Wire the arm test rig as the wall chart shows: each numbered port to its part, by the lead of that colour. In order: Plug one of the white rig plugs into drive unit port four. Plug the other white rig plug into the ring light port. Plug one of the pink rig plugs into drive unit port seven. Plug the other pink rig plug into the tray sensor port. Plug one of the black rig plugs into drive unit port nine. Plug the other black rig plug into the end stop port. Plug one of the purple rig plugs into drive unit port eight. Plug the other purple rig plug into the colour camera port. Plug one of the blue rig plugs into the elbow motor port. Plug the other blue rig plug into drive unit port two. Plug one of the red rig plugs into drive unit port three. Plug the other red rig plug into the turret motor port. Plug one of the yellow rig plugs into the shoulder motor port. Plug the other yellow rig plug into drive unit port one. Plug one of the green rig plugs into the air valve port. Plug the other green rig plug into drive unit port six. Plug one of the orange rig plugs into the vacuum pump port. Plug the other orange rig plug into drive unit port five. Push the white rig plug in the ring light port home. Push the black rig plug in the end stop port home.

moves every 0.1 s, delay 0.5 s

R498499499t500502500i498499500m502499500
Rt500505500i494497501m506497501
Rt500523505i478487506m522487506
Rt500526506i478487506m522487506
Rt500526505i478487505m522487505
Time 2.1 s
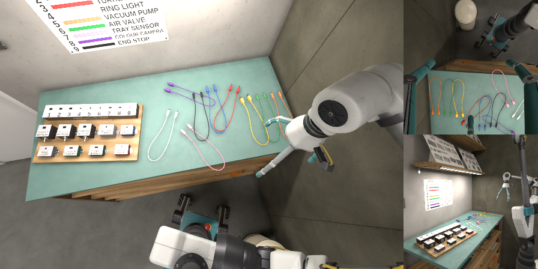C569 R557639290500600500404500527175t500404700i583548700m417548700e610586221 E515569

Rt500526502i477487502m523487502
Rt500526501i477487501m523487501
Rt500526500i478487500m522487500
Rt500525498i483490498m517490498
Rt500525496i488493497m512493497
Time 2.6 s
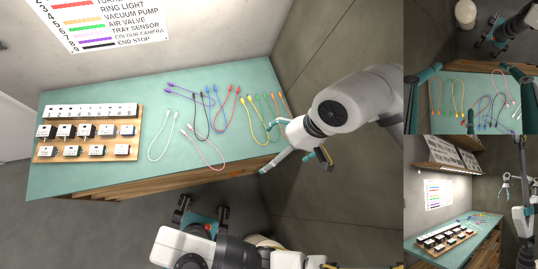C569 R556639290500600500404500527129t500429705i562535705m438535705e610586221 E515569

Rt500525495i492495497m508495497
Rt500524493i493496496m507496496
Rt500524492i493496496m507496496
Rt500523491i494497497m506497497
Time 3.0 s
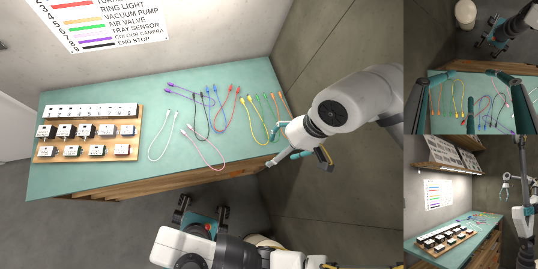C569 R556639290500600500404500527065t500462706i534520707m466520707e610586221 E515569

Rt500522489
Rt500519488
Rt500514490
R498498499t500508493
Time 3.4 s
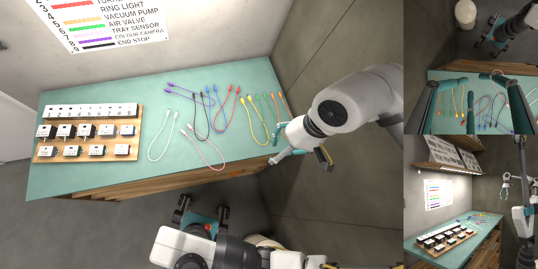C569 R556639290500600500404500527023t500496699i522512702m478512702e610586221 E515569

hold
hold
R498498499
hold
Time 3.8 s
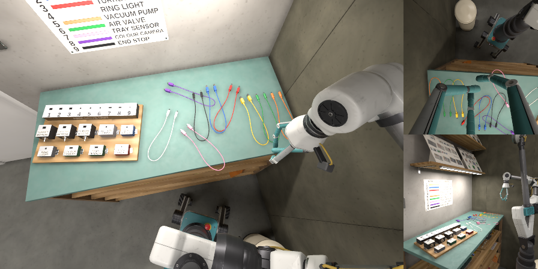C569 R556639290500600500404500527030t500524685i518510700m482510700e610586221 E515569

hold
R498499499
B500501503
B499504510
B498508520
B498512530
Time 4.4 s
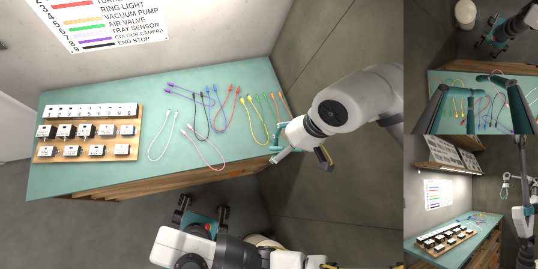C569 R556639290500600500404500527034t500529680i518510700m482510700e609586221 E515569

B497516540
B496519548
B495522556
B495525563
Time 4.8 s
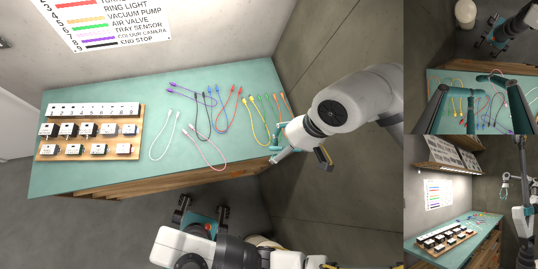C568 R555639290499600500404499527034t500529680i518510700m482510700e608585222 E515569

B494527569
B493528574
B493530578
B493531580
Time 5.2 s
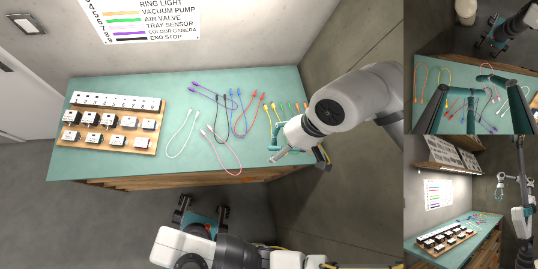C568 R555639290500600500404500527034t500529680i518510700m482510700e607585222 E515569

B493531580
B492530579
B493530577
B493529574
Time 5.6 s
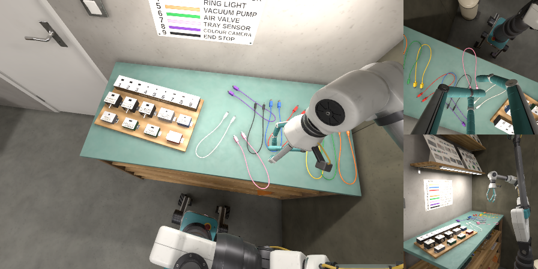C568 R555639290500600500404500527034t500529680i518510700m482510700e608585222 E515569

B494527570
B494525565
B495522557
B496519549
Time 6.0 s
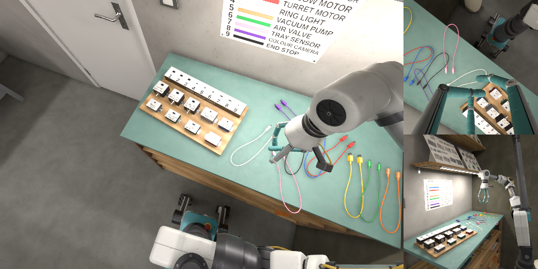C569 R556639290500600500404500527034t500529680i517510700m483510700e609585221 E515569

B497516541
B497512532
B498508522
B499504511
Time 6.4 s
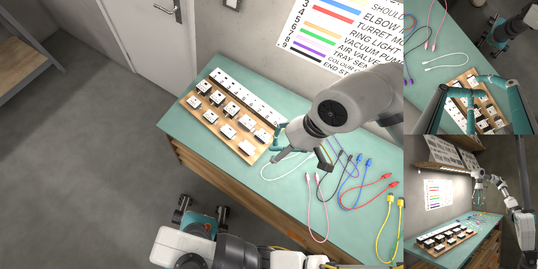C569 R557639290500600500404500527034t500529680i517510700m483510700e610586221 E515569

hold
hold
hold
hold
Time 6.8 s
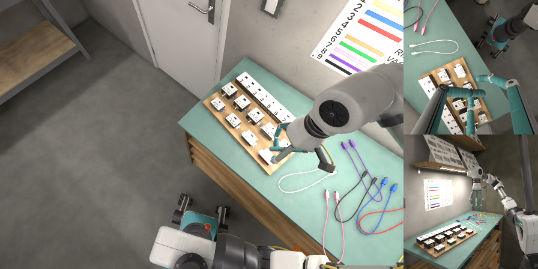C569 R557639290500600500404500527034t500529680i517510700m483510700e611586220 E515569

hold
E498500
E484496
E457490
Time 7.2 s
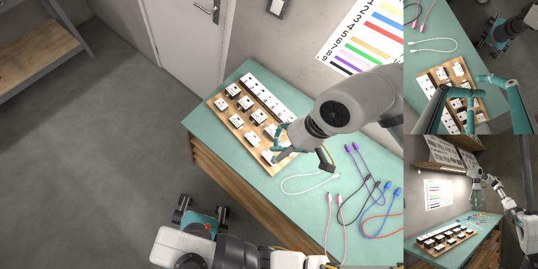C569 R557639290499600500404500527034t500529680i517510700m483510700e610586221 E515569

E424482
R499499499 E392475
E370470
E359468
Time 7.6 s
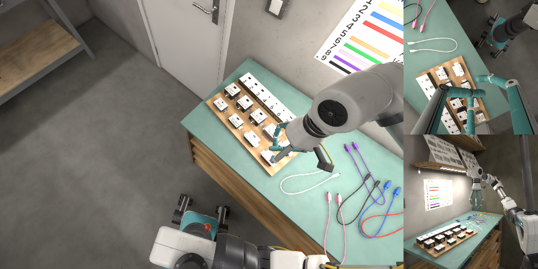C568 R555639291500600500403500525034t500529680i517510700m483510700e610586223 E515569

E360468
E375471
E401477
E436486
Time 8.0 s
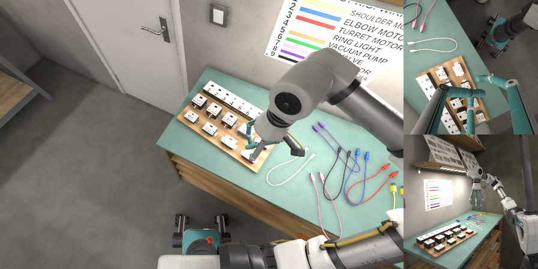C563 R530640307500600500401500485034t500529680i517510700m483510700e606587266 E492563

hold
hold
hold
hold
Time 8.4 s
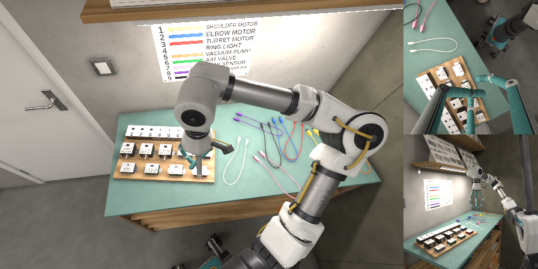C556 R487642311500600500424500435034t500529680i517510700m483510700e574589317 E459556

hold
hold
hold
hold
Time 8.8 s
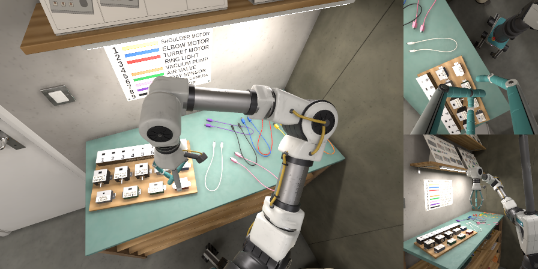C554 R478642309500600500432500427034t500529680i517510700m483510700e564589324 E453554

hold
R500500498e502499502
Re502497502
Re503495502
Re503494502
Re503492501
Re503491501
Re504489501
Re504488502
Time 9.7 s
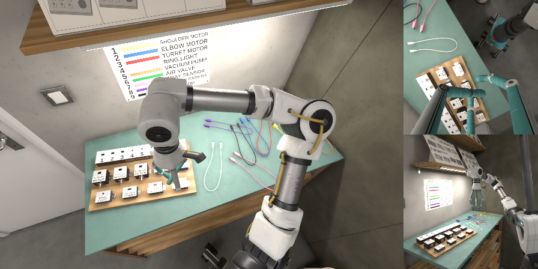C554 R477644310500600500432500427034t500529680i517510700m483510700e563589326 E453554

Re504486502
R500500499e504485502
Re504483502
Re503482502
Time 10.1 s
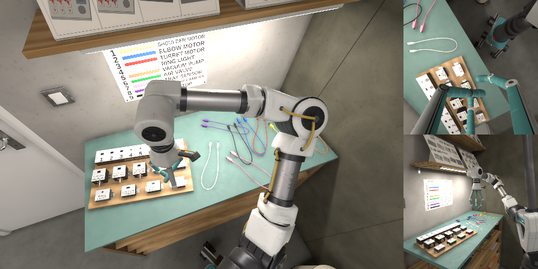C554 R473649313500600500432500427034t500529680i517510700m483510700e560590329 E453554

Re503481502
Re503481502
Re502481502
Re502481503
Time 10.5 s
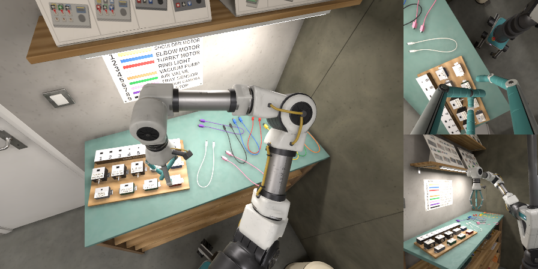C554 R467656319500600500432500427034t500529680i517510700m483510700e555592334 E453554

Re502480503
Re501480503
R500499498e501480503
Re500481504
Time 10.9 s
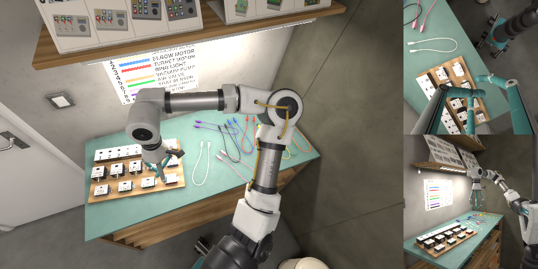C554 R461665324500600500432500427034t500529680i517510700m483510700e549594340 E453554

Re500481504
Re500481504
Re500481504
Re499482505
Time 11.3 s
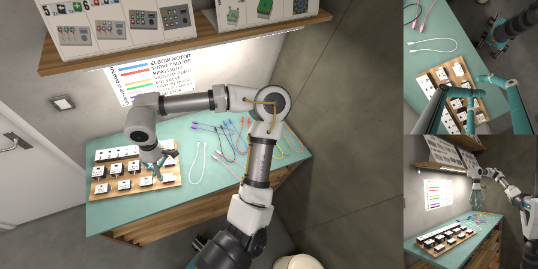C554 R456674329500600499432500427034t500529680i517510700m483510700e544595345 E453554

Re499482505
Re498482506
Re498481506
Re497481506
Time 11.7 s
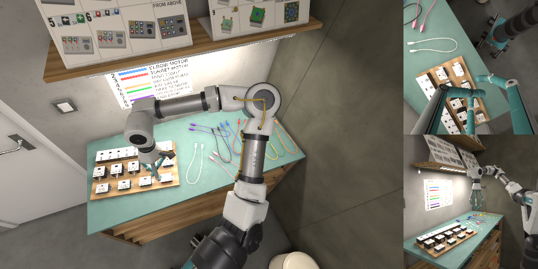C554 R453682332500600500432500427034t500529680i517510700m483510700e540598348 E453554

Re497481506
R500498498e496482506
Re496482506
Re497484506
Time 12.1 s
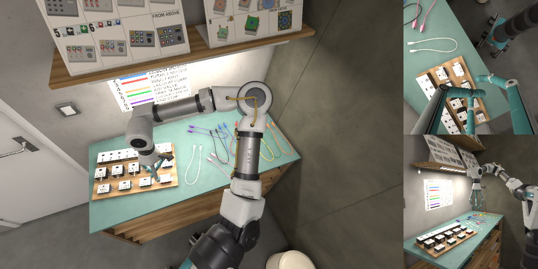C554 R450692334500600499432500427034t500529680i517510700m483510700e535599352 E453554

Re497486505
Re498489505
Re498490504
Re499492504
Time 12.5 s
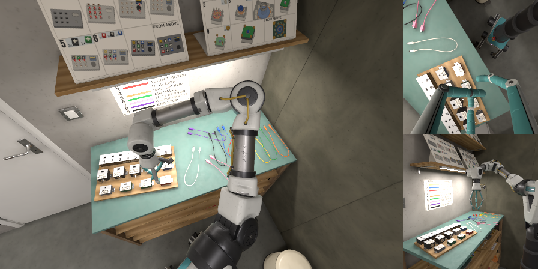C554 R449701336500600499432500427034t500529680i517510700m483510700e531602355 E453554

Re499493503
R500498499e500495503
Re501496503
hold
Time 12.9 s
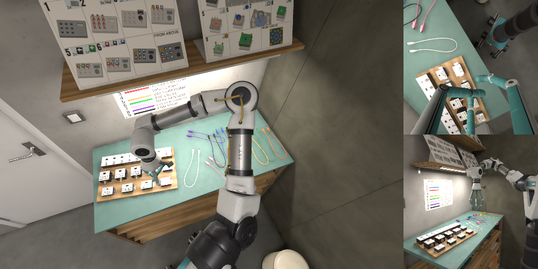C554 R448708336500600499432500427034t500529680i517510700m483510700e528604357 E453554

hold
hold
hold
hold
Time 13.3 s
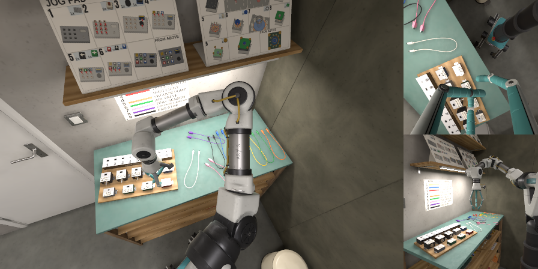C554 R448712337500600499432500427034t500529680i517510700m483510700e527605358 E453554

R501498501501499500500
R504498506502498500500
R508498513503496500500
R512498519504494500500e517499499
R516498526506491499500e521498498
R520497533507489499500e525497496
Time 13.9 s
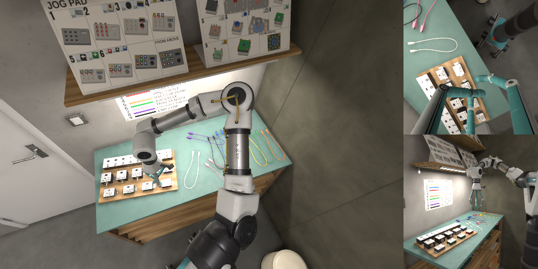C554 R448713337500600500432500427034t500529680i517510700m483510700e527606358 E453554

R525497538508487498500e530499495
R530497543509485497500e534500494
R536497546510483496500e538502493
R540497549510481495500e541504492
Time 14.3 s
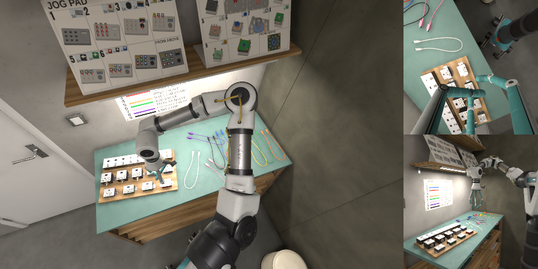C554 R451713343500600504437503423034t500529680i517510700m483510700e531606358 E453554

R545499550510479494500e543506491
R549501550509477492500e545509491
R553503548509475490500e546514491
R556506545508473489500e546517490
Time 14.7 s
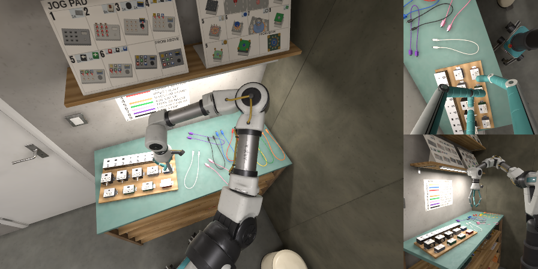C554 R460712358501599512450511414034t500529680i517510700m483510700e541605356 E453554

R558510541507471487500e545522490
R558514537505470486500e545526490
R557519533504468484500e542531491
R554525528503466483500e540535492
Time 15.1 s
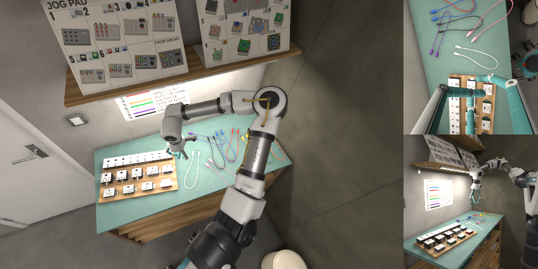C554 R475713375503597523474523406034t500529680i517510700m483510700e555608353 E453554

R550530523501464482500e537538493
R544534517500462481500e532542495
R537538513498460480500e526546498
R529541509497458480500e522548499
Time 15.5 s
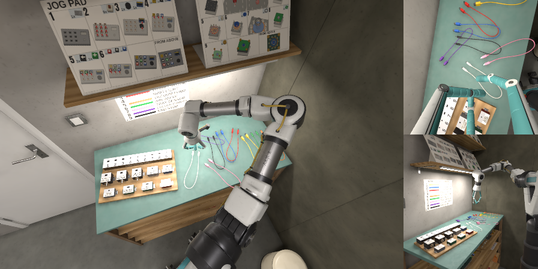C554 R494717389508595530510530405034t500529680i517510700m483510700e570615349 E453554

R521543506496456480500e518549500
R512543503496454479500e511550503
R503543500496453479500e505547505
R495542499496453479500e499546508
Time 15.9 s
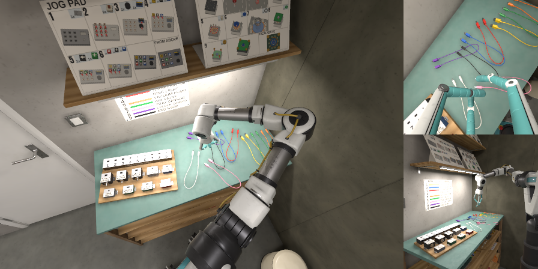C554 R510728397512593535553523419034t500529680i517510700m483510700e580628347 E453554

R488539498497452479500e493541510
R483536498497452478500
R478532498498452478500
R474528499499453478500e483533512
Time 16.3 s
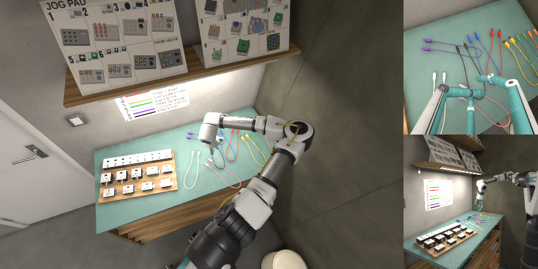C554 R515740399515592537586506449034t500529680i517510700m483510700e584641347 E453554

R471524499500455479500e480527513
R469519500501456479500e478522513
R468515500502458480500e477517513
R468511501502461480500e478516512
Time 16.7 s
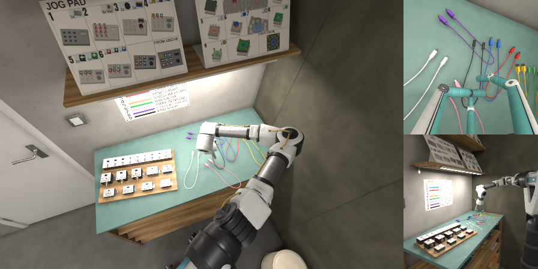C554 R511755399516589542598480507034t500529680i517510700m483510700e581659351 E453554

R469507501503464481500e476512512
R471505502504467482500e477509511
R473502502504471483500
R475500502504474485500
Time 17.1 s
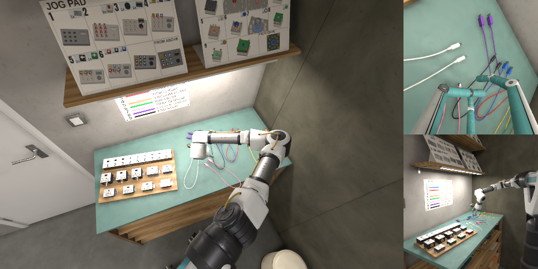C554 R501762400514586549575459551034t500529680i517510700m483510700e574667356 E453554

R478499502504478487500e485504507
R482498502504481489500e488500506
R486498501503485491500
R489497500503489493500
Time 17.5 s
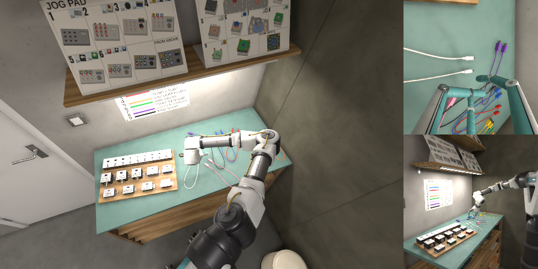C554 R492764401511582557540444572034t500529680i517510700m483510700e567671360 E453554

R493498499
R496498499501497498500
R499498499
hold
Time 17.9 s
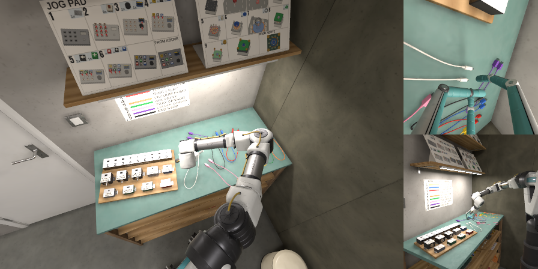C554 R485764403508578562515437576034t500529680i517510700m483510700e562672362 E453554

hold
hold
R498517500500499500500
R496533501
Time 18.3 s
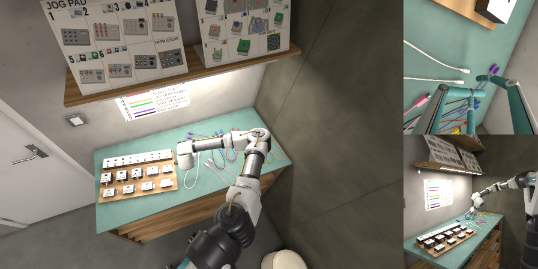C554 R483763403507577564508436576034t500529680i517510700m483510700e560673363 E453554

R496541500500498500500
R497536500
R499526498
R500516498
R500509498
hold
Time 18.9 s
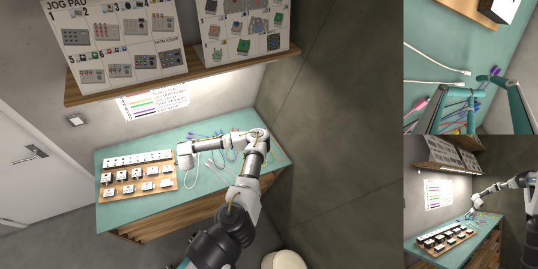C554 R483770404507577564508436576034t500529680i517510700m483510700e558676363 E453554

R501502499i500499500
Ri501497499m500497499
Ri501495499m501495499
Ri501494499m501493499
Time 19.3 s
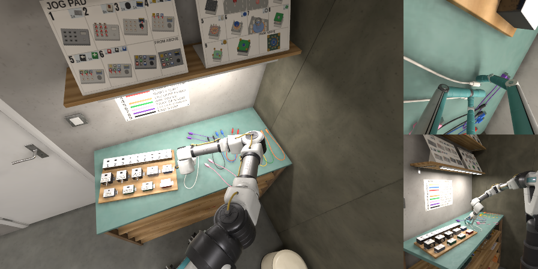C554 R482779404506577564507436576034t500529680i517511700m483511700e556679363 E453554

Ri501493500m501492499
Ri501492500m500491500
R500500498
R500496497
R500496497
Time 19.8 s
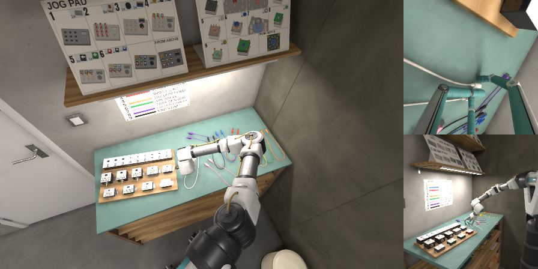C554 R482779405506576564507435576034t500529680i518510699m483511699e556679364 E453554

R500498497
Ri499505500m500504500
Ri497510501m500509500
R500500498i498511501m500512500
Ri500502500m500504500
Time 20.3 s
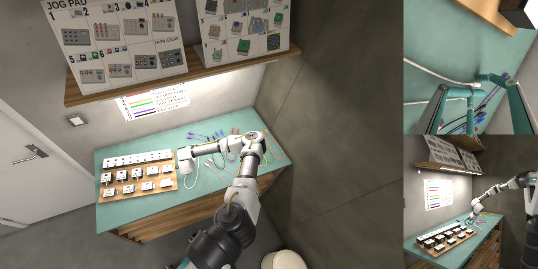C554 R482778404506576564507436576032t500529680i518506699m483507699e556679363 E453554

Ri501496500m500497500
Rm500494500
Ri500497500
Rm500498500
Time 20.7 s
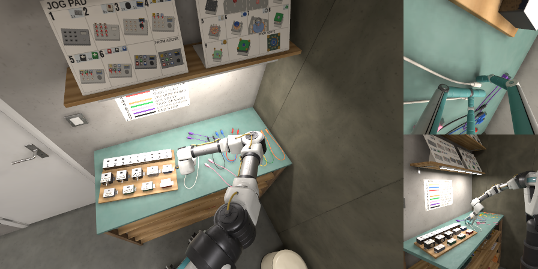C554 R482778404506577564507436576036t500529680i516515700m483515699e556679363 E453554

hold
R500498499
hold
hold
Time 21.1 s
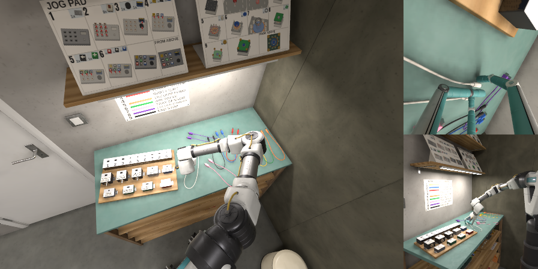C554 R482778404506577564507436576033t500529680i517510700m483510699e556679363 E453554

R500498499i487492496m513492496
hold
Ri487492495m513492495
Ri487493495m513494495
Rm513495495
hold
Ri488496496m512497496
hold
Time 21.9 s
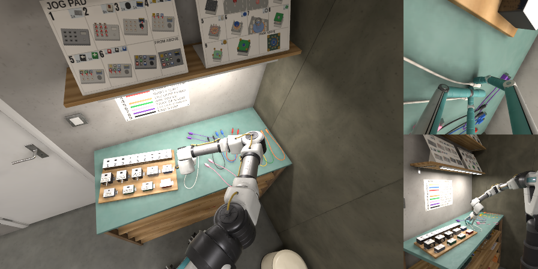C554 R482778404506577564507436576022t500529680i510505698m490505697e556679363 E453554

hold
Ri505503498m495503498
hold
Ri505503498m495503498
Ri508505501m491506501
Ri504504503m495504503
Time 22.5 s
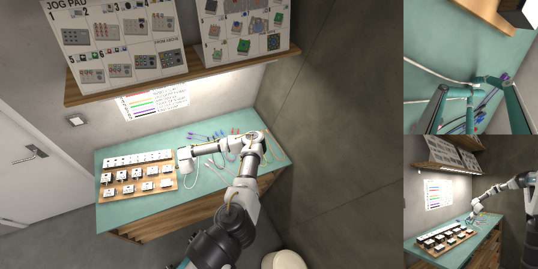C554 R482778404506577564507436576020t500529680i510503697m490503697e556679363 E453554

Ri501502503m500502503
Ri499500502m503500502
Ri499500502m502500502
hold
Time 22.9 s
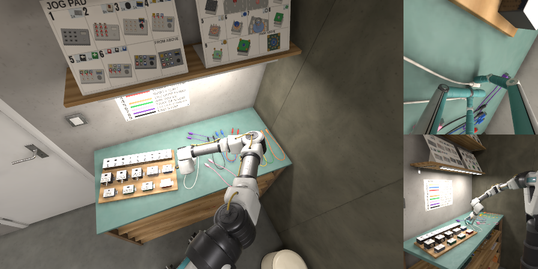C554 R482778404506577564507436576030t500529680i516507695m484507695e556679363 E453554

hold
hold
R500484498
R500472498
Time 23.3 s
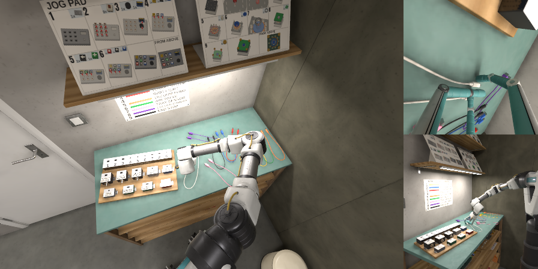C554 R482778404506577564507436576033t500529680i518510700m483510699e556679363 E453554

R500472498
R500483498
R500492499
hold
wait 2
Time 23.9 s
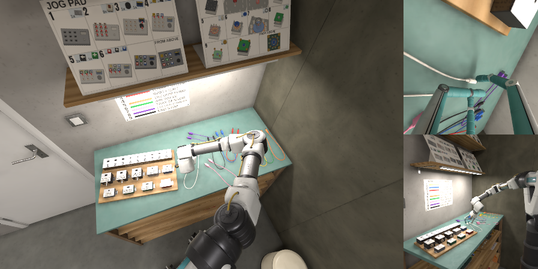C554 R482772404506577564507436576033t500529680i518510700m483510699e558676363 E453554

R498499496495505501500
R496500494490509501500
R495506494490508501500
R497513495
R499515497
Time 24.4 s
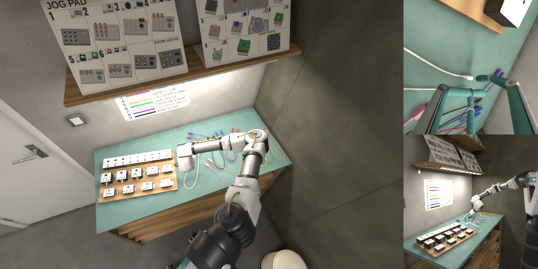C554 R482771404506577564507436576033t500529680i518510700m483510699e558676363 E453554

R500512498
R500507498
R500503498
R500501499
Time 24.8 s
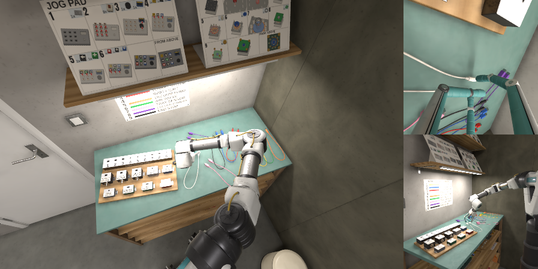C554 R482773402510582556514443581033t500529680i517510700m483510699e556677363 E453554

hold
hold
hold
R501501500
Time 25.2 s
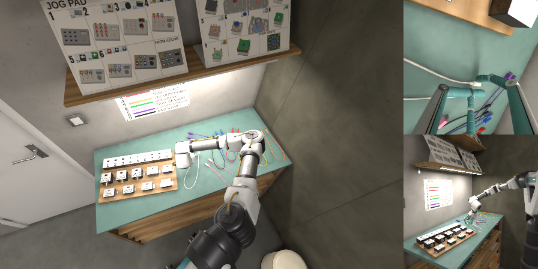C554 R481777402510583555514444582033t500529680i517510700m483510699e555678363 E453554

R502503501
hold
hold
hold
R501499498
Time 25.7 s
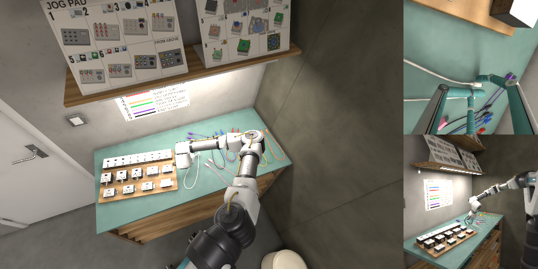C554 R481777402510583555514444582033t500529680i517510700m483510699e555678364 E453554

hold
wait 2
Ri492496500m506497501
Ri487493496m513493496
Ri487492496m513493496
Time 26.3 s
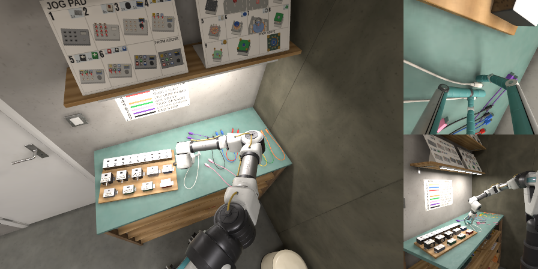C554 R482778402510583555514444582033t500529680i517510700m483510699e555678363 E453554

Ri488491495m513492495
Ri488491495m512492495
hold
Ri488494495m512495495
hold
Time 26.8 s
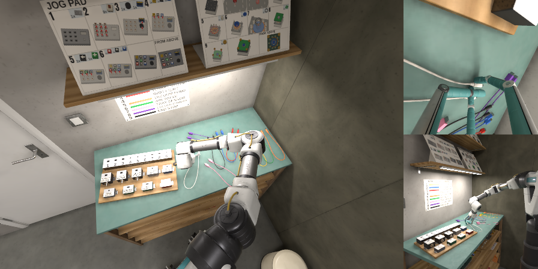C554 R482778403510583555514444582020t500529680i508505698m492505697e555678363 E453554

Ri488496495
hold
hold
R499489498
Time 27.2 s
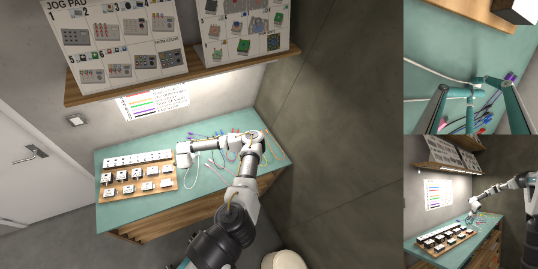C554 R482778403510583556514444581018t500529680i508502697m492502697e555678364 E453554

R497475498499500501500
R493455498500501504500
R489440497499502508500
R483432496498504512500
R478431497496505517500
R468438497493506520500
R460448496490507522500e507482500
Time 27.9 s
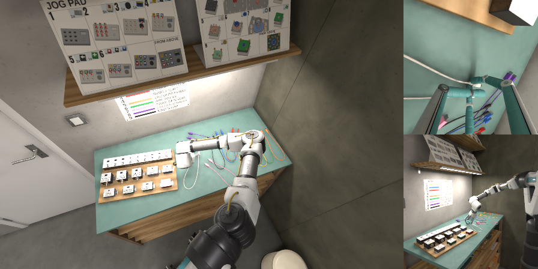C554 R482774402509583555514444582018t500529680i508501697m492500697e557676363 E453554

R453460497487508523500e497491502
R449472497484508522500e492498504
R449482497483509521500e487504505
R451489497482509519500e484506506
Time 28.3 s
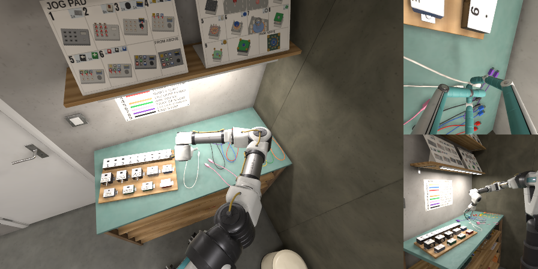C554 R475753402500585552526449582018t500529680i508501697m492500697e562669362 E453554

R452493497481509518500
R453496498481510518500
R455498498481511518500
R456499497480511517500
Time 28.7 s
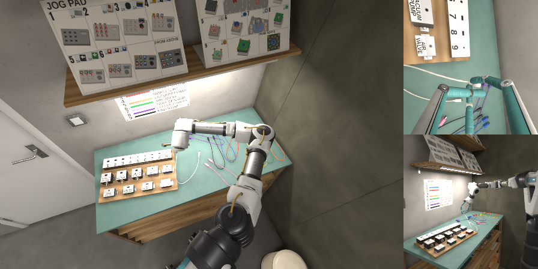C554 R459741400482590540543470585018t500529680i508501697m492500697e559667364 E453554

R456498497480511517500
R456499497480511516500
R456500497480512516500
R456500497480512516500
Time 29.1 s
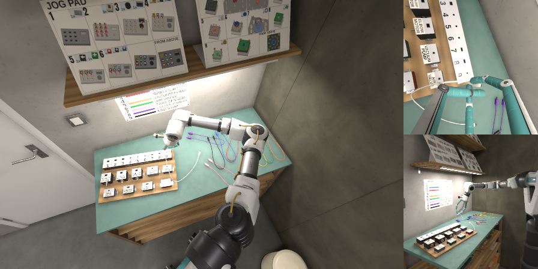C554 R443740399467592524556499583018t500529680i508501697m492500697e553670366 E453554

R455501497480512516500
R454500497480512515500
R453501496480512515500
R451502496480513514500
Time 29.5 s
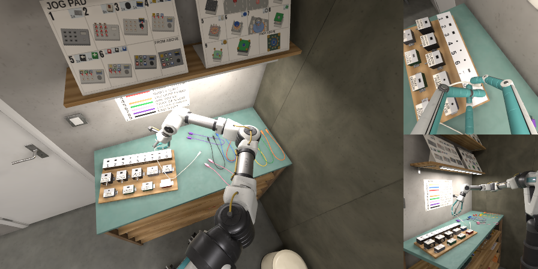C554 R427740397453588508563527572018t500529680i508501697m492501697e546675367 E453554

R449505495479513514500
R448510495479513513500
R449521495479514511500
R454531495480514509500
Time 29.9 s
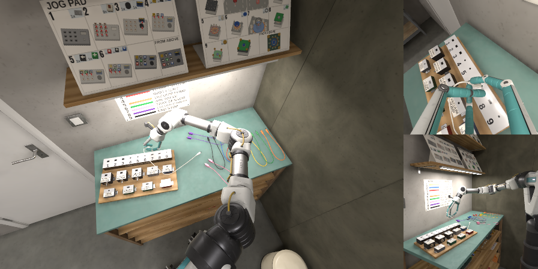C554 R414740396441581497565550557017t500529680i508500697m492500697e540681367 E453554

R468534496486511506500
R483530496492506503500
R494519498
hold
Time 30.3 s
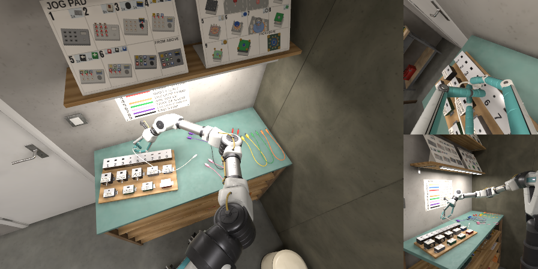C554 R394741394427567487562573530017t500529680i508500697m492500697e526692365 E453554

hold
R500500498501501500500
hold
hold
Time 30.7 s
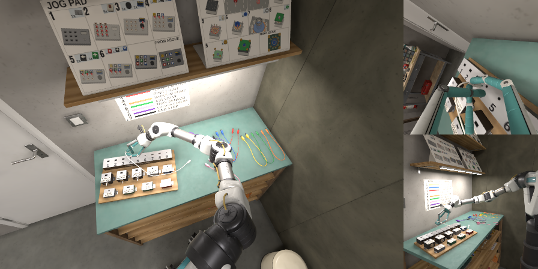C554 R384751393422561485560580511017t500529680i508500697m492500697e519700361 E453554

hold
hold
hold
hold
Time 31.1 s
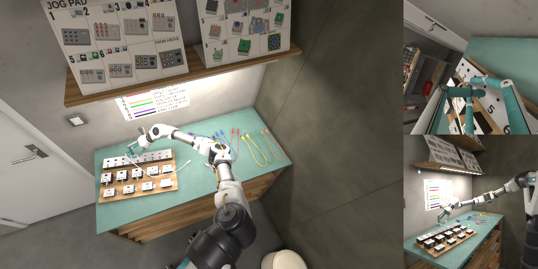C554 R384753393421560486559580510017t500529680i508500697m492500697e519701361 E453554

hold
R504502500499499505500
R508506501499499509500
R507509500499500508500
R503507498
R499505497
R497504496
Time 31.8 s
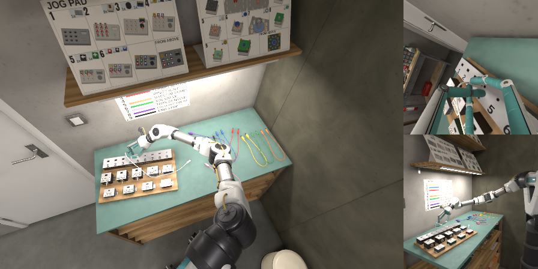C554 R384753394421559486559580510017t500529680i508500697m492500697e520701361 E453554

R498503496
R498502496
R499501497
R499501498
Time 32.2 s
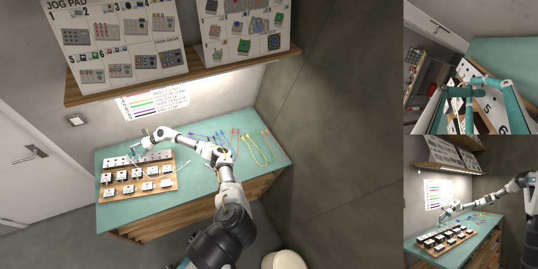C554 R385755394417554485553584510017t500529680i508500697m492500697e521706358 E453554

R500501498
hold
hold
hold
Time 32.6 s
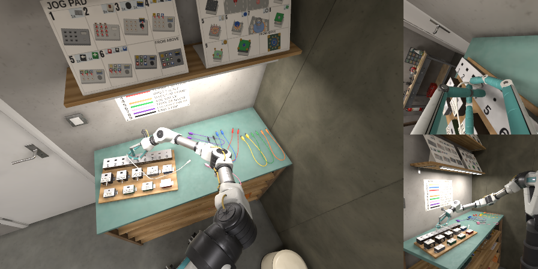C554 R384757393417554485553584510017t500529680i508500697m492500697e521707358 E453554

hold
R501501499
R502503500
R503506500
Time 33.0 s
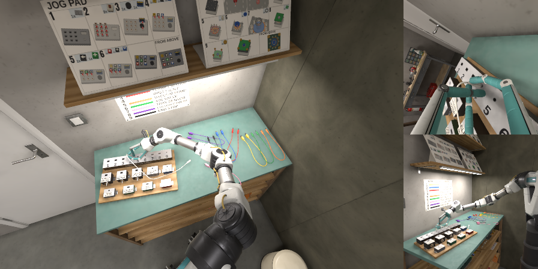C554 R384757393417554485553584510017t500529680i508499696m492499696e521707357 E453554

R504508500
R504510499500500500500
R504511499
R503512498
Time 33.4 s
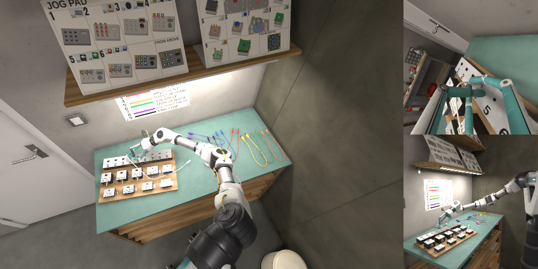C554 R384757393417553485553585510017t500529680i508498696m492498696e521707357 E453554

R502512498
R501512498
R500511499
R500511500
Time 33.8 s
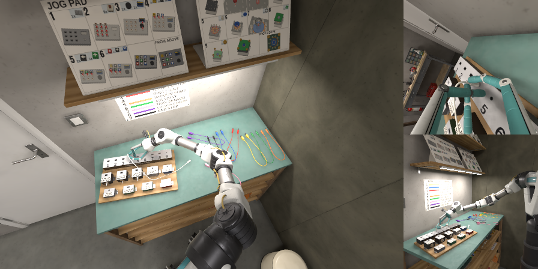C554 R385759394416553485552585509019t500529680i508494695m492495695e521708357 E453554

R500511501
R501511501
R502509501t500501500i488507498
Rt500503499i490506498m509505498
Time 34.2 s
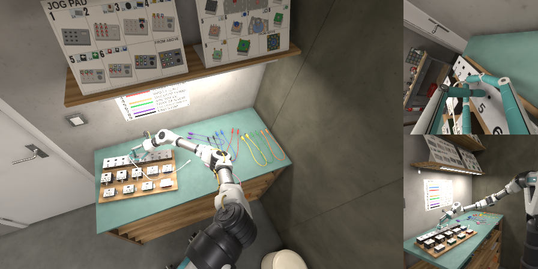C554 R385761394416552485551585509023t500529680i507490694m492491694e520709357 E453554

R503509500t500504498
R503509499t500506497
R502507498t500508496
R500502498t500509495
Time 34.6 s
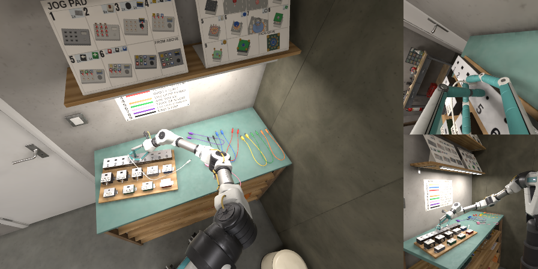C554 R385762395416552485552585509022t500528680i507491694m492491694e519710357 E453554

R498496497
R498493497
R498492498t500498500
R499493498t500493503i489501497
R499493498m510501497
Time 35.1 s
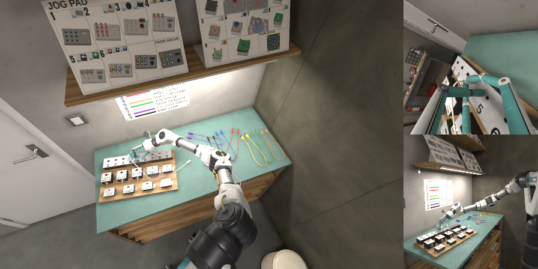C554 R385761395416553485552585509022t500529680i507492694m492492694e520709357 E453554

Rt500498501i489500497
Rt500501499i489500496
Rt500502499i489500496
hold
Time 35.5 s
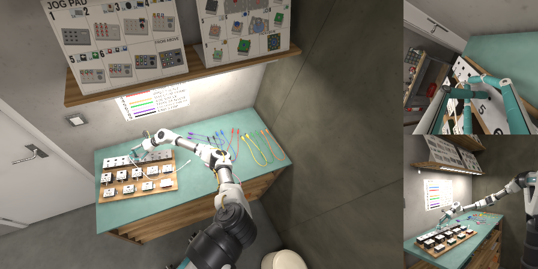C554 R385760394417553485553584509019t500530679i507496695m492497695e520708357 E453554

hold
Ri506504499m494504499
Ri505503498m495503498
Ri506502498m494503498
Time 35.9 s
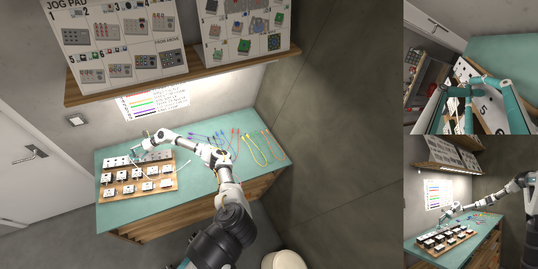C554 R385759393417553485553585509017t500529679i507499696m492499696e521708357 E453554

Ri509506501m491506501
Ri506507503m495506503
Ri502505503m500504503
Ri499502502m503502502
Ri500501502m501501502
Ri501502502m499502502
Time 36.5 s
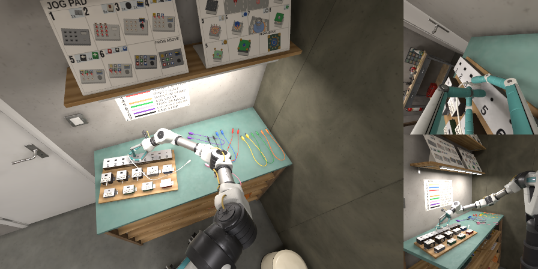C554 R385759393417553485552585509025t500530679i513502694m486503694e521708357 E453554

Rm499501502
hold
hold
hold
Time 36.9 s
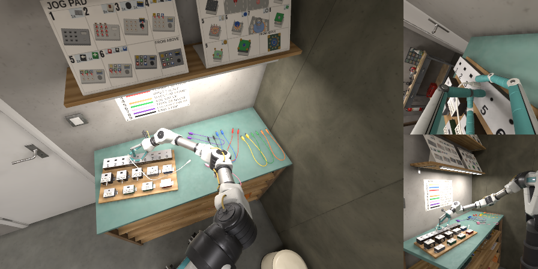C554 R385759394417553485552585509032t500530679i517509698m483509698e521708357 E453554

R503487499
R508473499
R517455500502498499500
R527444500504496497500
R539445500508493492500
R548453498512490487500
R553466497514488482500
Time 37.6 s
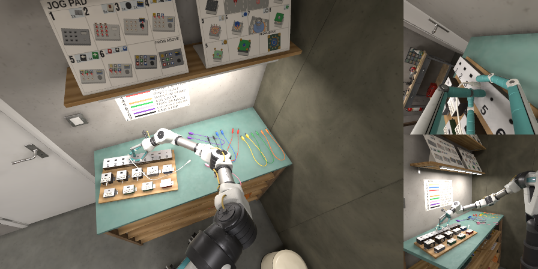C554 R385757394417553485553585509034t500530679i518510699m483510699e522706358 E453554

R555478495514488478500
R553488494513490476500
R551495494512491474500
R548499494511492474500
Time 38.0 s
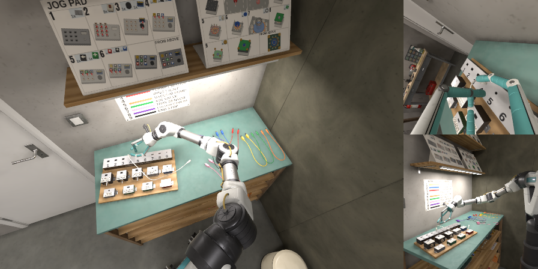C554 R394742394420558485556581517034t500530679i518510699m483510699e533695363 E453554

R546501494512493473500
R544502493512494473500
R543502493513495473500
R542502493513496473500
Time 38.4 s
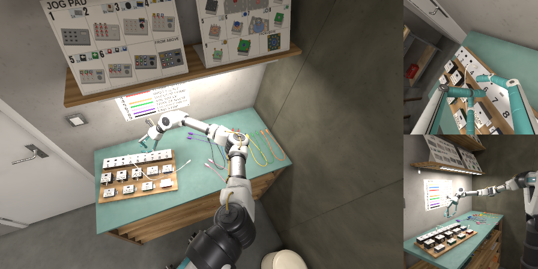C554 R413736393437577487569563536034t500530679i518510699m483510699e540682367 E453554

R541502493513496474500
R540503493514496474500e492484504
R540504492514496474500e492489503
R539506492515496474500e490491503
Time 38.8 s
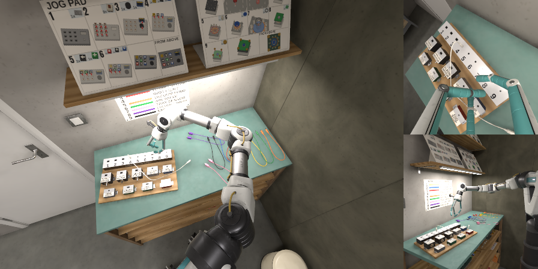C554 R429738392463593494580535548034t500530679i518510699m483510699e541674368 E453554

R539508492515497474500
R539512493515496474500
R538516493514496475500
R537525492514496474500
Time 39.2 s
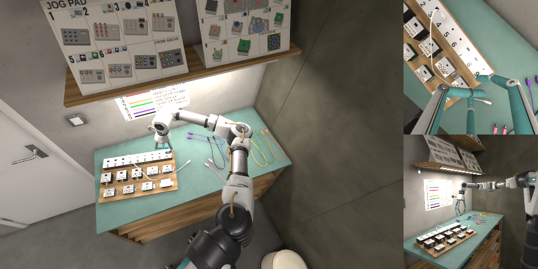C554 R445740391491599508584503555034t500530679i518510699m483510699e538669369 E453554

R534534493513496475500
R526548493512496476500
R518558495511496480500
R510554496507497486500
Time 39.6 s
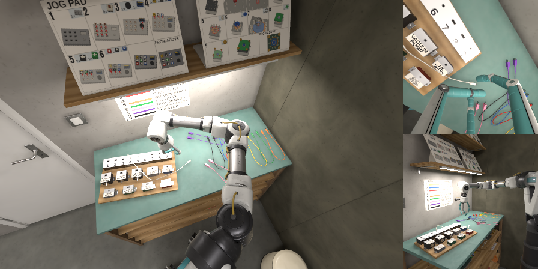C554 R459743390518595524577471556034t500530679i518510699m483510699e534669370 E453554

R505541497504498493500
R503523498
hold
R501503498
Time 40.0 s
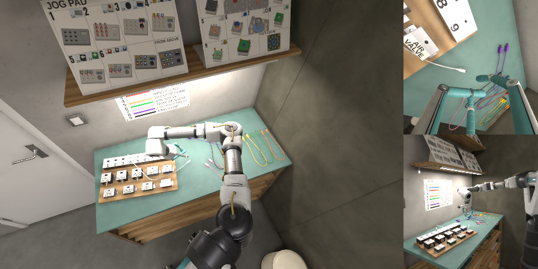C554 R471755389541583538563444553034t500530679i518510699m483510699e526675370 E453554

hold
hold
hold
R499509498500496500500
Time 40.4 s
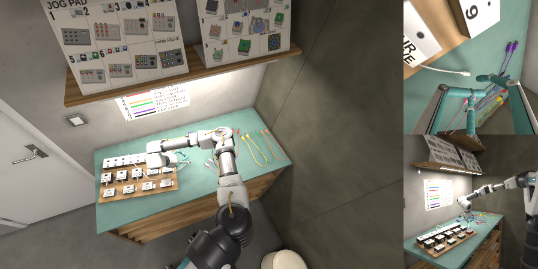C554 R474767389548577543556436552034t500530679i518510699m483510699e522680369 E453554

R497518497500493500500
R498523496
R498521497
R499517498
R500512499
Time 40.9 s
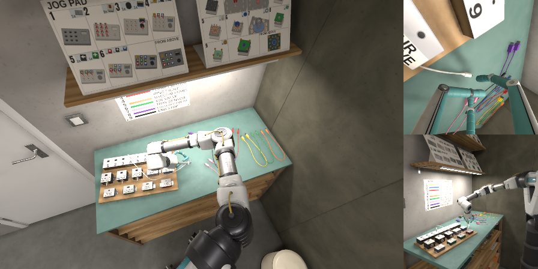C554 R474768389547577543557436552034t500530679i518510699m483510699e522680369 E453554

R500507499
hold
R500501498
hold
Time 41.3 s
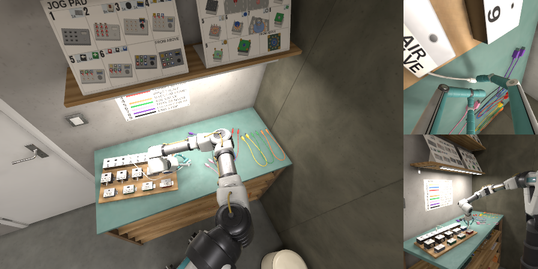C554 R473774389545577546553436555034t500530679i518510699m483510699e521682368 E453554

hold
hold
R501499499
R502498499
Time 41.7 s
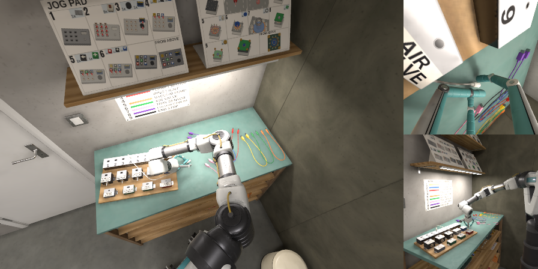C554 R473778389545577546553436555034t500530679i518510699m483510699e521684368 E453554

hold
hold
hold
hold
Ri487493495m513493495
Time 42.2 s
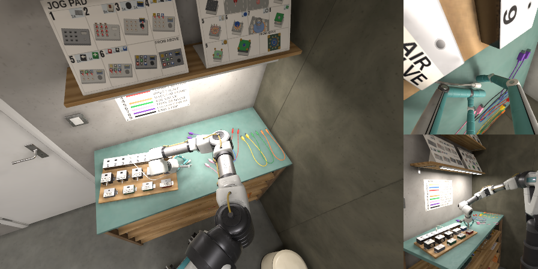C554 R473778389545577546553436555034t500530679i518510699m483510699e521684368 E453554

hold
Ri487493495m513493495
Ri487493494m513493494
hold
Ri487496495m513496495
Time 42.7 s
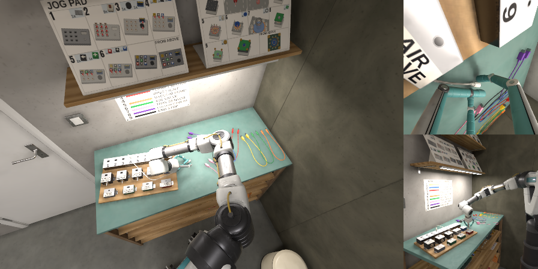C554 R473778389545577546553436555030t500530679i515509698m485508699e521684368 E453554

hold
hold
hold
hold
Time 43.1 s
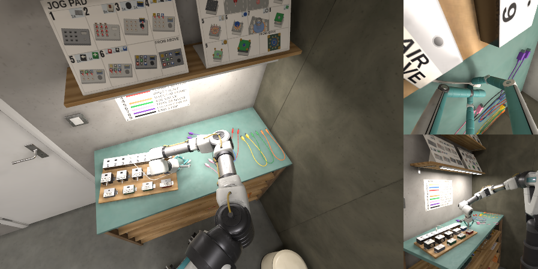C554 R473778389545577546553436555019t500530679i509502695m492502695e521684368 E453554

hold
R499487498
R497473497501500501500
R493452495503500504500
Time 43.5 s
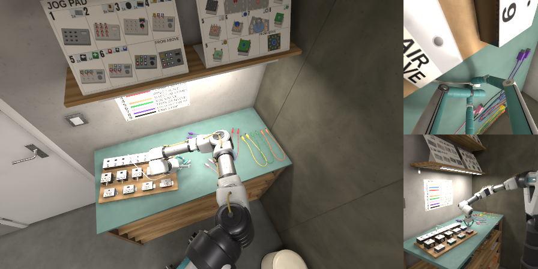C554 R473778389545577546553436555018t500530679i509502695m492502695e521684368 E453554

R489437492505500508500
R485428490509500513500
R482427487511501518500e518463507
R477433485512502523500e515466505
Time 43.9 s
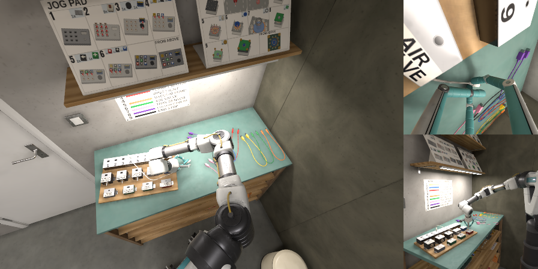C554 R473775389545577546553436555018t500530679i509502695m492501695e522683368 E453554

R472441482512502525500e511471504
R465453479510503527500e505483502
R458463477508503528500e496493500
R453474475505504528500
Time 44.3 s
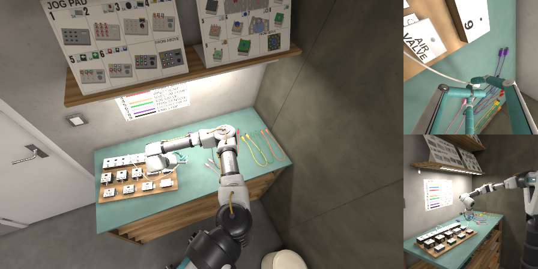C554 R468754387534578552561439550018t500530679i509502695m492500695e526674370 E453554

R449482474503505529500
R448489474500506529500
R448494474498507528500
R448497475496508528500
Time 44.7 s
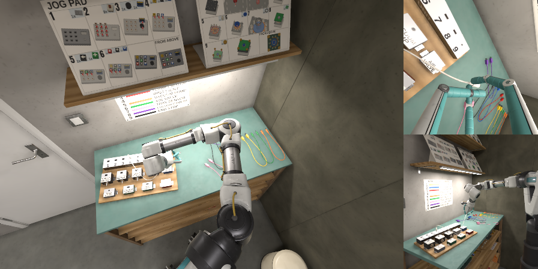C554 R456738382513578561579455542018t500530679i509502695m492500695e527666371 E453554

R448498475495509528500
R449499476493509527500
R448499476492510527500
R449499476490510527500
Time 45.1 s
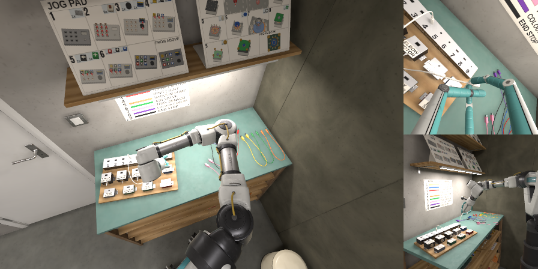C554 R438734374491578562592482536018t500530679i509502695m492500695e521669371 E453554

R449499476489510526500
R448499476488510525500
R448499475487510525500
R446499475486511524500
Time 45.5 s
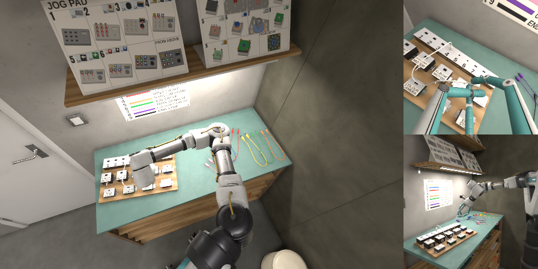C554 R422734367476577559596509527018t500530679i509502695m492500695e516673370 E453554

R445499474485511524500e476522488
R442501473484511523500e473523486
R440505473484511522500
R439513473483512519500
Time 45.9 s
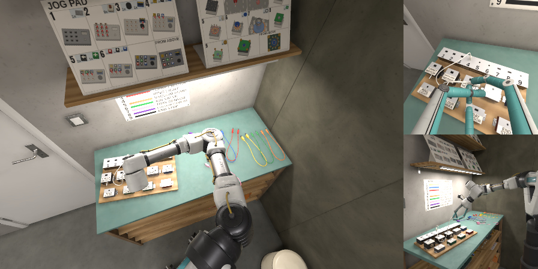C554 R402733359459575553590542510018t500530679i509502695m492500695e507682367 E453554

R440523473482512517500
R451540478482513512500
R465553483484513508500
R481552490489510504500
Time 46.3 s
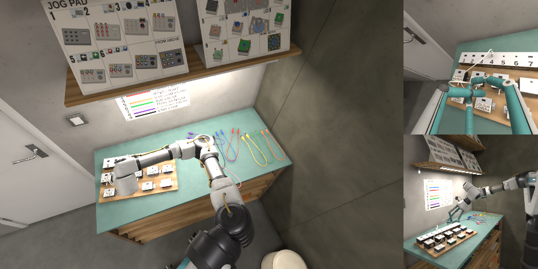C554 R383734350447571546577563490018t500530679i509502695m492500695e497689363 E453554

R492541495494506502500
R498524497
hold
hold
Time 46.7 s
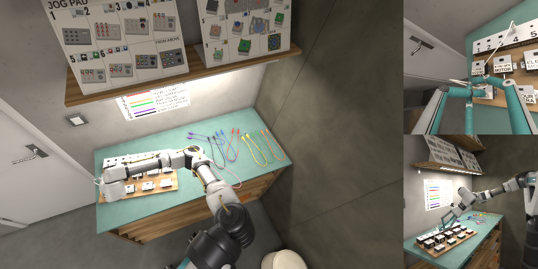C554 R366745343443572540564569466018t500530679i509502695m492500695e487700354 E453554

hold
hold
hold
R502501498503500501500
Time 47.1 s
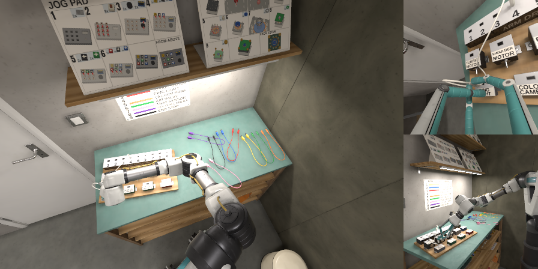C554 R364755342444573539560568459018t500530679i509502695m492500695e486705350 E453554

R503503498507500501500
R504505497510500502500e499497501
R503505497510500502500e496492503
R501505498e495491503
R499506499504501500500e496494501
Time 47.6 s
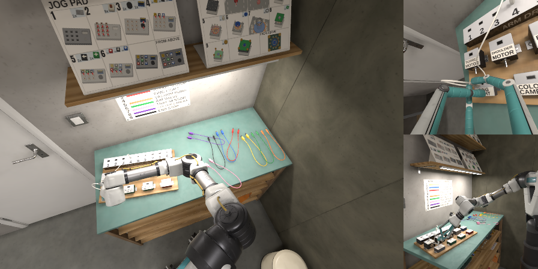C554 R364756342443573539560569459018t500530679i509502695m492500695e487706350 E453554

R497504499e496496500
R497504498501500500500e497498500
R498503498
R499502498
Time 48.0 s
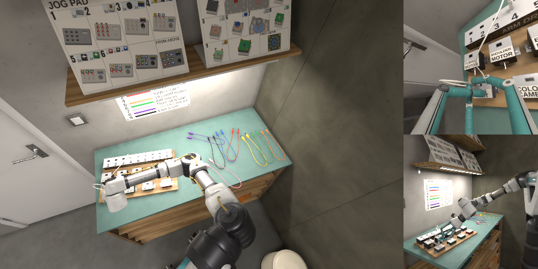C554 R365758342442567546559574466018t500530679i509502695m492500695e486704351 E453554

R499502499
hold
R500502499
hold
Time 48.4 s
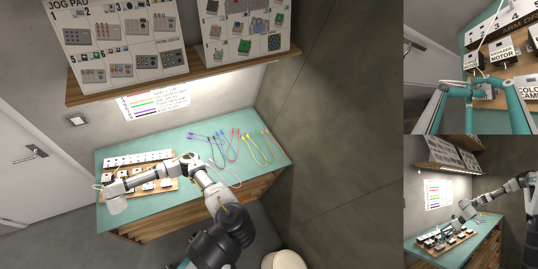C554 R364759342442567547559574467018t500530679i509502695m492500695e485704351 E453554

hold
hold
R501502498e500497502
R503503498e501496503
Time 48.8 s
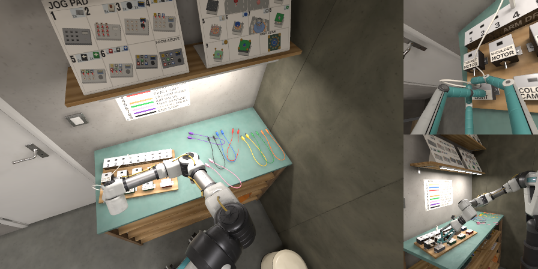C554 R363760343442566547559574468018t500530679i509501695m492500695e484704351 E453554

R504506498e501496503
R504509497e501496503
R504511497e500496502
R503511496e499496502
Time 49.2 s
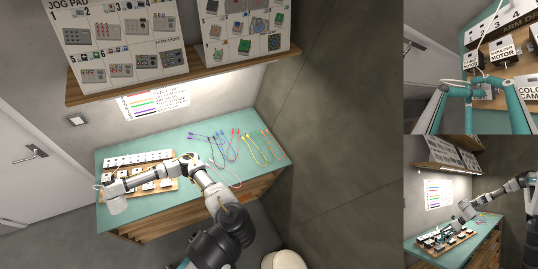C554 R364760343442566547559574468018t500530679i509500695m492499695e484704351 E453554

R502512496i488501497e498497501
R501512496i488503497m511506498e498498500
R500512497i488505498m507507500e498499500
R500512499i488507498e499499500
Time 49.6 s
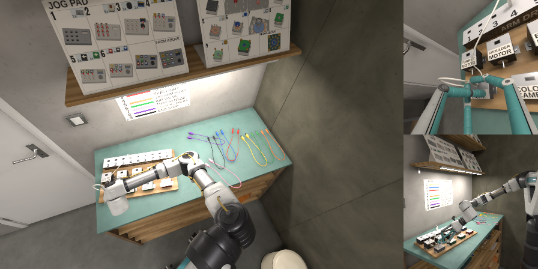C554 R364762342442566547558575468019t500530679i510498694m493495694e484702351 E453554

R501512501i488509499m506509501
Ri494508501m506509501
R503510502
R503510501
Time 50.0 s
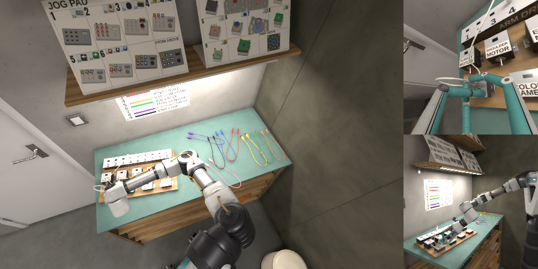C554 R364764342441566548558575468023t500530679i511493693m494491692e482701352 E453554

R504510500
hold
R501509499
R499507500
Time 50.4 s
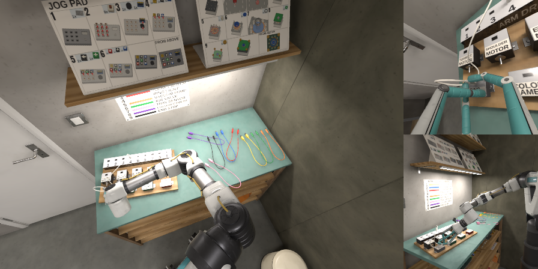C554 R364765342441565548558575468024t500530679i510492692m493490692e482700353 E453554

R496501502
R494495503
R494492504e497491503
R496493503
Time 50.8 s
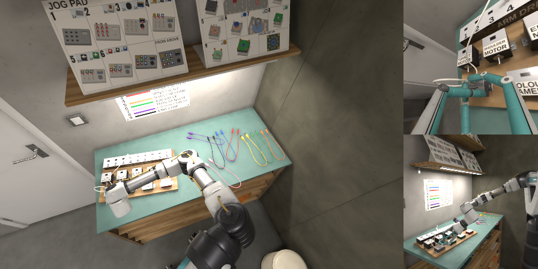C554 R365765342441565548558575468024t500530679i511492692m494489692e483701353 E453554

R497495502
R498497501m507503499
Rm507504499
R499498500i495501499m507504499
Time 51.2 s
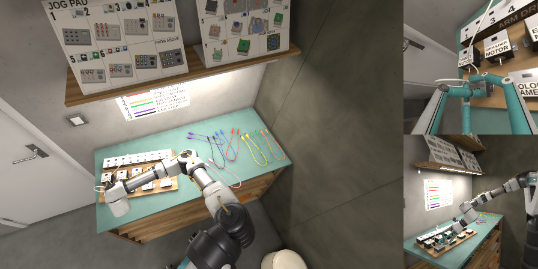C554 R364763342442566547558575468020t500530679i510497694m494495694e482699353 E453554

Ri494501499m507504499
R500499500i494501499m507505499
hold
hold
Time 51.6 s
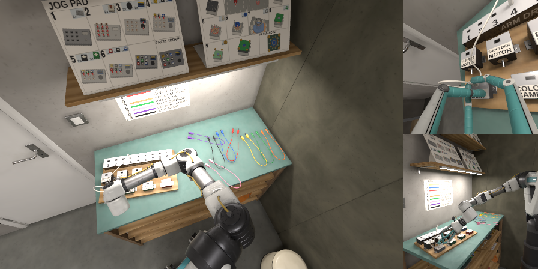C554 R364762342442566547559574468018t500530679i509501695m493498695e482698353 E453554

Ri506503498m495503498
hold
Ri506502498m494503498
Ri508504501m493504500
Ri505503501m491505501
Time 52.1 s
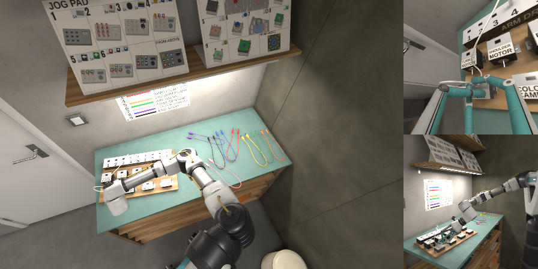C554 R364762342442566547559574468018t500530679i509503695m493500695e482698353 E453554

Ri502503503m493505503
Ri497501502m500503503
Ri495500502m504501502
Ri497500502m504501502
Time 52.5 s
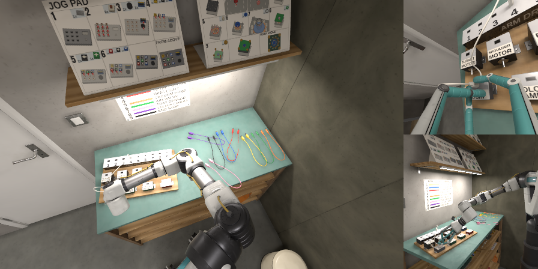C554 R364762342442567547559574467026t500530679i515505693m488502693e483698353 E453554

Ri499501502m501502502
Ri501501503m499502503
Ri501501502
hold
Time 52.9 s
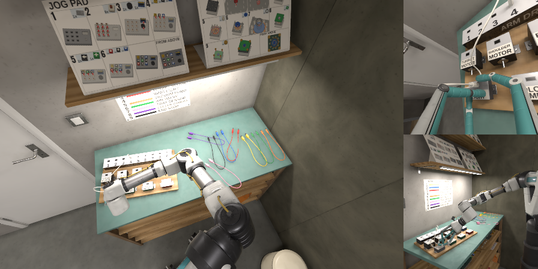C554 R364762342442567547559574467033t500530679i518509696m482508696e483698353 E453554

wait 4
R500500498
hold
hold
R503487497
R506474495
R513455494503497500500
R520443495506492500500
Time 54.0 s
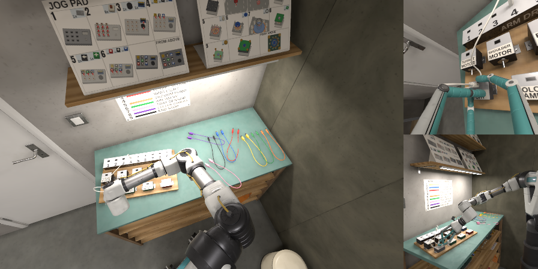C554 R364762342442567547559574467033t500530679i517510699m483510700e482698353 E453554

R531441501510487498500
R540447509514483496500e539461531
R547461517518482492500e547461531
R551474524519482489500e551463527
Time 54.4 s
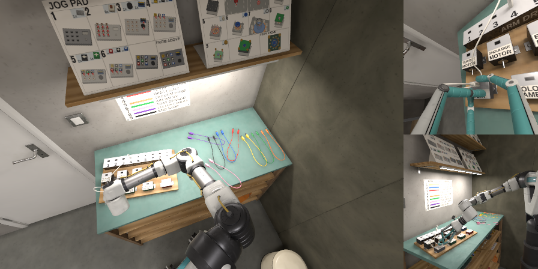C554 R365758341442566547559574468033t500530679i517510699m483510700e484696354 E453554

R552486528519484487500e552467522
R552493530519485485500
R551498531519485484500
R549500530518485483500
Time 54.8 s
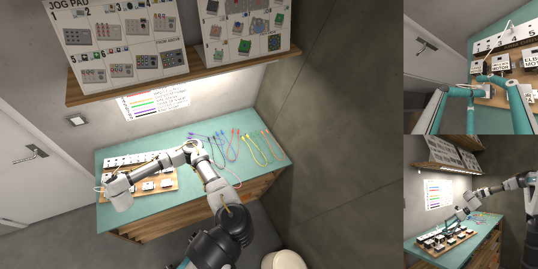C554 R375740343437562546564576485033t500530679i517510699m483510700e494684364 E453554

R548502531518485482500
R547502530517485482500e548475504
R547502530517485482500
R547502530517485481500
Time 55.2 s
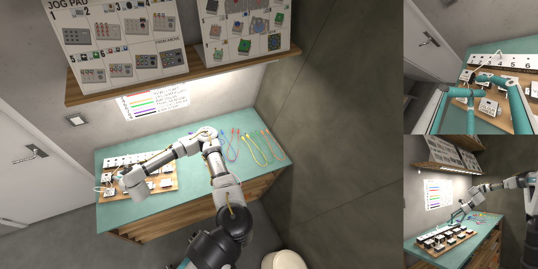C554 R391735352437561547574566514033t500530679i517510699m483510700e510674370 E453554

R548502530516485481500
R548501531516485481500
R549502531515485481500
R550502532515485481500e552485488
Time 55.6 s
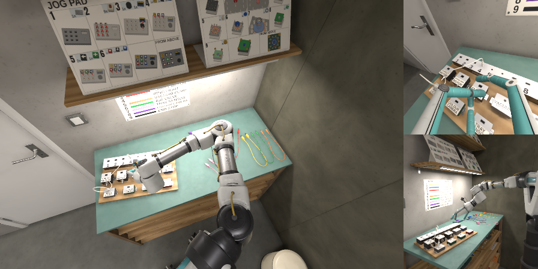C554 R407736363440563550580545539033t500530679i517510699m483510700e526666372 E453554

R551502533515485480500
R552502533515485480500
R554502535515485480500
R556502536514484480500
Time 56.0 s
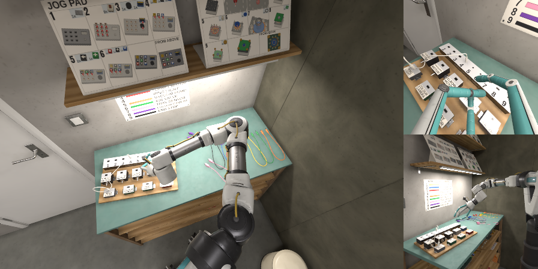C554 R423737373445566552579519559033t500530679i517510699m483510700e542661370 E453554

R558503538514484480500
R560503539514485480500
R561503539514485480500
R562503540513486480500
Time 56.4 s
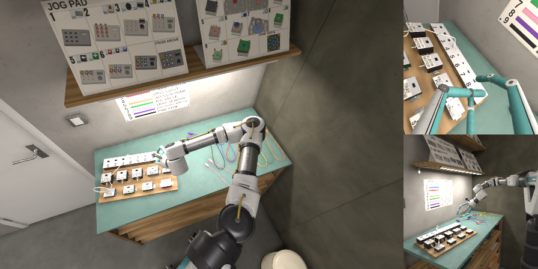C554 R440739385451568554568491572033t500530679i517510699m483510700e558658365 E453554

R562503540512487481500e544504466
R563503541512488482500e540505466
R562503540512489482500e535506468
R562504540511490482500
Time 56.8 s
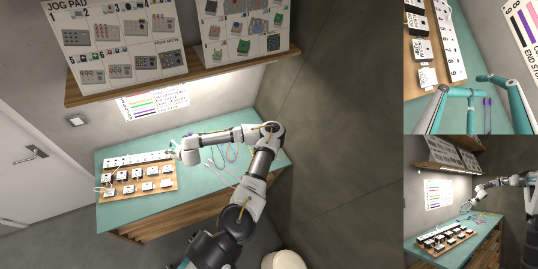C554 R456740396456570557553469579033t500530679i517510699m483510700e571658359 E453554

R562507540510491482500
R561513539509492482500
R556524536507492481500
R548536532504491479500
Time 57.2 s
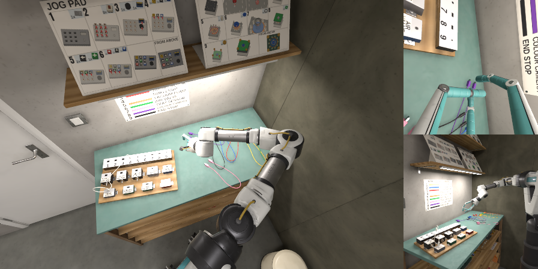C554 R479741412463570561529447579033t500530679i517510699m483510700e588659346 E453554

R534548523501488478500
R521555515499487478500
R510549507499490484500
R504538502
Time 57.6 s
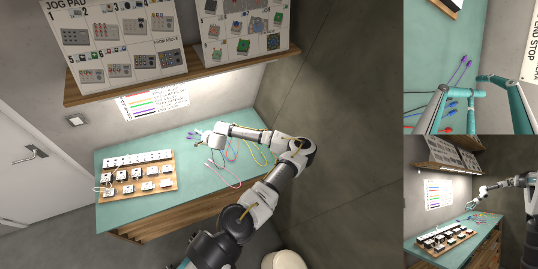C554 R499744425471570565509434575033t500530679i517510699m483510700e594658340 E453554

R501522499
hold
hold
hold
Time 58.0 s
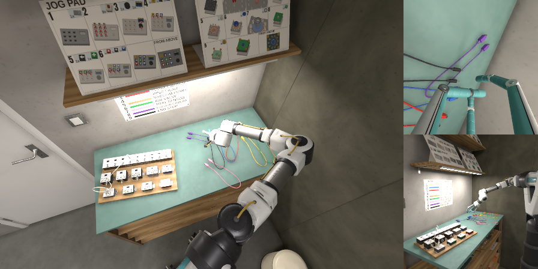C554 R511760433479575563484434574033t500530679i517510699m483510700e588658345 E453554

hold
R496506501
R492514504499500500500
R492520504
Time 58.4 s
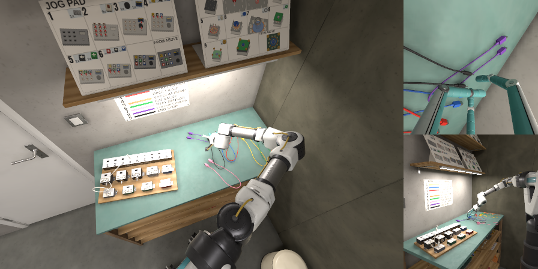C554 R511768433481576562478435573033t500530679i517510699m483510700e585659348 E453554

R494521503
R498518500
R500512498
R500507498
R500504498
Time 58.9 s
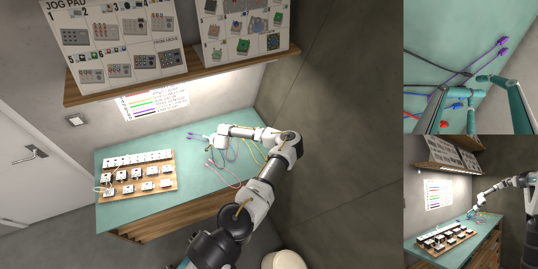C554 R510771435481577561478436573033t500530679i517510699m483510700e582660351 E453554

hold
hold
hold
hold
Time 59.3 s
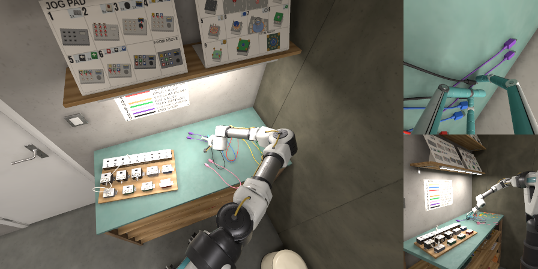C554 R509777435481577561478436574033t500530679i517510699m483510700e579661353 E453554

Ri490494497m510494497
hold
Ri490494496m510494496
Ri490495496m510494496
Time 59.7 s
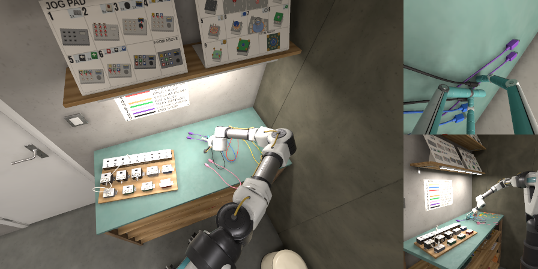C554 R509778435481577561478436574033t500530679i517510699m483510700e579661353 E453554

hold
Rm509496497
Ri491498497
hold
hold
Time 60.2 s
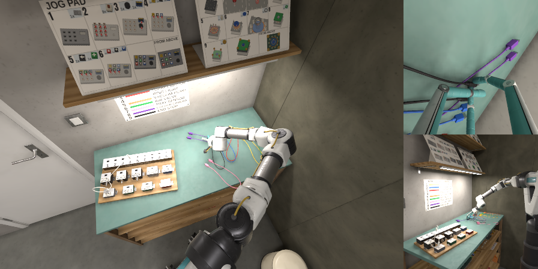C554 R509778435481577561478436574022t500530679i510504697m489505697e579661353 E453554

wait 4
R500499498
hold
Re499503499
hold
Re499503499
Re499503499
Re499503499
hold
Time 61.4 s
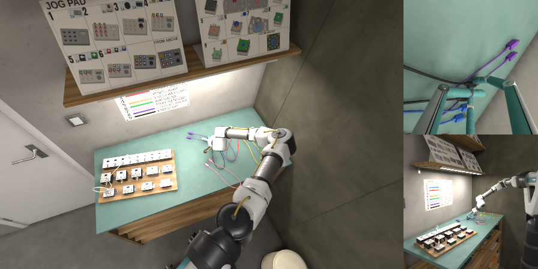C554 R509778435481577561478436574021t500530679i510504697m490505697e579661353 E453554

Re499503499
Re499503499
hold
Re499503499
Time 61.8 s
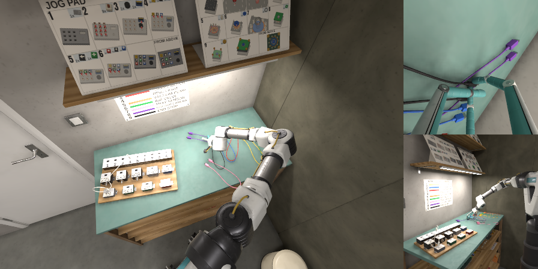C554 R509778435481577561478436574021t500530679i510504697m490505697e579662353 E453554

hold
Re499504499
hold
Re499505500
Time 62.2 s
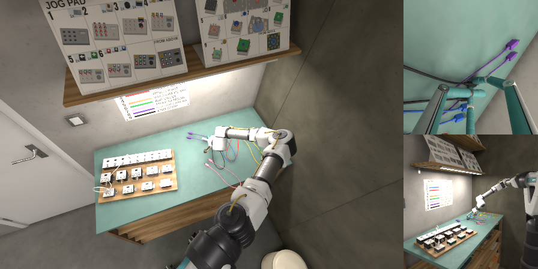C554 R510778435481577561478436574021t500530679i510504697m490505697e579662353 E453554

Re499504499
Re500504498
hold
R500492498
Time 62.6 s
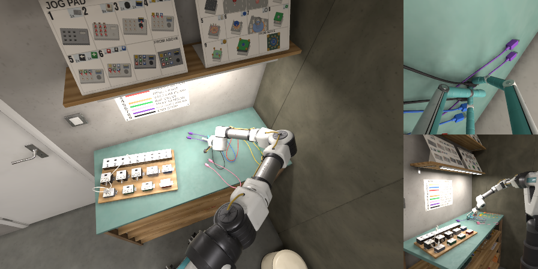C554 R510777435481577561478436574021t500530679i510504697m490505697e580663352 E453554

R499481497e504492497
R500464494501498500500e510479493
R501449489501496500500
R503440484500494500500
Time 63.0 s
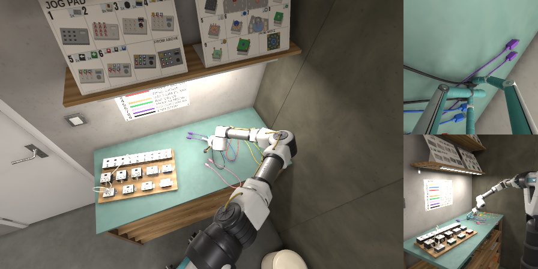C554 R510777435481577561478436574021t500530679i510504697m490505697e580663352 E453554

R503437480500492500500e497419494
R503437476500489500500e487405494
R500436470500486500500
R492429460500482500500
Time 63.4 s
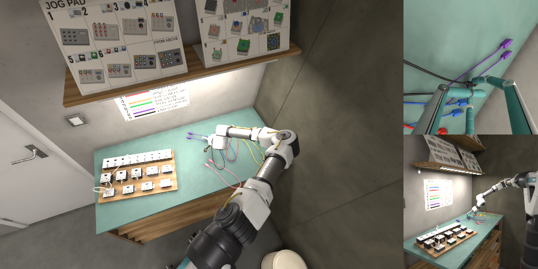C554 R510769434480577561477436573021t500530679i510503697m489503697e583658350 E453554

R485430448499479499500
R483441442499480499500
R486455444499482500500
R481470449499483501500
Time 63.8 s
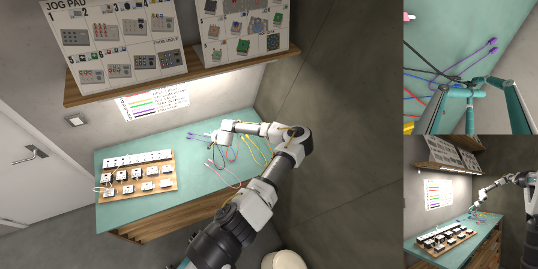C554 R513756430478576561474436572021t500530679i510504697m489503697e587647346 E453554

R471485454499484501500
R460505468499484500500
R454522484499484500500
R455535500500485500500
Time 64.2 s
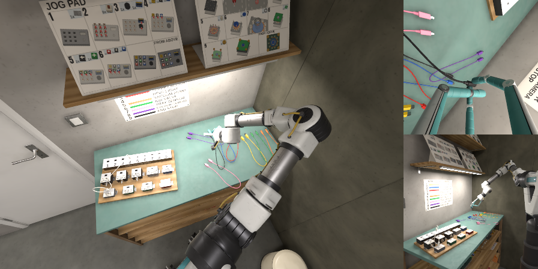C554 R509733413465577554457436564021t500530679i509504697m489503697e579609337 E453554

R458542513500485500500
R463547520500487501500
R467550522500488501500
R472554520500490501500
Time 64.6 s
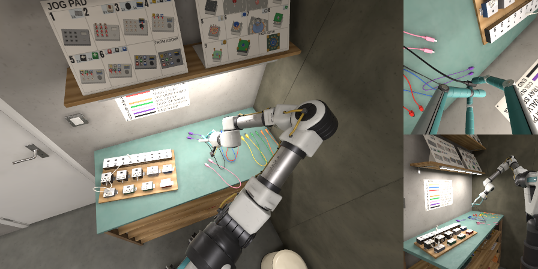C554 R497732402456577546447436556021t500530679i509503697m489503697e576606339 E453554

R477557518500492500500
R483558514500494500500
R487559511
R493552508
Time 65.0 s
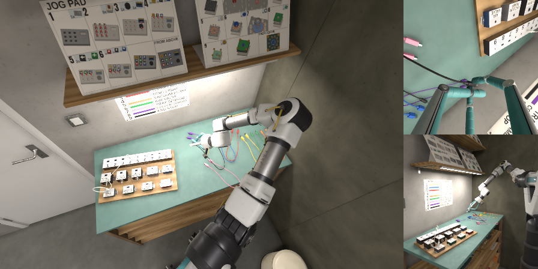C554 R483747407449577539439436547021t500530679i509503697m489503697e566618352 E453554

R497541504
R500526501
R501513499
hold
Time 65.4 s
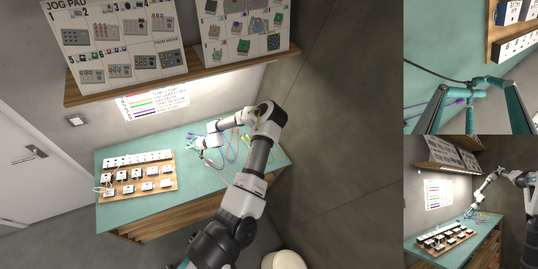C554 R476766412446577534435437542021t500530679i509504697m489503697e558634362 E453554

R500500498501500500500
R500499498
hold
hold
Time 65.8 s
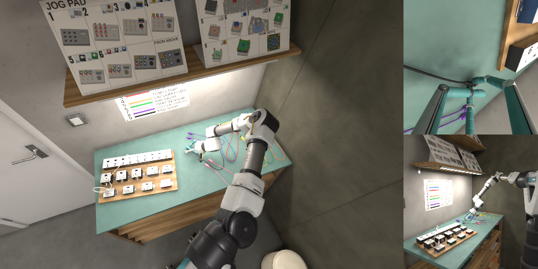C554 R475777413446577534435436542021t500530679i509504697m489503697e557646364 E453554

Ri504503499m495503499
Ri504502499m496502499
Ri504502499m496502499
Ri507504501m494504501
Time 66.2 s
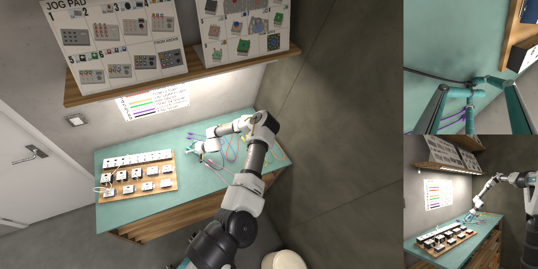C554 R475778414446577534435436542021t500530679i509504697m489503697e558647364 E453554

Ri506504502m496504502
Ri502503502m499503502
Ri499501502m501502502
Ri499500502
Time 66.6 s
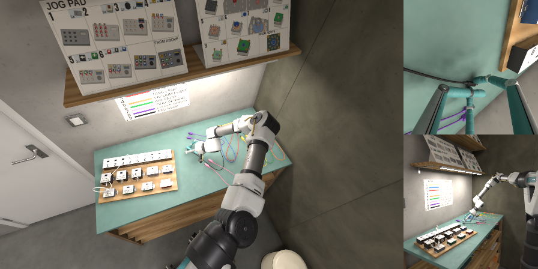C554 R475778413446577534435436542026t500530679i513506695m486505696e559647364 E453554

Ri500500502m500501501
hold
hold
R501488497
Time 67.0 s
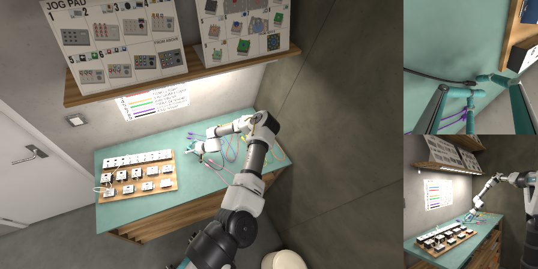C554 R475778414446577534435436542033t500530679i517509698m483509699e559647364 E453554

R504476496
R511463492502498499500
R518455488504496497500
R526452484505495497500
R531451481505496497500
R535455479505497498500
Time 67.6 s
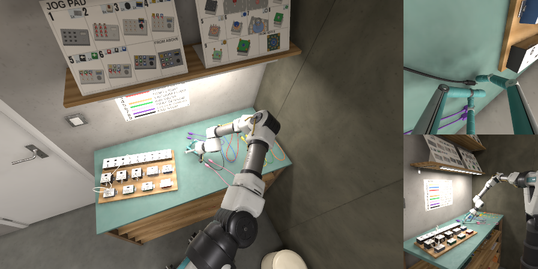C555 R476775413446577534435436542034t500530679i517510700m483510699e559644363 E453554

R538465478504500500500
R541476476502502502500
R541488475500505503500
R541503474499506504500
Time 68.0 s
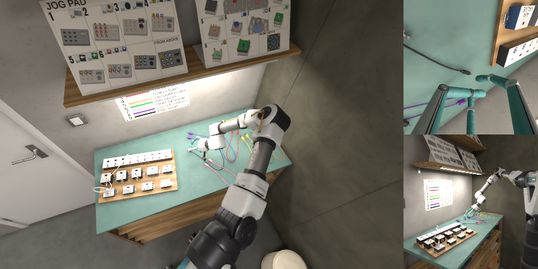C554 R483761409446577535432436535034t500530679i517510700m483510699e565630358 E453554

R540516474497508504500
R539528474496508503500
R540538474495509501500
R535541476495508500500
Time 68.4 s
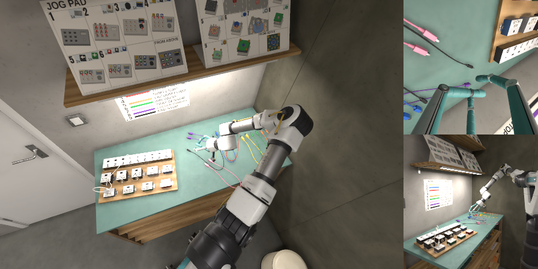C554 R495751403446575539433434534034t500530679i517510700m483510699e578623347 E453554

R527535480496506499500
R517524486
R509512492
R504505495499501499500
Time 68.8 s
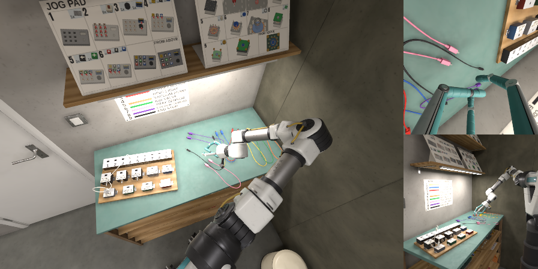C554 R508758396447574541439433542034t500530679i517510700m483510699e591631338 E453554

R501501497
hold
hold
R499508498500498500500
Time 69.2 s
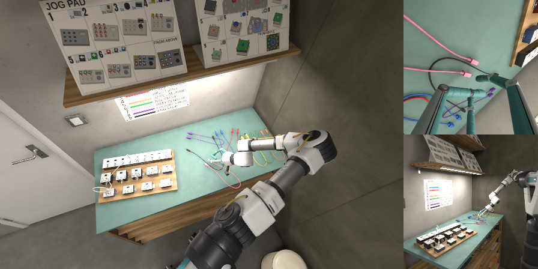C554 R516768391449576541441435548034t500530679i517510700m483510699e596639334 E453554

R499516497500496500500
R499522497
R499521497
R499516498
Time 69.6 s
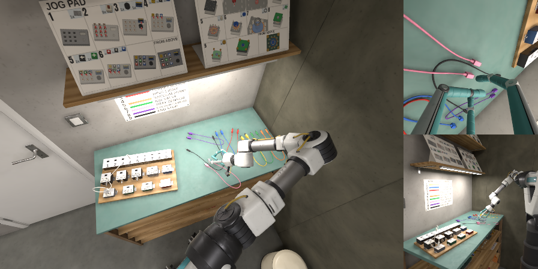C554 R516768391450577540441436548034t500530679i517510700m483510699e596638334 E453554

R499512498
R500507498
R500505498
hold
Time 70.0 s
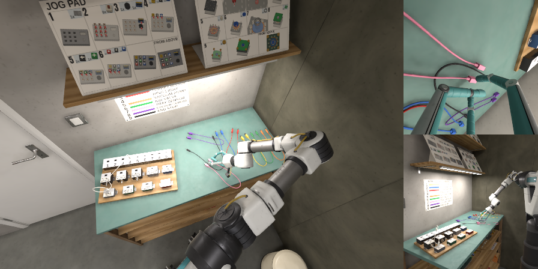C554 R516774391449577539439436546034t500530679i517510700m483510699e595643336 E453554

hold
hold
hold
Ri488494496m511493496
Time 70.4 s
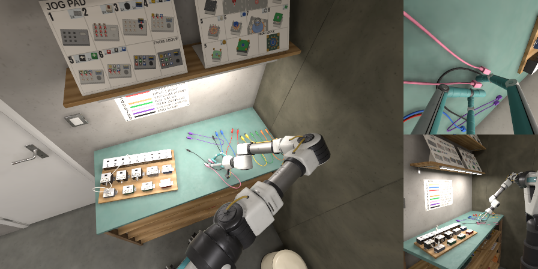C554 R516778391449577539439436546034t500530679i517510700m483510699e596646336 E453554

hold
Ri489494496m511494496
Ri489494495m511494495
Ri489494495m512495495
hold
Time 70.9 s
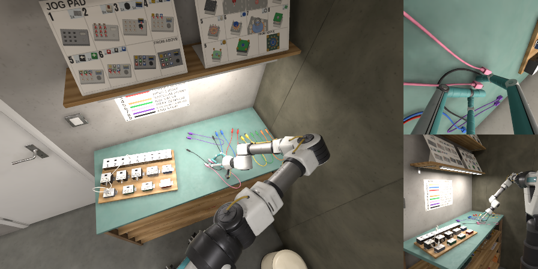C554 R516778391449577539439436546030t500530679i515508699m485509699e596647336 E453554

Ri489497496m511497496
hold
hold
R499488499
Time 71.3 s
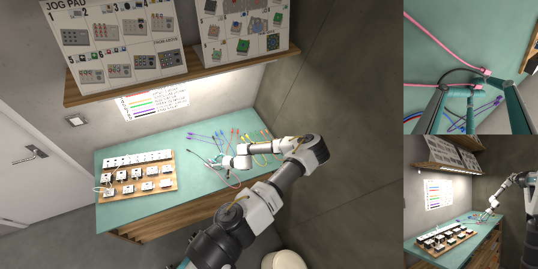C554 R516778391449577539439436546019t500530679i508503696m491503696e596647337 E453554

R498474499
R492454499500503502500
R486440499499507504500
R478433498496513507500
R473433499494517510500
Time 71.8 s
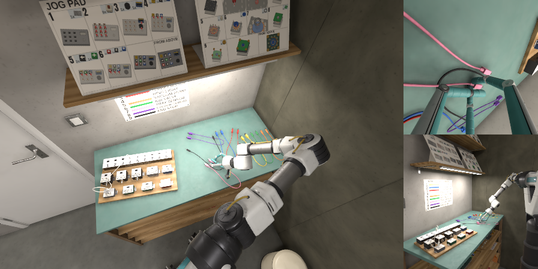C554 R516777390449577539439436546019t500530679i508502696m491502696e596646336 E453554

R466442500491520512500
R460453501489520514500
R455466502487520515500
R454476503485519514500
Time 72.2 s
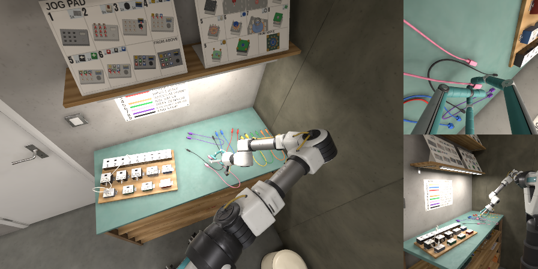C554 R513761391449575541445435551019t500530679i508502696m491502696e595633333 E453554

R454484503484519514500
R455489503483518513500
R456493503482518513500
R458496503481517512500
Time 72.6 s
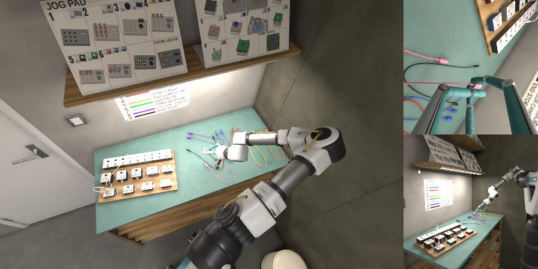C554 R501744392448573544467435569019t500530679i508502696m491502696e596629331 E453554

R459498503480517511500
R460498502480517510500
R461498502480517510500
R462498502480517510500
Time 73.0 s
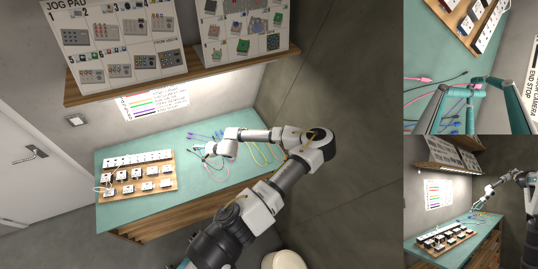C554 R486740394446574541493447584019t500530679i508501696m491502696e594636336 E453554

R463498503479517509500
R464498503479516509500
R465498503478516509500
R465498502478516508500
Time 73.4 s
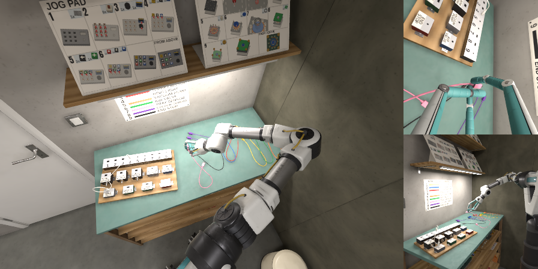C554 R474740395445576535515468593019t500530679i508501696m491502696e590646343 E453554

R466498503478516508500
R465498503478515508500
R466499503478515508500
R466499503477514508500
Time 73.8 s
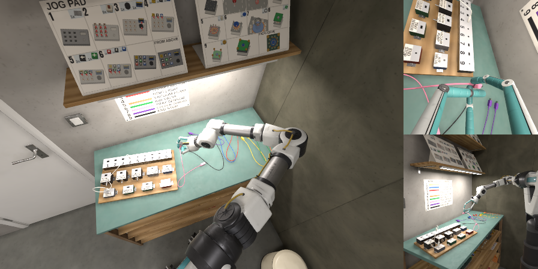C554 R462740396443578527535493593019t500530679i508501696m491502696e584656350 E453554

R466499503477514508500
R466499503477514508500
R465499504477514508500
R465500503476513508500
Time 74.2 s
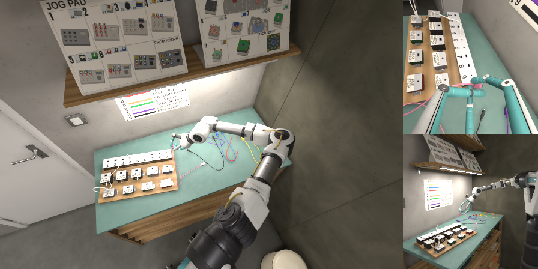C554 R451740397440578517550520584019t500530679i508501696m491502696e576665355 E453554

R465502503476513508500e471524509
R464504503476513508500e470524508
R464508504476513507500e468525507
R464511504476512507500
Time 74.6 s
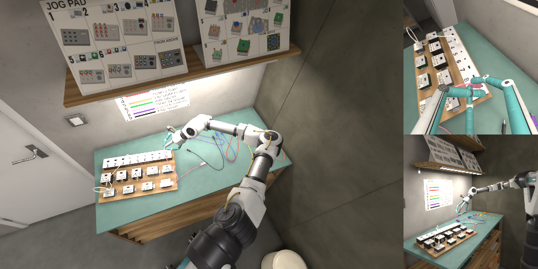C554 R439740398435576506559545567019t500530679i508501696m491502696e568673359 E453554

R467519503476513505500
R472527502477512504500
R482529501483509502500
R491527500
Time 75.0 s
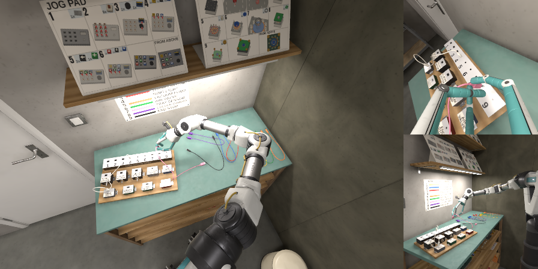C554 R428741399429571496563565542019t500530679i508501696m491502696e558681361 E453554

R497517499
hold
R500502498500501500500
R500500498
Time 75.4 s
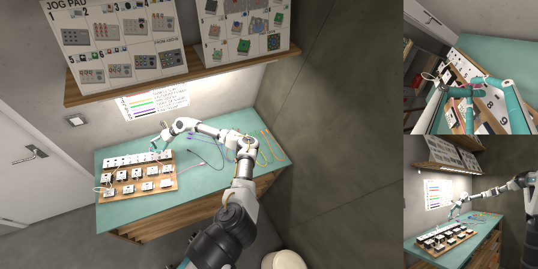C554 R418749399425565487563576516019t500530679i508501696m491502696e548690362 E453554

R500499498
hold
hold
hold
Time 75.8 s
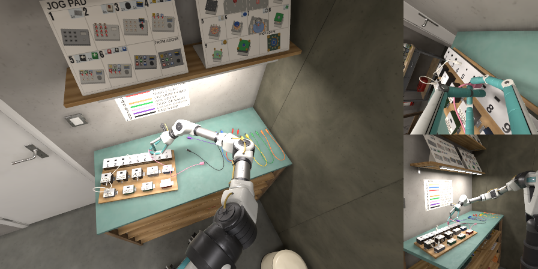C554 R417753400425564487563577512019t500530679i508501696m491502696e547692361 E453554

hold
R500497498
hold
hold
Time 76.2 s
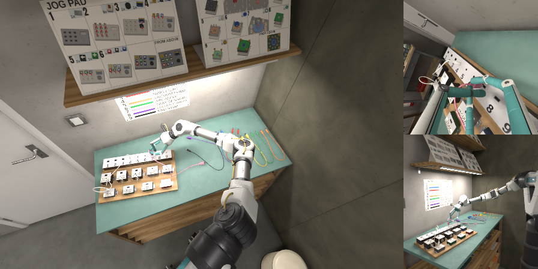C554 R417753399425564487563577511019t500530679i508501696m491502696e547692361 E453554

hold
hold
hold
hold
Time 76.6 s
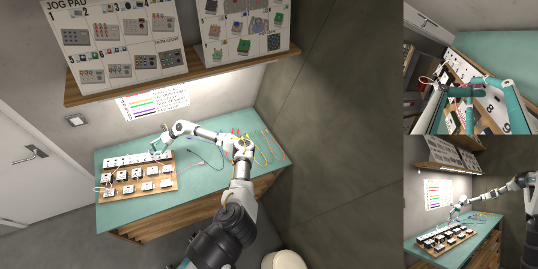C554 R417753399425564487563577511019t500530679i508501696m491502696e547692361 E453554

hold
hold
R503502501496504501500
R505504502493507501500
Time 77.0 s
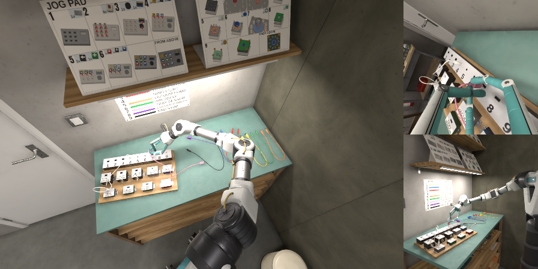C554 R417753399425564487563577511019t500530679i508501696m491502696e547692361 E453554

R504506501494507501500
R501505498
R498504496
R497504496
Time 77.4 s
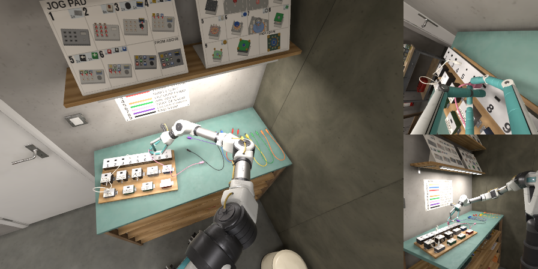C554 R417753400424564487563577510019t500530679i508501696m491502696e547692361 E453554

R498503496
R499502497
R499501497
R500502498
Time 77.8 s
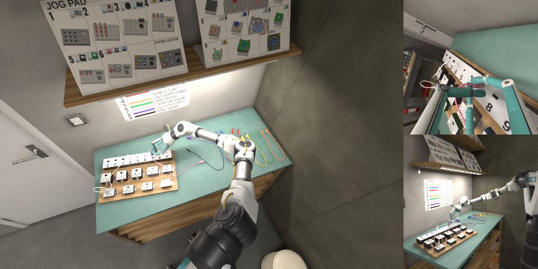C554 R418755400423563488563578502019t500530679i508501696m491502696e548694360 E453554

R501503499
R502504500
R503506500
R503508499
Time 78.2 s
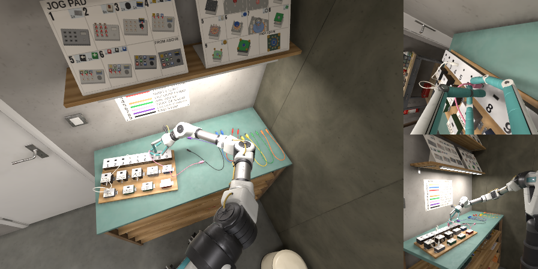C554 R417756400423563488563578502019t500530679i508501696m491502696e547694360 E453554

R503510498
R504511498
R503512497m509502498
R503513497i492504499m509503498
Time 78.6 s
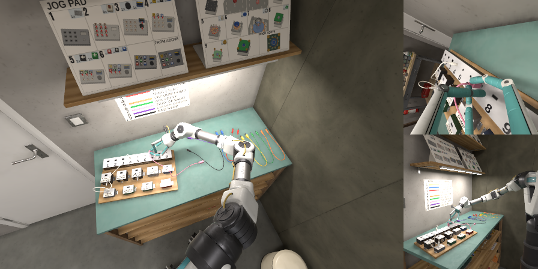C554 R418758400423562488563578502019t500530679i508499695m491499695e547695360 E453554

R501513497i493506500m509505499
R500512498i495509501
R499511499i496511501m508508500
R499511500
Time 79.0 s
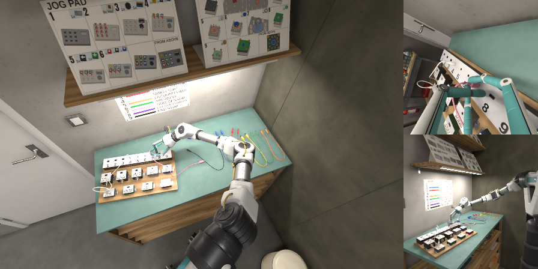C554 R419759401422562488562578502020t500530679i507494694m490496694e547696360 E453554

R501509501
R503509501
R504509500
hold
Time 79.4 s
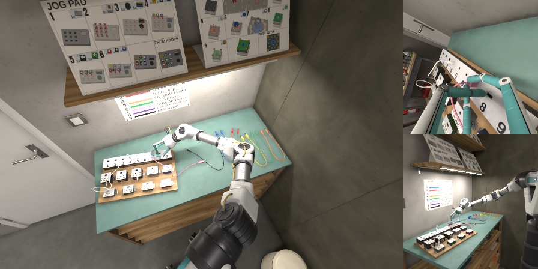C554 R418761401422562488562578502022t500530679i508492693m490494694e547697360 E453554

R503508499
R502506498
R499500497
R497494497
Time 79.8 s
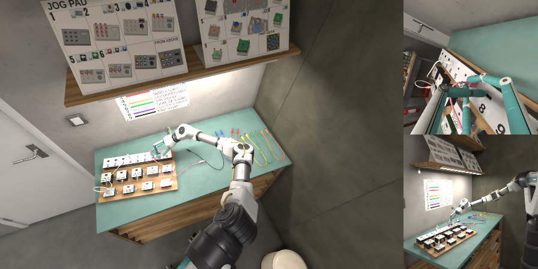C554 R419762402422562488562578502023t500530679i507492693m489493693e546698360 E453554

R496492497
R497492498
R498494498
R499495498i493502498m508501498
Ri492501498
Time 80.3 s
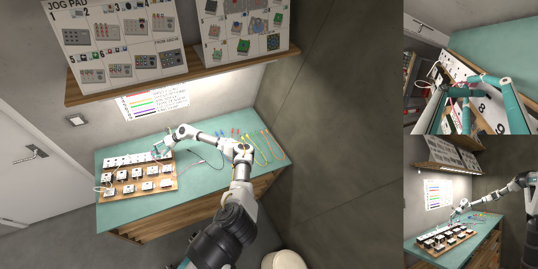C554 R419761401422562488562578502022t500530679i508493693m490494693e547697360 E453554

Rm508501498
Ri492501498
Rm508501498
hold
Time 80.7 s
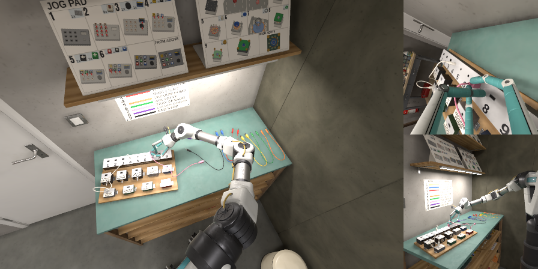C554 R418759400423563488563578502019t500530679i508501695m491501695e547696360 E453554

hold
Ri505503498m495503498
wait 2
Ri509505502m491505502
Ri505504503m496503503
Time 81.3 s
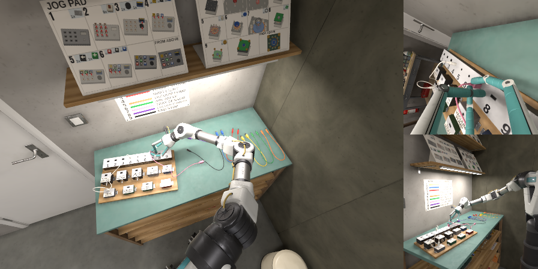C554 R418759400423563488563578502019t500530679i508502696m491503696e547695360 E453554

Ri501503502m500502502
Ri498501502m503501502
Ri499500502m501501502
hold
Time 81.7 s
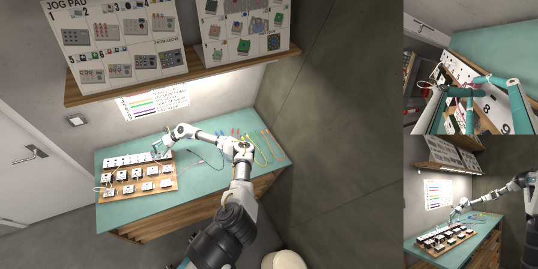C554 R418759400423563488563578502028t500530679i514506694m485506694e547695360 E453554

Ri501501502m499501502
hold
hold
hold
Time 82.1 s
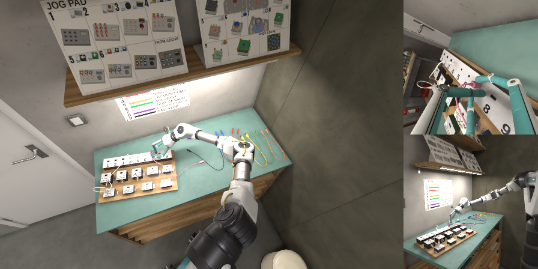C554 R418759400423563488563578502033t500530679i517509699m483510699e547695360 E453554

R503487499
R508474499
R517456500501499499500
R526445499502497496500
R539445497503495490500
R550453494504493484500
R556467492504493478500
R558480490503494475500
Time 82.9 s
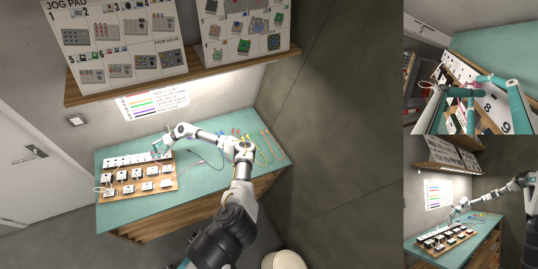C554 R419754400423563488563578502034t500530679i517510699m483510700e550692360 E453554

R555491490502495472500
R552499489502497471500
R548502490502498470500
R545503490502499470500
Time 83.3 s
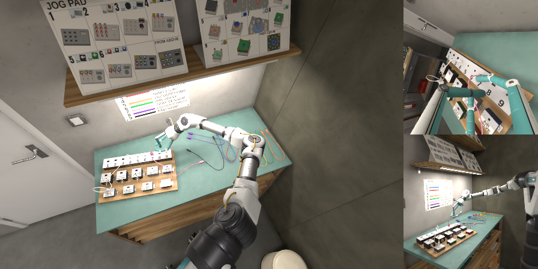C554 R432739399431571487571570509034t500530679i517510699m483510700e559678362 E453554

R542503490502500471500
R539504490503500471500
R537506490504501471500
R536507491505501470500
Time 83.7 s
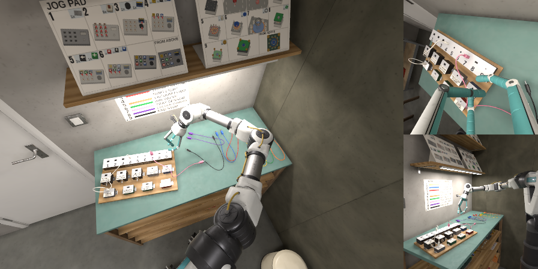C554 R451737396456589487588546514034t500530679i517510699m483510700e561671362 E453554

R533510491505501470500
R531512492506500471500
R529516491506500471500e473504508
R527520492506500471500
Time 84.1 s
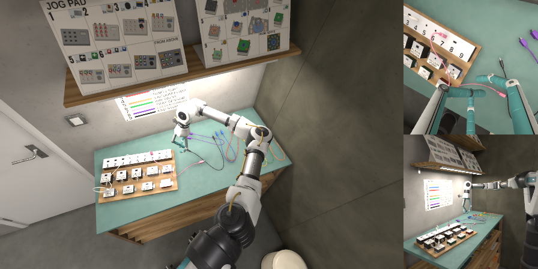C554 R467740394486598489598516515034t500530679i517510699m483510700e558669364 E453554

R523527492507499472500
R519534493507498472500e464512506
R513545493508497473500e456512506
R508551494509497475500e448509506
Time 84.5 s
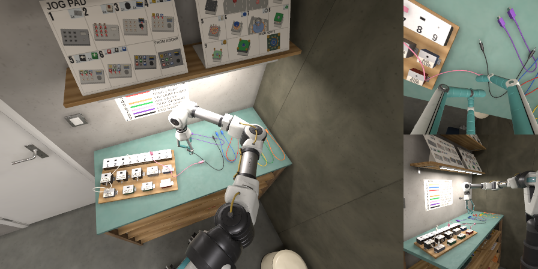C554 R480744392518598495597483514034t500530679i517510699m483510700e550670366 E453554

R503546496507497482500e456506504
R502536498e472506501
R502520499e488503500
R502510498
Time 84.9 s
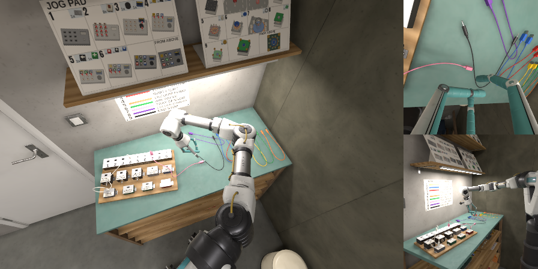C554 R490753390548588502587453513034t500530679i517510699m483510700e539674369 E453554

hold
hold
hold
hold
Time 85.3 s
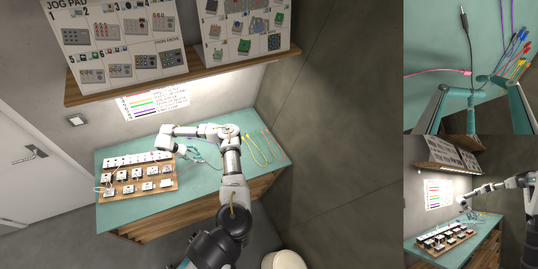C554 R493766390564576509576436512034t500530679i517510699m483510700e528676370 E453554

R499507498501493501500
R498516497501486501500
R498521497501487500500
R499520497501491500500
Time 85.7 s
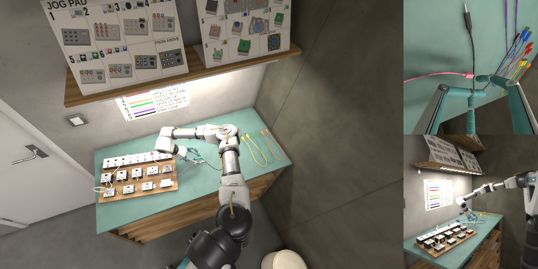C554 R493768390564576509576436512034t500530679i517510699m483510700e527676370 E453554

R499516498
R500512499
R500507499
R500504498
hold
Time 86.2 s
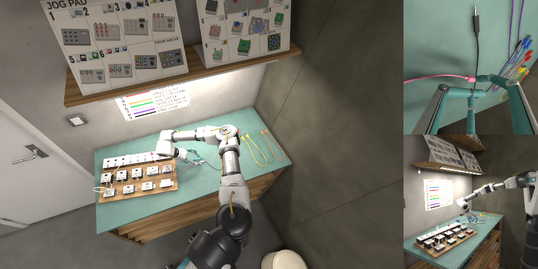C554 R492773390562577517574436520034t500530679i517510699m483510700e527677369 E453554

hold
hold
hold
Ri489493496m511493496
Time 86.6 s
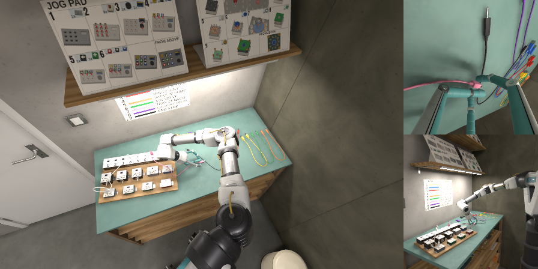C554 R492777390561577519574436521034t500530679i517510699m483510700e526679369 E453554

R500498499
Ri489494496m511493496
Ri489494495m511494495
Ri488495495m512495495
hold
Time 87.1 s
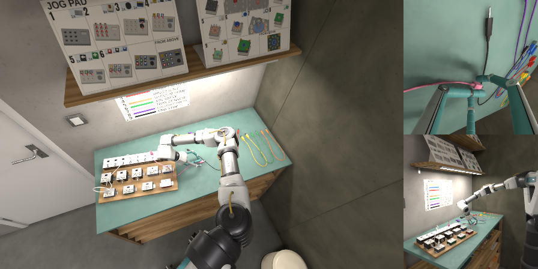C554 R492778390561577519574436521033t500530679i517510699m483510700e526679369 E453554

Ri489498496m511497496
hold
hold
hold
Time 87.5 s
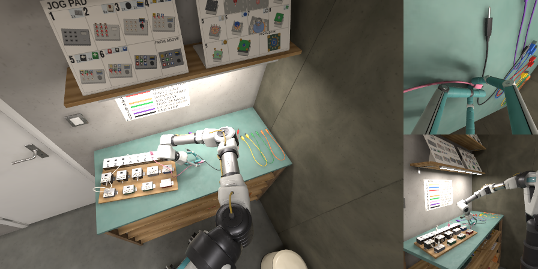C554 R492778390561577519574436521019t500530679i509502696m491503696e526679369 E453554

hold
R500500499
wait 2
R500488498
R499475497500500501500
R496454496499500504500
R494439494499499508500
R493432493499497515500
R493432491499496520500
R492438490499495524500
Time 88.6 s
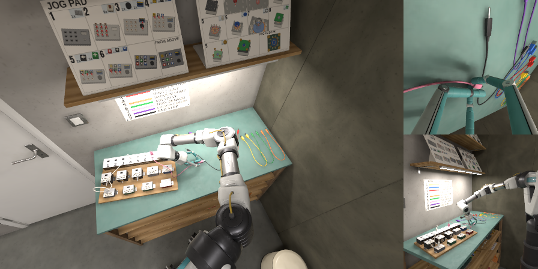C554 R492776390561577519574436521019t500530679i509502696m491502696e527678369 E453554

R489445488499494526500
R483453486499493527500
R478460484499493527500
R473467481499493526500
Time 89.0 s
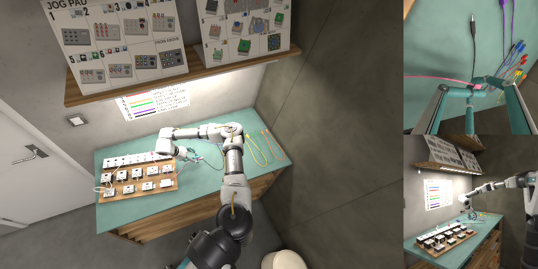C554 R490759389552583519580445523019t500530679i509502696m491502696e539668370 E453554

R469474479498492526500
R465481478496493526500
R462487477495493527500
R459492476494494527500
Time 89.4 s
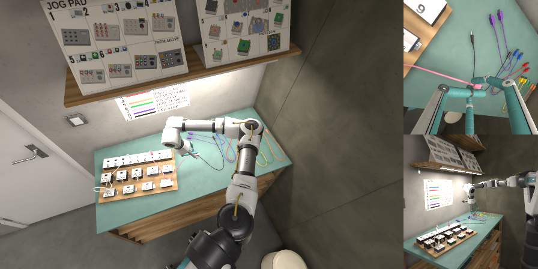C554 R483742386524595521591470530019t500530679i509502696m491502696e555661366 E453554

R456496475493494527500
R454498474491495527500
R452499473490496527500
R451500473489498526500
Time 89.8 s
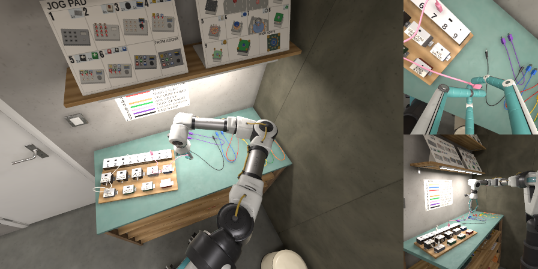C554 R471735379494598519593498538019t500530679i509502696m491502696e564660362 E453554

R450502472488499526500
R447504472487500525500e496509502
R446509471485501525500e490513504
R445518472484503523500
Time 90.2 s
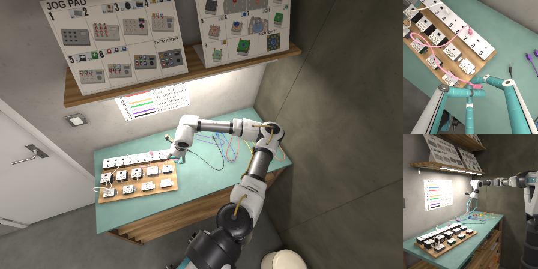C554 R454733371465593510586528542019t500530679i509502696m491501696e568661360 E453554

R448529472483505520500
R458545478482508514500
R471556484484509509500
R485553490488507505500
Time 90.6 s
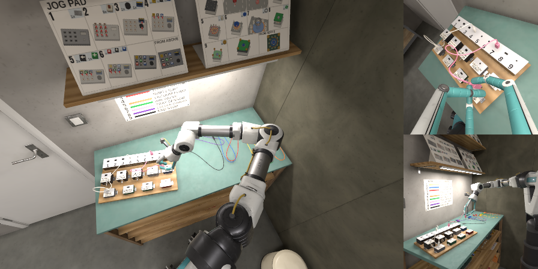C554 R436734362440580498574556538019t500530679i509502696m491501696e566664361 E453554

R494541494494505502500
R498524496
hold
hold
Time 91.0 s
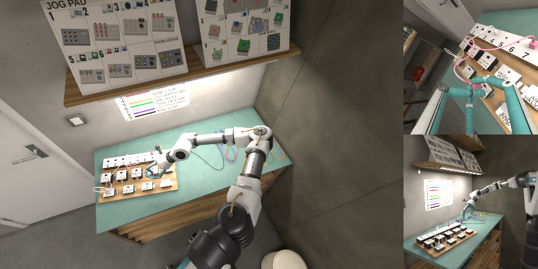C554 R419742353425565487562576521019t500530679i509502696m491501696e558673363 E453554

hold
hold
hold
hold
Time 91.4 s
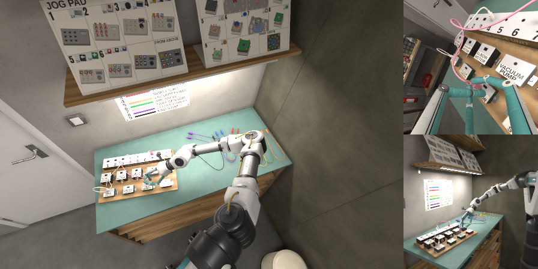C554 R417755352423562487561579512019t500530679i509502696m491501696e556679363 E453554

hold
R499497497
hold
hold
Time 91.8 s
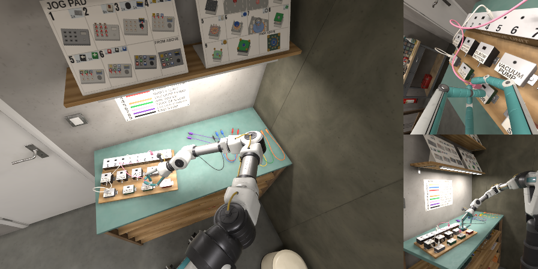C554 R417756352423562487561579511019t500530679i509502696m491501696e556679363 E453554

hold
R500498497
Re504505497
Re506513494
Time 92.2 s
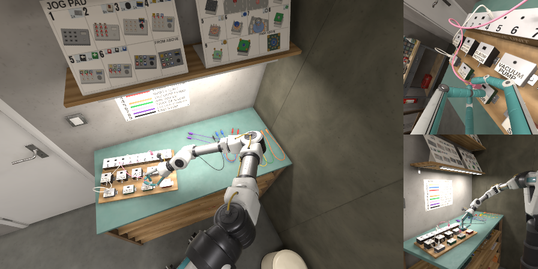C554 R416756352423562487561579511019t500530679i509502696m491501696e556679363 E453554

Re508519491
R499499497e508521490
Re508522489
Re508522489
Re508524488
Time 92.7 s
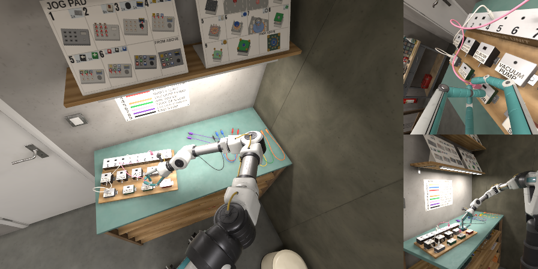C554 R417756352423562487561578512019t500530679i509502696m491501696e556680363 E453554

R500498498500500500500e508524487
Re507526485
Re506527484
R500499498e506529482
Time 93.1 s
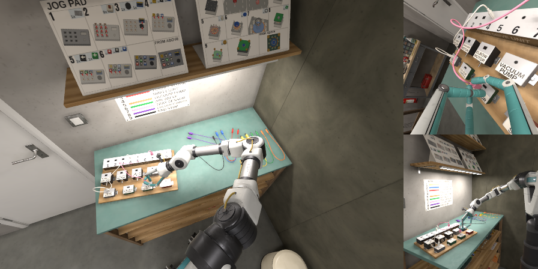C554 R416756351423562487561578511019t500530679i509502696m491501696e558687360 E453554

Re504531481
Re504528482
hold
hold
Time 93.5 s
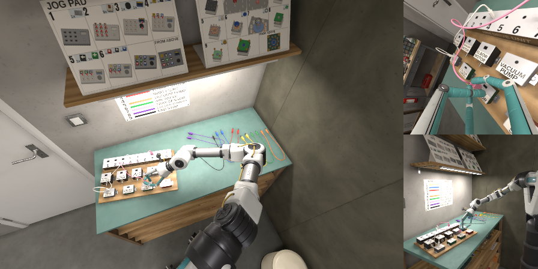C554 R416756351423562487561579511019t500530679i509502696m491501696e560695355 E453554

hold
hold
hold
R503503500503497502500
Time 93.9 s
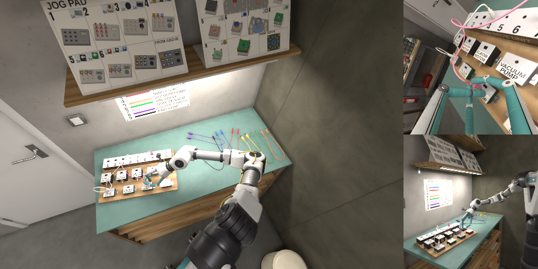C554 R416756351423562486561579511019t500530679i509502696m491501696e560704350 E453554

R505507502505495503500
R505508502505495503500
R501506499
R498505497
R497504496
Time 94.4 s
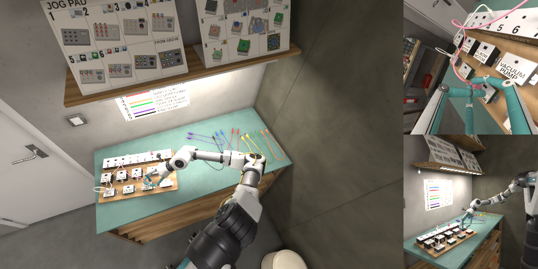C554 R417756351422562486560579512019t500530679i509502696m491501696e561705350 E453554

R498503497
R499502497
R499502497
R499502498
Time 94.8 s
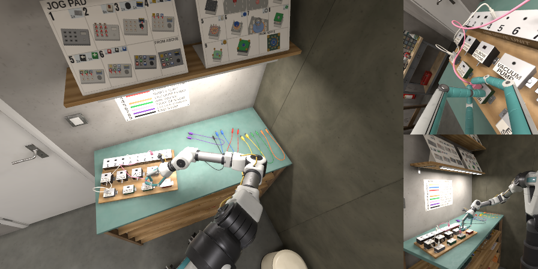C554 R417758352421560486558580518019t500530679i509502696m491501696e561706348 E453554

R500503498
R502504499
R503507499
R503509500
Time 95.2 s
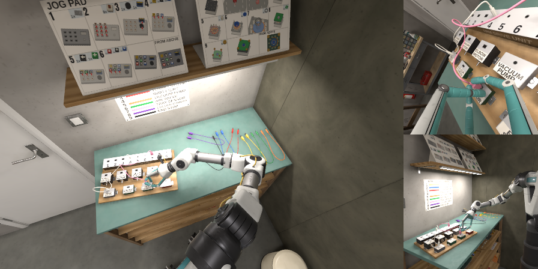C554 R417759352421560486558580518019t500530679i509502695m491501696e561707348 E453554

R503510499
R504512498
R503512497i491503498m509505498
R502512496m506506499
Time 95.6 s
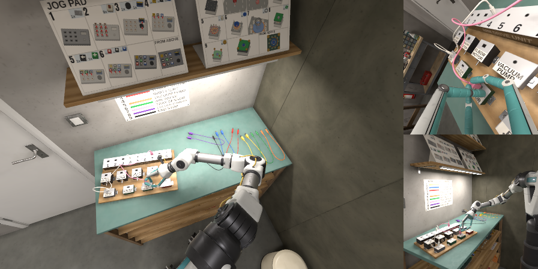C554 R417760352421560486557580518019t500530679i509500695m492499695e561707348 E453554

R500512497i491507499m505508501
R499512497
R500511498i492510500m505509501
R500510499
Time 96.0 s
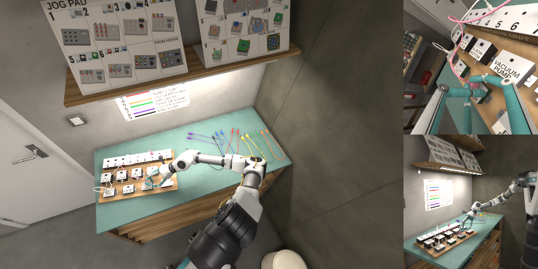C554 R418763352421559486557580518021t500530679i510495694m493493693e562708347 E453554

R501507500
R502507500
R503507499
hold
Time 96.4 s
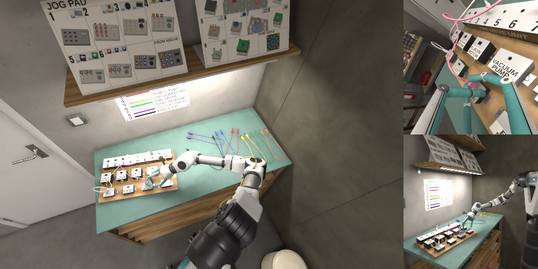C554 R418765353421560486557580518022t500530679i510492692m490497695e561709347 E453554

hold
R501505497
R499499496
R496493496
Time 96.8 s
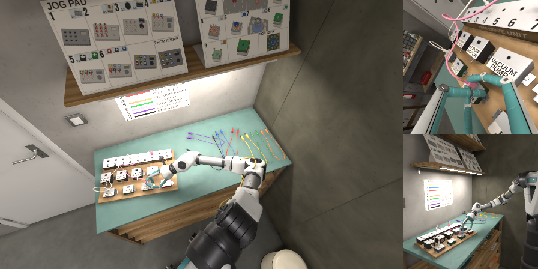C554 R418765353421559486557580518023t500530679i509491692m489498695e561709347 E453554

R496490496
R496490497
R498492497
Ri492503498m509498497
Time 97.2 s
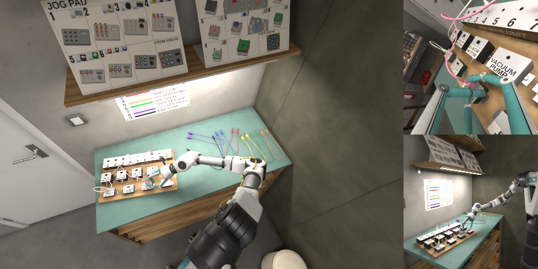C554 R418765353421559486557580518022t500530679i509492692m489498695e561709347 E453554

R499496498i492500497m509498497
Ri491499497m509499497
Rm509500497
Ri491500497
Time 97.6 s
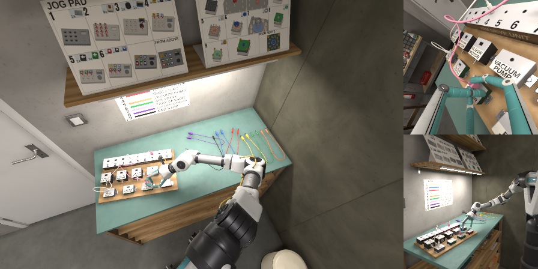C554 R417762352421560486558580518021t500530679i509500694m490505697e561708347 E453554

hold
hold
hold
hold
R501499499
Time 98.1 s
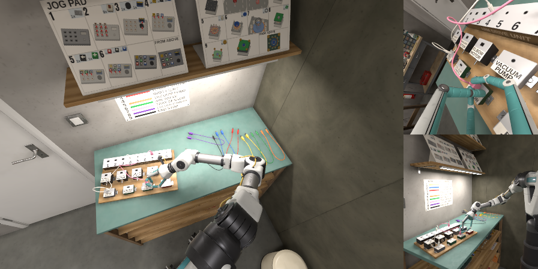C554 R417762352421560486558580518021t500530679i509502695m490507697e561708347 E453554

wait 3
Ri505503498m494504499
Rm495503498
hold
Ri509505502m495502501
Ri504504503m498500502
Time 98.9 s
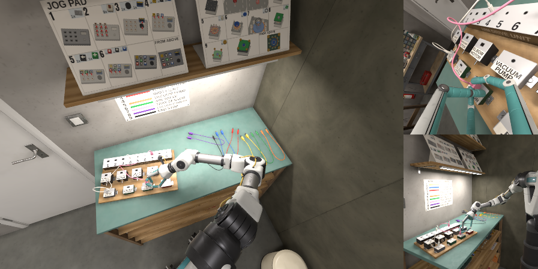C554 R417762352421560486558580518021t500530679i509502695m490507697e561708347 E453554

Ri500502502m501499502
Ri497500502m502499502
Ri498500502m500500502
hold
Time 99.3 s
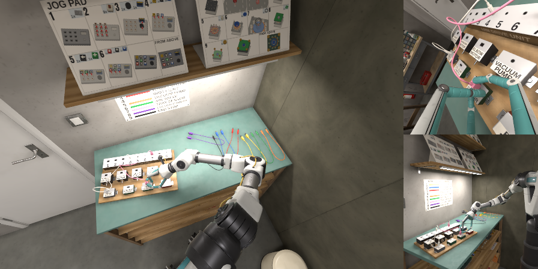C554 R417762352421560486558580518029t500530679i513505693m485510695e561708347 E453554

Ri501501502m499500501
Ri502501502
hold
hold
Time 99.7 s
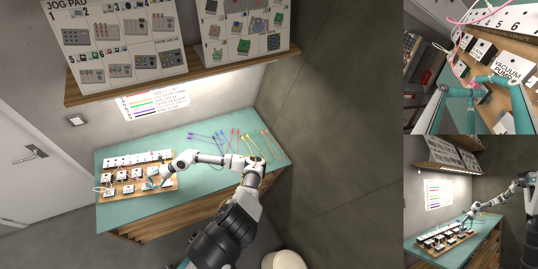C554 R417762352421560486558580518031t500530679i515508696m484510698e561708347 E453554

R503487499
R506474500501499500500
R512458502504498501500
R515450503509496501500
R518451505515493501500
R519457508521490501500
R521466511525488500500
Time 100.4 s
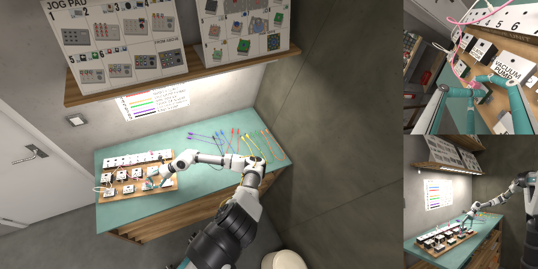C554 R418760352421560486558580518033t500530679i517510699m483510699e562706348 E453554

R522473514526488499500
R522479516526488497500
R523484518526489496500
R523489519527489495500
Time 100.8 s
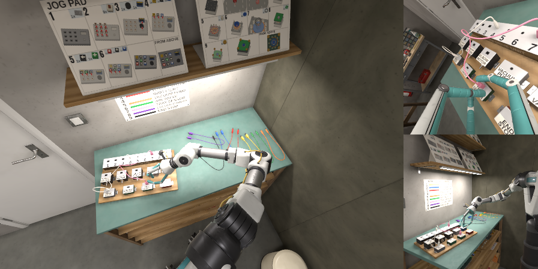C554 R423746354421561489556578530033t500530679i517510699m483510699e568694351 E453554

R523492520527488495500
R523496520526488494500
R522498521525488493500
R522500521525488492500
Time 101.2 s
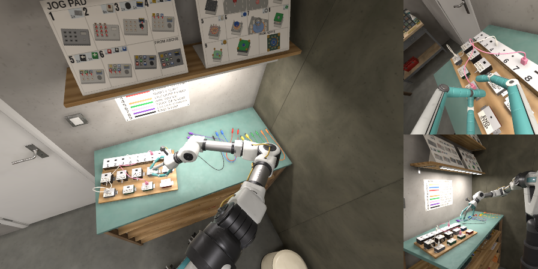C554 R430738360423564496551564558033t500530679i517510699m483510699e574683353 E453554

R522501521525487491500
R522502521525486491500
R521503521524486491500
R521503521524486490500
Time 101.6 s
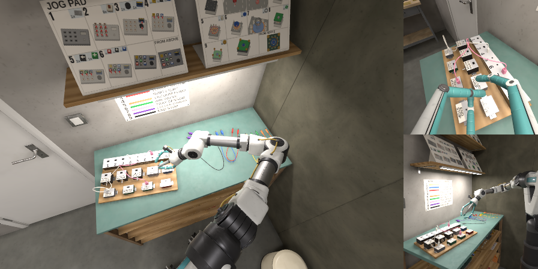C554 R438736368427568507545540580033t500530679i517510699m483510699e578672353 E453554

R521503521524486490500
R522502520523486489500
R522503520523486489500
R522503521522485488500
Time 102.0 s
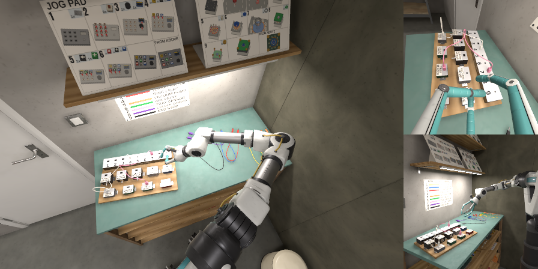C554 R445737376432572516534512593033t500530679i517510699m483510699e581664352 E453554

R522503521522485488500
R522503522522485487500
R522503523522485487500
R523504523521485487500
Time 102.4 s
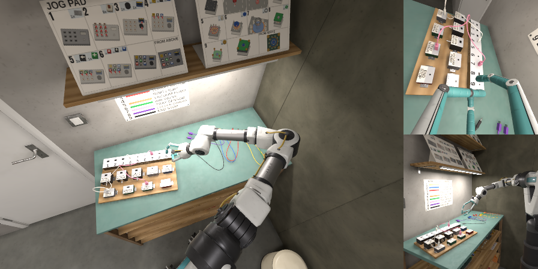C554 R453738384437574524519484597033t500530679i517510699m483510699e582657351 E453554

R524506524520485486500
R525510525520485485500
R526514526519484484500
R527523527519484484500
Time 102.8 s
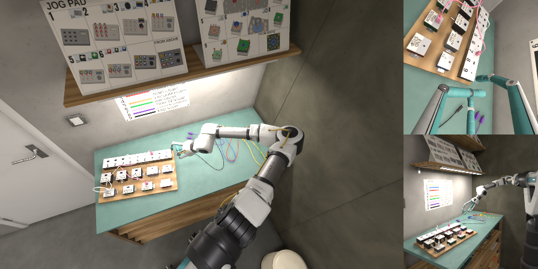C554 R460740392442575533498459591033t500530679i517510699m483510699e583651350 E453554

R527533527517484484500
R522549522514485485500
R516558516510487488500
R508554508506491492500
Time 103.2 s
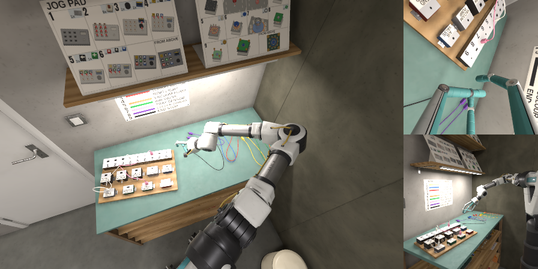C554 R467742400446575539479443580033t500530679i517510699m483510699e583648350 E453554

R504541502
R501524499502499498500
hold
hold
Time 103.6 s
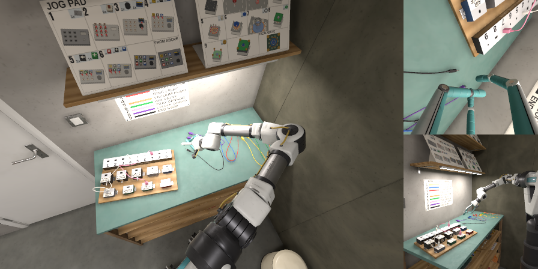C554 R477755410453576545452435560033t500530679i517510699m483510699e582655351 E453554

hold
hold
hold
R502505496500499500500
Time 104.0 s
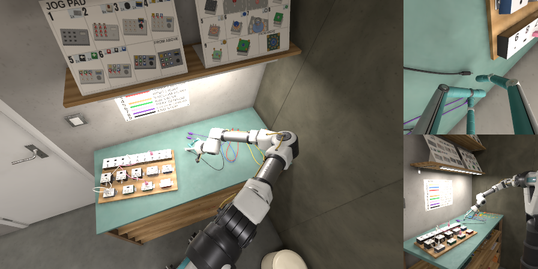C554 R478768412454577545446436554033t500530679i517510699m483510699e582664351 E453554

R504513495
R504520495
R503521496501499500500
R501518496
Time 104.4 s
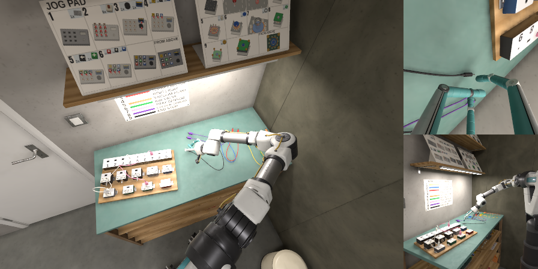C554 R478769412454577545446436554033t500530679i517510699m483510699e582665351 E453554

R500512498
R500507498500500500500
R500504498
hold
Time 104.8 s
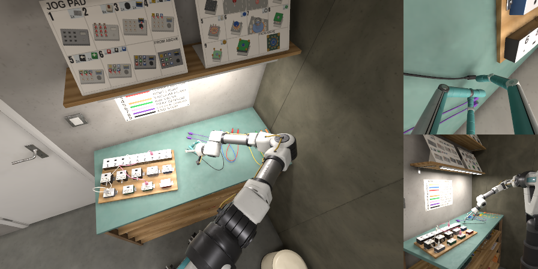C554 R479774411454577545445436554033t500530679i517510699m483510699e581668350 E453554

hold
hold
Ri494497501m506497501
Ri487493495m513493495
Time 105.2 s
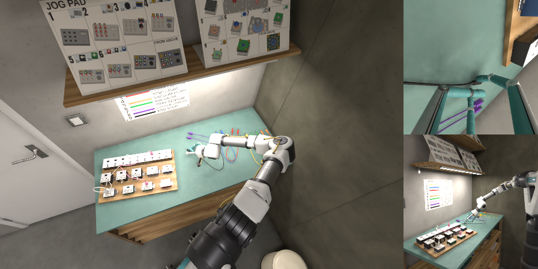C554 R479778411453576545445435553033t500530679i517510699m483510699e581671350 E453554

Ri487493495m513493495
Ri487493495m513492495
Ri487494494m513493494
Rm513494494
Ri487497494m513496494
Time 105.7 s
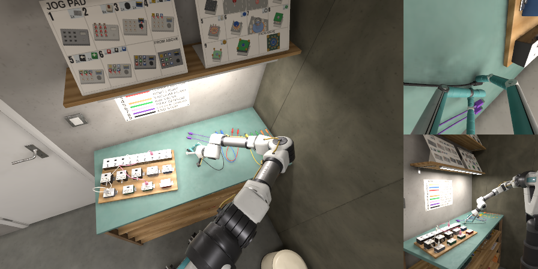C554 R480778411454576545445436553025t500530679i512507699m489507699e581671350 E453554

hold
hold
R500488497i487498495
R499474497500501500500
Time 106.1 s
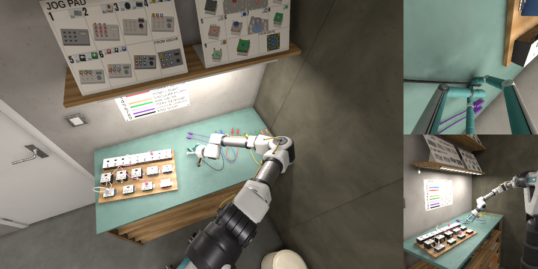C554 R479778411453576545445435553018t500530679i508502696m492502696e581671350 E453554

R497456497497504502500
R494445496494508504500
R494445497490514506500
R494452497487518508500
R494460497485520509500
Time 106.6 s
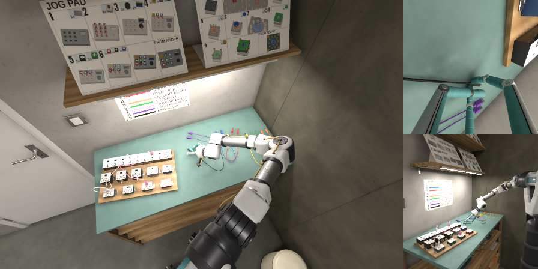C554 R480775411454576545445436553018t500530679i509501696m492501696e581668350 E453554

R493465497485521510500
R492470497484521511500
R491473497484521511500
R489477497483520511500
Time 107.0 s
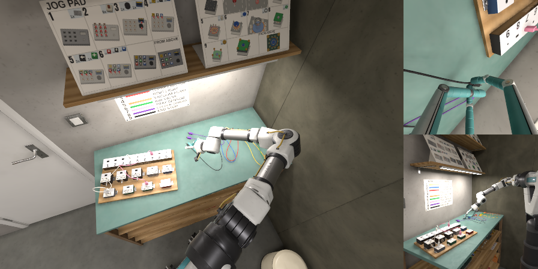C554 R478759411455578544457438566018t500530679i509501696m492501696e582657351 E453554

R488479497483520511500
R486482497483519512500
R484484496483519512500
R484487496482519512500
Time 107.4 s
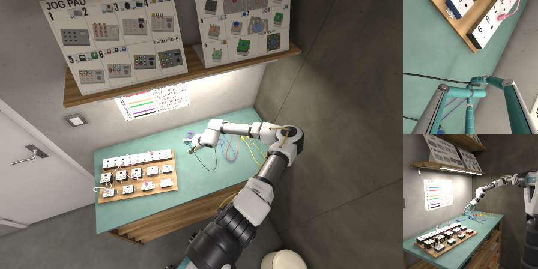C554 R476749410456580540481448583018t500530679i509501696m492501696e582652350 E453554

R483488497482518512500
R483490496481518511500
R483492496481517511500
R482494496480517511500
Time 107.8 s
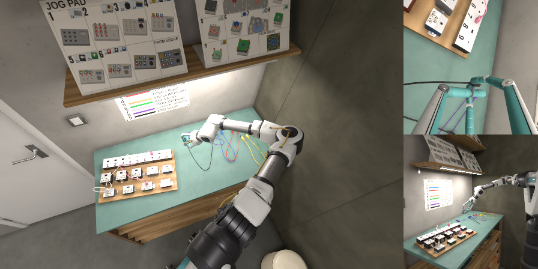C554 R472743409454582535507464593018t500530679i509501696m492501696e582654351 E453554

R482495497480517511500
R482496497479517510500
R482497497479516510500
R482497497479516509500
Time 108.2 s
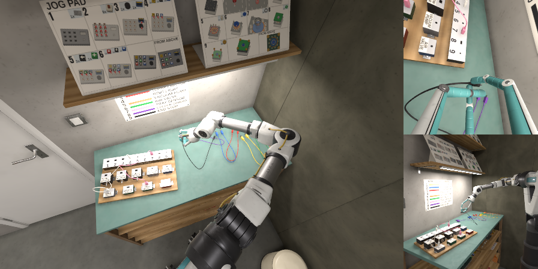C554 R466740408450582527529487595018t500530679i509501696m492501696e581661351 E453554

R482499497478516509500
R481499497478515509500
R481500496477515508500
R481501496477515508500
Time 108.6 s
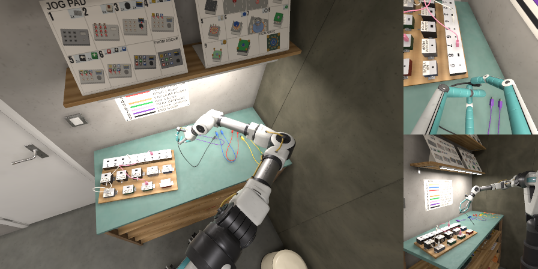C554 R460739407445581518547513587018t500530679i509501696m492501696e578669352 E453554

R480502496477514508500
R480503496477514507500
R479504497477514507500
R479507497476514506500
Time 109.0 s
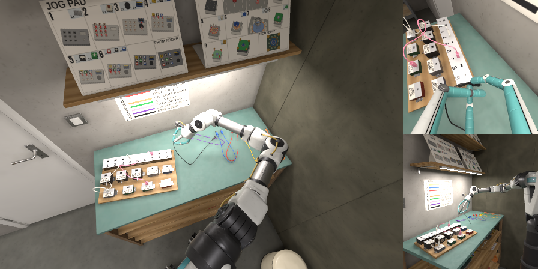C554 R454739406439579508559538571018t500530679i509501696m492501696e574678353 E453554

R479510497476513506500
R482516496475513505500
R485521497477513503500
R491524497483510502500
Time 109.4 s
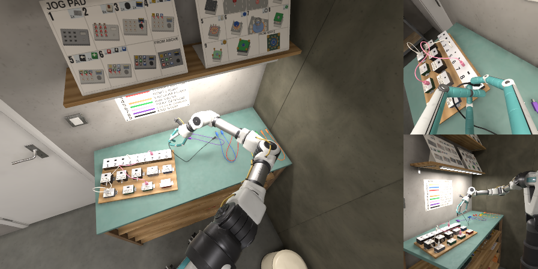C554 R447740405433574498564559548018t500530679i509501696m492501696e568686354 E453554

R495523498490506501500
R498516498
hold
R500502498
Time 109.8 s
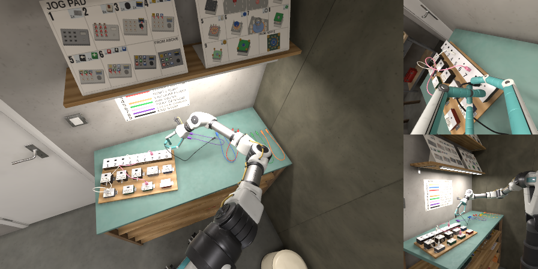C554 R441745404428568488566573520018t500530679i509501696m492501696e562694354 E453554

hold
hold
hold
R503503499503500501500
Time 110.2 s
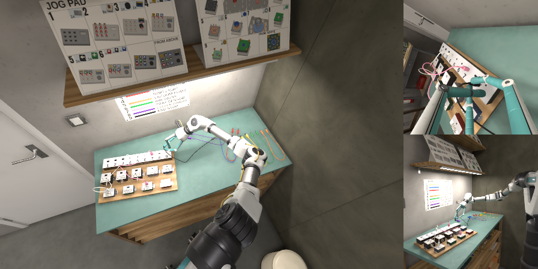C554 R440751403427567486566575510018t500530679i509501696m492501696e559698353 E453554

R506507500504500502500
R505508499504500502500
R502507498503500502500
R499505497
R498504496
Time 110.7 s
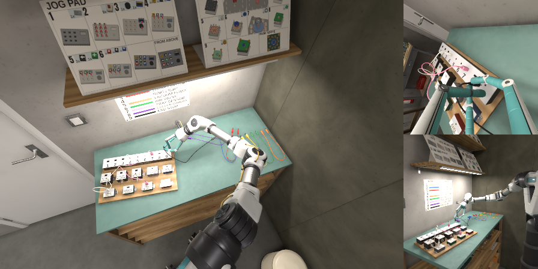C554 R440752403427567486566575510018t500530679i509501696m492501696e560699353 E453554

R498502497
R499502497
R499502498
R500503498
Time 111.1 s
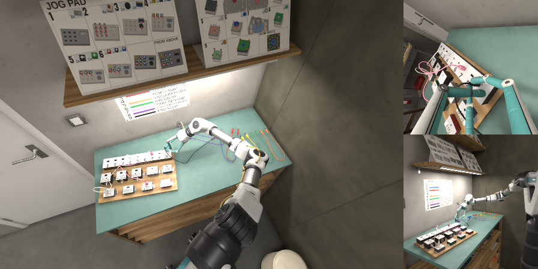C554 R441755404425565489564576513018t500530679i509501696m492501696e561700352 E453554

hold
hold
hold
R501501499
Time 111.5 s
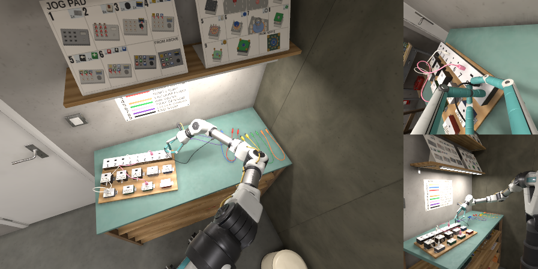C554 R440756403425565489564576513018t500530679i509501696m492501696e561701351 E453554

R502502500
R503505500
R503508500
R504511499
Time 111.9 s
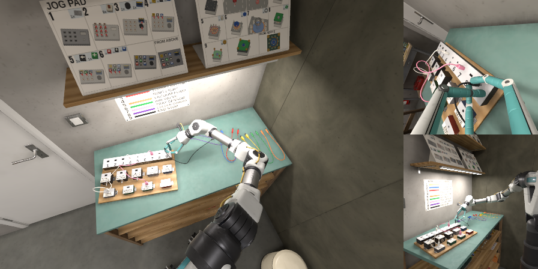C554 R440756403425565489564576513018t500530679i509500695m492500695e561701351 E453554

R504513499
R503513498
R503514497
R501514497
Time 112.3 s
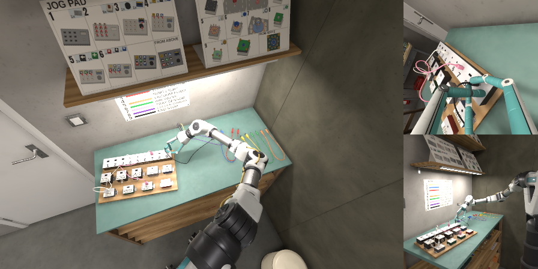C554 R441757404425565489564576513018t500530679i509498695m492498695e561701351 E453554

R500513498i487507498m512507498
R500513499
R500512500i488510499m511509499
R502509501
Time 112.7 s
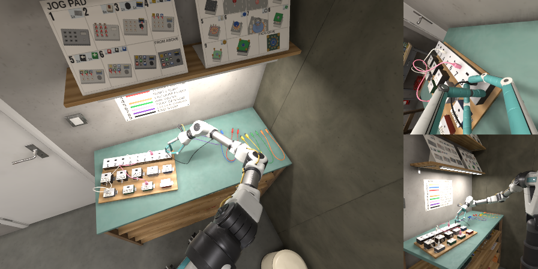C554 R442760405425565489563576513021t500530679i509494693m492493693e561702351 E453554

R503509501i493507500m507507500
R504509500i494508500
R504509499
R503507498
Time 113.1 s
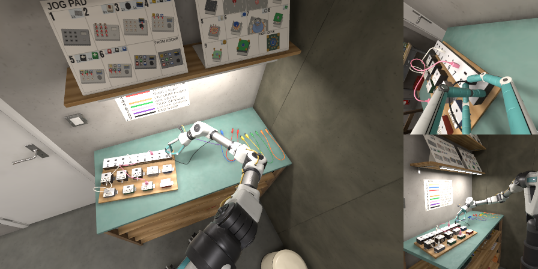C554 R442762405424565489563576513023t500530679i509492693m492491693e560704351 E453554

R499500498
R496490497
R493484496
R493483497
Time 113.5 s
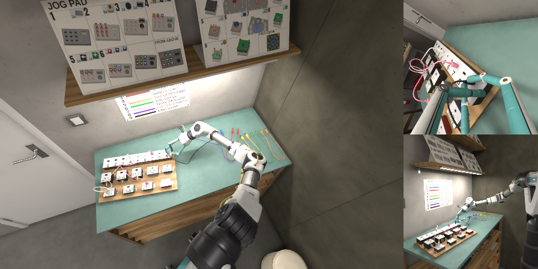C554 R443764405425565488564576513017t500530679i505499693m493492693e560704351 E453554

R494486497
R496490497i497498499m505499498
R496492498i495500498m506499498
Ri494500498m506499498
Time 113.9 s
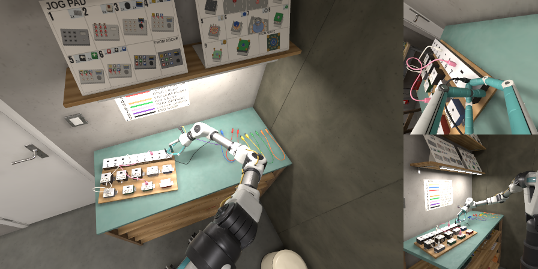C554 R442763404425565489564576513014t500530679i505501694m495499694e560703350 E453554

Ri493500498m506499498
Ri493500498m507498498
Ri493500498m507498498
Ri493500498m507499498
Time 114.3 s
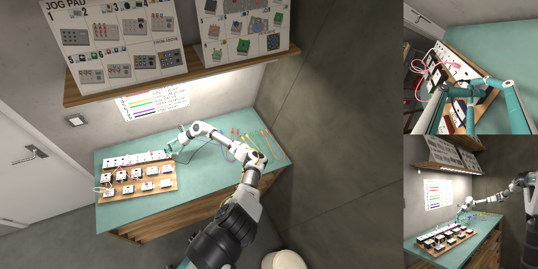C555 R441760403425566489564575513016t500530679i506504694m495503695e560702351 E453554

hold
Ri506503498m495503498
Ri506502498m494502498
Ri509503500m492502500
Ri509504503m488505503
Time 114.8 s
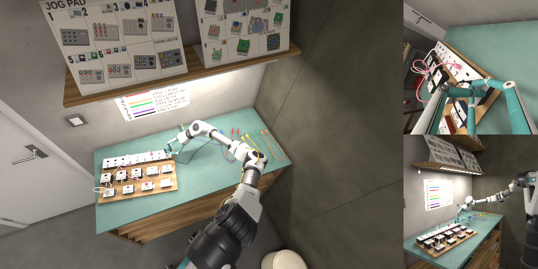C554 R441759404425566489564575513018t500530679i505507695m494506695e560702351 E453554

Ri504501503m494502503
Ri501499503m498500503
Ri500498502
Ri501499502m500499502
Ri502500502
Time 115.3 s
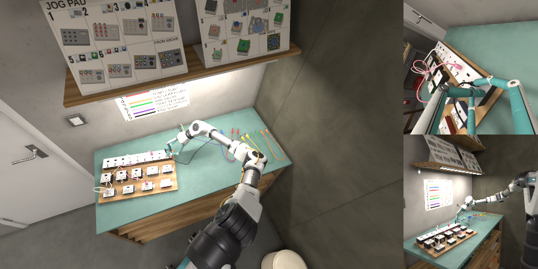C554 R440759403425565489564576513027t500530679i512510693m488509694e560702351 E453554

Rm500500501
Ri501500501
Ri500500501
hold
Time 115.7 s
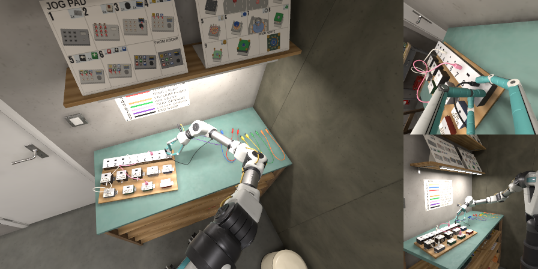C554 R440759404425565489564576513032t500530679i515510697m483510698e560702351 E453554

hold
R499496499496500500500
R497494501493499500500
R497494501493499499500
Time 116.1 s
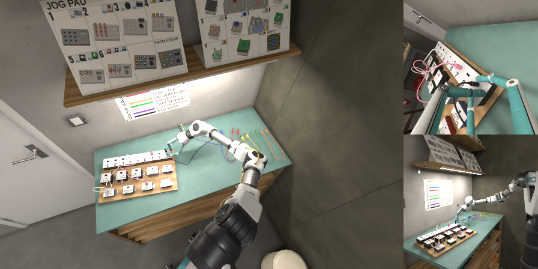C554 R441759404425565489564576513033t500530679i517510699m483510699e560702351 E453554

hold
hold
hold
hold
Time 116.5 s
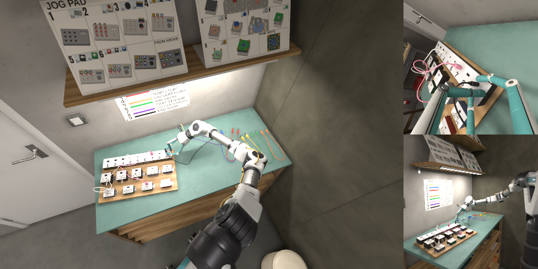C554 R440759404425565487564576512033t500530679i517510700m483510699e559702352 E453554

hold
hold
Ri494497500m505498501
Ri489494496m511494496
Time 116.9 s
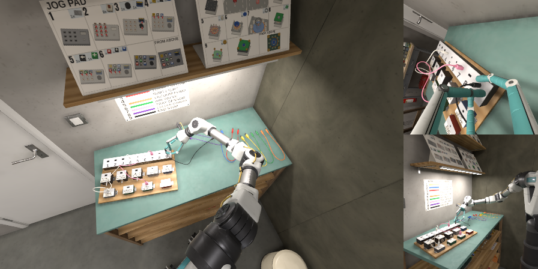C554 R440758404426565483565576508033t500530679i517510700m483510699e557702352 E453554

Ri489494496m511494496
Ri489494496m511493496
Ri489494495m511494495
hold
Rm511496495
Ri490497496m511497496
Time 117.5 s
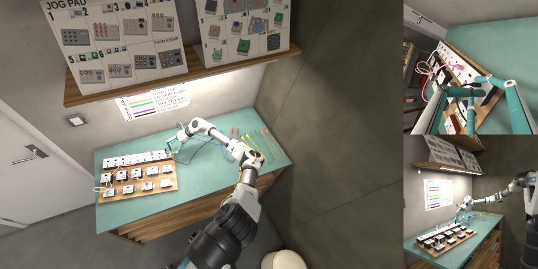C554 R440758404426565483565576508022t500530679i509506698m490506698e557702352 E453554

hold
Ri491499497
hold
hold
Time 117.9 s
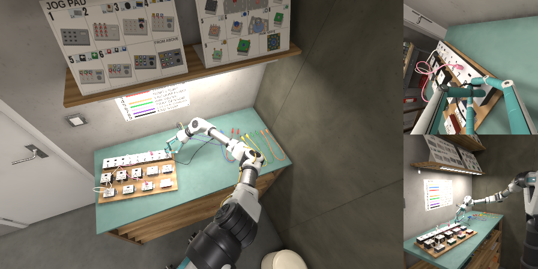C554 R440758404426565483565576508018t500530679i507502696m491503696e557702352 E453554

hold
R502500498503501500500
R503502498505501499500
R504505498
R505509499
R505511499501500499500
R506513498501500499500
R505512497i494505499m511504497
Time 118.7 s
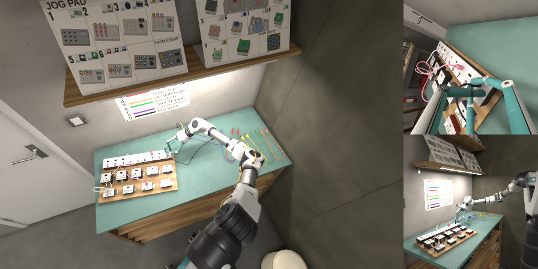C554 R440758404426565485565576509018t500530679i507502696m491503697e558702352 E453554

R503512496i495508500m508506499
R502512497i496510501m506509500
R501512498i496511502m505510501
R500510500i494509501m504512502
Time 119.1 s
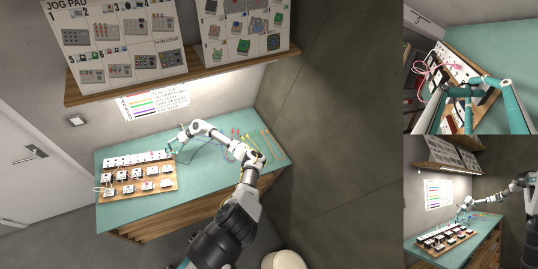C554 R441760405426566487565575511019t500530679i506496694m490497695e559702352 E453554

R500510501
R501510501
R502510501
R503510500
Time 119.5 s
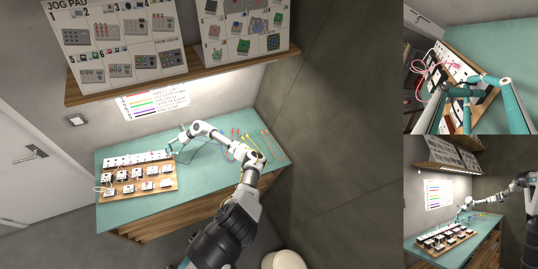C554 R442761405426566488565575512021t500530679i508494694m491493694e559703352 E453554

R504509499
R502507498i498498499m504517503
R500505498m500513503
R495492497i498503500m500496499
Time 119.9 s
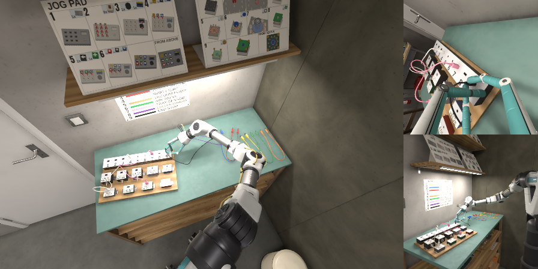C554 R441761406426566487565575512022t500530679i506493693m489492694e558703353 E453554

R493483495
R493481495
R494485497i498502500m503498499
R495489497i497500499m503501500
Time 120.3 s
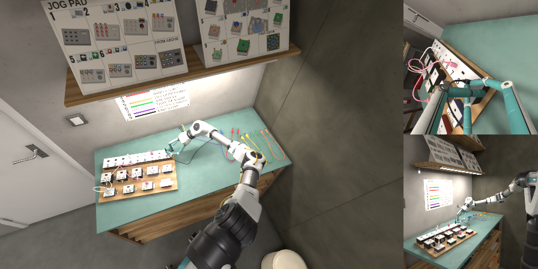C554 R443764405426567487566575511015t500530679i504501695m493504696e559704352 E453554

R497492498i496499499m504503500
R498494498m504504500
R498496498i496498498m504503499
Ri496498498m503503499
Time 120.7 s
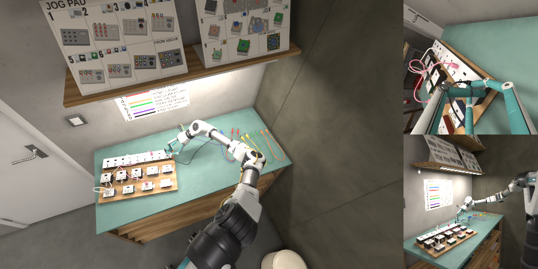C554 R441760404427567487566574512019t500530679i503507696m490501696e559702352 E453554

hold
hold
Ri505503499m494503500
Rm494502499
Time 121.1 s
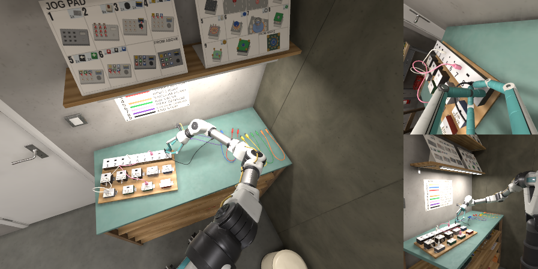C554 R440758404427567487566574512023t500530679i503511696m490507697e559701352 E453554

Ri505502499
Ri508503501m496501500
Ri509499503m498500502
Ri506496503m500499502
Ri503495502m500498502
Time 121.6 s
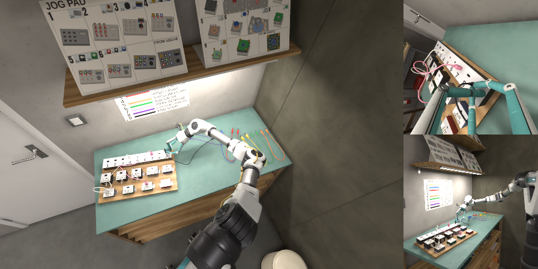C554 R440758404427567487566574512027t500530679i504513695m488511697e558701352 E453554

Ri502497502
hold
Ri501499501
hold
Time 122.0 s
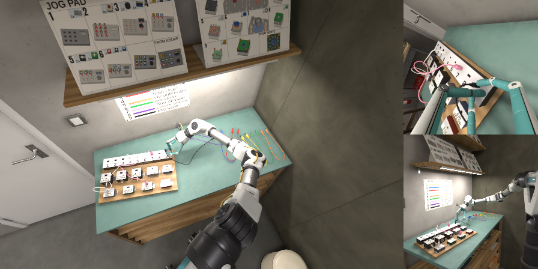C554 R440758404427567487566575512035t500530679i514515697m482512698e559701352 E453554

hold
R504487499
R508474499
R516457502502499498500
R523447504505497496500
R530448508510495492500
R535457510515492487500
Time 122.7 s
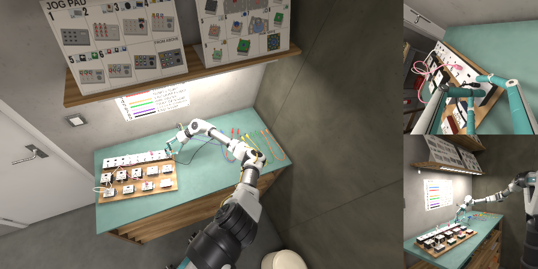C554 R440758404427567487566575511034t500530679i517510699m483510699e559701352 E453554

R538468512517492483500
R541478514518492480500
R542486515517493478500
R543493516516494477500
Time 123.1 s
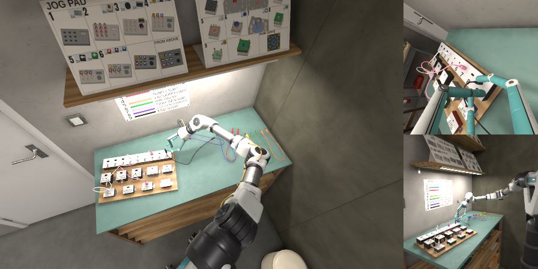C554 R445745405428569488567572515033t500530679i517510699m483510699e565691354 E453554

R543497516516495476500
R543501517515495476500
R542502517515495475500
R542504517514496475500
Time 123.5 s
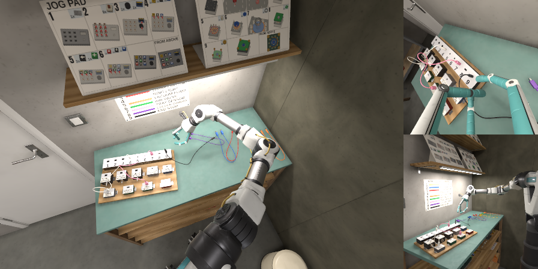C554 R459737410443582497577554533033t500530679i517510699m483510699e570678356 E453554

R541504517514496475500
R542505516513497474500
R542506517513498474500
R542509517512498473500
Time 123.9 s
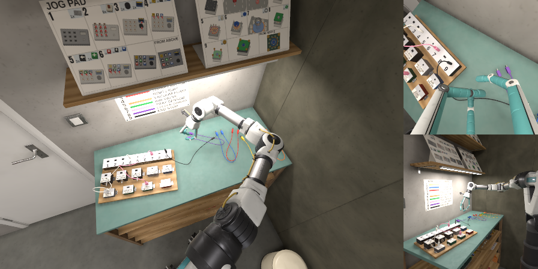C554 R474737417466594510585526545033t500530679i517510699m483510699e571673357 E453554

R541514517511499473500
R540520517510499473500
R537529516509499472500
R533538513507498472500
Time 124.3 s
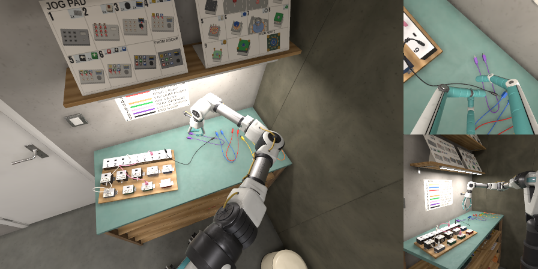C554 R490740424492597523586495551033t500530679i517510699m483510699e570671358 E453554

R523550509506496472500
R514557505504494474500
R506552501503494482500
R502539499
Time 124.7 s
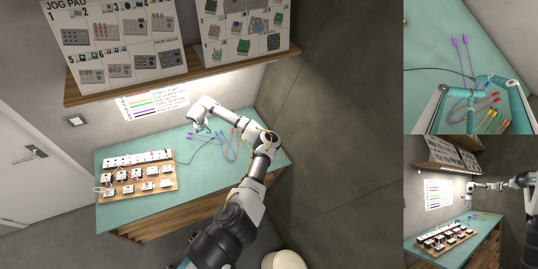C554 R505745431520592535579464550033t500530679i517510699m483510699e566674359 E453554

R501522499
hold
R500503498500500500500
hold
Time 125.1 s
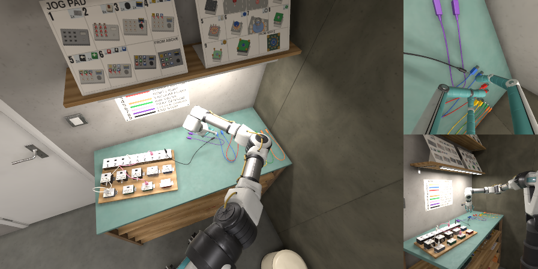C554 R514760435544580541562440551033t500530679i517510699m483510699e557684361 E453554

hold
hold
R497505500501507498500
R494513501502514497500
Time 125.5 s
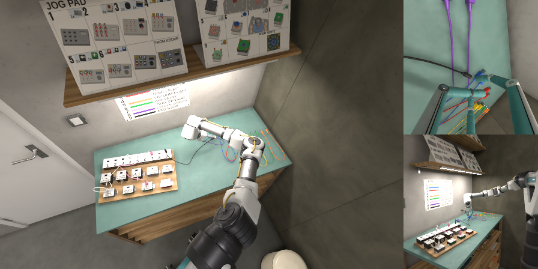C554 R515768435547577543557436551033t500530679i517510699m483510699e555686361 E453554

R493519501502513497500
R495521500
R499517499
R501512498
R500507498
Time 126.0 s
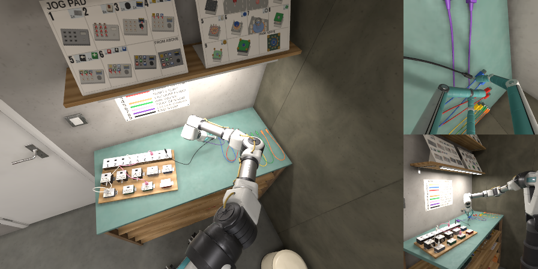C554 R515769435548577542558436550033t500530679i517510699m483510699e554687361 E453554

hold
R500501498
hold
hold
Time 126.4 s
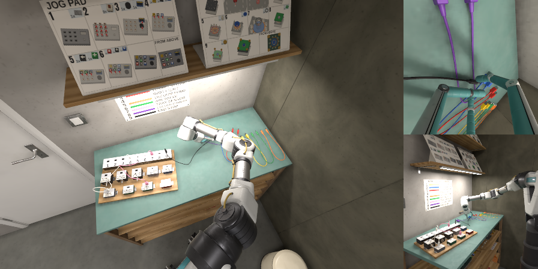C554 R514776435555575537562433542033t500530679i517510699m483510699e546693361 E453554

R500498499
hold
hold
hold
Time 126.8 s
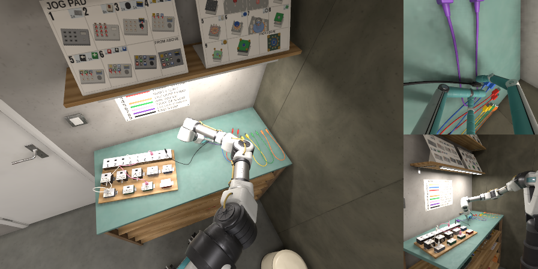C554 R514778435555575538562433542033t500530679i517510699m483510699e545694361 E453554

R500499499
hold
hold
R500499498
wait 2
Ri487492495m513492495
hold
Ri487493495m513493495
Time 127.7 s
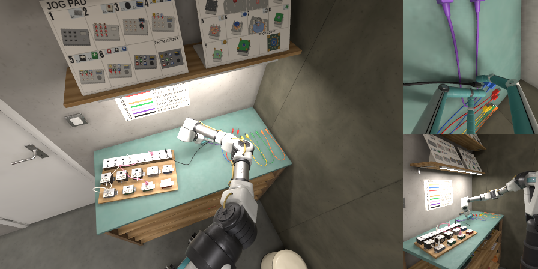C554 R514778435555575538562433542033t500530679i517510699m483510699e545694361 E453554

Ri487494494m513493494
Rm513495494
Ri487496495m513496495
Rm513498495
Ri487498496m512499496
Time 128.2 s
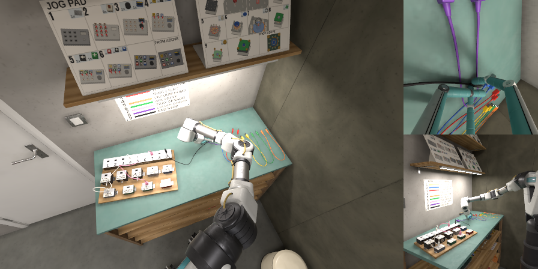C554 R514778435555575538562433542019t500530679i508503696m491503695e545694361 E453554

hold
hold
R500486498
R499472497e505485505
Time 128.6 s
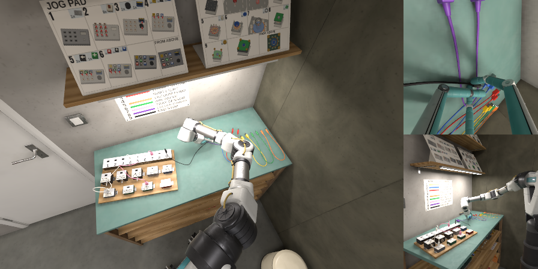C554 R514778435555575538562433542018t500530679i508501695m492501695e545694361 E453554

R496452494500498503500
R494438489499495506500
R493428485497490510500
R492426482496485515500
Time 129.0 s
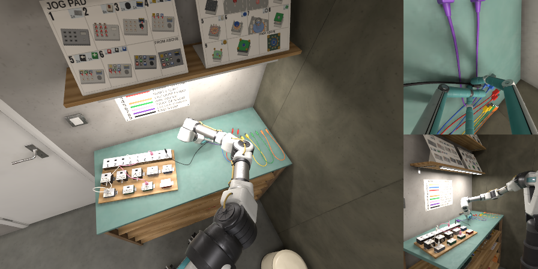C554 R514777435555575538561433542018t500530679i508501695m492501695e545693361 E453554

R489431478495482518500
R485439473495481520500
R479450468493481521500
R475460465492482521500
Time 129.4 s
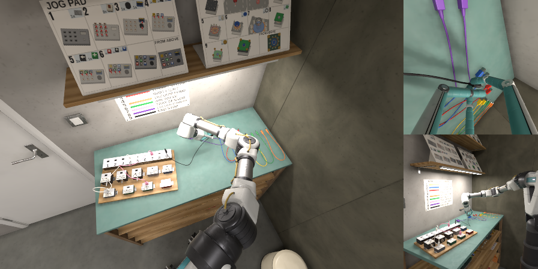C554 R512760433549578540563437546018t500530679i507501695m492501695e554684362 E453554

R471471462490484522500
R469479460488486523500
R467486460486489524500
R467491460485491525500
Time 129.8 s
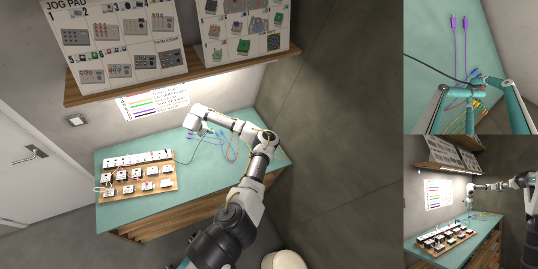C554 R505741426523587543563453562017t500530679i507501695m492502695e570669358 E453554

R467496460484494525500
R467498461483496525500
R467499461482499525500
R466500461482501524500
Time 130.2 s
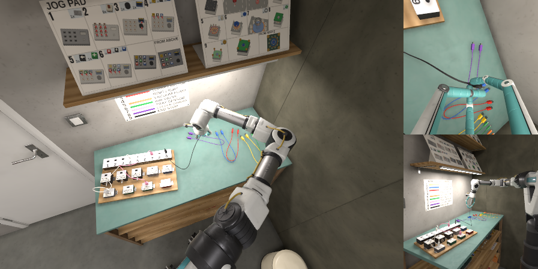C554 R494734413494594534560476576017t500530679i507501695m492502695e579659353 E453554

R466500461482504524500
R465500460481506523500
R466501460481508521500
R465501459480509520500
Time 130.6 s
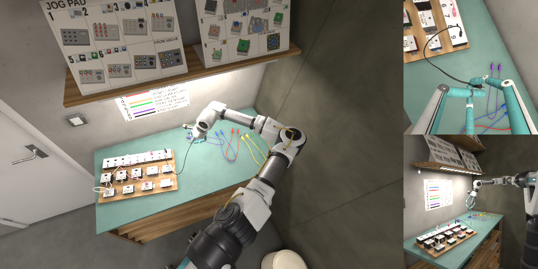C554 R483733401471594518558503581017t500530679i507501695m492502695e583654350 E453554

R465502458480510519500
R465503458479511518500
R465506457479512516500
R465510457478513514500
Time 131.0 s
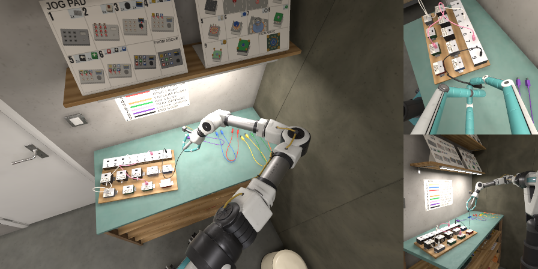C554 R469733386445584499556537574017t500530679i506501695m492502695e586650347 E453554

R465518459477513512500
R468526463477514510500
R474539470477515506500
R482548478479516503500
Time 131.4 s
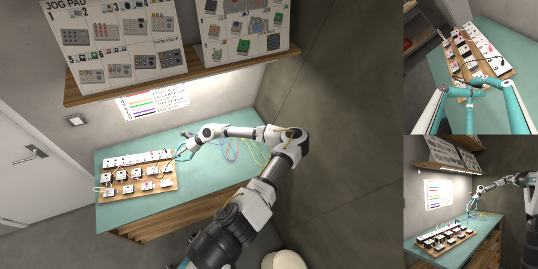C554 R458733373431572490554561558017t500530679i506501695m492502695e586651347 E453554

R489546486484513500500
R495538492491509499500
R498522497
R499510498
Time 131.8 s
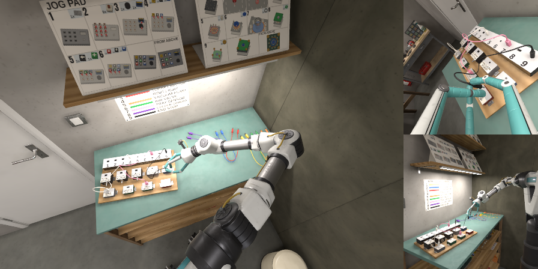C554 R446740359420557484552581528017t500530679i506501695m492502695e583661350 E453554

hold
hold
hold
hold
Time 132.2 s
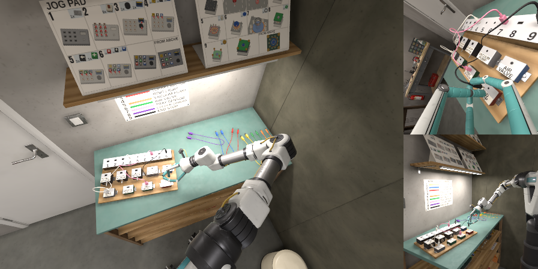C554 R443754356418555485554584510017t500530679i506501695m492502695e580669351 E453554

hold
R498498499
hold
hold
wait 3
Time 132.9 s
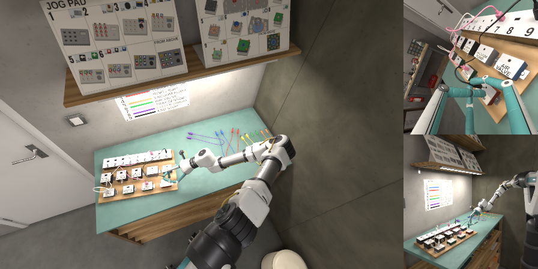C554 R443755356418555486554584510017t500530679i506501695m492502695e580670351 E453554

Re502506497
hold
R499499499e503511495
Re503511495
Re504512494
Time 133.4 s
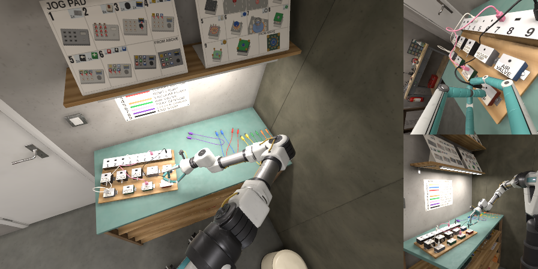C554 R443755357418555486554584510017t500530679i506501695m492502695e580670352 E453554

Re505513493
Re505515492
Re505519490
Re505521489
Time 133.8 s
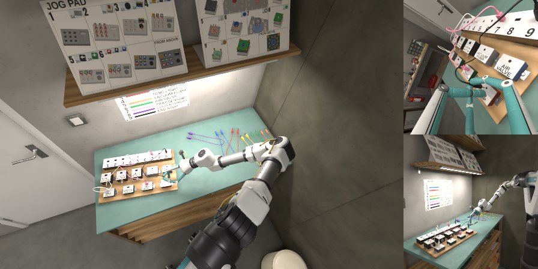C554 R443755356418555486554584510017t500530679i506501695m492502695e581673350 E453554

Re505525487
Re506527485
R499499499e506531482
Re505535479
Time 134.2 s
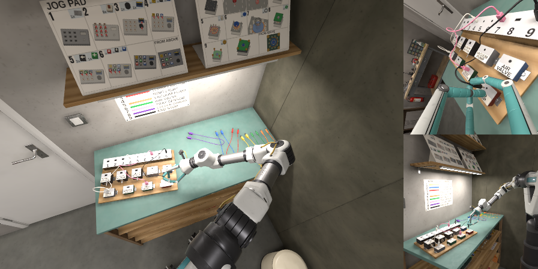C554 R443754357418555486554584510017t500530679i506501695m492502695e582677348 E453554

Re504539476
hold
hold
R500499499
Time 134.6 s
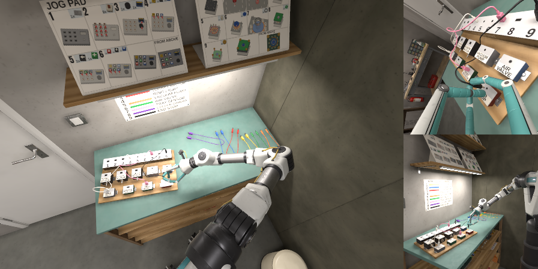C554 R443754357418555486554584510017t500530679i506501695m492502695e584685344 E453554

hold
hold
R504503500497499506500
R508507501495500511500
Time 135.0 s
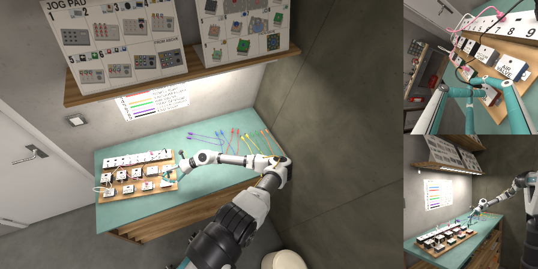C554 R443754357418555486554584510017t500530679i506501695m492502695e584694339 E453554

R508510500495500511500
R504508498
R499506497
R496504497
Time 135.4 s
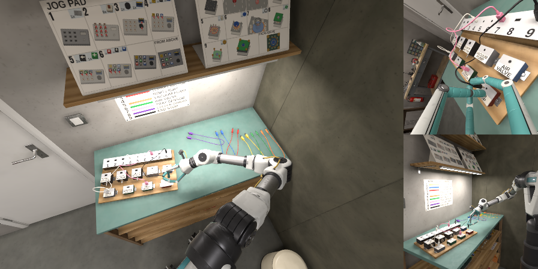C554 R443755357417554485553584509017t500530679i506501695m492502695e585695338 E453554

R497502497
R498501497
R499502497
R499503498
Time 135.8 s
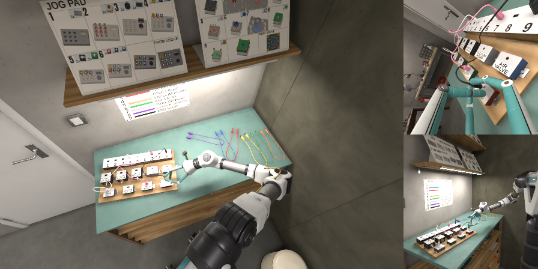C554 R444757357412545483545589505017t500530679i506501695m492502695e585706329 E453554

hold
hold
R500500498
hold
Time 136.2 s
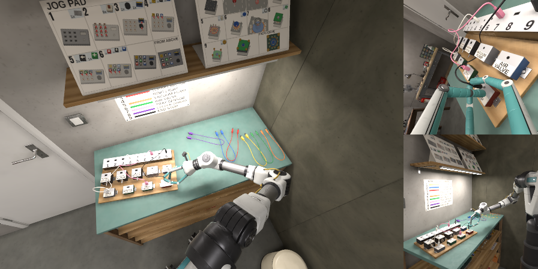C554 R444758357412545483545589505017t500530679i506501695m492502695e585707329 E453554

hold
R501500499
R501502500
R502505500
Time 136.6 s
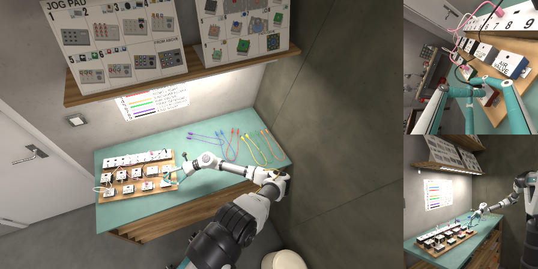C554 R443759357412545483545589505017t500530679i506501695m492501695e584707328 E453554

R502509500
R502511499
R502512498
R501511497
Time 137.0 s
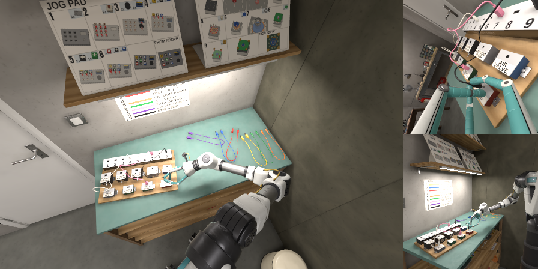C554 R444759357412545483545589505017t500530679i506500695m492501695e584707328 E453554

R501511497
R500510497i491504498
R499509499i491506499m511507498
R498507500i491508499m510509499
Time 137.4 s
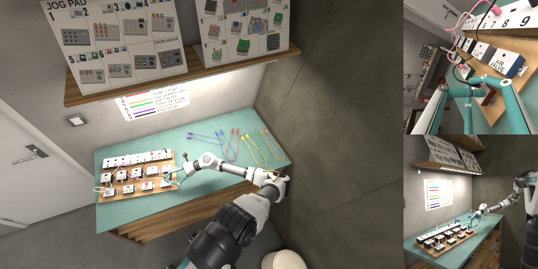C554 R444762357412545483544589505018t500530679i506496694m492497694e584709327 E453554

R499506501i492509500
R500506500i492510500m509511500
R501505499i494508500m506509500
R501502499
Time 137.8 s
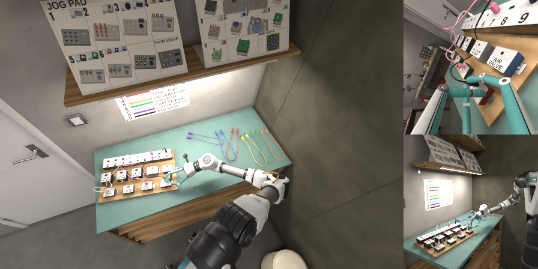C554 R444763357412544483544590505022t500530679i507491693m492492692e583711327 E453554

R500498499
R499495499
R498494498t500501500i494505499m507506499
R498494498i493502498m509503498
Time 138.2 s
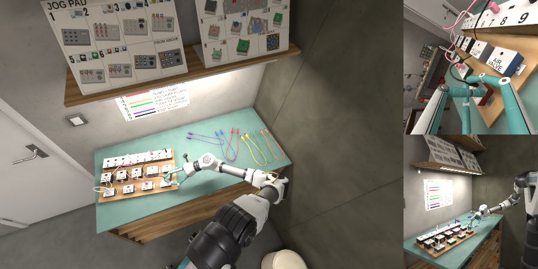C554 R444763358412544483544590505021t500529679i507492693m492492692e583711327 E453554

Ri492501497
R499496499i491500497m509500497
Rm509500497
hold
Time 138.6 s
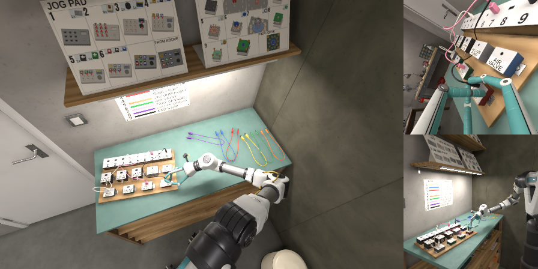C554 R444763357412545483545589505018t500530679i507497694m491498694e584710327 E453554

hold
hold
hold
hold
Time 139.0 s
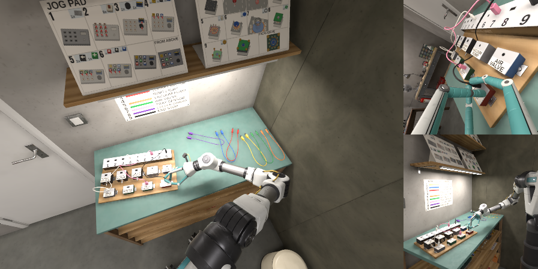C554 R444762357412545483545589505017t500530680i507500694m492500694e584709327 E453554

hold
R501499498
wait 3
Ri505503498m495503498
hold
Ri505503498m495503498
Ri510507503m490507503
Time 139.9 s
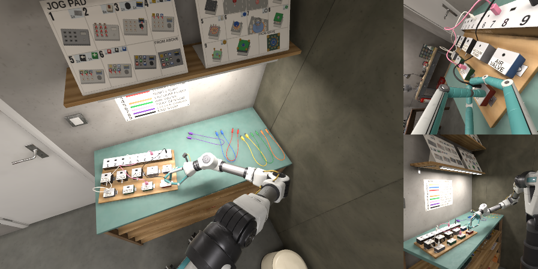C554 R444762357412545483545589505017t500530680i507500694m492500694e584709327 E453554

Ri505505504m496505504
Ri501503503m501503503
Ri498501503m503500503
Ri500502503m501501503
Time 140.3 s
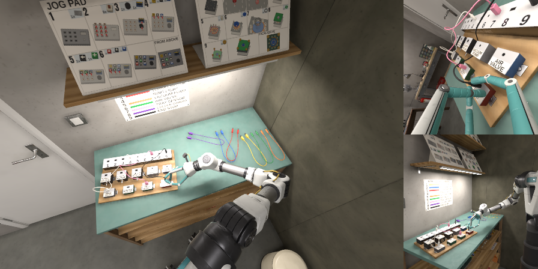C554 R444762357412545483545589505023t500530680i511503692m488503692e584709327 E453554

Rm498501503
Ri502502502m498502502
hold
hold
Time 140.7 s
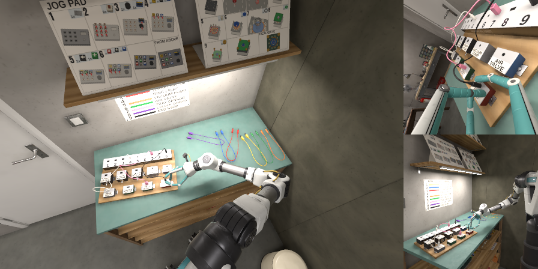C554 R444762357412545483545589505030t500530680i515507696m485508696e584709327 E453554

R503487499
R506474500
R511458502504498500500
R514450504508495499500
R517450507515492497500
R518456510519489495500
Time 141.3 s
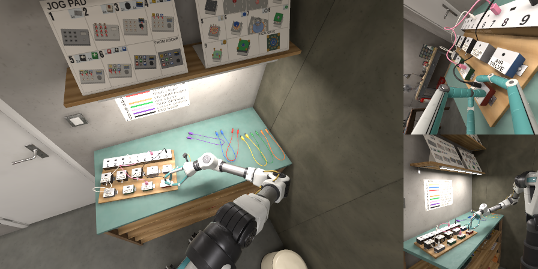C554 R444761357412545483545589505034t500530680i518510700m483510699e584709327 E453554

R519464513522487493500
R522469518524487492500
R527475524525488493500
R533480530526490493500
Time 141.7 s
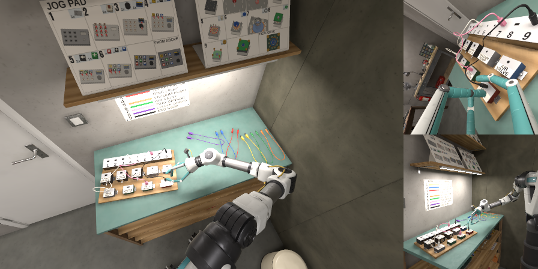C554 R449747359414547483546588514034t500530680i518510700m483510699e590697331 E453554

R538488536527493495500
R542494540528496496500
R541499540528496495500
R538501538528496493500
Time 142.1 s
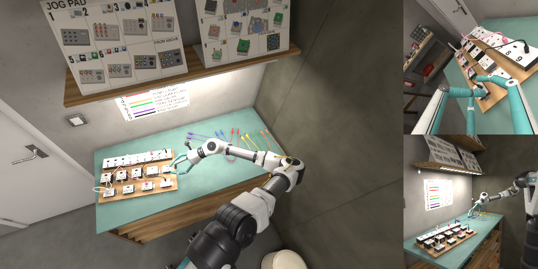C554 R456738365420558486548577542034t500530680i518510700m483510699e593685334 E453554

R534501535527495491500e508502486
R531502533526494489500e507498491
R530502530525492488500e506495494
R528502530524491487500
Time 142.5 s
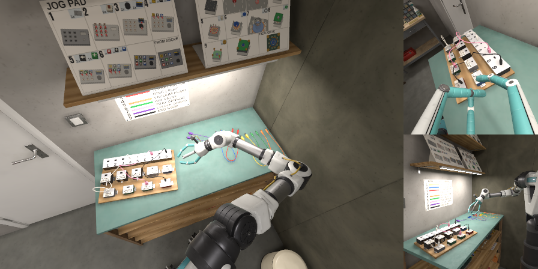C554 R469736378424564500548557566034t500530680i518510700m483510699e597688327 E453554

R528502529524491486500
R527501529523490485500e500502498
R528501530523490484500e499507497
R529502531523490484500e499507497
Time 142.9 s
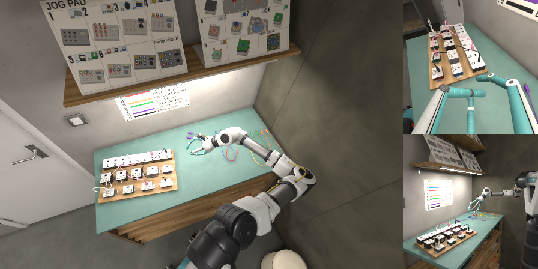C554 R480737391430570515547530583034t500530680i518510700m483510699e600687323 E453554

R530503533523490484500
R532503534522491484500
R533503535522491483500
R534504536521491483500
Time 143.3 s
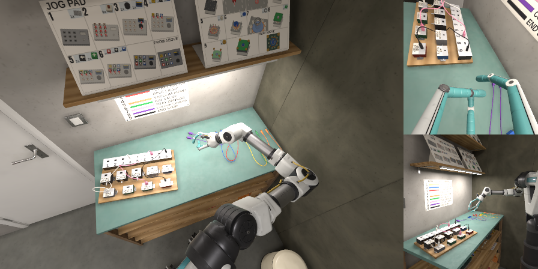C554 R490738402439575526540500592034t500530680i518510700m483510699e600687322 E453554

R536505538521491482500
R538506542521492482500
R541512545521494482500
R543520546519495482500
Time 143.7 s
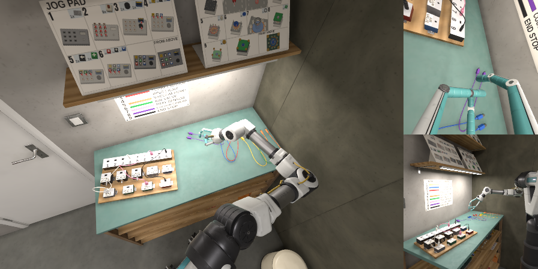C554 R500739412448577538529474592034t500530680i518510700m483510699e600688321 E453554

R539532542516494480500
R532543535512492478500e492486521
R520549524508489477500
R511550513504488478500
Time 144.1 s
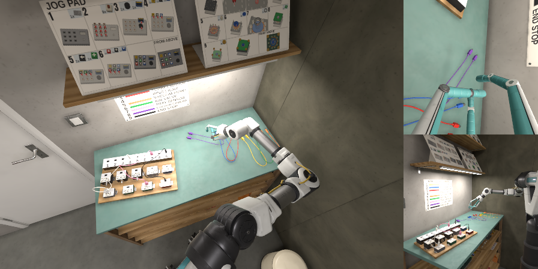C554 R514742429460575553510446584034t500530679i518510700m483510699e601687321 E453554

R505542505502491484500
R502533501
R501520498500498496500
hold
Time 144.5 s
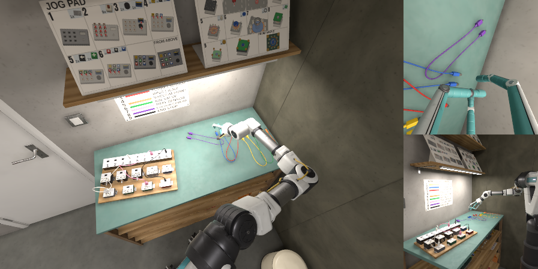C554 R526755442472574561489434575034t500530680i518510700m483510699e599683326 E453554

hold
hold
hold
hold
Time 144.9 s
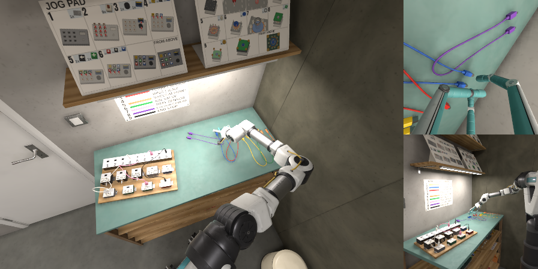C554 R528768443477577560474436572034t500530680i518510700m483510699e595680333 E453554

hold
hold
R499498497
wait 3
R495502502500504500500
R492506506500509500500
R489507509501512500500
R490509510501513500500
R493512506
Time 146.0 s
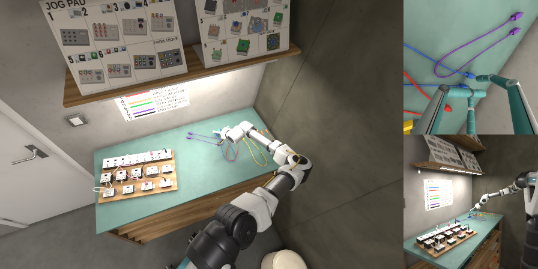C554 R528769443478577560473436572034t500530680i518510700m483510699e595679333 E453554

R497515503
R499515499
R500512498500501500500
R500507498
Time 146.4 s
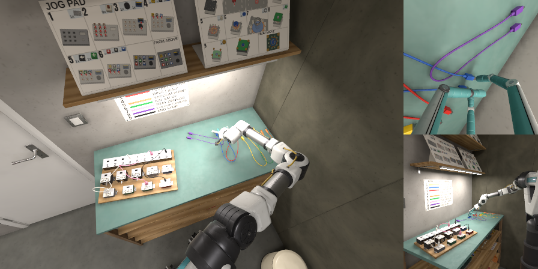C554 R526771445483577562480436574034t500530680i518510700m483510699e591679338 E453554

R500503498
hold
hold
hold
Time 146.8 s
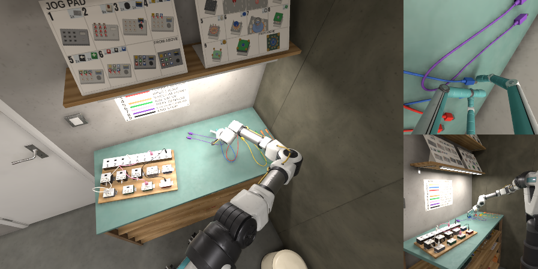C554 R525776447487577563485436575034t500530680i518510700m483510699e588681340 E453554

Ri495497501m504498501
Ri490494497m510494497
Ri490494497
Ri490494496m510494496
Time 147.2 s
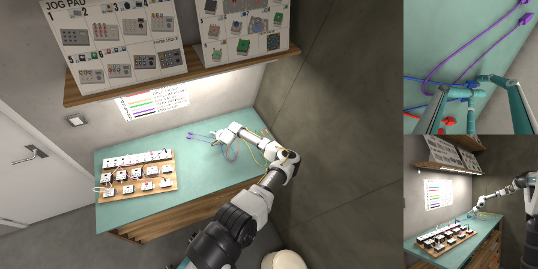C554 R525778447487577563485436575034t500530680i518510700m483510699e588682340 E453554

Ri490495496m510495496
Ri490497496m510496496
Rm510498497
Ri491499497
hold
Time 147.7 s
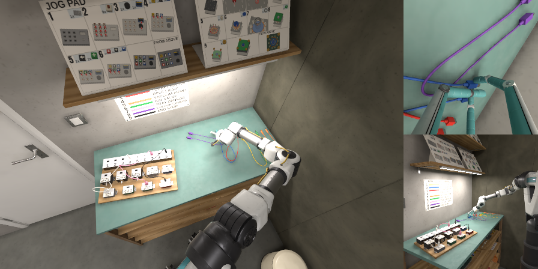C554 R525778447487577563485436575023t500530680i511505698m489505698e588682340 E453554

hold
hold
hold
R501499497
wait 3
R500491498
R498485497500499500500
R494480494500494500500
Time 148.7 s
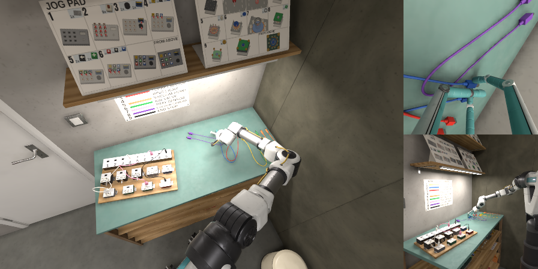C554 R525778447487577563485436575022t500530680i511504698m490504697e588682340 E453554

R487481490500488500500
R479486485500485500500
R471491481500485500500
R467495479500486500500
R466498478500487500500
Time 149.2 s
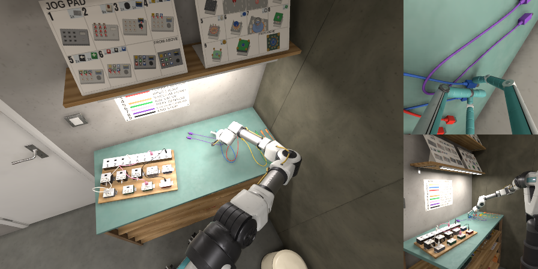C554 R525776447487577563485436575022t500530680i511504698m490504697e588681341 E453554

R470504480500485500500
R477510483500485500500
R487513490500488500500
R494513493
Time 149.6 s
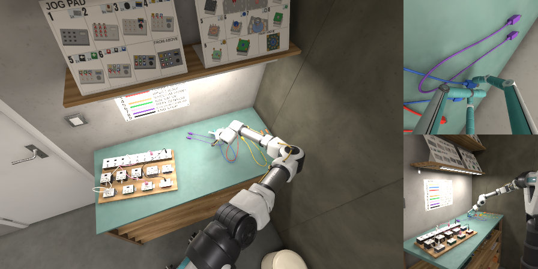C554 R517772443477577560473436572022t500530680i511504698m490504697e589674342 E453554

R498509496
hold
hold
hold
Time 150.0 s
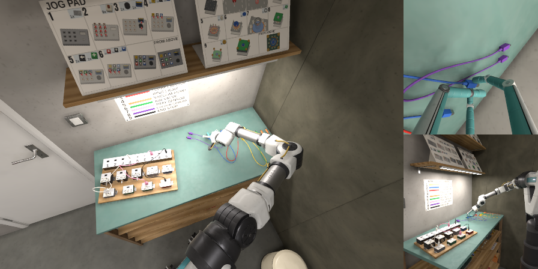C554 R507774437468577556462436567022t500530680i511504698m490504697e587671345 E453554

hold
hold
hold
R499498496
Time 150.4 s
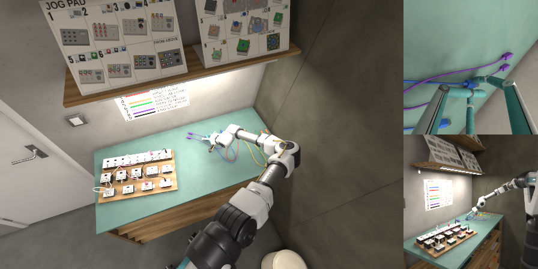C554 R506777437466577554459436565022t500530680i511504698m490504697e586673345 E453554

hold
hold
R500498496
hold
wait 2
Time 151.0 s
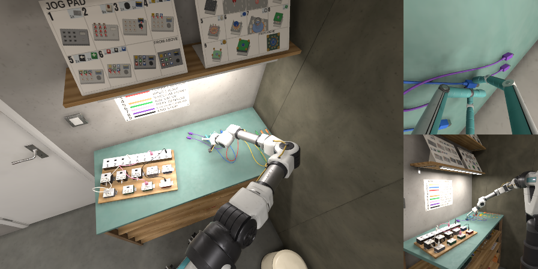C554 R506777436466577554459436565022t500530680i511504698m490504697e586673345 E453554

Ri505503500m495503500
Ri504502499m496502499
Ri504502499m496502499
Ri506504500m494504500
Ri504504502m496504502
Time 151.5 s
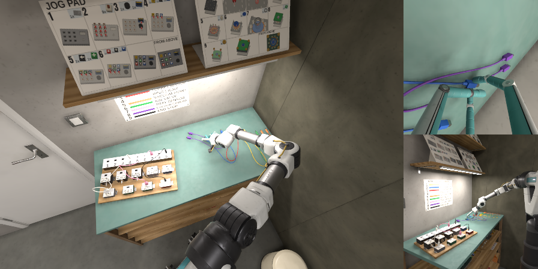C554 R506777436466577554459436565022t500530680i511504698m490504697e586673345 E453554

Ri502503502
Rm500501502
Ri499500501
hold
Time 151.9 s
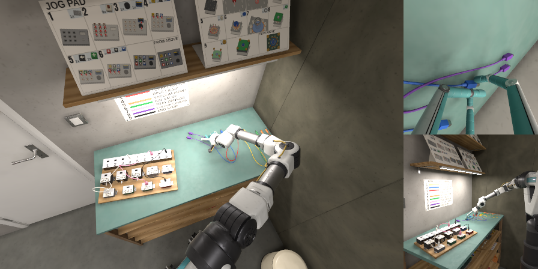C554 R506777436466577554459436565030t500530680i516507697m485506697e586673345 E453554

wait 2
R500488497e500486503
R499478497e502482502
R496467498
R494463498499502502500
R494466499494511510500
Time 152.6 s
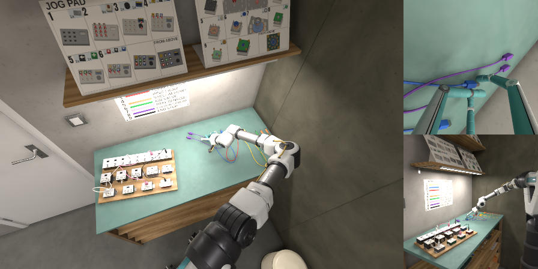C554 R506777436466577554459436565034t500530680i518510699m483509699e586673345 E453554

R495473500489522518500
R496479501483529523500
R495481502480532524500
R495482502477534524500e497508501
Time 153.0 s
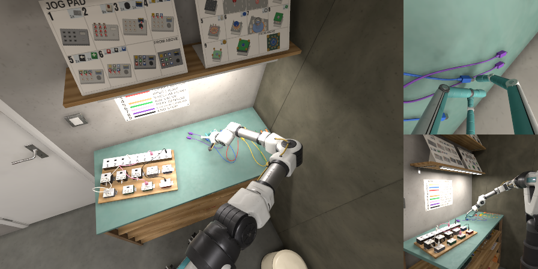C554 R506769437466577554460436565034t500530679i518510699m483509699e588669344 E453554

R495482502475537525500
R494483501472540528500
R495483502470542530500
R495483502468544532500
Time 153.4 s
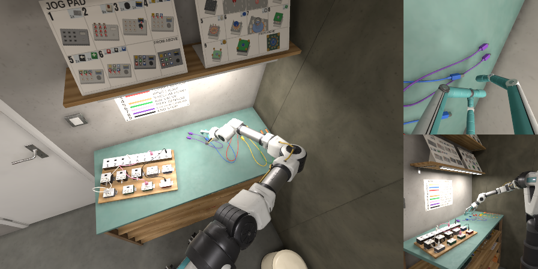C554 R504763437464577552488440579034t500530680i518510699m483509699e590673341 E453554

R496483502466546534500
R496483503463548535500
R496484502461549535500
R496484503459549535500
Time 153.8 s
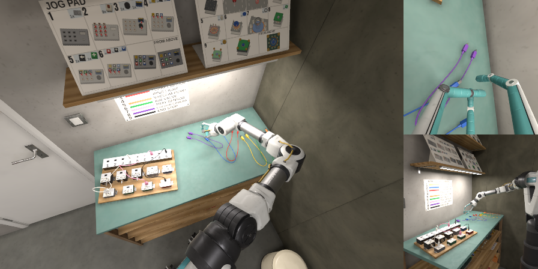C554 R502757438461581544545475586034t500530680i518510699m483509699e589675342 E453554

R496485503457548534500
R495485503455547533500
R495487503457544531500
R496490502469531522500
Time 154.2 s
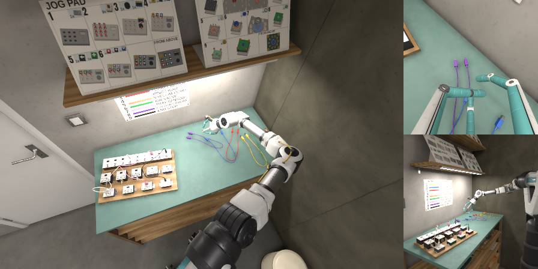C554 R500752439451580535582529550034t500530680i518510699m483509699e587678342 E453554

R498494500482517512500
R499496499493507505500
hold
hold
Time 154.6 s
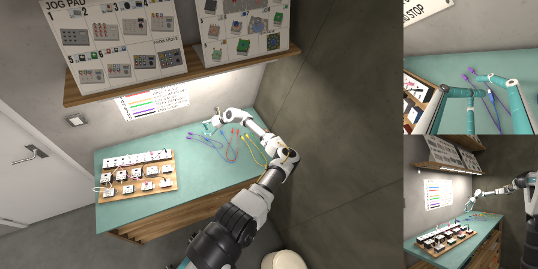C554 R497748440438574526572567481034t500530680i518510699m483509699e586681343 E453554

hold
R497497500485513509500
R494496502470526518500
R491498504458536523500
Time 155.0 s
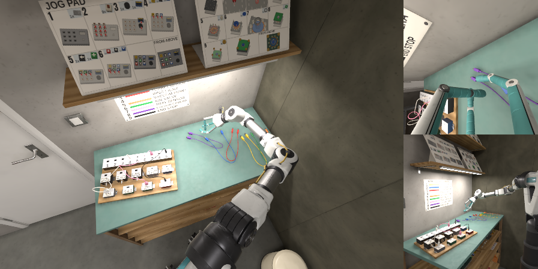C554 R496747441434571525560570460034t500530680i518510699m483509699e585682343 E453554

R490502505453538524500
R490505505452538522500
R491508504452537519500
R492510504453535515500
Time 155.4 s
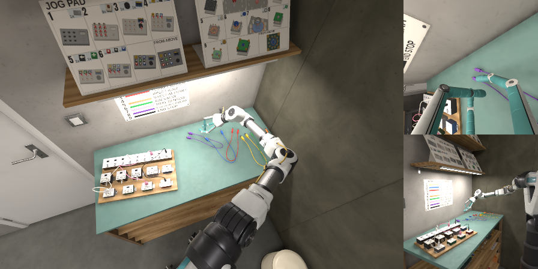C554 R495746441431569523549568445034t500530680i518510699m483509699e584683344 E453554

R492511503455533512500
R492511502456531509500
R493511502458530507500
R494511502460530505500
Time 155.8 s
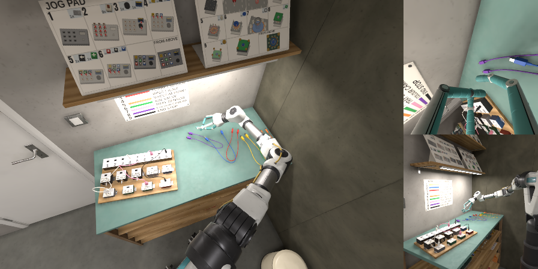C554 R492747443424561520502532405034t500530680i518510699m483509699e580687346 E453554

R493511502462529503500
R493511501464528502500
R493511501466527501500
R493512501469527500500
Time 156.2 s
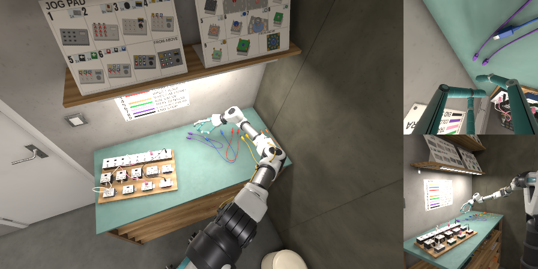C554 R489752445423561516466482408034t500530680i518510699m483509699e575688349 E453554

R493512502471526499500
R493512501473525499500
R493511501475524498500
R494512501478522498500
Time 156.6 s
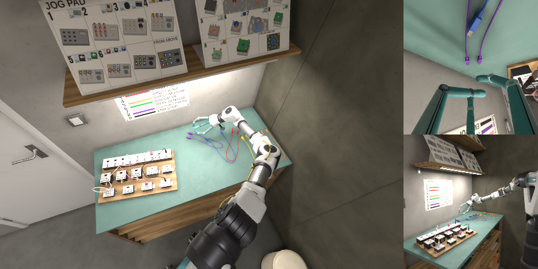C554 R487756446425565514442447438034t500530680i518510699m483509699e571688352 E453554

R495511501480521497500
R496512500482519497500
R497511500484517497500
R497508499489512498500
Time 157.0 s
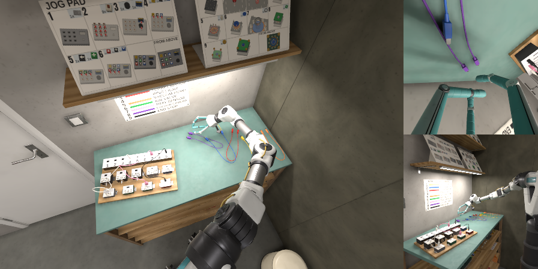C554 R485761447430570513429434476034t500530680i518510699m483509699e566688354 E453554

hold
R500500498
hold
hold
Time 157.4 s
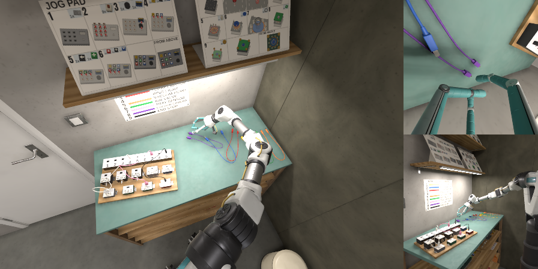C554 R484766447435575512425434506034t500530680i518510699m483509699e562689356 E453554

hold
hold
hold
hold
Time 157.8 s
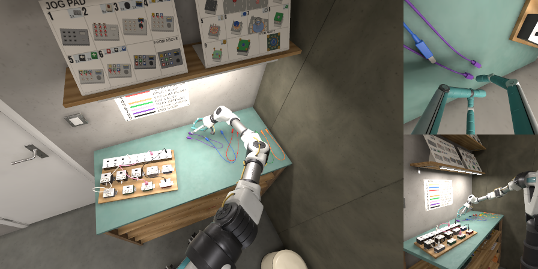C554 R484768448437576512425435514034t500530680i518510699m483509699e561689357 E453554

R500498499
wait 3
R500507496500504500500
R499516495500507500500
R499521495
R499520497
R499516498
R499511498
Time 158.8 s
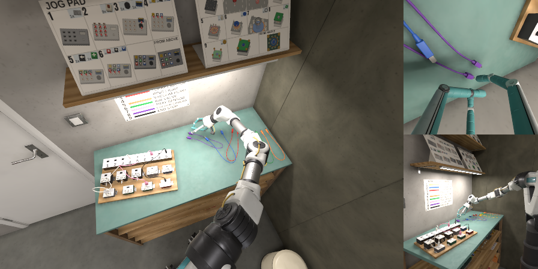C555 R484768448437576512425435514034t500530680i518510699m483509699e561689357 E453554

R500506498
R501503498
hold
hold
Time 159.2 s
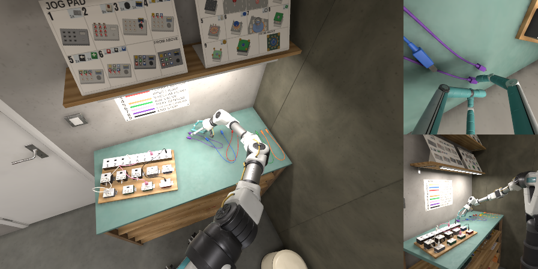C554 R483775447437576516426436519034t500530680i518510699m483509699e561692355 E453554

hold
hold
R499498497
R498498497
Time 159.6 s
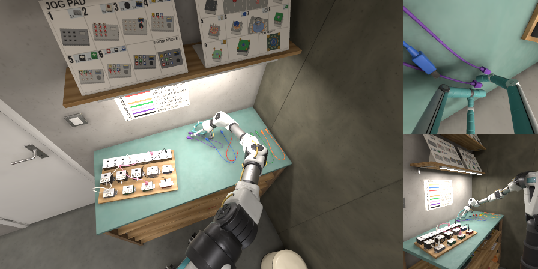C554 R483777447437576516426435519034t500530680i518510699m483509699e560694355 E453554

hold
hold
hold
Ri494497501m505498502
Ri488494496m512494496
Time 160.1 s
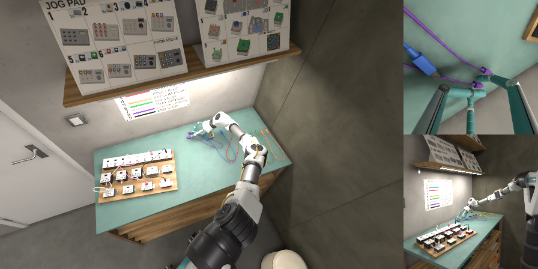C554 R483778447437576516426435519034t500530680i518510699m483509699e560694355 E453554

Ri488494496m512494496
Ri489493496m511493496
Ri489494495m511494495
hold
Ri489497495m511497495
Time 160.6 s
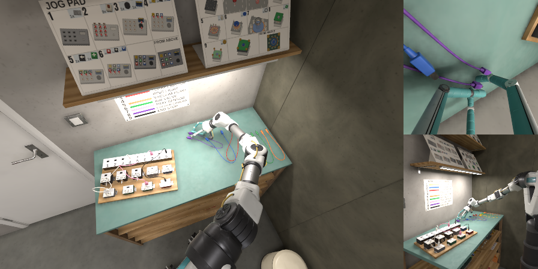C554 R483778447437576516426436519026t500530680i512507699m488507700e560694355 E453554

hold
Ri489499496
hold
hold
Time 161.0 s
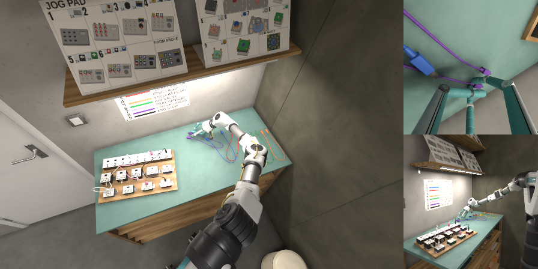C554 R483777447437576516426435519019t500530680i509502697m491502697e560694355 E453554

R500486498
R500473500501500499500
R501457504505496499500
R501450506510491499500
R500451506514485498500
R499456504517482497500
R497461499518479497500
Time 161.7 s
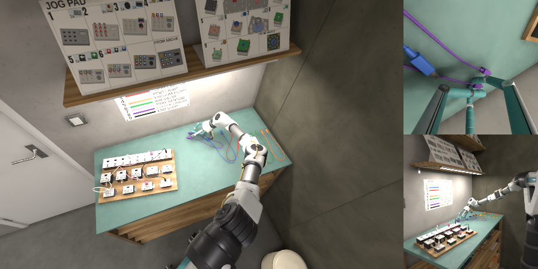C555 R483776447438576516426436519019t500530680i509502697m491502697e561692355 E453554

R496467493518477497500
R495471488518476496500
R494475484517476496500
R494477483517476496500
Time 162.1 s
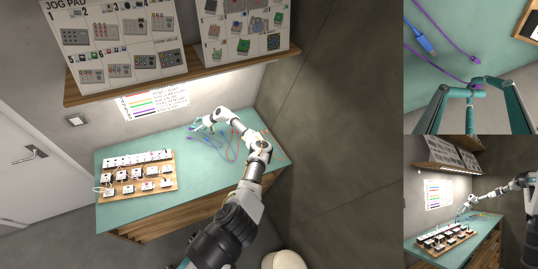C554 R483762450437576517423436504019t500530680i509502697m491502697e565685356 E453554

R494479481517476496500
R495481481517476496500
R494483480517476496500
R493484480516476496500
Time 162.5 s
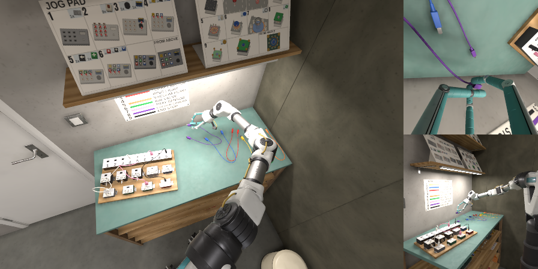C554 R481752448436575517424441472019t500530680i509502697m491502697e568680356 E453554

R493485480516476496500
R492486480516476497500
R491487480517476498500
R489488480517475498500
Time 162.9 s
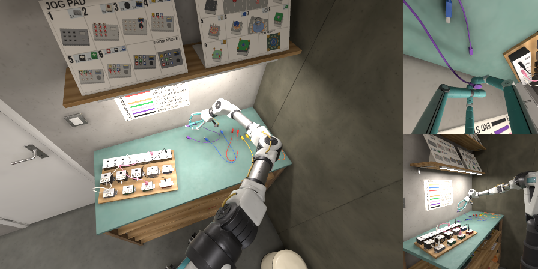C554 R479745442435575514433453442019t500530680i509502697m491502697e572676355 E453554

R488489481517475499500
R487491481517476499500
R486492482517476500500
R485492482518476500500
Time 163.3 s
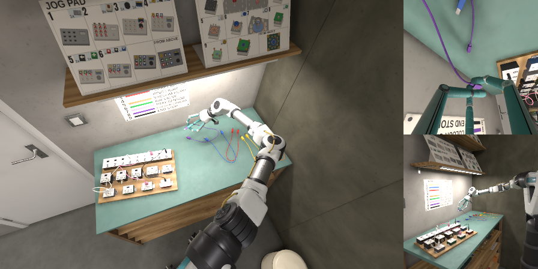C555 R477741436435576510451469419019t500530680i509502697m491501696e574673354 E453554

R484493483518476500500
R483495483518476501500
R482496483518477501500
R481496483518477502500
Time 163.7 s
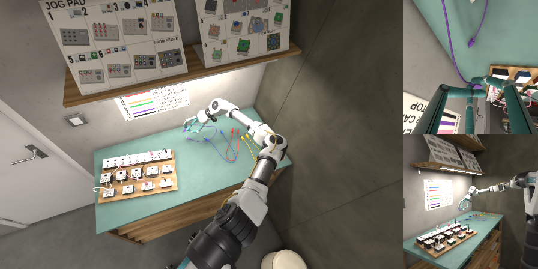C555 R473738430434575506475486404019t500530680i509502697m491501696e575673354 E453554

R481497484518477502500
R480498484518477502500
R480499485519477503500
R479499485519477503500
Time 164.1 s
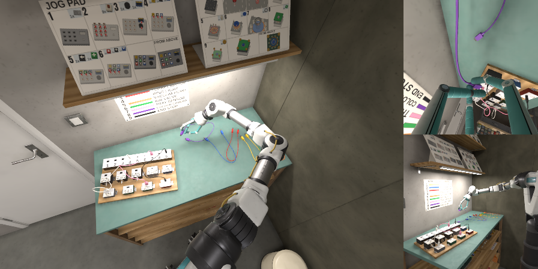C554 R468737425433574503502506400019t500530680i509502697m491501696e574674354 E453554

R479500485519478503500
R478500485519478504500
R478501485519478504500
R477501486519478504500
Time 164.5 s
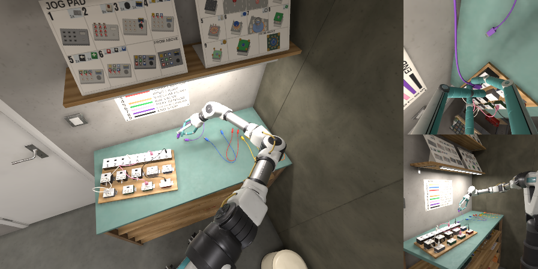C554 R461736420431572500527526407019t500530680i509502697m491501696e573677354 E453554

R476501486520478504500
R475502485520478505500
R475503484520478505500
R474504484520479505500
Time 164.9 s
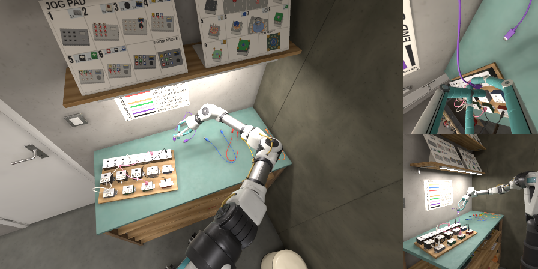C554 R454736416428569497547546425019t500530680i509502697m491501696e570681355 E453554

R473505483520479505500
R471508483520479506500
R470512482520479506500
R469521482520479505500
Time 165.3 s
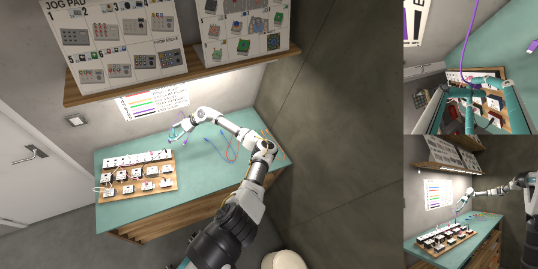C554 R447737412426567494560563451019t500530680i509502697m491501696e566687355 E453554

R470529483519480504500
R478532487514485503500
R488530492
R496519495
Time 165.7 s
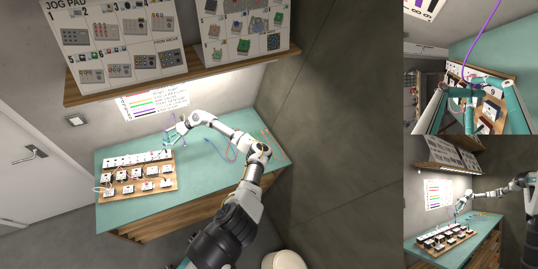C554 R437740407424564491564574481019t500530680i509502697m491501696e561694355 E453554

R500510497
hold
hold
hold
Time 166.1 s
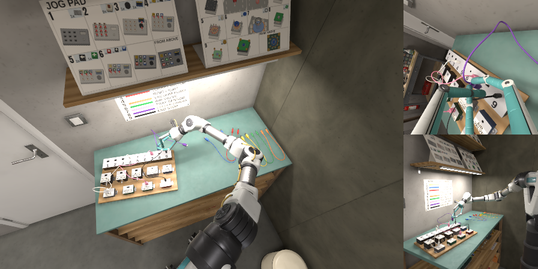C554 R429747402423563487562578507019t500530680i509503697m491501696e555700355 E453554

hold
R503500500505496499500
R504502501508492499500
R503504500508493500500
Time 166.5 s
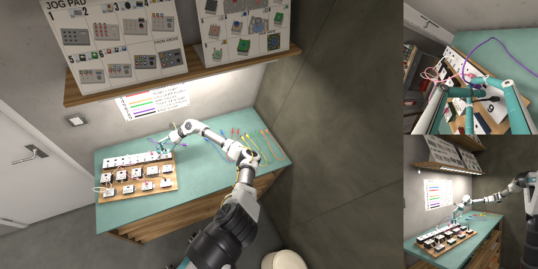C554 R429753401423562487561578511019t500530680i509503697m491501696e553703354 E453554

R501505498
R499505497502498500500
R499503497
R498502497
R498501497
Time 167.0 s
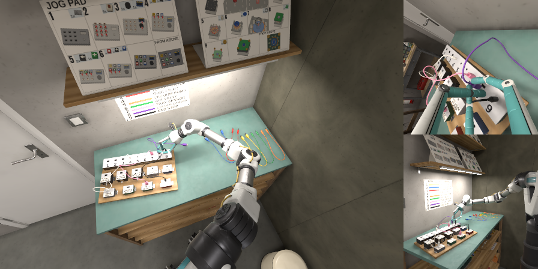C554 R429754402424564486561577518019t500530680i508503696m491501696e553703354 E453554

R499501497
R500502498
R501503498
R502504499
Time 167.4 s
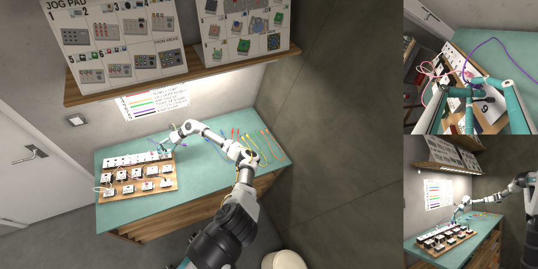C554 R429756401424564486561577522019t500530680i508503696m491501696e552704354 E453554

R503506500
R503509500
R504511499
R504512498
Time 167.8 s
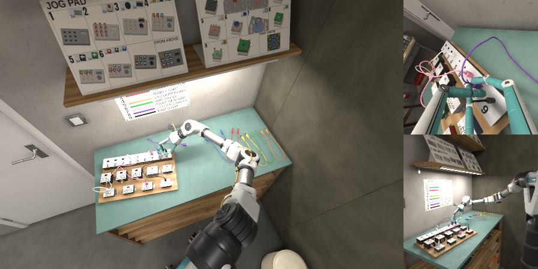C554 R429756401424564486560577522019t500530680i508502696m491501696e552704354 E453554

R504512497
R503513496m510505498
R502513497t500500499i489505498m508505499
R501513497t500501498i489507499m507506500
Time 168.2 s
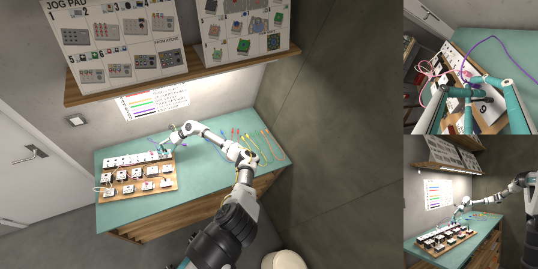C554 R429757402424563486560577522019t500530680i509498695m492497695e552705354 E453554

R500512499t500501497m507508500
R500512499t500503497i495507501
R502510500t500504497
R504509500
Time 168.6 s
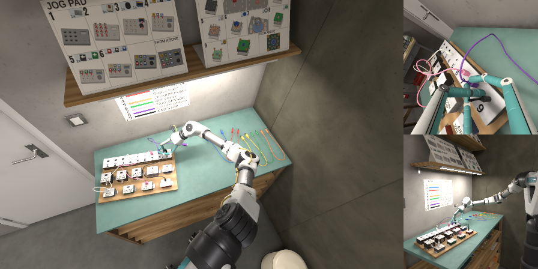C554 R430759403424563486560577522020t500529680i510495694m492494694e552706353 E453554

R504509500
R505509499t500500502
R504508498
R503507498t500501502
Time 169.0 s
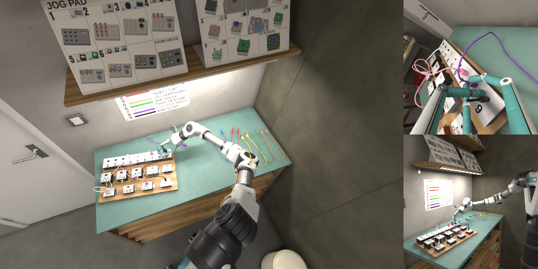C554 R430761403424563486560577522021t500529678i509494694m492492694e551706353 E453554

R499500497i495508501m505508501
R497494497t500502499
R496491497t500502496
R497491497
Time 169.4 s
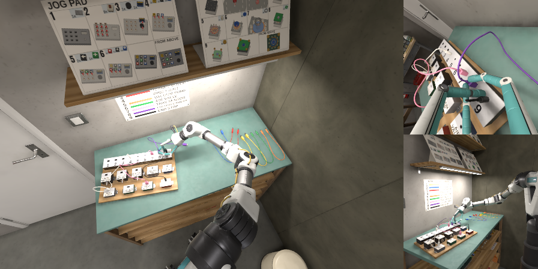C554 R431761403424563486560577522022t500529680i510493694m492491694e552707354 E453554

R498493497
R499494498t500498502
Rt500497503i495501499m506502499
Ri495501499m506502499
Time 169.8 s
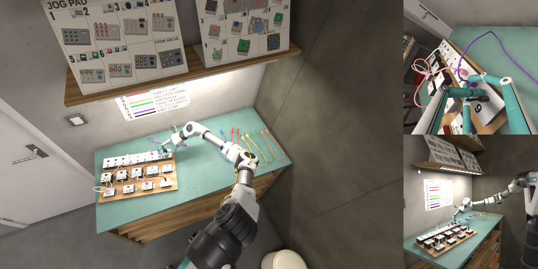C554 R430760403424563486560577522021t500530681i510496695m492495695e552706354 E453554

Rt500499500i495501499m507503498
Rt500501499i495501499
Ri495501499m507503498
hold
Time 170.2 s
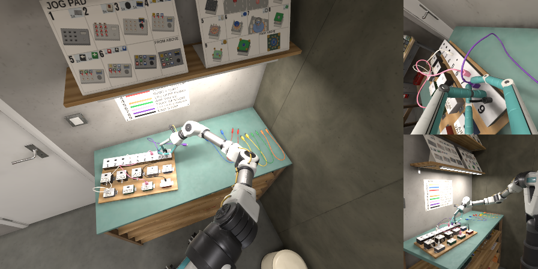C554 R429759402424564486561577522019t500530679i509501696m492499696e552705353 E453554

R500499498
Ri506503499m494503499
Ri505502499m495502499
Ri505502499m495502499
Ri507505501m492505501
Ri505504503m495505503
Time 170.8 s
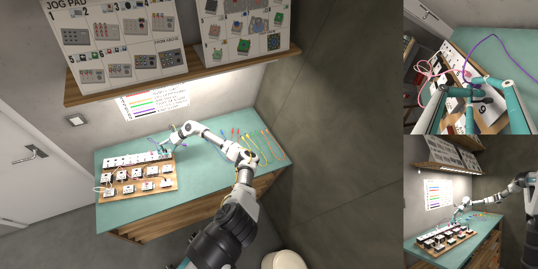C554 R429758402424564486560577522019t500529680i509504697m492502697e552705353 E453554

Ri502503503m497504503
Rm500502502
Rm501501501
Rm500501501
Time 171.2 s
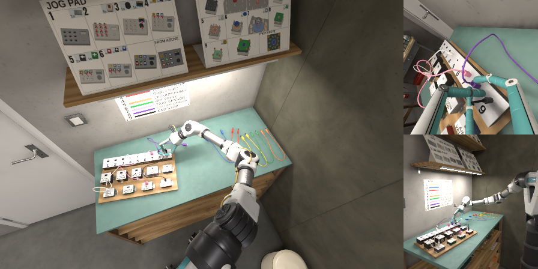C554 R429758401424564486561577522028t500529680i515507696m486505696e552705353 E453554

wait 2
R503487499
R507474500501500500500
R514458503503499499500
R519451504507497498500
R521454506513494495500
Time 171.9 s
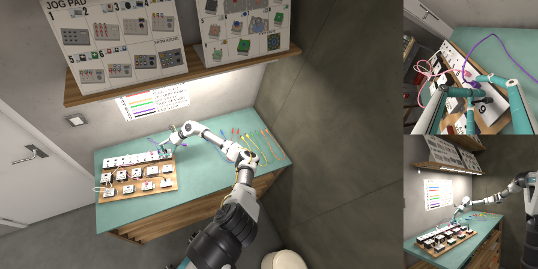C554 R429758401424564486561577522033t500529680i517510699m482509699e552705353 E453554

R520463507518490493500
R519473508522488490500
R519480509523488489500
R519485509524488488500
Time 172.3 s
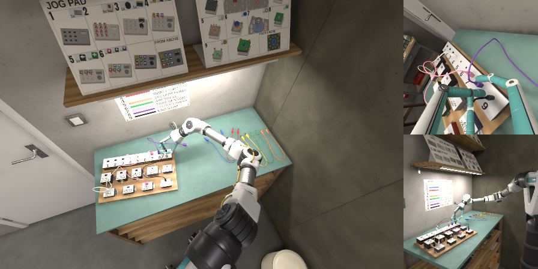C554 R433748403425565487561575524033t500529680i517510699m482510699e556699355 E453554

R519488510524488488500
R519491510523487487500
R518493510523487487500
R518495510522487487500
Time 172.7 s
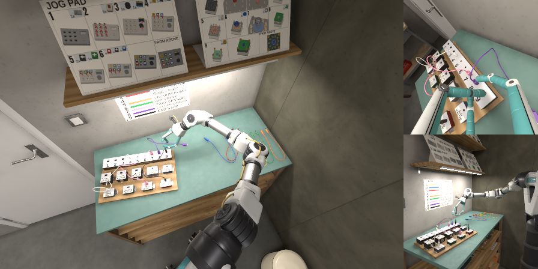C554 R440739406433574494563562547033t500529680i517510699m482510699e561689357 E453554

R518497510522487486500
R517498510522487485500
R517499511522487485500
R517501510521487485500
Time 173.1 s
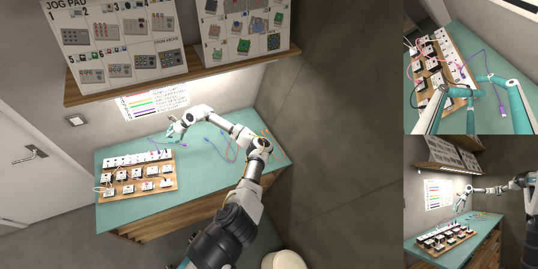C554 R446737410442581505562541567033t500529680i517510699m482510699e563684358 E453554

R517502510521487484500
R518502511520486484500
R518503511520486483500
R518503511519486483500
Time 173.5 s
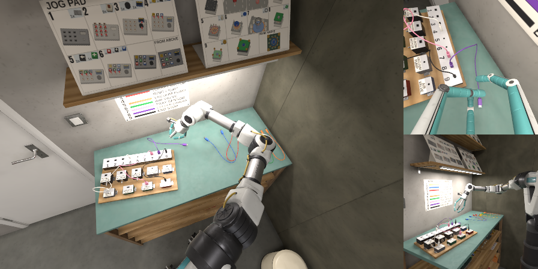C554 R453737415455587520554509584033t500529680i517510699m482510699e564679359 E453554

R518504511519486483500
R519504512519487482500
R521505513519487481500
R522507514518487481500
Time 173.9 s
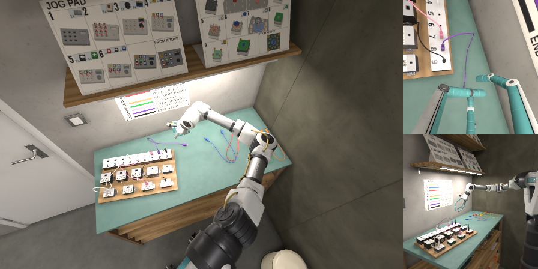C554 R460738420466588534539481590033t500529680i517510699m482510699e565676359 E453554

R524509516517488480500
R528514519516489480500
R529519520514491480500
R524522516510494486500
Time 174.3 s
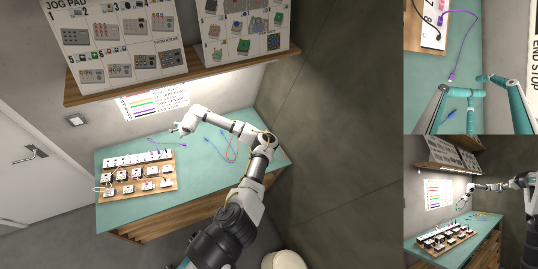C554 R466740426477585548519456588033t500529680i517510699m482510699e566675359 E453554

R515522510
R507516504
hold
hold
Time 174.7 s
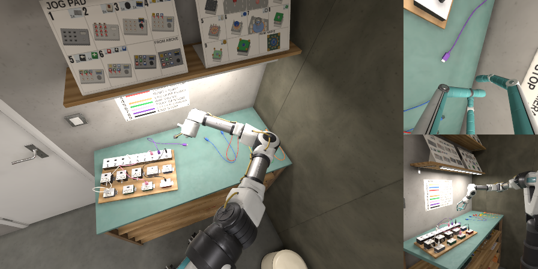C554 R476744433488579561496439579033t500529680i517510699m482510699e568674358 E453554

hold
hold
hold
hold
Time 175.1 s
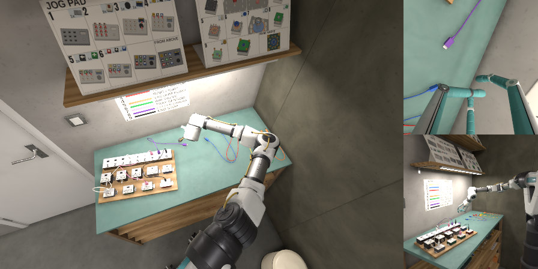C554 R480750436491576564490436576033t500529680i517510699m482510699e568675358 E453554

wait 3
R497501497499504501500
R494504496497508503500
R491507494494515506500
R490508494493521508500
R490508493492525509500
R490507493492526509500
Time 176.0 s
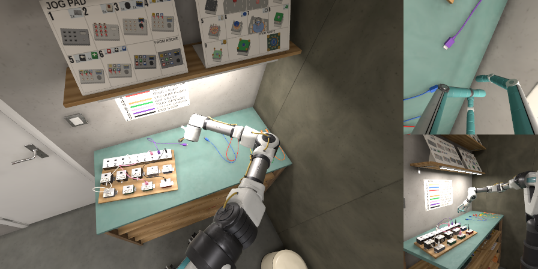C554 R480750436492577564491436576033t500529680i517510699m482510699e567676358 E453554

R491506494492527508500
R491506495492527507500
R491506495492528506500
R491505496492528505500
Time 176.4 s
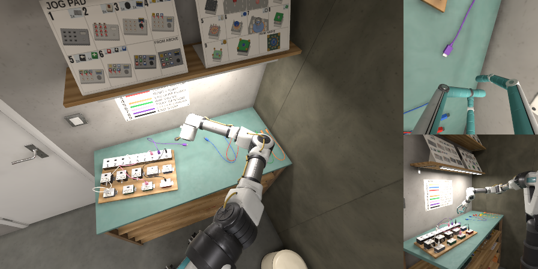C554 R477754434498581559511441580033t500529680i517510699m482510699e561681360 E453554

R492504496493528505500
R493504496493528504500
R493504496493528504500
R493504497492528503500
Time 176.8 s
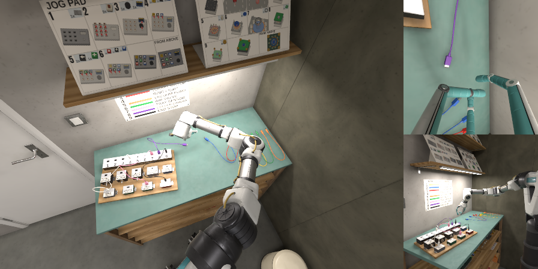C554 R475756433506585552537450578033t500529680i517510699m482510699e555685361 E453554

R493504497492528503500
R493504497492528503500
R493505497493528502500e465498504
R493505497493528502500
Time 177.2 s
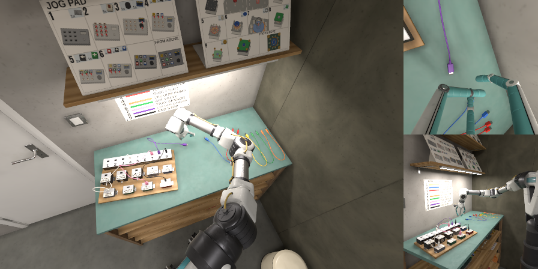C554 R473759431517591539566460564033t500529680i517510699m482510699e541691363 E453554

R494505497494529501500e466491504
R494505497494529501500e466490504
R493506496495529501500e466492502
R491508495496527501500
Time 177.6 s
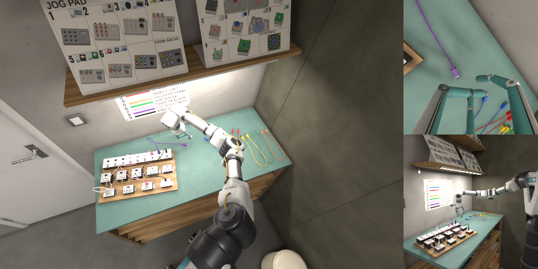C554 R472761430524594523584468543033t500529680i517510699m482510699e530692364 E453554

R491509494497521501500
R491510493498514500500
R494506494
R497503495
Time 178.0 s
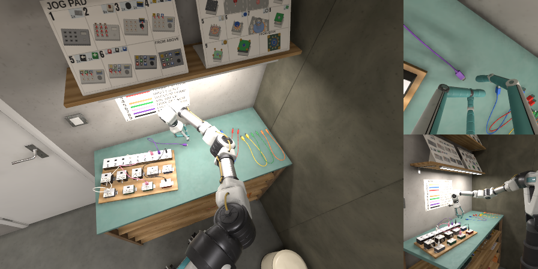C554 R470764428528596508594471516033t500529680i517510699m482510699e520690365 E453554

hold
hold
R500498498
hold
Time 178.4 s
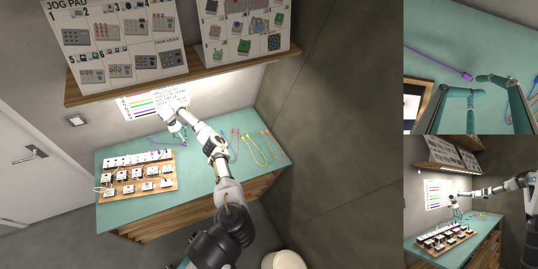C554 R467767426528596499596472498033t500529680i517510699m482510699e512690365 E453554

R500503498
R500512498501501501500
R501519498
R501521498
R501518498
R500514498
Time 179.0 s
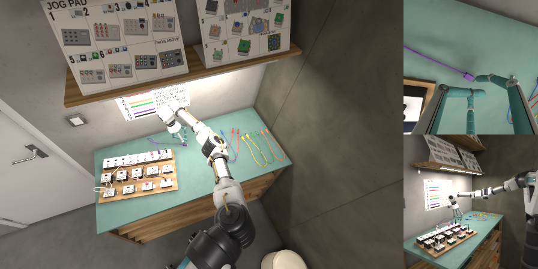C554 R467768426528596499596472498033t500529680i517510699m482510699e512690365 E453554

R500509498
R500505498
hold
hold
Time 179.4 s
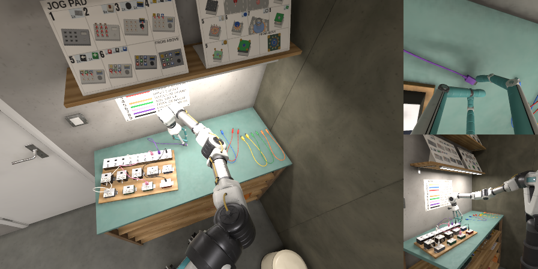C554 R467774426528596499596472497033t500529680i517510699m482510699e512692364 E453554

hold
hold
Ri490495497m510495497
hold
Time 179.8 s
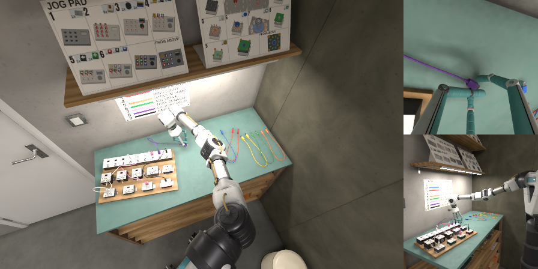C554 R467777426527596499596473497033t500529680i517510699m482510699e511693363 E453554

Ri490494497m510495497
Ri490495496m510496496
Ri490497497
Ri490499497
Rm510499497
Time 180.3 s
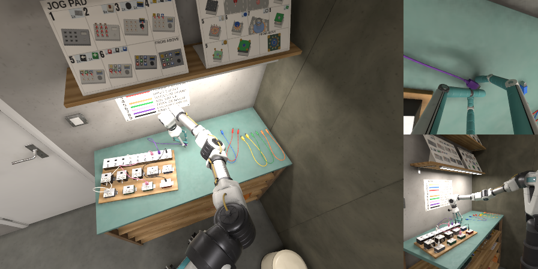C554 R467778426527596499596473497026t500529680i513506698m487506698e511693363 E453554

hold
hold
R501489498
R504480496500499500500
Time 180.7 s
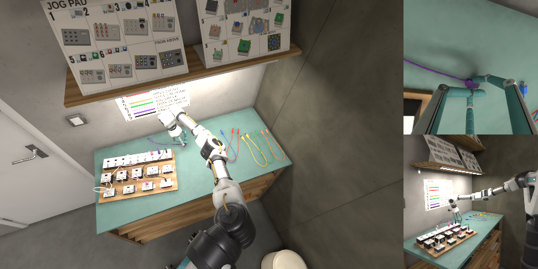C554 R467778426527596499596473497024t500529680i512504697m488504697e511693363 E453554

R515474490500495500500
R530475482500491500500
R543482475500489500500
R551489471500489500500e569504495
R553495469499490500500
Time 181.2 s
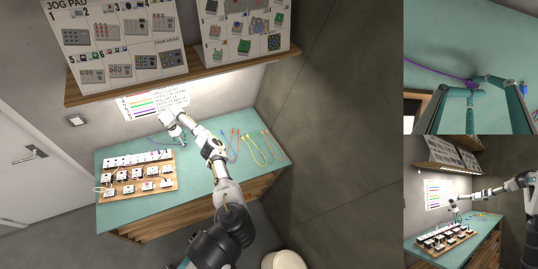C554 R467776426527596499596473497024t500529680i512504697m488505697e512693364 E453554

R553499469499490500500
R549507470499489499500
R543516473499488499500
R529521481
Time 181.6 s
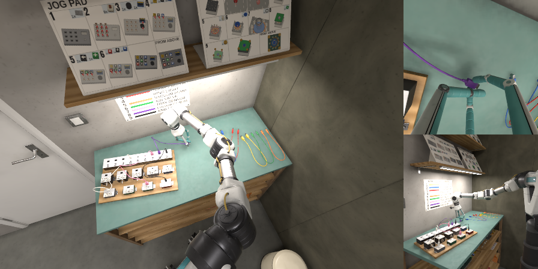C554 R476769421527596503596473506024t500529680i512504697m488505697e531693364 E453554

R516521489499495500500
R506514495
hold
hold
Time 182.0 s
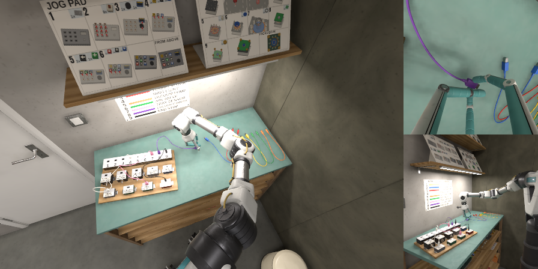C554 R492770412527596506595473517024t500529680i512504697m488505697e551691360 E453554

hold
hold
Ri505503500m495503500
Ri504503499m496502499
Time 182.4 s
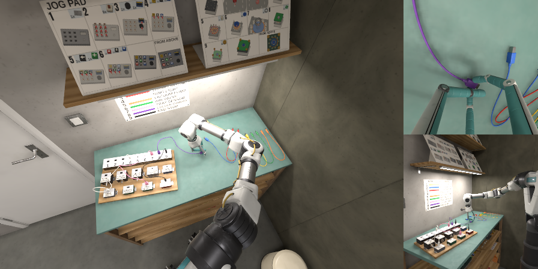C554 R498777408527596507593472523024t500529680i512504697m488505697e555691359 E453554

Ri504502499m496502499
Ri505503500m495503500
Ri502503502m498503502
Ri500502502m500502502
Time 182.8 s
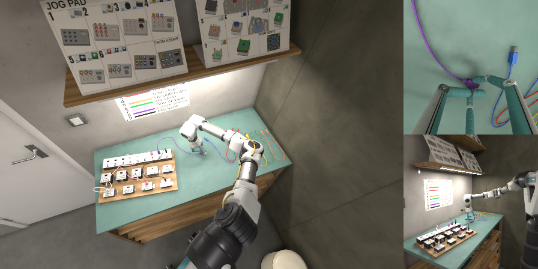C554 R498777408527596507593473523025t500529680i513504697m487505697e555691359 E453554

Rm502501502
Ri499500501
Ri500501501
hold
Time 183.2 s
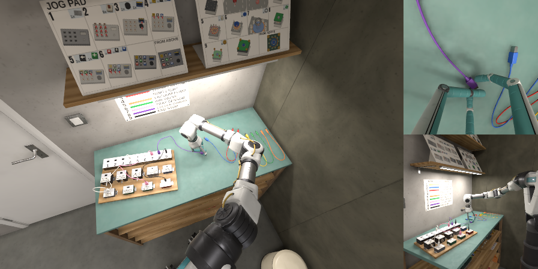C554 R498777409527596507593473523034t500529680i518508697m481509697e555691359 E453554

hold
R500491499
R499485499500501499500
R497485500501504495500
R494490500501508491500
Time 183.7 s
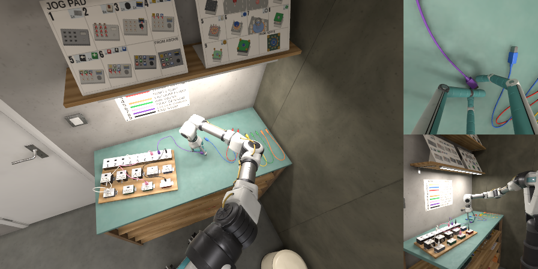C554 R498777409527596507593473523033t500529680i517510699m483510699e555691359 E453554

R491494500501512487500
R490496501501513485500
R490496501501514485500
R491496501501514485500e453502509
R491497501501514485500e452496509
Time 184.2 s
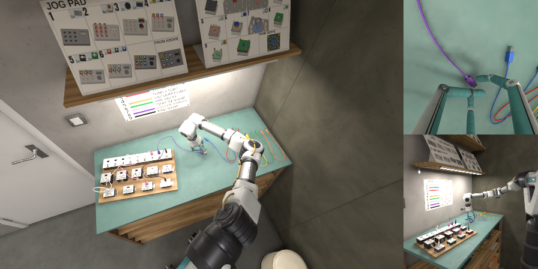C554 R498774409529595507593470521033t500529680i517510699m483510699e552691360 E453554

R491497502501513485500e450492509
R491497502501513485500e448491507
R492496502501513485500e449490504
R494496501501509489500
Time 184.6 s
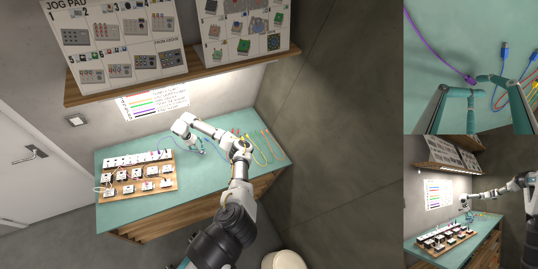C554 R496772409544590501589456507033t500529680i517510699m483510699e538694362 E453554

R497496500
hold
hold
R501498498501500500500
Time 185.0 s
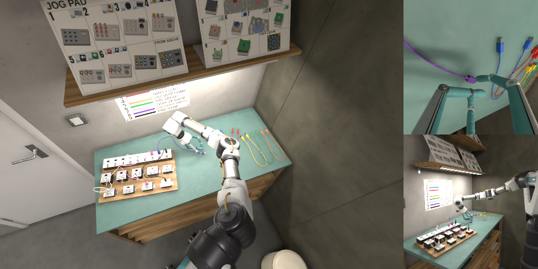C554 R494772410558581494581441494033t500529680i517510699m483510699e522692365 E453554

hold
hold
hold
R500504498
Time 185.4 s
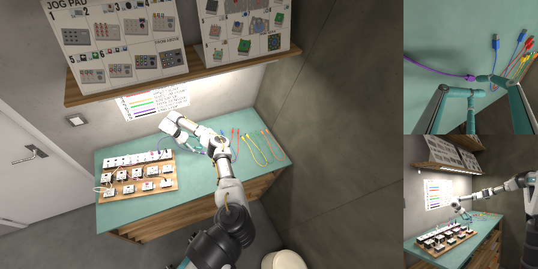C554 R494771410564576490576435489033t500529680i517510699m483510699e518691365 E453554

R500509498500500501500
R500514498e493501499
R500515499e491501499
R500513499
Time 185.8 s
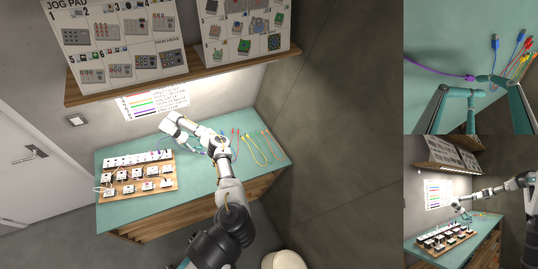C554 R494771410564576491576435489033t500529680i517510699m483510699e518691365 E453554

R500510499
R500506498
R500504498
hold
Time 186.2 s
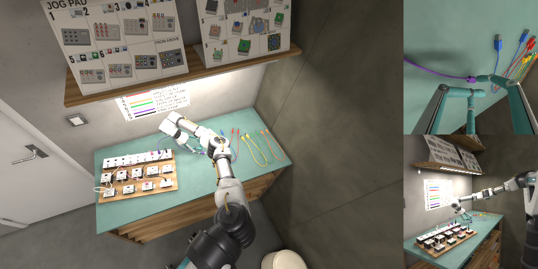C554 R494774410563577491576436489033t500529680i517510699m483510699e517691365 E453554

hold
hold
hold
Ri487492496m513493496
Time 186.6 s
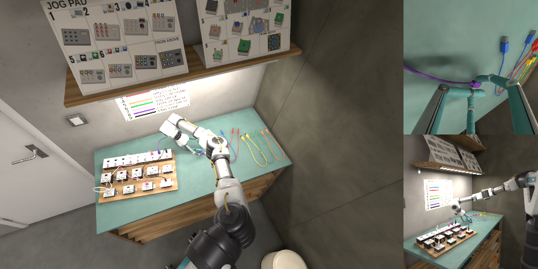C554 R494778410563577491576436489033t500529680i517510699m483510699e515692364 E453554

hold
Ri487493495m513493495
Ri487493495m513493495
Ri487494495
Ri487495495m513495495
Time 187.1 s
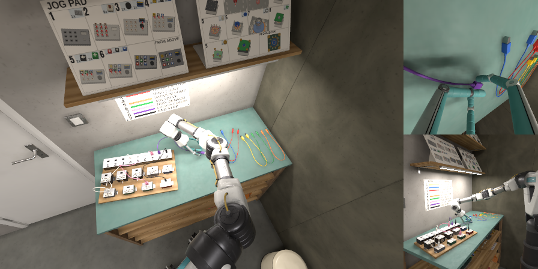C554 R494778410563577491576436489033t500529680i517510699m483509699e515692364 E453554

Ri487496495
hold
hold
R500487498
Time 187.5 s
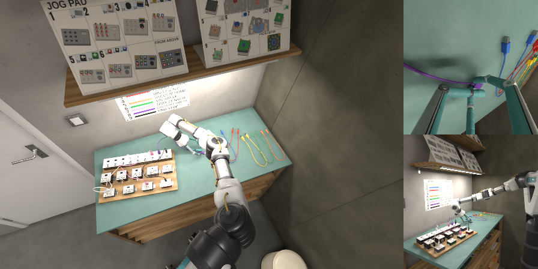C554 R494778410563577491576436489022t500529680i511504697m490504697e515692365 E453554

R500473497501499500500e511483506
R502453493504496503500e532468512
R504440487509492505500e549455514
R507432480514489508500e561453511
R508430474517488509500
R506430470520489511500
R501432468522490512500
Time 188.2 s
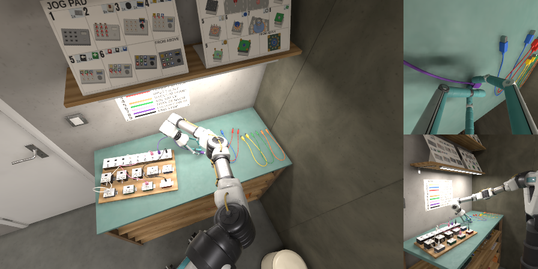C555 R494774410563577492576436489021t500529680i511503697m490501697e519688366 E453554

R493436464523493514500
R485442459523495516500
R476450453522497518500
R469459448520499519500
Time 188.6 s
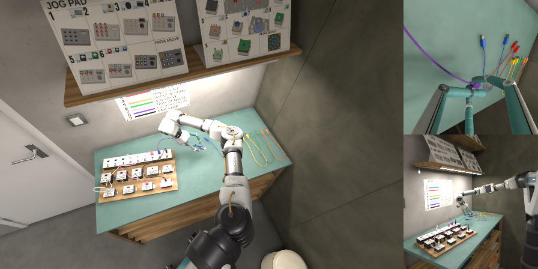C554 R495753406556582512583445489021t500529680i511503697m490500696e540673368 E453554

R460468446519500521500e490495504
R454475445517502522500e475492508
R448481447515503524500e464489510
R444486449513505525500e453487511
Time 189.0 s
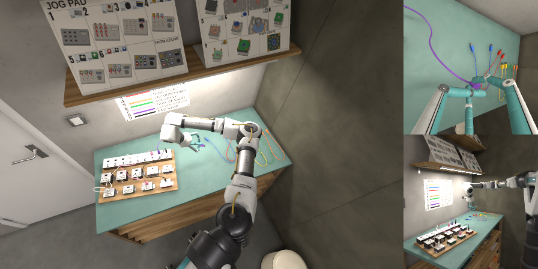C554 R492735398542583536591461485021t500529680i511503697m490500696e550667367 E453554

R440491453511507525500e443489510
R437496457509509525500e435488507
R435500462508512525500e428489502
R434503466507514525500e427489498
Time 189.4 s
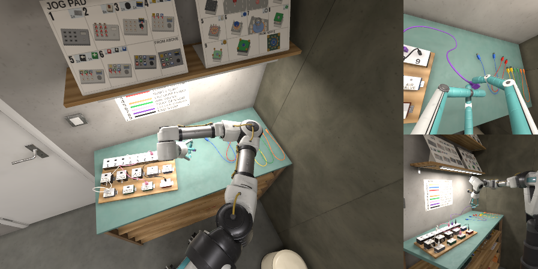C554 R476723381520580557597490479021t500529680i510504697m490499696e543664369 E453554

R434505469506515525500e427491492
R435506471505516524500e428491487
R436508473505516524500e430493482
R437509475505517524500e432489479
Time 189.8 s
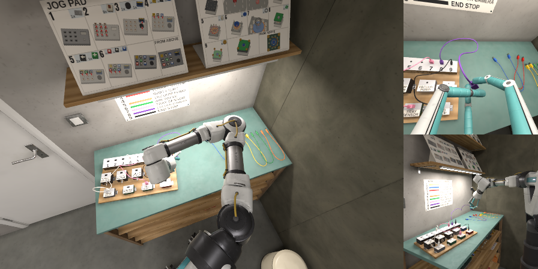C554 R458720369504576565595517474021t500529680i510505697m491498696e528662372 E453554

R438511478504517524500e435485475
R439512480503516524500e440481472
R440515482500515525500e447480471
R441519485498513526500e455481472
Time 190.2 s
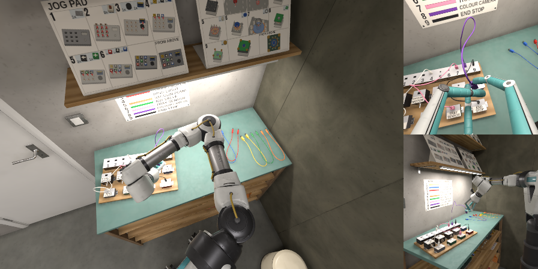C554 R434722358495570571579547460020t500529680i510506697m491497695e496658368 E453554

R444530488496513526500e459489472
R449542490495513523500e463510475
R461556492495514519500e472532479
R474564494495513515500e480546483
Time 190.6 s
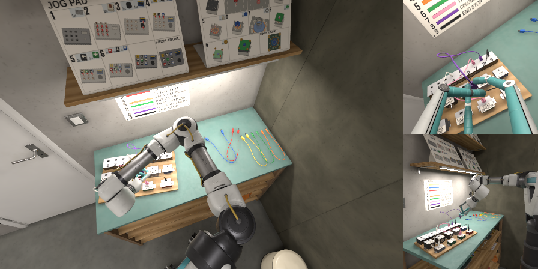C554 R414725352491565576555566449020t500529680i510506697m491497695e475652359 E453554

R487557497496510510500
R495543498
R499523498
R500511498
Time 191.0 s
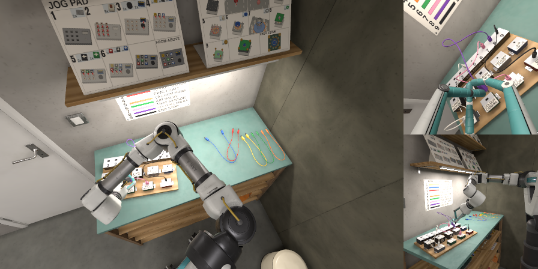C554 R396736349486564575527576440013t500529680i504503695m497498694e462654351 E453554

R500503498
hold
hold
Ri512507505m489510505
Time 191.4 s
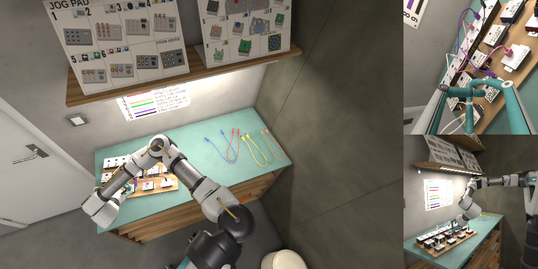C554 R391754348487566574512575435013t500529680i504503695m497498694e459665347 E453554

hold
Ri512506504m488509505
Rm493504502
hold
hold
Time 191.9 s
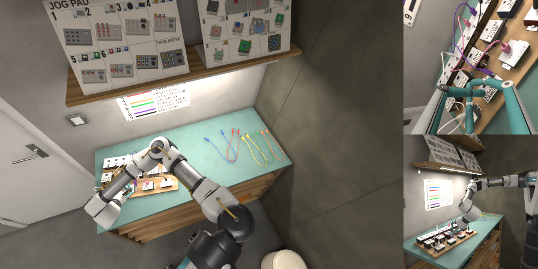C554 R391756348487566574511575435013t500529680i505503695m497498694e459666347 E453554

hold
hold
hold
hold
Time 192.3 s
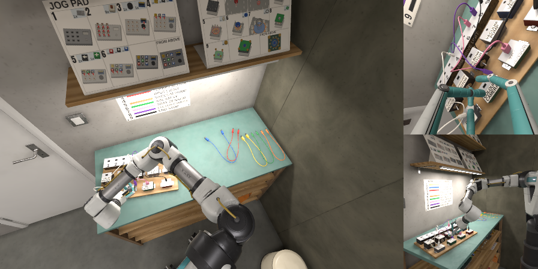C554 R391756348487566574511575435033t500529680i517510700m484509699e459666347 E453554

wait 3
R504500501494499497500
R506501504488498494500
R508501507483498492500
R509501507481497492500
R509500507481497492500
R508500507481497492500
R508501507481497492500
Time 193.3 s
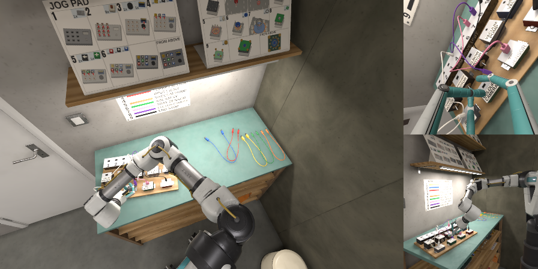C554 R392756349488570570514571431033t500529680i517510700m483510699e462665350 E453554

R508502507480497492500
R508502508480497492500
R507501507481497492500
R505500505487498495500
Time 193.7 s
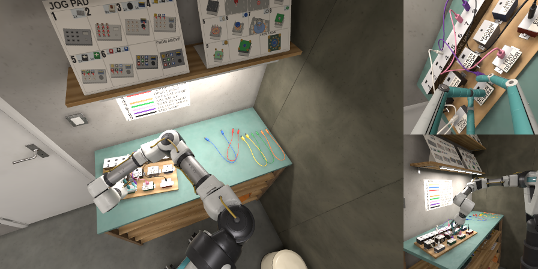C554 R395758350493584554522554419033t500529680i518510700m483510699e470664356 E453554

hold
R501499499497499499500
R500499498
hold
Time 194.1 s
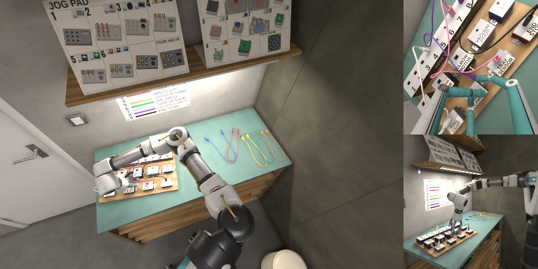C554 R398760351501594534529532410033t500529680i518510700m483510699e476666360 E453554

hold
hold
R499504503500500499500
R498509508
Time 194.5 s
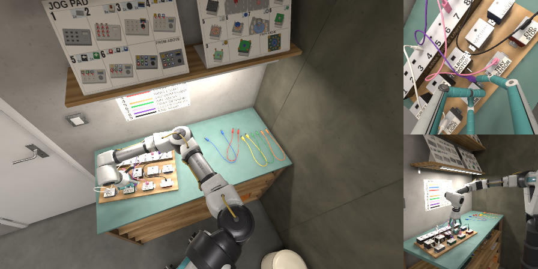C554 R399760351502596528531526408033t500529680i518510700m483510699e478666360 E453554

R497514511
R497515512499500499500
R497513510
R498510508
R499505505500500499500
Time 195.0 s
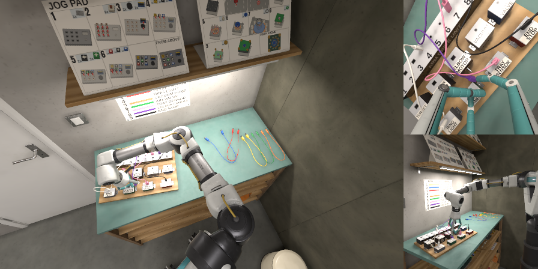C554 R399760352503596527531525408033t500529680i518510700m483510699e478667360 E453554

hold
hold
hold
hold
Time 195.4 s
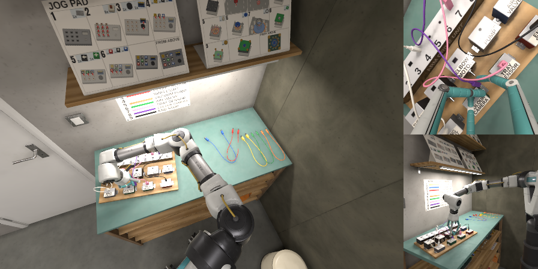C554 R398766356504596526531524408033t500529680i518510700m483510699e477670359 E453554

Ri489493496m511494496
hold
R500499498i489493496m511494496
Ri489494495m511494495
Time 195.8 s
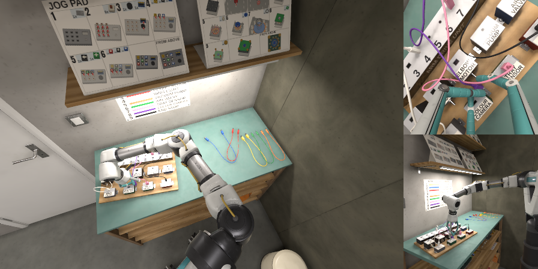C554 R398767357505596526532523408033t500529680i518510700m483510699e477670359 E453554

Ri488495495m511494495
Ri489497496m510496496
Ri490500497m510499497
hold
hold
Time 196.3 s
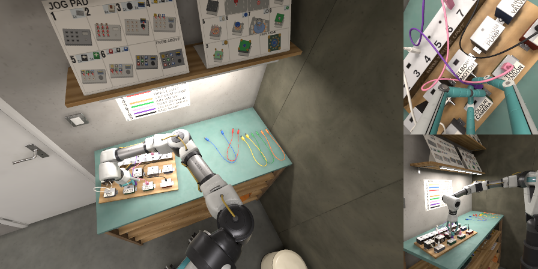C554 R398767357505596526532523408018t500529680i508503696m492503696e477670359 E453554

hold
R500493497
R501488495
R501484491
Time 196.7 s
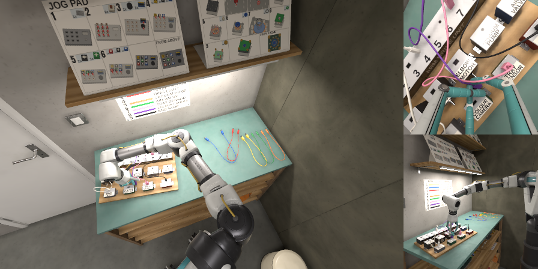C554 R398767357505596526532523408017t500529680i507501695m493502695e477670359 E453554

R501483487500499500500
R501480484497495501500
R500478483495489502500
R501480486492483503500
R501485490490479504500
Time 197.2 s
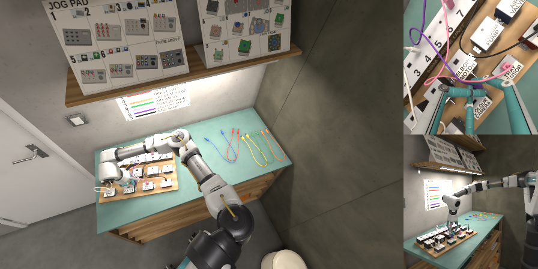C554 R398765356505596526532524408017t500529680i507502695m493502695e477669359 E453554

R502490494488477505500
R501493496488476507500
R502494497489475509500
R502494497489475511500
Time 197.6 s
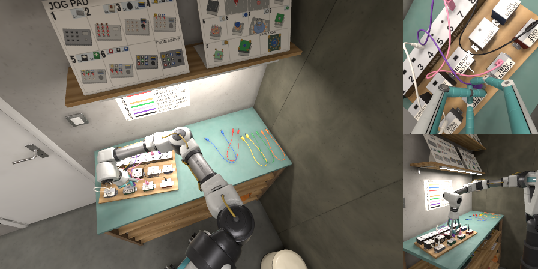C554 R398759352502597523538521410017t500529680i507502695m493502695e480666361 E453554

R502494497490476512500e537509511
R501494497491477513500e538509510
R501495497492477515500
R501496497494478517500
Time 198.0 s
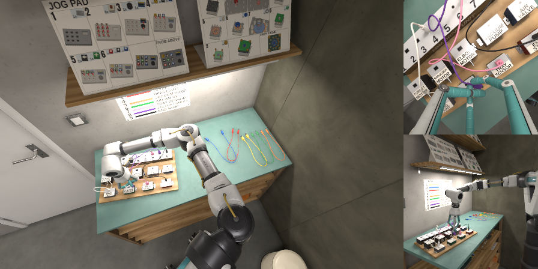C554 R397756349491599510559513420017t500529680i507502695m493502695e489667365 E453554

R502496497495478518500
R501495496496479520500
R501496496498480521500
R501496496500482522500
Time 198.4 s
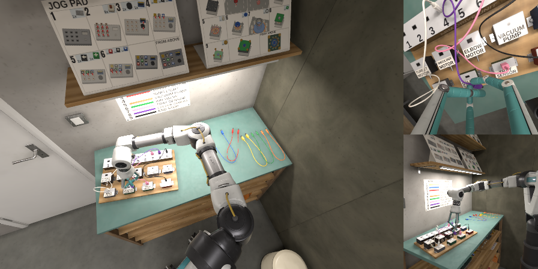C554 R396754347478597495577514437017t500529680i507502695m493502695e501670368 E453554

R500497496503483523500
R500497496505484523500
R498498496507486523500
R496499497510488523500
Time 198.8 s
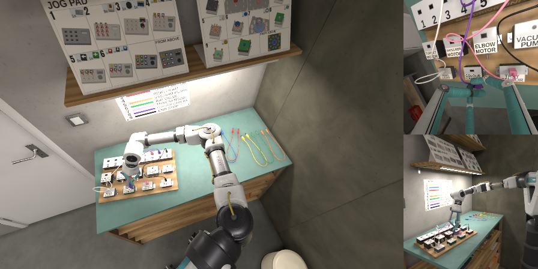C554 R396752346461590482586528456017t500529680i507502695m493502695e513675370 E453554

R496502498513489523500
R495504499516491522500
R496507500519492519500
R496509501521494516500
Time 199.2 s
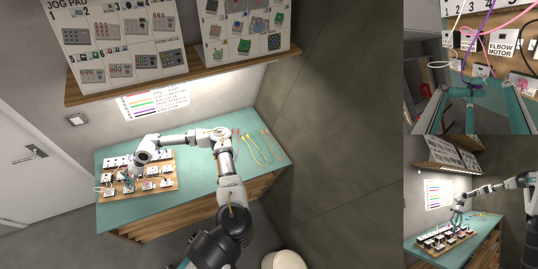C554 R394751344444579475583550474017t500529680i507502695m493502695e524682369 E453554

R497511503517496512500
R498513503511497507500
R499510503506499503500
hold
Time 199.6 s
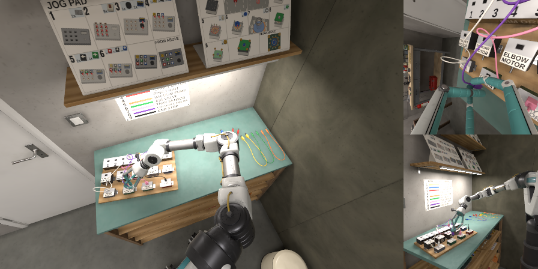C554 R392751344431568477571569490017t500529680i507502696m493502695e530686367 E453554

hold
hold
hold
hold
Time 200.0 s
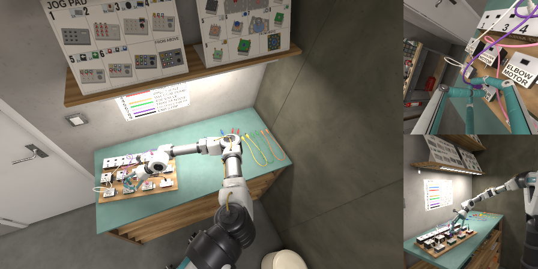C554 R390755347422561486560580509017t500529680i507502696m493502695e533690366 E453554

hold
R500498497
hold
hold
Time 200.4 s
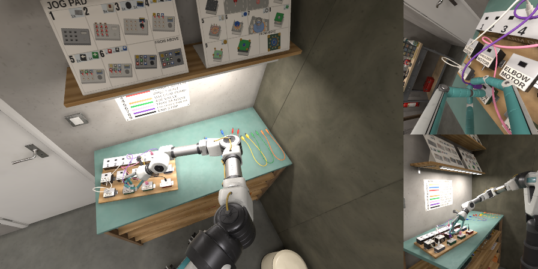C554 R390756347422561487560580510017t500529680i507502696m493502695e533690365 E453554

hold
R502501498501500501500
R503504498
R503506498
R500506497
R498505496
R497504495
R498502495
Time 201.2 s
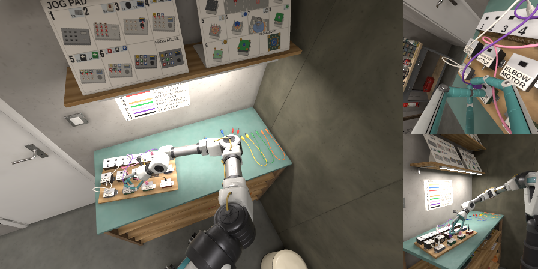C554 R390756347421560487559580511017t500529680i507502696m493502695e533690365 E453554

R499501496
R499501497
R500502497
R501503498
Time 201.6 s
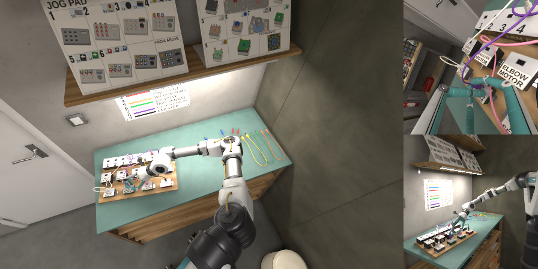C554 R390758347421560487559580511017t500529680i507502696m493502695e533691365 E453554

R502505499
R503507499
R503510499
R504511499
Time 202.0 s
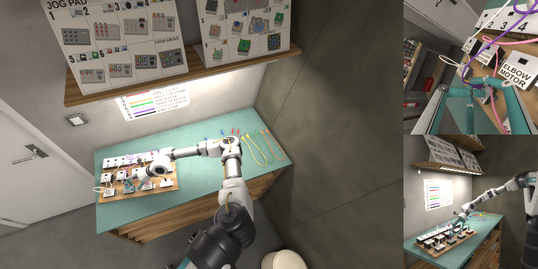C554 R390759346421560487559580511017t500529680i507501695m493502695e532692365 E453554

R504512498
R504513497i493505499m509505499
R503513497m506506500
R502513497i494508501
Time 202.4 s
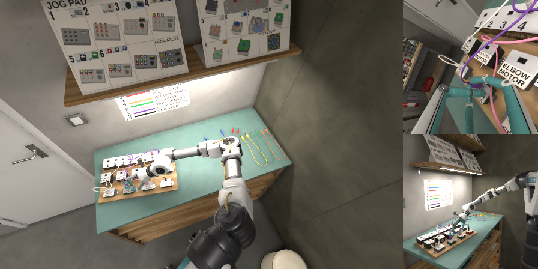C554 R390760347421559487558580511017t500529680i507499695m493499695e532692365 E453554

R501513498i495510501m504510501
R501511499
R501511500
R502511500
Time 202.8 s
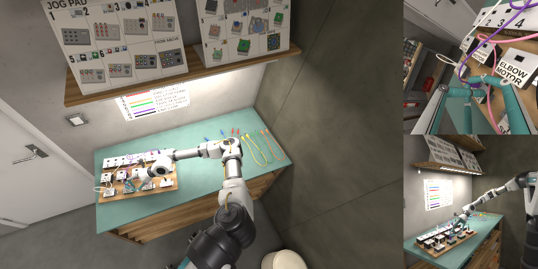C554 R390762347420559487558581511019t500529680i508494694m493494693e533694364 E453554

R503511501
R503511500
R504510499
R503510498e501498500
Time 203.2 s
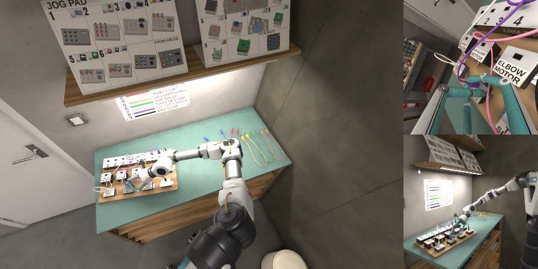C554 R390763347420559487558581511020t500529680i508493693m493493693e532694364 E453554

R502509497e500497501
R499502497e498496502
R497496496
R497493497
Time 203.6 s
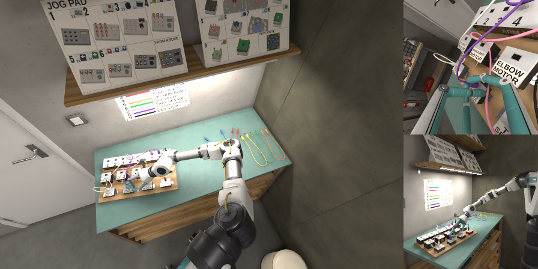C554 R390764348420558487557581511022t500529680i507492693m492492692e533695364 E453554

R497494497
R498496497
R499497497
hold
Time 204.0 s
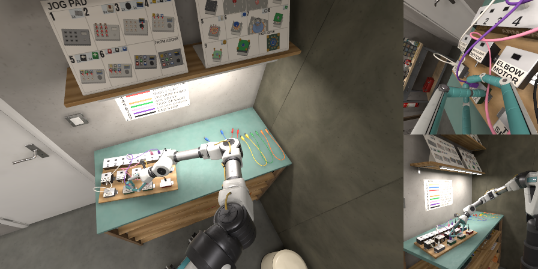C554 R390763348420559487558581511020t500529680i508493693m493493693e532693365 E453554

hold
hold
Ri505503499m495503499
hold
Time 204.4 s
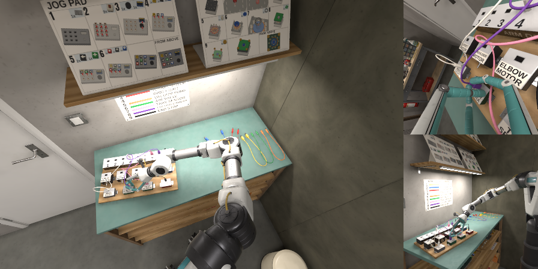C554 R390761347421560487559580511017t500529680i508501695m492500695e532692365 E453554

Ri505503499m495502499
Ri507504500m493504500
Ri507505503m493505503
Ri502503503m498504503
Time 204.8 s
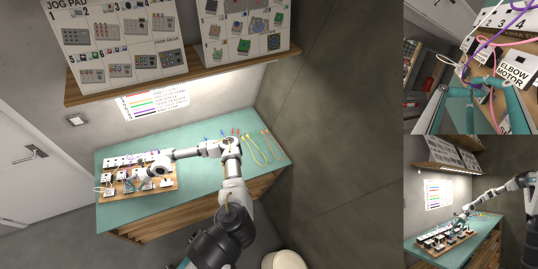C554 R390761347421560487559580511018t500529680i508502695m492502695e532692365 E453554

Ri498501502
Ri499501502m501501502
Rm499501502
Ri501502502m499501502
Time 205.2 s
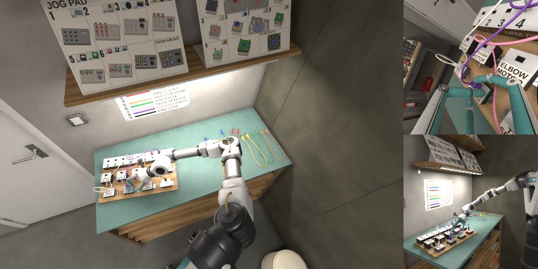C554 R390761347421560487559580511031t500529680i517507695m483507695e532692365 E453554

hold
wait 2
R503486498
R507472499
R514453502503499502500
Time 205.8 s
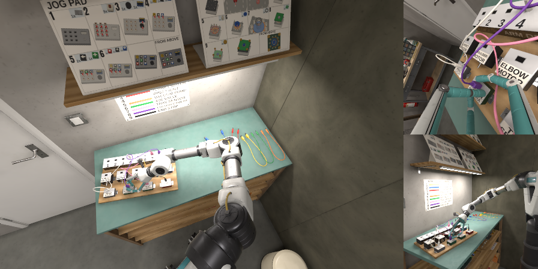C554 R390761347421560487559580511033t500529680i517510699m483510699e532692365 E453554

R523442504506498503500
R535440511511497503500
R546446518515497503500
R555460526518497501500
R560474531520497498500
R563486534521498495500
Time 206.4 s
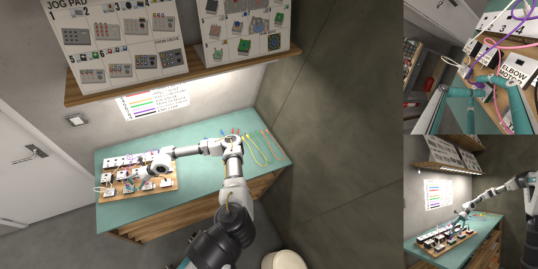C554 R393752348420559488558581512033t500529680i517510699m483510699e538686366 E453554

R563494536522498493500
R564499537522498491500
R564501538523497490500
R564502538523497489500
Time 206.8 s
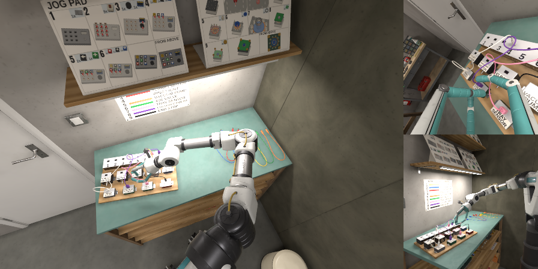C554 R408736355419559495555579527033t500529680i517510699m483510699e555675364 E453554

R563502538523496487500
R563502538523496486500
R563502538523496485500
R563502538522495484500
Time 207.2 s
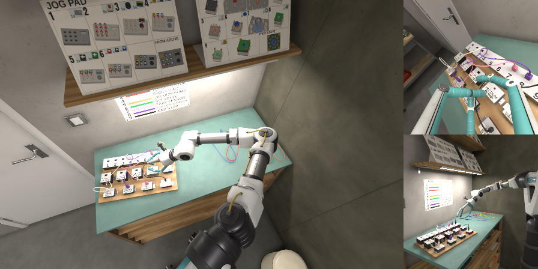C554 R428735369424564509560565547033t500529680i517510699m483510699e571666358 E453554

R563502538522495482500
R563502538521494481500e523485478
R563502538521494480500e521486478
R563502539519494479500
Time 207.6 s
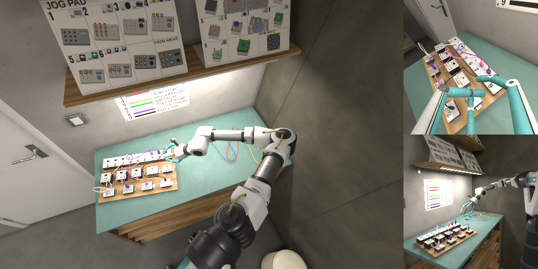C554 R449736383432570523565542563033t500529680i517510699m483510699e583657350 E453554

R563503539518494478500
R563503539517494478500
R562503539516494478500
R563502540515494477500
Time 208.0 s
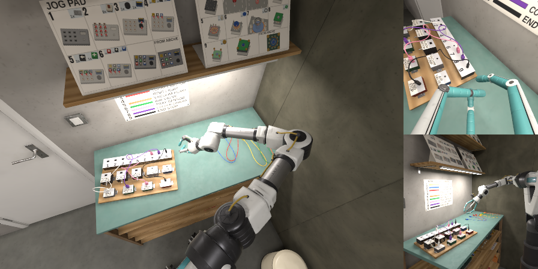C554 R471738397444574537566512574033t500529680i517510699m483510699e591651343 E453554

R563503539513494477500
R563503540512495477500
R562503540511496477500e502497497
R562502540510497477500e501501499
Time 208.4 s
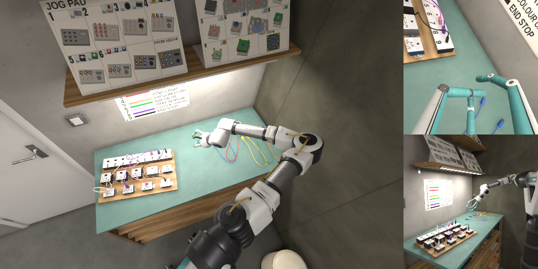C554 R492739411459577549559481578033t500529680i517510699m483510699e595647338 E453554

R562503540509497478500
R562506540507498479500
R561511540505499479500
R558521538503500480500
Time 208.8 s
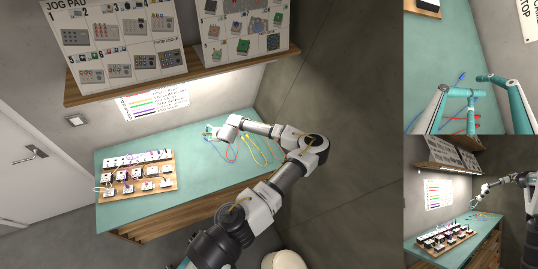C554 R513741425475577558546456577033t500529680i517510699m483510699e596644335 E453554

R551533534501501482500
R538549525499500484500
R525559517497499486500
R513554508
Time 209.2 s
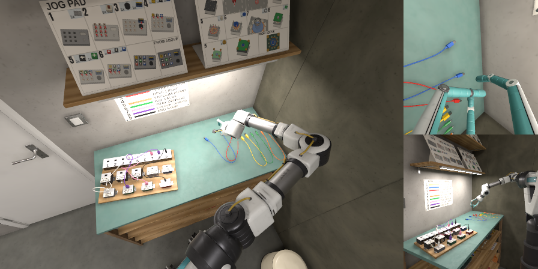C554 R535743439492576565530440574033t500529680i517510699m483510699e596645336 E453554

R505541502
R501523499
R500510497500500499500
hold
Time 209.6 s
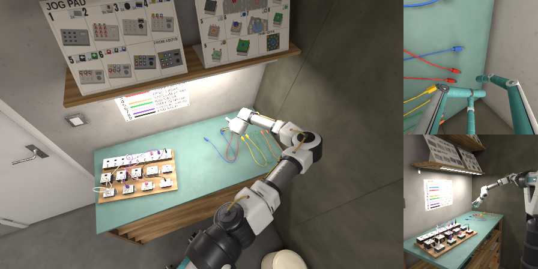C554 R552755450507576565518435574033t500529680i517510699m483510699e590651343 E453554

hold
hold
R497506503500501500500
R495513506500502500500
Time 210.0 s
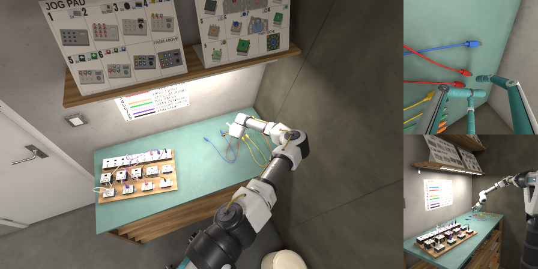C554 R554768451511576564513436575033t500529680i517510699m483510699e586655347 E453554

R495520506
R497521503500502500500
R499517500
R501512498
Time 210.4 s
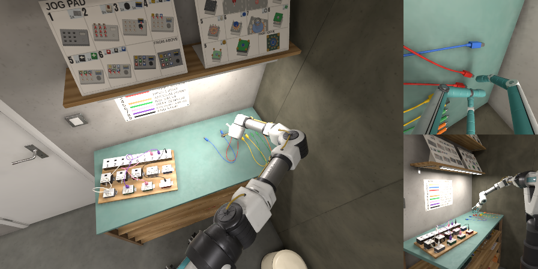C554 R554769452511576563513436575033t500529680i517510699m483510699e585656347 E453554

R500507498
R500504498
hold
hold
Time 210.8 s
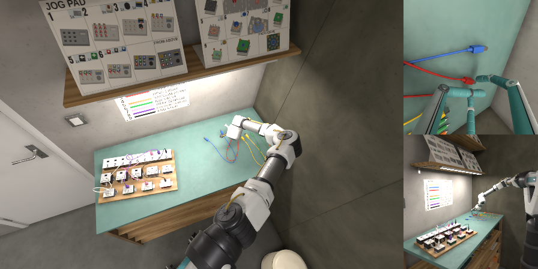C554 R553776454512577563515436575033t500529680i517510699m483510699e582661350 E453554

hold
Ri496497501m504498501
Ri490494497m510494497
hold
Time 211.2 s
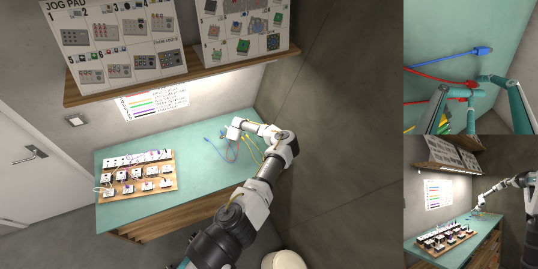C554 R553778454512577563515436575033t500529680i517510699m483510699e581662351 E453554

Ri490494497m510494497
Ri490495496m510496496
Ri490496496m511497496
Ri490497496
Ri490499497m510499497
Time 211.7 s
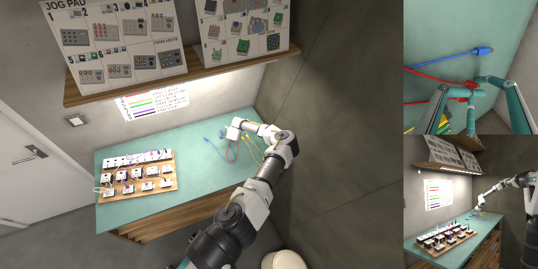C554 R553778454513577563515436575023t500529680i511506698m489505698e581662351 E453554

hold
hold
R500489498
R499478498500499500500
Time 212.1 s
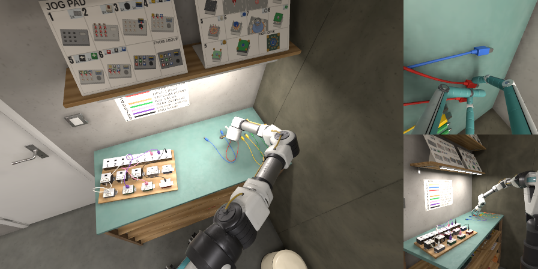C554 R553778454512577563515436575021t500529680i510504697m490504697e581662351 E453554

R494466498500495500500
R487462497500490500500
R476470497500485500500
R464482498500482500500
R453491499500482501500
R445496499500482501500
R446499498500481501500
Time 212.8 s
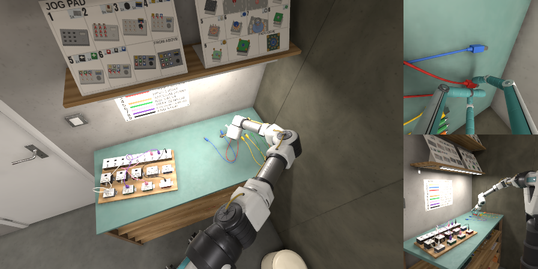C554 R552771454511577563513436576021t500529680i510504697m490504697e584658348 E453554

R452502498500480500500
R463515498501482500500
R475528499501485500500
R485532498500490500500
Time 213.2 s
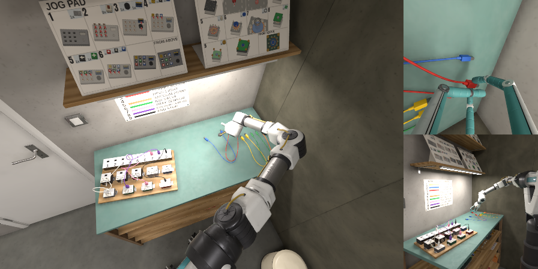C554 R540766454499577564498436577021t500529680i510504697m490504697e584657349 E453554

R493527498
R497516497
hold
hold
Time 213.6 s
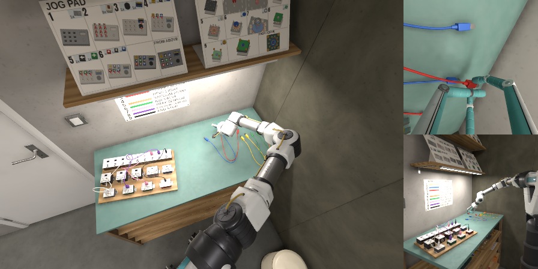C554 R524768454485577562483436575021t500529680i510504697m490504697e581662351 E453554

hold
hold
hold
hold
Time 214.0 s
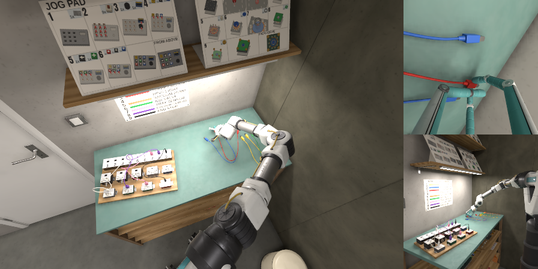C554 R521777454481577561478436574021t500529680i510504697m490504697e578665353 E453554

hold
R498499496
hold
hold
R499498497
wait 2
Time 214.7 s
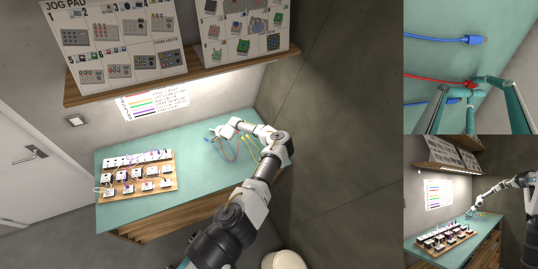C554 R521777454481577561478436574021t500529680i510504697m490504697e578665353 E453554

Ri505503500m495503500
Ri504502499m496502499
Ri504502499m496502499
Ri506504500m494504500
Ri504504502m496504502
Ri502503502m498503502
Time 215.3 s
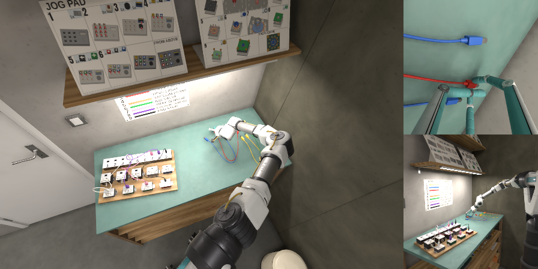C554 R521777454481577561478436574022t500529680i511504697m489504697e578666353 E453554

Ri500501502m500501502
hold
hold
hold
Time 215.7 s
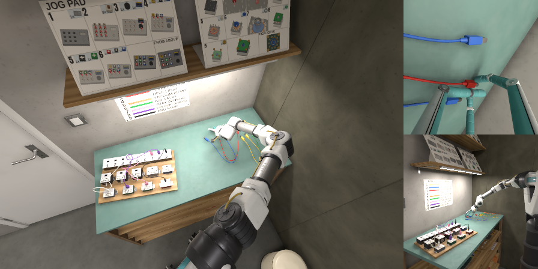C554 R521777454481577561478436574033t500529680i517508697m482508697e578666353 E453554

R500488496
R502476495501500501500
R510460491502498502500
R519454486503496503500
R530468480502495501500i500501500
R536489477501496500500e521479482
R532507479499497498500
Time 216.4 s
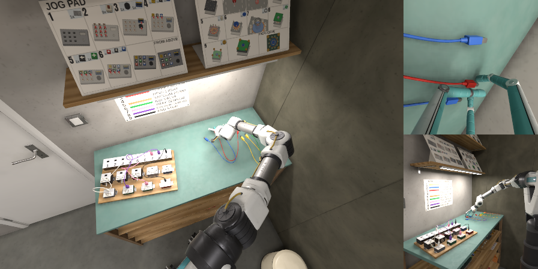C555 R521776454481577561478436574033t500529680i517509699m482509699e579664352 E453554

R522514484
R511510490
R504506493
hold
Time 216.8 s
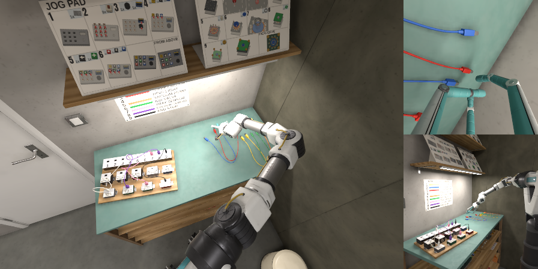C554 R528764451478575562476434571033t500529680i517510699m482509699e587654346 E453554

hold
hold
hold
hold
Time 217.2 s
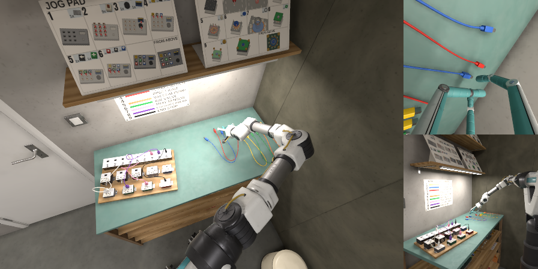C554 R536767447477576561474435571034t500529680i517510699m482509699e588653345 E453554

R497498495
R496499495
hold
hold
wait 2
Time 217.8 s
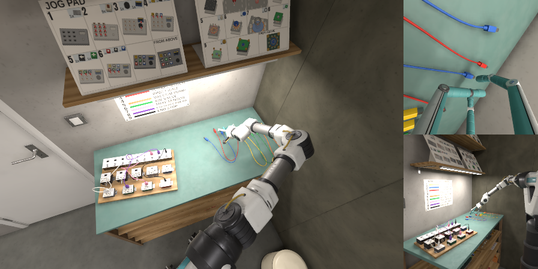C554 R536768447477576561474435571034t500529680i517510699m482509699e588653345 E453554

R497507494499501499500
R497515493499502499500
R497520494
R498520495
R498516496
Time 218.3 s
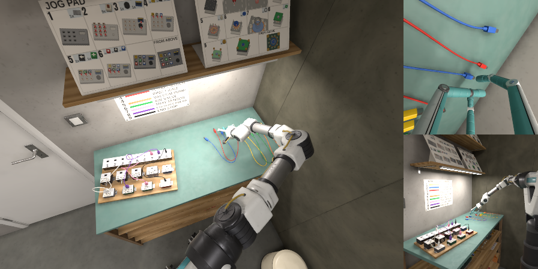C554 R536768446477576561474435571034t500529680i517510699m482509699e588653345 E453554

R499511496
R499506496
R498503495
R498501496
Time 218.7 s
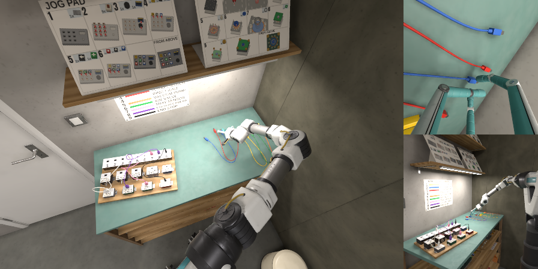C554 R535774446479577560474436572034t500529680i517510699m482509699e587656346 E453554

hold
hold
hold
hold
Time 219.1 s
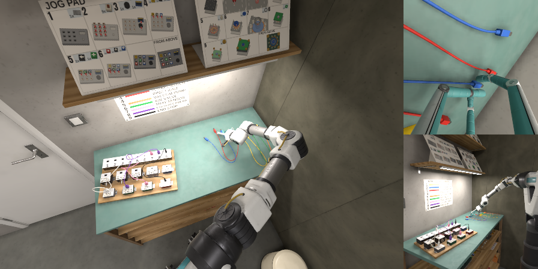C554 R536777446479577560474436573034t500529680i517510699m482509699e585657347 E453554

hold
hold
R499498496
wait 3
R498499495i495497501m506498501
Ri489493496m512494496
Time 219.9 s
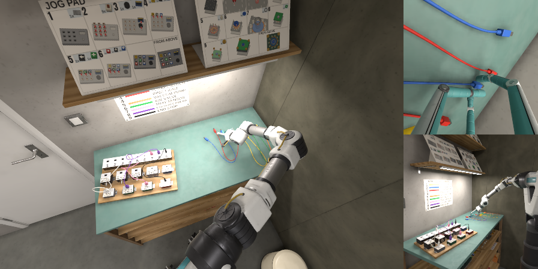C554 R536777446479577560474436573034t500529680i517510699m482509699e585658348 E453554

Ri489493496m512494496
Ri489493496m511493496
Ri489494495m511494495
Ri488495495
Ri489497495m511497495
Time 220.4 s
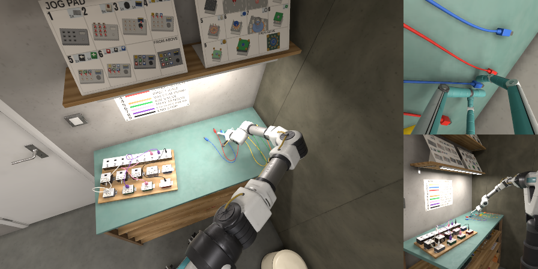C554 R536777446479577560474436572030t500529680i515509700m485509700e585657347 E453554

Ri489499496
hold
hold
R498487495
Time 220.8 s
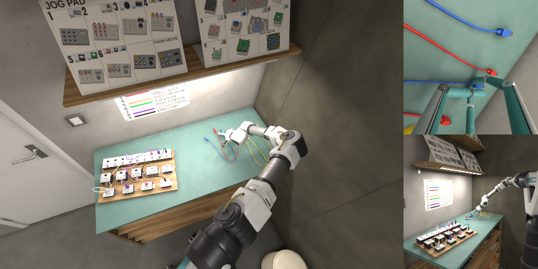C554 R536777446479577561474436572019t500529680i509502697m492502697e585657348 E453554

R496473494500501500500
R493453491500502503500
R489440485500503506500
R486432480500505510500e523470474
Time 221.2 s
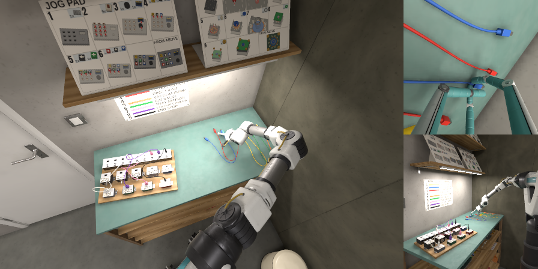C554 R536777446479577560474436572019t500529680i509502696m491502696e585657348 E453554

R481431476499507513500
R472437470497508516500
R464446464495508518500
R455458458492508519500
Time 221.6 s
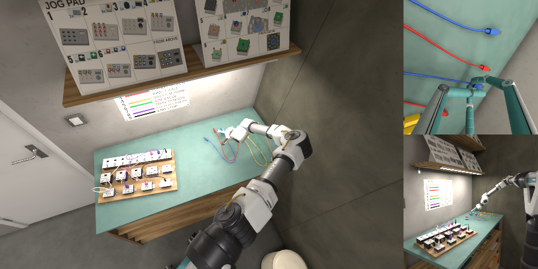C555 R535766444478576561477435573019t500529680i509502696m491502696e589651343 E453554

R449469455489508520500
R445481453485508520500
R443488453483509520500e499506502
R442493453481509519500e497510506
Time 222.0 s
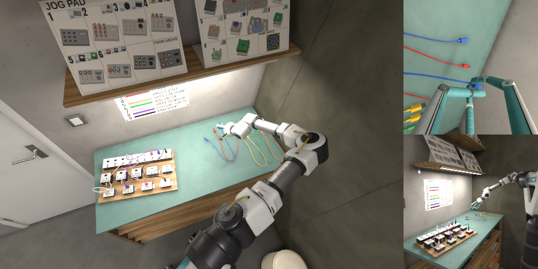C554 R527745437472574561494435576019t500529680i509502696m491502696e596642335 E453554

R443495453481510518500e496511508
R444496454480510517500e494512511
R445496455479510517500
R446496457478510516500
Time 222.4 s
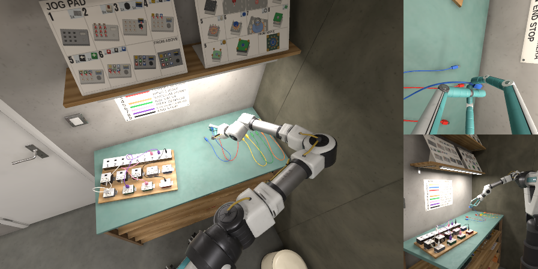C554 R512737424462574556513445582019t500529680i509502696m491502696e598640332 E453554

R447497457477510515500
R447496458477510514500
R447496458477510513500
R446497459476510512500
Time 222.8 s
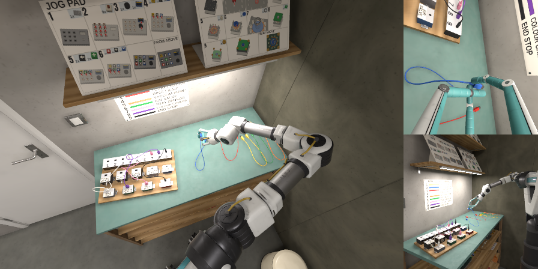C554 R491736408452576543534471590019t500529680i509502696m491502696e597644335 E453554

R445497461476510512500
R443497465476510511500
R442498468475510511500
R440498471475510510500
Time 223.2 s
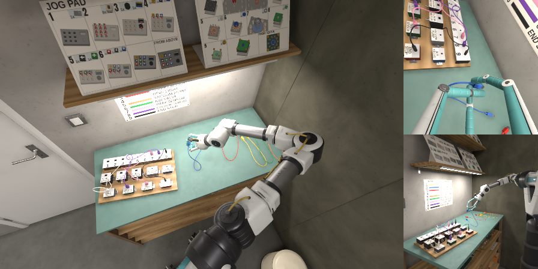C554 R474735394443577529547501588019t500529680i509502696m491502696e592649341 E453554

R438498474475510510500
R436498478475511509500
R434499481475511509500
R432500483475511508500e453529523
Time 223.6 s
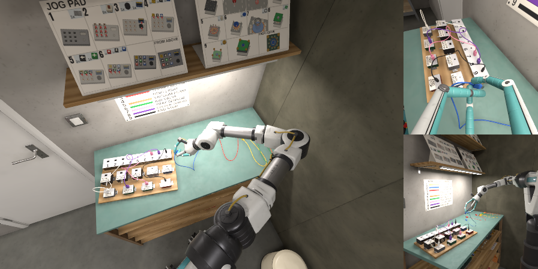C554 R455735382436575515555531578019t500529680i509502696m491502696e584656349 E453554

R430501485475511508500
R428505486475511506500
R429511487476511505500
R437525488477511502500
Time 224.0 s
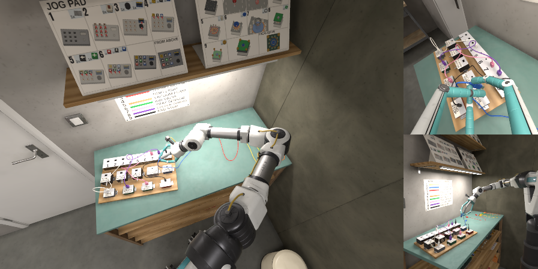C554 R434735374430571502558556558019t500529680i509502696m491502696e571666358 E453554

R449537490479511499500
R468540492485508498500
R484533496492505499500
R494521502
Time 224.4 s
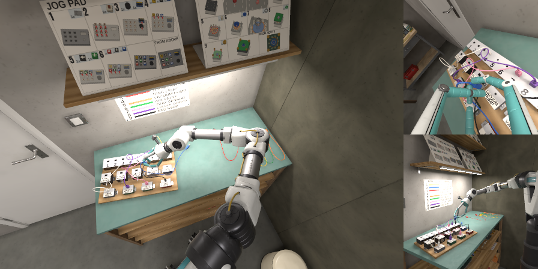C554 R411736369424565491559574532019t500529680i509502696m491502696e553676364 E453554

R497510508
R498504512
R497501513
R498500509
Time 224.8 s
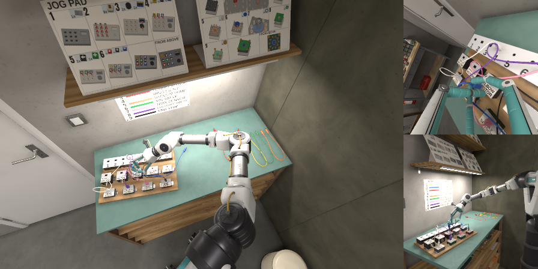C554 R399748366424564486563577512019t500529680i509502696m491502696e541686365 E453554

hold
hold
R500498499
hold
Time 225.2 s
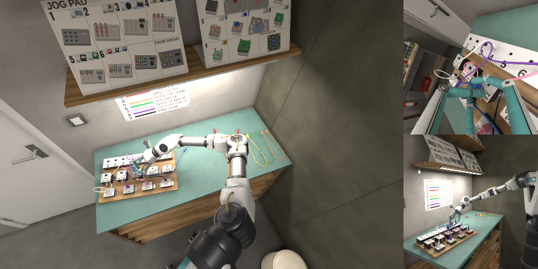C554 R398751370424563486562577511019t500529680i509502696m491502696e539688365 E453554

hold
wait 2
R501499500
hold
hold
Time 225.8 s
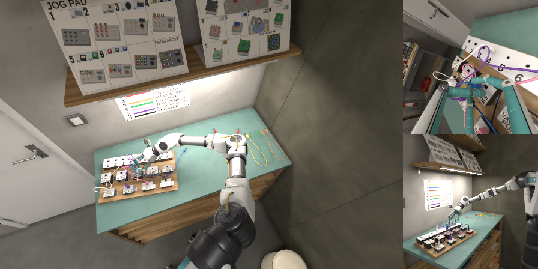C554 R397751372424563486562577511019t500529680i509502696m491502696e539688365 E453554

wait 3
R505501498501500503500
R509503498502500507500
R508505498
R504505497
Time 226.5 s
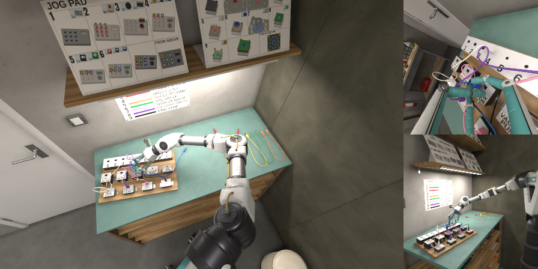C554 R398751372424563487562577511019t500529680i509502696m491502696e539688365 E453554

R499504497501501502500
R497504496
hold
R499502497
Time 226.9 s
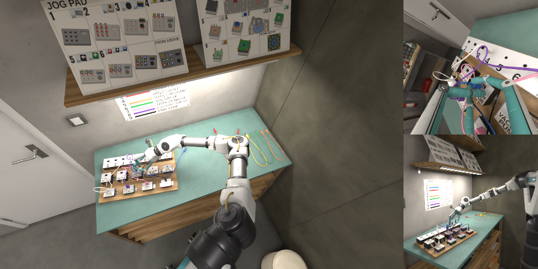C554 R399752372421560487559580512019t500529680i509502696m491502696e542691363 E453554

R499502497
R499502498
hold
R500500498
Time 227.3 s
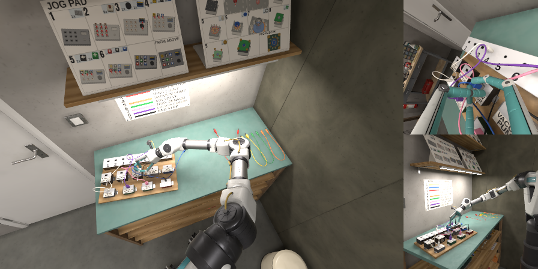C554 R399754372420558488557581512019t500529680i509502696m491502696e542692363 E453554

hold
hold
hold
R501501498
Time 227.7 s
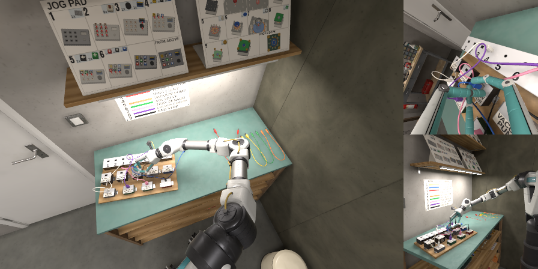C554 R399755372420558488557581512018t500529680i509501696m491501696e542692363 E453554

R502503499
R503506500
R503509500
R503512499
R504514498
R503515497m509504498
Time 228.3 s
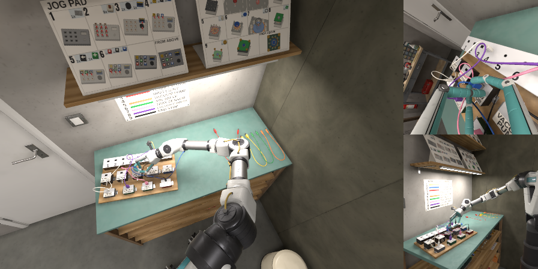C554 R399755372420558488557581512018t500529680i509500696m492500696e542693363 E453554

R503515497i490508499m508507499
R501515497i491511500m507510500
R501515498i492513501m507511501
R501515499i489510500m510509500
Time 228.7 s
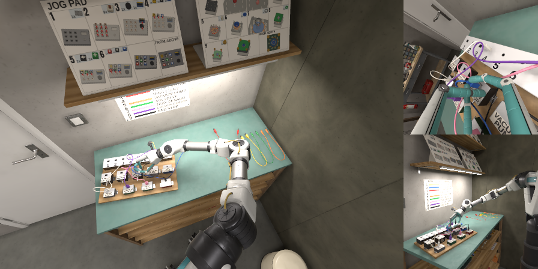C554 R399757372419558488557582512021t500529680i509494694m491494694e542694362 E453554

R502514501i493507500m508504499
R501503502
R502501501
R503500499
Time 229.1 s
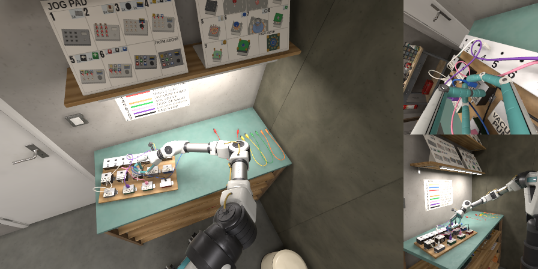C554 R399758373419557488556582512024t500529680i510490693m491492693e542696362 E453554

hold
hold
R499498497
R497492497
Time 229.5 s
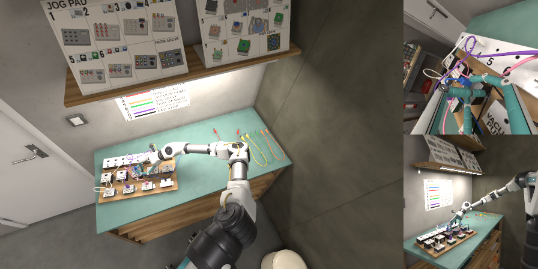C554 R400762373420558488557581512021t500529680i510497695m490496695e542697361 E453554

R495486497
R495484497
R496485497
R498490498
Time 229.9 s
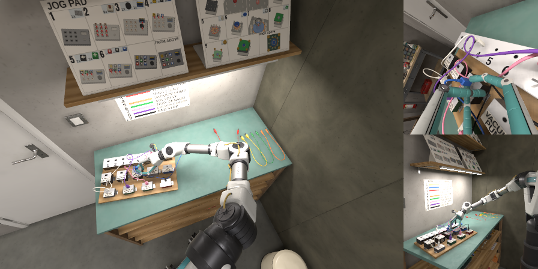C554 R401762373420558488557581512021t500529680i510496695m490496695e543697361 E453554

R498493498
R499496498
hold
hold
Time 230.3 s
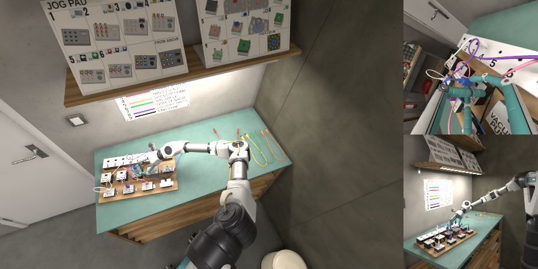C554 R399759372420558488557581512021t500529680i511497695m490497695e542695362 E453554

R500489498
R499482498e502490504
R499479498e503489504
R499482497e502490504
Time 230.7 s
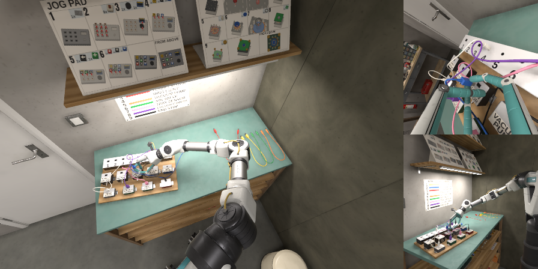C554 R399757372420558488557581512021t500529680i511497695m490497695e542694362 E453554

R500488498
hold
hold
hold
hold
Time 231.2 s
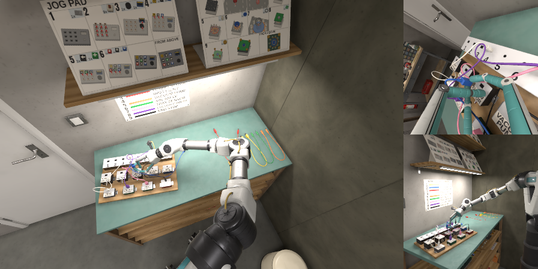C554 R399753372420558488557581512021t500529680i511497695m490497695e543691363 E453554

R502500493500502499500
R503503488499504499500
R503508488
R502512492
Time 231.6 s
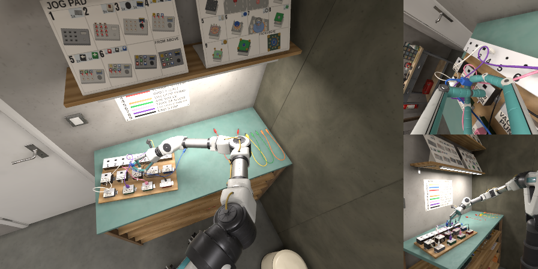C554 R399751372420558488557581512021t500529680i511497695m490497695e543689364 E453554

R500512500
R498510507
R498510507
R499514504
R500514501
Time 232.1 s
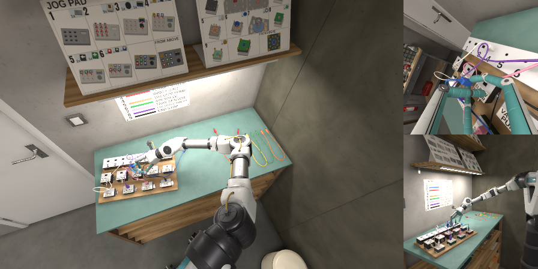C554 R400752369420559490558581509021t500529680i511497695m490497695e544689364 E453554

R500512499
R500508498
hold
hold
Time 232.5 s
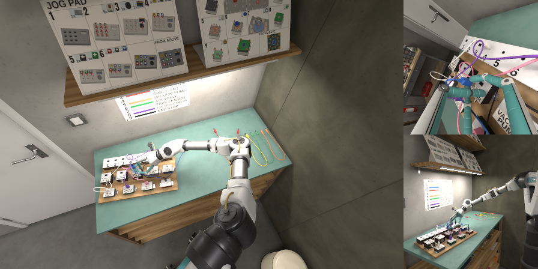C554 R399757371420559490558581509021t500529680i511497695m490497695e542692363 E453554

hold
hold
R500499499
R501500499
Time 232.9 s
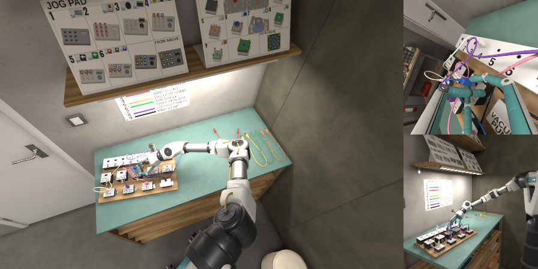C554 R399761372420559490558581509021t500529680i511497695m490497695e542694362 E453554

R500500499
R499501498
R498501498
R498501497
R499501498
R500502498i492500498m508500498
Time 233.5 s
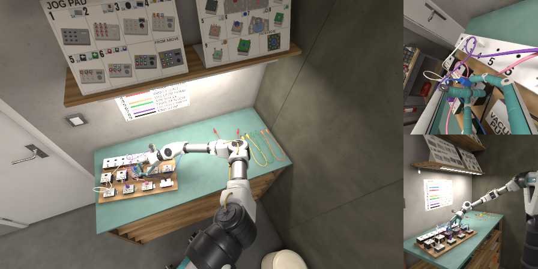C554 R400761372420559490558581509021t500529680i511497695m490497695e542694362 E453554

R500502498t500499501i492502498m508502498
R500502498i493503499m508503499
Rt500498502i493504499m508504499
hold
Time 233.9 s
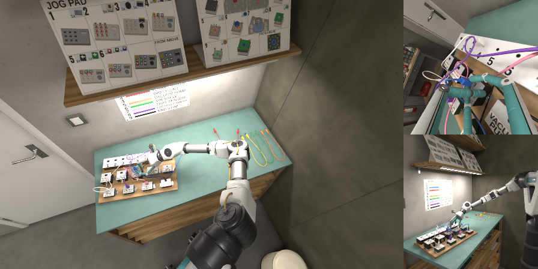C554 R399762372420559490558581509022t500530679i511497695m490497695e541695362 E453554

Rm507504499
hold
hold
Rt500510491i493503499m507504499
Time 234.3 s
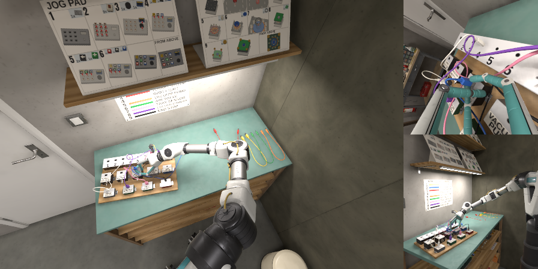C554 R399763372420559490558581509021t500530679i511498696m490497695e541695362 E453554

Ri493504499
Rt500510491i493505499m507505499
Rt500501499m508502499
Rt500498501m508500498
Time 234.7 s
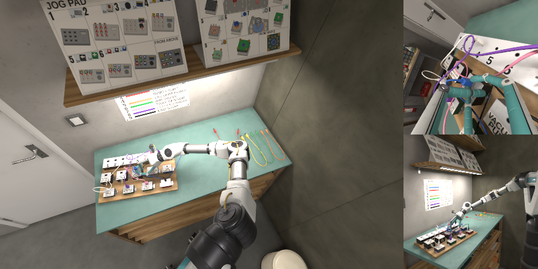C554 R399763372420559490558581509021t500530680i511499696m490498695e541695362 E453554

Rt500497502i493504499m507501498
hold
hold
hold
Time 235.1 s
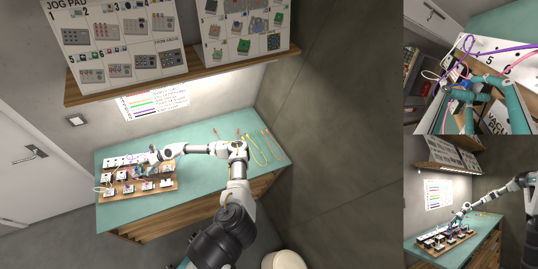C554 R399763372420559490558581509027t500540671i511500696m490502696e541696361 E453554

R500500498
R500501498
R500502498
hold
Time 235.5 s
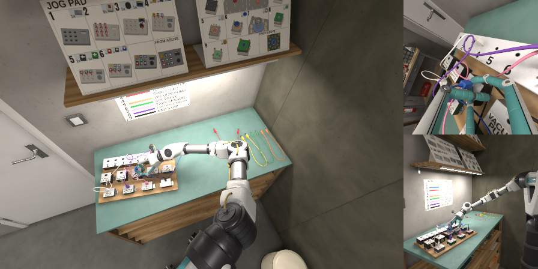C554 R399763372420559491558581509024t500537672i509501696m492503696e541696362 E453554

R500502498
R500502498500500499500
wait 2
Ri493505499m507503498
Rm507504499
R500500498m507505499
R500496498i493506500
R501492498
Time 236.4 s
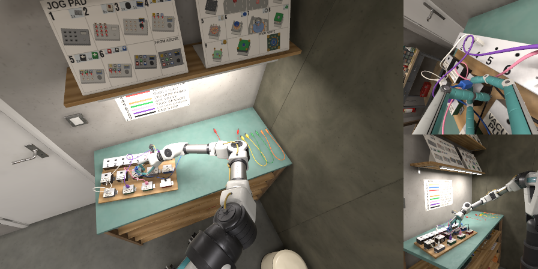C554 R399763372420559491558581509024t500537672i509501696m492502696e541696362 E453554

R502488498
R505483499
R508477500
R513473501
R519471502
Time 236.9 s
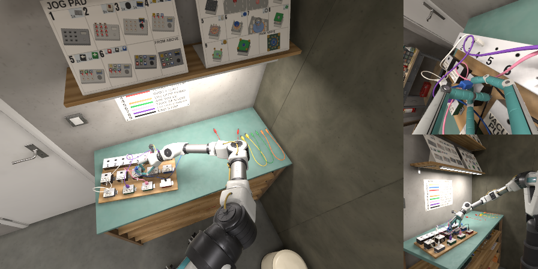C554 R399763372420559491559581509025t500537672i509503696m492505696e541695362 E453554

R520475501
hold
R506492499
hold
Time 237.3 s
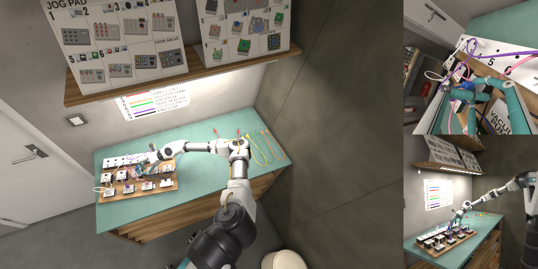C554 R401758372420559491559580509027t500537672i509506697m492508697e544691363 E453554

hold
R512494498
R525490498501499500500
R543484500505496496500
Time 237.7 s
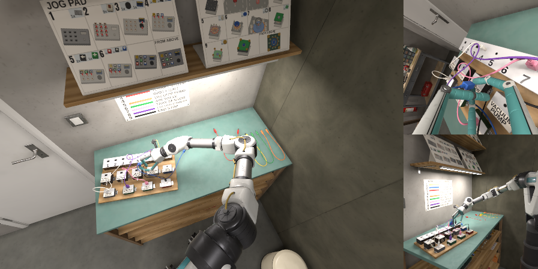C554 R406751373420559491559580509027t500537672i509506697m492508697e549687363 E453554

R554481501510493492500
R558481503515490487500
R557485504517488484500
R553489506518487482500
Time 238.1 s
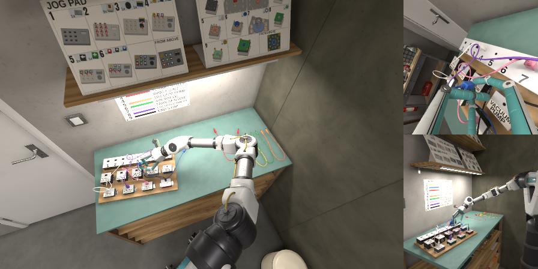C554 R408750373420559490559580509027t500537672i509506697m492508697e553686362 E453554

R549493508518487481500
R545496510518488480500
R543499511518489479500
R541501512518490478500
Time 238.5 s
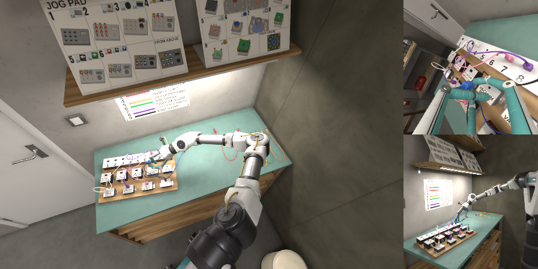C554 R425745374426567492564573523027t500537672i509507697m492508697e564675360 E453554

R539502512518491477500
R537503513517492477500
R536505513517493476500
R535506513517493476500
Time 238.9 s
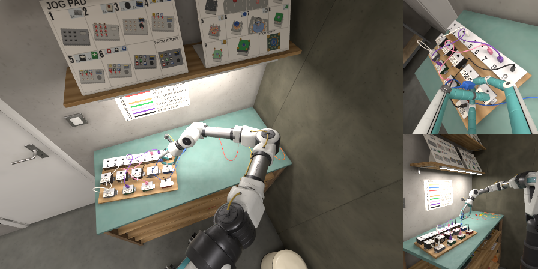C554 R442745378443582498573552545027t500537672i509507698m492508697e569668359 E453554

R535506512517494476500e490499505
R535506512517495476500e488498506
R535507512517495476500e488502505
R535508513517496475500e487505506
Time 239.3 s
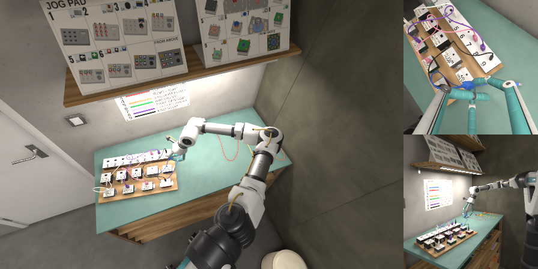C554 R456747383464593511576523561027t500537672i509507698m492508697e569666359 E453554

R535510513516497475500e485508506
R535513513516498474500e483510507
R536517513515498474500e481513506
R535524513514498474500e478516506
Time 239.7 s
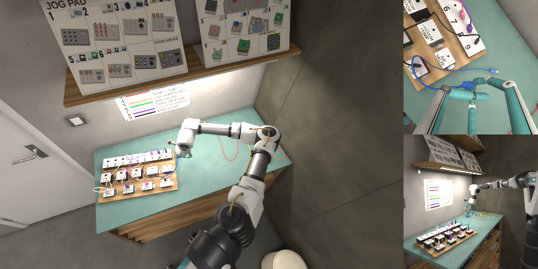C554 R469750388488596527573491567027t500537672i509507698m492508697e565666361 E453554

R533532512513498474500e475520506
R528545510511498476500e470524506
R521554507509498480500e469529504
R512550504506498486500e475526502
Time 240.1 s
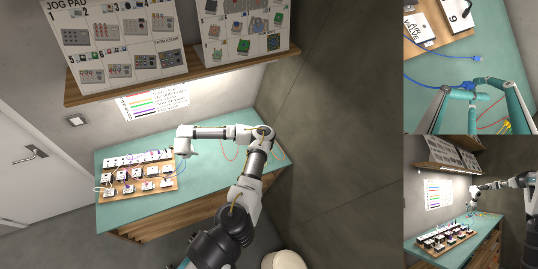C554 R483753394512589543564460565027t500537672i509507698m492508697e560669363 E453554

R506539500e484520500
R502522499e493512499
R501510498
hold
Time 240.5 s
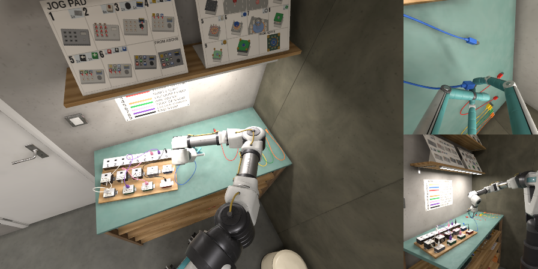C554 R495764400534576555548435560027t500537672i509507698m492508697e551676365 E453554

hold
hold
hold
R500501499
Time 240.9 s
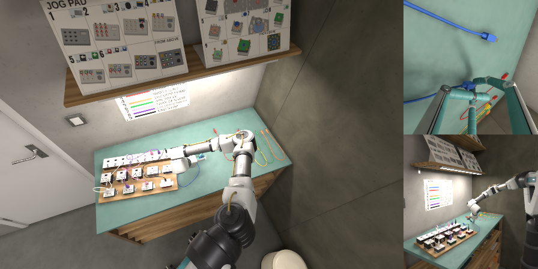C554 R498776401541570558540429558027t500537672i509507698m492508697e546682365 E453554

R500502499
R500502499
hold
hold
hold
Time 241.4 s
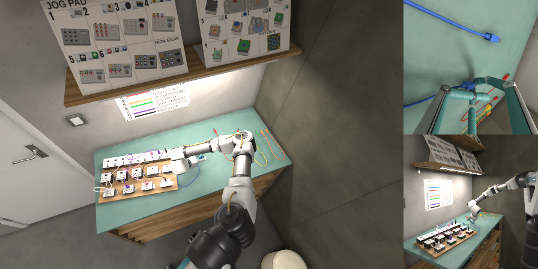C554 R498777401540570558540429558027t500537672i509507698m492508697e546682365 E453554

Rt500492507i506503500m494503500
Ri505503499m495503499
hold
Ri506503500m494503500
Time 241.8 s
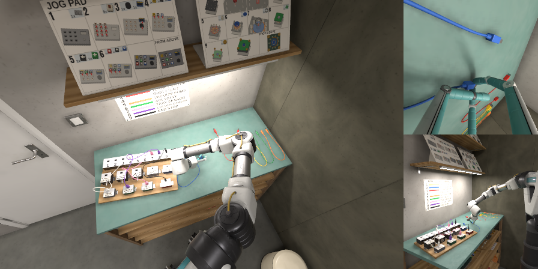C554 R498778401540570558540429558027t500537672i509507698m492508697e546682365 E453554

Ri504501502m495501502
Rm497499502
Ri500499502m499498502
hold
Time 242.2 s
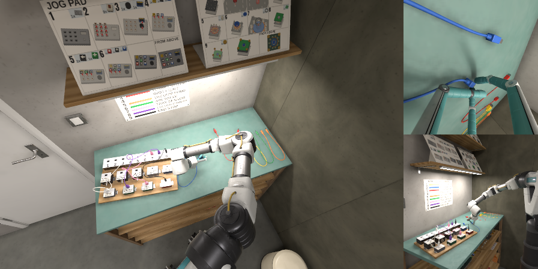C554 R498778401540571558540429558029t500530679i513509697m488511696e546682365 E453554

Rm500499501
hold
hold
hold
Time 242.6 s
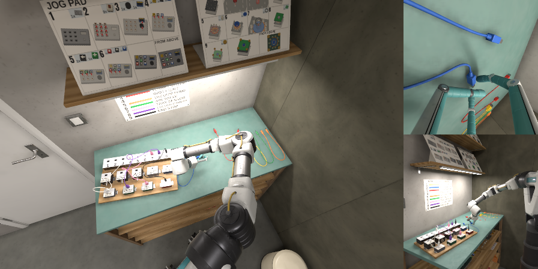C554 R498778401540571558540429558034t500530679i518511699m483511698e546682365 E453554

R499495499
R498491499
R498484500
R498480500500501500500
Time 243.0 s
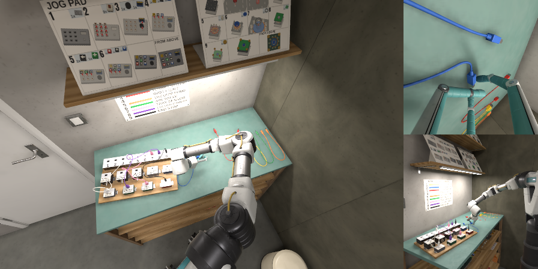C554 R498778401540571558540429558033t500530679i517510699m483510699e546682365 E453554

R495481500499507501500
R491486500498514502500
R487490500498520502500
R485492500498522503500
R486492500498523503500
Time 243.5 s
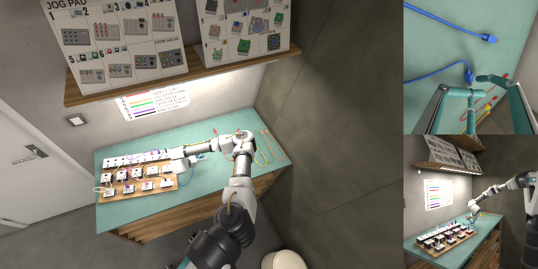C554 R497774401540571558541429558033t500530679i517510699m483510699e547681366 E453554

R486492500498523503500
R486492500498523503500
R486492500498523502500
R487492500498523503500e477501502
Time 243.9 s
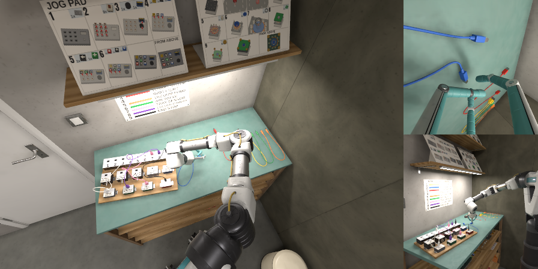C554 R494771401548573549552431551033t500530679i517510699m483510699e541682367 E453554

R488493500498522503500e477496503
R491494500498516502500
hold
hold
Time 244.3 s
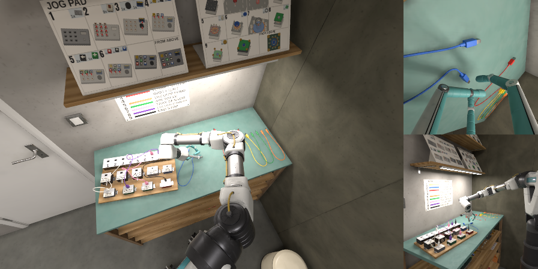C554 R491769400556575535564434539033t500530679i517510699m483510699e535683367 E453554

hold
hold
R501504500501505500500
R501509501501509499500
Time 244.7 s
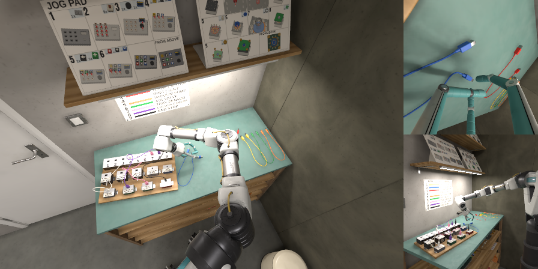C554 R488768400560577519573437525033t500530679i517510699m483510699e527683368 E453554

R501513501502513499500
R501515501502514499500
R501516500501510499500
R501516500
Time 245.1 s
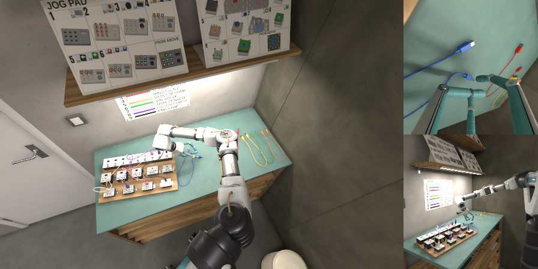C554 R487768400561578518574437523033t500530679i517510699m483510699e526683368 E453554

R500514499
R500511498
R500507498
hold
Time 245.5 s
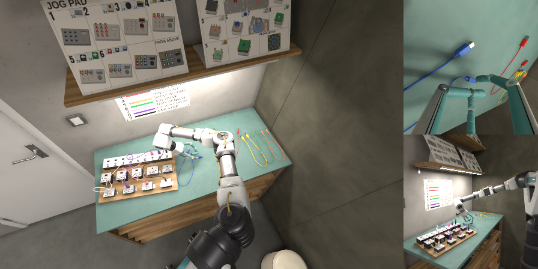C554 R488773400564576510576435512033t500530679i517510699m483510699e522686367 E453554

R500501499
hold
hold
hold
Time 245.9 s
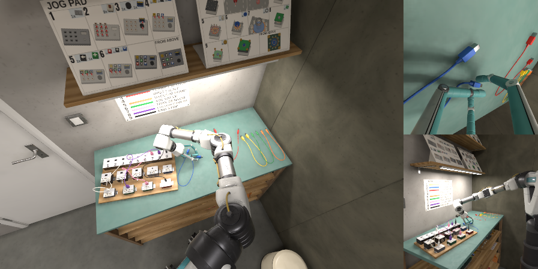C554 R488777400564576509575435511033t500530679i517510699m483510699e521688366 E453554

R499498498
R499497498
hold
hold
hold
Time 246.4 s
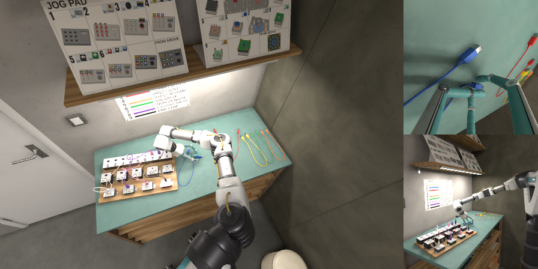C554 R488778400564576509576435511033t500530679i517510699m483510699e520688366 E453554

Ri495497501m505497501
Ri489493496m511493496
Ri489493496m511493496
Ri489493496m511493496
Ri488495495m512495495
Ri487496495m512496495
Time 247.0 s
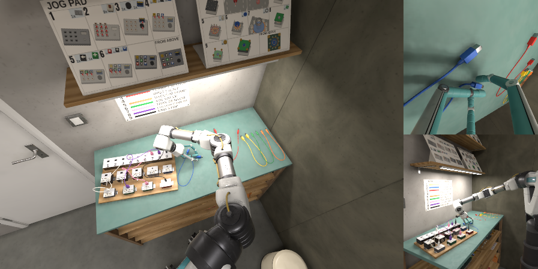C554 R488778400564576509576435511032t500530679i516510700m484510700e520688366 E453554

Ri487498495m513498495
hold
hold
R499487498
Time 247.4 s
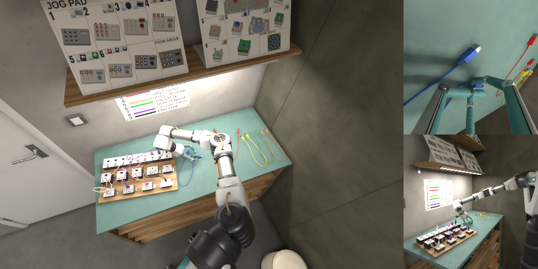C554 R488777400564576509575435511019t500530679i509503697m491502697e520688366 E453554

R497473496e504484505
R493454491499498504500e511468510
R490442484498495508500e519455512
R486439479496492513500e529453510
R483445477495489518500e536460506
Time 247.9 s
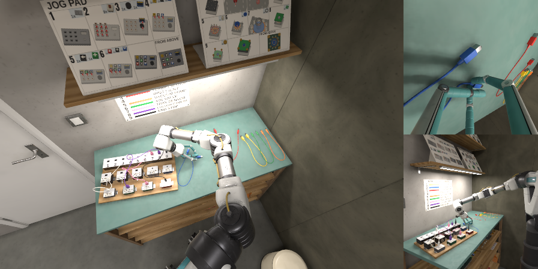C554 R488777400564576509575435511019t500530679i508502697m491502697e520688366 E453554

R479455477495488522500
R475464478495488524500
R472471479496489525500
R470476481496491526500
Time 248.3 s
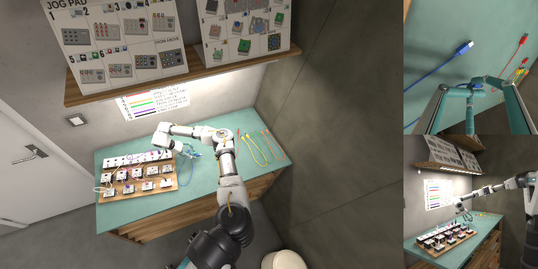C554 R485764397559580511579440514019t500530679i508502697m491502697e526676370 E453554

R469480482496492526500
R467483482495493527500
R466486482494495527500
R464488483494496527500
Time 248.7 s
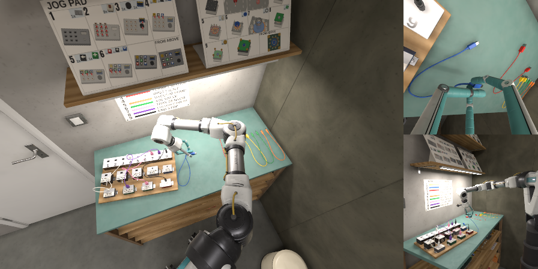C554 R476750391537592513588461528019t500530679i508502697m491502697e538668370 E453554

R463490484493498528500
R461490484492499528500
R459492484491500528500
R457493485491502527500
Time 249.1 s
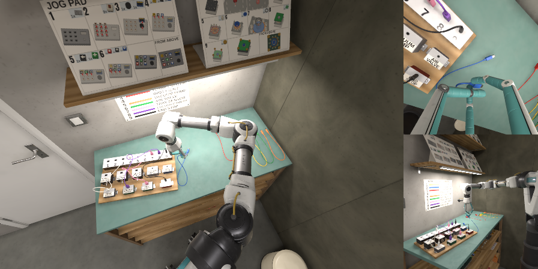C554 R464745385507599511592489537019t500530679i508502697m491502697e548666368 E453554

R454494487490503527500
R452495488489505526500
R449497490489506526500
R445500490488507525500
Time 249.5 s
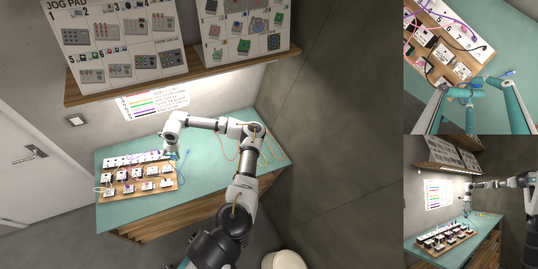C554 R449742380477597503590520539019t500529679i508502697m491502697e555667366 E453554

R441505491487509524500
R440510492487509521500
R453516494490507515500
R470519495
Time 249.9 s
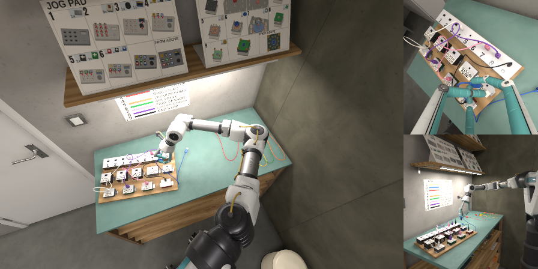C554 R435740376453588495582546534019t500529679i508502697m491502697e556670365 E453554

R482517496
R487512497
R487509497
R487508497
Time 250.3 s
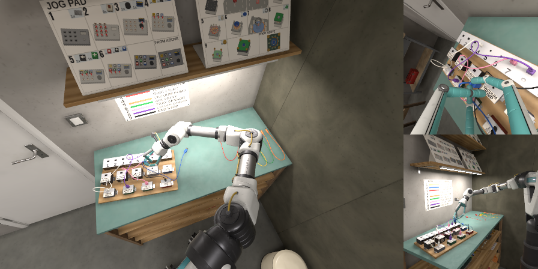C554 R412741372429570488568571517019t500529679i508502697m491502697e549680365 E453554

R487508497
R487507498
R486507498
R487506498
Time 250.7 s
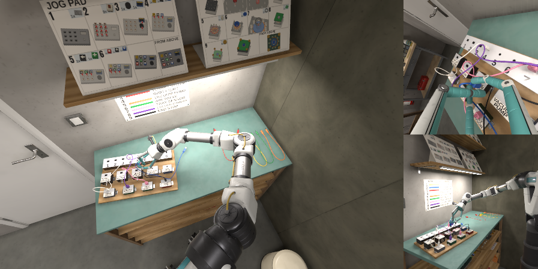C554 R405746372426566487565575513019t500529679i508502697m491502697e545685365 E453554

R490504498
hold
hold
hold
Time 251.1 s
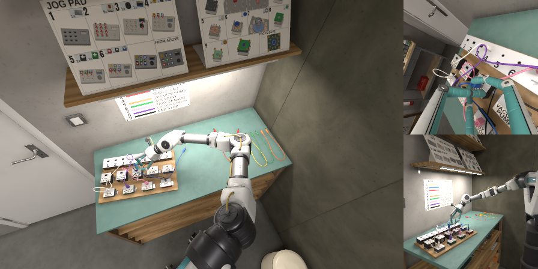C554 R401749372426566487565575513019t500529679i508502697m491502697e541687365 E453554

hold
R502501499502500499500
R504503500502500498500
R503505499502500498500
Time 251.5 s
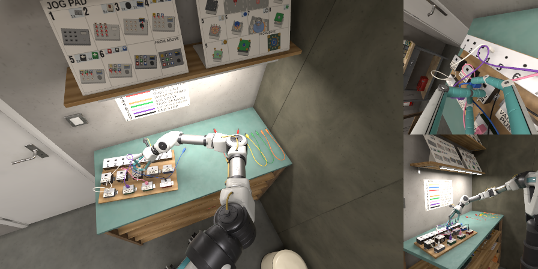C554 R398751372426566487565575513019t500529679i508502697m491502697e539688365 E453554

R501505498
R498505496
R498504496
R498503496
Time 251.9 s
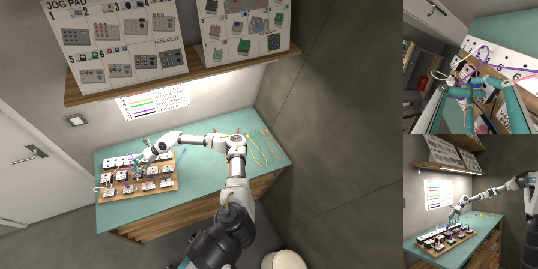C554 R398751372426566488565575513019t500529679i508502697m491502697e539688365 E453554

hold
R499501497
R500502498
R500502498
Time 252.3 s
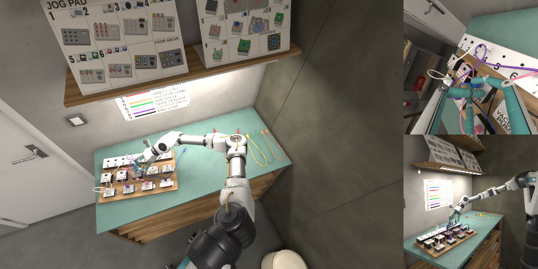C554 R399753372427567489566574514019t500529679i508502697m491502697e538689365 E453554

R500502498
hold
hold
hold
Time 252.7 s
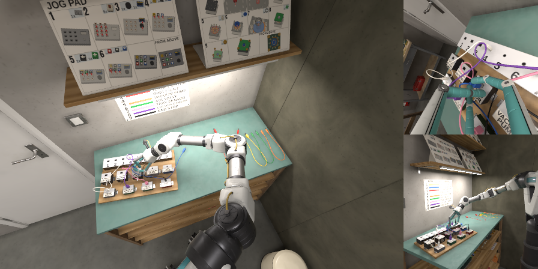C554 R398754371427567489566574514019t500529679i508502697m491502697e538689365 E453554

R501501498
R502502499
R503505499
R504508500
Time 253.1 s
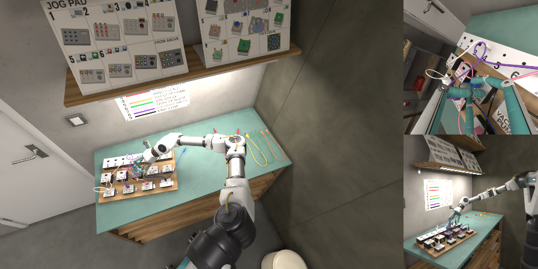C554 R398755371427567489566574514018t500529679i508501696m491501696e537689365 E453554

R503509499
R503508498
R501506498
R500505499
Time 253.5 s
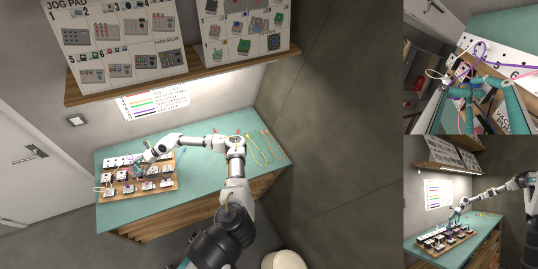C554 R398755372427567489566574514018t500529679i508500696m491500696e538690365 E453554

hold
hold
hold
hold
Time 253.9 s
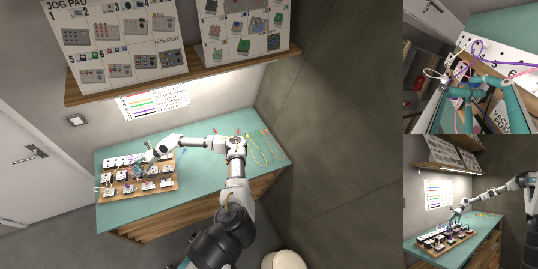C554 R399757372427567489566574514019t500529679i509498695m491498695e538690365 E453554

R502506498
R503508498
R504511497
R503512497
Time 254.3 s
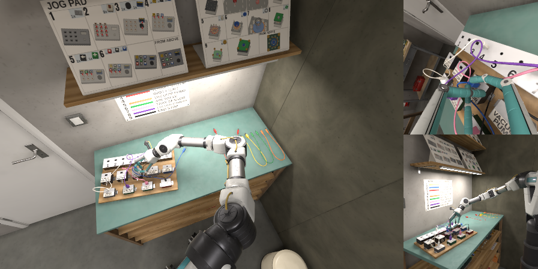C554 R399757372427567489566574514019t500529679i509498695m491497695e538691365 E453554

R502513497i487505497
R501512498i493505499m508505499
R500512499i493507500
R500510501m507507500
R502509501m506508500
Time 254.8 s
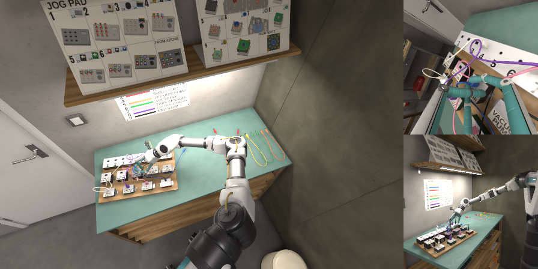C554 R399758372426567489565574514020t500529679i509495695m491495695e538691365 E453554

hold
R504508500
R504508499
R504508498
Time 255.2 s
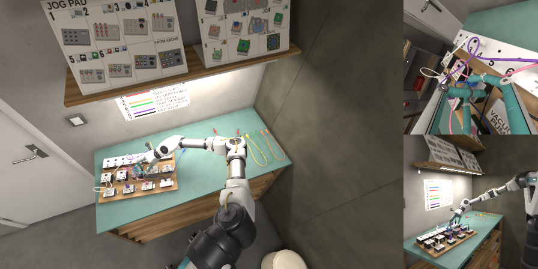C554 R399760373426567489565574514022t500529679i509493694m491493694e538692364 E453554

R502506497
R499500497
R496494496
R495492496
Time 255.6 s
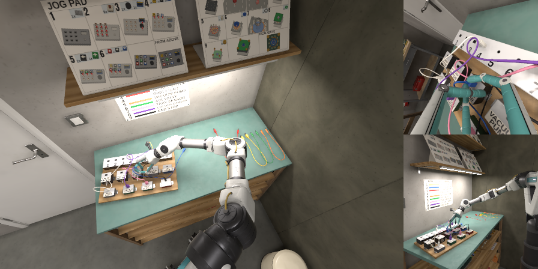C554 R400760373426567489565575514023t500529679i508492694m490492694e538693364 E453554

R496492497
R497493497
hold
R499496497m507502498
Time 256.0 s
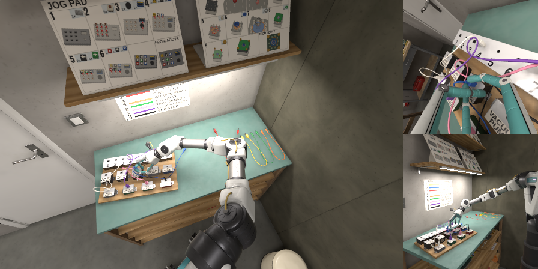C554 R400760373426567489565574514022t500529679i508493694m491493694e538692365 E453554

Ri493501498m507502498
R500497498i493501498
Ri493501498m507502498
Ri493502498m507502498
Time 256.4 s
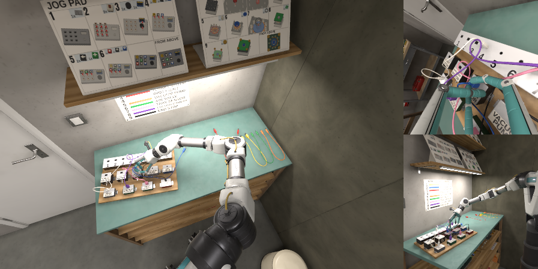C554 R399758372427567489566574514019t500529679i508501696m491500696e537691364 E453554

hold
Ri505502498m495502498
hold
Ri506501498m494501498
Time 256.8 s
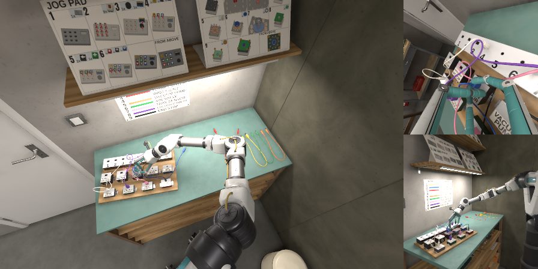C554 R399757372427567489566574514019t500529679i509503696m491503696e537691364 E453554

Ri509505502m492505502
Ri504504503m497504503
Ri500502502m501503502
Ri498501502m502501502
Ri499501502m500501502
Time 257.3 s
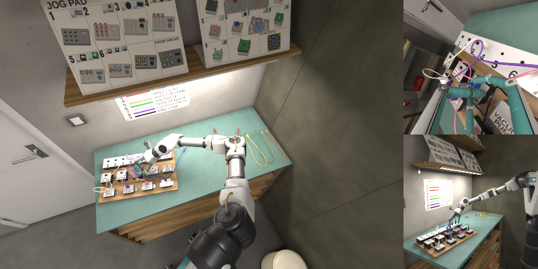C554 R399757372427568489566574514026t500529679i513505694m487505694e537691364 E453554

Ri501501502
Ri501501501m499501501
Rm499500501
hold
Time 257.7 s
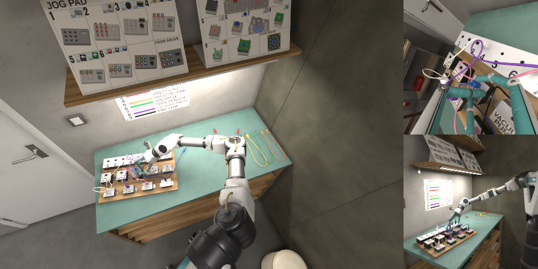C554 R399757372427567489566574514031t500529679i516509698m484509697e537691364 E453554

Rm500500501
hold
R500497498
R503488499
R508475500501500500500
R516459503503499500500
R525448506506497498500
R534450510512494495500
R540458515517491492500
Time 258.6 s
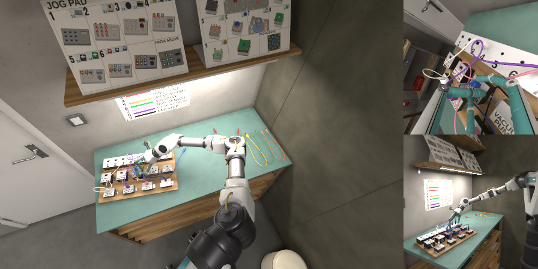C554 R399757372427567489566574514033t500529679i517510699m483510700e538690364 E453554

R542471518520490488500
R542481520520490485500
R540490520520491483500
R539496520519491482500
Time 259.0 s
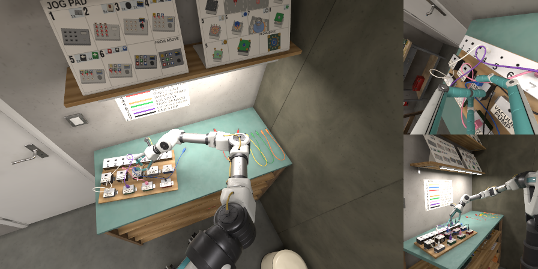C554 R403747373427568490566573517033t500529679i517510699m483510700e543685365 E453554

R537500519519491481500
R535502519518492480500
R534502518518492480500e499488502
R533503517517492479500e496487503
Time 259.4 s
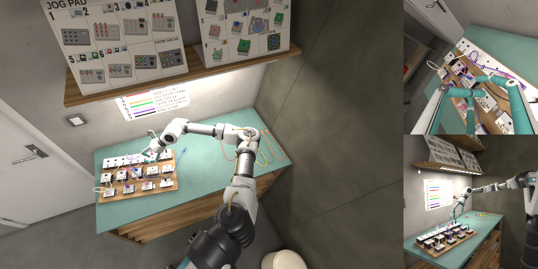C554 R418736380438578499572557540033t500529679i517510699m483510700e551673366 E453554

R532503517517492479500
R531504516517493478500
R531505516516494477500
R531506516515494477500
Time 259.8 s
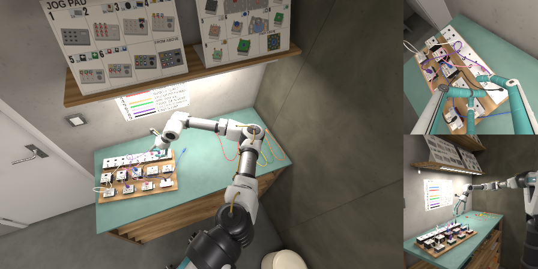C554 R431737388454588511576532556033t500529679i517510699m483510700e552669366 E453554

R530508517515494476500
R530511516514495476500
R528516515513495475500
R527521515512496475500
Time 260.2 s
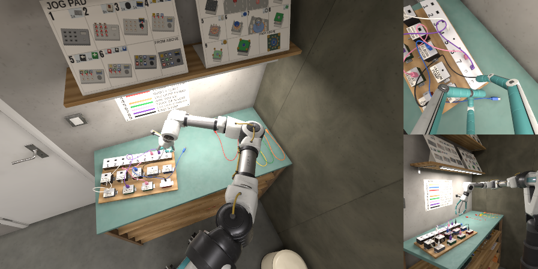C554 R442739394471593524575507566033t500529679i517510699m483510700e551666367 E453554

R524528514511495474500
R521535511510495474500
R514545507509494475500
R508551503508493477500
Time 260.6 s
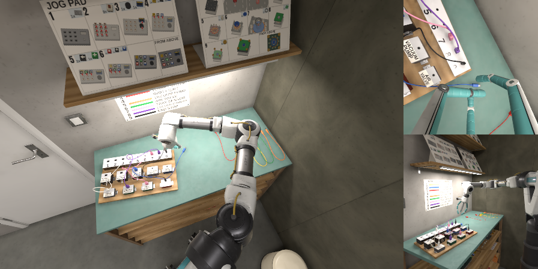C554 R453742401493592538568476570033t500529679i517510699m483510700e546666368 E453554

R504547501506495483500
R502536499
R502521499
hold
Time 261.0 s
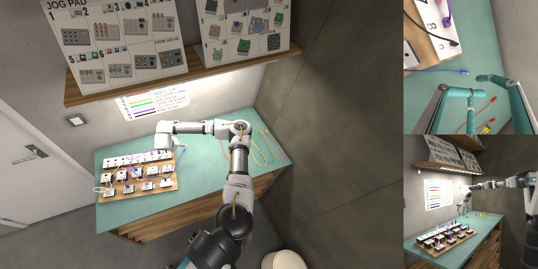C554 R464752407519584550551448568033t500529679i517510699m483510700e535670370 E453554

hold
hold
R499499498
hold
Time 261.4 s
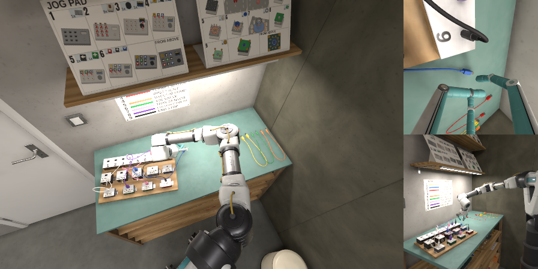C554 R467766408531577556537436567033t500529679i517510699m483510700e527676370 E453554

hold
R499506499500494500500
R498514499500490500500
R499520499500490500500
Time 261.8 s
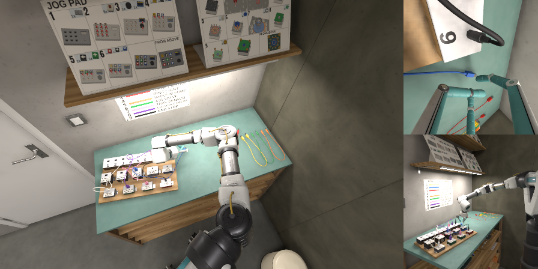C554 R467768409531576557537436567033t500529679i517510699m483510700e526677370 E453554

R499521499
R499517499
R499513499
R500508498
hold
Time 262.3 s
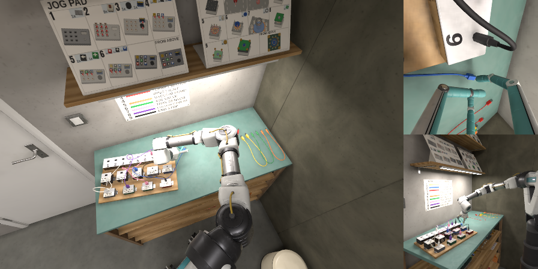C554 R466772409527577559532436570033t500529679i517510699m483510700e527678369 E453554

hold
hold
hold
Ri489494496m511493496
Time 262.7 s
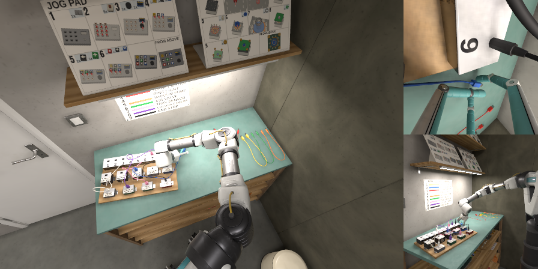C554 R465777409525577559530436570033t500529679i517510699m483510700e527680369 E453554

hold
Ri489494496m511494496
Ri489494495m511494495
Ri489494495m512495495
hold
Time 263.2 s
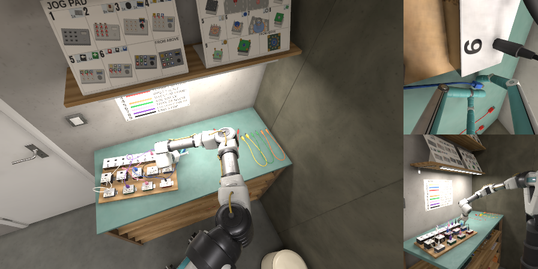C554 R465778409525577559530436570030t500529679i515509698m485508699e526680369 E453554

Ri489497496m511498496
hold
hold
R499487496
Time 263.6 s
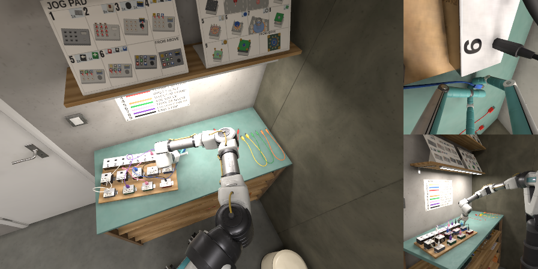C554 R465778409525577559530436570019t500529679i509503695m491502696e526680369 E453554

R499474493
R498456482498498503500
R498444470496497505500
R497438459494495508500
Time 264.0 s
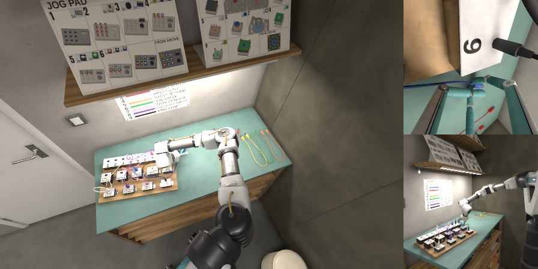C554 R465778409525577559530436570019t500529679i509503695m491502696e526680369 E453554

R495438453493494510500
R488441450491493512500
R480445448489492514500
R471450449487492515500e514481499
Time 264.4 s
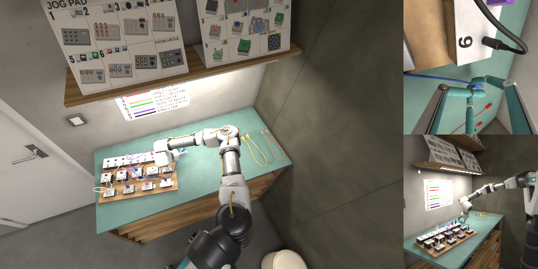C554 R465767404522578558531438572019t500529679i509503695m491502696e531675370 E453554

R462455451486493516500
R455461455484494516500
R448466459482496517500
R442471468480499518500
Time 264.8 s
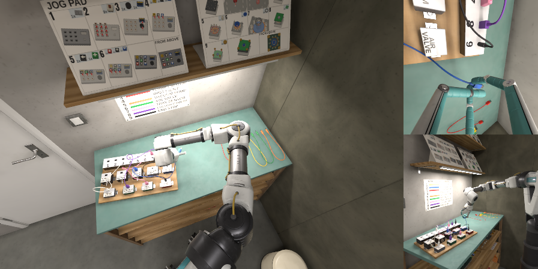C554 R460748389507585552532449580019t500529679i509503695m491502696e540668370 E453554

R438475478479502518500
R436481488478506518500
R437486496477508517500
R440490504477511516500
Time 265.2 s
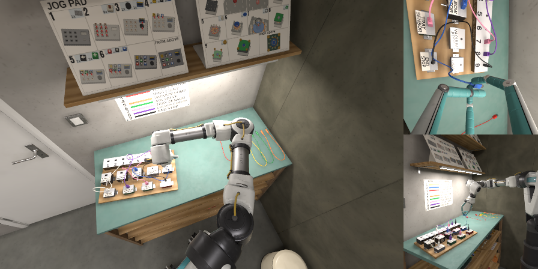C554 R448737375490591539533466588019t500529679i509503695m491502696e540664370 E453554

R442492509478512516500
R444494514479514516500
R445496517479515516500
R447498520479515515500e480519497
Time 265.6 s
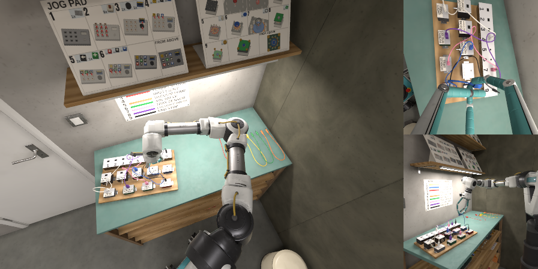C554 R424730367471594515541498591019t500529679i509503695m491502696e532666371 E453554

R447499522480516515500
R448500524480517515500
R448501525481517515500
R448504526481518514500
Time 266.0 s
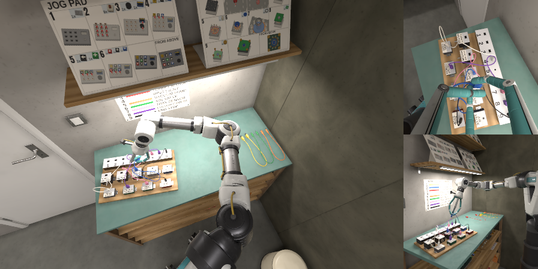C554 R404727369456590497552528581019t500529679i509502695m491502696e524671371 E453554

R447509527482519513500
R448519526482520512500
R451531524482521510500
R462548518482520506500
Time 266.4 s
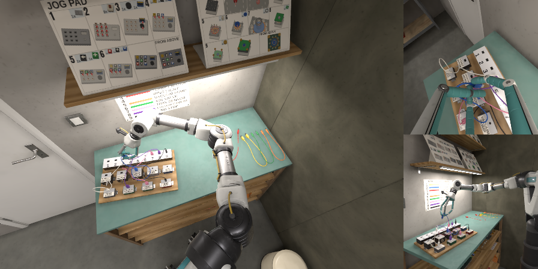C554 R386727377441580486558554561019t500529679i509502695m491502696e516677369 E453554

R474559512484518503500
R487556505488513501500
R495542501493508500500
R499524499
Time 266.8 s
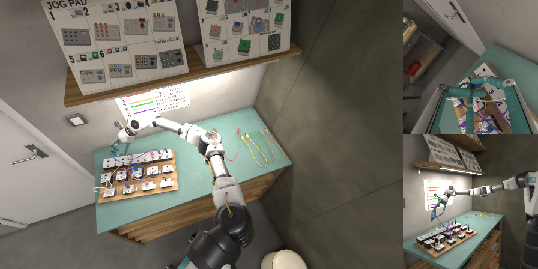C554 R368731385428568484560572535019t500529679i509502695m491502696e504686365 E453554

hold
hold
hold
hold
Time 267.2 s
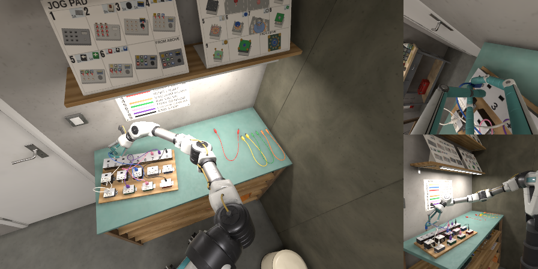C554 R362749389425564485563577513019t500529679i509502695m491502696e497696359 E453554

hold
R503502499498503498500
R504504501496506497500
R503506500
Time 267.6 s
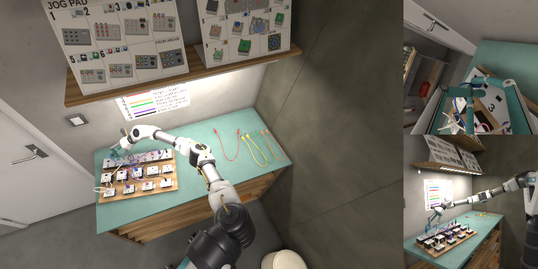C554 R362752389424564486563577511019t500529679i509502695m491502696e496697358 E453554

R501505498498503498500
R499505496
R498503496
R498502496
R499501497
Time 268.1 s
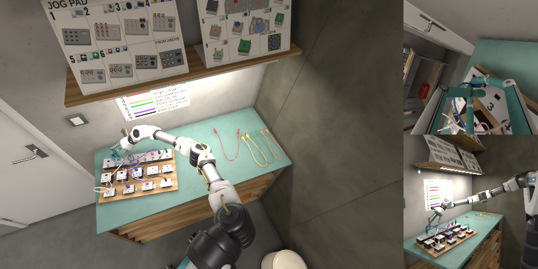C554 R362753390425565487565576506019t500529679i509502695m491502696e496697359 E453554

R500502498
R500502498
hold
hold
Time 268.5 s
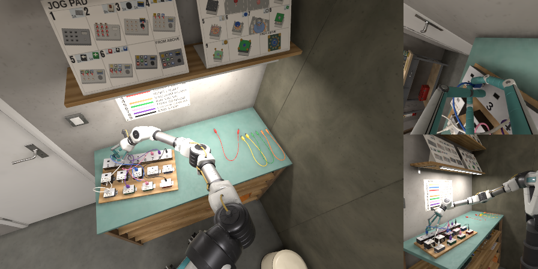C554 R362755389426566488566575505019t500529679i509502695m491502696e496697358 E453554

hold
R501501499
R502502499
R503506500
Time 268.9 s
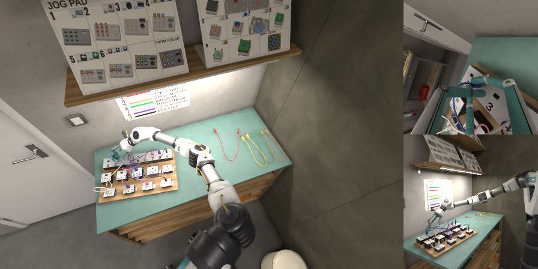C554 R362756389426566488566575505019t500529679i509501695m491502696e495698358 E453554

R504508500
R504509499
R503508498
R501506499
R500506499
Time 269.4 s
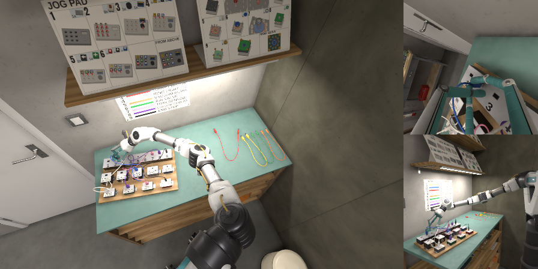C554 R362757389426566488566575505019t500529679i509500695m491501696e495698358 E453554

R500505499
hold
hold
R502506498
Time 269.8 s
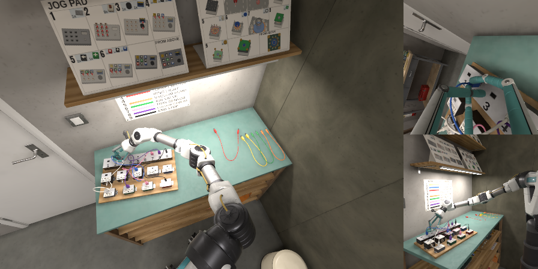C554 R363758390425566488565575505019t500529679i508498694m491499695e495699358 E453554

R503508498
R504511497
R503512497i492503498m508503498
R502513497m508504499
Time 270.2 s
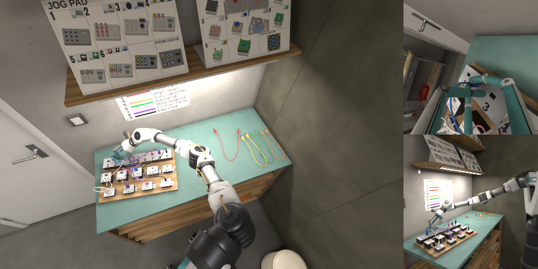C554 R362759390425565488565576505019t500529679i508497694m491498695e495699358 E453554

R501513498
R500512500
R500512500
R501511501
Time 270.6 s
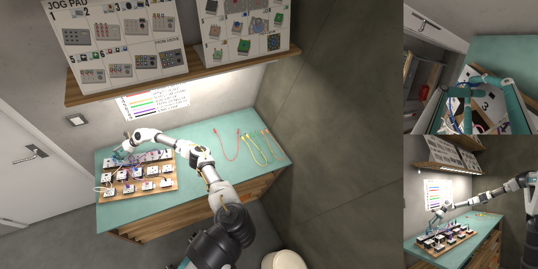C554 R363759390425565488565576505020t500529679i508496693m491496694e495700358 E453554

R502510500
hold
R504508499
R503508498
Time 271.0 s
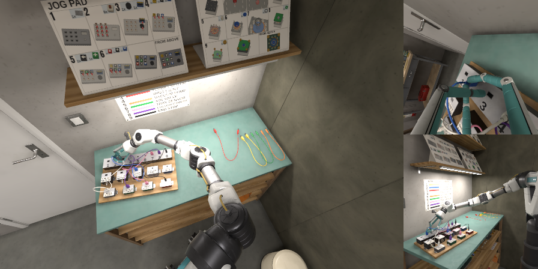C554 R363761391425565488565576505022t500529679i508493692m490492693e494701357 E453554

R502506497
R499500497
R496494496
R496491497
R496491497
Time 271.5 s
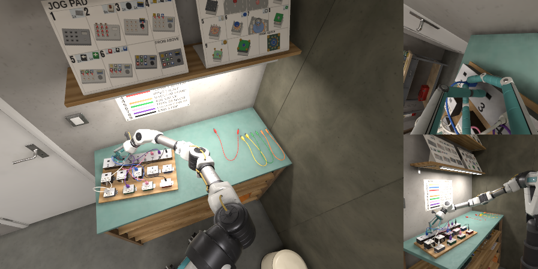C554 R363762391425565488565576505023t500529679i508493692m490492693e495701357 E453554

R498493497
hold
Ri492501497m508501498
R500496498i492501497m507501498
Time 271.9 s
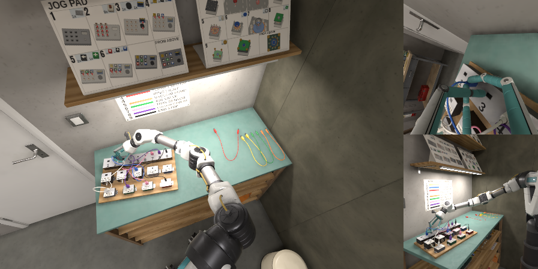C554 R363761390425566488565575505020t500529679i508496693m491496695e494700357 E453554

Ri492502498m507502498
R500497498
Ri492501498
hold
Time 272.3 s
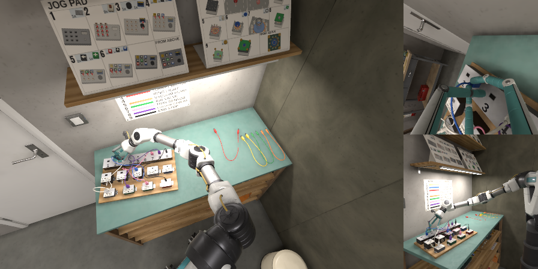C554 R362759390426566488566575505019t500529679i509500694m491500696e495699357 E453554

Ri505503498m495503498
hold
Rm495502498
Ri508505502m492505502
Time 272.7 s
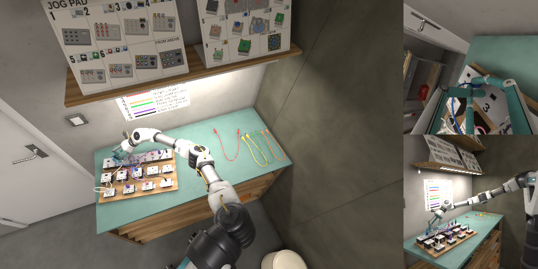C554 R362759390426566488566575505019t500529679i509503695m491503696e495699357 E453554

Ri503503503m496503503
Ri499501502m500502502
Ri497500502m502501502
Ri499500502m501501502
Ri501501502m499501502
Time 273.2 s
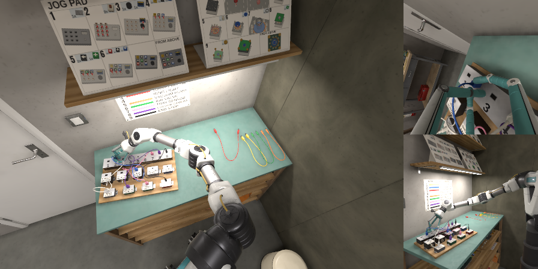C554 R362759389426566488566575505026t500529679i514506693m487505694e495699357 E453554

Ri502501503m499501502
Ri502501502
hold
hold
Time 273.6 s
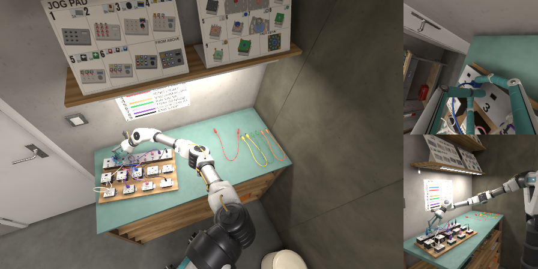C554 R362759389426566488566575505030t500529679i515508697m484509698e495699357 E453554

R504487499
R508473500
R518455502502499501500
R528443505505496501500
R543444510511493501500
R554452514517490501500
R564467518521489500500
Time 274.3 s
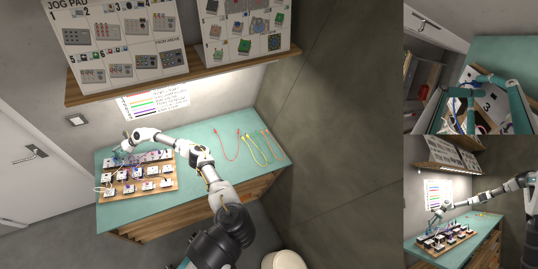C554 R363756390426566488566575505033t500529679i517510699m483510700e497698358 E453554

R569480521523489498500
R572491522524489496500
R572497523525489494500
R571501522526489493500
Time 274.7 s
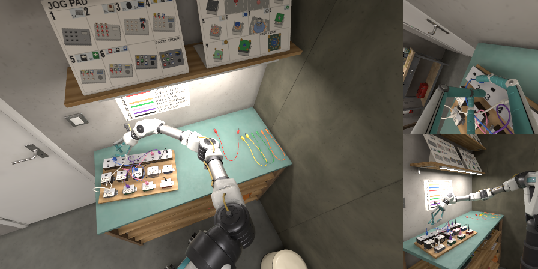C554 R375739393426566490564575517033t500529679i517510699m483510700e511690365 E453554

R570502522526489493500
R568502521526489492500
R567502521526489491500
R565502520526489490500
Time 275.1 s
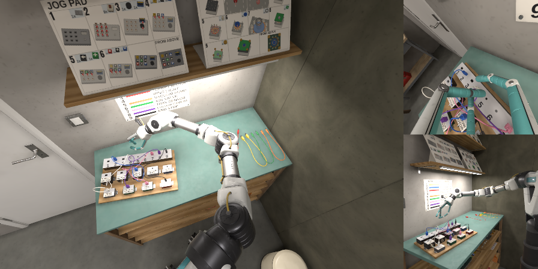C554 R397735401428570500563565544033t500529679i517510699m483510700e532685367 E453554

R563502520525489489500
R563502520525489488500
R562502520525489488500
R562502519524489487500
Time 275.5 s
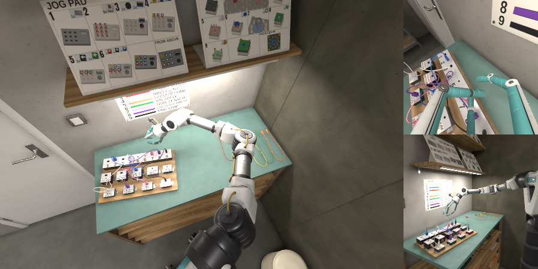C554 R420736410433573513561543567033t500529679i517510699m483510700e550678365 E453554

R562503519523489486500
R562502520523488485500
R562503520522488484500
R563502520522489482500
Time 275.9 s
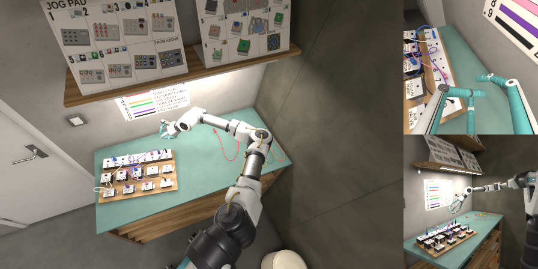C554 R441737418440575527555514583033t500529679i517510699m483510700e564671361 E453554

R564503520521489482500
R565502521520489481500
R566503522519489480500
R568503523518490479500
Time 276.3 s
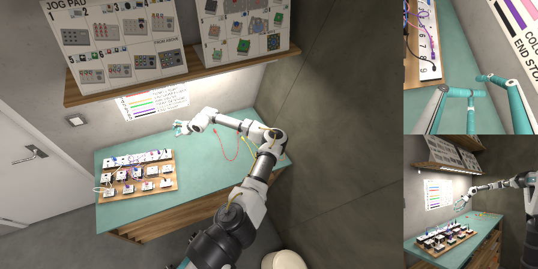C554 R461739426448576540543483589033t500529679i517510699m483510700e575664355 E453554

R569504523517491478500
R570506523515491478500e514486487
R569510523513492478500e510490490
R565521523510493478500e505497495
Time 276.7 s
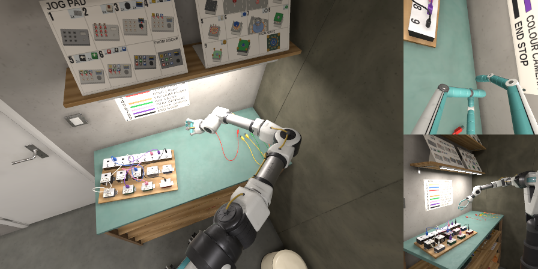C554 R483740434458575551525456586033t500529679i517510699m483510700e583656350 E453554

R559533521507494479500e498506503
R544549516503495482500
R528559510501495485500
R514555504
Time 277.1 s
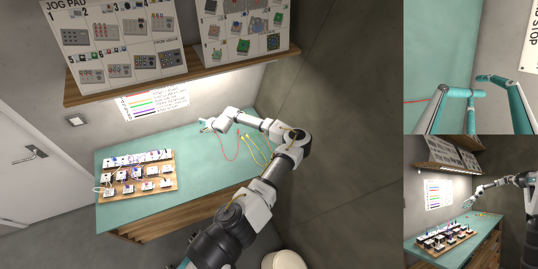C554 R503742442468574560506439579033t500529679i517510699m483510700e587651346 E453554

R506542501500498495500
R502523498
R501510497
hold
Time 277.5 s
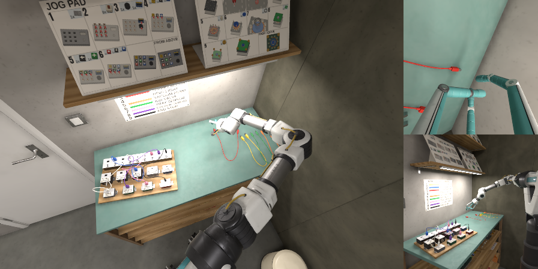C554 R523757450481576563485435574033t500529679i517510699m483510700e586654347 E453554

hold
hold
hold
hold
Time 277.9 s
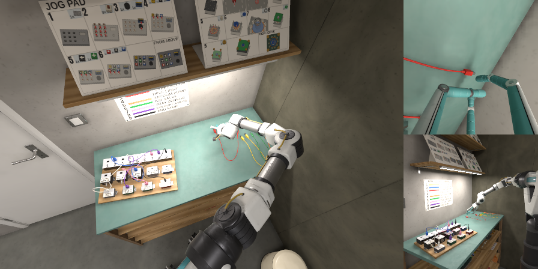C554 R525768450483576562480435574033t500529679i517510699m483510700e583658349 E453554

hold
R499498497
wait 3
R497506495500499500500
R495514493500498500500
R495521493
R497522495
R498518496
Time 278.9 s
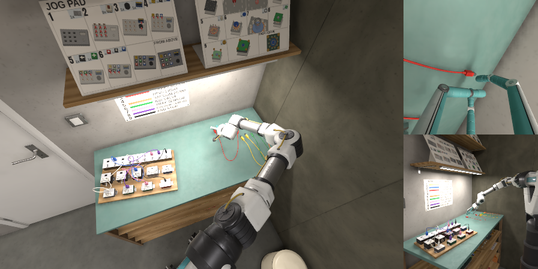C554 R525768450483576562480435574033t500529679i517510699m483510700e583658349 E453554

R499513496
R500507497
R500504497
hold
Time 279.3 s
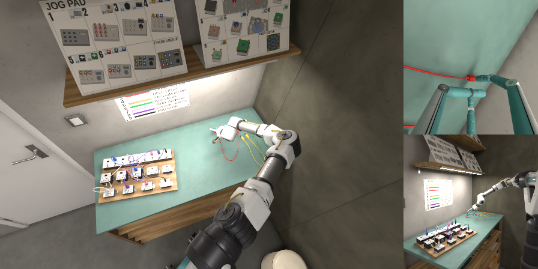C554 R523774449482576562479436574033t500529679i517510699m483510700e582661351 E453554

hold
hold
hold
Ri488494496m511493496
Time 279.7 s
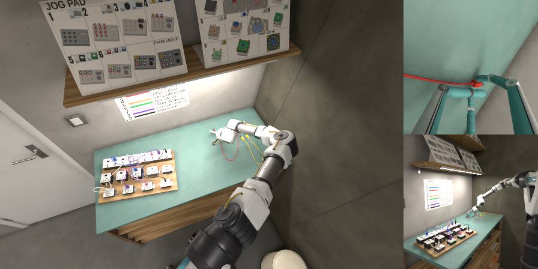C554 R523778449482576562479436574033t500529679i517510699m483510700e580663351 E453554

hold
Ri489494496m511493496
Ri489494495m511494495
Ri489494495m512495495
hold
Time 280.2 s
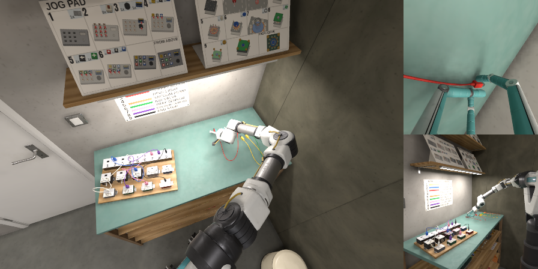C554 R523778449482576562479436574030t500529679i515508699m485509699e580663351 E453554

Ri489497496m511498496
hold
hold
R498487497
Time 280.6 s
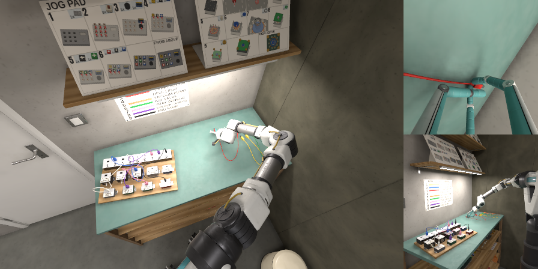C554 R523778449482576562479435573019t500529679i509503696m491502696e580663351 E453554

R496474496
R489455494500501503500
R482442490500502506500
R474434487500503510500
R468434485499505513500
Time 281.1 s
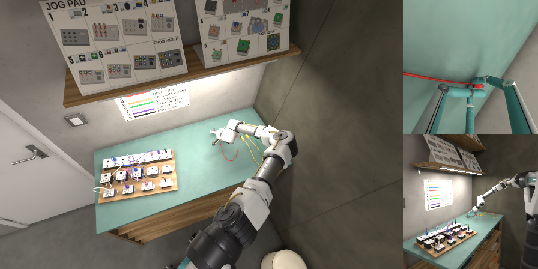C554 R523777449482577562479436574019t500529679i509502696m491502696e581663351 E453554

R460441482497506517500
R451448481495506519500
R442460480492507521500
R436471479489508521500
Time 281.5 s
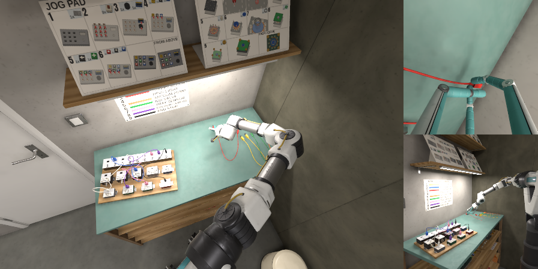C554 R518761447479575562484434574019t500529679i509502696m491502696e585656348 E453554

R433482479486509521500
R432490479484509521500
R434494480483509520500
R435496481482510519500
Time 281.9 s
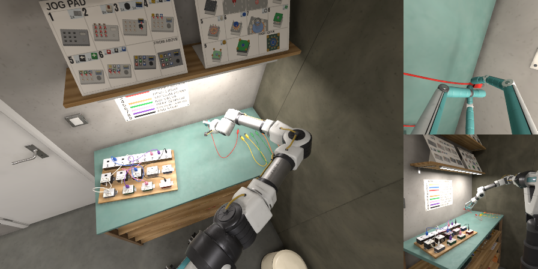C554 R503744442469573561502437577019t500529679i509502696m491502696e587651346 E453554

R437497481480510518500
R438498481479510518500
R439498482479510517500
R440498482479511516500e468522517
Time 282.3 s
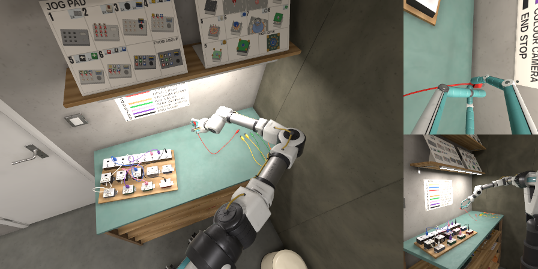C554 R481740436458574552524453585019t500529679i509501696m491502696e582657350 E453554

R441498483479511514500
R442498483478511513500
R442498483477511513500
R442499483477511513500
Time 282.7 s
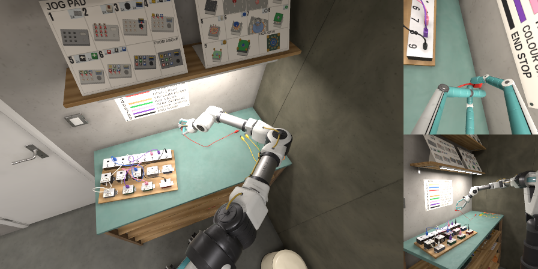C554 R460740429448576540541480589019t500529679i509501696m491503696e573665356 E453554

R442498483477511512500
R442499483477511511500
R442498483476511511500
R441499483476511510500
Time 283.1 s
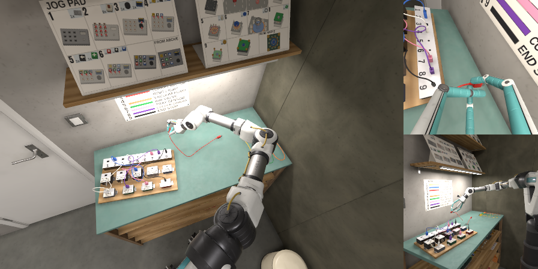C554 R441739424441576528553510584019t500529679i509501696m491503696e562672362 E453554

R440499482476511510500
R438499481476511509500
R436500480475511509500
R435502478475510508500
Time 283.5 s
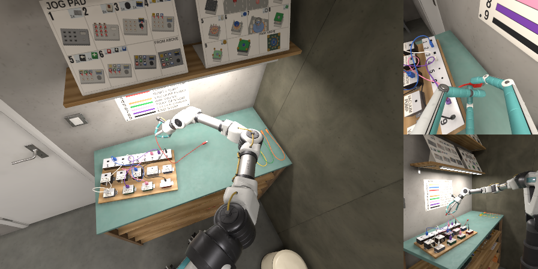C554 R422739418434574516560538571019t500529679i509501696m491503696e549679365 E453554

R435507474475510507500
R436512469476509505500
R443520463477508503500
R453527458479506501500
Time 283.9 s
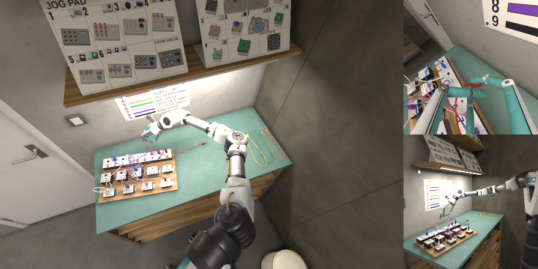C554 R402739412428569505562561549019t500529679i509500696m492503696e533686366 E453554

R468528462485503499500
R481523470491502499500
R491513482
R497506490
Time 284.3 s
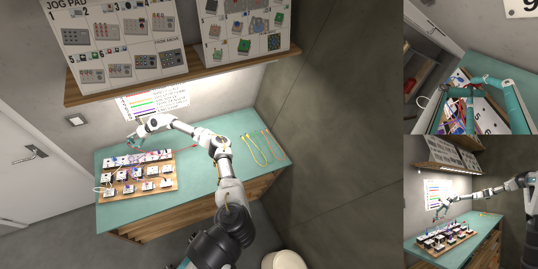C554 R381743402424564493561575523019t500529679i509500696m492503696e515692364 E453554

hold
hold
R500499498500500500500
hold
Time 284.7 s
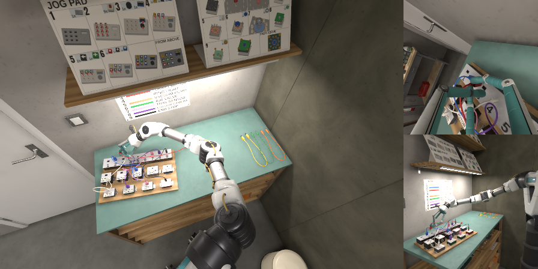C554 R373751392424564486563577511019t500529679i509500696m492503696e507697361 E453554

R500498499498502499500
R501498498495506497500
R501498498493509495500
R501498497492511494500
R500498498491512493500
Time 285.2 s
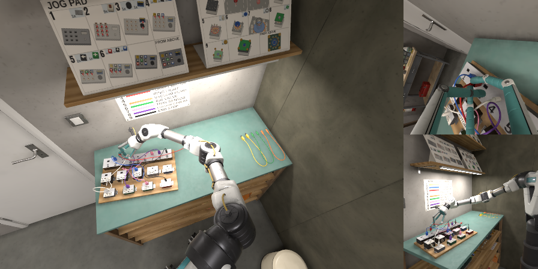C554 R372752391424563486563577510019t500529679i509500696m492503696e507698361 E453554

R500499497491512493500
R500498498492510494500
hold
hold
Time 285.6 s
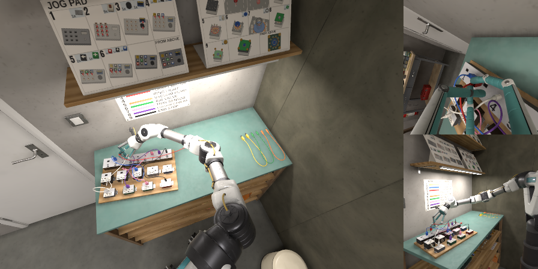C554 R373752392426566488566575500019t500529679i509500696m492503696e507696362 E453554

hold
hold
hold
R502501498500501500500
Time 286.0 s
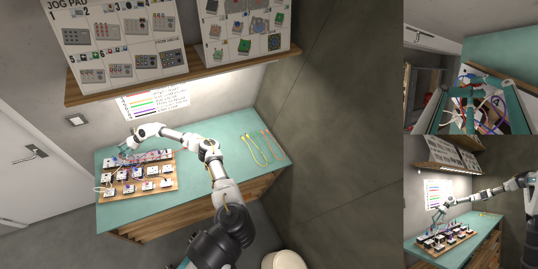C554 R373752391429570490570570486019t500529679i509500696m492503696e506693363 E453554

R504504499501502500500
R503506498
R500505497
R498504496
R497504496
R498503496
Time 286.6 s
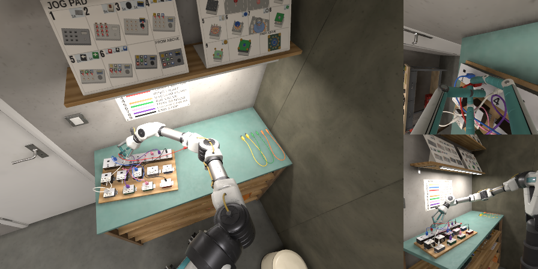C554 R373753391429570491570569484019t500529679i509500696m492503696e507693363 E453554

hold
R500502497
R500502498
R500502498
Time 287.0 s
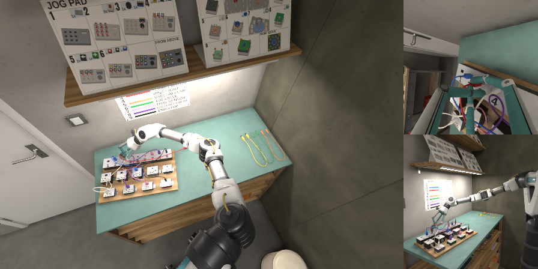C554 R373754391429570492570569484019t500529679i509500696m492503696e507694363 E453554

hold
hold
hold
R501501499
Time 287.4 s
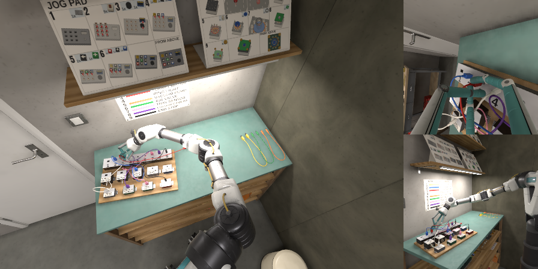C554 R373756391429570492570569484018t500529679i509499695m492503696e506694362 E453554

R502503499
R503506500
R505509500
R504510500
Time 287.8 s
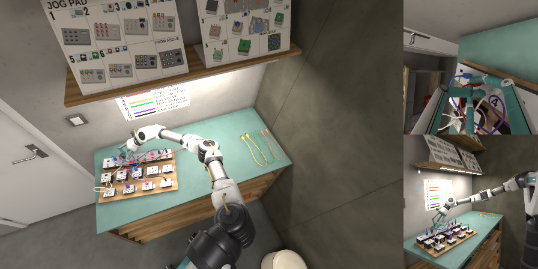C554 R373756391429570492570569484018t500529679i508498695m491503696e506695362 E453554

R503509499
hold
R501506499i491506498m509502498
hold
Ri492507499
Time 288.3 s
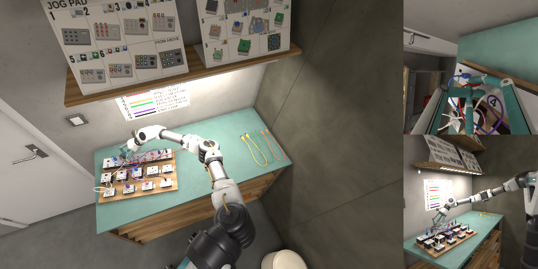C554 R373758391429570492570570484019t500529679i507496694m491500696e507696362 E453554

R501505499500500499500
hold
hold
R502507499
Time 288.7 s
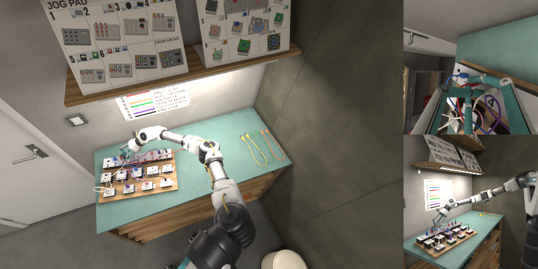C554 R373758392429570492570570484020t500529679i507494693m490499695e506696362 E453554

R503509498
R504512498
R504514497
R503514498
R501514499
R501514500
R501514501
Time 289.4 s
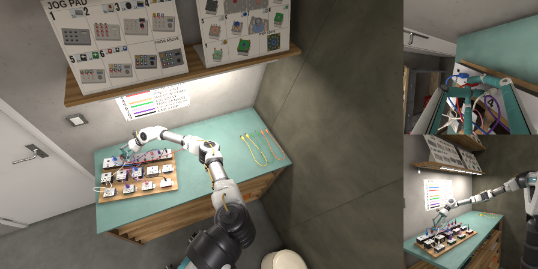C554 R374759392428569492570570484020t500529679i506493693m489497695e507697362 E453554

R503514501
R504513501i495508500m507505500
R505512500
Rt500501500
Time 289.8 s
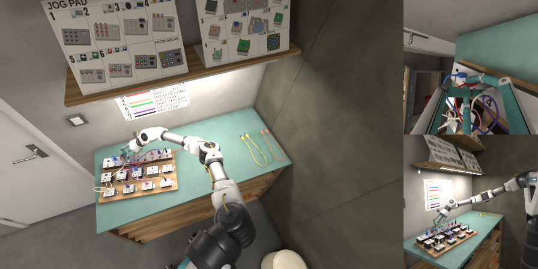C554 R373760392428569492569570484023t500529679i505490692m488494694e506698362 E453554

R503508498i495508501
R501506497t500502500m507507501
R498500496
R495494496
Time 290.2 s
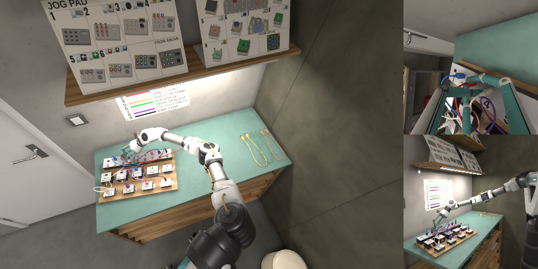C554 R374762393428569492569570484023t500529679i506491692m488493693e506698362 E453554

R494492496
R495492496t500499500i493506500m506504500
R496493496i492503498m506500499
Ri491501497m506498498
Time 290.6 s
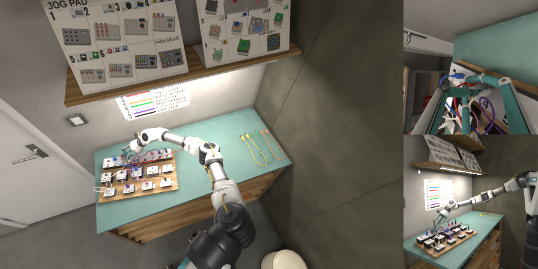C554 R374762393428569492570570483024t500530680i506490692m488493693e506698362 E453554

R498495497i491501497
Ri491501497
Ri491502498
hold
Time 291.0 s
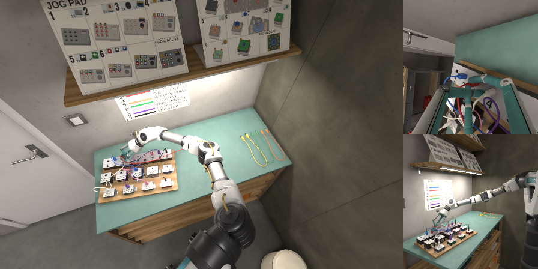C554 R373760392429570492570569483019t500530680i508497694m490499695e506696361 E453554

hold
R499497497i505502499m495503499
hold
Rm495503499
Ri506503500m494504500
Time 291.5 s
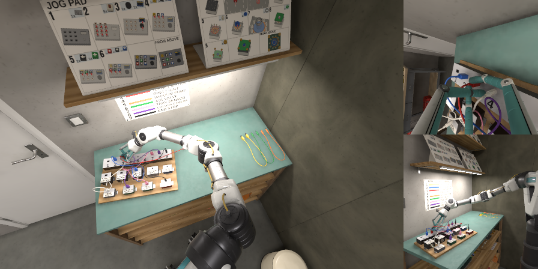C554 R373759391429570492570569484019t500530680i508498695m490500695e506696361 E453554

Ri507507503m494506503
Ri503507503m498505503
Ri499505502m502503502
Ri499503502m501502502
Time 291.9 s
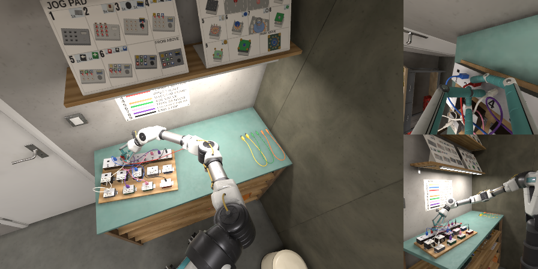C554 R373759391429570492570569484024t500530680i512499694m487502694e506696361 E453554

Ri500502502m500502502
Ri501502502m499502502
hold
Ri500501501
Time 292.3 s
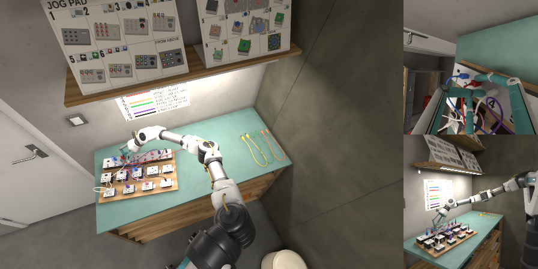C554 R373759391429570492570569484031t500530680i517507697m483508697e506696361 E453554

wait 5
R501498499
hold
hold
hold
R504488498
R508475499e510486508
R516457501501499500500
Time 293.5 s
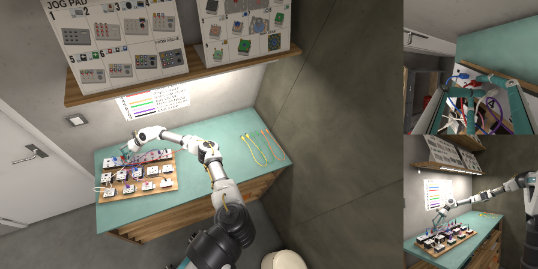C554 R373759391429570492570569484033t500530680i517510699m483510699e506696362 E453554

R524446503503497499500
R537445507507494496500
R548451510511491492500
R558465513513490487500
R562477515514489483500
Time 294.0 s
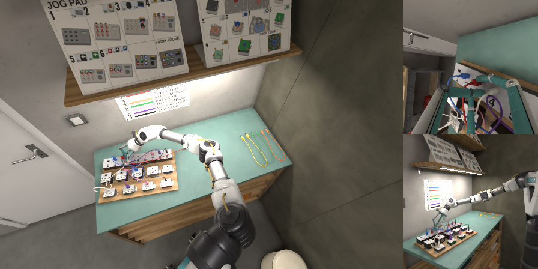C554 R375755392429570492570569484033t500530680i517510699m483510699e510692364 E453554

R564488517514490480500
R563495517513490478500
R562500516512491477500
R559502515511492475500
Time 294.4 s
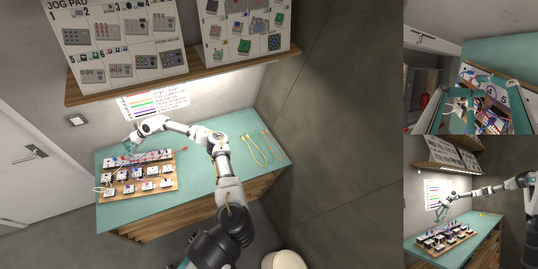C554 R387739395433574494574567494033t500529680i517510699m483510699e521681369 E453554

R557503515510493475500
R556503515510493474500
R555502515509494473500
R554503514508494473500
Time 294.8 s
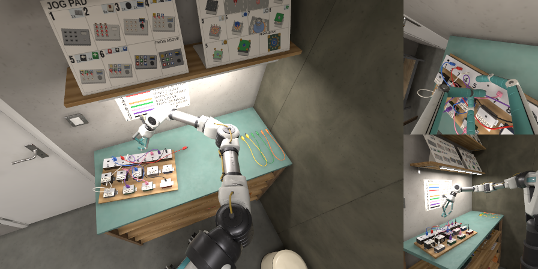C554 R408736401451587500586549513033t500529680i517510699m483510699e529672370 E453554

R553503514507496473500
R552504514507496472500
R552504514506498472500
R552506514506498472500
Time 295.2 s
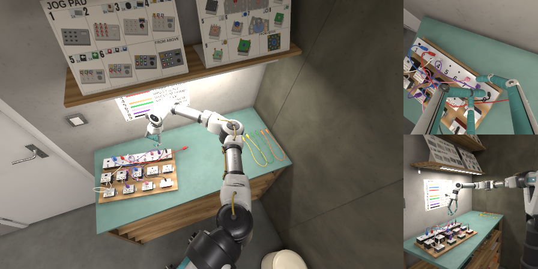C554 R429738407476597508594522524033t500529680i517510699m483510699e530667371 E453554

R553510514505500472500
R553516514505500472500
R550527514504501472500
R545538513504500472500
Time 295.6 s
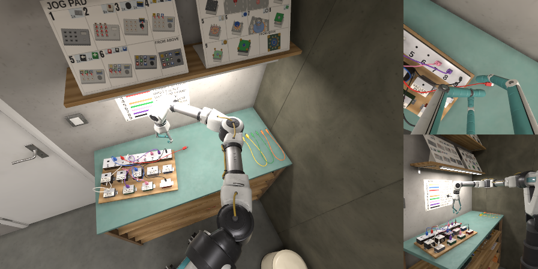C554 R448740412505599515595491530033t500529680i517510699m483510699e528663371 E453554

R534552509503498475500
R521560505503496479500
R511553501
R505540499502498493500
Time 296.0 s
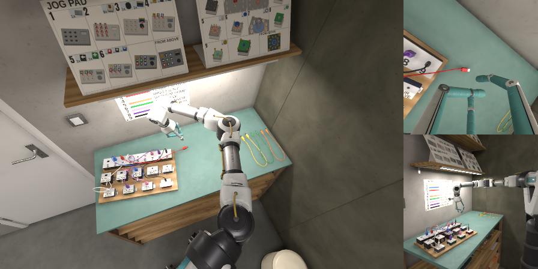C554 R467744418534592520587461529033t500529680i517510699m483510699e524663371 E453554

R502522498
hold
hold
hold
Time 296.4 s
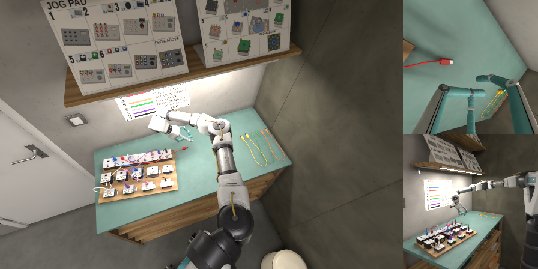C554 R479760421557579524573438530033t500529680i517510699m483510699e514671370 E453554

hold
R497493496499496501500
R492487494499491502500
R488480490498485503500
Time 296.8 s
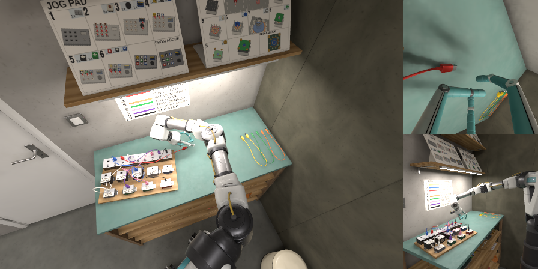C554 R480768421560576525570435530033t500529680i517510699m483510699e511675369 E453554

R484478487498480503500e519483504
R482483485498477504500e518483504
R480490485497476504500e516487503
R479503484497476504500e515496501
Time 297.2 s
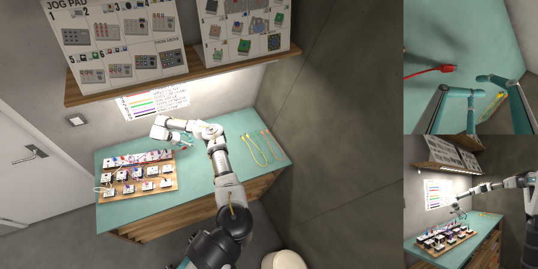C554 R479767421558577527570436533033t500529680i517510699m483510699e513674369 E453554

R479512484497476504500
R482517487497480503500
R486516490498485502500
R491511493
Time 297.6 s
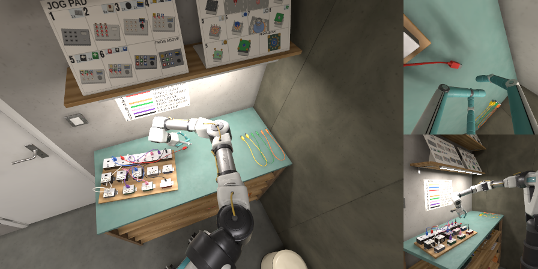C554 R473762418547580538562440550033t500529680i517510699m483510699e519668371 E453554

R495505495499496501500
R498501497
hold
hold
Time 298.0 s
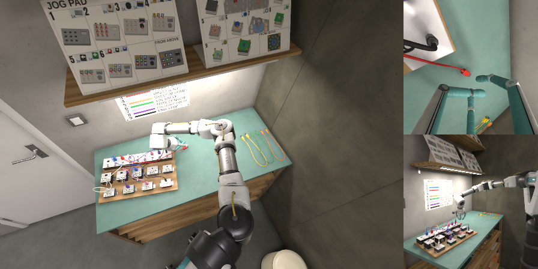C554 R466766415534583545551444565033t500529680i517510699m483510699e522669371 E453554

R498502500498501501500
R496507501496502502500
R496514501
R498518500498502502500
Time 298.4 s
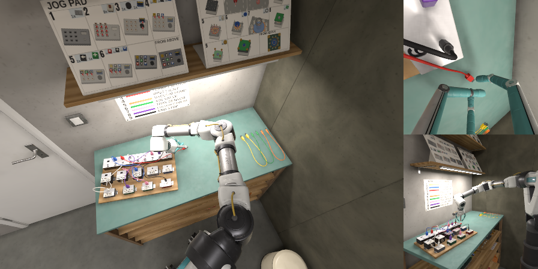C554 R464768414532583545549445567033t500529680i517510699m483510699e522669371 E453554

R499516499
R500512499
R500507499500500500500
hold
R500501499
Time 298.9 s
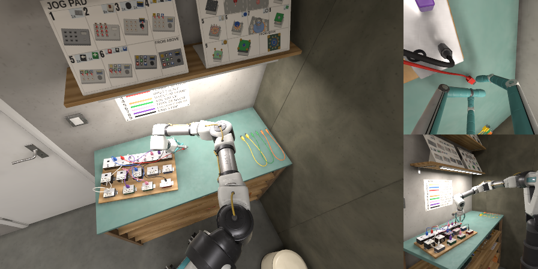C554 R463771414532585542551447568033t500529680i517510699m483510699e521671371 E453554

hold
R500499498
hold
hold
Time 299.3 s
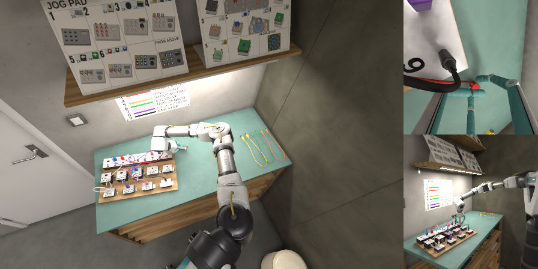C554 R463776415531586541552448568033t500529680i517510699m483510699e519673370 E453554

hold
R500499499
hold
hold
R500499499
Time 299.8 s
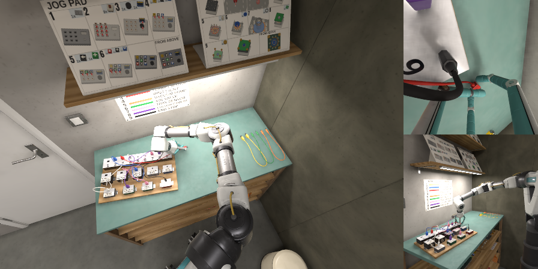C554 R463776415531586541552448568033t500529680i517510699m483510699e519673370 E453554

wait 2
Ri487492495m513492495
hold
Ri487492495m513492495
Ri487493494m513493494
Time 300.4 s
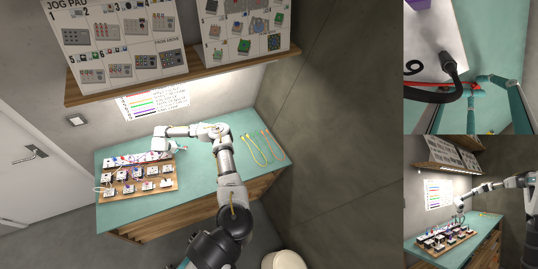C554 R463777415531586541552448568033t500529680i517510699m483510699e519673370 E453554

Ri487494494m513495494
Ri487497495m513497495
Ri488499496m512499496
hold
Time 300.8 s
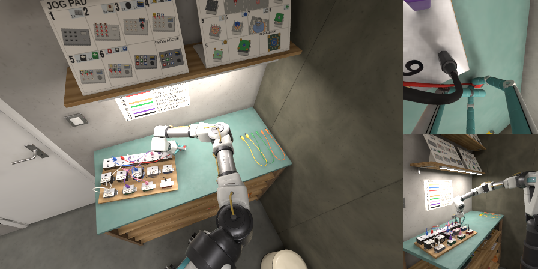C554 R463777415531586541552448568018t500529680i508503696m492503695e519673370 E453554

hold
hold
hold
Ri506503499m494503499
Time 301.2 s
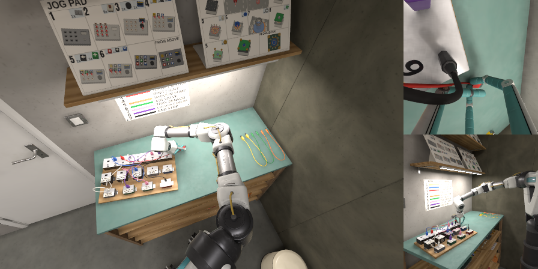C554 R463777415531586541552448568016t500529680i507500695m493500694e519673370 E453554

Ri505503498m495503498
Ri505503498m495503498
Ri509506502m491506502
Ri506505504m494505504
Ri502503503m499503503
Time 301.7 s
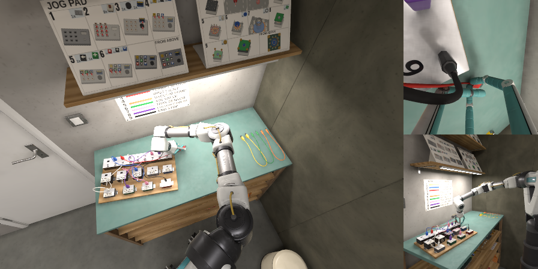C554 R463777415531586541552448568017t500529680i507501695m493501694e519673370 E453554

Ri499502503m501502503
Ri500502503m500501503
Rm499502503
hold
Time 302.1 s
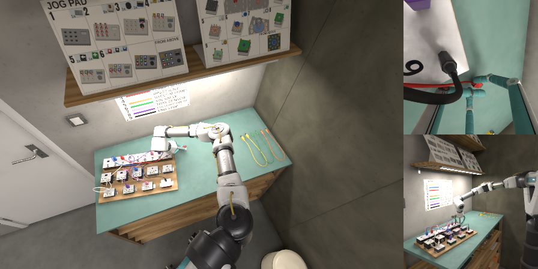C554 R463777415531586541552448568031t500529680i517507695m483507695e519673370 E453554

hold
hold
R500484498m499500500
R500472498
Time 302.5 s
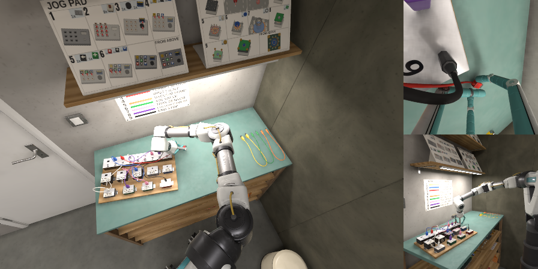C554 R463777415531586541552448568033t500529680i517510699m483509699e519673370 E453554

R500472499
R501482498
hold
hold
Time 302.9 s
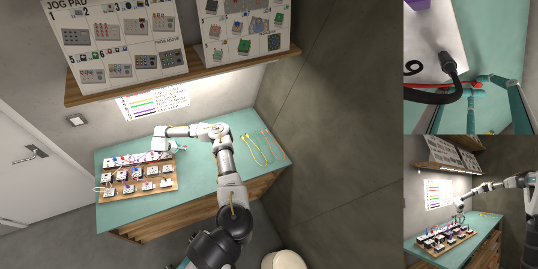C554 R463776415531586541551448568033t500529680i517510699m483510699e519673370 E453554

hold
R501504501498501502500
R501510504496502504500
R501517504
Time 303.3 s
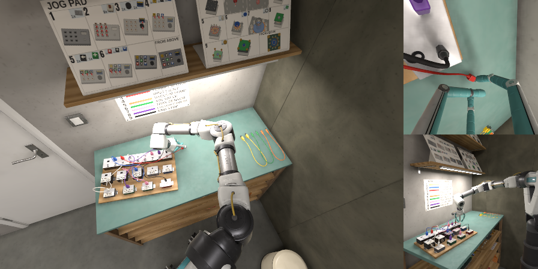C554 R463769415531586541552448568034t500529680i517510699m482510699e521670371 E453554

R500519502
R500517499499501501500
R500513498
R500507499
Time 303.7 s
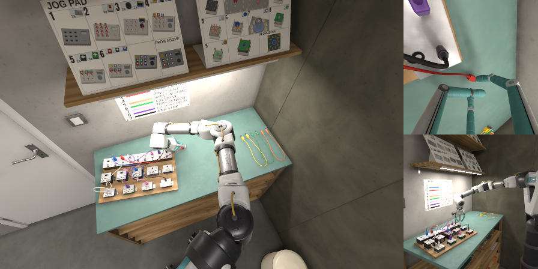C554 R463771415530587539553450569034t500529680i517510699m482510699e522671371 E453554

R500504499
hold
hold
hold
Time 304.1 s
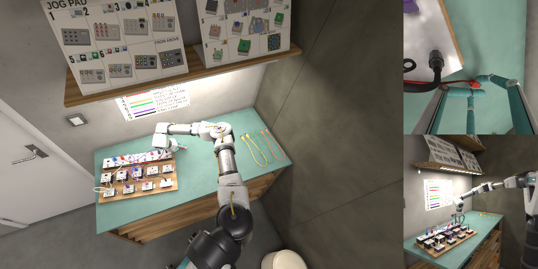C554 R463777416529588537555453569034t500529680i517510699m482510699e521673370 E453554

hold
hold
hold
hold
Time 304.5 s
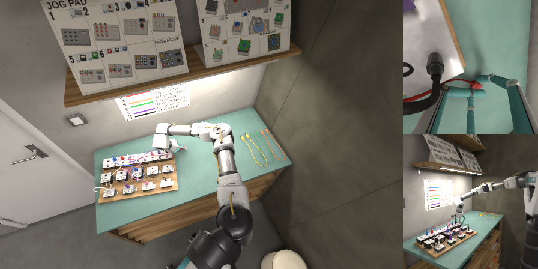C554 R463778416529588537555453569034t500529680i517510699m482510699e520674370 E453554

R500479498
R500463498
R500463498
R501476498
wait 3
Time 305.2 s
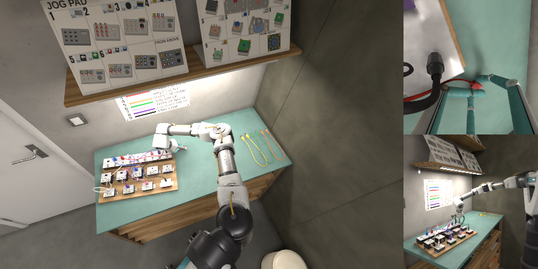C554 R463775416529588537555453569034t500529680i517510699m482510699e522672370 E453554

hold
hold
hold
hold
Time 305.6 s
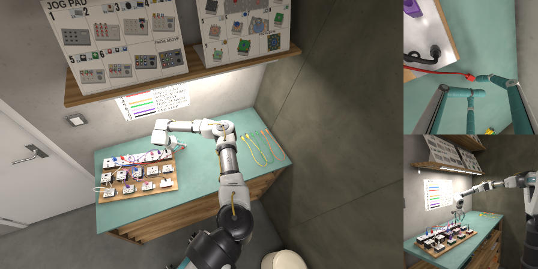C554 R463768416529588537555453569034t500529680i517510699m482510699e523670371 E453554

hold
hold
hold
hold
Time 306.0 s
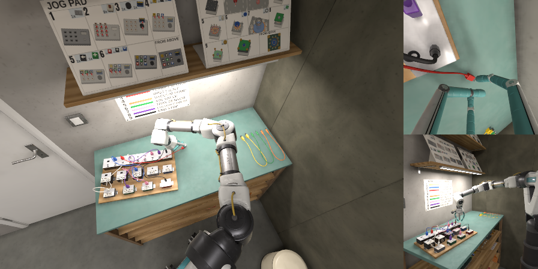C554 R463768416529588537555453569034t500529680i517510699m482510699e523670371 E453554

R497503498497499502500
R495507498495498504500
R496513498495498504500
R497516498
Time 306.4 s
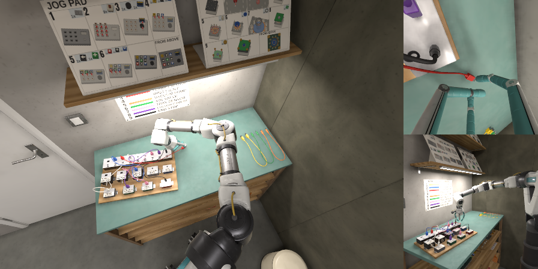C554 R463768416529588537555453569034t500529680i517510699m482510699e523670371 E453554

R499516498
R499512498
R500507498
R500503498
hold
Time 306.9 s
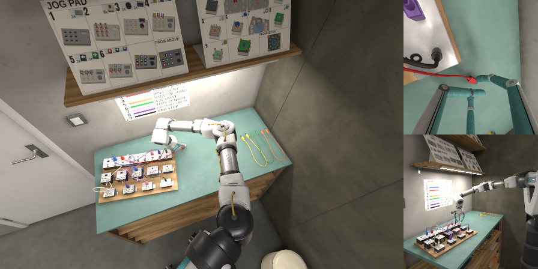C554 R462771415526591533555458572034t500529680i517510699m482510699e523671371 E453554

hold
R500499499
hold
hold
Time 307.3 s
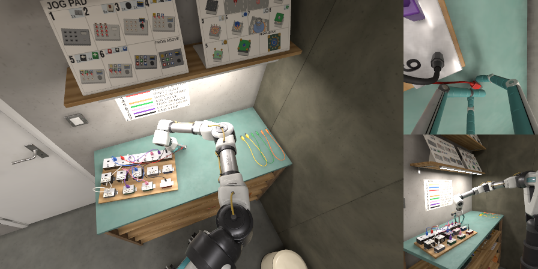C554 R462775415525591533555459572034t500529680i517510699m482510699e523673370 E453554

R501499499
R501500499
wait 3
Ri493496501m507496501
Ri487492495m513493495
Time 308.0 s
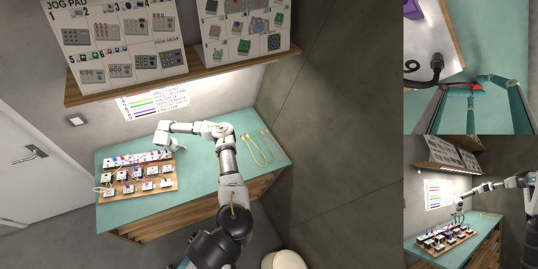C554 R462776415525591533555459572034t500529680i517510699m482510699e523673370 E453554

Ri487492495m513493495
Ri487493495m513493495
Ri487494494m513494494
Ri486496494m514495494
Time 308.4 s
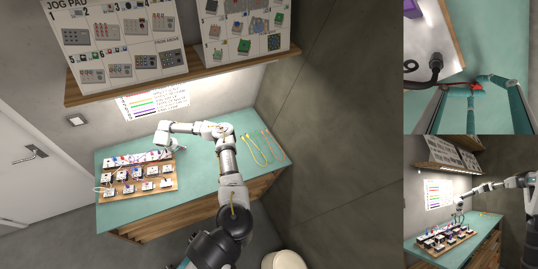C554 R462776415525591533555459572032t500529680i516509700m484509700e523673370 E453554

Ri487498494m513498494
Ri487500496m513500496
hold
hold
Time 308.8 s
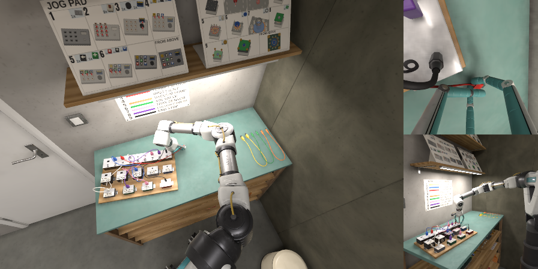C554 R462776415525591533555459572017t500529680i507501696m492501696e523673370 E453554

hold
Ri505503498m495503498
hold
Ri506502498m494502498
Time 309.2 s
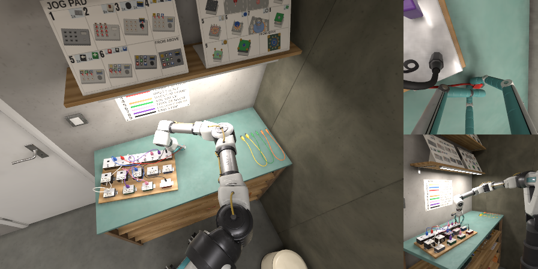C554 R462776415525591533555459572016t500529680i507501696m493501696e523673370 E453554

Ri509505501m491505501
Ri507506504m493505504
Ri502504503m498504503
Ri499502503m501502503
Ri499501502m501501502
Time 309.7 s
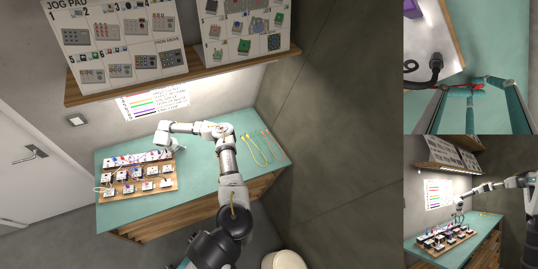C554 R462776415525591533555459572022t500529680i511503694m489504694e523673370 E453554

hold
hold
hold
hold
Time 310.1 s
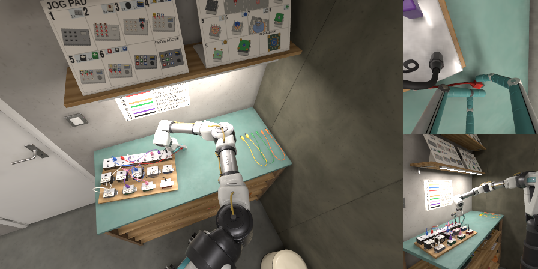C554 R462776415525591533555459572033t500529680i517509697m482509697e523673370 E453554

R500484498
R500472498
R500472498
R501482498
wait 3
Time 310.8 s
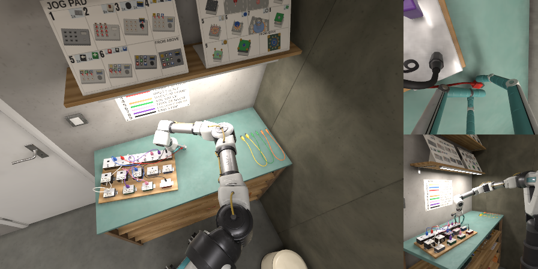C554 R462774415525591533555459572033t500529680i517510699m482510699e524672370 E453554

R501503498504494497500
R501507497508489495500
R502511496511484493500
R502512496512484493500
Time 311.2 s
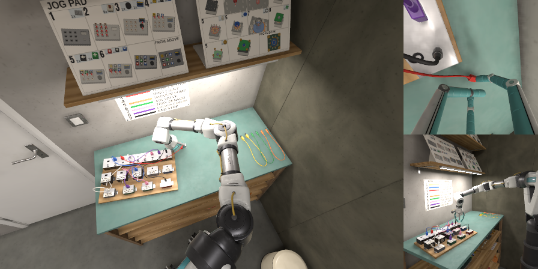C554 R462769415525591533555459572033t500529680i517510699m482510699e525670371 E453554

R502515496509488494500
R501516497
R501515498
R501511499
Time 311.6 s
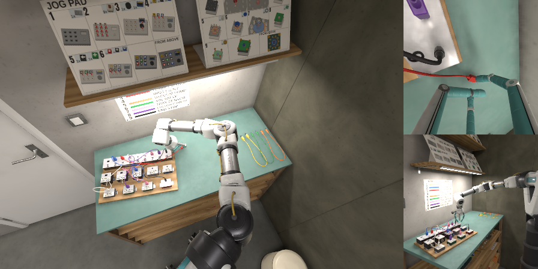C554 R462770416525589539549454574033t500529680i517510699m482510699e524670371 E453554

R501507499
hold
hold
hold
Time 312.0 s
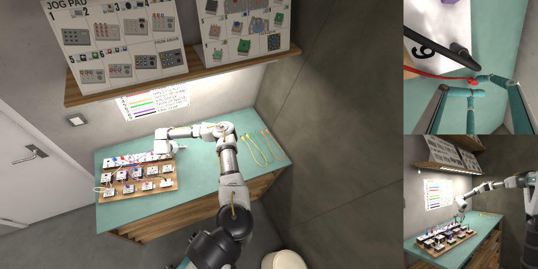C554 R463775416525583550536444575033t500529680i517510699m482510699e523673370 E453554

R500499498
hold
hold
R500479498
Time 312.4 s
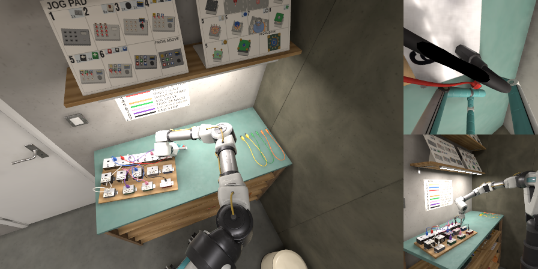C554 R463778416525583550536444575033t500529680i517510699m482510699e522674370 E453554

R500463498
R500463499
R500477499
R500490499
hold
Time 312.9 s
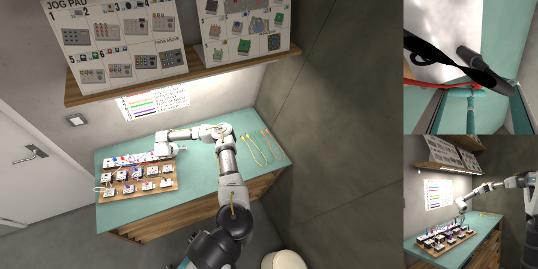C554 R463778416525583550536444575033t500529680i517510699m482510699e522674370 E453554

hold
R497502498497502502500
R495507498495504503500
R495514499495504503500
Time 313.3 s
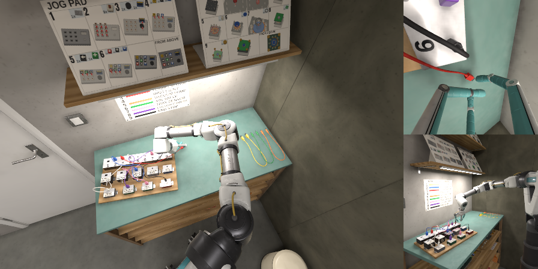C554 R463768416525583550536444575033t500529680i517510699m482510699e525669371 E453554

R497518499e493506499
R499516498
R499511498
R500507499
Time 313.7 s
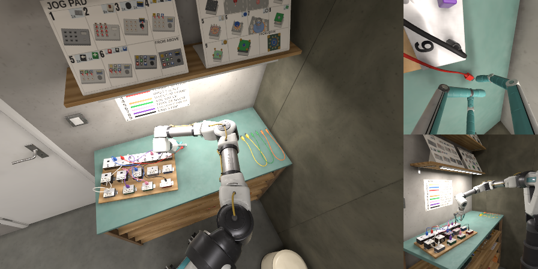C554 R462769416524584548538446575033t500529680i517510699m482510699e525670371 E453554

hold
hold
R500500498
hold
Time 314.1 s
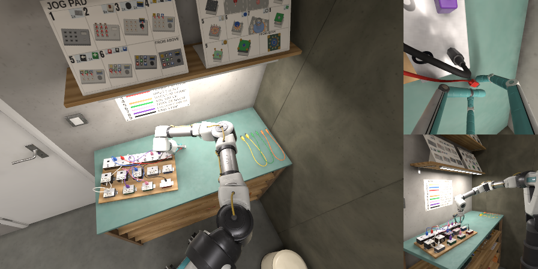C554 R461775415524586545540449576033t500529680i517510699m482510699e523671371 E453554

hold
hold
hold
hold
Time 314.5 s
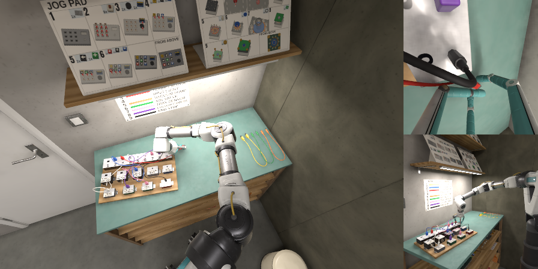C554 R461776416524586545540449576033t500529680i517510699m482510699e522672370 E453554

R499498498
R498498498
R497498498
hold
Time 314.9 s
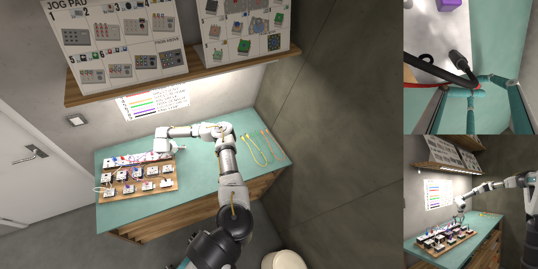C554 R461776415524586545540449576033t500529680i517510699m482510699e522672370 E453554

hold
hold
hold
hold
Ri487493495m513493495
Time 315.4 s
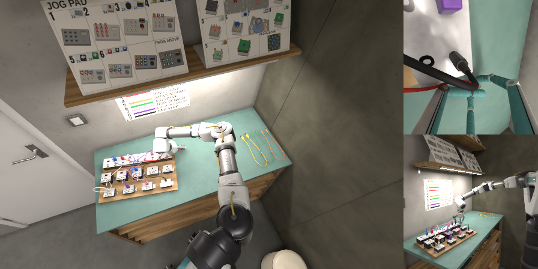C554 R461776415524586545540449576033t500530680i517510699m482510699e522672370 E453554

hold
Ri487493495m513493495
Ri487494495m514495495
Ri486496495
Rm514497495
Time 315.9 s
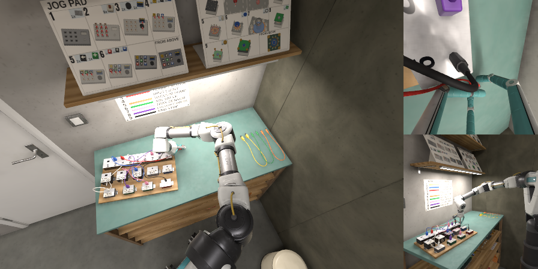C554 R460776415524586545540449576033t500530680i517510699m483509699e522672370 E453554

Ri486498495m513498495
hold
hold
Ri505504498m495504498
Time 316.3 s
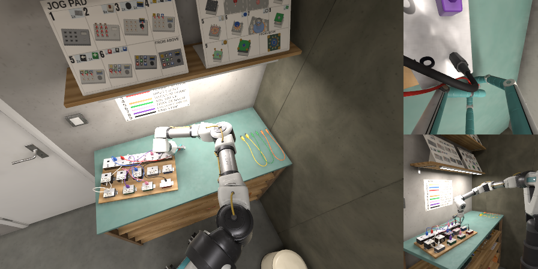C554 R460776415524586545540449576022t500530680i511503696m489503696e522672370 E453554

hold
Ri505503498
Ri507504502m493504502
Ri502502503m498502503
Ri499501503m501501503
Ri498501502m502501502
Ri500501502m500501502
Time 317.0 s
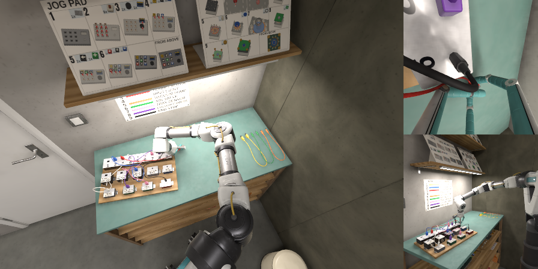C554 R460776415524586545540449576028t500530680i514506694m485506694e522672370 E453554

Ri501501502m499501502
hold
hold
hold
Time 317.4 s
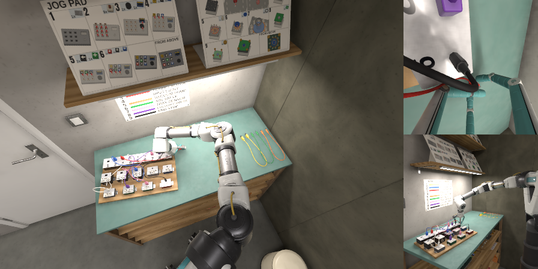C554 R460776415524586545540449576032t500530680i517508697m483509697e522672370 E453554

R500484498
R500472498
R500472498
R501482498
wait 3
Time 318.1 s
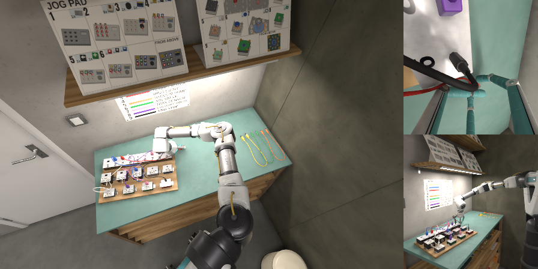C554 R460774415524586545540449576034t500530680i517509699m482510700e523671371 E453554

hold
R500503497500494500500
R500508496500489500500
R501513496500490500500
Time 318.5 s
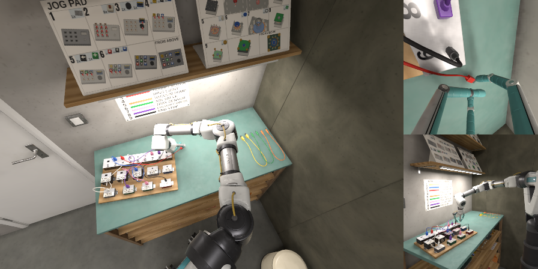C554 R460769415524586545540449576034t500530680i517509699m482510700e524669371 E453554

R501515497
R500514498
R500511499
R500507498
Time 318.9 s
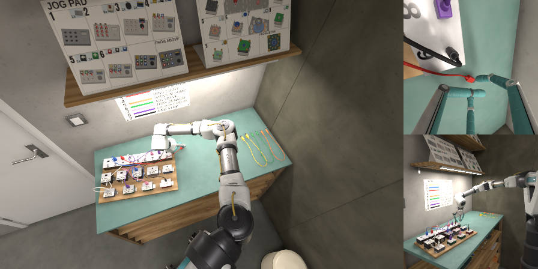C554 R460769415523586546538449577034t500530680i517509699m482510700e525669371 E453554

hold
R500501498
hold
hold
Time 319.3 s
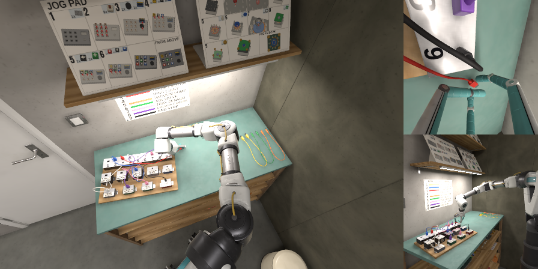C554 R460774415520586547533449580034t500530680i517509699m482510700e525671371 E453554

hold
R500499499
R500500499
hold
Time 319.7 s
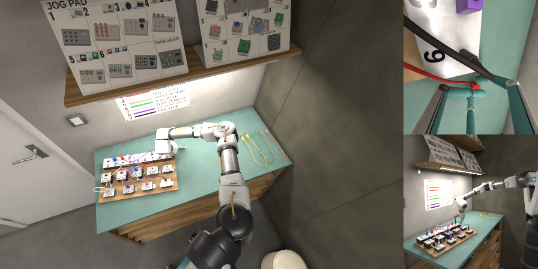C554 R460776415519586547533449580034t500530680i517509699m482510700e525671371 E453554

hold
hold
Ri494497501m507496500
Ri487493496m513493496
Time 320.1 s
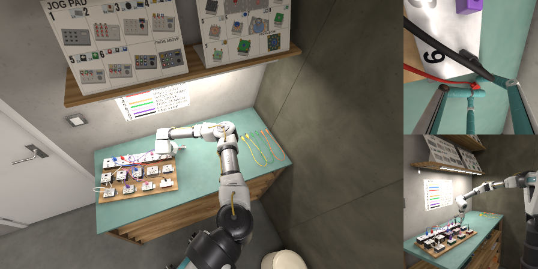C554 R460776415519586547533449580034t500530680i517509699m482510700e525672371 E453554

Ri487493495m513493495
Ri487493495m513493495
Ri486495495m514495495
Rm515498495
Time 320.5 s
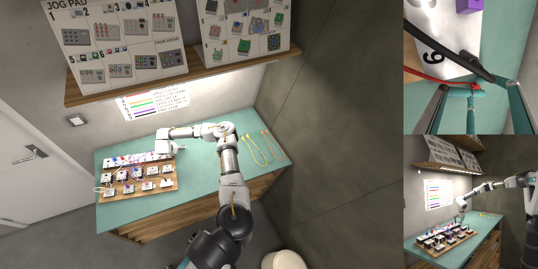C554 R460776415519586547533449580032t500530680i516509700m484509700e525672371 E453554

Ri485497495m514500495
hold
Ri485496494m513501496
Rm512502496
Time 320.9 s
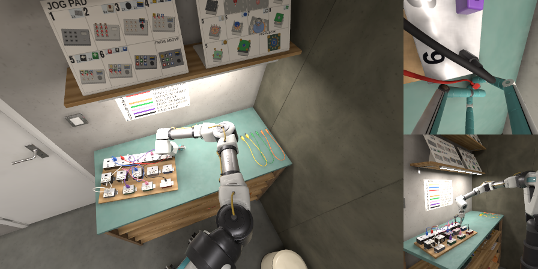C554 R460776415519586547533449580021t500530680i511503698m490501697e525672371 E453554

hold
hold
hold
hold
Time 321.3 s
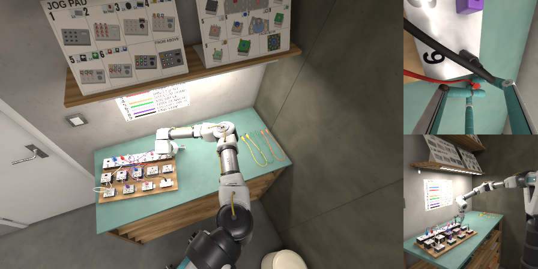C554 R460776415519586547533449580021t500530680i511503698m491501697e525672371 E453554

R501493498
R502486499
R504476499
R507470499
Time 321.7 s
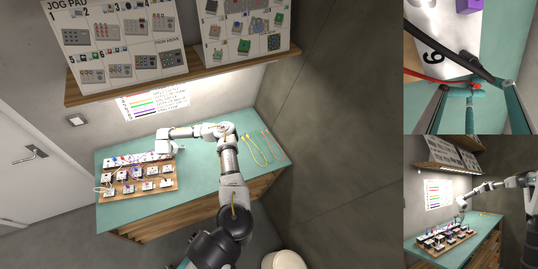C554 R460776415519586547533449580021t500530680i511503698m490502697e525672371 E453554

R508466500
R507468499
R504477500
R502487499
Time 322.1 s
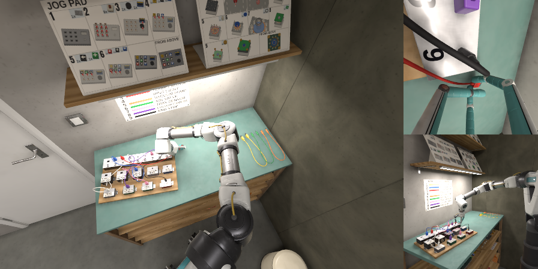C554 R461773415519586547533449580021t500530680i510500697m490506697e526670371 E453554

Ri495504499
hold
Rm507494497
hold
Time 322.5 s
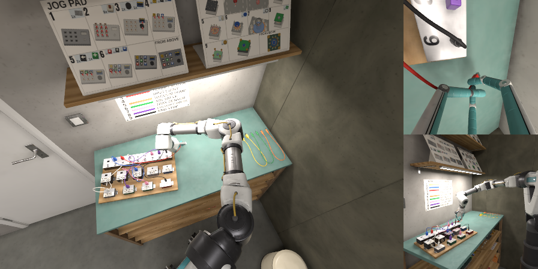C554 R463764415519586547533449580017t500530680i503496694m495508696e531666371 E453554

Ri496504500
hold
hold
R503507493500503500500
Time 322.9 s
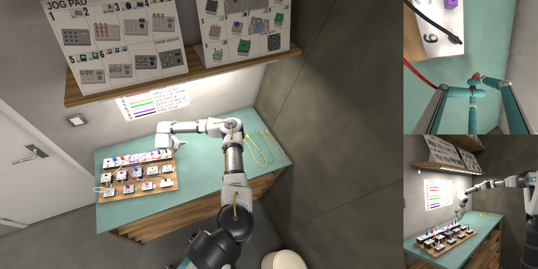C554 R463763415519586547533449580017t500530680i503496694m495508696e531666371 E453554

R505517487500507500500
R507525483501510500500
R508527481501511500500
R507524482501509500500
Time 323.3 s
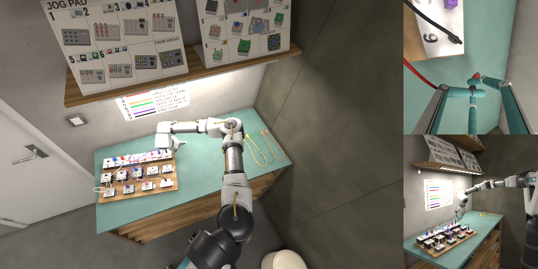C554 R463763415519586547533449580017t500530680i503496694m495508696e531666371 E453554

R506520484500505500500
R504515487
R503512488
hold
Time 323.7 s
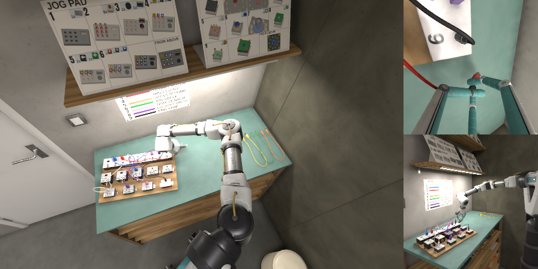C554 R465769411524586545540449576017t500530680i503496694m495508696e529669371 E453554

hold
hold
hold
R500499498
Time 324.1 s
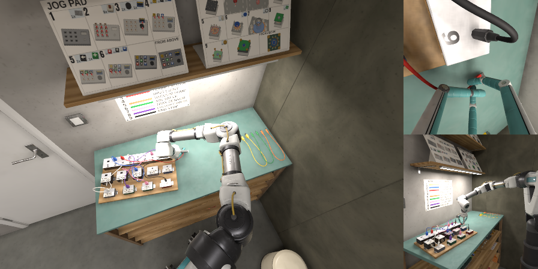C554 R467776407526586544543449574017t500530680i503496694m495509696e528672370 E453554

Ri501502501m501499499
Ri510506503m495503499
Ri511506503
Ri511507503m494502498
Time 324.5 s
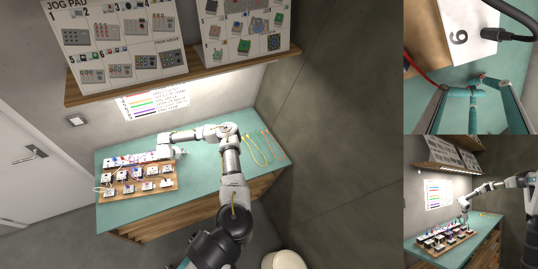C554 R467777406526586544543449574017t500530680i503496694m496509696e528672370 E453554

Ri510508503m491503502
Ri506507502m493500503
Ri502505501m497498503
Ri499502500m498498502
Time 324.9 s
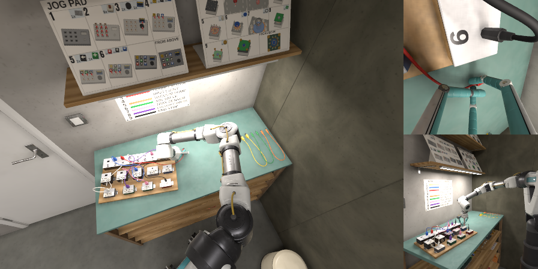C554 R467777406526586544543449574023t500530680i511500696m492511695e528672370 E453554

Rm499499502
Ri499501500
Rm500499501
hold
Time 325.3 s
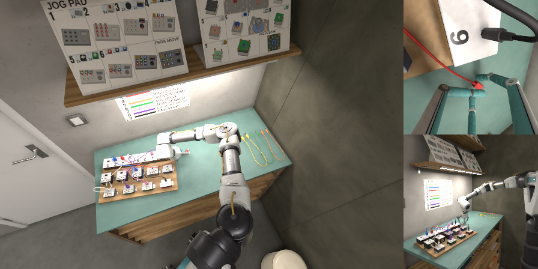C554 R467777406526586544543449574034t500530680i519509699m484512698e528672370 E453554

hold
R501481499
R501466498
R500466498
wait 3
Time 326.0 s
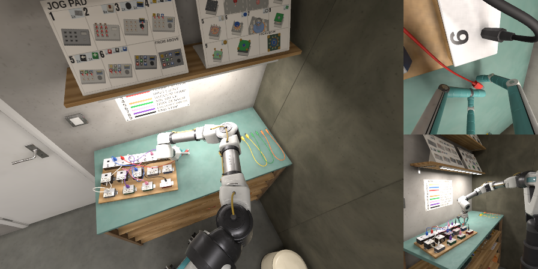C554 R467776406526586544543449574034t500530680i518510699m483510700e528672370 E453554

R500498499
hold
R500501500502503499500
R499507501506509496500
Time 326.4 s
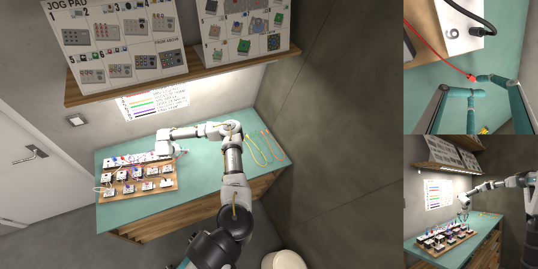C554 R467768406525586544543449575034t500530680i518510699m483510700e530669371 E453554

R498512503509515494500
R496514503511519492500
R497516503510517493500
R498519501
R500518500
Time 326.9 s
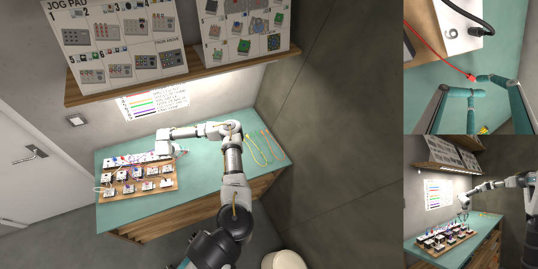C554 R467768406527585545544448573034t500530680i518510699m483510700e528669371 E453554

R501514499
R501509499
R500505499
hold
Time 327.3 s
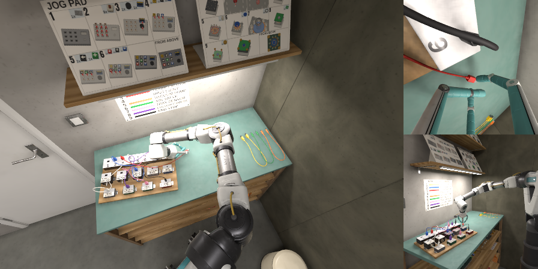C554 R468773407542578547552437558034t500530680i518510699m483510700e516675370 E453554

hold
R500499498
R500499498
hold
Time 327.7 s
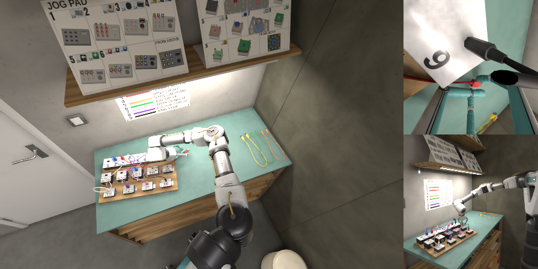C554 R468778408544577547552436556034t500530680i518510699m483510700e514677369 E453554

hold
Ri487493496m513492496
hold
Ri487493495m513493495
Ri488493494m513493494
Ri487493494m513494494
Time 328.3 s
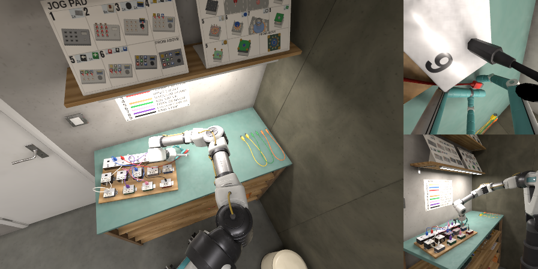C554 R468778408544577547552436556034t500530680i518510699m483510700e514677369 E453554

Ri488495495m512495495
Ri489497496m511497496
Ri489498496
hold
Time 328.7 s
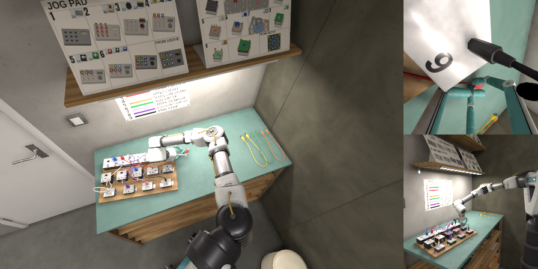C554 R468778408544577547552436556017t500530680i507503695m493503696e514677369 E453554

hold
Ri505503498m495503498
hold
Ri505503498m495503498
Ri509506502m491506502
Ri506505504m493505504
Ri501502503m497503503
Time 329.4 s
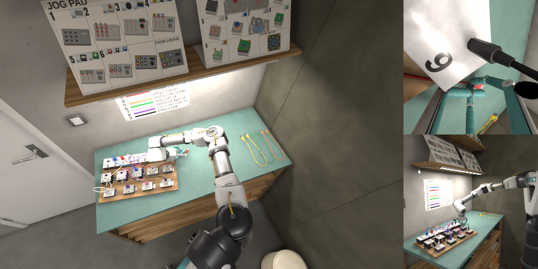C554 R468778408544577547552436556016t500530680i507501695m494501695e514677369 E453554

Ri498500503m500501503
Ri499501503m500501503
Ri501502503
Ri502501502
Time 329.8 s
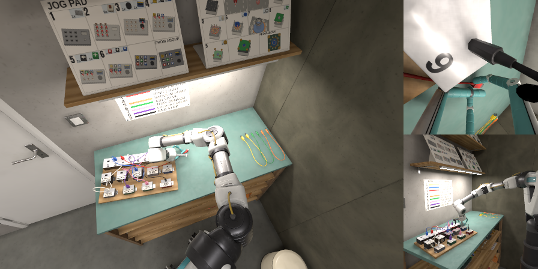C554 R468778408544577547552436556026t500530680i513505693m488505694e514677369 E453554

hold
hold
R501498500500502500500
R501498502500503500500
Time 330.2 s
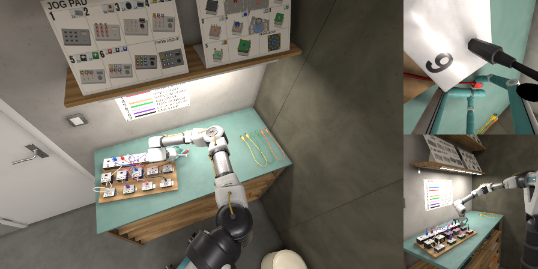C554 R468778408544577547552436556033t500530680i517510700m483510700e514677369 E453554

R502499503
R502499503
hold
hold
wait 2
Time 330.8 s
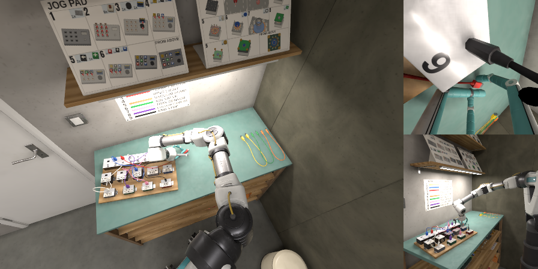C554 R468778408544577546554436555034t500530680i518510700m483510700e513678369 E453554

Ri489494496m511494496
hold
Ri489494496m511494496
Ri488496496m512495496
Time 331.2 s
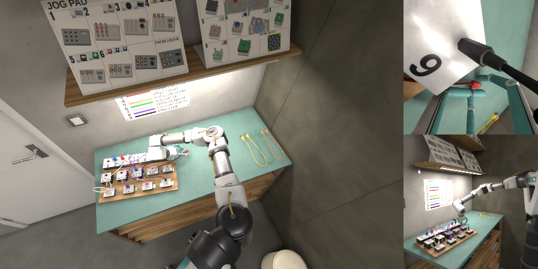C554 R469778409545577546554436555034t500530680i518510700m483510700e514678369 E453554

Rm512496496
hold
Rm511497496
hold
hold
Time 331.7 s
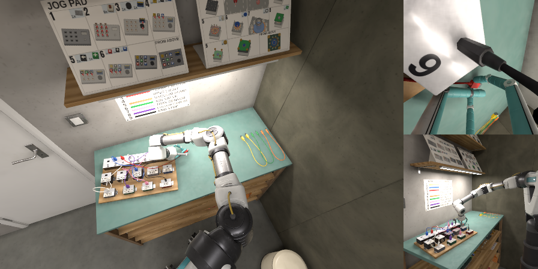C554 R469778409545577546554436555024t500530680i512505698m488505697e514677369 E453554

R499487498
R498473495
R494454487502501502500e509478505
R490442476504502505500e512471506
R483438465507502508500e509473505
R476441457510503511500
R469447452511504514500
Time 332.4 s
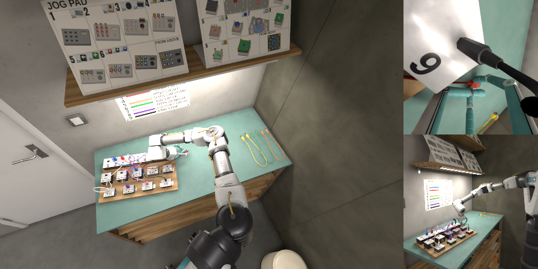C554 R469777409545577546554436555024t500530680i512504698m488504697e514677369 E453554

R463452450512505516500
R459457449513507518500e472476499
R456461448514508520500e460464497
R454466450514509522500
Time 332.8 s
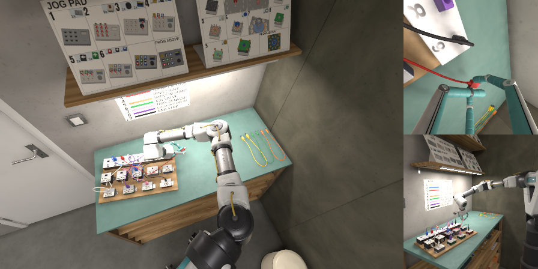C554 R463757400539577550560437550024t500530680i512504698m488504697e517667371 E453554

R453471452513510523500
R454476456511512524500
R453480460509513524500
R453484464508514525500
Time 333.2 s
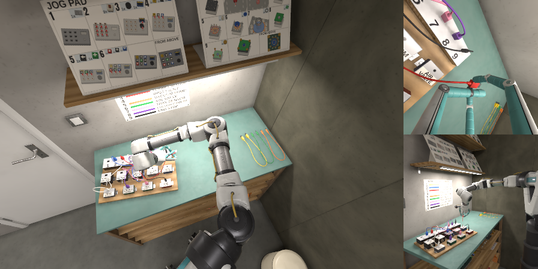C554 R449743385527576559575445537024t500530680i512504698m488504697e509660371 E453554

R453488466508514525500
R454491468507514525500
R454493471506515525500
R454495473505515525500
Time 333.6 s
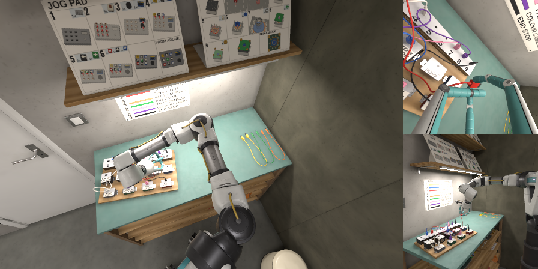C554 R434734371515573567591463520024t500530680i512504698m488504697e495657368 E453554

R455496475504515525500
R455496478503515525500
R455497481503515525500
R455497485502516525500
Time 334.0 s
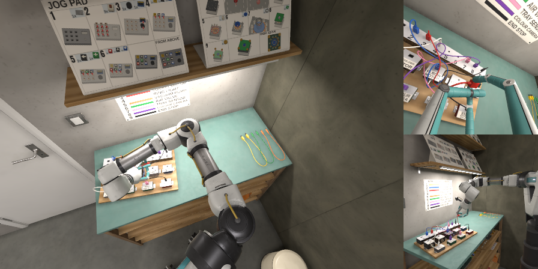C554 R418731362506570571599489502024t500530680i512504698m488504697e482660363 E453554

R455497488502516525500
R456498492501516524500
R456498496501516524500
R457498501500516525500e470451478
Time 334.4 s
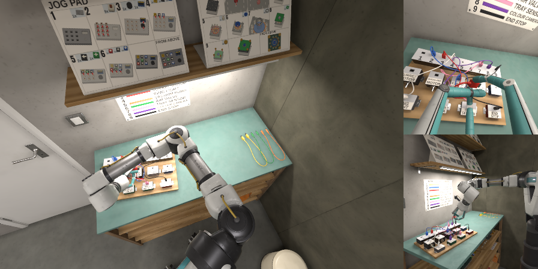C554 R403730355500569573597517485024t500530680i512504698m488504697e472664357 E453554

R458498505500516525500e470445478
R459496511500517525500
R460498514499517525500
R460502517498517525500
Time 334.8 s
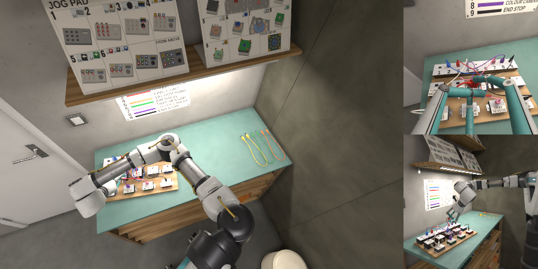C554 R388729353495567574585542468024t500530680i512504698m488504697e463668350 E453554

R460506519498516525500
R461515519497516524500
R463526517497516524500
R470542513496515522500
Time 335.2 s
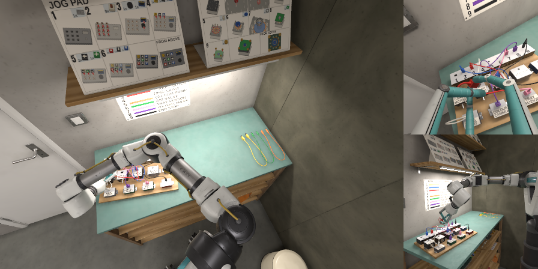C554 R374729356491565576563562454024t500530680i512504698m488504697e455655344 E453554

R479555509495514520500
R489553505496510514500
R495541502497506508500
R499524500
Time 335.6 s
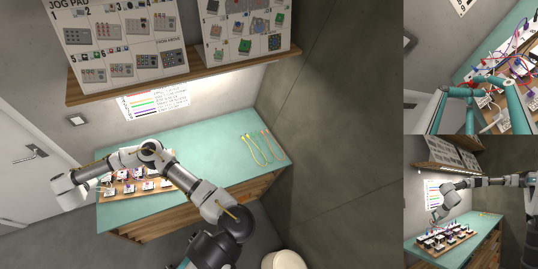C554 R361733362489565575534574442024t500530680i512504698m488504697e450662338 E453554

hold
hold
hold
hold
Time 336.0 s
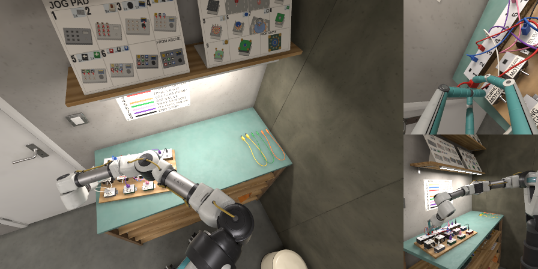C554 R356750365487566574513575435024t500530680i512504698m488504697e448673332 E453554

hold
R499502502499499499500
R499504505499498497500
R499506505
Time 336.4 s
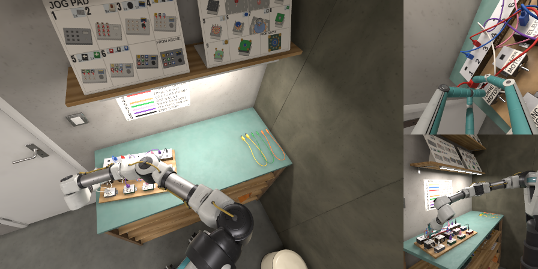C554 R355753365487566574512575435024t500530680i512504698m488504697e447674332 E453554

R499506502
R500504499
R500502499
R501501499500500500500
hold
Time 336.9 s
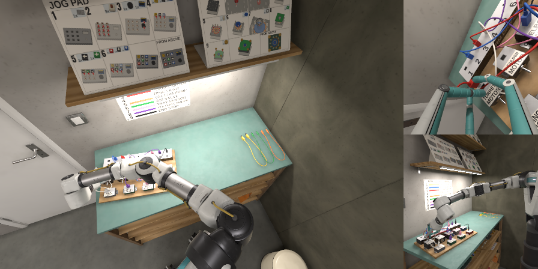C554 R355754366488567573514574434024t500530680i512504698m488504697e447675331 E453554

hold
hold
R500498496
R500498494
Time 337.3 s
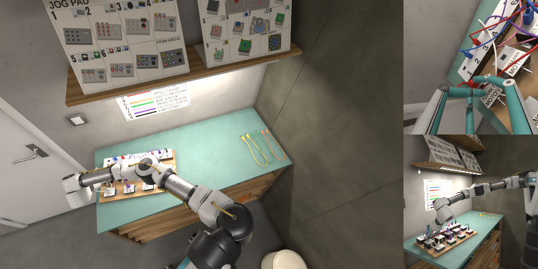C554 R355756367488568573515574434024t500530680i512504698m488504697e447676331 E453554

R500498492
R501498491
R501498492
R501499493
R501499496
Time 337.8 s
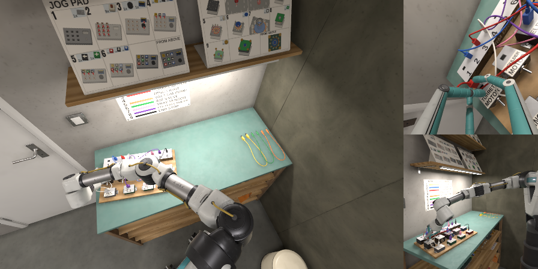C554 R355756366488568573515574434024t500530680i512504698m488504697e447676331 E453554

R500499499
hold
hold
hold
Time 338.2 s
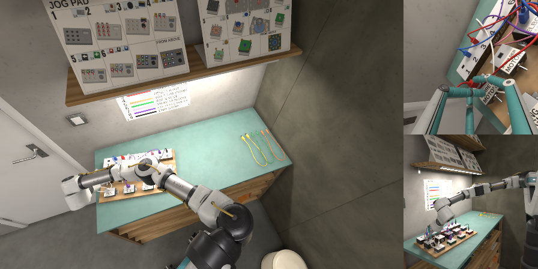C554 R355756364488568573515574434024t500530680i512504698m488504697e447676331 E453554

hold
R501498496
R501498493
R501498491
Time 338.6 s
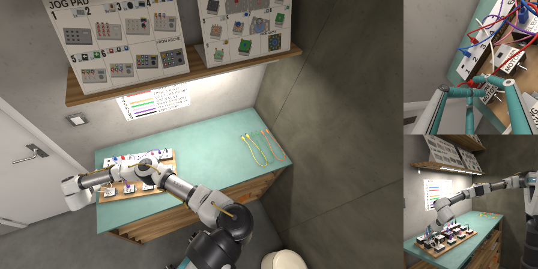C554 R355756364488568573515574434024t500530680i512504698m488504697e447676331 E453554

R500499490
R500499492
R500499495
R500499500
R501499505
R501499507
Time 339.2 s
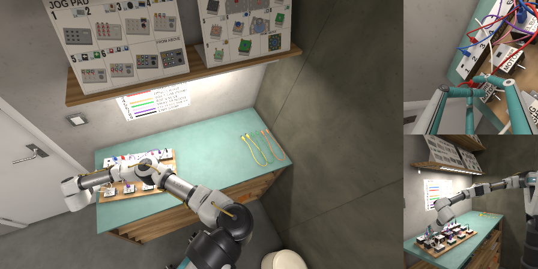C554 R355756363488568573515574434024t500530680i512504698m488504697e447676330 E453554

R501498506
R500498504
hold
hold
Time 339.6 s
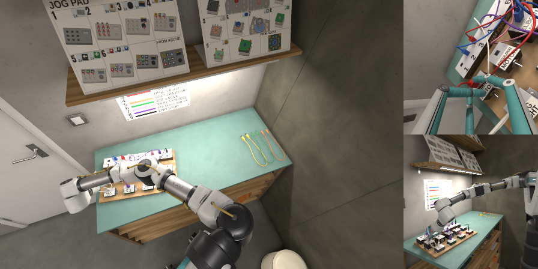C554 R355756362488568573515574434024t500530680i512504698m488504697e446676330 E453554

hold
hold
R501500498
R501501498
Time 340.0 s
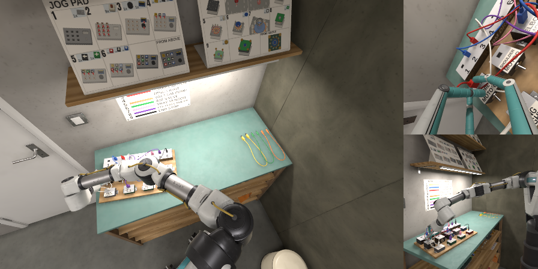C554 R355756364488568573515574434024t500530680i512504698m488504697e447676331 E453554

R501502498
R500502499
R500502499
R500502498
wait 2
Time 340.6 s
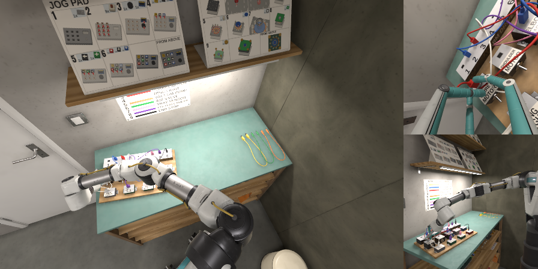C554 R355756364488568573515574434024t500530680i512504698m488504697e447676331 E453554

hold
R500501498
R500502498
R501504497
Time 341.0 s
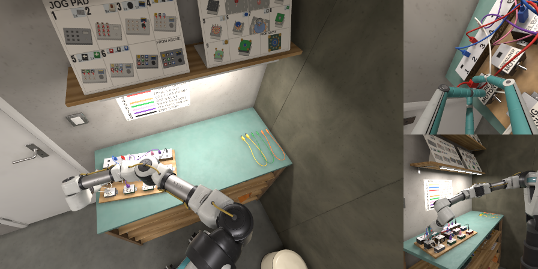C554 R355757364488568573515574434024t500530680i512503697m488503697e447677330 E453554

R501505497i489500497
R502506497i489501497m511500497
R501507498m511501497
hold
R500506499
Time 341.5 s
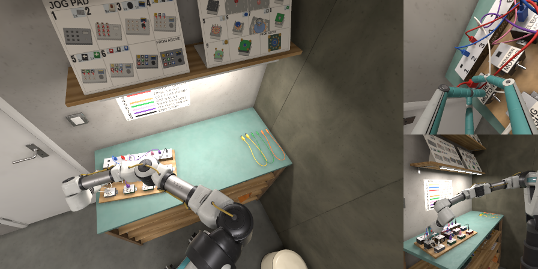C554 R355758364488568573515574434023t500530680i512502697m488502697e446677330 E453554

hold
R500502498
hold
hold
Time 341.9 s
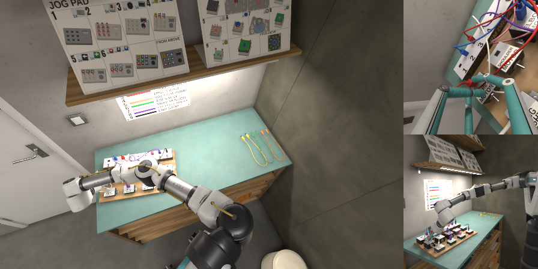C554 R355759364488567573515574434023t500530680i512501696m488500696e446678330 E453554

R500499499
R500497500
hold
hold
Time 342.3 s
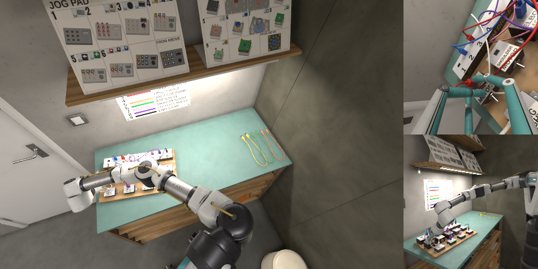C554 R355760364488567573515574434023t500530680i512501697m488501696e446678329 E453554

Ri489500497
Rm511500497
hold
hold
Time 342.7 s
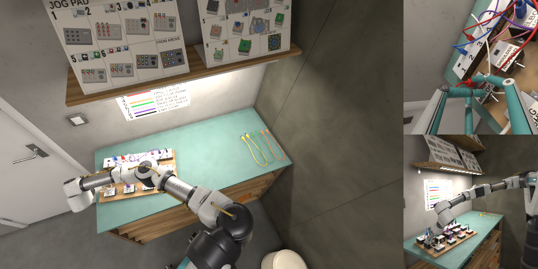C554 R355760364488568573515574434023t500530680i512502697m488501696e446678330 E453554

Ri505503499m495503499
hold
Ri504503498m496503498
Ri507504500m493504500
Ri504503502m496503502
Ri500502502m500503502
Ri497501502m503502502
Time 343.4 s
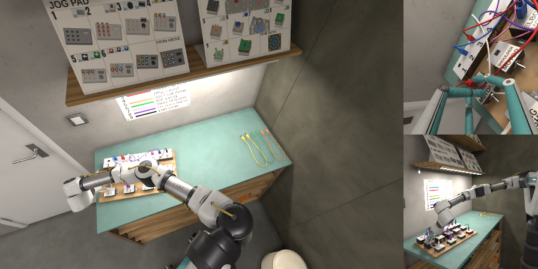C554 R355760364488568573515574434025t500530680i514503696m487503695e447678330 E453554

Ri497502502m502502502
Ri499502502
Rm499502502
Rm499502502
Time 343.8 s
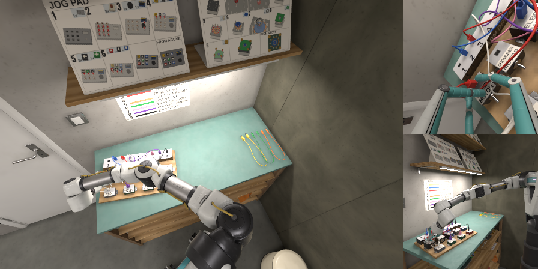C554 R355760364488568573515574434034t500530680i520508697m481506696e447678329 E453554

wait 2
R500494499502500500500
R499490499503501499500
R498487499505501499500
R498487500505501499500e491492490
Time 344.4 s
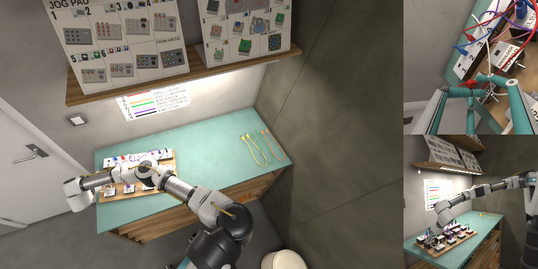C554 R355760364488568573515574434033t500530680i518510699m483509699e447678329 E453554

R499490500
hold
hold
hold
hold
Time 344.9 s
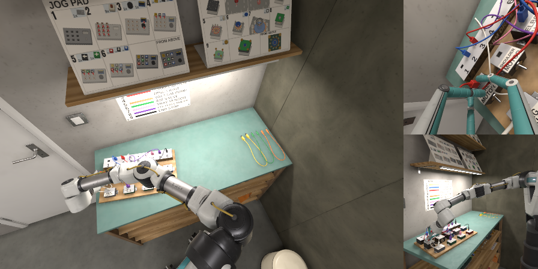C554 R355757364489565575515576437033t500530680i517510699m483510700e445676328 E453554

hold
R501498500
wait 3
Ri495497501m505497501
Ri489494496m511493496
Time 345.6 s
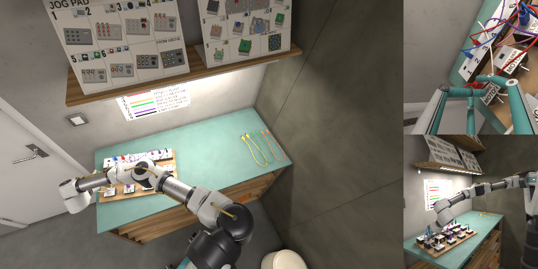C554 R355755365489564576515577438033t500530680i517510699m483510700e445675327 E453554

Ri489494496m511493496
Ri489494496m511494496
Ri488495496m512495496
Rm512497496
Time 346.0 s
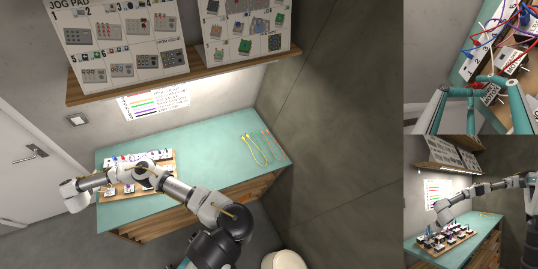C554 R355755365489564576515577438032t500530680i517509700m484509700e445675328 E453554

Ri489497495
hold
hold
R501499499498501502500
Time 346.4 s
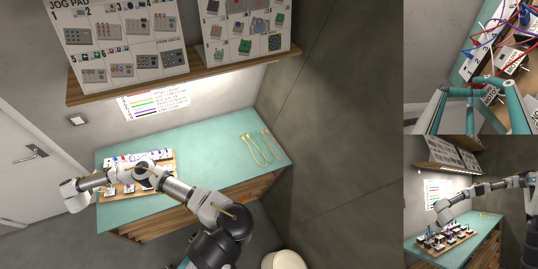C554 R355755365489564576515577438022t500530680i511504698m490503698e445675328 E453554

R502500499495501504500
R503503498
R503507496497500503500
R502511494
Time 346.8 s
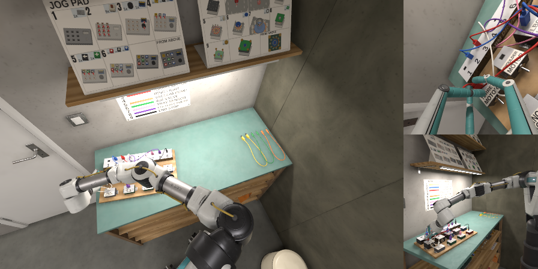C554 R355755365489564576515577438022t500530680i511504697m490503698e445675328 E453554

R502513493
R501514493m509502498
R500514493i492504499m508505499
R499514494i493508500m508508500
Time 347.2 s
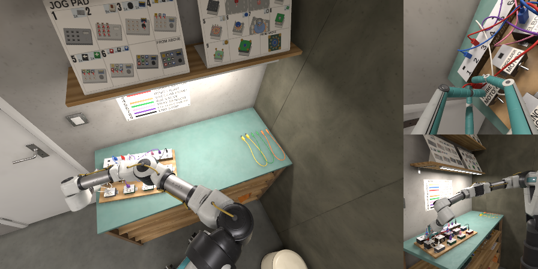C554 R355756365487566574512575435021t500530680i511501696m490500697e446675330 E453554

R499513496i495511501m507511501
R500512498m506513502
R501512499i491507500m510509500
R503510500
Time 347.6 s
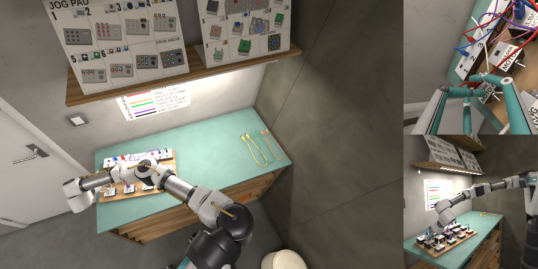C554 R355759364486566574511575435024t500530680i510494694m489493695e446677330 E453554

R505508499
R505507499
R505507498
R503507498
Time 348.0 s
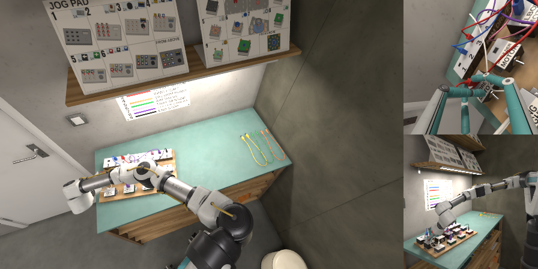C554 R354760364486566574511575435026t500530680i513499696m490489694e445678329 E453554

R502505498
R500498502
R500491505
R500489506
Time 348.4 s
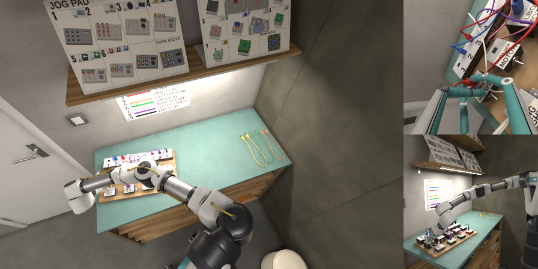C554 R355761364486566574511575435027t500530680i512497696m489486694e446678330 E453554

R501490504
R501492502
R501494501
hold
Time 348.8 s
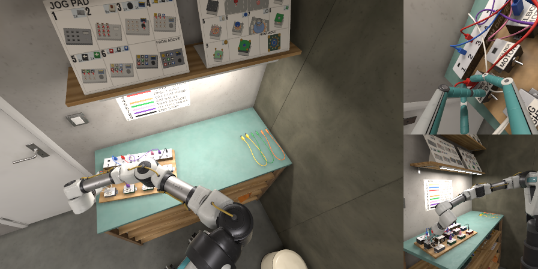C554 R355760364486566574511575435025t500530680i512500697m489490695e446677330 E453554

Ri491497497m511502497
Ri491499497m511501497
Rm511500497
Ri491500497
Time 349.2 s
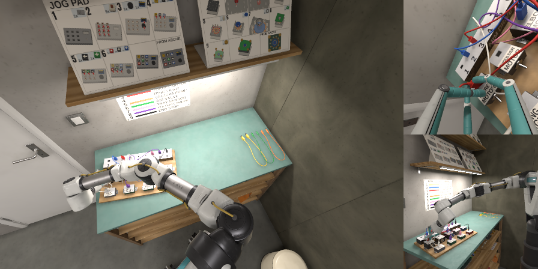C554 R356757365487567573511575434023t500530680i511504698m489498697e447675331 E453554

Rm512499496
Ri490500497
hold
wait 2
Ri506503500m496503499
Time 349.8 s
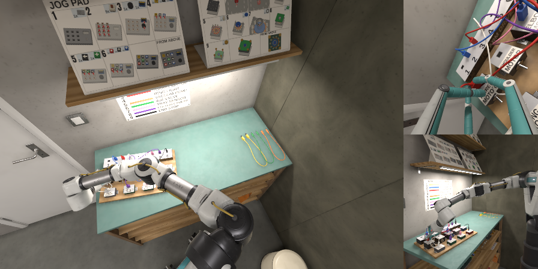C554 R356757365487567573511575434023t500530680i511506698m489499698e447675331 E453554

Ri505503499
Rm496503499
Ri504502500m495503500
Ri502501501m493504501
Rm495504501
Ri500500501m498505502
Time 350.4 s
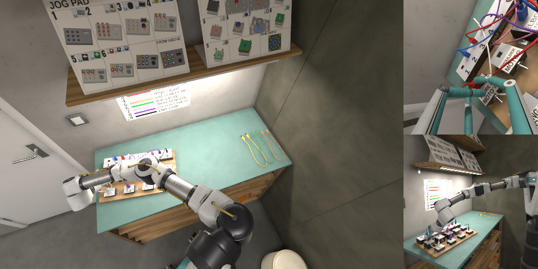C554 R356757365487567573511575434027t500530680i515508697m487500696e447675331 E453554

Ri499500501m501504502
Ri499500501m502504502
hold
Ri500500501
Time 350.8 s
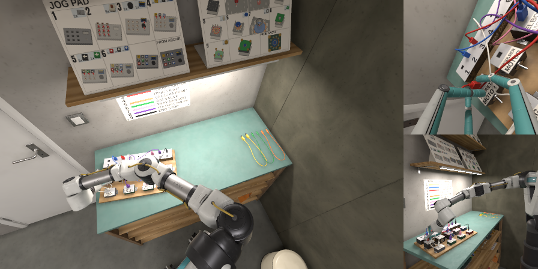C554 R356757365487567573511575434034t500530680i518510698m481504697e447675331 E453554

hold
hold
R499494498502500497500
R498490498503500495500
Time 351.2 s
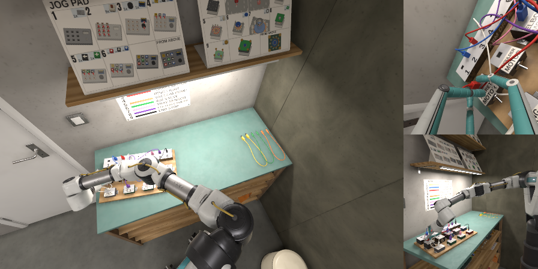C554 R356757365487567573511575434033t500530680i517510699m483509699e447675331 E453554

R497490498503500495500
hold
hold
hold
hold
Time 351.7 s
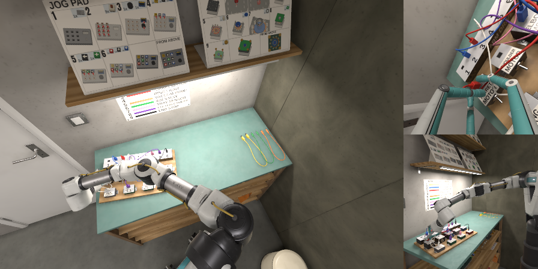C554 R355756365488566574513575435033t500530680i517510700m483509699e446675329 E453554

Ri492495500m507496501
Ri486492495m514492495
Ri486492495m514492495
Ri486492494m514492494
Ri486493494m514493494
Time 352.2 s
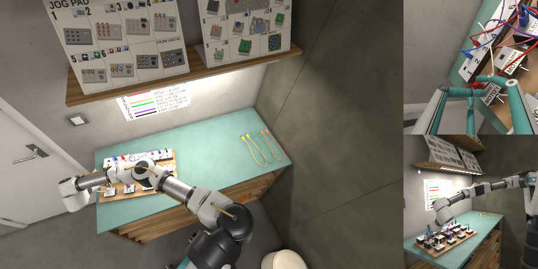C554 R355755365490565575515576436033t500530680i517510700m483510699e445674328 E453554

Ri486494494m515495494
Ri487497494m514497494
hold
hold
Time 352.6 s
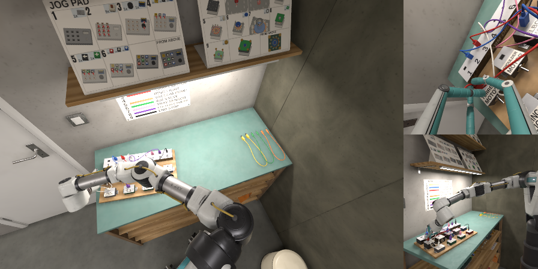C554 R355755365490565575515576436017t500530680i507503697m493503696e445674328 E453554

Rm513498495
hold
R501497498
hold
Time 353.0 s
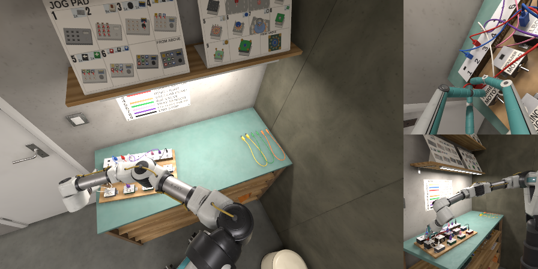C554 R355755365490565575515576436016t500530680i507501696m493501696e445674328 E453554

R500497498
hold
R500497498
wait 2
R502499499499500503500
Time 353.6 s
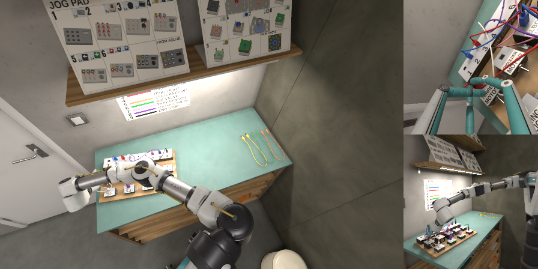C554 R355755365490565575515576436016t500530680i507501696m494501696e445674328 E453554

R503501499497500505500
R503502499
R503504498498500503500
R501506497
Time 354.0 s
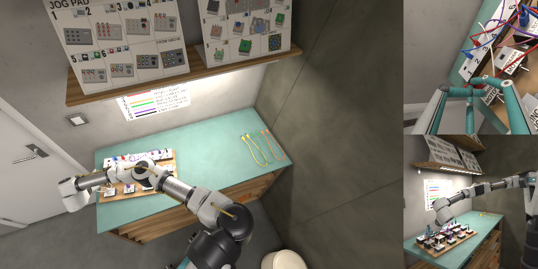C554 R355754365490565575515576436016t500530680i507501696m494501696e445674328 E453554

R501508496
R501508497
R501509497
hold
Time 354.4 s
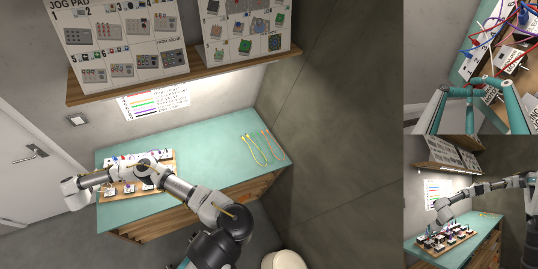C554 R355755365487566574512575435016t500530680i507500696m494500696e447674331 E453554

hold
R501505498
hold
hold
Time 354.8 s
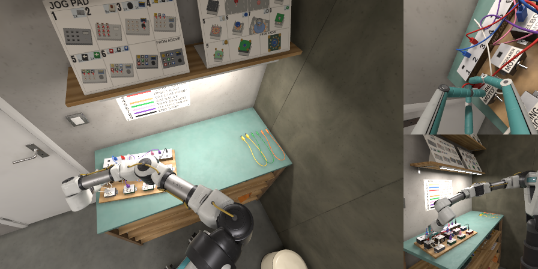C554 R355757365487566574511575434017t500530680i507497694m494497694e446675331 E453554

R501507499
R501509498
R502511497
R502510497
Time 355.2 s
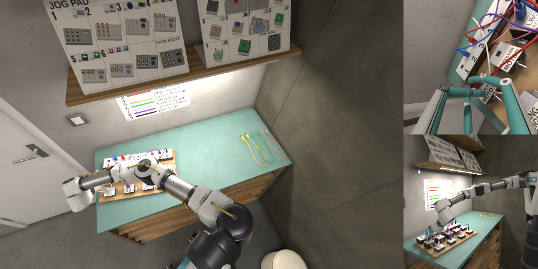C554 R355757365487566574511575435018t500530680i507495694m493495694e446676331 E453554

R501511496
R500511496i488507499m511507499
R500511497i488509499
R500511498i489510500m510510500
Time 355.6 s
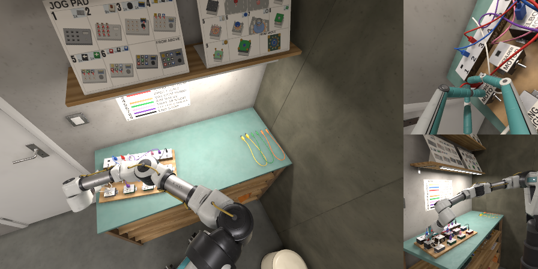C554 R355758364487566574511575435019t500530680i507494693m493494694e446676330 E453554

R501511499i492510501
Ri490506498m512507498
R502508498
R503508498
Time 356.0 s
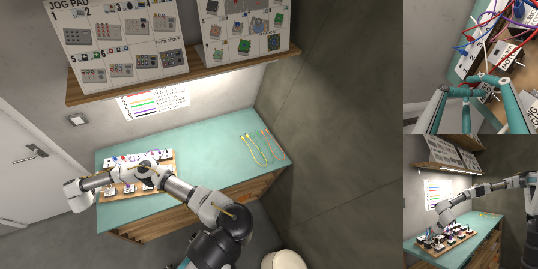C554 R355759364486566574511575435023t500530680i506490692m493490693e445677330 E453554

R502508497
hold
hold
R501501499
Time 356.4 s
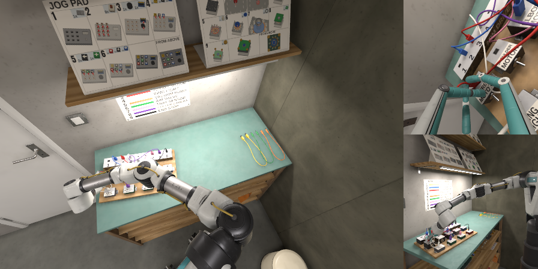C554 R355760364487566574511575435023t500530680i506490692m492490693e445678329 E453554

R500495501
R500492502
R500491502
R500492501
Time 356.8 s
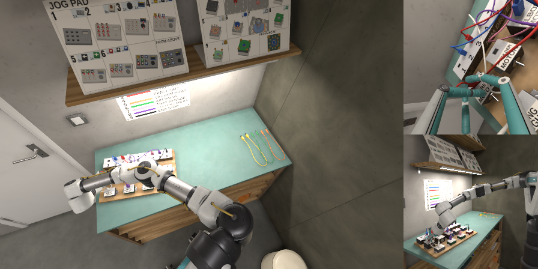C554 R355760364486566574511575435024t500530680i506489692m493489692e445678330 E453554

R500493501
hold
Ri489499496
Ri489500497m511501497
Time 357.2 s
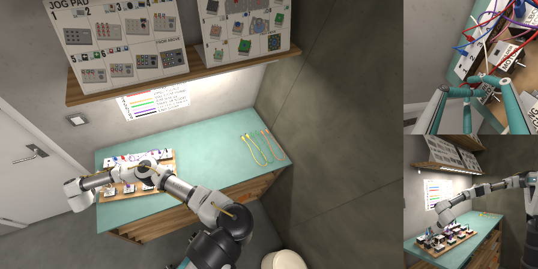C554 R355759364487567573511575434019t500530680i507494693m493495694e446677330 E453554

Ri489501497m510502497
R501498498i489502496
Ri488501496m511502497
Ri506503498m494503498
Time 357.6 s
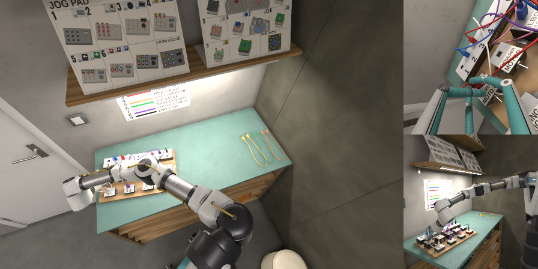C554 R356758365487567573511574434016t500530680i507499695m493499695e447675330 E453554

Ri507502498
Ri507501498m493502498
Ri511505502m490505502
Ri505506504m494505504
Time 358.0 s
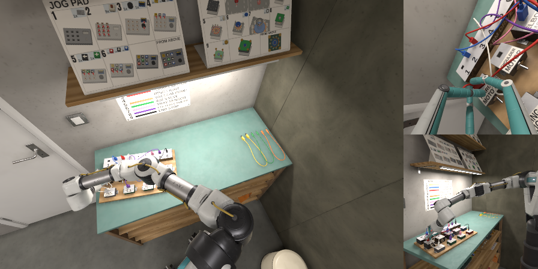C554 R356757365487567573511575434016t500530680i507501695m493502696e447675331 E453554

Ri500504503m499504503
Ri498502503m501502503
Ri499502502m500502502
Ri501502502
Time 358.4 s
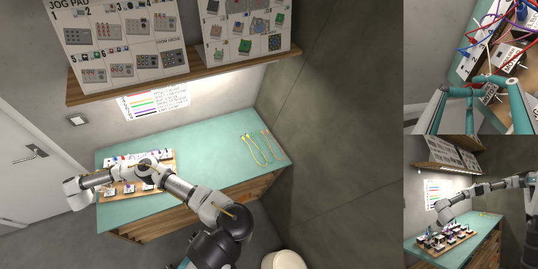C554 R356757365487567573511574434028t500530680i515503694m485505694e447675331 E453554

Rm499501501
Ri500500501
hold
hold
hold
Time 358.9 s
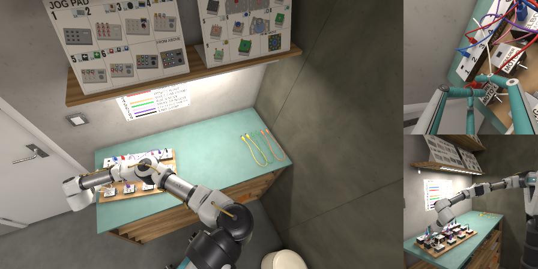C554 R356757365487567573511574434033t500530680i517510700m483509699e447675331 E453554

hold
hold
R500500499
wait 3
R500497492
R500496486
R499492477
R497488472
R497482469
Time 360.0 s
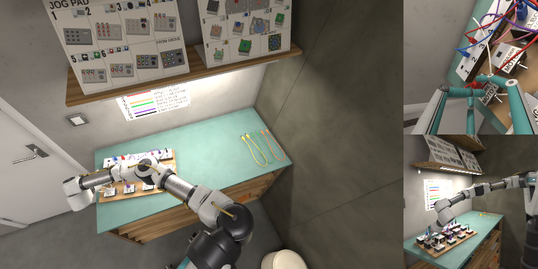C554 R356758365487567573511574434033t500530680i517510700m483509699e447676331 E453554

R499478471
R500482479
hold
hold
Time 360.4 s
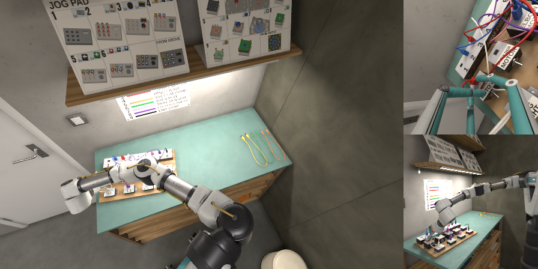C554 R355756360487567573511574434033t500530680i517510700m483509699e446675330 E453554

hold
hold
R502485492
R506471488500500499500
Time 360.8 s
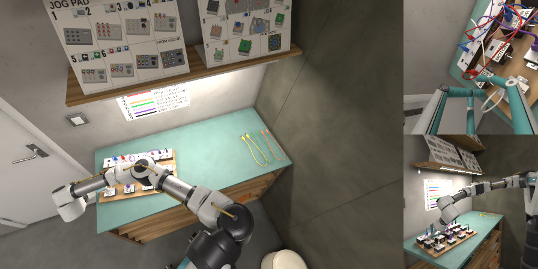C554 R355750352487567573511574434033t500530680i517510700m483509699e444672328 E453554

R524457489499500497500
R544453496496499494500
R564462509492499491500
R576475522487500488500
R583487532481502488500
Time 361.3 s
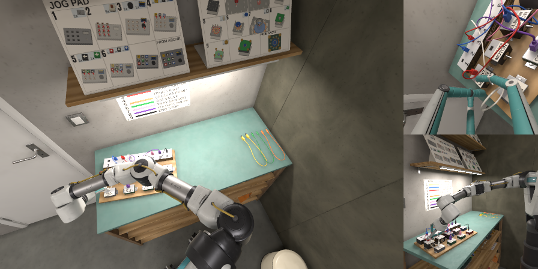C554 R355748351487567573511574434033t500530680i517510700m483509699e445670329 E453554

R585494536476504490500
R585497538472507493500
R583499537470510497500
R578499536469513501500
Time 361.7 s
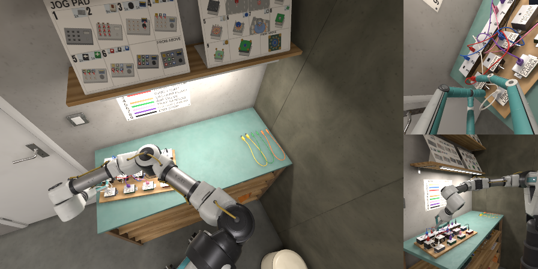C554 R369736351490571570517570431033t500530680i517510700m483509699e456661345 E453554

R572499533469515505500
R566499531471518507500
R562500528472519509500
R558500527473520511500
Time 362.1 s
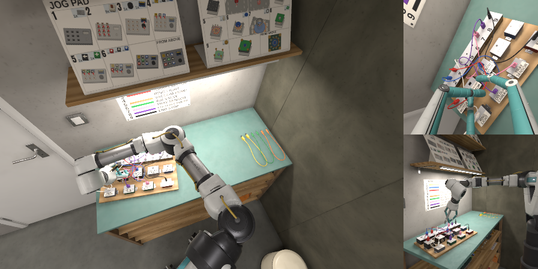C554 R397735361500587549520548414033t500530680i517510700m483509699e481661363 E453554

R556501525475521512500
R555501524476522513500
R554501523477523514500
R554502523479524515500
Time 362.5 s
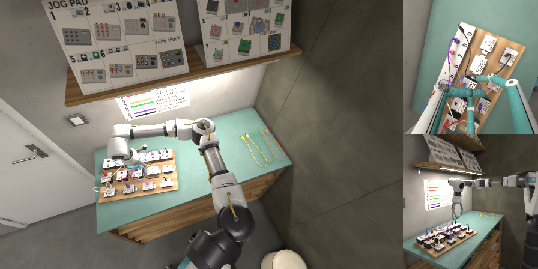C554 R419736369501599517502517401033t500530680i517510700m483509699e510665371 E453554

R554502522480525515500
R554502521481525515500
R554502521482526515500
R555502521484527515500
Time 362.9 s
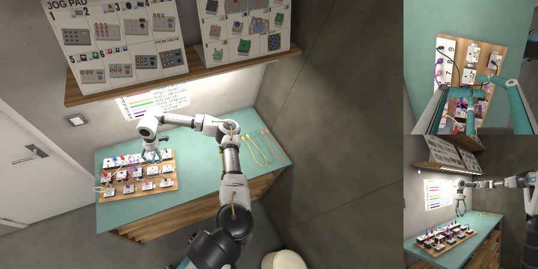C554 R436737376488599490478487403033t500530680i517510700m483509699e536669370 E453554

R556502521485528515500
R558503520486529515500
R559503520487530514500
R561503521488531513500
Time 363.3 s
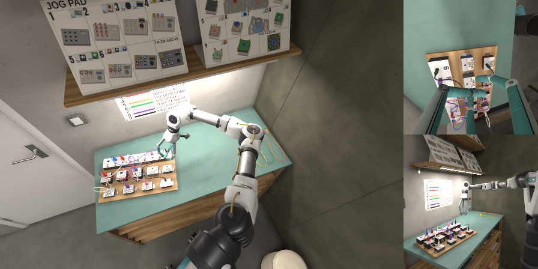C554 R452737382467591474458461418033t500530680i517510700m483509699e560669363 E453554

R563502522489532511500e539463467
R564503522490532510500e535466466
R566503522491533509500
R567503521492534508500
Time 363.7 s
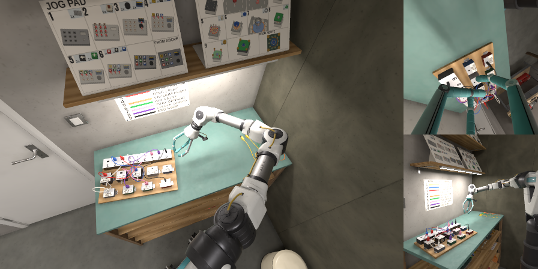C554 R466738388447580472445442439033t500530680i517510700m483509699e575664355 E453554

R569503522493535506500
R570503522494535505500
R571503522494535504500
R572502523495535503500e522492465
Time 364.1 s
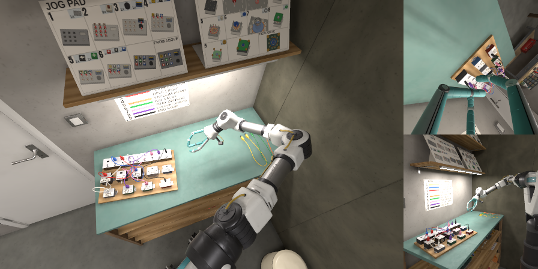C554 R487738397428568486437427472033t500530680i517510700m483509699e592649341 E453554

R573502524495535501500e520497467
R575502525496535500500
R577502526496535499500
R579503527497534498500
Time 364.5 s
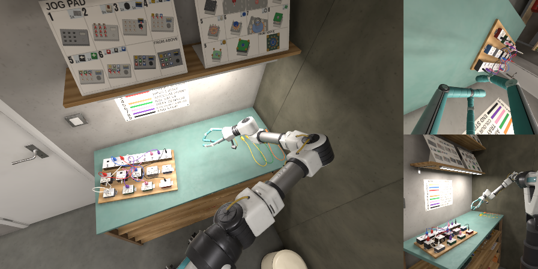C554 R508739407422562510438422503033t500530680i517510700m483509699e600641330 E453554

R579505528497533496500
R578514529496531494500
R572526528495527492500
R557546523492523491500
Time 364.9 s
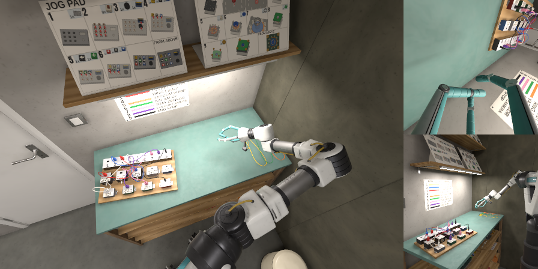C554 R533740417430562536446422530033t500530680i517510700m483509699e606639319 E453554

R538560517490517490500
R520559510492511492500
R508547505
R502527501
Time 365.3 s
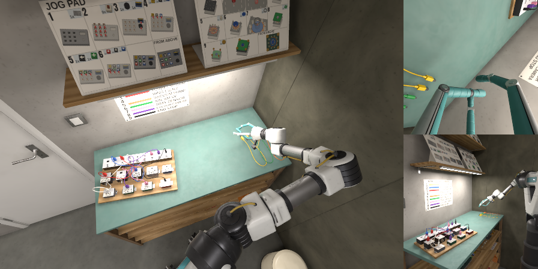C554 R560744428450567555457425551033t500530680i517510700m483509699e608640315 E453554

R500512499
hold
hold
hold
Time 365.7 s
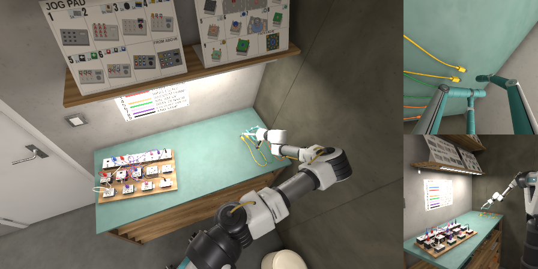C554 R574762433466576556462434565033t500530680i517510700m483509699e605648323 E453554

hold
hold
hold
R498498499
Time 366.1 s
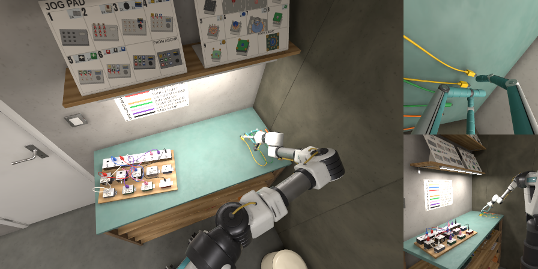C554 R574767434468576556462435566033t500530680i517510700m483509699e604650323 E453554

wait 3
R495508499499501500500
R491517499499501501500
R491523499
R495523499
R498519499
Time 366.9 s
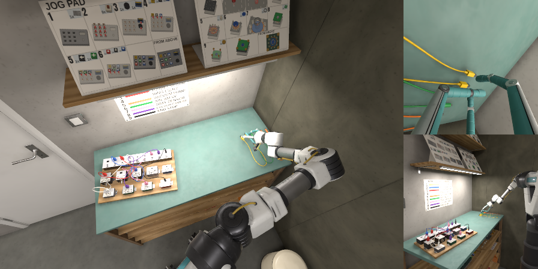C554 R574767434468576556461436566033t500530680i517510700m483509699e605650323 E453554

R499513499
R499507499
R499504498
hold
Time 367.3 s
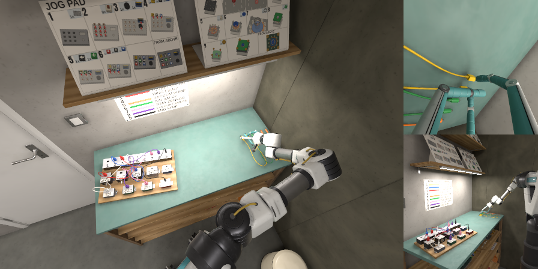C554 R572773434468577556463436567033t500530680i517510700m483509699e604656325 E453554

hold
hold
hold
Ri489493496m512494496
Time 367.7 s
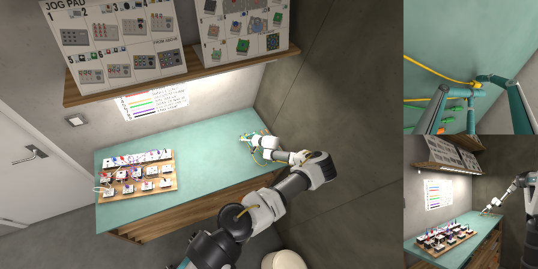C554 R572777434468577556463436567033t500530680i517510700m483509699e604659325 E453554

hold
Ri489494496m511494496
Ri489494495m511494495
Ri488495495m511494495
Ri488496496
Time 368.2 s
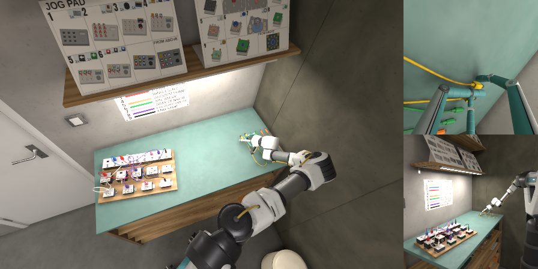C554 R572778434468577556463436567033t500530680i517510699m483509699e604659325 E453554

Ri489498496m511497496
hold
hold
R494487495
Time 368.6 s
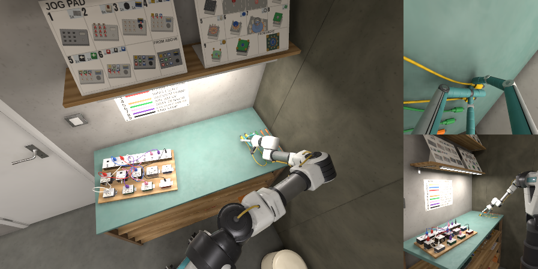C554 R572778434468577556463436567019t500530680i509503696m491503696e604659325 E453554

R487474489
R469465474501494501500
R453463460503487502500
R440467449505479502500
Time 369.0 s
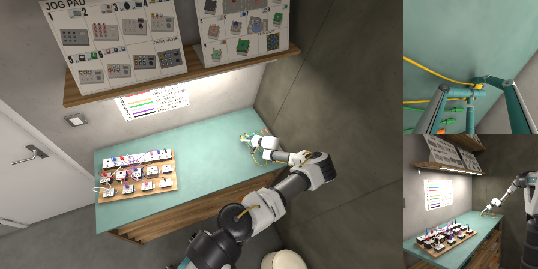C554 R572778434468577556463436567019t500530680i509502696m491503696e604659325 E453554

R435471445507473501500
R434475442508468500500
R435478441509465498500
R439479442511463497500
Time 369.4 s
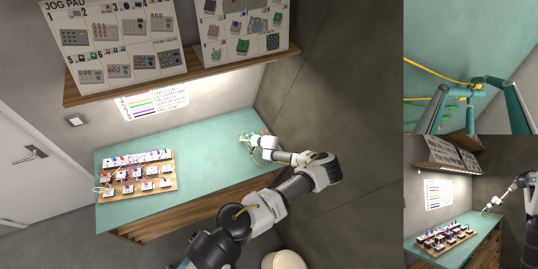C554 R564769427465576555460435564019t500530680i509502696m491502696e607653319 E453554

R442482442512463496500e501490495
R447483444513463497500
R449485446513463497500
R453486449514463497500
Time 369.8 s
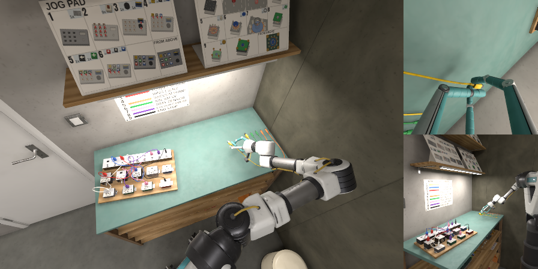C554 R542760409449572547442431543019t500530680i509502696m491502696e610648312 E453554

R454487451514463497500
R456487453515463498500
R457488454515464499500
R458488456516464500500
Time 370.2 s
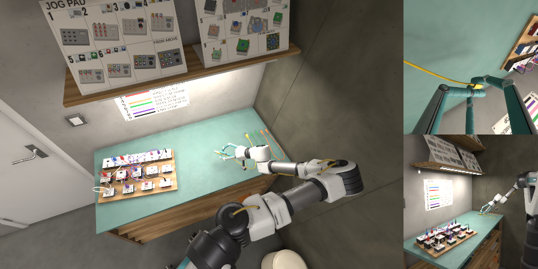C554 R524754390435569533428430505019t500530680i509502696m491502696e611645310 E453554

R459488459516464501500
R459489462517465501500
R458489466518465502500e492510521
R457489470519466503500
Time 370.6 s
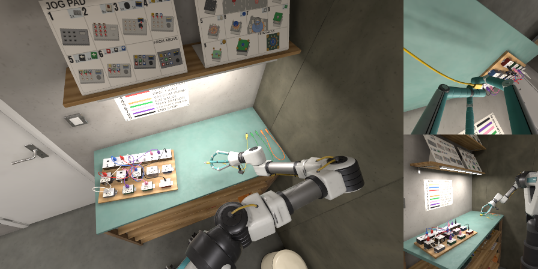C554 R509750374427567516432435465019t500530680i509502696m491502696e609642313 E453554

R456489473519466505500
R455489476520467505500
R454489479520467506500
R453490482521468507500
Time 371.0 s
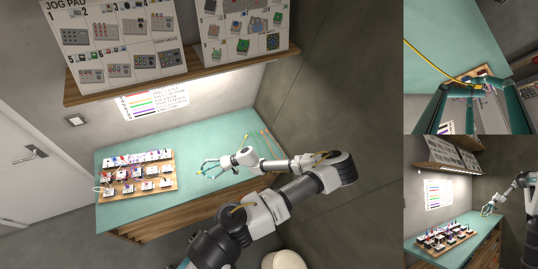C554 R495747360424565499454445430019t500530680i509502696m491502696e607643318 E453554

R453490485522469508500
R452490487523470509500
R451489488523470509500
R450489490524471510500
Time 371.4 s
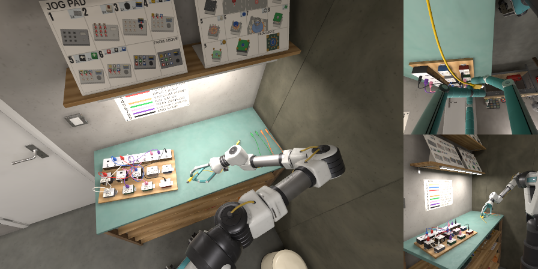C554 R481744351424563484488462408019t500530680i509502696m491502696e602648327 E453554

R449489492525472510500
R448490493525472511500
R446489494526473512500
R444490497526474512500
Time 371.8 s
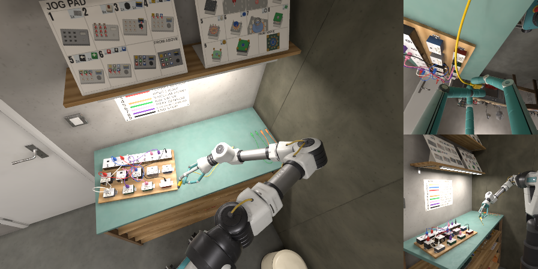C554 R466741346425561473523486404019t500530680i509502696m491502696e595654339 E453554

R442490500527475512500
R440491504528477512500
R437492508529478513500e449511528
R433493514530480513500
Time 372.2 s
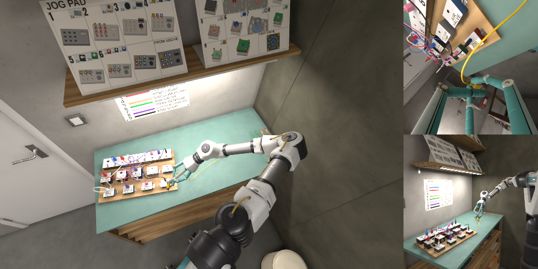C554 R450738343428561467553517417019t500530680i509502696m491502696e583660350 E453554

R429495519531481513500
R424496526532483513500
R420497531533485512500
R418499534531488511500e432511514
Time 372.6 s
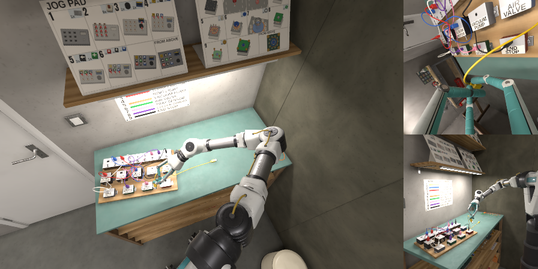C554 R431736345429561466568547443019t500530680i509502696m491502696e567665360 E453554

R418505535528491509500e429511510
R423519533524495506500
R432532529519498503500
R454538519513500500500
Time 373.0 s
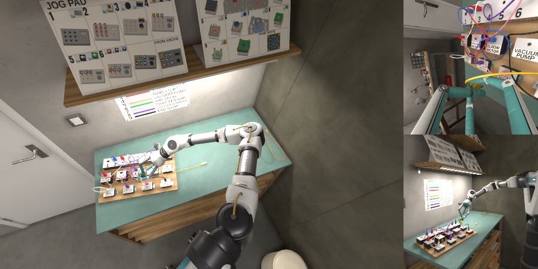C554 R407735353426561472567571479019t500530680i509502696m491502696e547669368 E453554

R476536510
R493525503
hold
hold
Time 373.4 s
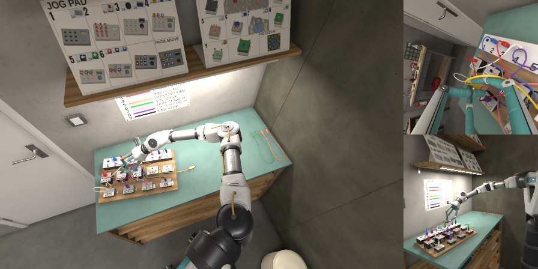C554 R382740365424562482562578506019t500530680i509502696m491502696e523673370 E453554

R500500498501500500500
hold
hold
R502502498503497499500
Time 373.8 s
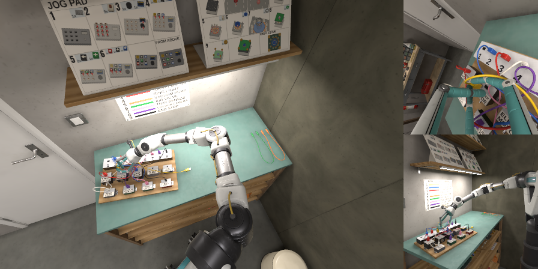C554 R376750368424563486562577510019t500530680i509502696m491502696e517678369 E453554

R504506497505494498500
R503508497505494498500
R501507496
R499506496
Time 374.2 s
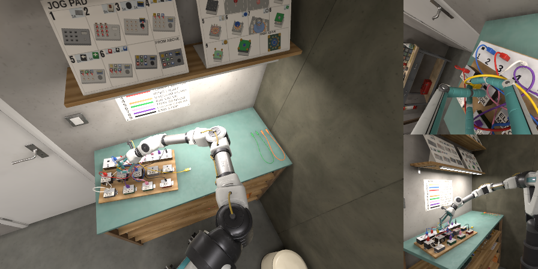C554 R376750368424563487562577511019t500530680i509502696m491502696e516678369 E453554

R498504496
R498503496
R499502497
R500502497
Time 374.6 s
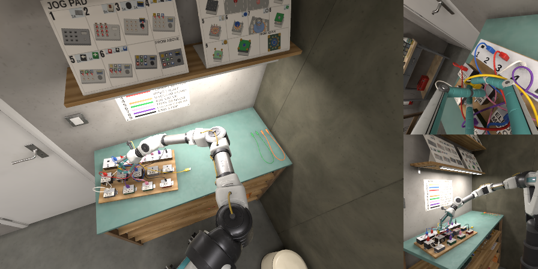C554 R377753368426565485563576518019t500530680i509502696m491502696e516679369 E453554

R500502498
hold
R500501498
hold
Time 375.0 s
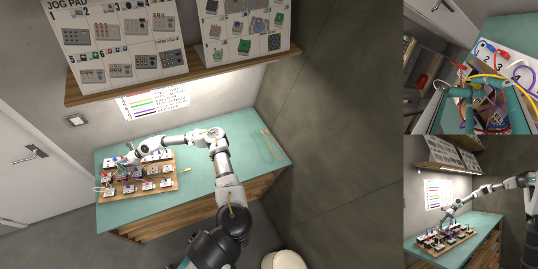C554 R376754367426565485563576518019t500530680i509502696m491501696e515680369 E453554

R500500498
hold
hold
hold
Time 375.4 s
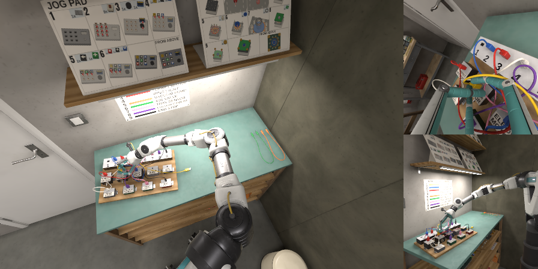C554 R376755367426565485563576518019t500530680i509501696m491501695e515680369 E453554

R501500498
R501502499
R503505499
R503508500
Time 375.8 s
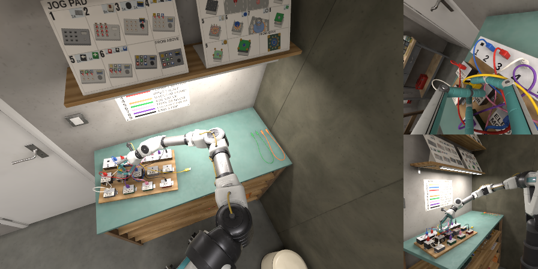C554 R376755367426565485563576518019t500530680i509501696m491500695e515680369 E453554

R503509499
R503508498
R501506498
hold
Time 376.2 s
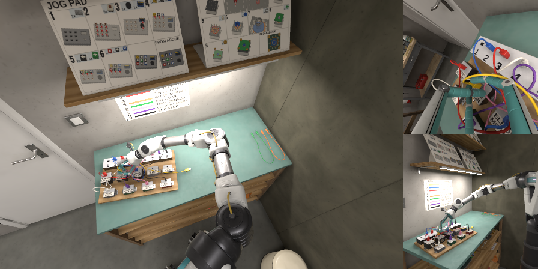C554 R376756367426565485563576518019t500530680i509500695m492499695e515681369 E453554

R500504499
hold
hold
Rm509503498
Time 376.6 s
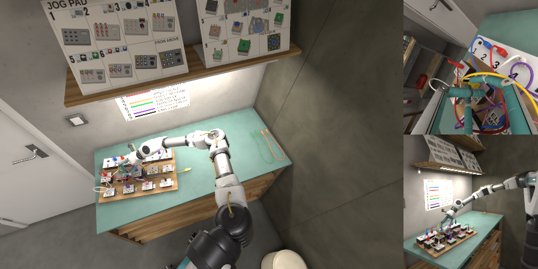C554 R377757368425565485563576518019t500530680i509497695m492497694e515682368 E453554

hold
Ri491503498
R501504498m509504498
R502506498
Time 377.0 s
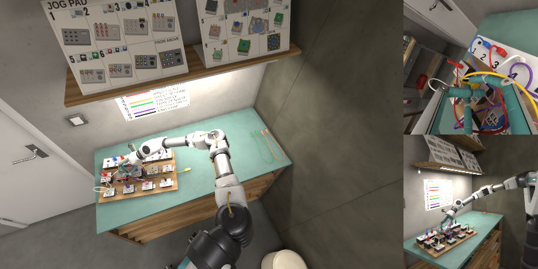C554 R377758368425565485563576518019t500530680i509497694m492496694e515683368 E453554

R503509497
R503511497
R502512496
R501512497
R501512498
R501511499
R501511500
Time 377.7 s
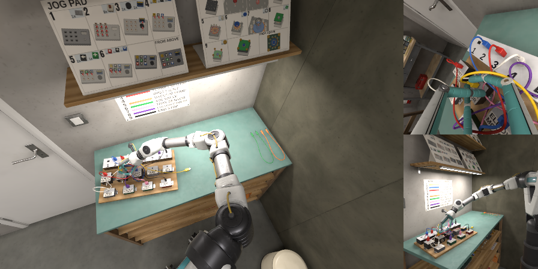C554 R377758368425565485562576518021t500530680i509495694m492495693e515683368 E453554

R501508501
R503508500
R504508500
R504508499
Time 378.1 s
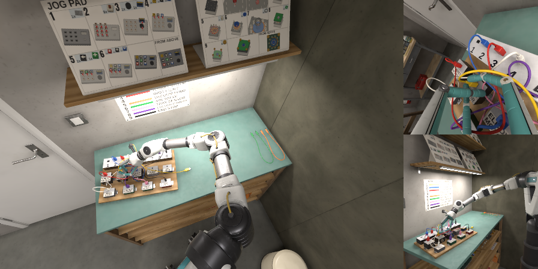C554 R377760369425565486562576518022t500530680i510492693m492493693e515685368 E453554

R503508498
R501504497
R498497497
R496492497
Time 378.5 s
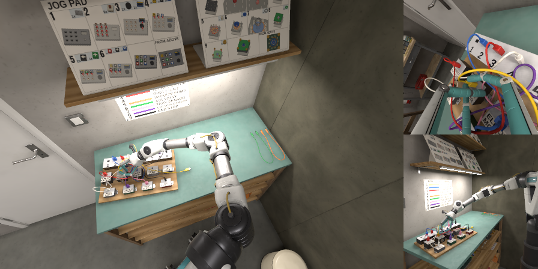C554 R377761369425565485562576518023t500529680i509492693m491492693e515685368 E453554

R496491497
R497492497
R498494497
hold
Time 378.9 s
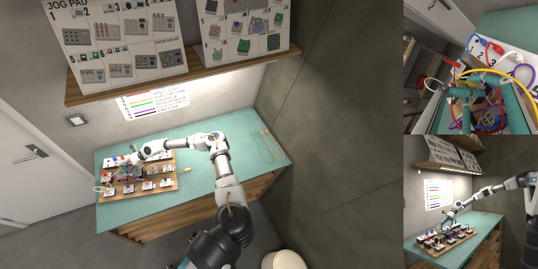C554 R377760369425565486562576518022t500529680i509493693m492492693e515685368 E453554

R499496498
hold
hold
hold
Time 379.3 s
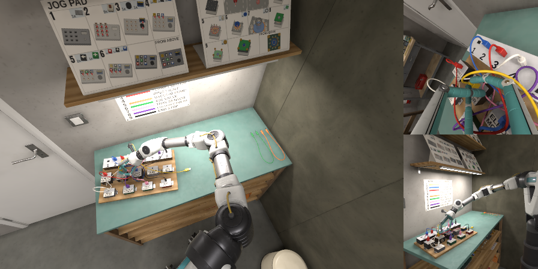C554 R377758368426565485563576518019t500529680i509500695m492500695e515683368 E453554

hold
hold
R500497497
hold
hold
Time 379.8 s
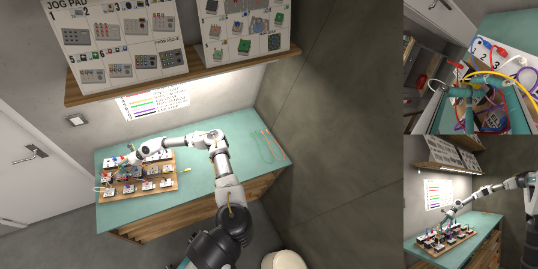C554 R376758367426565485563576518019t500529680i509502696m491501695e515682368 E453554

Ri491500497m508500497
Ri492501498m508502498
Ri492502498m508503498
R501498498i492502498
Ri492502498
Rm507503498
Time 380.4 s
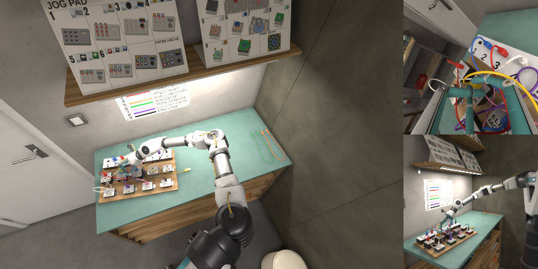C554 R376758367426565485563576518019t500529680i509502696m492502695e515682368 E453554

Ri506503499m495503499
Ri505502498
Rm495502498
Ri507504501m492504501
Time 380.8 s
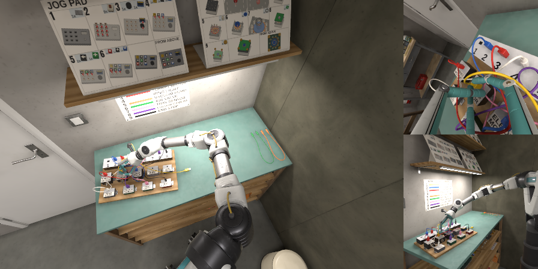C554 R376757367426565485563576518020t500529680i510504696m492504696e515682368 E453554

Ri503503503m494503503
Ri500502502m499501502
Ri499500502m501500502
Ri500501502m501500502
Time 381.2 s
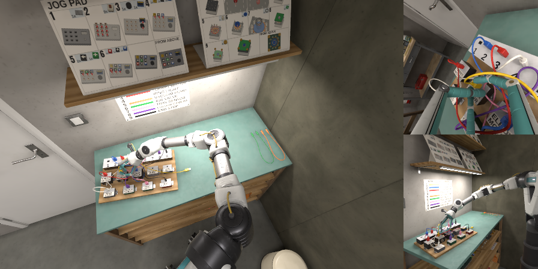C554 R377757367426565485563576518026t500529680i514506694m488506694e515682368 E453554

hold
Rm499501502
Ri501500501
hold
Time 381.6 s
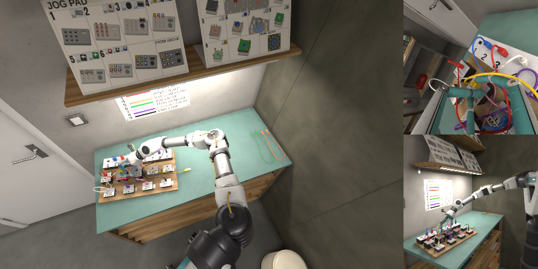C554 R377757367426565485563576518031t500529680i516509697m484509696e515682368 E453554

hold
hold
hold
R500499498
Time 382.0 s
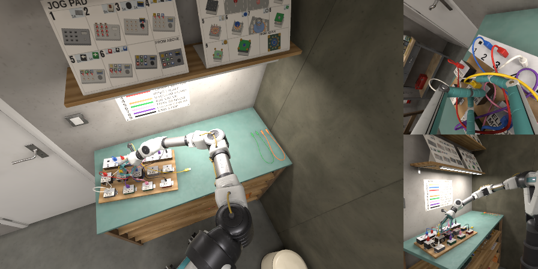C554 R377757367426565485563576518033t500529680i517510699m483510699e515682368 E453554

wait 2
R508495498
R517489497
R527478494
R534467488e536473507
R537455481e539464507
R536450476
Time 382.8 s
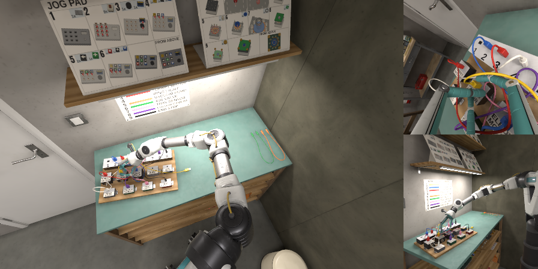C554 R377757367426565485563576518033t500529680i517510700m483510699e516682368 E453554

R526460480
hold
hold
hold
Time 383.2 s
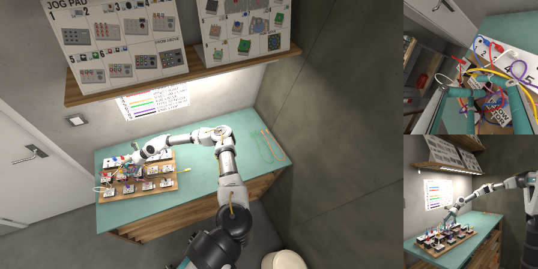C554 R387748365425565486563576518033t500529680i517510700m483510699e526674370 E453554

hold
hold
R510492500
R521486502
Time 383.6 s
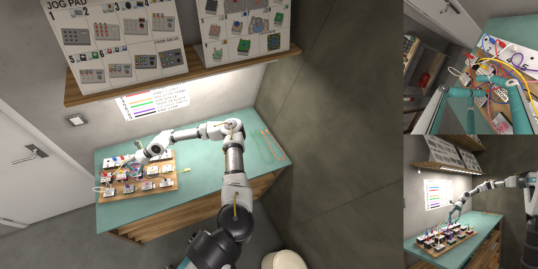C554 R393739360426565486563576518033t500529680i517510700m483510699e532666371 E453554

R540484506501500499500
R556488508501499497500
R565494510502498491500
R567499511503497484500
R562501510504496478500
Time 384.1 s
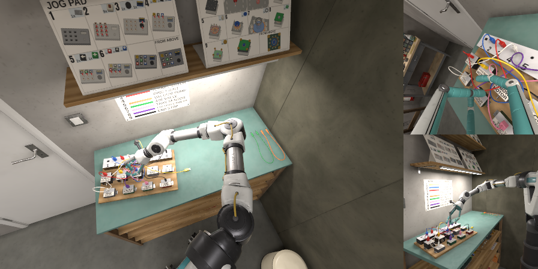C554 R394738360426565485563575518033t500529680i517510700m483510699e535665371 E453554

R556503509505496474500e513480497
R550503508506496473500e502480500
R545503507507496472500
R540503506508496472500
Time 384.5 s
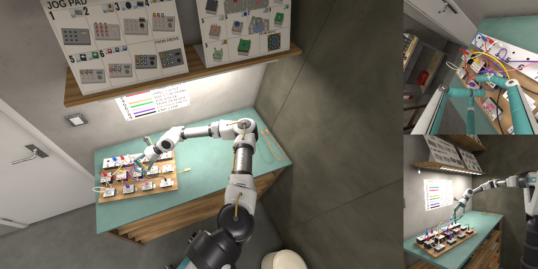C554 R412735364429569486567572520033t500529680i517510700m483510699e550662368 E453554

R536503506509496472500
R533503505509496472500
R531504505510496472500
R529505504510497472500
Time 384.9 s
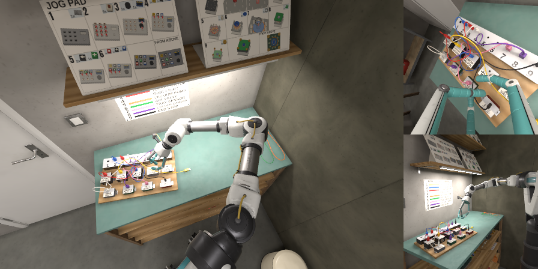C554 R429737367447584487580554526033t500529680i517510700m483510699e553658367 E453554

R527507504510497473500
R526509504510498473500
R525512503510498473500e459491505
R523515502511498473500
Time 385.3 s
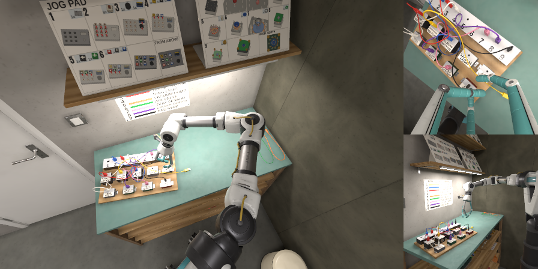C554 R445740370479598495591522534033t500529680i517510700m483510699e546652369 E453554

R521519502511498473500
R519525501511498473500
R517532501511499474500
R512543500511499475500
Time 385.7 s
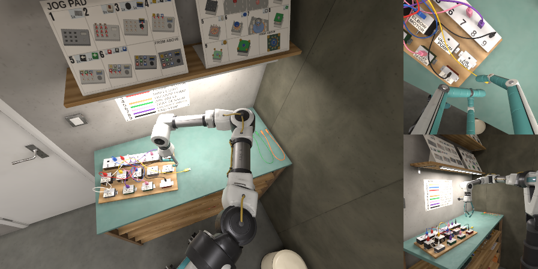C554 R456743372509600505592490538033t500529680i517510700m483510699e534649371 E453554

R508551499510499477500
R504547499508499484500
R502537498
R501521498
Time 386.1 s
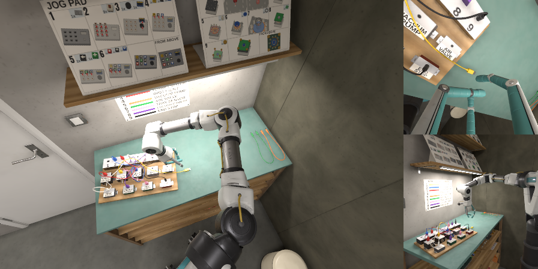C554 R465750374537591517584459537033t500529680i517510700m483510699e517649372 E453554

R501510498
hold
R500500499500500500500
hold
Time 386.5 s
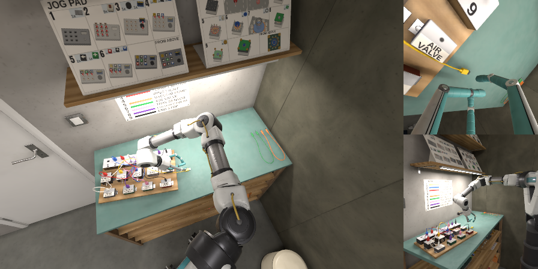C554 R470764375558578525571437532033t500529680i517510700m483510699e501659369 E453554

hold
R504505500497499506500
R506511501495498511500
R507517501495498511500
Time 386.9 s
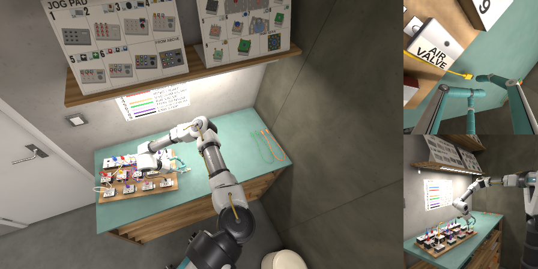C554 R470768376558577527570436531033t500529680i517510700m483510699e500661369 E453554

R504519500
R501517499
R499512499
R499507498
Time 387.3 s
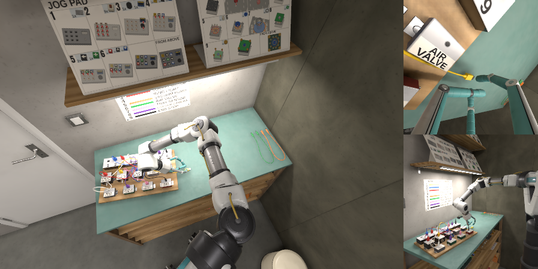C554 R471770376554580525573440534033t500529680i517510700m483510699e504661370 E453554

R500504498e499500500
hold
hold
hold
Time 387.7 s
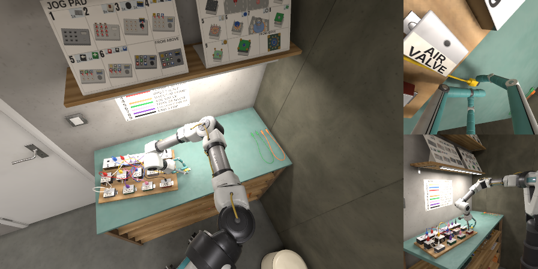C554 R471776376549584523576445536033t500529680i517510700m483510699e507663370 E453554

hold
Ri494497500m505497501
Ri489494496m511493496
Ri489494496m511493496
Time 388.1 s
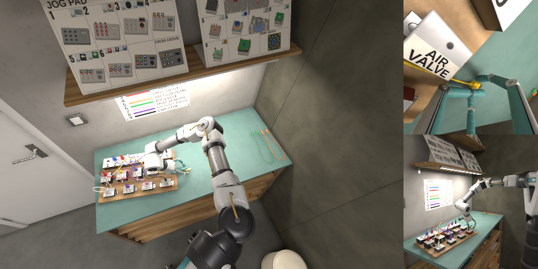C554 R471777376549584523576446536033t500529680i517510700m483510699e506662370 E453554

Ri489494496m511494496
Ri487497496m513497496
hold
Ri488499496
hold
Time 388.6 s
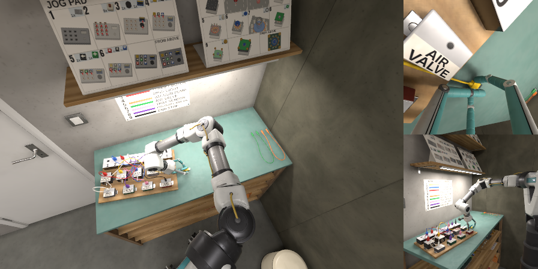C554 R471777376549584523576446536025t500529680i513505698m488505698e506662370 E453554

hold
R500487498
R498473498
R495454495502499502500
R490440490504499504500
R481435484508498507500
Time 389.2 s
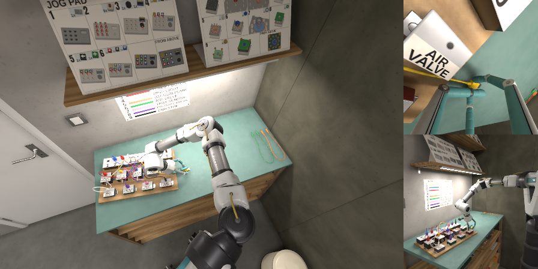C554 R471777376549584523576446536024t500529680i512504698m488504698e506662370 E453554

R471436479510497509500
R461443475513497511500
R453450472514497513500e478471494
R447456471515498516500
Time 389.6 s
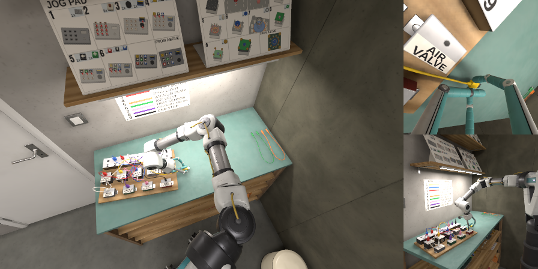C554 R470770376549584524576446536024t500529680i512504698m488504698e508659371 E453554

R444461470515500517500
R441466471515503519500
R439470473514505521500
R438474476513508522500
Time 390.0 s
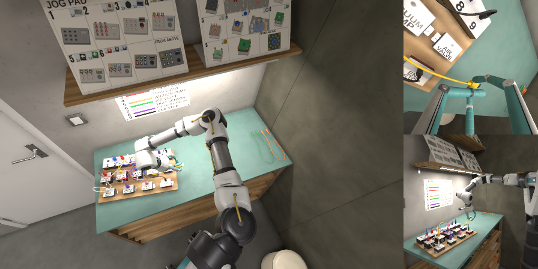C554 R459748370537586536581451533024t500529680i512504698m488504698e506646370 E453554

R438478479513510523500
R439483483512512523500
R440487485510513522500
R442491489509515522500e463503481
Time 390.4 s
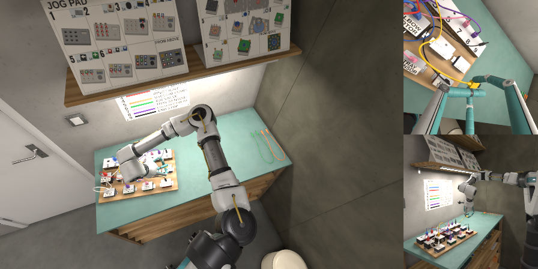C554 R440737362521584550590463525024t500529680i512504698m488504698e494640366 E453554

R444494492508516522500e464505480
R446495496507517522500
R448496499506517522500
R450497504506517522500
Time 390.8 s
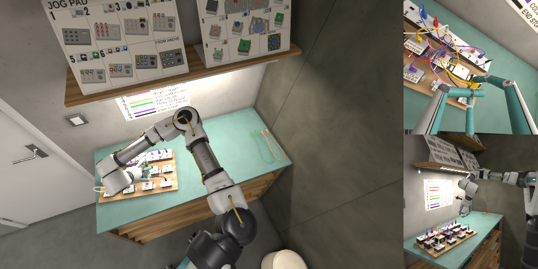C554 R419730357507580560598484510024t500529680i512504698m488504698e480639360 E453554

R453498508506518522500
R455498512506518521500
R457498515505518521500
R460498519505518521500
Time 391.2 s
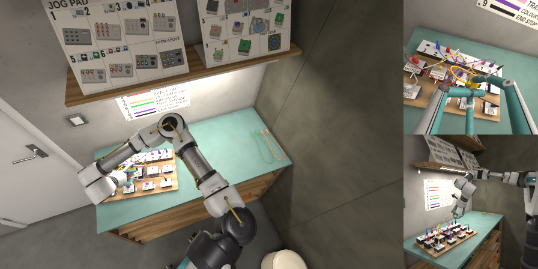C554 R401728356500575566599508491024t500529680i512504698m488504698e468641354 E453554

R462498522505518522500
R464499524504518522500
R465499527504518522500
R467501529504517522500
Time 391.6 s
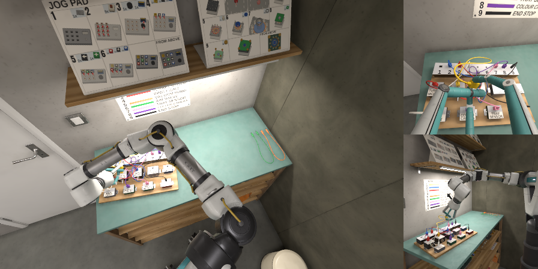C554 R385727359497571571591532472024t500529680i512504698m488504698e460646348 E453554

R467502531504517523500
R468506533503516523500
R468512533502515524500
R469525533501513525500
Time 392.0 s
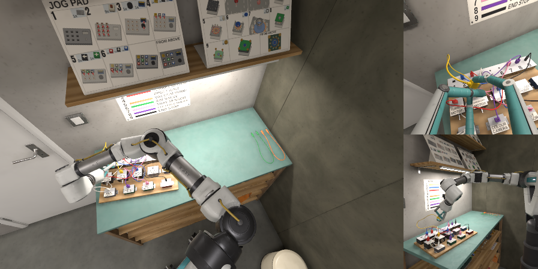C554 R373727367496566575573553456024t500529680i512504698m488504698e454650342 E453554

R472538530500511525500
R479552522498509522500
R487560514497507519500
R495554506498505513500
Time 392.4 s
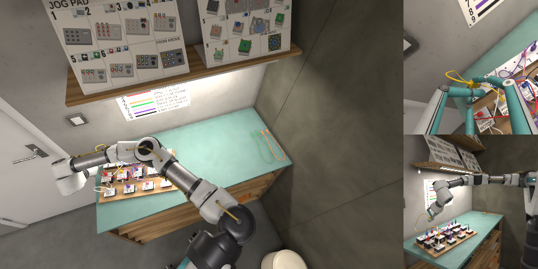C554 R362728378496563578548570446024t500529680i512504698m488504698e449656337 E453554

R498541501
R500523499
R501511498
hold
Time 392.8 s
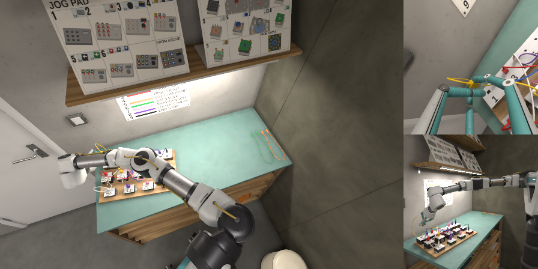C554 R353741388490562578521578441024t500529680i512504698m488504698e445668330 E453554

hold
hold
hold
hold
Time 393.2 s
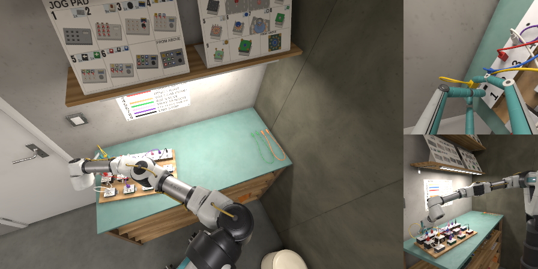C554 R352754389488562577512578439024t500529680i512504698m488504698e444674327 E453554

R503499495497499499500
R504500492494498498500
R503501493
R501503496
R499503499
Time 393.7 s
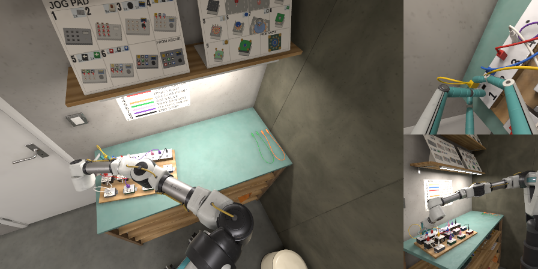C554 R352755389487562577512578439024t500529680i512504698m488504698e444675327 E453554

R498504499
hold
R500502499
R500502499
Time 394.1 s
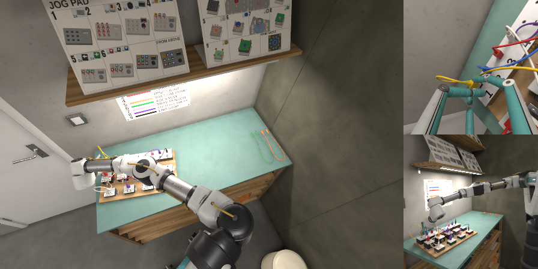C554 R352756387487566574514575436024t500529680i512504698m488504698e445674329 E453554

R500503499
hold
hold
hold
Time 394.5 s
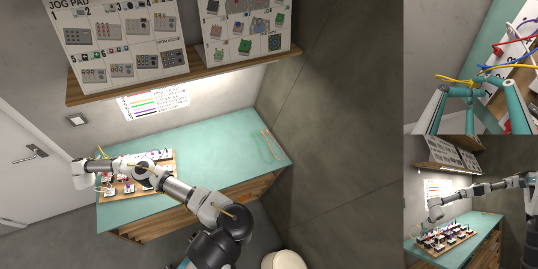C554 R352757388487566574514575435024t500529680i512504698m488504698e445675327 E453554

hold
hold
hold
R502499499
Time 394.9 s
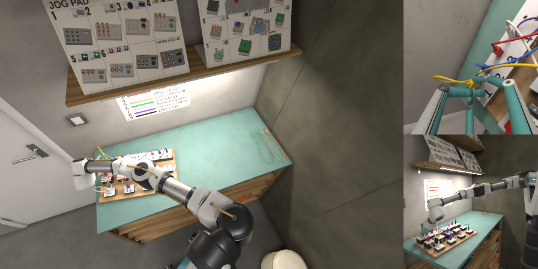C554 R351758388487566574514575435024t500529680i512503698m488504698e444676327 E453554

hold
hold
hold
hold
hold
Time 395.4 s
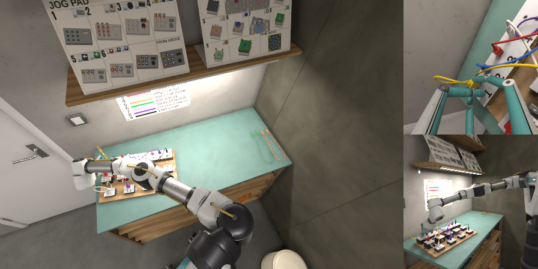C554 R351758388487566574514575435024t500529680i512503697m488504698e444676327 E453554

R501500497
R501502496
R501504496
R502505496
R502505497
R502505498i488502497m512501497
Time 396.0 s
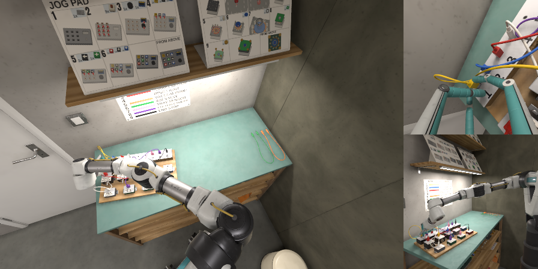C554 R352759388487566574514575435024t500529680i512503697m488503698e444676327 E453554

R501505499
hold
R500503499
R501500499
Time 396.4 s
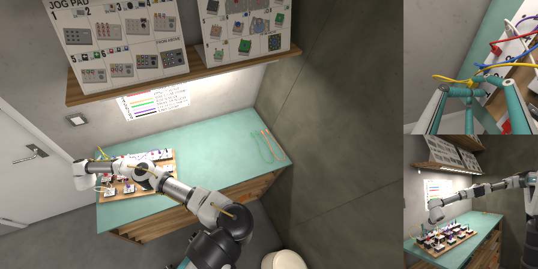C554 R352760388487566574514575435023t500529680i512502697m488502698e444677327 E453554

hold
hold
R501500499
hold
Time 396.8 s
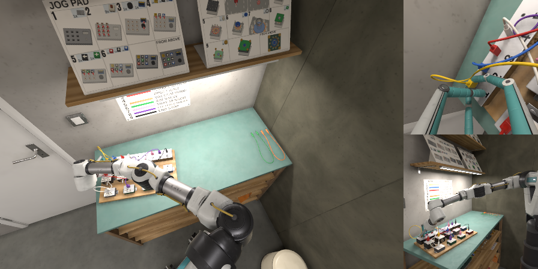C554 R352761388487566574514575436023t500529680i512502697m488501697e444677326 E453554

hold
Ri508505500m492505500
Ri506504499m493504499
Ri506503498m494503498
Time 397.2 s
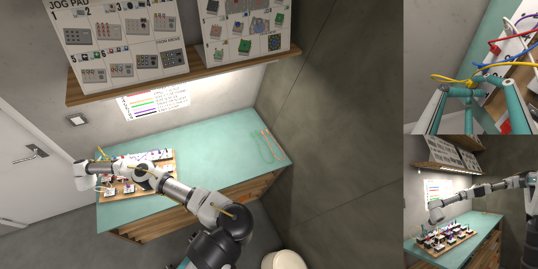C554 R352760388487566574514575435023t500529680i512502697m488501697e444677327 E453554

Ri505503500m495504500
Ri501503502m499504502
Ri498503503m501504503
Ri498502502
Ri498501501m502501501
Ri500501501
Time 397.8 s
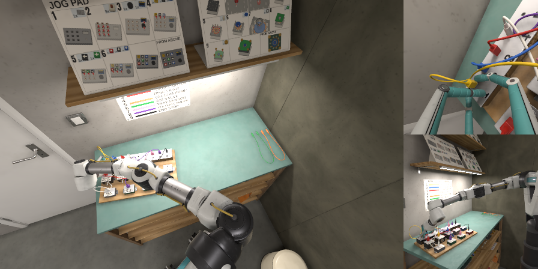C554 R352761388487566574514575435032t500529680i518506696m482505696e444677326 E453554

hold
Ri500500501
hold
hold
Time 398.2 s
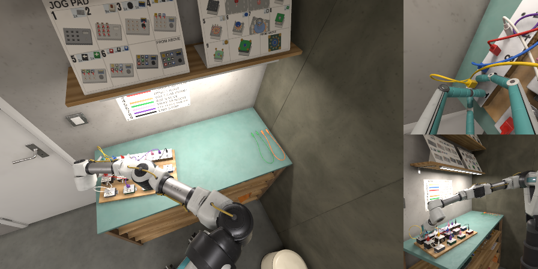C554 R352761388487566574514575435034t500529680i518510699m482510699e444677326 E453554

R501494499500501502500
R502489500501501504500
R502485501501501505500
R503484501502501505500
R502488500501501504500
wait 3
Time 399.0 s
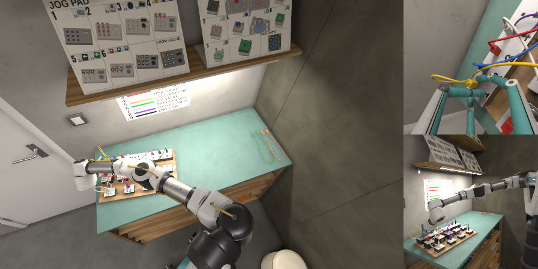C554 R352759388486566574512575435034t500529680i518510700m482510699e446676329 E453554

hold
Ri486492495m514492495
hold
Ri486492495m514492495
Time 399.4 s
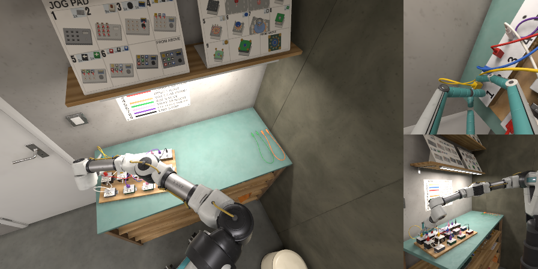C554 R352756388484564575508577436034t500529680i518510700m482510699e447674332 E453554

Ri486492494m514493494
Ri486493494m514494494
Ri486495494m514496494
Ri487497495
hold
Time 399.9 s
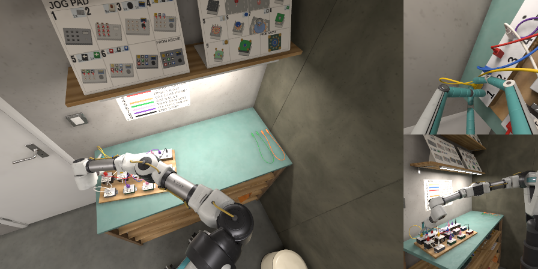C554 R352756388484564575508577436019t500529680i508504696m492504696e447674332 E453554

hold
hold
hold
R501496498
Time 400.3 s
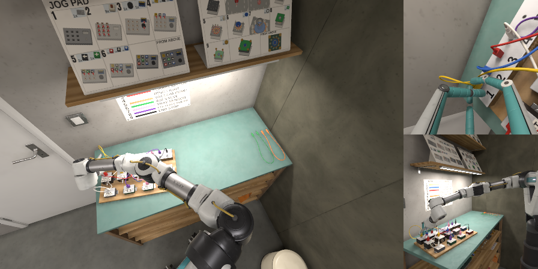C554 R352756388484564575508576436016t500529680i507501696m493501695e448674332 E453554

hold
hold
hold
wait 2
R499501498499500497500
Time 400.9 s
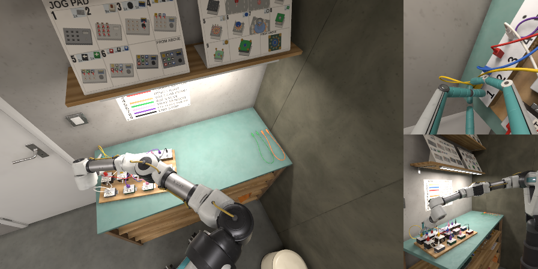C554 R352756388484564575508577436016t500529680i507501696m493501695e448674332 E453554

R498504498498500495500
R498506498497500495500
R499508497
R500510497
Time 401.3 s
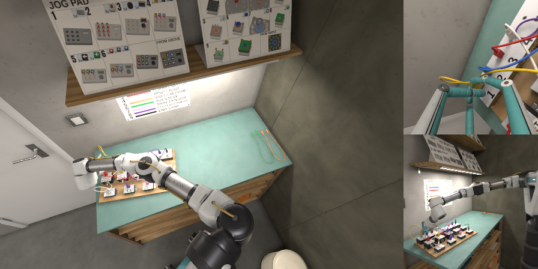C554 R352755388484564575508577436016t500529680i507501696m493501695e448674332 E453554

R501512496
R501512496
R502511496
R502511496
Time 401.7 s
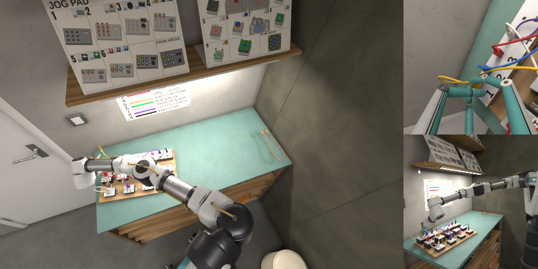C554 R352757388487567573511575434016t500529680i507498695m494498694e445675328 E453554

R502511496i487506498m512505498
R501512496i490506499m512507498
R500512496i490508500m511509499
R500512497i490509500
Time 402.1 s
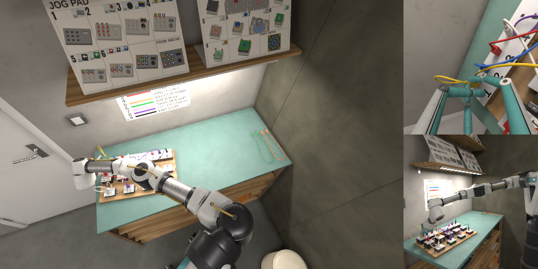C554 R351759388487567573512574434019t500529680i508494694m494494692e443676327 E453554

R500512498i488507499m510507499
hold
R501509498
R503509498
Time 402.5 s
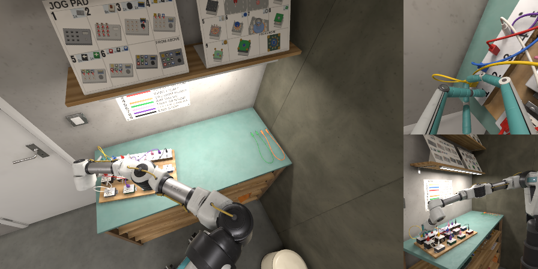C554 R351760388487566574511575435023t500529680i508490693m495490691e443677326 E453554

hold
hold
R502507498
R501502499
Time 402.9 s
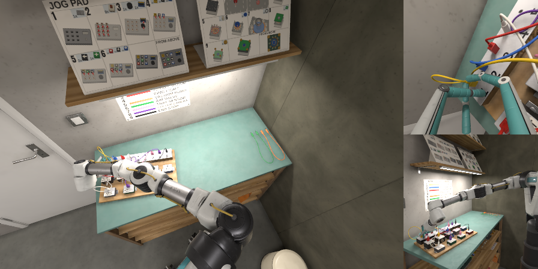C554 R351762388487566574512575435024t500529680i508489693m494490691e442678325 E453554

R501496501
R501493502
R501491503
R501493502500500500500i488504497m511504497
R501494501i488501497m511502497
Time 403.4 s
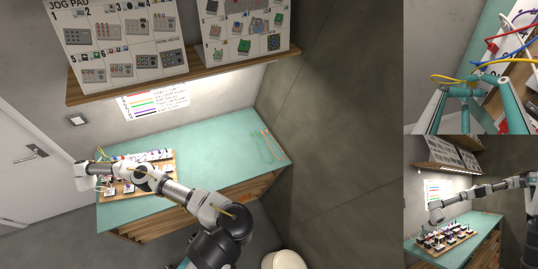C554 R351762388487566574512575435025t500529680i507488692m493489691e443678325 E453554

Ri489499496m512500496
Ri489499496m512500496
Ri489500496m512500496
Ri489500497
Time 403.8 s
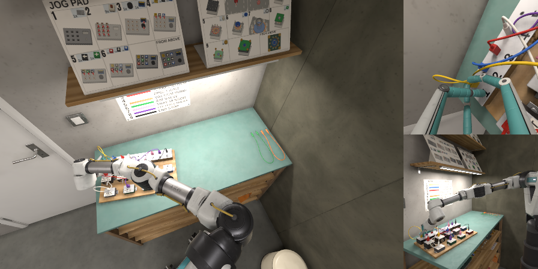C554 R352760388487567573512574434018t500529680i507495695m493495694e444676327 E453554

hold
hold
hold
hold
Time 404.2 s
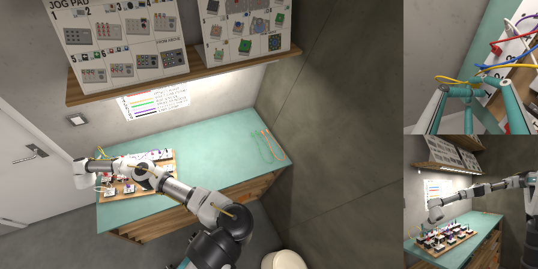C554 R352759388487567573512574434016t500529680i507498695m493498694e445676327 E453554

hold
R502499499
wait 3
Ri506503498m494503498
hold
R501499498i506503498m494504498
Ri510506501m491506501
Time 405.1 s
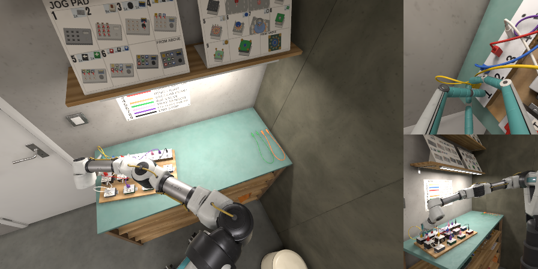C554 R352759388487567573512574434016t500529680i507498696m493498694e445676327 E453554

Ri507507504m494507504
Ri502505503m500504503
Ri498503503m503502503
Ri499502503m502501503
Rm499502503
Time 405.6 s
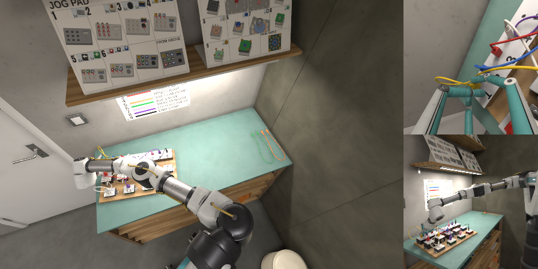C554 R352759389487567573512574434024t500529680i513501693m487502692e445676327 E453554

hold
Rm499501501
hold
hold
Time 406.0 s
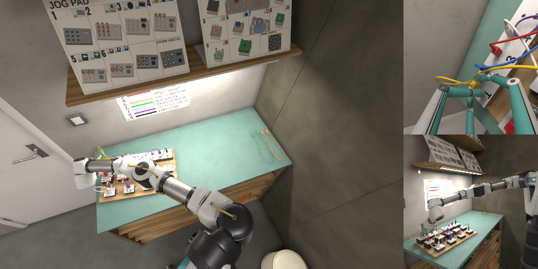C554 R352759388487567573512574434031t500529680i517508698m484508696e445676327 E453554

R501484494
R503468489
R508444482498500499500
R517430479496500497500
R535426483493501495500
R554433490489501493500
R573451501484501493500
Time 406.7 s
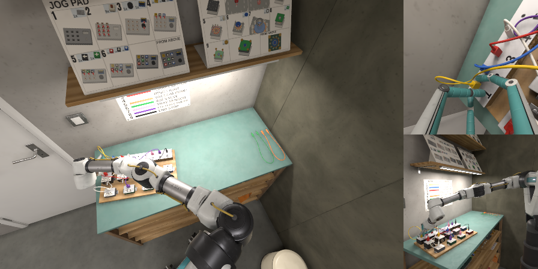C554 R352757388487567573512574434033t500529680i518509700m483510699e446674329 E453554

R585468510480502494500
R592483517475503498500
R593491520472506502500
R592496522470509507500
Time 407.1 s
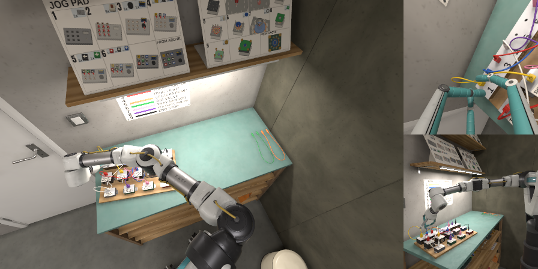C554 R359737382489570570514571431033t500529680i518509700m483510699e455659344 E453554

R588498522470512510500
R582500522470515513500e602515523
R577501521471517515500e600517513
R572502521473519516500e593515505
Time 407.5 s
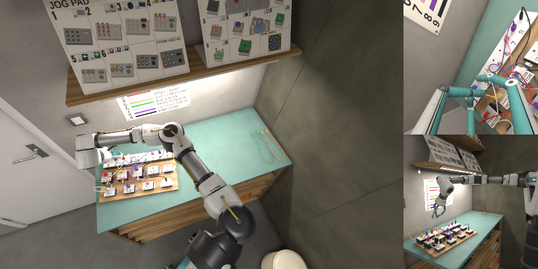C554 R385727385493584553515553417033t500529680i518509700m483510699e482654363 E453554

R568503520475520516500
R565504519476521517500
R563504519477522517500
R563505518478524517500
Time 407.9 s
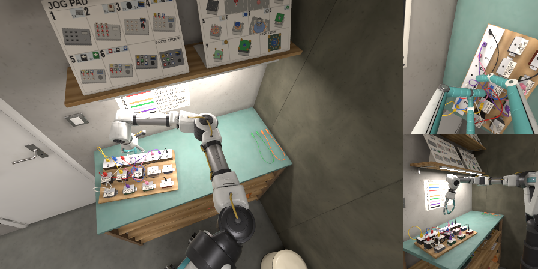C554 R412728389488596524499524403033t500529680i518509700m483510699e514658372 E453554

R563505518479525516500
R563506517481525516500
R563506517482526516500
R564506517482527516500
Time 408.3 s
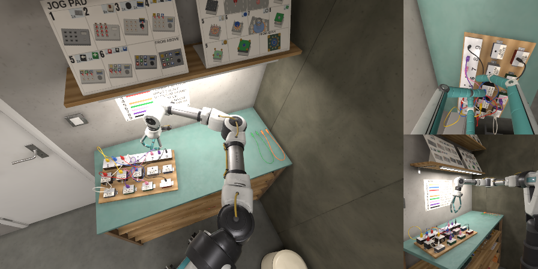C554 R430730394475597503478497403033t500529680i518509700m483510699e535662371 E453554

R565506517483528515500
R567506517484529514500
R568507516485530513500
R570507516485531512500
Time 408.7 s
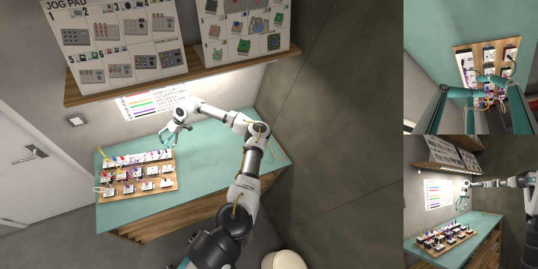C554 R451732400454588489454466418033t500529680i518509700m483510699e565664361 E453554

R572507517486531511500
R573507517487532510500e532479467
R574507517488533509500
R575507517489534509500
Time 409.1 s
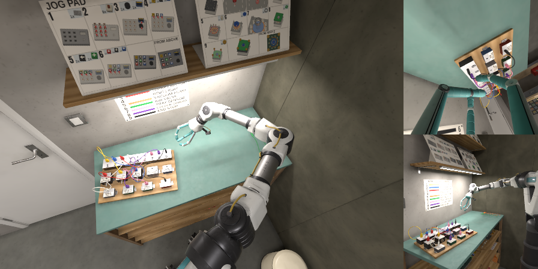C554 R471733405437577491439443444033t500529680i518509700m483510699e583658350 E453554

R577508516489534508500
R579508517490534506500
R580507517491535505500
R581507518492535504500e519496469
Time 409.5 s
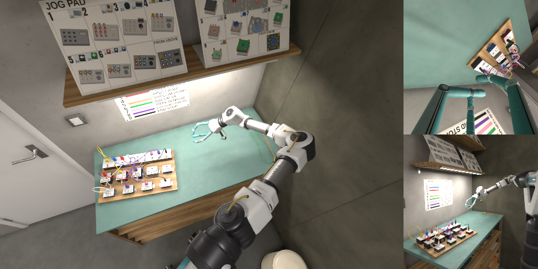C554 R493735412427568503433429477033t500529680i518509700m483510699e594650338 E453554

R583507518492535503500e517499471
R584507519493535502500
R586507520494534501500
R586508521495533499500
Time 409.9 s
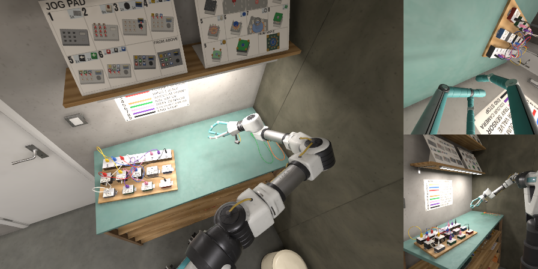C554 R518738420426563523437423511033t500529680i518509700m483510699e601645328 E453554

R586510521496532497500
R584515522496530495500
R579525521495527493500
R564543519493523491500
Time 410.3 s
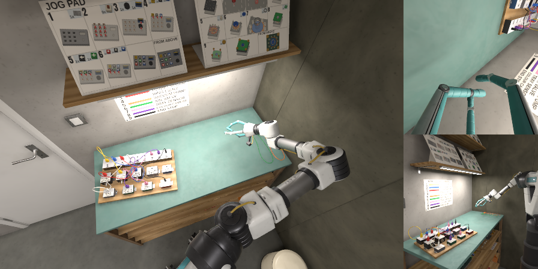C554 R545741428438564545450423541033t500529680i518509700m483510699e607644319 E453554

R547558515492518491500
R527557509493511493500
R512546504
R503527500
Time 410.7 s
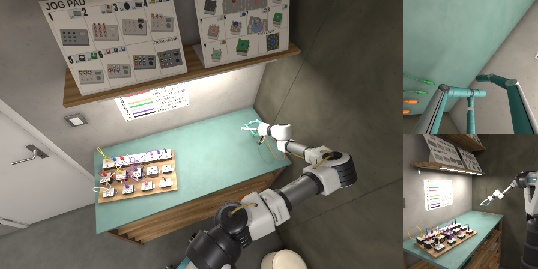C554 R575745437458568560466427559033t500529680i518509700m483510699e607644317 E453554

R500512499500501498500
hold
hold
hold
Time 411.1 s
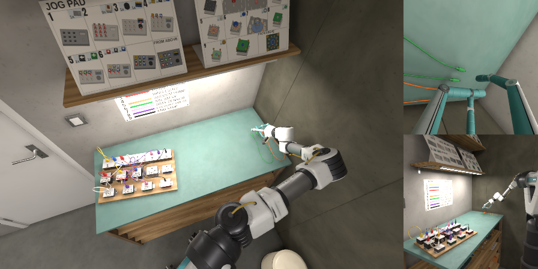C554 R591763441474576560472435570033t500529680i518509700m483510699e604651325 E453554

hold
hold
hold
R497498499
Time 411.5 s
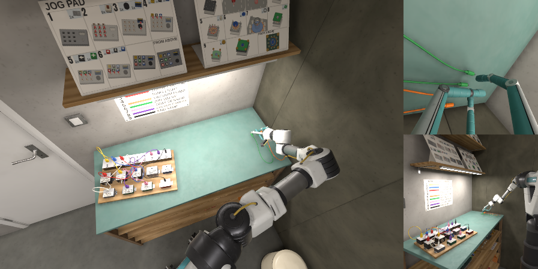C554 R592768442476576560472435571033t500529680i518509700m483510699e603654326 E453554

R496498499
hold
hold
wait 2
R495507498500501500500
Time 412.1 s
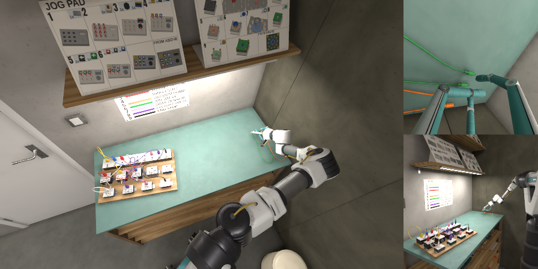C554 R592768442477576560472436571033t500529680i518509700m483510699e603654326 E453554

R492515498499502500500
R492521498
R495522498500502500500
R497518498
R498512498
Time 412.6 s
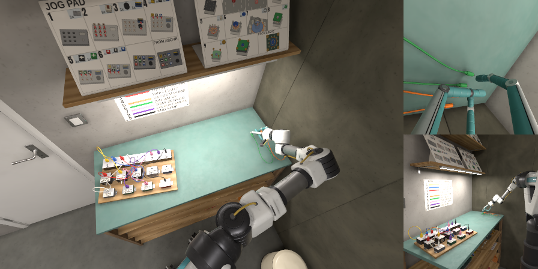C554 R591769442477576560472436571033t500529680i518509700m483510699e603654326 E453554

R499507498
R499504499
hold
hold
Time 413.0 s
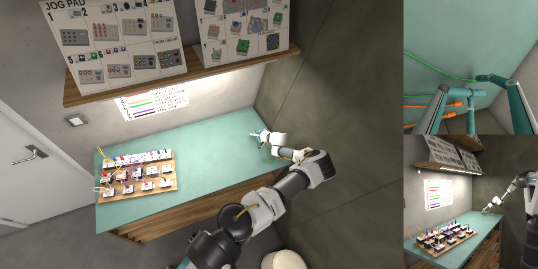C554 R590776442478576560474436572033t500529680i518509700m483510699e603660326 E453554

hold
Ri499501499
R499498498
hold
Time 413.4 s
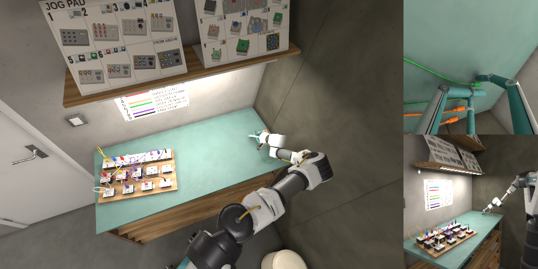C554 R590778442478576561474436572033t500529680i518510700m483510699e603662326 E453554

Ri487492495m513493495
hold
Ri488492495m513493495
Ri488493494m513493494
Ri487493494
Ri487495495m513495495
Ri487497495m512497495
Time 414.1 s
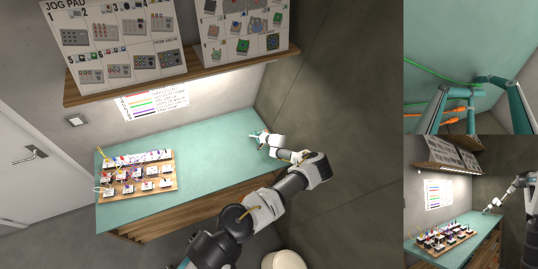C554 R590778442478576561474436572020t500529680i508505696m491505696e603662326 E453554

hold
hold
hold
R498485497
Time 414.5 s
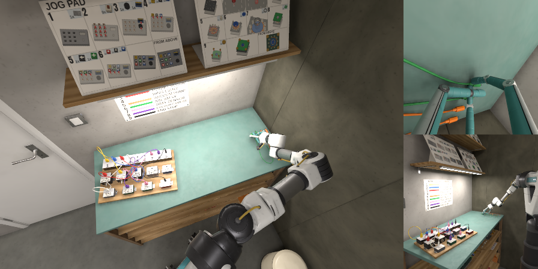C554 R590778442478576561474435572019t500529680i508502695m491502695e603662327 E453554

R494469496500499500500
R486447492504494500500e509471485
R477432488508487499500e514469474
R470428484512480497500e516475468
R466433483514474494500e514481469
R462446482515471491500e510487476
R459458482514470489500e507492482
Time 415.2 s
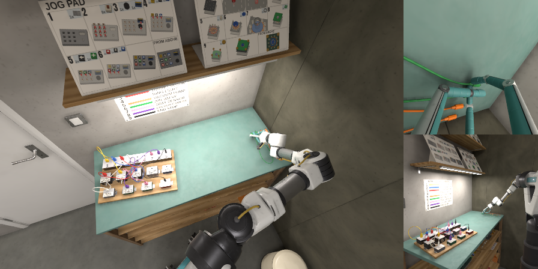C554 R589773441478576561474435572018t500529680i508502695m491502695e604656324 E453554

R457470482513470488500e504495489
R457478482512470487500e501498497
R457485482511469486500
R458489483511470485500
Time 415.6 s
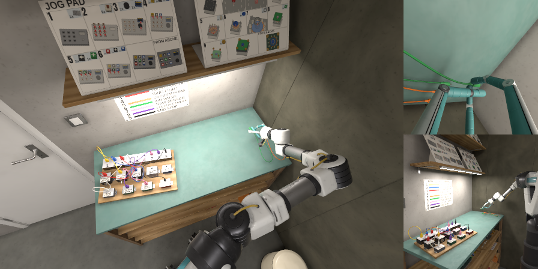C554 R580753438469571564460430559018t500529680i508502695m491502695e608649315 E453554

R459493483511470485500
R459495484511470485500
R461497484511470485500
R461498485512470486500
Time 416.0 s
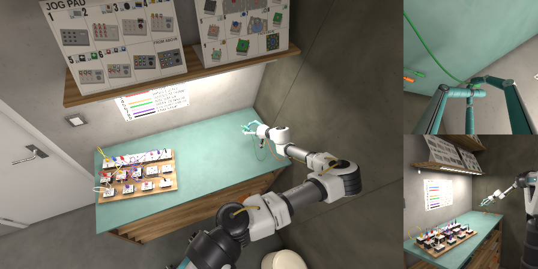C554 R564741431456566561432431526018t500529680i508502695m491502695e611645309 E453554

R462499485512470486500
R462498485513470487500
R463498485513470487500
R463498486513470488500
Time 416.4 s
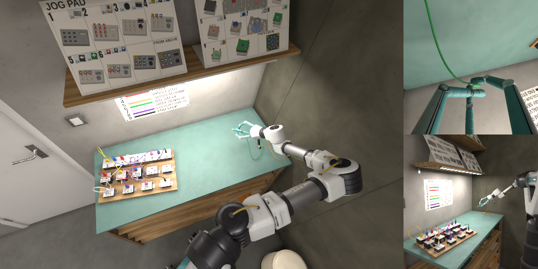C554 R551739426448567553418443493018t500529680i508502695m491501695e610643311 E453554

R463498486514470488500
R464498486514470489500
R464498486515470489500e495511513
R464498486515469490500
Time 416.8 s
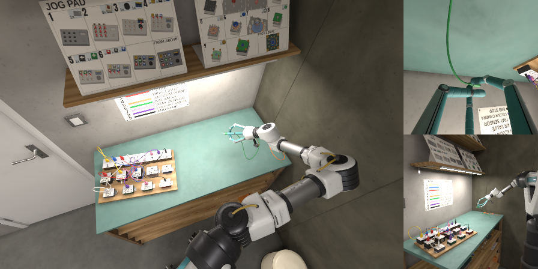C554 R539739420443569544419460458018t500529680i508502695m491501695e609644314 E453554

R464498486515469490500
R464498486516470491500
R464498486516470492500
R464498485516470492500
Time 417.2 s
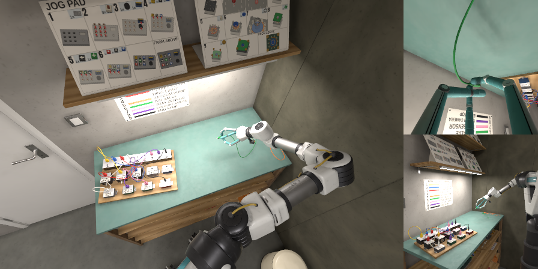C554 R527739415439571535434479428018t500529680i508502695m491501695e607645318 E453554

R464498485517470493500
R464498485517470494500
R463498485517470494500
R463498485517470495500
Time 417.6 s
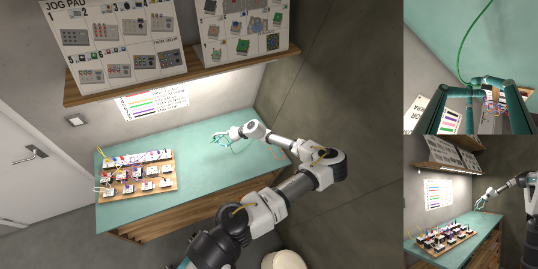C554 R515739410436573526462499408018t500529680i508502695m491501695e605647323 E453554

R462498485518470495500
R462498485518470496500
R461498484518470497500
R461499483518470498500
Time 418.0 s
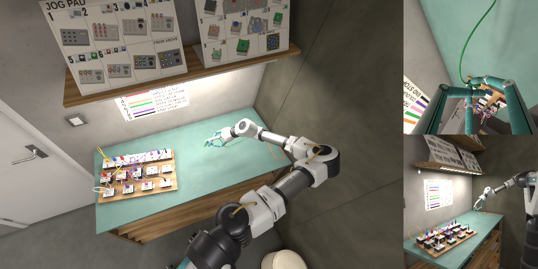C554 R504739405435573518495520402018t500529680i508502695m491501695e602650328 E453554

R460499483519470499500
R459498482519471500500
R458498482519471500500
R456498481519471501500
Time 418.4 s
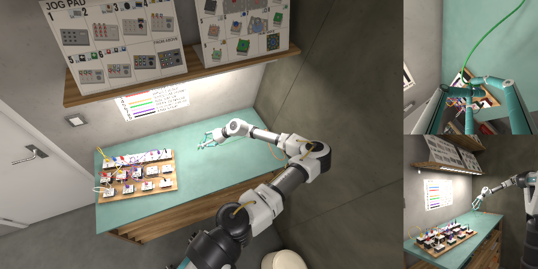C554 R492739400434574510529538412018t500529680i508502695m491501695e598652334 E453554

R454499480520471502500
R452499479520471504500
R449501478520471505500
R446505477519471506500
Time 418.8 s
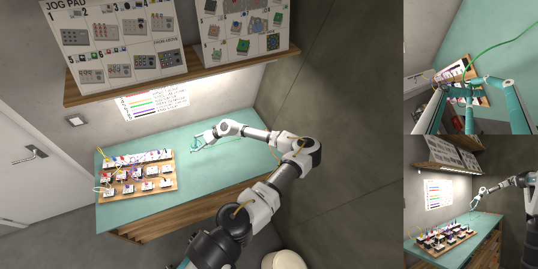C554 R479739395432574503555553436018t500529680i508502695m491501695e593655340 E453554

R443519476518473506500
R445532476516475505500
R460538482512483503500e464516523
R478535489507490502500e476512514
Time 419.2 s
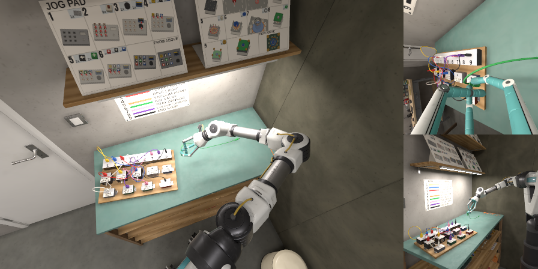C554 R464739388431572497569566470018t500529680i508502695m491501695e585658348 E453554

R492523495
R499511497
hold
hold
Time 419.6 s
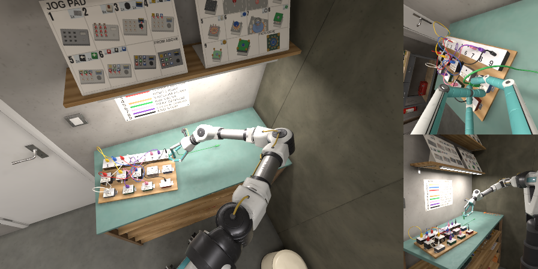C554 R448744382429569489569572502018t500529680i508502695m491501695e576662355 E453554

hold
hold
hold
hold
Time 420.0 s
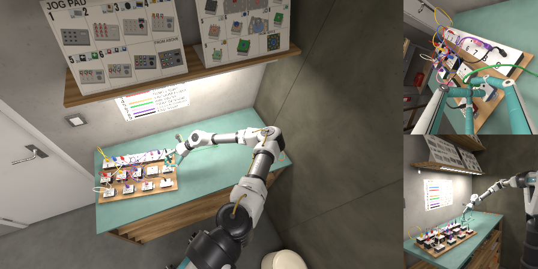C554 R443754379428569487568573512018t500529680i508502695m491501695e570665359 E453554

R501498498
hold
hold
hold
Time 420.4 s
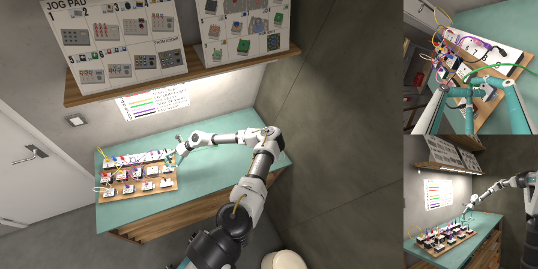C554 R443754379428569487568573512018t500529680i508502695m491501695e570665359 E453554

R499498498
hold
R500498498
R502502498501500500500
R504506499502500501500
R503508498
R501507497502500500500
R498505496
R497504496
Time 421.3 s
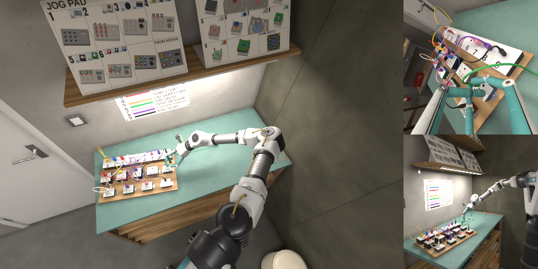C554 R443754379428569487568573512018t500529680i508502695m491501695e570665358 E453554

R498503496
hold
R500501497
R500501498
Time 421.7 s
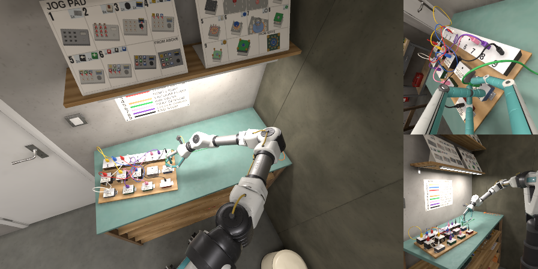C554 R444757379428568489567573513018t500529680i508502695m491501695e570666358 E453554

hold
hold
hold
R500496499
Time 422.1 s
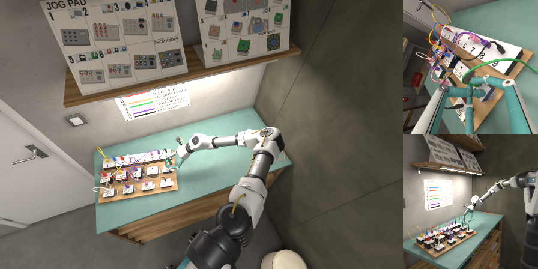C554 R443758379428569489567573514017t500529680i507501694m492501694e570666359 E453554

R500492499
R500488499
R500486498
hold
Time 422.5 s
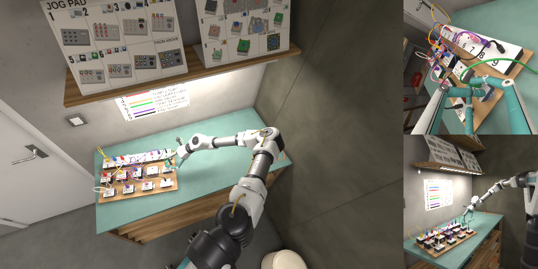C554 R443758379428569489567573514017t500529680i507500694m492500694e570667359 E453554

hold
hold
hold
hold
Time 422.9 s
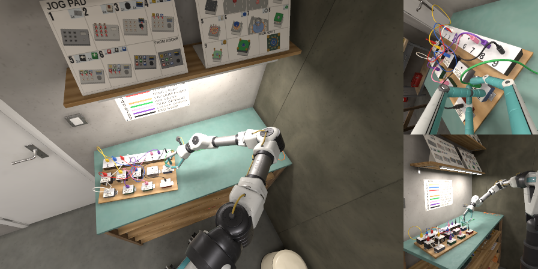C554 R443757379428569489567573514017t500529680i507500694m492500694e570666358 E453554

R501499499499500504500
R502501500498500507500
R504504501498500510500
R504504502499500510500
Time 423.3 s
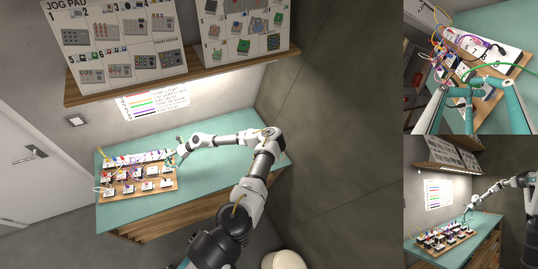C554 R443755379428569489567573513017t500529680i507500694m492500694e571665358 E453554

R502505501499500507500
R500505499500501504500
R498505497
R497504496
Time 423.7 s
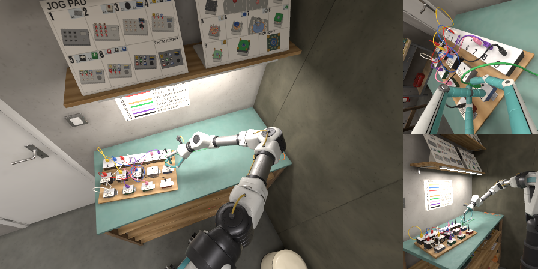C554 R443755379425565488564576513017t500529680i507500694m492500694e572667357 E453554

R497502496
hold
R499501497
R499501498
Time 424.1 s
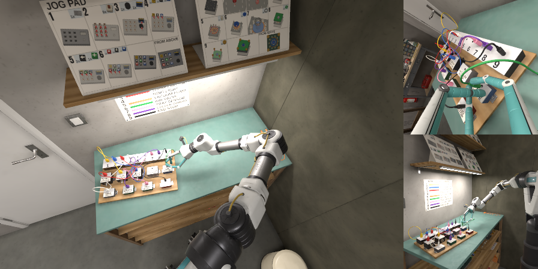C554 R444757380421559487558580512017t500529680i507500694m492500694e573668356 E453554

R500501498
hold
hold
hold
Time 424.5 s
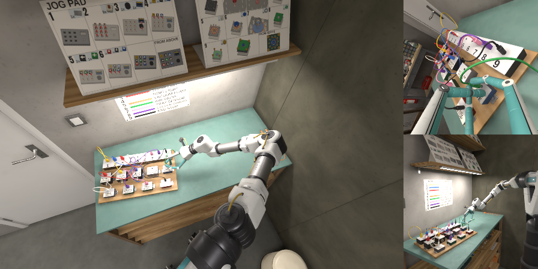C554 R443758379420559488558581511017t500529680i507500694m492500694e572669357 E453554

R501501499
R502503500
R502506500
R503508500
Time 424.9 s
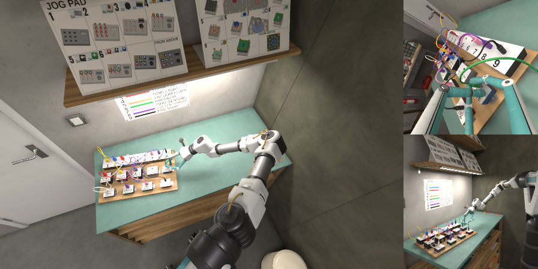C554 R443759379420559488558581511017t500529680i507500694m492500694e572670357 E453554

R503510500
R504511499
R503511498
R503512498
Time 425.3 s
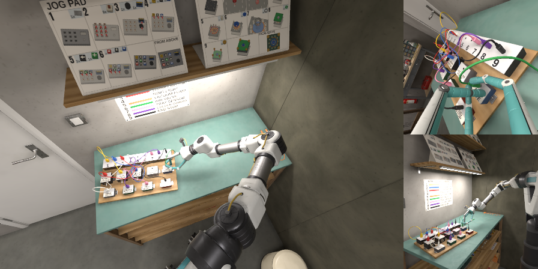C554 R443759379420559488558581511017t500529680i507498694m492498694e572670357 E453554

R501511498
R500511500i489508499
R500510501m511509499
R500510502
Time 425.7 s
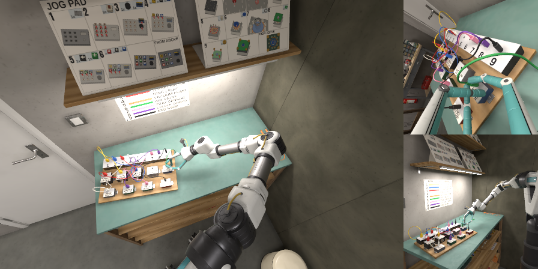C554 R444761380420558487557581512020t500529680i507494692m492494692e572671357 E453554

R502508502i493507500m507507500
R503508502t500501499
R504508502t500502498
R504508501
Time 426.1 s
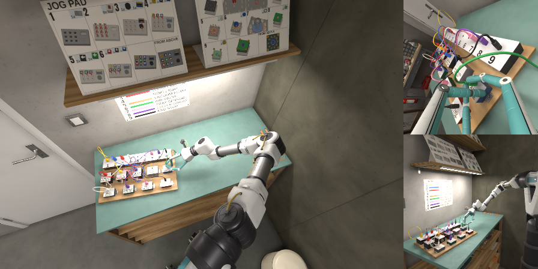C554 R444763380420558487557581512022t500529680i507491692m492492692e571672358 E453554

R504508500
R502506499
R500500499
R498494498
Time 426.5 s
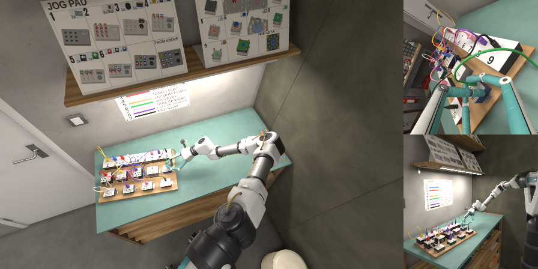C554 R444763381420558487557581512022t500528680i507490692m492490691e571672358 E453554

R497491498t500500501
R497491498t500499501i492505499m508506499
R498493499i491501498m509502498
R499494499i491499497m509499497
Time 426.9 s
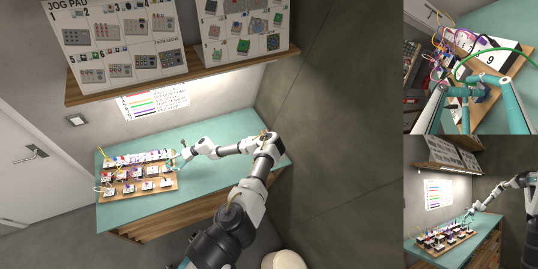C554 R444763381420558487557581512024t500530679i508490692m492490691e572672358 E453554

Ri492499497m509499497
R499496498i492499497
hold
hold
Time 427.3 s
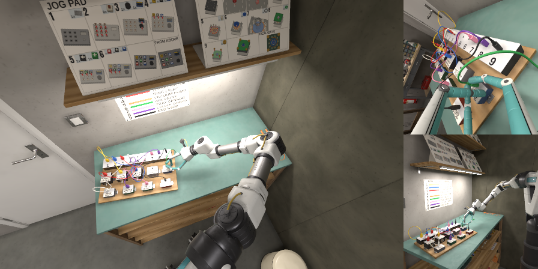C554 R444761379420559487558581511018t500530679i507497694m491497694e572671357 E453554

hold
Ri505503498m495503498
hold
Ri505503498m494503498
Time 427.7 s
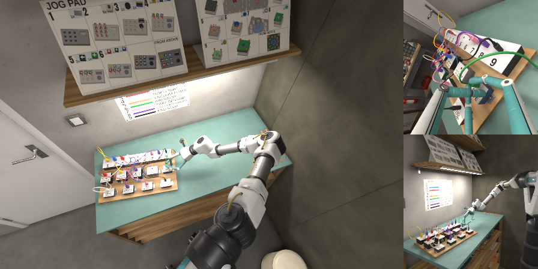C554 R443761379420559488558581511017t500530679i507499694m492498694e572671357 E453554

Ri510507502m490507502
Ri505506504m496506504
Ri500504503m502504503
Ri497501502m504501502
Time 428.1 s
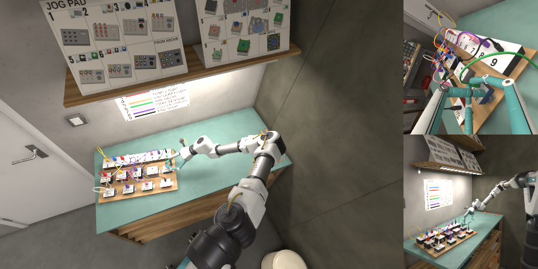C554 R443760379420559488558581511021t500530679i510501692m489500692e572671357 E453554

Ri499501502m502501502
Ri501501503m499502503
Ri502502503m498502503
hold
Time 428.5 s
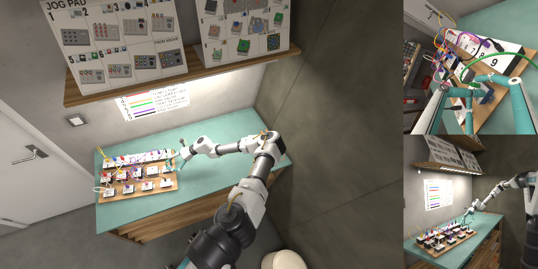C554 R443760379420559488558581511031t500530679i517508695m483507695e572671357 E453554

Ri501501501m499501501
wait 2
R503486499
R507473500
R515454503501499500500
R524443505502498500500
R536442511504497498500
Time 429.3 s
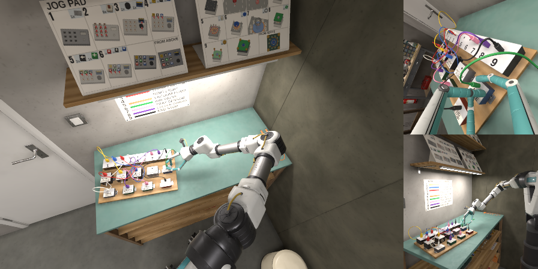C554 R443761379420559488558581511033t500530679i517510699m483510699e572671357 E453554

R547449517507496495500
R556463523509495489500
R561477527509494484500
R562489529508494478500
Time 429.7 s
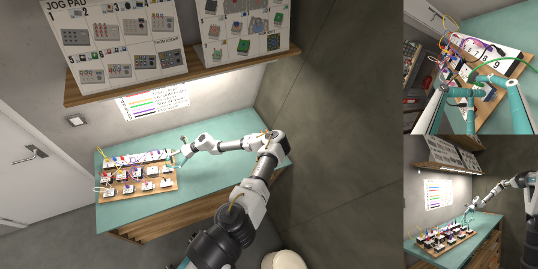C554 R447749380420559488558581513033t500530679i517510699m483510699e577665354 E453554

R560497530507495474500
R556501529506497472500
R552503527506499471500
R547503524505500470500
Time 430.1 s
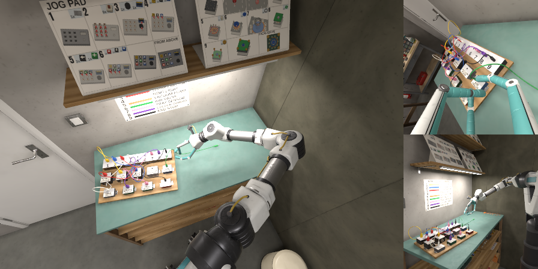C554 R464736388426567490564574523033t500530679i517510699m483510699e587657347 E453554

R543503522505502470500
R539503520505503470500
R537503520505504471500
R535504518505505471500
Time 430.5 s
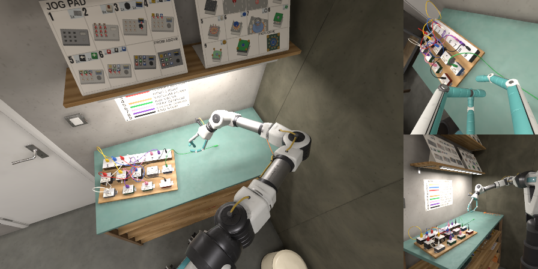C554 R484738397449586493581551530033t500530679i517510699m483510699e588655346 E453554

R533506518505506471500
R531509516506506471500
R528512515506506471500e471510521
R526517514505506471500e468510521
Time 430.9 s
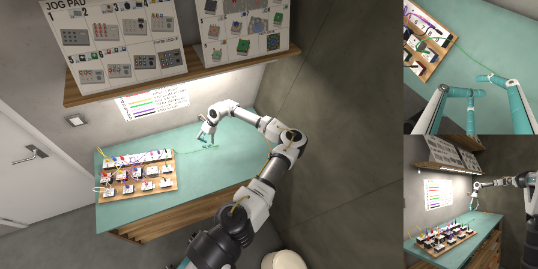C554 R500740405479598498593521530033t500530679i517510699m483510699e583656349 E453554

R524521513505506470500
R520527511505504470500
R516534509506503470500
R510543505506500471500
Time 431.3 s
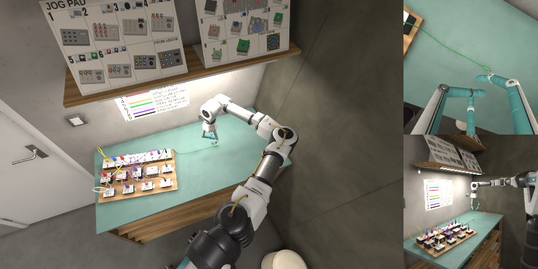C554 R513743411510599504596489524033t500530679i517510699m483510699e576659355 E453554

R505549502506498473500
R502545500504497481500
R500536499
R501521498
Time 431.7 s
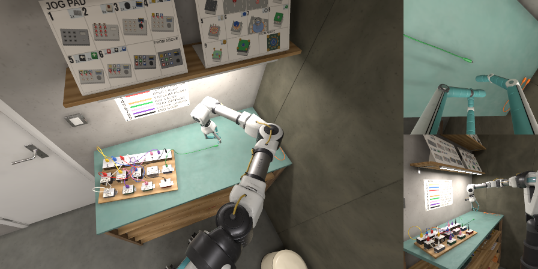C554 R522751416542590508589457517033t500530679i517510699m483510699e564663362 E453554

hold
R501503498
hold
hold
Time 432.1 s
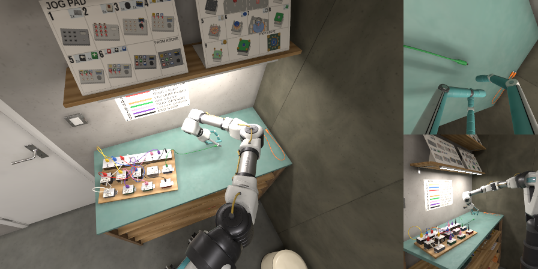C555 R526765417562577512575436516033t500530679i517510699m483510699e551671366 E453554

hold
R485506506501496500500
R472514513501493500500
R471521512
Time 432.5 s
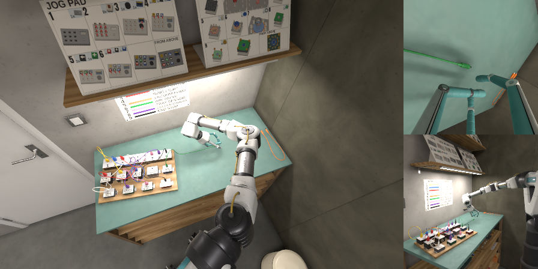C554 R526768417563577513575436516033t500530679i517510699m483510699e550673366 E453554

R482522507
R493518502501498500500
R499512499
R500507498
R500503498
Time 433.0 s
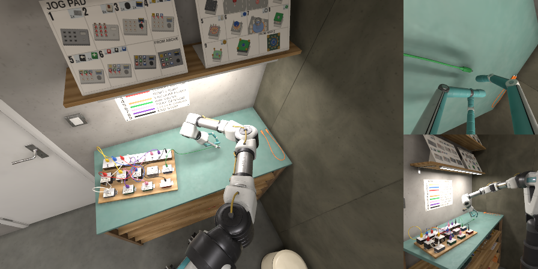C554 R522770419562577515575436518033t500530679i517510699m483510699e546674367 E453554

R500501499
hold
hold
hold
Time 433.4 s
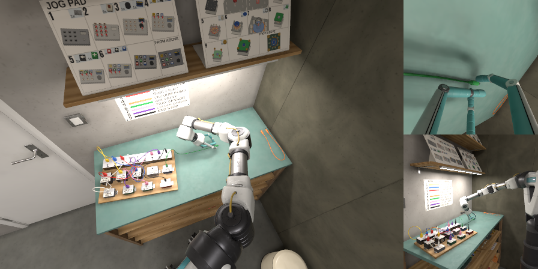C554 R518777422562576518574436521033t500530679i517510699m483510699e540678367 E453554

Ri494497501m506496501
Ri487493495m513492495
Ri487493495m513492495
Ri487492495m513492495
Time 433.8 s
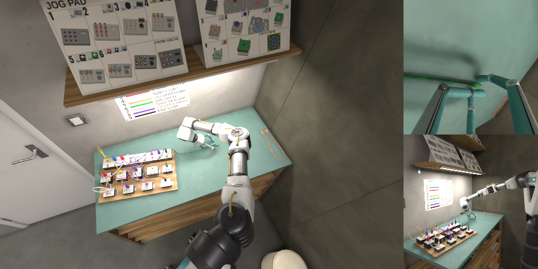C554 R518778422562577518574436521033t500530679i517510699m483510699e540678367 E453554

Ri487493494m513493494
Ri487495494m513494494
Ri487496494m513495494
Rm513497495
Ri487498495
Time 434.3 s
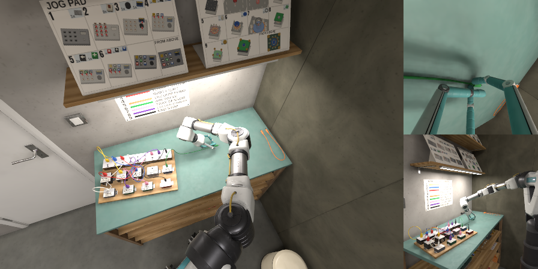C554 R518778422562577518574436521019t500530679i508503697m492504697e540678367 E453554

hold
hold
R498487498
R494474497500500501500
R484456496499500505500
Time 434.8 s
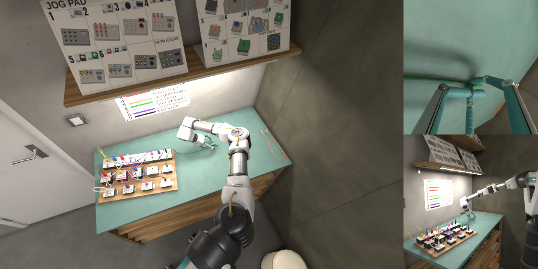C554 R518778422562576518574436521018t500530679i508502696m492502696e540678368 E453554

R472444493499499510500
R461439492498497517500
R455441490497495522500
R451448490496494525500
R448455489496493527500
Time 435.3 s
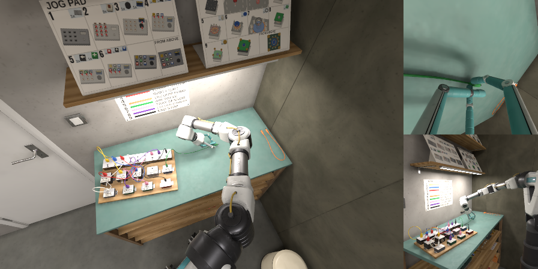C555 R516772421561578518575437521018t500530679i508502696m492501696e542675367 E453554

R445463489496493528500
R444469488496494528500e513489497
R443473488495494528500e510495497
R442476488495495529500e507497498
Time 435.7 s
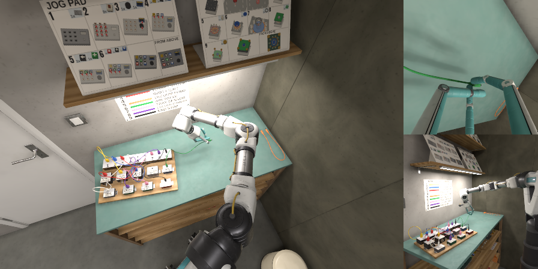C554 R503756419545588518584452525018t500530679i508502696m492501696e547669367 E453554

R441480488494496529500
R440482488494497529500
R439484487493497529500
R437485486492498529500
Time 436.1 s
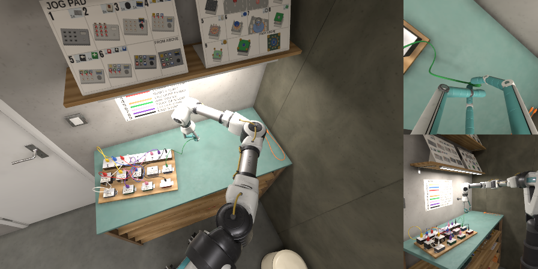C554 R481744416511598516593484534018t500530679i508502696m492501696e553664366 E453554

R435488485491499529500
R433490483490500529500
R432493481490501527500
R431497480489502526500
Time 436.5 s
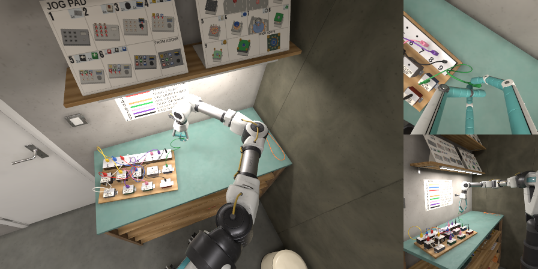C554 R459739412479597509591516538018t500530679i508502696m492501696e554665366 E453554

R431504479488503524500
R433515479487505521500
R444532482486507516500
R458547485487508511500
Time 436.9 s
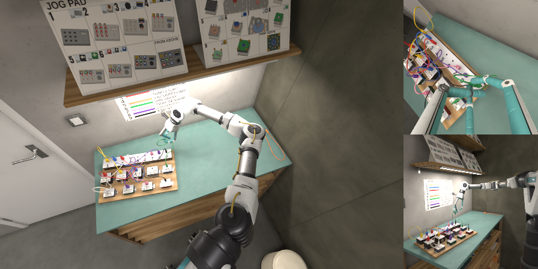C554 R435735406450587498581547535018t500530679i508502696m492501696e551671366 E453554

R475547490490507506500
R488538494
R496522497
R500511498499501501500
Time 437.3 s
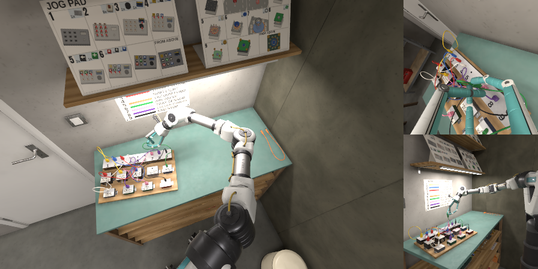C554 R412738400431572489568569523018t500530679i508502696m492501696e542681366 E453554

hold
hold
hold
hold
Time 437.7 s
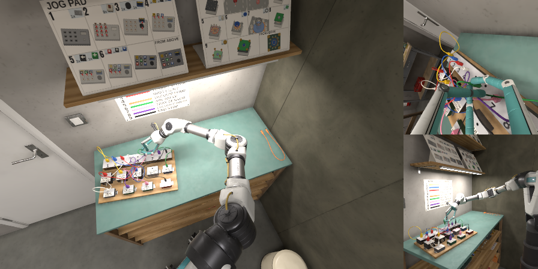C554 R406751397427567487566574513018t500530679i508502696m492501696e537690364 E453554

R503502498502500506500
R507507499503500511500
R507509499
R504507498e507511494
R499505497501500503500e502505497
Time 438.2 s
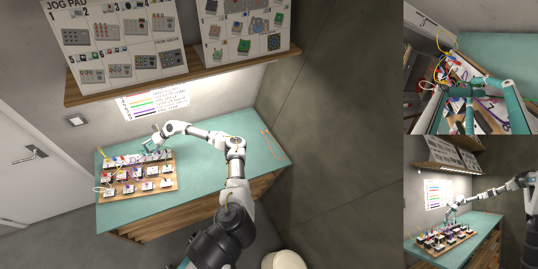C554 R406753398426566487565575512018t500530679i508502696m492501696e537691364 E453554

R497505496
hold
R498503497
R499503498
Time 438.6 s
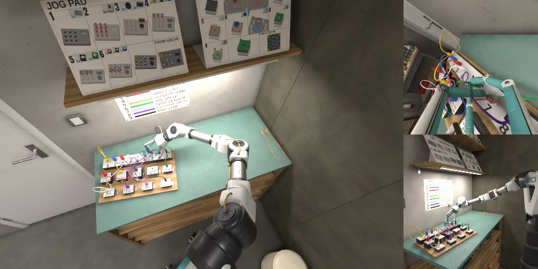C554 R407754398421560488558580514018t500530679i508502696m492501696e541695361 E453554

R499503498
hold
hold
hold
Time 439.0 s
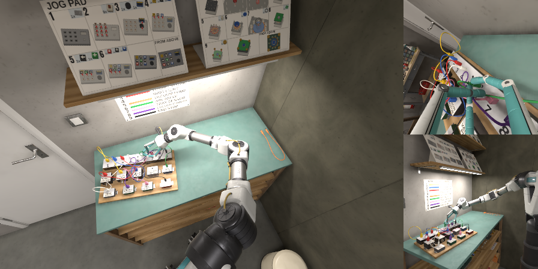C554 R406756397420559489557581514018t500529680i508502696m492501696e541696361 E453554

hold
R502501499
R503503499
R504506500
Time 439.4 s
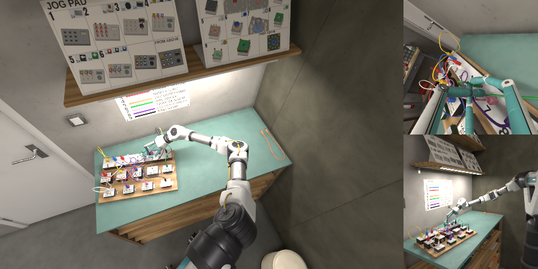C554 R406757397420559489557581514017t500529680i508501696m492500696e541696361 E453554

R504508500
R504510499
R504511498
R504512498
R503512497
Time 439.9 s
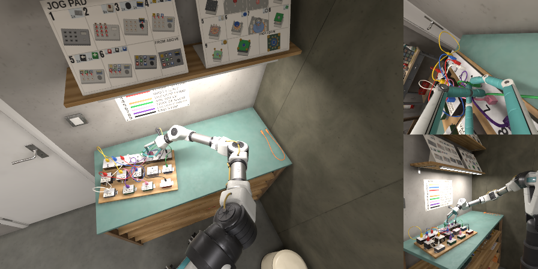C554 R407757398420559489557581514017t500528680i508500695m492499695e541697361 E453554

R502512498
R501512499
R501511500t500504498
R501511501t500503498i488508498m512507498
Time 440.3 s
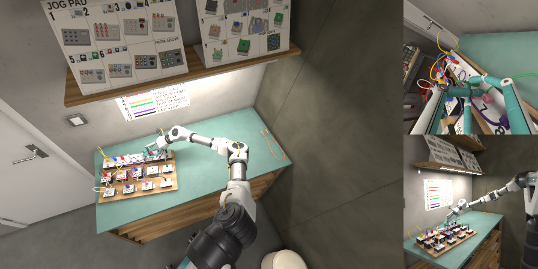C554 R407759398419558489557581514018t500528681i508495694m493495694e541698361 E453554

R502511501i488509499m511509499
R503510501t500503497i491506499
R504508500t500505496m508507500
R505508500t500507494i492506499
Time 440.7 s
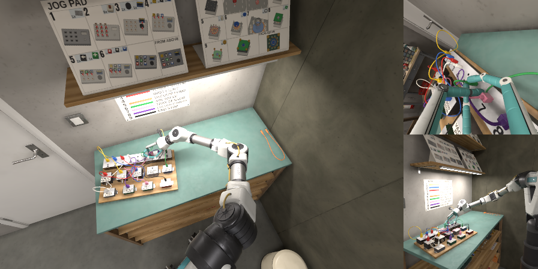C554 R407760398419558489556581514020t500527681i508492693m492492693e540699361 E453554

R504508499
R503506498
R501500498t500502499
R499494497t500504498m507506500
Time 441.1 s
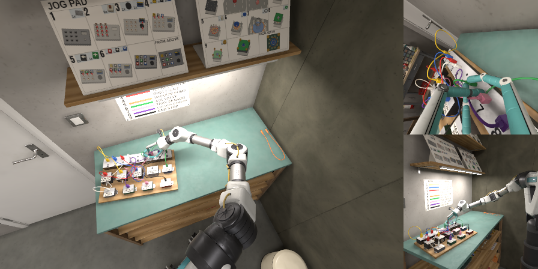C554 R407762399419558489556581514021t500528681i508492693m492491693e540700361 E453554

R498491497t500505497
R498490497t500506496i491504498
R499491498t500505496i490501497m508501498
Ri489499496m508498497
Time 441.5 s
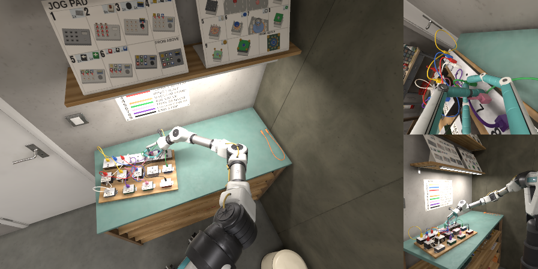C554 R408761399419558489556581514021t500528680i508492693m492491693e540699361 E453554

R500494498
hold
hold
hold
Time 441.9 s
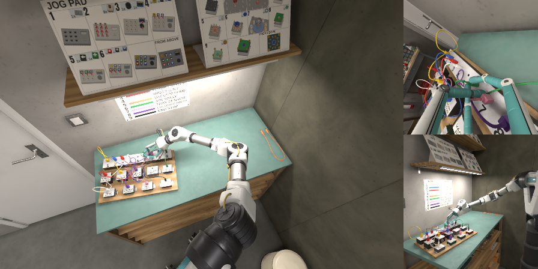C554 R407760398420559489557581514019t500531679i508498695m492497695e541698360 E453554

hold
Rt500496502i506504499m494504499
Rt500493503i506503498m495503498
Rt500492504m495503498
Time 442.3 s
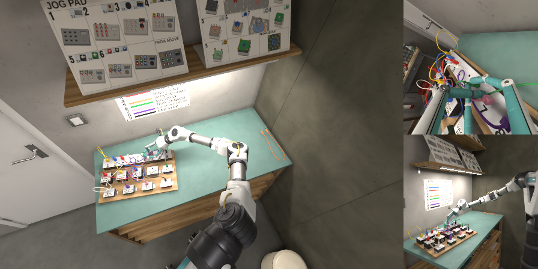C555 R407759397420559489557581514019t500532678i508500695m492497695e541697360 E453554

Rt500499501i510507502m491508502
Rt500503499i504505504m495508504
Rt500504498i500504503m499506503
Ri498501503m501503503
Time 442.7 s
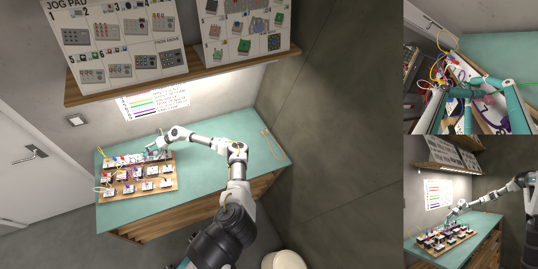C554 R407758397420559489557581514021t500529680i511502693m489499694e541697360 E453554

Ri500502503m500503503
hold
hold
hold
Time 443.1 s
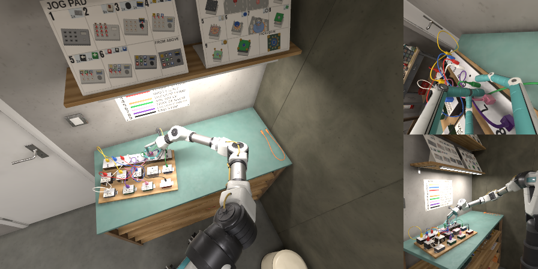C554 R407758397420559489557581514031t500529680i517508696m483507696e541697361 E453554

hold
hold
R502491499
R504483499
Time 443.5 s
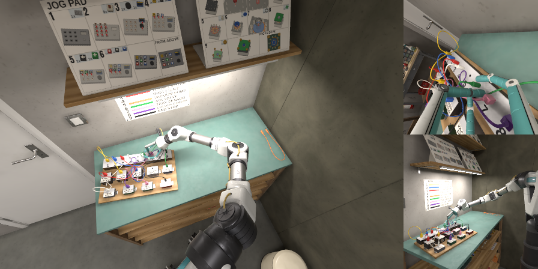C554 R407759397420559489557581514032t500529680i517510699m483509699e541697361 E453554

R509472500
R514464501t500501500
R520456502
R523454502
R518465501
R511479500
hold
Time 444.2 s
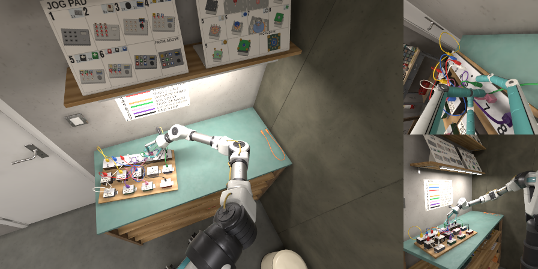C554 R408755397420559489557581514033t500529680i517510699m483509699e543695361 E453554

hold
hold
R514495501
R530492504499501499500
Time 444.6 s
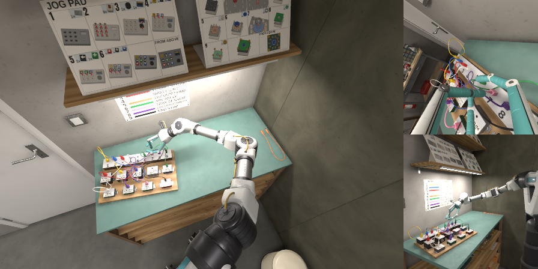C554 R414741399420559489557581514033t500530680i517510699m483510699e550687362 E453554

R554487508497504498500
R571483511493509496500
R582485514488515494500
R584487514483521493500
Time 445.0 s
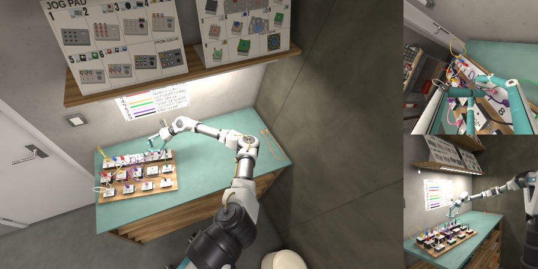C554 R416740399420559489557581514033t500530680i517510699m483510699e551686362 E453554

R580492514479525494500
R575495513478528495500
R568499512477529496500
R563500512477530497500
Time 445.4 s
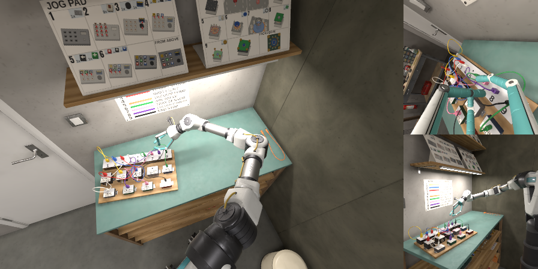C554 R433736402421561491560579507033t500530680i517510699m483510699e567677358 E453554

R559502511477531499500
R556502511478531500500
R554502510479531501500e516468482
R551502509479531502500e515474482
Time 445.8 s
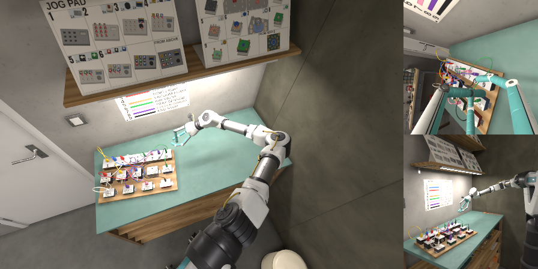C554 R459734408424565499562573472033t500530680i517510699m483510699e581661351 E453554

R550502509480532503500e514478482
R548503508480532504500e513482483
R547503508480532505500
R546502508481532506500
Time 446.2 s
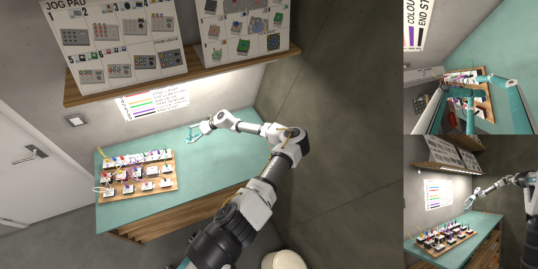C554 R476735412425566506550562439033t500530680i517510699m483510699e586650346 E453554

R545502508481533507500
R544502507482533507500
R543502506482533508500
R543502506483532509500
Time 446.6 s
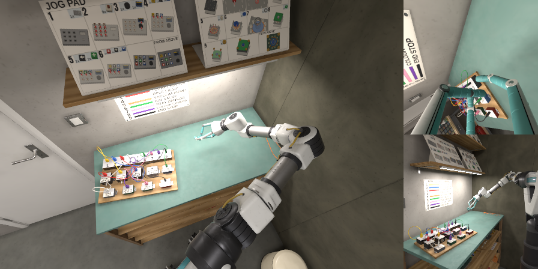C554 R494737417428567518518543411033t500530680i517510699m483510699e592640339 E453554

R543503506483532510500
R542502507483532511500
R541502507484533511500
R541502507484533512500
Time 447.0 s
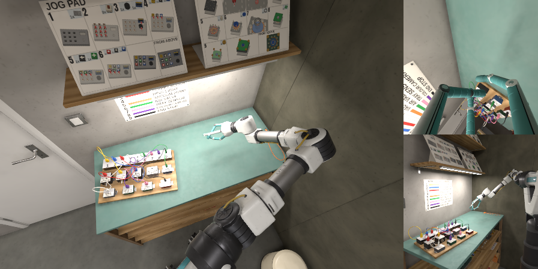C554 R509738421431566530481523405033t500530680i517510699m483510699e596635333 E453554

R541503506485533512500
R542503507485532513500
R541503507486532514500
R541503507486532514500
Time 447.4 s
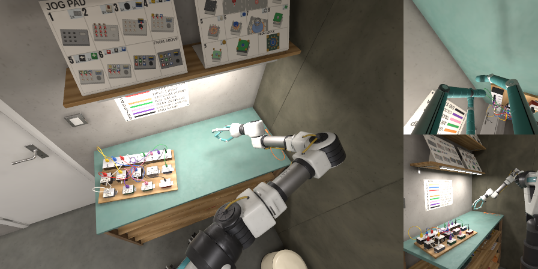C554 R523739424437566541446500416033t500530680i517510699m483510699e600634327 E453554

R541502507487533515500
R541502507487533515500
R541502507488532516500
R542503508488532516500
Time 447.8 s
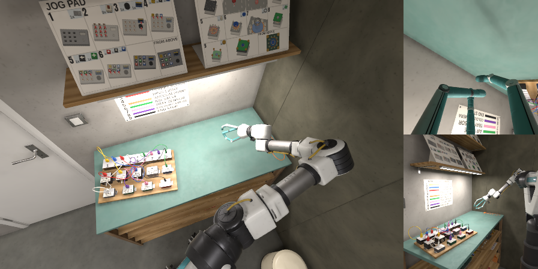C554 R537740428444565551421478442033t500530680i517510699m483510699e604636321 E453554

R543503508489532517500
R543503509489532517500
R544503509490532517500
R545503509491532517500
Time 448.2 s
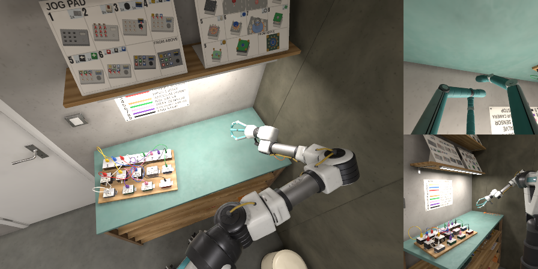C554 R549741431452565559412460474033t500530680i517510699m483510699e608640315 E453554

R546503510491533518500
R548504510492533519500
R550505511492533519500e500527498
R553507512492532518500e498526502
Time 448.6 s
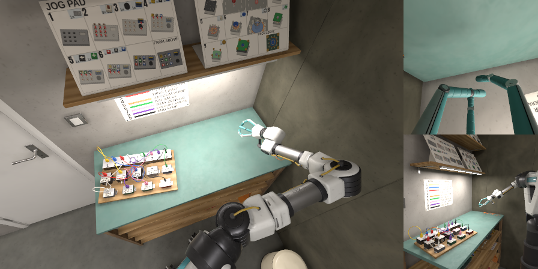C554 R566742435464565567421440515033t500530680i517510699m483510699e612649307 E453554

R556513513492533517500e496524508
R556522514491533515500e492523520
R549540513488531511500e487521532
R538554511486526507500e482518543
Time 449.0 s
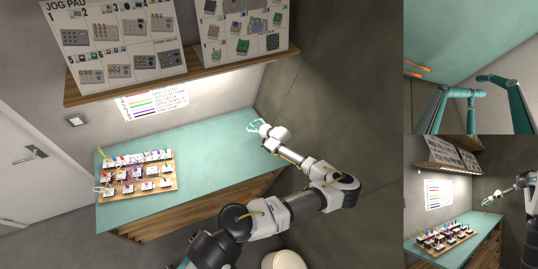C554 R583743439476566572446430547033t500530680i517510699m483510699e614660302 E453554

R523555508489517503500
R511543504
R503525500498504500500
R500511498
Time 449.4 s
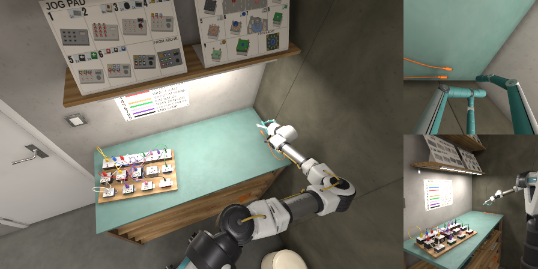C554 R602749444489569571482428567033t500530680i517510699m483510699e612667306 E453554

hold
hold
hold
R496503500497497499500
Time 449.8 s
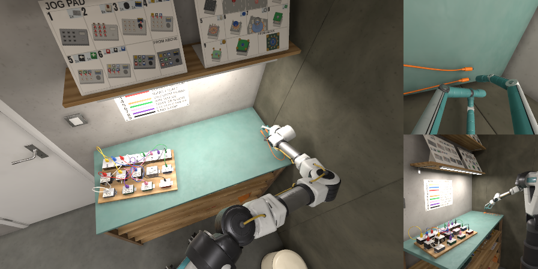C554 R611766446498577564498436577033t500530680i517510699m483510699e608671314 E453554

R494506503494494499500
R492509505492491499500
R490511506491491499500
R491514503493493500500
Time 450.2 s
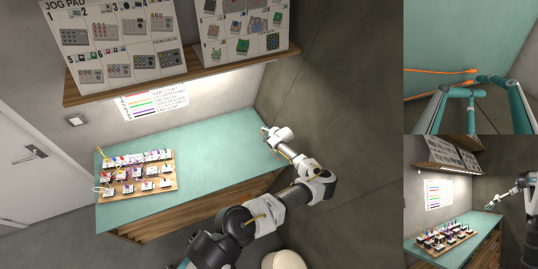C554 R611768446499577564499436577033t500530680i517510699m483510699e608672314 E453554

R494516500
R496514498
R497511497
R498506497
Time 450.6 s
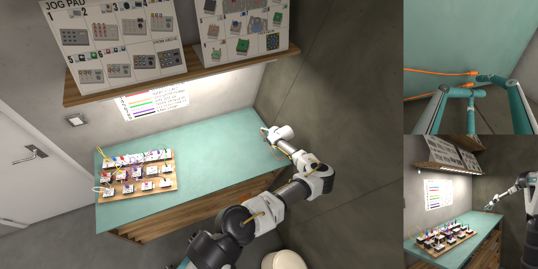C554 R610771447496580559493440580033t500530680i517510699m483510699e604667323 E453554

R498503497
hold
hold
Rm498500501
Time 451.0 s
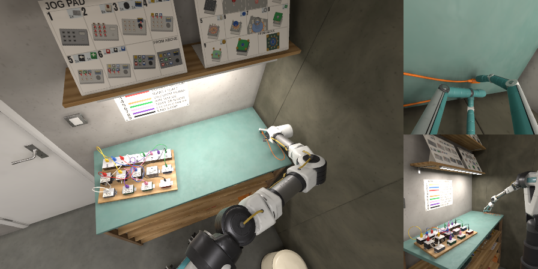C554 R608776448492583555490444582033t500530680i517510699m483510699e601668328 E453554

Ri501500500
Rm497500501
Ri501499501
hold
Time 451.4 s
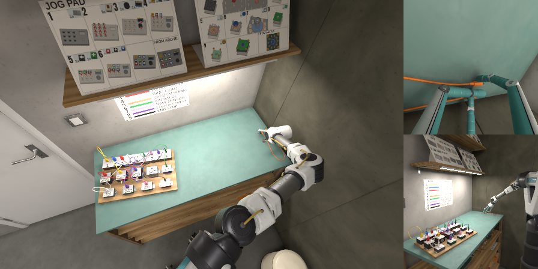C554 R609778448493583555489444582033t500530680i517510699m483510699e601668329 E453554

R498499496m496499502
Ri501499500m497499501
R498500495m498499501
Ri501499499m499498500
Rm501497499
Rm502496498
hold
R498499496i494497501m507495500
Ri487493496m513492496
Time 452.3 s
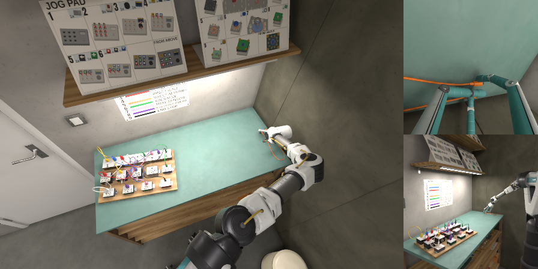C554 R609778448493583555489444582035t500530680i517510700m481511700e601668329 E453554

hold
Ri496495497m505495497
Ri502499500m498498500
Ri503499501m497498501
Ri504500501m495498501
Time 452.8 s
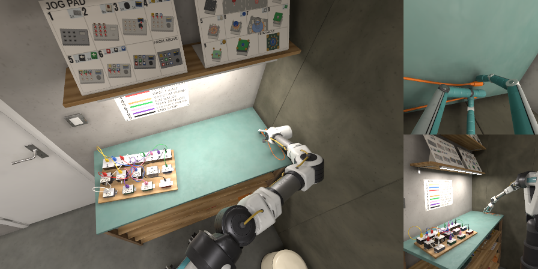C554 R609778448493583556489444582028t500530680i513509699m487509699e601668329 E453554

Ri505500501m494498501
Ri506500501m493498501
Ri506500502m492499502
Ri504499501
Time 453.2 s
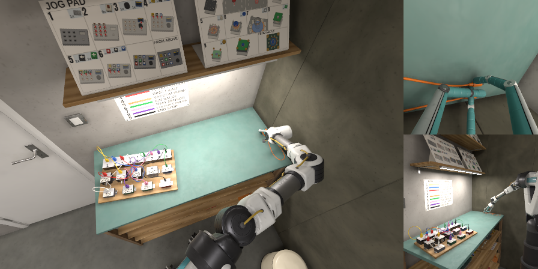C554 R609778448493583555489444582024t500530680i511506697m489507697e601668329 E453554

hold
hold
hold
R499499496
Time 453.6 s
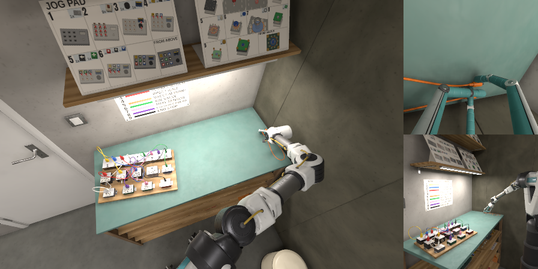C554 R609778448493583555489444582029t500530680i516507698m486507698e601668329 E453554

R499499495
hold
Ri497497499
Ri494496498m498497500
R499499496i492495497m499497500
Ri494497498
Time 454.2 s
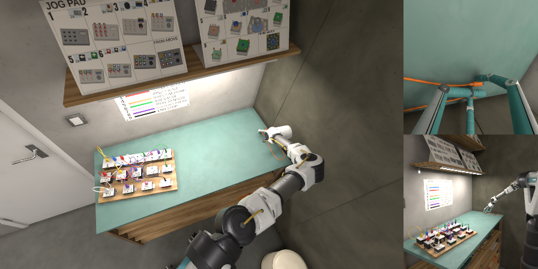C554 R609778448493583555489444582031t500530680i517507699m484507699e601668329 E453554

Ri498499500
Ri486495495m514494496
Ri486496494m514494495
hold
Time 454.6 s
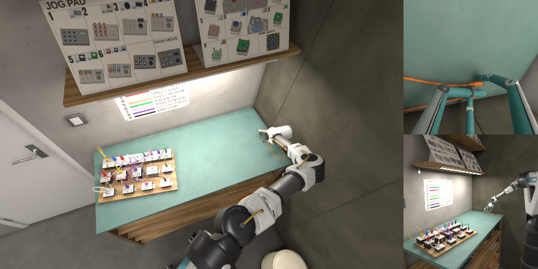C554 R609777448493583555489444582030t500530680i514505698m482508699e601668328 E453554

Ri494500498
Rm507496498
Rm506496498
hold
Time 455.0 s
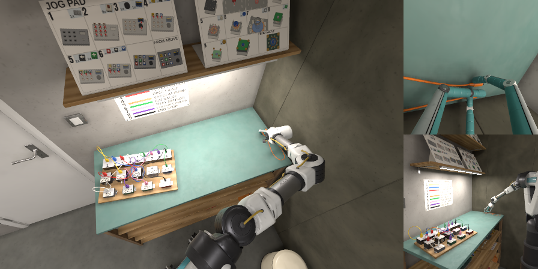C554 R609778447493583555489444582019t500530680i504501694m488506698e601668328 E453554

hold
Ri495501499m506495498
hold
hold
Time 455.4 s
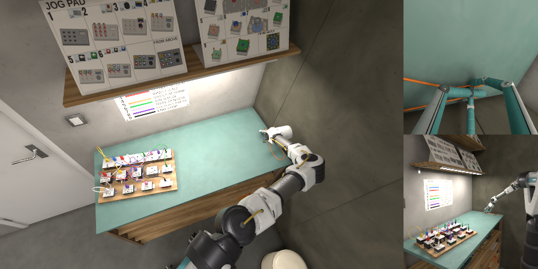C554 R609778447493583555489444582017t500530680i503500693m489506697e601668328 E453554

R490494492500499501500
R481490486500497502500
R469488477500490503500
R460489471500483504500
R457491468501477503500
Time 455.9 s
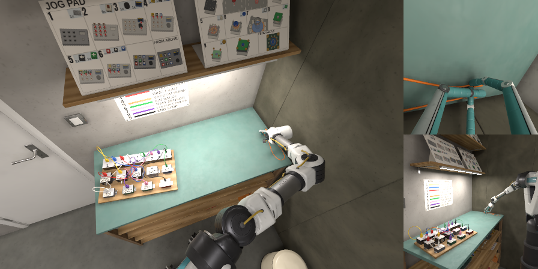C554 R609778447493583555489444582017t500530680i503500693m489506697e601668328 E453554

R457494470501475502500m506498498e509518476
R460495472502473500500
R462496474502473500500
R463497475503473500500
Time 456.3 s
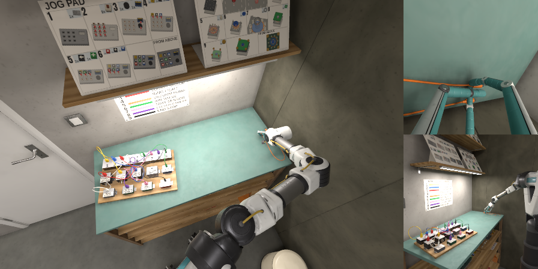C554 R601775442486583554484444581017t500530680i503500694m489504697e605667322 E453554

R464499475504473500500
R462501474504473501500
R462503473504474501500
R468507478503480501500
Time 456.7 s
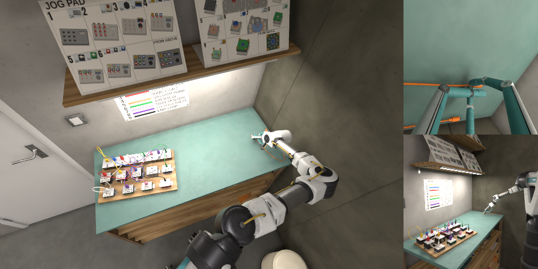C554 R587774432470582549462443572017t500530680i503500694m489504697e608671314 E453554

R477510485501486501500
R488509492500493500500
R494505496
hold
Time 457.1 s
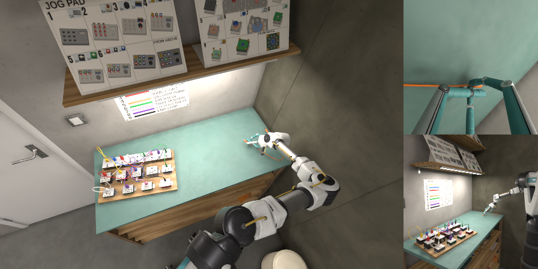C554 R574774424456580542443440556017t500530680i503500694m489504697e609676309 E453554

hold
hold
hold
hold
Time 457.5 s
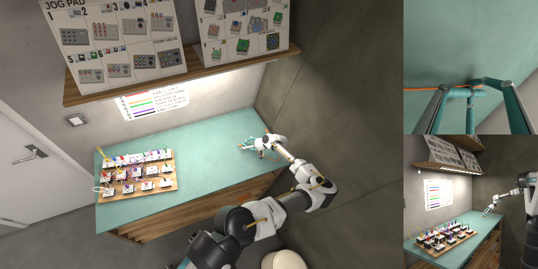C554 R568777420451579537437439548017t500530680i503500694m489504697e609679309 E453554

hold
R498500499
hold
hold
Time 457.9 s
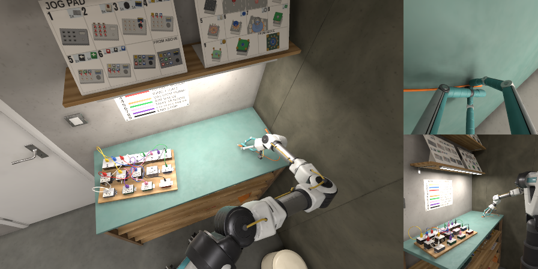C554 R568777420451579537437439548017t500530680i503500694m489505697e609679309 E453554

hold
Ri508504501m494504499
Ri507504500m495503498
Rm495503498
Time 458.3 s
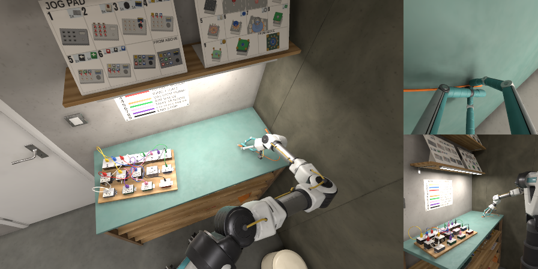C554 R568777420451579537437439548017t500530680i503500694m489505697e609679310 E453554

Ri509505502m494503501
Ri509506504m497502503
Ri505504504m501501503
Ri501502503m502500503
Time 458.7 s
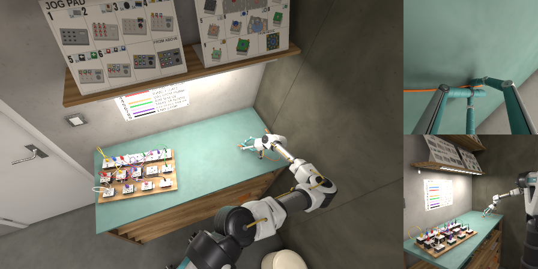C554 R568778420451579537437439548024t500530680i508503694m485507696e609679310 E453554

Ri500501502m501500501
Rm500500501
hold
hold
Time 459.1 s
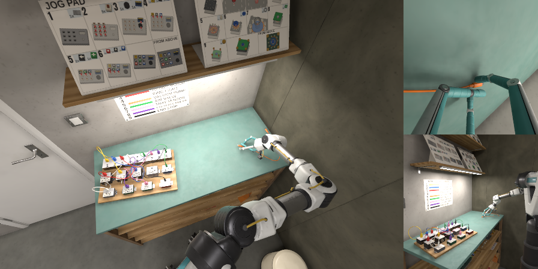C554 R568778420451579537437439548034t500530680i517509697m481510698e608679310 E453554

R500498501501496501500
R501498502501492501500
R501498503501489502500
R501498503501488502500
R501497503501487502500
R501497502501488502500
R501498501501491501500
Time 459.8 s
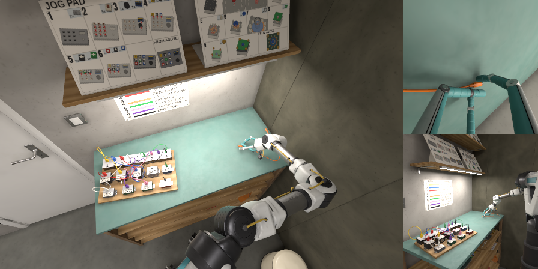C554 R568778420450579536436438546034t500530680i517510699m483510700e608680310 E453554

R500500500
hold
hold
hold
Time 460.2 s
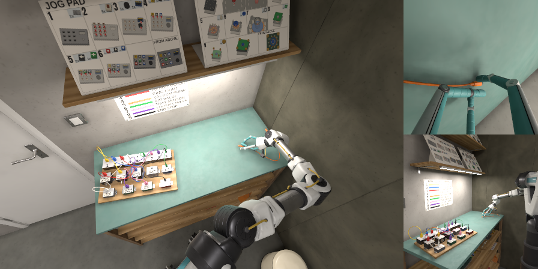C554 R568777421444577530432436537034t500530680i517510699m483510700e605684315 E453554

Ri494496501m507496501
Ri487492496m513493496
Ri487492495m513493495
Ri487492495m512492495
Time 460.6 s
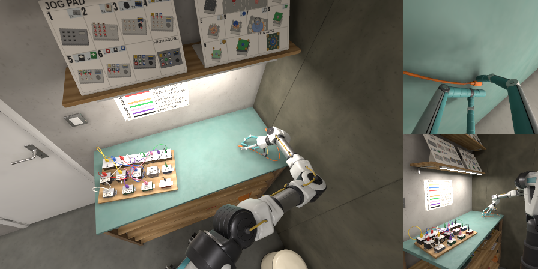C554 R569778421442577527430436532034t500530680i517510699m483510700e604685316 E453554

Ri487493495m513493495
R500500498i486494495m513493495
Ri487496495m513494495
Rm513495495
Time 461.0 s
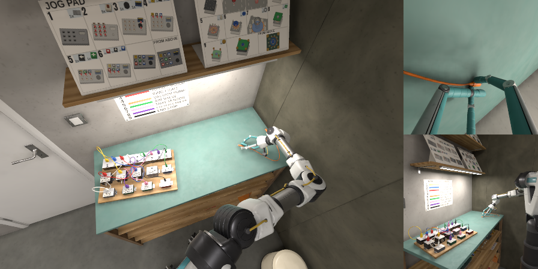C554 R569777422442576527430436532023t500530680i510505698m490505698e604685316 E453554

hold
hold
Ri507504499m494504499
Ri505503498m495503498
Ri505503498m494503498
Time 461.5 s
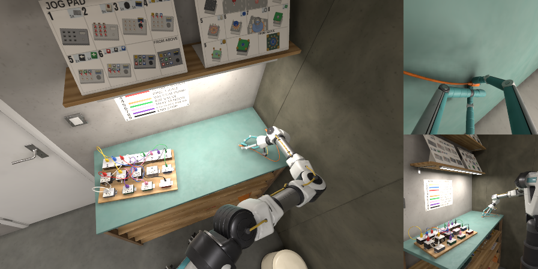C554 R569777422441576527431435532021t500530680i510504697m490504698e604685316 E453554

Ri507504501m492504501
Ri504503503m496503503
Ri501502503m499502503
Ri499501502
Rm502500501
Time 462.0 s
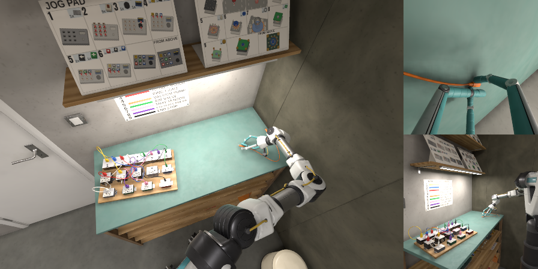C554 R569778421442577527430436532028t500530680i514506695m485507696e604685316 E453554

hold
hold
hold
hold
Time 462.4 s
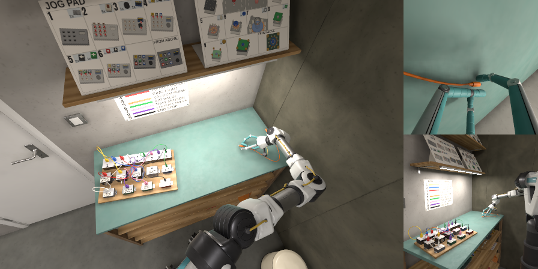C554 R569778421442577527430436532034t500530680i518510699m482510699e604685316 E453554

R502498497
R504498495
R504498495
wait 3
Ri494497501m506496501
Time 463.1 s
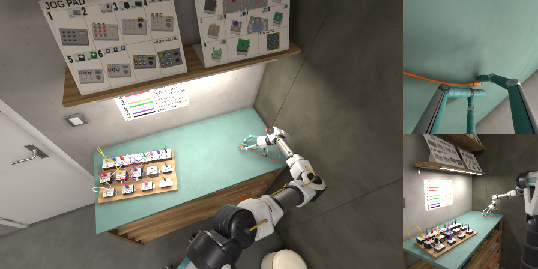C554 R570778421442577527430436532034t500530680i518510699m483510700e604685316 E453554

Ri487493496m513492496
Ri487493495m513493495
Ri487493495m513492495
Ri487493494m512492494
Ri487494494
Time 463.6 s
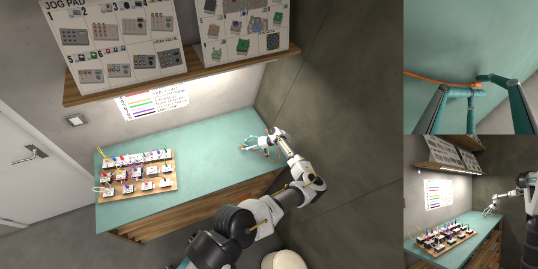C554 R570778421442577527430436532034t500530680i518510699m483510700e604685315 E453554

hold
Ri487497495m512495495
hold
hold
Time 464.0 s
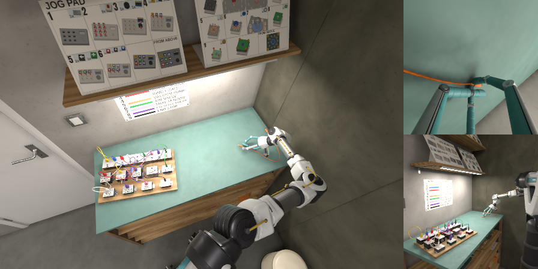C554 R570777421442576527431436532019t500530680i508503696m492504697e604685315 E453554

R497489498
R492477496500499500500
R477463493502496499500
R463455489504491497500
R453454487506485494500
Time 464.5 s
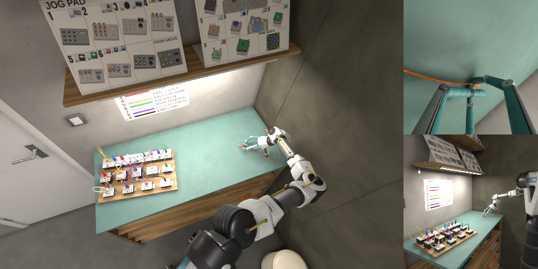C554 R570777421441576527431435532019t500530680i508502696m491503697e604685315 E453554

R449457487508480492500e503485501
R450463487509477490500e500488506
R451467487510476489500
R453470487511476488500
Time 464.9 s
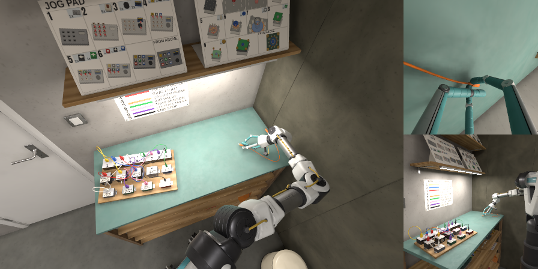C554 R566770419441577526429436530018t500530680i508501696m491500696e607680312 E453554

R454473486511476488500
R454476486512476488500
R454478486513476488500e496493512
R455480485513477489500
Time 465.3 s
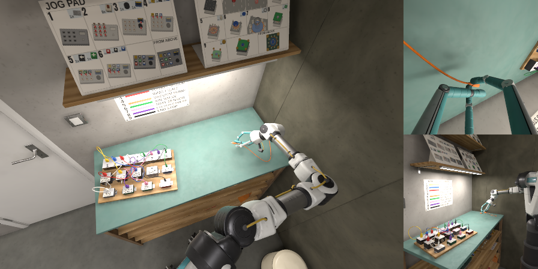C554 R551758415444580521419441508018t500530680i508501696m491500696e608675311 E453554

R455481484514477489500
R455483482514477489500
R455485482515477489500
R455487481515478489500e493494515
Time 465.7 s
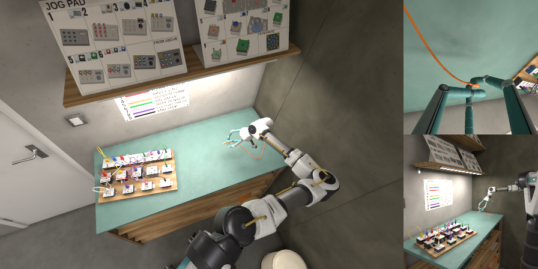C554 R537750411450585517414454478018t500530680i508501696m491500696e608671314 E453554

R455488481515478490500
R455489480515478490500
R455490480515478490500
R456491480516478491500
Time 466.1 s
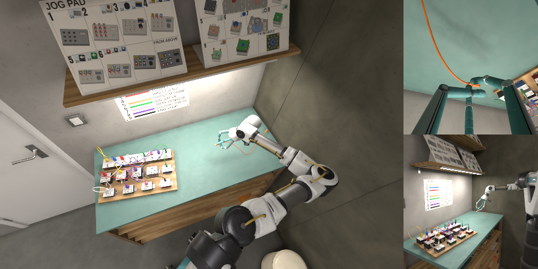C554 R523744406457588519418471450018t500530680i508501696m491500696e607668318 E453554

R456491480516477491500e488495520
R456491480516477492500e486496521
R456491480516477492500e485496522
R456491480516477493500
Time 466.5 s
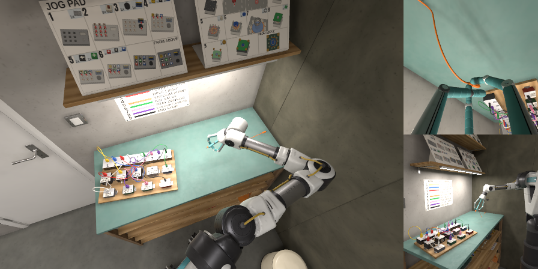C554 R509741401463590524431490428018t500530680i508501696m491500696e604666324 E453554

R456492479517477493500
R455492480517477494500
R454492480517477494500
R452493480517477495500
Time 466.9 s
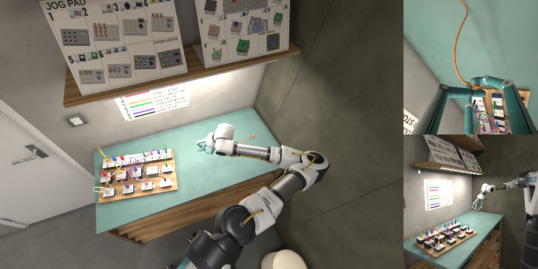C554 R495738396465589530452511413018t500530680i508501696m491499696e600664331 E453554

R450494480517477495500
R449494481518477496500
R448495482518477496500
R446496483518477497500
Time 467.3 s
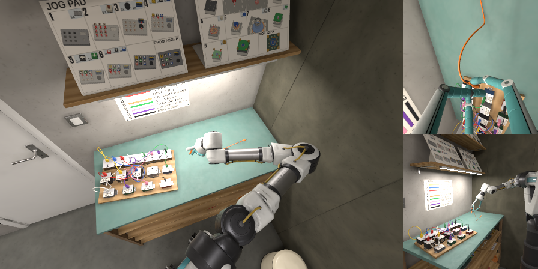C554 R483736391464586537474528408018t500530680i507501696m491499696e595662338 E453554

R444497484518477498500
R440499484518478499500
R437502485519478499500
R435508485519479498500
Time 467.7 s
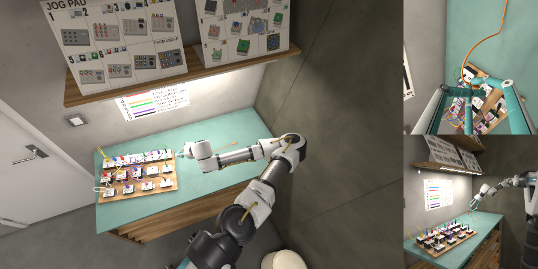C554 R464734385458580543503549413018t500530680i507502696m491499696e582660351 E453554

R435517486519479497500
R445534487517482495500
R458548490515485494500
R475548493510490495500
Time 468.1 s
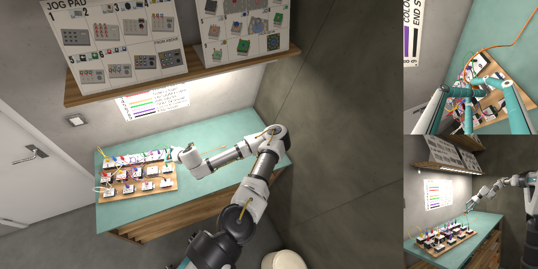C554 R445733380449572547525565428017t500530680i506502695m493498695e567660361 E453554

R488538495506494496500e482521502
R497522497e495515499
hold
hold
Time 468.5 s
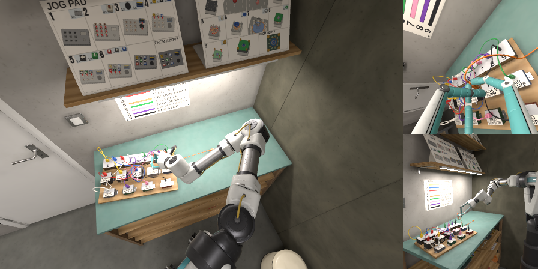C554 R426740377441565548542576450017t500530680i506502695m493498695e547665368 E453554

hold
hold
hold
hold
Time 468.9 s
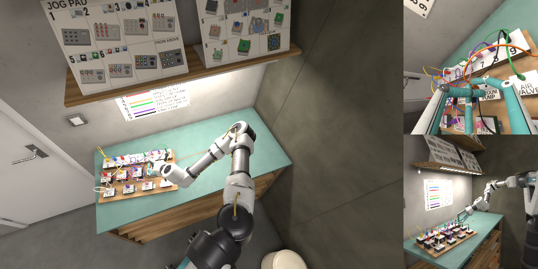C554 R421752376441564549549577458017t500530680i506502695m493498695e542670369 E453554

hold
R501498498
hold
hold
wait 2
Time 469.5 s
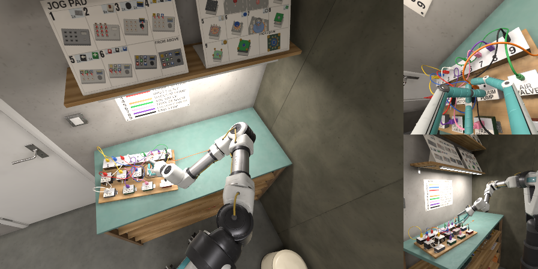C554 R421752376441564549549577458017t500530680i506502695m493498695e542671369 E453554

R502487499
R507476499499500502500
R526469499496498508500
R546469499493495514500
R564475500492490517500
R573482500493485515500
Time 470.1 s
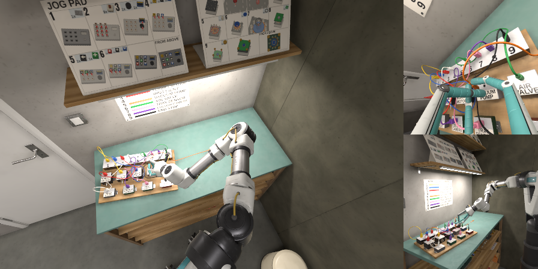C554 R422752376441564549549577458017t500530680i506502695m493498695e543670369 E453554

R573490501496479509500
R568497502499476502500
R557503502500476495500
R545504502501478491500
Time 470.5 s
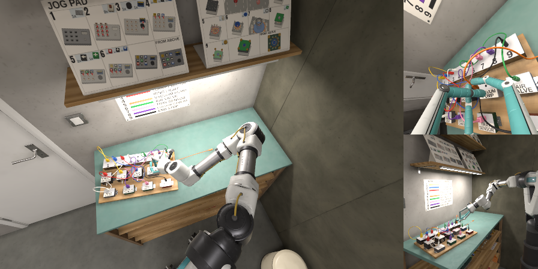C554 R430743376434560544543579456017t500530680i506502695m493498695e565666362 E453554

R536503502502480489500
R531501504503481486500
R530501505503481483500
R529503506503481480500
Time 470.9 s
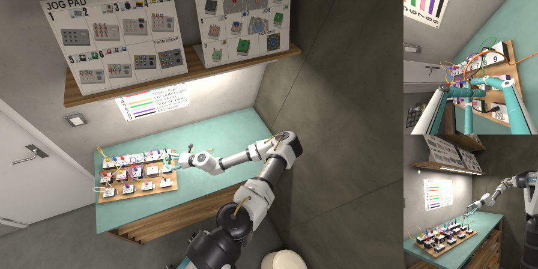C554 R450739376420554526543582462016t500530680i506502695m493498695e589659344 E453554

R528504506503482478500
R526505506503483476500
R524506506503485475500
R522507506503486474500
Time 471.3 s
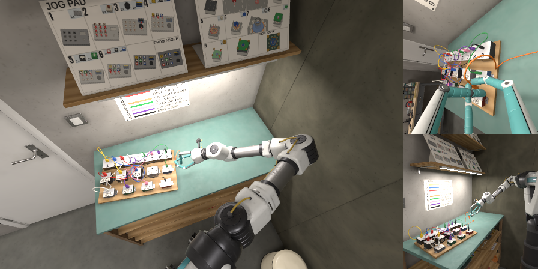C554 R463742376423563510560576475016t500530680i506503695m493498695e592652341 E453554

R520507505504488474500
R519507505504488473500
R518507504505489473500
R517508504505490473500
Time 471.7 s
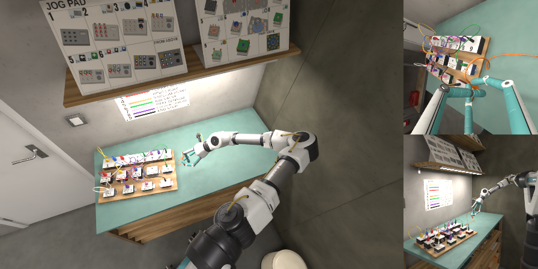C554 R473744377440580499579560492016t500530680i506503695m493498695e590651343 E453554

R516509503505491473500
R515510503506492473500
R514512502506492472500
R514514501506492472500
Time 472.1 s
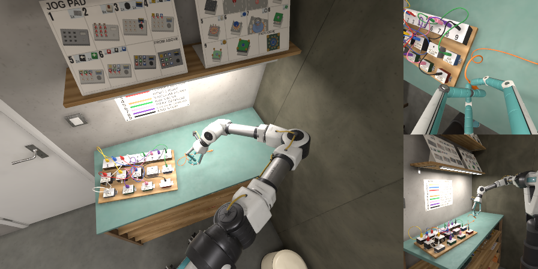C554 R482748379465593495593535507016t500530680i505503695m494497695e584656349 E453554

R513516501506493472500
R512518501507493472500
R512521500508493472500e457523517
R510524500508493473500
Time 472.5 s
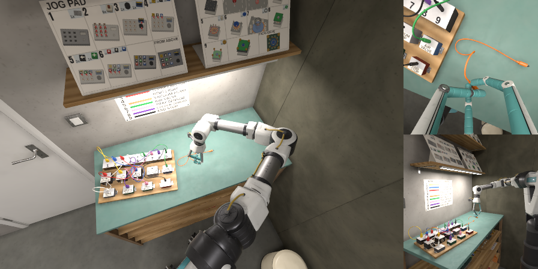C554 R489752381494600499598506518015t500530680i505503695m494497695e575663356 E453554

R508528500509494473500
R506536499509495475500
R503541498508495478500
R502539498506496485500
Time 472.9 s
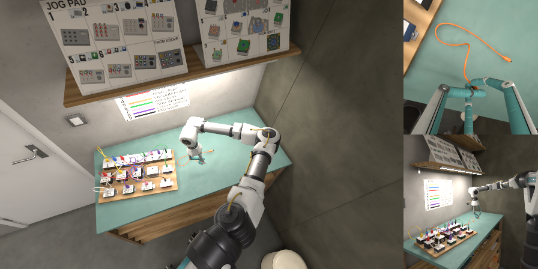C554 R496758382524597506594475525015t500530680i505503695m494497695e562671362 E453554

R501531498
R501519498
R501509498
hold
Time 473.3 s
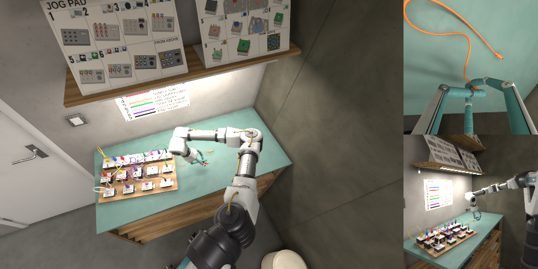C554 R500767383550585516580447527015t500530680i504503695m494497695e547680365 E453554

hold
hold
hold
Ri506503500m492505502
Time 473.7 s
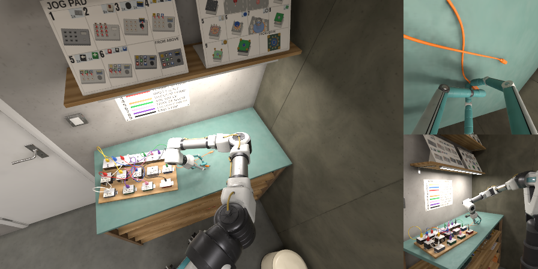C554 R502777384558579521574438527015t500530680i504503695m494497695e542685365 E453554

Ri505503498m493504500
hold
Ri509505501m491505501
Ri508504504m493507503
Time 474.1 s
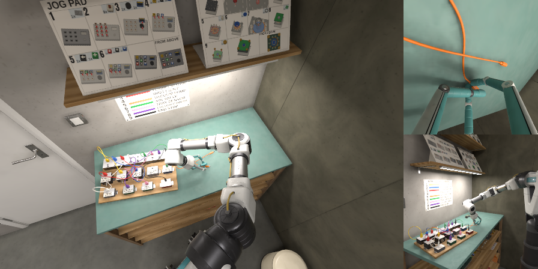C554 R502777384558579521574438527015t500530680i504503695m494497695e542685365 E453554

Ri504502503m496507503
Ri501500503
Ri501500503m501502502
Rm501501501
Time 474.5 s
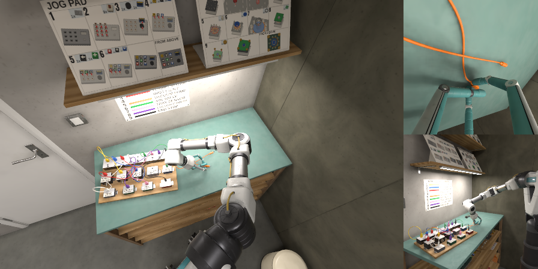C554 R502777384558579521574438527023t500530680i509506693m487501695e542685365 E453554

hold
hold
R500488499
R501476501
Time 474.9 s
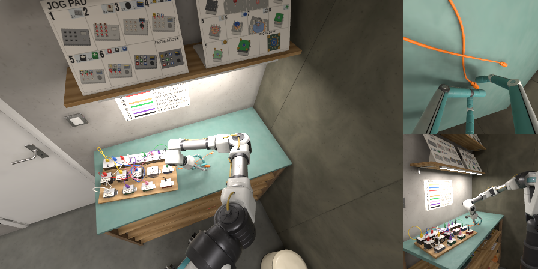C554 R502777384558579521574438527034t500530680i517510699m482509699e542685365 E453554

R504461509501497501500
R509453517502493501500
R513455529503492501500
R516465538503493500500
R517490544501494498500
R516513544499496496500
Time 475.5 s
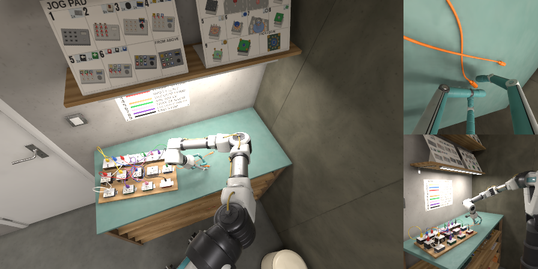C554 R502773384558579521574439527034t500530680i517510699m482510700e544683366 E453554

R512524535499497496500
R508522524500498497500
R505513512
hold
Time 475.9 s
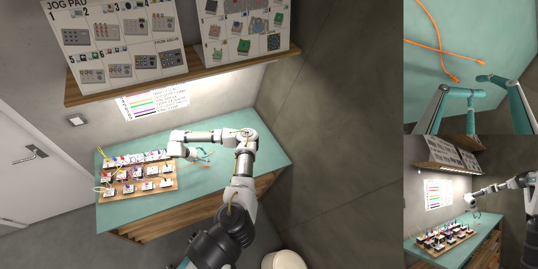C554 R505761395555579528572439532034t500530680i517510699m482510700e551676366 E453554

hold
R500500499500500500500
hold
hold
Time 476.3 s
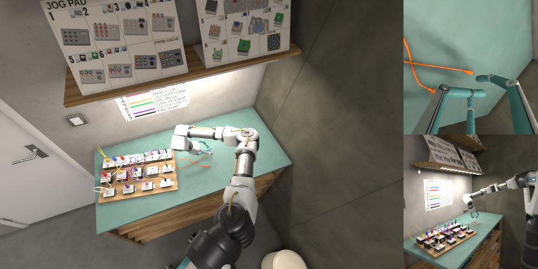C554 R509767406557577529569436535034t500530680i517510699m482510700e549678365 E453554

hold
R499508498
R498517498
R499522499501499499500
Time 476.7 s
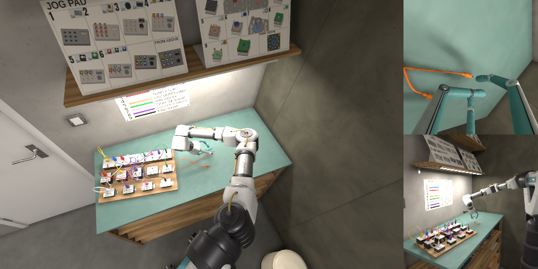C554 R510768407557577529568436535034t500530680i517510699m482510700e548678366 E453554

R499521499
R500516499
R500511498
R500506498500500501500
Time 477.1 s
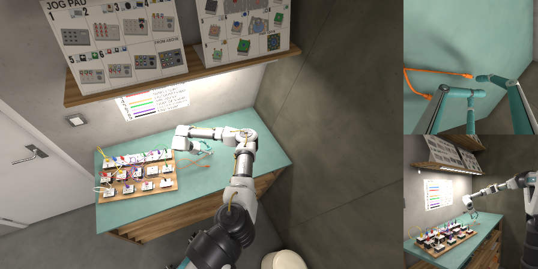C554 R509771407557577529568436535034t500530680i517510699m482510700e548679366 E453554

R500503498
R500501499
R500500499
hold
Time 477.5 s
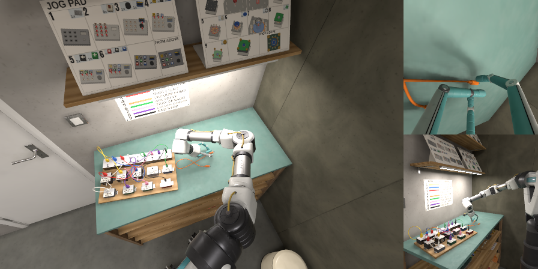C554 R509777407558576530567435535034t500530680i517510699m482510700e545682365 E453554

hold
hold
Ri487492496m513493496
hold
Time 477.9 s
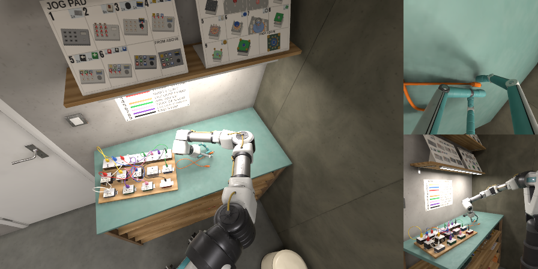C554 R509778407557576530568436535034t500530680i517510699m482510700e545682365 E453554

Ri487493495m513493495
Ri487493494m513493494
hold
Rm513495495
Ri487496496
hold
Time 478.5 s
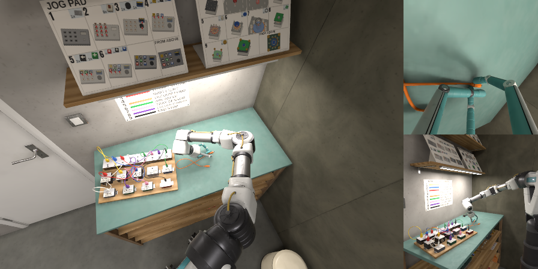C554 R509778407557576530568436535020t500530680i508504697m491504697e546682365 E453554

hold
R498488497m513497495
R496474495
R488456489499498505500
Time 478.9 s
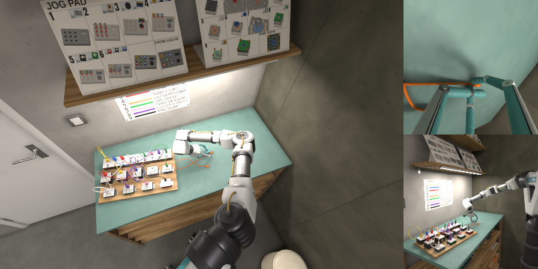C554 R509778407557576530568435535019t500530680i508502696m491502696e545682365 E453554

R479444481497495510500
R473440475496493516500
R468442472495491521500
R465449471494491524500
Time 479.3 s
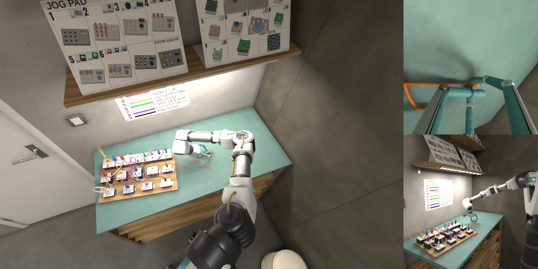C554 R509775406557576530568436535018t500530680i508501696m491502696e546681365 E453554

R463456472493491526500
R461463472492492527500
R459468473491493527500
R457473473491494527500
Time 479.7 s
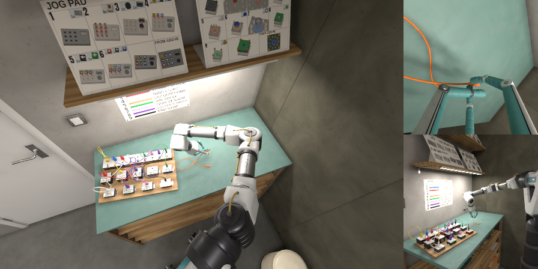C554 R500758400543585530574448542018t500530680i508500696m491502696e554673365 E453554

R456477474490495527500
R455480475489497527500
R454481476488499527500
R453484478487500527500
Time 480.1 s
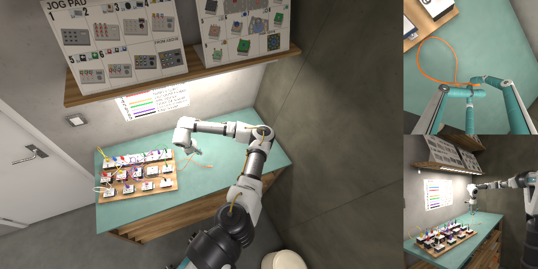C554 R485746391513596526581475553018t500530680i508500696m491502696e564667362 E453554

R451486481486502527500
R449488484485503526500
R448491487485505525500
R446494491484507525500e495508502
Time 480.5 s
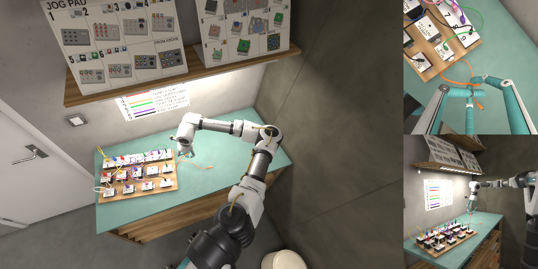C554 R469740383483598515582506557018t500530680i508500696m491502696e569664360 E453554

R445498495484508524500
R443505499483510522500
R444515501483511520500
R452533501482513516500
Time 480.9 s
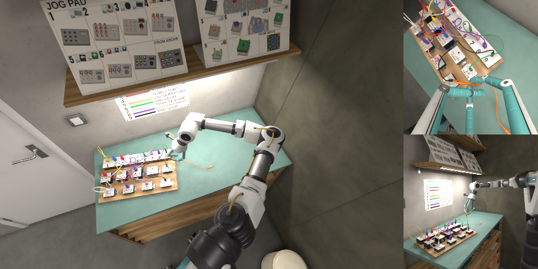C554 R451736376456590500577537551018t500530680i508500696m491502696e569666359 E453554

R464547501482514512500
R479548500486512507500
R491539499
R497523498
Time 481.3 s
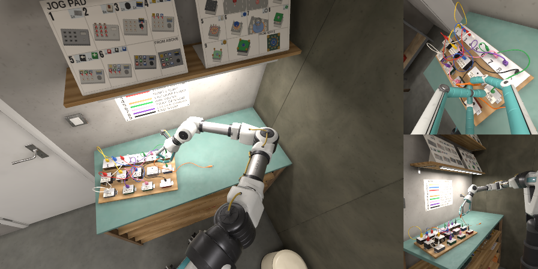C554 R431736375435576490569564534018t500530680i508500696m492502696e564671361 E453554

R499511497499502501500
hold
hold
hold
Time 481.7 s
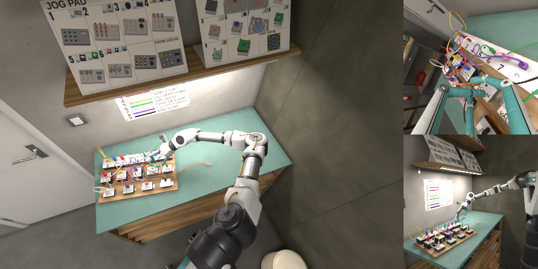C554 R421750375427566486565575513018t500530680i508500696m492502696e558682361 E453554

hold
hold
hold
hold
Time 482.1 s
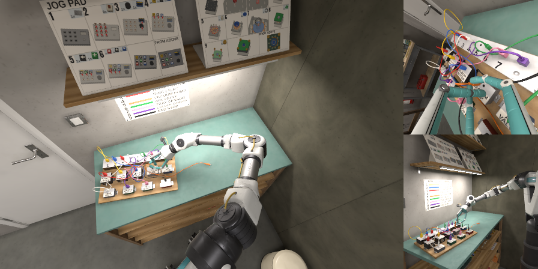C554 R421753375426566487565575511018t500530680i508500696m492502696e558683361 E453554

hold
R502501500496500495500
R503503501492500492500
R501504501492500493500
R500505498
R499504497498500498500
R498503496
R498502497
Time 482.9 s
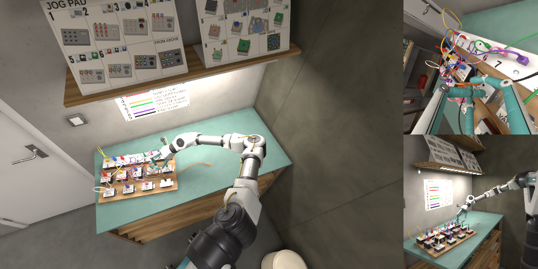C554 R421754376428568485567573509018t500530680i508500696m492502696e556683361 E453554

R498502497
R499501498
R500502498
R500501498
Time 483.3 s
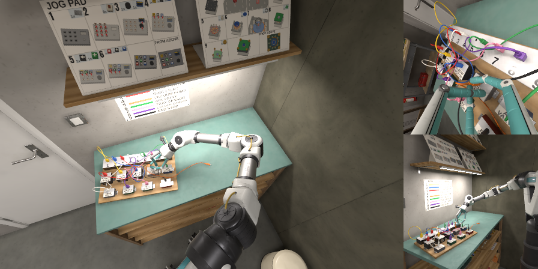C554 R422756375431570481570571506018t500530680i508500696m492502696e554684362 E453554

hold
hold
R501501499
R502503500
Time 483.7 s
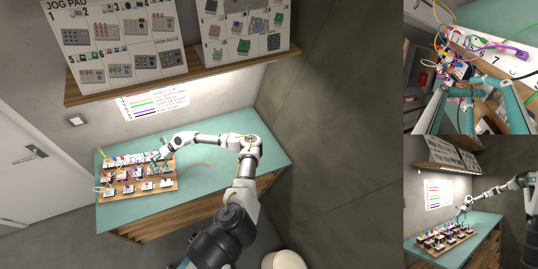C554 R421757375431570481570571506018t500530680i508499696m492502696e554685362 E453554

R503506501
R504509501
R505510500
R505511498
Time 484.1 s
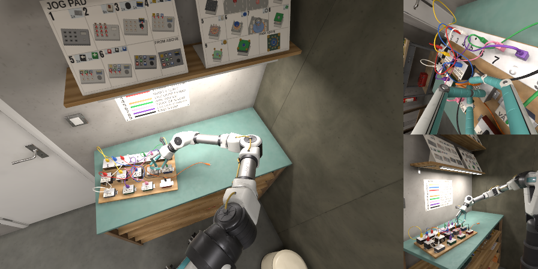C554 R421757375431570481570571506018t500530680i507498696m492502696e554685362 E453554

R505512497
R503512497m511502497
R502512498i492507500m511503498
R501512499i493509501m511505499
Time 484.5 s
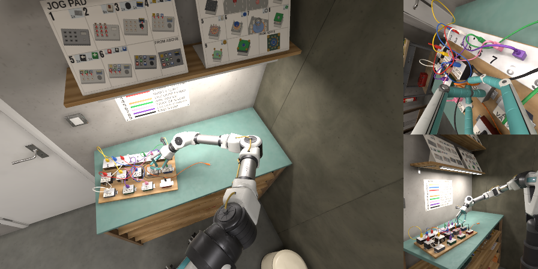C554 R422759376430569481570571506019t500530680i506494695m491498695e554686362 E453554

R501512500i495511501m511507499
R501512500i496512502
R502512501i492509500m508504499
R502509501
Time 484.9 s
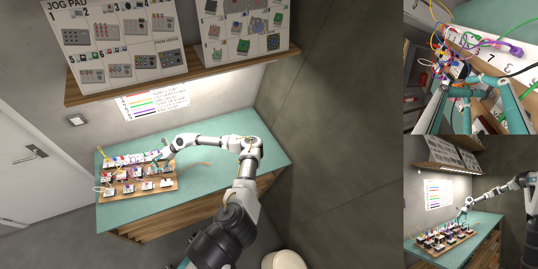C554 R423760376430569482569572506023t500530680i505489693m490494694e555686362 E453554

R504509499
R504507498
R504507497
R502505496
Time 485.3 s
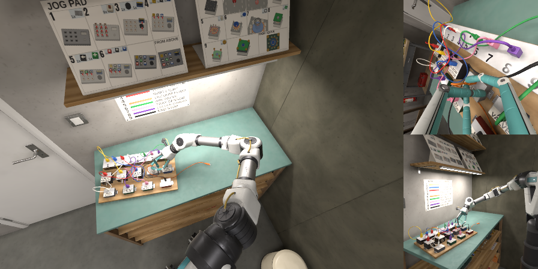C554 R423761377430569482569572506024t500530680i506489693m490493693e554687362 E453554

R499500496
R495493495
R495491495
R496491496
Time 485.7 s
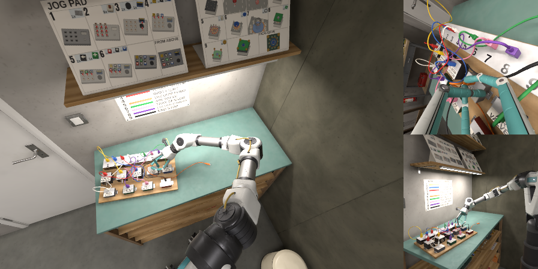C554 R423762377430569482569572505026t500530680i504487692m489491693e555687362 E453554

R497493496
R498494497i490502497
R499495497
Ri490501497m507498498
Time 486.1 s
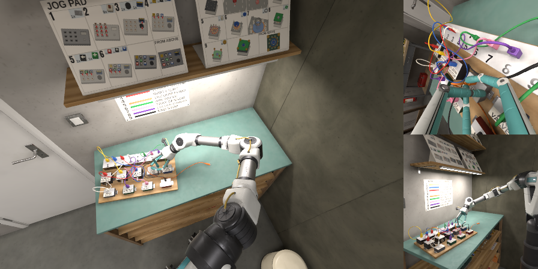C554 R422760376430569482570571505020t500530680i505493694m490496694e554686362 E453554

Ri491502498m507498498
Rm507499498
hold
hold
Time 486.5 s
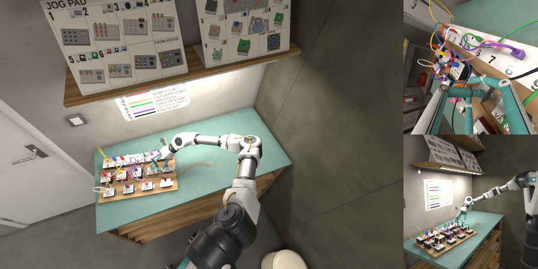C554 R422759375431570481570571505018t500530680i506496695m490500695e554686361 E453554

Ri508504501m494503499
Ri507503500
Ri506503499m494502498
Ri508506501m492505501
Ri507508503m496504503
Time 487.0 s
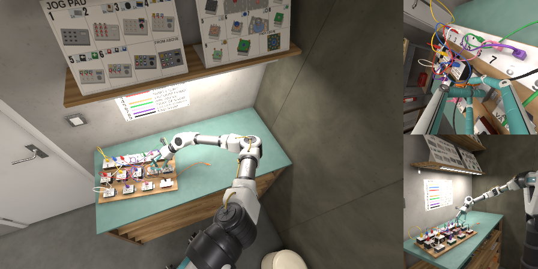C554 R422759375431570481570571506018t500530680i506498696m491502696e554686361 E453554

Ri505507503m501503503
Ri501504502m503501503
Ri499502501m501501502
hold
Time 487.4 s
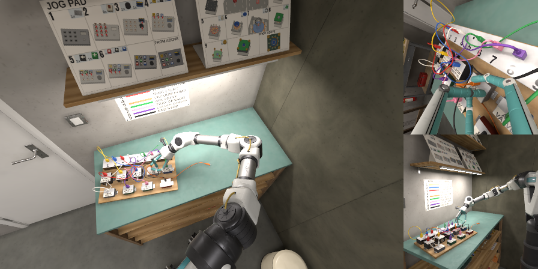C554 R422759375431570481570571506028t500530680i514502696m484505694e554686361 E453554

hold
R503487499
R507474499
R516456501501499499500
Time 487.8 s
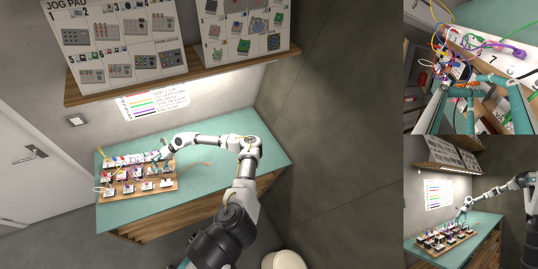C554 R422759375431570481570571506034t500530680i518510700m483509699e554686362 E453554

R526445502502499497500
R539445505503498493500
R551453507503498487500
R560468508502499481500
R564480509500501476500
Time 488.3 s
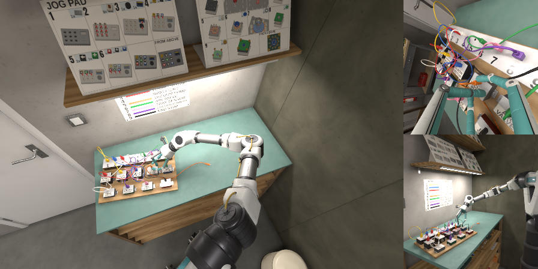C554 R423754375431570482570571506034t500530680i517510700m483509699e555684361 E453554

R563491509498503474500
R560498509497505472500
R555502509497506471500
R552504508498506471500
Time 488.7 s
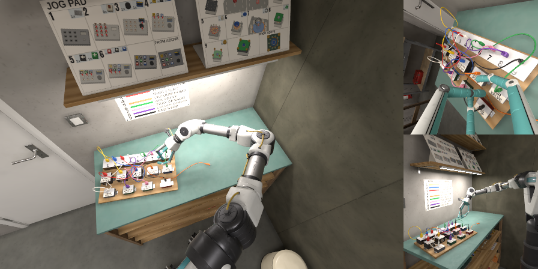C554 R439738378440578483578562509034t500530680i517510700m483509699e566671360 E453554

R548504508498507471500e487498507
R545505507498508471500e485498508
R543505507498508471500
R541506507499508471500
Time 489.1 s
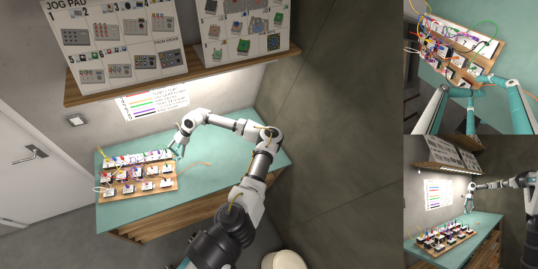C554 R458737381460590483591541505034t500530680i517510700m483509699e569666359 E453554

R538509506499508472500
R536512505499509472500
R534516505499509472500
R532520505500508472500
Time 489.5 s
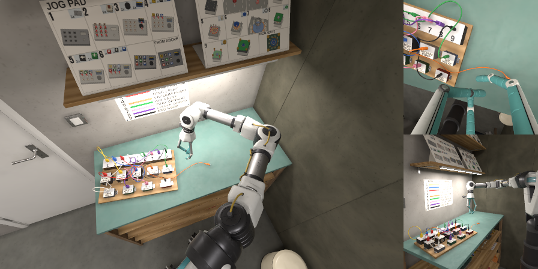C554 R478740384493598483600507495034t500530680i517510700m483510699e565665361 E453554

R528527504501507472500
R523534503502507471500
R516546501503506472500e454521509
R509553501504504474500e448522508
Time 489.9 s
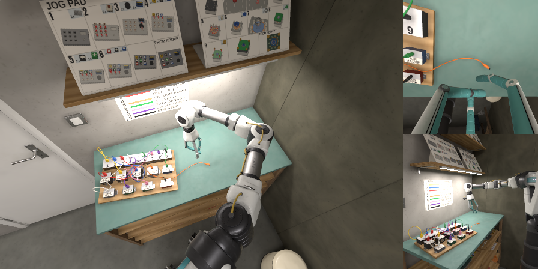C554 R492743387521596480596476486034t500530680i517510700m483510699e558667364 E453554

R505549500503502481500e456518505
R502537499e472516501
R502521499
hold
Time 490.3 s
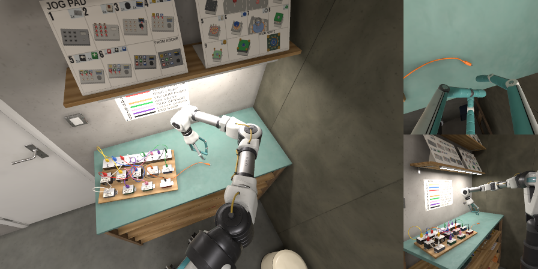C554 R502754388548585478582448478034t500530680i517510700m483510699e546672367 E453554

hold
hold
hold
R500499498
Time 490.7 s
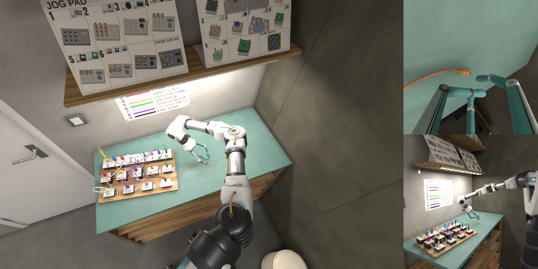C554 R504767388561576478572435476034t500530680i517510700m483509699e535678368 E453554

R499503499501498500500
R496512499501495501500
R495519500501494501500
R496523499
R498521499
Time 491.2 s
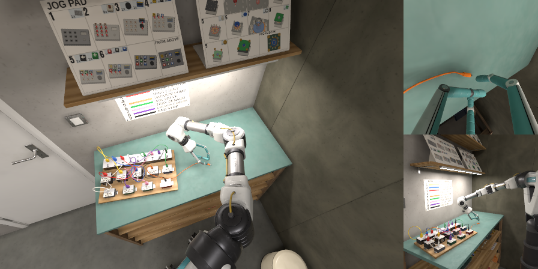C554 R504768389561576479572435475034t500530680i517510700m483509699e535678368 E453554

R499516499
R500510499
hold
R500502498
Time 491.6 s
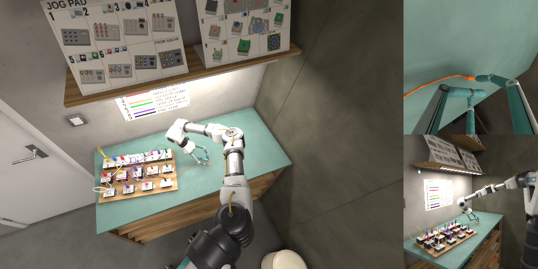C554 R503773389562577482574436478034t500530680i517510700m483509699e533680368 E453554

hold
hold
hold
R501499498
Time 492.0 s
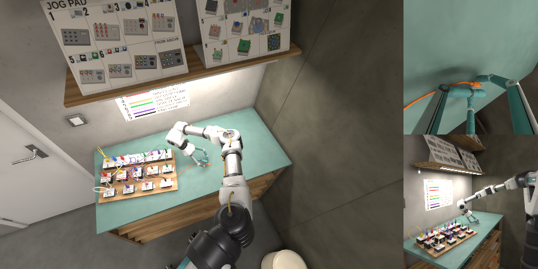C554 R503778389562577483574436479034t500530680i517510700m483509699e531682368 E453554

hold
hold
R501498499
hold
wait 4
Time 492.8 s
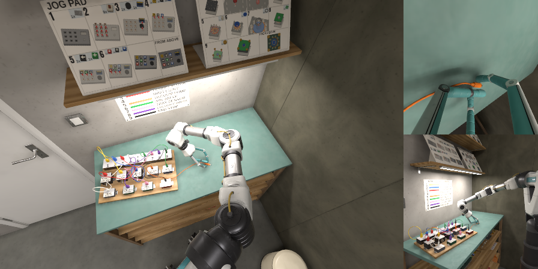C554 R503778389562577483574436479034t500530680i517510700m483509699e532683368 E453554

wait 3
Ri487492496m513493496
hold
Ri487493495m513493495
R500499499i487493494m513493494
hold
Rm513495495
Ri488496496
hold
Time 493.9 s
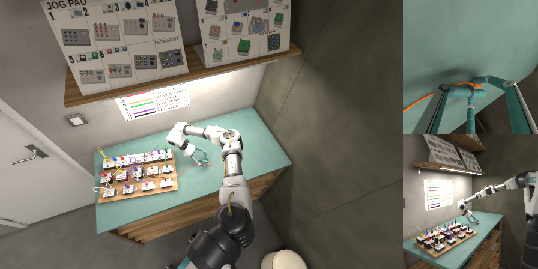C554 R503778389562577483574436479020t500530680i509505697m492504696e532682368 E453554

hold
R499488499m513496495
R496475500
R488457502499499504500
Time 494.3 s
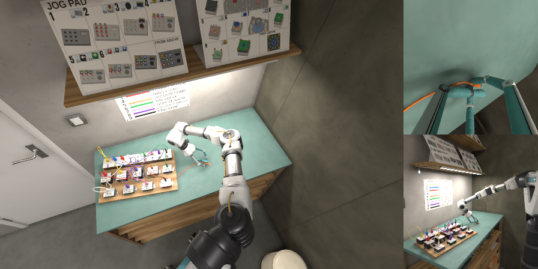C554 R503778390562577483574436479019t500530680i508503696m492503696e531682368 E453554

R478444504499497509500
R469439506499495516500
R465441507499493521500
R462448507499491525500
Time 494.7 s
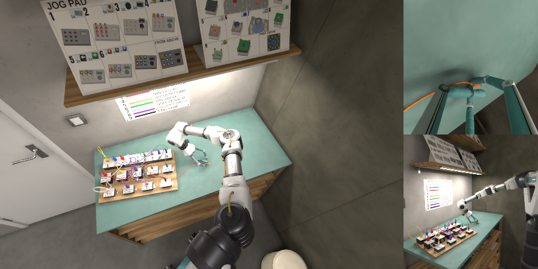C554 R503777390562577483574436479018t500530680i509501696m492501696e532681368 E453554

R460455507499491526500
R457461507500491526500
R455466506500491526500
R454470505500491526500
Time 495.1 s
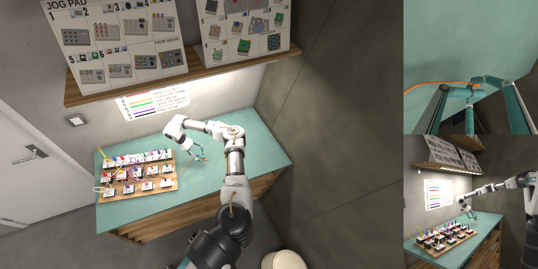C554 R495761391553583484582445482018t500530680i508501696m492501696e537673369 E453554

R454474505501491527500
R453477504501491527500
R451480504501491527500
R449482503501491527500
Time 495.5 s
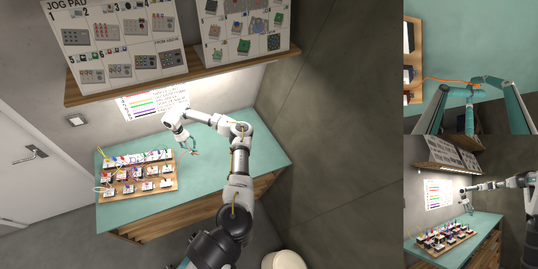C554 R480747395528595488595471492018t500530680i508501696m492501696e542668369 E453554

R446484502501491527500
R443487501502492527500
R441490499502493527500
R437492498502494528500
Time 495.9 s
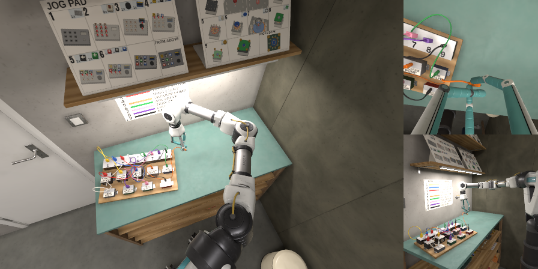C554 R463740397501600490600500502018t500530680i508501696m492501696e545668368 E453554

R435494497501494528500e490518499
R432498495501495527500
R431502495500497525500
R432511494499499522500
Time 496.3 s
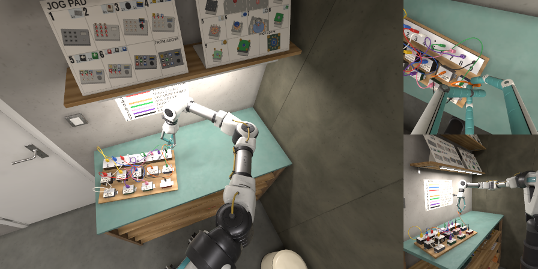C554 R443735398472596490595529512018t500530680i508501696m492501696e544670368 E453554

R435521494498501519500
R447536494498503515500
R460547495497505510500
R477547496
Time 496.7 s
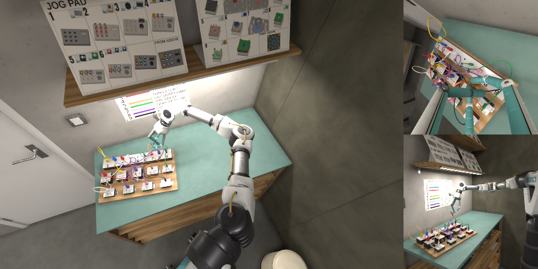C554 R420733397446583488581555518018t500530680i508501696m492501696e539677368 E453554

R489537497
R497522498500502501500
R500510498
hold
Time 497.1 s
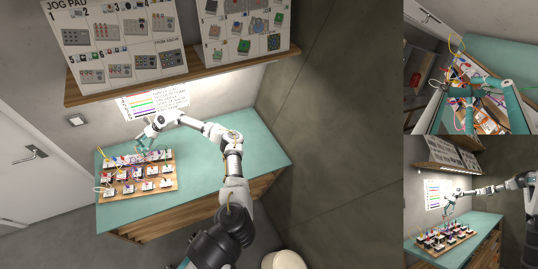C554 R399740396431571486569571516018t500530680i508501696m492501696e529688366 E453554

hold
hold
R504504499497500506500
R507509501494500510500
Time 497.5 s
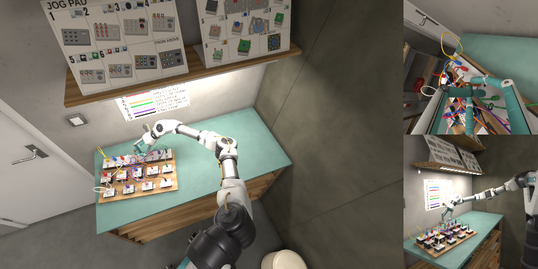C554 R395752396428568487567573513018t500530680i508501696m492501696e527693364 E453554

R507512501494500510500
R503509499
R499506497
R497504496
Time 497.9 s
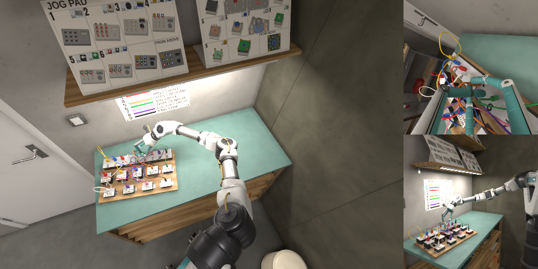C554 R395753396427567487566574512018t500530680i508501696m492501696e527694364 E453554

R498502496
R498501497
R499501497
R500502498
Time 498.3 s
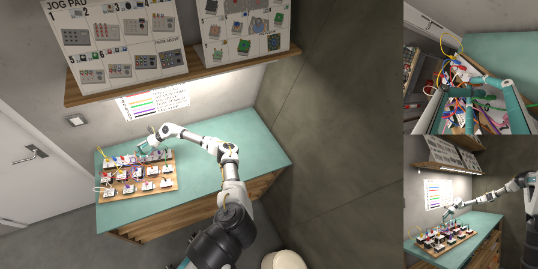C554 R396756396422560484560580508018t500530680i508501696m492501696e529700361 E453554

hold
hold
hold
R501501499
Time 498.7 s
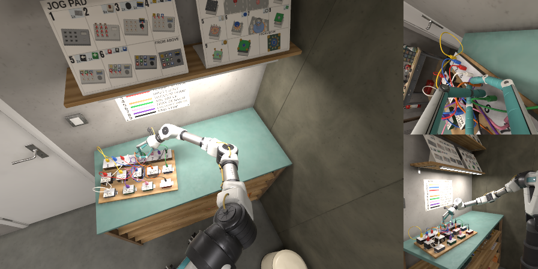C554 R395757395421560484559580508018t500530680i508500696m492501695e528701360 E453554

R502503500
R503506500
R503509500
R503510499
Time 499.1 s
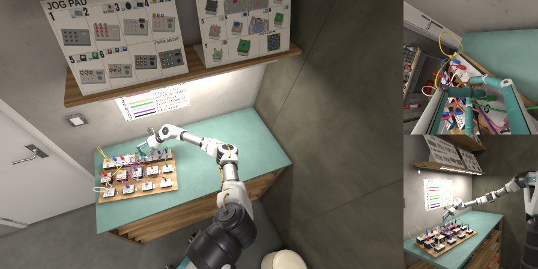C554 R395757395421560484559580508018t500530680i508499696m492500695e528701361 E453554

R504512498
R503512497
R503513497
R501513497
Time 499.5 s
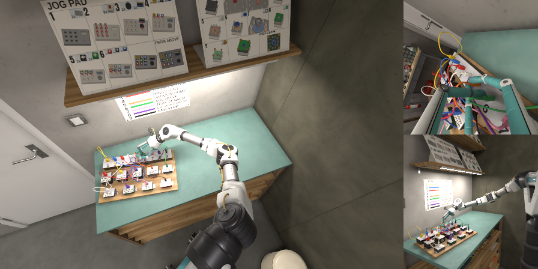C554 R396758396421559484559580508018t500530680i508496695m492497695e528702360 E453554

R500513498t500501499
R500512499t500502498i490508499m512506498
R501512500t500502497i490510500m512508499
R501510501t500503496m512507498
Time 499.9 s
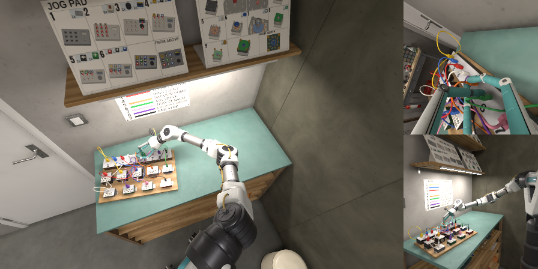C554 R396760396421559484559581508020t500529680i507492694m492494693e528703360 E453554

R503509501i493508500m508506499
R504509501t500503498
R505509500
R504508499
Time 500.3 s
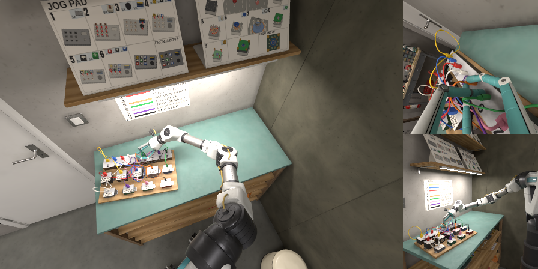C554 R396762397421559484559581508022t500529680i507491693m492492693e527704360 E453554

R503507498
R501501498
R499495497
R498492497
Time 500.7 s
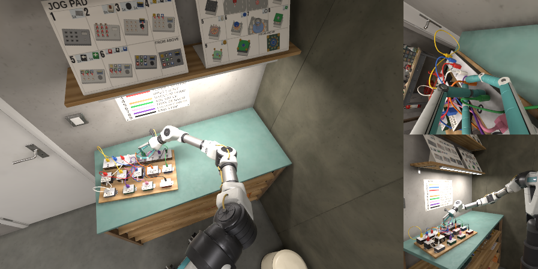C554 R396762397421559484558581508024t500529679i507490693m491491693e527704360 E453554

R498491498
R499493498t500499501
R499494498t500498503i492502498m509501497
Rt500496504i492502498m509500497
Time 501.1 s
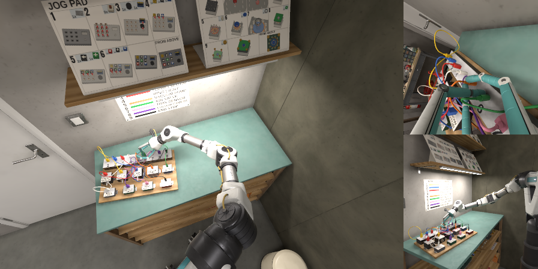C554 R396762397421559484559581508022t500530679i507491693m491492693e528704360 E453554

R500496498t500499501
Rt500501499i492502498m509500497
hold
hold
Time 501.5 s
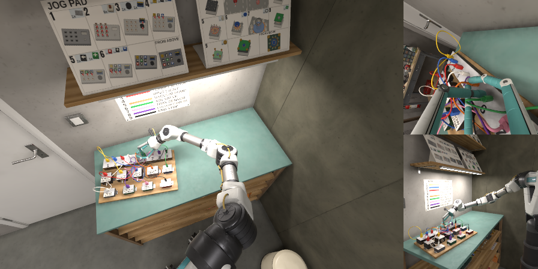C554 R396760396422560484559580508018t500530679i507497695m491498695e528702360 E453554

hold
Rt500500499i505503498m495503498
hold
Ri506503498m494503498
Ri510506502m490507502
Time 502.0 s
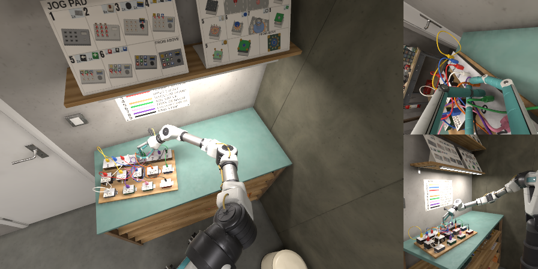C554 R396759396422560484559580508017t500529680i508499696m492500695e528702360 E453554

Ri506506503m496505503
Ri501504503m501503503
Ri498502502m503501502
Ri499502502m501501502
Ri501502502m499501502
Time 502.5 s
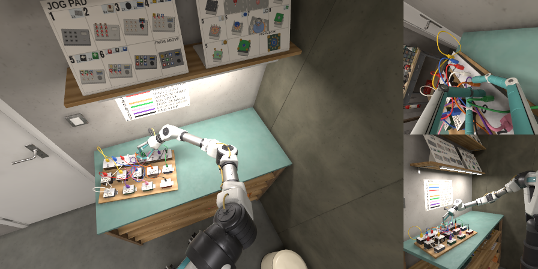C554 R396759396422560484559580508028t500529679i515503694m485505693e528702360 E453554

Rm498501503
Rm499501502
hold
hold
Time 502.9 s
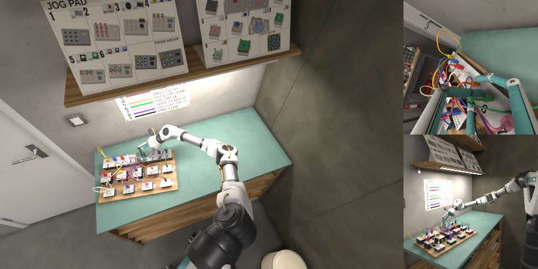C554 R396759396422560484559580508034t500529679i518510699m483510699e528702360 E453554

R502488498
R504476498
R508459498
R513448496
R523444494
R533447492
R546459490
R555472488
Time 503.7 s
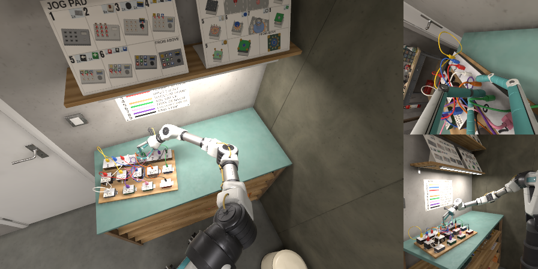C554 R397755395421560484559580508034t500529679i518510699m482510700e531699361 E453554

R561484487e560475490
R564490486
R565494486
R564495486
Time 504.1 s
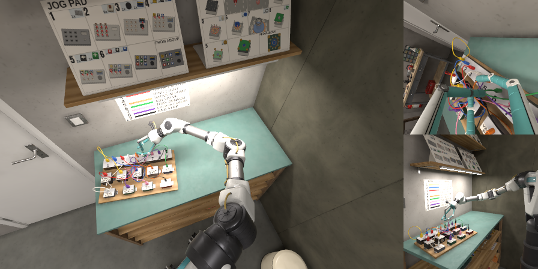C554 R404738394421560485559580508034t500529679i518510699m483510700e543690363 E453554

R564495486
R564495486
R564495486
R564495486
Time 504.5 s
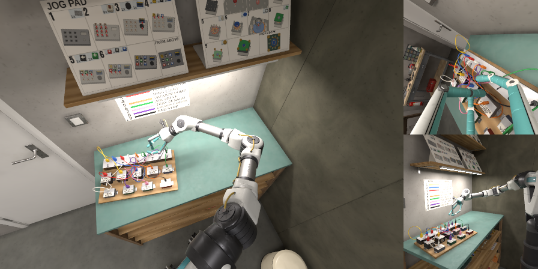C554 R424733391421560485560580508034t500529679i518510699m483510700e562681359 E453554

R564495486
R562496487e525435475
R552496490
R538497493
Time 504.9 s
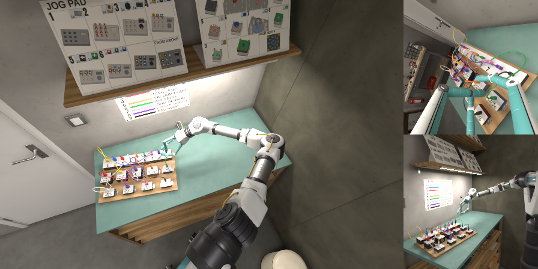C554 R445732387421560484559580508034t500529679i518510699m483510700e579666352 E453554

R522498495
hold
hold
hold
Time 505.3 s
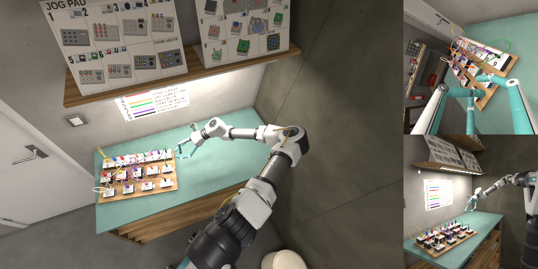C554 R465731383422560484560580508034t500529679i518510699m483510700e587644345 E453554

hold
R490499492497499501500
R479499484493498501500
R462500473487497500500
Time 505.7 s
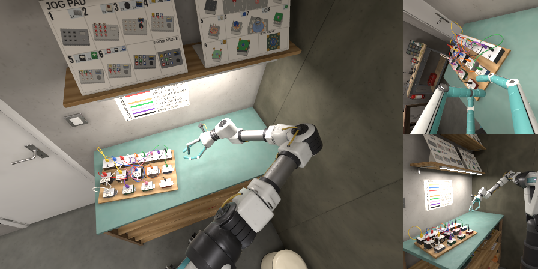C554 R472730382421560484559580508034t500529679i518510699m483510700e589640343 E453554

R449501464483496498500
R440500458481496494500
R437500456481497489500
R436499456484499483500e458579524
R435499458488501478500e445570526
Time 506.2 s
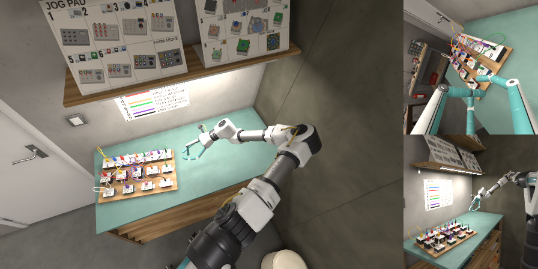C554 R468730379421558480559581505034t500529679i518510699m483510700e587644345 E453554

R434499461493504474500e431552530
R436500464499507472500e422538530
R439500467505511473500e420522528
R443500471510514475500
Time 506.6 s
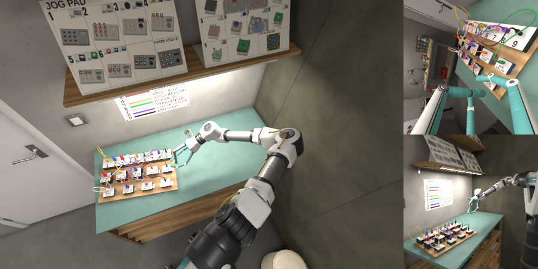C554 R450731364427558464564576491034t500529679i518510699m483510700e579667352 E453554

R446500474514517479500
R448500476517519482500
R450501478518520487500
R452501479519521491500
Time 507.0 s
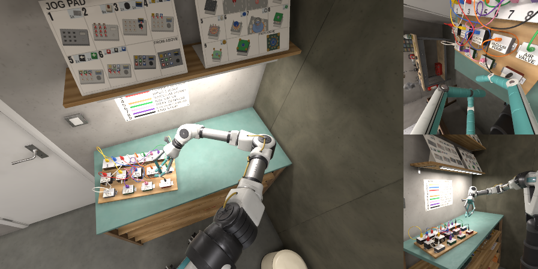C554 R431732351443573461582555483034t500529679i518510699m483510700e555682362 E453554

R454502480520522495500
R454503481520523499500
R454504481520523503500
R454505482519522507500
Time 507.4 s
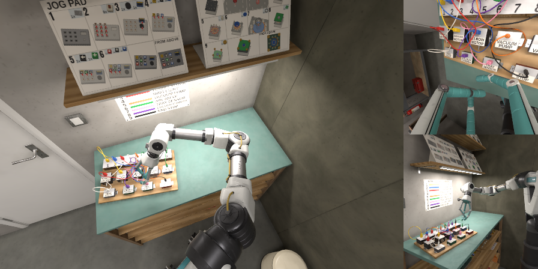C554 R414734344457589482589538474034t500529679i518510699m483510700e529683368 E453554

R455506482518522510500
R455508483516522513500
R453512484514522515500
R452517486513521517500e450511472
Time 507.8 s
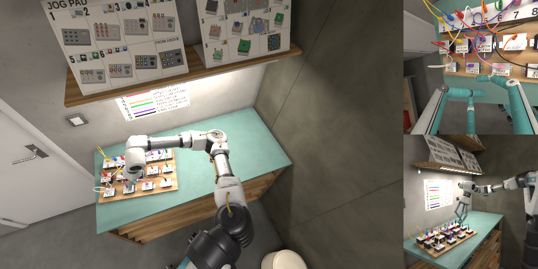C554 R400736341462592511583539461034t500529679i518510699m483510700e505683367 E453554

R453527490511520517500e451502472
R457534496509518516500e454493474
R468535502506512511500e465489481
R480529506e479488490
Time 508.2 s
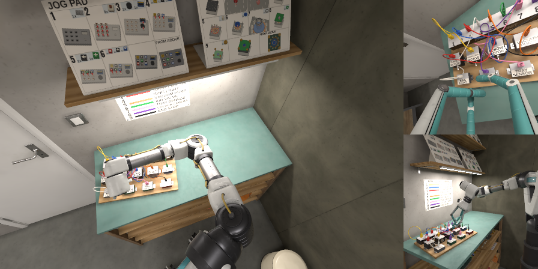C554 R385738338459583538567556451034t500529679i518510699m483510700e485686359 E453554

R492518505502502503500e491491497
R498509503
hold
hold
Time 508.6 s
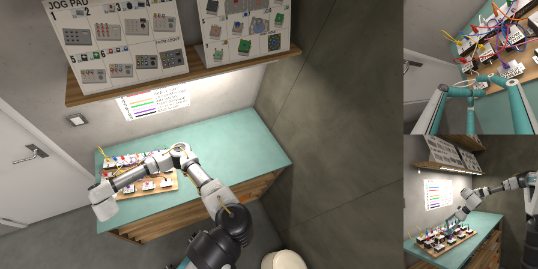C554 R370747337456570557545572446034t500529679i518510699m483510700e470686351 E453554

hold
hold
R498507501502500502500e498498499
R497515504504500504500e494496497
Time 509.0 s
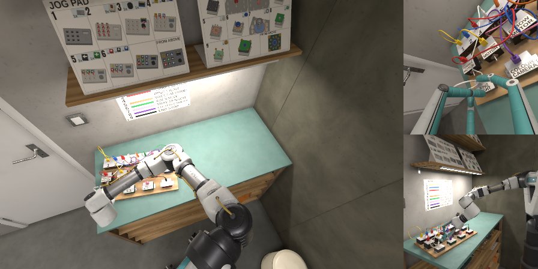C554 R367753339455567560540575447034t500529679i518510699m483510700e468684350 E453554

R495522507505501506500e491494495
R495522507506501506500e490495494
R496516505e492496495
R498508502
hold
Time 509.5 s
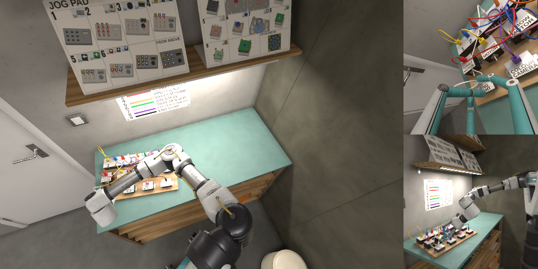C554 R366754339455566560539575447034t500529679i518510699m483510700e467683349 E453554

hold
hold
hold
hold
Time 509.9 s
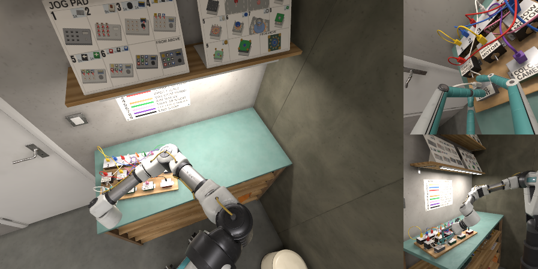C554 R365760342452559564534580451034t500529679i518510699m483510700e464682348 E453554

Ri489494496m511494496
hold
Ri489494496m511494496
Ri489494495m511494495
Ri489494495m511495495
Ri489495495
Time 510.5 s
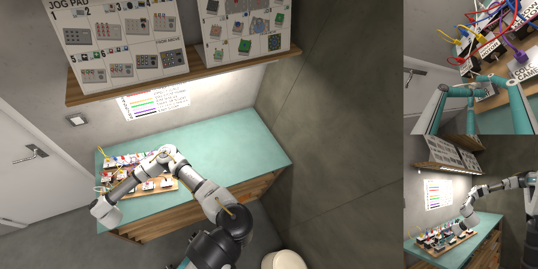C554 R365761342451559564534581452030t500529679i516509698m485509699e464681348 E453554

Ri490497496m511497496
hold
hold
R499498500499499498500e500494502
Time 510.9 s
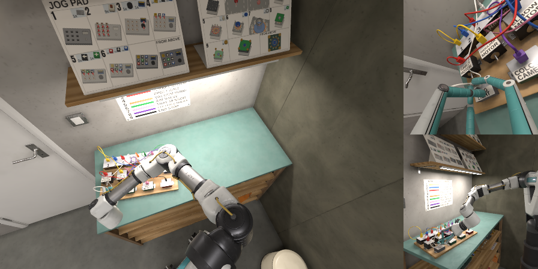C554 R365761342452559564534581451019t500529679i508503695m492503696e464681347 E453554

R498497501497499496500e498489502
R497496502495500495500e498485503
R497496502494500495500e497485502
R498498501495500496500e497489501
R500501499
R501504497
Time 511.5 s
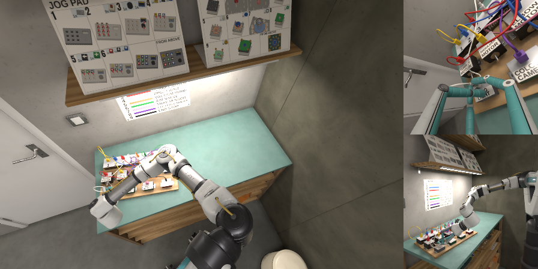C554 R365761343452561563536579451018t500529679i508503695m492503696e464680348 E453554

R502507496
R502509495
R502510495
R501511495i491503498
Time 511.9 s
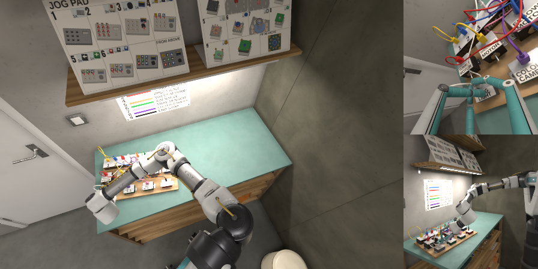C554 R364761343455566560539575447017t500529679i508502695m492502696e463676348 E453554

R501511496i494505499m509505498
R501511497i494507500m506506500
R501511499i493508500m505508501
R502511500m504509502
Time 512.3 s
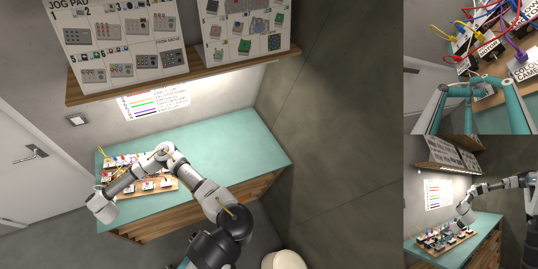C554 R364762343455566560539575446018t500529679i508496693m492497694e462677348 E453554

R503510501i494509501m503509502
R504510500
hold
hold
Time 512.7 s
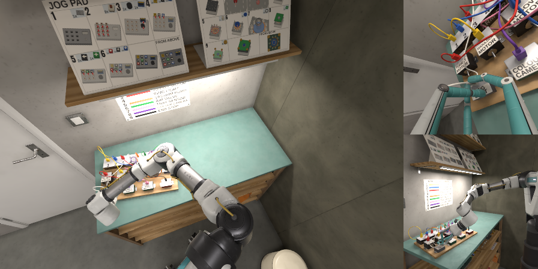C554 R364764342455566560539575447020t500529679i509493692m493494693e461678348 E453554

R501508499
R498502501
R497495504
R496493505
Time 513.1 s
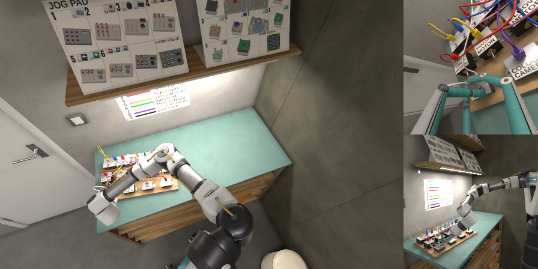C554 R364764343455566560539575447021t500529679i508493692m492493692e462678348 E453554

R497493504500500499500
R498495502
R499496501i494501498m505502499
Ri494500498m506500498
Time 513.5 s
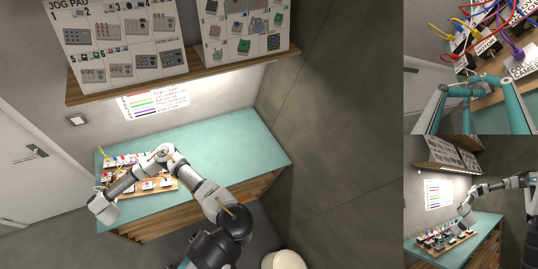C554 R364763343455566560539575447019t500529679i508495693m492496693e462678348 E453554

Ri494500499m506500499
Ri495501499m505501499
hold
hold
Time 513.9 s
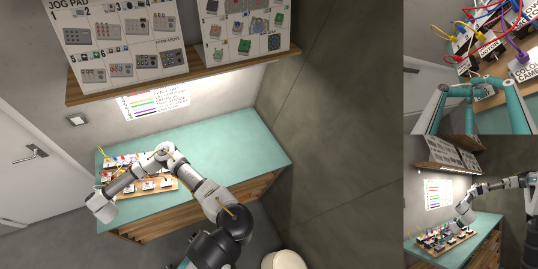C554 R364761343455567560540574446018t500529679i508501694m492502695e462677348 E453554

R501501498
R502503497
R503506496
R503509495
R503512494
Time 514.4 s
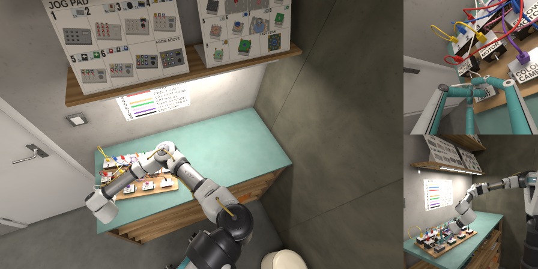C554 R364761343455567560540575446018t500529679i508503695m492503695e463676348 E453554

R503513494
R501513494i495506500
R500513496i496508501m503508501
R499512498i498509502m501509502
R500512500i499510503
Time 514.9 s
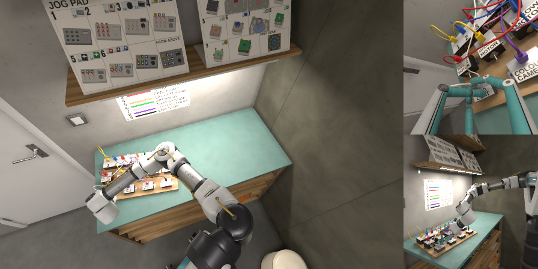C554 R364762343455566560539575447018t500529679i508499694m492499694e462678348 E453554

R501511501i496508501m504507501
R503510501
R504509500
R505508498
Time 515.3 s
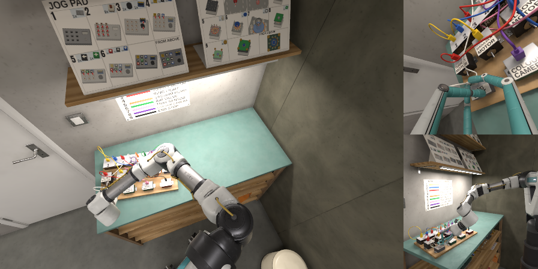C554 R364764342455566560539575447020t500529679i508494692m492495693e461679348 E453554

R505508497
R504508496
R502508496
R500506497
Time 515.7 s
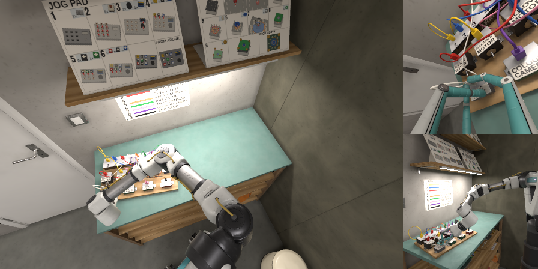C554 R364765343455566560539575447022t500529679i508492691m492492692e462679348 E453554

R498498501i496504500
R497490504i497497499m502515504
R497487505m500515504
R497488503i496493497m501511502
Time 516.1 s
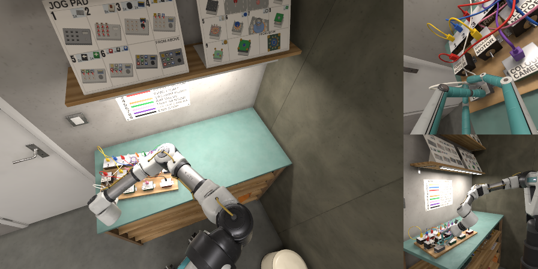C554 R365765342455566560539575447023t500529679i508492691m491491692e462679348 E453554

R498492501i494495497m503506500e499493501
R499495500i495501499m505501499
hold
hold
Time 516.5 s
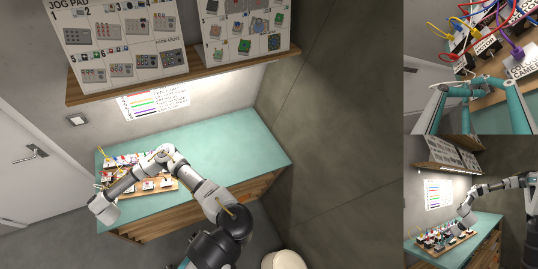C554 R364764343455566560540575447020t500529679i508503694m491495693e463678348 E453554

hold
hold
Ri505503498m496503498
hold
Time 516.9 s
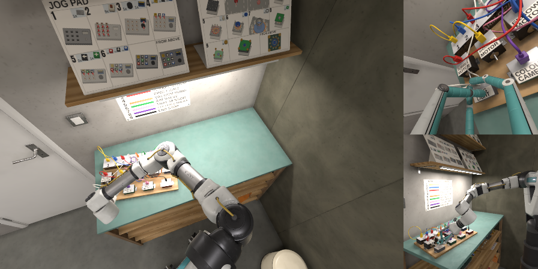C554 R364762343455567560540574446018t500529679i507500693m491503695e463676348 E453554

Rm495502498
Ri509506503m492505502
Ri503504503m497502503
Ri500502502m501501502
Ri497500502m503500502
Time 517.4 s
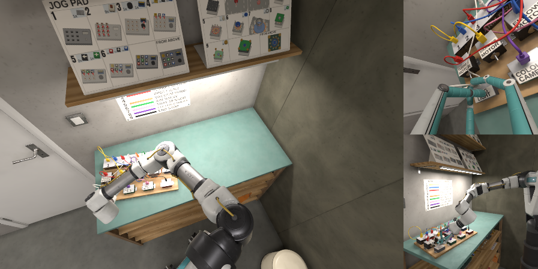C554 R364761343455567560540575446022t500529679i510503692m489505694e463676348 E453554

Ri499500502m501500502
Ri500501502m499501502
Ri502502502m498501502
Ri502502502
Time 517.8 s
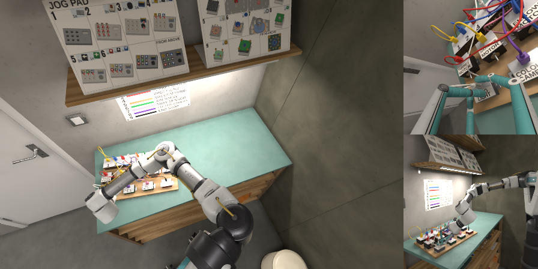C554 R364761343455567560540575446030t500529679i515507694m484508696e463676348 E453554

Ri502501502
Ri502501502
hold
R502494496
R506484491
R515472484500499501500
R527461479500498501500
R541458480500498502500
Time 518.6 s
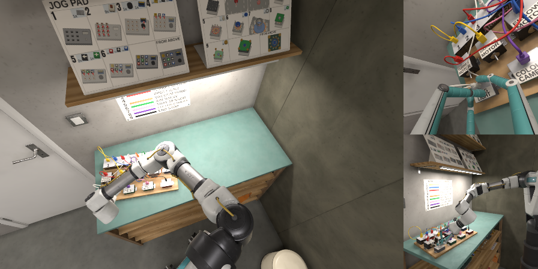C554 R364761343455567560540575446033t500529679i517510699m483510699e463676348 E453554

R553462485e527476524
R563472492500502502500
R568481498500505501500
R571489503499508500500
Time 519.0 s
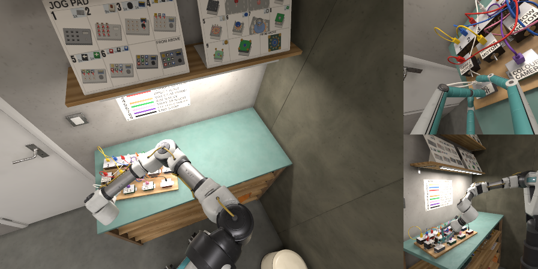C554 R368754339454566559540575447033t500529679i517510700m483510699e465673351 E453554

R571495507499510500500
R571498508499512500500e531494516
R571499509499513500500e527484515
R570499509499513501500e520474510
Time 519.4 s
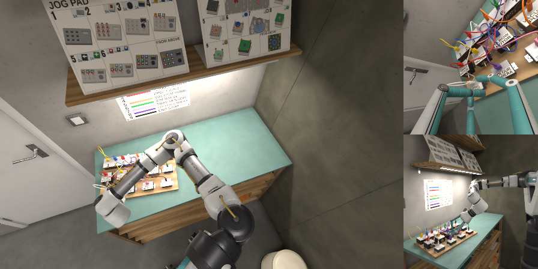C554 R386744336453565559538576446033t500529679i517510700m483510699e474666359 E453554

R570500510499514500500e516468508
R569503512500515499500
R567508516500516498500e514478506
R558519521501518496500e512493506
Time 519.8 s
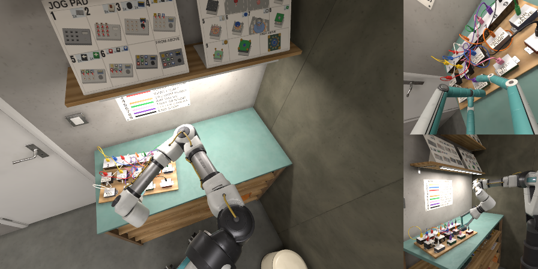C554 R409743339459566563531575441033t500529679i517510700m483510699e484665364 E453554

R544531529501519495500e510505503
R527536529501517495500e511519503
R513533525e509517502
R504523516501506498500e506513502
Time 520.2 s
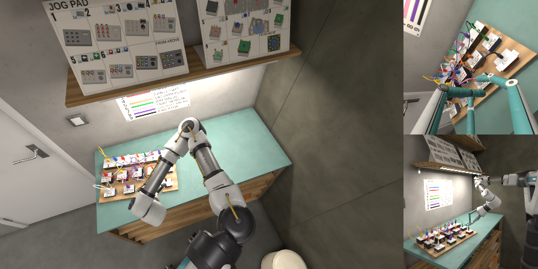C554 R432745344469567568521574437033t500529679i517510700m483510699e490658367 E453554

R501512508e505506502
hold
R500500500500500500500
hold
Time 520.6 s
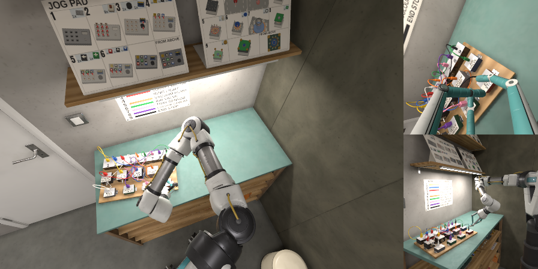C554 R445755353485567573513574434033t500529679i517510700m483510699e492660367 E453554

hold
R498505502
R498510506
R498510506
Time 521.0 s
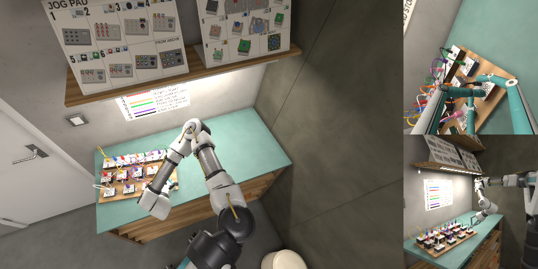C554 R445758356487567573512574434033t500529679i517510700m483510699e493662367 E453554

hold
hold
hold
hold
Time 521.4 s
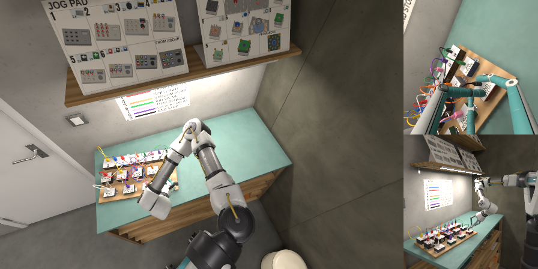C554 R445759357487567573512574434033t500529679i517510700m483510699e493662368 E453554

Ri489494496m511494496
hold
Ri489494496m511494496
Ri489494495m511494495
Ri489494495m511494495
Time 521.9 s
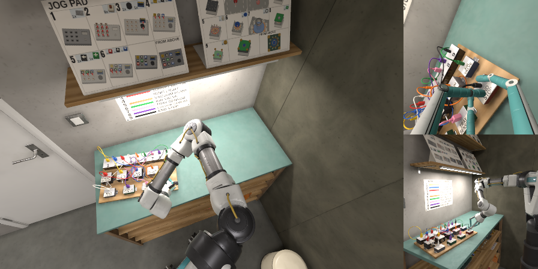C554 R444761358487567573512574434033t500529679i517510700m483510699e493663368 E453554

Ri490496496m510496496
Ri491498497m509498497
hold
hold
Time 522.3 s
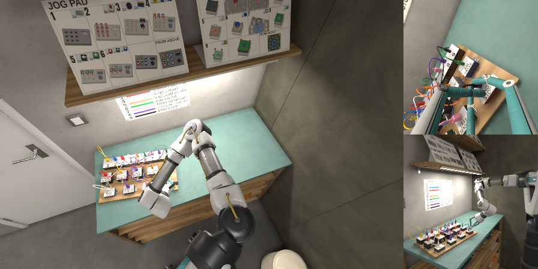C554 R444761358487567573512574434018t500529679i508503696m493503695e493663367 E453554

R501501496
R501504494
R502507492
R502509492
R501511492
R501512492
R500512493i492507499m508506499
R499511495i496509501m504509501
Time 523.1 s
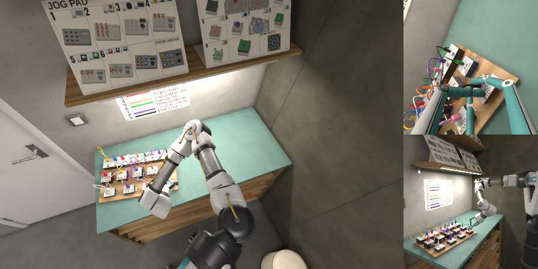C554 R445762357487567573512574434016t500529679i507500695m493500695e493664367 E453554

R499510497i497512502m502512502
R501509499i493509500m507508500
R502508499i492510501
R504508499
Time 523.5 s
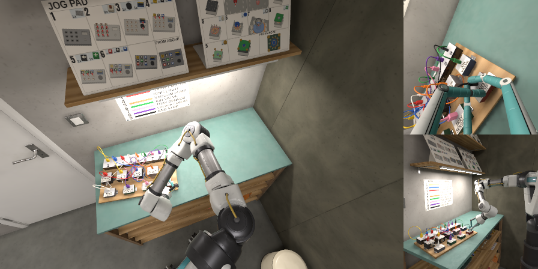C554 R444764356487566574511575435021t500529679i507492693m493492692e491667367 E453554

R504507498
R504506497
R503506496
R501505497
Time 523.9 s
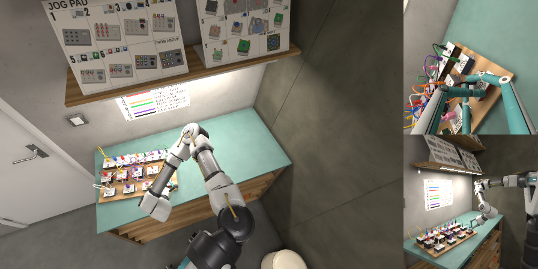C554 R444765356487566574511575435024t500529679i508488691m493489691e490668367 E453554

R500498500e503494502
R499491503e505486504
R500489504e508486505
R500490503
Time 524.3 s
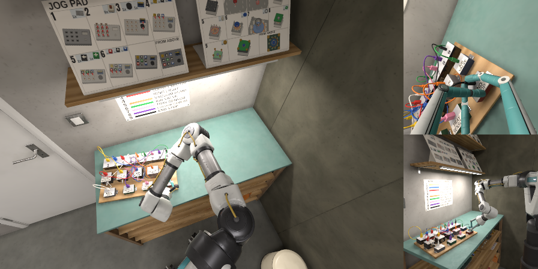C554 R445766356487566574511575435026t500529679i507488691m492488691e491668367 E453554

R501493501i492503498m509502497
R500494500i491499497m510498496
Ri492499497m510498496
Rm509498497
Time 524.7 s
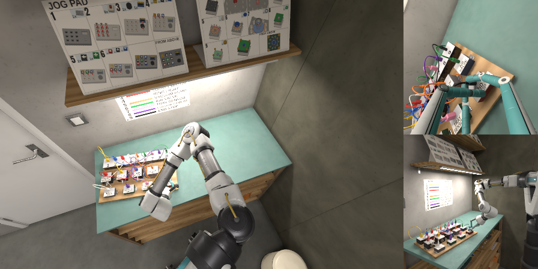C554 R444764356487566573511575434020t500529679i508493694m493494693e492665367 E453554

Ri493500498m508500497
Ri493500498
hold
hold
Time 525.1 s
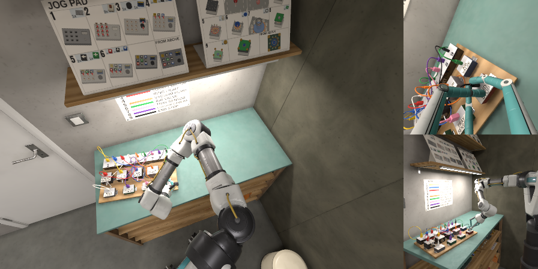C554 R445762357487567573512574434016t500529679i507499695m493499694e493663367 E453554

hold
Ri505503499m495503499
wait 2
Ri507504500m493504500
Ri507506503m493506503
Ri503505503m498504503
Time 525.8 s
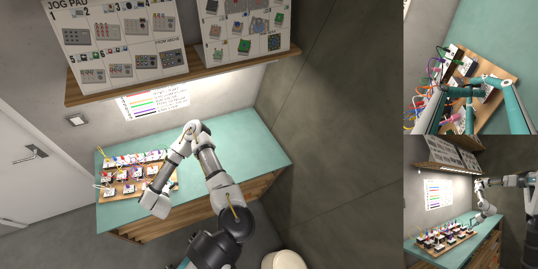C554 R445762357487567573512574434017t500529679i508500695m492501694e493663367 E453554

Ri499503502m502502502
Ri499502502m502501502
Ri501501502m500501502
Rm499501502
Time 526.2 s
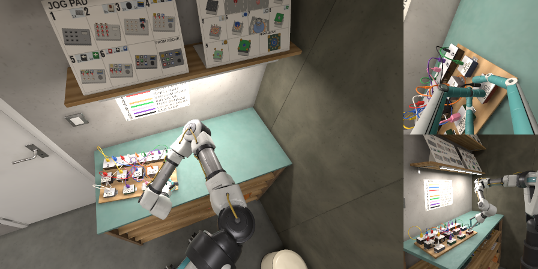C554 R445762357487567573512574434027t500529679i514504694m485505694e493663367 E453554

Ri501500501m498501502
hold
hold
R501489495
R502478490
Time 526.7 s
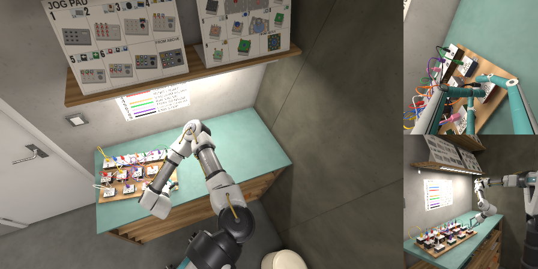C554 R445762357487567573512574434033t500529679i518510699m483510699e493663367 E453554

R503463485
R506452481e502474502
R510444483
R516441487e508452501
R523442494e519448502
R528445499e529448503
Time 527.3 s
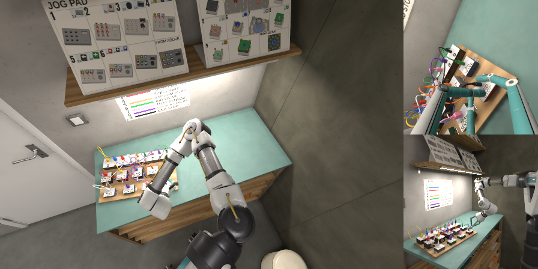C554 R445756355487567573512574434034t500529679i518510699m482510700e493661367 E453554

R526456501e531458502
R520467501e523463499
R511481500e513475498
Re507485499
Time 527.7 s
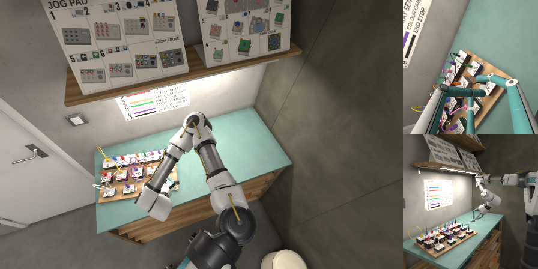C554 R450738351486567573512574434034t500529679i518510699m482510700e495647368 E453554

hold
hold
hold
hold
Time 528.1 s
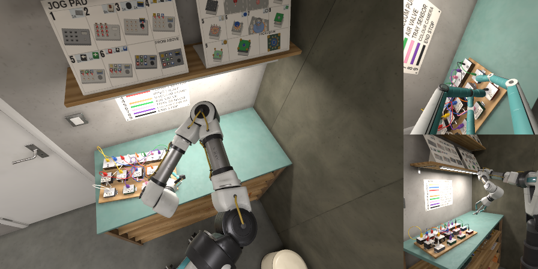C554 R456727352486567573512574434034t500529679i518510699m482510700e501637368 E453554

hold
hold
hold
hold
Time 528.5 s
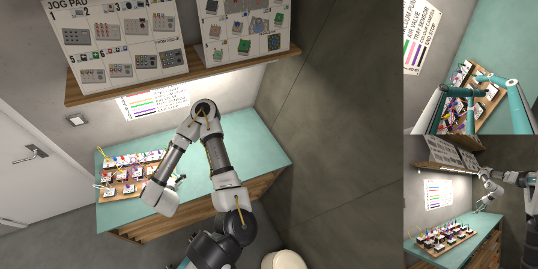C554 R457725352487567573512574434034t500529679i518510699m482510700e502634367 E453554

hold
hold
hold
hold
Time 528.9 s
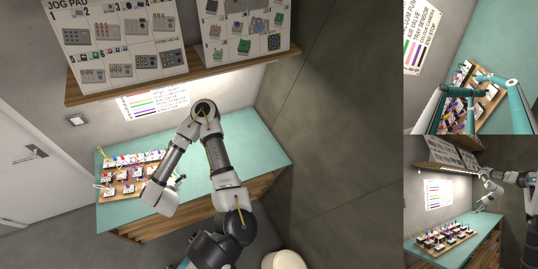C554 R457725352487567573512574434034t500529679i518510699m482510700e502633367 E453554

hold
hold
hold
hold
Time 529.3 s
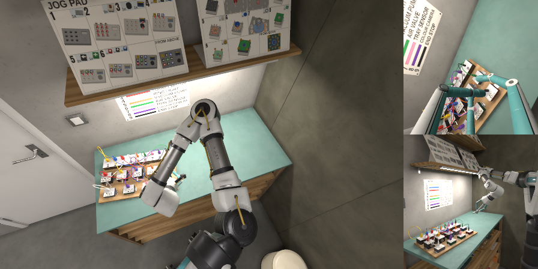C554 R457725352487567573512574434034t500529679i518510699m482510700e502633367 E453554

done
